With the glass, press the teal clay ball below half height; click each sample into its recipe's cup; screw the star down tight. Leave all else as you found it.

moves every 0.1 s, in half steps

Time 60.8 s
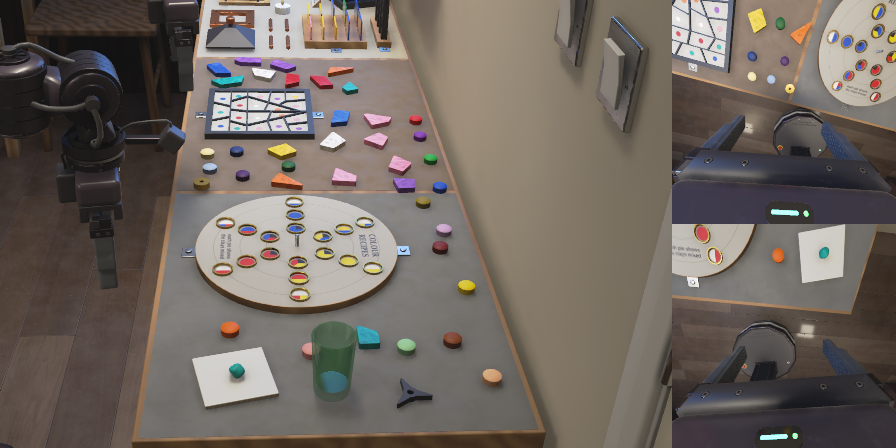C532 R436660481500600500524500403110e350598451 L444646586500600500524500403110e355594567

R498498500 L498498500
L490506501
L480518502
L474538503
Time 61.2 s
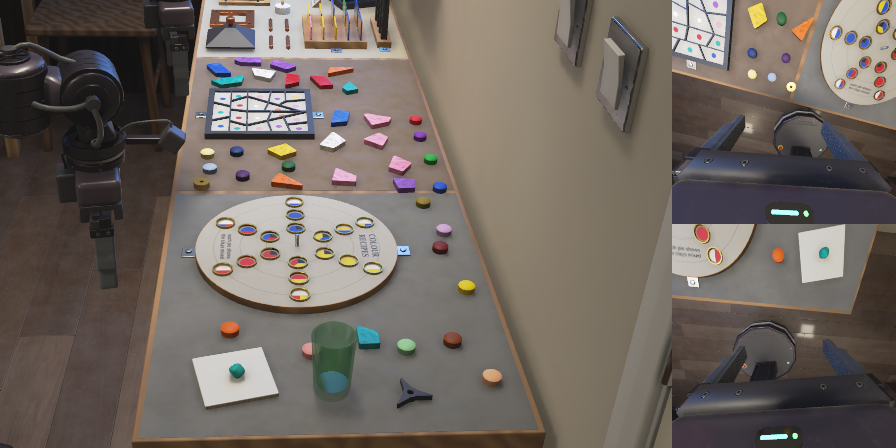C532 R436660481500600500524500403110e350598451 L442649586500600500524500403110e353595567

L470558503
L466572503
L461582504
L459566506
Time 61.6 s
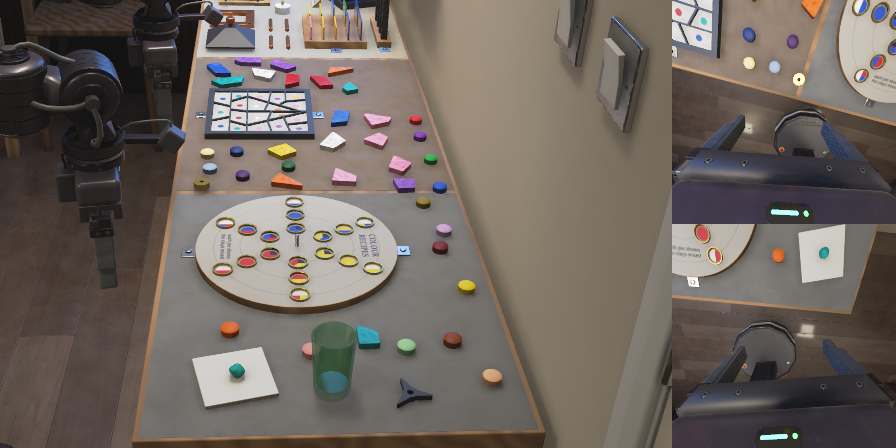C532 R436660481500600500524500403110e350598451 L434665587499600500525500403110e348597567

L459532504
L470506503
hold
L496498500
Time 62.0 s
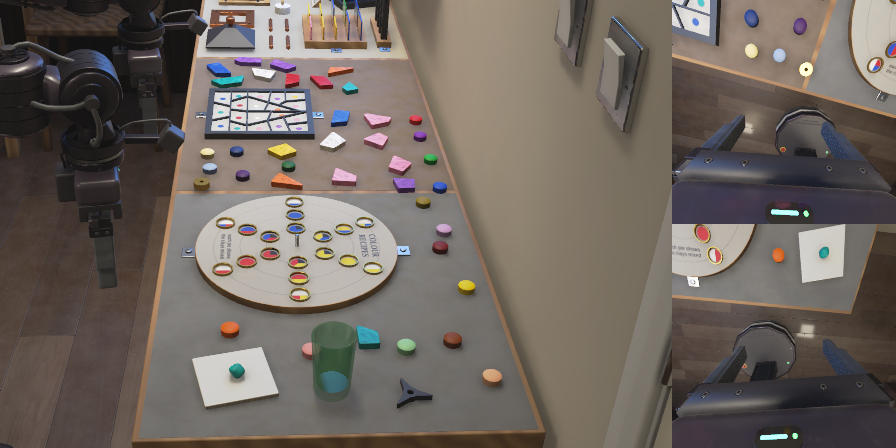C532 R435660481500600500524500403110e350598451 L429667588500600500524500403110e342598566

hold
hold
hold
hold
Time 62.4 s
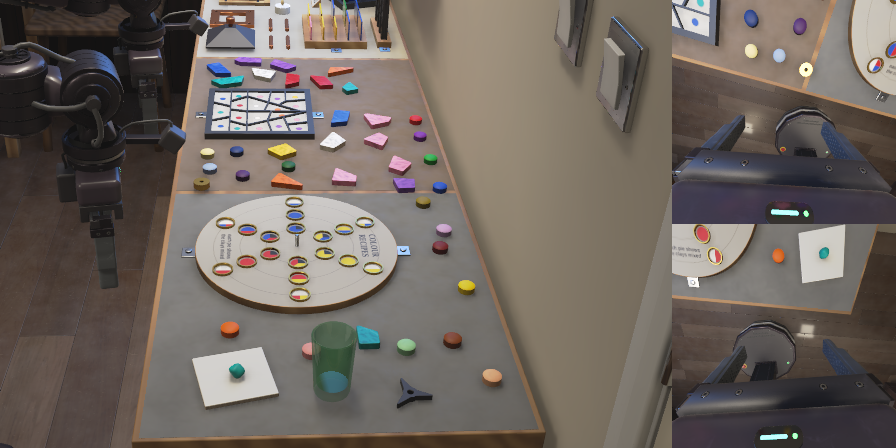C532 R436660481500600500524500403110e350598451 L429667588500600500525500403110e342598566

L496496498
hold
hold
hold
B502501499
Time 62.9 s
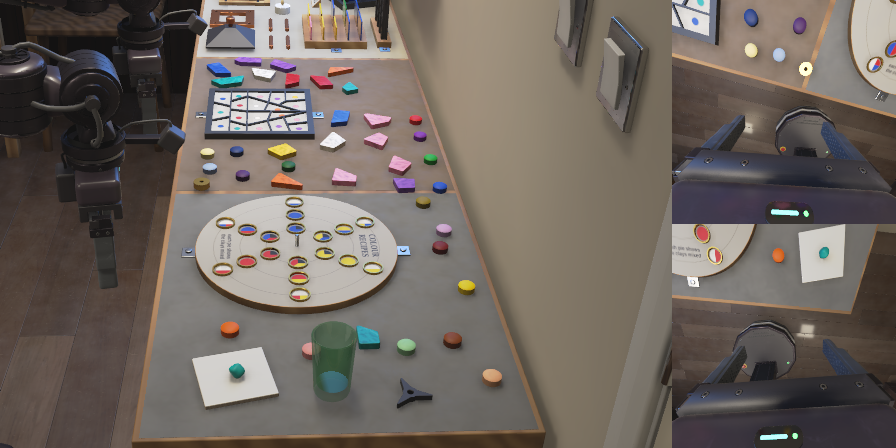C532 R436660481500600500524500403110e350598451 L429667588500600500525500403110e342598566

B507504495
B515507489
B522510483
B529514479
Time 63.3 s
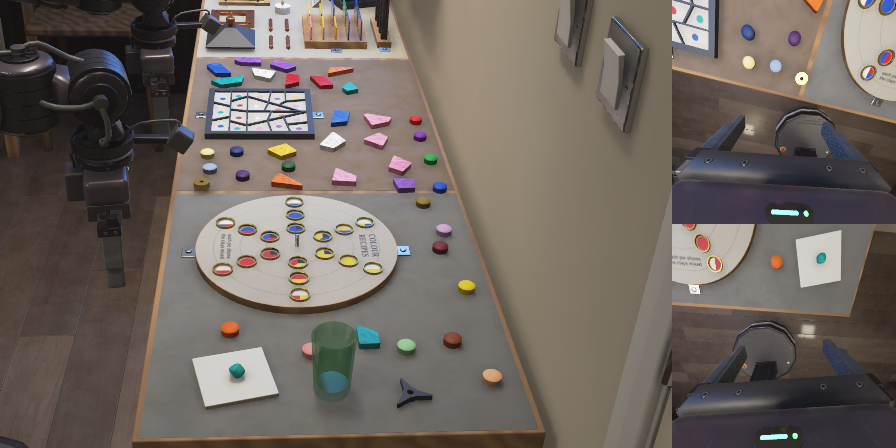C532 R439660481500600500521500402110e354598454 L436667588500600500522500402110e350598569

B535517475
B540519471
B545520467
B548521465
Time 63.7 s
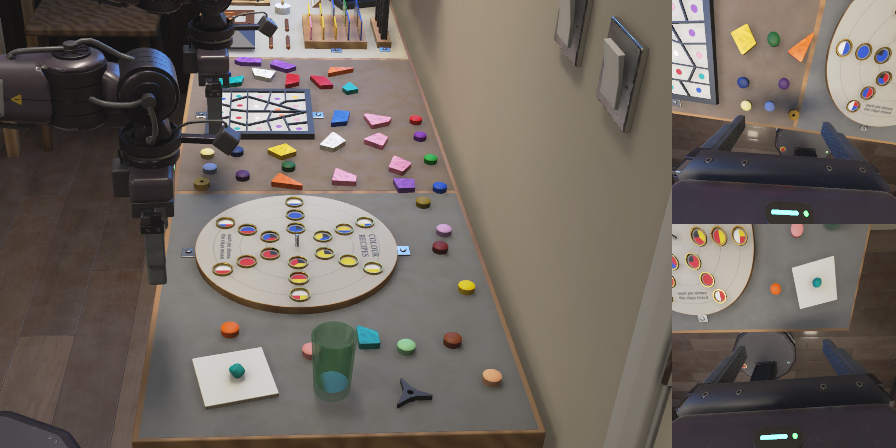C532 R453660484500600500513500401110e365598464 L459667591500600500513500401110e370598579

R498500498 B551523463
B552524461
B553524460
B553524461
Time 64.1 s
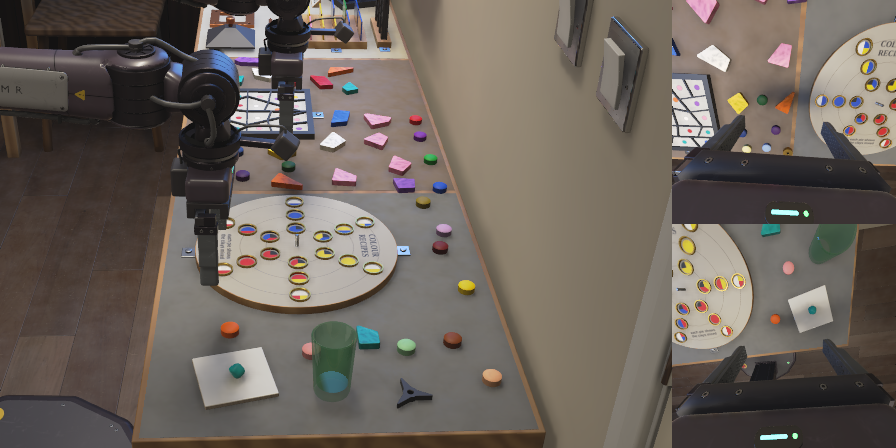C532 R467660485500600500502500400110e380598475 L485667590500600500502500400110e399598589

B552523463
B549522464
B545521467
B541519470
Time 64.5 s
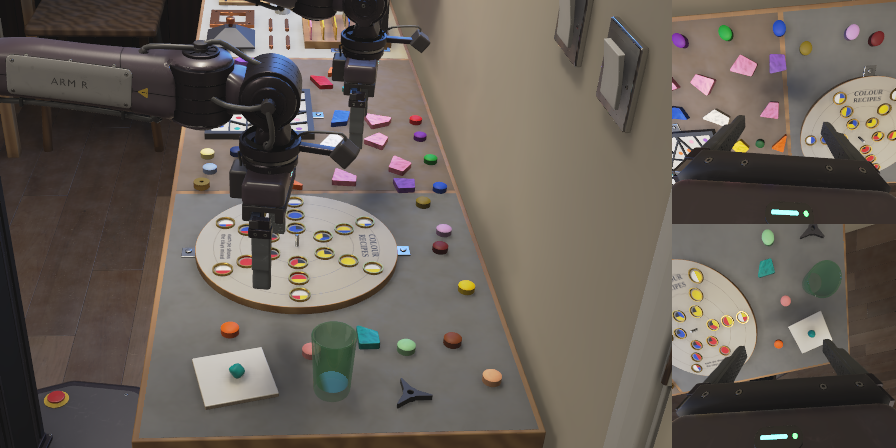C532 R486660483500600500490500401110e395598484 L517667586500600500490500401110e427598595

B537517473
B531514477
B524512482
B517508488
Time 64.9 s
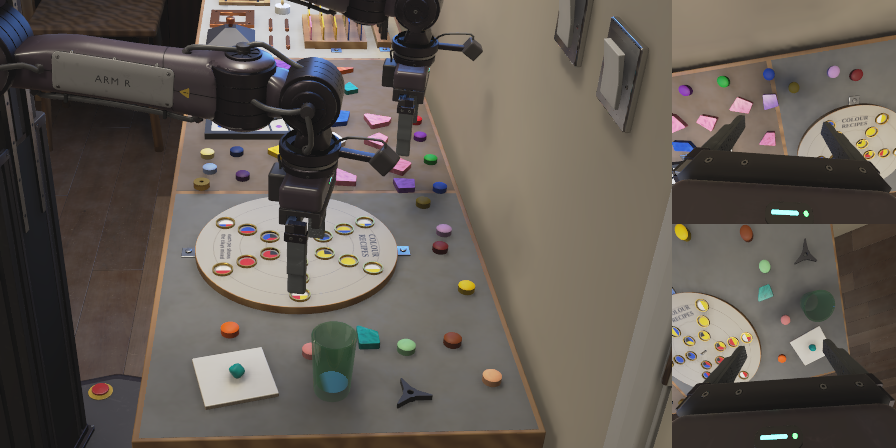C532 R497660482500600500483500402110e406598489 L534667582500600500483500402110e445598597

B510505493
hold
hold
hold
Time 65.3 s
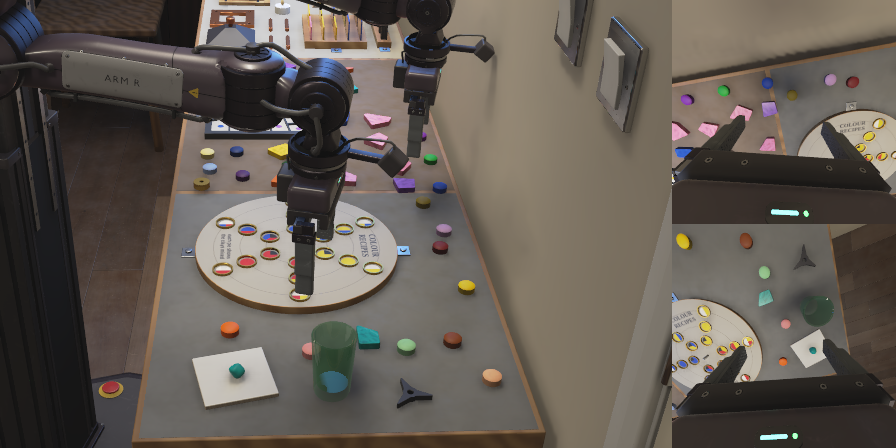C532 R498660481500600500481500402110e407598489 L537667581500600500481500402110e448598597

hold
hold
hold
hold
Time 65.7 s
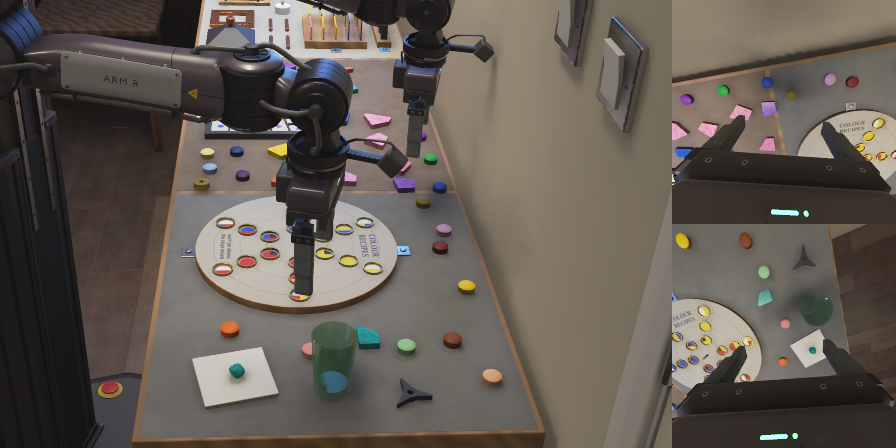C532 R498660481500600500481500402110e408598489 L537667581500600500481500402110e449598597

hold
hold
R498498500 L498500500
Re504508500 L500506500e506506499
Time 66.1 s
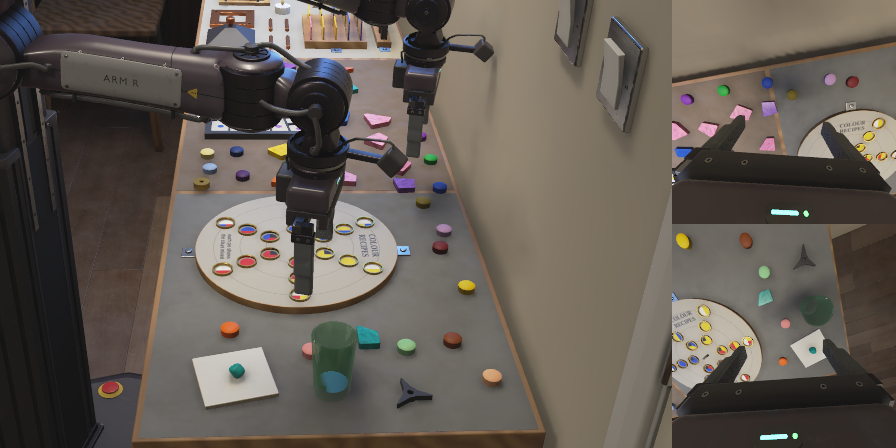C532 R498660481500600500481500402110e408598489 L537667581500600500481500402110e449598597

R500498500e504518500 L500516500e504518498
Re502526500 L498524500e502526500
Re502530500 L498526500e502530500
Re502530498 L498524502e502528500
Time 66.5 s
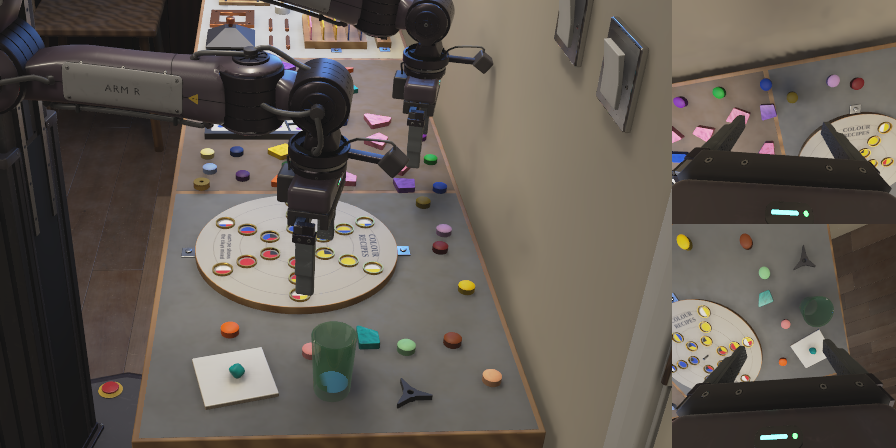C532 R498660481500600500481500402110e408603489 L537672581500600500482500402110e449603597

Re504524498 L498520500e502522498
R498500500 L498512500e504512498
R498500500
hold
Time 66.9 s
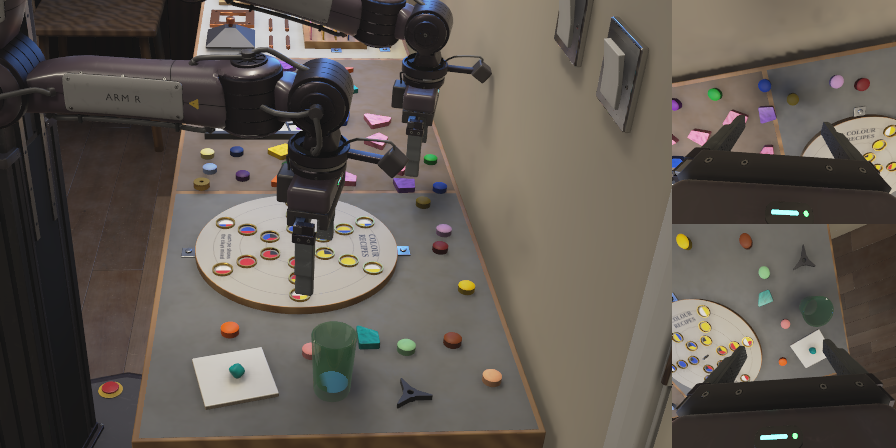C532 R498660481500600500481500402110e408607489 L537675581500600500481500402110e449606597

hold
hold
R503506486500494500460
R509516471500488500500
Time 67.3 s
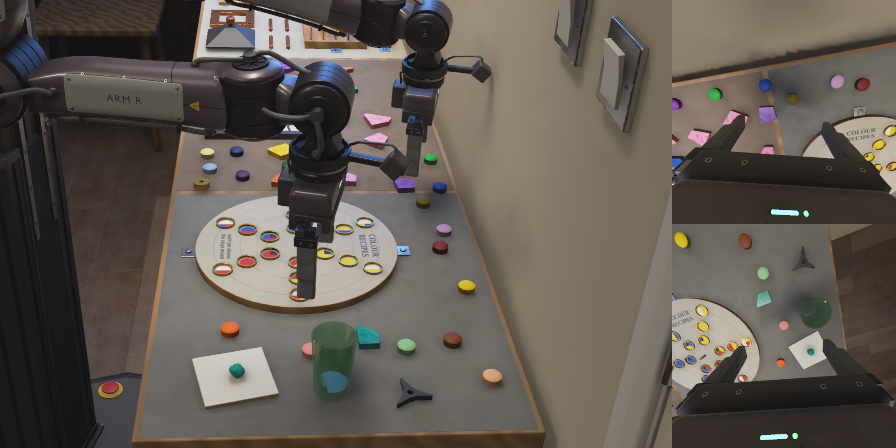C532 R499661479500600500485500401110e408607489 L537675581500600500481500402110e449606597

R514532461500484500500
R516546457500480500500
R517544453500478498500
R515532453500480498500
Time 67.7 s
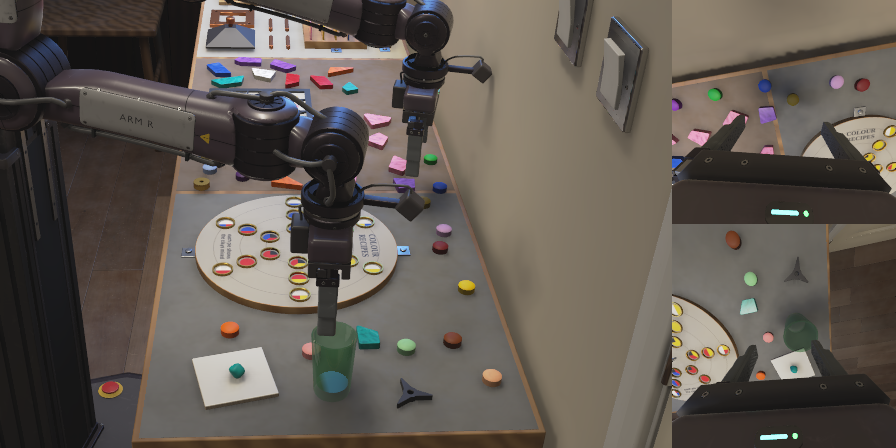C532 R503670469500600500500500400071e414607489 L537675581500600500481500402110e449606597

R512516463500484498500
R509504473500490500500
R506498484498494500500
R503498490
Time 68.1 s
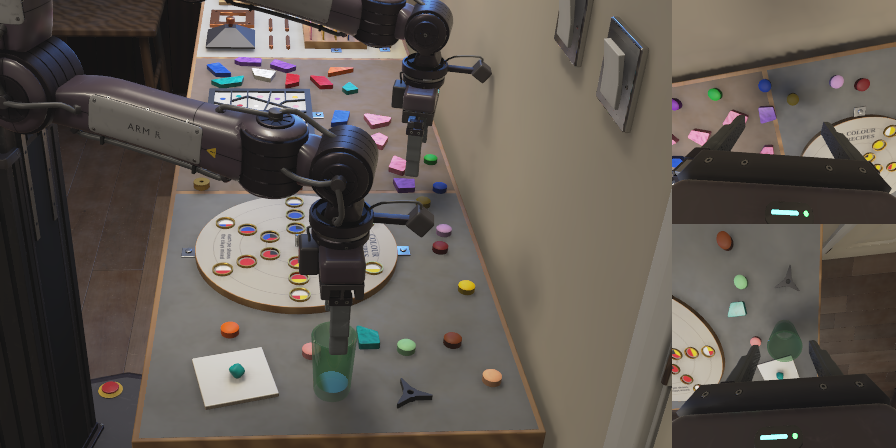C532 R505672464500600500507500400070e418607488 L537675581500600500481500402110e449606597

hold
hold
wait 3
R496498502
hold
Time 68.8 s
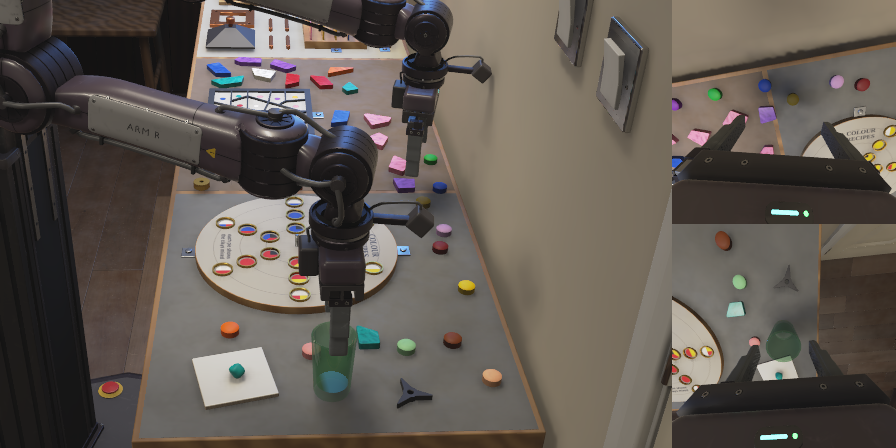C532 R505672464500600500507500400070e418607487 L537676581500600500481500402110e449606597

hold
R498498500
hold
R498502500
R498520502
R498542502
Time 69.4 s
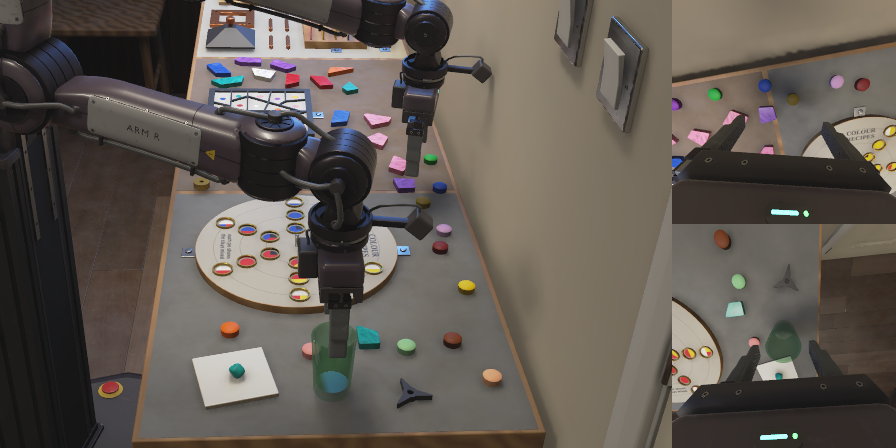C532 R505674464500600500507500400070e418607487 L537675581500600500481500402110e449606597

R498568502
R498584500
R498572500
R498550500
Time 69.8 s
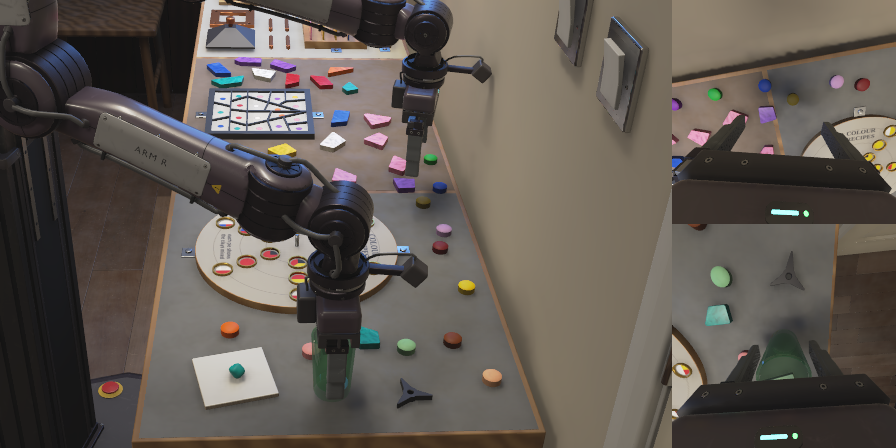C532 R505690464500600500507500400070e421607484 L537675581500600500481500402110e449606597

R498528502
R498510502
R498502500
R498500500
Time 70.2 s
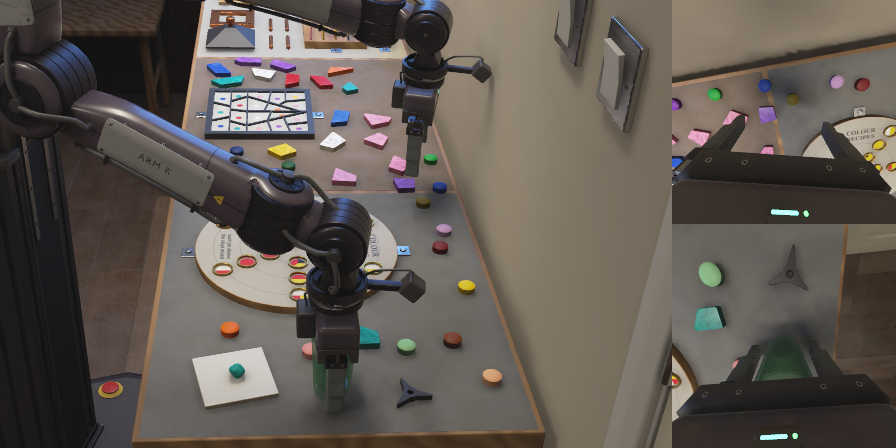C532 R504694464500600500507500400070e422607484 L537675581500600500481500402110e449606597

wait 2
R498498500500500500460
R498498502500500500460
R498498502500500500460
hold
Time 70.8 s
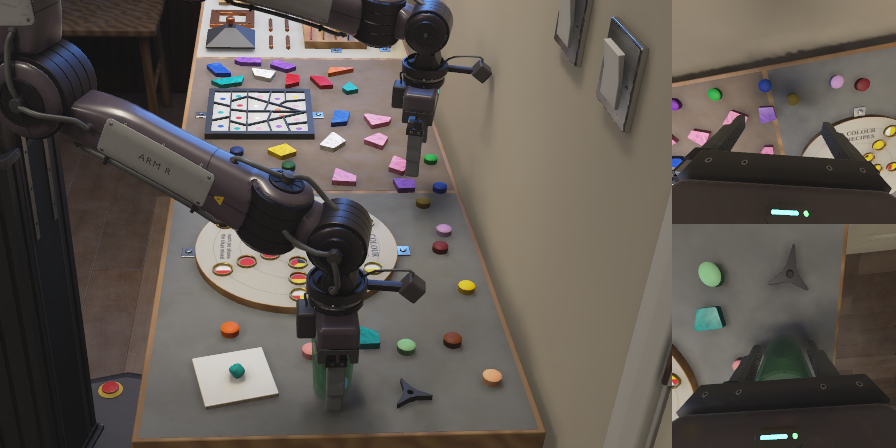C532 R504694464500600500507500400058e422607484 L537675581500600500481500402110e449606597

R498498500500500500460
R498498500500500500490
R496490500500500500490
R492472501500500500490
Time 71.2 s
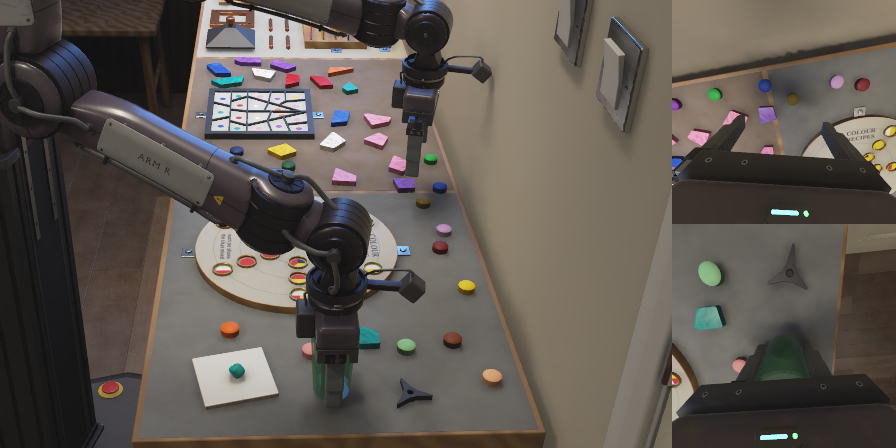C532 R504693464500600500507500400053e422607484 L537676581500600500481500402110e449606597

R476460504
R451458505
R435468506
R431484507
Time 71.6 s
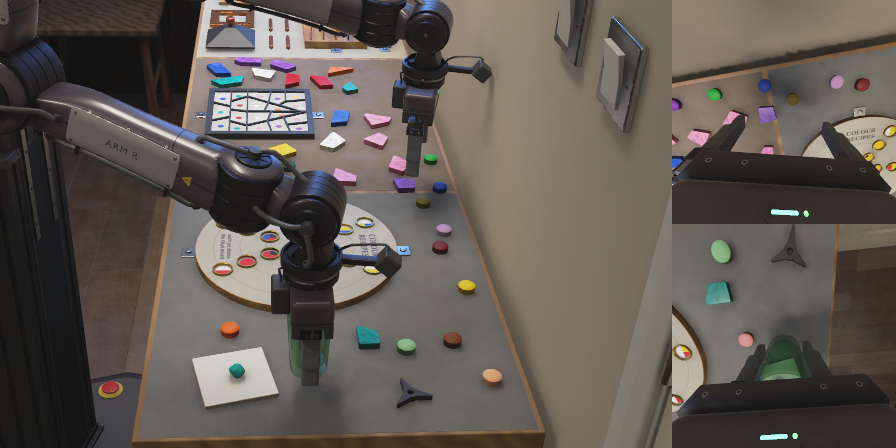C532 R495685465500600500507500400053e410607488 L537675581500600500481500402110e449606597

R443494504
R464498502
R482500502
hold
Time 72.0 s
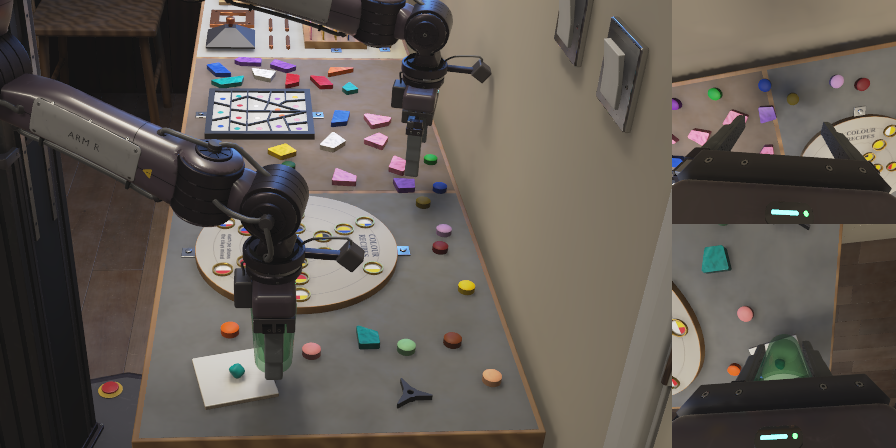C532 R487685465500600500507500400053e403606490 L537675581500600500481500402110e449606597

hold
hold
hold
R476500504
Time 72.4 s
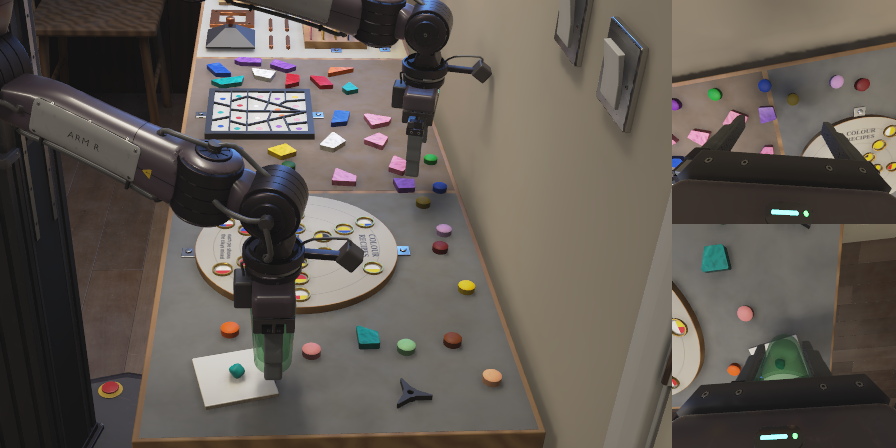C532 R486685465500600500507500400053e403606490 L537675581500600500481500402110e449606597

R455504508
R447506511
R451506509
R469510505
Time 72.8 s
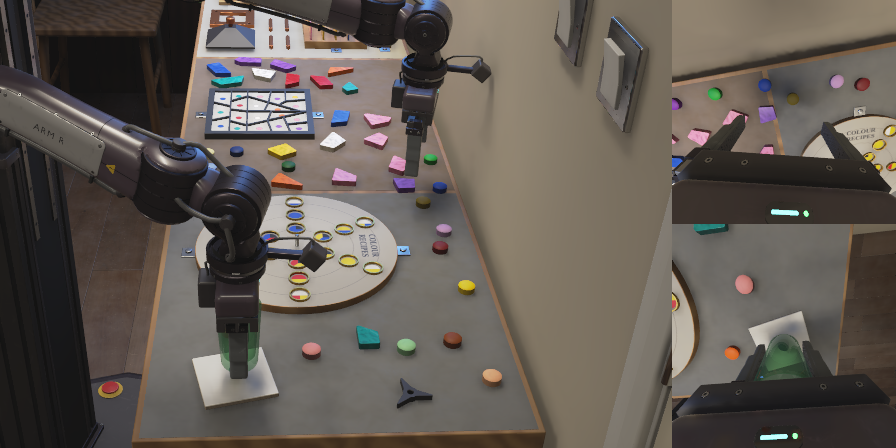C532 R475687467500600500507500400053e394604492 L537675581500600500481500402110e449606597

R490514503
R498516500
R500516500
R498518502
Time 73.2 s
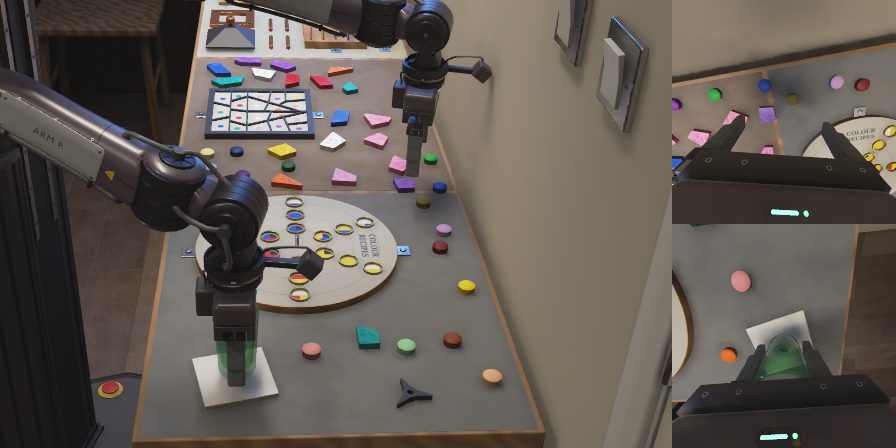C532 R475689467500600500507500400053e394604492 L537676581500600500481500402110e449606597

R496520502
R496524502
R496528502
R494534503
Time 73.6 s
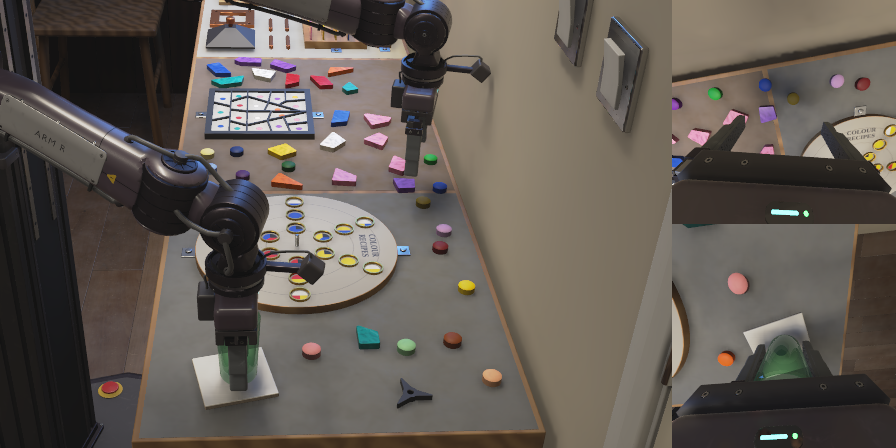C532 R476691466501600499507499400053e395604491 L537675581500600500481500402110e449606597

R489538505
R487534507
hold
R489532507
hold
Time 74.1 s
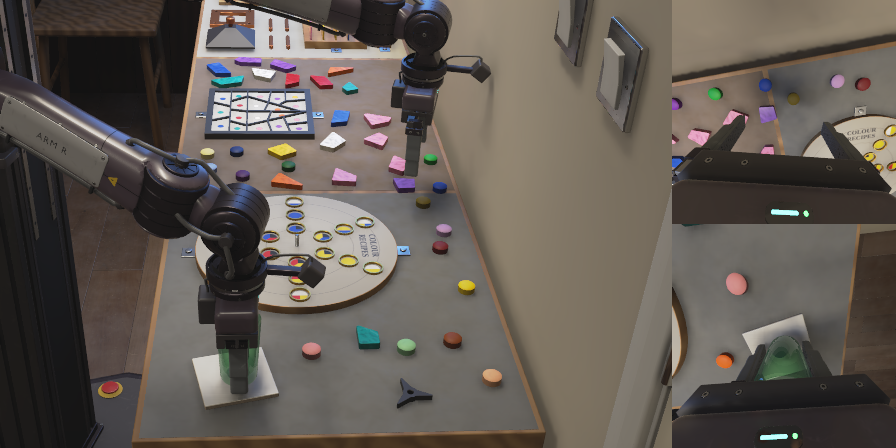C532 R476692467501600499507499400052e396604490 L537676581500600500481500402110e450606597

hold
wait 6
R489520505
R489510505
R491498505
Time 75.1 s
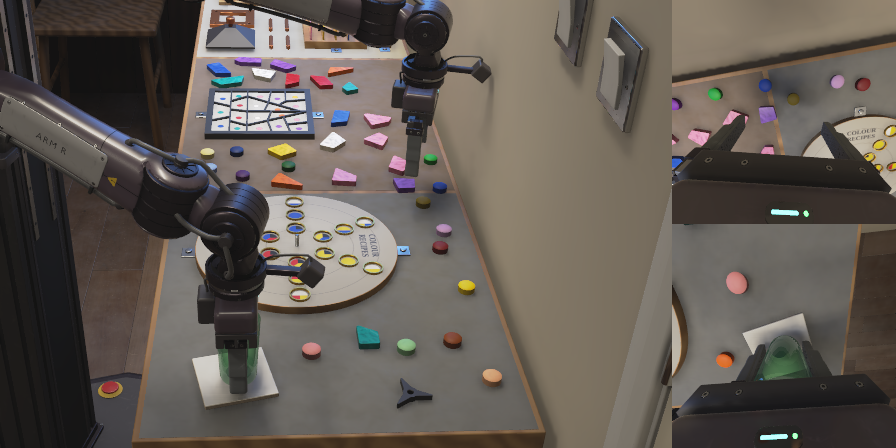C532 R476692467500600500507499400052e395604491 L537676581500600500481500402110e449606597

R495484506
R514468501
R539460496
R565472492
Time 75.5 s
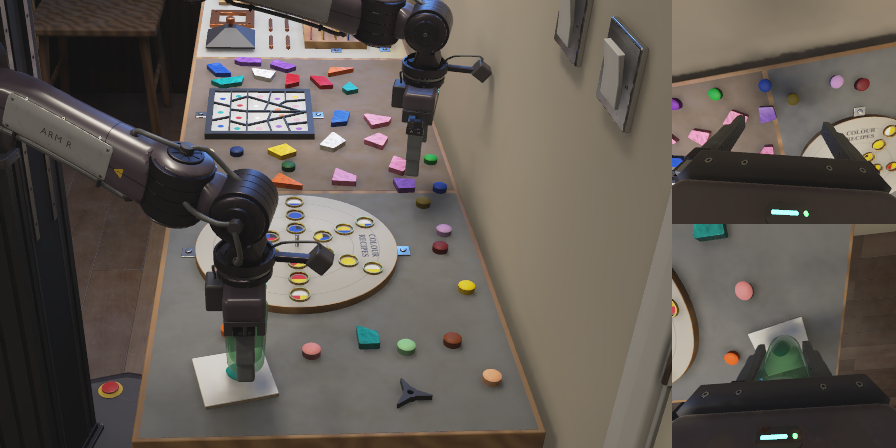C532 R480686467500600500507500400052e397605491 L537675581500600500481500402110e449606597

R583490490
R590500489
R585508490
R561522492
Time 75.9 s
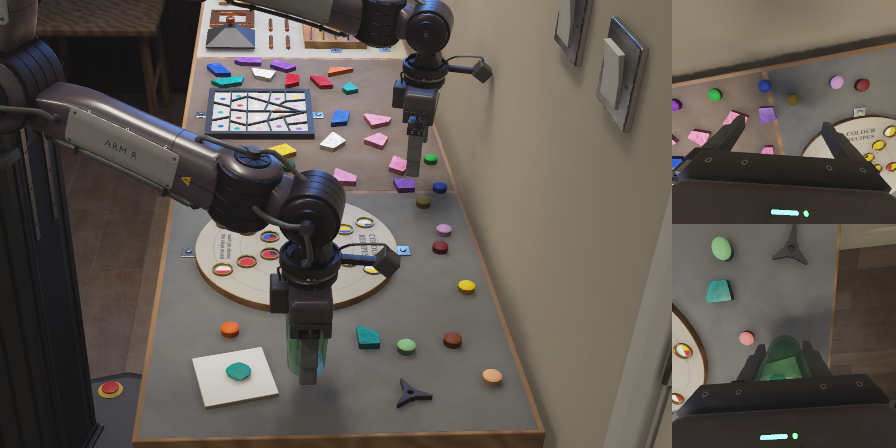C532 R499686464499600500507500400052e414607486 L537675581500600500481500402110e449606597

R537534496
R516534500
R506524501
R500516500
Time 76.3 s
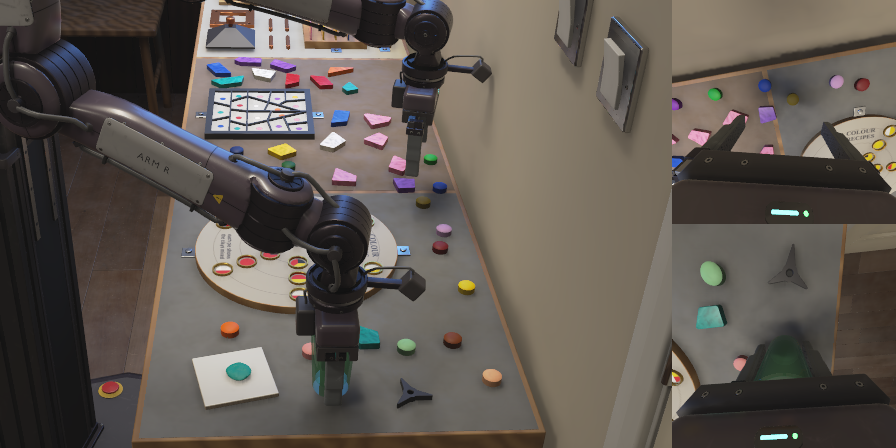C532 R504693464500600500507500400052e422607484 L537675581500600500481500402110e449606597

R500510500
hold
R498502502
hold
hold
R498502502500500500518
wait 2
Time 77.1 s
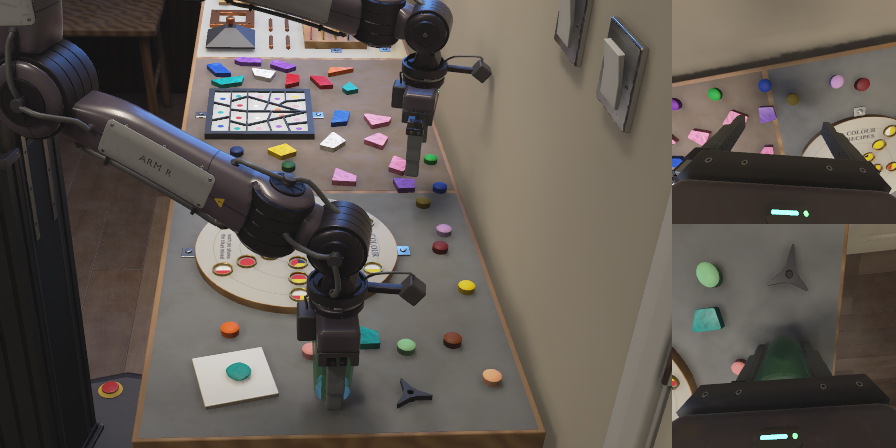C532 R505695464500600500507500400052e423607484 L537675581500600500481500402110e449606597

hold
hold
hold
hold
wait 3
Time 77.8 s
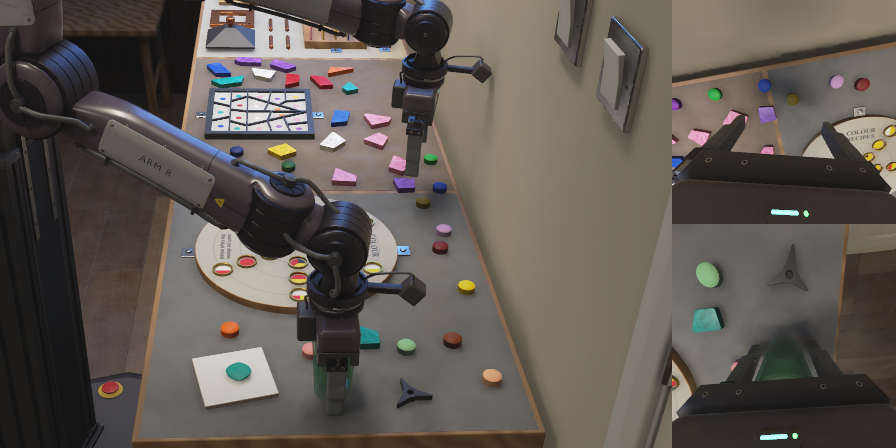C532 R505695464500600500507500400070e423607484 L537675581500600500481500402110e449606597

R496484502
R500464502
R516456502
R534458503
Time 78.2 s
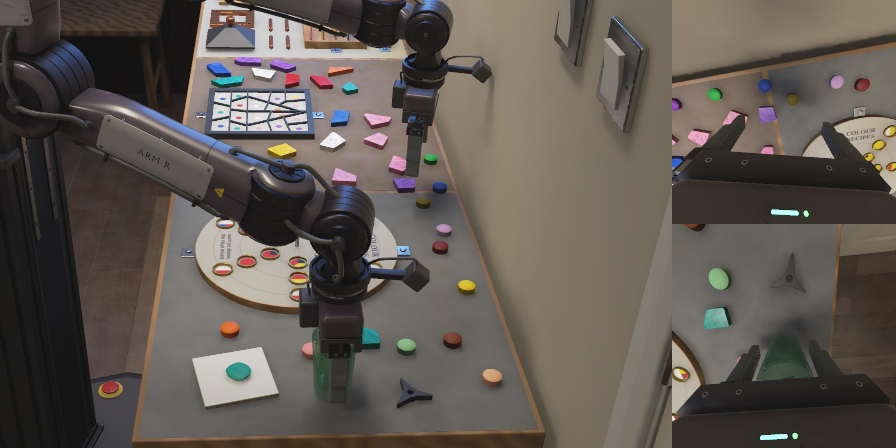C532 R506689464500600500507500400070e422607484 L537675581500600500481500402110e449606597

R554466505
R566476505500500498500
R572486507501500490500
R571494511502500482500
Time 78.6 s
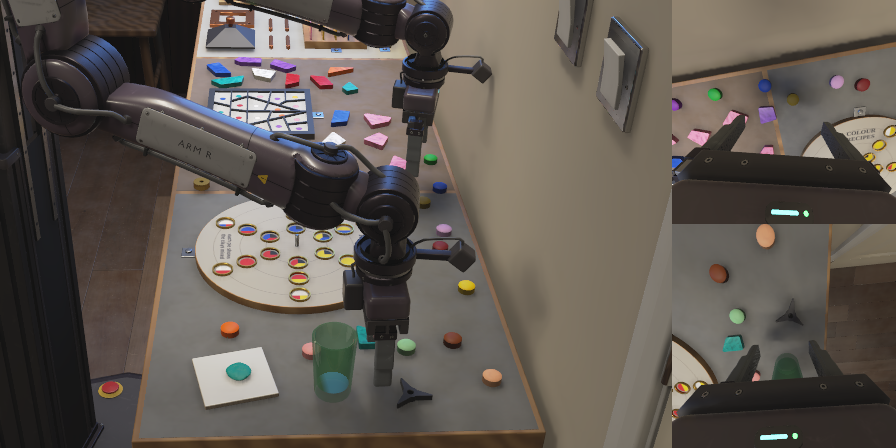C532 R520684465503600500507500400070e432605483 L537676581500600500481500402110e449606597

R579498514502500476500
R591496513501500472500
R597496512501500470500
R595500513501500470500
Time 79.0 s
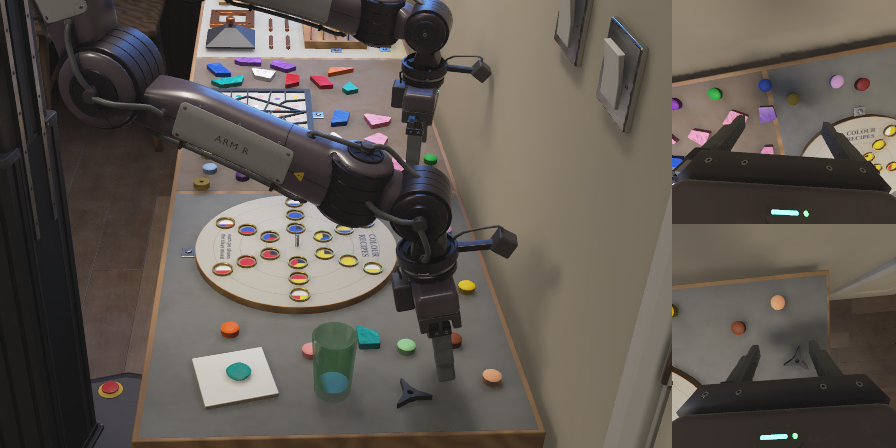C532 R540683468522597501507500400070e443602483 L537675581500600500481500402110e449606597

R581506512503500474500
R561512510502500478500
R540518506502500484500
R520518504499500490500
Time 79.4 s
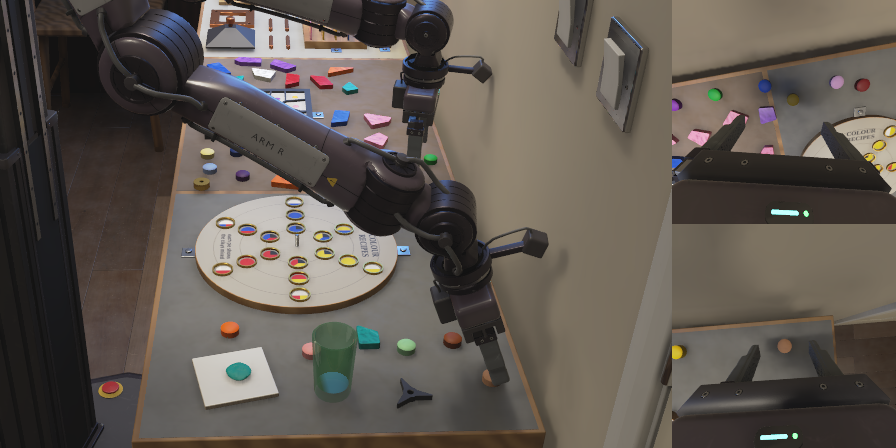C532 R555687470538593503507500400070e453597483 L537676581500600500481500402110e449606597

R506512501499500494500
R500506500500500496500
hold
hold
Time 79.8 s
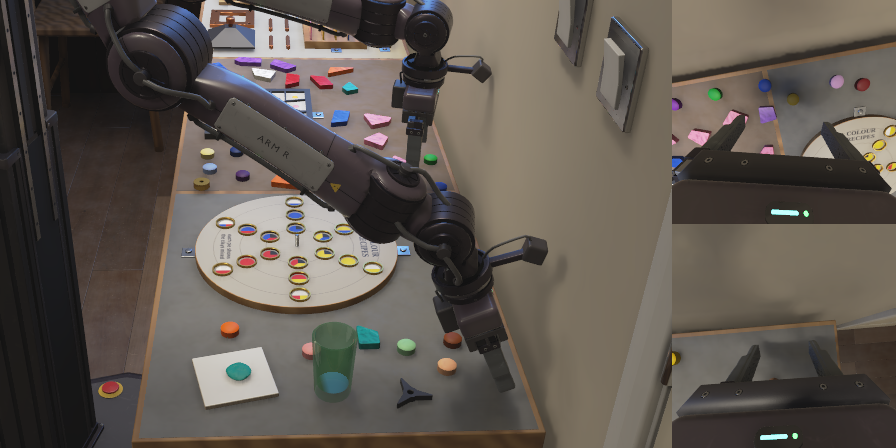C532 R556689470540591503507500400070e454596482 L537675581500600500481500402110e449606597

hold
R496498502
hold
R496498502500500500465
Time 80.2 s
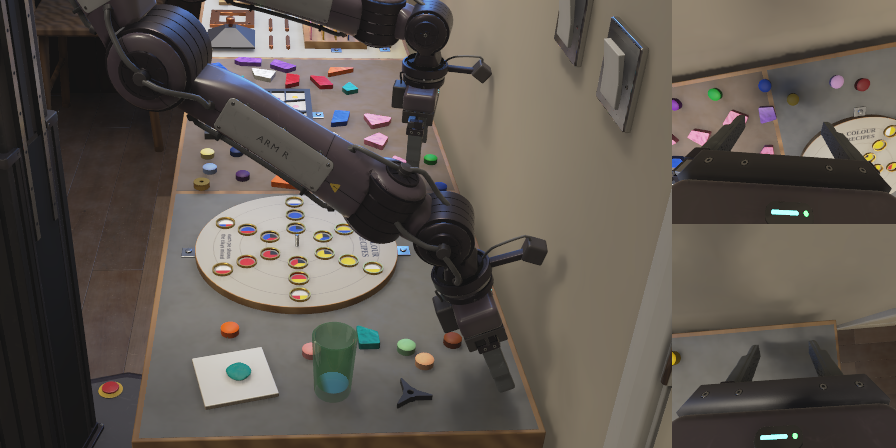C532 R556689470541591503507500400070e454596482 L537676581500600500481500402110e449606597

R486494503499500506500
R473492507499500514500
R463492512498500520500
R456494514500500524500
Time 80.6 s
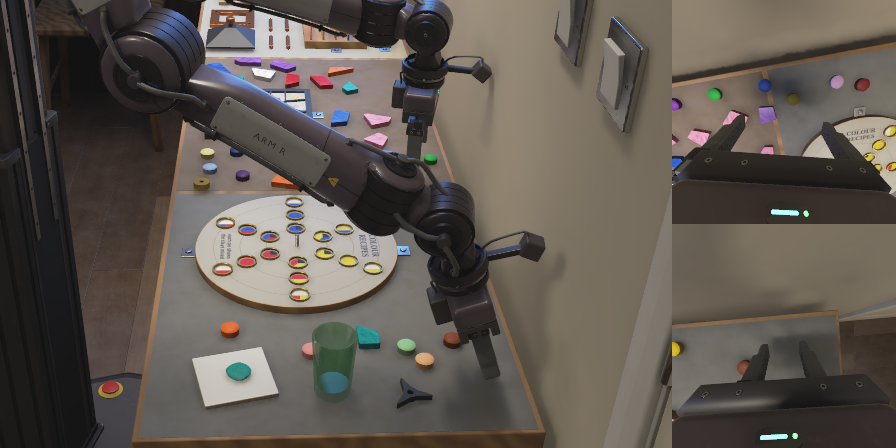C532 R551688472532595502507500400036e452597483 L537675581500600500481500402110e449606597

R454498514499500526500
R456502514498500524500
R465504511498500520500
R473506507498500516500
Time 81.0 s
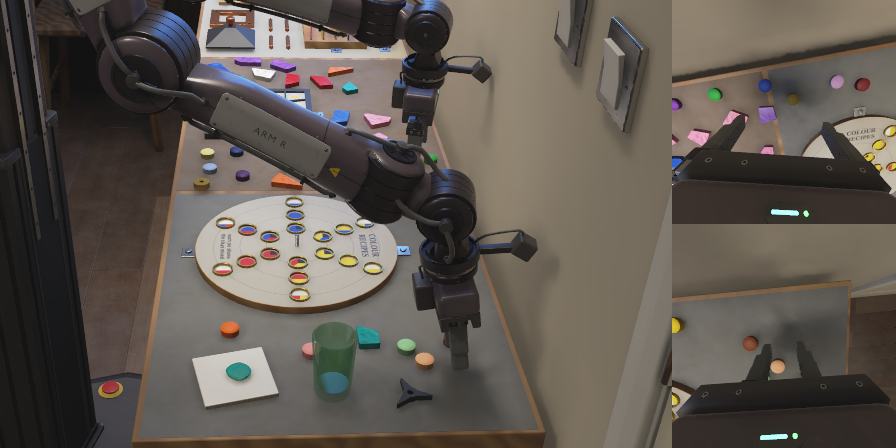C532 R543688474515599501507500400035e451598484 L537676581500600500481500402110e449606597

R485504505
R492504501500500504500
hold
hold
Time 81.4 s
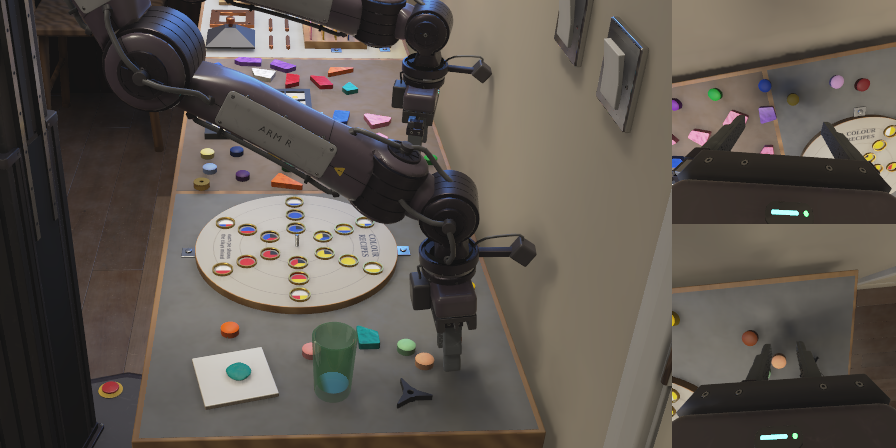C532 R541689475510599500507500400035e453597484 L537675581500600500481500402110e449606597

hold
R483500504500504500500
R471500509500510500500
R465502511500512500500
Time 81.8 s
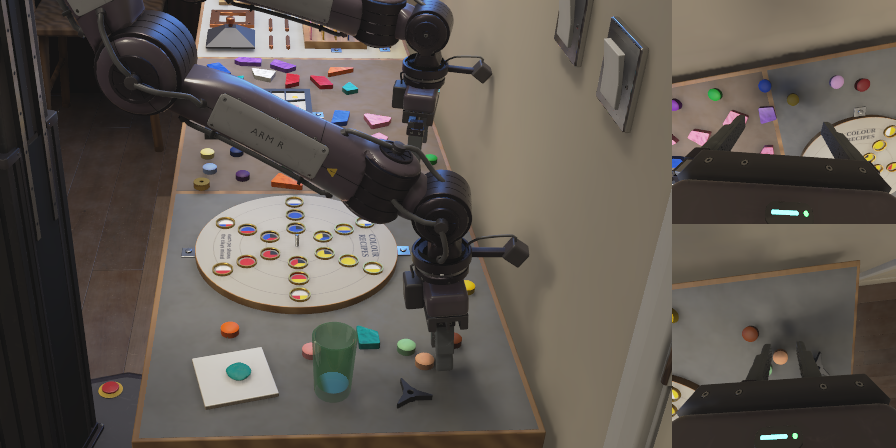C532 R538690475510599500503500400035e449599485 L537676581500600500481500402110e449606597

R469502511500510500500
R481512506500506500500
R494518501
R498512500
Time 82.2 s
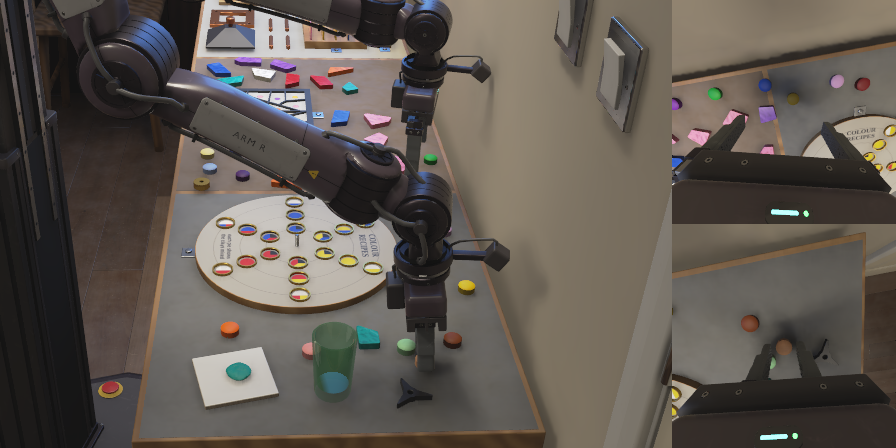C532 R534692477510599499498500400035e446601486 L537675581500600500481500402110e449606597

hold
hold
hold
R498498500500500500465
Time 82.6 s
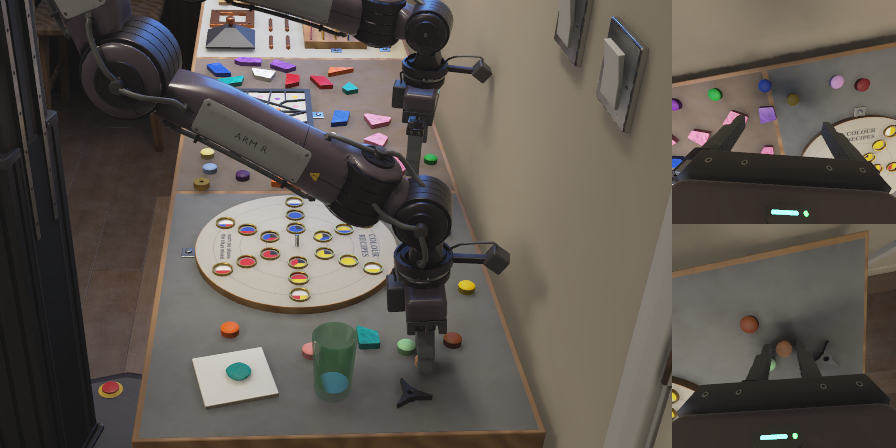C532 R534693477510599500498500400035e446601486 L537675581500600500481500402110e449606597

hold
hold
hold
hold
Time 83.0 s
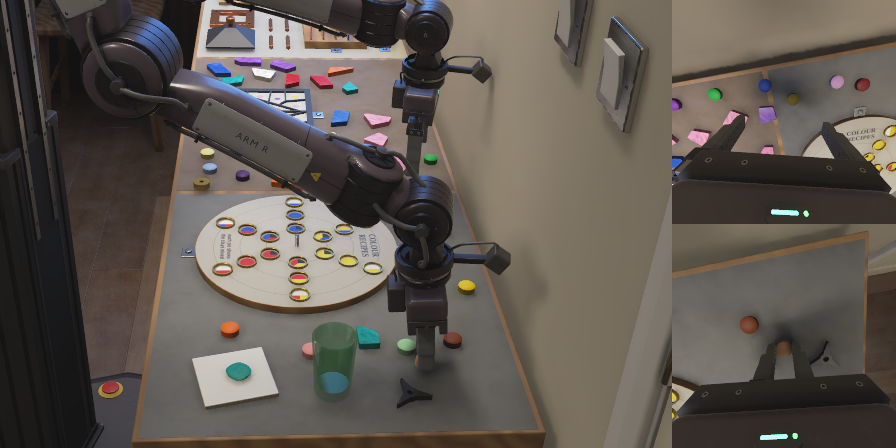C532 R534693477510600500498500400022e446601486 L537676581500600500481500402110e449606597

hold
R496496502
R494482503
R489466507
R474456518
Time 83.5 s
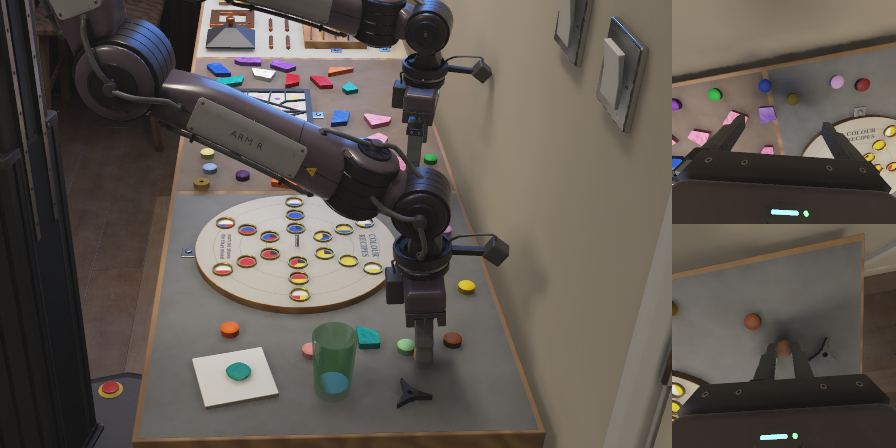C532 R533689478510599500498500400022e443602487 L537676581500600500481500402110e449606597

R454456534
R435470548
R424486557
R420496560
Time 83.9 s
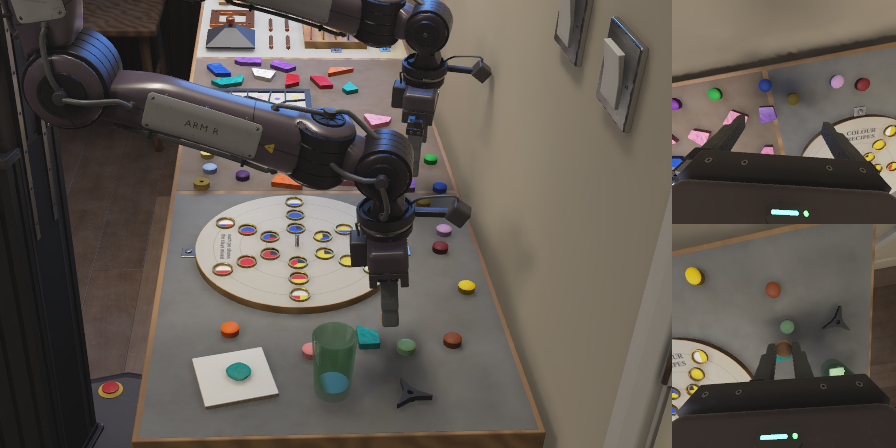C532 R520683487510599499498500400022e426606490 L537675581500600500481500402110e449606597

R420500560
R420502560
R422502559
R431502551
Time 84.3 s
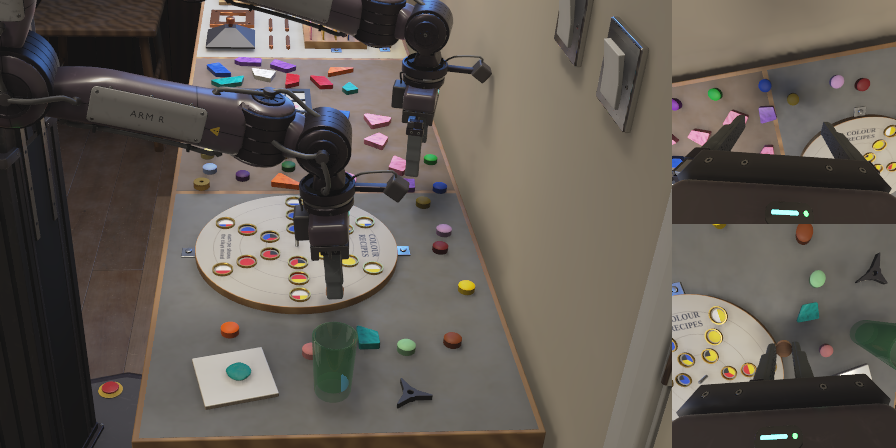C532 R505683499510599499498500400022e410607490 L537676581500600500481500402110e449606597

R444506541
R463512528
R478516516
R489514507
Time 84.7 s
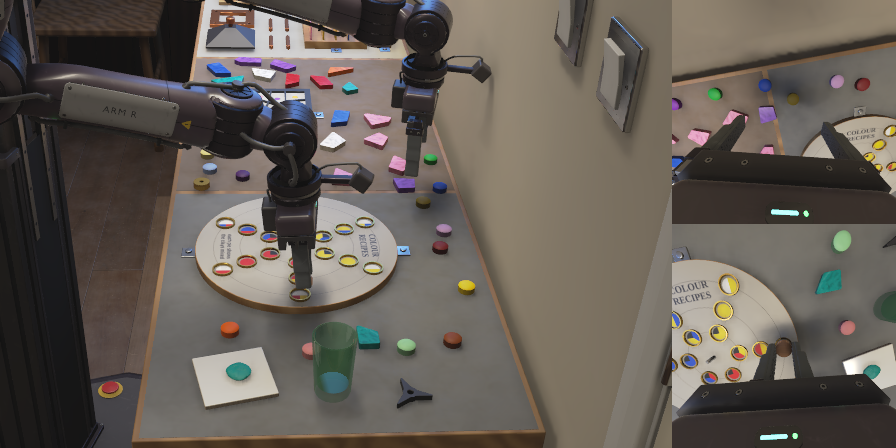C532 R494685507510599499498500400022e404606489 L537675581500600500481500402110e449606597

R494508503
hold
R498500500
hold
hold
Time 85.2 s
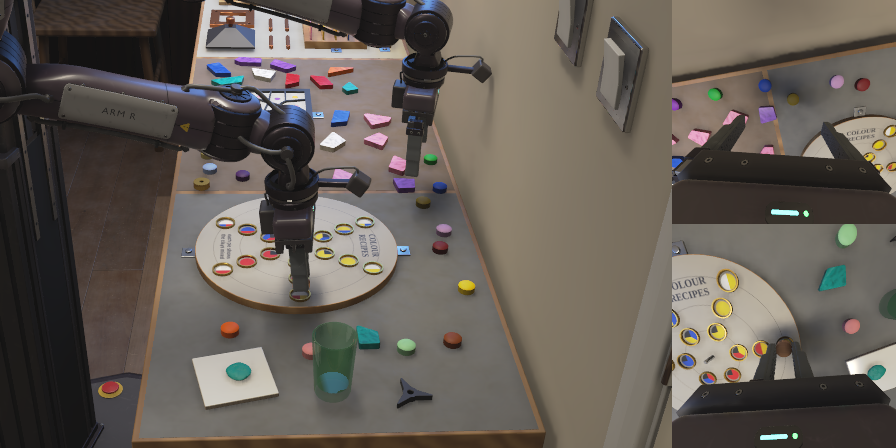C532 R494687508510600500498500400022e404606489 L537675581500600500481500402110e449606597

R496506498
R494514497
R496520498
R498522498e507502515
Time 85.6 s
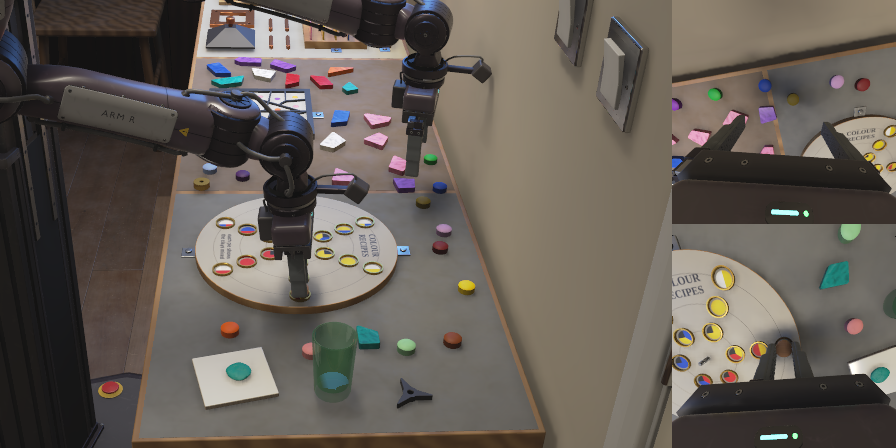C532 R493689507510600499498500400022e404606490 L537676581500600500481500402110e449606597

R498520500
R498524500
R498526500
R498524498
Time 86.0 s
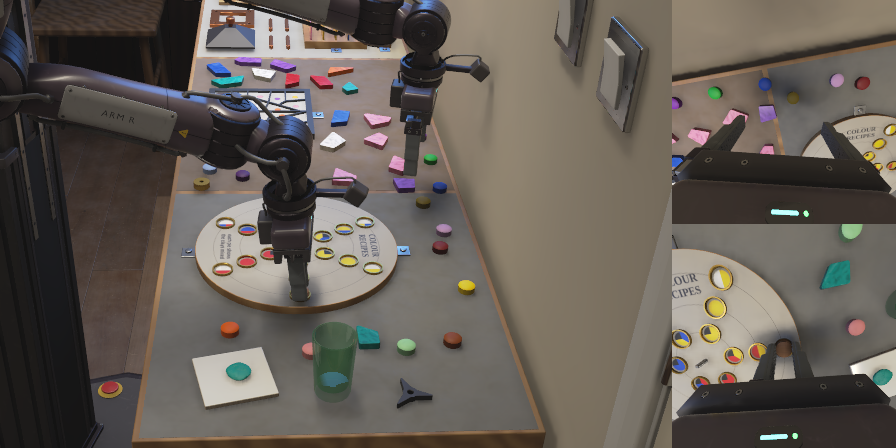C532 R493690507511599499498500400023e405606491 L536675581500600500481500402110e449606597

R498510500
R496498500
R496494500
hold
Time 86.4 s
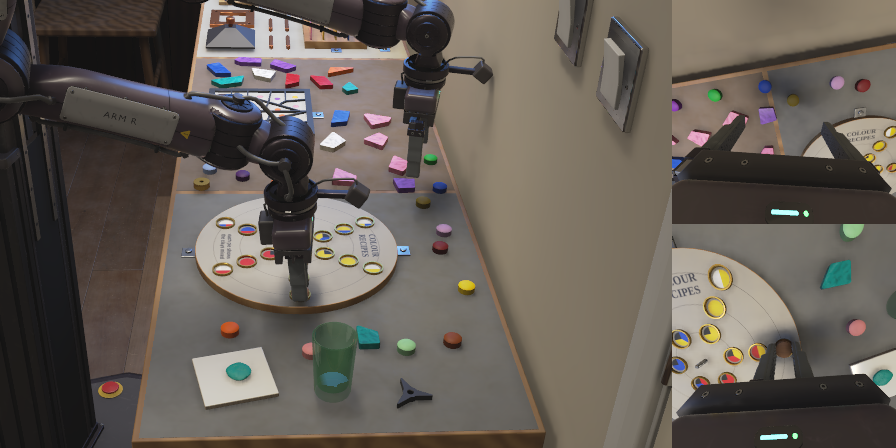C532 R494690507510600500498500400022e404606491 L538676581500600500481500402110e449606597

hold
hold
R498494500500500500513
hold
hold
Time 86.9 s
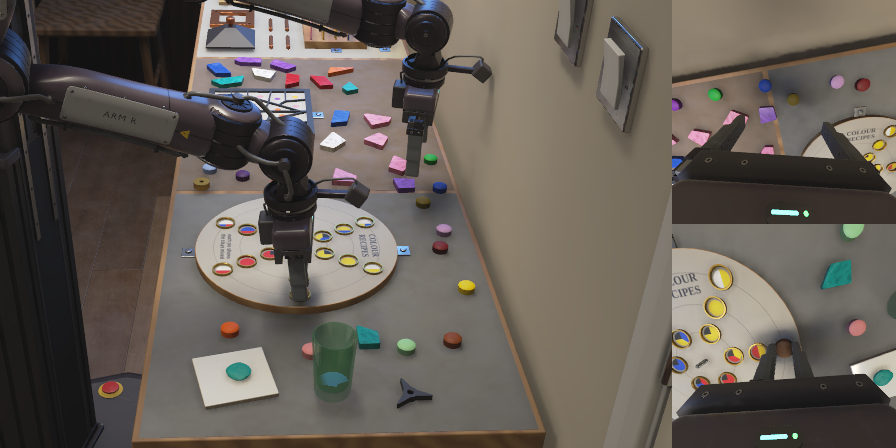C532 R494690507510600500498500400022e404606491 L537676581500600500481500402110e449606597

hold
hold
hold
hold
hold
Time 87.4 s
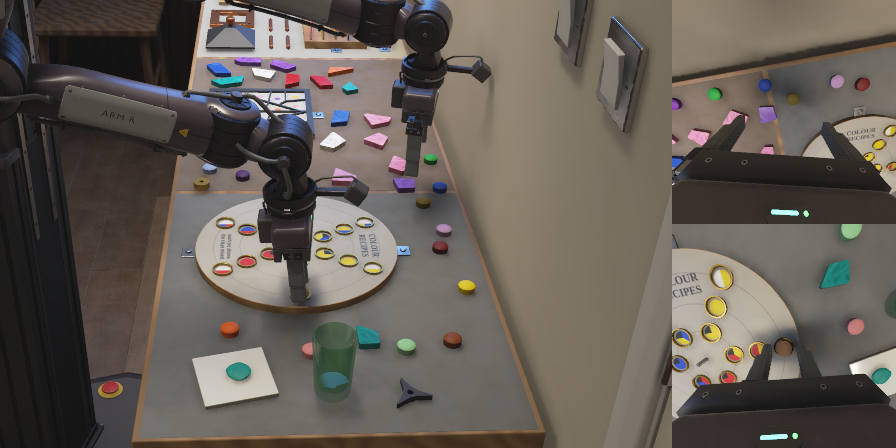C532 R493690507510600500498500400035e404606491 L537675581500600500481500402110e449606597

R498500500
hold
hold
R499486492500504500500
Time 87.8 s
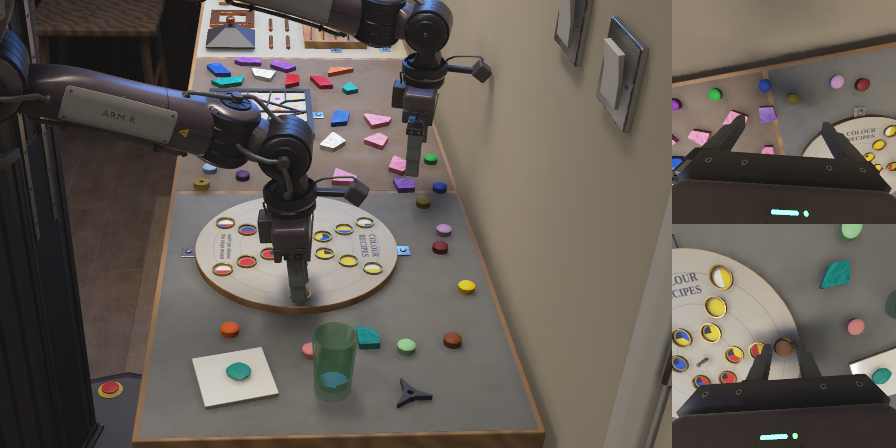C532 R493689507510600500498500400035e404606491 L537675581500600500481500402110e449606597

R502472480500508500500
R506470460500512500500
R508476438500514500500
R512486423500518500500
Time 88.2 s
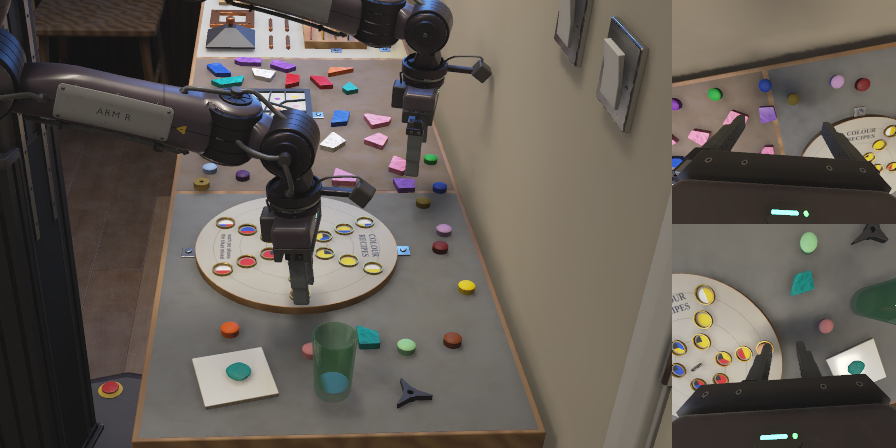C532 R495684497510600499488500401035e403606491 L537676581500600500481500402110e449606597

R512496415500520500500
R511508425500518500500
R508518440500516500500
R506522464500512498500
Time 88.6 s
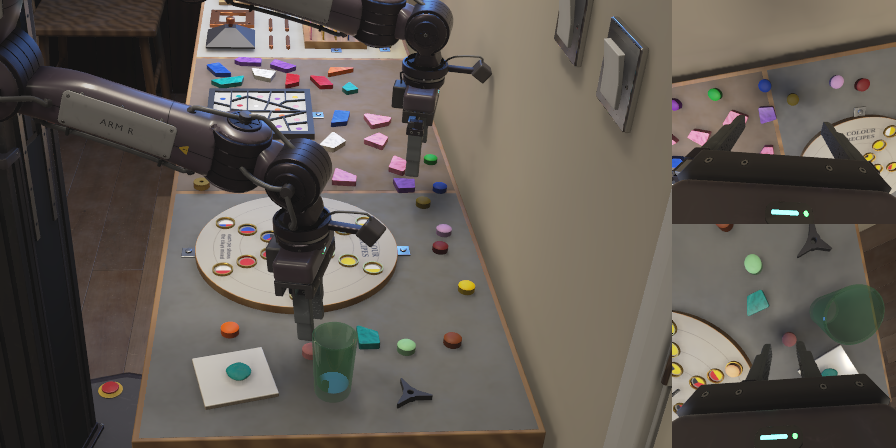C532 R498686481509600498475500403035e406606493 L537675581500600500481500402110e449606597

R502522482
R499514492498504500500
R498506498
R498502500
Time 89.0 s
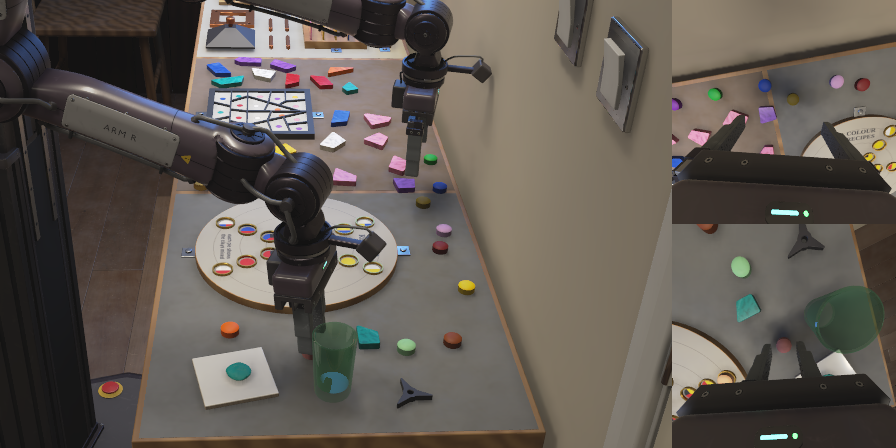C532 R498689480510599497473500404035e407607493 L537675581500600500481500402110e449606597

hold
R498500500
hold
R498500500
R500512500
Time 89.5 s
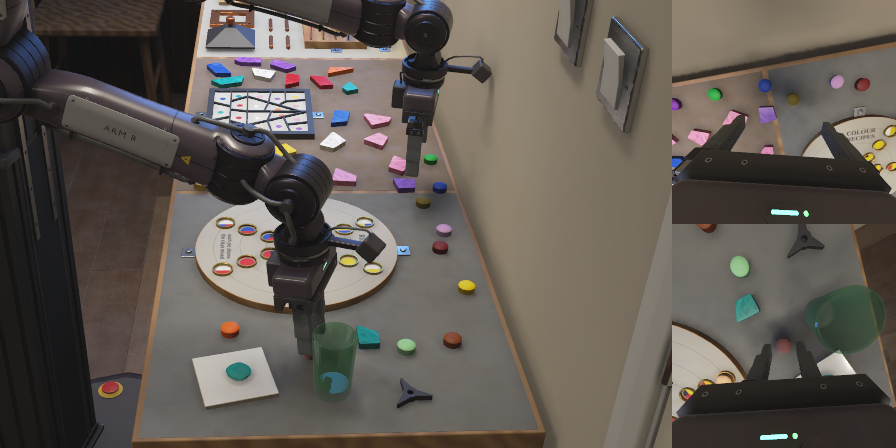C532 R498690480510599497473500404035e407607493 L537675581500600500481500402110e449606597

R502524500
R502518500
hold
hold
hold
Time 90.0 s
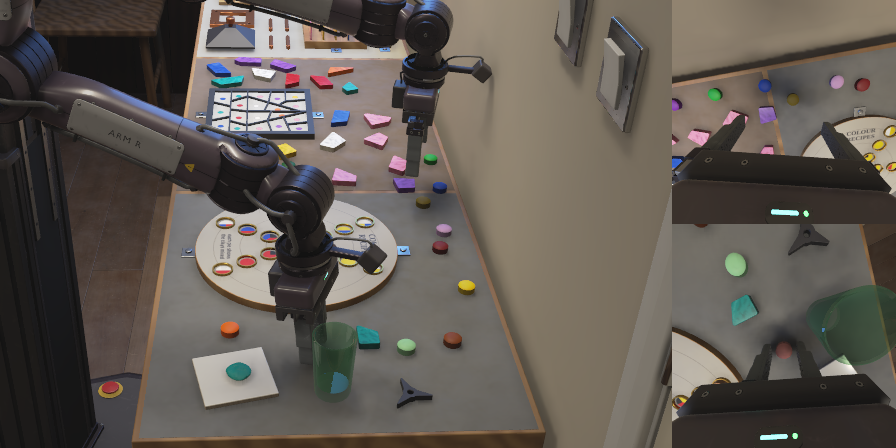C532 R498693480509599497472500404035e409607493 L537675581500600500481500402110e449606597

R498498500500500500465
R498498500
hold
hold
hold
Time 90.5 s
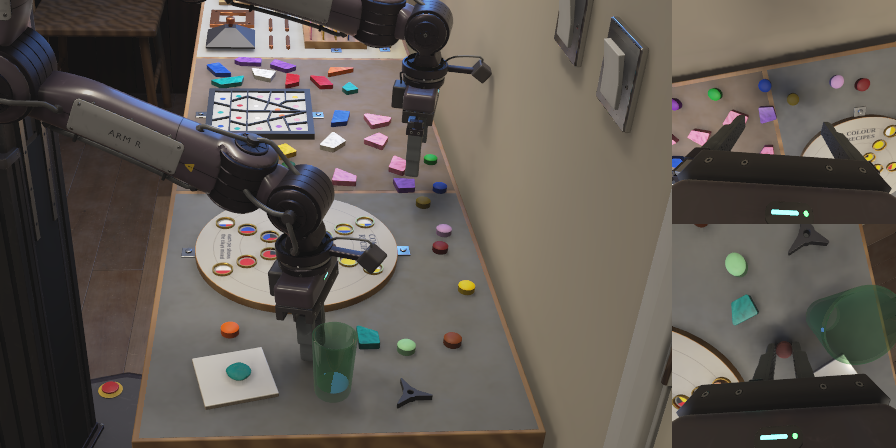C532 R498693480509600497472500404023e409607493 L537676581500600500481500402110e449606597

hold
R496490502
R493474505500498500500
R484460519500496500500
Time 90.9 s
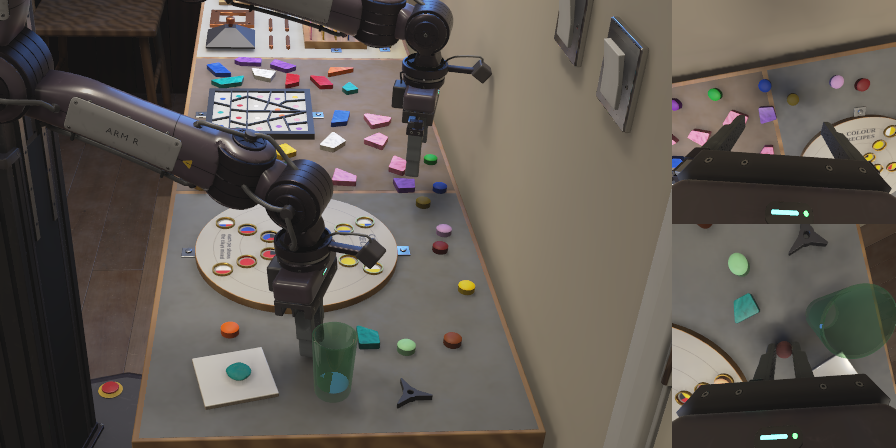C532 R498691480509600497473500404023e408607493 L537676581500600500481500402110e449606597

R470454535500494500500
R456462554500492500500
R443480569500492500500
R436492580500492500500
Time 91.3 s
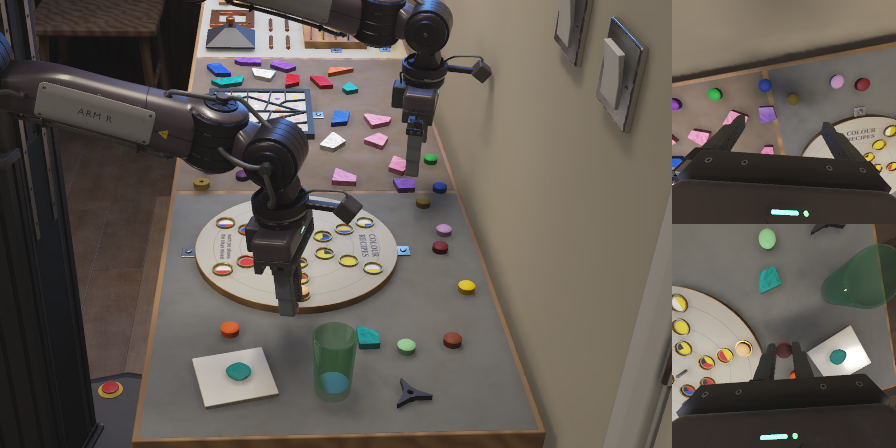C532 R489683492510599497478499402023e397605491 L537675581500600500481500402110e449606597

R436498582502492500500
R434500580502490500500
R434500580500490500500
R440502574500492500500
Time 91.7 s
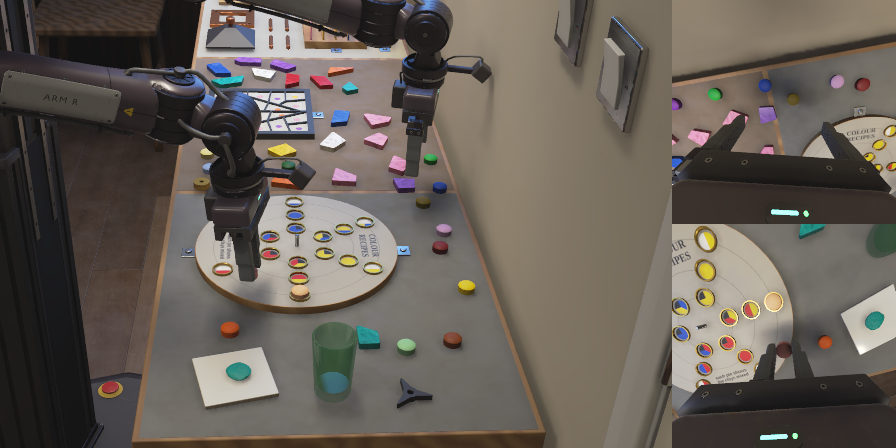C532 R475683510510599498485500401023e388602485 L537676581500600500481500402110e449606597

R450506561500494500500
R463510545500494500500
R477516530
R486516517
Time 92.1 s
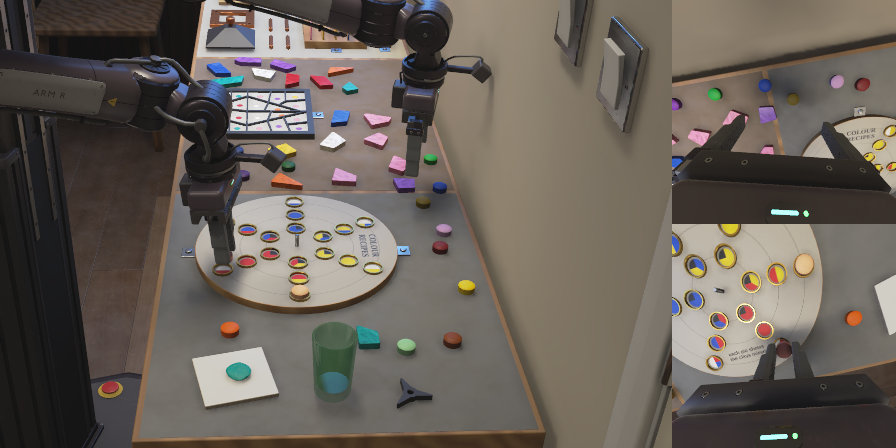C532 R466685520510599498489500401023e387601483 L537675581500600500481500402110e449606597

R493510505
R498504502502498500500
hold
hold
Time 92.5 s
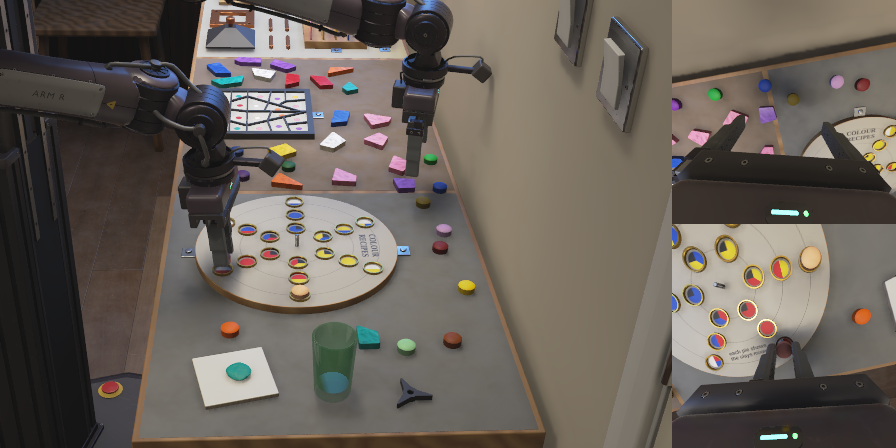C532 R466687521510600499490500401023e386601484 L537675581500600500481500402110e449606597

hold
hold
R498506498
R498514498
R498520500
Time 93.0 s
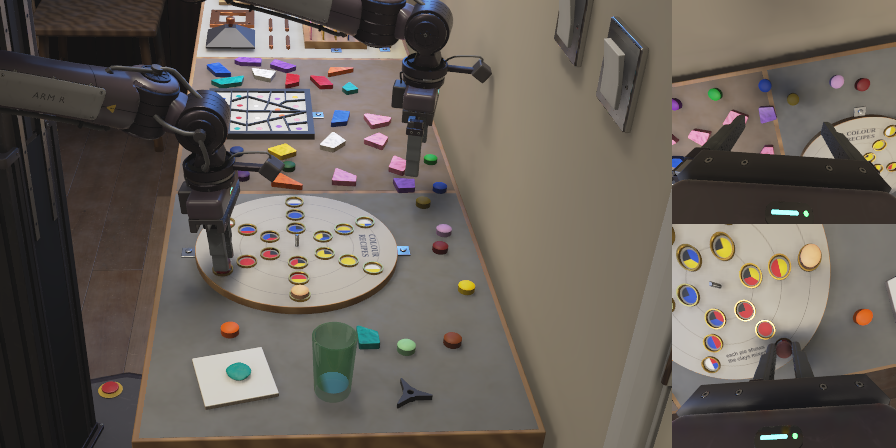C532 R466688521510600499490500401023e386601485 L537676581500600500481500402110e449606597

R498522500
R498522500
R498524498
R498526498
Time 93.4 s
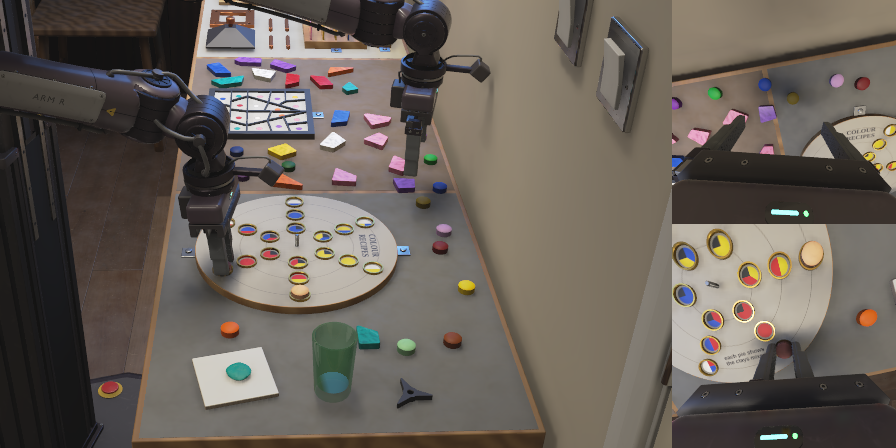C532 R466690521510599499490501401023e387601486 L537675581500600500481500402110e449606597

R498524498
R498510498
R496498498
R496496500
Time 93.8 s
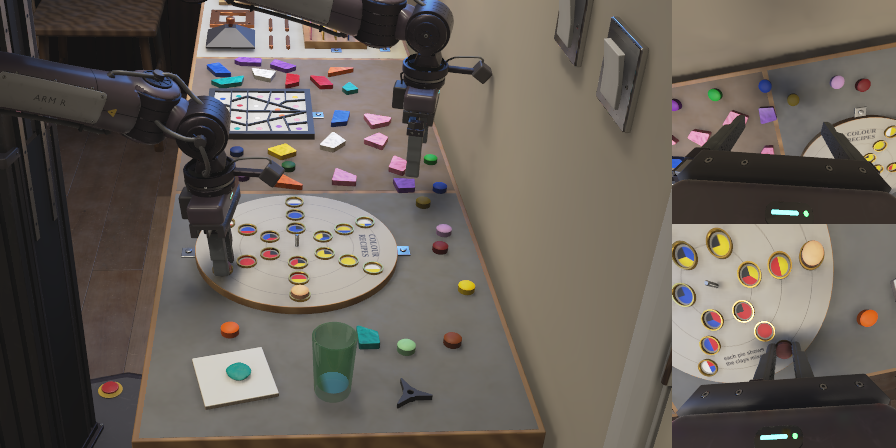C532 R466691521510600499490500401023e387602486 L537676581500600500481500402110e449606597

R496494500
hold
hold
R498494500500500500513
hold
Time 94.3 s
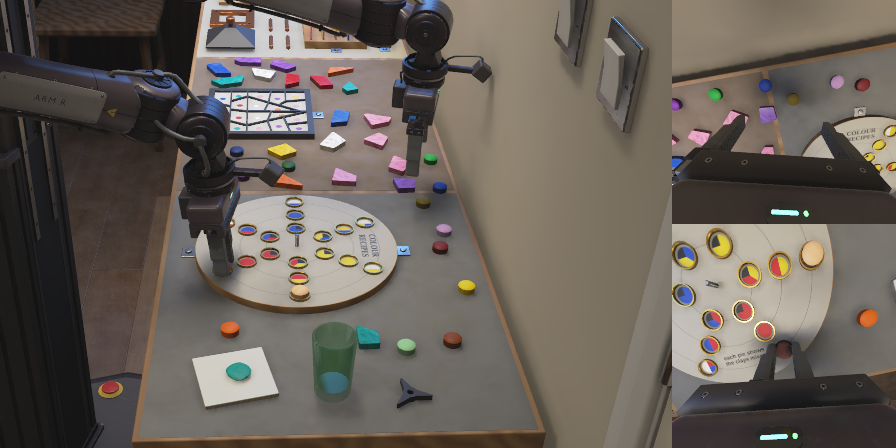C532 R466691521510599499490500401023e387601486 L537675581500600500481500402110e449606597

hold
hold
hold
hold
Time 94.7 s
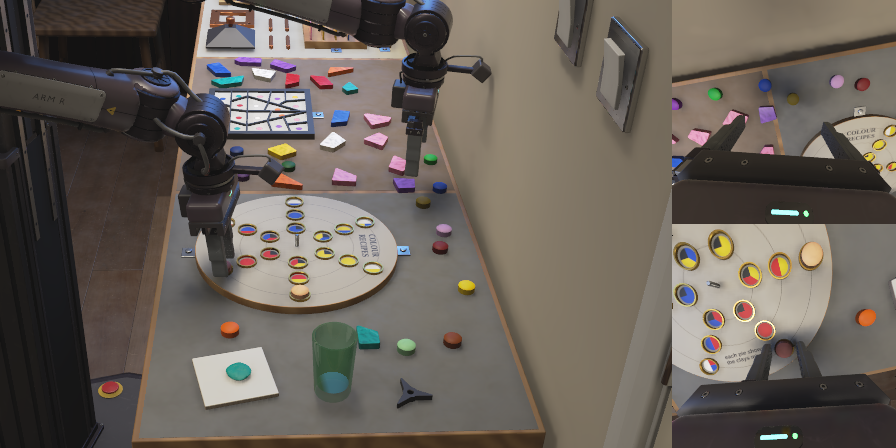C532 R466690521510599499490500401036e386601486 L537675581500600500481500402110e449606597

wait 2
R498500500
R498498498
R503486494500496500500
R511474489500490500500
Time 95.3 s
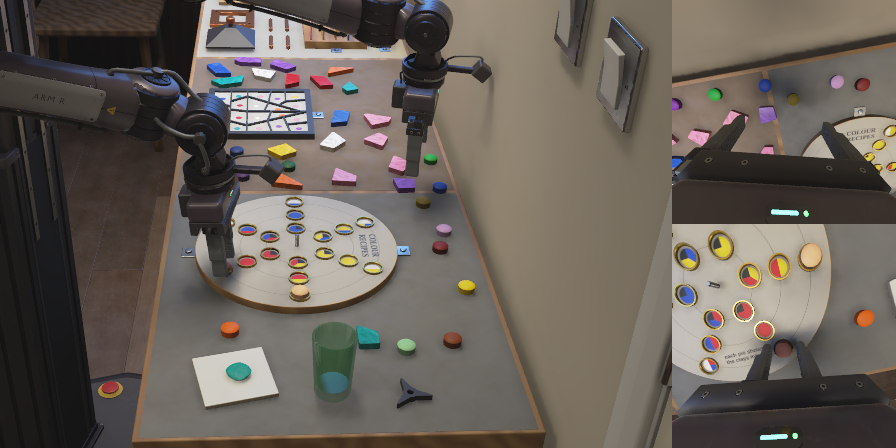C532 R466689520510599499491500400036e386601485 L537675581500600500481500402110e449606597

R525472474500484500500
R536476457498480500500
R538484439500478500500
R531492427500474500500
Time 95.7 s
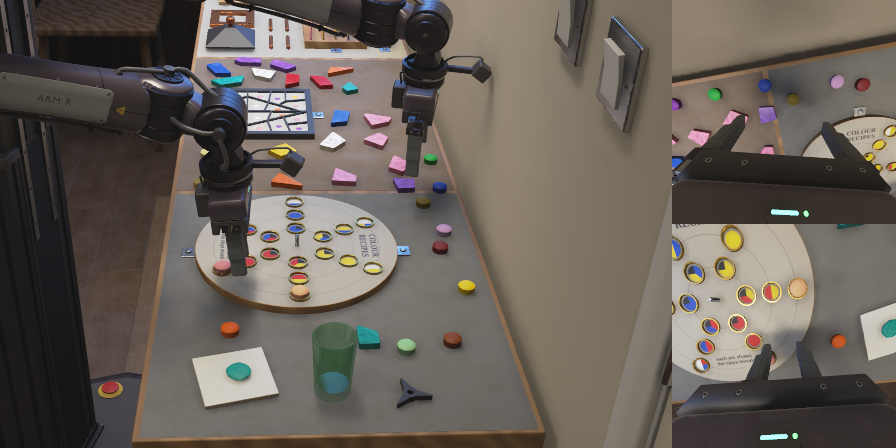C532 R474684511510600500505500400036e387601483 L537676581500600500481500402110e449606597

R510498419500472500500
R490502417500474500500
R481510432500478500500
R477520449500482500500
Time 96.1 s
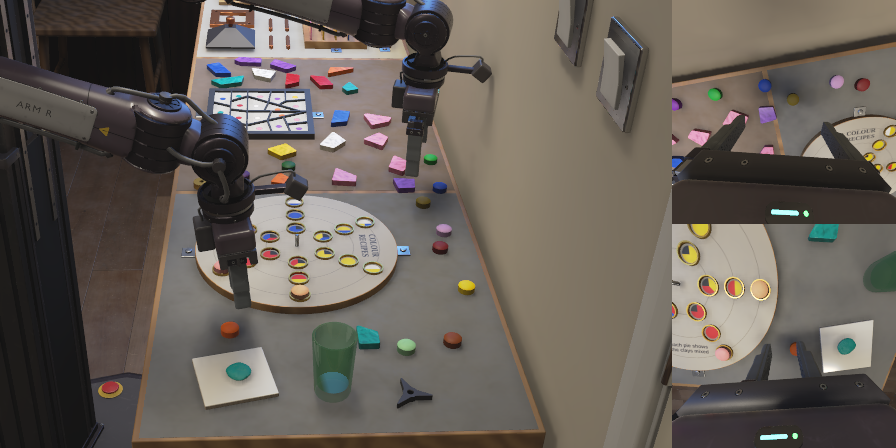C532 R474684496509600502523500403036e383600487 L537675581500600500481500402110e449606597

R481524470500486500500
R489520485500492498500
R496514496500496500500
R498508500500498500500
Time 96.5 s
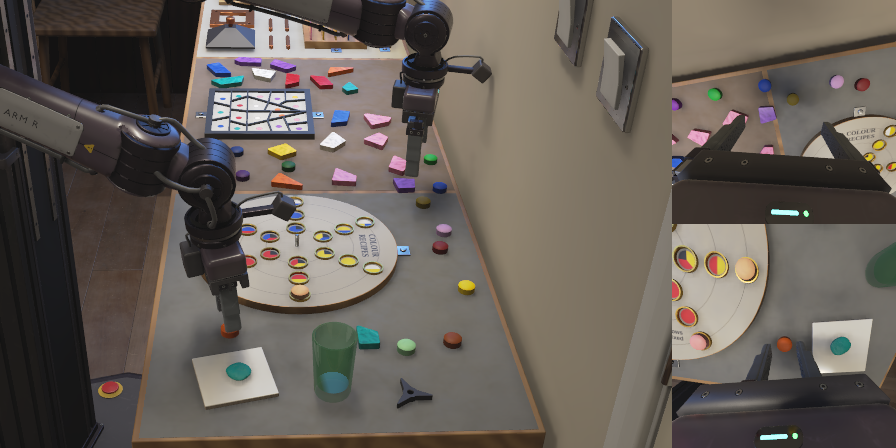C532 R471689490509600503532500405036e382599488 L537676581500600500481500402110e449606597

hold
hold
hold
R500512500
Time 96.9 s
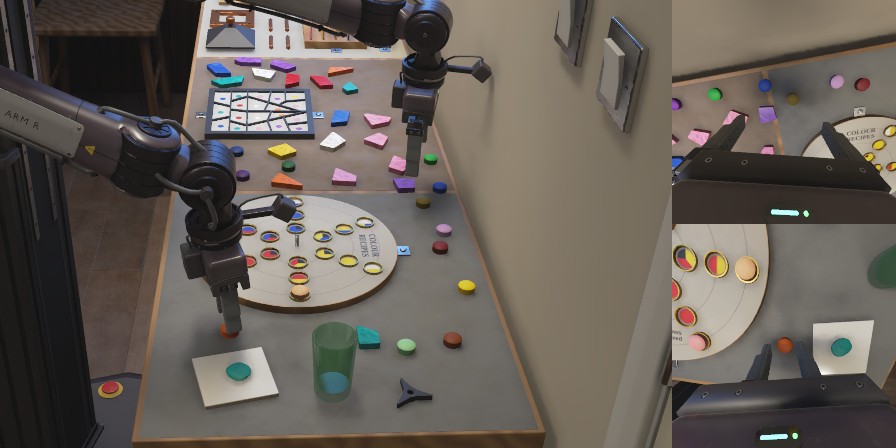C532 R471690490509599504532500405036e382600488 L537675581500600500481500402110e449606597

R502524500
R502518500
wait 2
R498498500
R498498500500500500465
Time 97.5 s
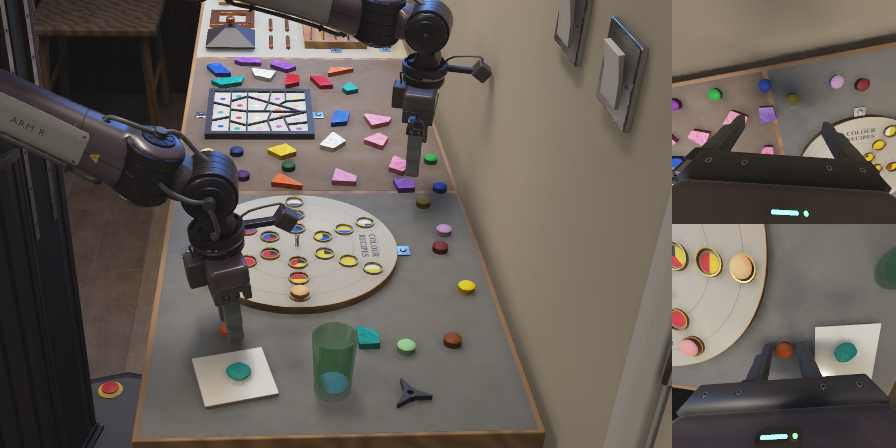C532 R472693490509599504532500405036e384600488 L537675581500600500481500402110e449606597

hold
R500500500
hold
hold
hold
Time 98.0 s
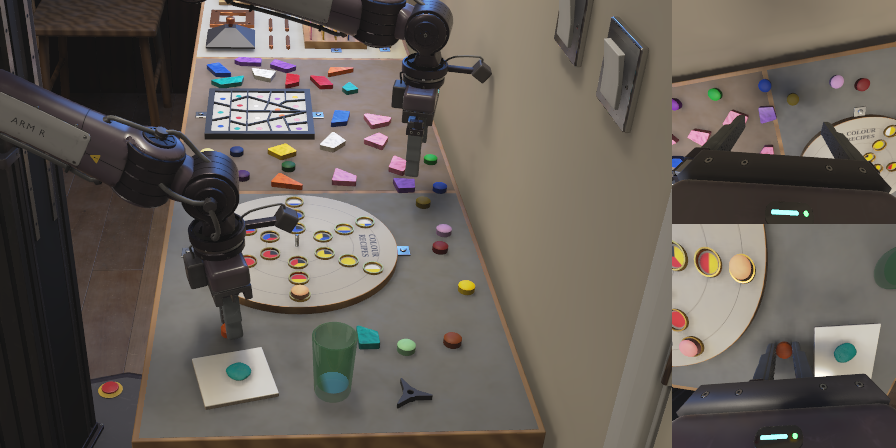C532 R472693490509600504532500405023e384600488 L537676581500600500481500402110e449606597

R498496502
R500484504498496500500
R505470509498492500500
R516460520500488500500
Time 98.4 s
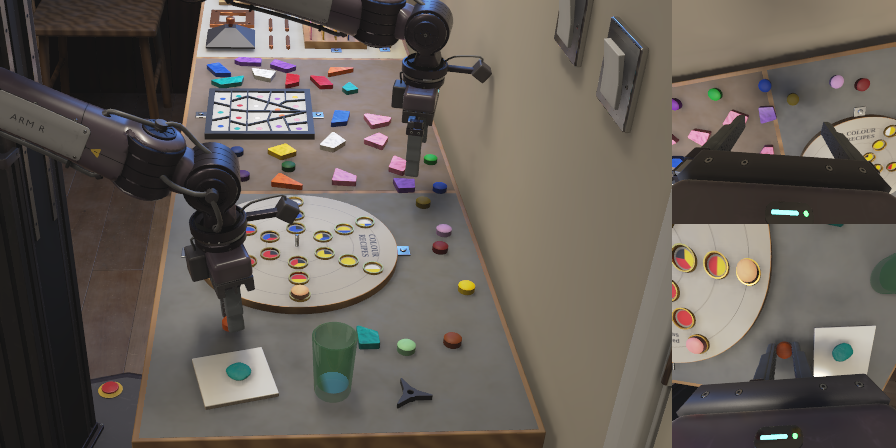C532 R472690491509600503535499406022e384600487 L537675581500600500481500402110e449606597

R525458537502484500500
R539468554500480500500
R550482567500478500500
R551494569500478500500
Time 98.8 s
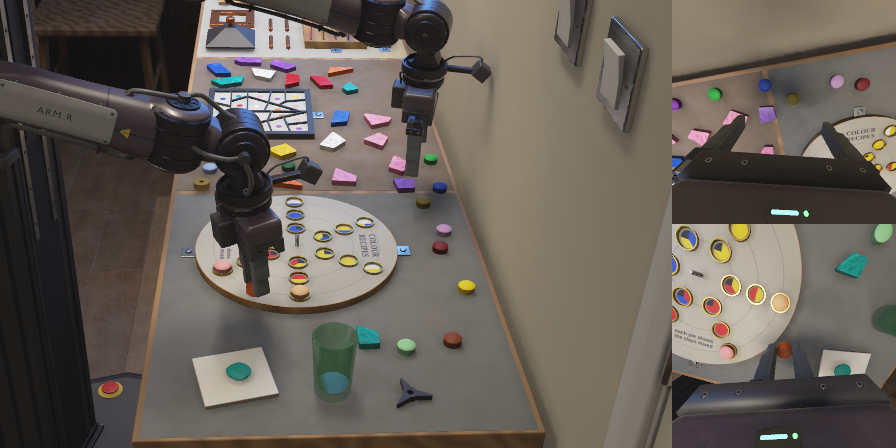C532 R481683502509600505548500412022e390603485 L537675581500600500481500402110e449606597

R551498569500480500500
R544502561500482500500
R533506548502486498500
R521512532502490498500
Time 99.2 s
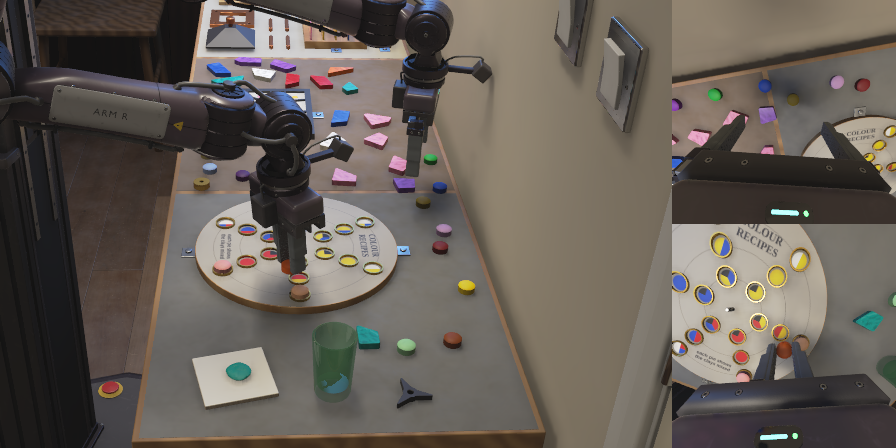C532 R491684515508600506560500420022e403606485 L537676581500600500481500402110e449606597

R512514519500492500500
R505510509
R502506502
hold
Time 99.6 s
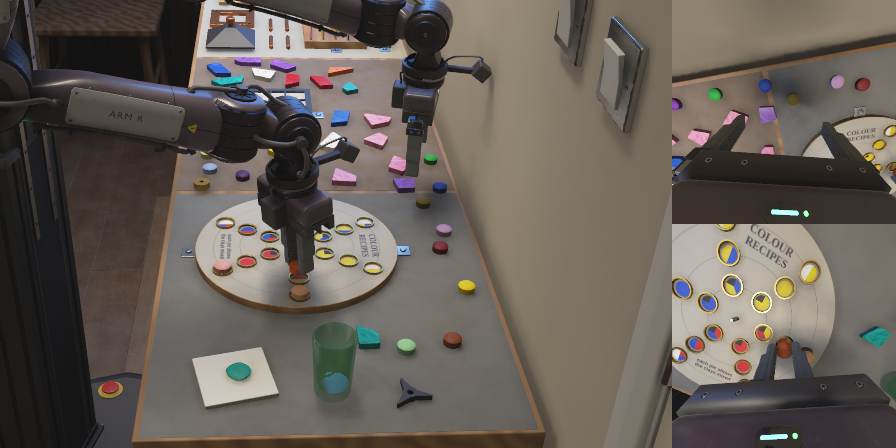C532 R493687518507600506563500422022e406607486 L537676581500600500481500402110e449606597

hold
hold
R498506500
R500514500
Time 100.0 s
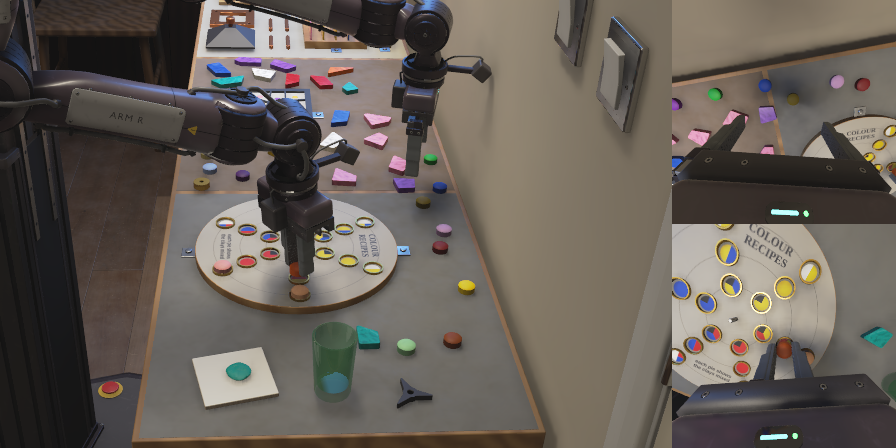C532 R493688518507600506563500422022e406607486 L537675581500600500481500402110e449606597

R500520500
R500522500
R498520500
R498522500
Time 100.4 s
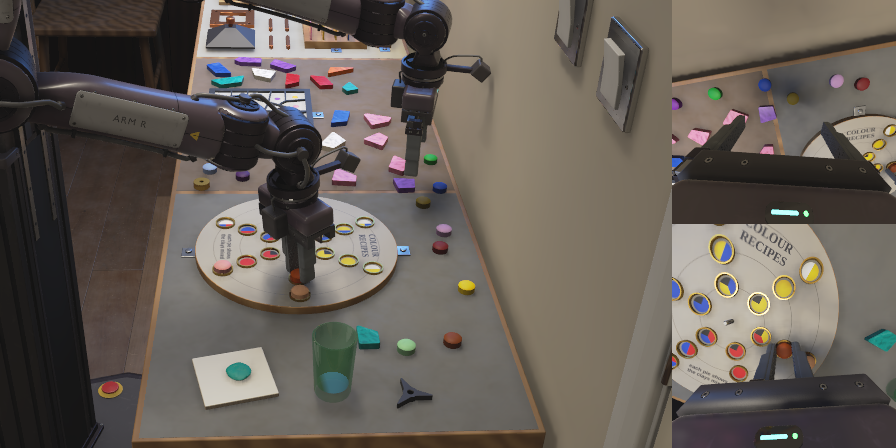C532 R493690518508600506563500422022e408607486 L537675581500600500481500402110e449606597

R498524500500498500500
hold
R496510500
R496498500
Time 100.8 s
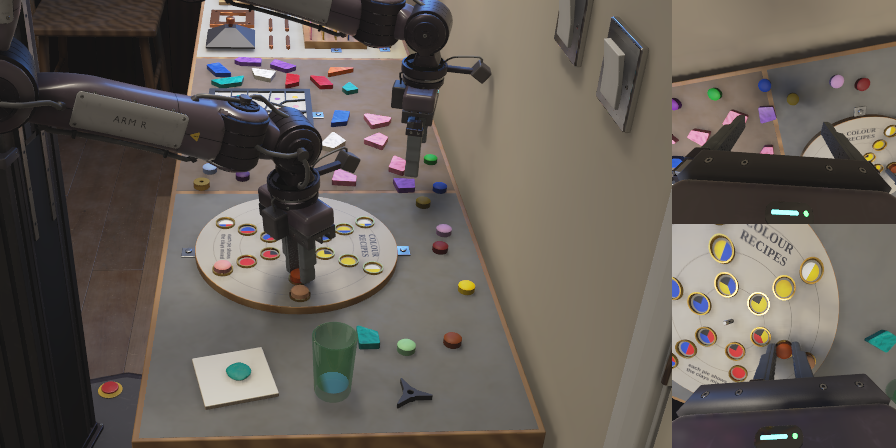C532 R493690518508600506563500422022e408607486 L537676581500600500481500402110e449606597

R496496500
hold
hold
hold
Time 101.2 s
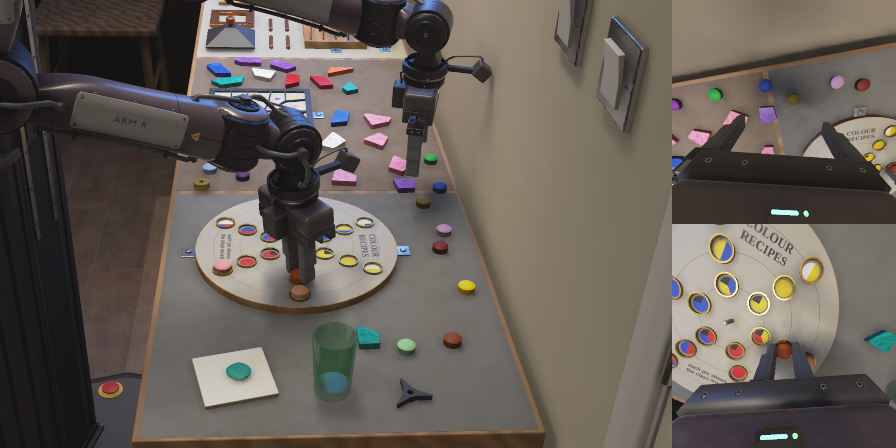C532 R493690518508600506563500423022e408607486 L537675581500600500482500402110e449606597

R496494500500500500513
hold
hold
R496496500 L496498500
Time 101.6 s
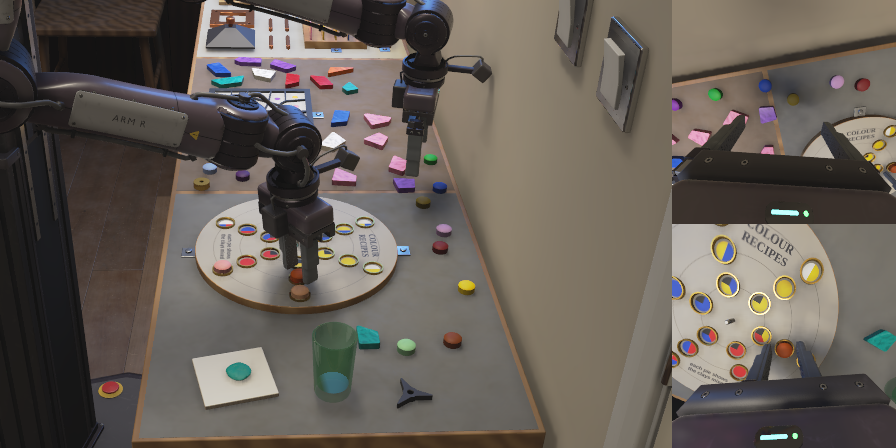C532 R493690518508600506563500422035e407607486 L537675581500600500481500402110e449606597

hold
hold
hold
hold
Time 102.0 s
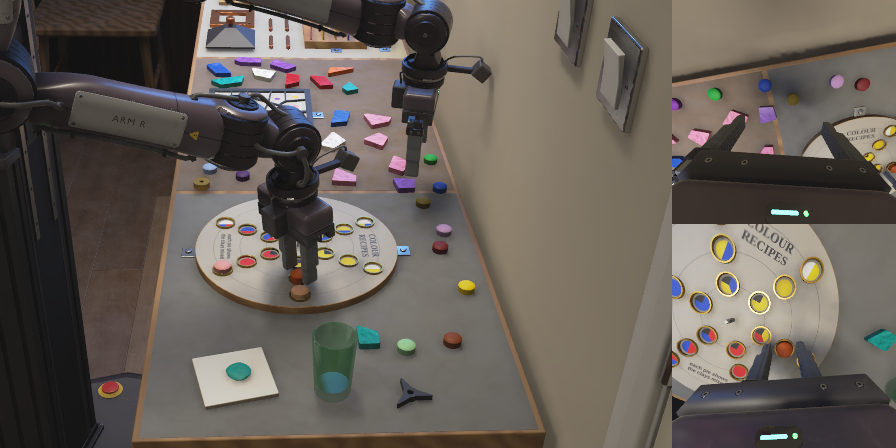C532 R493690518508600506563500422035e407607486 L537676581500600500481500402110e449606597

R506486497500504500500
R515472489500506500500
R532470479500508500500
R551476469500510500500
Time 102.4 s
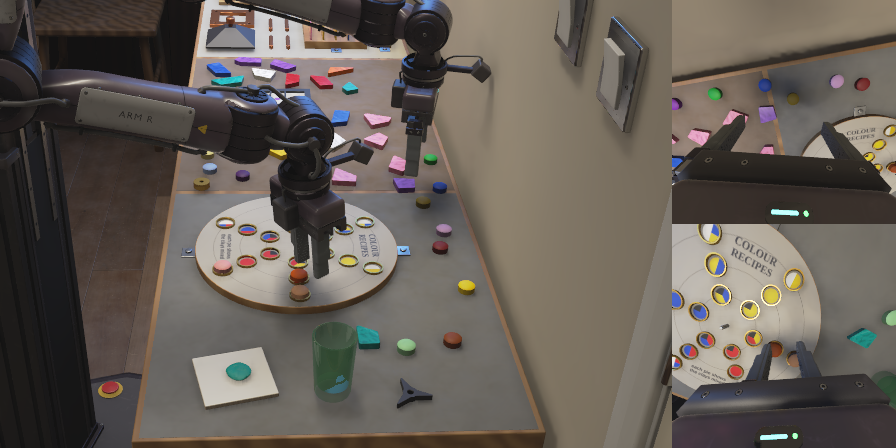C532 R498685514508600506559500419035e409607487 L537675581500600500481500402110e449606597

R568486461500512500500
R577492455500514500500
R579496454500514500500
R579498454500514498500
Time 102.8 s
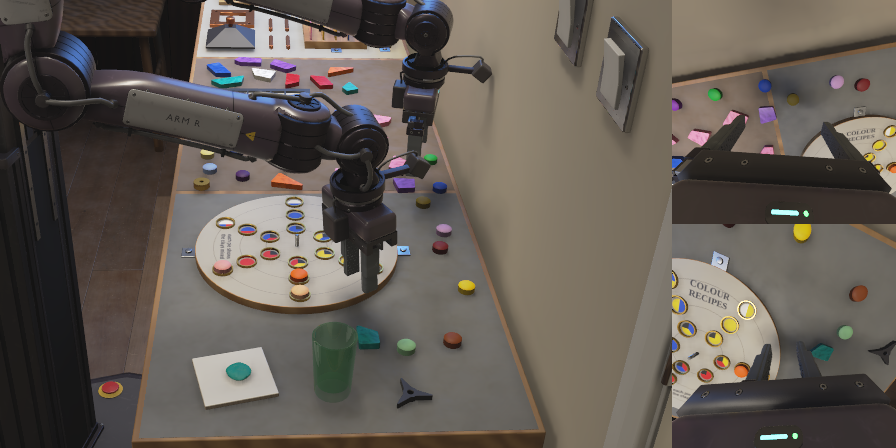C532 R516684505508600505550500414035e422607490 L537676581500600500481500402110e449606597

R579498454500514498500
R577498451500514500500
R577498451500516500500
R577500453498514498500
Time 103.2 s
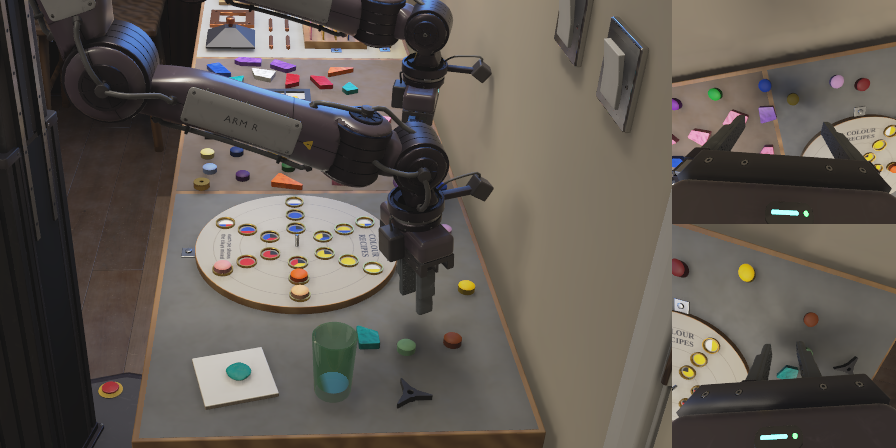C532 R534684494509600504540500408035e440603489 L537675581500600500481500402110e449606597

R566508460498512498500
R549516471500510500500
R528520483500508500500
R513520491500506498500
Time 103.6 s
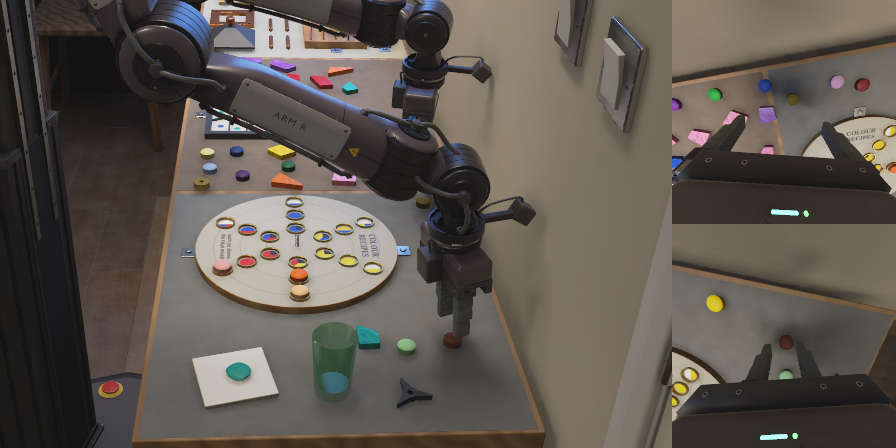C532 R544688488509600503534500406035e455596487 L537676581500600500481500402110e449606597

R502514496
R500504498
hold
hold
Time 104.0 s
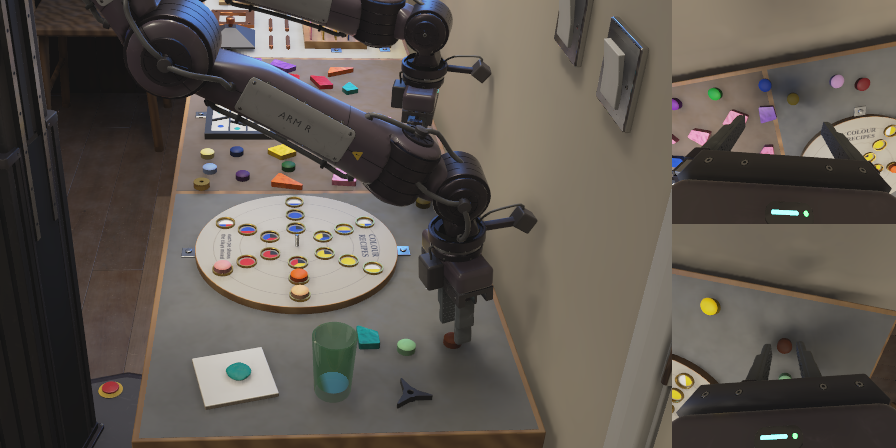C532 R544690488509599503533500406035e457595487 L537675581500600500481500402110e449606597

R498512498
R498524498
R498516498
hold
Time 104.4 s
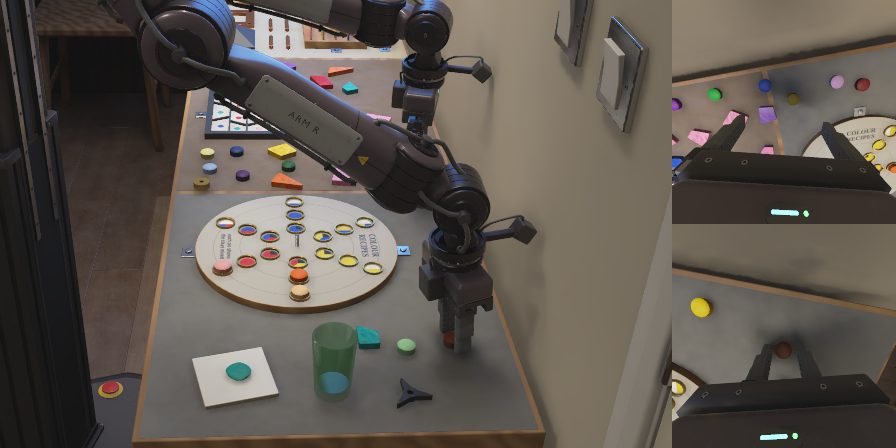C532 R545693488509600503533500406035e461592487 L537676581500600500481500402110e449606597

R496496500
hold
hold
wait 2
R496496500
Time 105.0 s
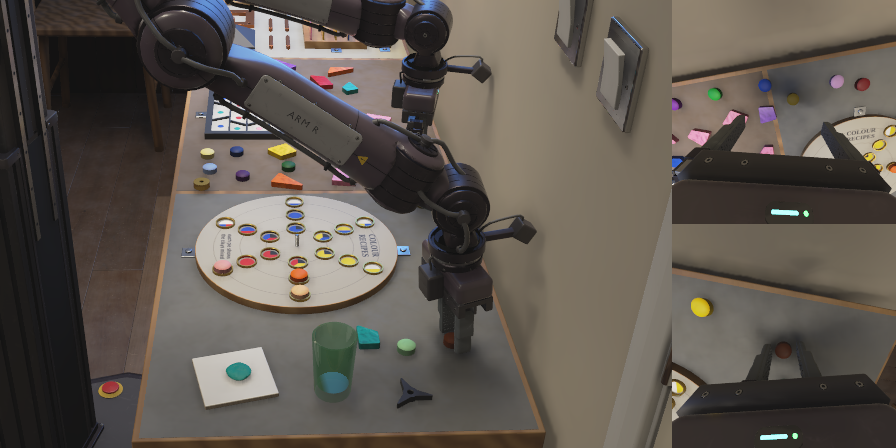C532 R545693488509599503533500406035e461592487 L537676581500600500481500402110e449606597

hold
hold
R496496500500500500465
hold
hold
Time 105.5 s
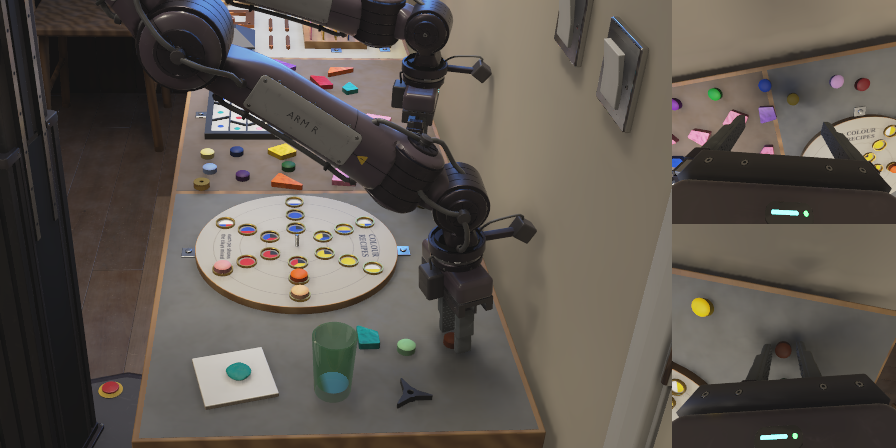C532 R545693488509599503533500406035e461592487 L537675581500600500481500402110e449606597

hold
hold
hold
R494494499
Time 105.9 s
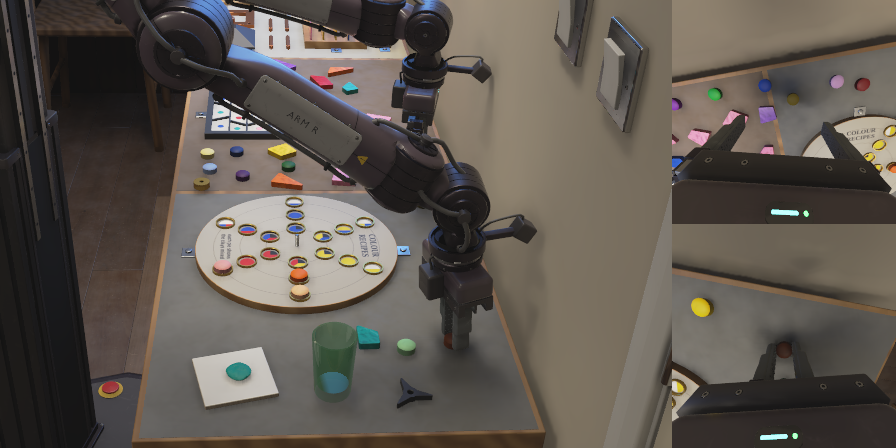C532 R545693488509599503533500406023e461592487 L537675581500600500481500402110e449606597

R490480501500498500500
R484464502500494500500
R465454511500492500500
R440456522500490500500
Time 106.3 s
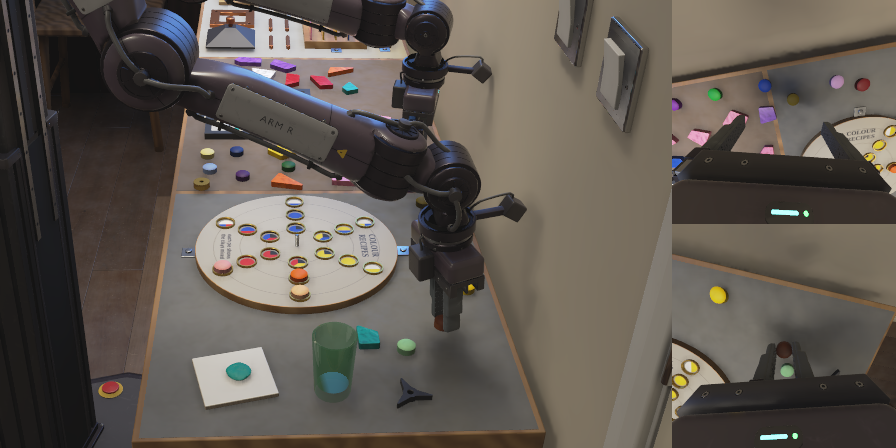C532 R539685489509599504537500407023e451598487 L537676581500600500481500402110e449606597

R420472536500488500500
R409488547500486500500
R410496559500484500500
R415500568500484500500
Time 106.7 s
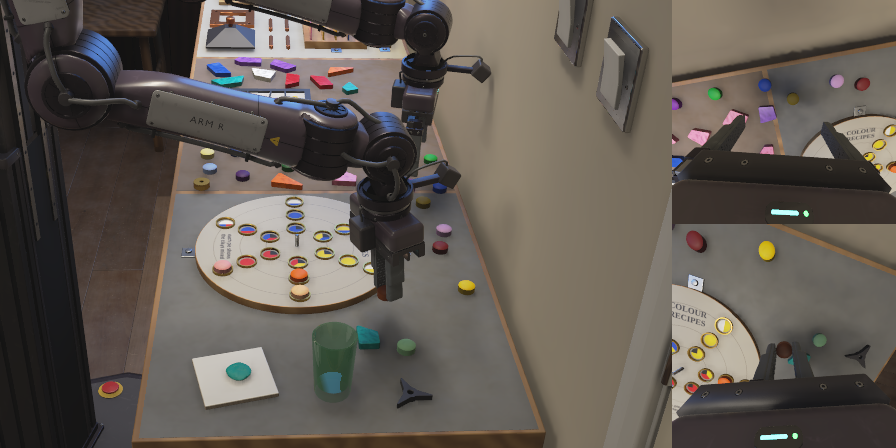C532 R520682501509599504547500412023e430606489 L537675581500600500481500402110e449606597

R418502572500486502500
R422500573500486500500
R422500577502486500500
R424500573502486500500
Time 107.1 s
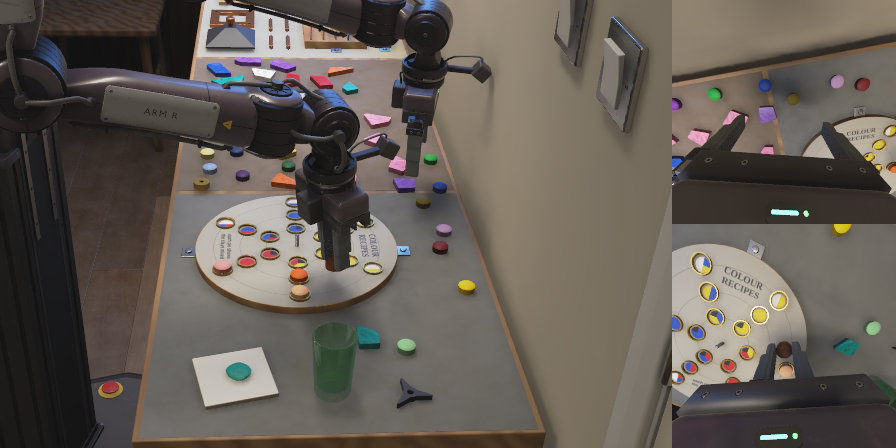C532 R503683517508599506556500417023e415607488 L537675581500600500481500402110e449606597

R433502564500488500500e464498498
R445508549500490500500
R461512532500492500500
R476516518500494500500
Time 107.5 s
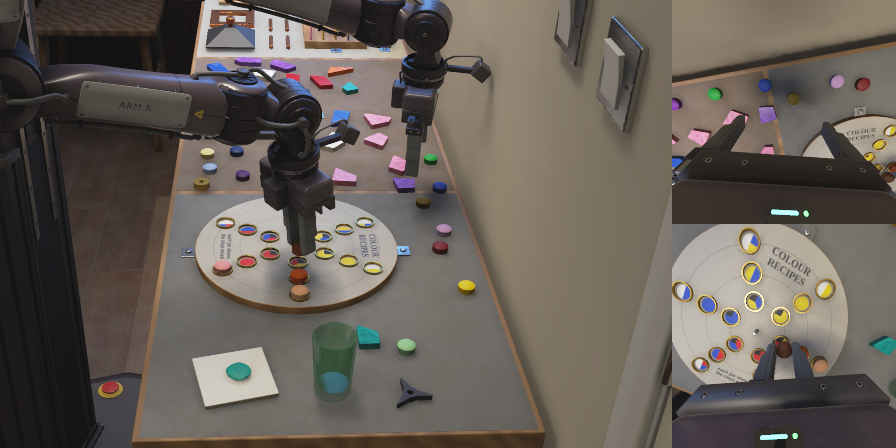C532 R493684526508599506562499421023e409607487 L537675581500600500481500402110e449606597

R487514507
R494508501
hold
hold
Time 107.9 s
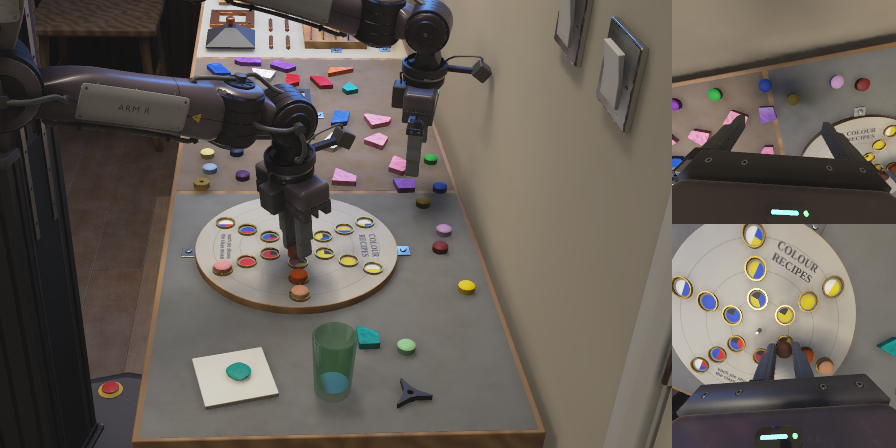C532 R492686527508599506563500422023e408607487 L537675581500600500481500402110e449606597

hold
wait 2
R500500500
R502500500
R500500498
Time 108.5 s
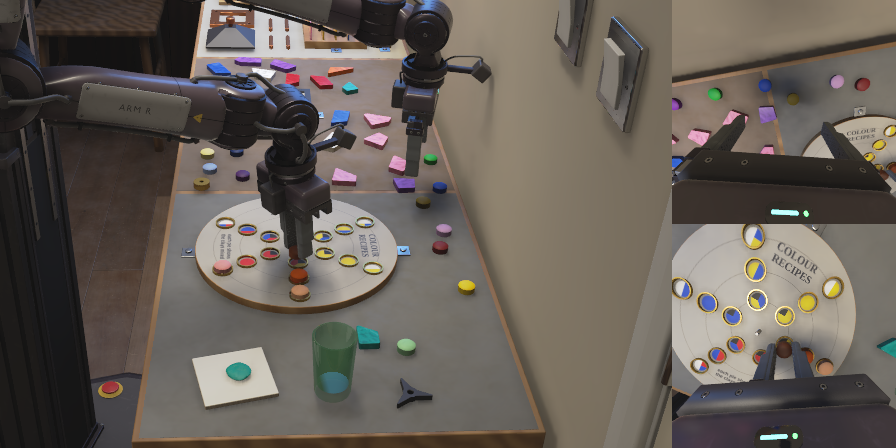C532 R492687527508599506563500422023e409607487 L537675581500600500481500402110e449606597

hold
hold
R500506500
R500514502
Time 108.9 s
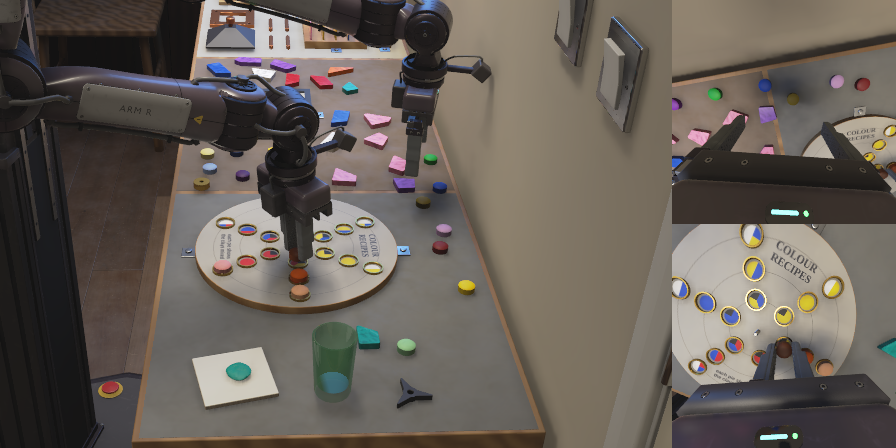C532 R492688527508599506563500422023e409607487 L537675581500600500481500402110e449606597

R500518502
R500522500
R498522500
R498524500
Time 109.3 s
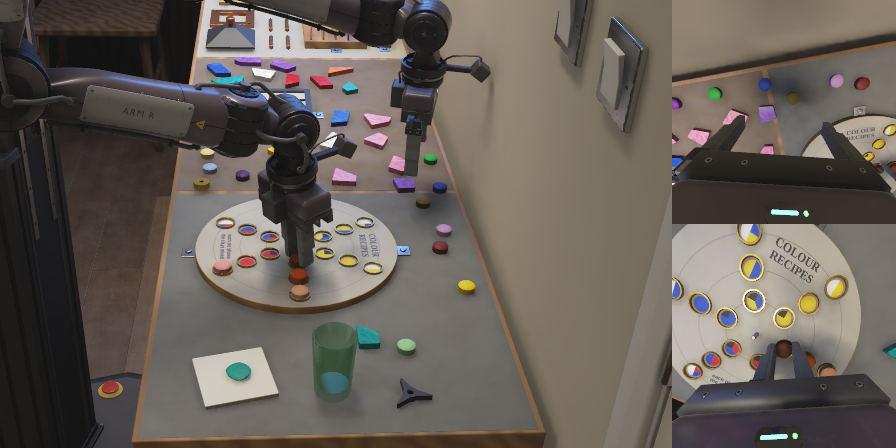C532 R492690527508599506563500422023e410607488 L537675581500600500481500402110e449606597

R498526500
R498524500
R498510500
R496498500
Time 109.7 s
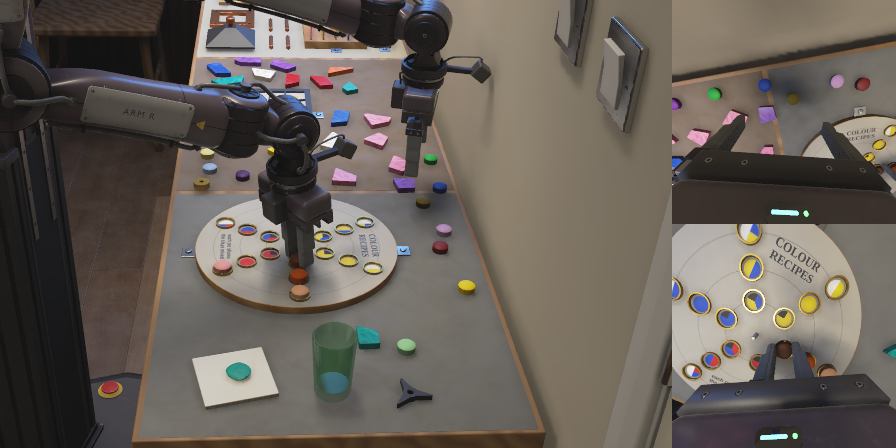C532 R492690527508599506563500422023e410607488 L537676581500600500481500402110e449606597

R496494500
hold
hold
hold
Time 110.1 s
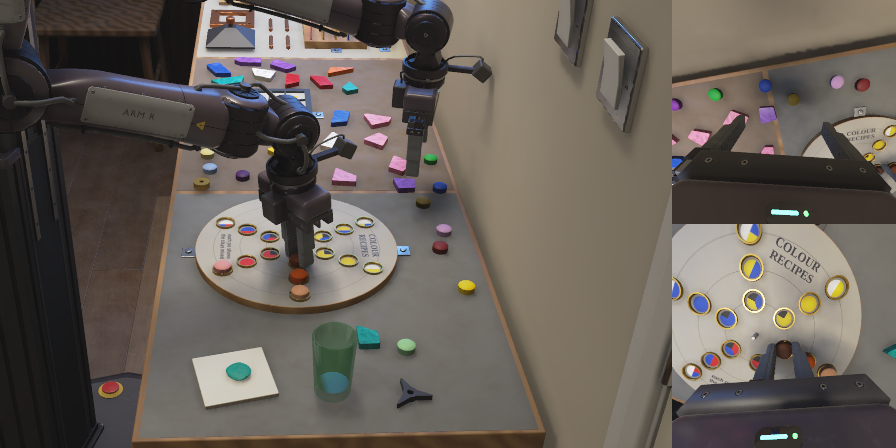C532 R492690527508599506563500422023e410607487 L537675581500600500481500402110e449606597

R498494500500500500513
hold
hold
hold
hold
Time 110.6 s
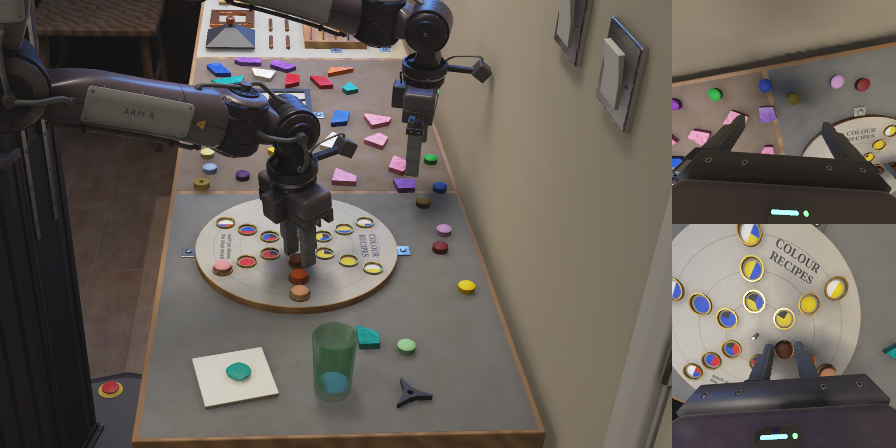C532 R493690527508599506563500422036e410607487 L537675581500600500481500402110e449606597

hold
hold
hold
hold
hold
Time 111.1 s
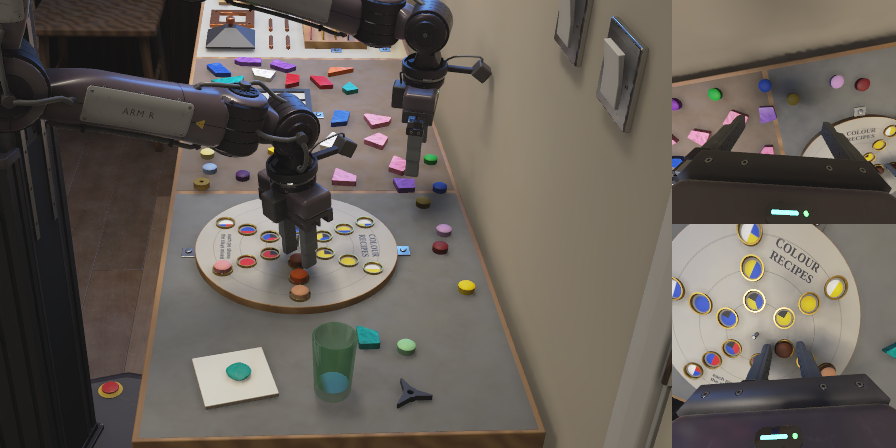C532 R492690527508599506563500422036e410607487 L537676581500600500481500402110e449606597

R495484489 L509504507500494496460
R492470475 L523512514499488492460
R487470450 L532526519497484488460
R483476428 L538538522498480484500
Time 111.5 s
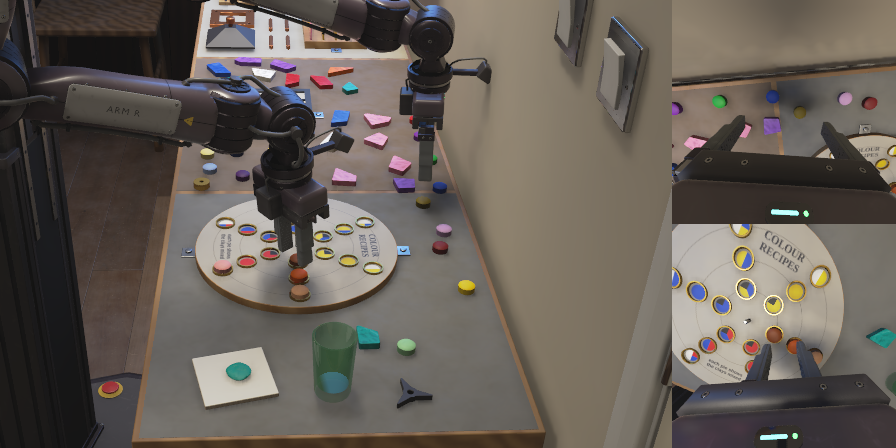C532 R491684519508599506563500422036e405606485 L543680584507600499491500400109e451606597

R479486409 L538540524500478484500
R476494397 L536534524502480484460
R476494393 L525526515501484488460
R476490395 L511522507501490492462
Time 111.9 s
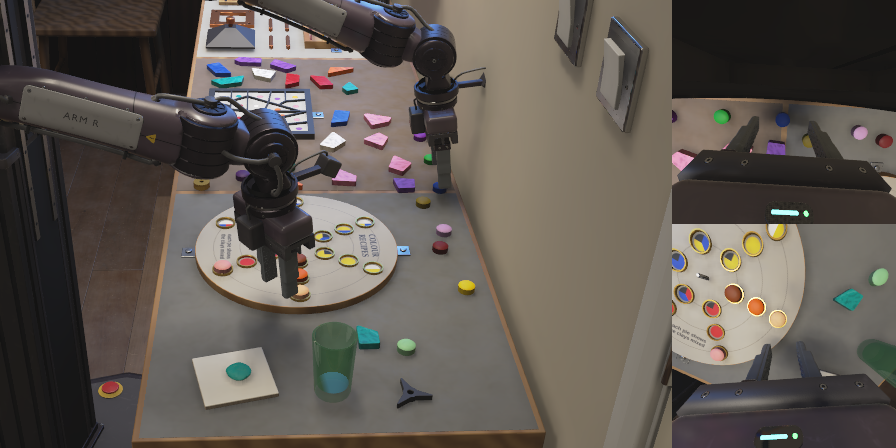C532 R487683500508599506563500422036e396604486 L549687588515599501504500400070e455605597

R476488395 L504514502501494494500
R476490395 L500506502
R476490393
R476492397
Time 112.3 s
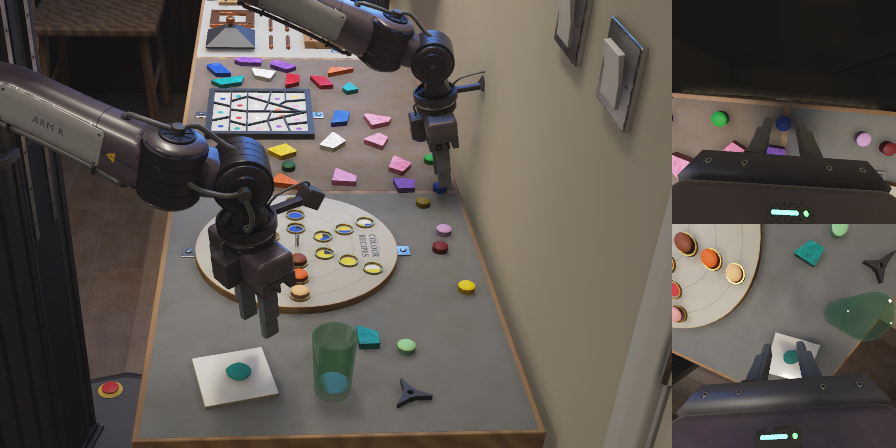C532 R481680474508599507563500422036e393604492 L550689588518598501507500400035e455605597

R480496420
R487498448
R492498475
R497498492
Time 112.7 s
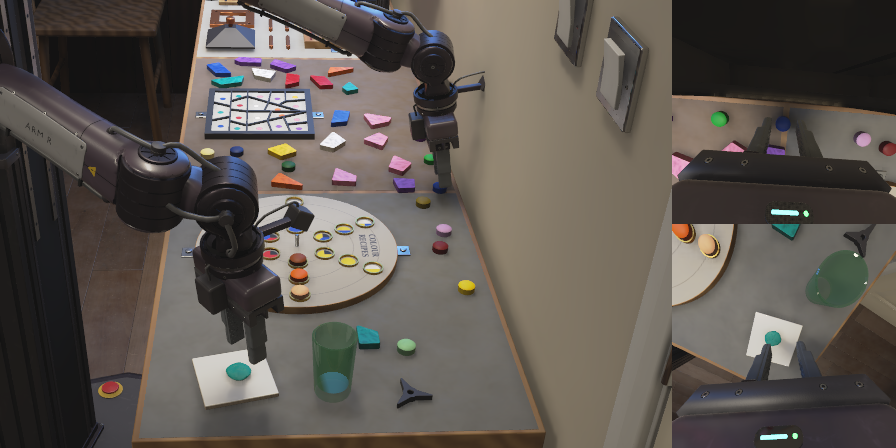C532 R479680464508599507563500422036e396604495 L550689588518598502507500400035e455605597

hold
hold
L498512502
L498524502
L498518502
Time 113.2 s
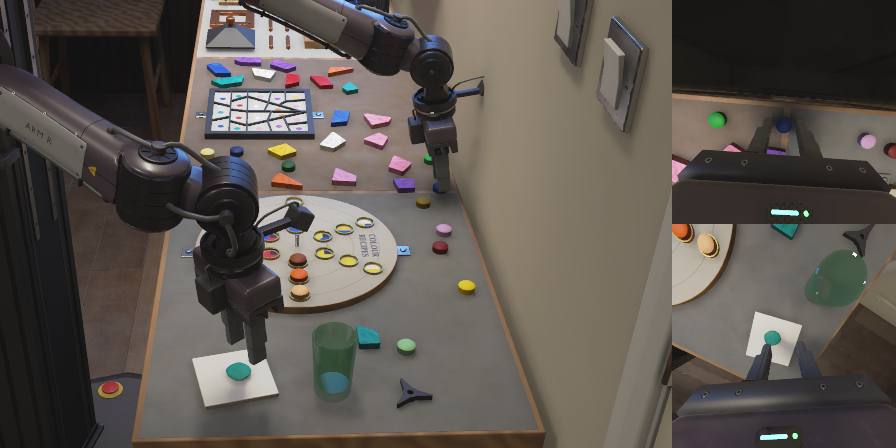C532 R479680464508599506563500422036e396604495 L550692589518598501507500400035e457604597

hold
hold
hold
L498498500500500500465
hold
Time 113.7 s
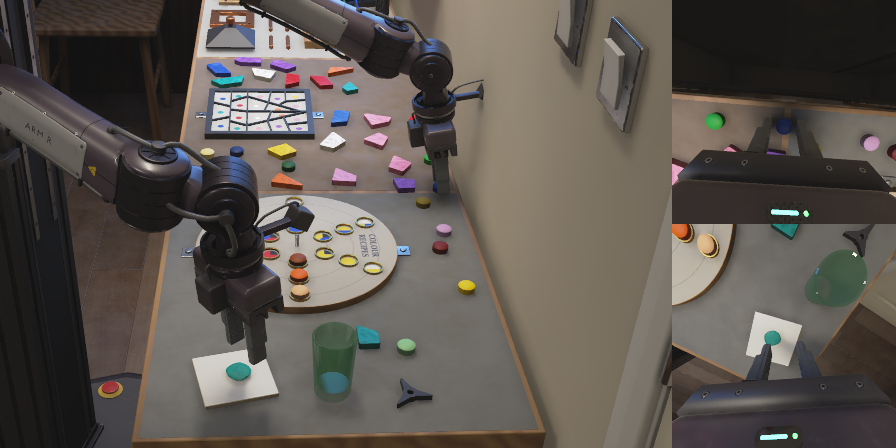C532 R479680464508599506563500422036e396604495 L550693589518598502507500400035e457604597

hold
hold
hold
hold
L496496500
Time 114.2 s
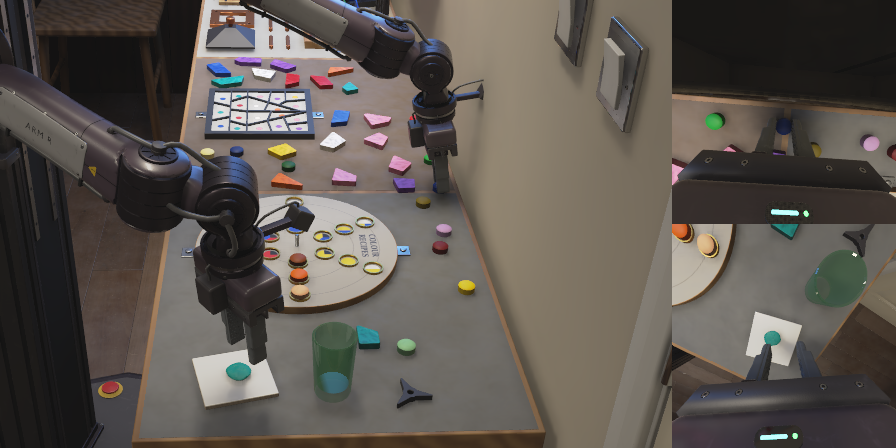C532 R479680464508599506563500422036e396604495 L550693589518598502507500400022e457604597

L492482499
L486466495
L465456485
L444456474
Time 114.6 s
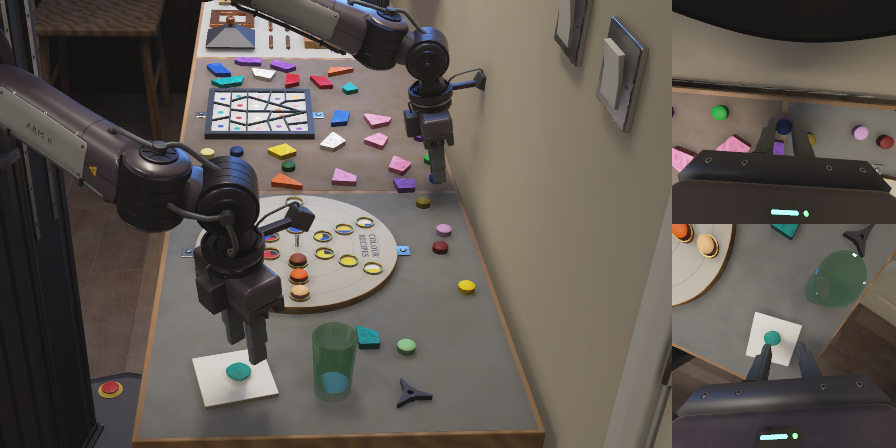C532 R479680464508599506563500422036e396604495 L547687587518598501507500400022e451606597

L423472464
L410488455
L402498452
L402500454
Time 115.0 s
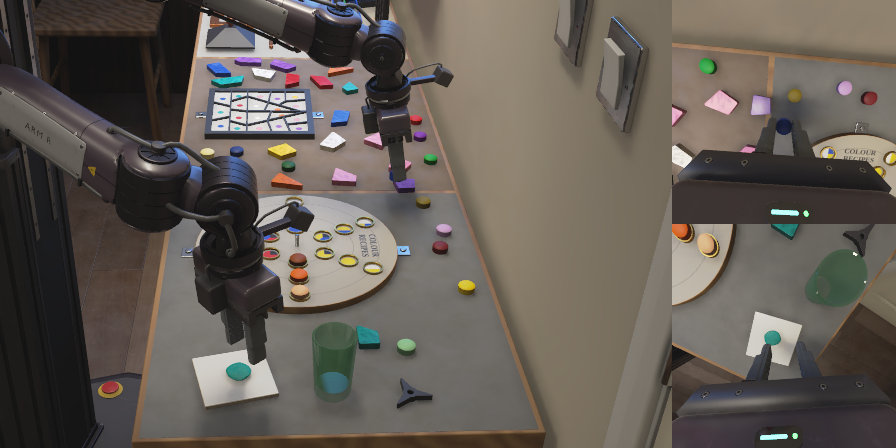C532 R479680464508599506563500422036e396604495 L528683578518598502507500400022e433607600

L402500454
L404500454
L404500454
L406502456
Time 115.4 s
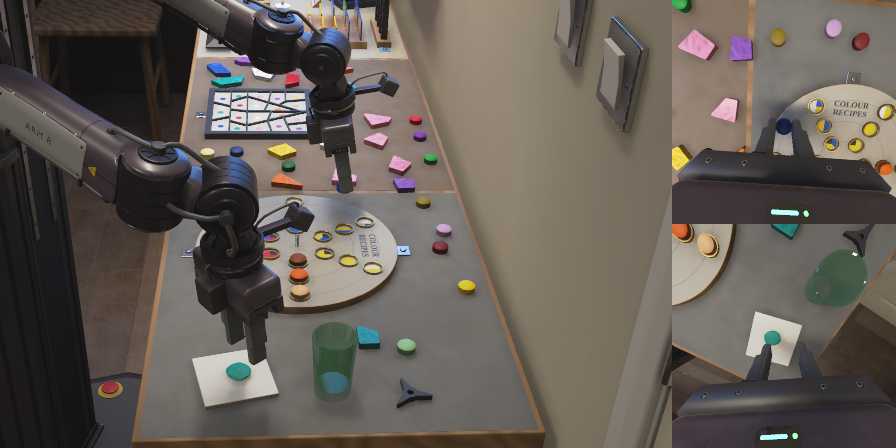C532 R479680464508599506563500422036e397604494 L507683567518598502507500400022e420605606

L417504462
L435506469
L456512480
L473514487
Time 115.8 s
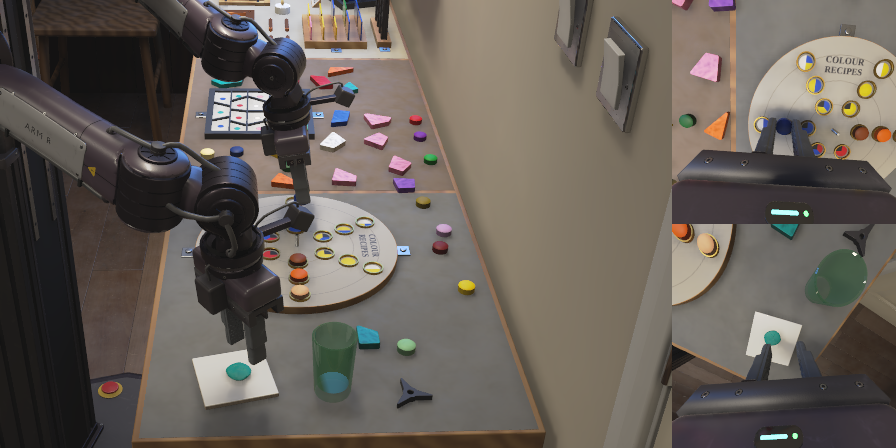C532 R479680464508599506563500422036e397604494 L492684560518598502507500400022e415603610

L484512494
L494508499
hold
hold
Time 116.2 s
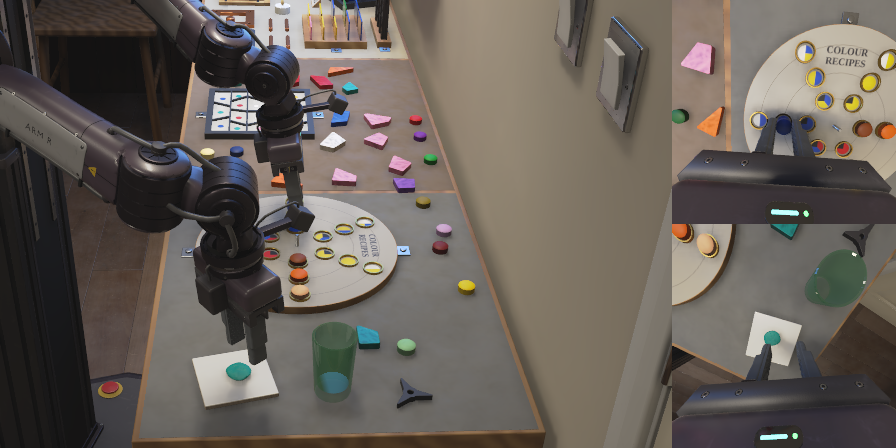C532 R479680464508599506563500422036e397604494 L490686559518598501507500400022e415603610

hold
hold
hold
L500500502
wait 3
L498506502
L498514502
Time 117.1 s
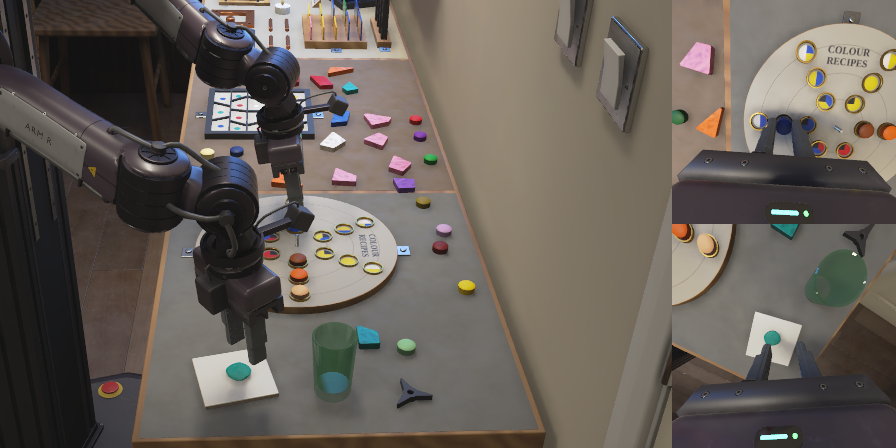C532 R479680464508599506563500422036e397604494 L490688560518598502507500400022e415603609

L500520502
L500522502
L500520502
L500524502
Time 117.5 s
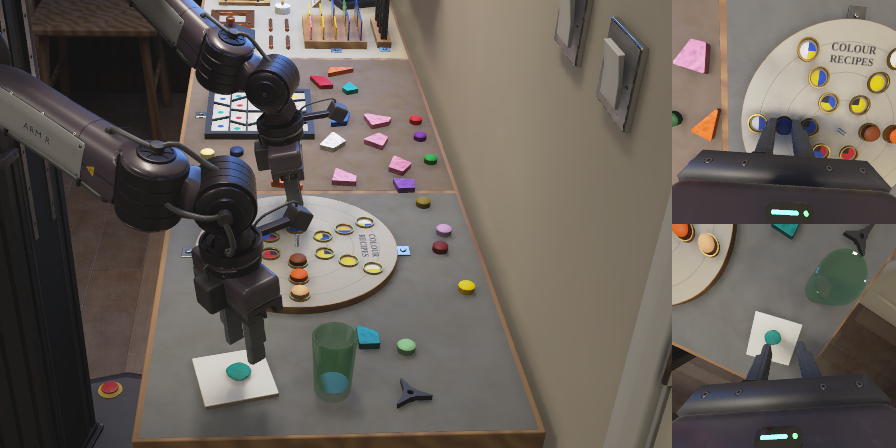C532 R478680464508599506563500422036e397604494 L490690560518598501507500400022e415603608

L502526502
L502524502500500500500
L500510502
L498498502
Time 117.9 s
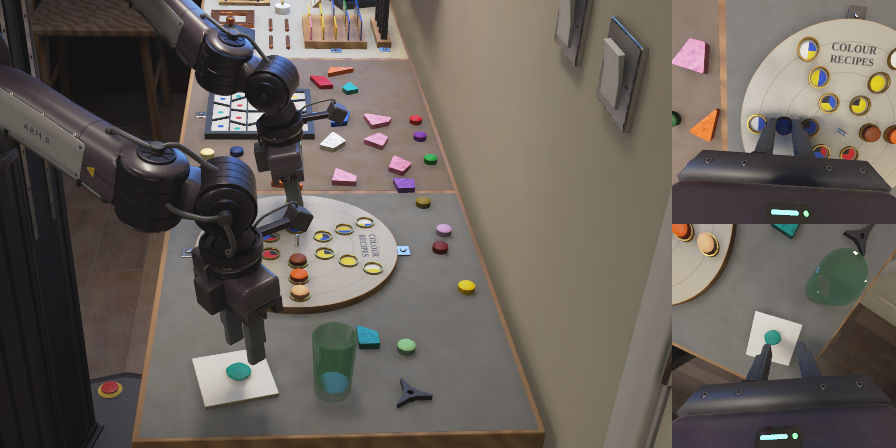C532 R478680464508599506563500422036e397605494 L491690560518598501507500400022e415603608

L498494502
hold
hold
hold
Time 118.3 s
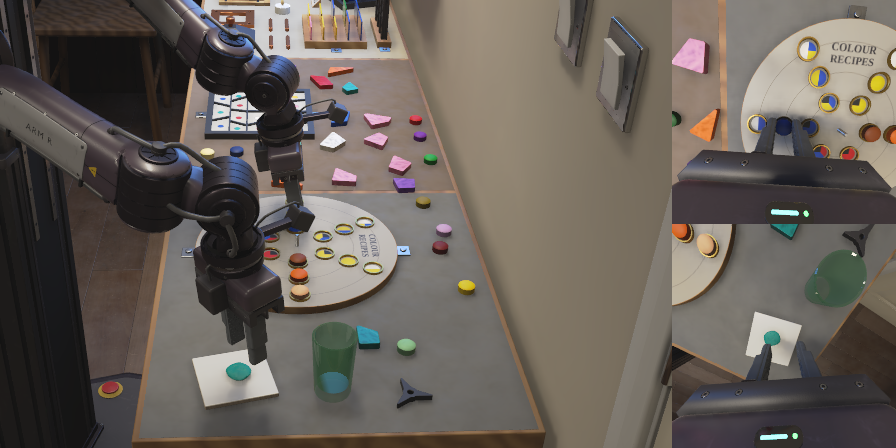C532 R479680464508599506563500422036e397605495 L491690560518598501507500400022e414603608

L498494502500500500513
hold
hold
hold
hold
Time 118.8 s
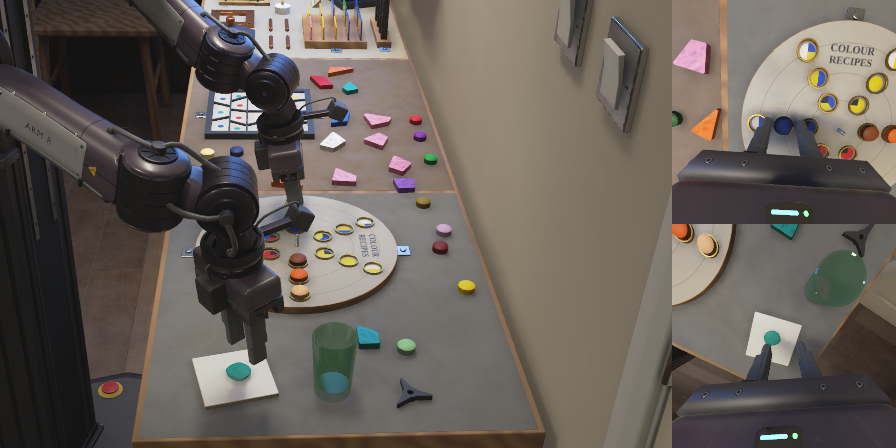C532 R479680464508599506563500422036e397604494 L490689560518598501507500400035e414603608

hold
hold
hold
hold
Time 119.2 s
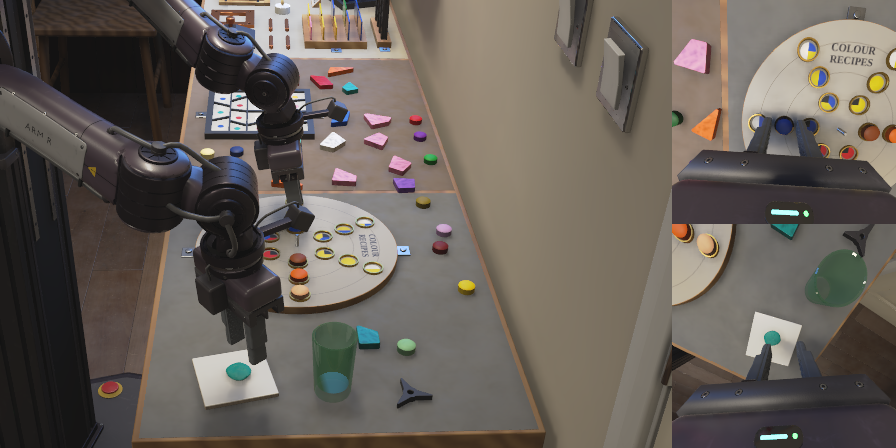C532 R479680464508599506563500422036e397604494 L490690560518598501507500400035e414603608

L505484511
L514470521
L528472543
L540478560
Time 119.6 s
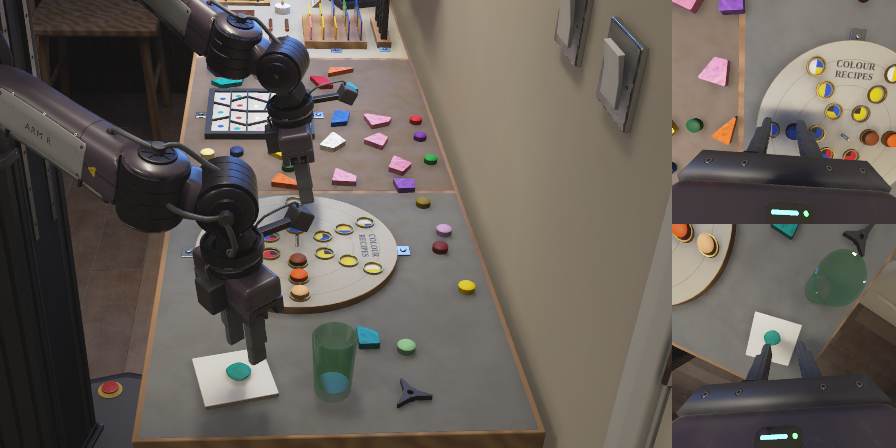C532 R479680464508599506563500422036e397604494 L495685566518598501507500400035e414603610

L553488576
L560496584
L562498589
L562498589
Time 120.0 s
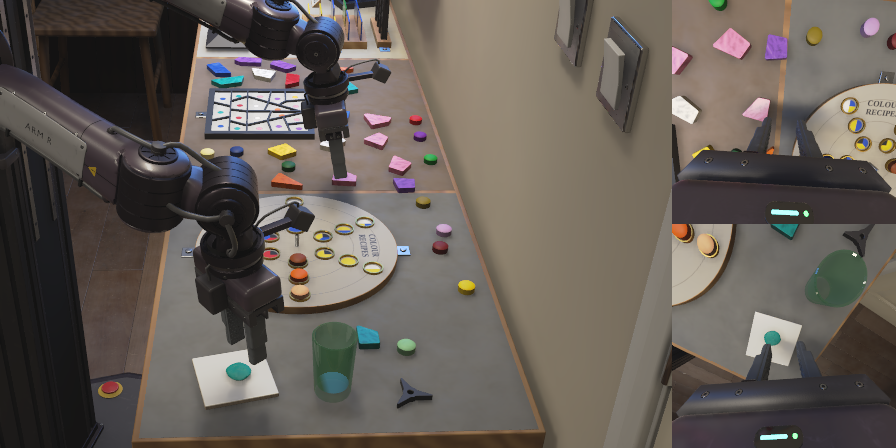C532 R479680464508599506563500422036e397604494 L509683585518598501507500400035e414603606

L564500589
L563500591
L561498590
L562498589
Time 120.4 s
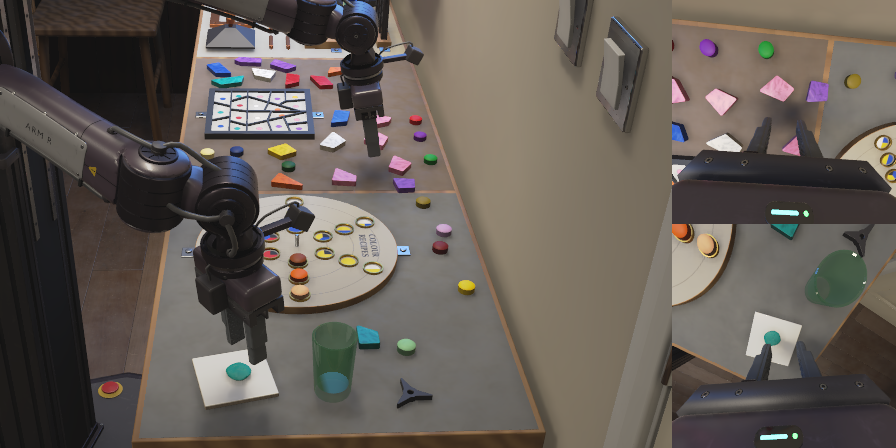C532 R479680464508599506563500422036e397604494 L523684605518598501507500400035e424606601

L562498589
L564498589
L564498589
L560498586
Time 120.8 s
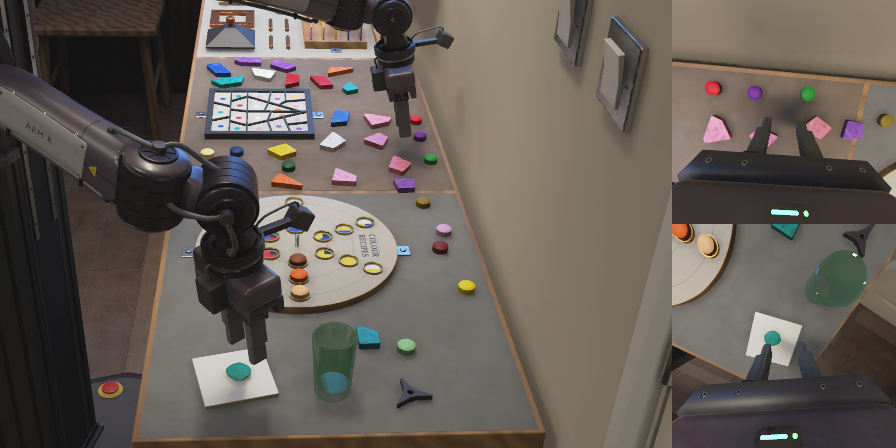C532 R479680464508599506563500422036e397604494 L535684622518598501507500400035e440607604

L551506573
L538514558
L525520537
L512520519
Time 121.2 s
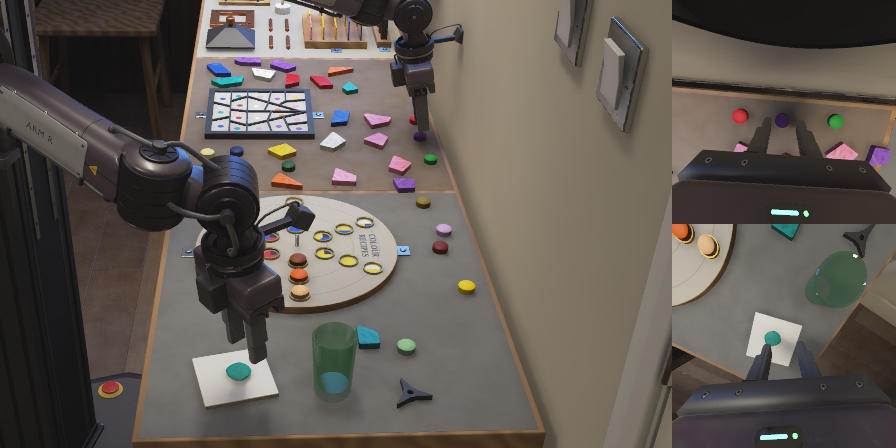C532 R479680464508599506563500422036e396604495 L545687635518598501507500400035e453605609

L503514508
L500506502
L498502498
hold
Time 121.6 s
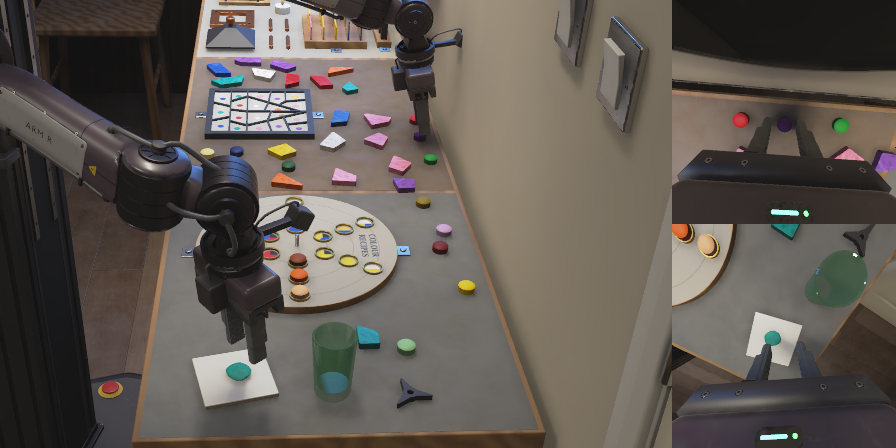C532 R479680464508599506563500422036e396604495 L545690636518598501507500400035e455604610

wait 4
L498498498
hold
L498496498
hold
hold
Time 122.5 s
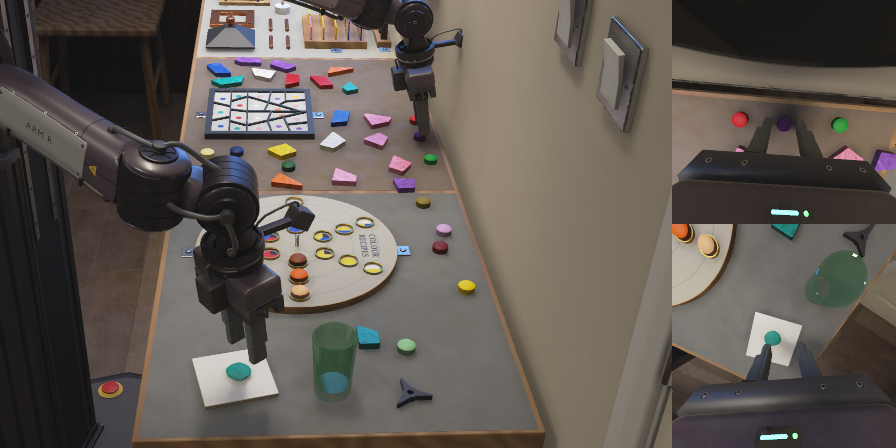C532 R479680464508599506563500422036e396604495 L545689636518598501507500400035e454604610

L496512498
L496524498
L498518500
hold
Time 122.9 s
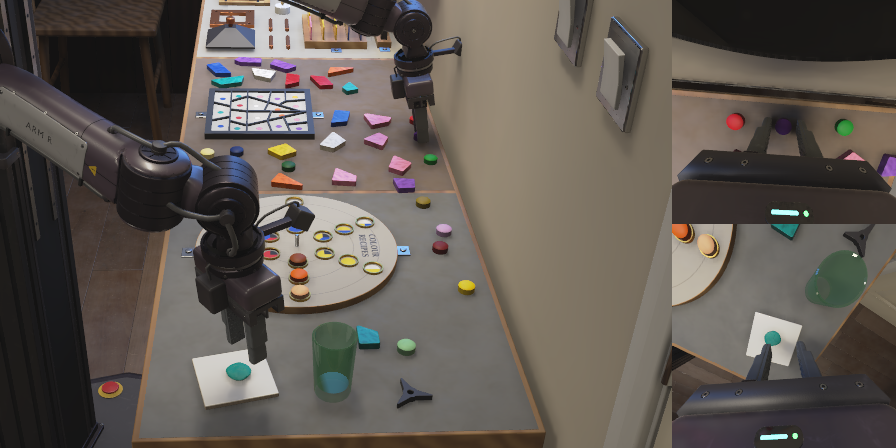C532 R479680464508599506563500422036e396604495 L545693636518598501507500400035e456604611

hold
hold
L498498500500500500465
hold
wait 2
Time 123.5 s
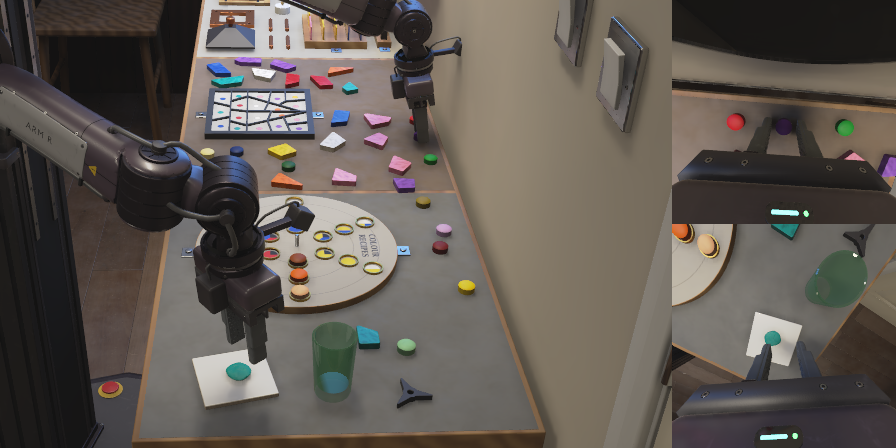C532 R479680464508599506563500422036e396604495 L545693636518598501507500400034e456604611

hold
hold
hold
hold
L498494498
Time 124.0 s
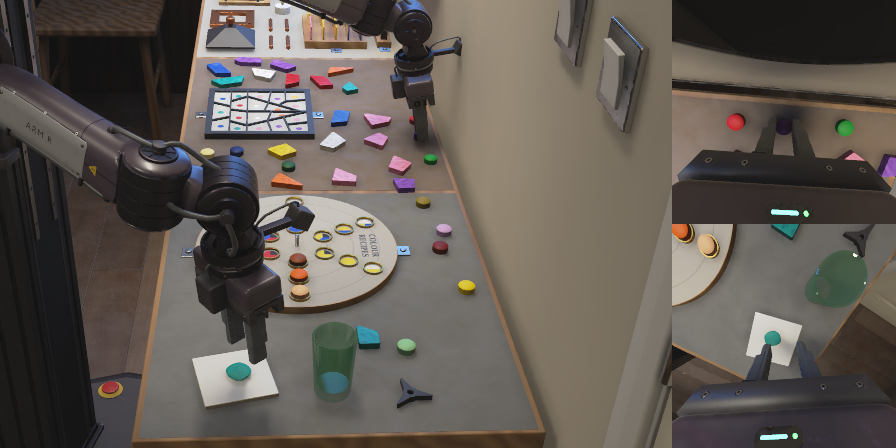C532 R479680464508599506563500422036e396604495 L545693636518598501507500400022e456604611

L495480493
L491464485
L481456466
L471456445
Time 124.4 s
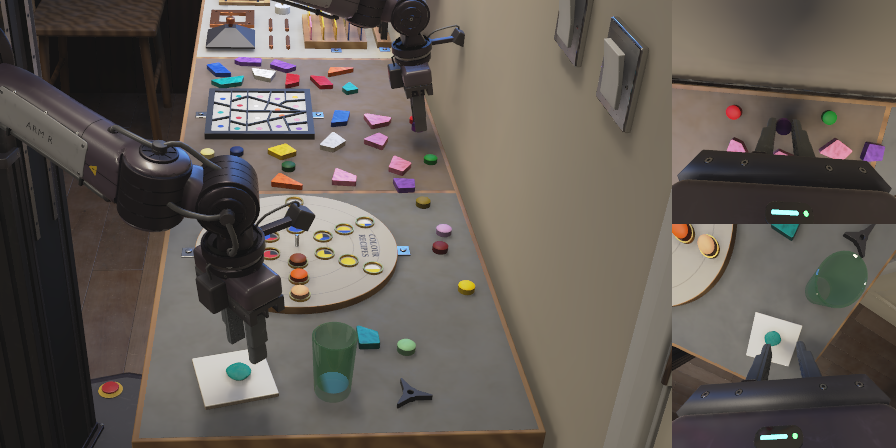C532 R479680464508599506563500422036e396604495 L544687632518598501507500400022e451605608

L459472424
L451488409
L443496406
L441498408
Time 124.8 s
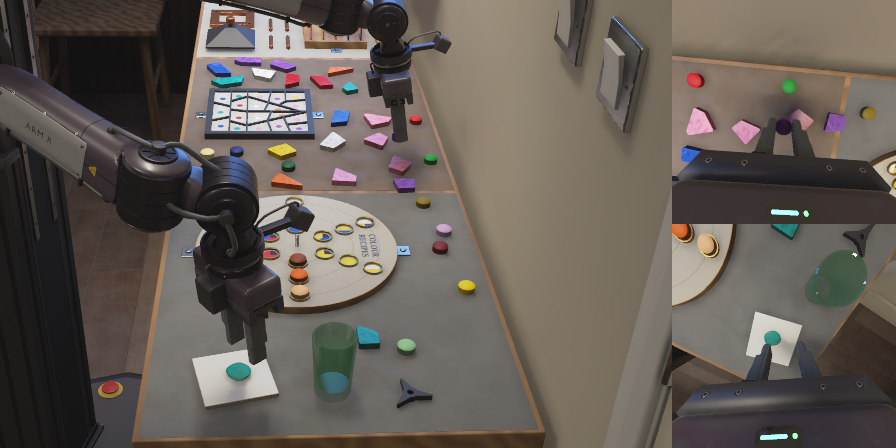C532 R479680464508599506563500422036e396604495 L532683611518598502507500400022e436607602

L441500410
L439500410
L434502411
L434500415
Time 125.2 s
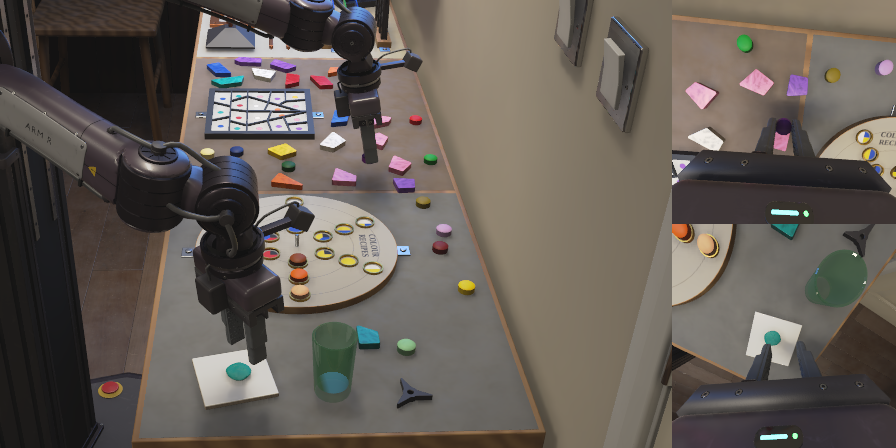C532 R479680464508599506563500422036e397604494 L518683591518598501507500400022e423606603

L432500419
L427500420
L426500420
L425500424
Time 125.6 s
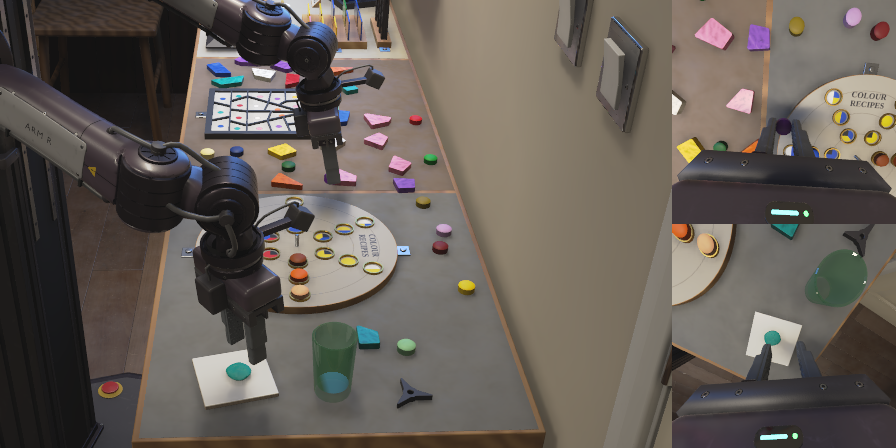C532 R479680464508599506563500422036e397604494 L502683573518598501507500400022e415603609

L423500426
L421500426
L419500430
L418500434
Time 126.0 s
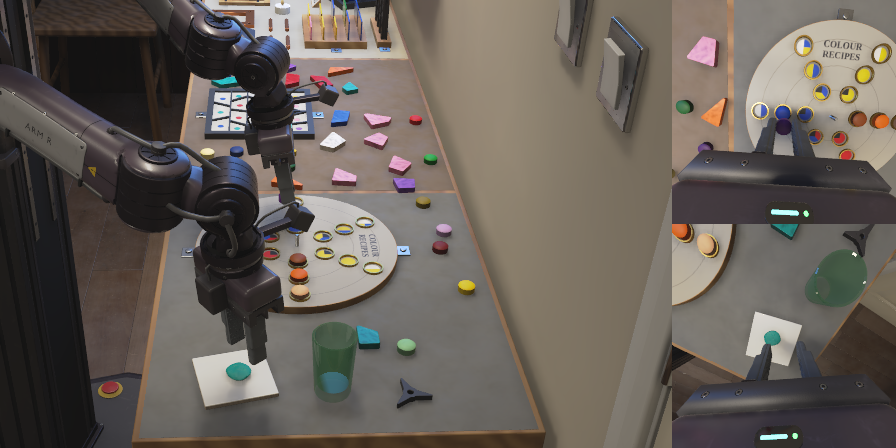C532 R479680464508599506563500422036e397604494 L485683557518598501507500400022e415602614

L427502445
L440506456
L459512470
L476516482
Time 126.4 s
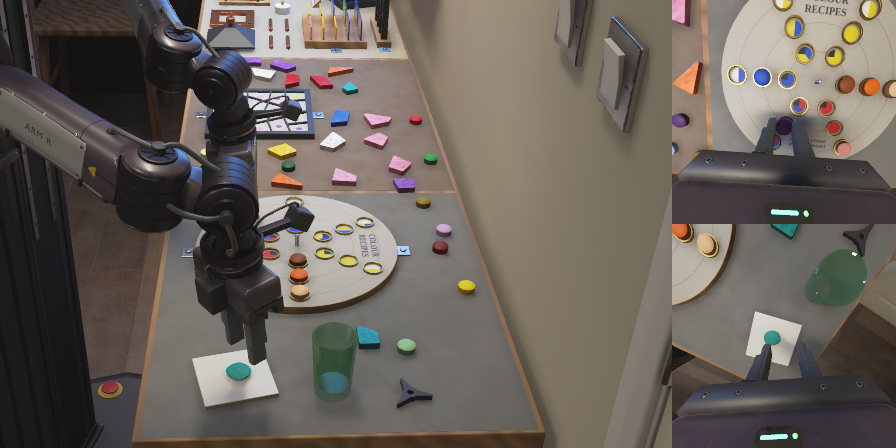C532 R479680464508599506563500422036e397604494 L474685549518598501507500400022e416603613

L489512493
L494508499
hold
hold
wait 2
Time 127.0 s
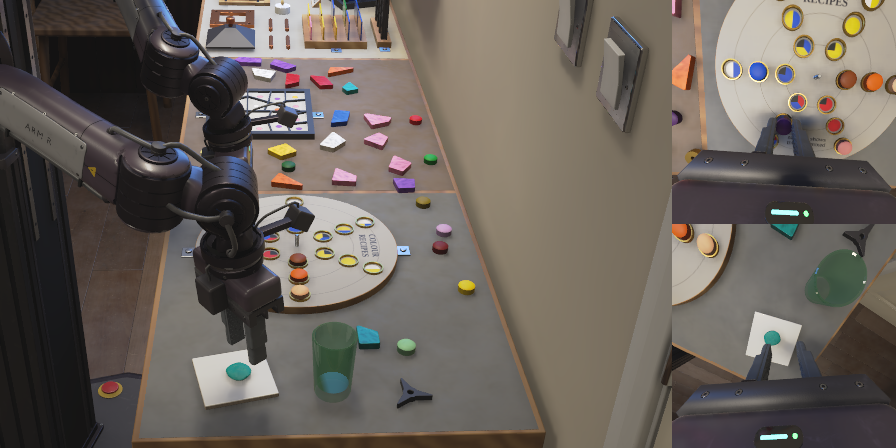C532 R479680464508599506563500422036e397604494 L472687547518598501507500400022e415603612

hold
L500500502
L500500504
hold
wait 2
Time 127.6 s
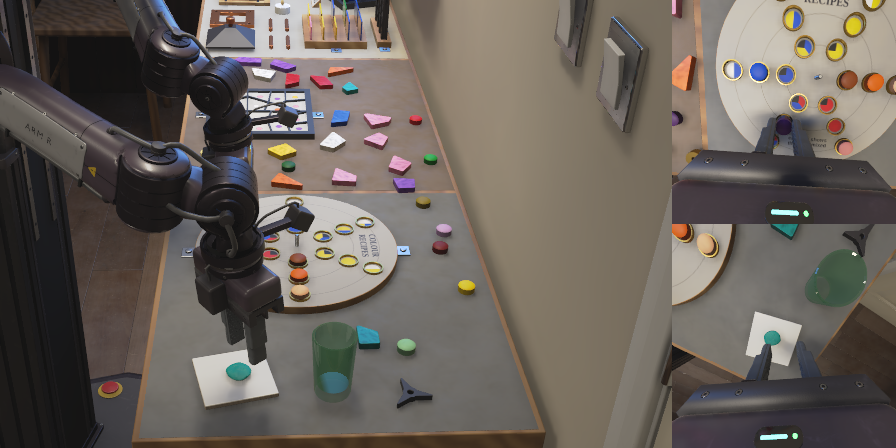C532 R479680464508599506563500422036e397604494 L473687548518598501507500400022e415603612

L500506500
L500514500
L500518500
L500522500
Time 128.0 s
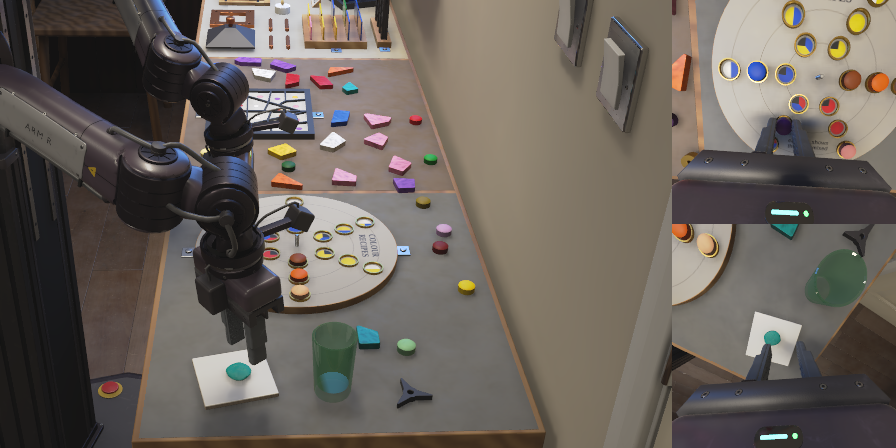C532 R479680464508599506563500422036e397604494 L473689548518598501507500400022e414603611

L500522502
L500524500
L500526500
L500522502
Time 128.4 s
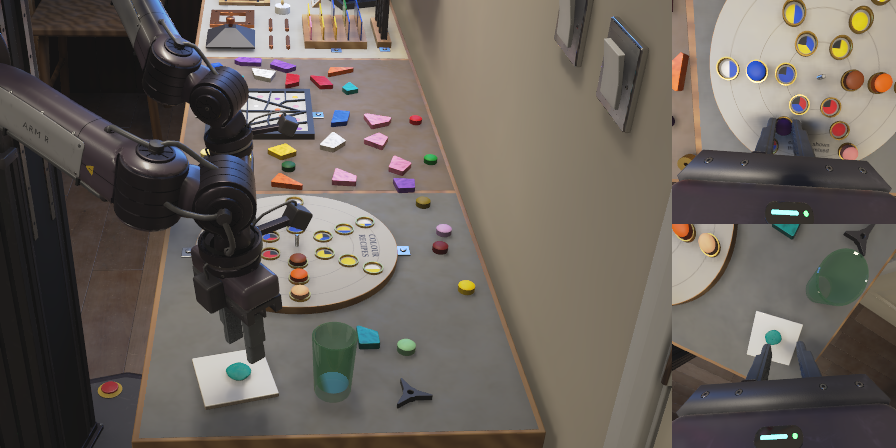C532 R478680464508599506563500422036e397604494 L473690548518598501507500400022e414603610

L498510502
L498500502
L498496500
hold
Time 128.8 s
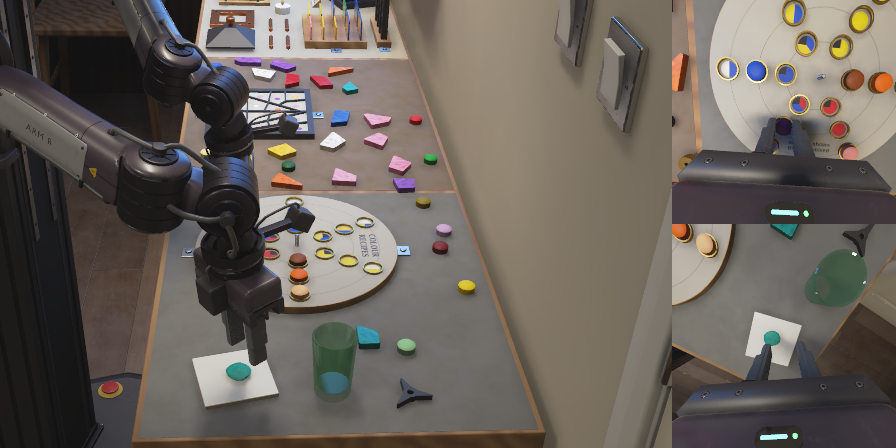C532 R479680463508599506563500422036e397605494 L473690548518598501507500400022e414603611

L498496500
hold
L498496500500500500513
hold
hold
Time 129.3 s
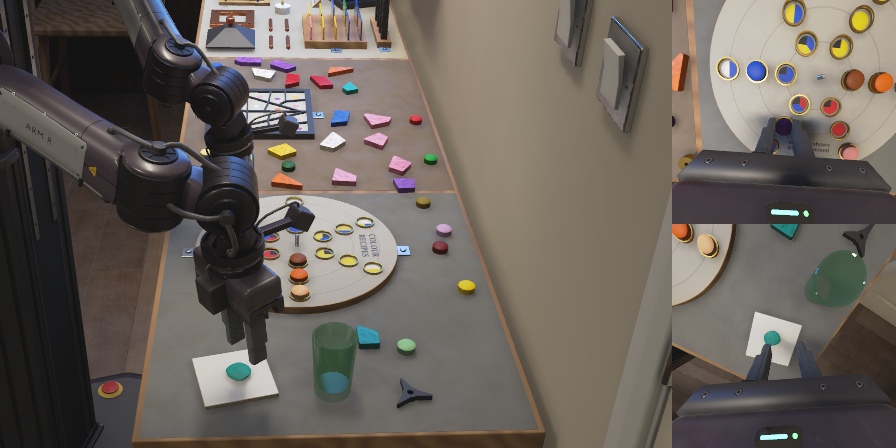C532 R479680464508599506563500422036e397605494 L473690548518598501507500400022e414603610

hold
hold
hold
hold
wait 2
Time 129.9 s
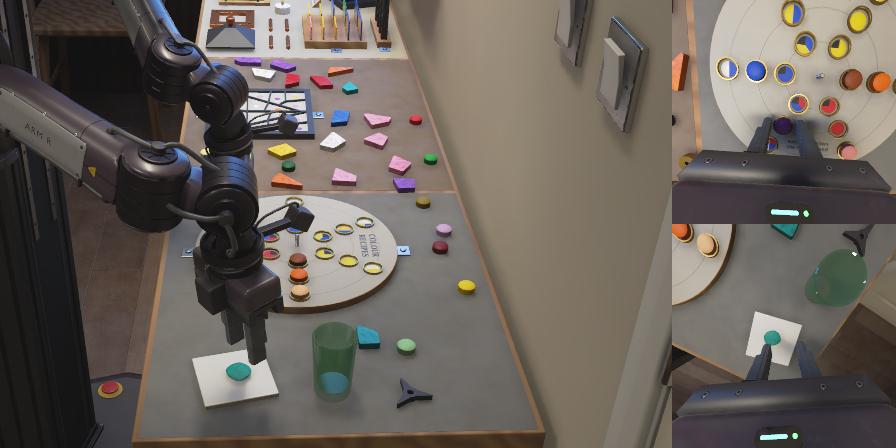C532 R479680464508599506563500422036e397604494 L473690547518598501507500400035e414603611

L507486507
L519470512
L540470522
L559478534
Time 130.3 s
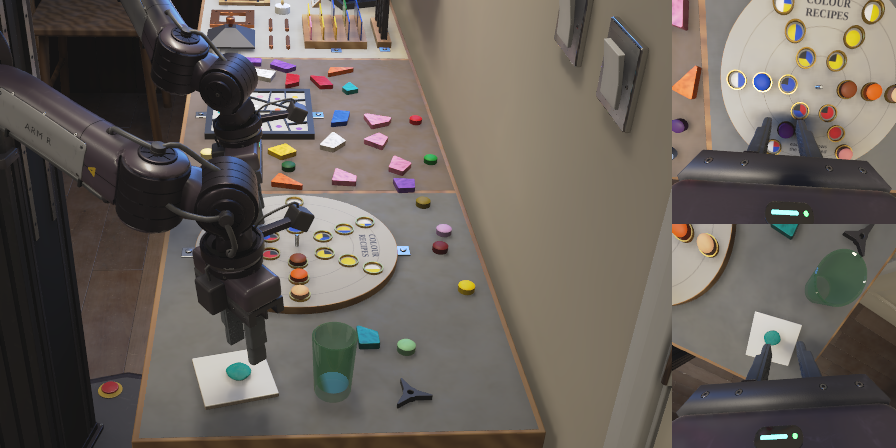C532 R479680464508599506563500422036e397604494 L478685550518598501507500400035e416603613

L574486547
L583494556
L582498560
L580500564
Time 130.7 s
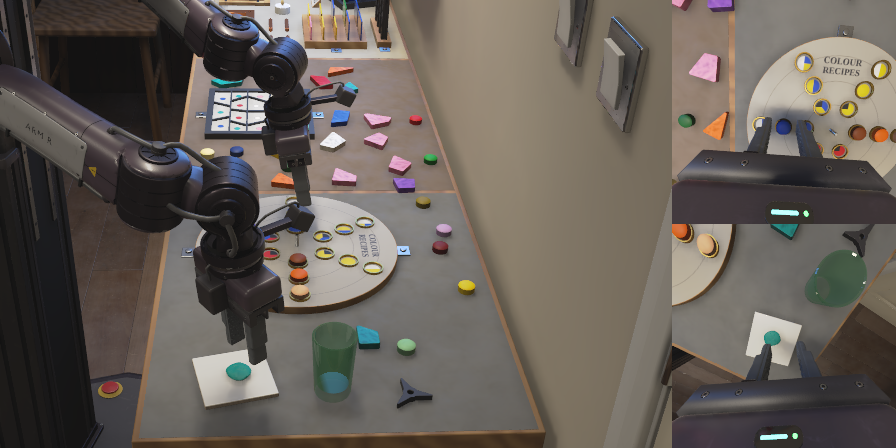C532 R479680464508599506563500422036e397604494 L495684562517598501507500400035e417604611

L577498570
L573498572
L571500573
L573498574
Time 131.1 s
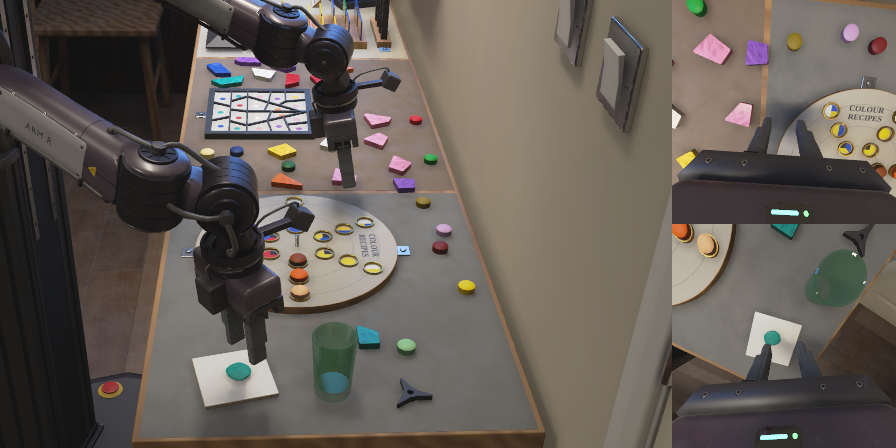C532 R479680464508599506563500422036e397604494 L512684577518598501507500400035e421605605

L571498575
L571498575
L569500575
L569498575
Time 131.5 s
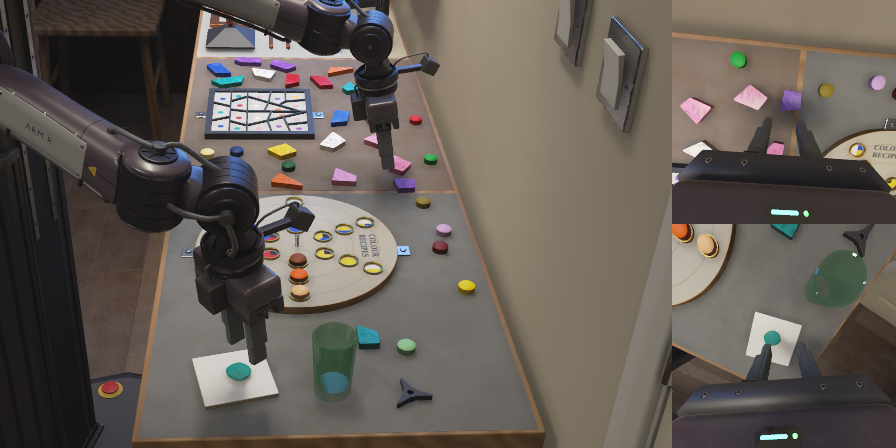C532 R479680464508599506563500422036e397604494 L528684594517598501507500400035e431607601

L571498575
L571500573
L560508562
L548514547
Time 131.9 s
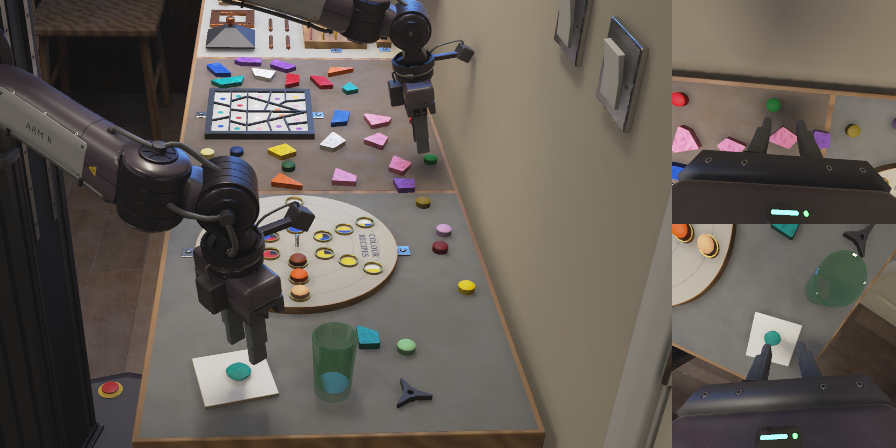C532 R479680464508599506563500422036e396604495 L544685609518598501507500400035e447606602

L529520529
L515520514
L503514506
L500506502
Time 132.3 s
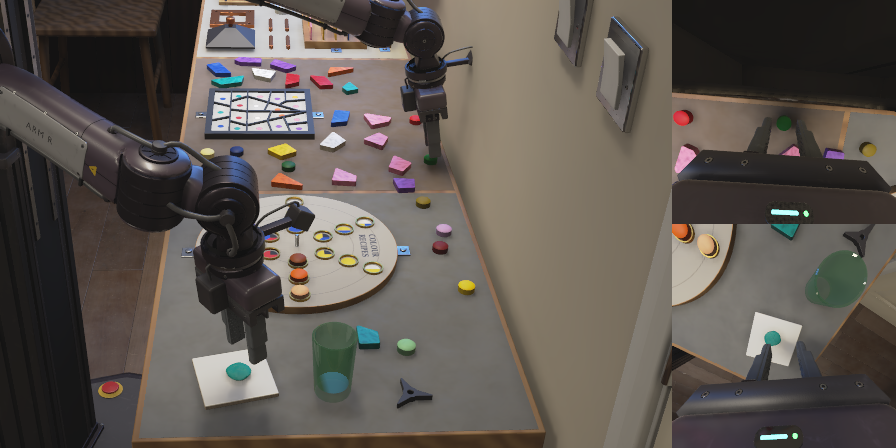C532 R479680464508599506563500422036e396604495 L548689614518598501507500400035e453605604

hold
L498500500
hold
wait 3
L498496498
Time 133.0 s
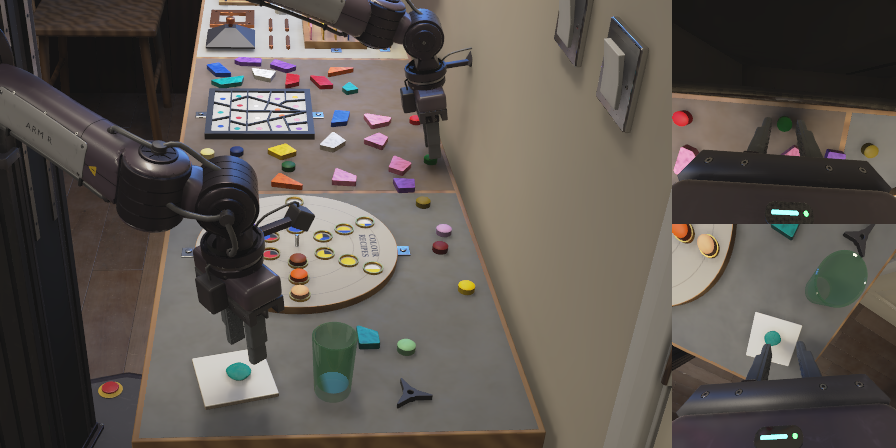C532 R479680464508599506563500422036e396604495 L548690614518598501507500400035e454605604

hold
hold
hold
L498514498
L498524498
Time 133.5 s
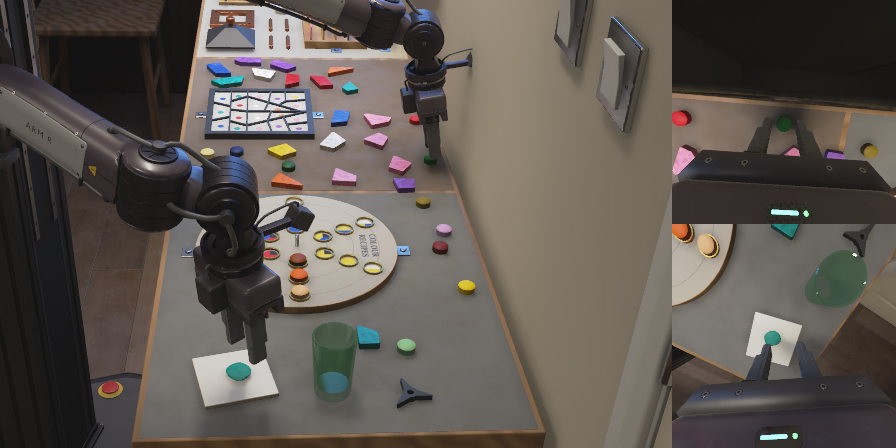C532 R479680464508599506563500422036e396604495 L548690613518598501507500400035e454605604

L500516500
hold
hold
L496498500
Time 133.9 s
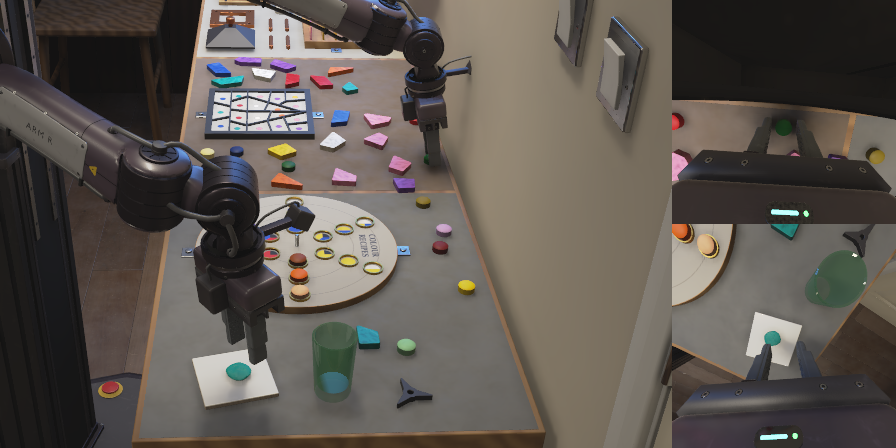C532 R479680464508599506563500422036e396604495 L549693613518598501507500400035e455605604

hold
hold
L498498500500500500465
hold
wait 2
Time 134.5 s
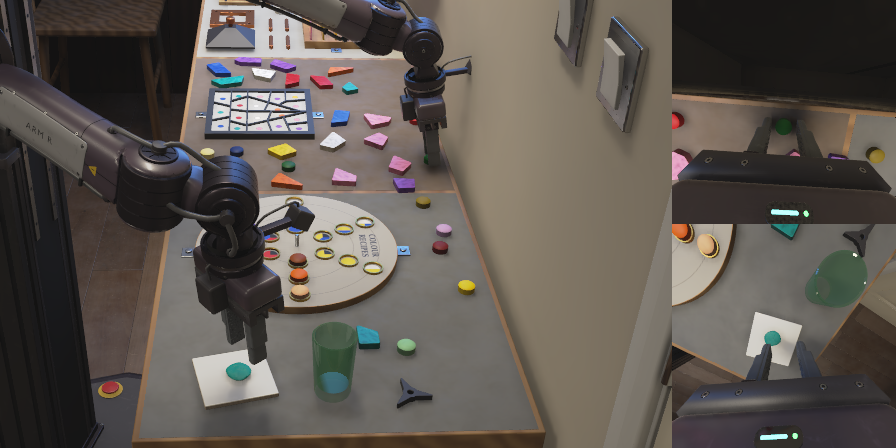C532 R479680464508599506563500422036e396604495 L548693613518598501507500400034e455605604

hold
hold
hold
hold
L498490498
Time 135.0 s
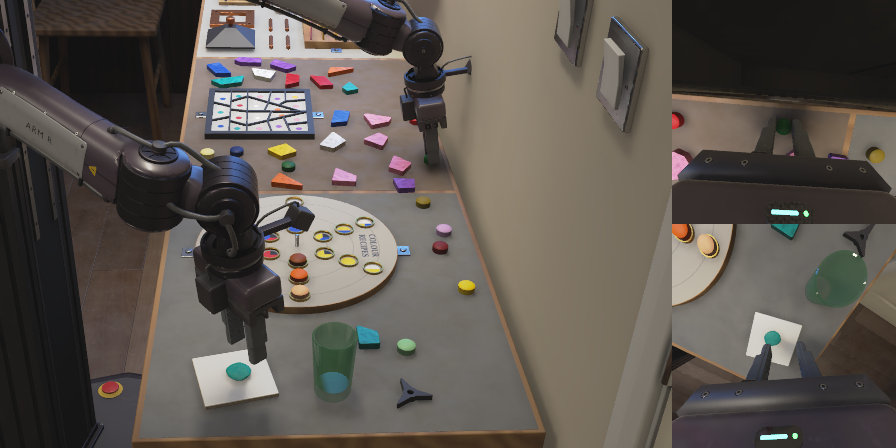C532 R479680464508599506563500422036e396604495 L548693613518598501507500400022e455605604

L495474493
L486460481
L476454461
L462462442
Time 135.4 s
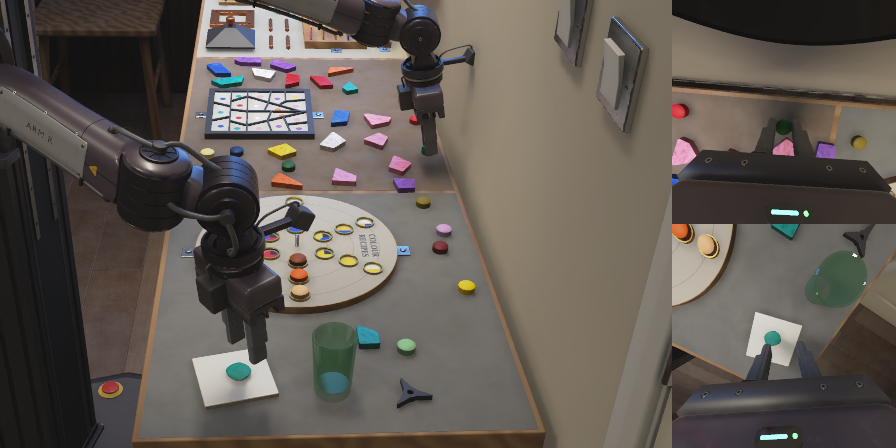C532 R479680464508599506563500422036e396604495 L546686609518598501507500400022e449606603

L451478425
L446492418
L446498414
L446500414
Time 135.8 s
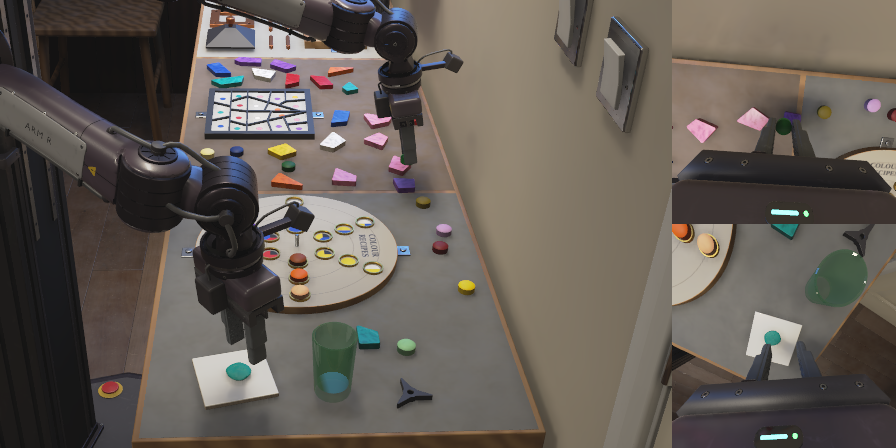C532 R479680464508599506563500422036e396604495 L535683591518598502507500400022e437607601

L446500414
L446500416
L446500416
L444500416
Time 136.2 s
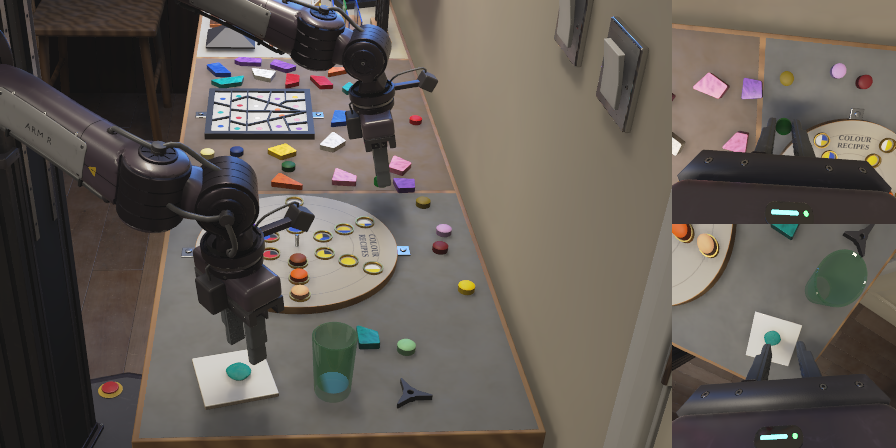C532 R479680464508599506563500422036e396604494 L523683572518598502507500400022e431607602

L446498414
L449502423
L458504436
L469510453
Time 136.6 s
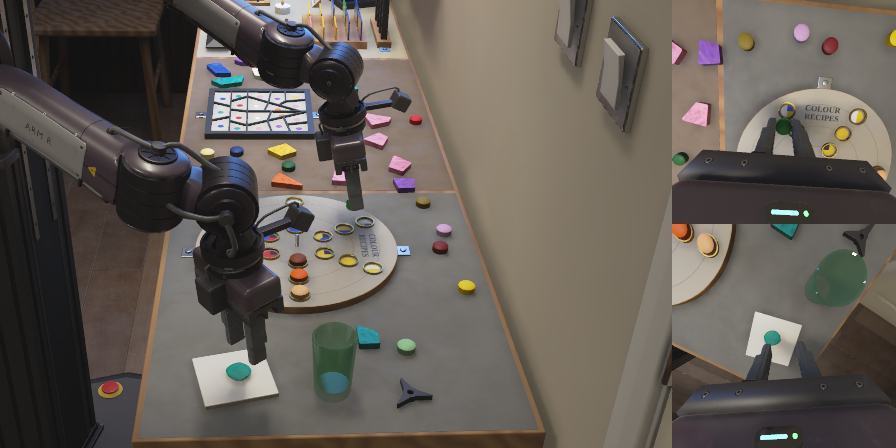C532 R479680464508599506563500422036e397604494 L512683555518598502507500400022e431607602

L479514470
L489512485
L497508494
L498504498
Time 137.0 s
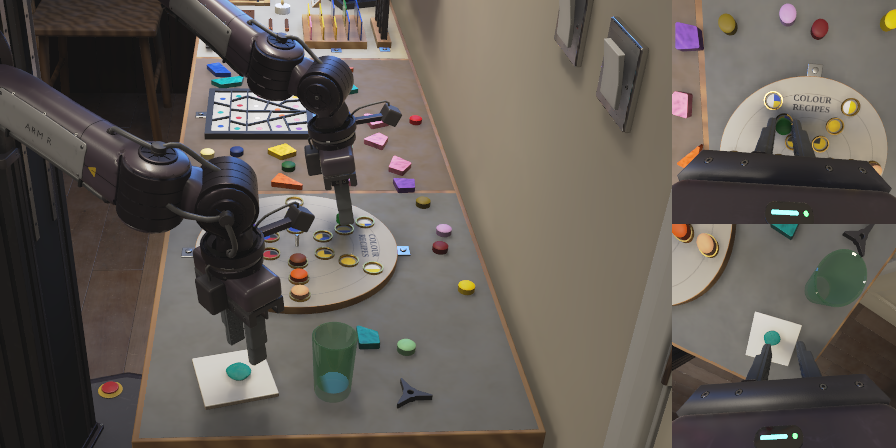C532 R479680464508599506563500422036e397604494 L509686550518598502507500400022e431607601

hold
hold
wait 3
L500500504
hold
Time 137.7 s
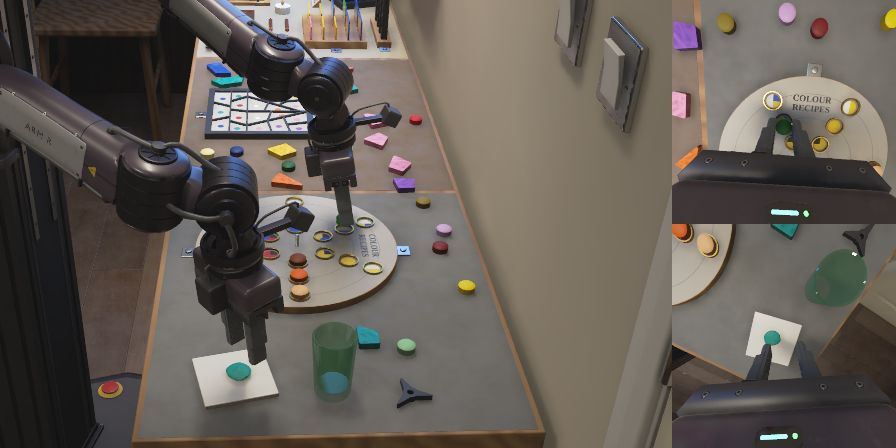C532 R479680464508599506563500422036e397604494 L509687550518598501507500400022e431607600

hold
hold
L498506500
L498512500
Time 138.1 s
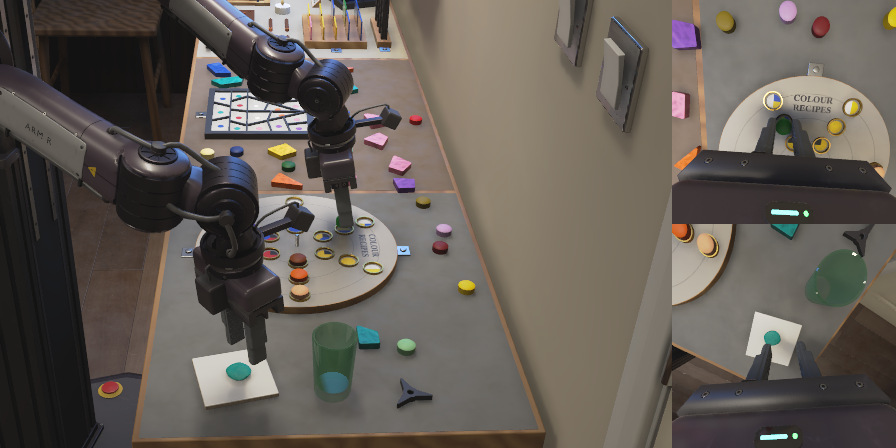C532 R479680464508599506563500422036e397604494 L509688550517598501507500400022e431607600

L500518500
L500522500
L500522502
L500524502
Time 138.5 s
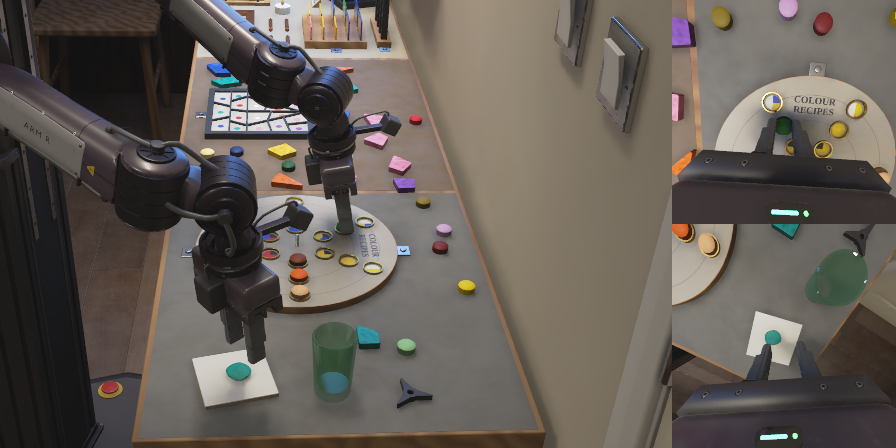C532 R478680464508599506563500422036e397604494 L510690550518598501507500400022e432607599

hold
L500522502500500500500
L498512502
L496500502
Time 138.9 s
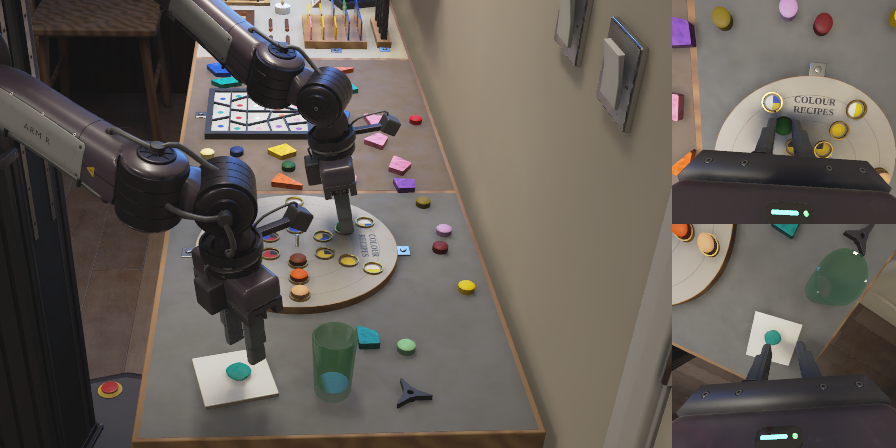C532 R479680464508599506563500422036e397605494 L510690550518598502507500400022e432607599

L496496502
hold
hold
hold
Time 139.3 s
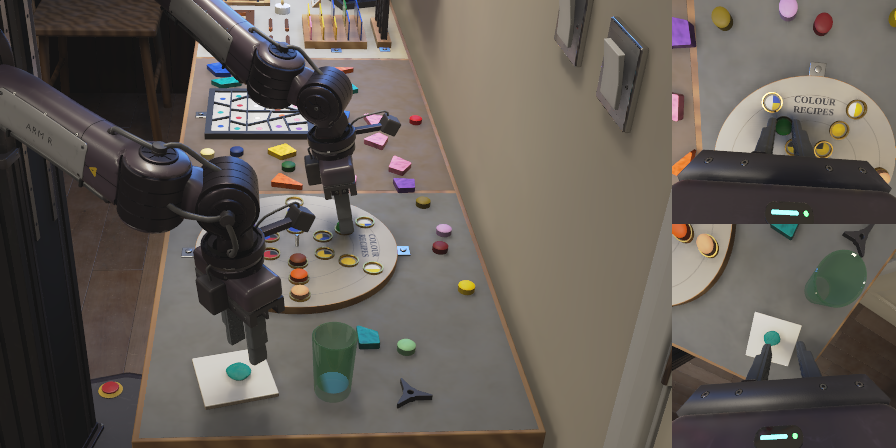C532 R479680464508599506563500422036e397605495 L510690550518598501507500400022e431607599

L498496500500500500513
hold
hold
hold
hold
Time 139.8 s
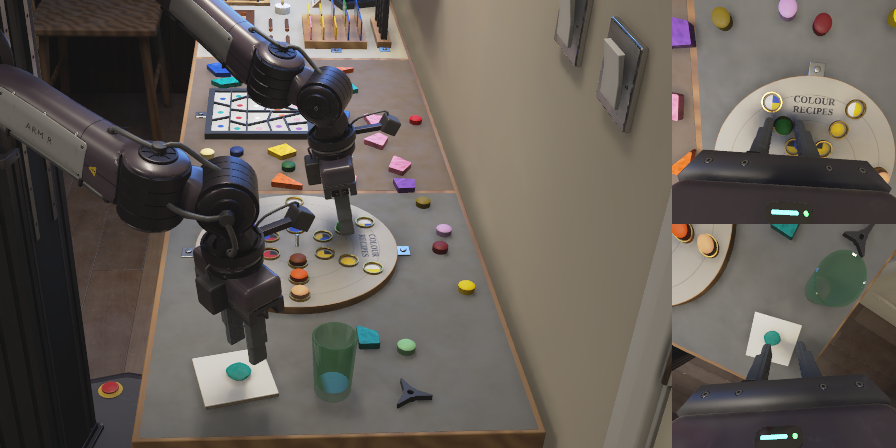C532 R479680464508599506563500422036e396604495 L510690550518598501507500400031e431607599

hold
hold
hold
hold
L505486509500500502500
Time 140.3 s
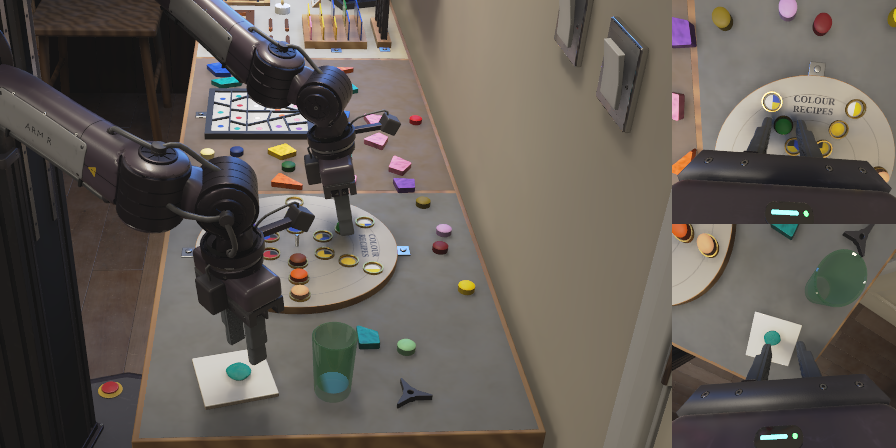C532 R479680464508599506563500422036e397604494 L510689550518598502507500400035e431607599

L517472516
L533470529500500502500
L550476541500500504500
L565486555500500504500
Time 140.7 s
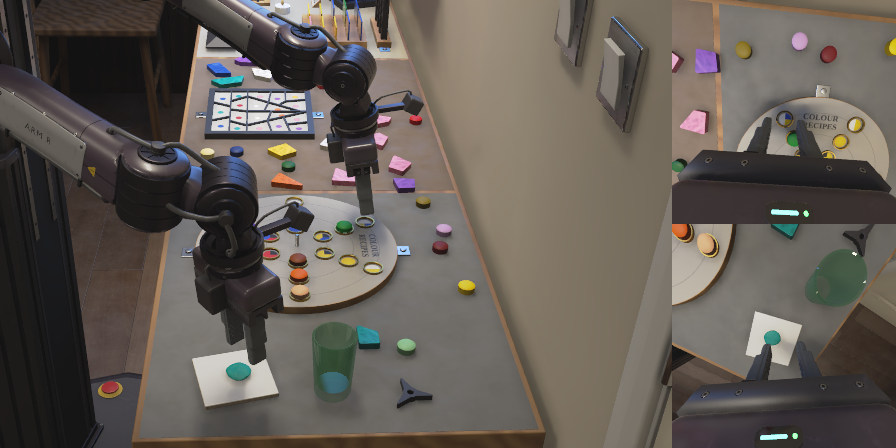C532 R479680464508599506563500422036e397604494 L517684556516599501507500400035e433607600

L574494562500500504500
L576500564499500506500
L574502560499500506500
L563508550
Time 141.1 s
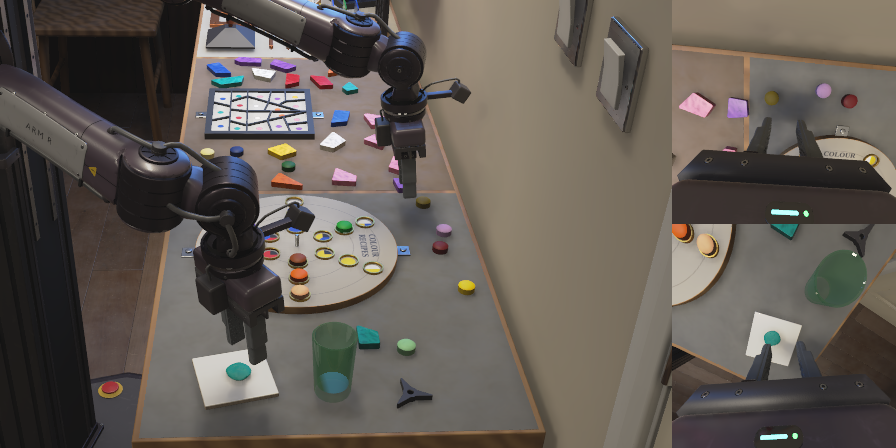C532 R479680464508599506563500422036e396604494 L534684569512599501507500400035e444607596

L548516541500500502500
L529522527
L515520514
L505514507500500500500
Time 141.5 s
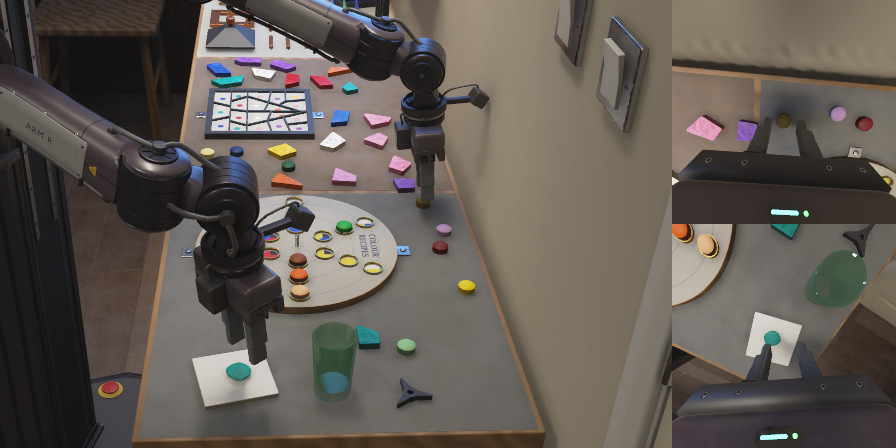C532 R479680464508599506563500422036e396604495 L542688576510599501507500400035e452605594

L500506504
L498502502
L498500500
hold
hold
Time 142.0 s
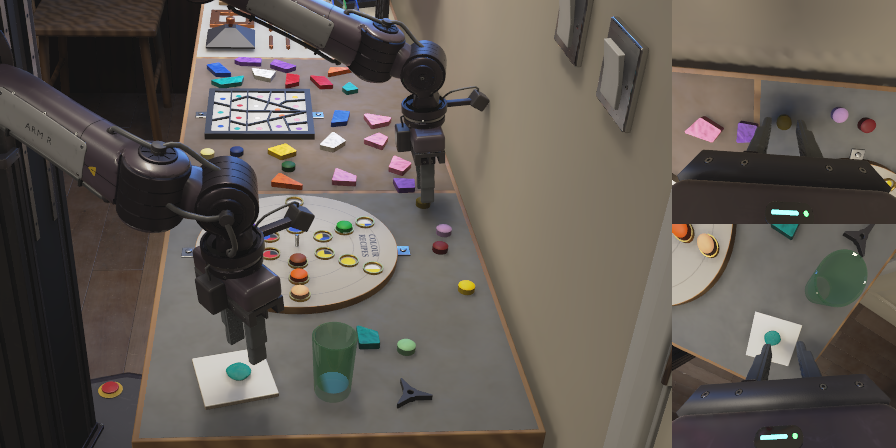C532 R479680464508599506563500422036e396604495 L542690576510599501507500400035e453605594

L500512500
L498524500
L498518500
hold
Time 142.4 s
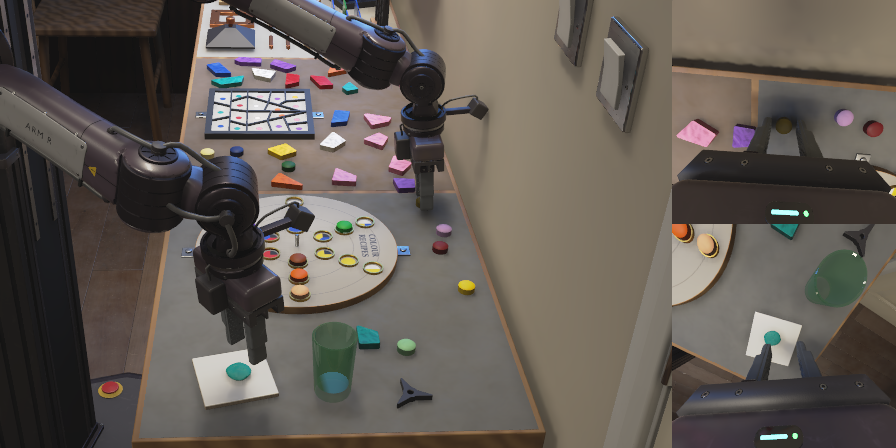C532 R479680464508599506563500422036e396604495 L542693576510599501507500400035e454605594

L498498502
hold
hold
hold
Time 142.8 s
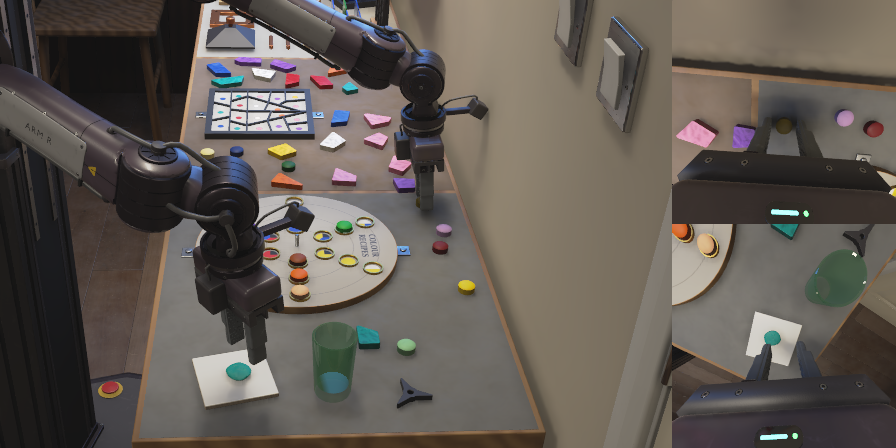C532 R479680464508599506563500422036e396604495 L542693576510599501507500400035e454605594

L500498500500500500465
hold
hold
hold
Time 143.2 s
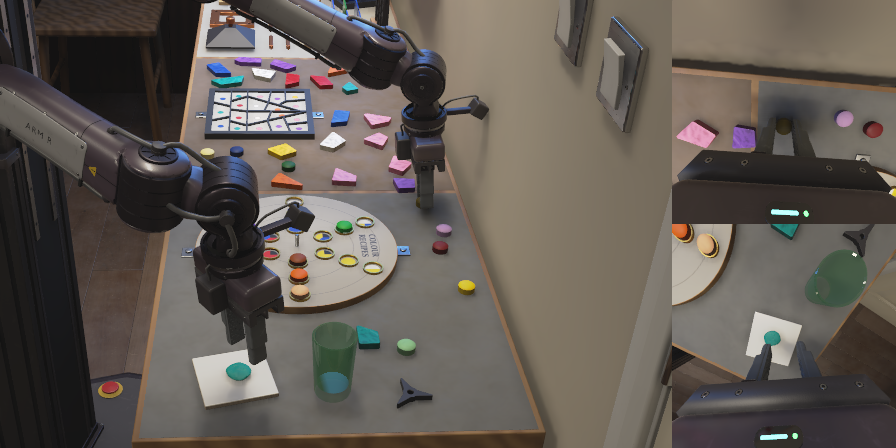C532 R479680464508599506563500422036e396604495 L542693576510599501507500400023e454605594

hold
hold
L496490500
L492476497
L485462486
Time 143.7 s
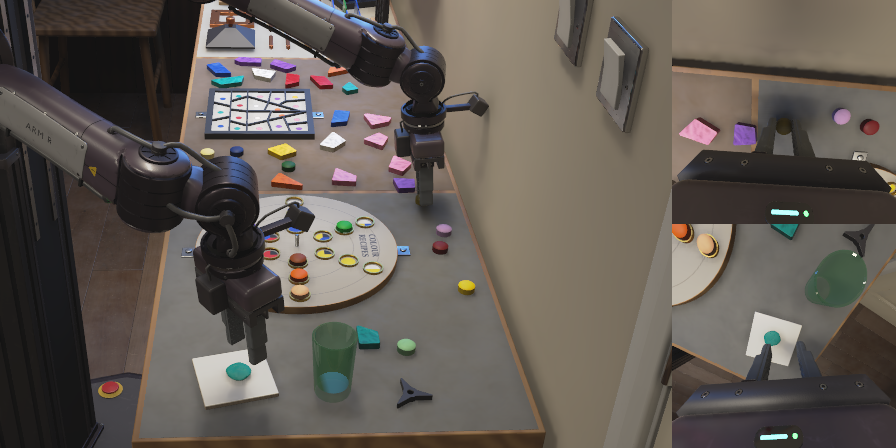C532 R479680464508599506563500422036e396604495 L542692576510599501507500400022e453605594

L471456471
L456462455
L443478442
L436490433
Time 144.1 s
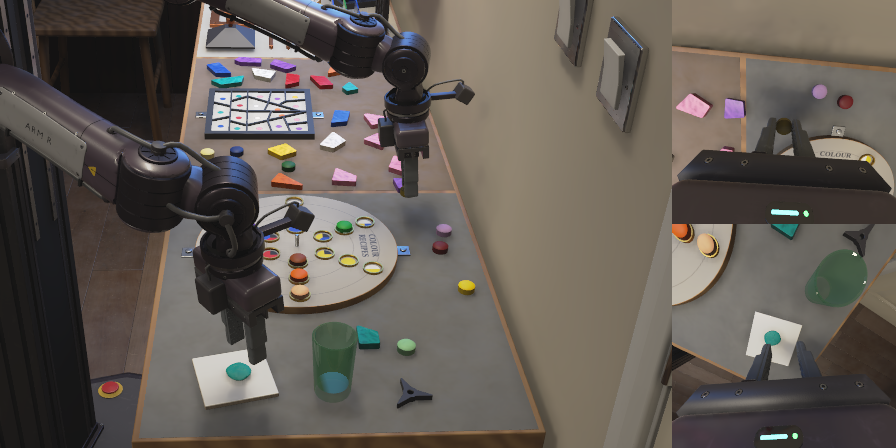C532 R479680464508599506563500422036e396604495 L535684568510599501507500400022e444607595

L432496433
L434500433
L434500433
L434500431
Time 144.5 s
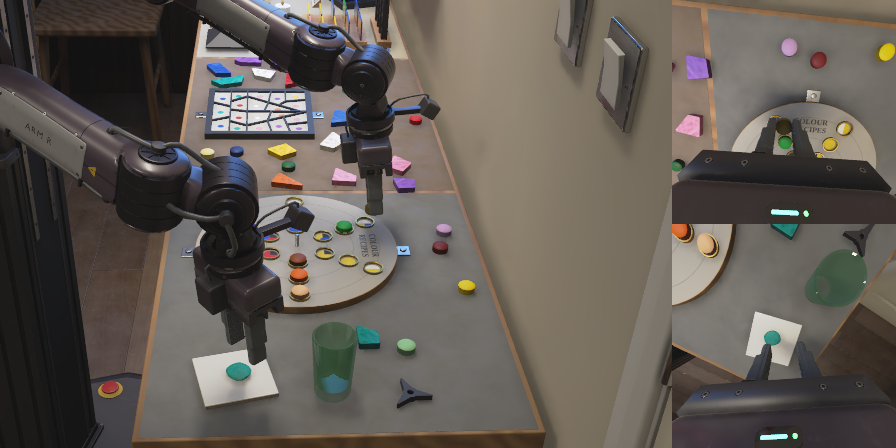C532 R479680464508599506563500422036e396604495 L518683551510599501507500400022e438607596

L432500433
L440500438
L449506449
L463512464
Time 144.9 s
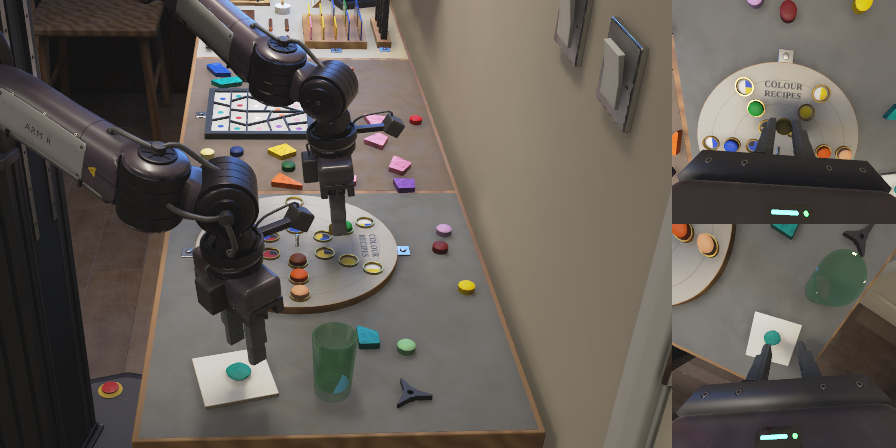C532 R479680464508599506563500422036e396604494 L505684537510599501507500400022e436607594

L476514478
L487512489
L494510497
hold
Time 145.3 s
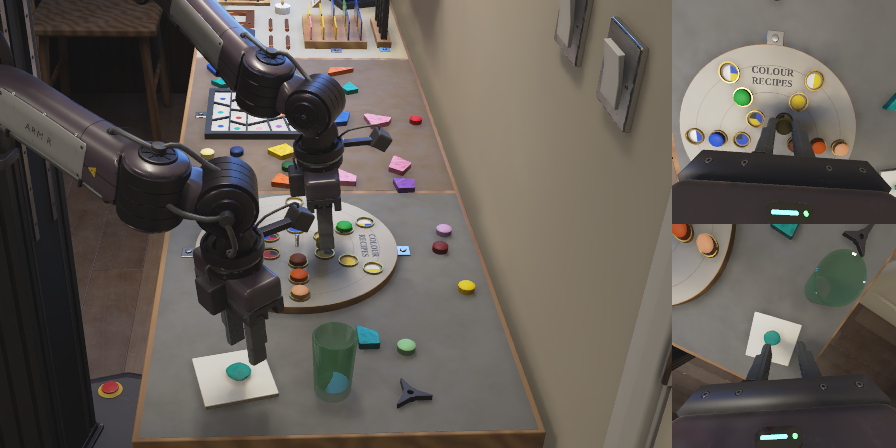C532 R479680463508599506563500422036e397604494 L502687533510599501507500400022e435607593

L498500502
hold
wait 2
L500506502
L502514502
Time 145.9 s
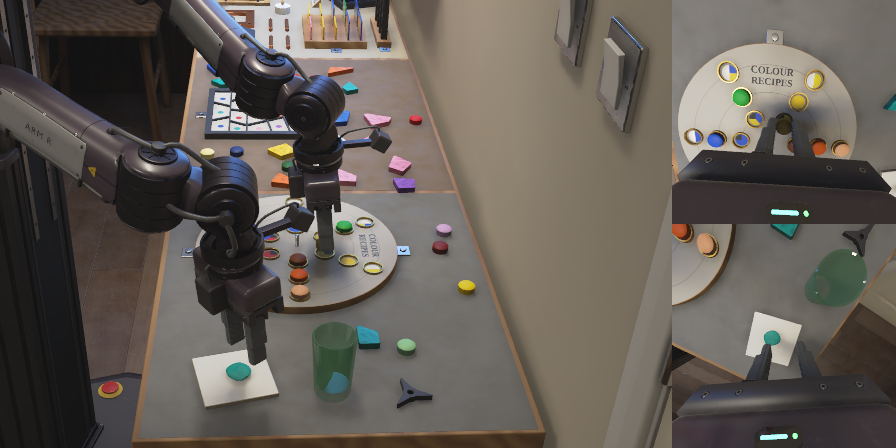C532 R479680464508599506563500422036e396604494 L502687533510599501507500400022e435607592

L500518502
L500520500
L500522502
L500524502
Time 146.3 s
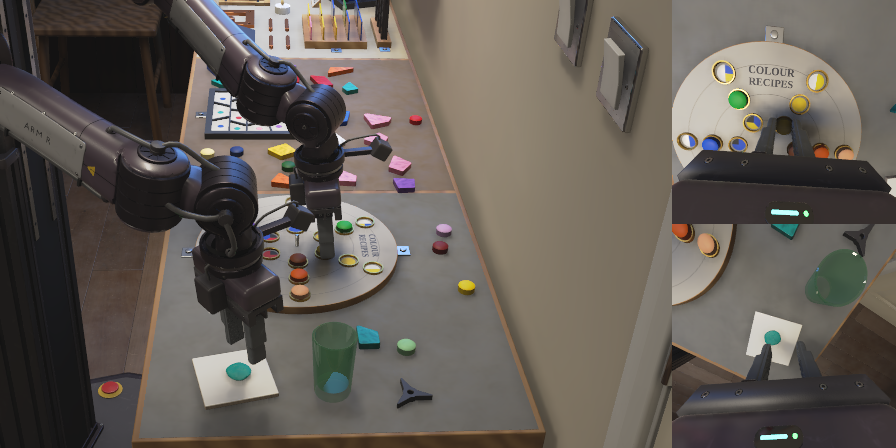C532 R478680464508599506563500422036e397604494 L502690533510599501507500400022e436606591

L500526502
L500524502
L498510504
L498498502
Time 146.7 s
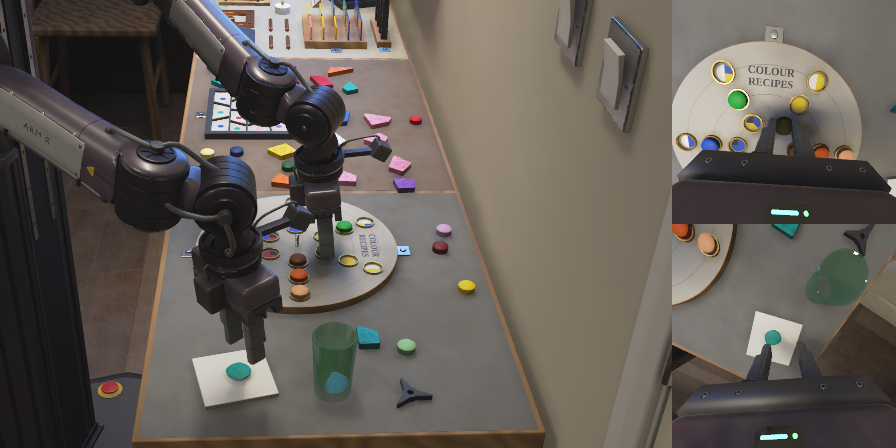C532 R479680464508599506563500422036e397605494 L502690533510599501507500400022e436607590

L498494502
hold
hold
hold
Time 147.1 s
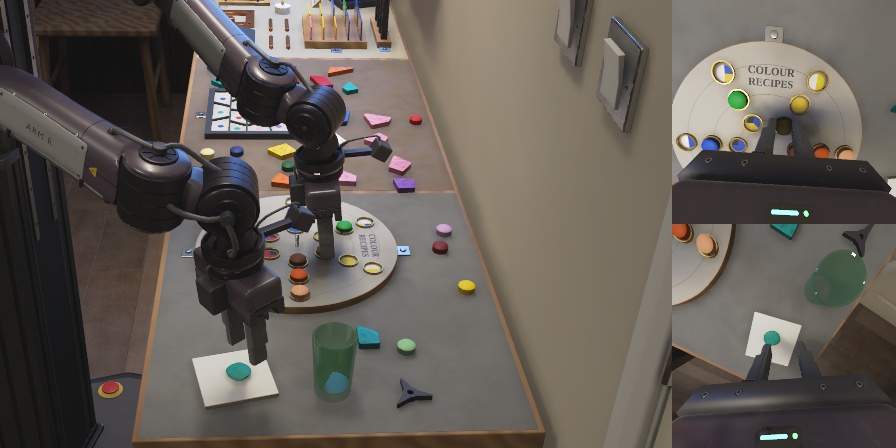C532 R479680463508599506563500422036e397605495 L502690533510599501507500400022e435607591

L498494502500500500513
hold
hold
hold
hold
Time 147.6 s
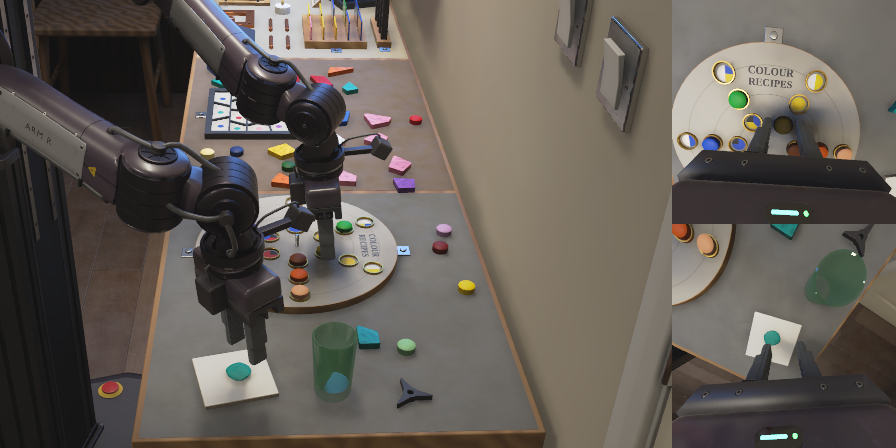C532 R479680463508599506563500422036e396604495 L502690533510599501507500400035e435607591

hold
hold
hold
hold
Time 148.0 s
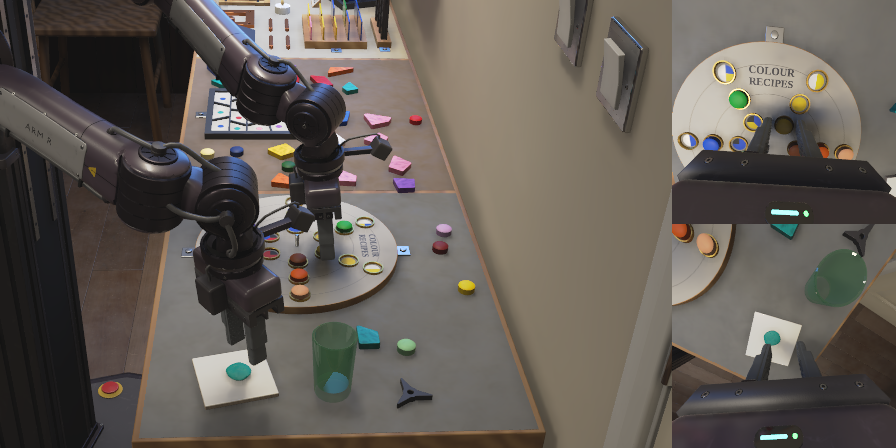C532 R479680464508599506563500422036e397604494 L502690533510599501507500400035e435607591

L508484503
L521470506
L547470513
L569476517
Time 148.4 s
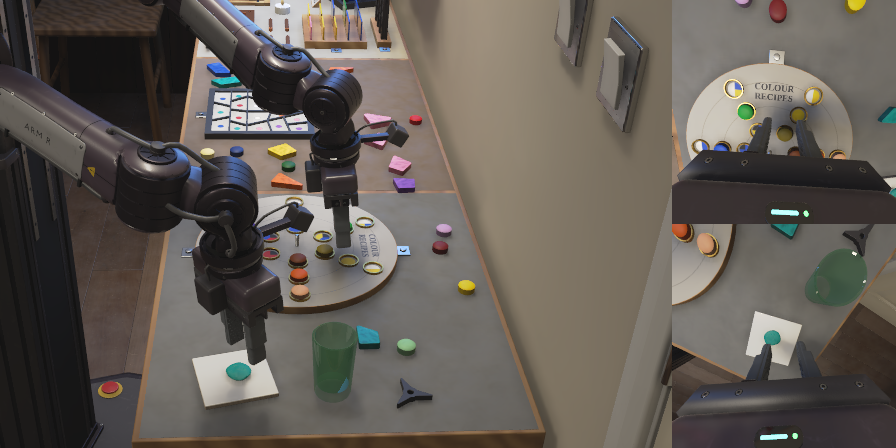C532 R479680464508599506563500422036e396604494 L510685535510599501507500400035e438607591

L589486519
L600494522
L602498524
L598500524
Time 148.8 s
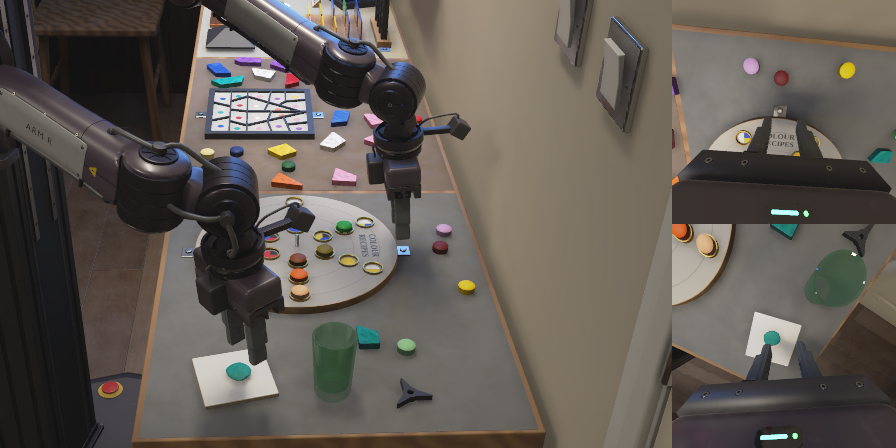C532 R479680463508599506563500422036e396604494 L529684539510600501507500400035e451604585

L584508520
L567516517e567476491
L541520512e553480497
L521520508
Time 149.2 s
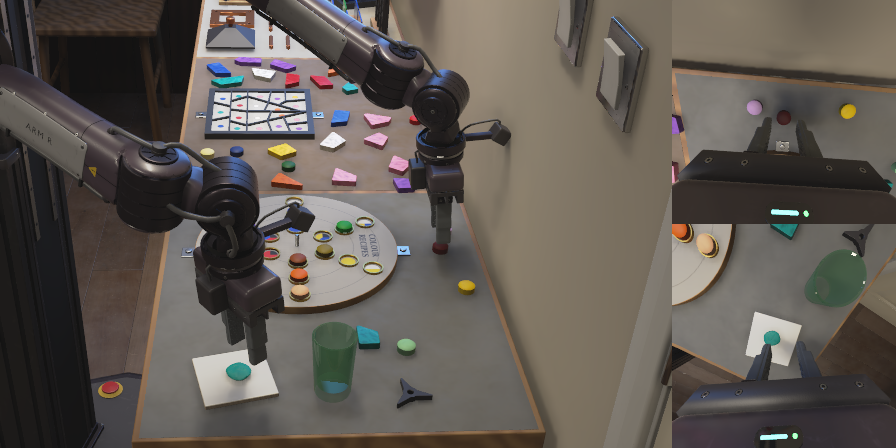C532 R479680464508599506563500422036e396604495 L545688543510600501507500400035e465600582

L506514503
L502506502
L498502502
hold
hold
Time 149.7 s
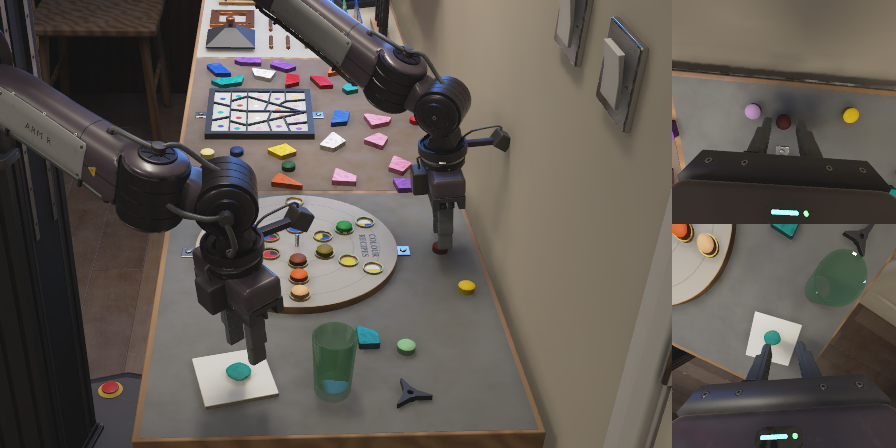C532 R479680464508599506563500422036e396604495 L546690543510599501507500400035e467598581

hold
L500512502
L498524504
L498518502
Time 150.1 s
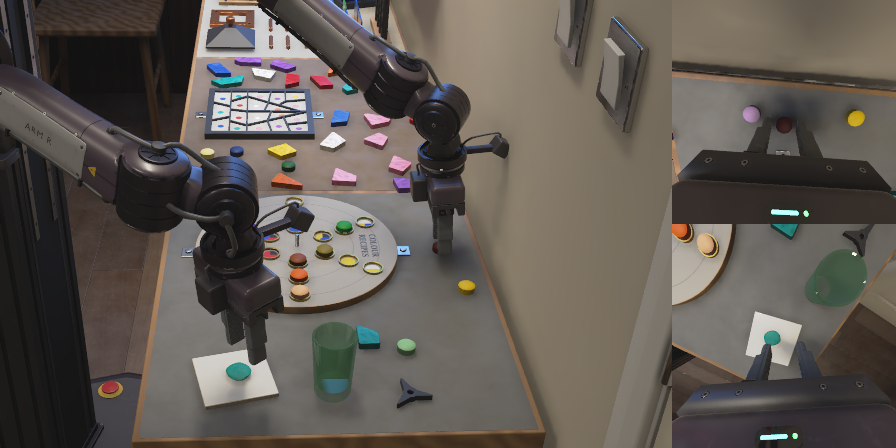C532 R479680464508599506563500422036e396604495 L546693543510599501507500400035e468597580

hold
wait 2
L498498502500500500465
hold
hold
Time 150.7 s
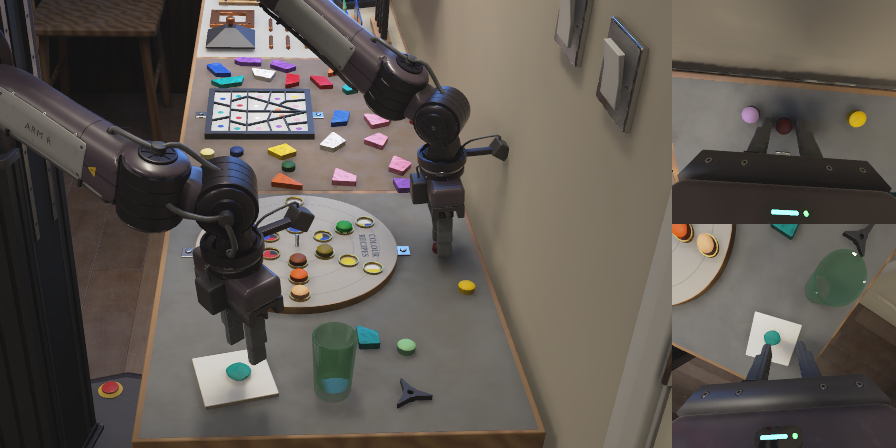C532 R479680464508599506563500422036e396604495 L546693543510599501507500400035e469597580

L498498502
hold
hold
L498494502
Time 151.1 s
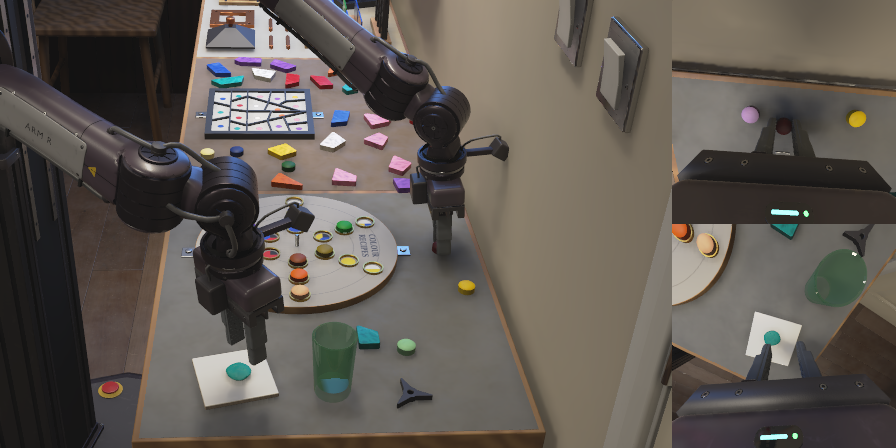C532 R479680464508599506563500422036e396604495 L546693543510599501507500400022e469597580

L494480501
L486466501
L464458496
L441456488
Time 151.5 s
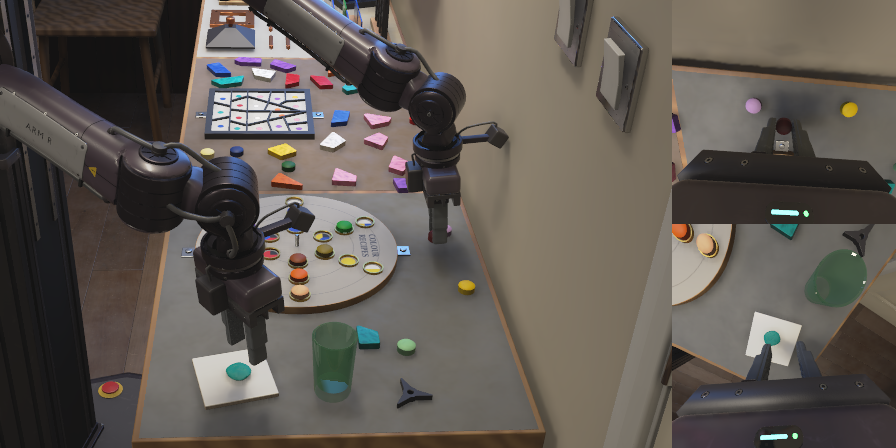C532 R479680464508599506563500422036e396604495 L542687542510599501507500400022e462601583

L418470480
L402488472
L398498470
L398500470
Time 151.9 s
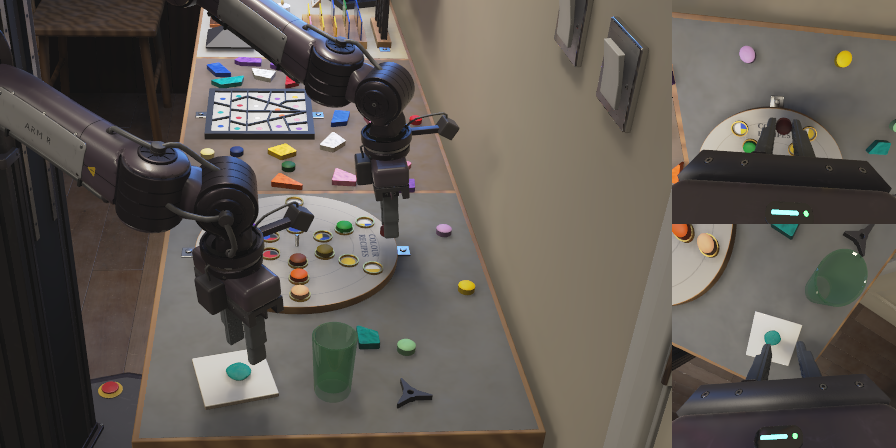C532 R479680464508599506563500422036e396604495 L522683536510599501507500400022e447606589

L398500474
L396500478
L395500484
L398500494
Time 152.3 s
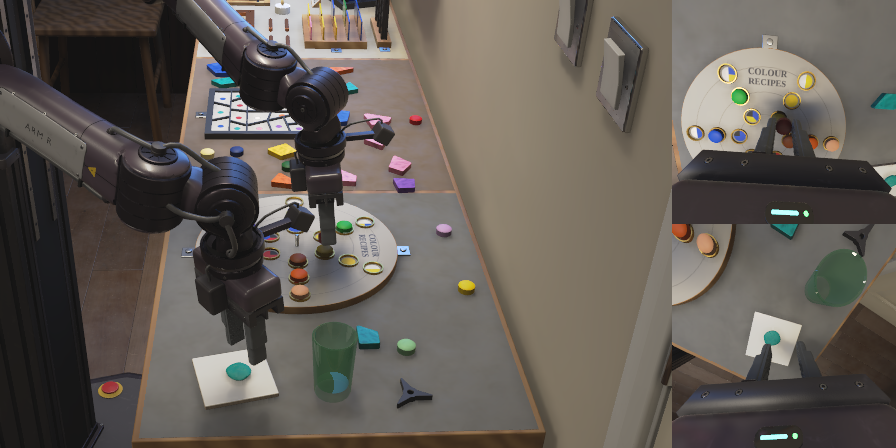C532 R479680464508599506563500422036e396604494 L500683531510599501507500400022e437607595

L411504503
L429508507
L453514507
L473516507
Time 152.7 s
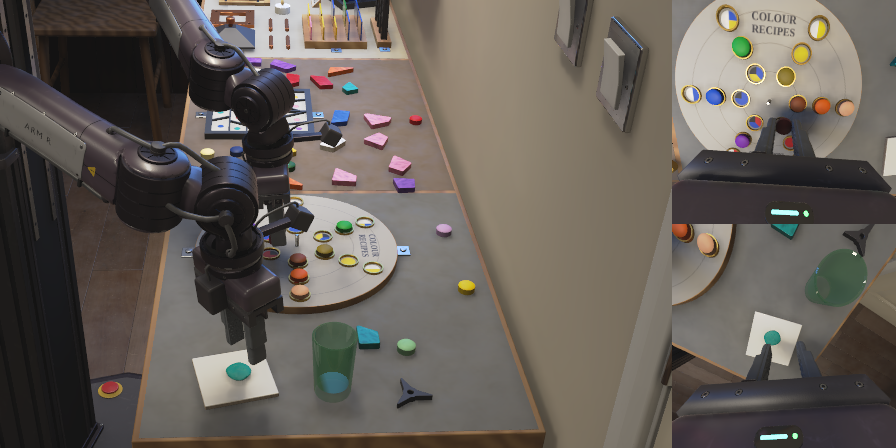C532 R479680464508599506563500422036e397604494 L484685532510599501507500400022e431607601

L485514505
L494508501
hold
hold
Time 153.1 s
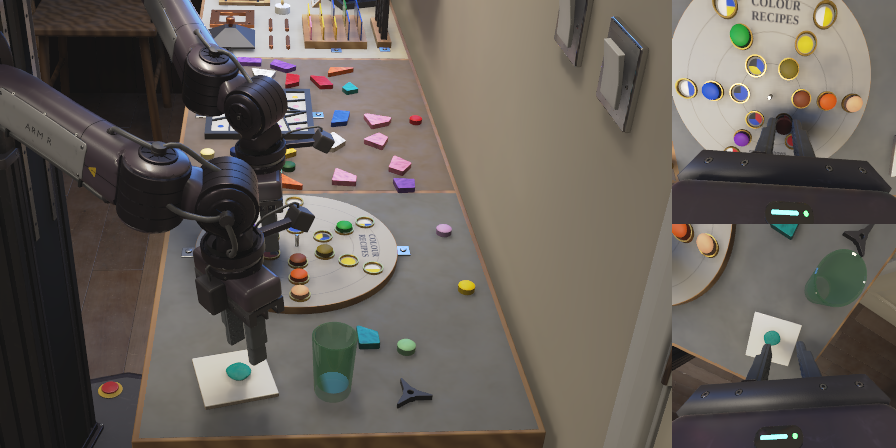C532 R479680463508599506563500422036e397604494 L482687532510599501507500400022e429607601

hold
L498506502
L498512502
L498518502
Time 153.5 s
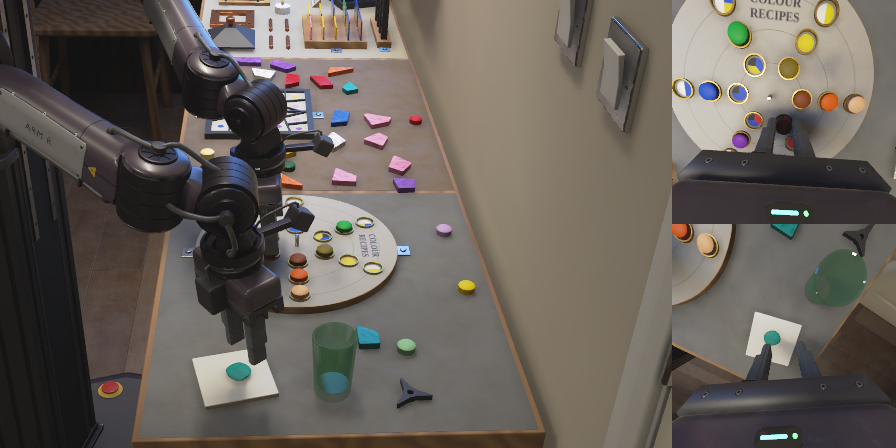C532 R479680464508599506563500422036e397604494 L482689532510599501507500400022e429607601

L500522502
L500522502
L500524502
L500526502
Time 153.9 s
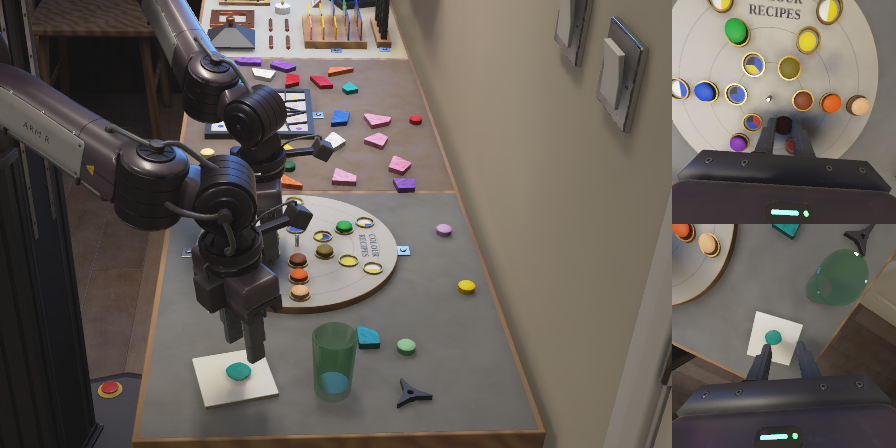C532 R478680464508599506563500422036e397604494 L482690532510599501508500400022e429606599

L500522502
L498510502
L498498502
L498496502
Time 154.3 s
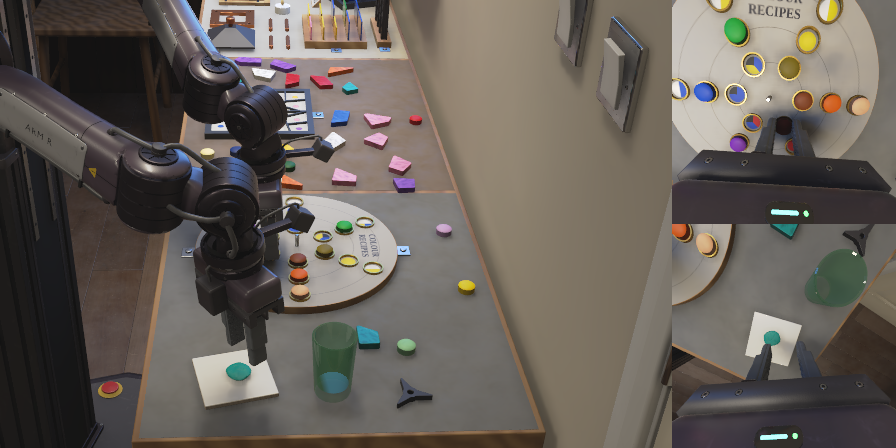C532 R479680463508599506563500422036e397605494 L482690532510600501507500400022e429607600

L498494502
hold
hold
L498494502500500500513
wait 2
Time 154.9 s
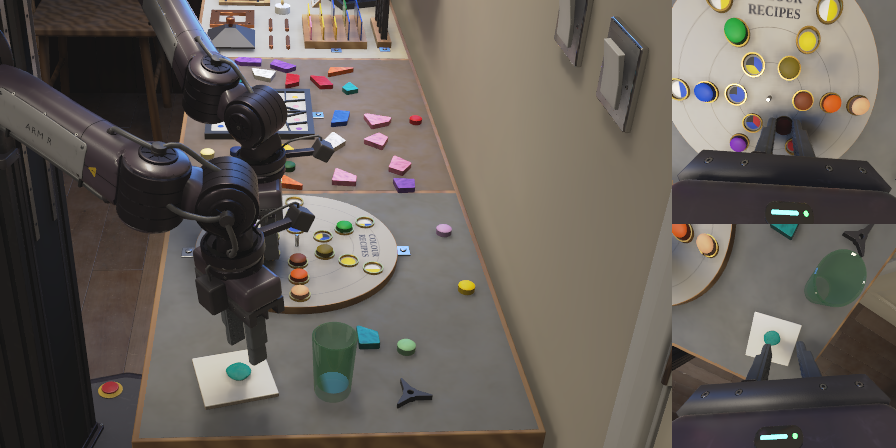C532 R479680463508599506563500422036e397604494 L482690532510599501507500400022e428607600

hold
hold
hold
hold
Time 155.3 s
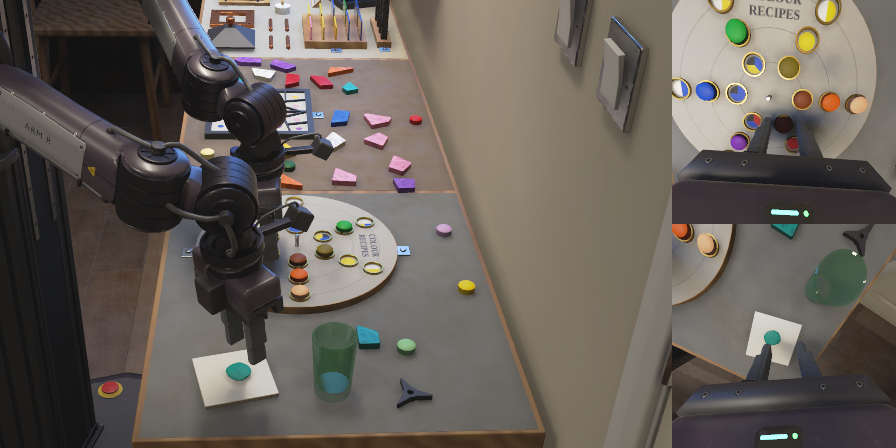C532 R479680464508599506563500422036e397604494 L482690532510599501507500400035e429607600

hold
hold
hold
L503486508
L510472519
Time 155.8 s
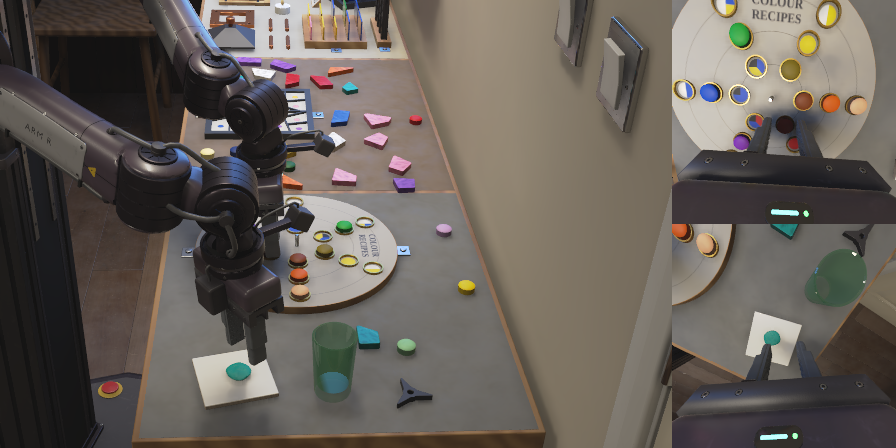C532 R479680463508599506563500422036e397604494 L483688533510599501507500400035e429607601

L522470538
L537476554
L556486562
L570494559
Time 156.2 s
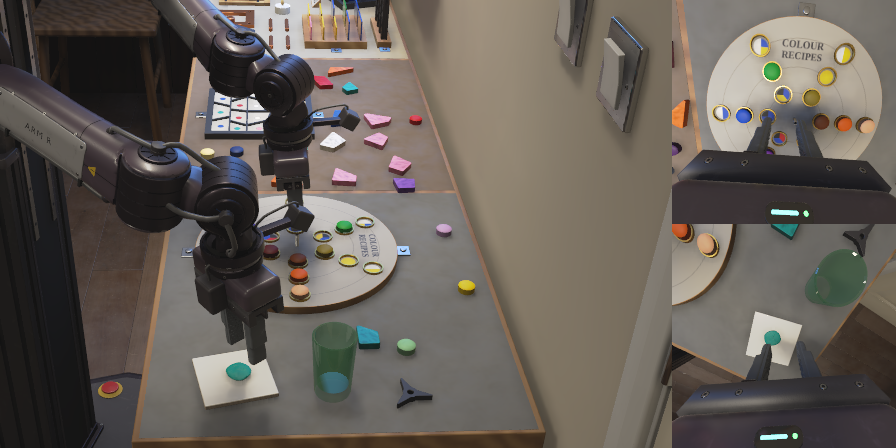C532 R479680464508599506563500422036e397604494 L493684545510599501507500400035e428606606

L584498548
L591498535
L594498521
L597498514
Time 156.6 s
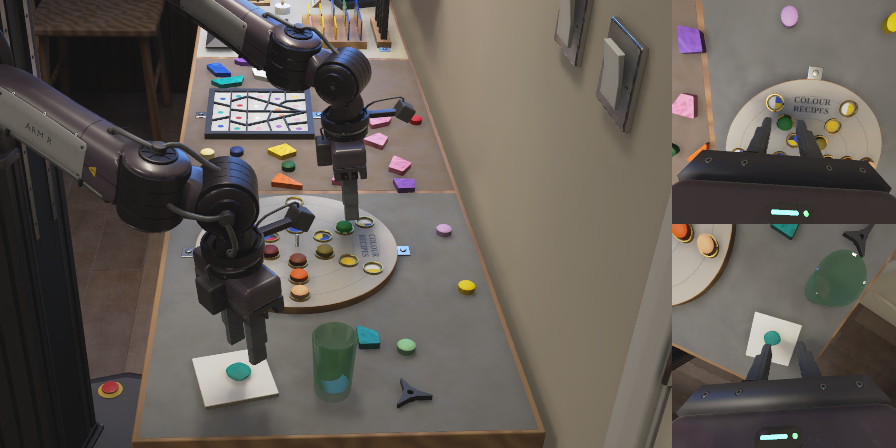C532 R479680464508599506563500422036e397604494 L514684551510600501507500400035e434607600

L598498508
L596498505
L596498505
L594500507
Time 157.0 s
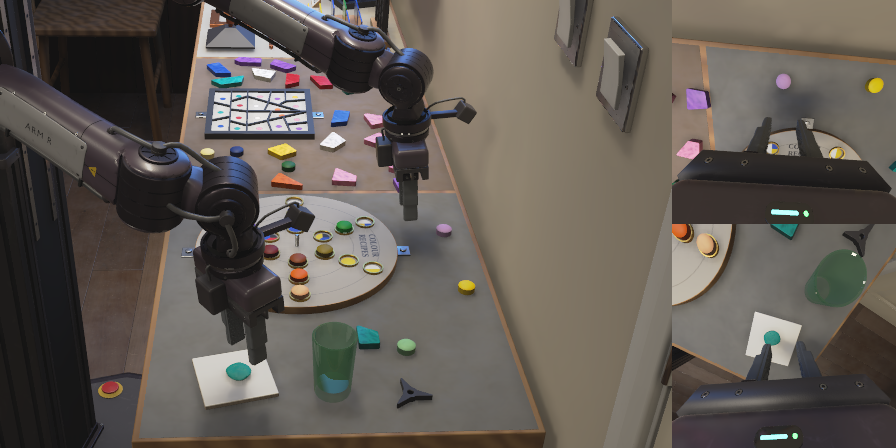C532 R479680464508599506563500422036e396604494 L533684552510600501507500400035e450606591

L579508512
L561516512
L537520510
L519520508
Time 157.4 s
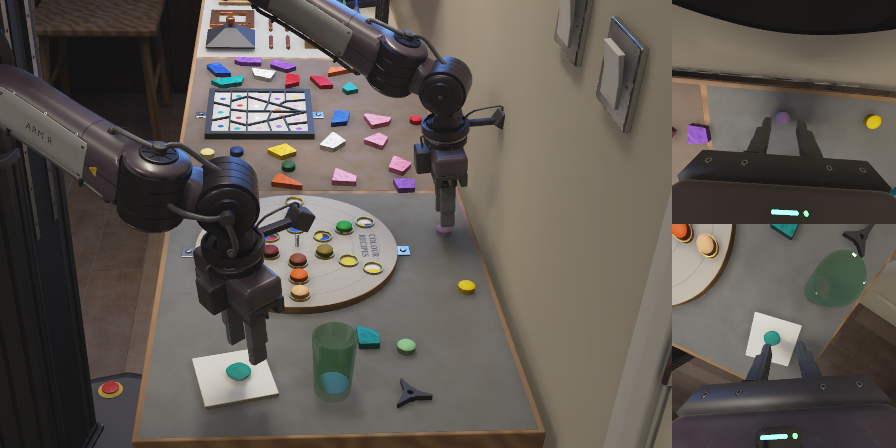C532 R479680464508599506563500422036e396604495 L547687554510600501507500400035e463601587

L506514505
L500506502
hold
L498500502
hold
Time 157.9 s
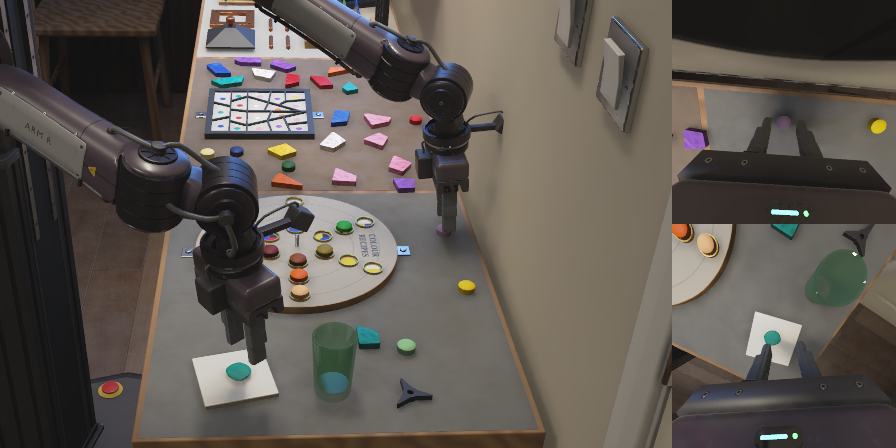C532 R479680464508599506563500422036e396604495 L548690555510599501507500400035e465600586

hold
L498512502
L498524502
L498516502
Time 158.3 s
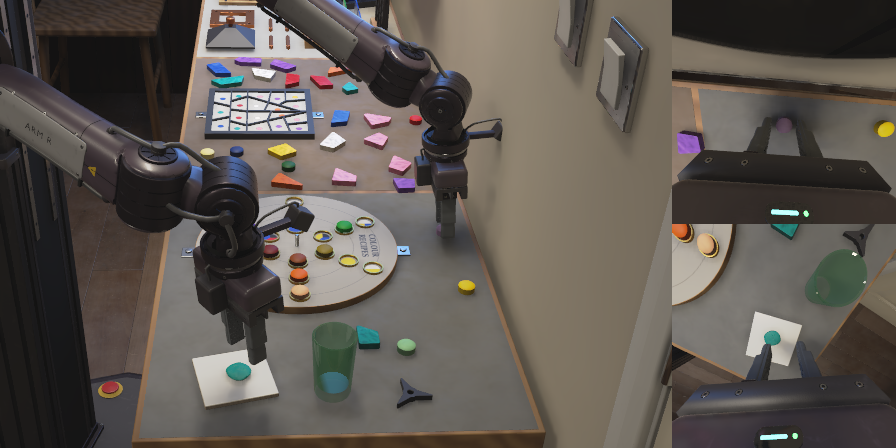C532 R479680464508599506563500422036e396604495 L548693555510600501507500400035e467599585

hold
hold
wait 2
L498498502500500500465
hold
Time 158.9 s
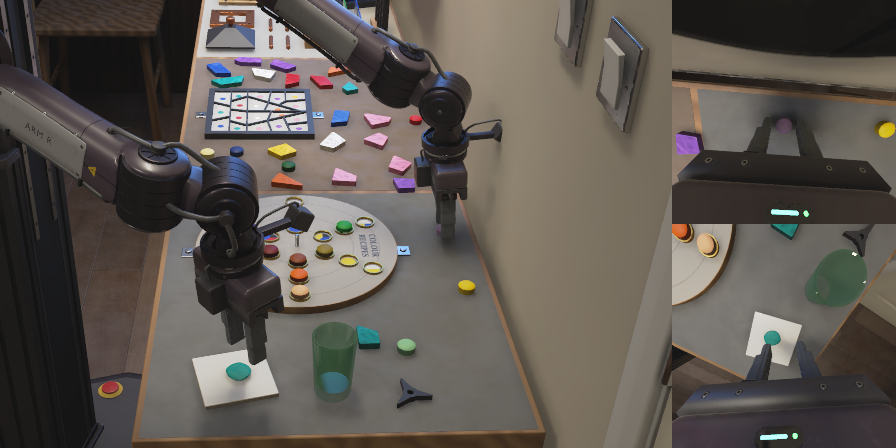C532 R479680464508599506563500422036e396604495 L548693555510599501507500400035e467599585

hold
hold
hold
hold
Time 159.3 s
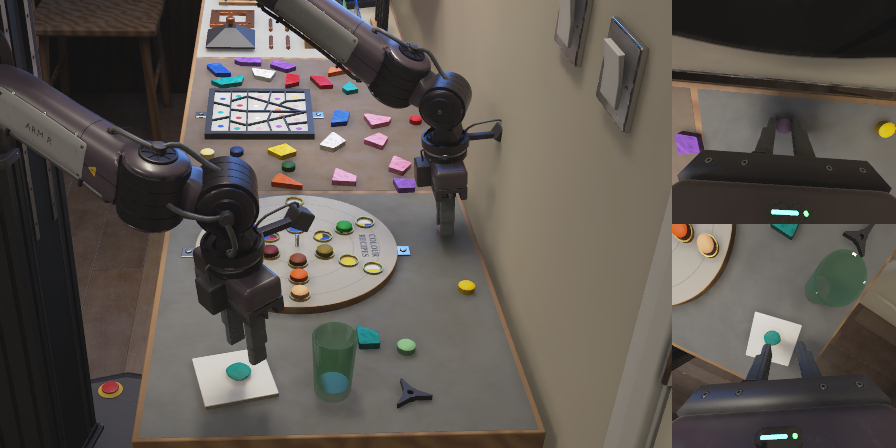C532 R479680464508599506563500422036e396604495 L548693555510599501507500400022e467599585

L496490502
L492474501
L478462502
L456456500
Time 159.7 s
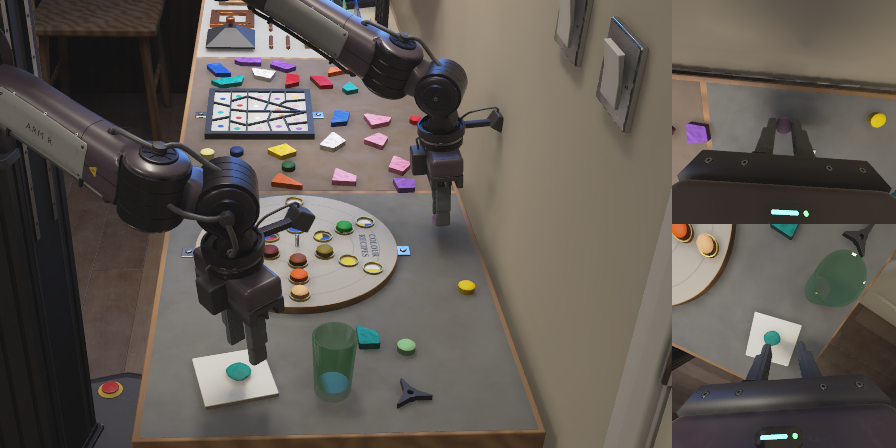C532 R479680464508599506563500422036e396604495 L546688555510599501507500400022e462602587

L432462499
L410478499
L398492498
L398500498
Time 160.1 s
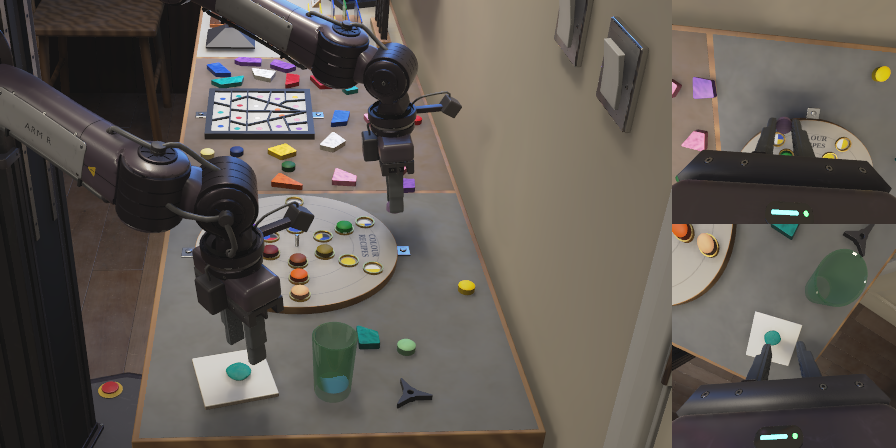C532 R479680464508599506563500422036e396604495 L525683554510599501507500400022e444607594

L400500498
L398500498
L398502496
L398502498e447492551
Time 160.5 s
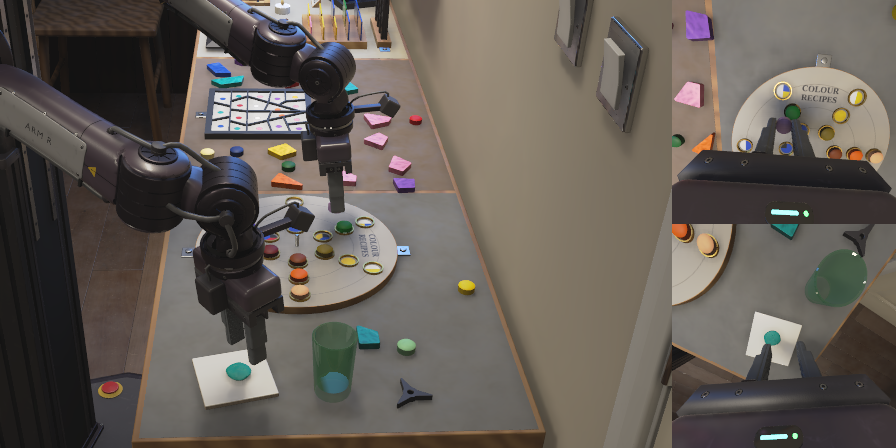C532 R479680464508599506563500422036e396604494 L503683553510599501507500400022e429607603

L398500498
L400500498
L400500498
L398500498
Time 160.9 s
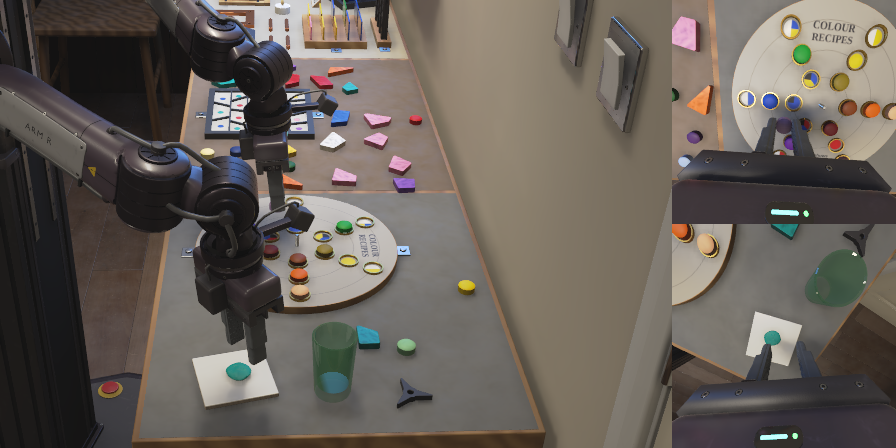C532 R479680464508599506563500422036e397604494 L481683553510599501507500400022e420604615

L406502497
L422506498
L444510498
L464514498
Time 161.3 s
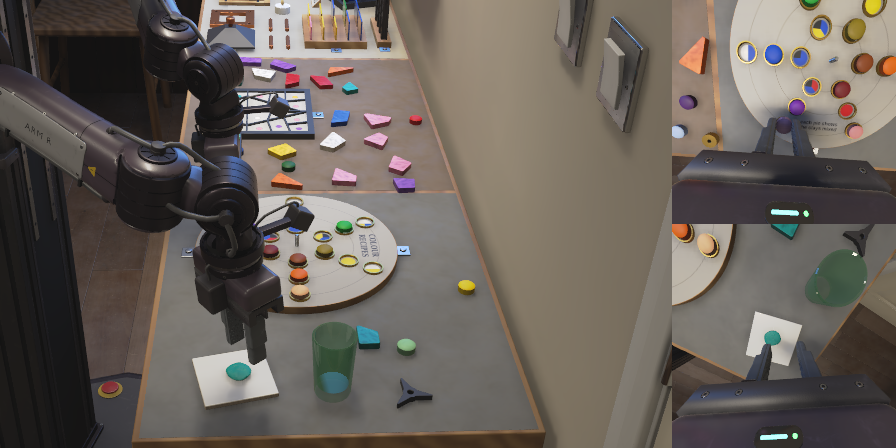C532 R479680464508599506563500422036e397605494 L465685552510599501507500400022e417601622

L480514500
L490510501
L496506502
hold
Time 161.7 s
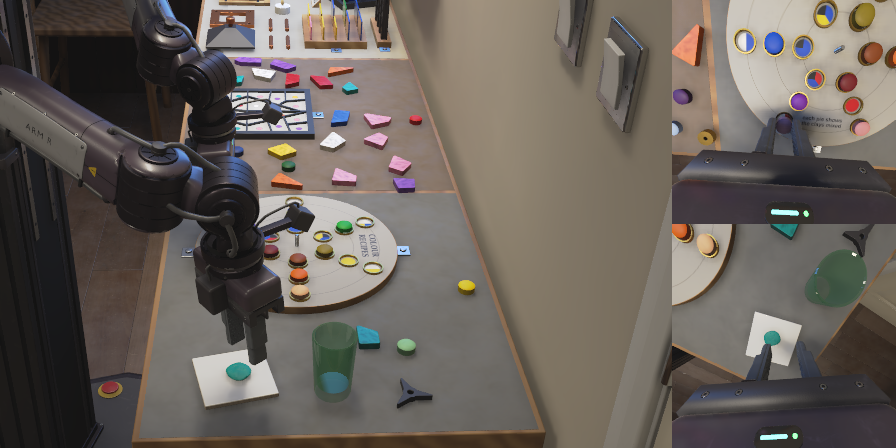C532 R479680464508599506563500422036e397605494 L464687552510600501507500400022e415601622

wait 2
L500504500
L500512500
L500518500
L498522500
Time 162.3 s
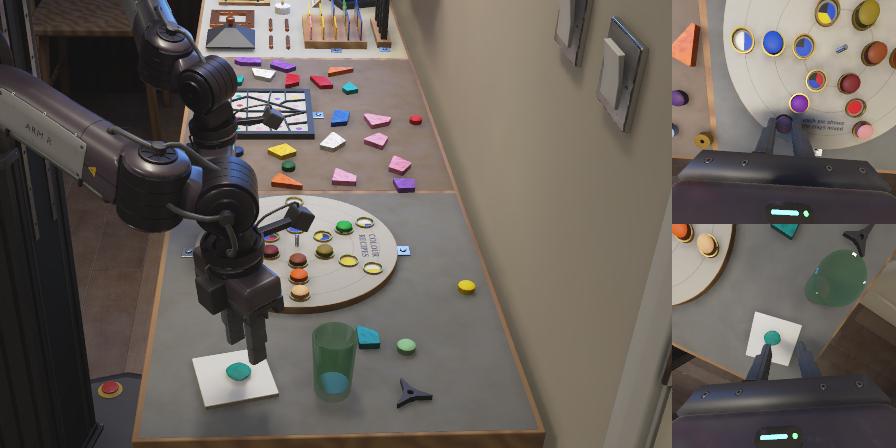C532 R479680464508599506563500422036e397605494 L464689552510600501507500400022e415601620

L498522502
L500522502
L500524502
L500522502
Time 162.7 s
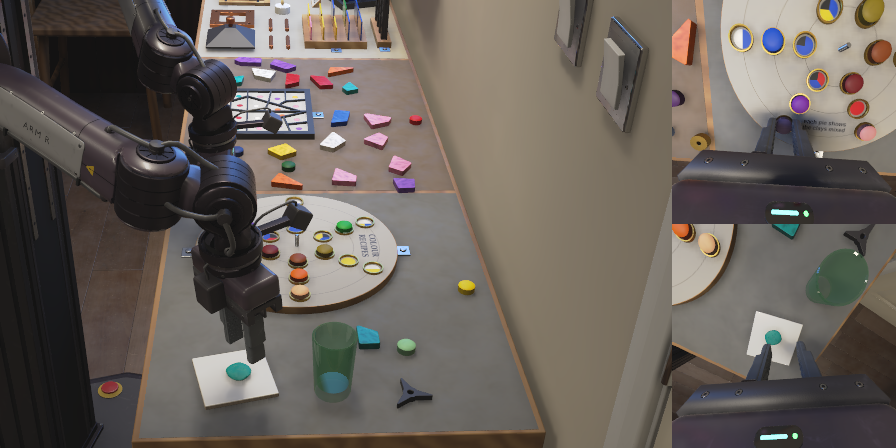C532 R478680464508599506563500422036e397604494 L464690552510599501508500400022e414601619

R502500500 L498508502
L498496502
L498494502
hold
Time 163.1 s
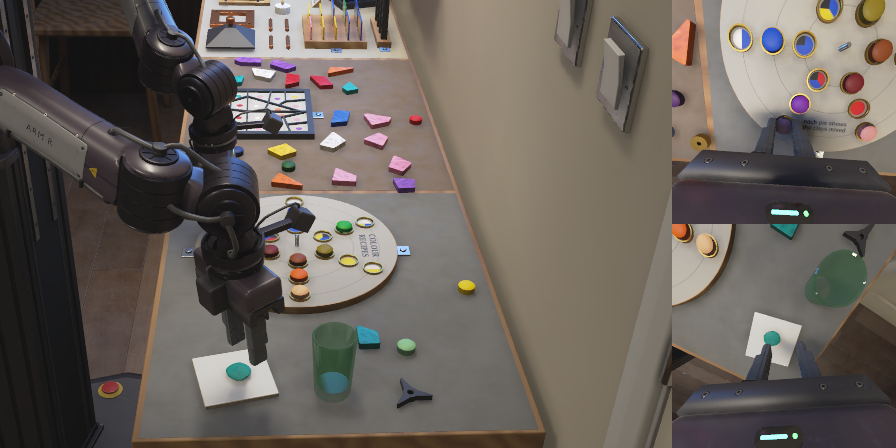C532 R479680464508599506563500422036e397605494 L464690552510600501507500400022e415601620

hold
hold
L498492502500500500513
hold
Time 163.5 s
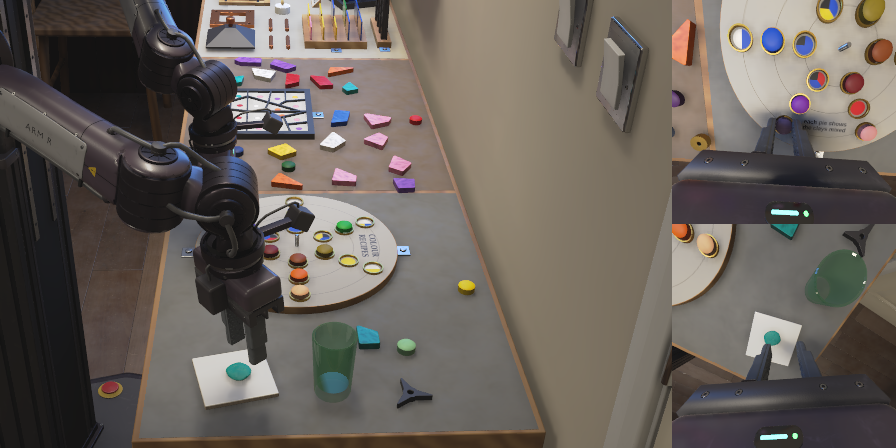C532 R479680464508599506563500422036e397605495 L464690552510599501507500400022e415601620

hold
hold
L498500502
hold
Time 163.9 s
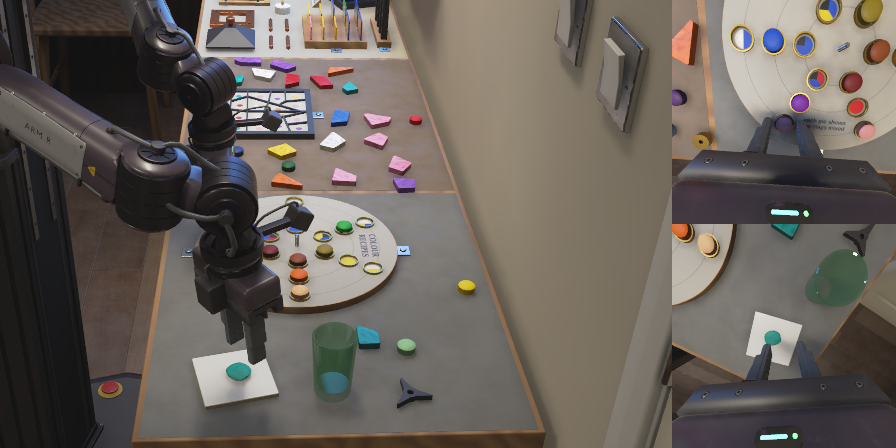C532 R479680464508599506563500422036e397604494 L464690552510599501507500400035e415601620

hold
hold
hold
L507484509
L518470518500498498500
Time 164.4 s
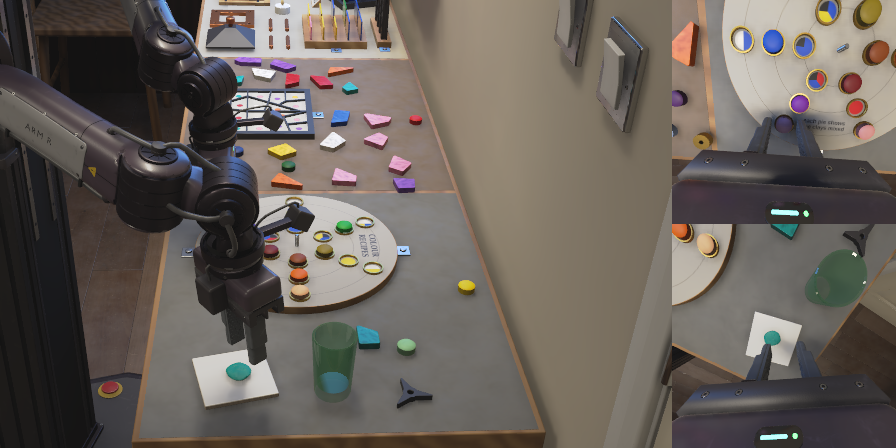C532 R479680464508599506563500422036e397605494 L464688552510599501507500400035e415601621

L537472534500496498500
L556478548498496498500
L568488561498494496500
L576496568500494496500
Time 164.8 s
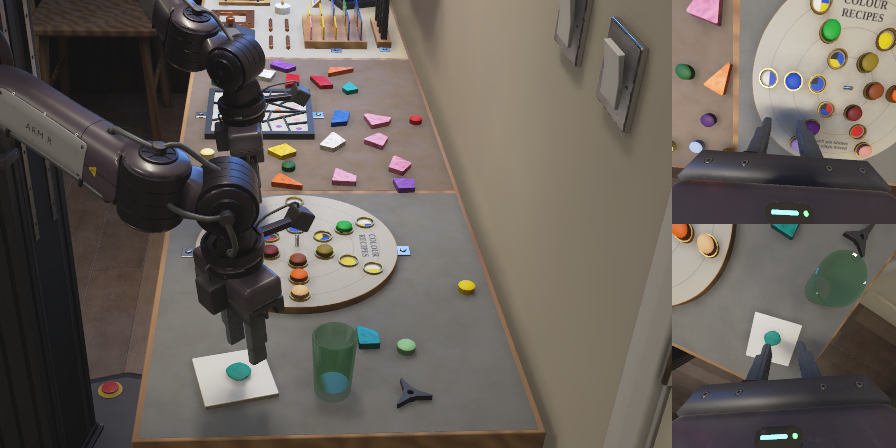C532 R479680464508599506563500422036e397605494 L476684562512599501511499401035e412599623

L579498574502494496500
L577498578500494496500
L575500578500494496500
L574500580500494496500
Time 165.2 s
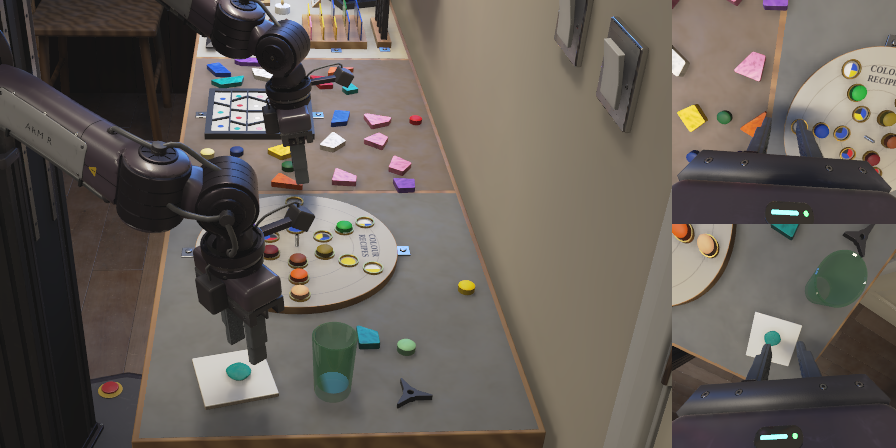C532 R479680464508599506563500422036e397605494 L493684579514599502515500401035e409600616

L574498582501494494500
L570498583501494494500
L570498585502494496500
L568500587502494496500
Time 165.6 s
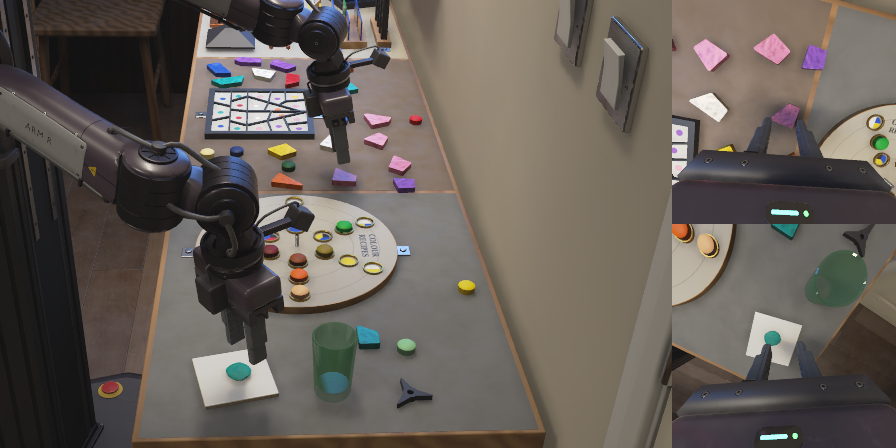C532 R479680464508599506563500422036e397604494 L510684597517598503519500402035e415603609

L566498587500492496500
L564498589500492496500
L560498588500494496500
L559498592502494496500
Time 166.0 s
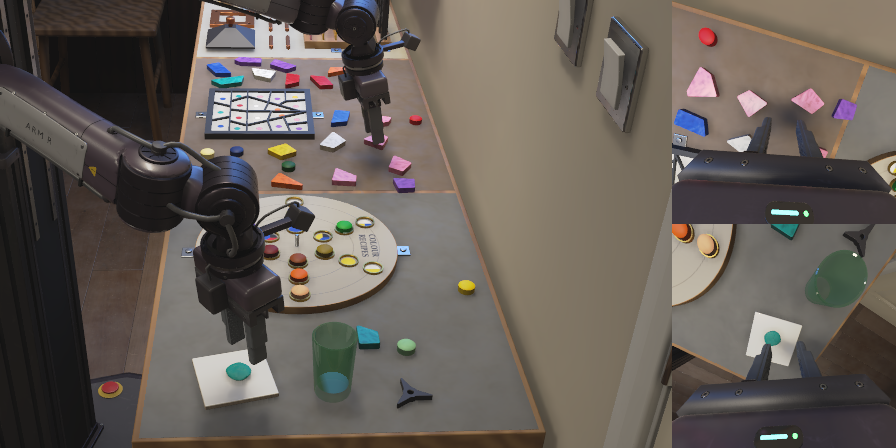C532 R479680464508599506563500422036e397604494 L522684614519598504524500403035e426606607

L557498594502494496500
L555498594502494496500
L553498594501494494500
L549498591501494494500
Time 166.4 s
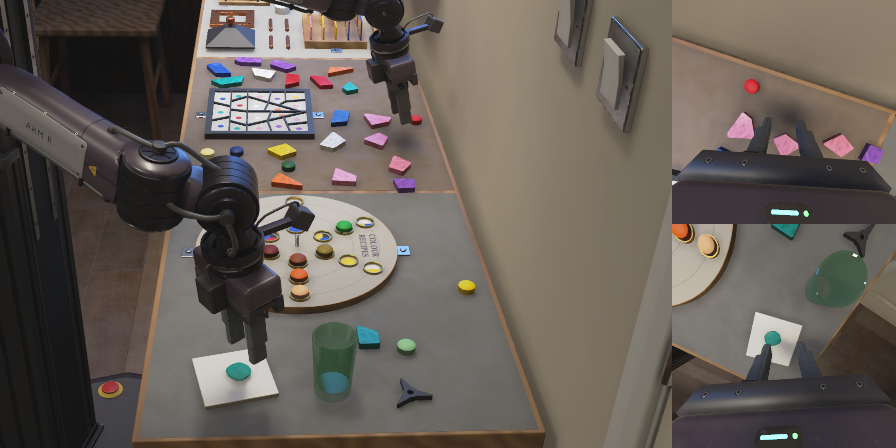C532 R479680464508599506563500422036e396604495 L537684638522597506529500404035e441606611

L540506580502494496500
L530514563502496498500
L518518540
L510518521500498498500
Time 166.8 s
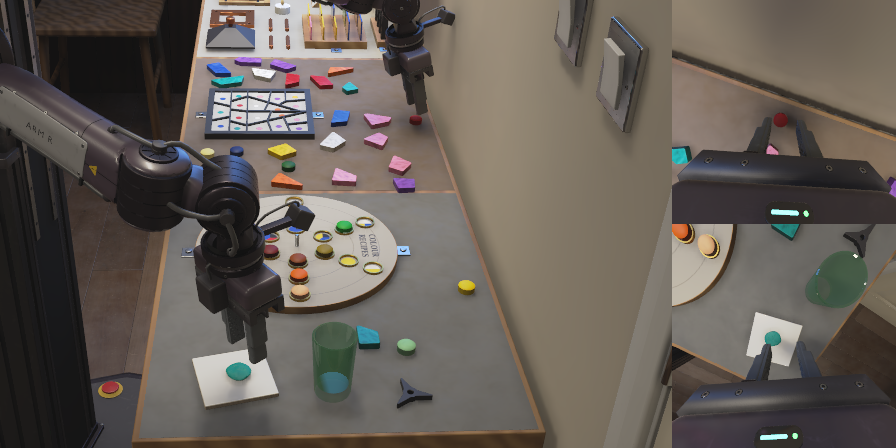C532 R479680464508599506563500422036e396604495 L544687652524597507532500405035e452603618

L503514508
L500506502
L498500500
hold
hold
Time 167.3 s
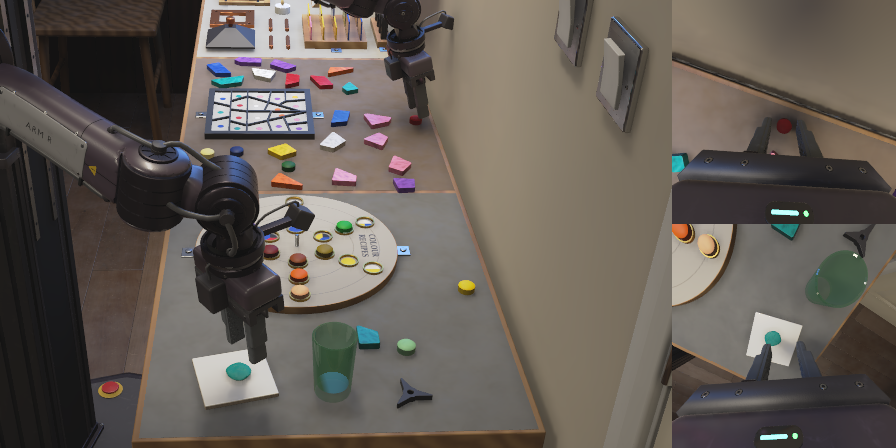C532 R479680464508599506563500422036e396604495 L545689654524597508532499405035e454602619

hold
hold
L496498496
hold
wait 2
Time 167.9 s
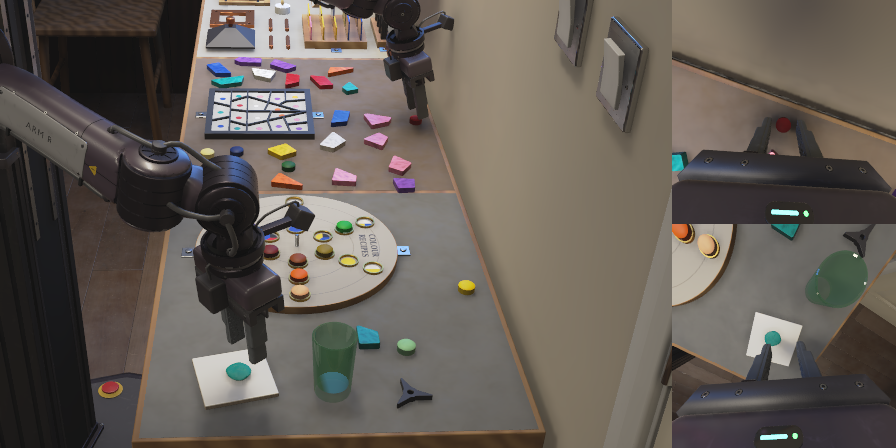C532 R479680464508599506563500422036e396604495 L545689653524597508532499405035e454603618

L498510498
L496520496
L496514498
L498504500
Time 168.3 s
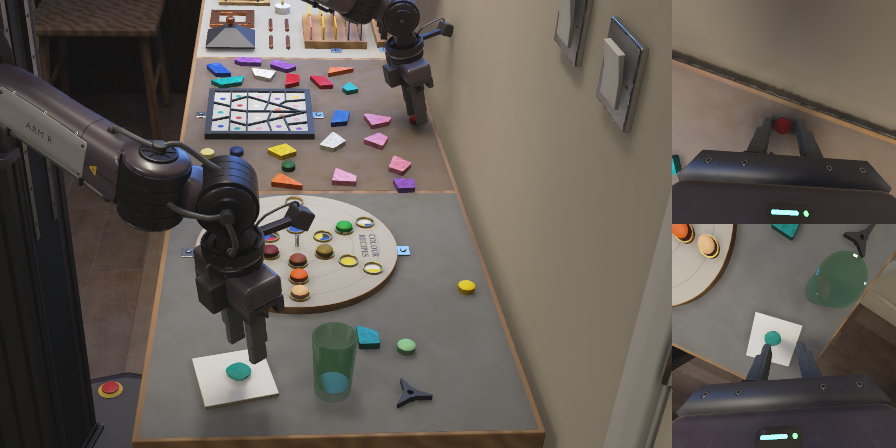C532 R479680464508599506563500422036e396604495 L545693653524597508532499405035e455602619

hold
hold
L498496498502500500465
hold
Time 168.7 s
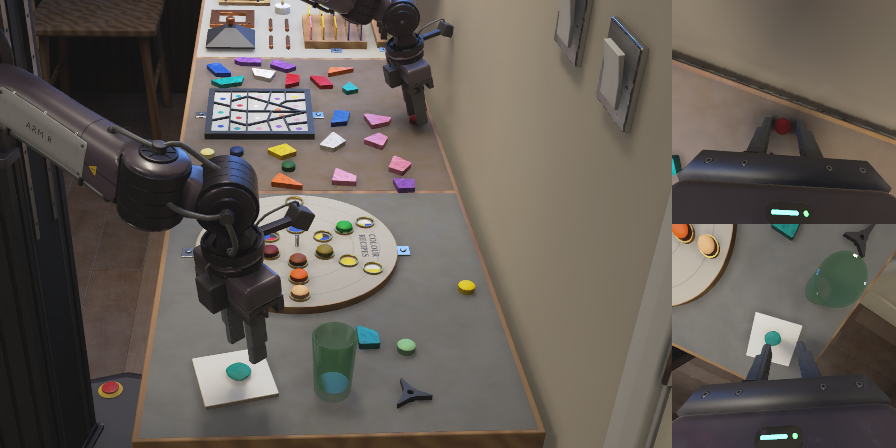C532 R479680464508599506563500422036e396604495 L545693653524597508532500405035e455602619

hold
hold
hold
hold
L496496498
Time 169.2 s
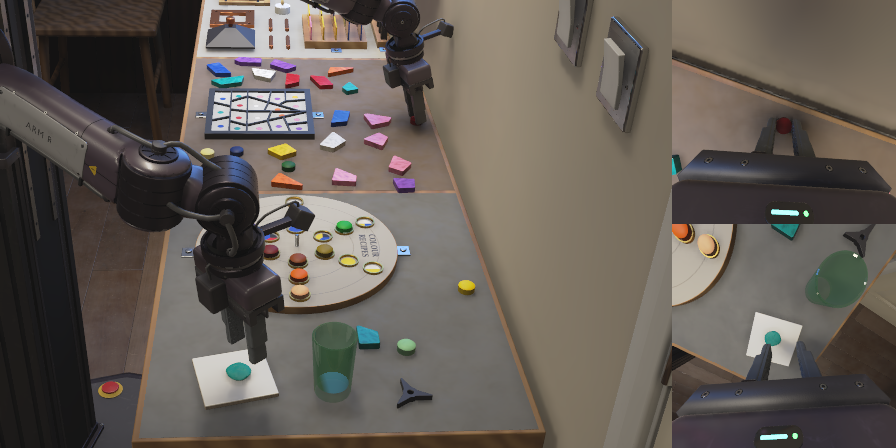C532 R479680464508599506563500422036e396604495 L545693653524597509532500405022e455602619

L494482495
L491466487
L481456468
L469458447
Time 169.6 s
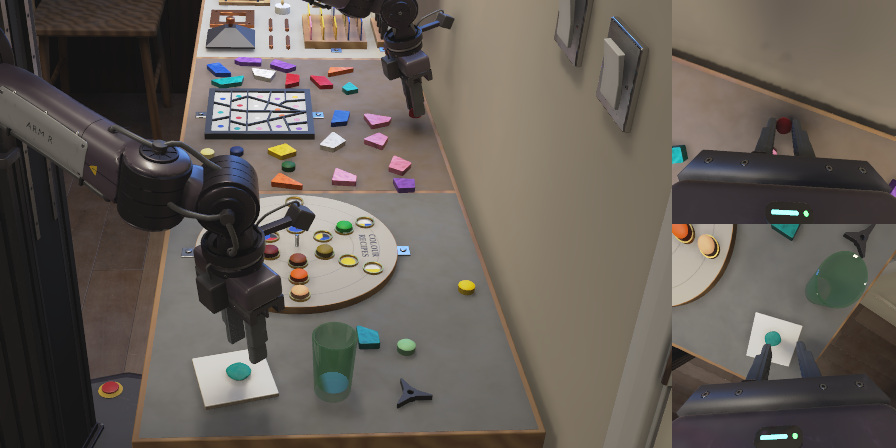C532 R479680464508599506563500422036e396604495 L543687649524597509532500405022e449604616

L459472428500502498500
L452488415e434508475
L449496409500502500500e436504482
L449500409
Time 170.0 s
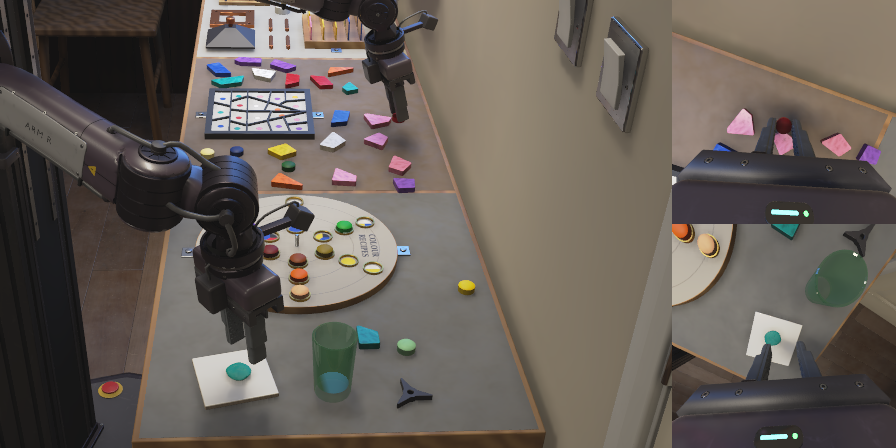C532 R479680464508599506563500422036e396604494 L534683634525596509532500405022e434606610

L449500409498502500500
L449500410
L449500410500502500500
L449500410
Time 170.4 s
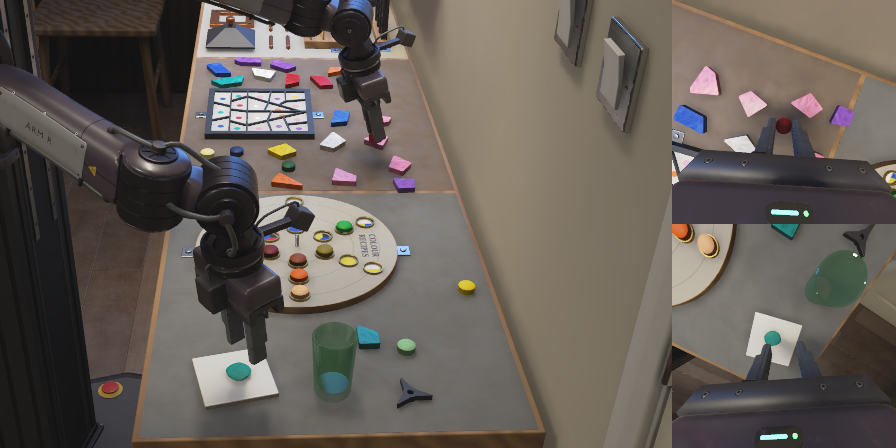C532 R479680464508599506563500422036e397604494 L522683612525597508530500405022e421605609

L448500412500502500500
L449500410
L449498410500502500500
L450498413
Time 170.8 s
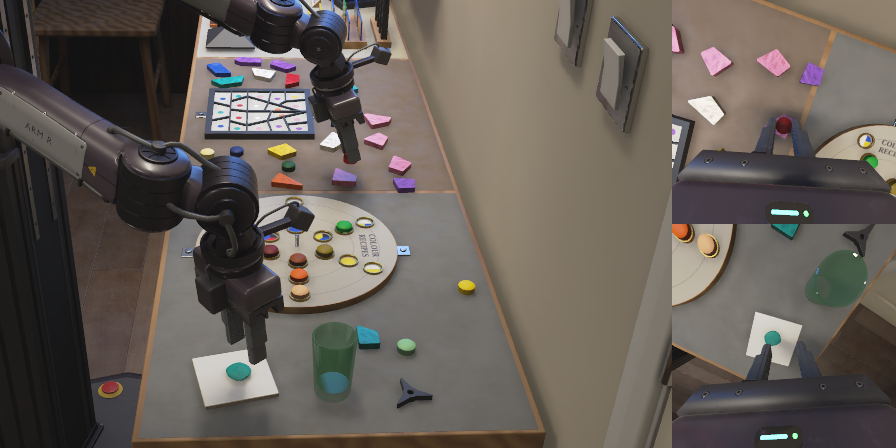C532 R479680464508599506563500422036e397604494 L511683592525597508529500404022e415603613

L451500411500502500500
L449500410500504500500
L449500410
L449500410
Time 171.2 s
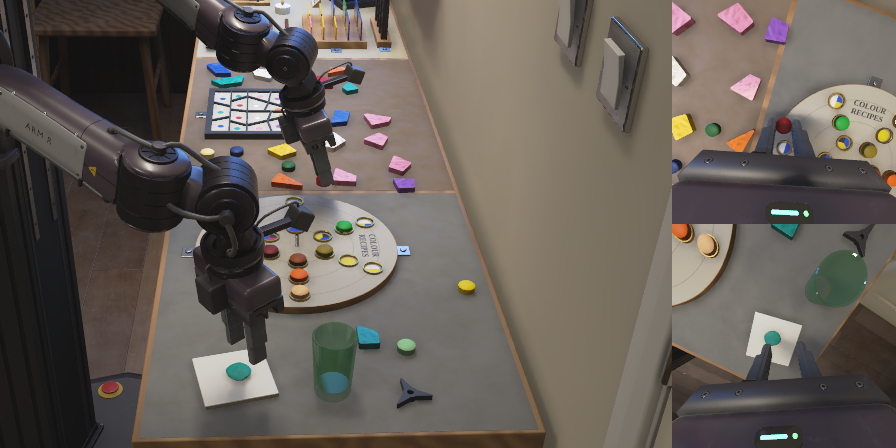C532 R479680464508599506563500422036e397604494 L500683572525596507527500404022e417603616

L448500412500502502500
L449500410
L449498409498502500500e535512473
L449498410
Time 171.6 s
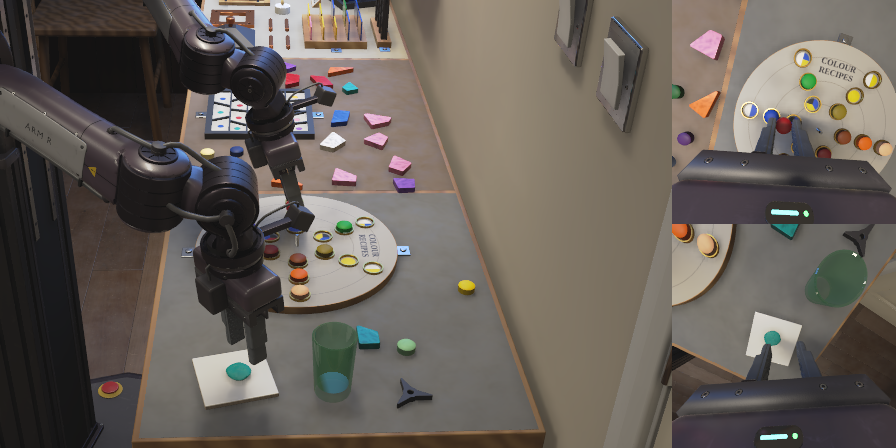C532 R479680464508599506563500422036e397604494 L490683554525597507526500404022e424605612

L448498412500502500500
L450500413
L457502423500502500500
L464504440
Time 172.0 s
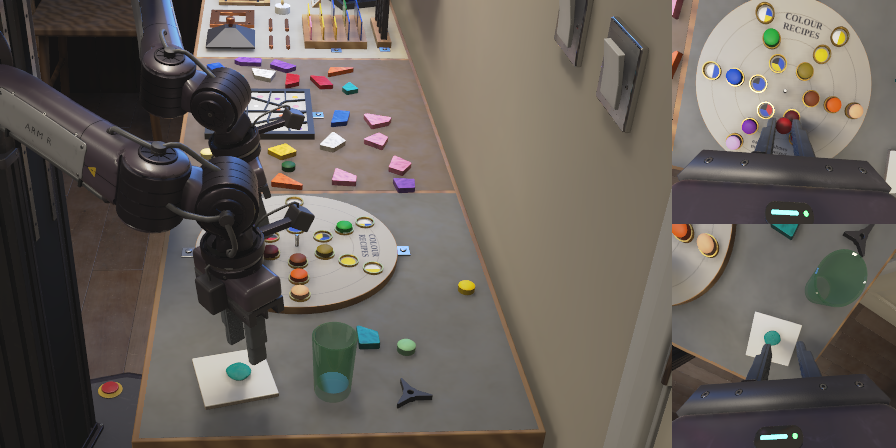C532 R479680464508599506563500422036e397604494 L478683533525597507525500403022e429607600

L476510459
L484514476
L491512491
L496506500
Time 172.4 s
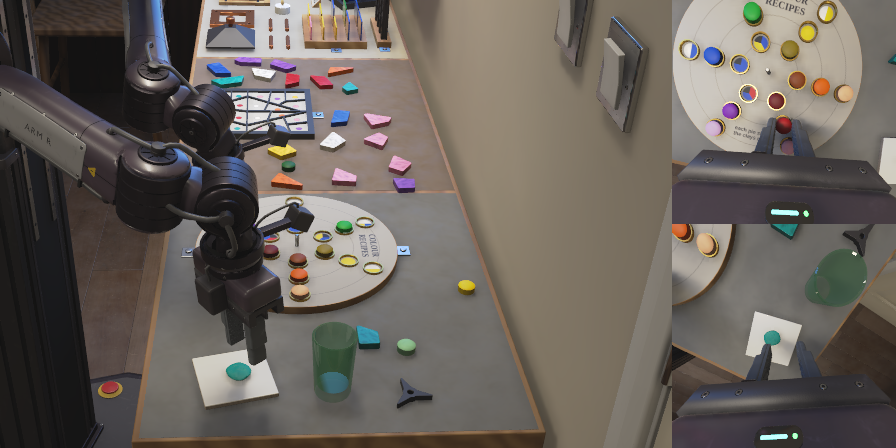C532 R479680464508599506563500422036e397604494 L475686526525597507525500403022e428607594

L498502502
hold
hold
hold
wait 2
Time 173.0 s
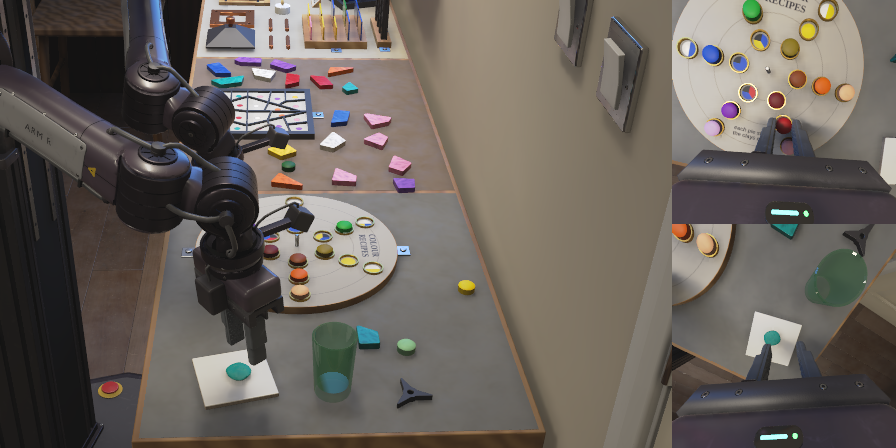C532 R479680464508599506563500422036e397604494 L474686526525597507525500403022e428607594

L502500504
hold
L500498504
hold
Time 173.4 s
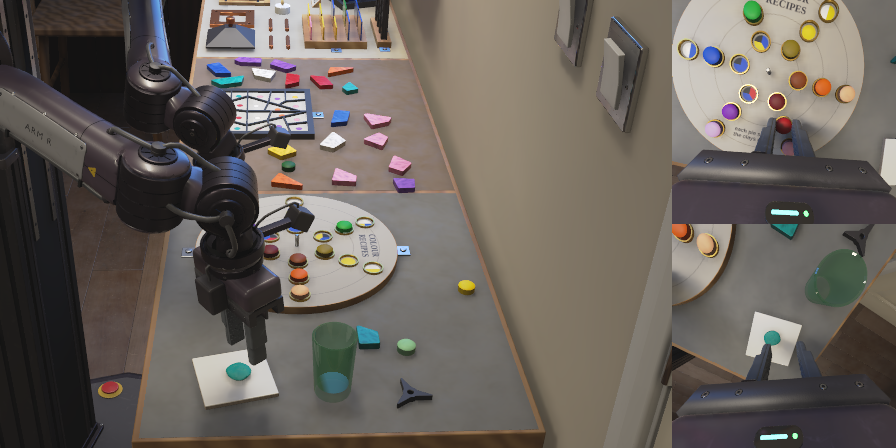C532 R479680464508599506563500422036e397604494 L475686527525597507525500403022e428607595

hold
L496506502
L494514501
L496520502
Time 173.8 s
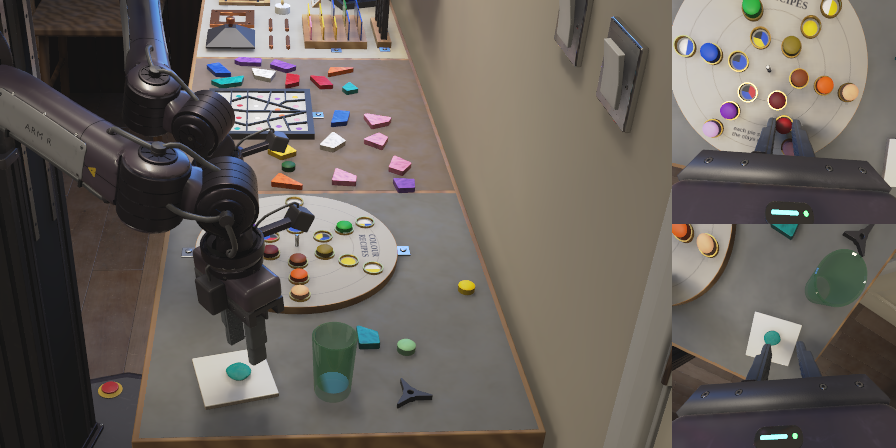C532 R479680464508599506563500422036e397604494 L474689527525597507525500403022e427606594

L498522502
L500520502
L502526504
hold
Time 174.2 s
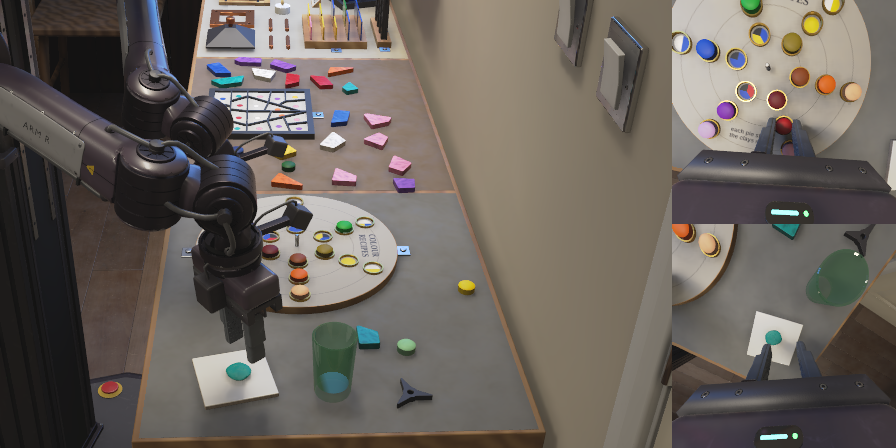C532 R478680464508599506563500422036e397604494 L474690527526596506525500403023e427606593

L502522504500502502500
L500510504
L498498504
L498494502
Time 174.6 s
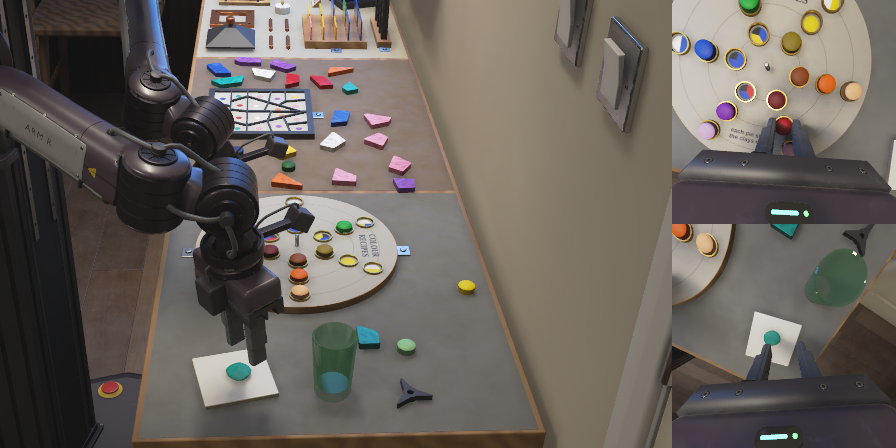C532 R479680463508599506563500422036e397605494 L474690527525597506524500403022e426606594

hold
L498494502
hold
L498494502500500500513
hold
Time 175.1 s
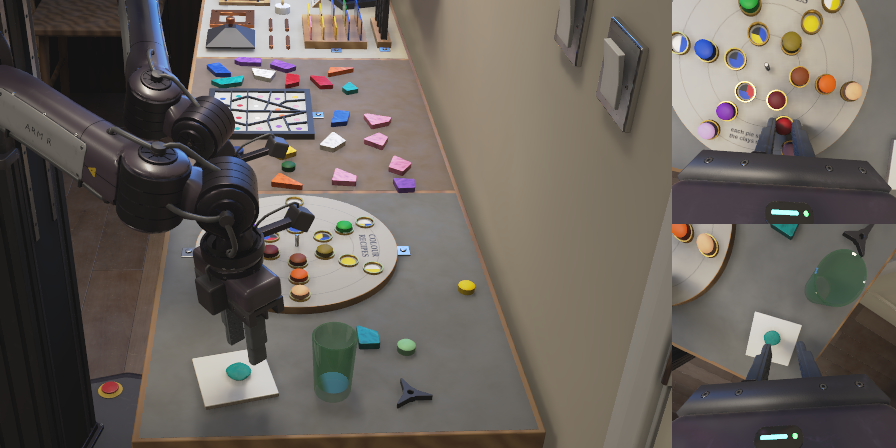C532 R479680463508599506563500422036e397605495 L474690527525597506524500403022e426606594

hold
hold
hold
hold
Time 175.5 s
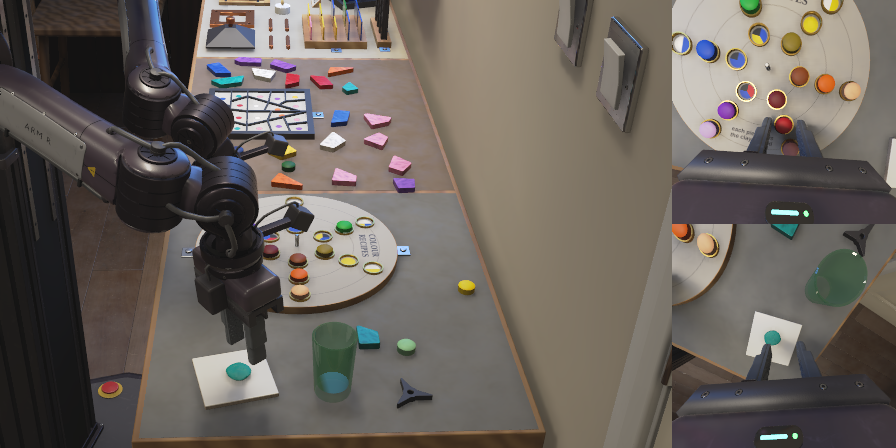C532 R479680464508599506563500422036e397604494 L474689527525597506524500403035e426606594

hold
hold
hold
L503486510
L510472521
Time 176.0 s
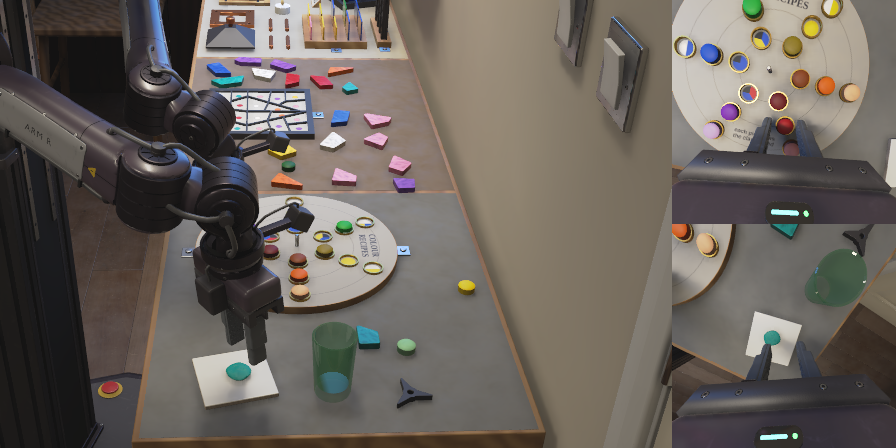C532 R479680463508599506563500422036e397604494 L475687528525597506524500403035e427606595

L522472540
L534478560
L543488577e502498560
L548494585
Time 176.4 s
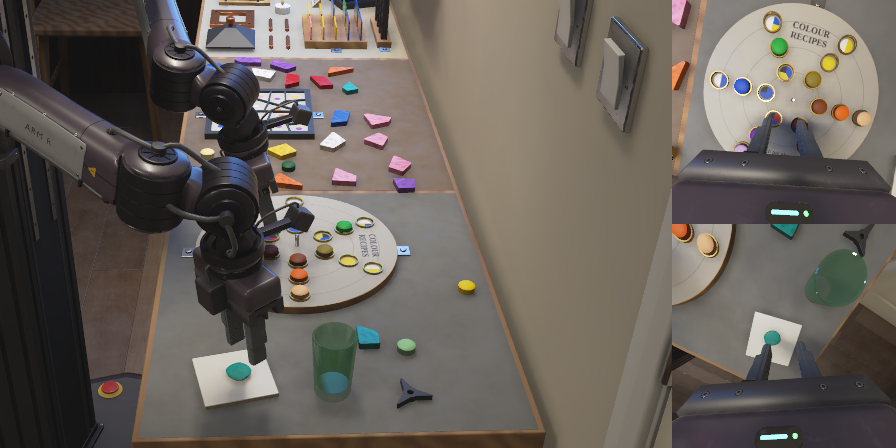C532 R479680464508599506563500422036e397605494 L483683542525597506524500403035e427606605

L550496587
L550496587
L550494587
L548492585
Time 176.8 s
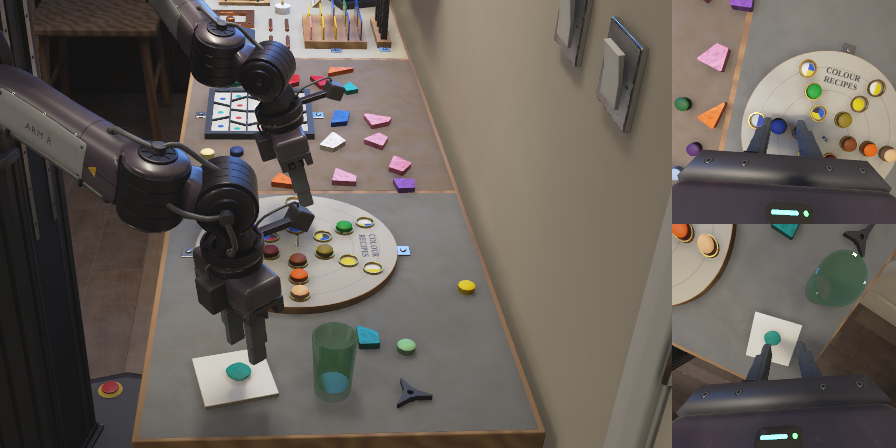C532 R479680464508599506563500422036e397605495 L494682561525597506524500403035e422604615

L550492585
L550492585
L550492585
L550492585
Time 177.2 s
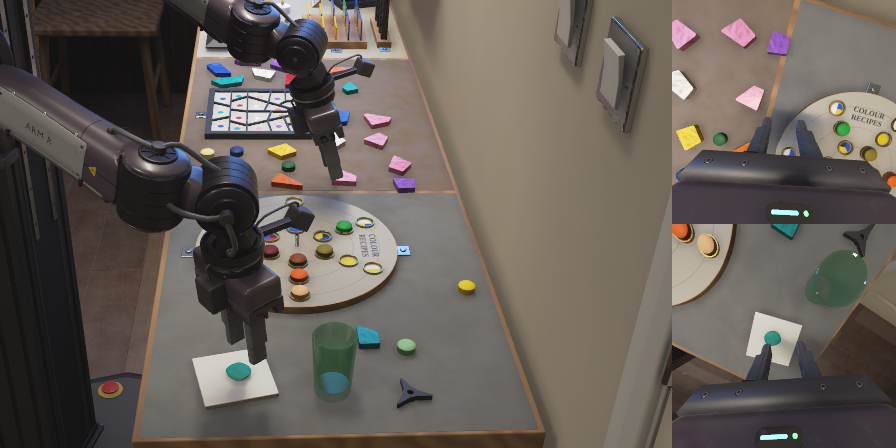C532 R479680464508599506563500422036e397605495 L504681577525597506524500403035e416602616

L550494587
L548494583
L536496564
L524498543
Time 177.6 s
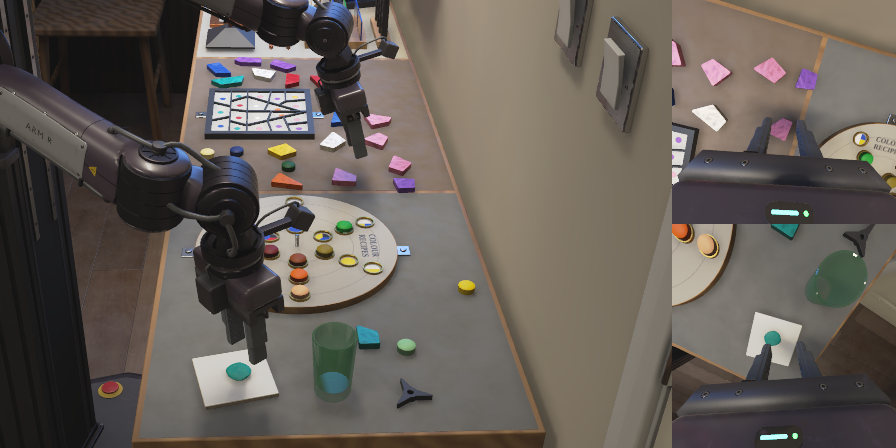C532 R479680464508599506563500422036e397605494 L515680595525597506524500403035e416603611

L512498521
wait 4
L498500500
hold
hold
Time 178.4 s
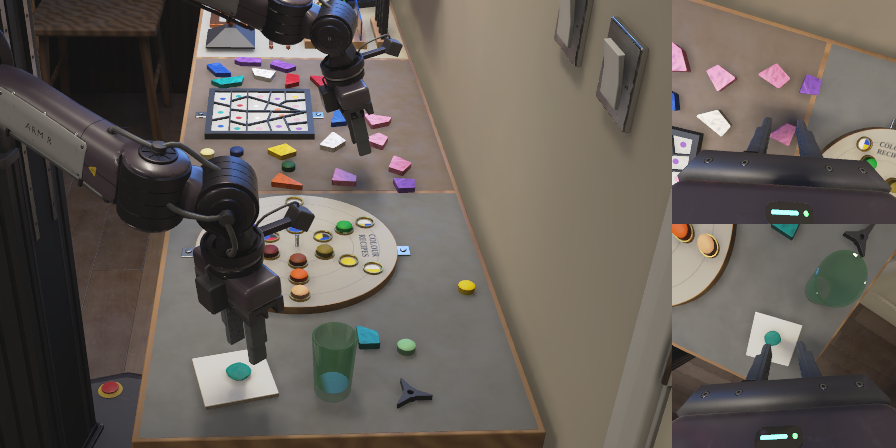C532 R479680464508599506563500422036e397605494 L516680597525597506524500403035e416604610

hold
B499501506
B496502516
B494503528
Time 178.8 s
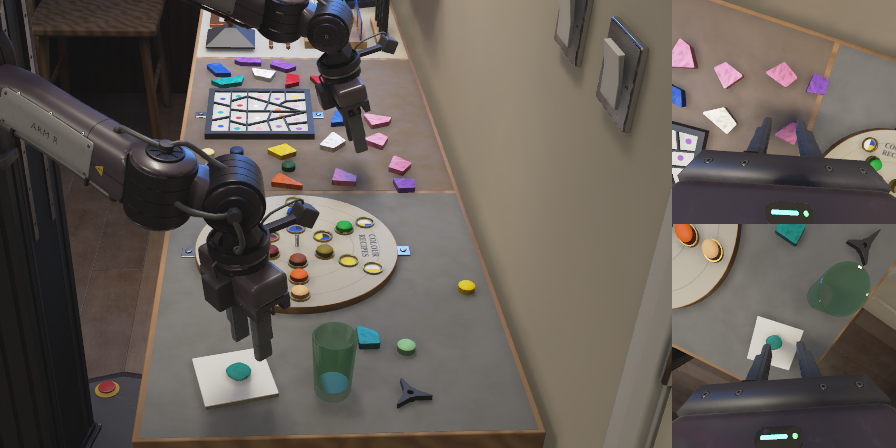C532 R481680466508599507565500424036e397605495 L514680601525597507527500404035e414604611

B491504539
B489505549
B487506558
B486507565
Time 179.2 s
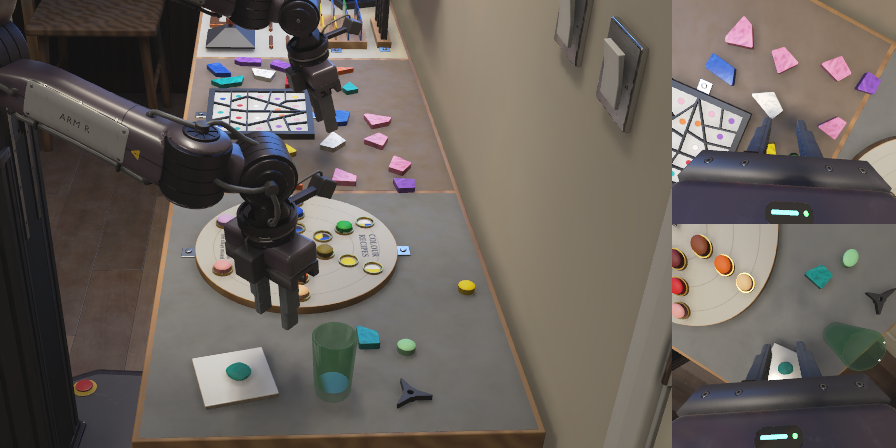C532 R488680482507599508577500436036e400604497 L499680620523597511542500409035e401604614

B484508570
B483508573
B483508576
L498498498 B483508577
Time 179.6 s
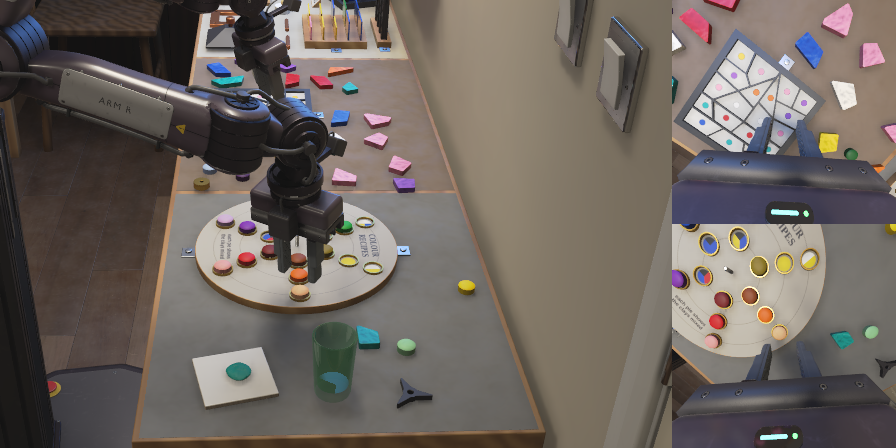C532 R494680507505599509589500455036e405605500 L473680643520597516562500422035e379604615

B483507575
B483507571
B485507567
B486507561
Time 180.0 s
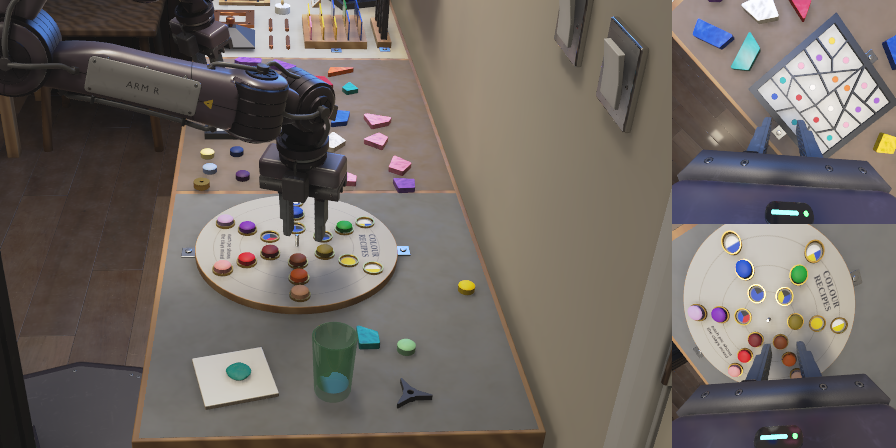C532 R494680530503599510597500475036e409605505 L444680659516597520577500437035e358604611

B488505552
B490504543
B493504533
B496503522
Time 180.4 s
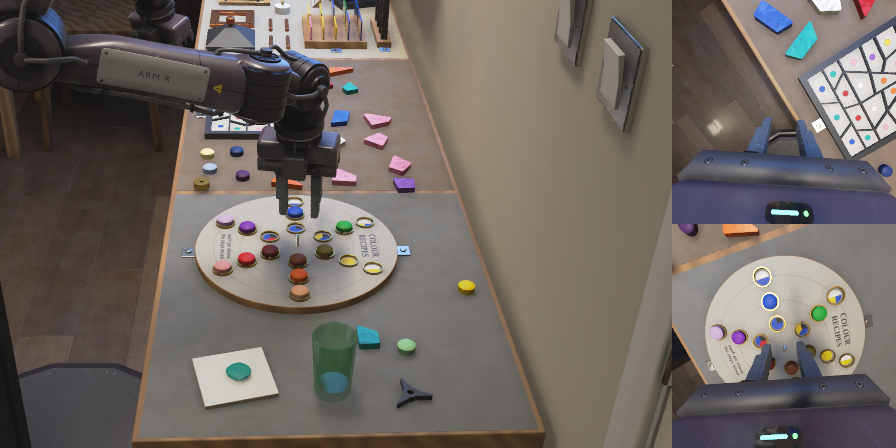C532 R492680543502599510599500487036e411605508 L427680665514597522585500447035e346604606

B498501510
hold
hold
hold
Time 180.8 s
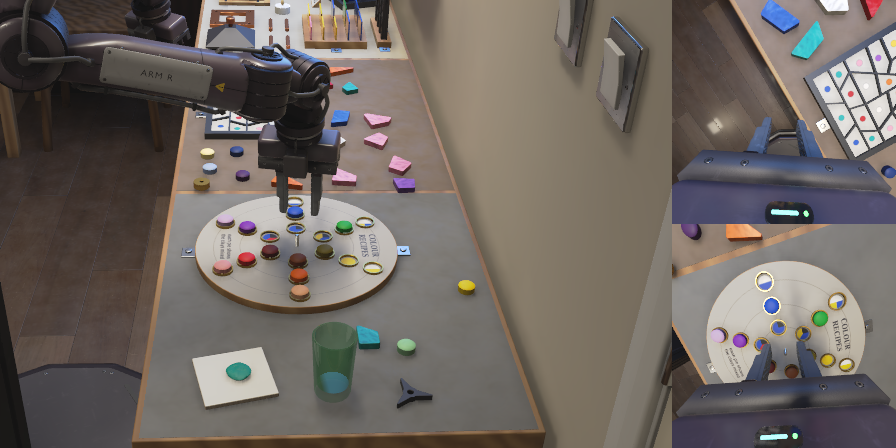C532 R492680544501599510599500488036e411605509 L426680665514597522585500447035e345604606

hold
hold
R490498515500512500500
R483500532500526500500
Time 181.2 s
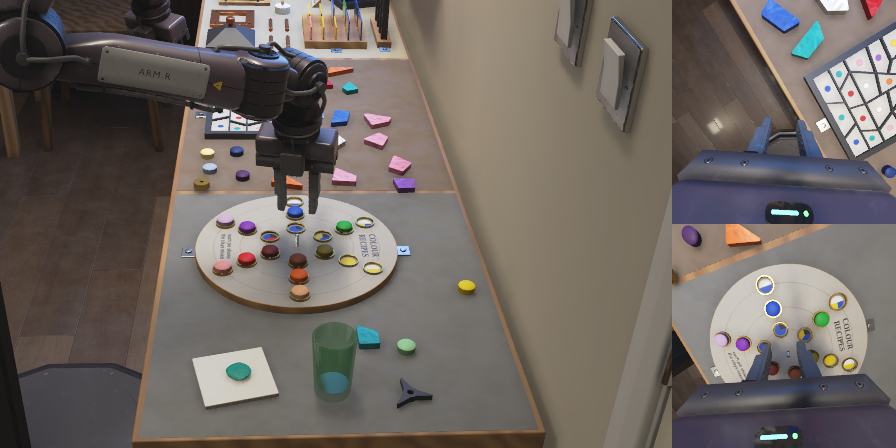C532 R490680546502599510598500482036e411604508 L425680665514597522585500447035e344604606

R478502540500532500500
R478502542500532500500
R478502544500532500500
R476504542500534500500
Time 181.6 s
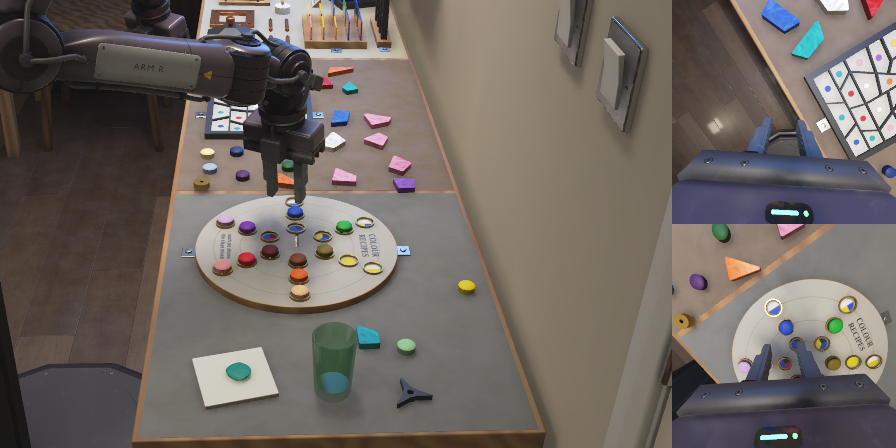C532 R486681556504600509591500458036e410604505 L425680665514597522585500447035e344604606

R476504542500534500500
R476504542500534500500
R478504542500534498500
R478506542500534500500
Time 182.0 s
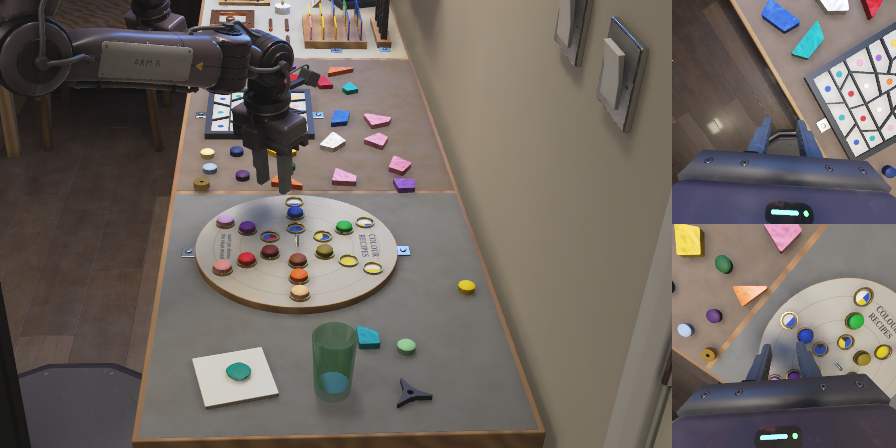C532 R481682566507600507576499435036e412604503 L425680665514597522585500447035e344604606

R478504542500532500500
R478502544502532500500
R476504542502534500500
R476504542500534500500
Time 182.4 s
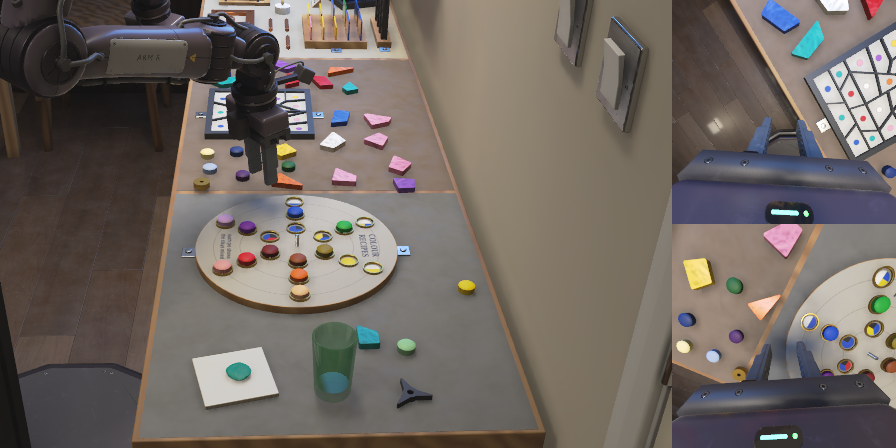C532 R476683575508600506557500418036e415605504 L425680665514597522585500447035e344604606

R478502542500532500500
R478500542500532500500
R476500542500534500500
R478502542500534500500
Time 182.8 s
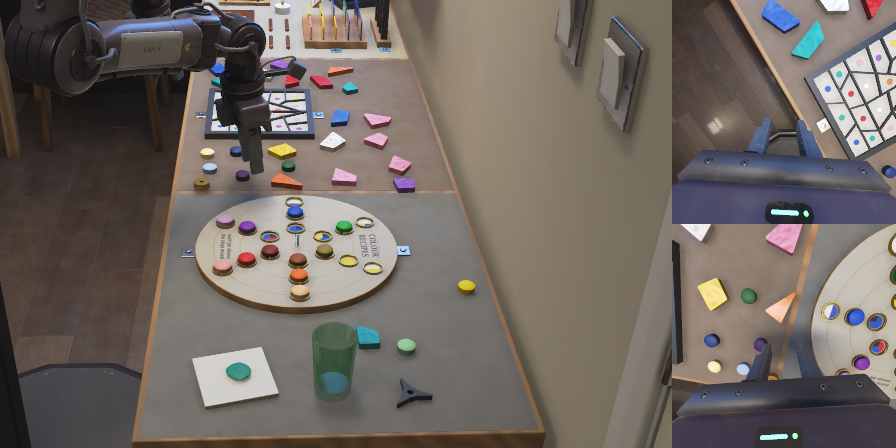C532 R471684585509600503534500406036e419606509 L425680665514597522585500447035e344604606

R478510540500532500500
R478516536500532500500
R483520528500528500500
R490522517502522500500
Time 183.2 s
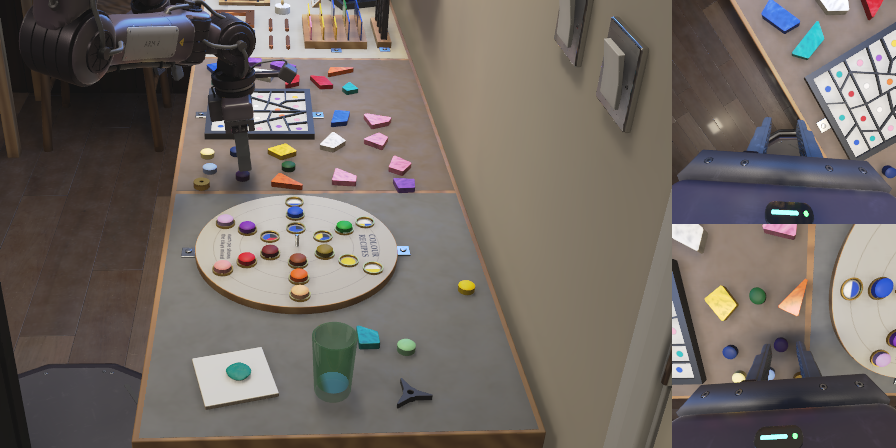C532 R467688592510600501512499401036e421607518 L425680665514597522585500447035e344604606

R495516506502514500500
R498508500
R500502498500502500500
hold
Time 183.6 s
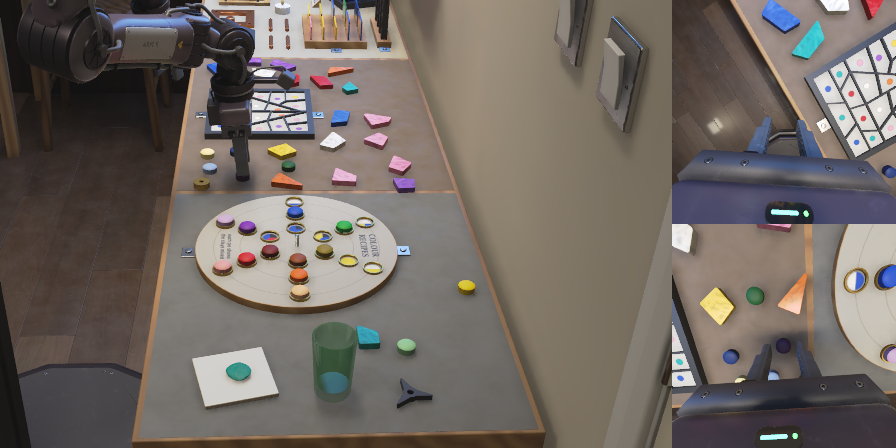C532 R467689593510600501507500400036e420607520 L425680665514597522585500447035e344604606

hold
hold
R500512498
R500524500
R500518500
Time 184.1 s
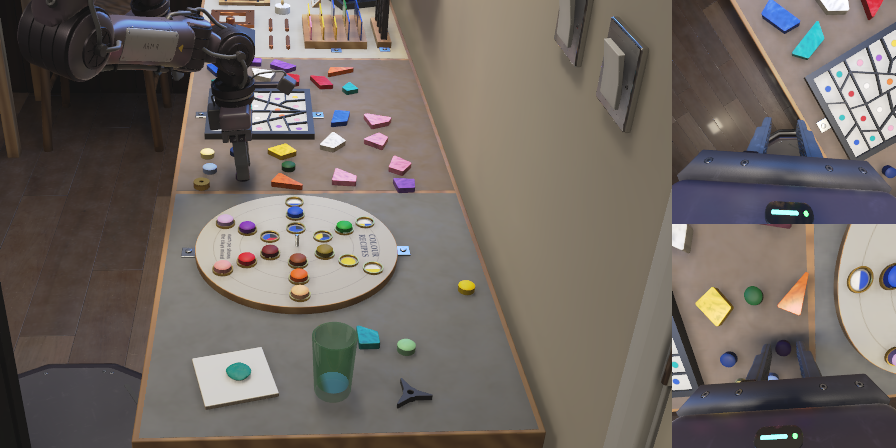C532 R467692593510600500507500400036e420607522 L425680665514597522585500447035e344604606

hold
hold
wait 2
R500498498500500500465
hold
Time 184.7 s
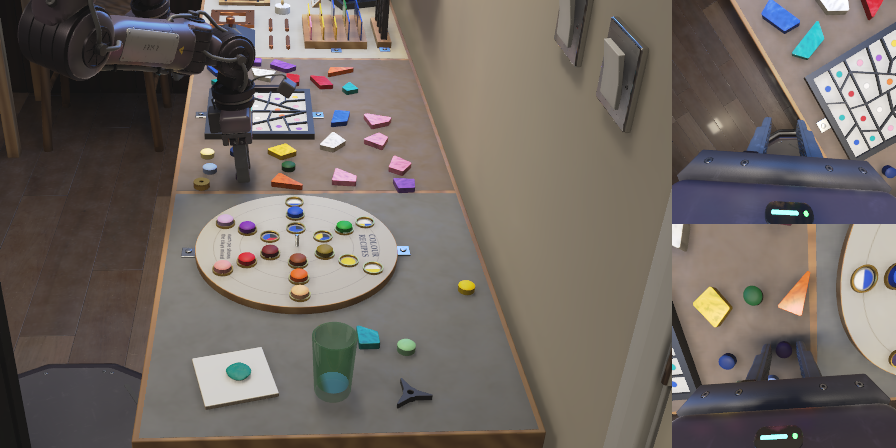C532 R467693593510600500507500400036e419607522 L425680665514597522585500447035e344604606

hold
hold
hold
hold
R498498498
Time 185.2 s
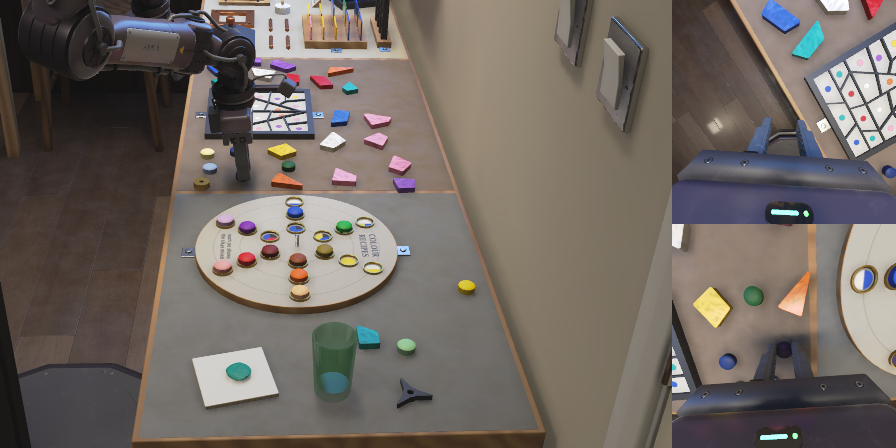C532 R467693593510600500507500400022e420607522 L425680665514597522585500447035e344604606

R501482494
R504466484
R510458465
R513458445
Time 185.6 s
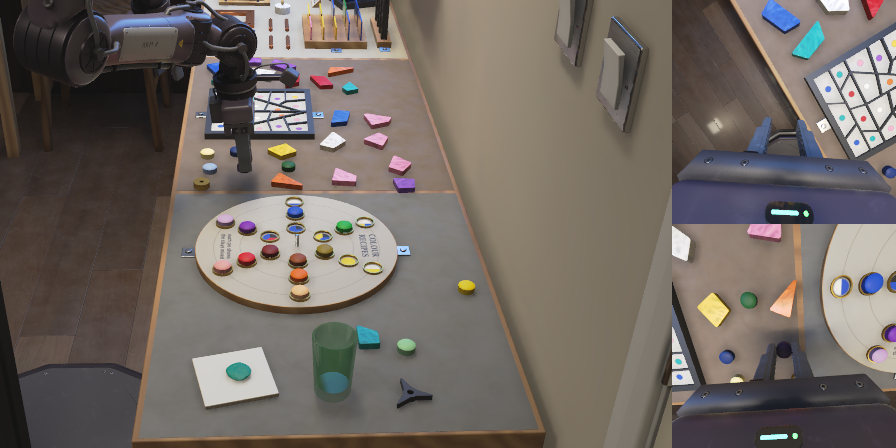C532 R469686588510600501507500400022e420607517 L425680665514597522585500447035e344604606

R520470422
R525486406
R528496402
R528500402
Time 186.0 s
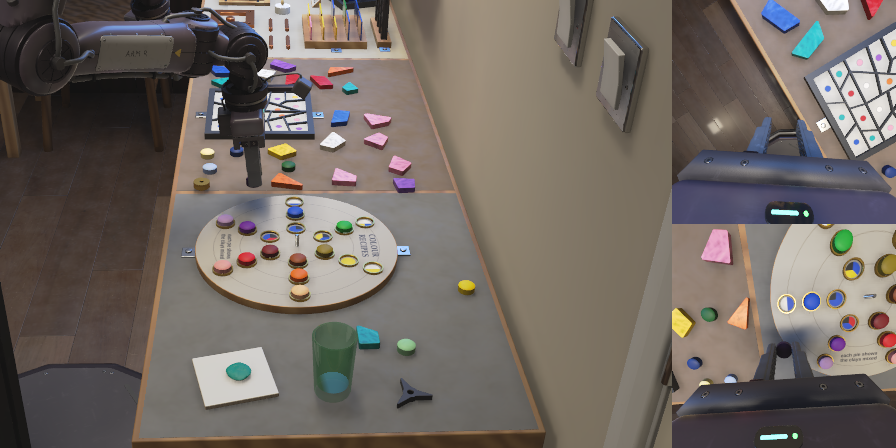C532 R474683568509600501507500400022e413604505 L425680665514597522585500447035e344604606

R526500400
R526500402
R522504416
R517508433
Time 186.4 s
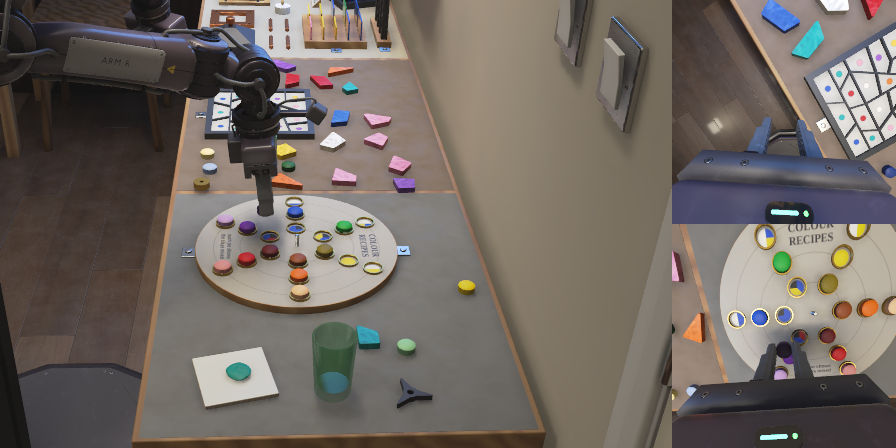C532 R480683548509600501507500400022e402601504 L425680665514597522585500447035e344604606

R511512455
R507514473
R503512486
R501508494500500498500
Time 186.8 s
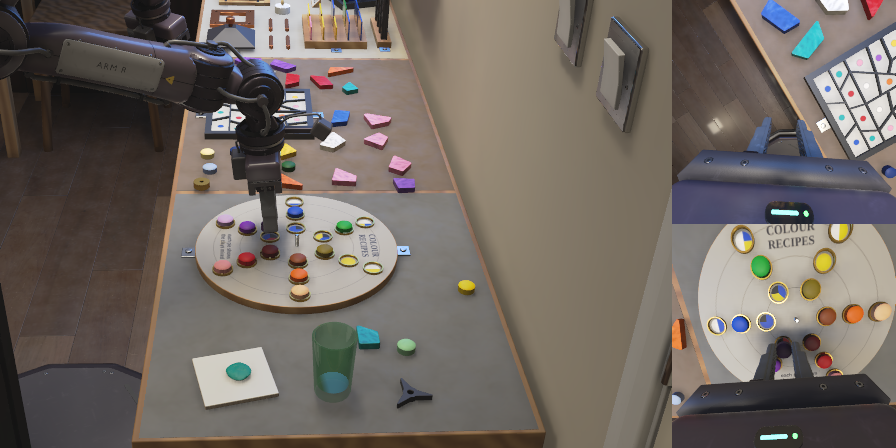C532 R481686543510600501507500400022e400600506 L425680665514597522585500447035e345604606

hold
hold
hold
R500506500
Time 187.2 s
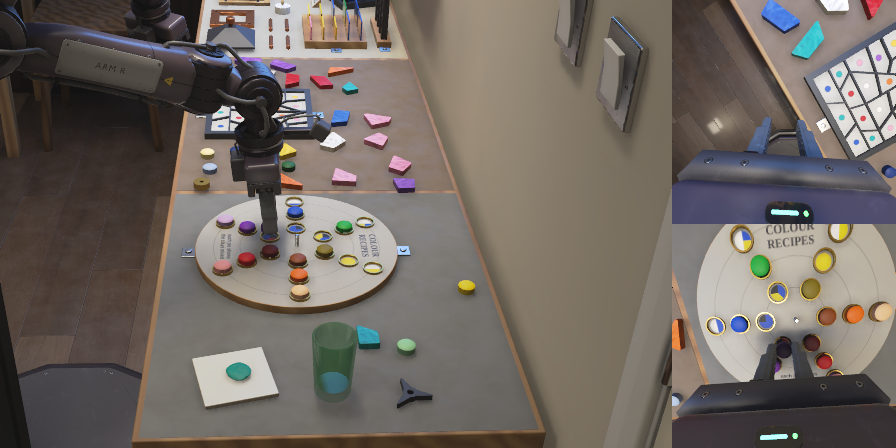C532 R481687543510599501507500400022e400600506 L425680665514597522585500447035e344604606

R502514502
R502520502
R500522500
R500522498
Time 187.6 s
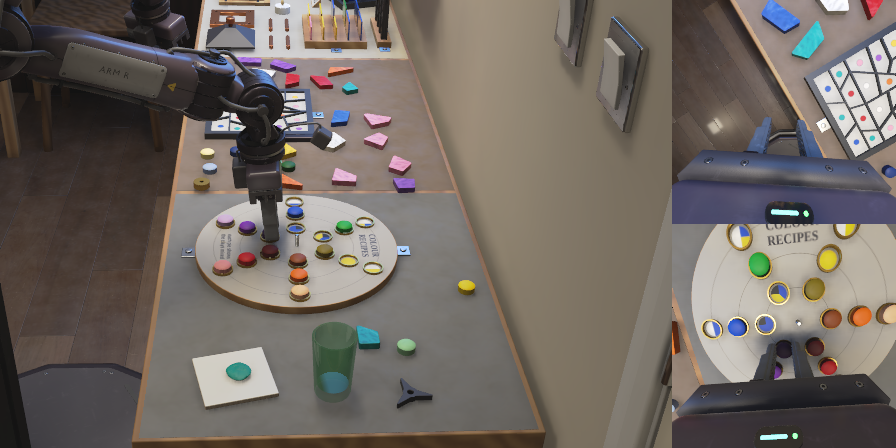C532 R482690543510599501507500400022e401601507 L425680665514597522585500447035e345604606

R498526498
R498528498
R500524498
R498510498
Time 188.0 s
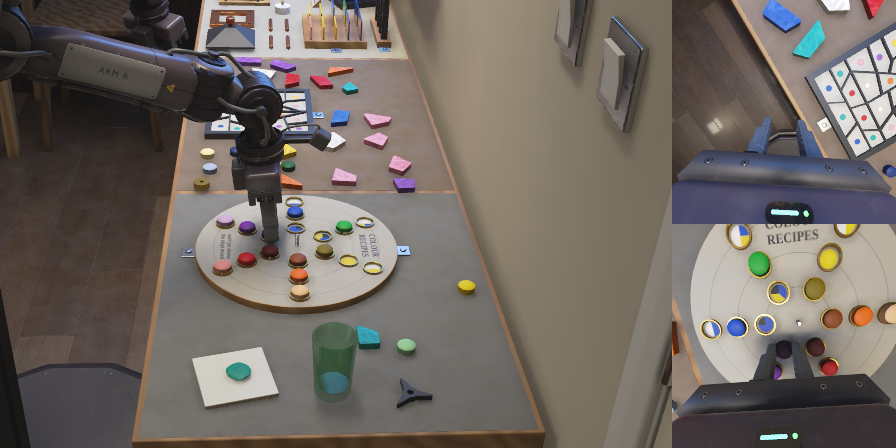C532 R482690543511599501507500400023e401601507 L425680665514597522585500447035e345604606

R498498498
R498496498
hold
hold
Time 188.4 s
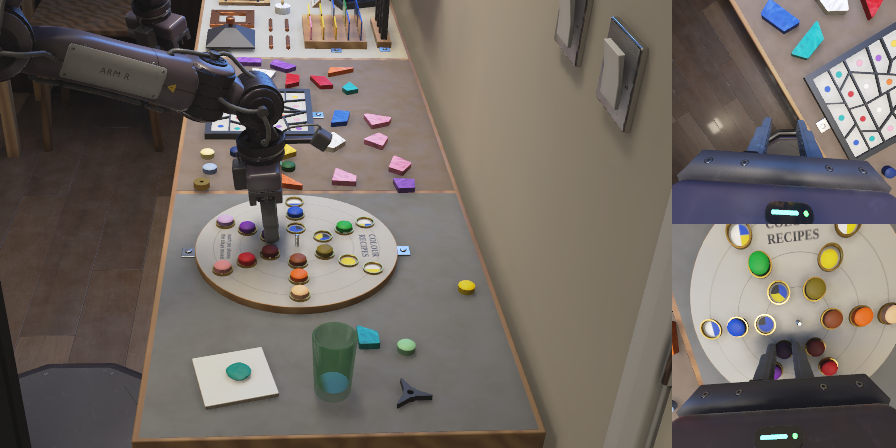C532 R482690543510599501507500400023e401601507 L426680665514597522585500447035e345604606

R498494498500500500513
hold
hold
hold
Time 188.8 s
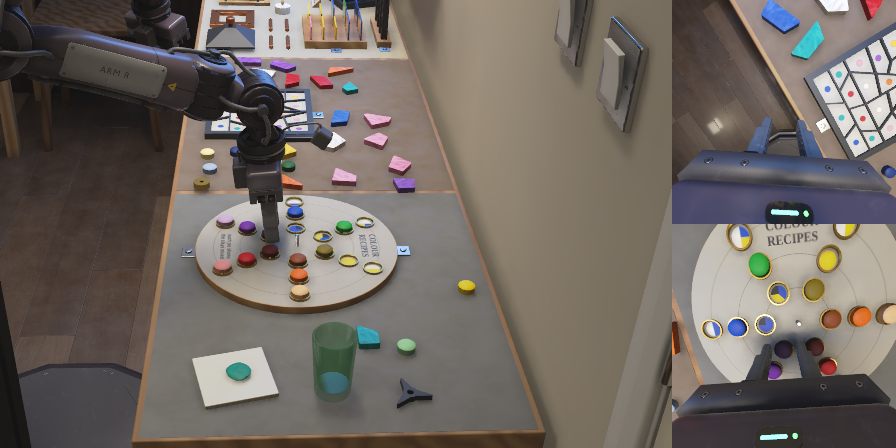C532 R482690543510599501507500400036e401601507 L425680665514597522585500447035e344604606

hold
hold
hold
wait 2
R497486508500498500500
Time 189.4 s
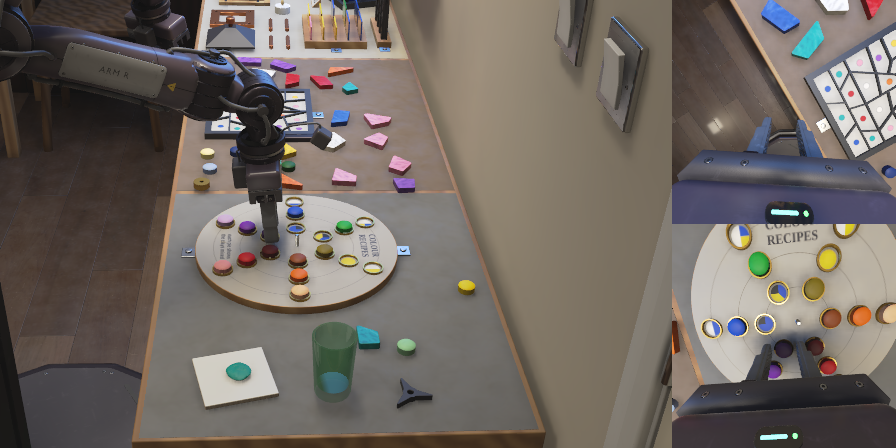C532 R482690543510599501507500400036e401601507 L425680665514597522585500447035e344604606

R496472520500496500500
R494470542500494500500
R488476563500492500500
R476486580500490500500
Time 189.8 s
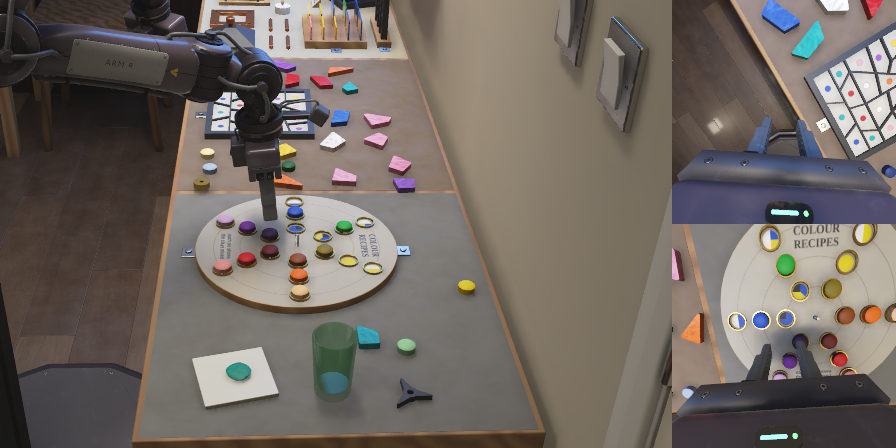C532 R480684552510599501511500401036e404602504 L425680665514597522585500447035e344604606

R463494587500488500500
R453498588500488500500
R447500585500490500500
R444500583502490500500
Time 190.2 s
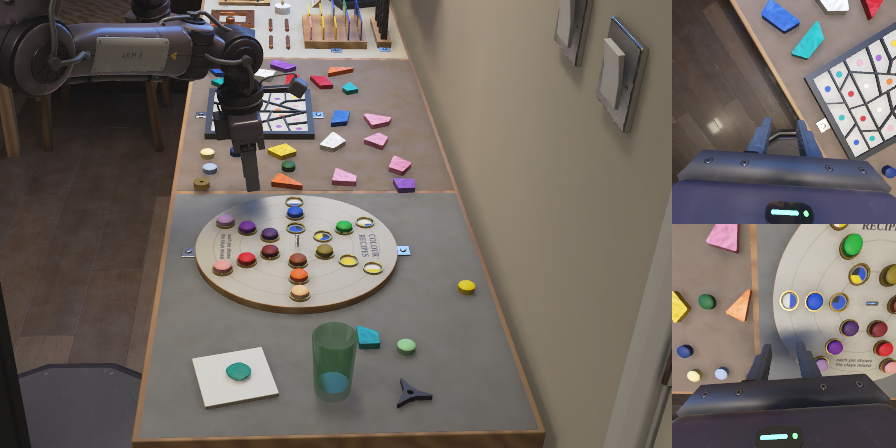C532 R471683572510599501520499402036e413604504 L425680665514597522585500447035e344604606

R440498580502490500500
R440498578500488500500
R442502577500488500500
R453510568502490500500
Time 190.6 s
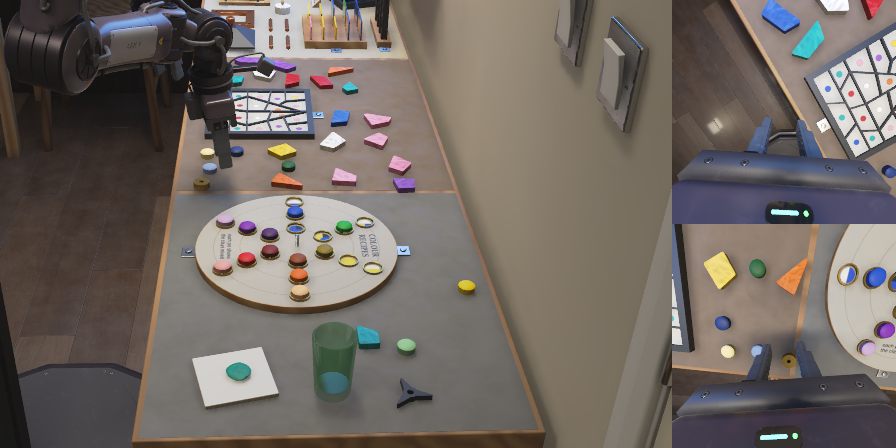C532 R458684590510599502528499404036e419606510 L425680665514597522585500447035e344604606

R465518553502492500500
R477522534
R488520517500496502500
R495514506
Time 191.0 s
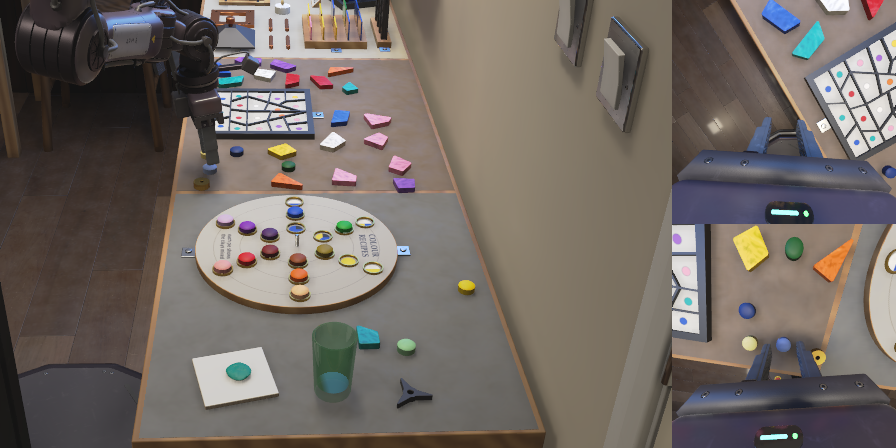C532 R452688598510600503532500405036e419607518 L425680665514597522585500447035e344604606

R498508498
R498502498
hold
hold
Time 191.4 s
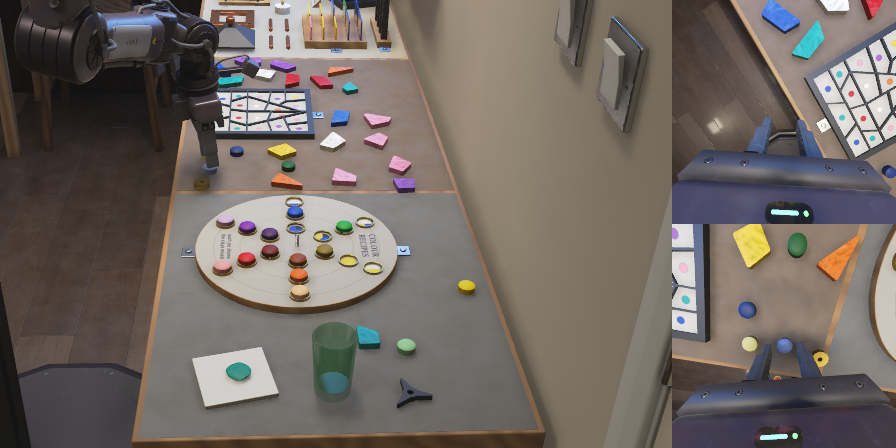C532 R452689598509600503533500405036e419607518 L425680665514597522585500447035e344604606

R500514496
R500526496
R500518496
hold
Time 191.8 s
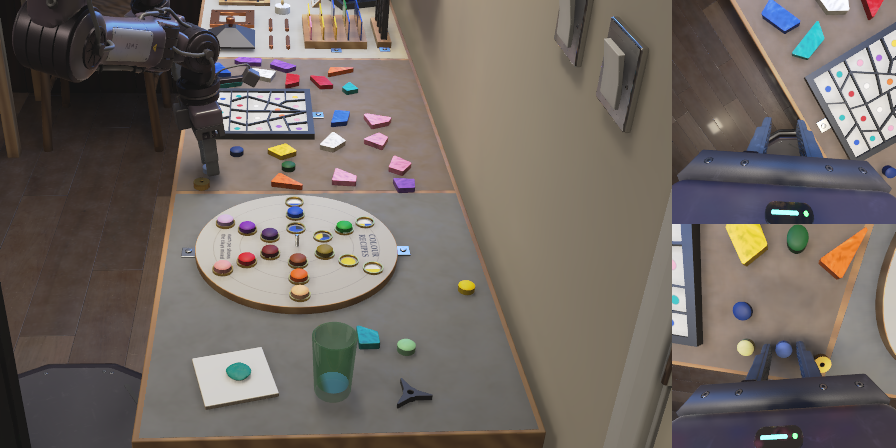C532 R452693598509600503533500405036e418606520 L425680665514597522585500447035e344604606

hold
R498500498
R498500498500500500465
hold
hold
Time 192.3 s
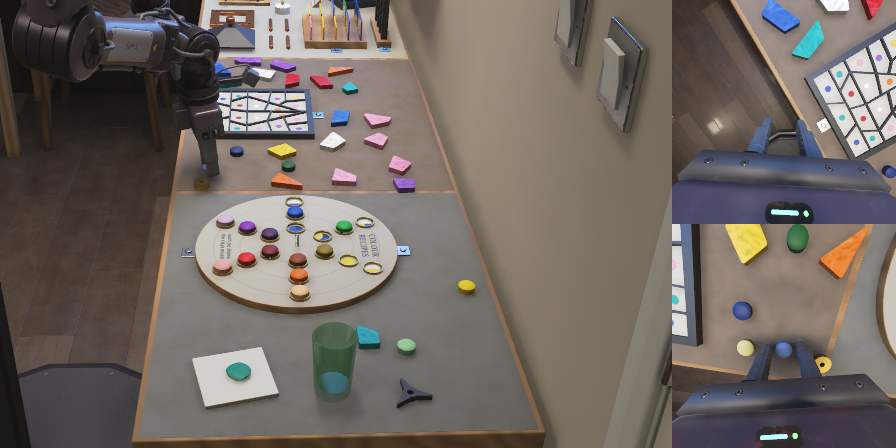C532 R452693598509600503533500405036e418606520 L425680665514597522585500447035e344604606

hold
hold
hold
R500496498
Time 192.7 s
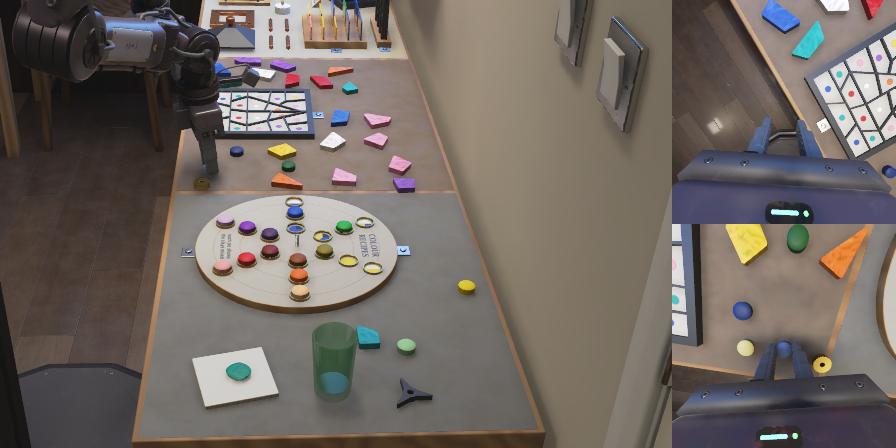C532 R452693598509600503533500405022e418606520 L425680665514597522585500447035e344604606

R502482496502496500500
R509468491500494500500
R522460480500490500500
R537458470500486500500
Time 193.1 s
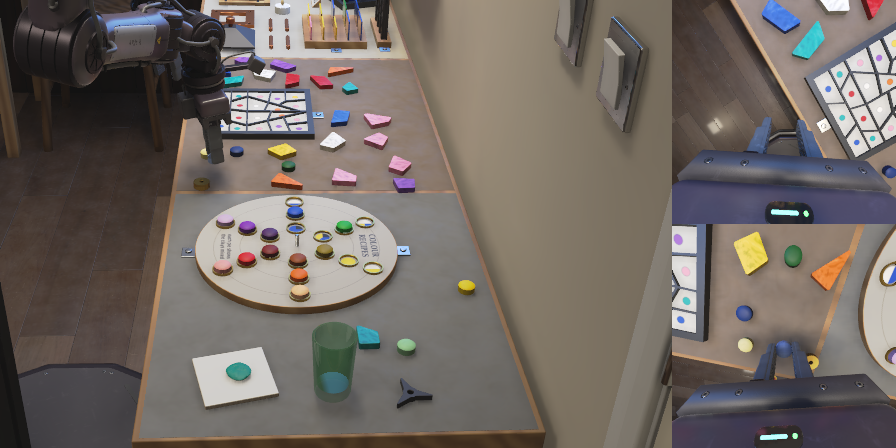C532 R455687596509600504537500407022e420607516 L425680665514597522585500447035e344604606

R555470455500486500500
R568484444500484500500
R572494441500482500500
R572498443500482498500
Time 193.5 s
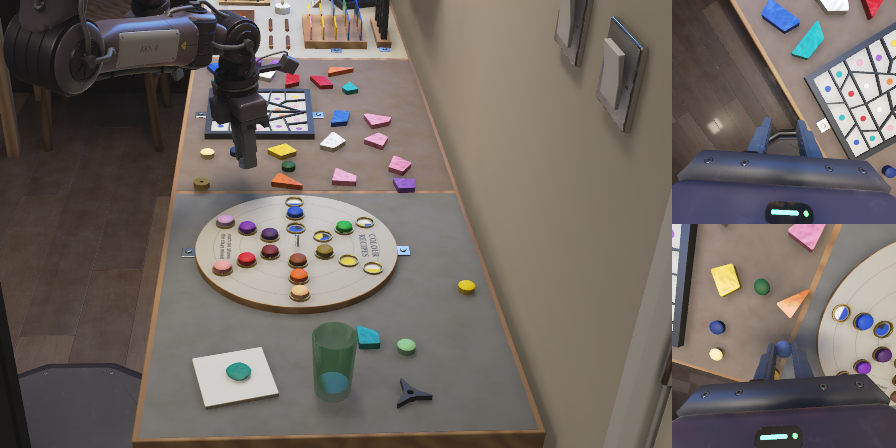C532 R471683584508600505550500413022e419606509 L425680665514597522585500447035e344604606

R572498443500484498500
R570500443500484500500
R561504450500486500500
R548508461500488500500
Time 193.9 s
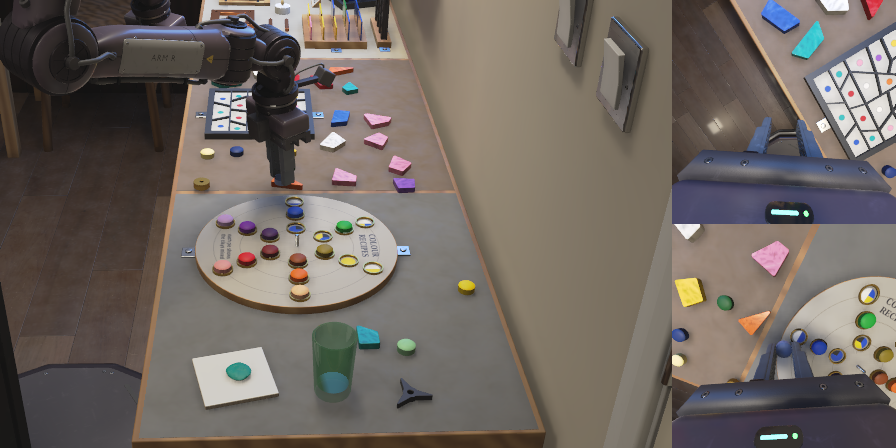C532 R485684573508600506560500420022e417606509 L425680665514597522585500447035e344604606

R533512475500492498500
R518514484500494498500
R509510491
R502506496
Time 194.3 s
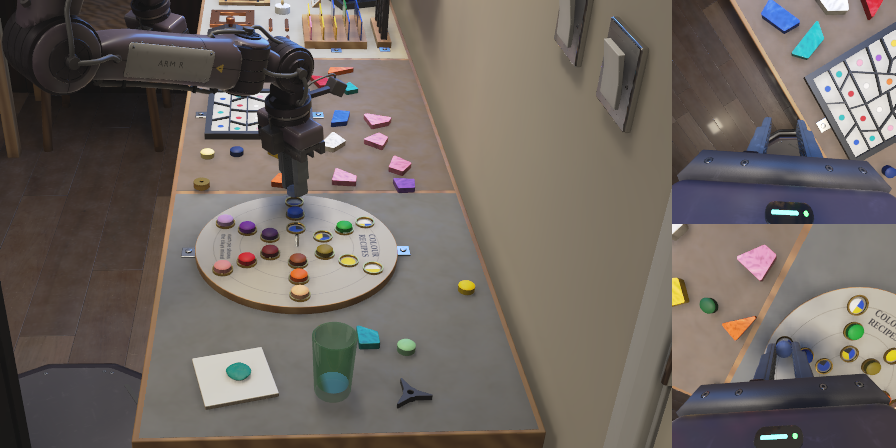C532 R489686570508599506563500422022e418606510 L425680665514597522585500447035e344604606

R500502500500500500500
hold
hold
hold
R496506496
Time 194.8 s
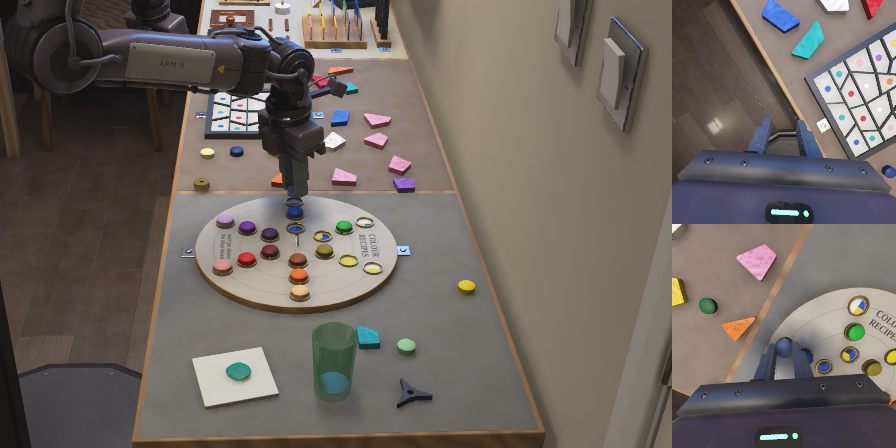C532 R489687570508599506563500422022e418606511 L425680665514597522585500447035e344604606

R497514494
R496522496
R498524498
R498522498
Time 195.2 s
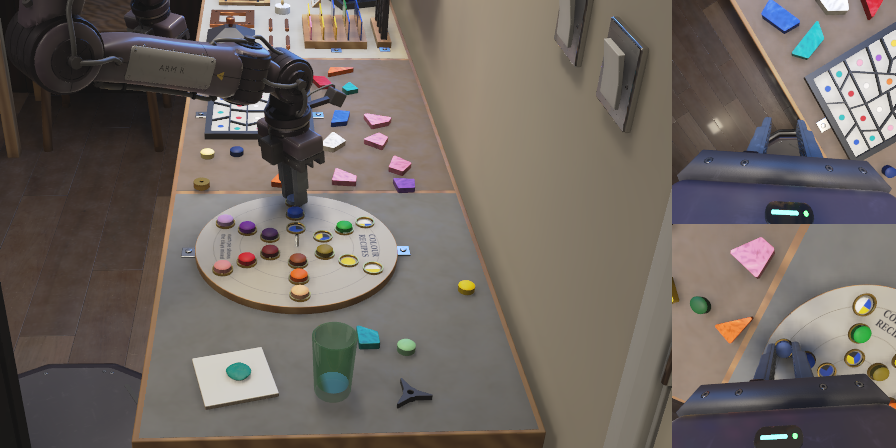C532 R489690569508599507563500422022e419606511 L425680665514597522585500447035e344604606

R498522498
R498524498
hold
R498510498
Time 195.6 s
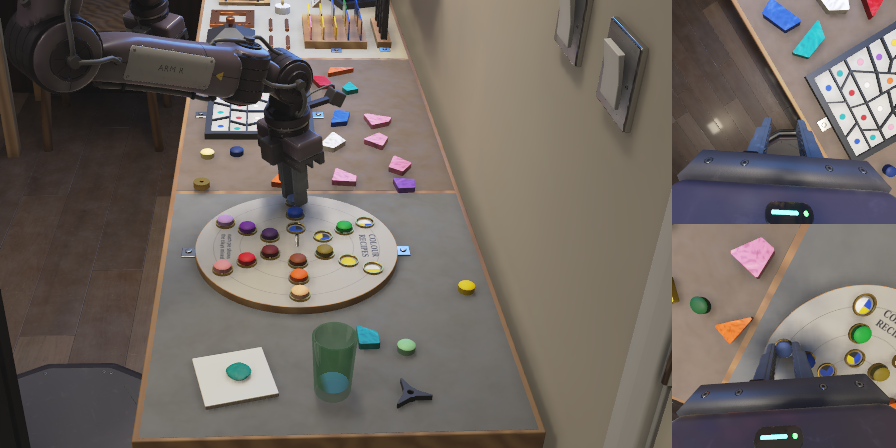C532 R489690569509599507563500422022e419606512 L425680665514597522585500447035e345604606

R496498498
R496496498
hold
hold
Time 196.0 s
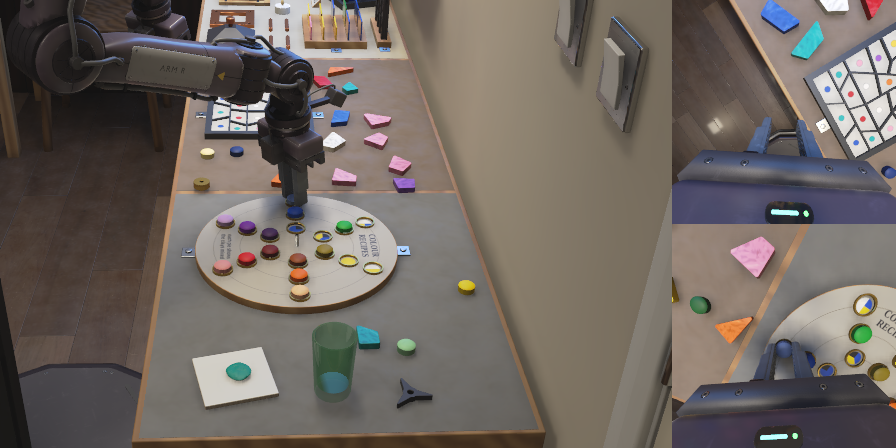C532 R489690569508599506563500422022e419606511 L426680665513597522585500447035e344604606

hold
R498496498500500500513
hold
hold
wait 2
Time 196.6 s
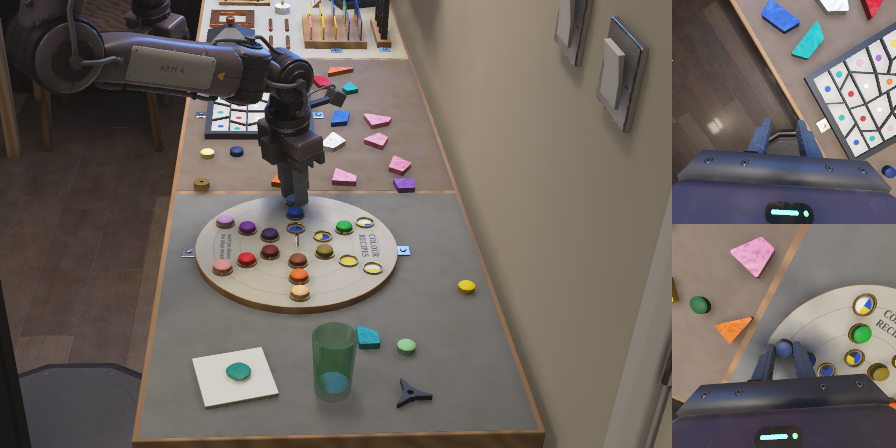C532 R489690569508599506563500422033e419606511 L425680665514597522585500447035e344604606

hold
hold
hold
hold
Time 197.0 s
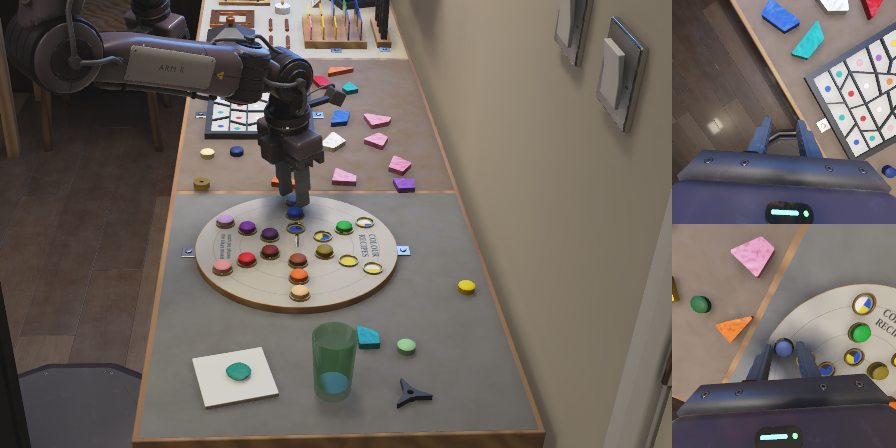C532 R489690569508599506563500422035e419606511 L425680665514597522585500447035e344604606

hold
Re513500489
Re524500476
Re531500473
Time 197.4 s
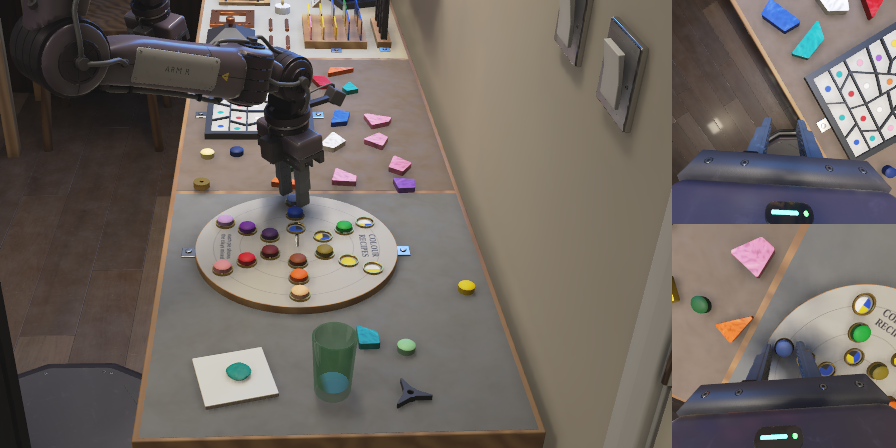C532 R489690569508599506563500422035e421606508 L425680665514597522585500447035e344604606

Re533500473
Re535498475
R498498500e534496479
R493486505500506502500e519498490
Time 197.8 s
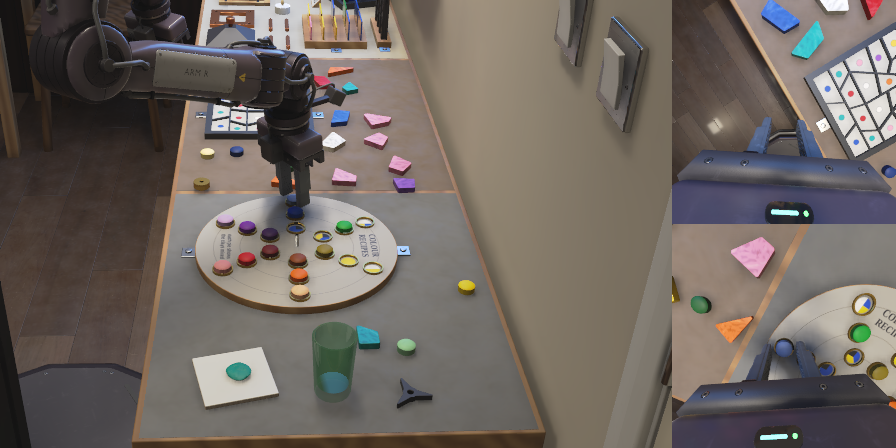C532 R489690569508599506563500422035e428606502 L425680665514597522585500447035e344604606

R489472513500516502500
R477468532500526500500
R467474551500532500500
R464484561500534500500
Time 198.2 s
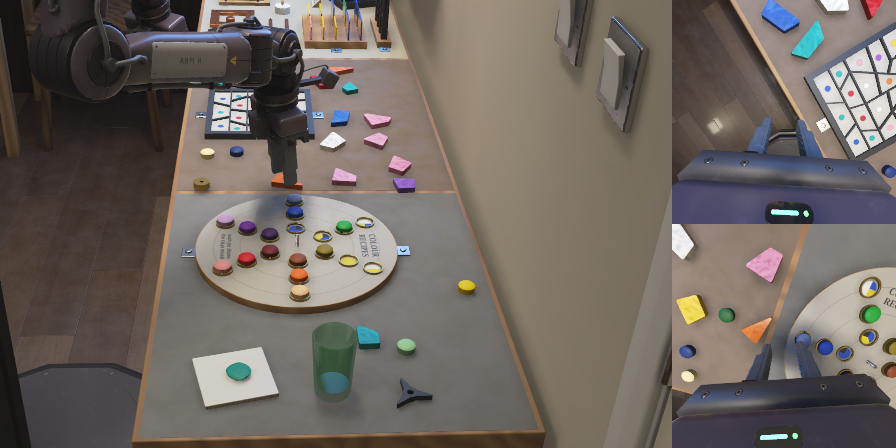C532 R484684578509600504545500411035e428606504 L425680665514597522585500447035e344604606

R462492563500536500500
R461498565500536500500
R461500565500534500500
R462498563500534500500
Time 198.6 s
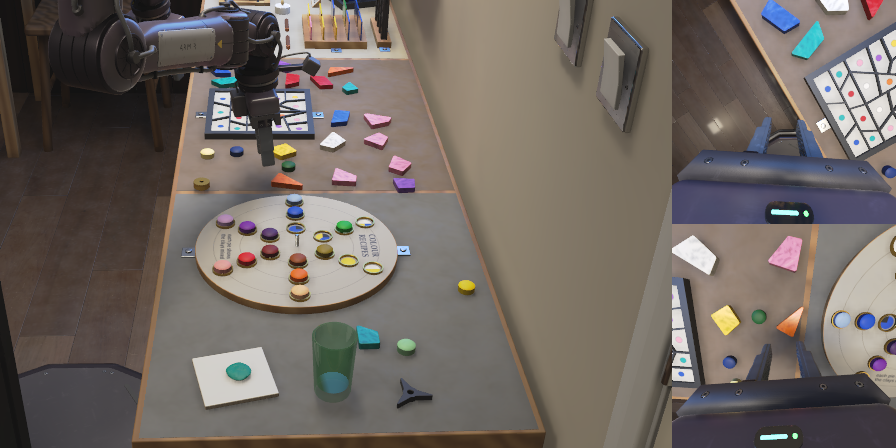C532 R475684592509600501519499402035e431607511 L425680665514597522585500447035e344604606

R460498562502534498500
R460498562500534498500
R462500563500536500500
R464506559502534500500
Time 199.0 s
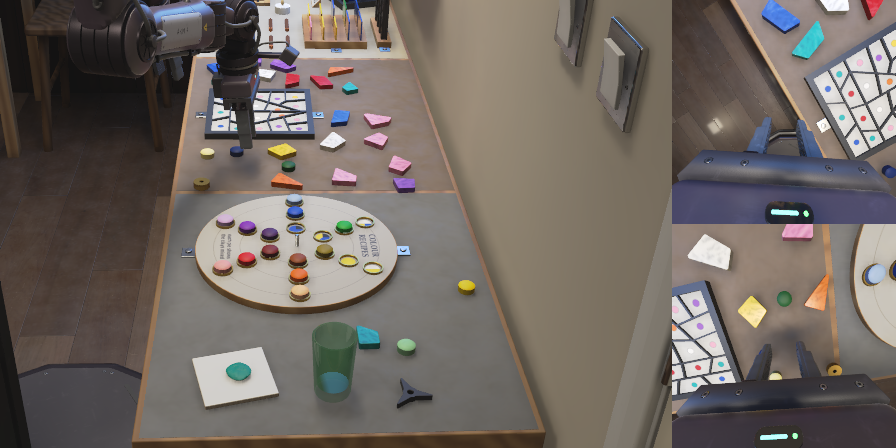C532 R467684607510599499492500400035e433607523 L425680665514597522585500447035e344604606

R464516555502532500500
R474520540500526500500e499492552
R486522523500518500500e501492534
R493518507502512500500
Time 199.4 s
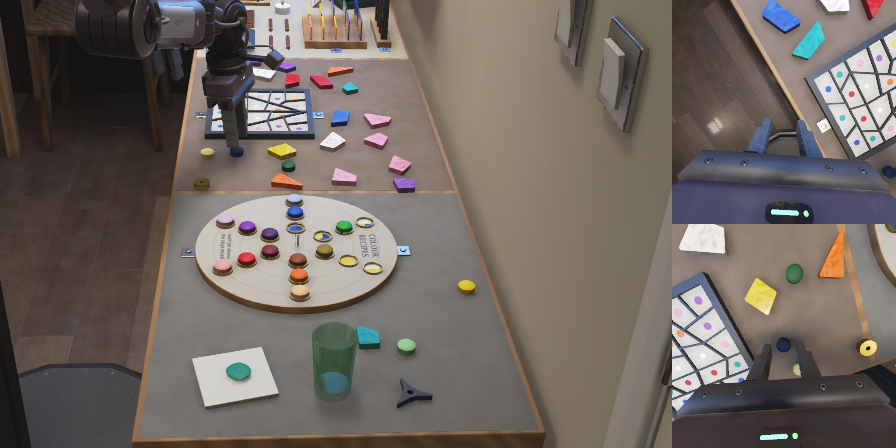C532 R462689615510599497474500403035e433605534 L425680665514597522585500447035e344604606

R498508500502506500500
R500504496
R500500498
hold
hold
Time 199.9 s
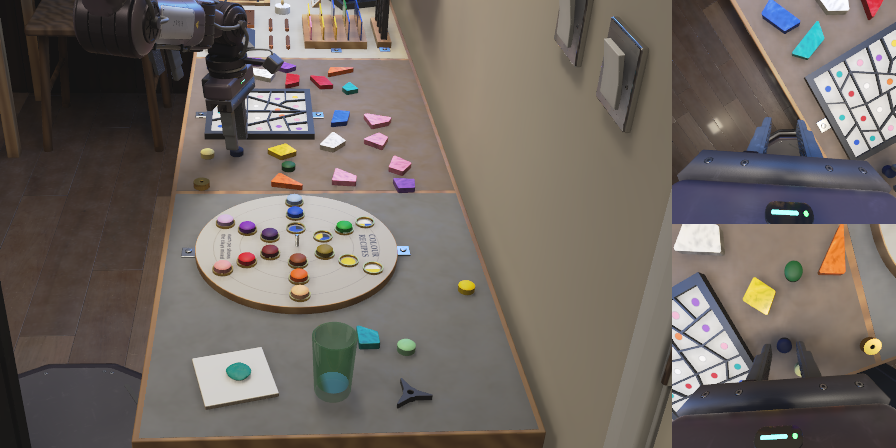C532 R462689615510599497473500404035e432605535 L425680665514597522585500447035e344604606

R500512498
R502524496e509498509
R500518496e510498505
Re504500502
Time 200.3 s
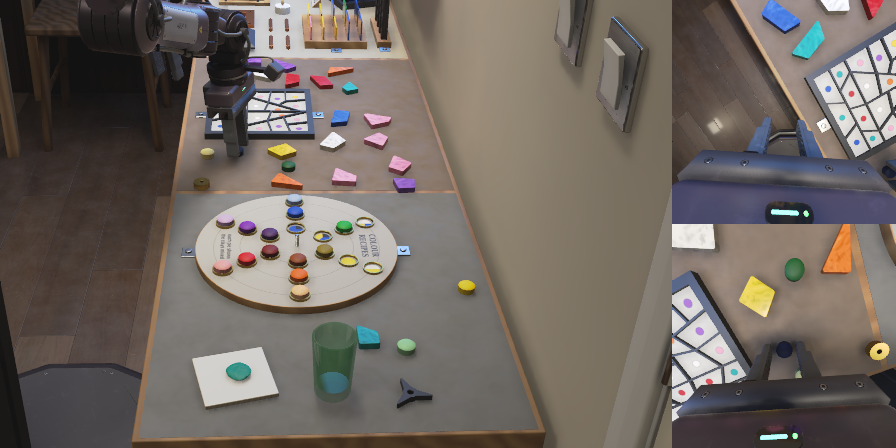C532 R462693614510599497473500404035e433605536 L425680665514597522585500447035e344603606

hold
hold
R500500498500500500465
R500500498
hold
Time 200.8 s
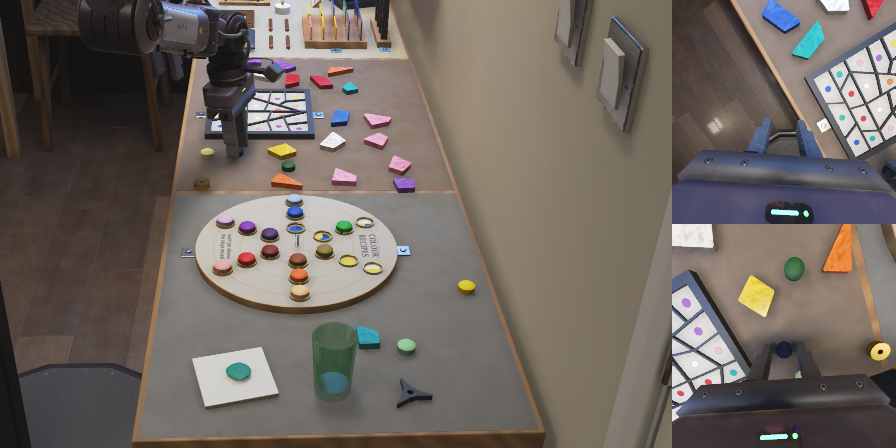C532 R462693614510599497473500404035e433605536 L425680665514597522585500447035e344603606

hold
hold
hold
R500496498
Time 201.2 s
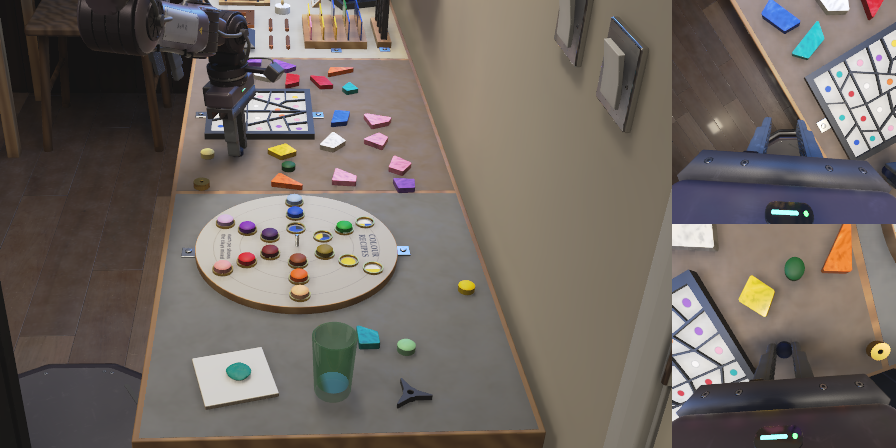C532 R462693614510599497473500404022e433605536 L425680665514597522585500447035e344603606

R501482494500502500500
R503466486500504500500
R511458469500506500500
R521458450500506500500
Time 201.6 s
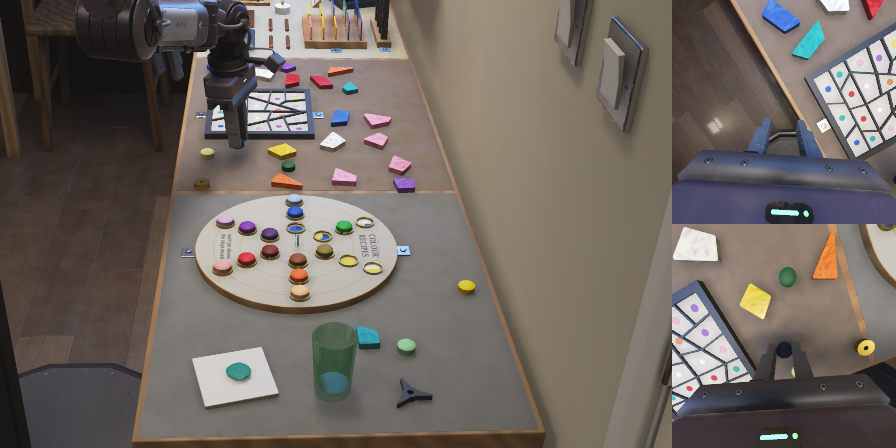C532 R464687612510599497470500405022e433606531 L425680665514597522585500447035e344603606

R529470429500508500500
R535484415500510500500
R539494409500510500500
R539498409500510500500
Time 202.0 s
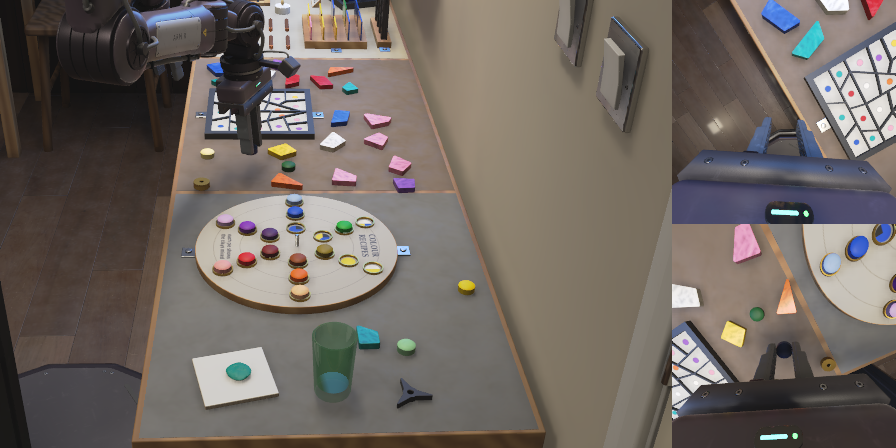C532 R471683594509600497464500407022e431607516 L425680665514597522585500447035e344604606

R537500409500510500500
R537500409498508500500
R537500409498508500500
R537500411500510500500
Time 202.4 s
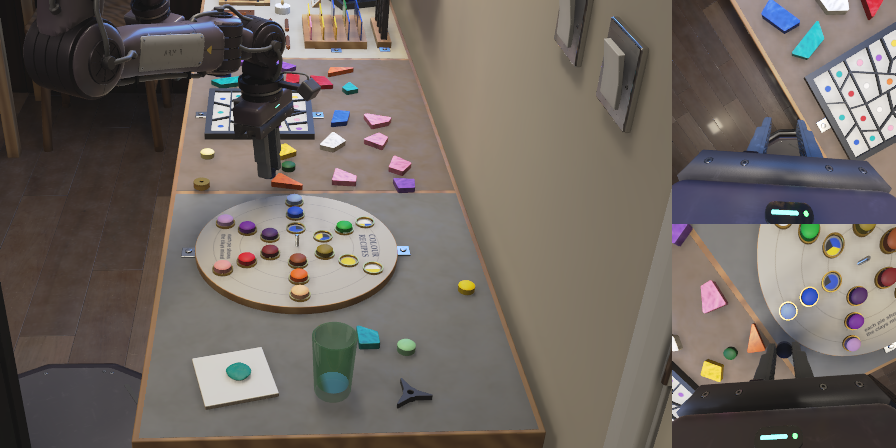C532 R479683577509600496458500409022e425606505 L425680665514597522585500447035e344604606

R537500409500510500500
R537500413500510498500
R532504425500508498500
R524508438498506500500
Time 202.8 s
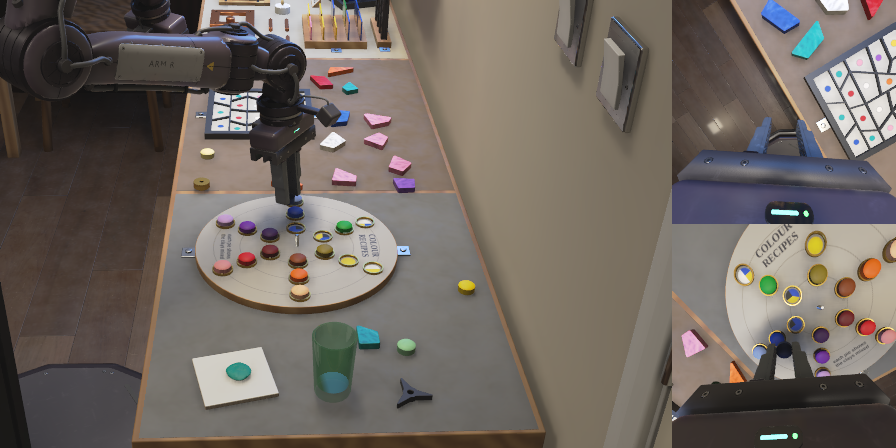C532 R488683556509600496451501413022e417604502 L425680665514597522585500447035e344604606

R516512459498504500500e496500498
R508516477500504500500e500500498
R503512486
R500506496
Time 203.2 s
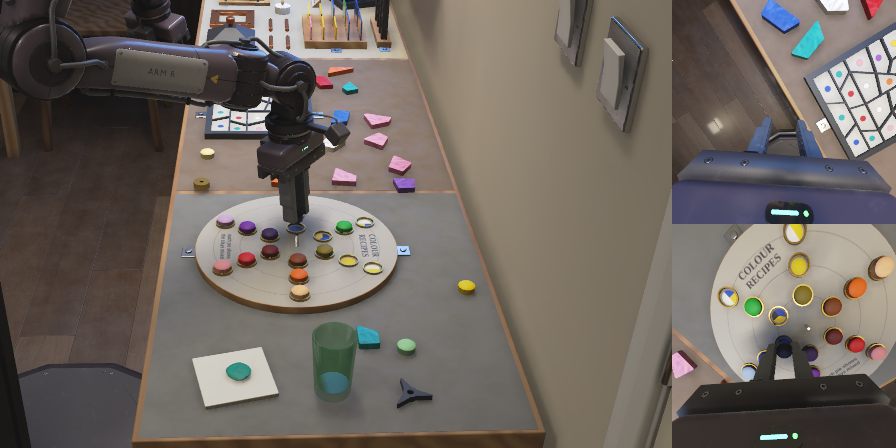C532 R490686550508600495449500414022e416604502 L425680665514597522585500447035e344604606

hold
hold
hold
R500506500
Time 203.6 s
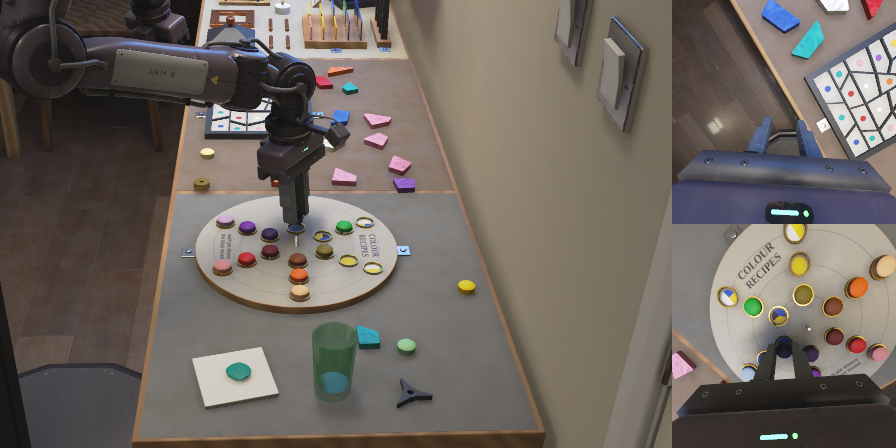C532 R491687550508600495449500414022e416604502 L425680665514597522585500447035e344604606

R500514500
R500520500
R500522500
R500522498
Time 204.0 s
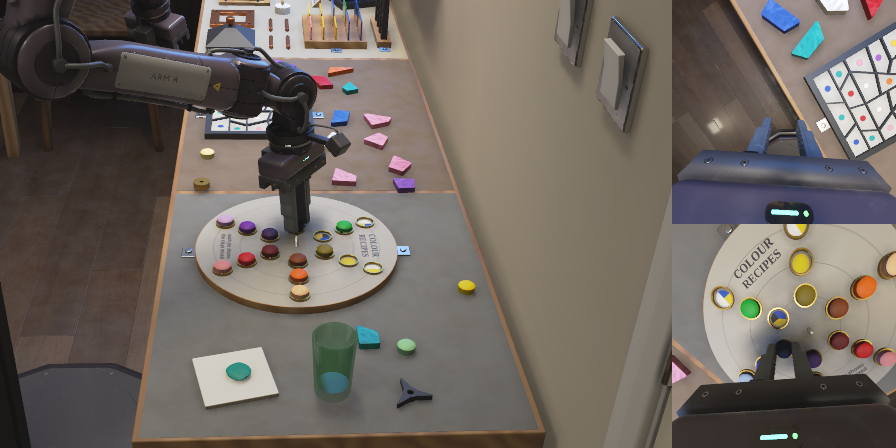C532 R491690549508600495449500414022e417605503 L425680665514597522585500447035e344604606

R498524500
hold
hold
R498510500
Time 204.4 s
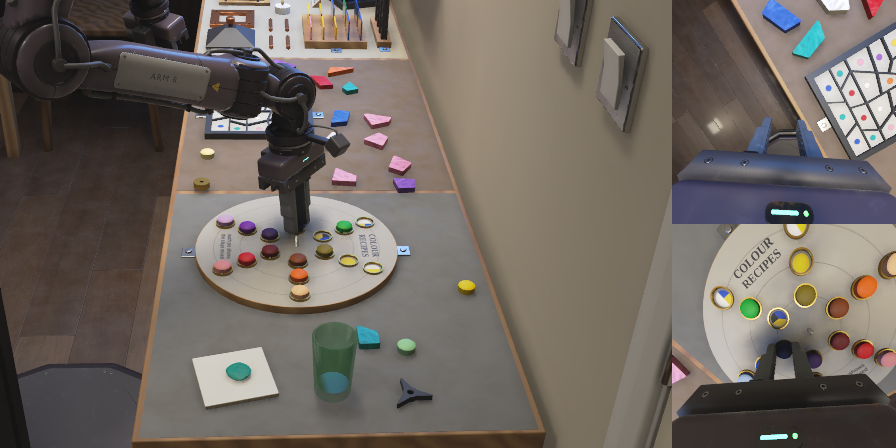C532 R491691549509599495449500414022e418605503 L425680665514597522585500447035e345604606

R498498500
R498494502
R498494502
hold
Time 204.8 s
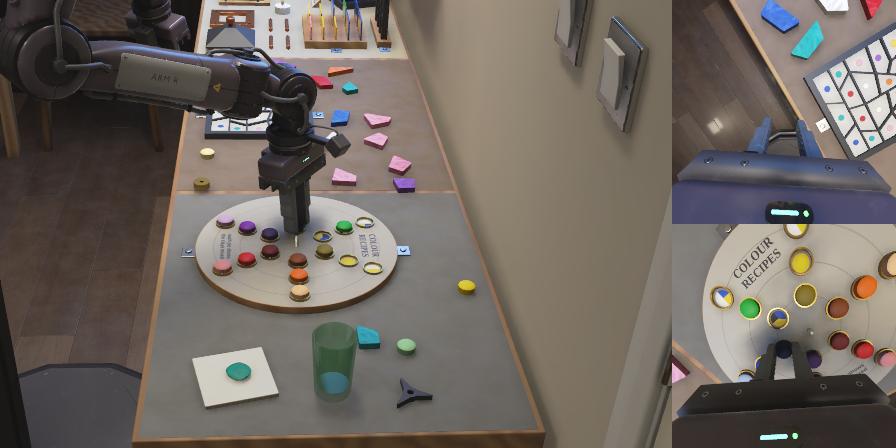C532 R491691549508600495449500414022e417605503 L426680665513597522585500447035e345604606

hold
R498494502500500500513
hold
hold
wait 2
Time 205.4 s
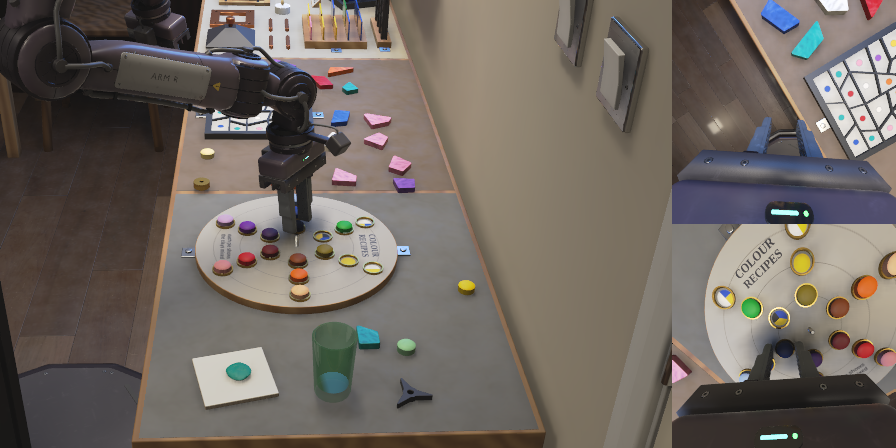C532 R491690550509599495449500414035e417605503 L425680665514597522585500447035e344604606

hold
hold
hold
hold
R493484505500496500500
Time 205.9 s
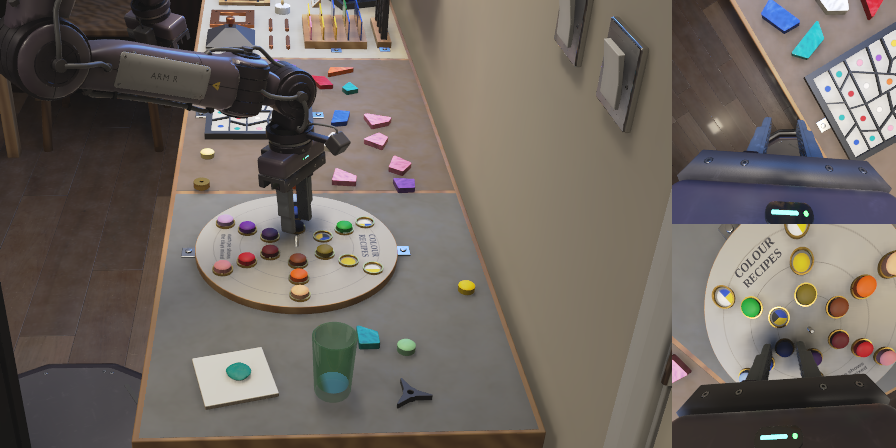C532 R491690550508600495449500414035e417605503 L425680665514597522585500447035e344604606

R486470517500492500500
R474470536500488500500
R463476553500484500500
R455484568500480500500
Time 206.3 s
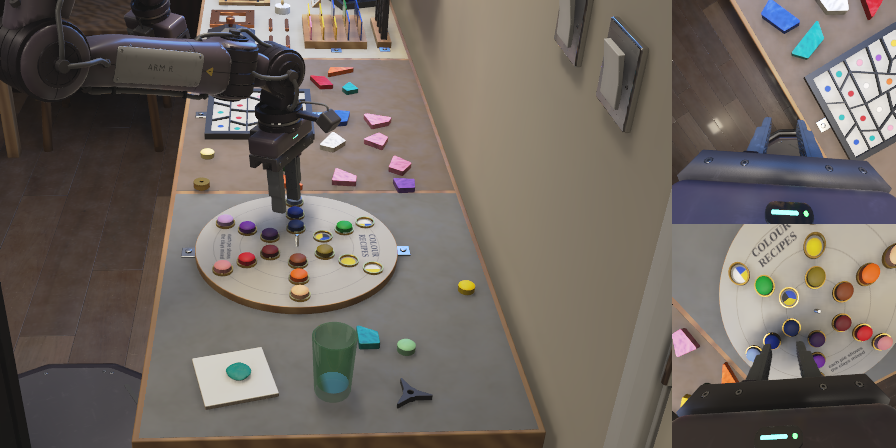C532 R485684557509600495457500410035e418604500 L425680665514597522585500447035e344604606

R448494579500478500500
R444500583500478500500
R444500583502478500500
R444498583502478500500
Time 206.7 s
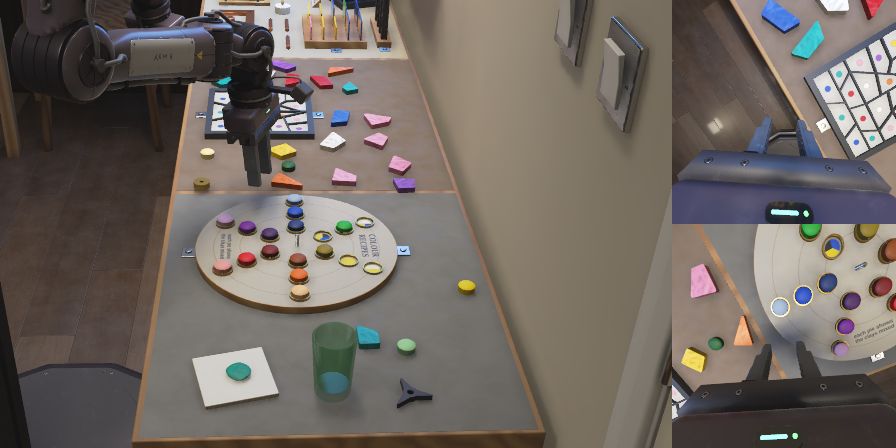C532 R474683576510599497473500404035e425605502 L425680665514597522585500447035e344604606

R444498583500478500500
R444498583500478500500
R444498583502478500500
R444498583502480500500
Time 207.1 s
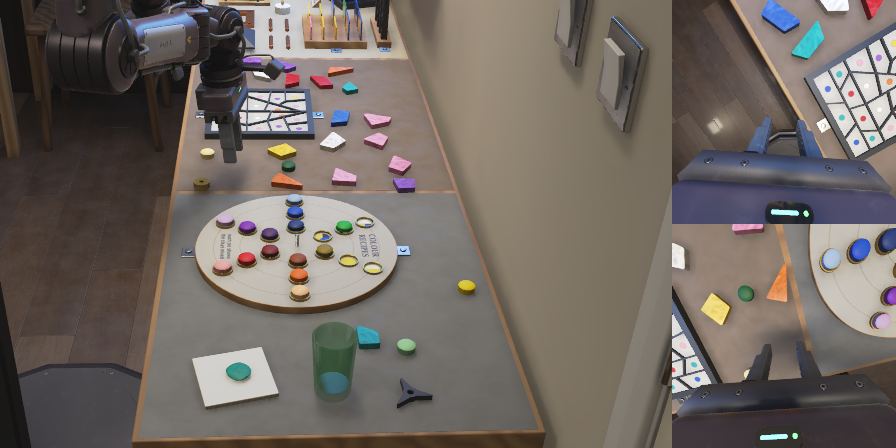C532 R461683594510599499489500401035e431607511 L425680665514597522585500447035e344604606

R446500579500480500500
R453510568500480500500
R465518551502484500500
R477522532502488502500
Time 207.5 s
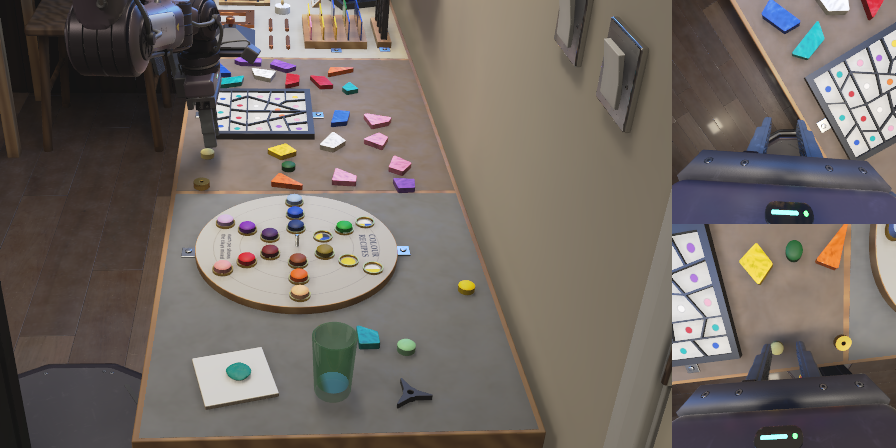C532 R451686609511599500503500400035e432607524 L425680665514597522585500447035e344604606

R486520515502492502500
R493514505
R498508500
R500502498500500500500
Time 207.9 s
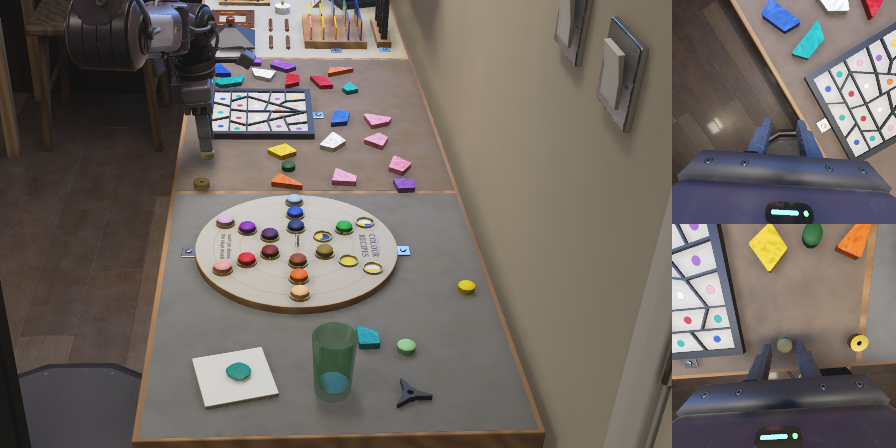C532 R449689612510600501507500400035e431607527 L425680665514597522585500447035e344604606

hold
hold
R502514498
R502526496
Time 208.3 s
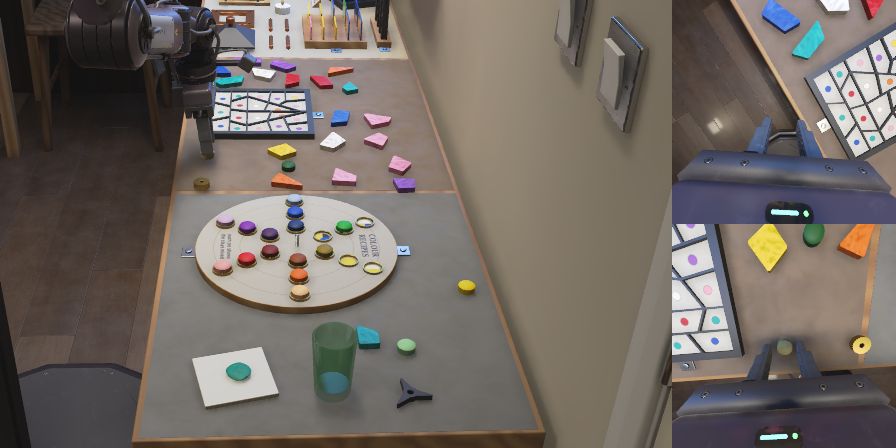C532 R450691612510600500507500400035e431607527 L425680665514597522585500447035e344604606

R502518496
hold
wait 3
R498500498500500500465
hold
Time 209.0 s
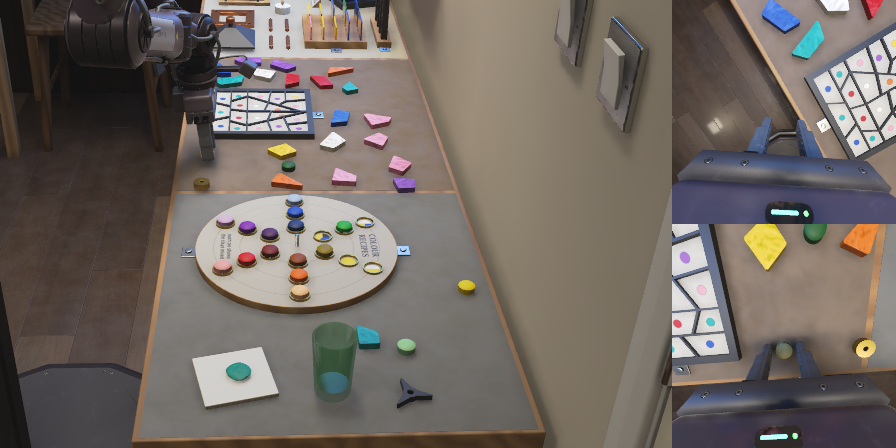C532 R450693612510600500507500400035e431606528 L425680665514597522585500447035e344604606

R500498498
hold
hold
hold
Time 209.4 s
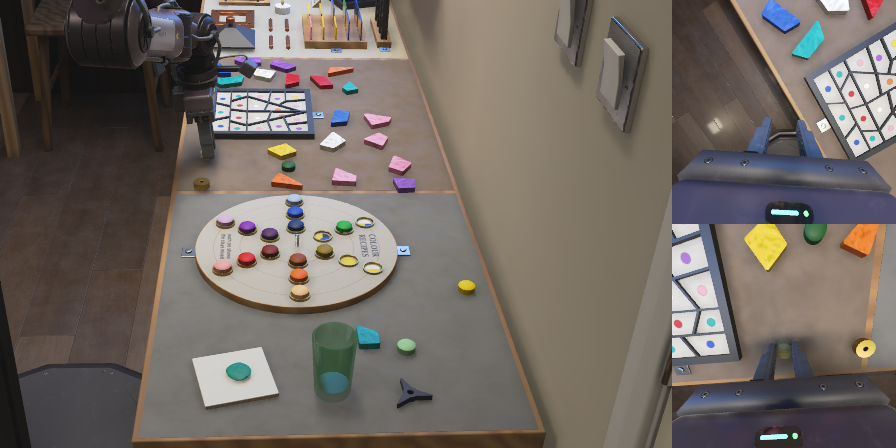C532 R450693612510600500507500400022e431606528 L425680665514597522585500447035e344604606

R500496496
R503482494
R507466489
R519456472
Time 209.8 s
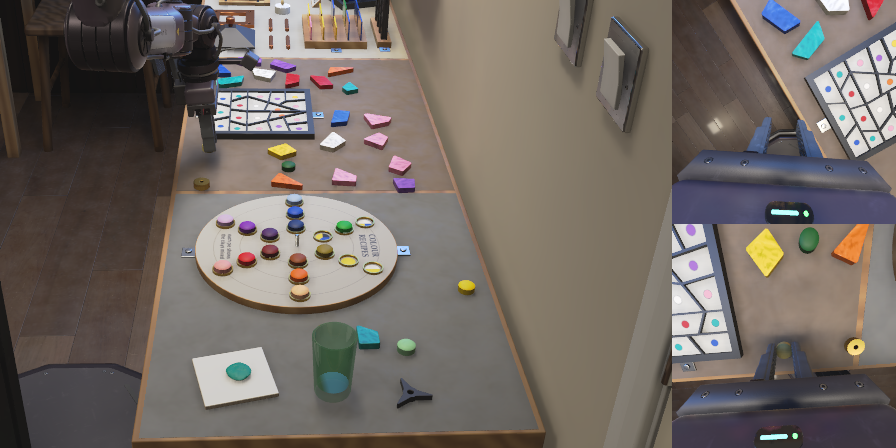C532 R451688610510600501507500400022e431607526 L425680665514597522585500447035e344604606

R535456453
R549470434
R560486422
R565496416e494496439
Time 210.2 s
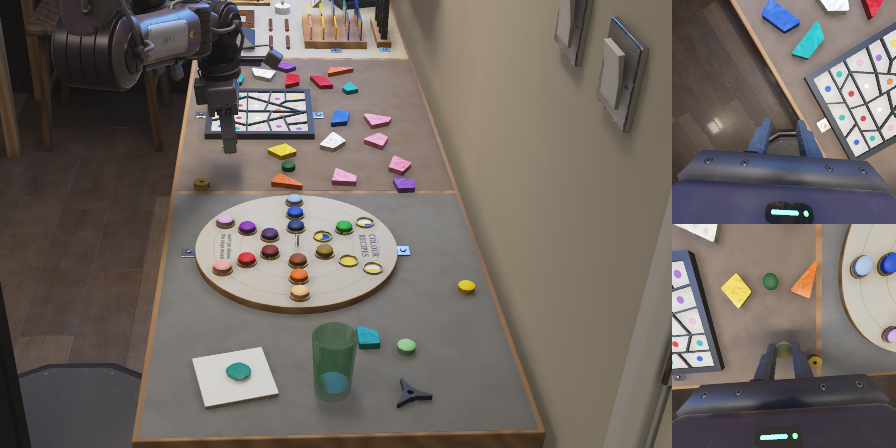C532 R463683595509600501507500400022e431607513 L425680665514597522585500447035e344604606

R567500416
R566500418
R564500418
R565500416
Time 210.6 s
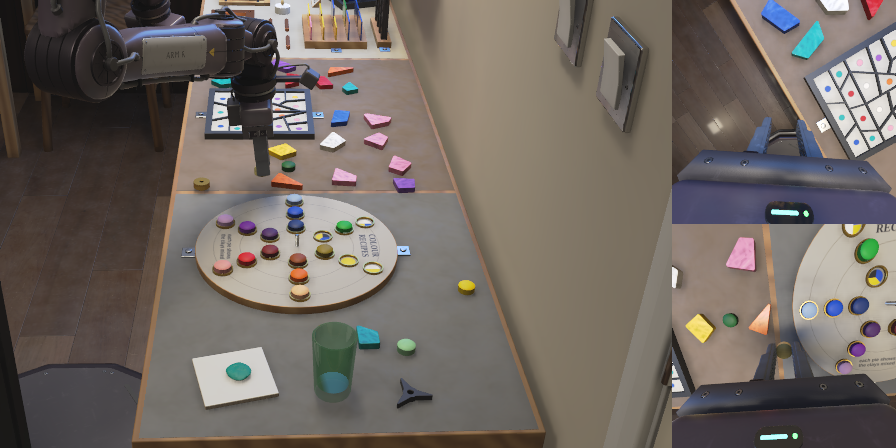C532 R476683579509600501507500400022e427606503 L425680665514597522585500447035e344604606

R562500418
R562500420
R564500418
R564498418
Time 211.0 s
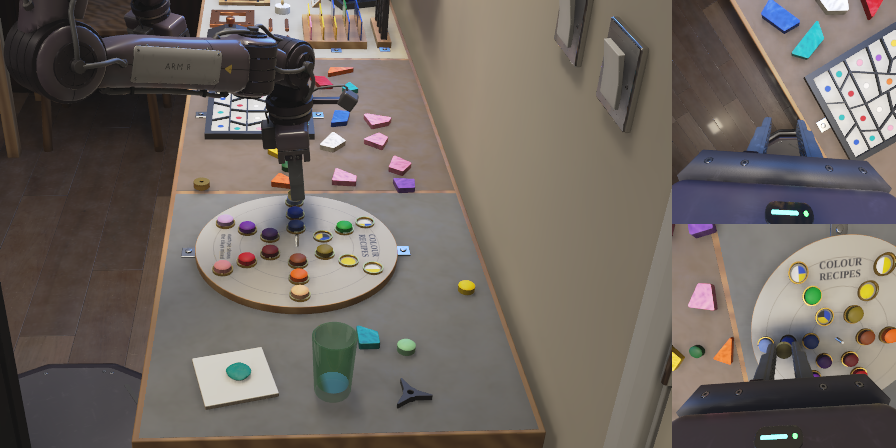C532 R492683559509600501507500400022e422605501 L425680665514597522585500447035e344604606

R564498418
R562500418
R562500418
R564498418
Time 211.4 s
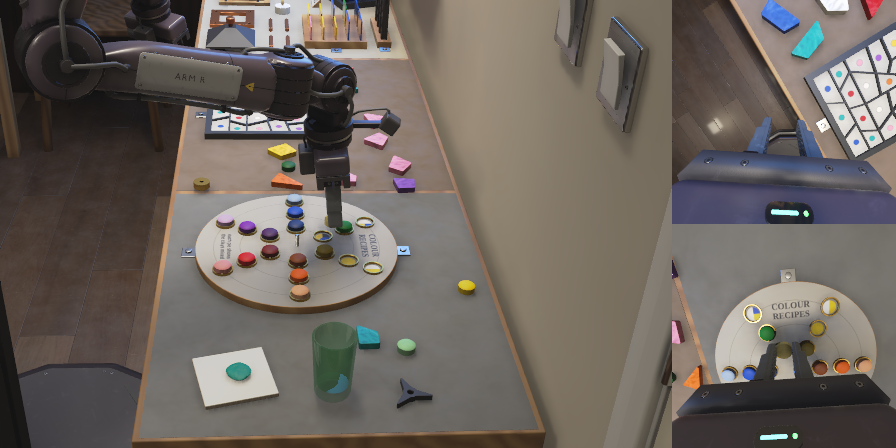C532 R507683541509600501507500400022e422606504 L425680665514597522585500447035e344604606

R562498420e534504505
R555502431
R544506444
R528510461
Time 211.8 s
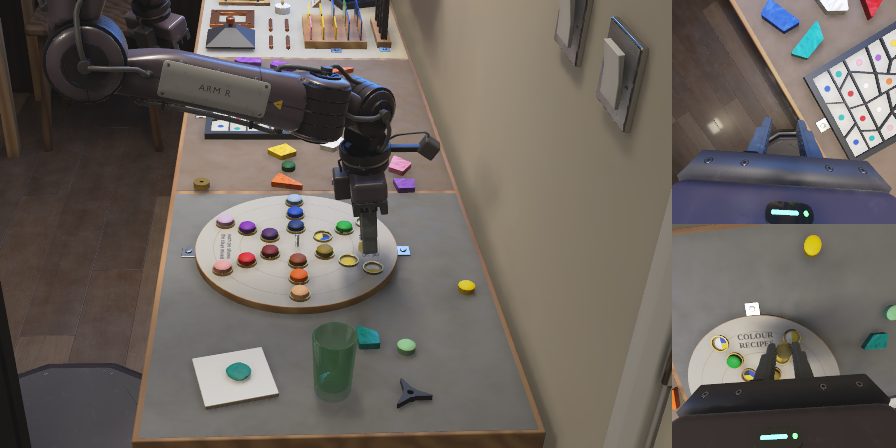C532 R518684527509600501507500400022e429606505 L426680665514597522585500447035e344604606

R516514477
R507512491
R500506496
hold
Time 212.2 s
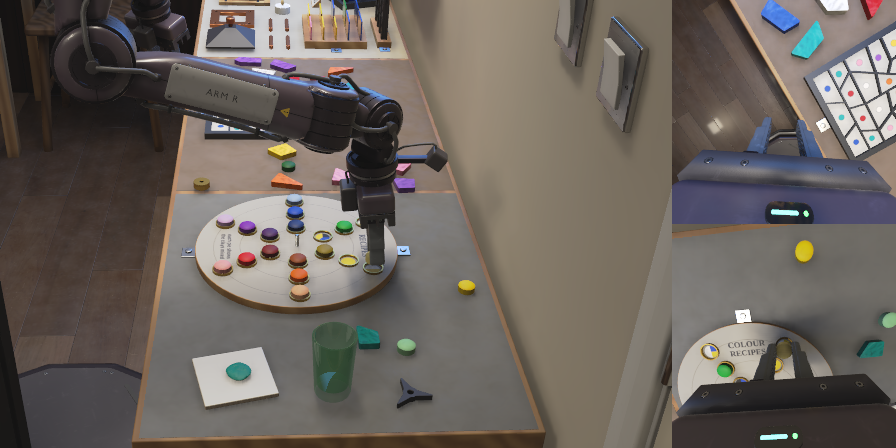C532 R520687525510600501507500400022e432606505 L426680665514597522585500447035e344604606

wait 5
R498498502
hold
hold
hold
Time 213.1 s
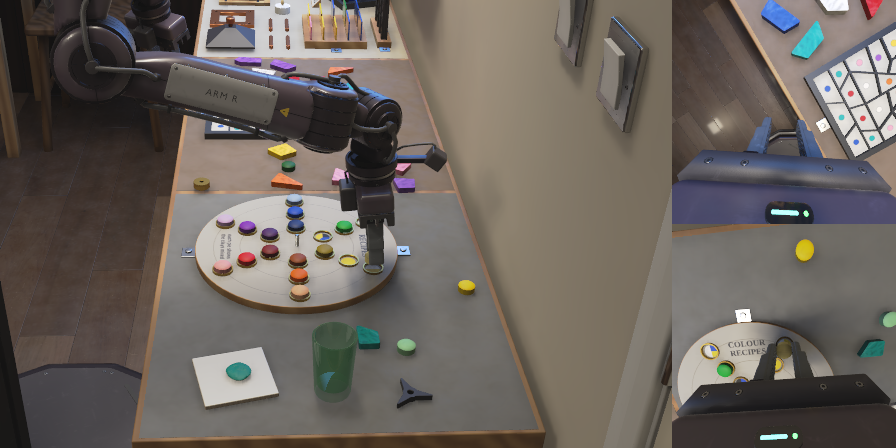C532 R520687525510600500507500400022e432606505 L426680665514597522585500447035e344604606

R498506498
R498514498
R500520498
R500522500
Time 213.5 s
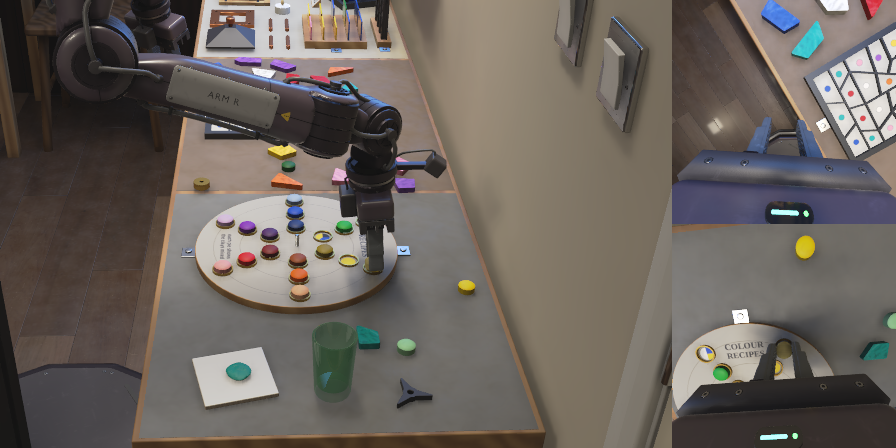C532 R520690525509600501507500400022e433606504 L425680665514597522585500447035e344604606

R498520500
R498524500
R498526500
R498524500
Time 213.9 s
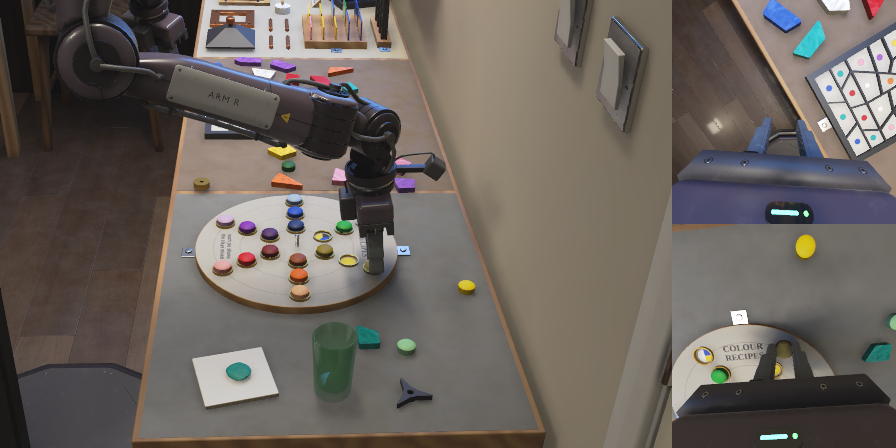C532 R520690525510599500507500400022e434606504 L425680665514597522585500447035e345604606

R498512500
R496500500
R496498500
R496496500
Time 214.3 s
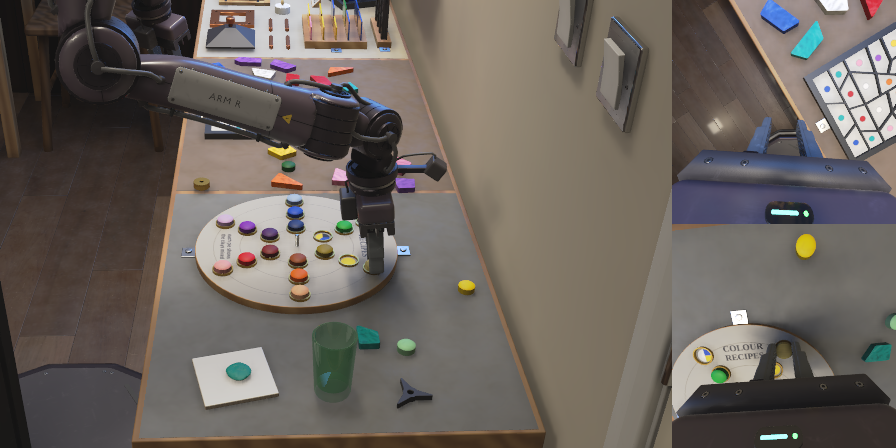C532 R520690525509600500507500400022e433606504 L426680665513597522585500447035e345604606

hold
hold
R498496500500500500513
hold
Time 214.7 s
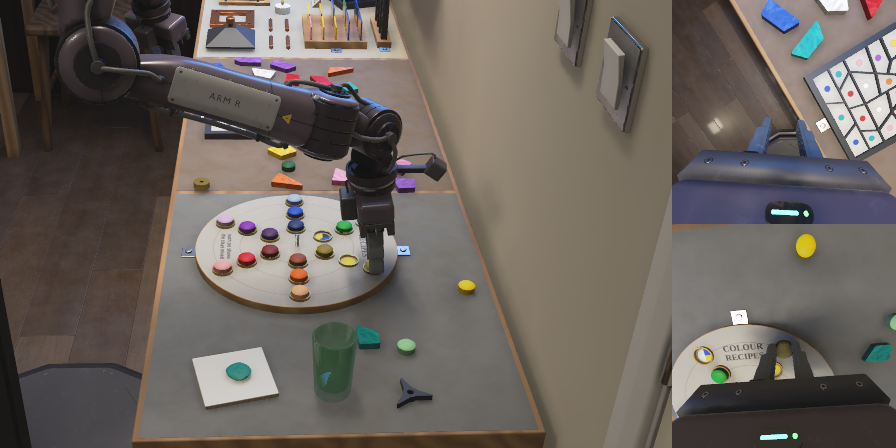C532 R520690525509600500507500400022e433606504 L426680665514597522585500447035e344604606

hold
hold
hold
hold
R504488498
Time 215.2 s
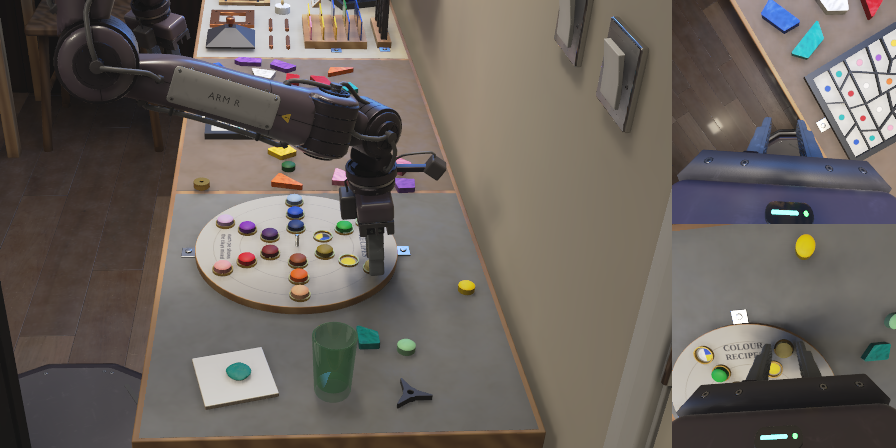C532 R520690525510600500507500400035e433606504 L425680665514597522585500447035e344604606

R514474497
R533470493
R549474489
R566482484
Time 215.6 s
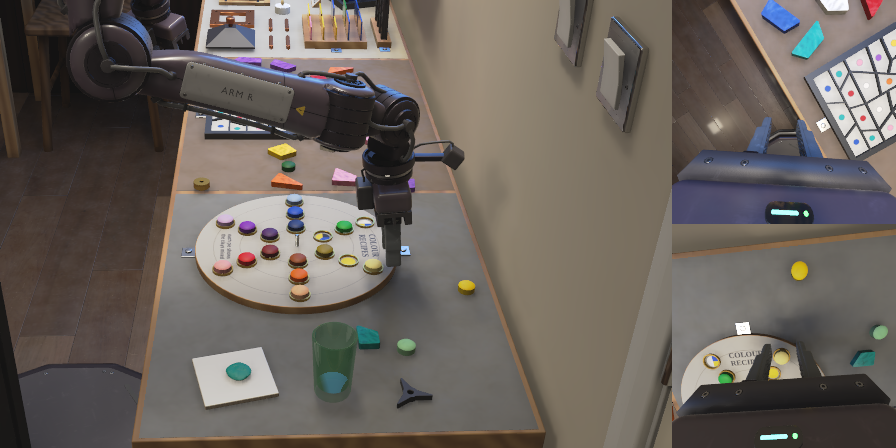C532 R527684523510600500507500400035e438606506 L425680665514597522585500447035e344604606

R578492482
R582498480
R578502482
R564508486500500498500
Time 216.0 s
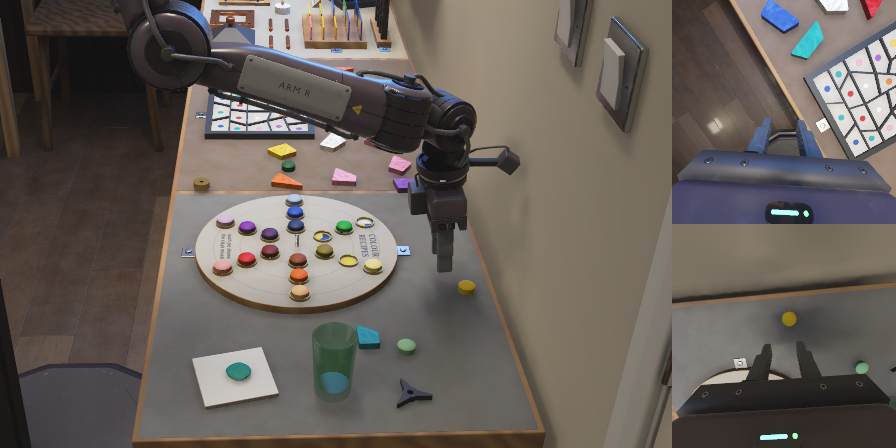C532 R545684519509600501507500400035e456602507 L426680665514597522585500447035e344604606

R547516489
R527520493
R513516495
R502512500
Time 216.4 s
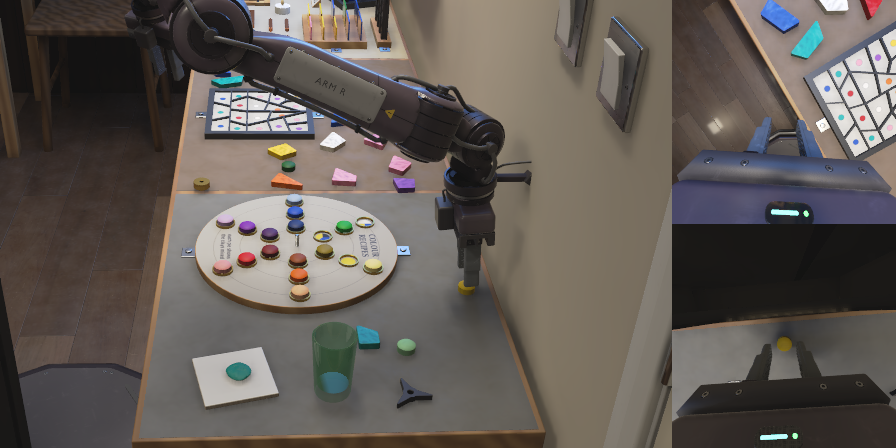C532 R552689518510600501507500400035e466597508 L426680665514597522585500447035e344604605

R500504500
hold
hold
hold
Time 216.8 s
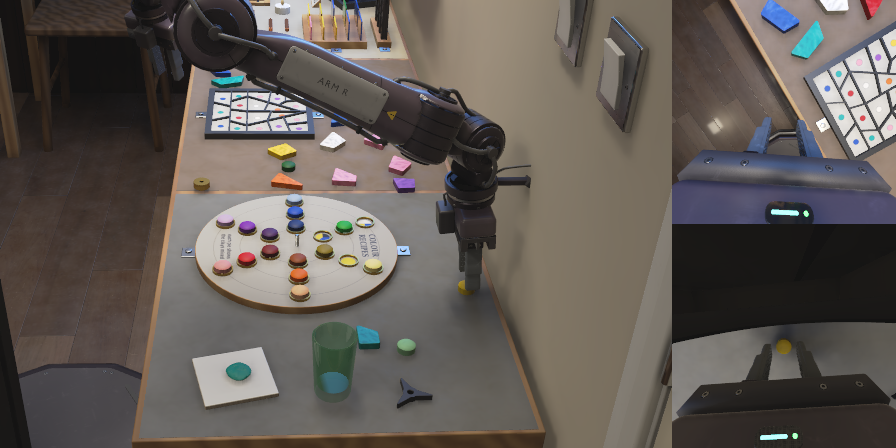C532 R553690517510599501507500400035e466597508 L426680665514597522585500447035e344604605

R498512502
R498524502
R498516500
hold
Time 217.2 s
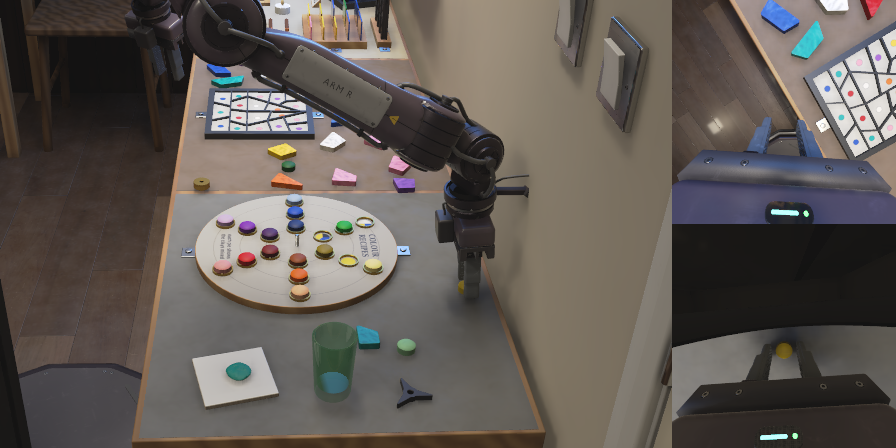C532 R553693518510600501507500400035e469595509 L426680665513597522585500447035e344604606

hold
hold
hold
hold
R498498502
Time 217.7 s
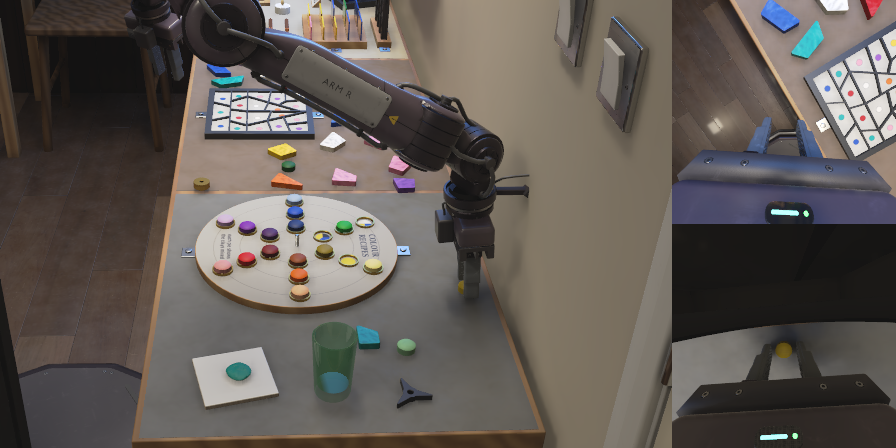C532 R553693517510600501507500400035e469595509 L426680665514597522585500447035e344604605

R498498504
hold
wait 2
R498496500500500500465
hold
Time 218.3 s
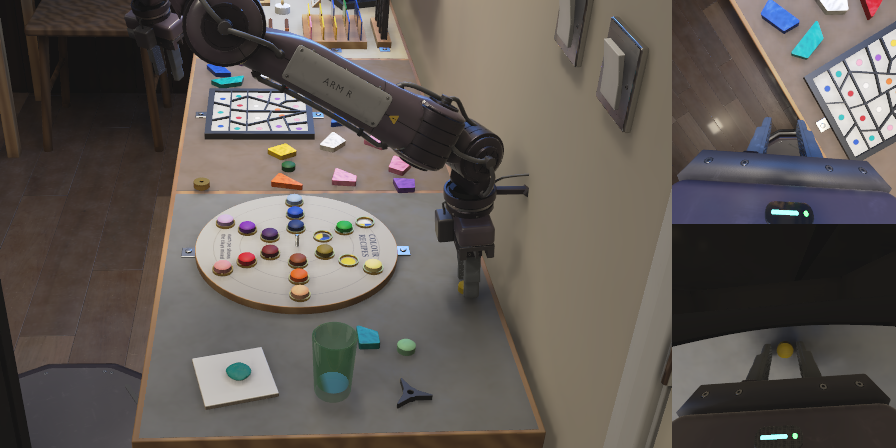C532 R553693518510600501507500400035e469595509 L426680665514597522585500447035e344604606

hold
hold
hold
hold
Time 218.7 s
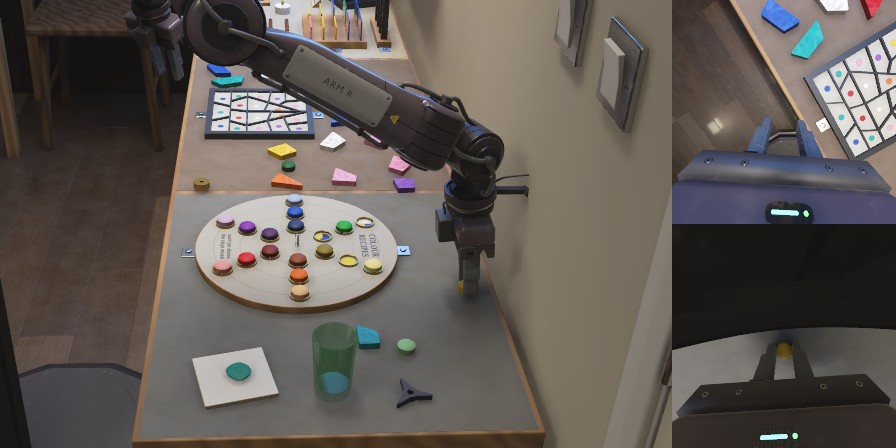C532 R553693518510600501507500400023e469595509 L426680665514597522585500447035e344604605

R494488501
R490470503
R473458507
R450454513
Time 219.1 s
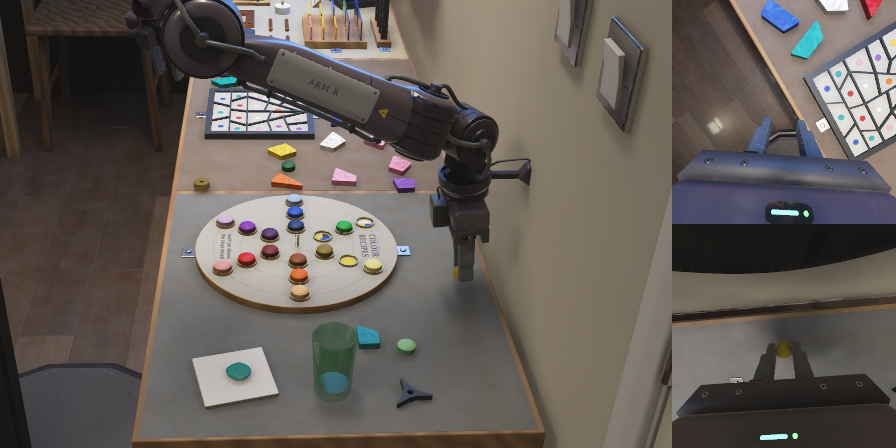C532 R549687519510599501507500400023e463599508 L426680665513597522585500447035e344604605

R424464519
R403478525
R393492530
R391498529
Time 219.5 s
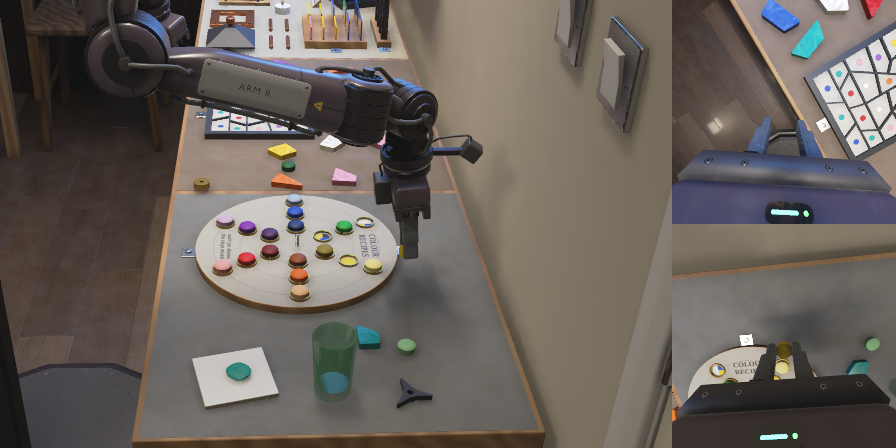C532 R528683524510599501507500400023e441605507 L425680665514597522585500447035e344604606

R401502526
R417506522
R440512518
R461516512
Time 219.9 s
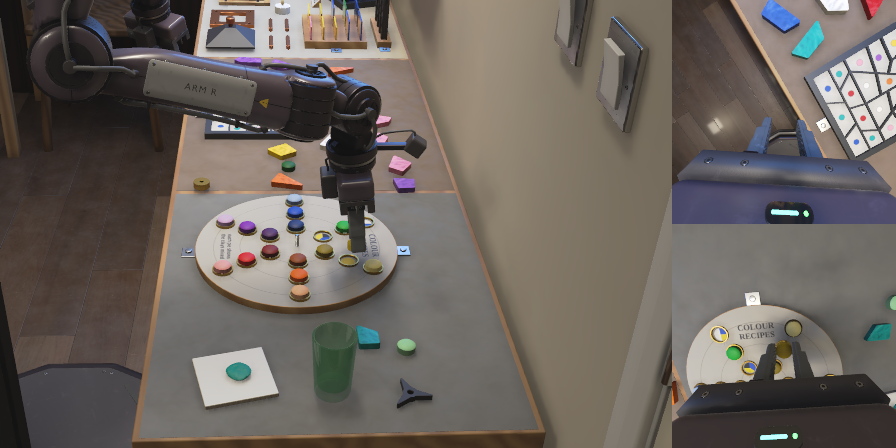C532 R512684529510599501507500400023e425606504 L425680665514597522585500447035e344604606

R479516506
R490512501
hold
hold
hold
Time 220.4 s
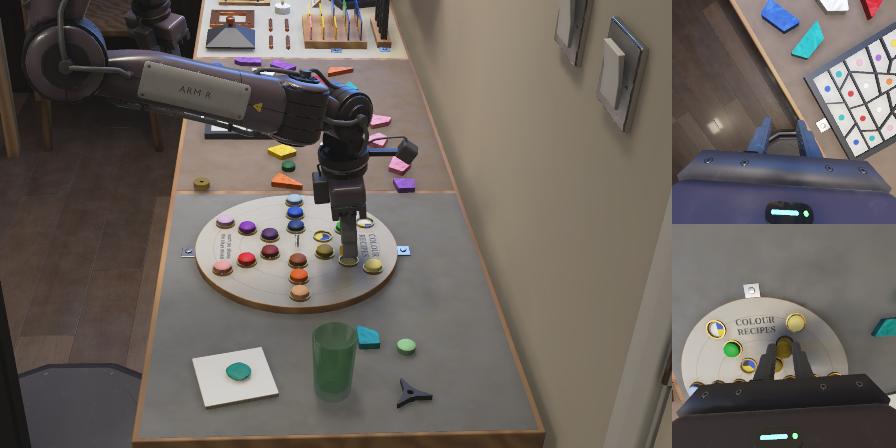C532 R510687529510600501507500400023e424606503 L426680665514597522585500447035e344604606

hold
hold
R500500498
hold
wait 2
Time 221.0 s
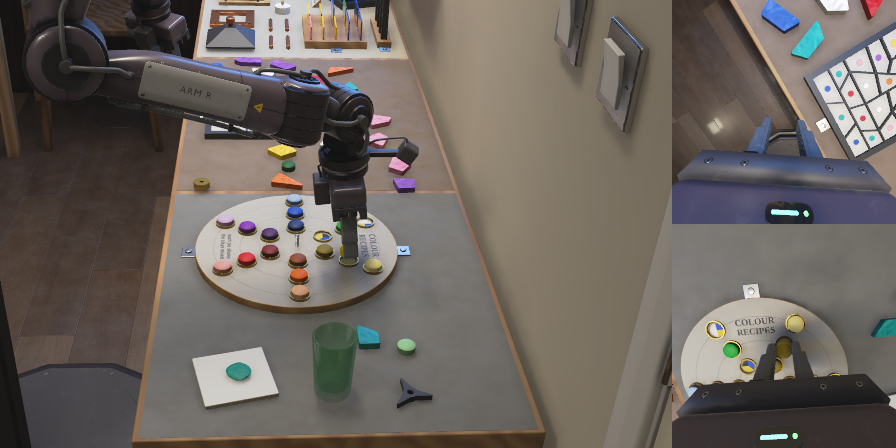C532 R511687529510600501507500400023e424606503 L426680665514597522585500447035e344604606

R500506500
R500514498
R500518498
R498522500
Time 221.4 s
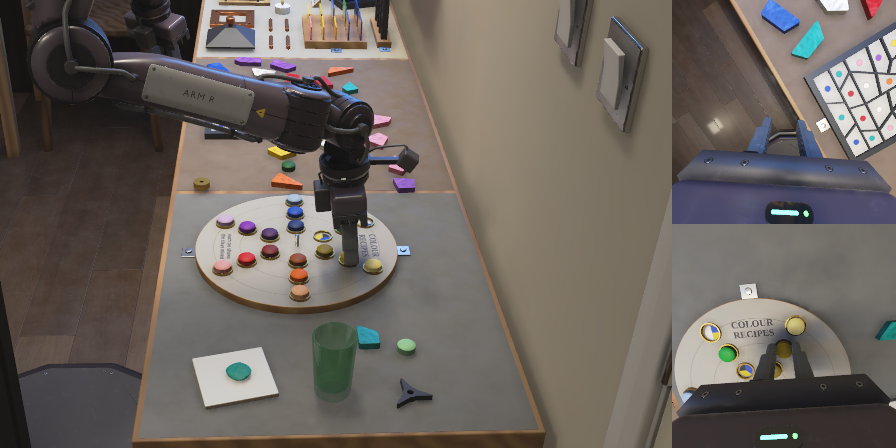C532 R511690529510600501507500400023e425606503 L425680665514597522585500447035e344604606

R498522500
R498524500
R498526500
R498524500
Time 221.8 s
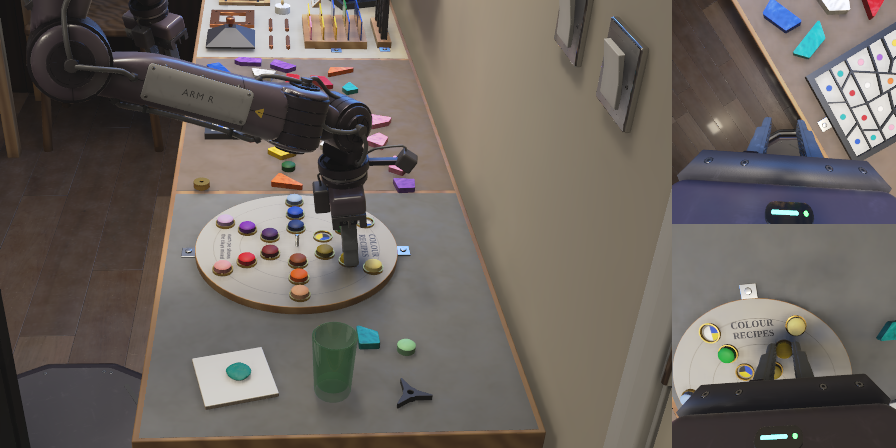C532 R511690529511599500507500400023e426606502 L425680665514597522585500447035e345604606

R498512500
R498500500
R496496500
hold
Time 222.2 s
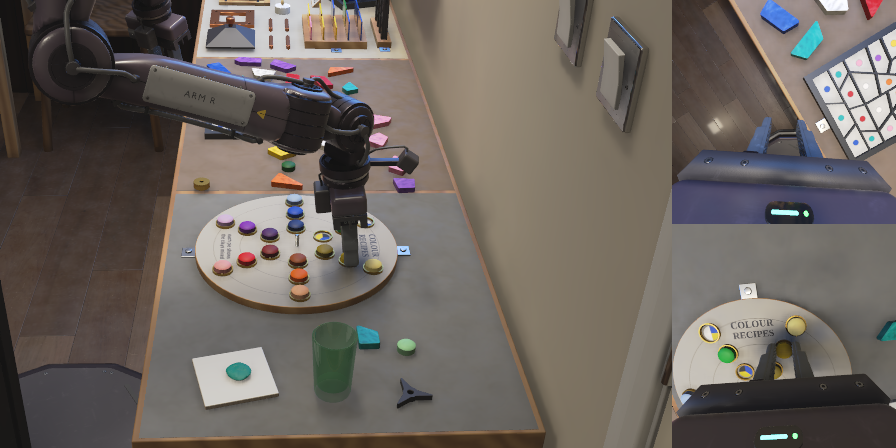C532 R511690529510600500507500400023e425606503 L426680665513597522585500447035e345604606

R498496500
hold
R498496500500500500513
hold
hold
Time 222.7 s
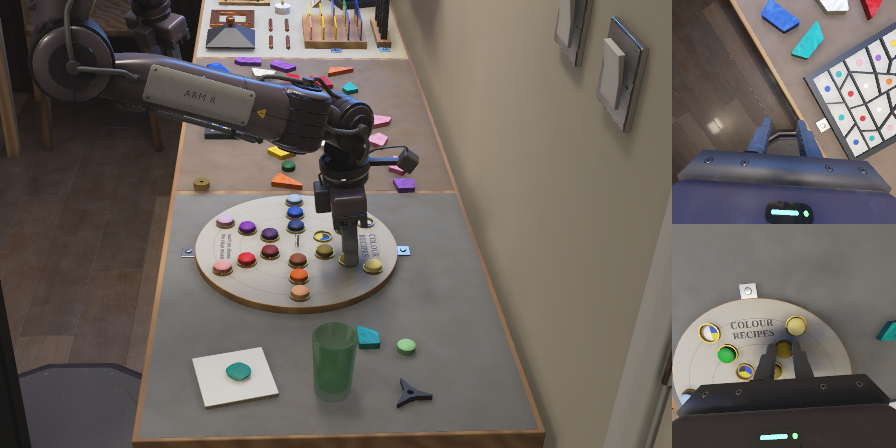C532 R511690529510600500507499400023e425606502 L426680665514597522585500447035e344604606

hold
hold
hold
hold
hold
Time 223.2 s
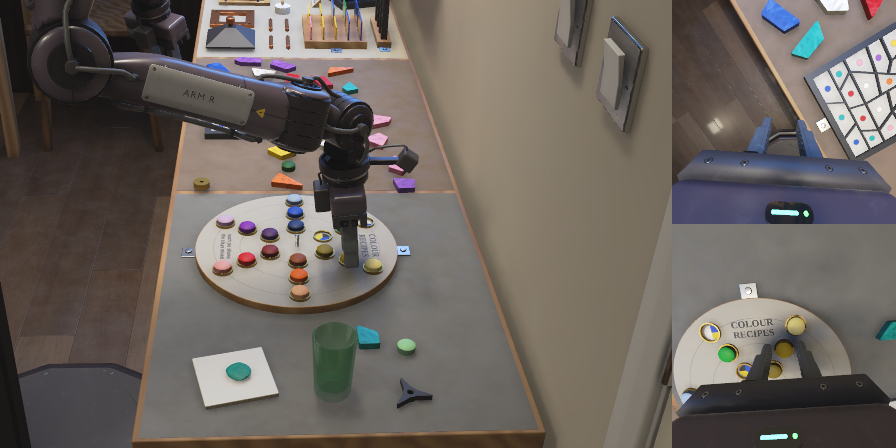C532 R511690529510600500507500400036e425606502 L425680665514597522585500447035e344604606

R501486492
R506472482
R512468463
R520474442e510500501
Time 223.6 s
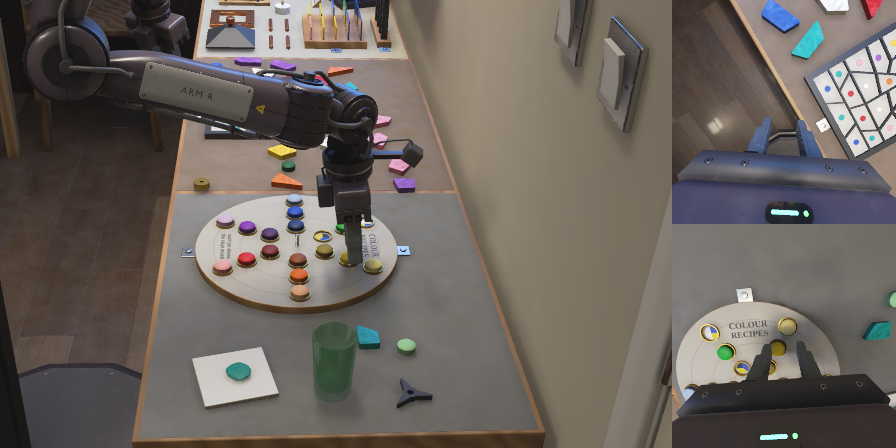C532 R512685525510600500507500400036e424606503 L425680665514597522585500447035e344604606

R529484427e522500496
R535494415
R535498411
R533498413
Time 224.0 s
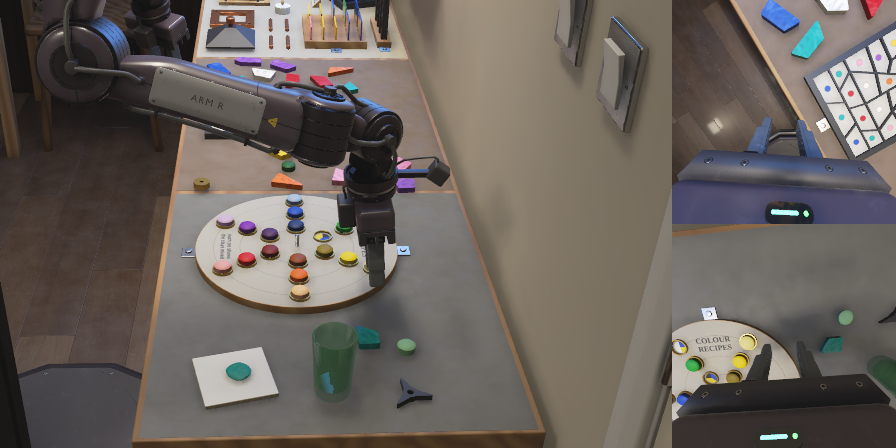C532 R520684507510600500507500400036e430606502 L426680665514597522585500447035e344604606

R533498413
R531502415
R527510426
R521516446
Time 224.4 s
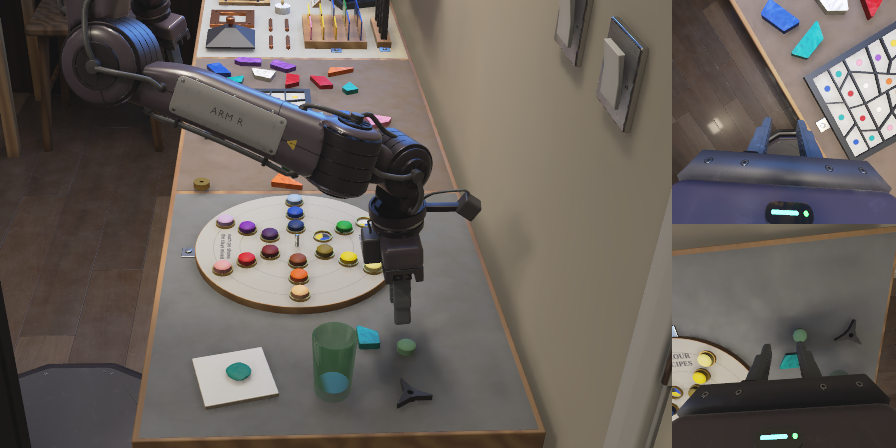C532 R527685489510600501507500400036e439604497 L426680665514597522585500447035e344604606

R512520465500500500500
R504520482
R501512494
R498506498
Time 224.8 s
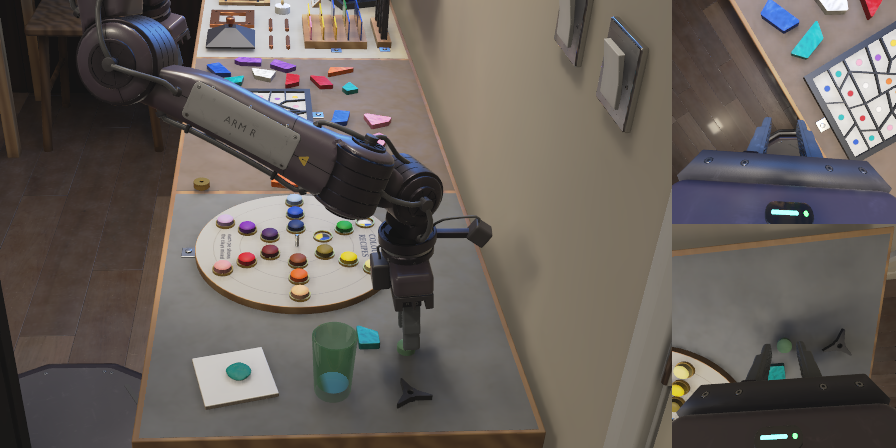C532 R529689484509600501507500400036e444602495 L426680665514597522585500447035e344604606

hold
hold
hold
R498512500
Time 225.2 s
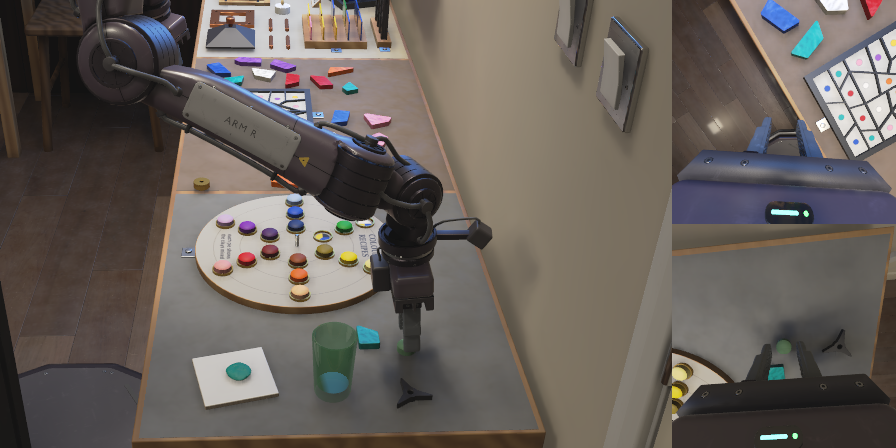C532 R529690483510600501507500400036e444602494 L426680665514597522585500447035e344604606

R496522500
R496516500
R498504502
hold
hold
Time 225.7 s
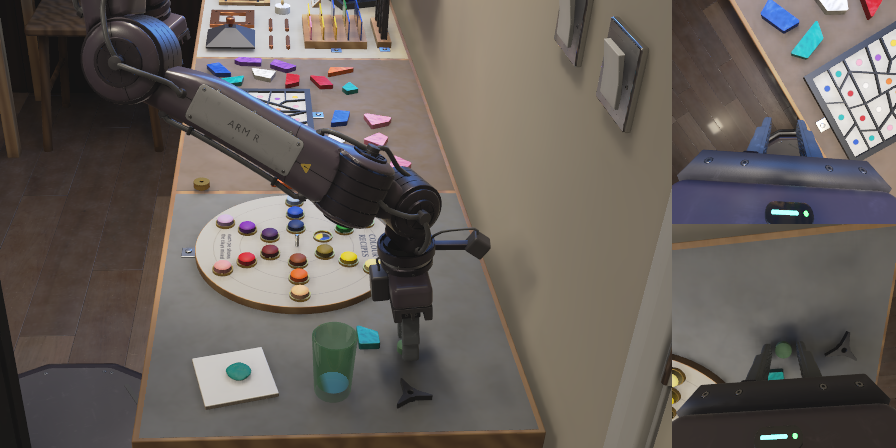C532 R529693483510600501507500400036e445602494 L426680665514597522585500447035e344604606

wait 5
R498498502500500500465
hold
hold
hold
hold
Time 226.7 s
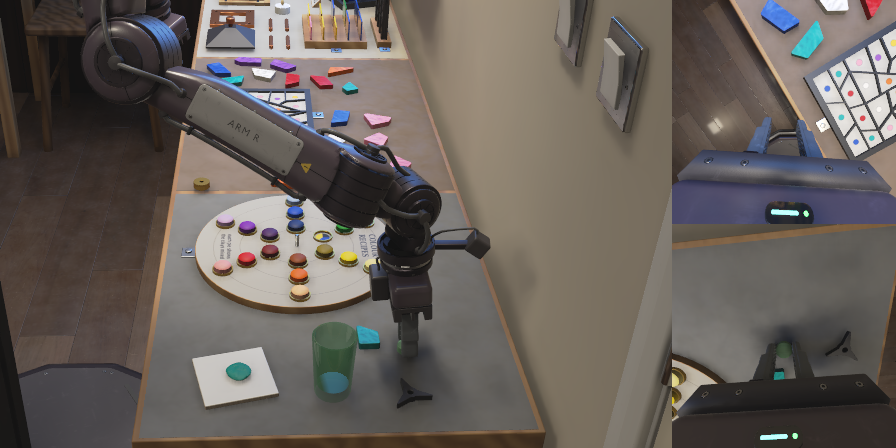C532 R529693484509600501507500400023e445602494 L426680665514597522585500447035e344604606

hold
R496488502
R495472508
R494460521
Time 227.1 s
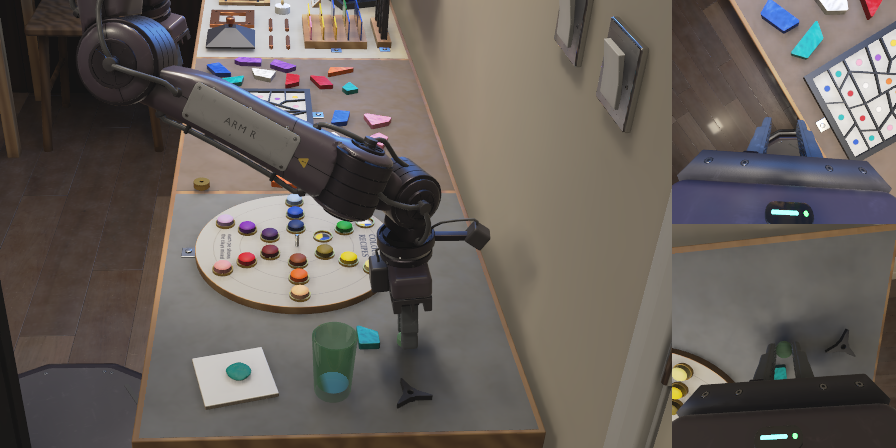C532 R529689485510600501507500400023e443602495 L426680665514597522585500447035e344604606

R490454543
R487462567
R486478585
R482492597
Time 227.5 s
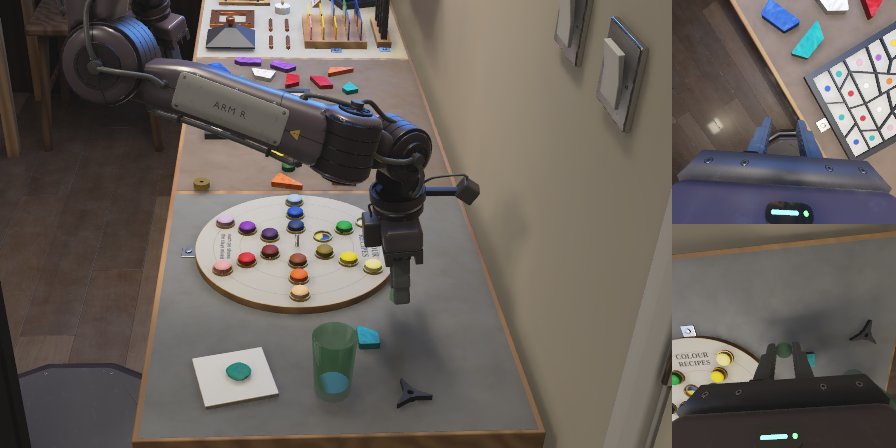C532 R527683498510600501507500400023e438605500 L425680665514597522585500447035e344604606

R482496601
R482498599
R482498597
R480498599
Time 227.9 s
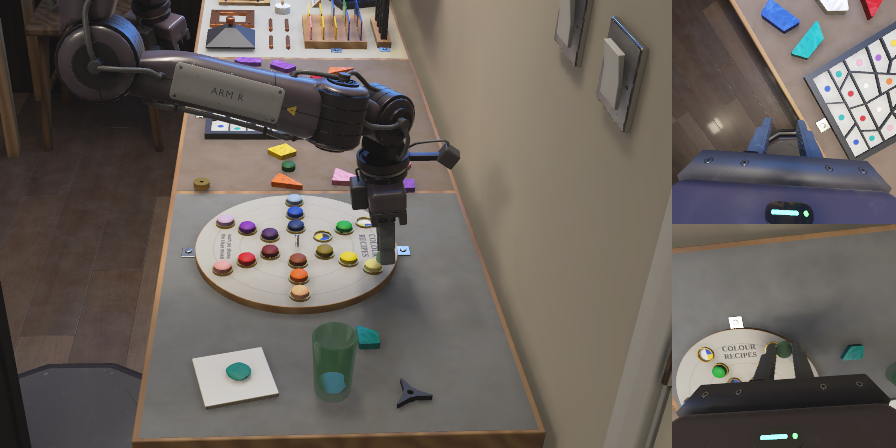C532 R523683520509600500507500400023e433606505 L426680665514597522585500447035e344604606

R480498601
R482500599
R484500599
R483500591
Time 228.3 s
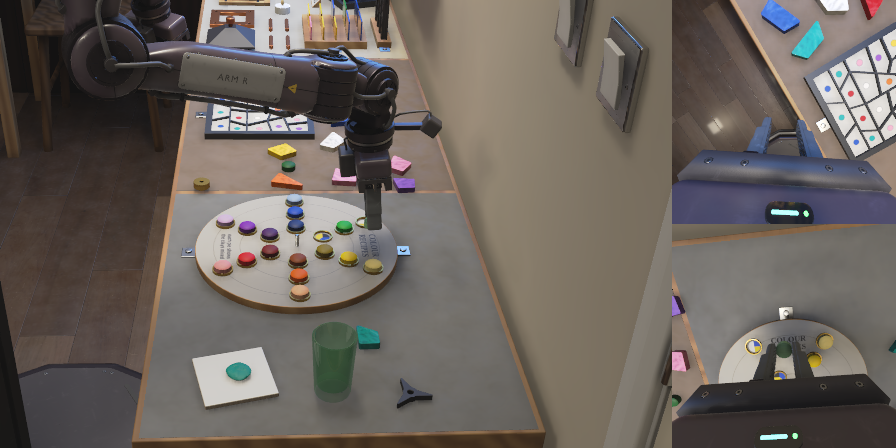C532 R519683545510600500507500400023e434607508 L425680665514597522585500447035e344604606

R485504575
R489508555
R493514533
R496514518
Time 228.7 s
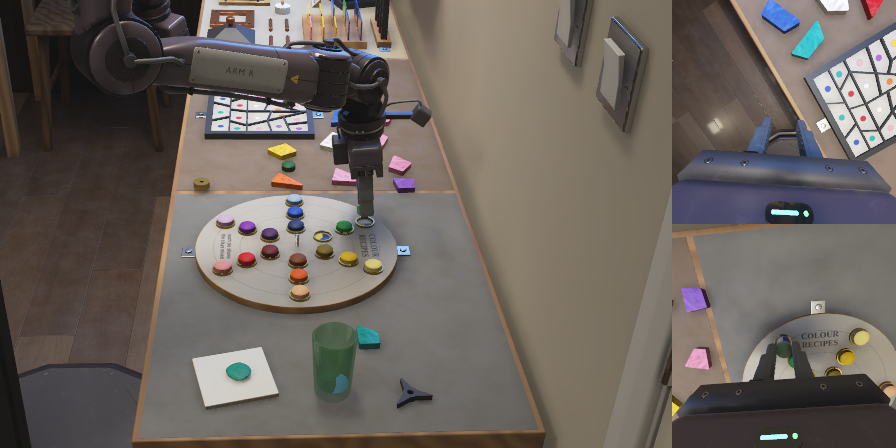C532 R517686556509600500507500400023e437607511 L425680665514597522585500447035e344604606

R497508506
R498504500
hold
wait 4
R500498498
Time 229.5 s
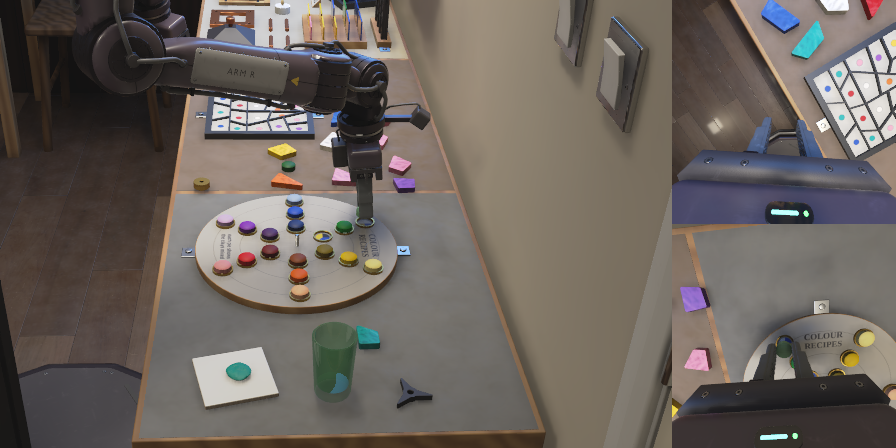C532 R517687556509600501507500400023e437607511 L425680665514597522585500447035e344604606

hold
hold
hold
R500506498
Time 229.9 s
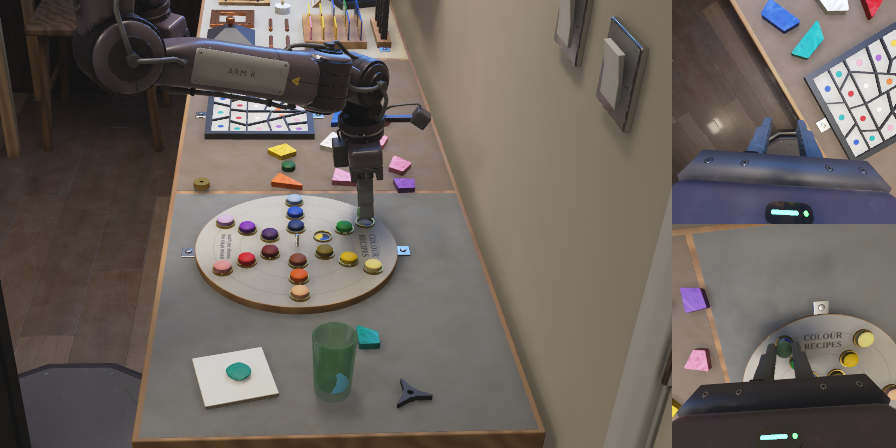C532 R517687556509600501507500400023e437607511 L425680665514597522585500447035e344604606

R500514498
R500520498
R500522498500500498500
R498520500
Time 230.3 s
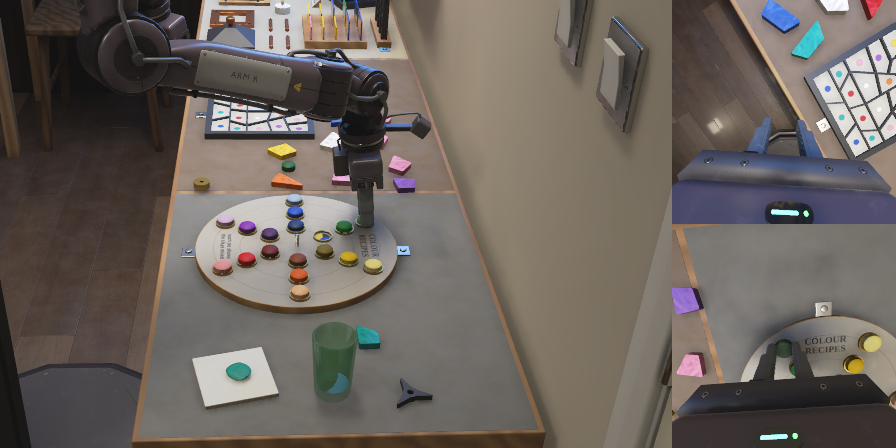C532 R517690556510599501507500400023e439606511 L425680665514597522585500447035e344604606

R498524498
hold
hold
R498512498
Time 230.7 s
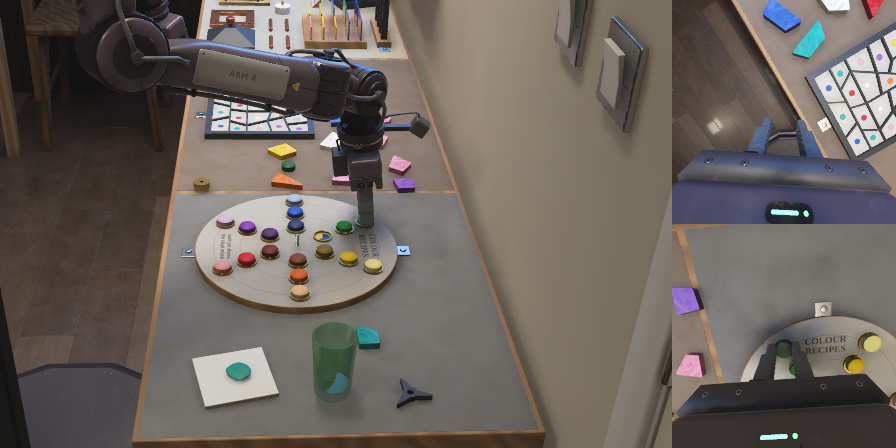C532 R517690556511599501507500400023e440606511 L425680665514597522585500447035e345604606

R496500498
R496496498
hold
hold
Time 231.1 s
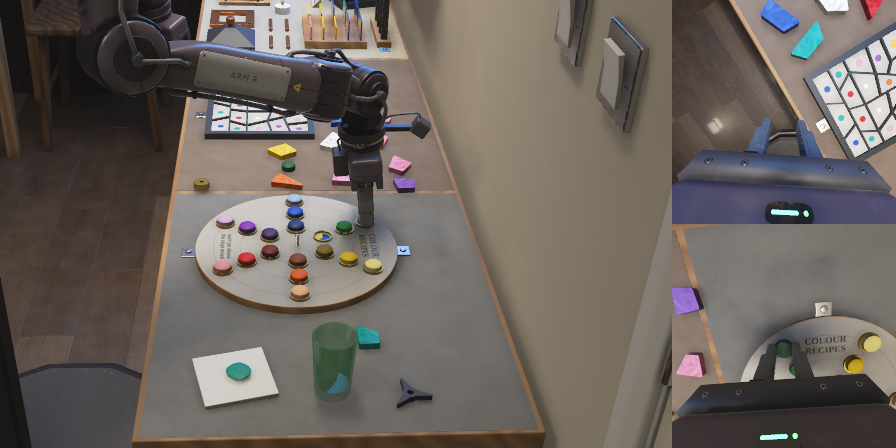C532 R517690556510599501507500400023e438607511 L426680665513597522585500447035e344604606

hold
R498496500500500500513
hold
hold
hold
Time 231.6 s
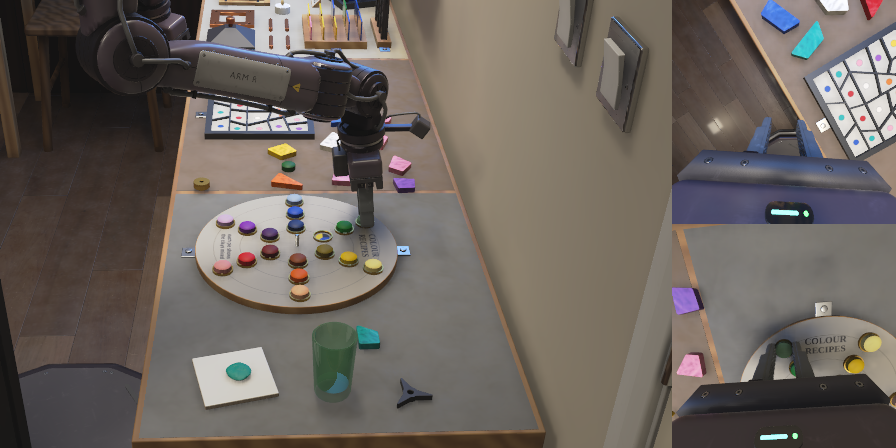C532 R517690556510599501507500400031e438606511 L426680665514597522585500447035e344604606

hold
hold
hold
hold
hold
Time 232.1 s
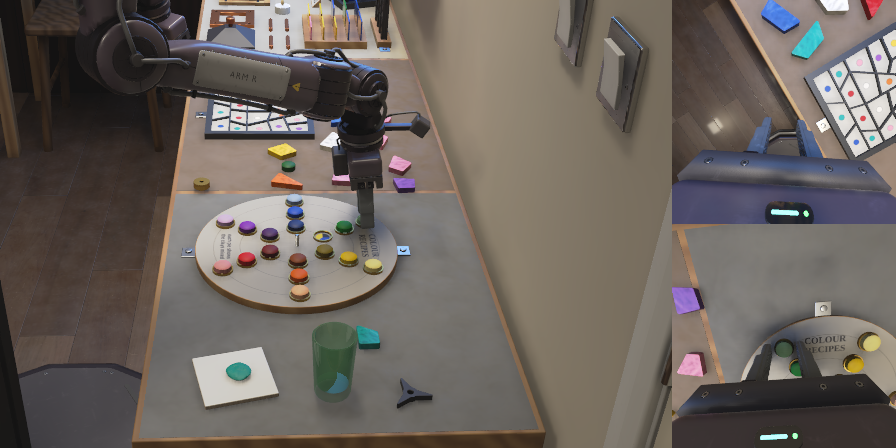C532 R517690556510599501507500400036e438606511 L425680665514597522585500447035e344604606

R491484507
R484468519
R472468539
R458476558
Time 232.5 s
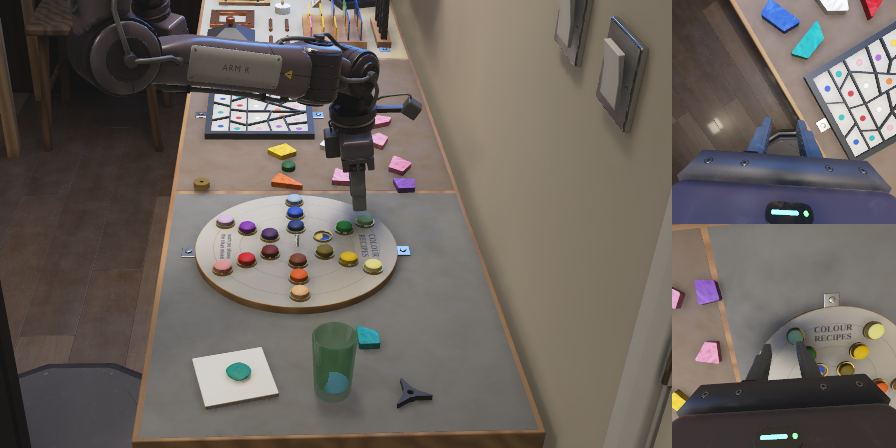C532 R513684562510599501507500400036e436607511 L425680665514597522585500447035e344604606

R446486575
R441494585
R439498588
R439500588
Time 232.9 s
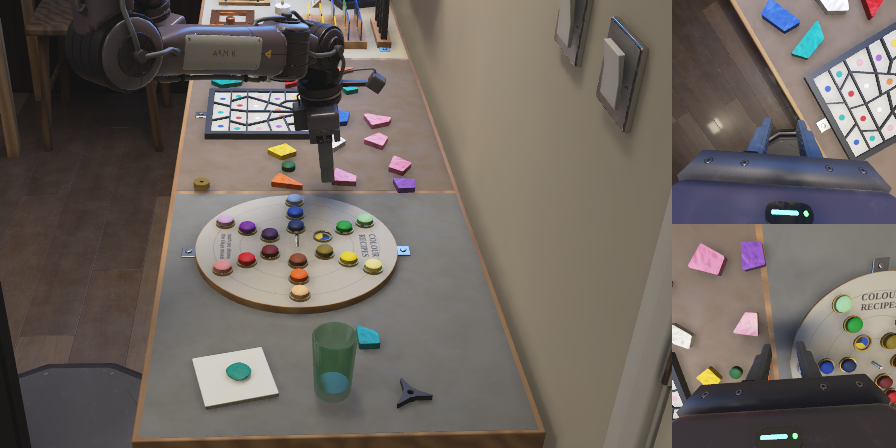C532 R500683581510599501507500400036e435607514 L425680665514597522585500447035e344604606

R439500588
R441498587
R449508573
R458518556e515496536
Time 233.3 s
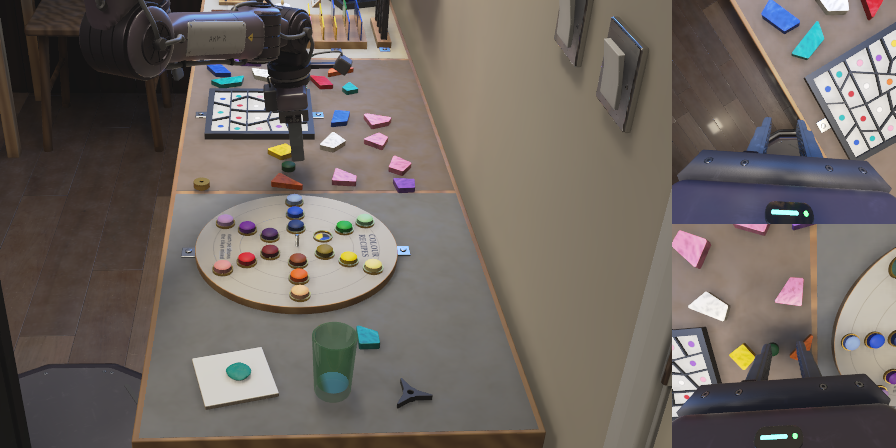C532 R488685599510599500507500400036e438607522 L425680665514597522585500447035e344604606

R474522536
R488522517
R493516505
R496508502
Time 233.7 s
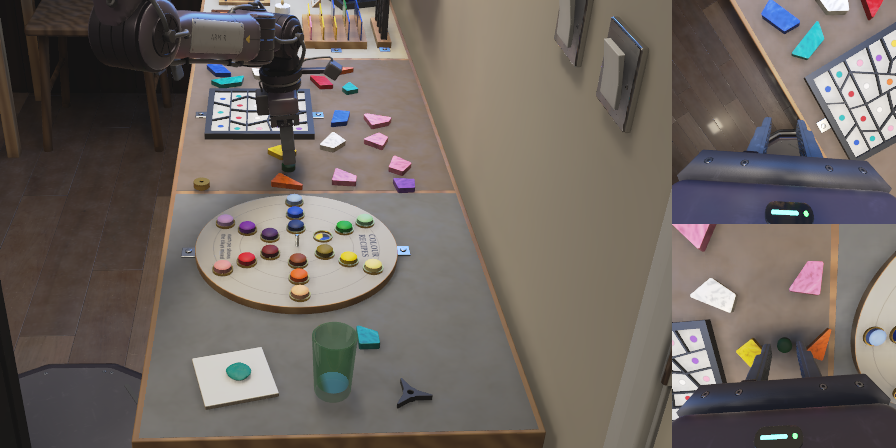C532 R485689603510599501507500400036e439606526 L425680665514597522585500447035e344604606

R498502498
hold
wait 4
R500500498
hold
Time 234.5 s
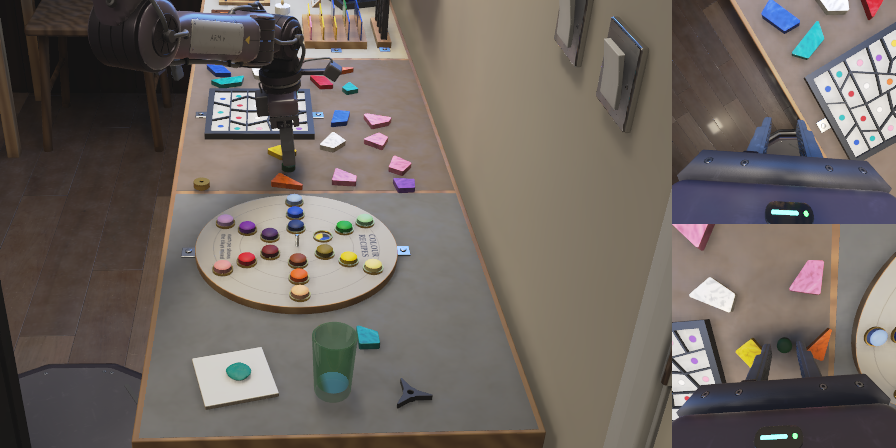C532 R485690603510599501507500400036e439606526 L425680665514597522585500447035e344604606

R500498498
hold
hold
R500514498
R502526498
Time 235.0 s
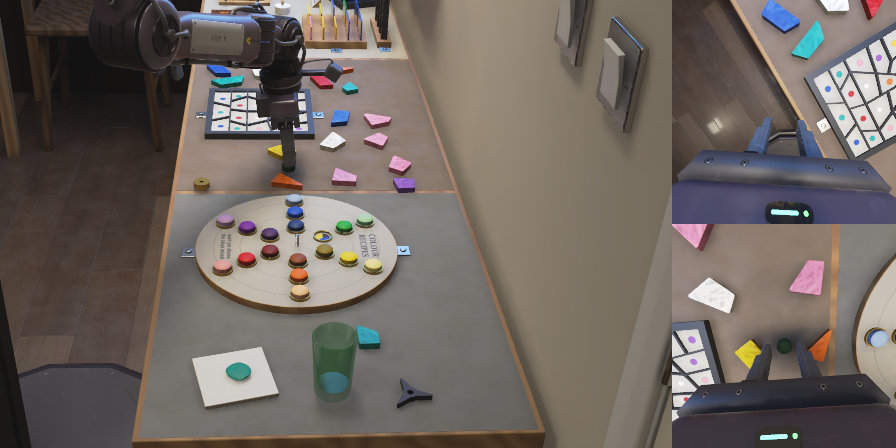C532 R486691602510599501507500400036e440606527 L425680665514597522585500447035e344604606

R502518498
hold
hold
hold
R498498498500500500465
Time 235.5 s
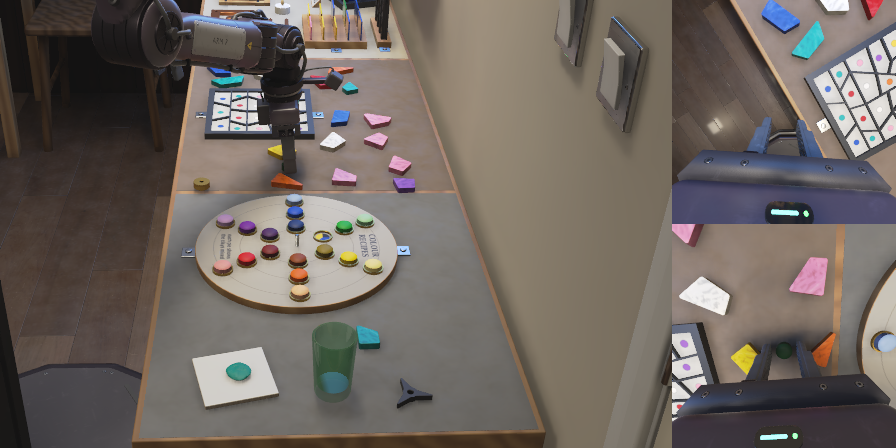C532 R486693602510599501507500400036e440606528 L425680665514597522585500447035e344604606

hold
hold
hold
hold
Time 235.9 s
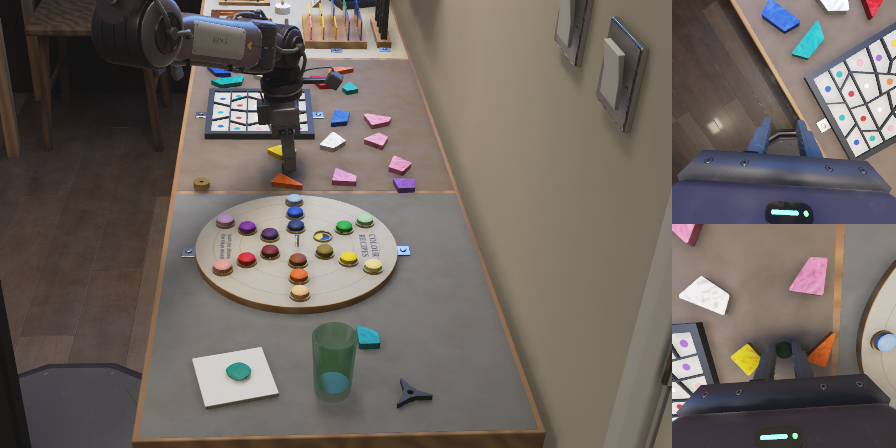C532 R486693602510599501507500400022e440606528 L425680665514597522585500447035e344604606

hold
R500496498
R501482494
R501468486
R505458466
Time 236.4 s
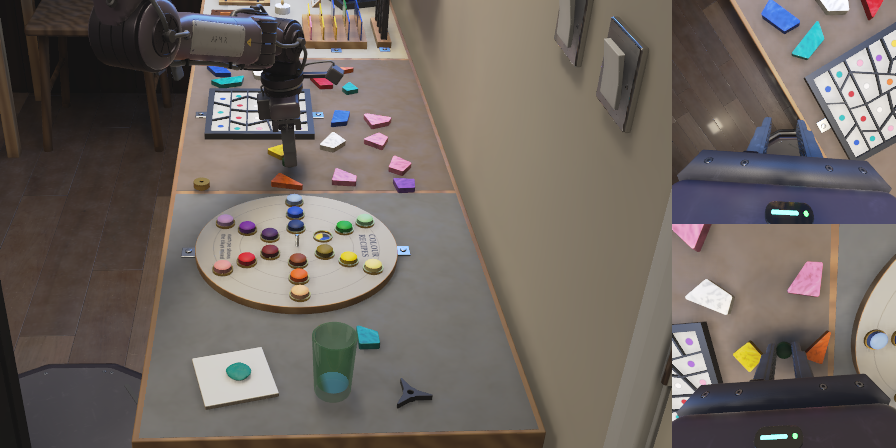C532 R486690601510599501507500400022e439606525 L425680665514597522585500447035e344604606

R511456447
R517470427
R523486412
R526496404
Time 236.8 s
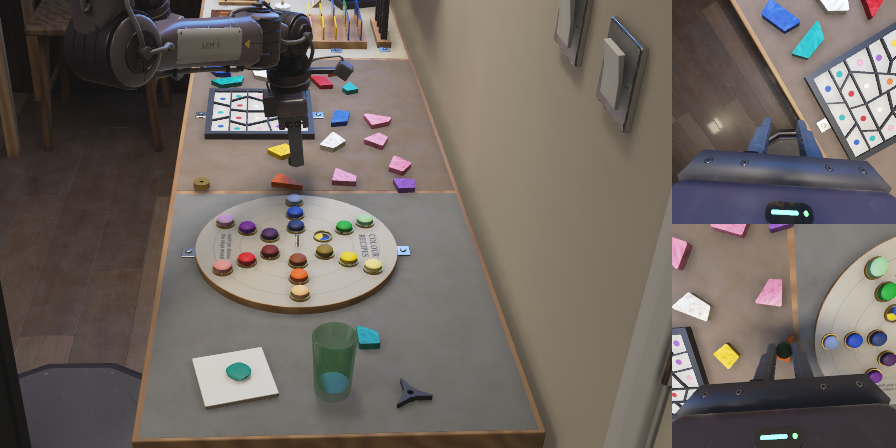C532 R490683586510599501507500400022e434607514 L425680665514597522585500447035e344604606

R523498406
R523500406
R523500406
R523500406
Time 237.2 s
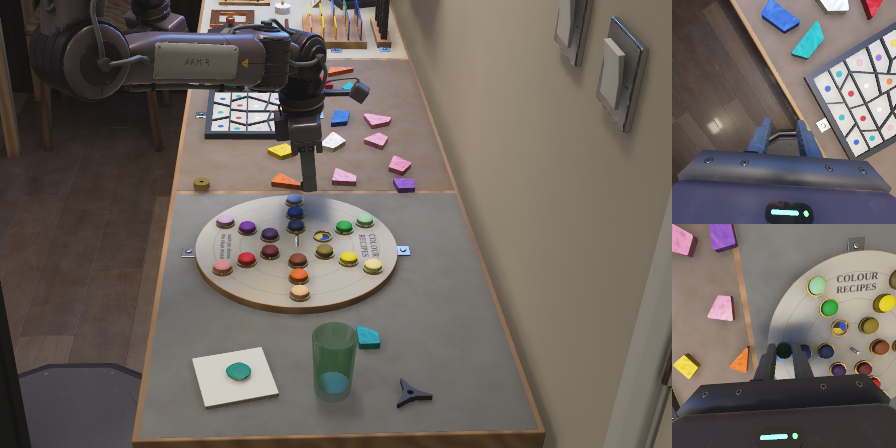C532 R495683568510599501507500400022e426606505 L425680665514597522585500447035e344604606

R523500408
R520504422
R514508437e493498489
R510512457
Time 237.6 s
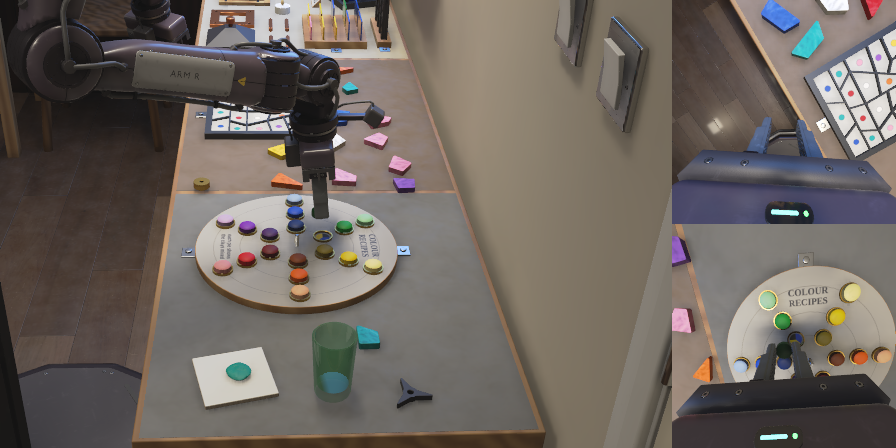C532 R500684548510599501507500400022e421605502 L425680665514597522585500447035e344604606

R507516475
R501514488
R498506496
hold
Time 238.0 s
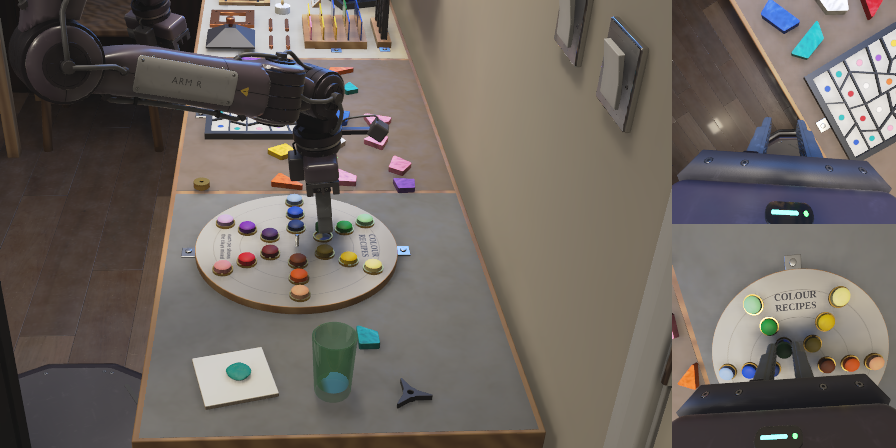C532 R501687545510599501507500400022e422605501 L426680665514597522585500447035e344604606

hold
hold
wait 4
R498500502
hold
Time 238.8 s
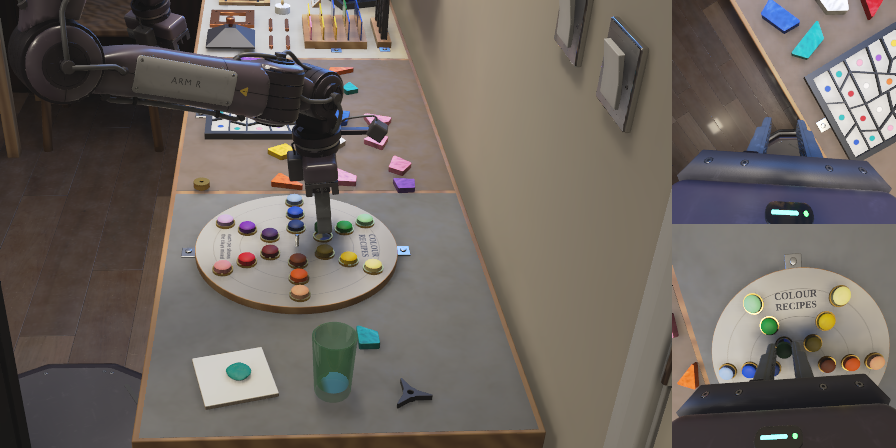C532 R501687545510599501507500400022e422605501 L425680665514597522585500447035e344604606

hold
hold
R500504498
R500512496
R500518496
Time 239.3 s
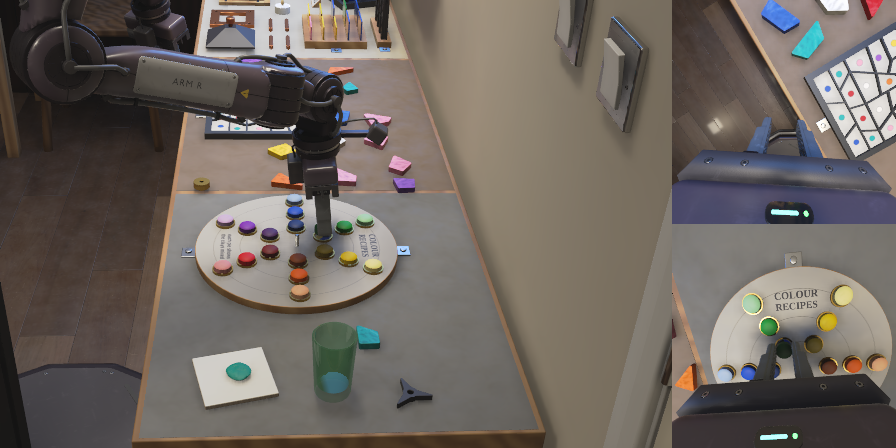C532 R501688545510599501507500400022e422605501 L425680665514597522585500447035e344604606

R500522498
R500520498
R500522498
R500524498
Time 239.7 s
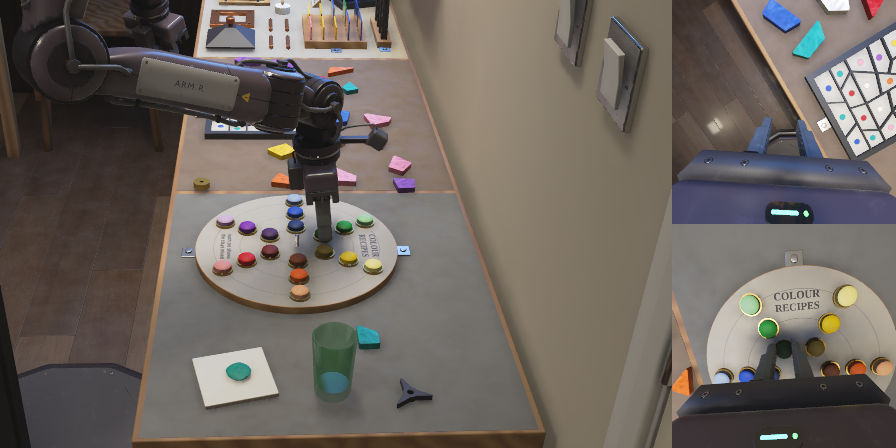C532 R501690545510599501507500400022e424605501 L425680665514597522585500447035e345604606

R500522498
R498510498
R498498498
R498496498
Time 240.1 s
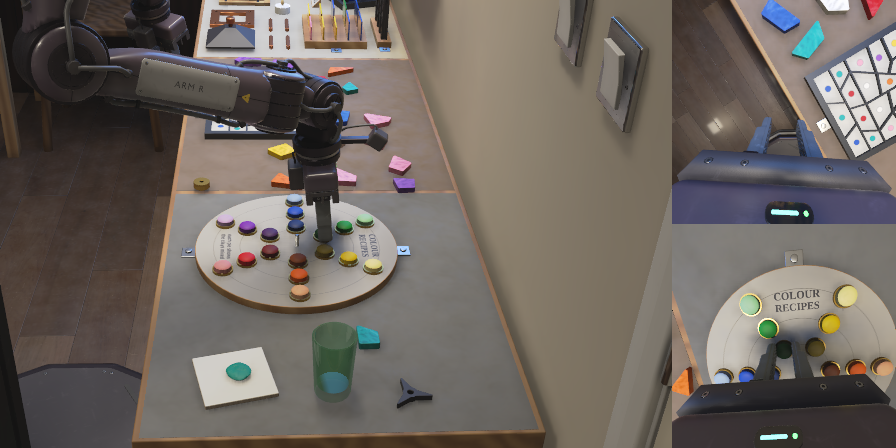C532 R501690545510599501507500400022e423605501 L426680665514597522585500447035e345604606

hold
hold
hold
R498496498500500500513
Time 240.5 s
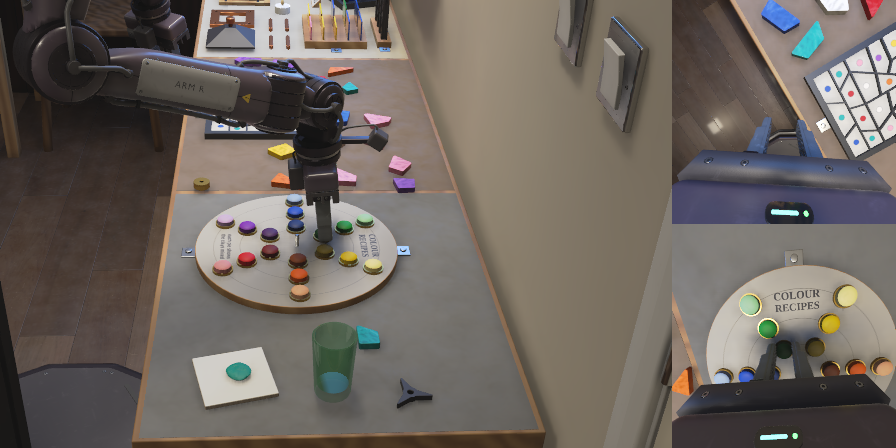C532 R501690545510599501507500400022e423605501 L425680665514597522585500447035e344604606

hold
hold
hold
hold
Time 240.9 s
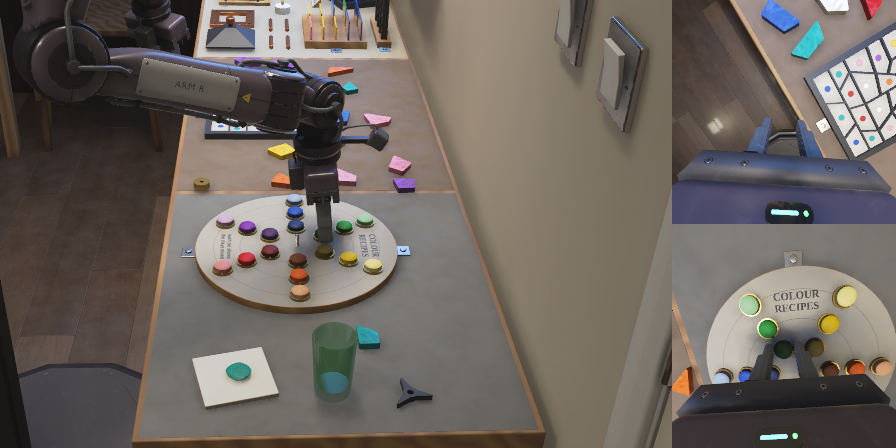C532 R502690545510599501507500400035e423605501 L425680665514597522585500447035e344604606

hold
hold
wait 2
R501484492500498500500
R506470479500496502500
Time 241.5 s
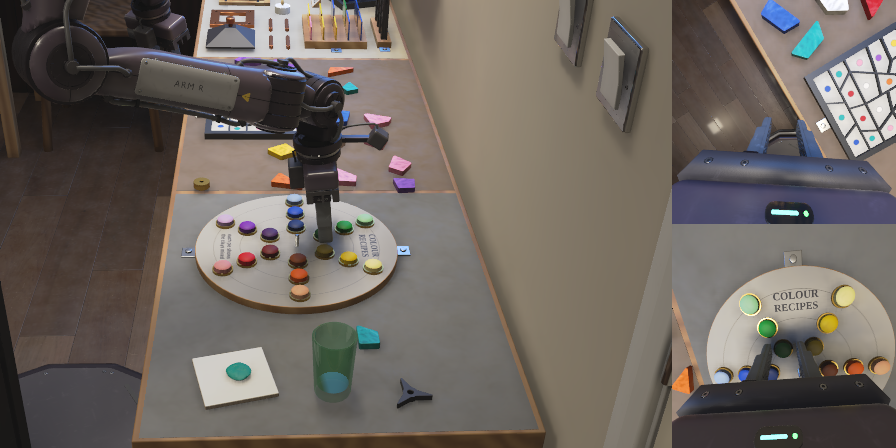C532 R502689544510600501508500400035e422605501 L426680665514597522585500447035e344604606

R512470457500494502500
R516476437500494502500
R522486420500492502500
R527494410500490504500
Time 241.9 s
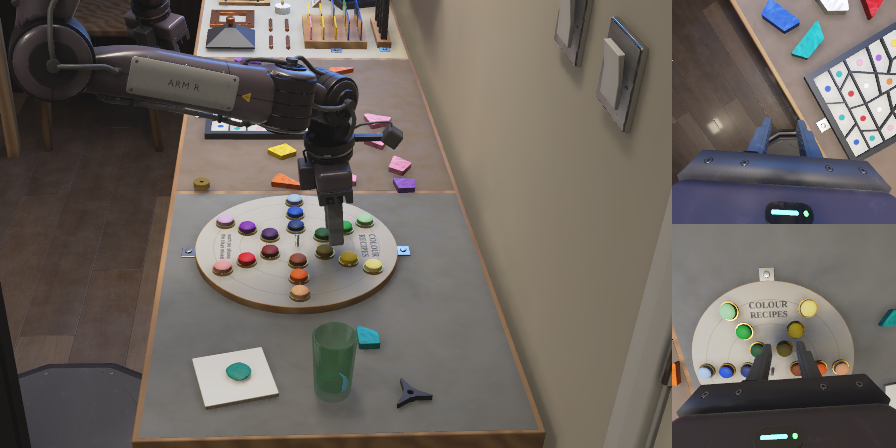C532 R506683531508600501513500401035e420605503 L425680665514597522585500447035e344604606

R529498406500490504500
R529500406500490502500
R530500404498490502500
R530498404498490504500
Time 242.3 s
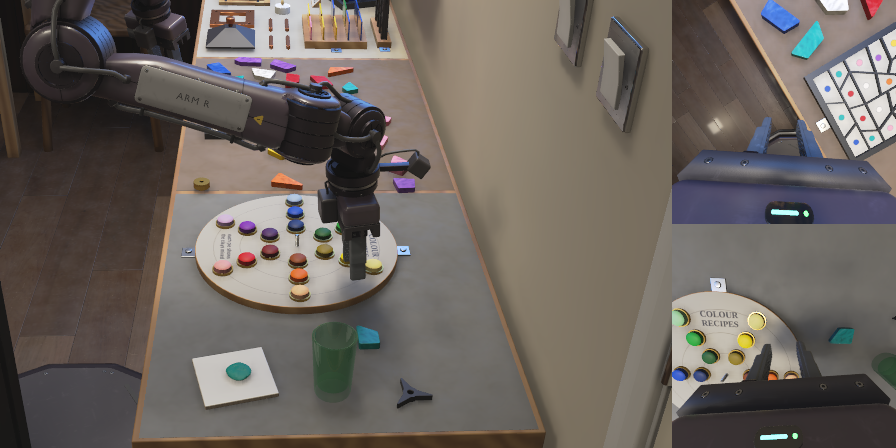C532 R512684510506600501521500402035e426606503 L426680665514597522585500447035e344604606

R530498404500492504500
R527498406500492502500e552490467
R528498404498490502500e552484459
R530498404498490502500e554480459
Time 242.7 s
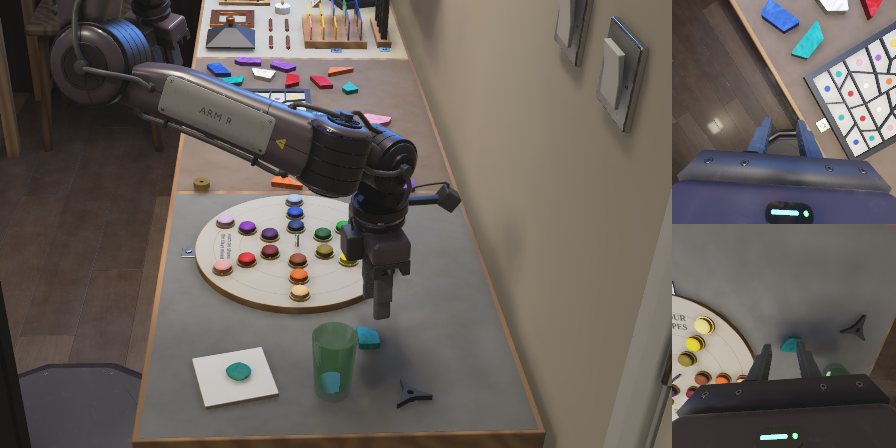C532 R519684489503600501528500404035e437604496 L426680665514597522585500447035e344604606

R529498406498490502500
R527498410498490502500
R522506422500492502500
R516516439500494502500
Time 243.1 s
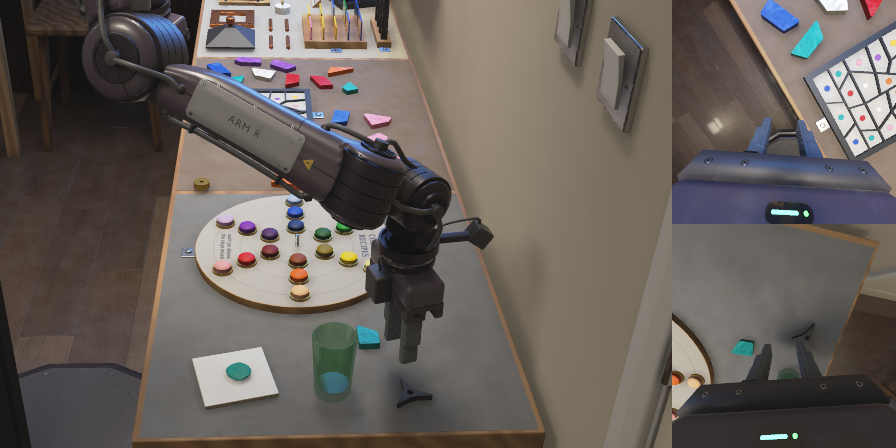C532 R526685469501600501535501406035e449598487 L426680665514597522585500447035e344604606

R510520463498496502500
R504518480
R501512492498498500500
R498506498
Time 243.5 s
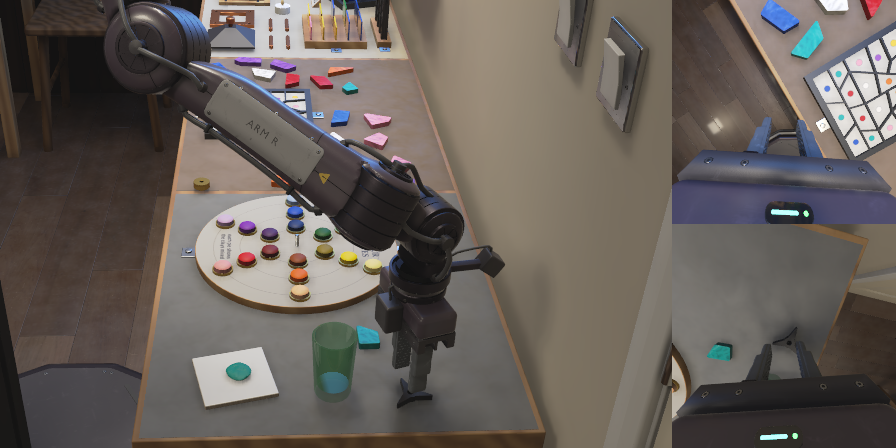C532 R528689464500600500537500407035e454594484 L426680665514597522585500447035e345604606

hold
hold
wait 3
R498496502
hold
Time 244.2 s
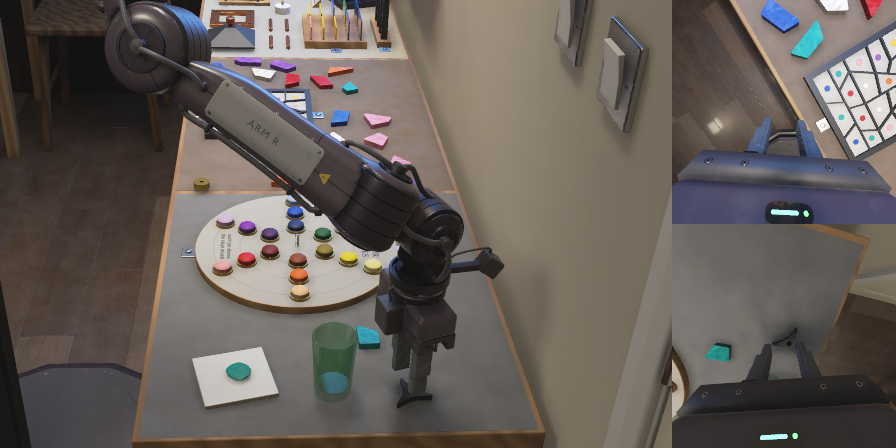C532 R528689464500600500537500407035e454594484 L426680665514597522585500447035e344604606

hold
R496498502
hold
R498498502500500500515
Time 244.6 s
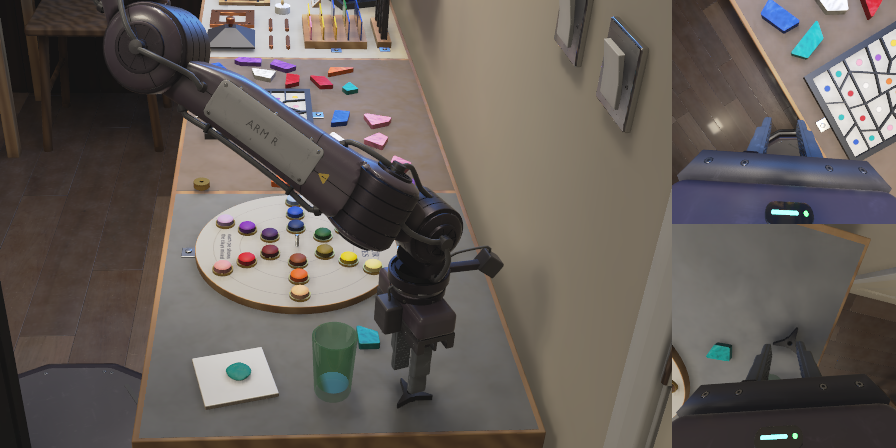C532 R527689464500600500537500407035e454595484 L426680665514597522585500447035e344604606

hold
hold
hold
R498500500
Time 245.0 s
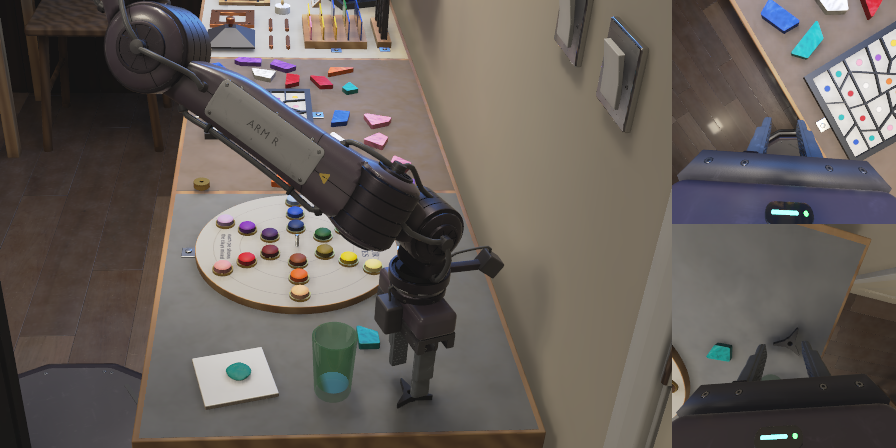C532 R527689464500600500537500407050e454595485 L426680665514597522585500447035e344604606

R498516500
R498528500500502500500
R498520502
hold
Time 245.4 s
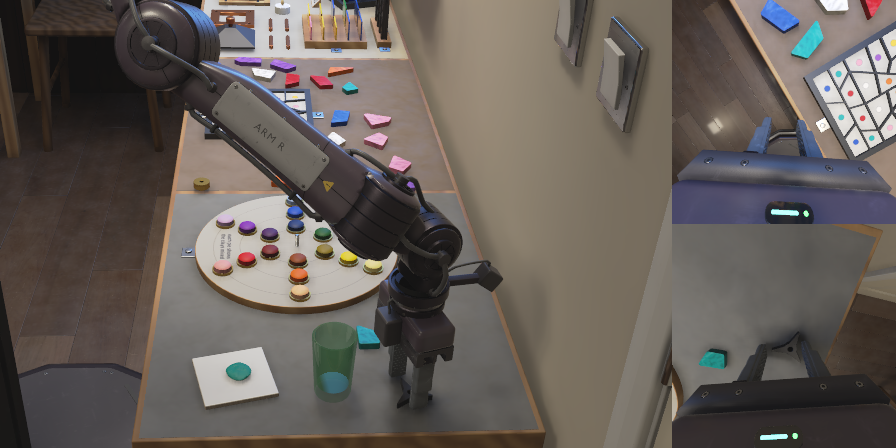C532 R528694464500600500536500407050e457594485 L426680665513597522585500447035e344604606

hold
hold
R496498500
hold
R498498500500500500460
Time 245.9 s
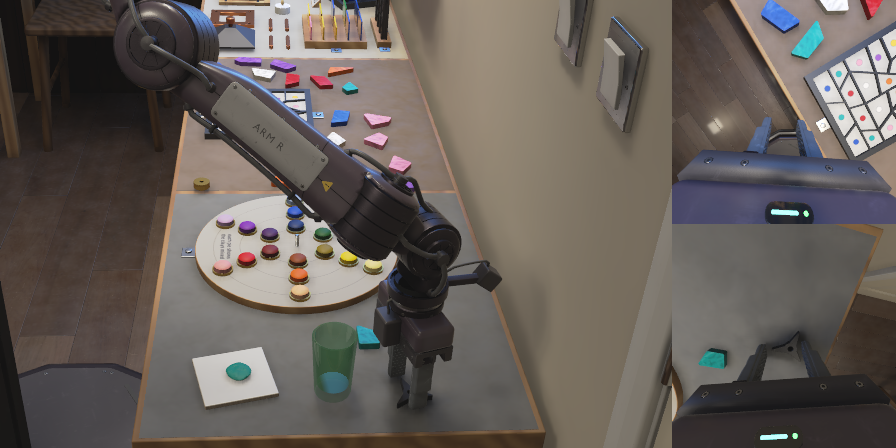C532 R527694464500600500536500407050e456594485 L426680665514597522585500447035e344604606

R498498502500500500460
R498498502500500500460
hold
R498496500500500498463
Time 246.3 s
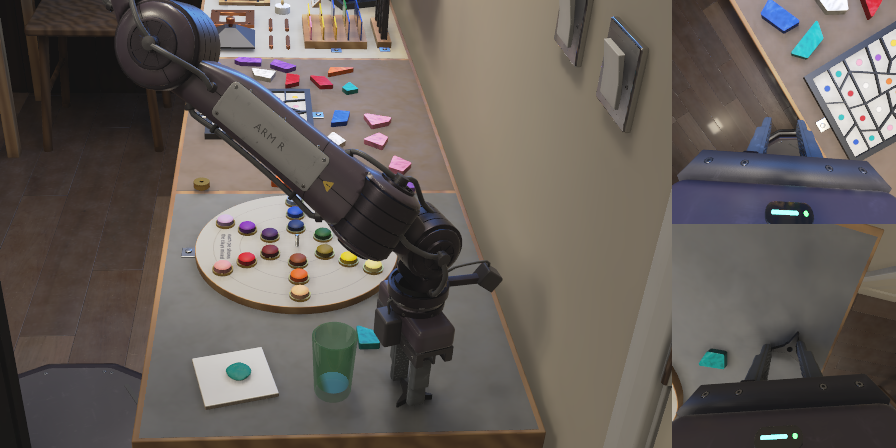C532 R527694464499600500536500407037e457594485 L426680665514597522585500447035e344604606

hold
R496488504500498500500
R495472506
R490458517500498500500
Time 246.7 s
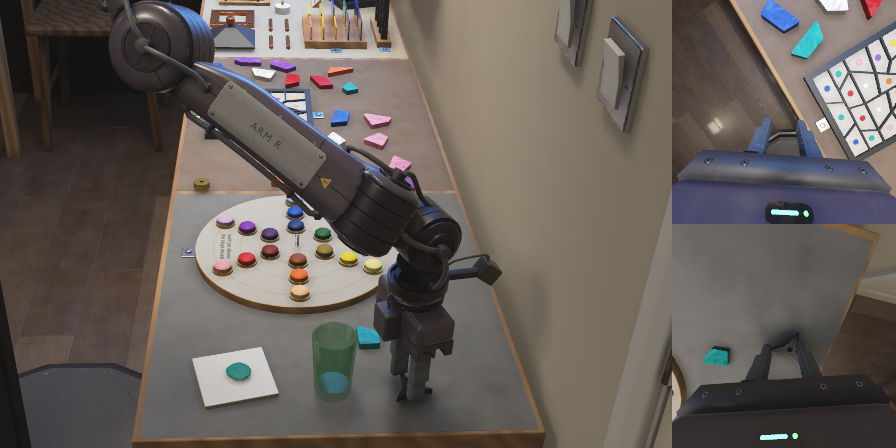C532 R527691465500600500537500407036e454595485 L426680665514597522585500447035e344604606

R480448536500496500500
R470454557500494500500
R464470579500494500500
R463486593500492500500
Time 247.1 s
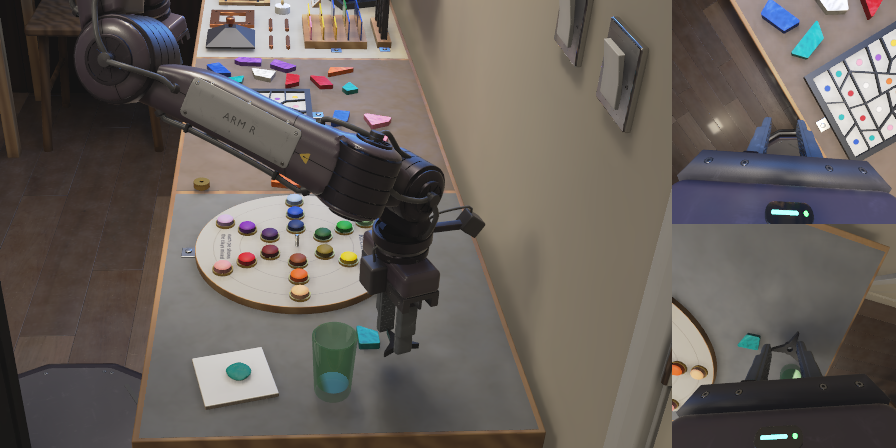C532 R522682476500600500541499409036e443600489 L425680665514597522585500447035e344604606

R462496597502492502500
R462500597502494502500
R462500599500494500500
R462498599500492500500
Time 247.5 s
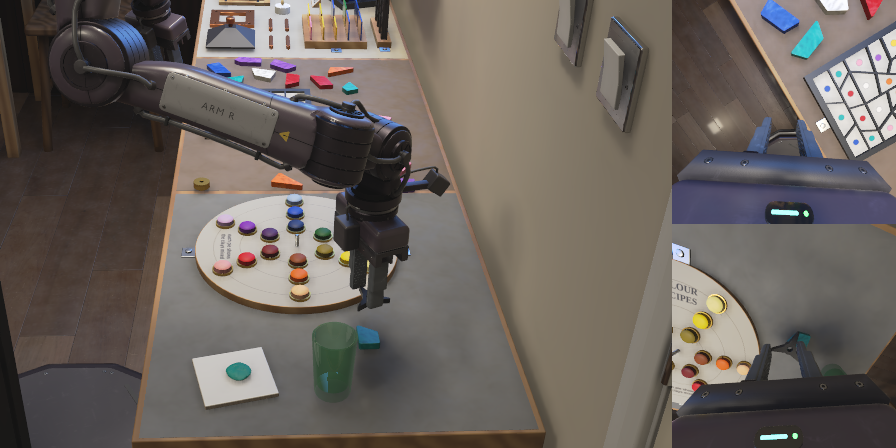C532 R514682498500600500546500411036e434604497 L426680665513597522585500447035e344604606

R460498595500492500500
R456500594502494500500
R455500594502494500500
R451498592500492500500
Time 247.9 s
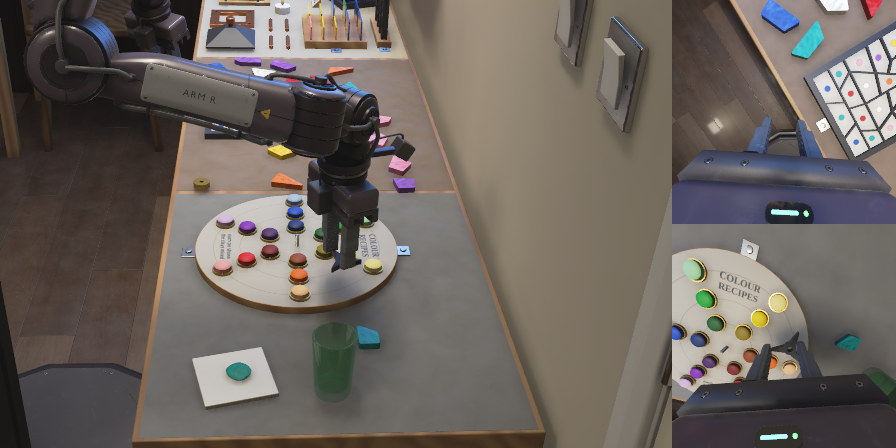C532 R505682519500600500550500414036e425605502 L425680665514597522585500447035e344604606

R445498587500492500500
R446500577500494500500
R450502561502494500500
R459506544
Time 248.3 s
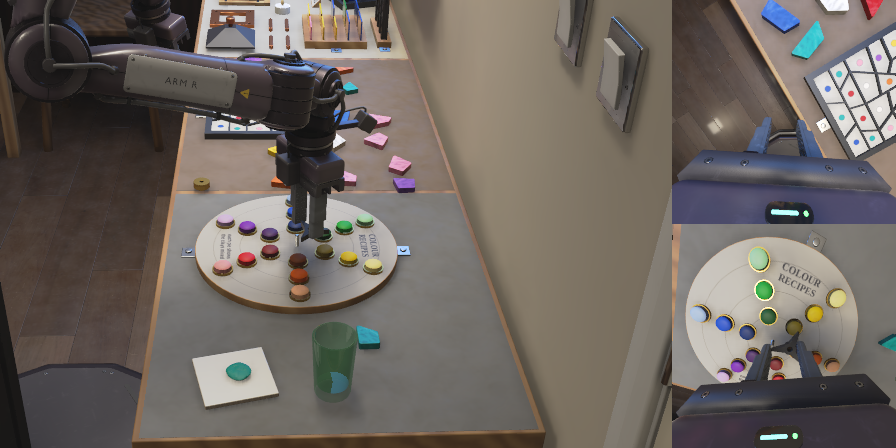C532 R494682536500600500555500416036e419604500 L425680665514597522585500447035e344604606

R473510529500498500500
R484510515500498500500
R491508505
R496504502
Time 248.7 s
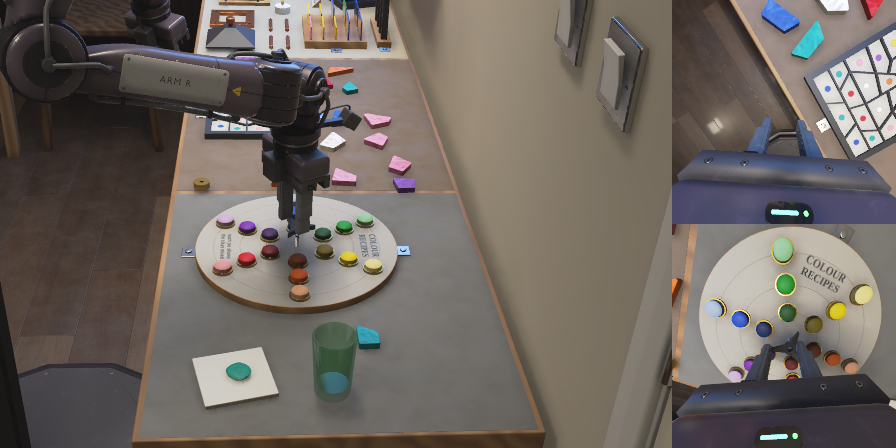C532 R490684540500600500556500417036e418604498 L425680665514597522585500447035e344604606

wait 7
R498500498
hold
hold
hold
R500504496
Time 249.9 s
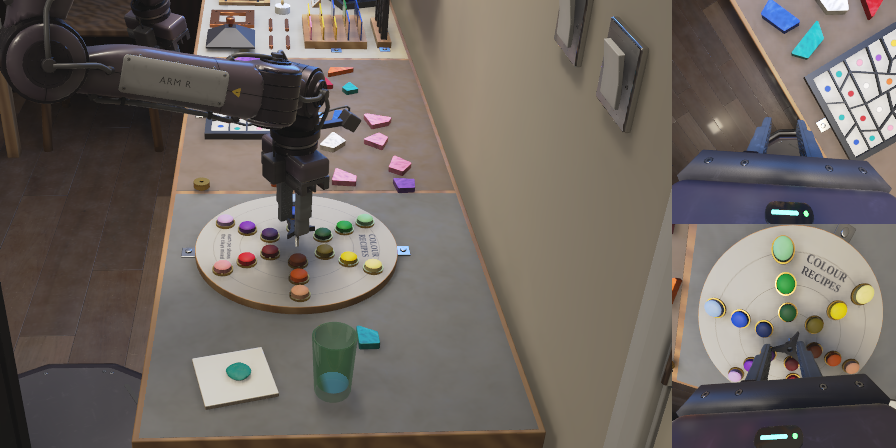C532 R490684540500600500556500417036e418604498 L425680665514597522585500447035e344604606

R501508494
R498508496
R498508500
R498510500
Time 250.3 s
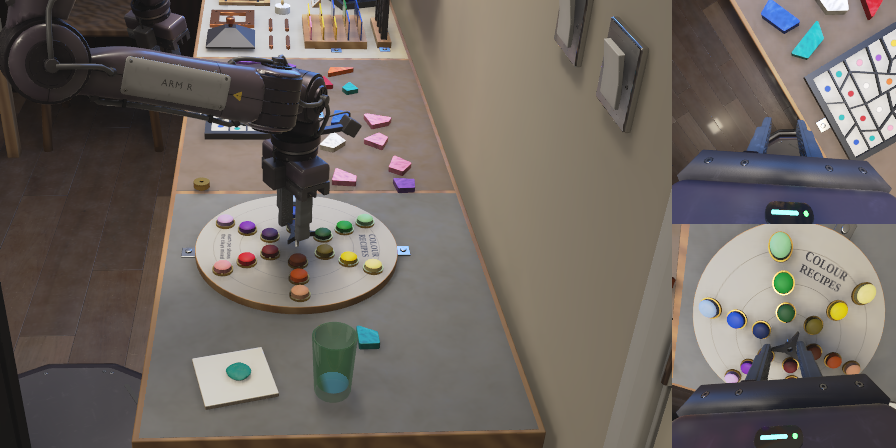C532 R490686540500600500556500417036e419604497 L425680665514597522585500447035e344604606

R498512498
R498508498
hold
hold
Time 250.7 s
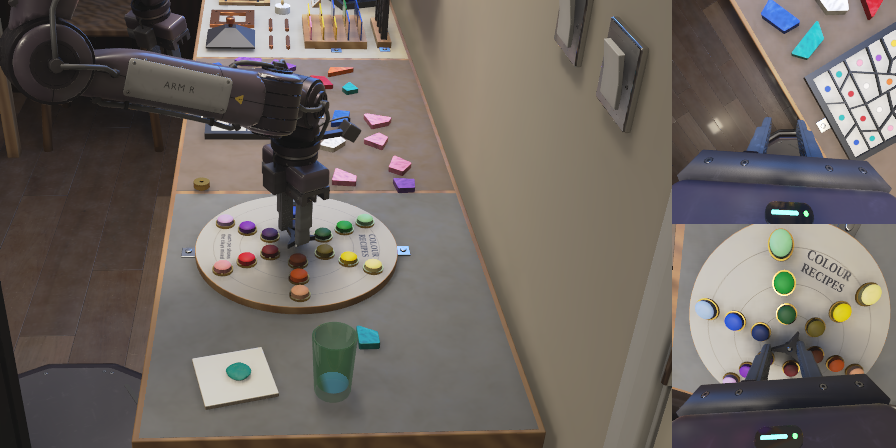C532 R490688540500600500556500417036e420604496 L426680665514597522585500447035e344604606

R498506498
R498512498
R498512498
R498508500
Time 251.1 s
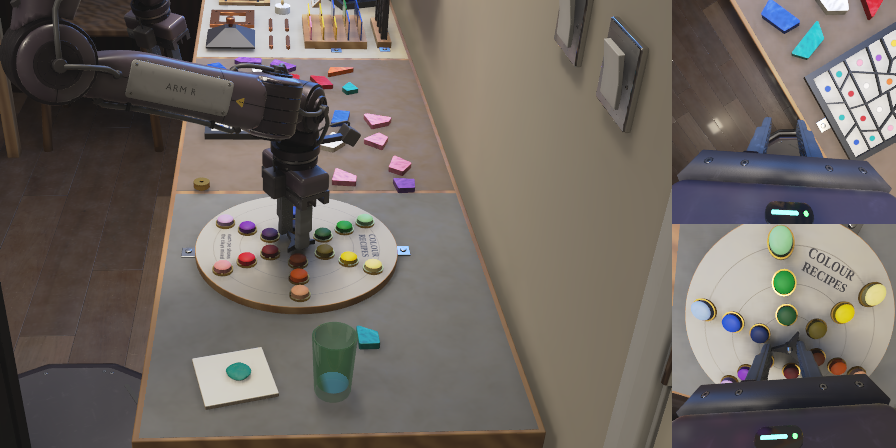C532 R490690540500600500556500417036e421603496 L425680665514597522585500447035e344604606

R498504500
hold
hold
R498500498500500500510
R498500498500500500505
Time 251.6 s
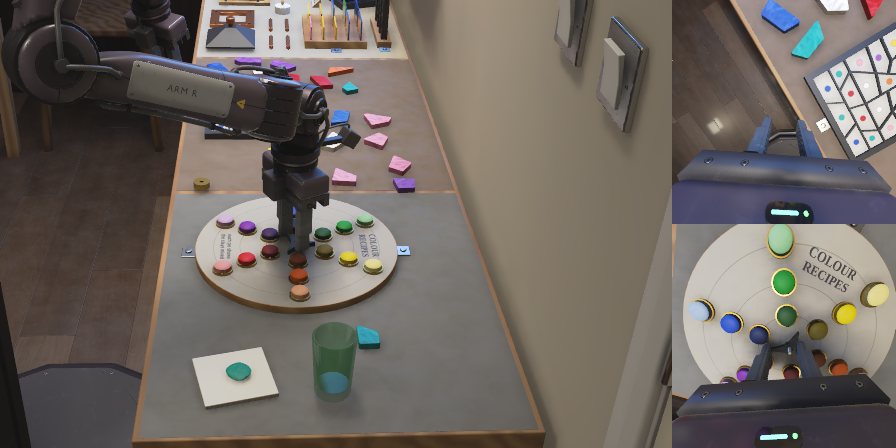C532 R490691540499600500556500417036e422603496 L425680665514597522585500447035e344604606

hold
hold
hold
hold
hold
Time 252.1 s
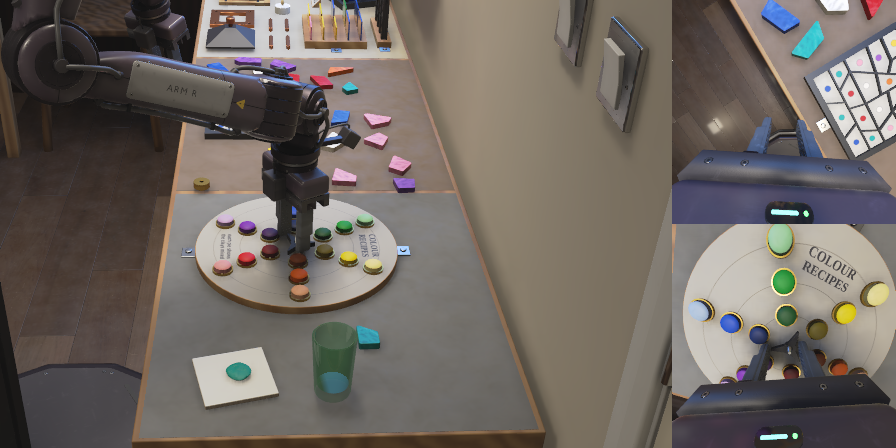C532 R490691540499600500556500417041e422603496 L425680665514597522585500447035e344604606

hold
R498480500
R496462504
R480462520500494498500
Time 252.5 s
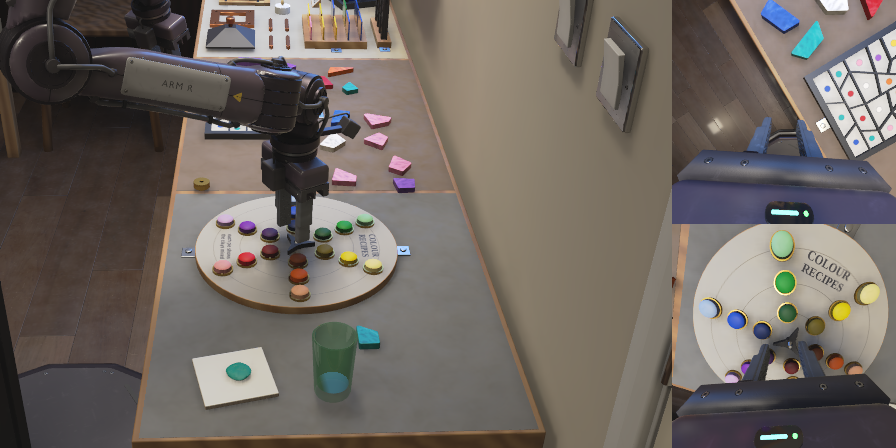C532 R489686540500600500556500417041e419604497 L426680665514597522585500447035e344604606

R462474540500490498500
R446486557500486500500
R437494568500486500500
R433498572500484500500
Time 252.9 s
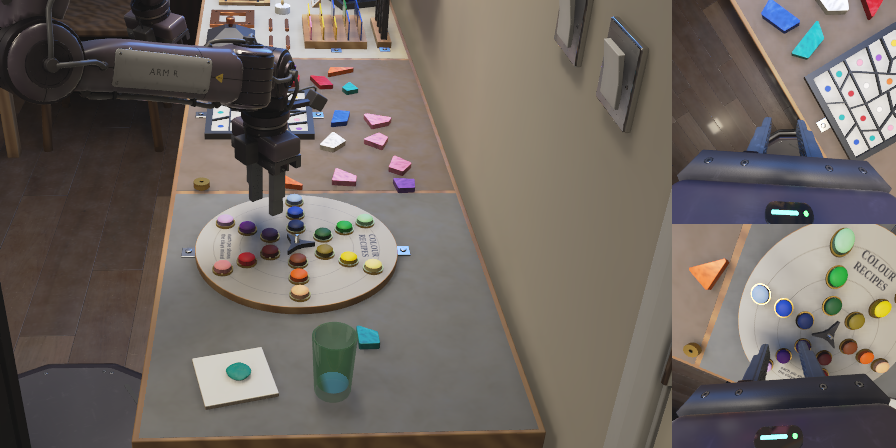C532 R477683554500600500565500424041e417603494 L425680665514597522585500447035e344604606

R433500572500484500500
R433500572500484500500
R433500572500484500500
R433500572500484500500
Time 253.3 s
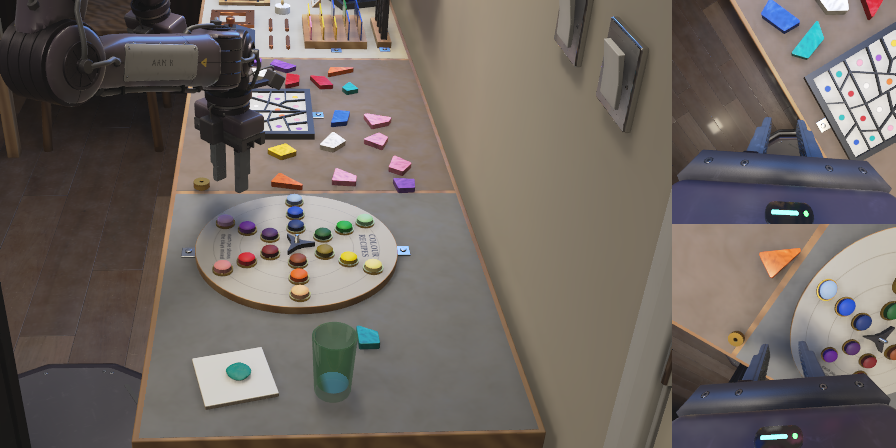C532 R462683570500600499574499432041e423603493 L425680665514597522585500447035e344604606

R435500572502484500500
R444508559502486500500
R455516546500490500500
R471520529500492502500
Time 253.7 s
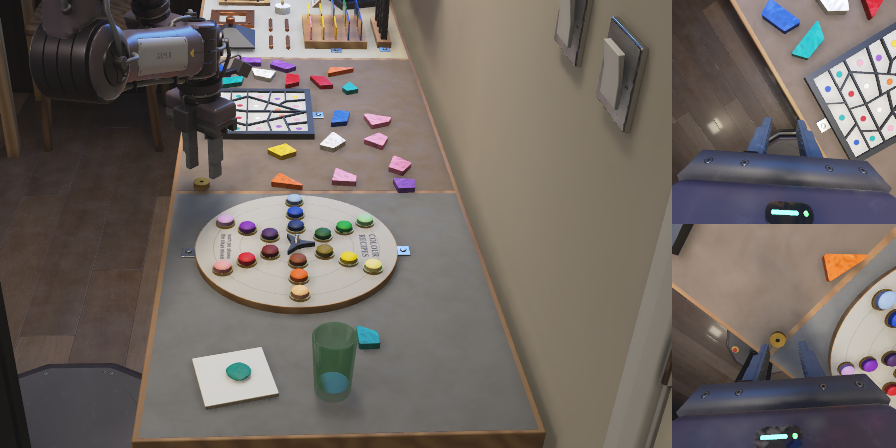C532 R451686582500600499580499440041e429605499 L425680665514597522585500447035e344604606

R484520517502494502500
R491516505
R498508500
hold
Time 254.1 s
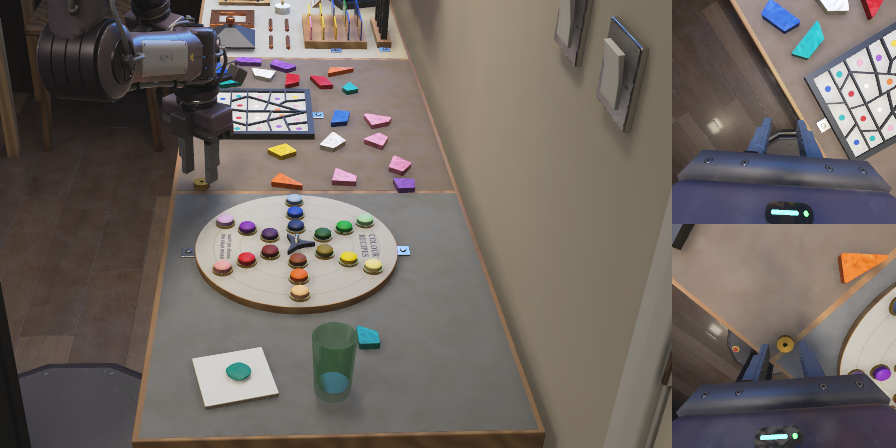C532 R450689584500600500581500441041e431605501 L425680665514597522585500447035e344604606

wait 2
R500500500500500500495
hold
R498498498
R498498498
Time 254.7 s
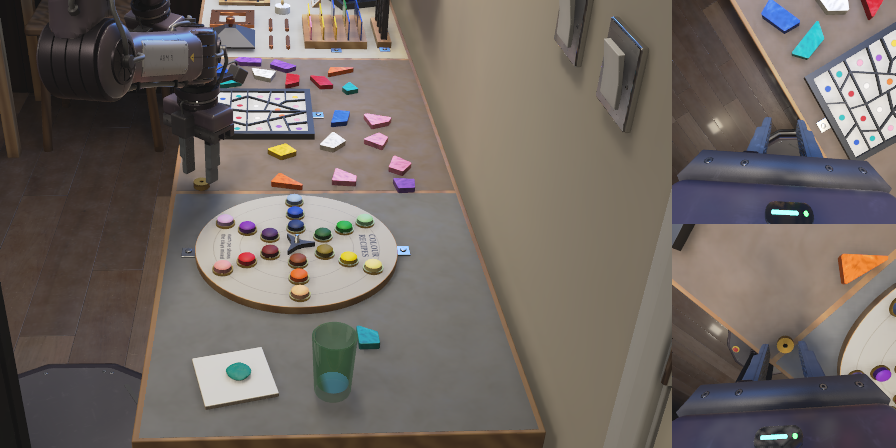C532 R450689584499600500581500441036e431605501 L425680665514597522585500447035e344604606

hold
hold
R500502498
R500518496
R500530496
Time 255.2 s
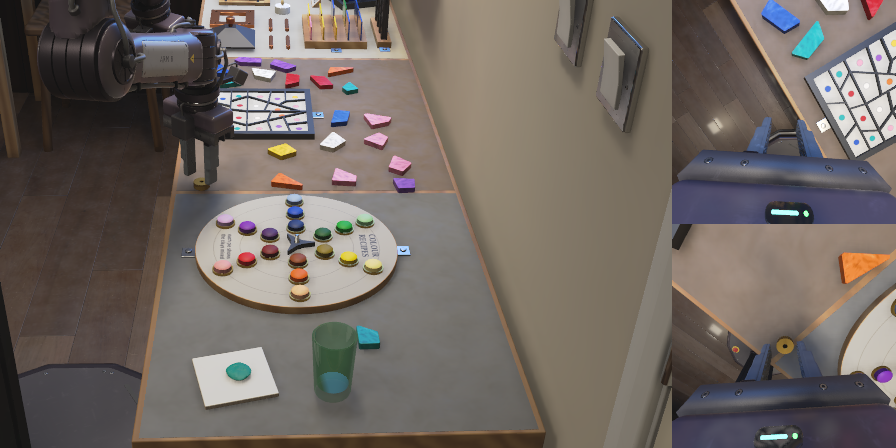C532 R450691583499600500581500441036e431605501 L425680665514597522585500447035e344604606

R500522496
R500506498
hold
hold
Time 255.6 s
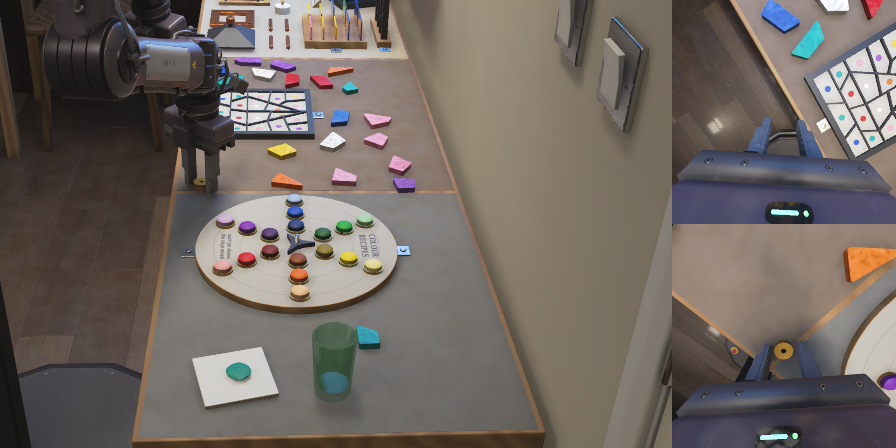C532 R450694583500600500581500441036e432605502 L425680665514597522585500447035e344604606

R498498498500500498464
hold
R500500500
hold
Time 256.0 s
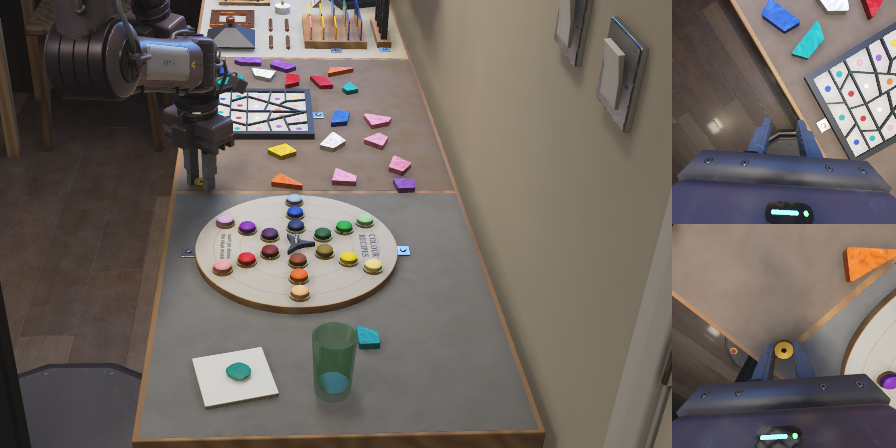C532 R450694583500600500581500441025e432605502 L425680665514597522585500447035e344604606

hold
hold
R500490498500496500500
R503472494500490500500
R512458483500482500500
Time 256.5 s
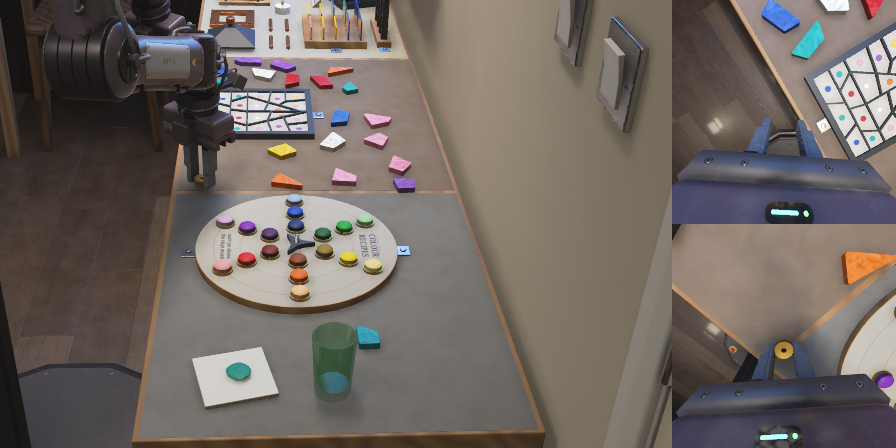C532 R450691583500600500583500444025e432605501 L425680665514597522585500447035e344604606

R525448468500474500500
R541456450500470500500
R554474437500468500500e488492475
R561490430500466500500
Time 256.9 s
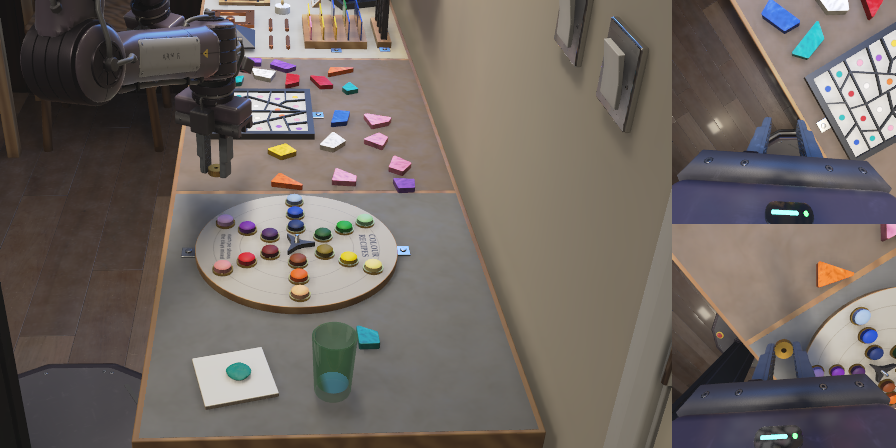C532 R457683575500600500592500461025e429603494 L425680665514597522585500447035e344604606

R563496428500464500500
R563500430500464500500
R563500430498466500500
R561500428498466500500
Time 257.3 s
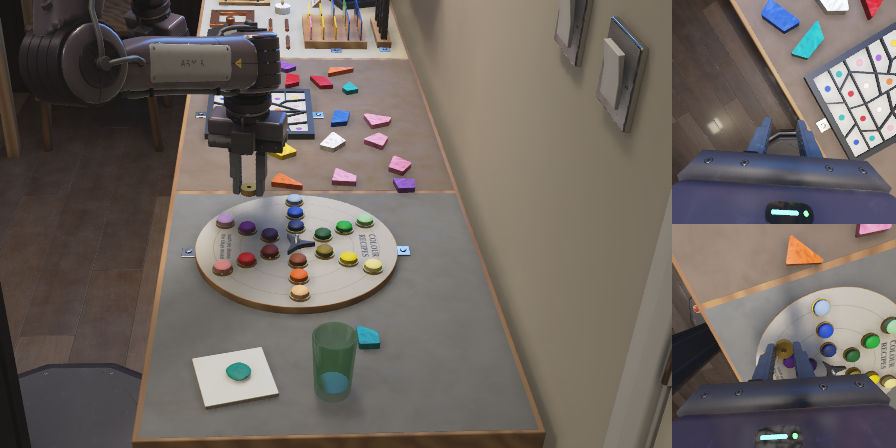C532 R474682557500600500600500490025e430602489 L425680665514597522585500447035e344604606

R561498428500466500500
R559500433500468500500
R552502443500472500500
R541504454500478500500
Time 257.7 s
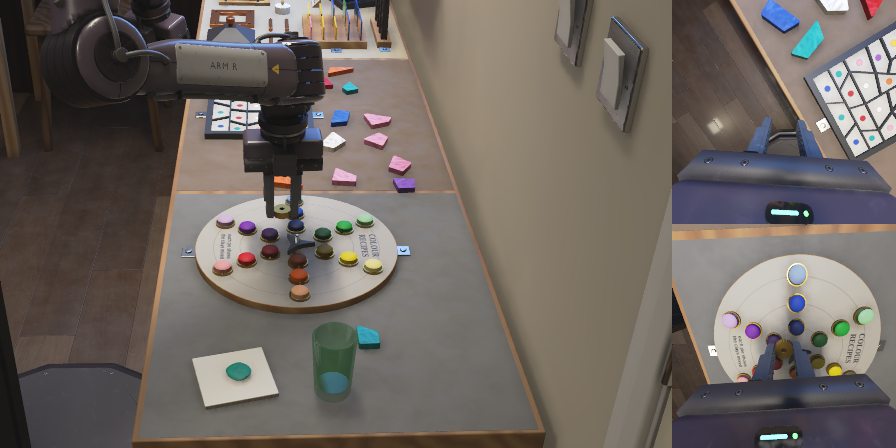C532 R485682544500600500599500512025e438598483 L426680665514597522585500447035e344604606

R525508468500484500500
R514510483500490498500
R505508492498494498500
hold
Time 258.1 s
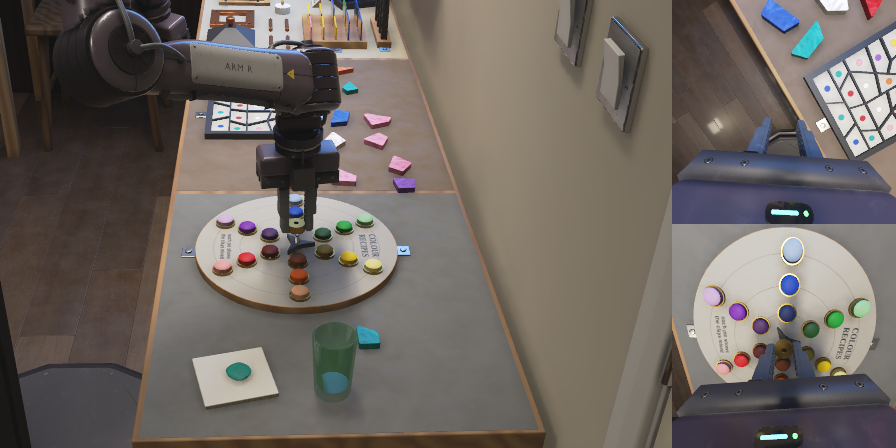C532 R491684538500600500597500524025e442596481 L426680665514597522585500447035e344604606

R498500500500500500500
hold
hold
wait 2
R500502500
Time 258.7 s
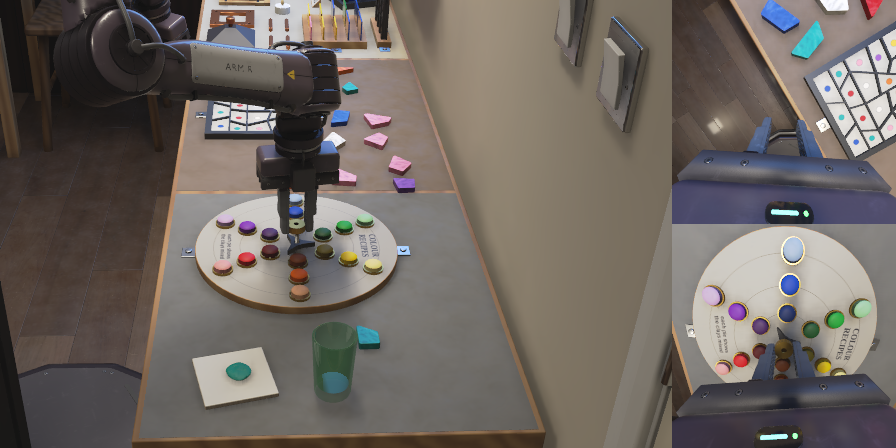C532 R491685538500600500597500524025e442596481 L426680665514597522585500447035e344604606

R500506498
R500508498
R498510498
R498510500
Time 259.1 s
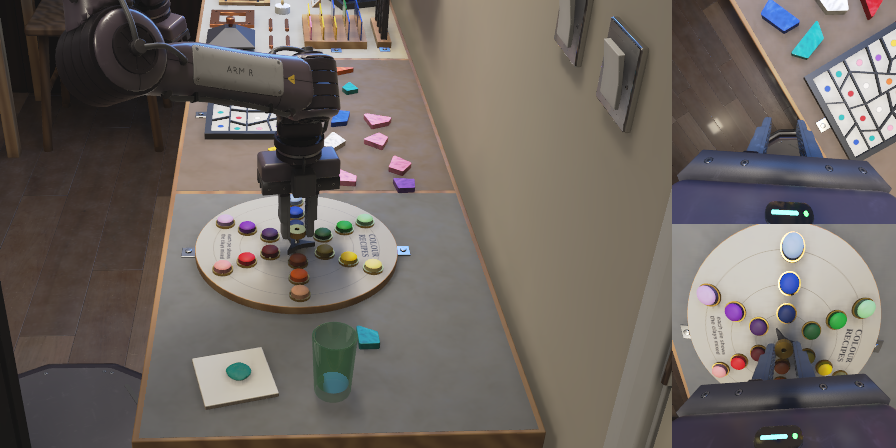C532 R491687538500600500597500524025e442596481 L426680665514597522585500447035e344604606

R498510500
R498506500
hold
hold
hold
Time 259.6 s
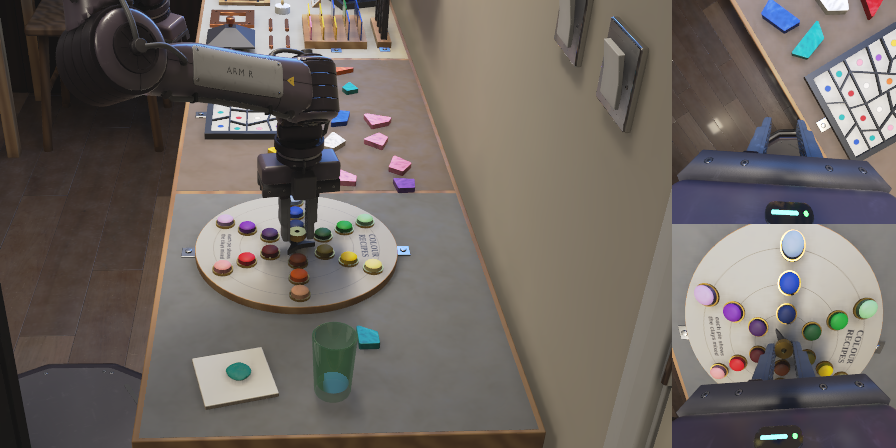C532 R491688538500600500597500524025e443596481 L425680665514597522585500447035e344604606

R498504500500542500500
R498504500500586500500
R498504500500602500500
R498504500500602500500
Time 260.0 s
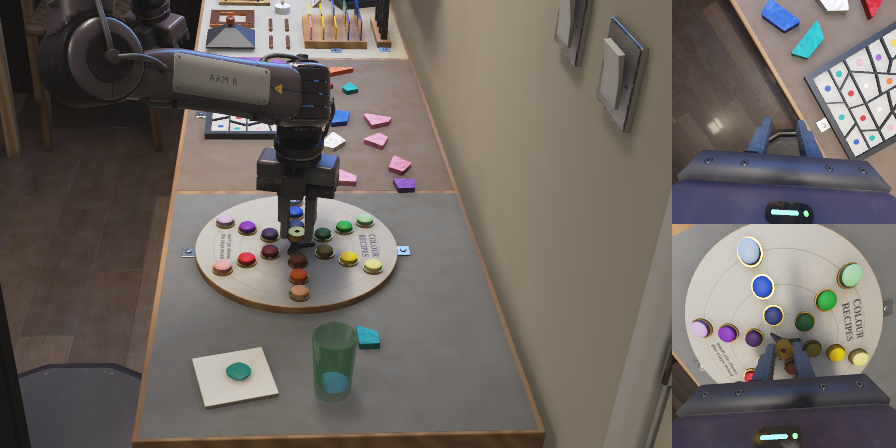C532 R491688538500600500597500474025e434600486 L425680665514597522585500447035e345604606

R498504500500602500500
R498504500500602500500
R500504500500604500500
R500504500500604500500
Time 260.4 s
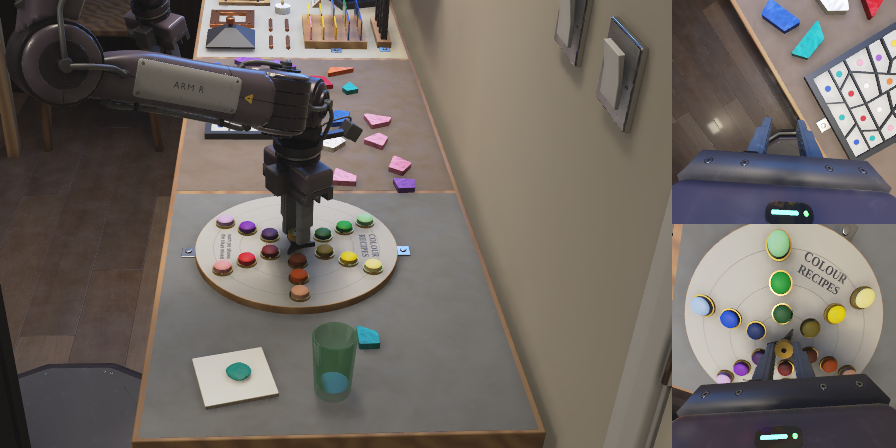C532 R491688538500600500559500419025e422603495 L425680665514597522585500447035e345604606

R500502500500602500500
R500502498500602500500
R500502498500602500500
R500502498500604500500
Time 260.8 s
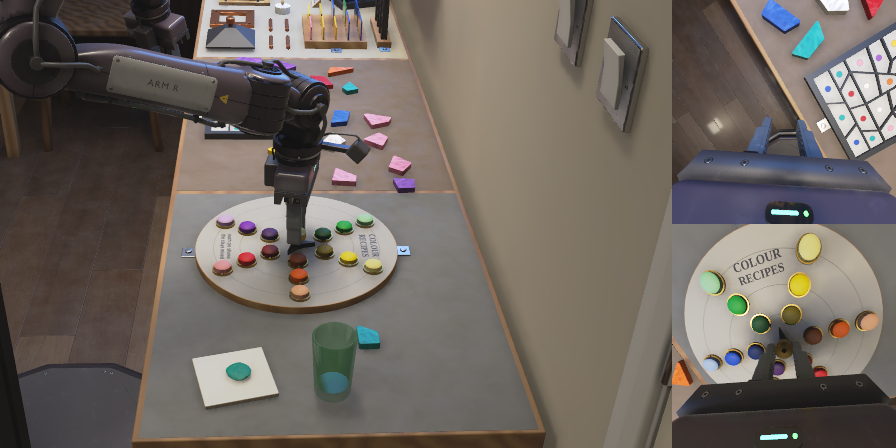C532 R491688538500600500477500403025e414604503 L425680665514597522585500447035e345604606

R500502498500604500500
R500502498500602500500
R500502498500602500500
R500502496500604500500
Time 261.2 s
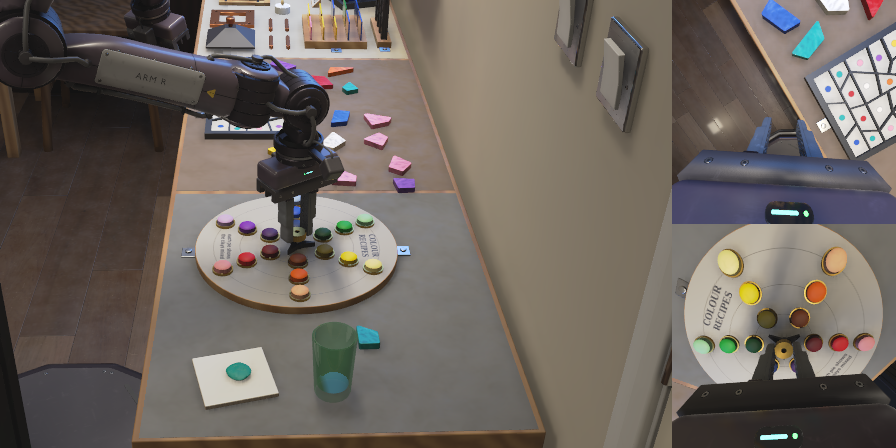C532 R491688539500600500416500446025e410604511 L425680665514597522585500447035e345604606

R498502496500604500500
R498502496500602500500e495500532
R498502496500602500500e498500522
R498502496500596500500e501500510
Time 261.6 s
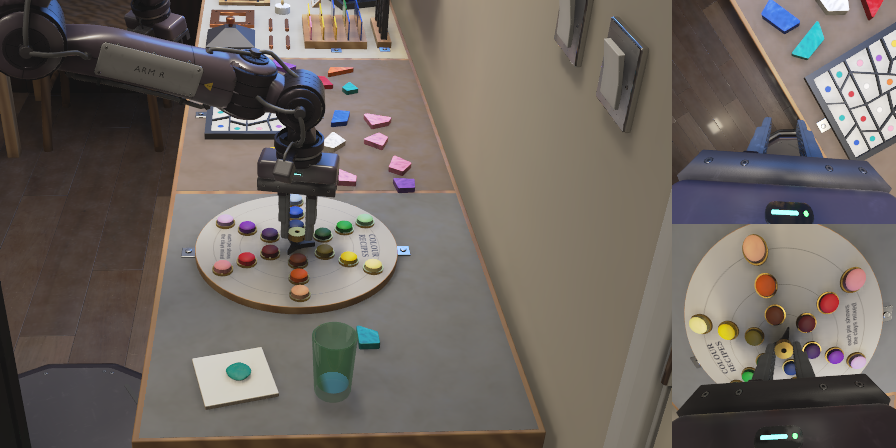C532 R491688539500600500402500521025e408604518 L425680665514597522585500447035e344604606

R496502496500560500500
R496502496500522500500
hold
hold
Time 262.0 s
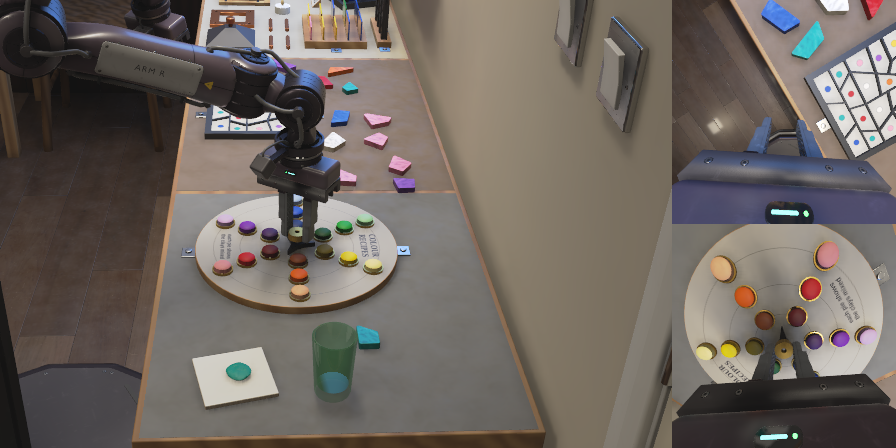C532 R491688539500600500411500546025e408604519 L425680665514597522585500447035e344604606

R496502496500500500510
hold
hold
hold
hold
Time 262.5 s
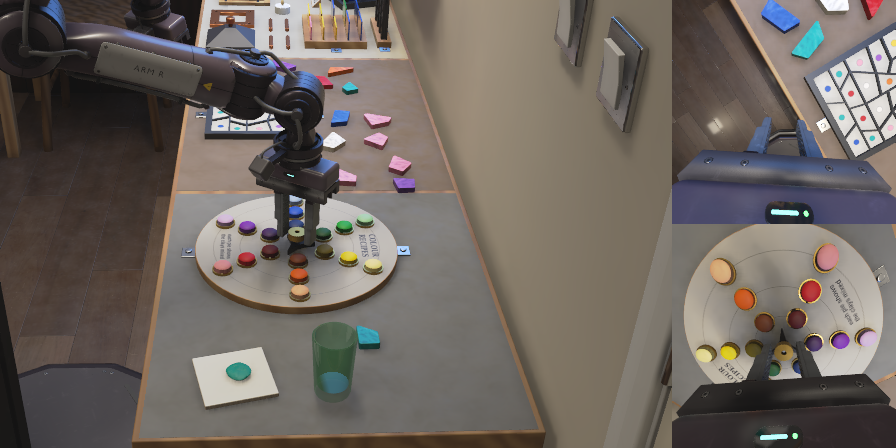C532 R491688538500600500411500546035e408604519 L425680665514597522585500447035e344604606

hold
R500498502500476500500
R500498500500436500500
R500500498500408500500
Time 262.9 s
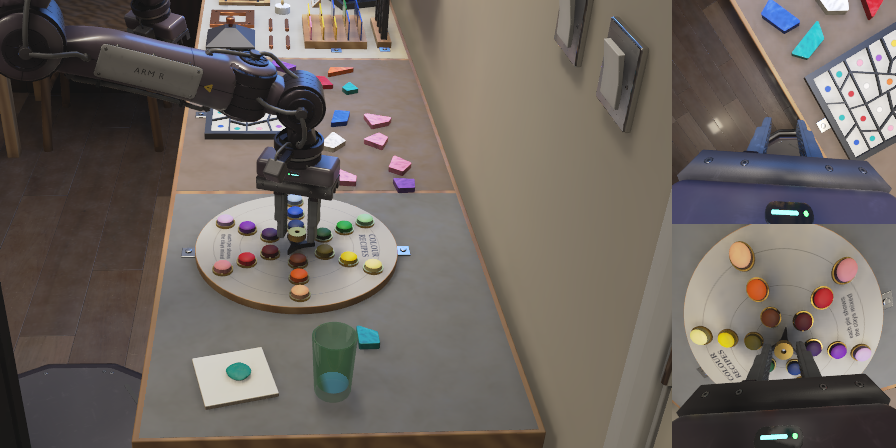C532 R491688538500600500401500515035e409604516 L425680665514597522585500447035e344604606

R498500498500398500500
R498500498500398500500
R498498498502398500500e516500461
R498498500502398500500
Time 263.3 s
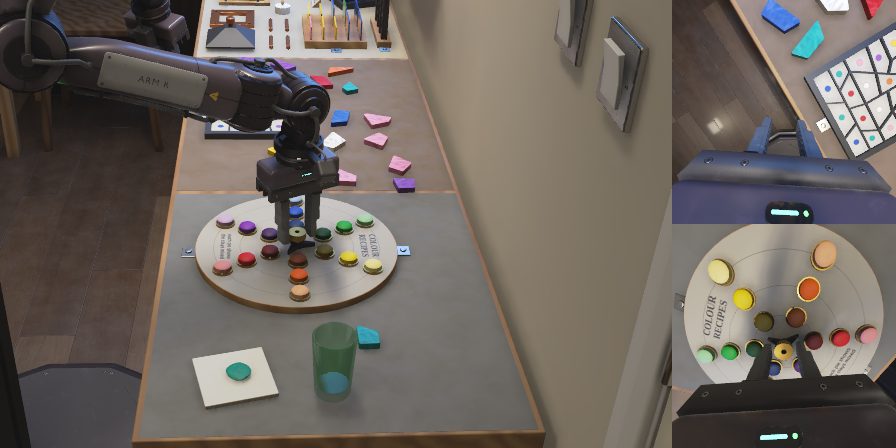C532 R491688538500600500420500440035e411604508 L425680665514597522585500447035e344604606

R498500498500400500500
R498500500500400500500
R500498498500398500500
R500498500502398500500
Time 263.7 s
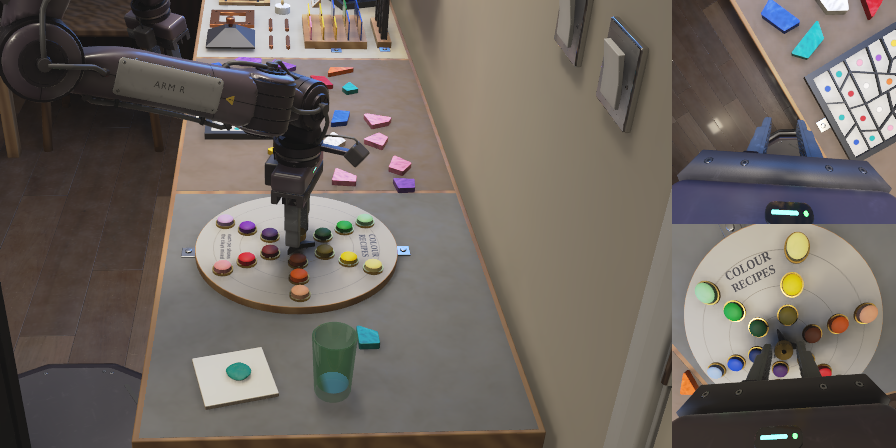C532 R491688538500600500486500401035e417604499 L425680665514597522585500447035e344604606

R498500500502400502500
R498498500500400500500
R500498500500400500500
R498500498500398500500e563484456
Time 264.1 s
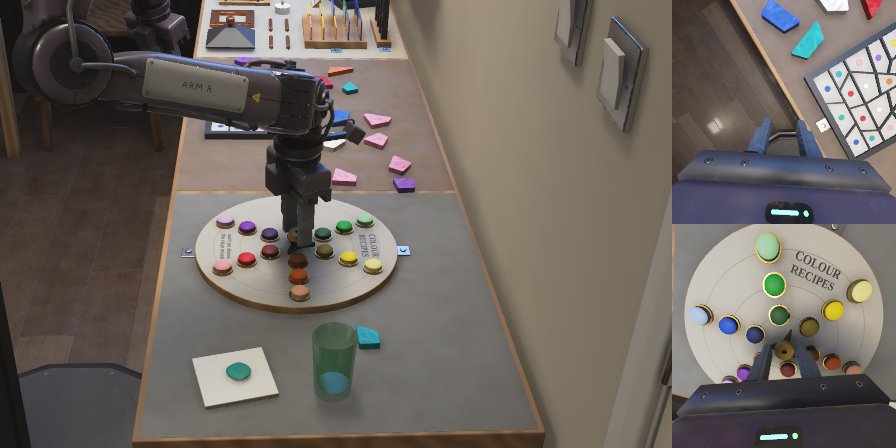C532 R491688538500600500559500420035e426602491 L425680665514597522585500447035e344604606

R498500500500398500500
R498498500500400500500
R498498500500400502500
R500498500500398500500
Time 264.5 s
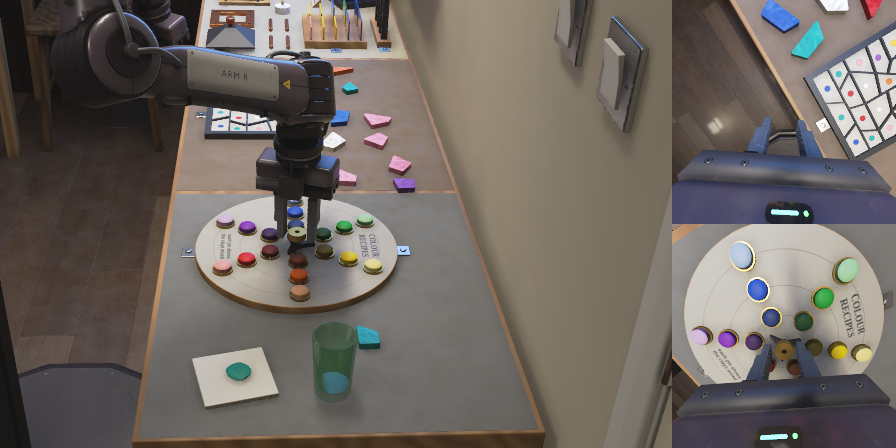C532 R491688538500600499599500485035e441597482 L426680665514597522585500447035e344604606

R498498500502398500500
R498498500502398500500
R498498500500398500500
R498498500500398500500
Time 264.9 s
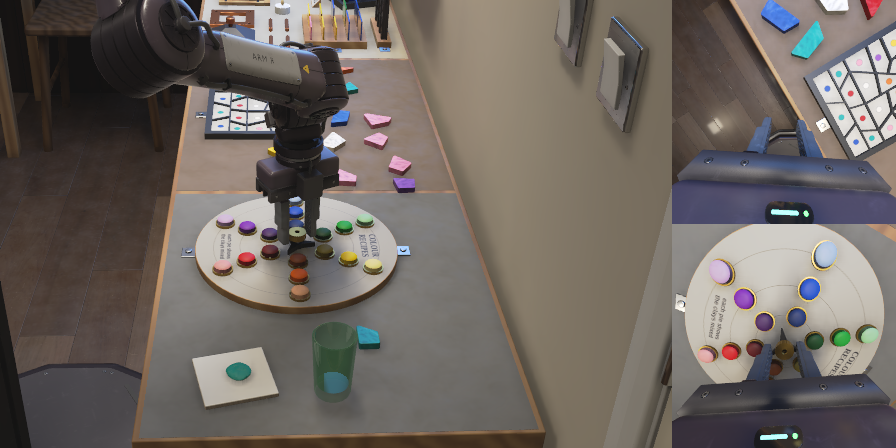C532 R491688538500600500580500560035e453590477 L426680665514597522585500447035e344604606

R498498500500400500500e539478494
R498498500500400500500
R498498502500398500500
R500498500500396500500
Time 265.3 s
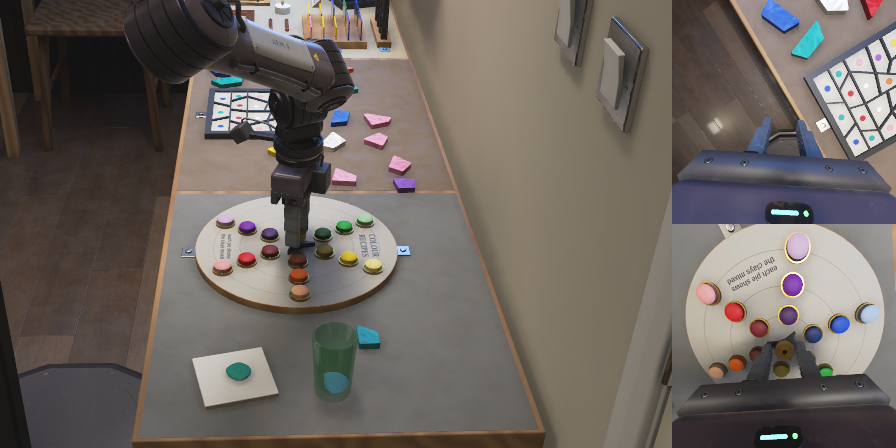C532 R491688538500600500515500599035e462585476 L426680665514597522585500447035e344604606

R498498500502398500500
R498498500502422500500
R498498500500464500500
hold
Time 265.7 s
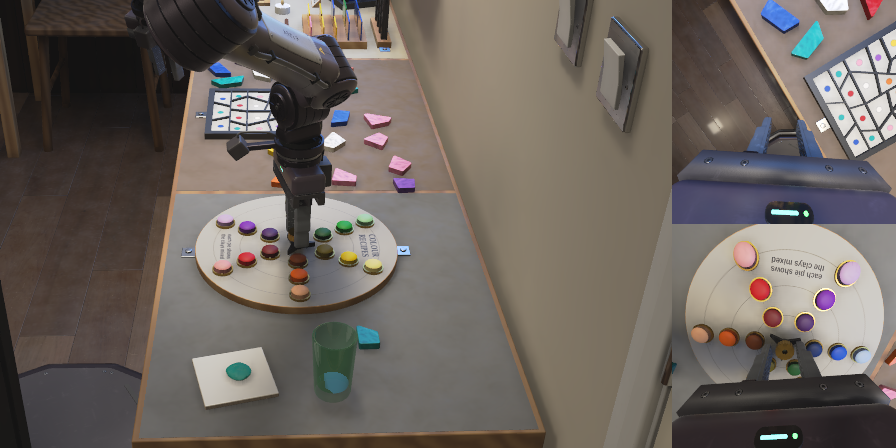C532 R491688538500600500470500595035e467581476 L426680665514597522585500447035e344604606

R498498500500500500500
hold
R498500500500500500466
hold
hold
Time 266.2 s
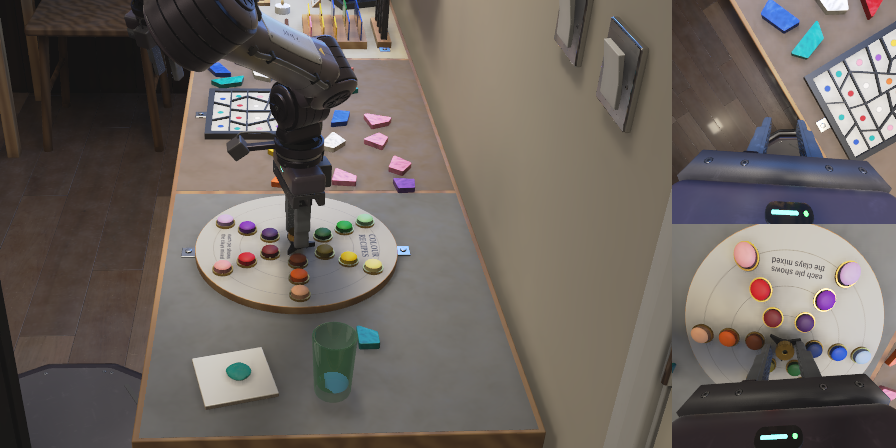C532 R491688538500600500470500595029e467581476 L426680665514597522585500447035e344604606

hold
hold
hold
R498498498500524500500
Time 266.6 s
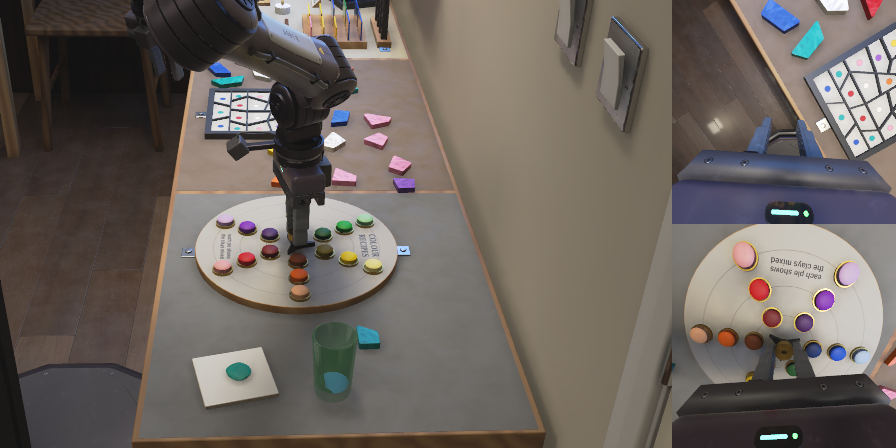C532 R491688538500600500472500596025e467582476 L426680665514597522585500447035e344604606

R498498498500566500500
R498498498498592500500e468522501
R498498498498602500500
R498498498500604500500
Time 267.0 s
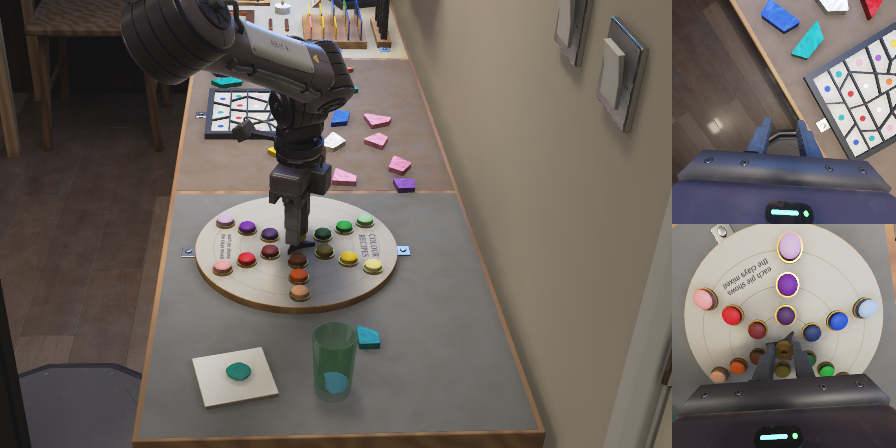C532 R491688538500600501540500592025e461585476 L426680665514597522585500447035e344604606

R498498498498602500500
R498498498498602500500
R498498498500602500500e452530513
R498498498500602500500
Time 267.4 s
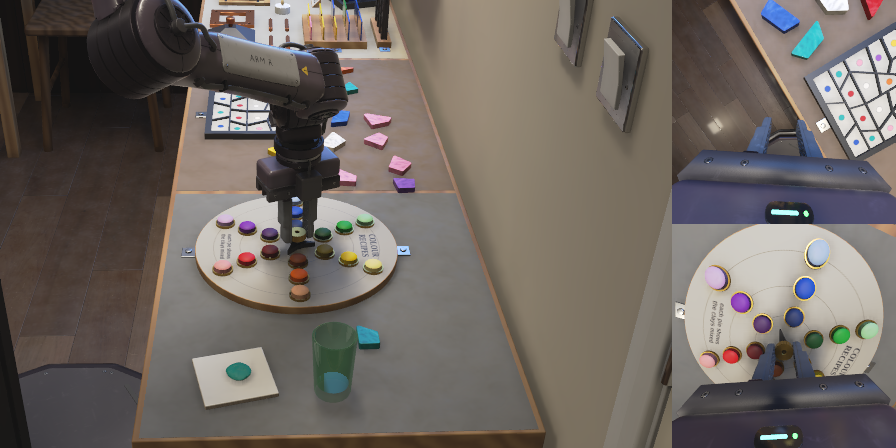C532 R491688538500600501593500537025e452591477 L426680665514597522585500447035e344604606

R498498498498602500500
R498498498498602500500
R498498498500602500500
R498498498500602500500
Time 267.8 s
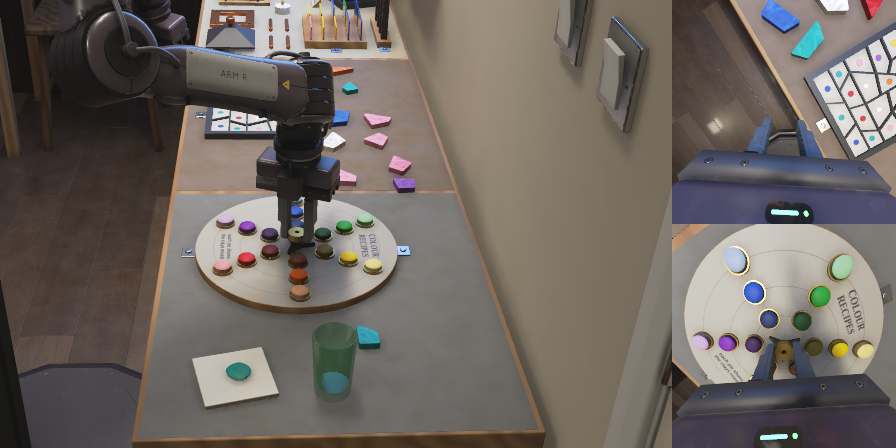C532 R491688538500600500592500461025e440597482 L426680665514597522585500447035e344604606

R498498498500602500500
R498498498500604502500
R498498498500602502500
R498500498500602500500
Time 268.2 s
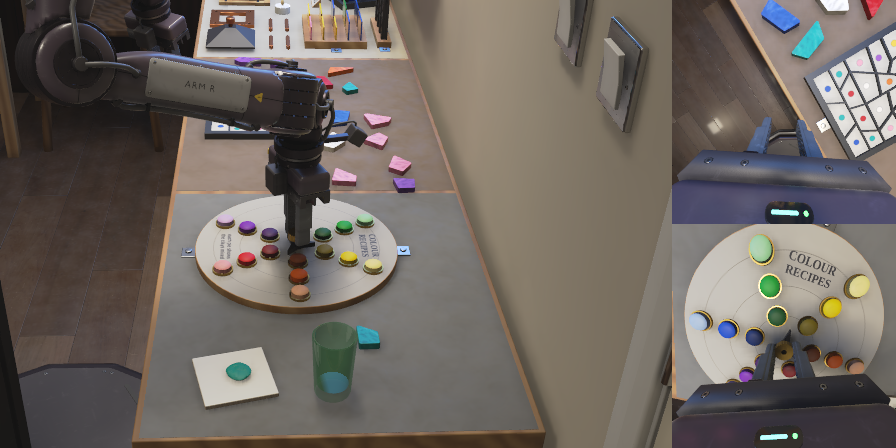C532 R491688538500600500537500407025e427602490 L425680665514597522585500447035e344604606

R498500498500602500500
R498500498500602502500
R498500498500602502500
R498500498500604500500
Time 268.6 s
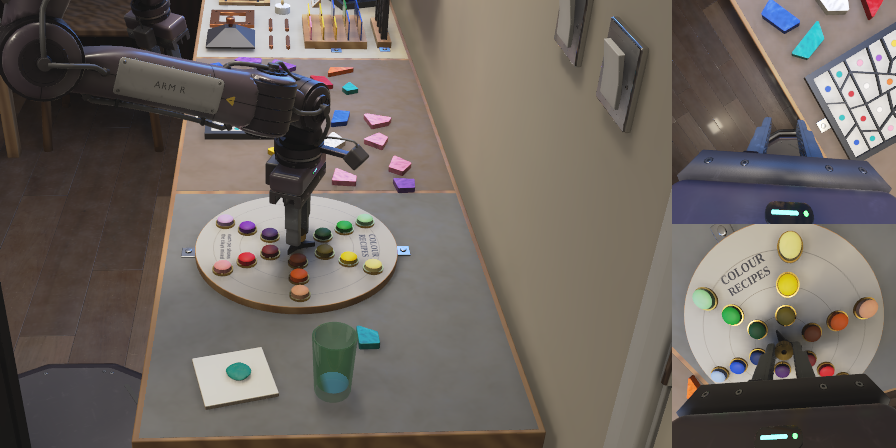C532 R491688538500600500460500408025e417604500 L425680665514597522585500447035e344604606

R498500498500602500500
R498500498500602500500
R498500498500602500500
R498500498500602500500
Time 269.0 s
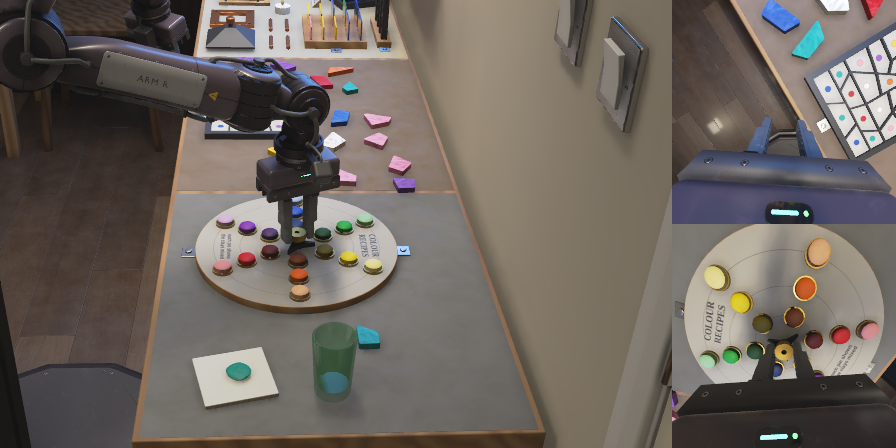C532 R491688538500600500407500463025e411604508 L425680665514597522585500447035e344604606

R498500498500604500500
R498500500500604500500
R498500500500602500500e497500534
R498500500500578500500
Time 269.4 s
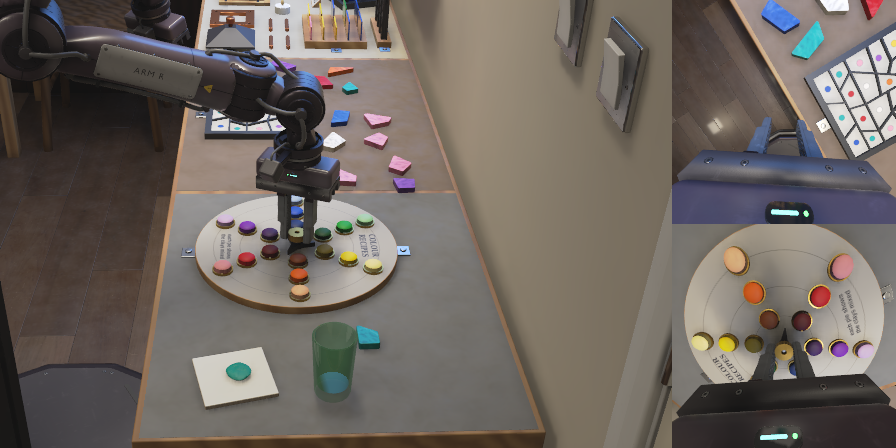C532 R491688538500600500407500537025e408604516 L425680665514597522585500447035e344604606

R498500500500538500500
hold
hold
R498500498500498500510
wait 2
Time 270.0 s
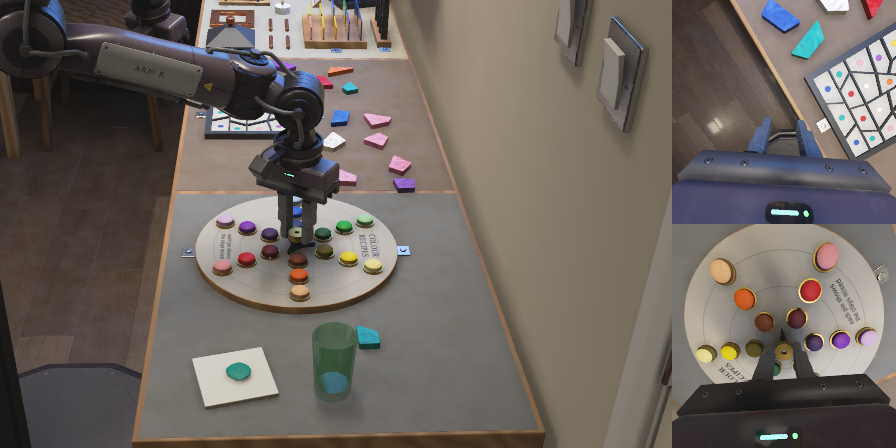C532 R491688538500600500411500547025e408604518 L425680665514597522585500447035e344603606

hold
hold
hold
R502498502502492500500
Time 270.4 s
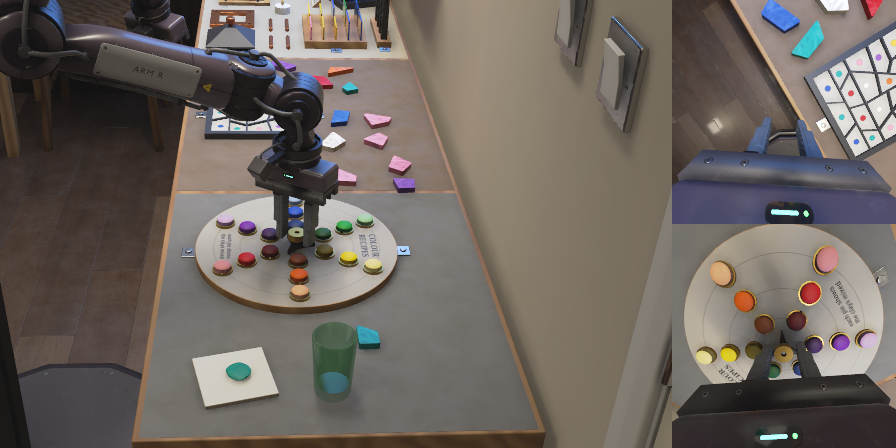C532 R491689538500600500411500546035e408604518 L425680665514597522585500447035e344603606

R502498502502456500500
R500498502500418498500
R500498500500400498500
R498498498500398500500
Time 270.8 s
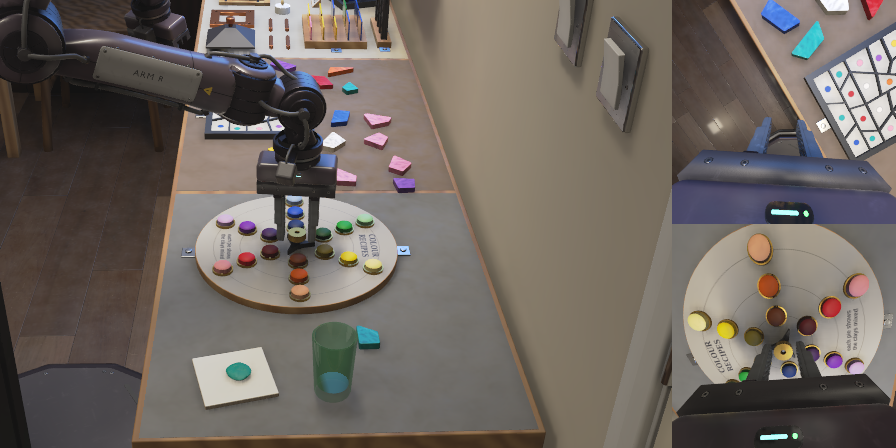C532 R491688538500600500400500495035e409604513 L425680665514597522585500447035e344604606

R500498498500398500500e518502462
R500500500500398500500
R498500500500398502500
R498500500502400502500
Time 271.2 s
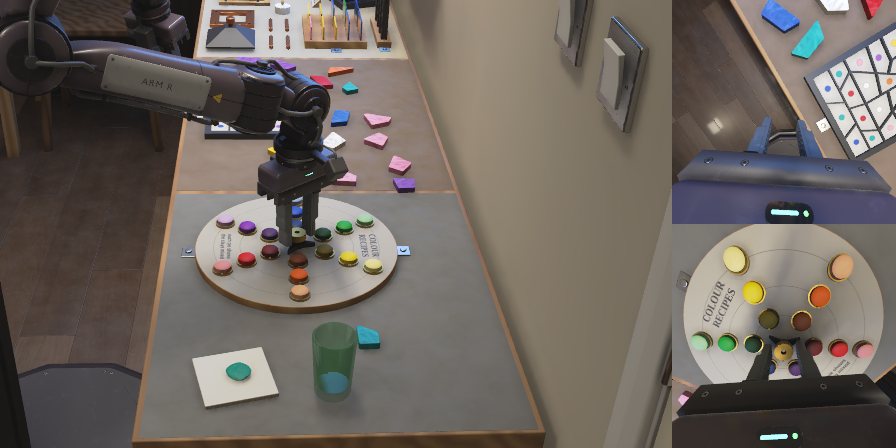C532 R491688538500600499433499426035e413604504 L425680665514597522585500447035e344604606

R498498500502400500500e531498467
R498498498500398500500
R498500498500398500500
R500500500502400500500
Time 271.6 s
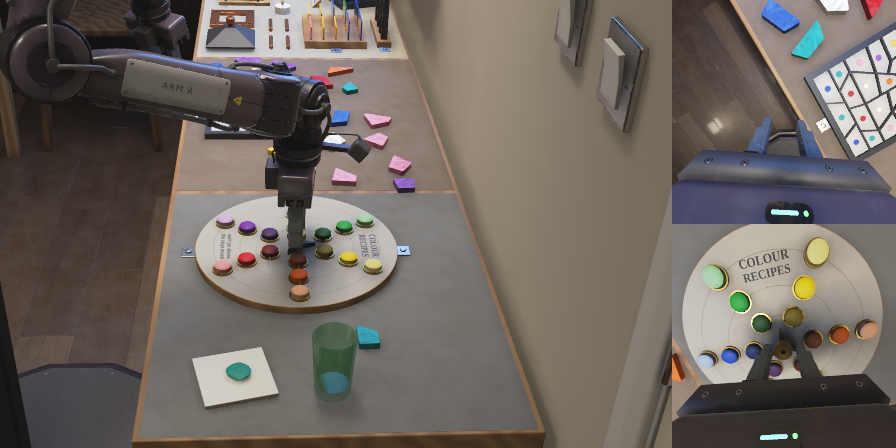C532 R491688538500600499505499400035e421603496 L425680665514597522585500447035e344604606

R500498502502400500500
R498498500500400500500
R498498500500398500500
R498498500500398500500
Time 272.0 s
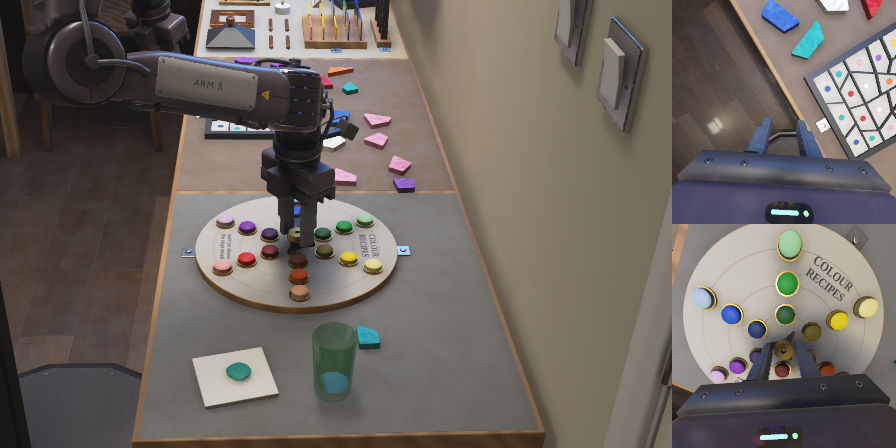C532 R491688538501600500574500433035e432600486 L426680665514597522585500447035e344604606

R498498500500400502500
R498500500500400502500
R498498500500398500500
R498498500500398500500
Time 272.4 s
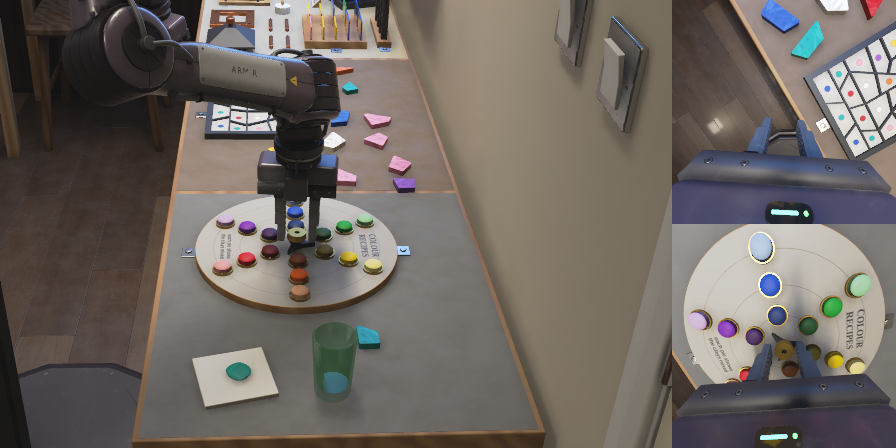C532 R491688538500600500600500505035e446594479 L426680665514597522585500447035e344604606

R498498500502398500500
R498498500502398500500
R498498500500398500500
R498498500500400500500
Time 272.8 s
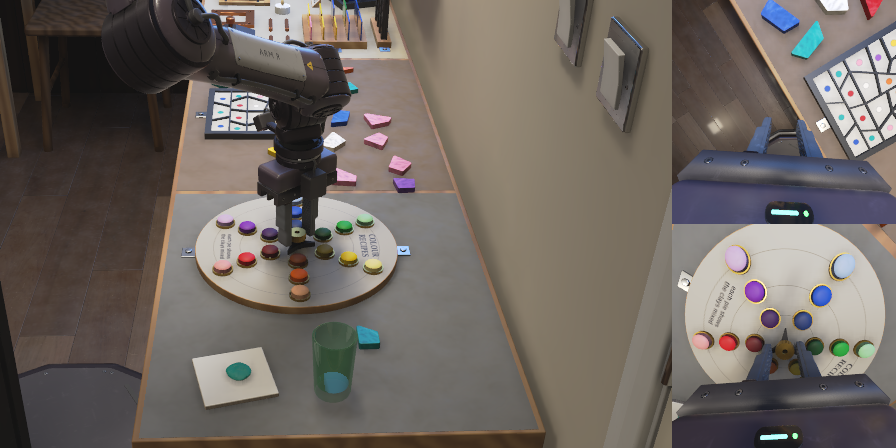C532 R491688538500600500567500574035e457588476 L426680665514597522585500447035e344604606

R500498500500400500500
R498498502500398500500
R498498502502398500500
R498498500502406500500
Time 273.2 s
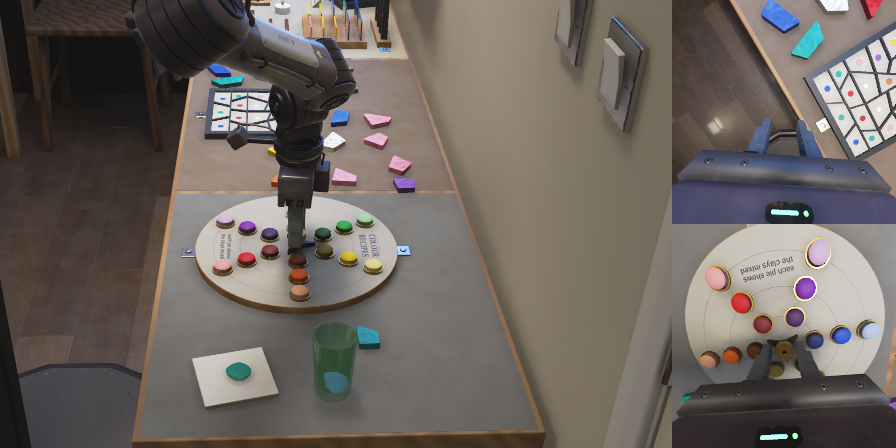C532 R491688538500600500505500600035e465583476 L426680665514597522585500447035e344604606

R498498500500442500500
R498498500500480500500
hold
hold
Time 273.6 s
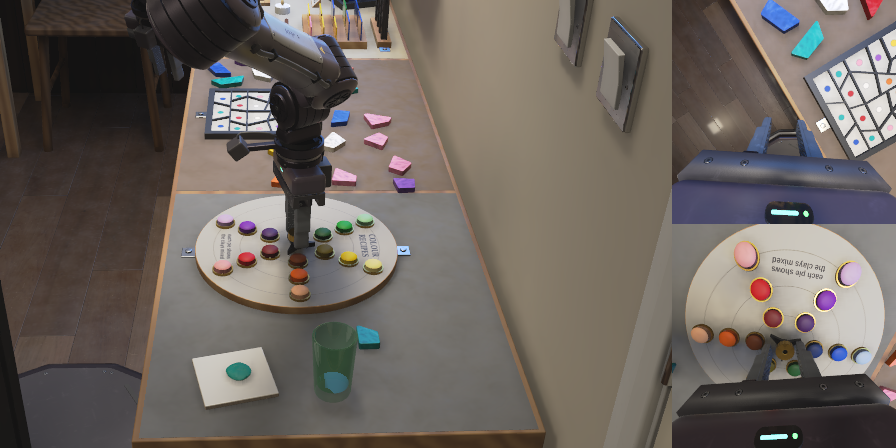C532 R491688538500600500470500595035e468581476 L426680665514597522585500447035e344604606

R498498502500500500466
hold
hold
hold
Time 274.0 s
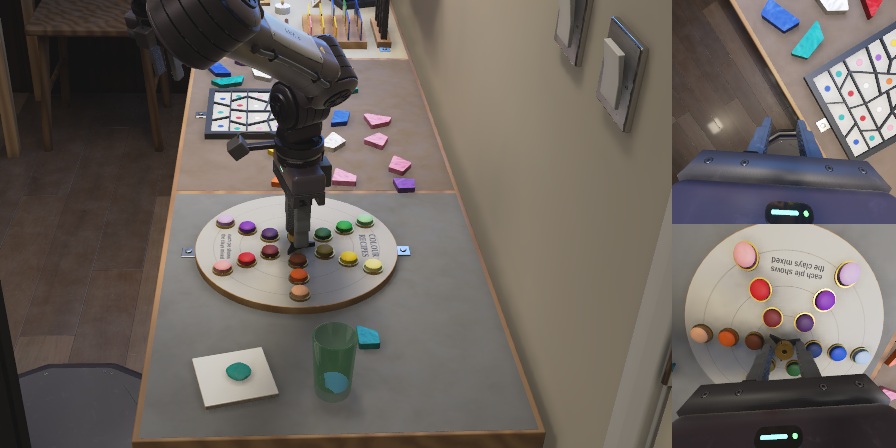C532 R491688538499600500469500595029e468581476 L426680665514597522585500447035e344604606

hold
hold
R498500498500508498500e492506499
R498500498500544498500e482512498
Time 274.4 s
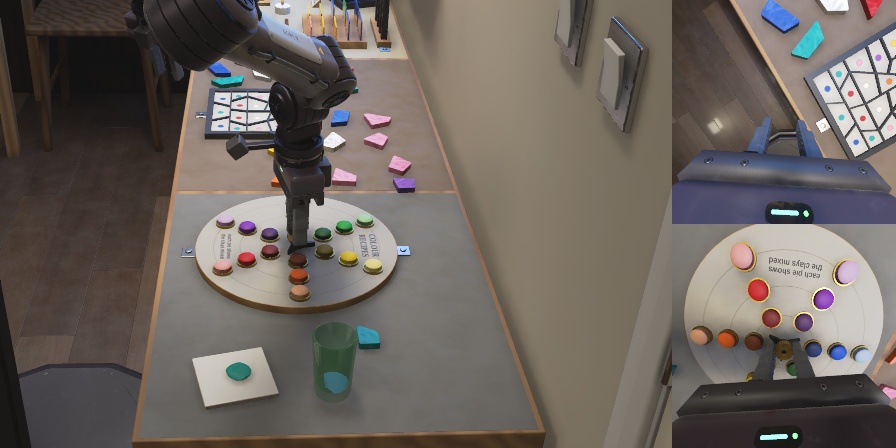C532 R491688538500600500472500596025e467581476 L426680665514597522585500447035e344604606

R498500498500582500500
R498500498500600500500
R498500498500602500500
R498500498500602500500
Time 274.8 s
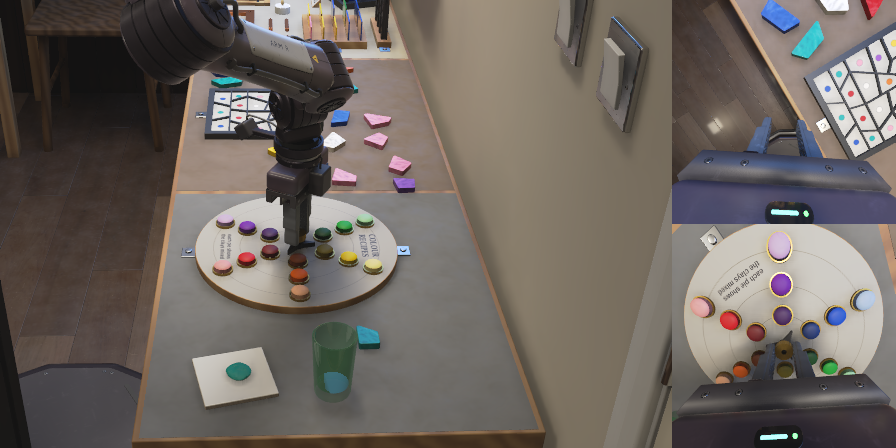C532 R491688538500600500548500588025e461585476 L425680665514597522585500447035e344604606

R498500498500602500500e457530510
R498500498500602500500
R498500498500602500500
R498500498500602500500
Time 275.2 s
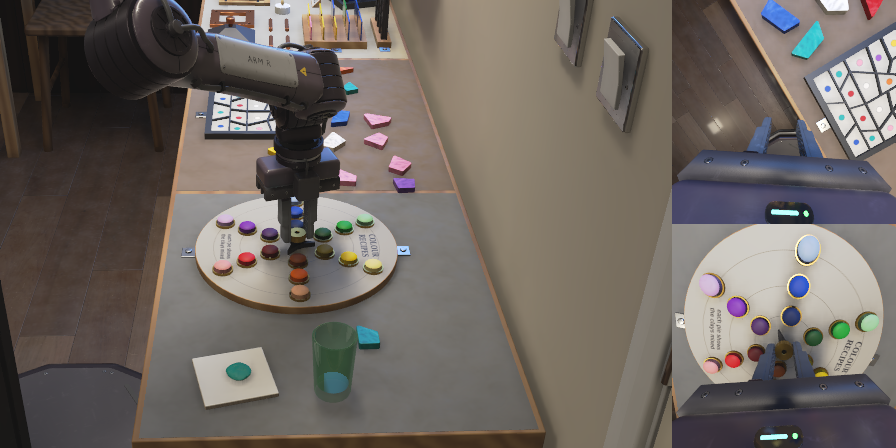C532 R491688538500600501596500528025e451591477 L425680665514597522585500447035e344604606

R498500498500604500500
R498500498500604502500
R498500498500602502500
R498500498498602500500e438530540
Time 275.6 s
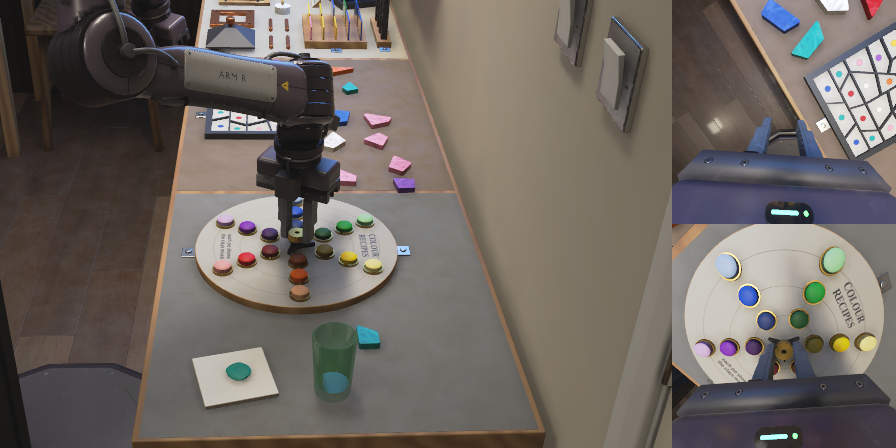C532 R491688538500600500587500451025e440597482 L425680665514597522585500447035e344604606

R498500498498602500500
R498500498500602500500
R498500500500602500500
R500500500500602500500
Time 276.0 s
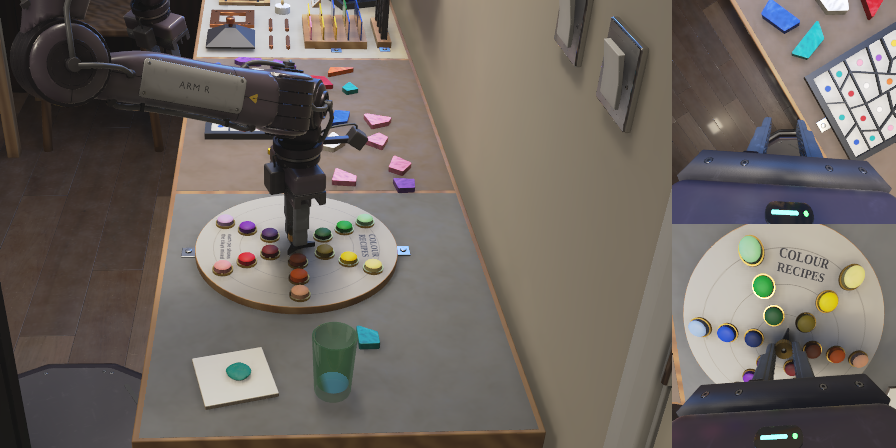C532 R491688538500600500527500404023e426602492 L425680665514597522585500447035e344604606

R500500500500602500500
R500500498500602500500
R500500498500602500500
R500500498500602500500
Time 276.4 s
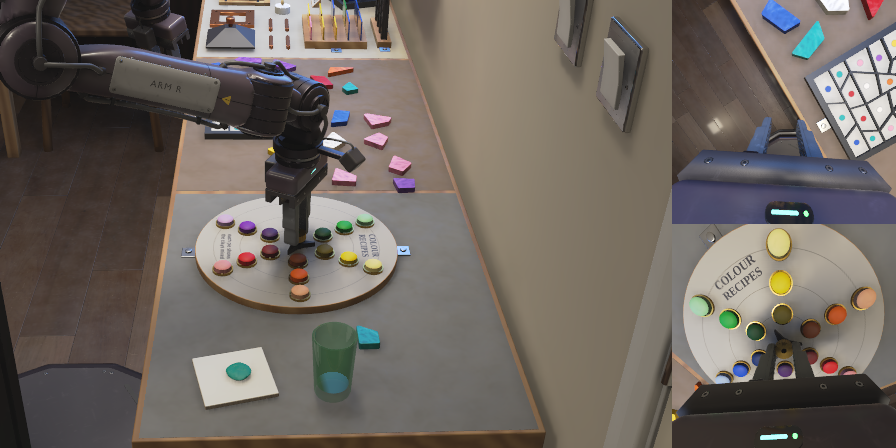C532 R491688538500600500460500408023e416604501 L425680665514597522585500447035e344604606

R500500496500602500500
R500500496500602500500
R500502496500602500500e485502529
R500502496500602500500
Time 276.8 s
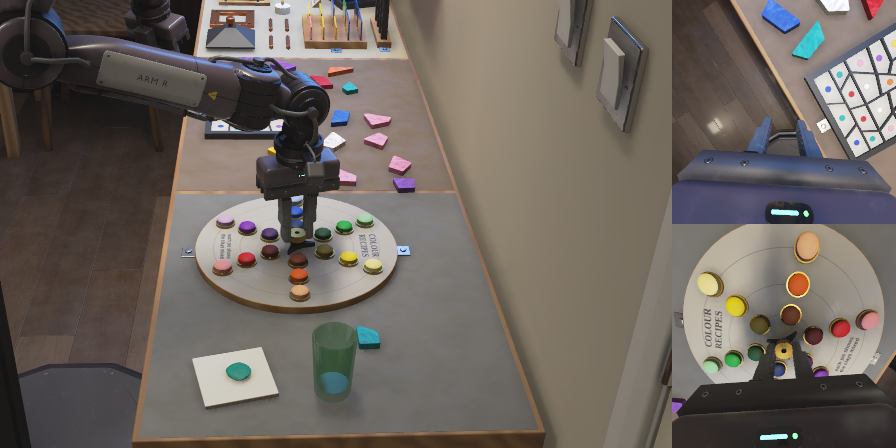C532 R491688539500600500404500473023e411604509 L425680665514597522585500447035e344604606

R498502496500602500500
R498502496500602500500
R498502496500594500500
R496502496500558500500
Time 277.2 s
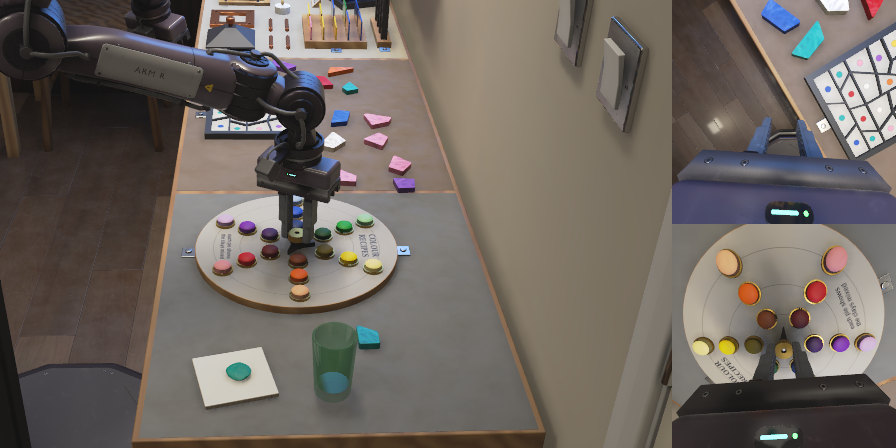C532 R491688539500600500410500543023e408605517 L425680665514597522585500447035e344604606

R496502496500520500500
hold
hold
R496502496500498500511
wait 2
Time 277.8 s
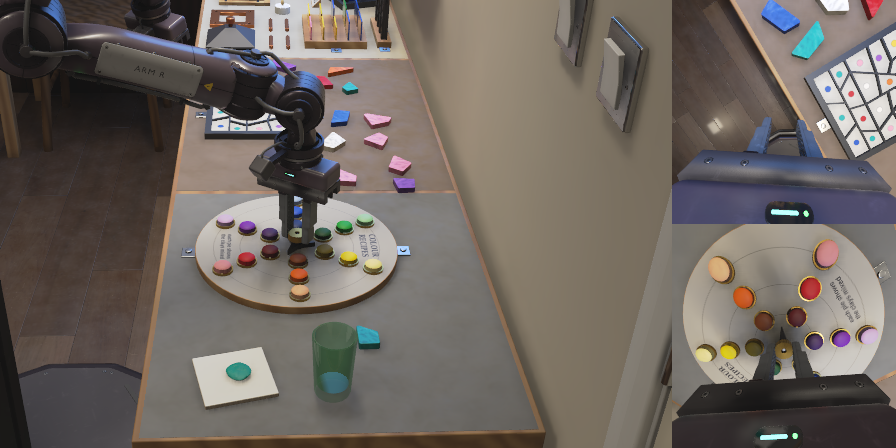C532 R491688539500600500412500547023e408604518 L425680665514597522585500447035e344604606

hold
hold
hold
R504498502500474500500
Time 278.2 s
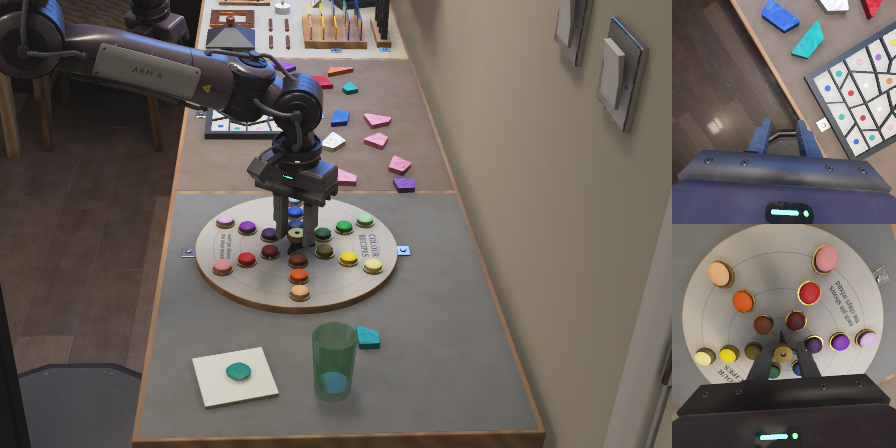C532 R490689538500600500412500547034e408604518 L425680665514597522585500447035e344604606

R502498502500432500500
R500498500500406498500
R500498498500398498500e510500457
R498498498500398500500
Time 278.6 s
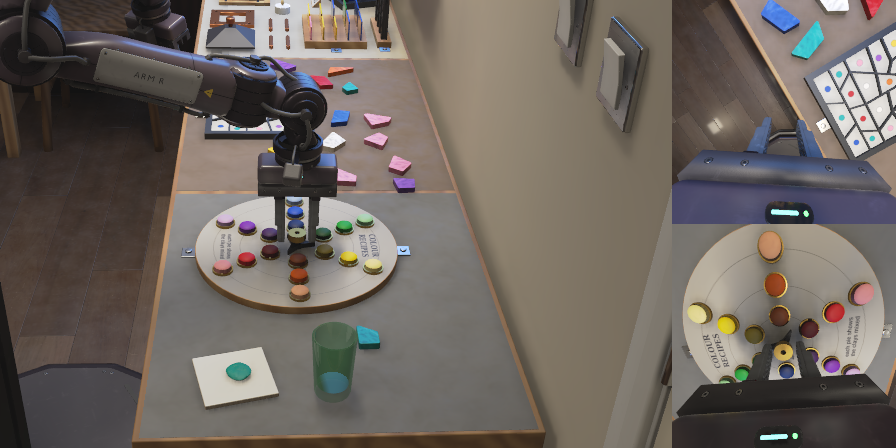C532 R491689538500600500401500486034e410605511 L425680665514597522585500447035e344604606

R498498500500398500500
R500500500502398500500
R500500500502398502500e527500469
R498498500500400500500
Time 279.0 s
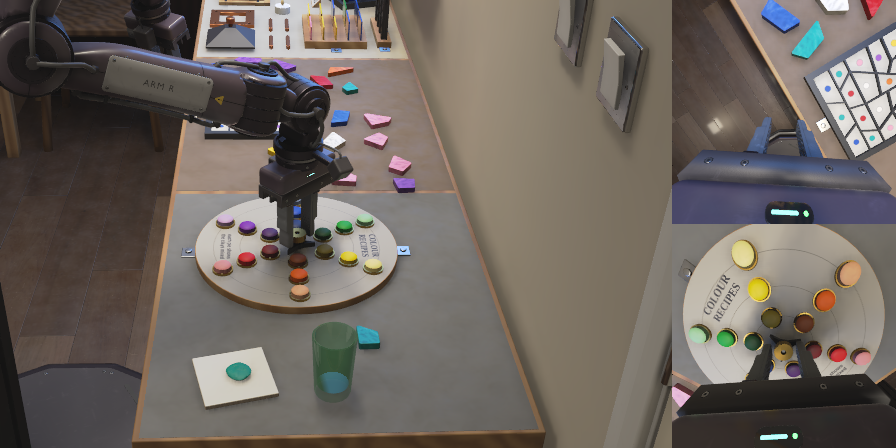C532 R491689538500600500441500420034e414604503 L425680665514597522585500447035e344604606

R498498498500400500500
R498500500500398502500
R500498500500398500500
R500498500502400500500
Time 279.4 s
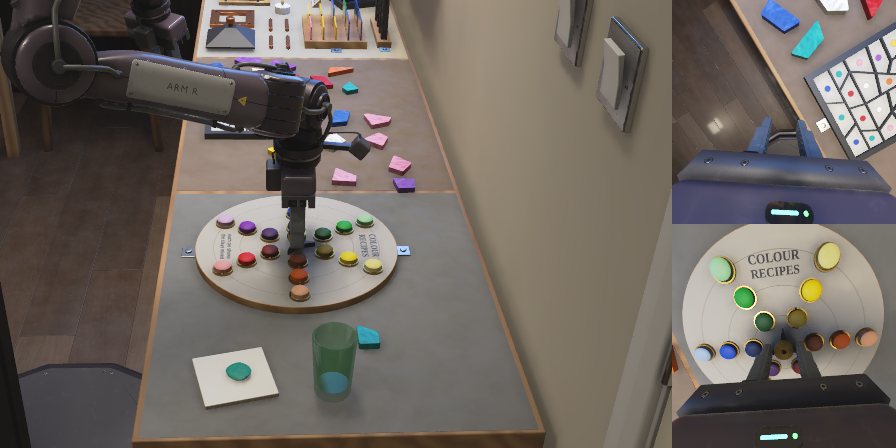C532 R491688538501600500515499401034e423603494 L425680665514597522585500447035e344604606

R498500500502400502500
R498500500500398500500e563482456
R498498500500398500500
R498498498500400500500
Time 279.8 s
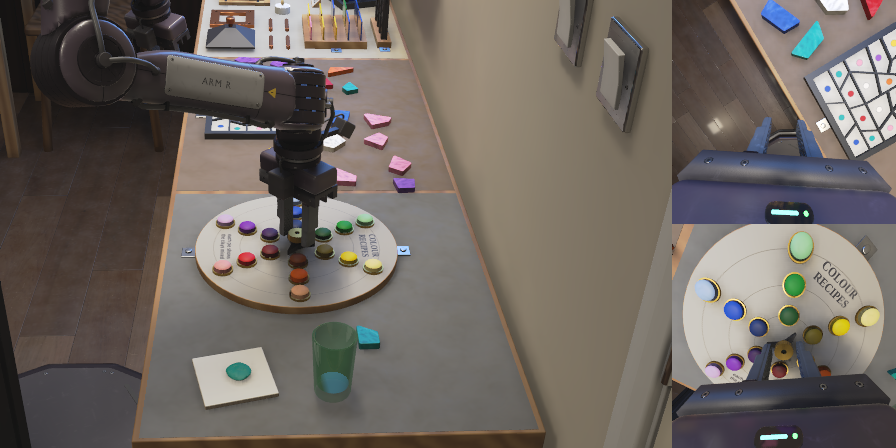C532 R491689538500600500580500441034e435599485 L426680665514597522585500447035e344604606

R498498500500400500500
R498498500500398500500
R498498500500398500500
R498498500500398500500
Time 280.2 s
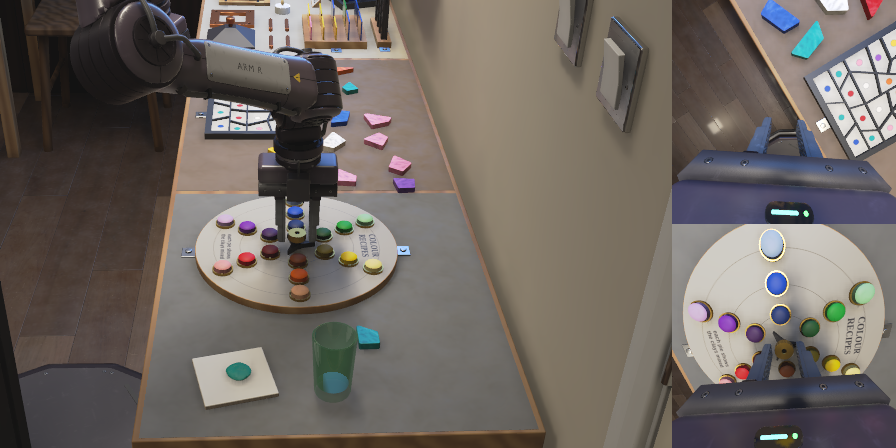C532 R491688538500600500600500505034e449593478 L426680665514597522585500447035e344604606

R498498502502398500500
R498498500502398500500
R498498500500400500500
R498498500500400500500
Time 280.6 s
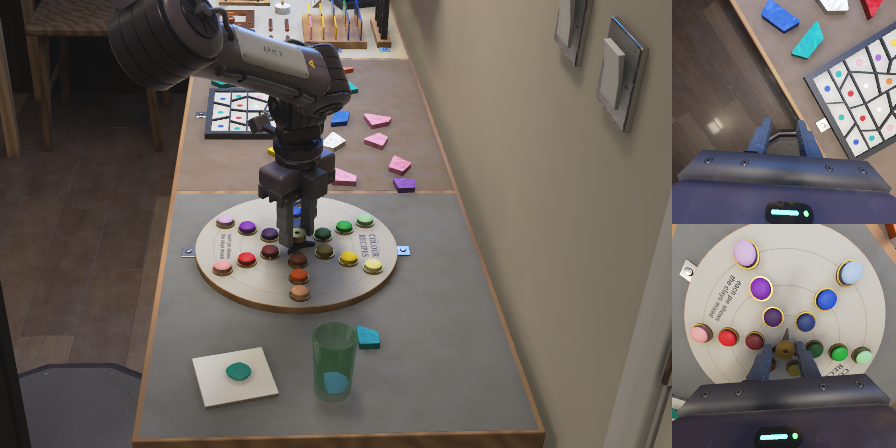C532 R491688538500600500560500580034e459587476 L426680665514597522585500447035e344604606

R498498500500398500500
R498498500500398500500e528484503
R500498502500398500500
R498498500500420500500
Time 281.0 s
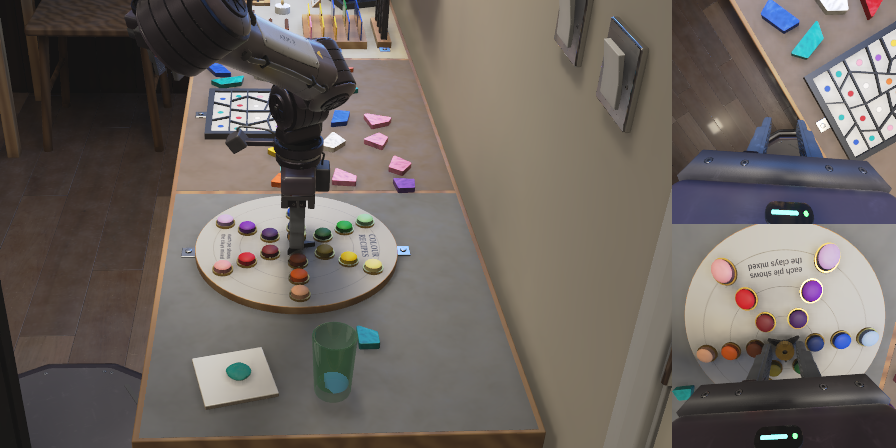C532 R491688538500600500496500600034e466582476 L426680665514597522585500447035e344604606

R498498500500462500500
hold
hold
hold
R498500500500500500466
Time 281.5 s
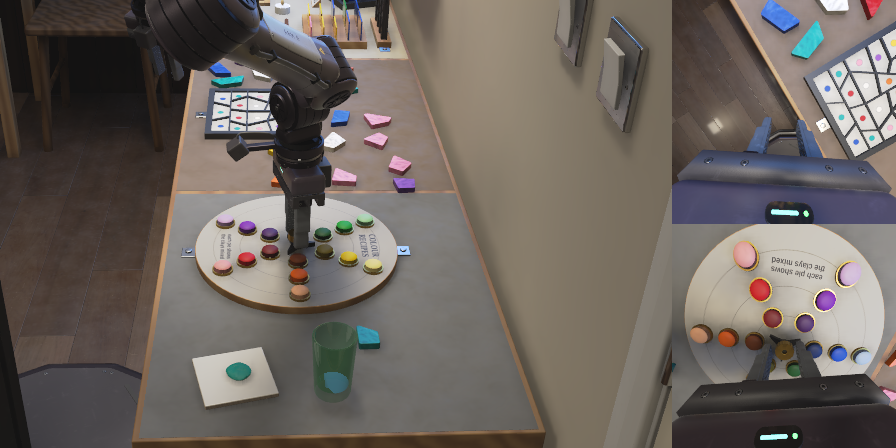C532 R491688538500600500469500595034e467581476 L425680665514597522585500447035e344604606

hold
R498498500
hold
hold
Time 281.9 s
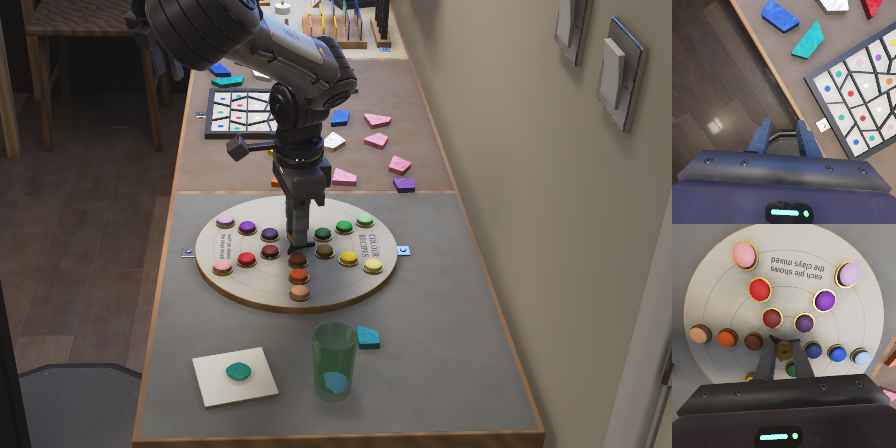C532 R491688538499600500469500595024e467581476 L426680665514597522585500447035e344604606

hold
R498498498500524500500
R498498498500566500500
R498498498500594500500
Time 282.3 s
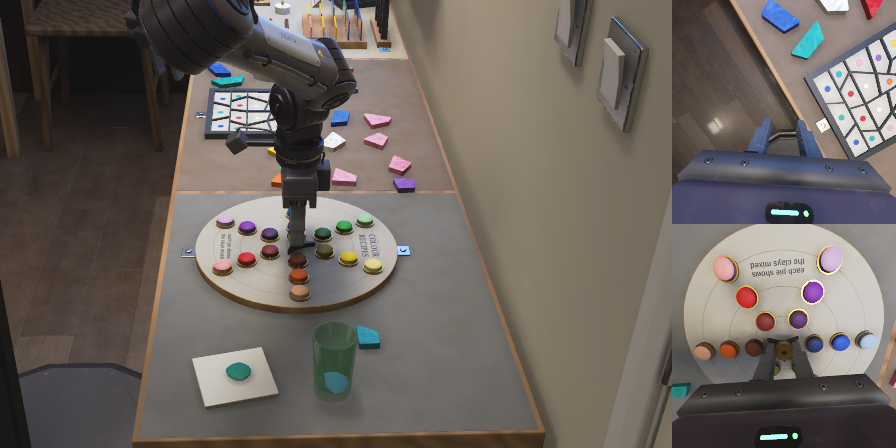C532 R491688538500600500501500600023e466582476 L426680665514597522585500447035e344604606

R500498498500602500500
R500498498500604500500
R498498498498604500500e459528506
R498498498498604500500
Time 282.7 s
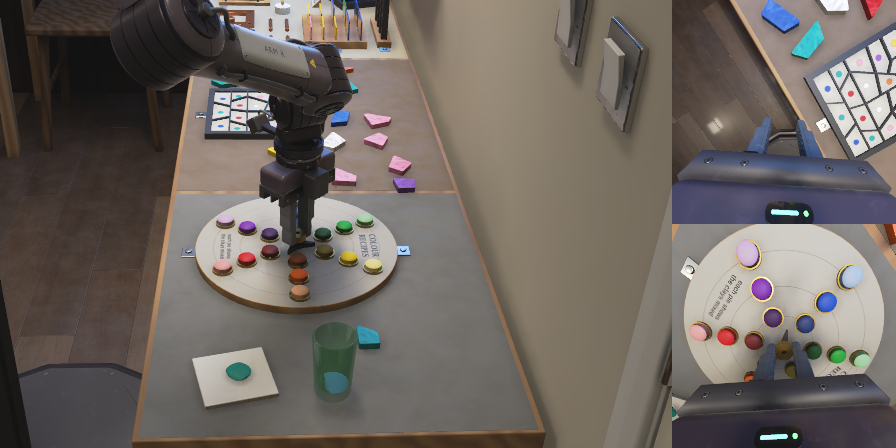C532 R491688538500600500572500570023e458587476 L426680665514597522585500447035e344604606

R498498498498602500500
R498498498498602500500
R498500498498602500500e448530519
R498500498498602500500
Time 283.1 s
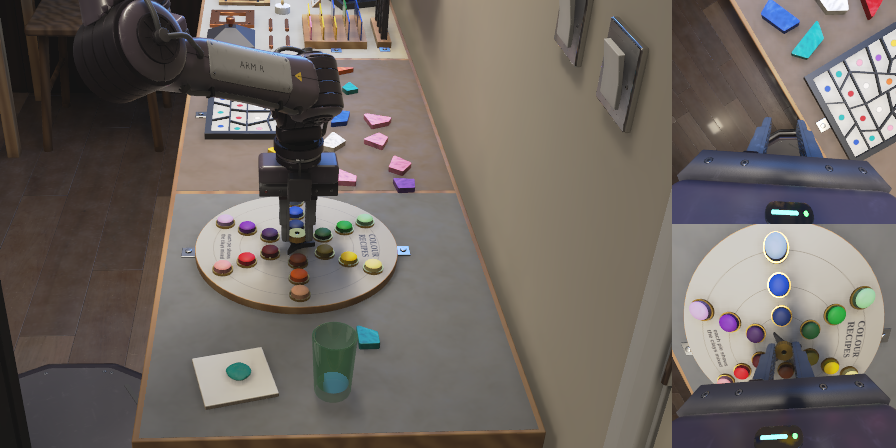C532 R491688539500600500600500499023e448593479 L426680665514597522585500447035e344604606

R498500498500604500500
R498500498500602500500
R498500498500602502500
R498500498500602502500
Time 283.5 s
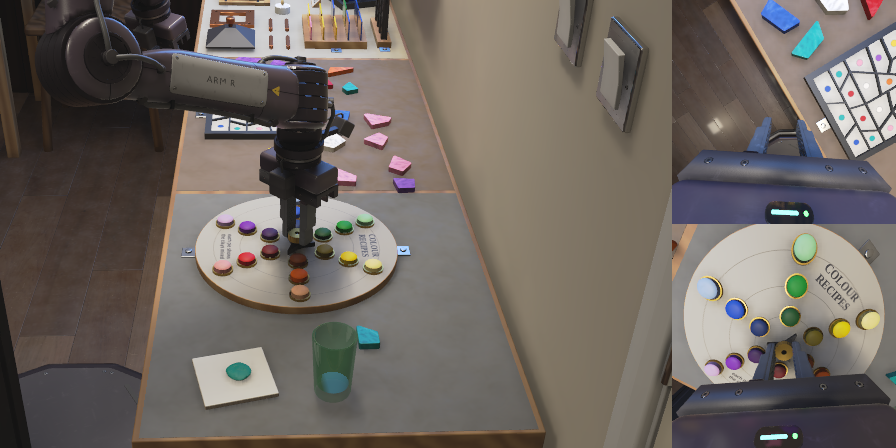C532 R491689538500600500570500428023e435599485 L425680665514597522585500447035e344603606

R496500498500602500500
R496500498500602500500
R496500498500602502500
R496500498500602502500
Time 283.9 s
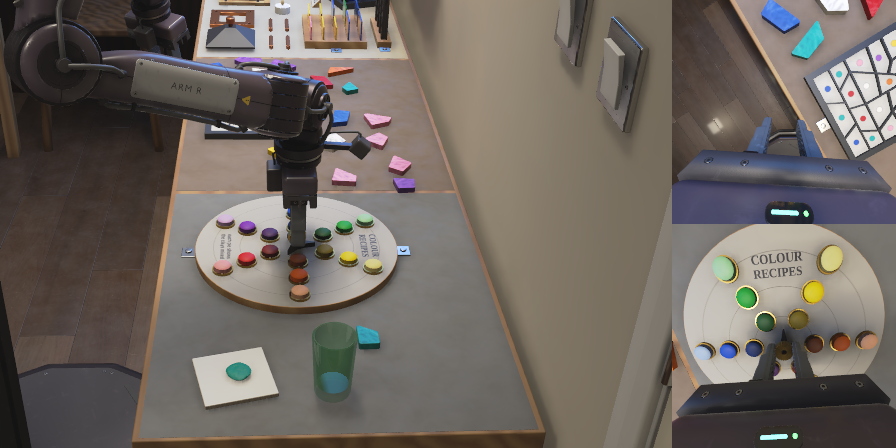C532 R491689538500600500498500400023e423603494 L425680665514597522585500447035e344604606

R496500498500602502500
R496500498500604500500
R496500498500602500500
R496500500500602500500
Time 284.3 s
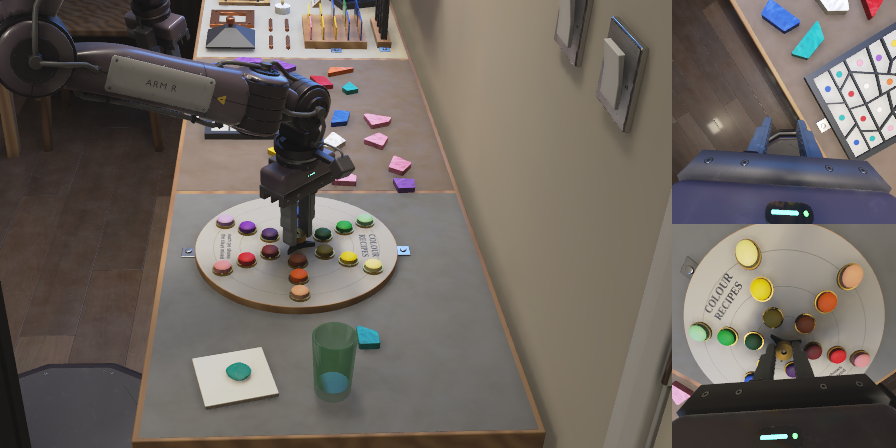C532 R491689538500600500428500431023e414604503 L425680665514597522585500447035e344604606

R496500500500602500500
R498500500502602500500
R498500500502602500500e488502535
R498500500500602500500
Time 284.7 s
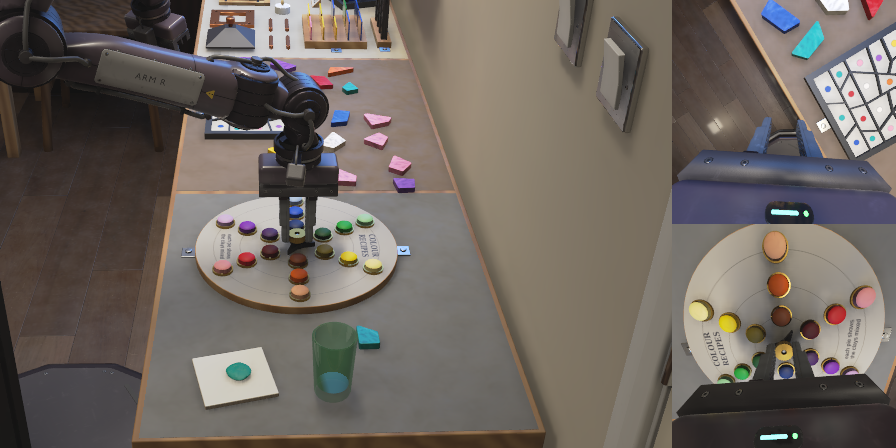C532 R491689538500600500400500502023e410604511 L425680665514597522585500447035e344604606

R498500500500602500500
R498500500500580500500
R498500500500538500500
hold
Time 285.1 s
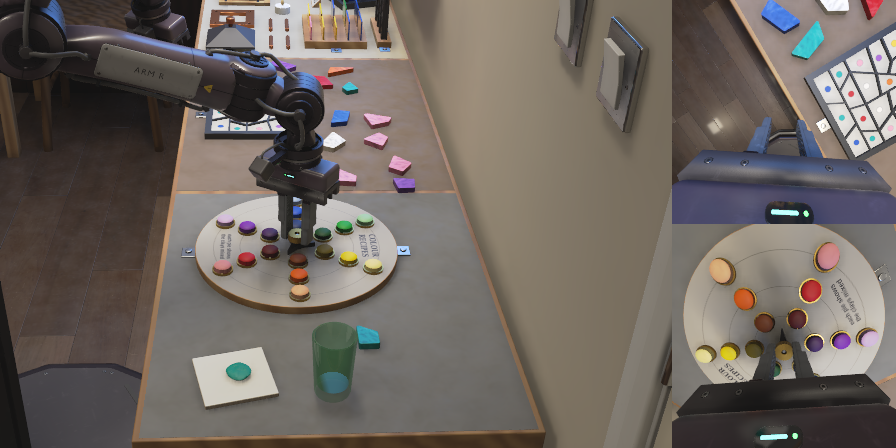C532 R491689538500600500412500547023e408604517 L425680665514597522585500447035e344604606

hold
R498500500500498500511
hold
hold
hold
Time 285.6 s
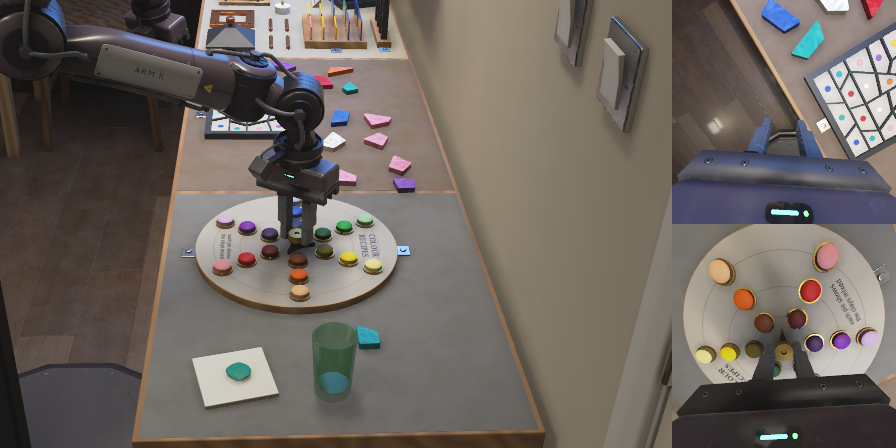C532 R491689538500600500412500547032e408604517 L425680665514597522585500447035e344604606

hold
hold
R502498500500492500500
R502500500500456500500
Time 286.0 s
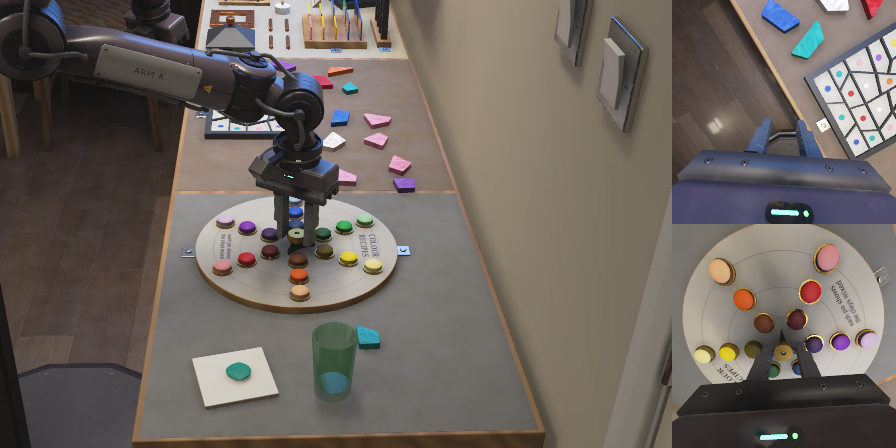C532 R491689538500600500410500544034e409604517 L425680665514597522585500447035e344604606

R500500500502418500500
R498498498502400500500
R498498498500398500500
R500498500500398500500e518500460
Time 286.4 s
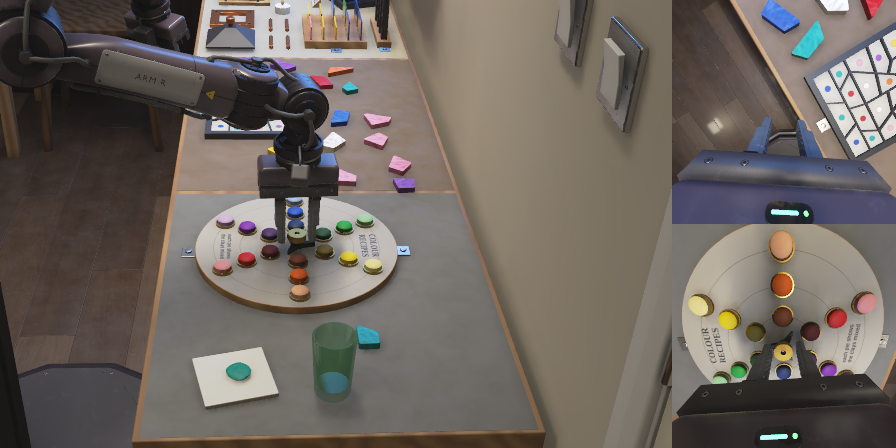C532 R491689538500600499403500476034e410604510 L425680665514597522585500447035e344604606

R500498500502398500500
R500500498502398500500
R498500500502400500500
R498498500500400500500e534498461
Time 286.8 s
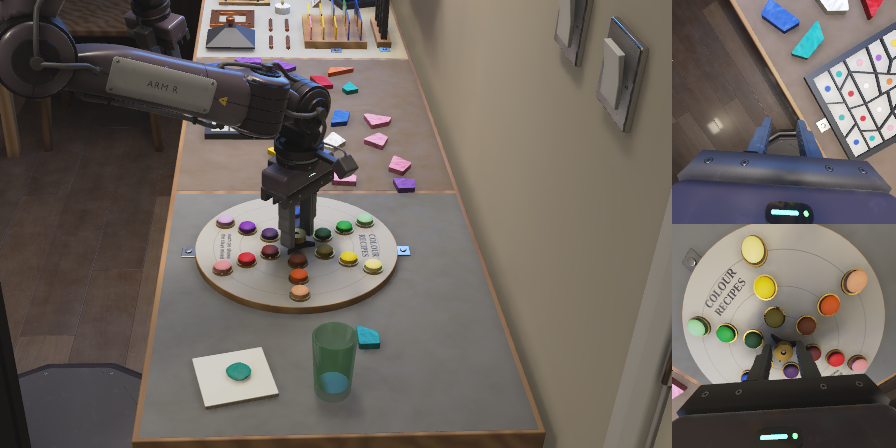C532 R491689538500600500449500414034e415604502 L425680665514597522585500447035e344604606

R498498500500398500500
R498498500500398500500
R500498500502400500500
R500500498502400502500
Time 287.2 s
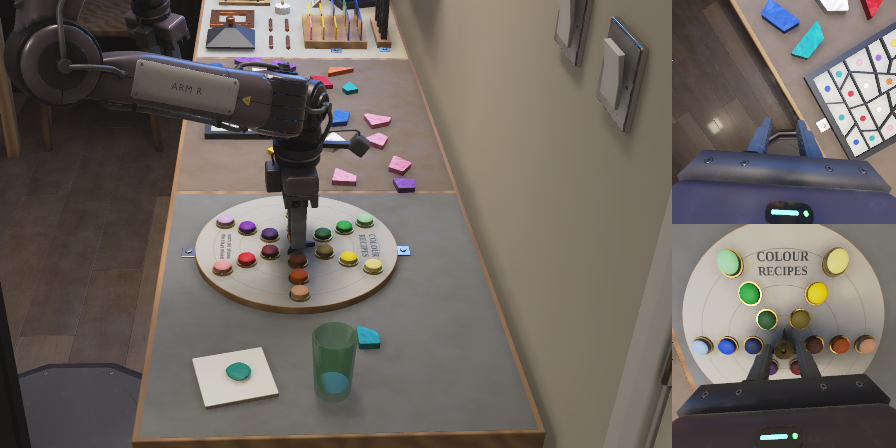C532 R491689538500600500524500403034e424603493 L425680665514597522585500447035e344604606

R498500500500398500500e562482458
R498498500500398500500
R498498498500400500500
R498498500500400500500
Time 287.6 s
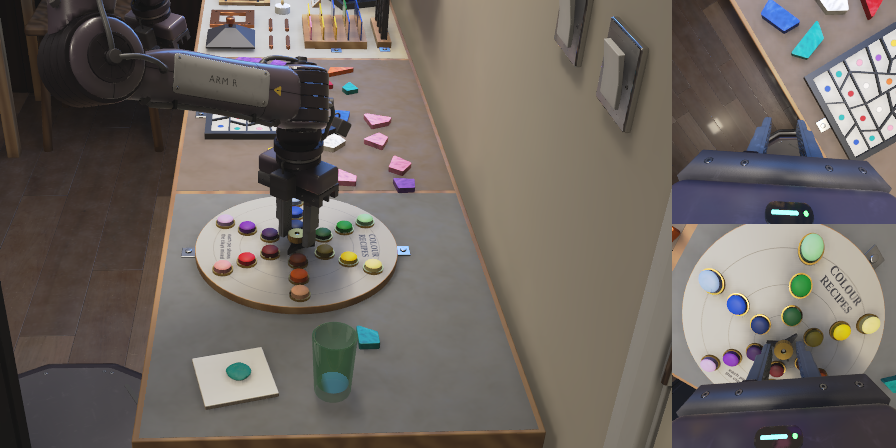C532 R491689538500600500586500449034e438598483 L426680665514597522585500447035e344604606

R498498500500400500500
R498498500500398500500
R498498500500398500500
R498498502502398500500
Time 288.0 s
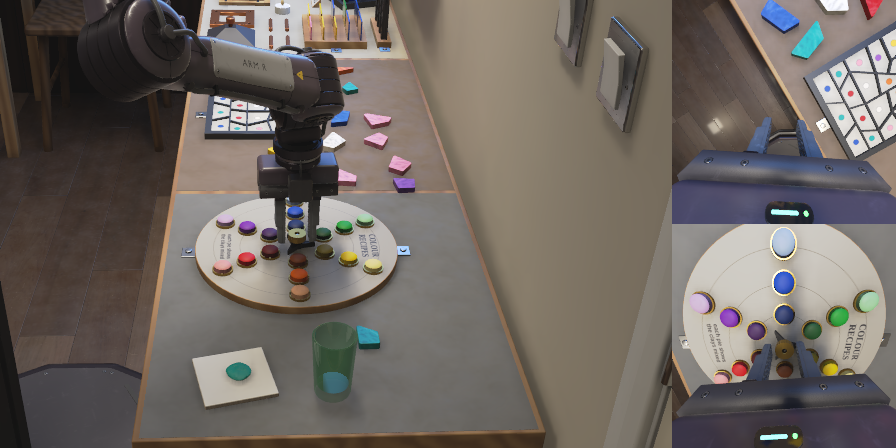C532 R491689538500600500599500515034e451592478 L426680665514597522585500447035e344604606

R498498502502398500500
R498498500500398500500
R498498500500398500500
R500498500500398500500
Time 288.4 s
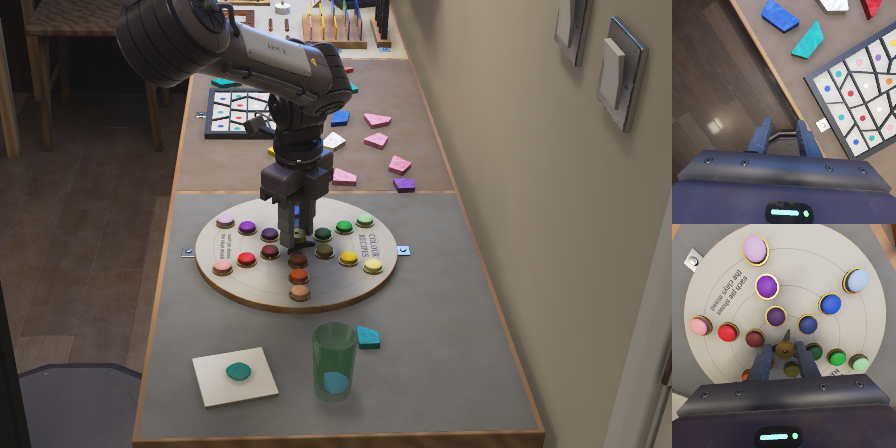C532 R491689538500600500551500586034e461586476 L426680665514597522585500447035e344604606

R500498500500398500500e528484503
R498498500500400500500
R496498500500406500500
R498498500500440500500
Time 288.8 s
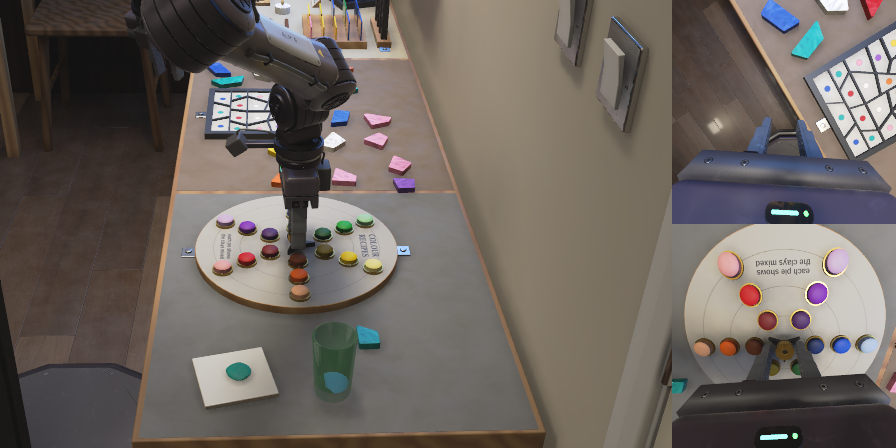C532 R491689538500600500478500598034e467581476 L426680665514597522585500447035e344603606

hold
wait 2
R498498500500500500466
hold
hold
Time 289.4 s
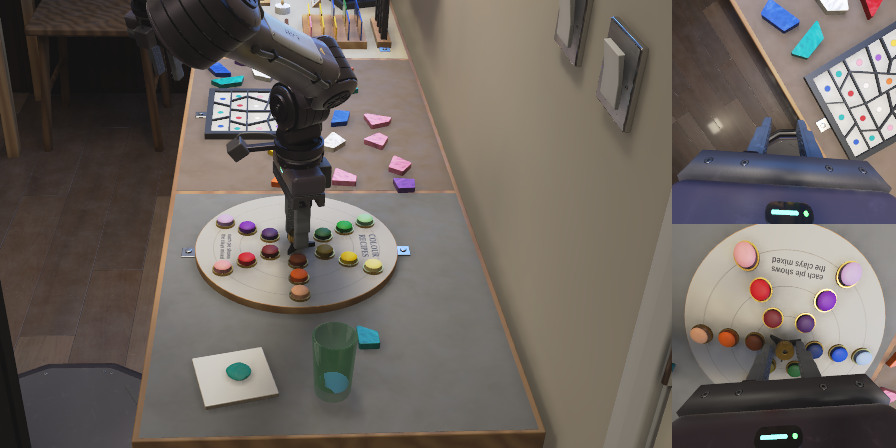C532 R491689538500600500469500595034e468581476 L425680665514597522585500447035e344603606

hold
hold
hold
R498500498500524498500
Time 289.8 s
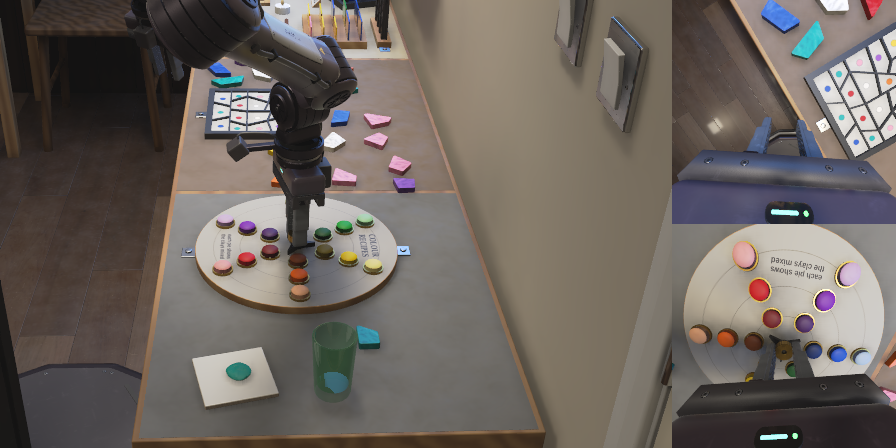C532 R491689538499600500469500595023e468581476 L425680665514597522585500447035e344603606

R498500498500566498500
R498500498500594500500
R498500498500602500500
R498500498500602500500
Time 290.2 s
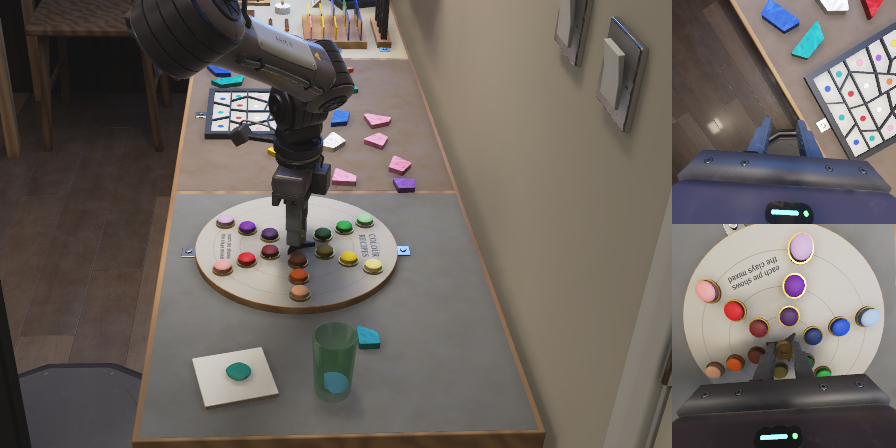C532 R491689538500600500530500595023e463584476 L425680665514597522585500447035e344603606

R498500498500602500500
R498500498500602500500e457530508
R498500498500604500500
R498500498500604500500
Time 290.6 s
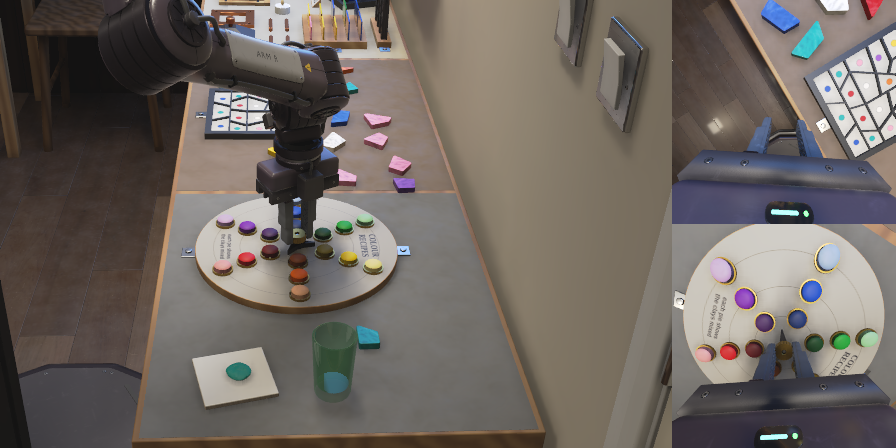C532 R491689538500600500589500546023e454590477 L426680665514597522585500447035e344604606

R498500498500602500500
R498500498500602500500
R498500498500602500500
R498500498500602500500
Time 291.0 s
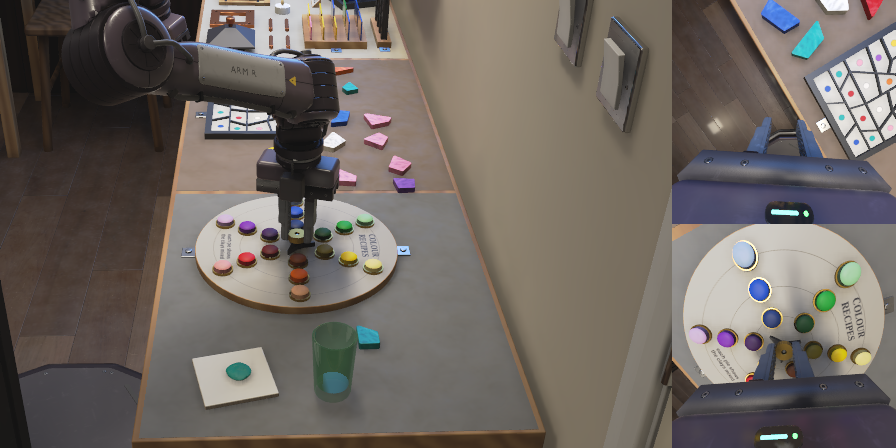C532 R491689539500600500595500470023e443596481 L425680665514597522585500447035e344604606

R498500498500602502500
R496500498500602502500
R496500498500604500500
R496500498500604500500
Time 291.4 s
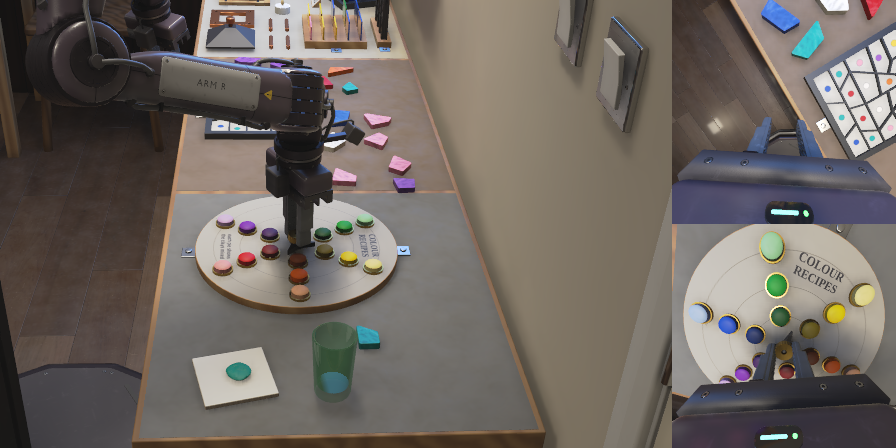C532 R491689538500600500546500411023e430601488 L426680665514597522585500447035e344604606

R496500498500602500500
R496500498500602502500
R496500498500602502500
R496500498500602500500
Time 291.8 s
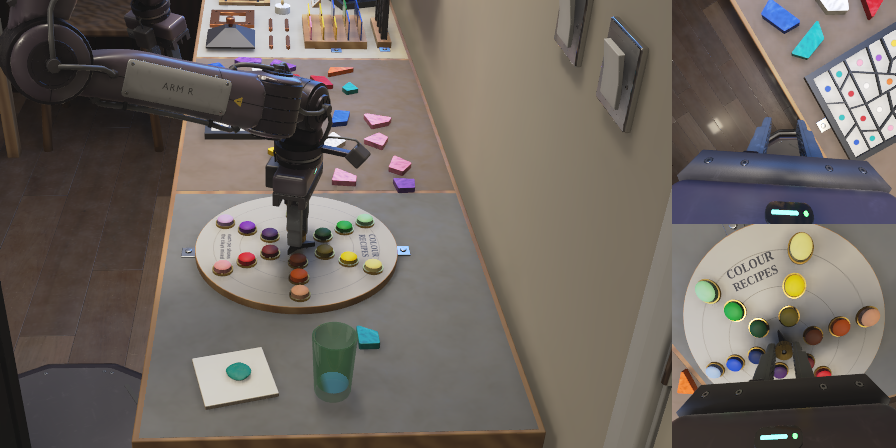C532 R491689538500600500469500405023e419604498 L425680665514597522585500447035e344604606

R496500498500602500500
R496500500500602500500
R496500500500604500500
R498500500500604500500
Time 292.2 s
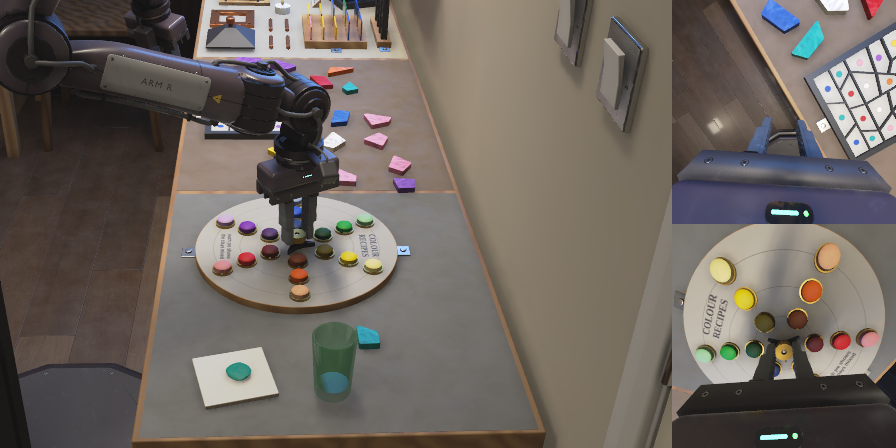C532 R491689538500600500416500446023e412604507 L425680665514597522585500447035e344604606

R498500500502602500500
R498502500502602500500
R498502500500604500500e494500536
R498502500500582500500
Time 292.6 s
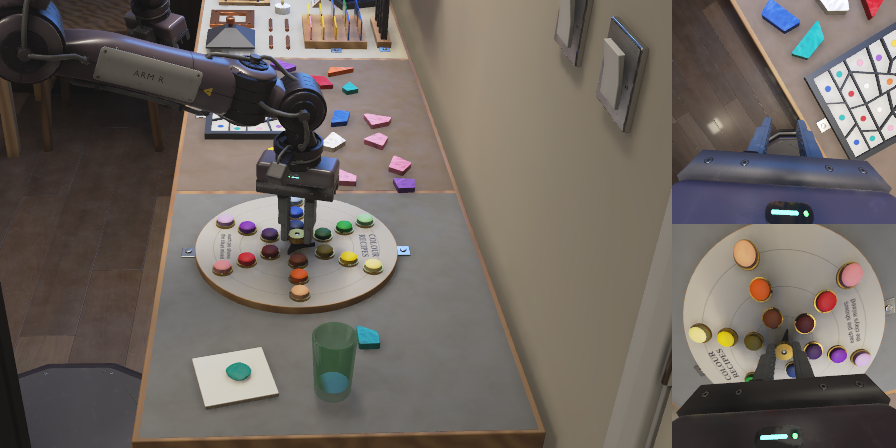C532 R491689538500600500404500529024e409604515 L425680665514597522585500447035e344604606

R498502500500542500500
hold
hold
R500500502500502500512
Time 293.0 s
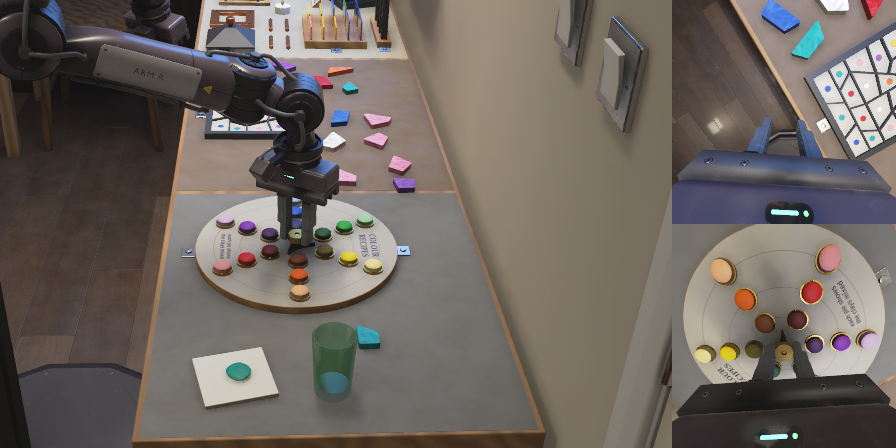C532 R491689538500600500411500545025e408604517 L425680665514597522585500447035e344604606

hold
hold
R500500502
hold
hold
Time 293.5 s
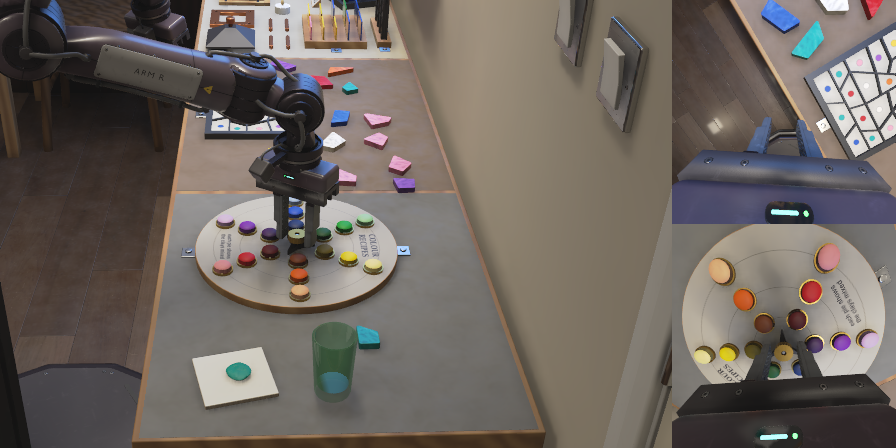C532 R491689538500600500411500546037e409604517 L425680665514597522585500447035e344604606

hold
R500482500
R496466502
R478470520
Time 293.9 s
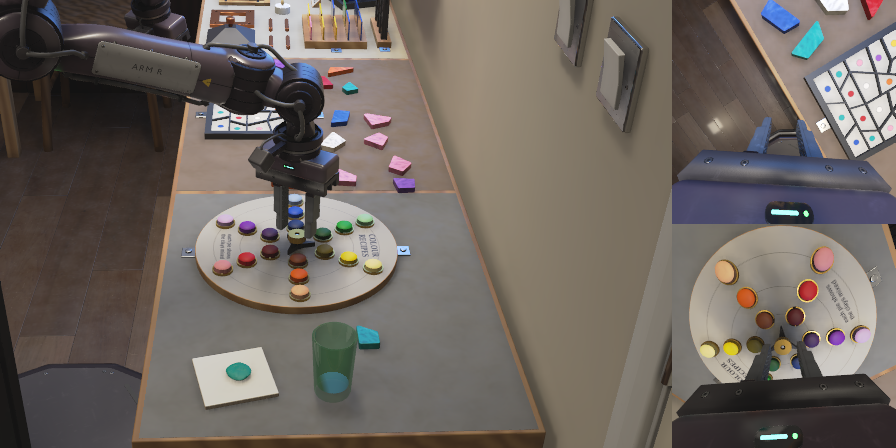C532 R490685539500600500411500546037e408604516 L426680665514597522585500447035e344604606

R460482542
R450474555
R446460561
R446444559
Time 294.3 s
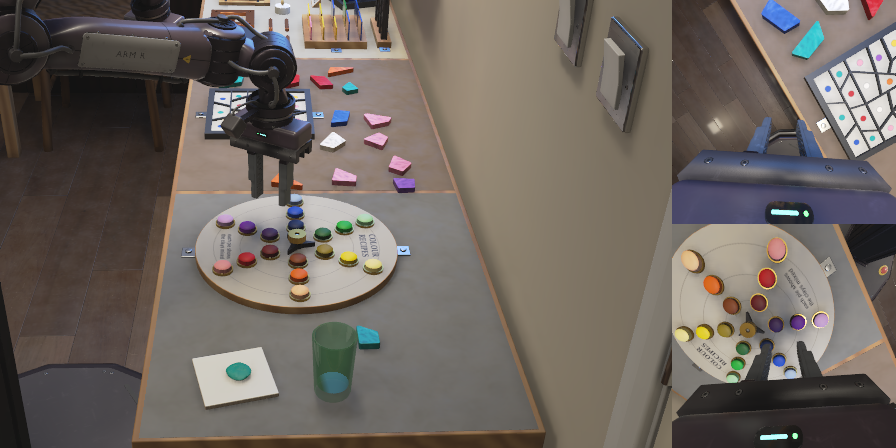C532 R481679550500600500411500546037e404603509 L425680665514597522585500447035e344604606

R448434555
R450436555
R450444553
R462464542
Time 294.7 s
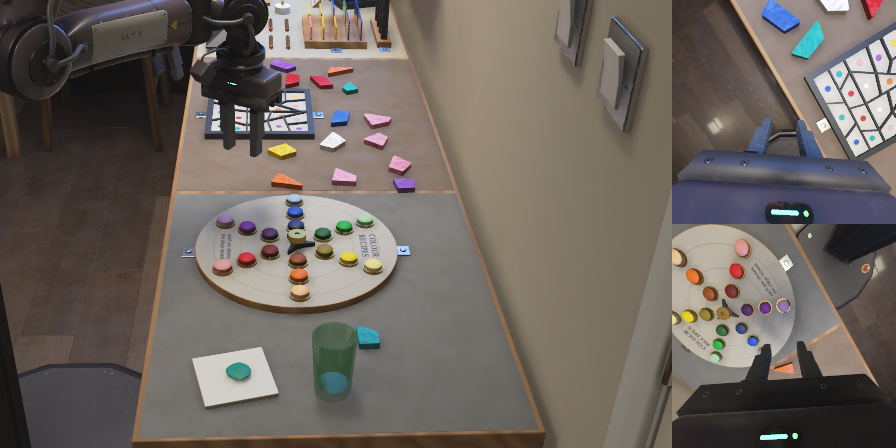C532 R468664564500600500411500546037e413602496 L425680665514597522585500447035e344604606

R475484528
R487496513
hold
hold
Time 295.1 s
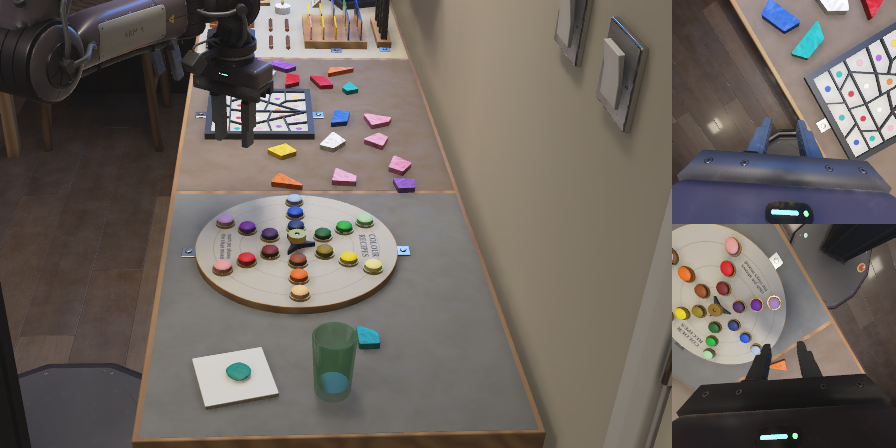C532 R466664566500600500411500546037e417602495 L425680665514597522585500447035e344604606

R500498498
hold
hold
hold
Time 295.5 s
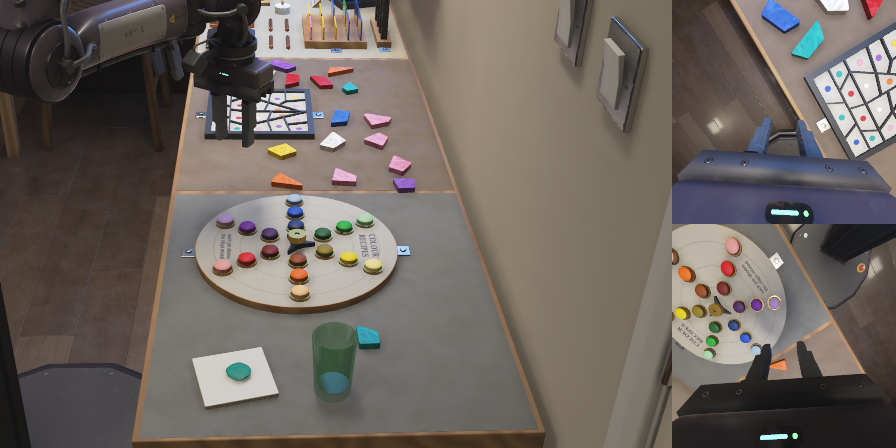C532 R466664566500600500411500546037e417603495 L425680665514597522585500447035e344604606

hold
hold
hold
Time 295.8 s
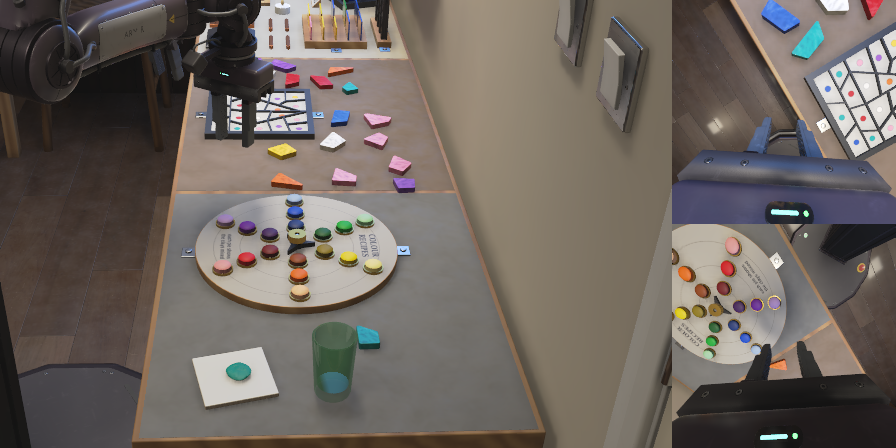C532 R466664566500600500411500546037e417603495 L425680665514597522585500447035e344604606

hold
hold
hold
hold
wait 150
done
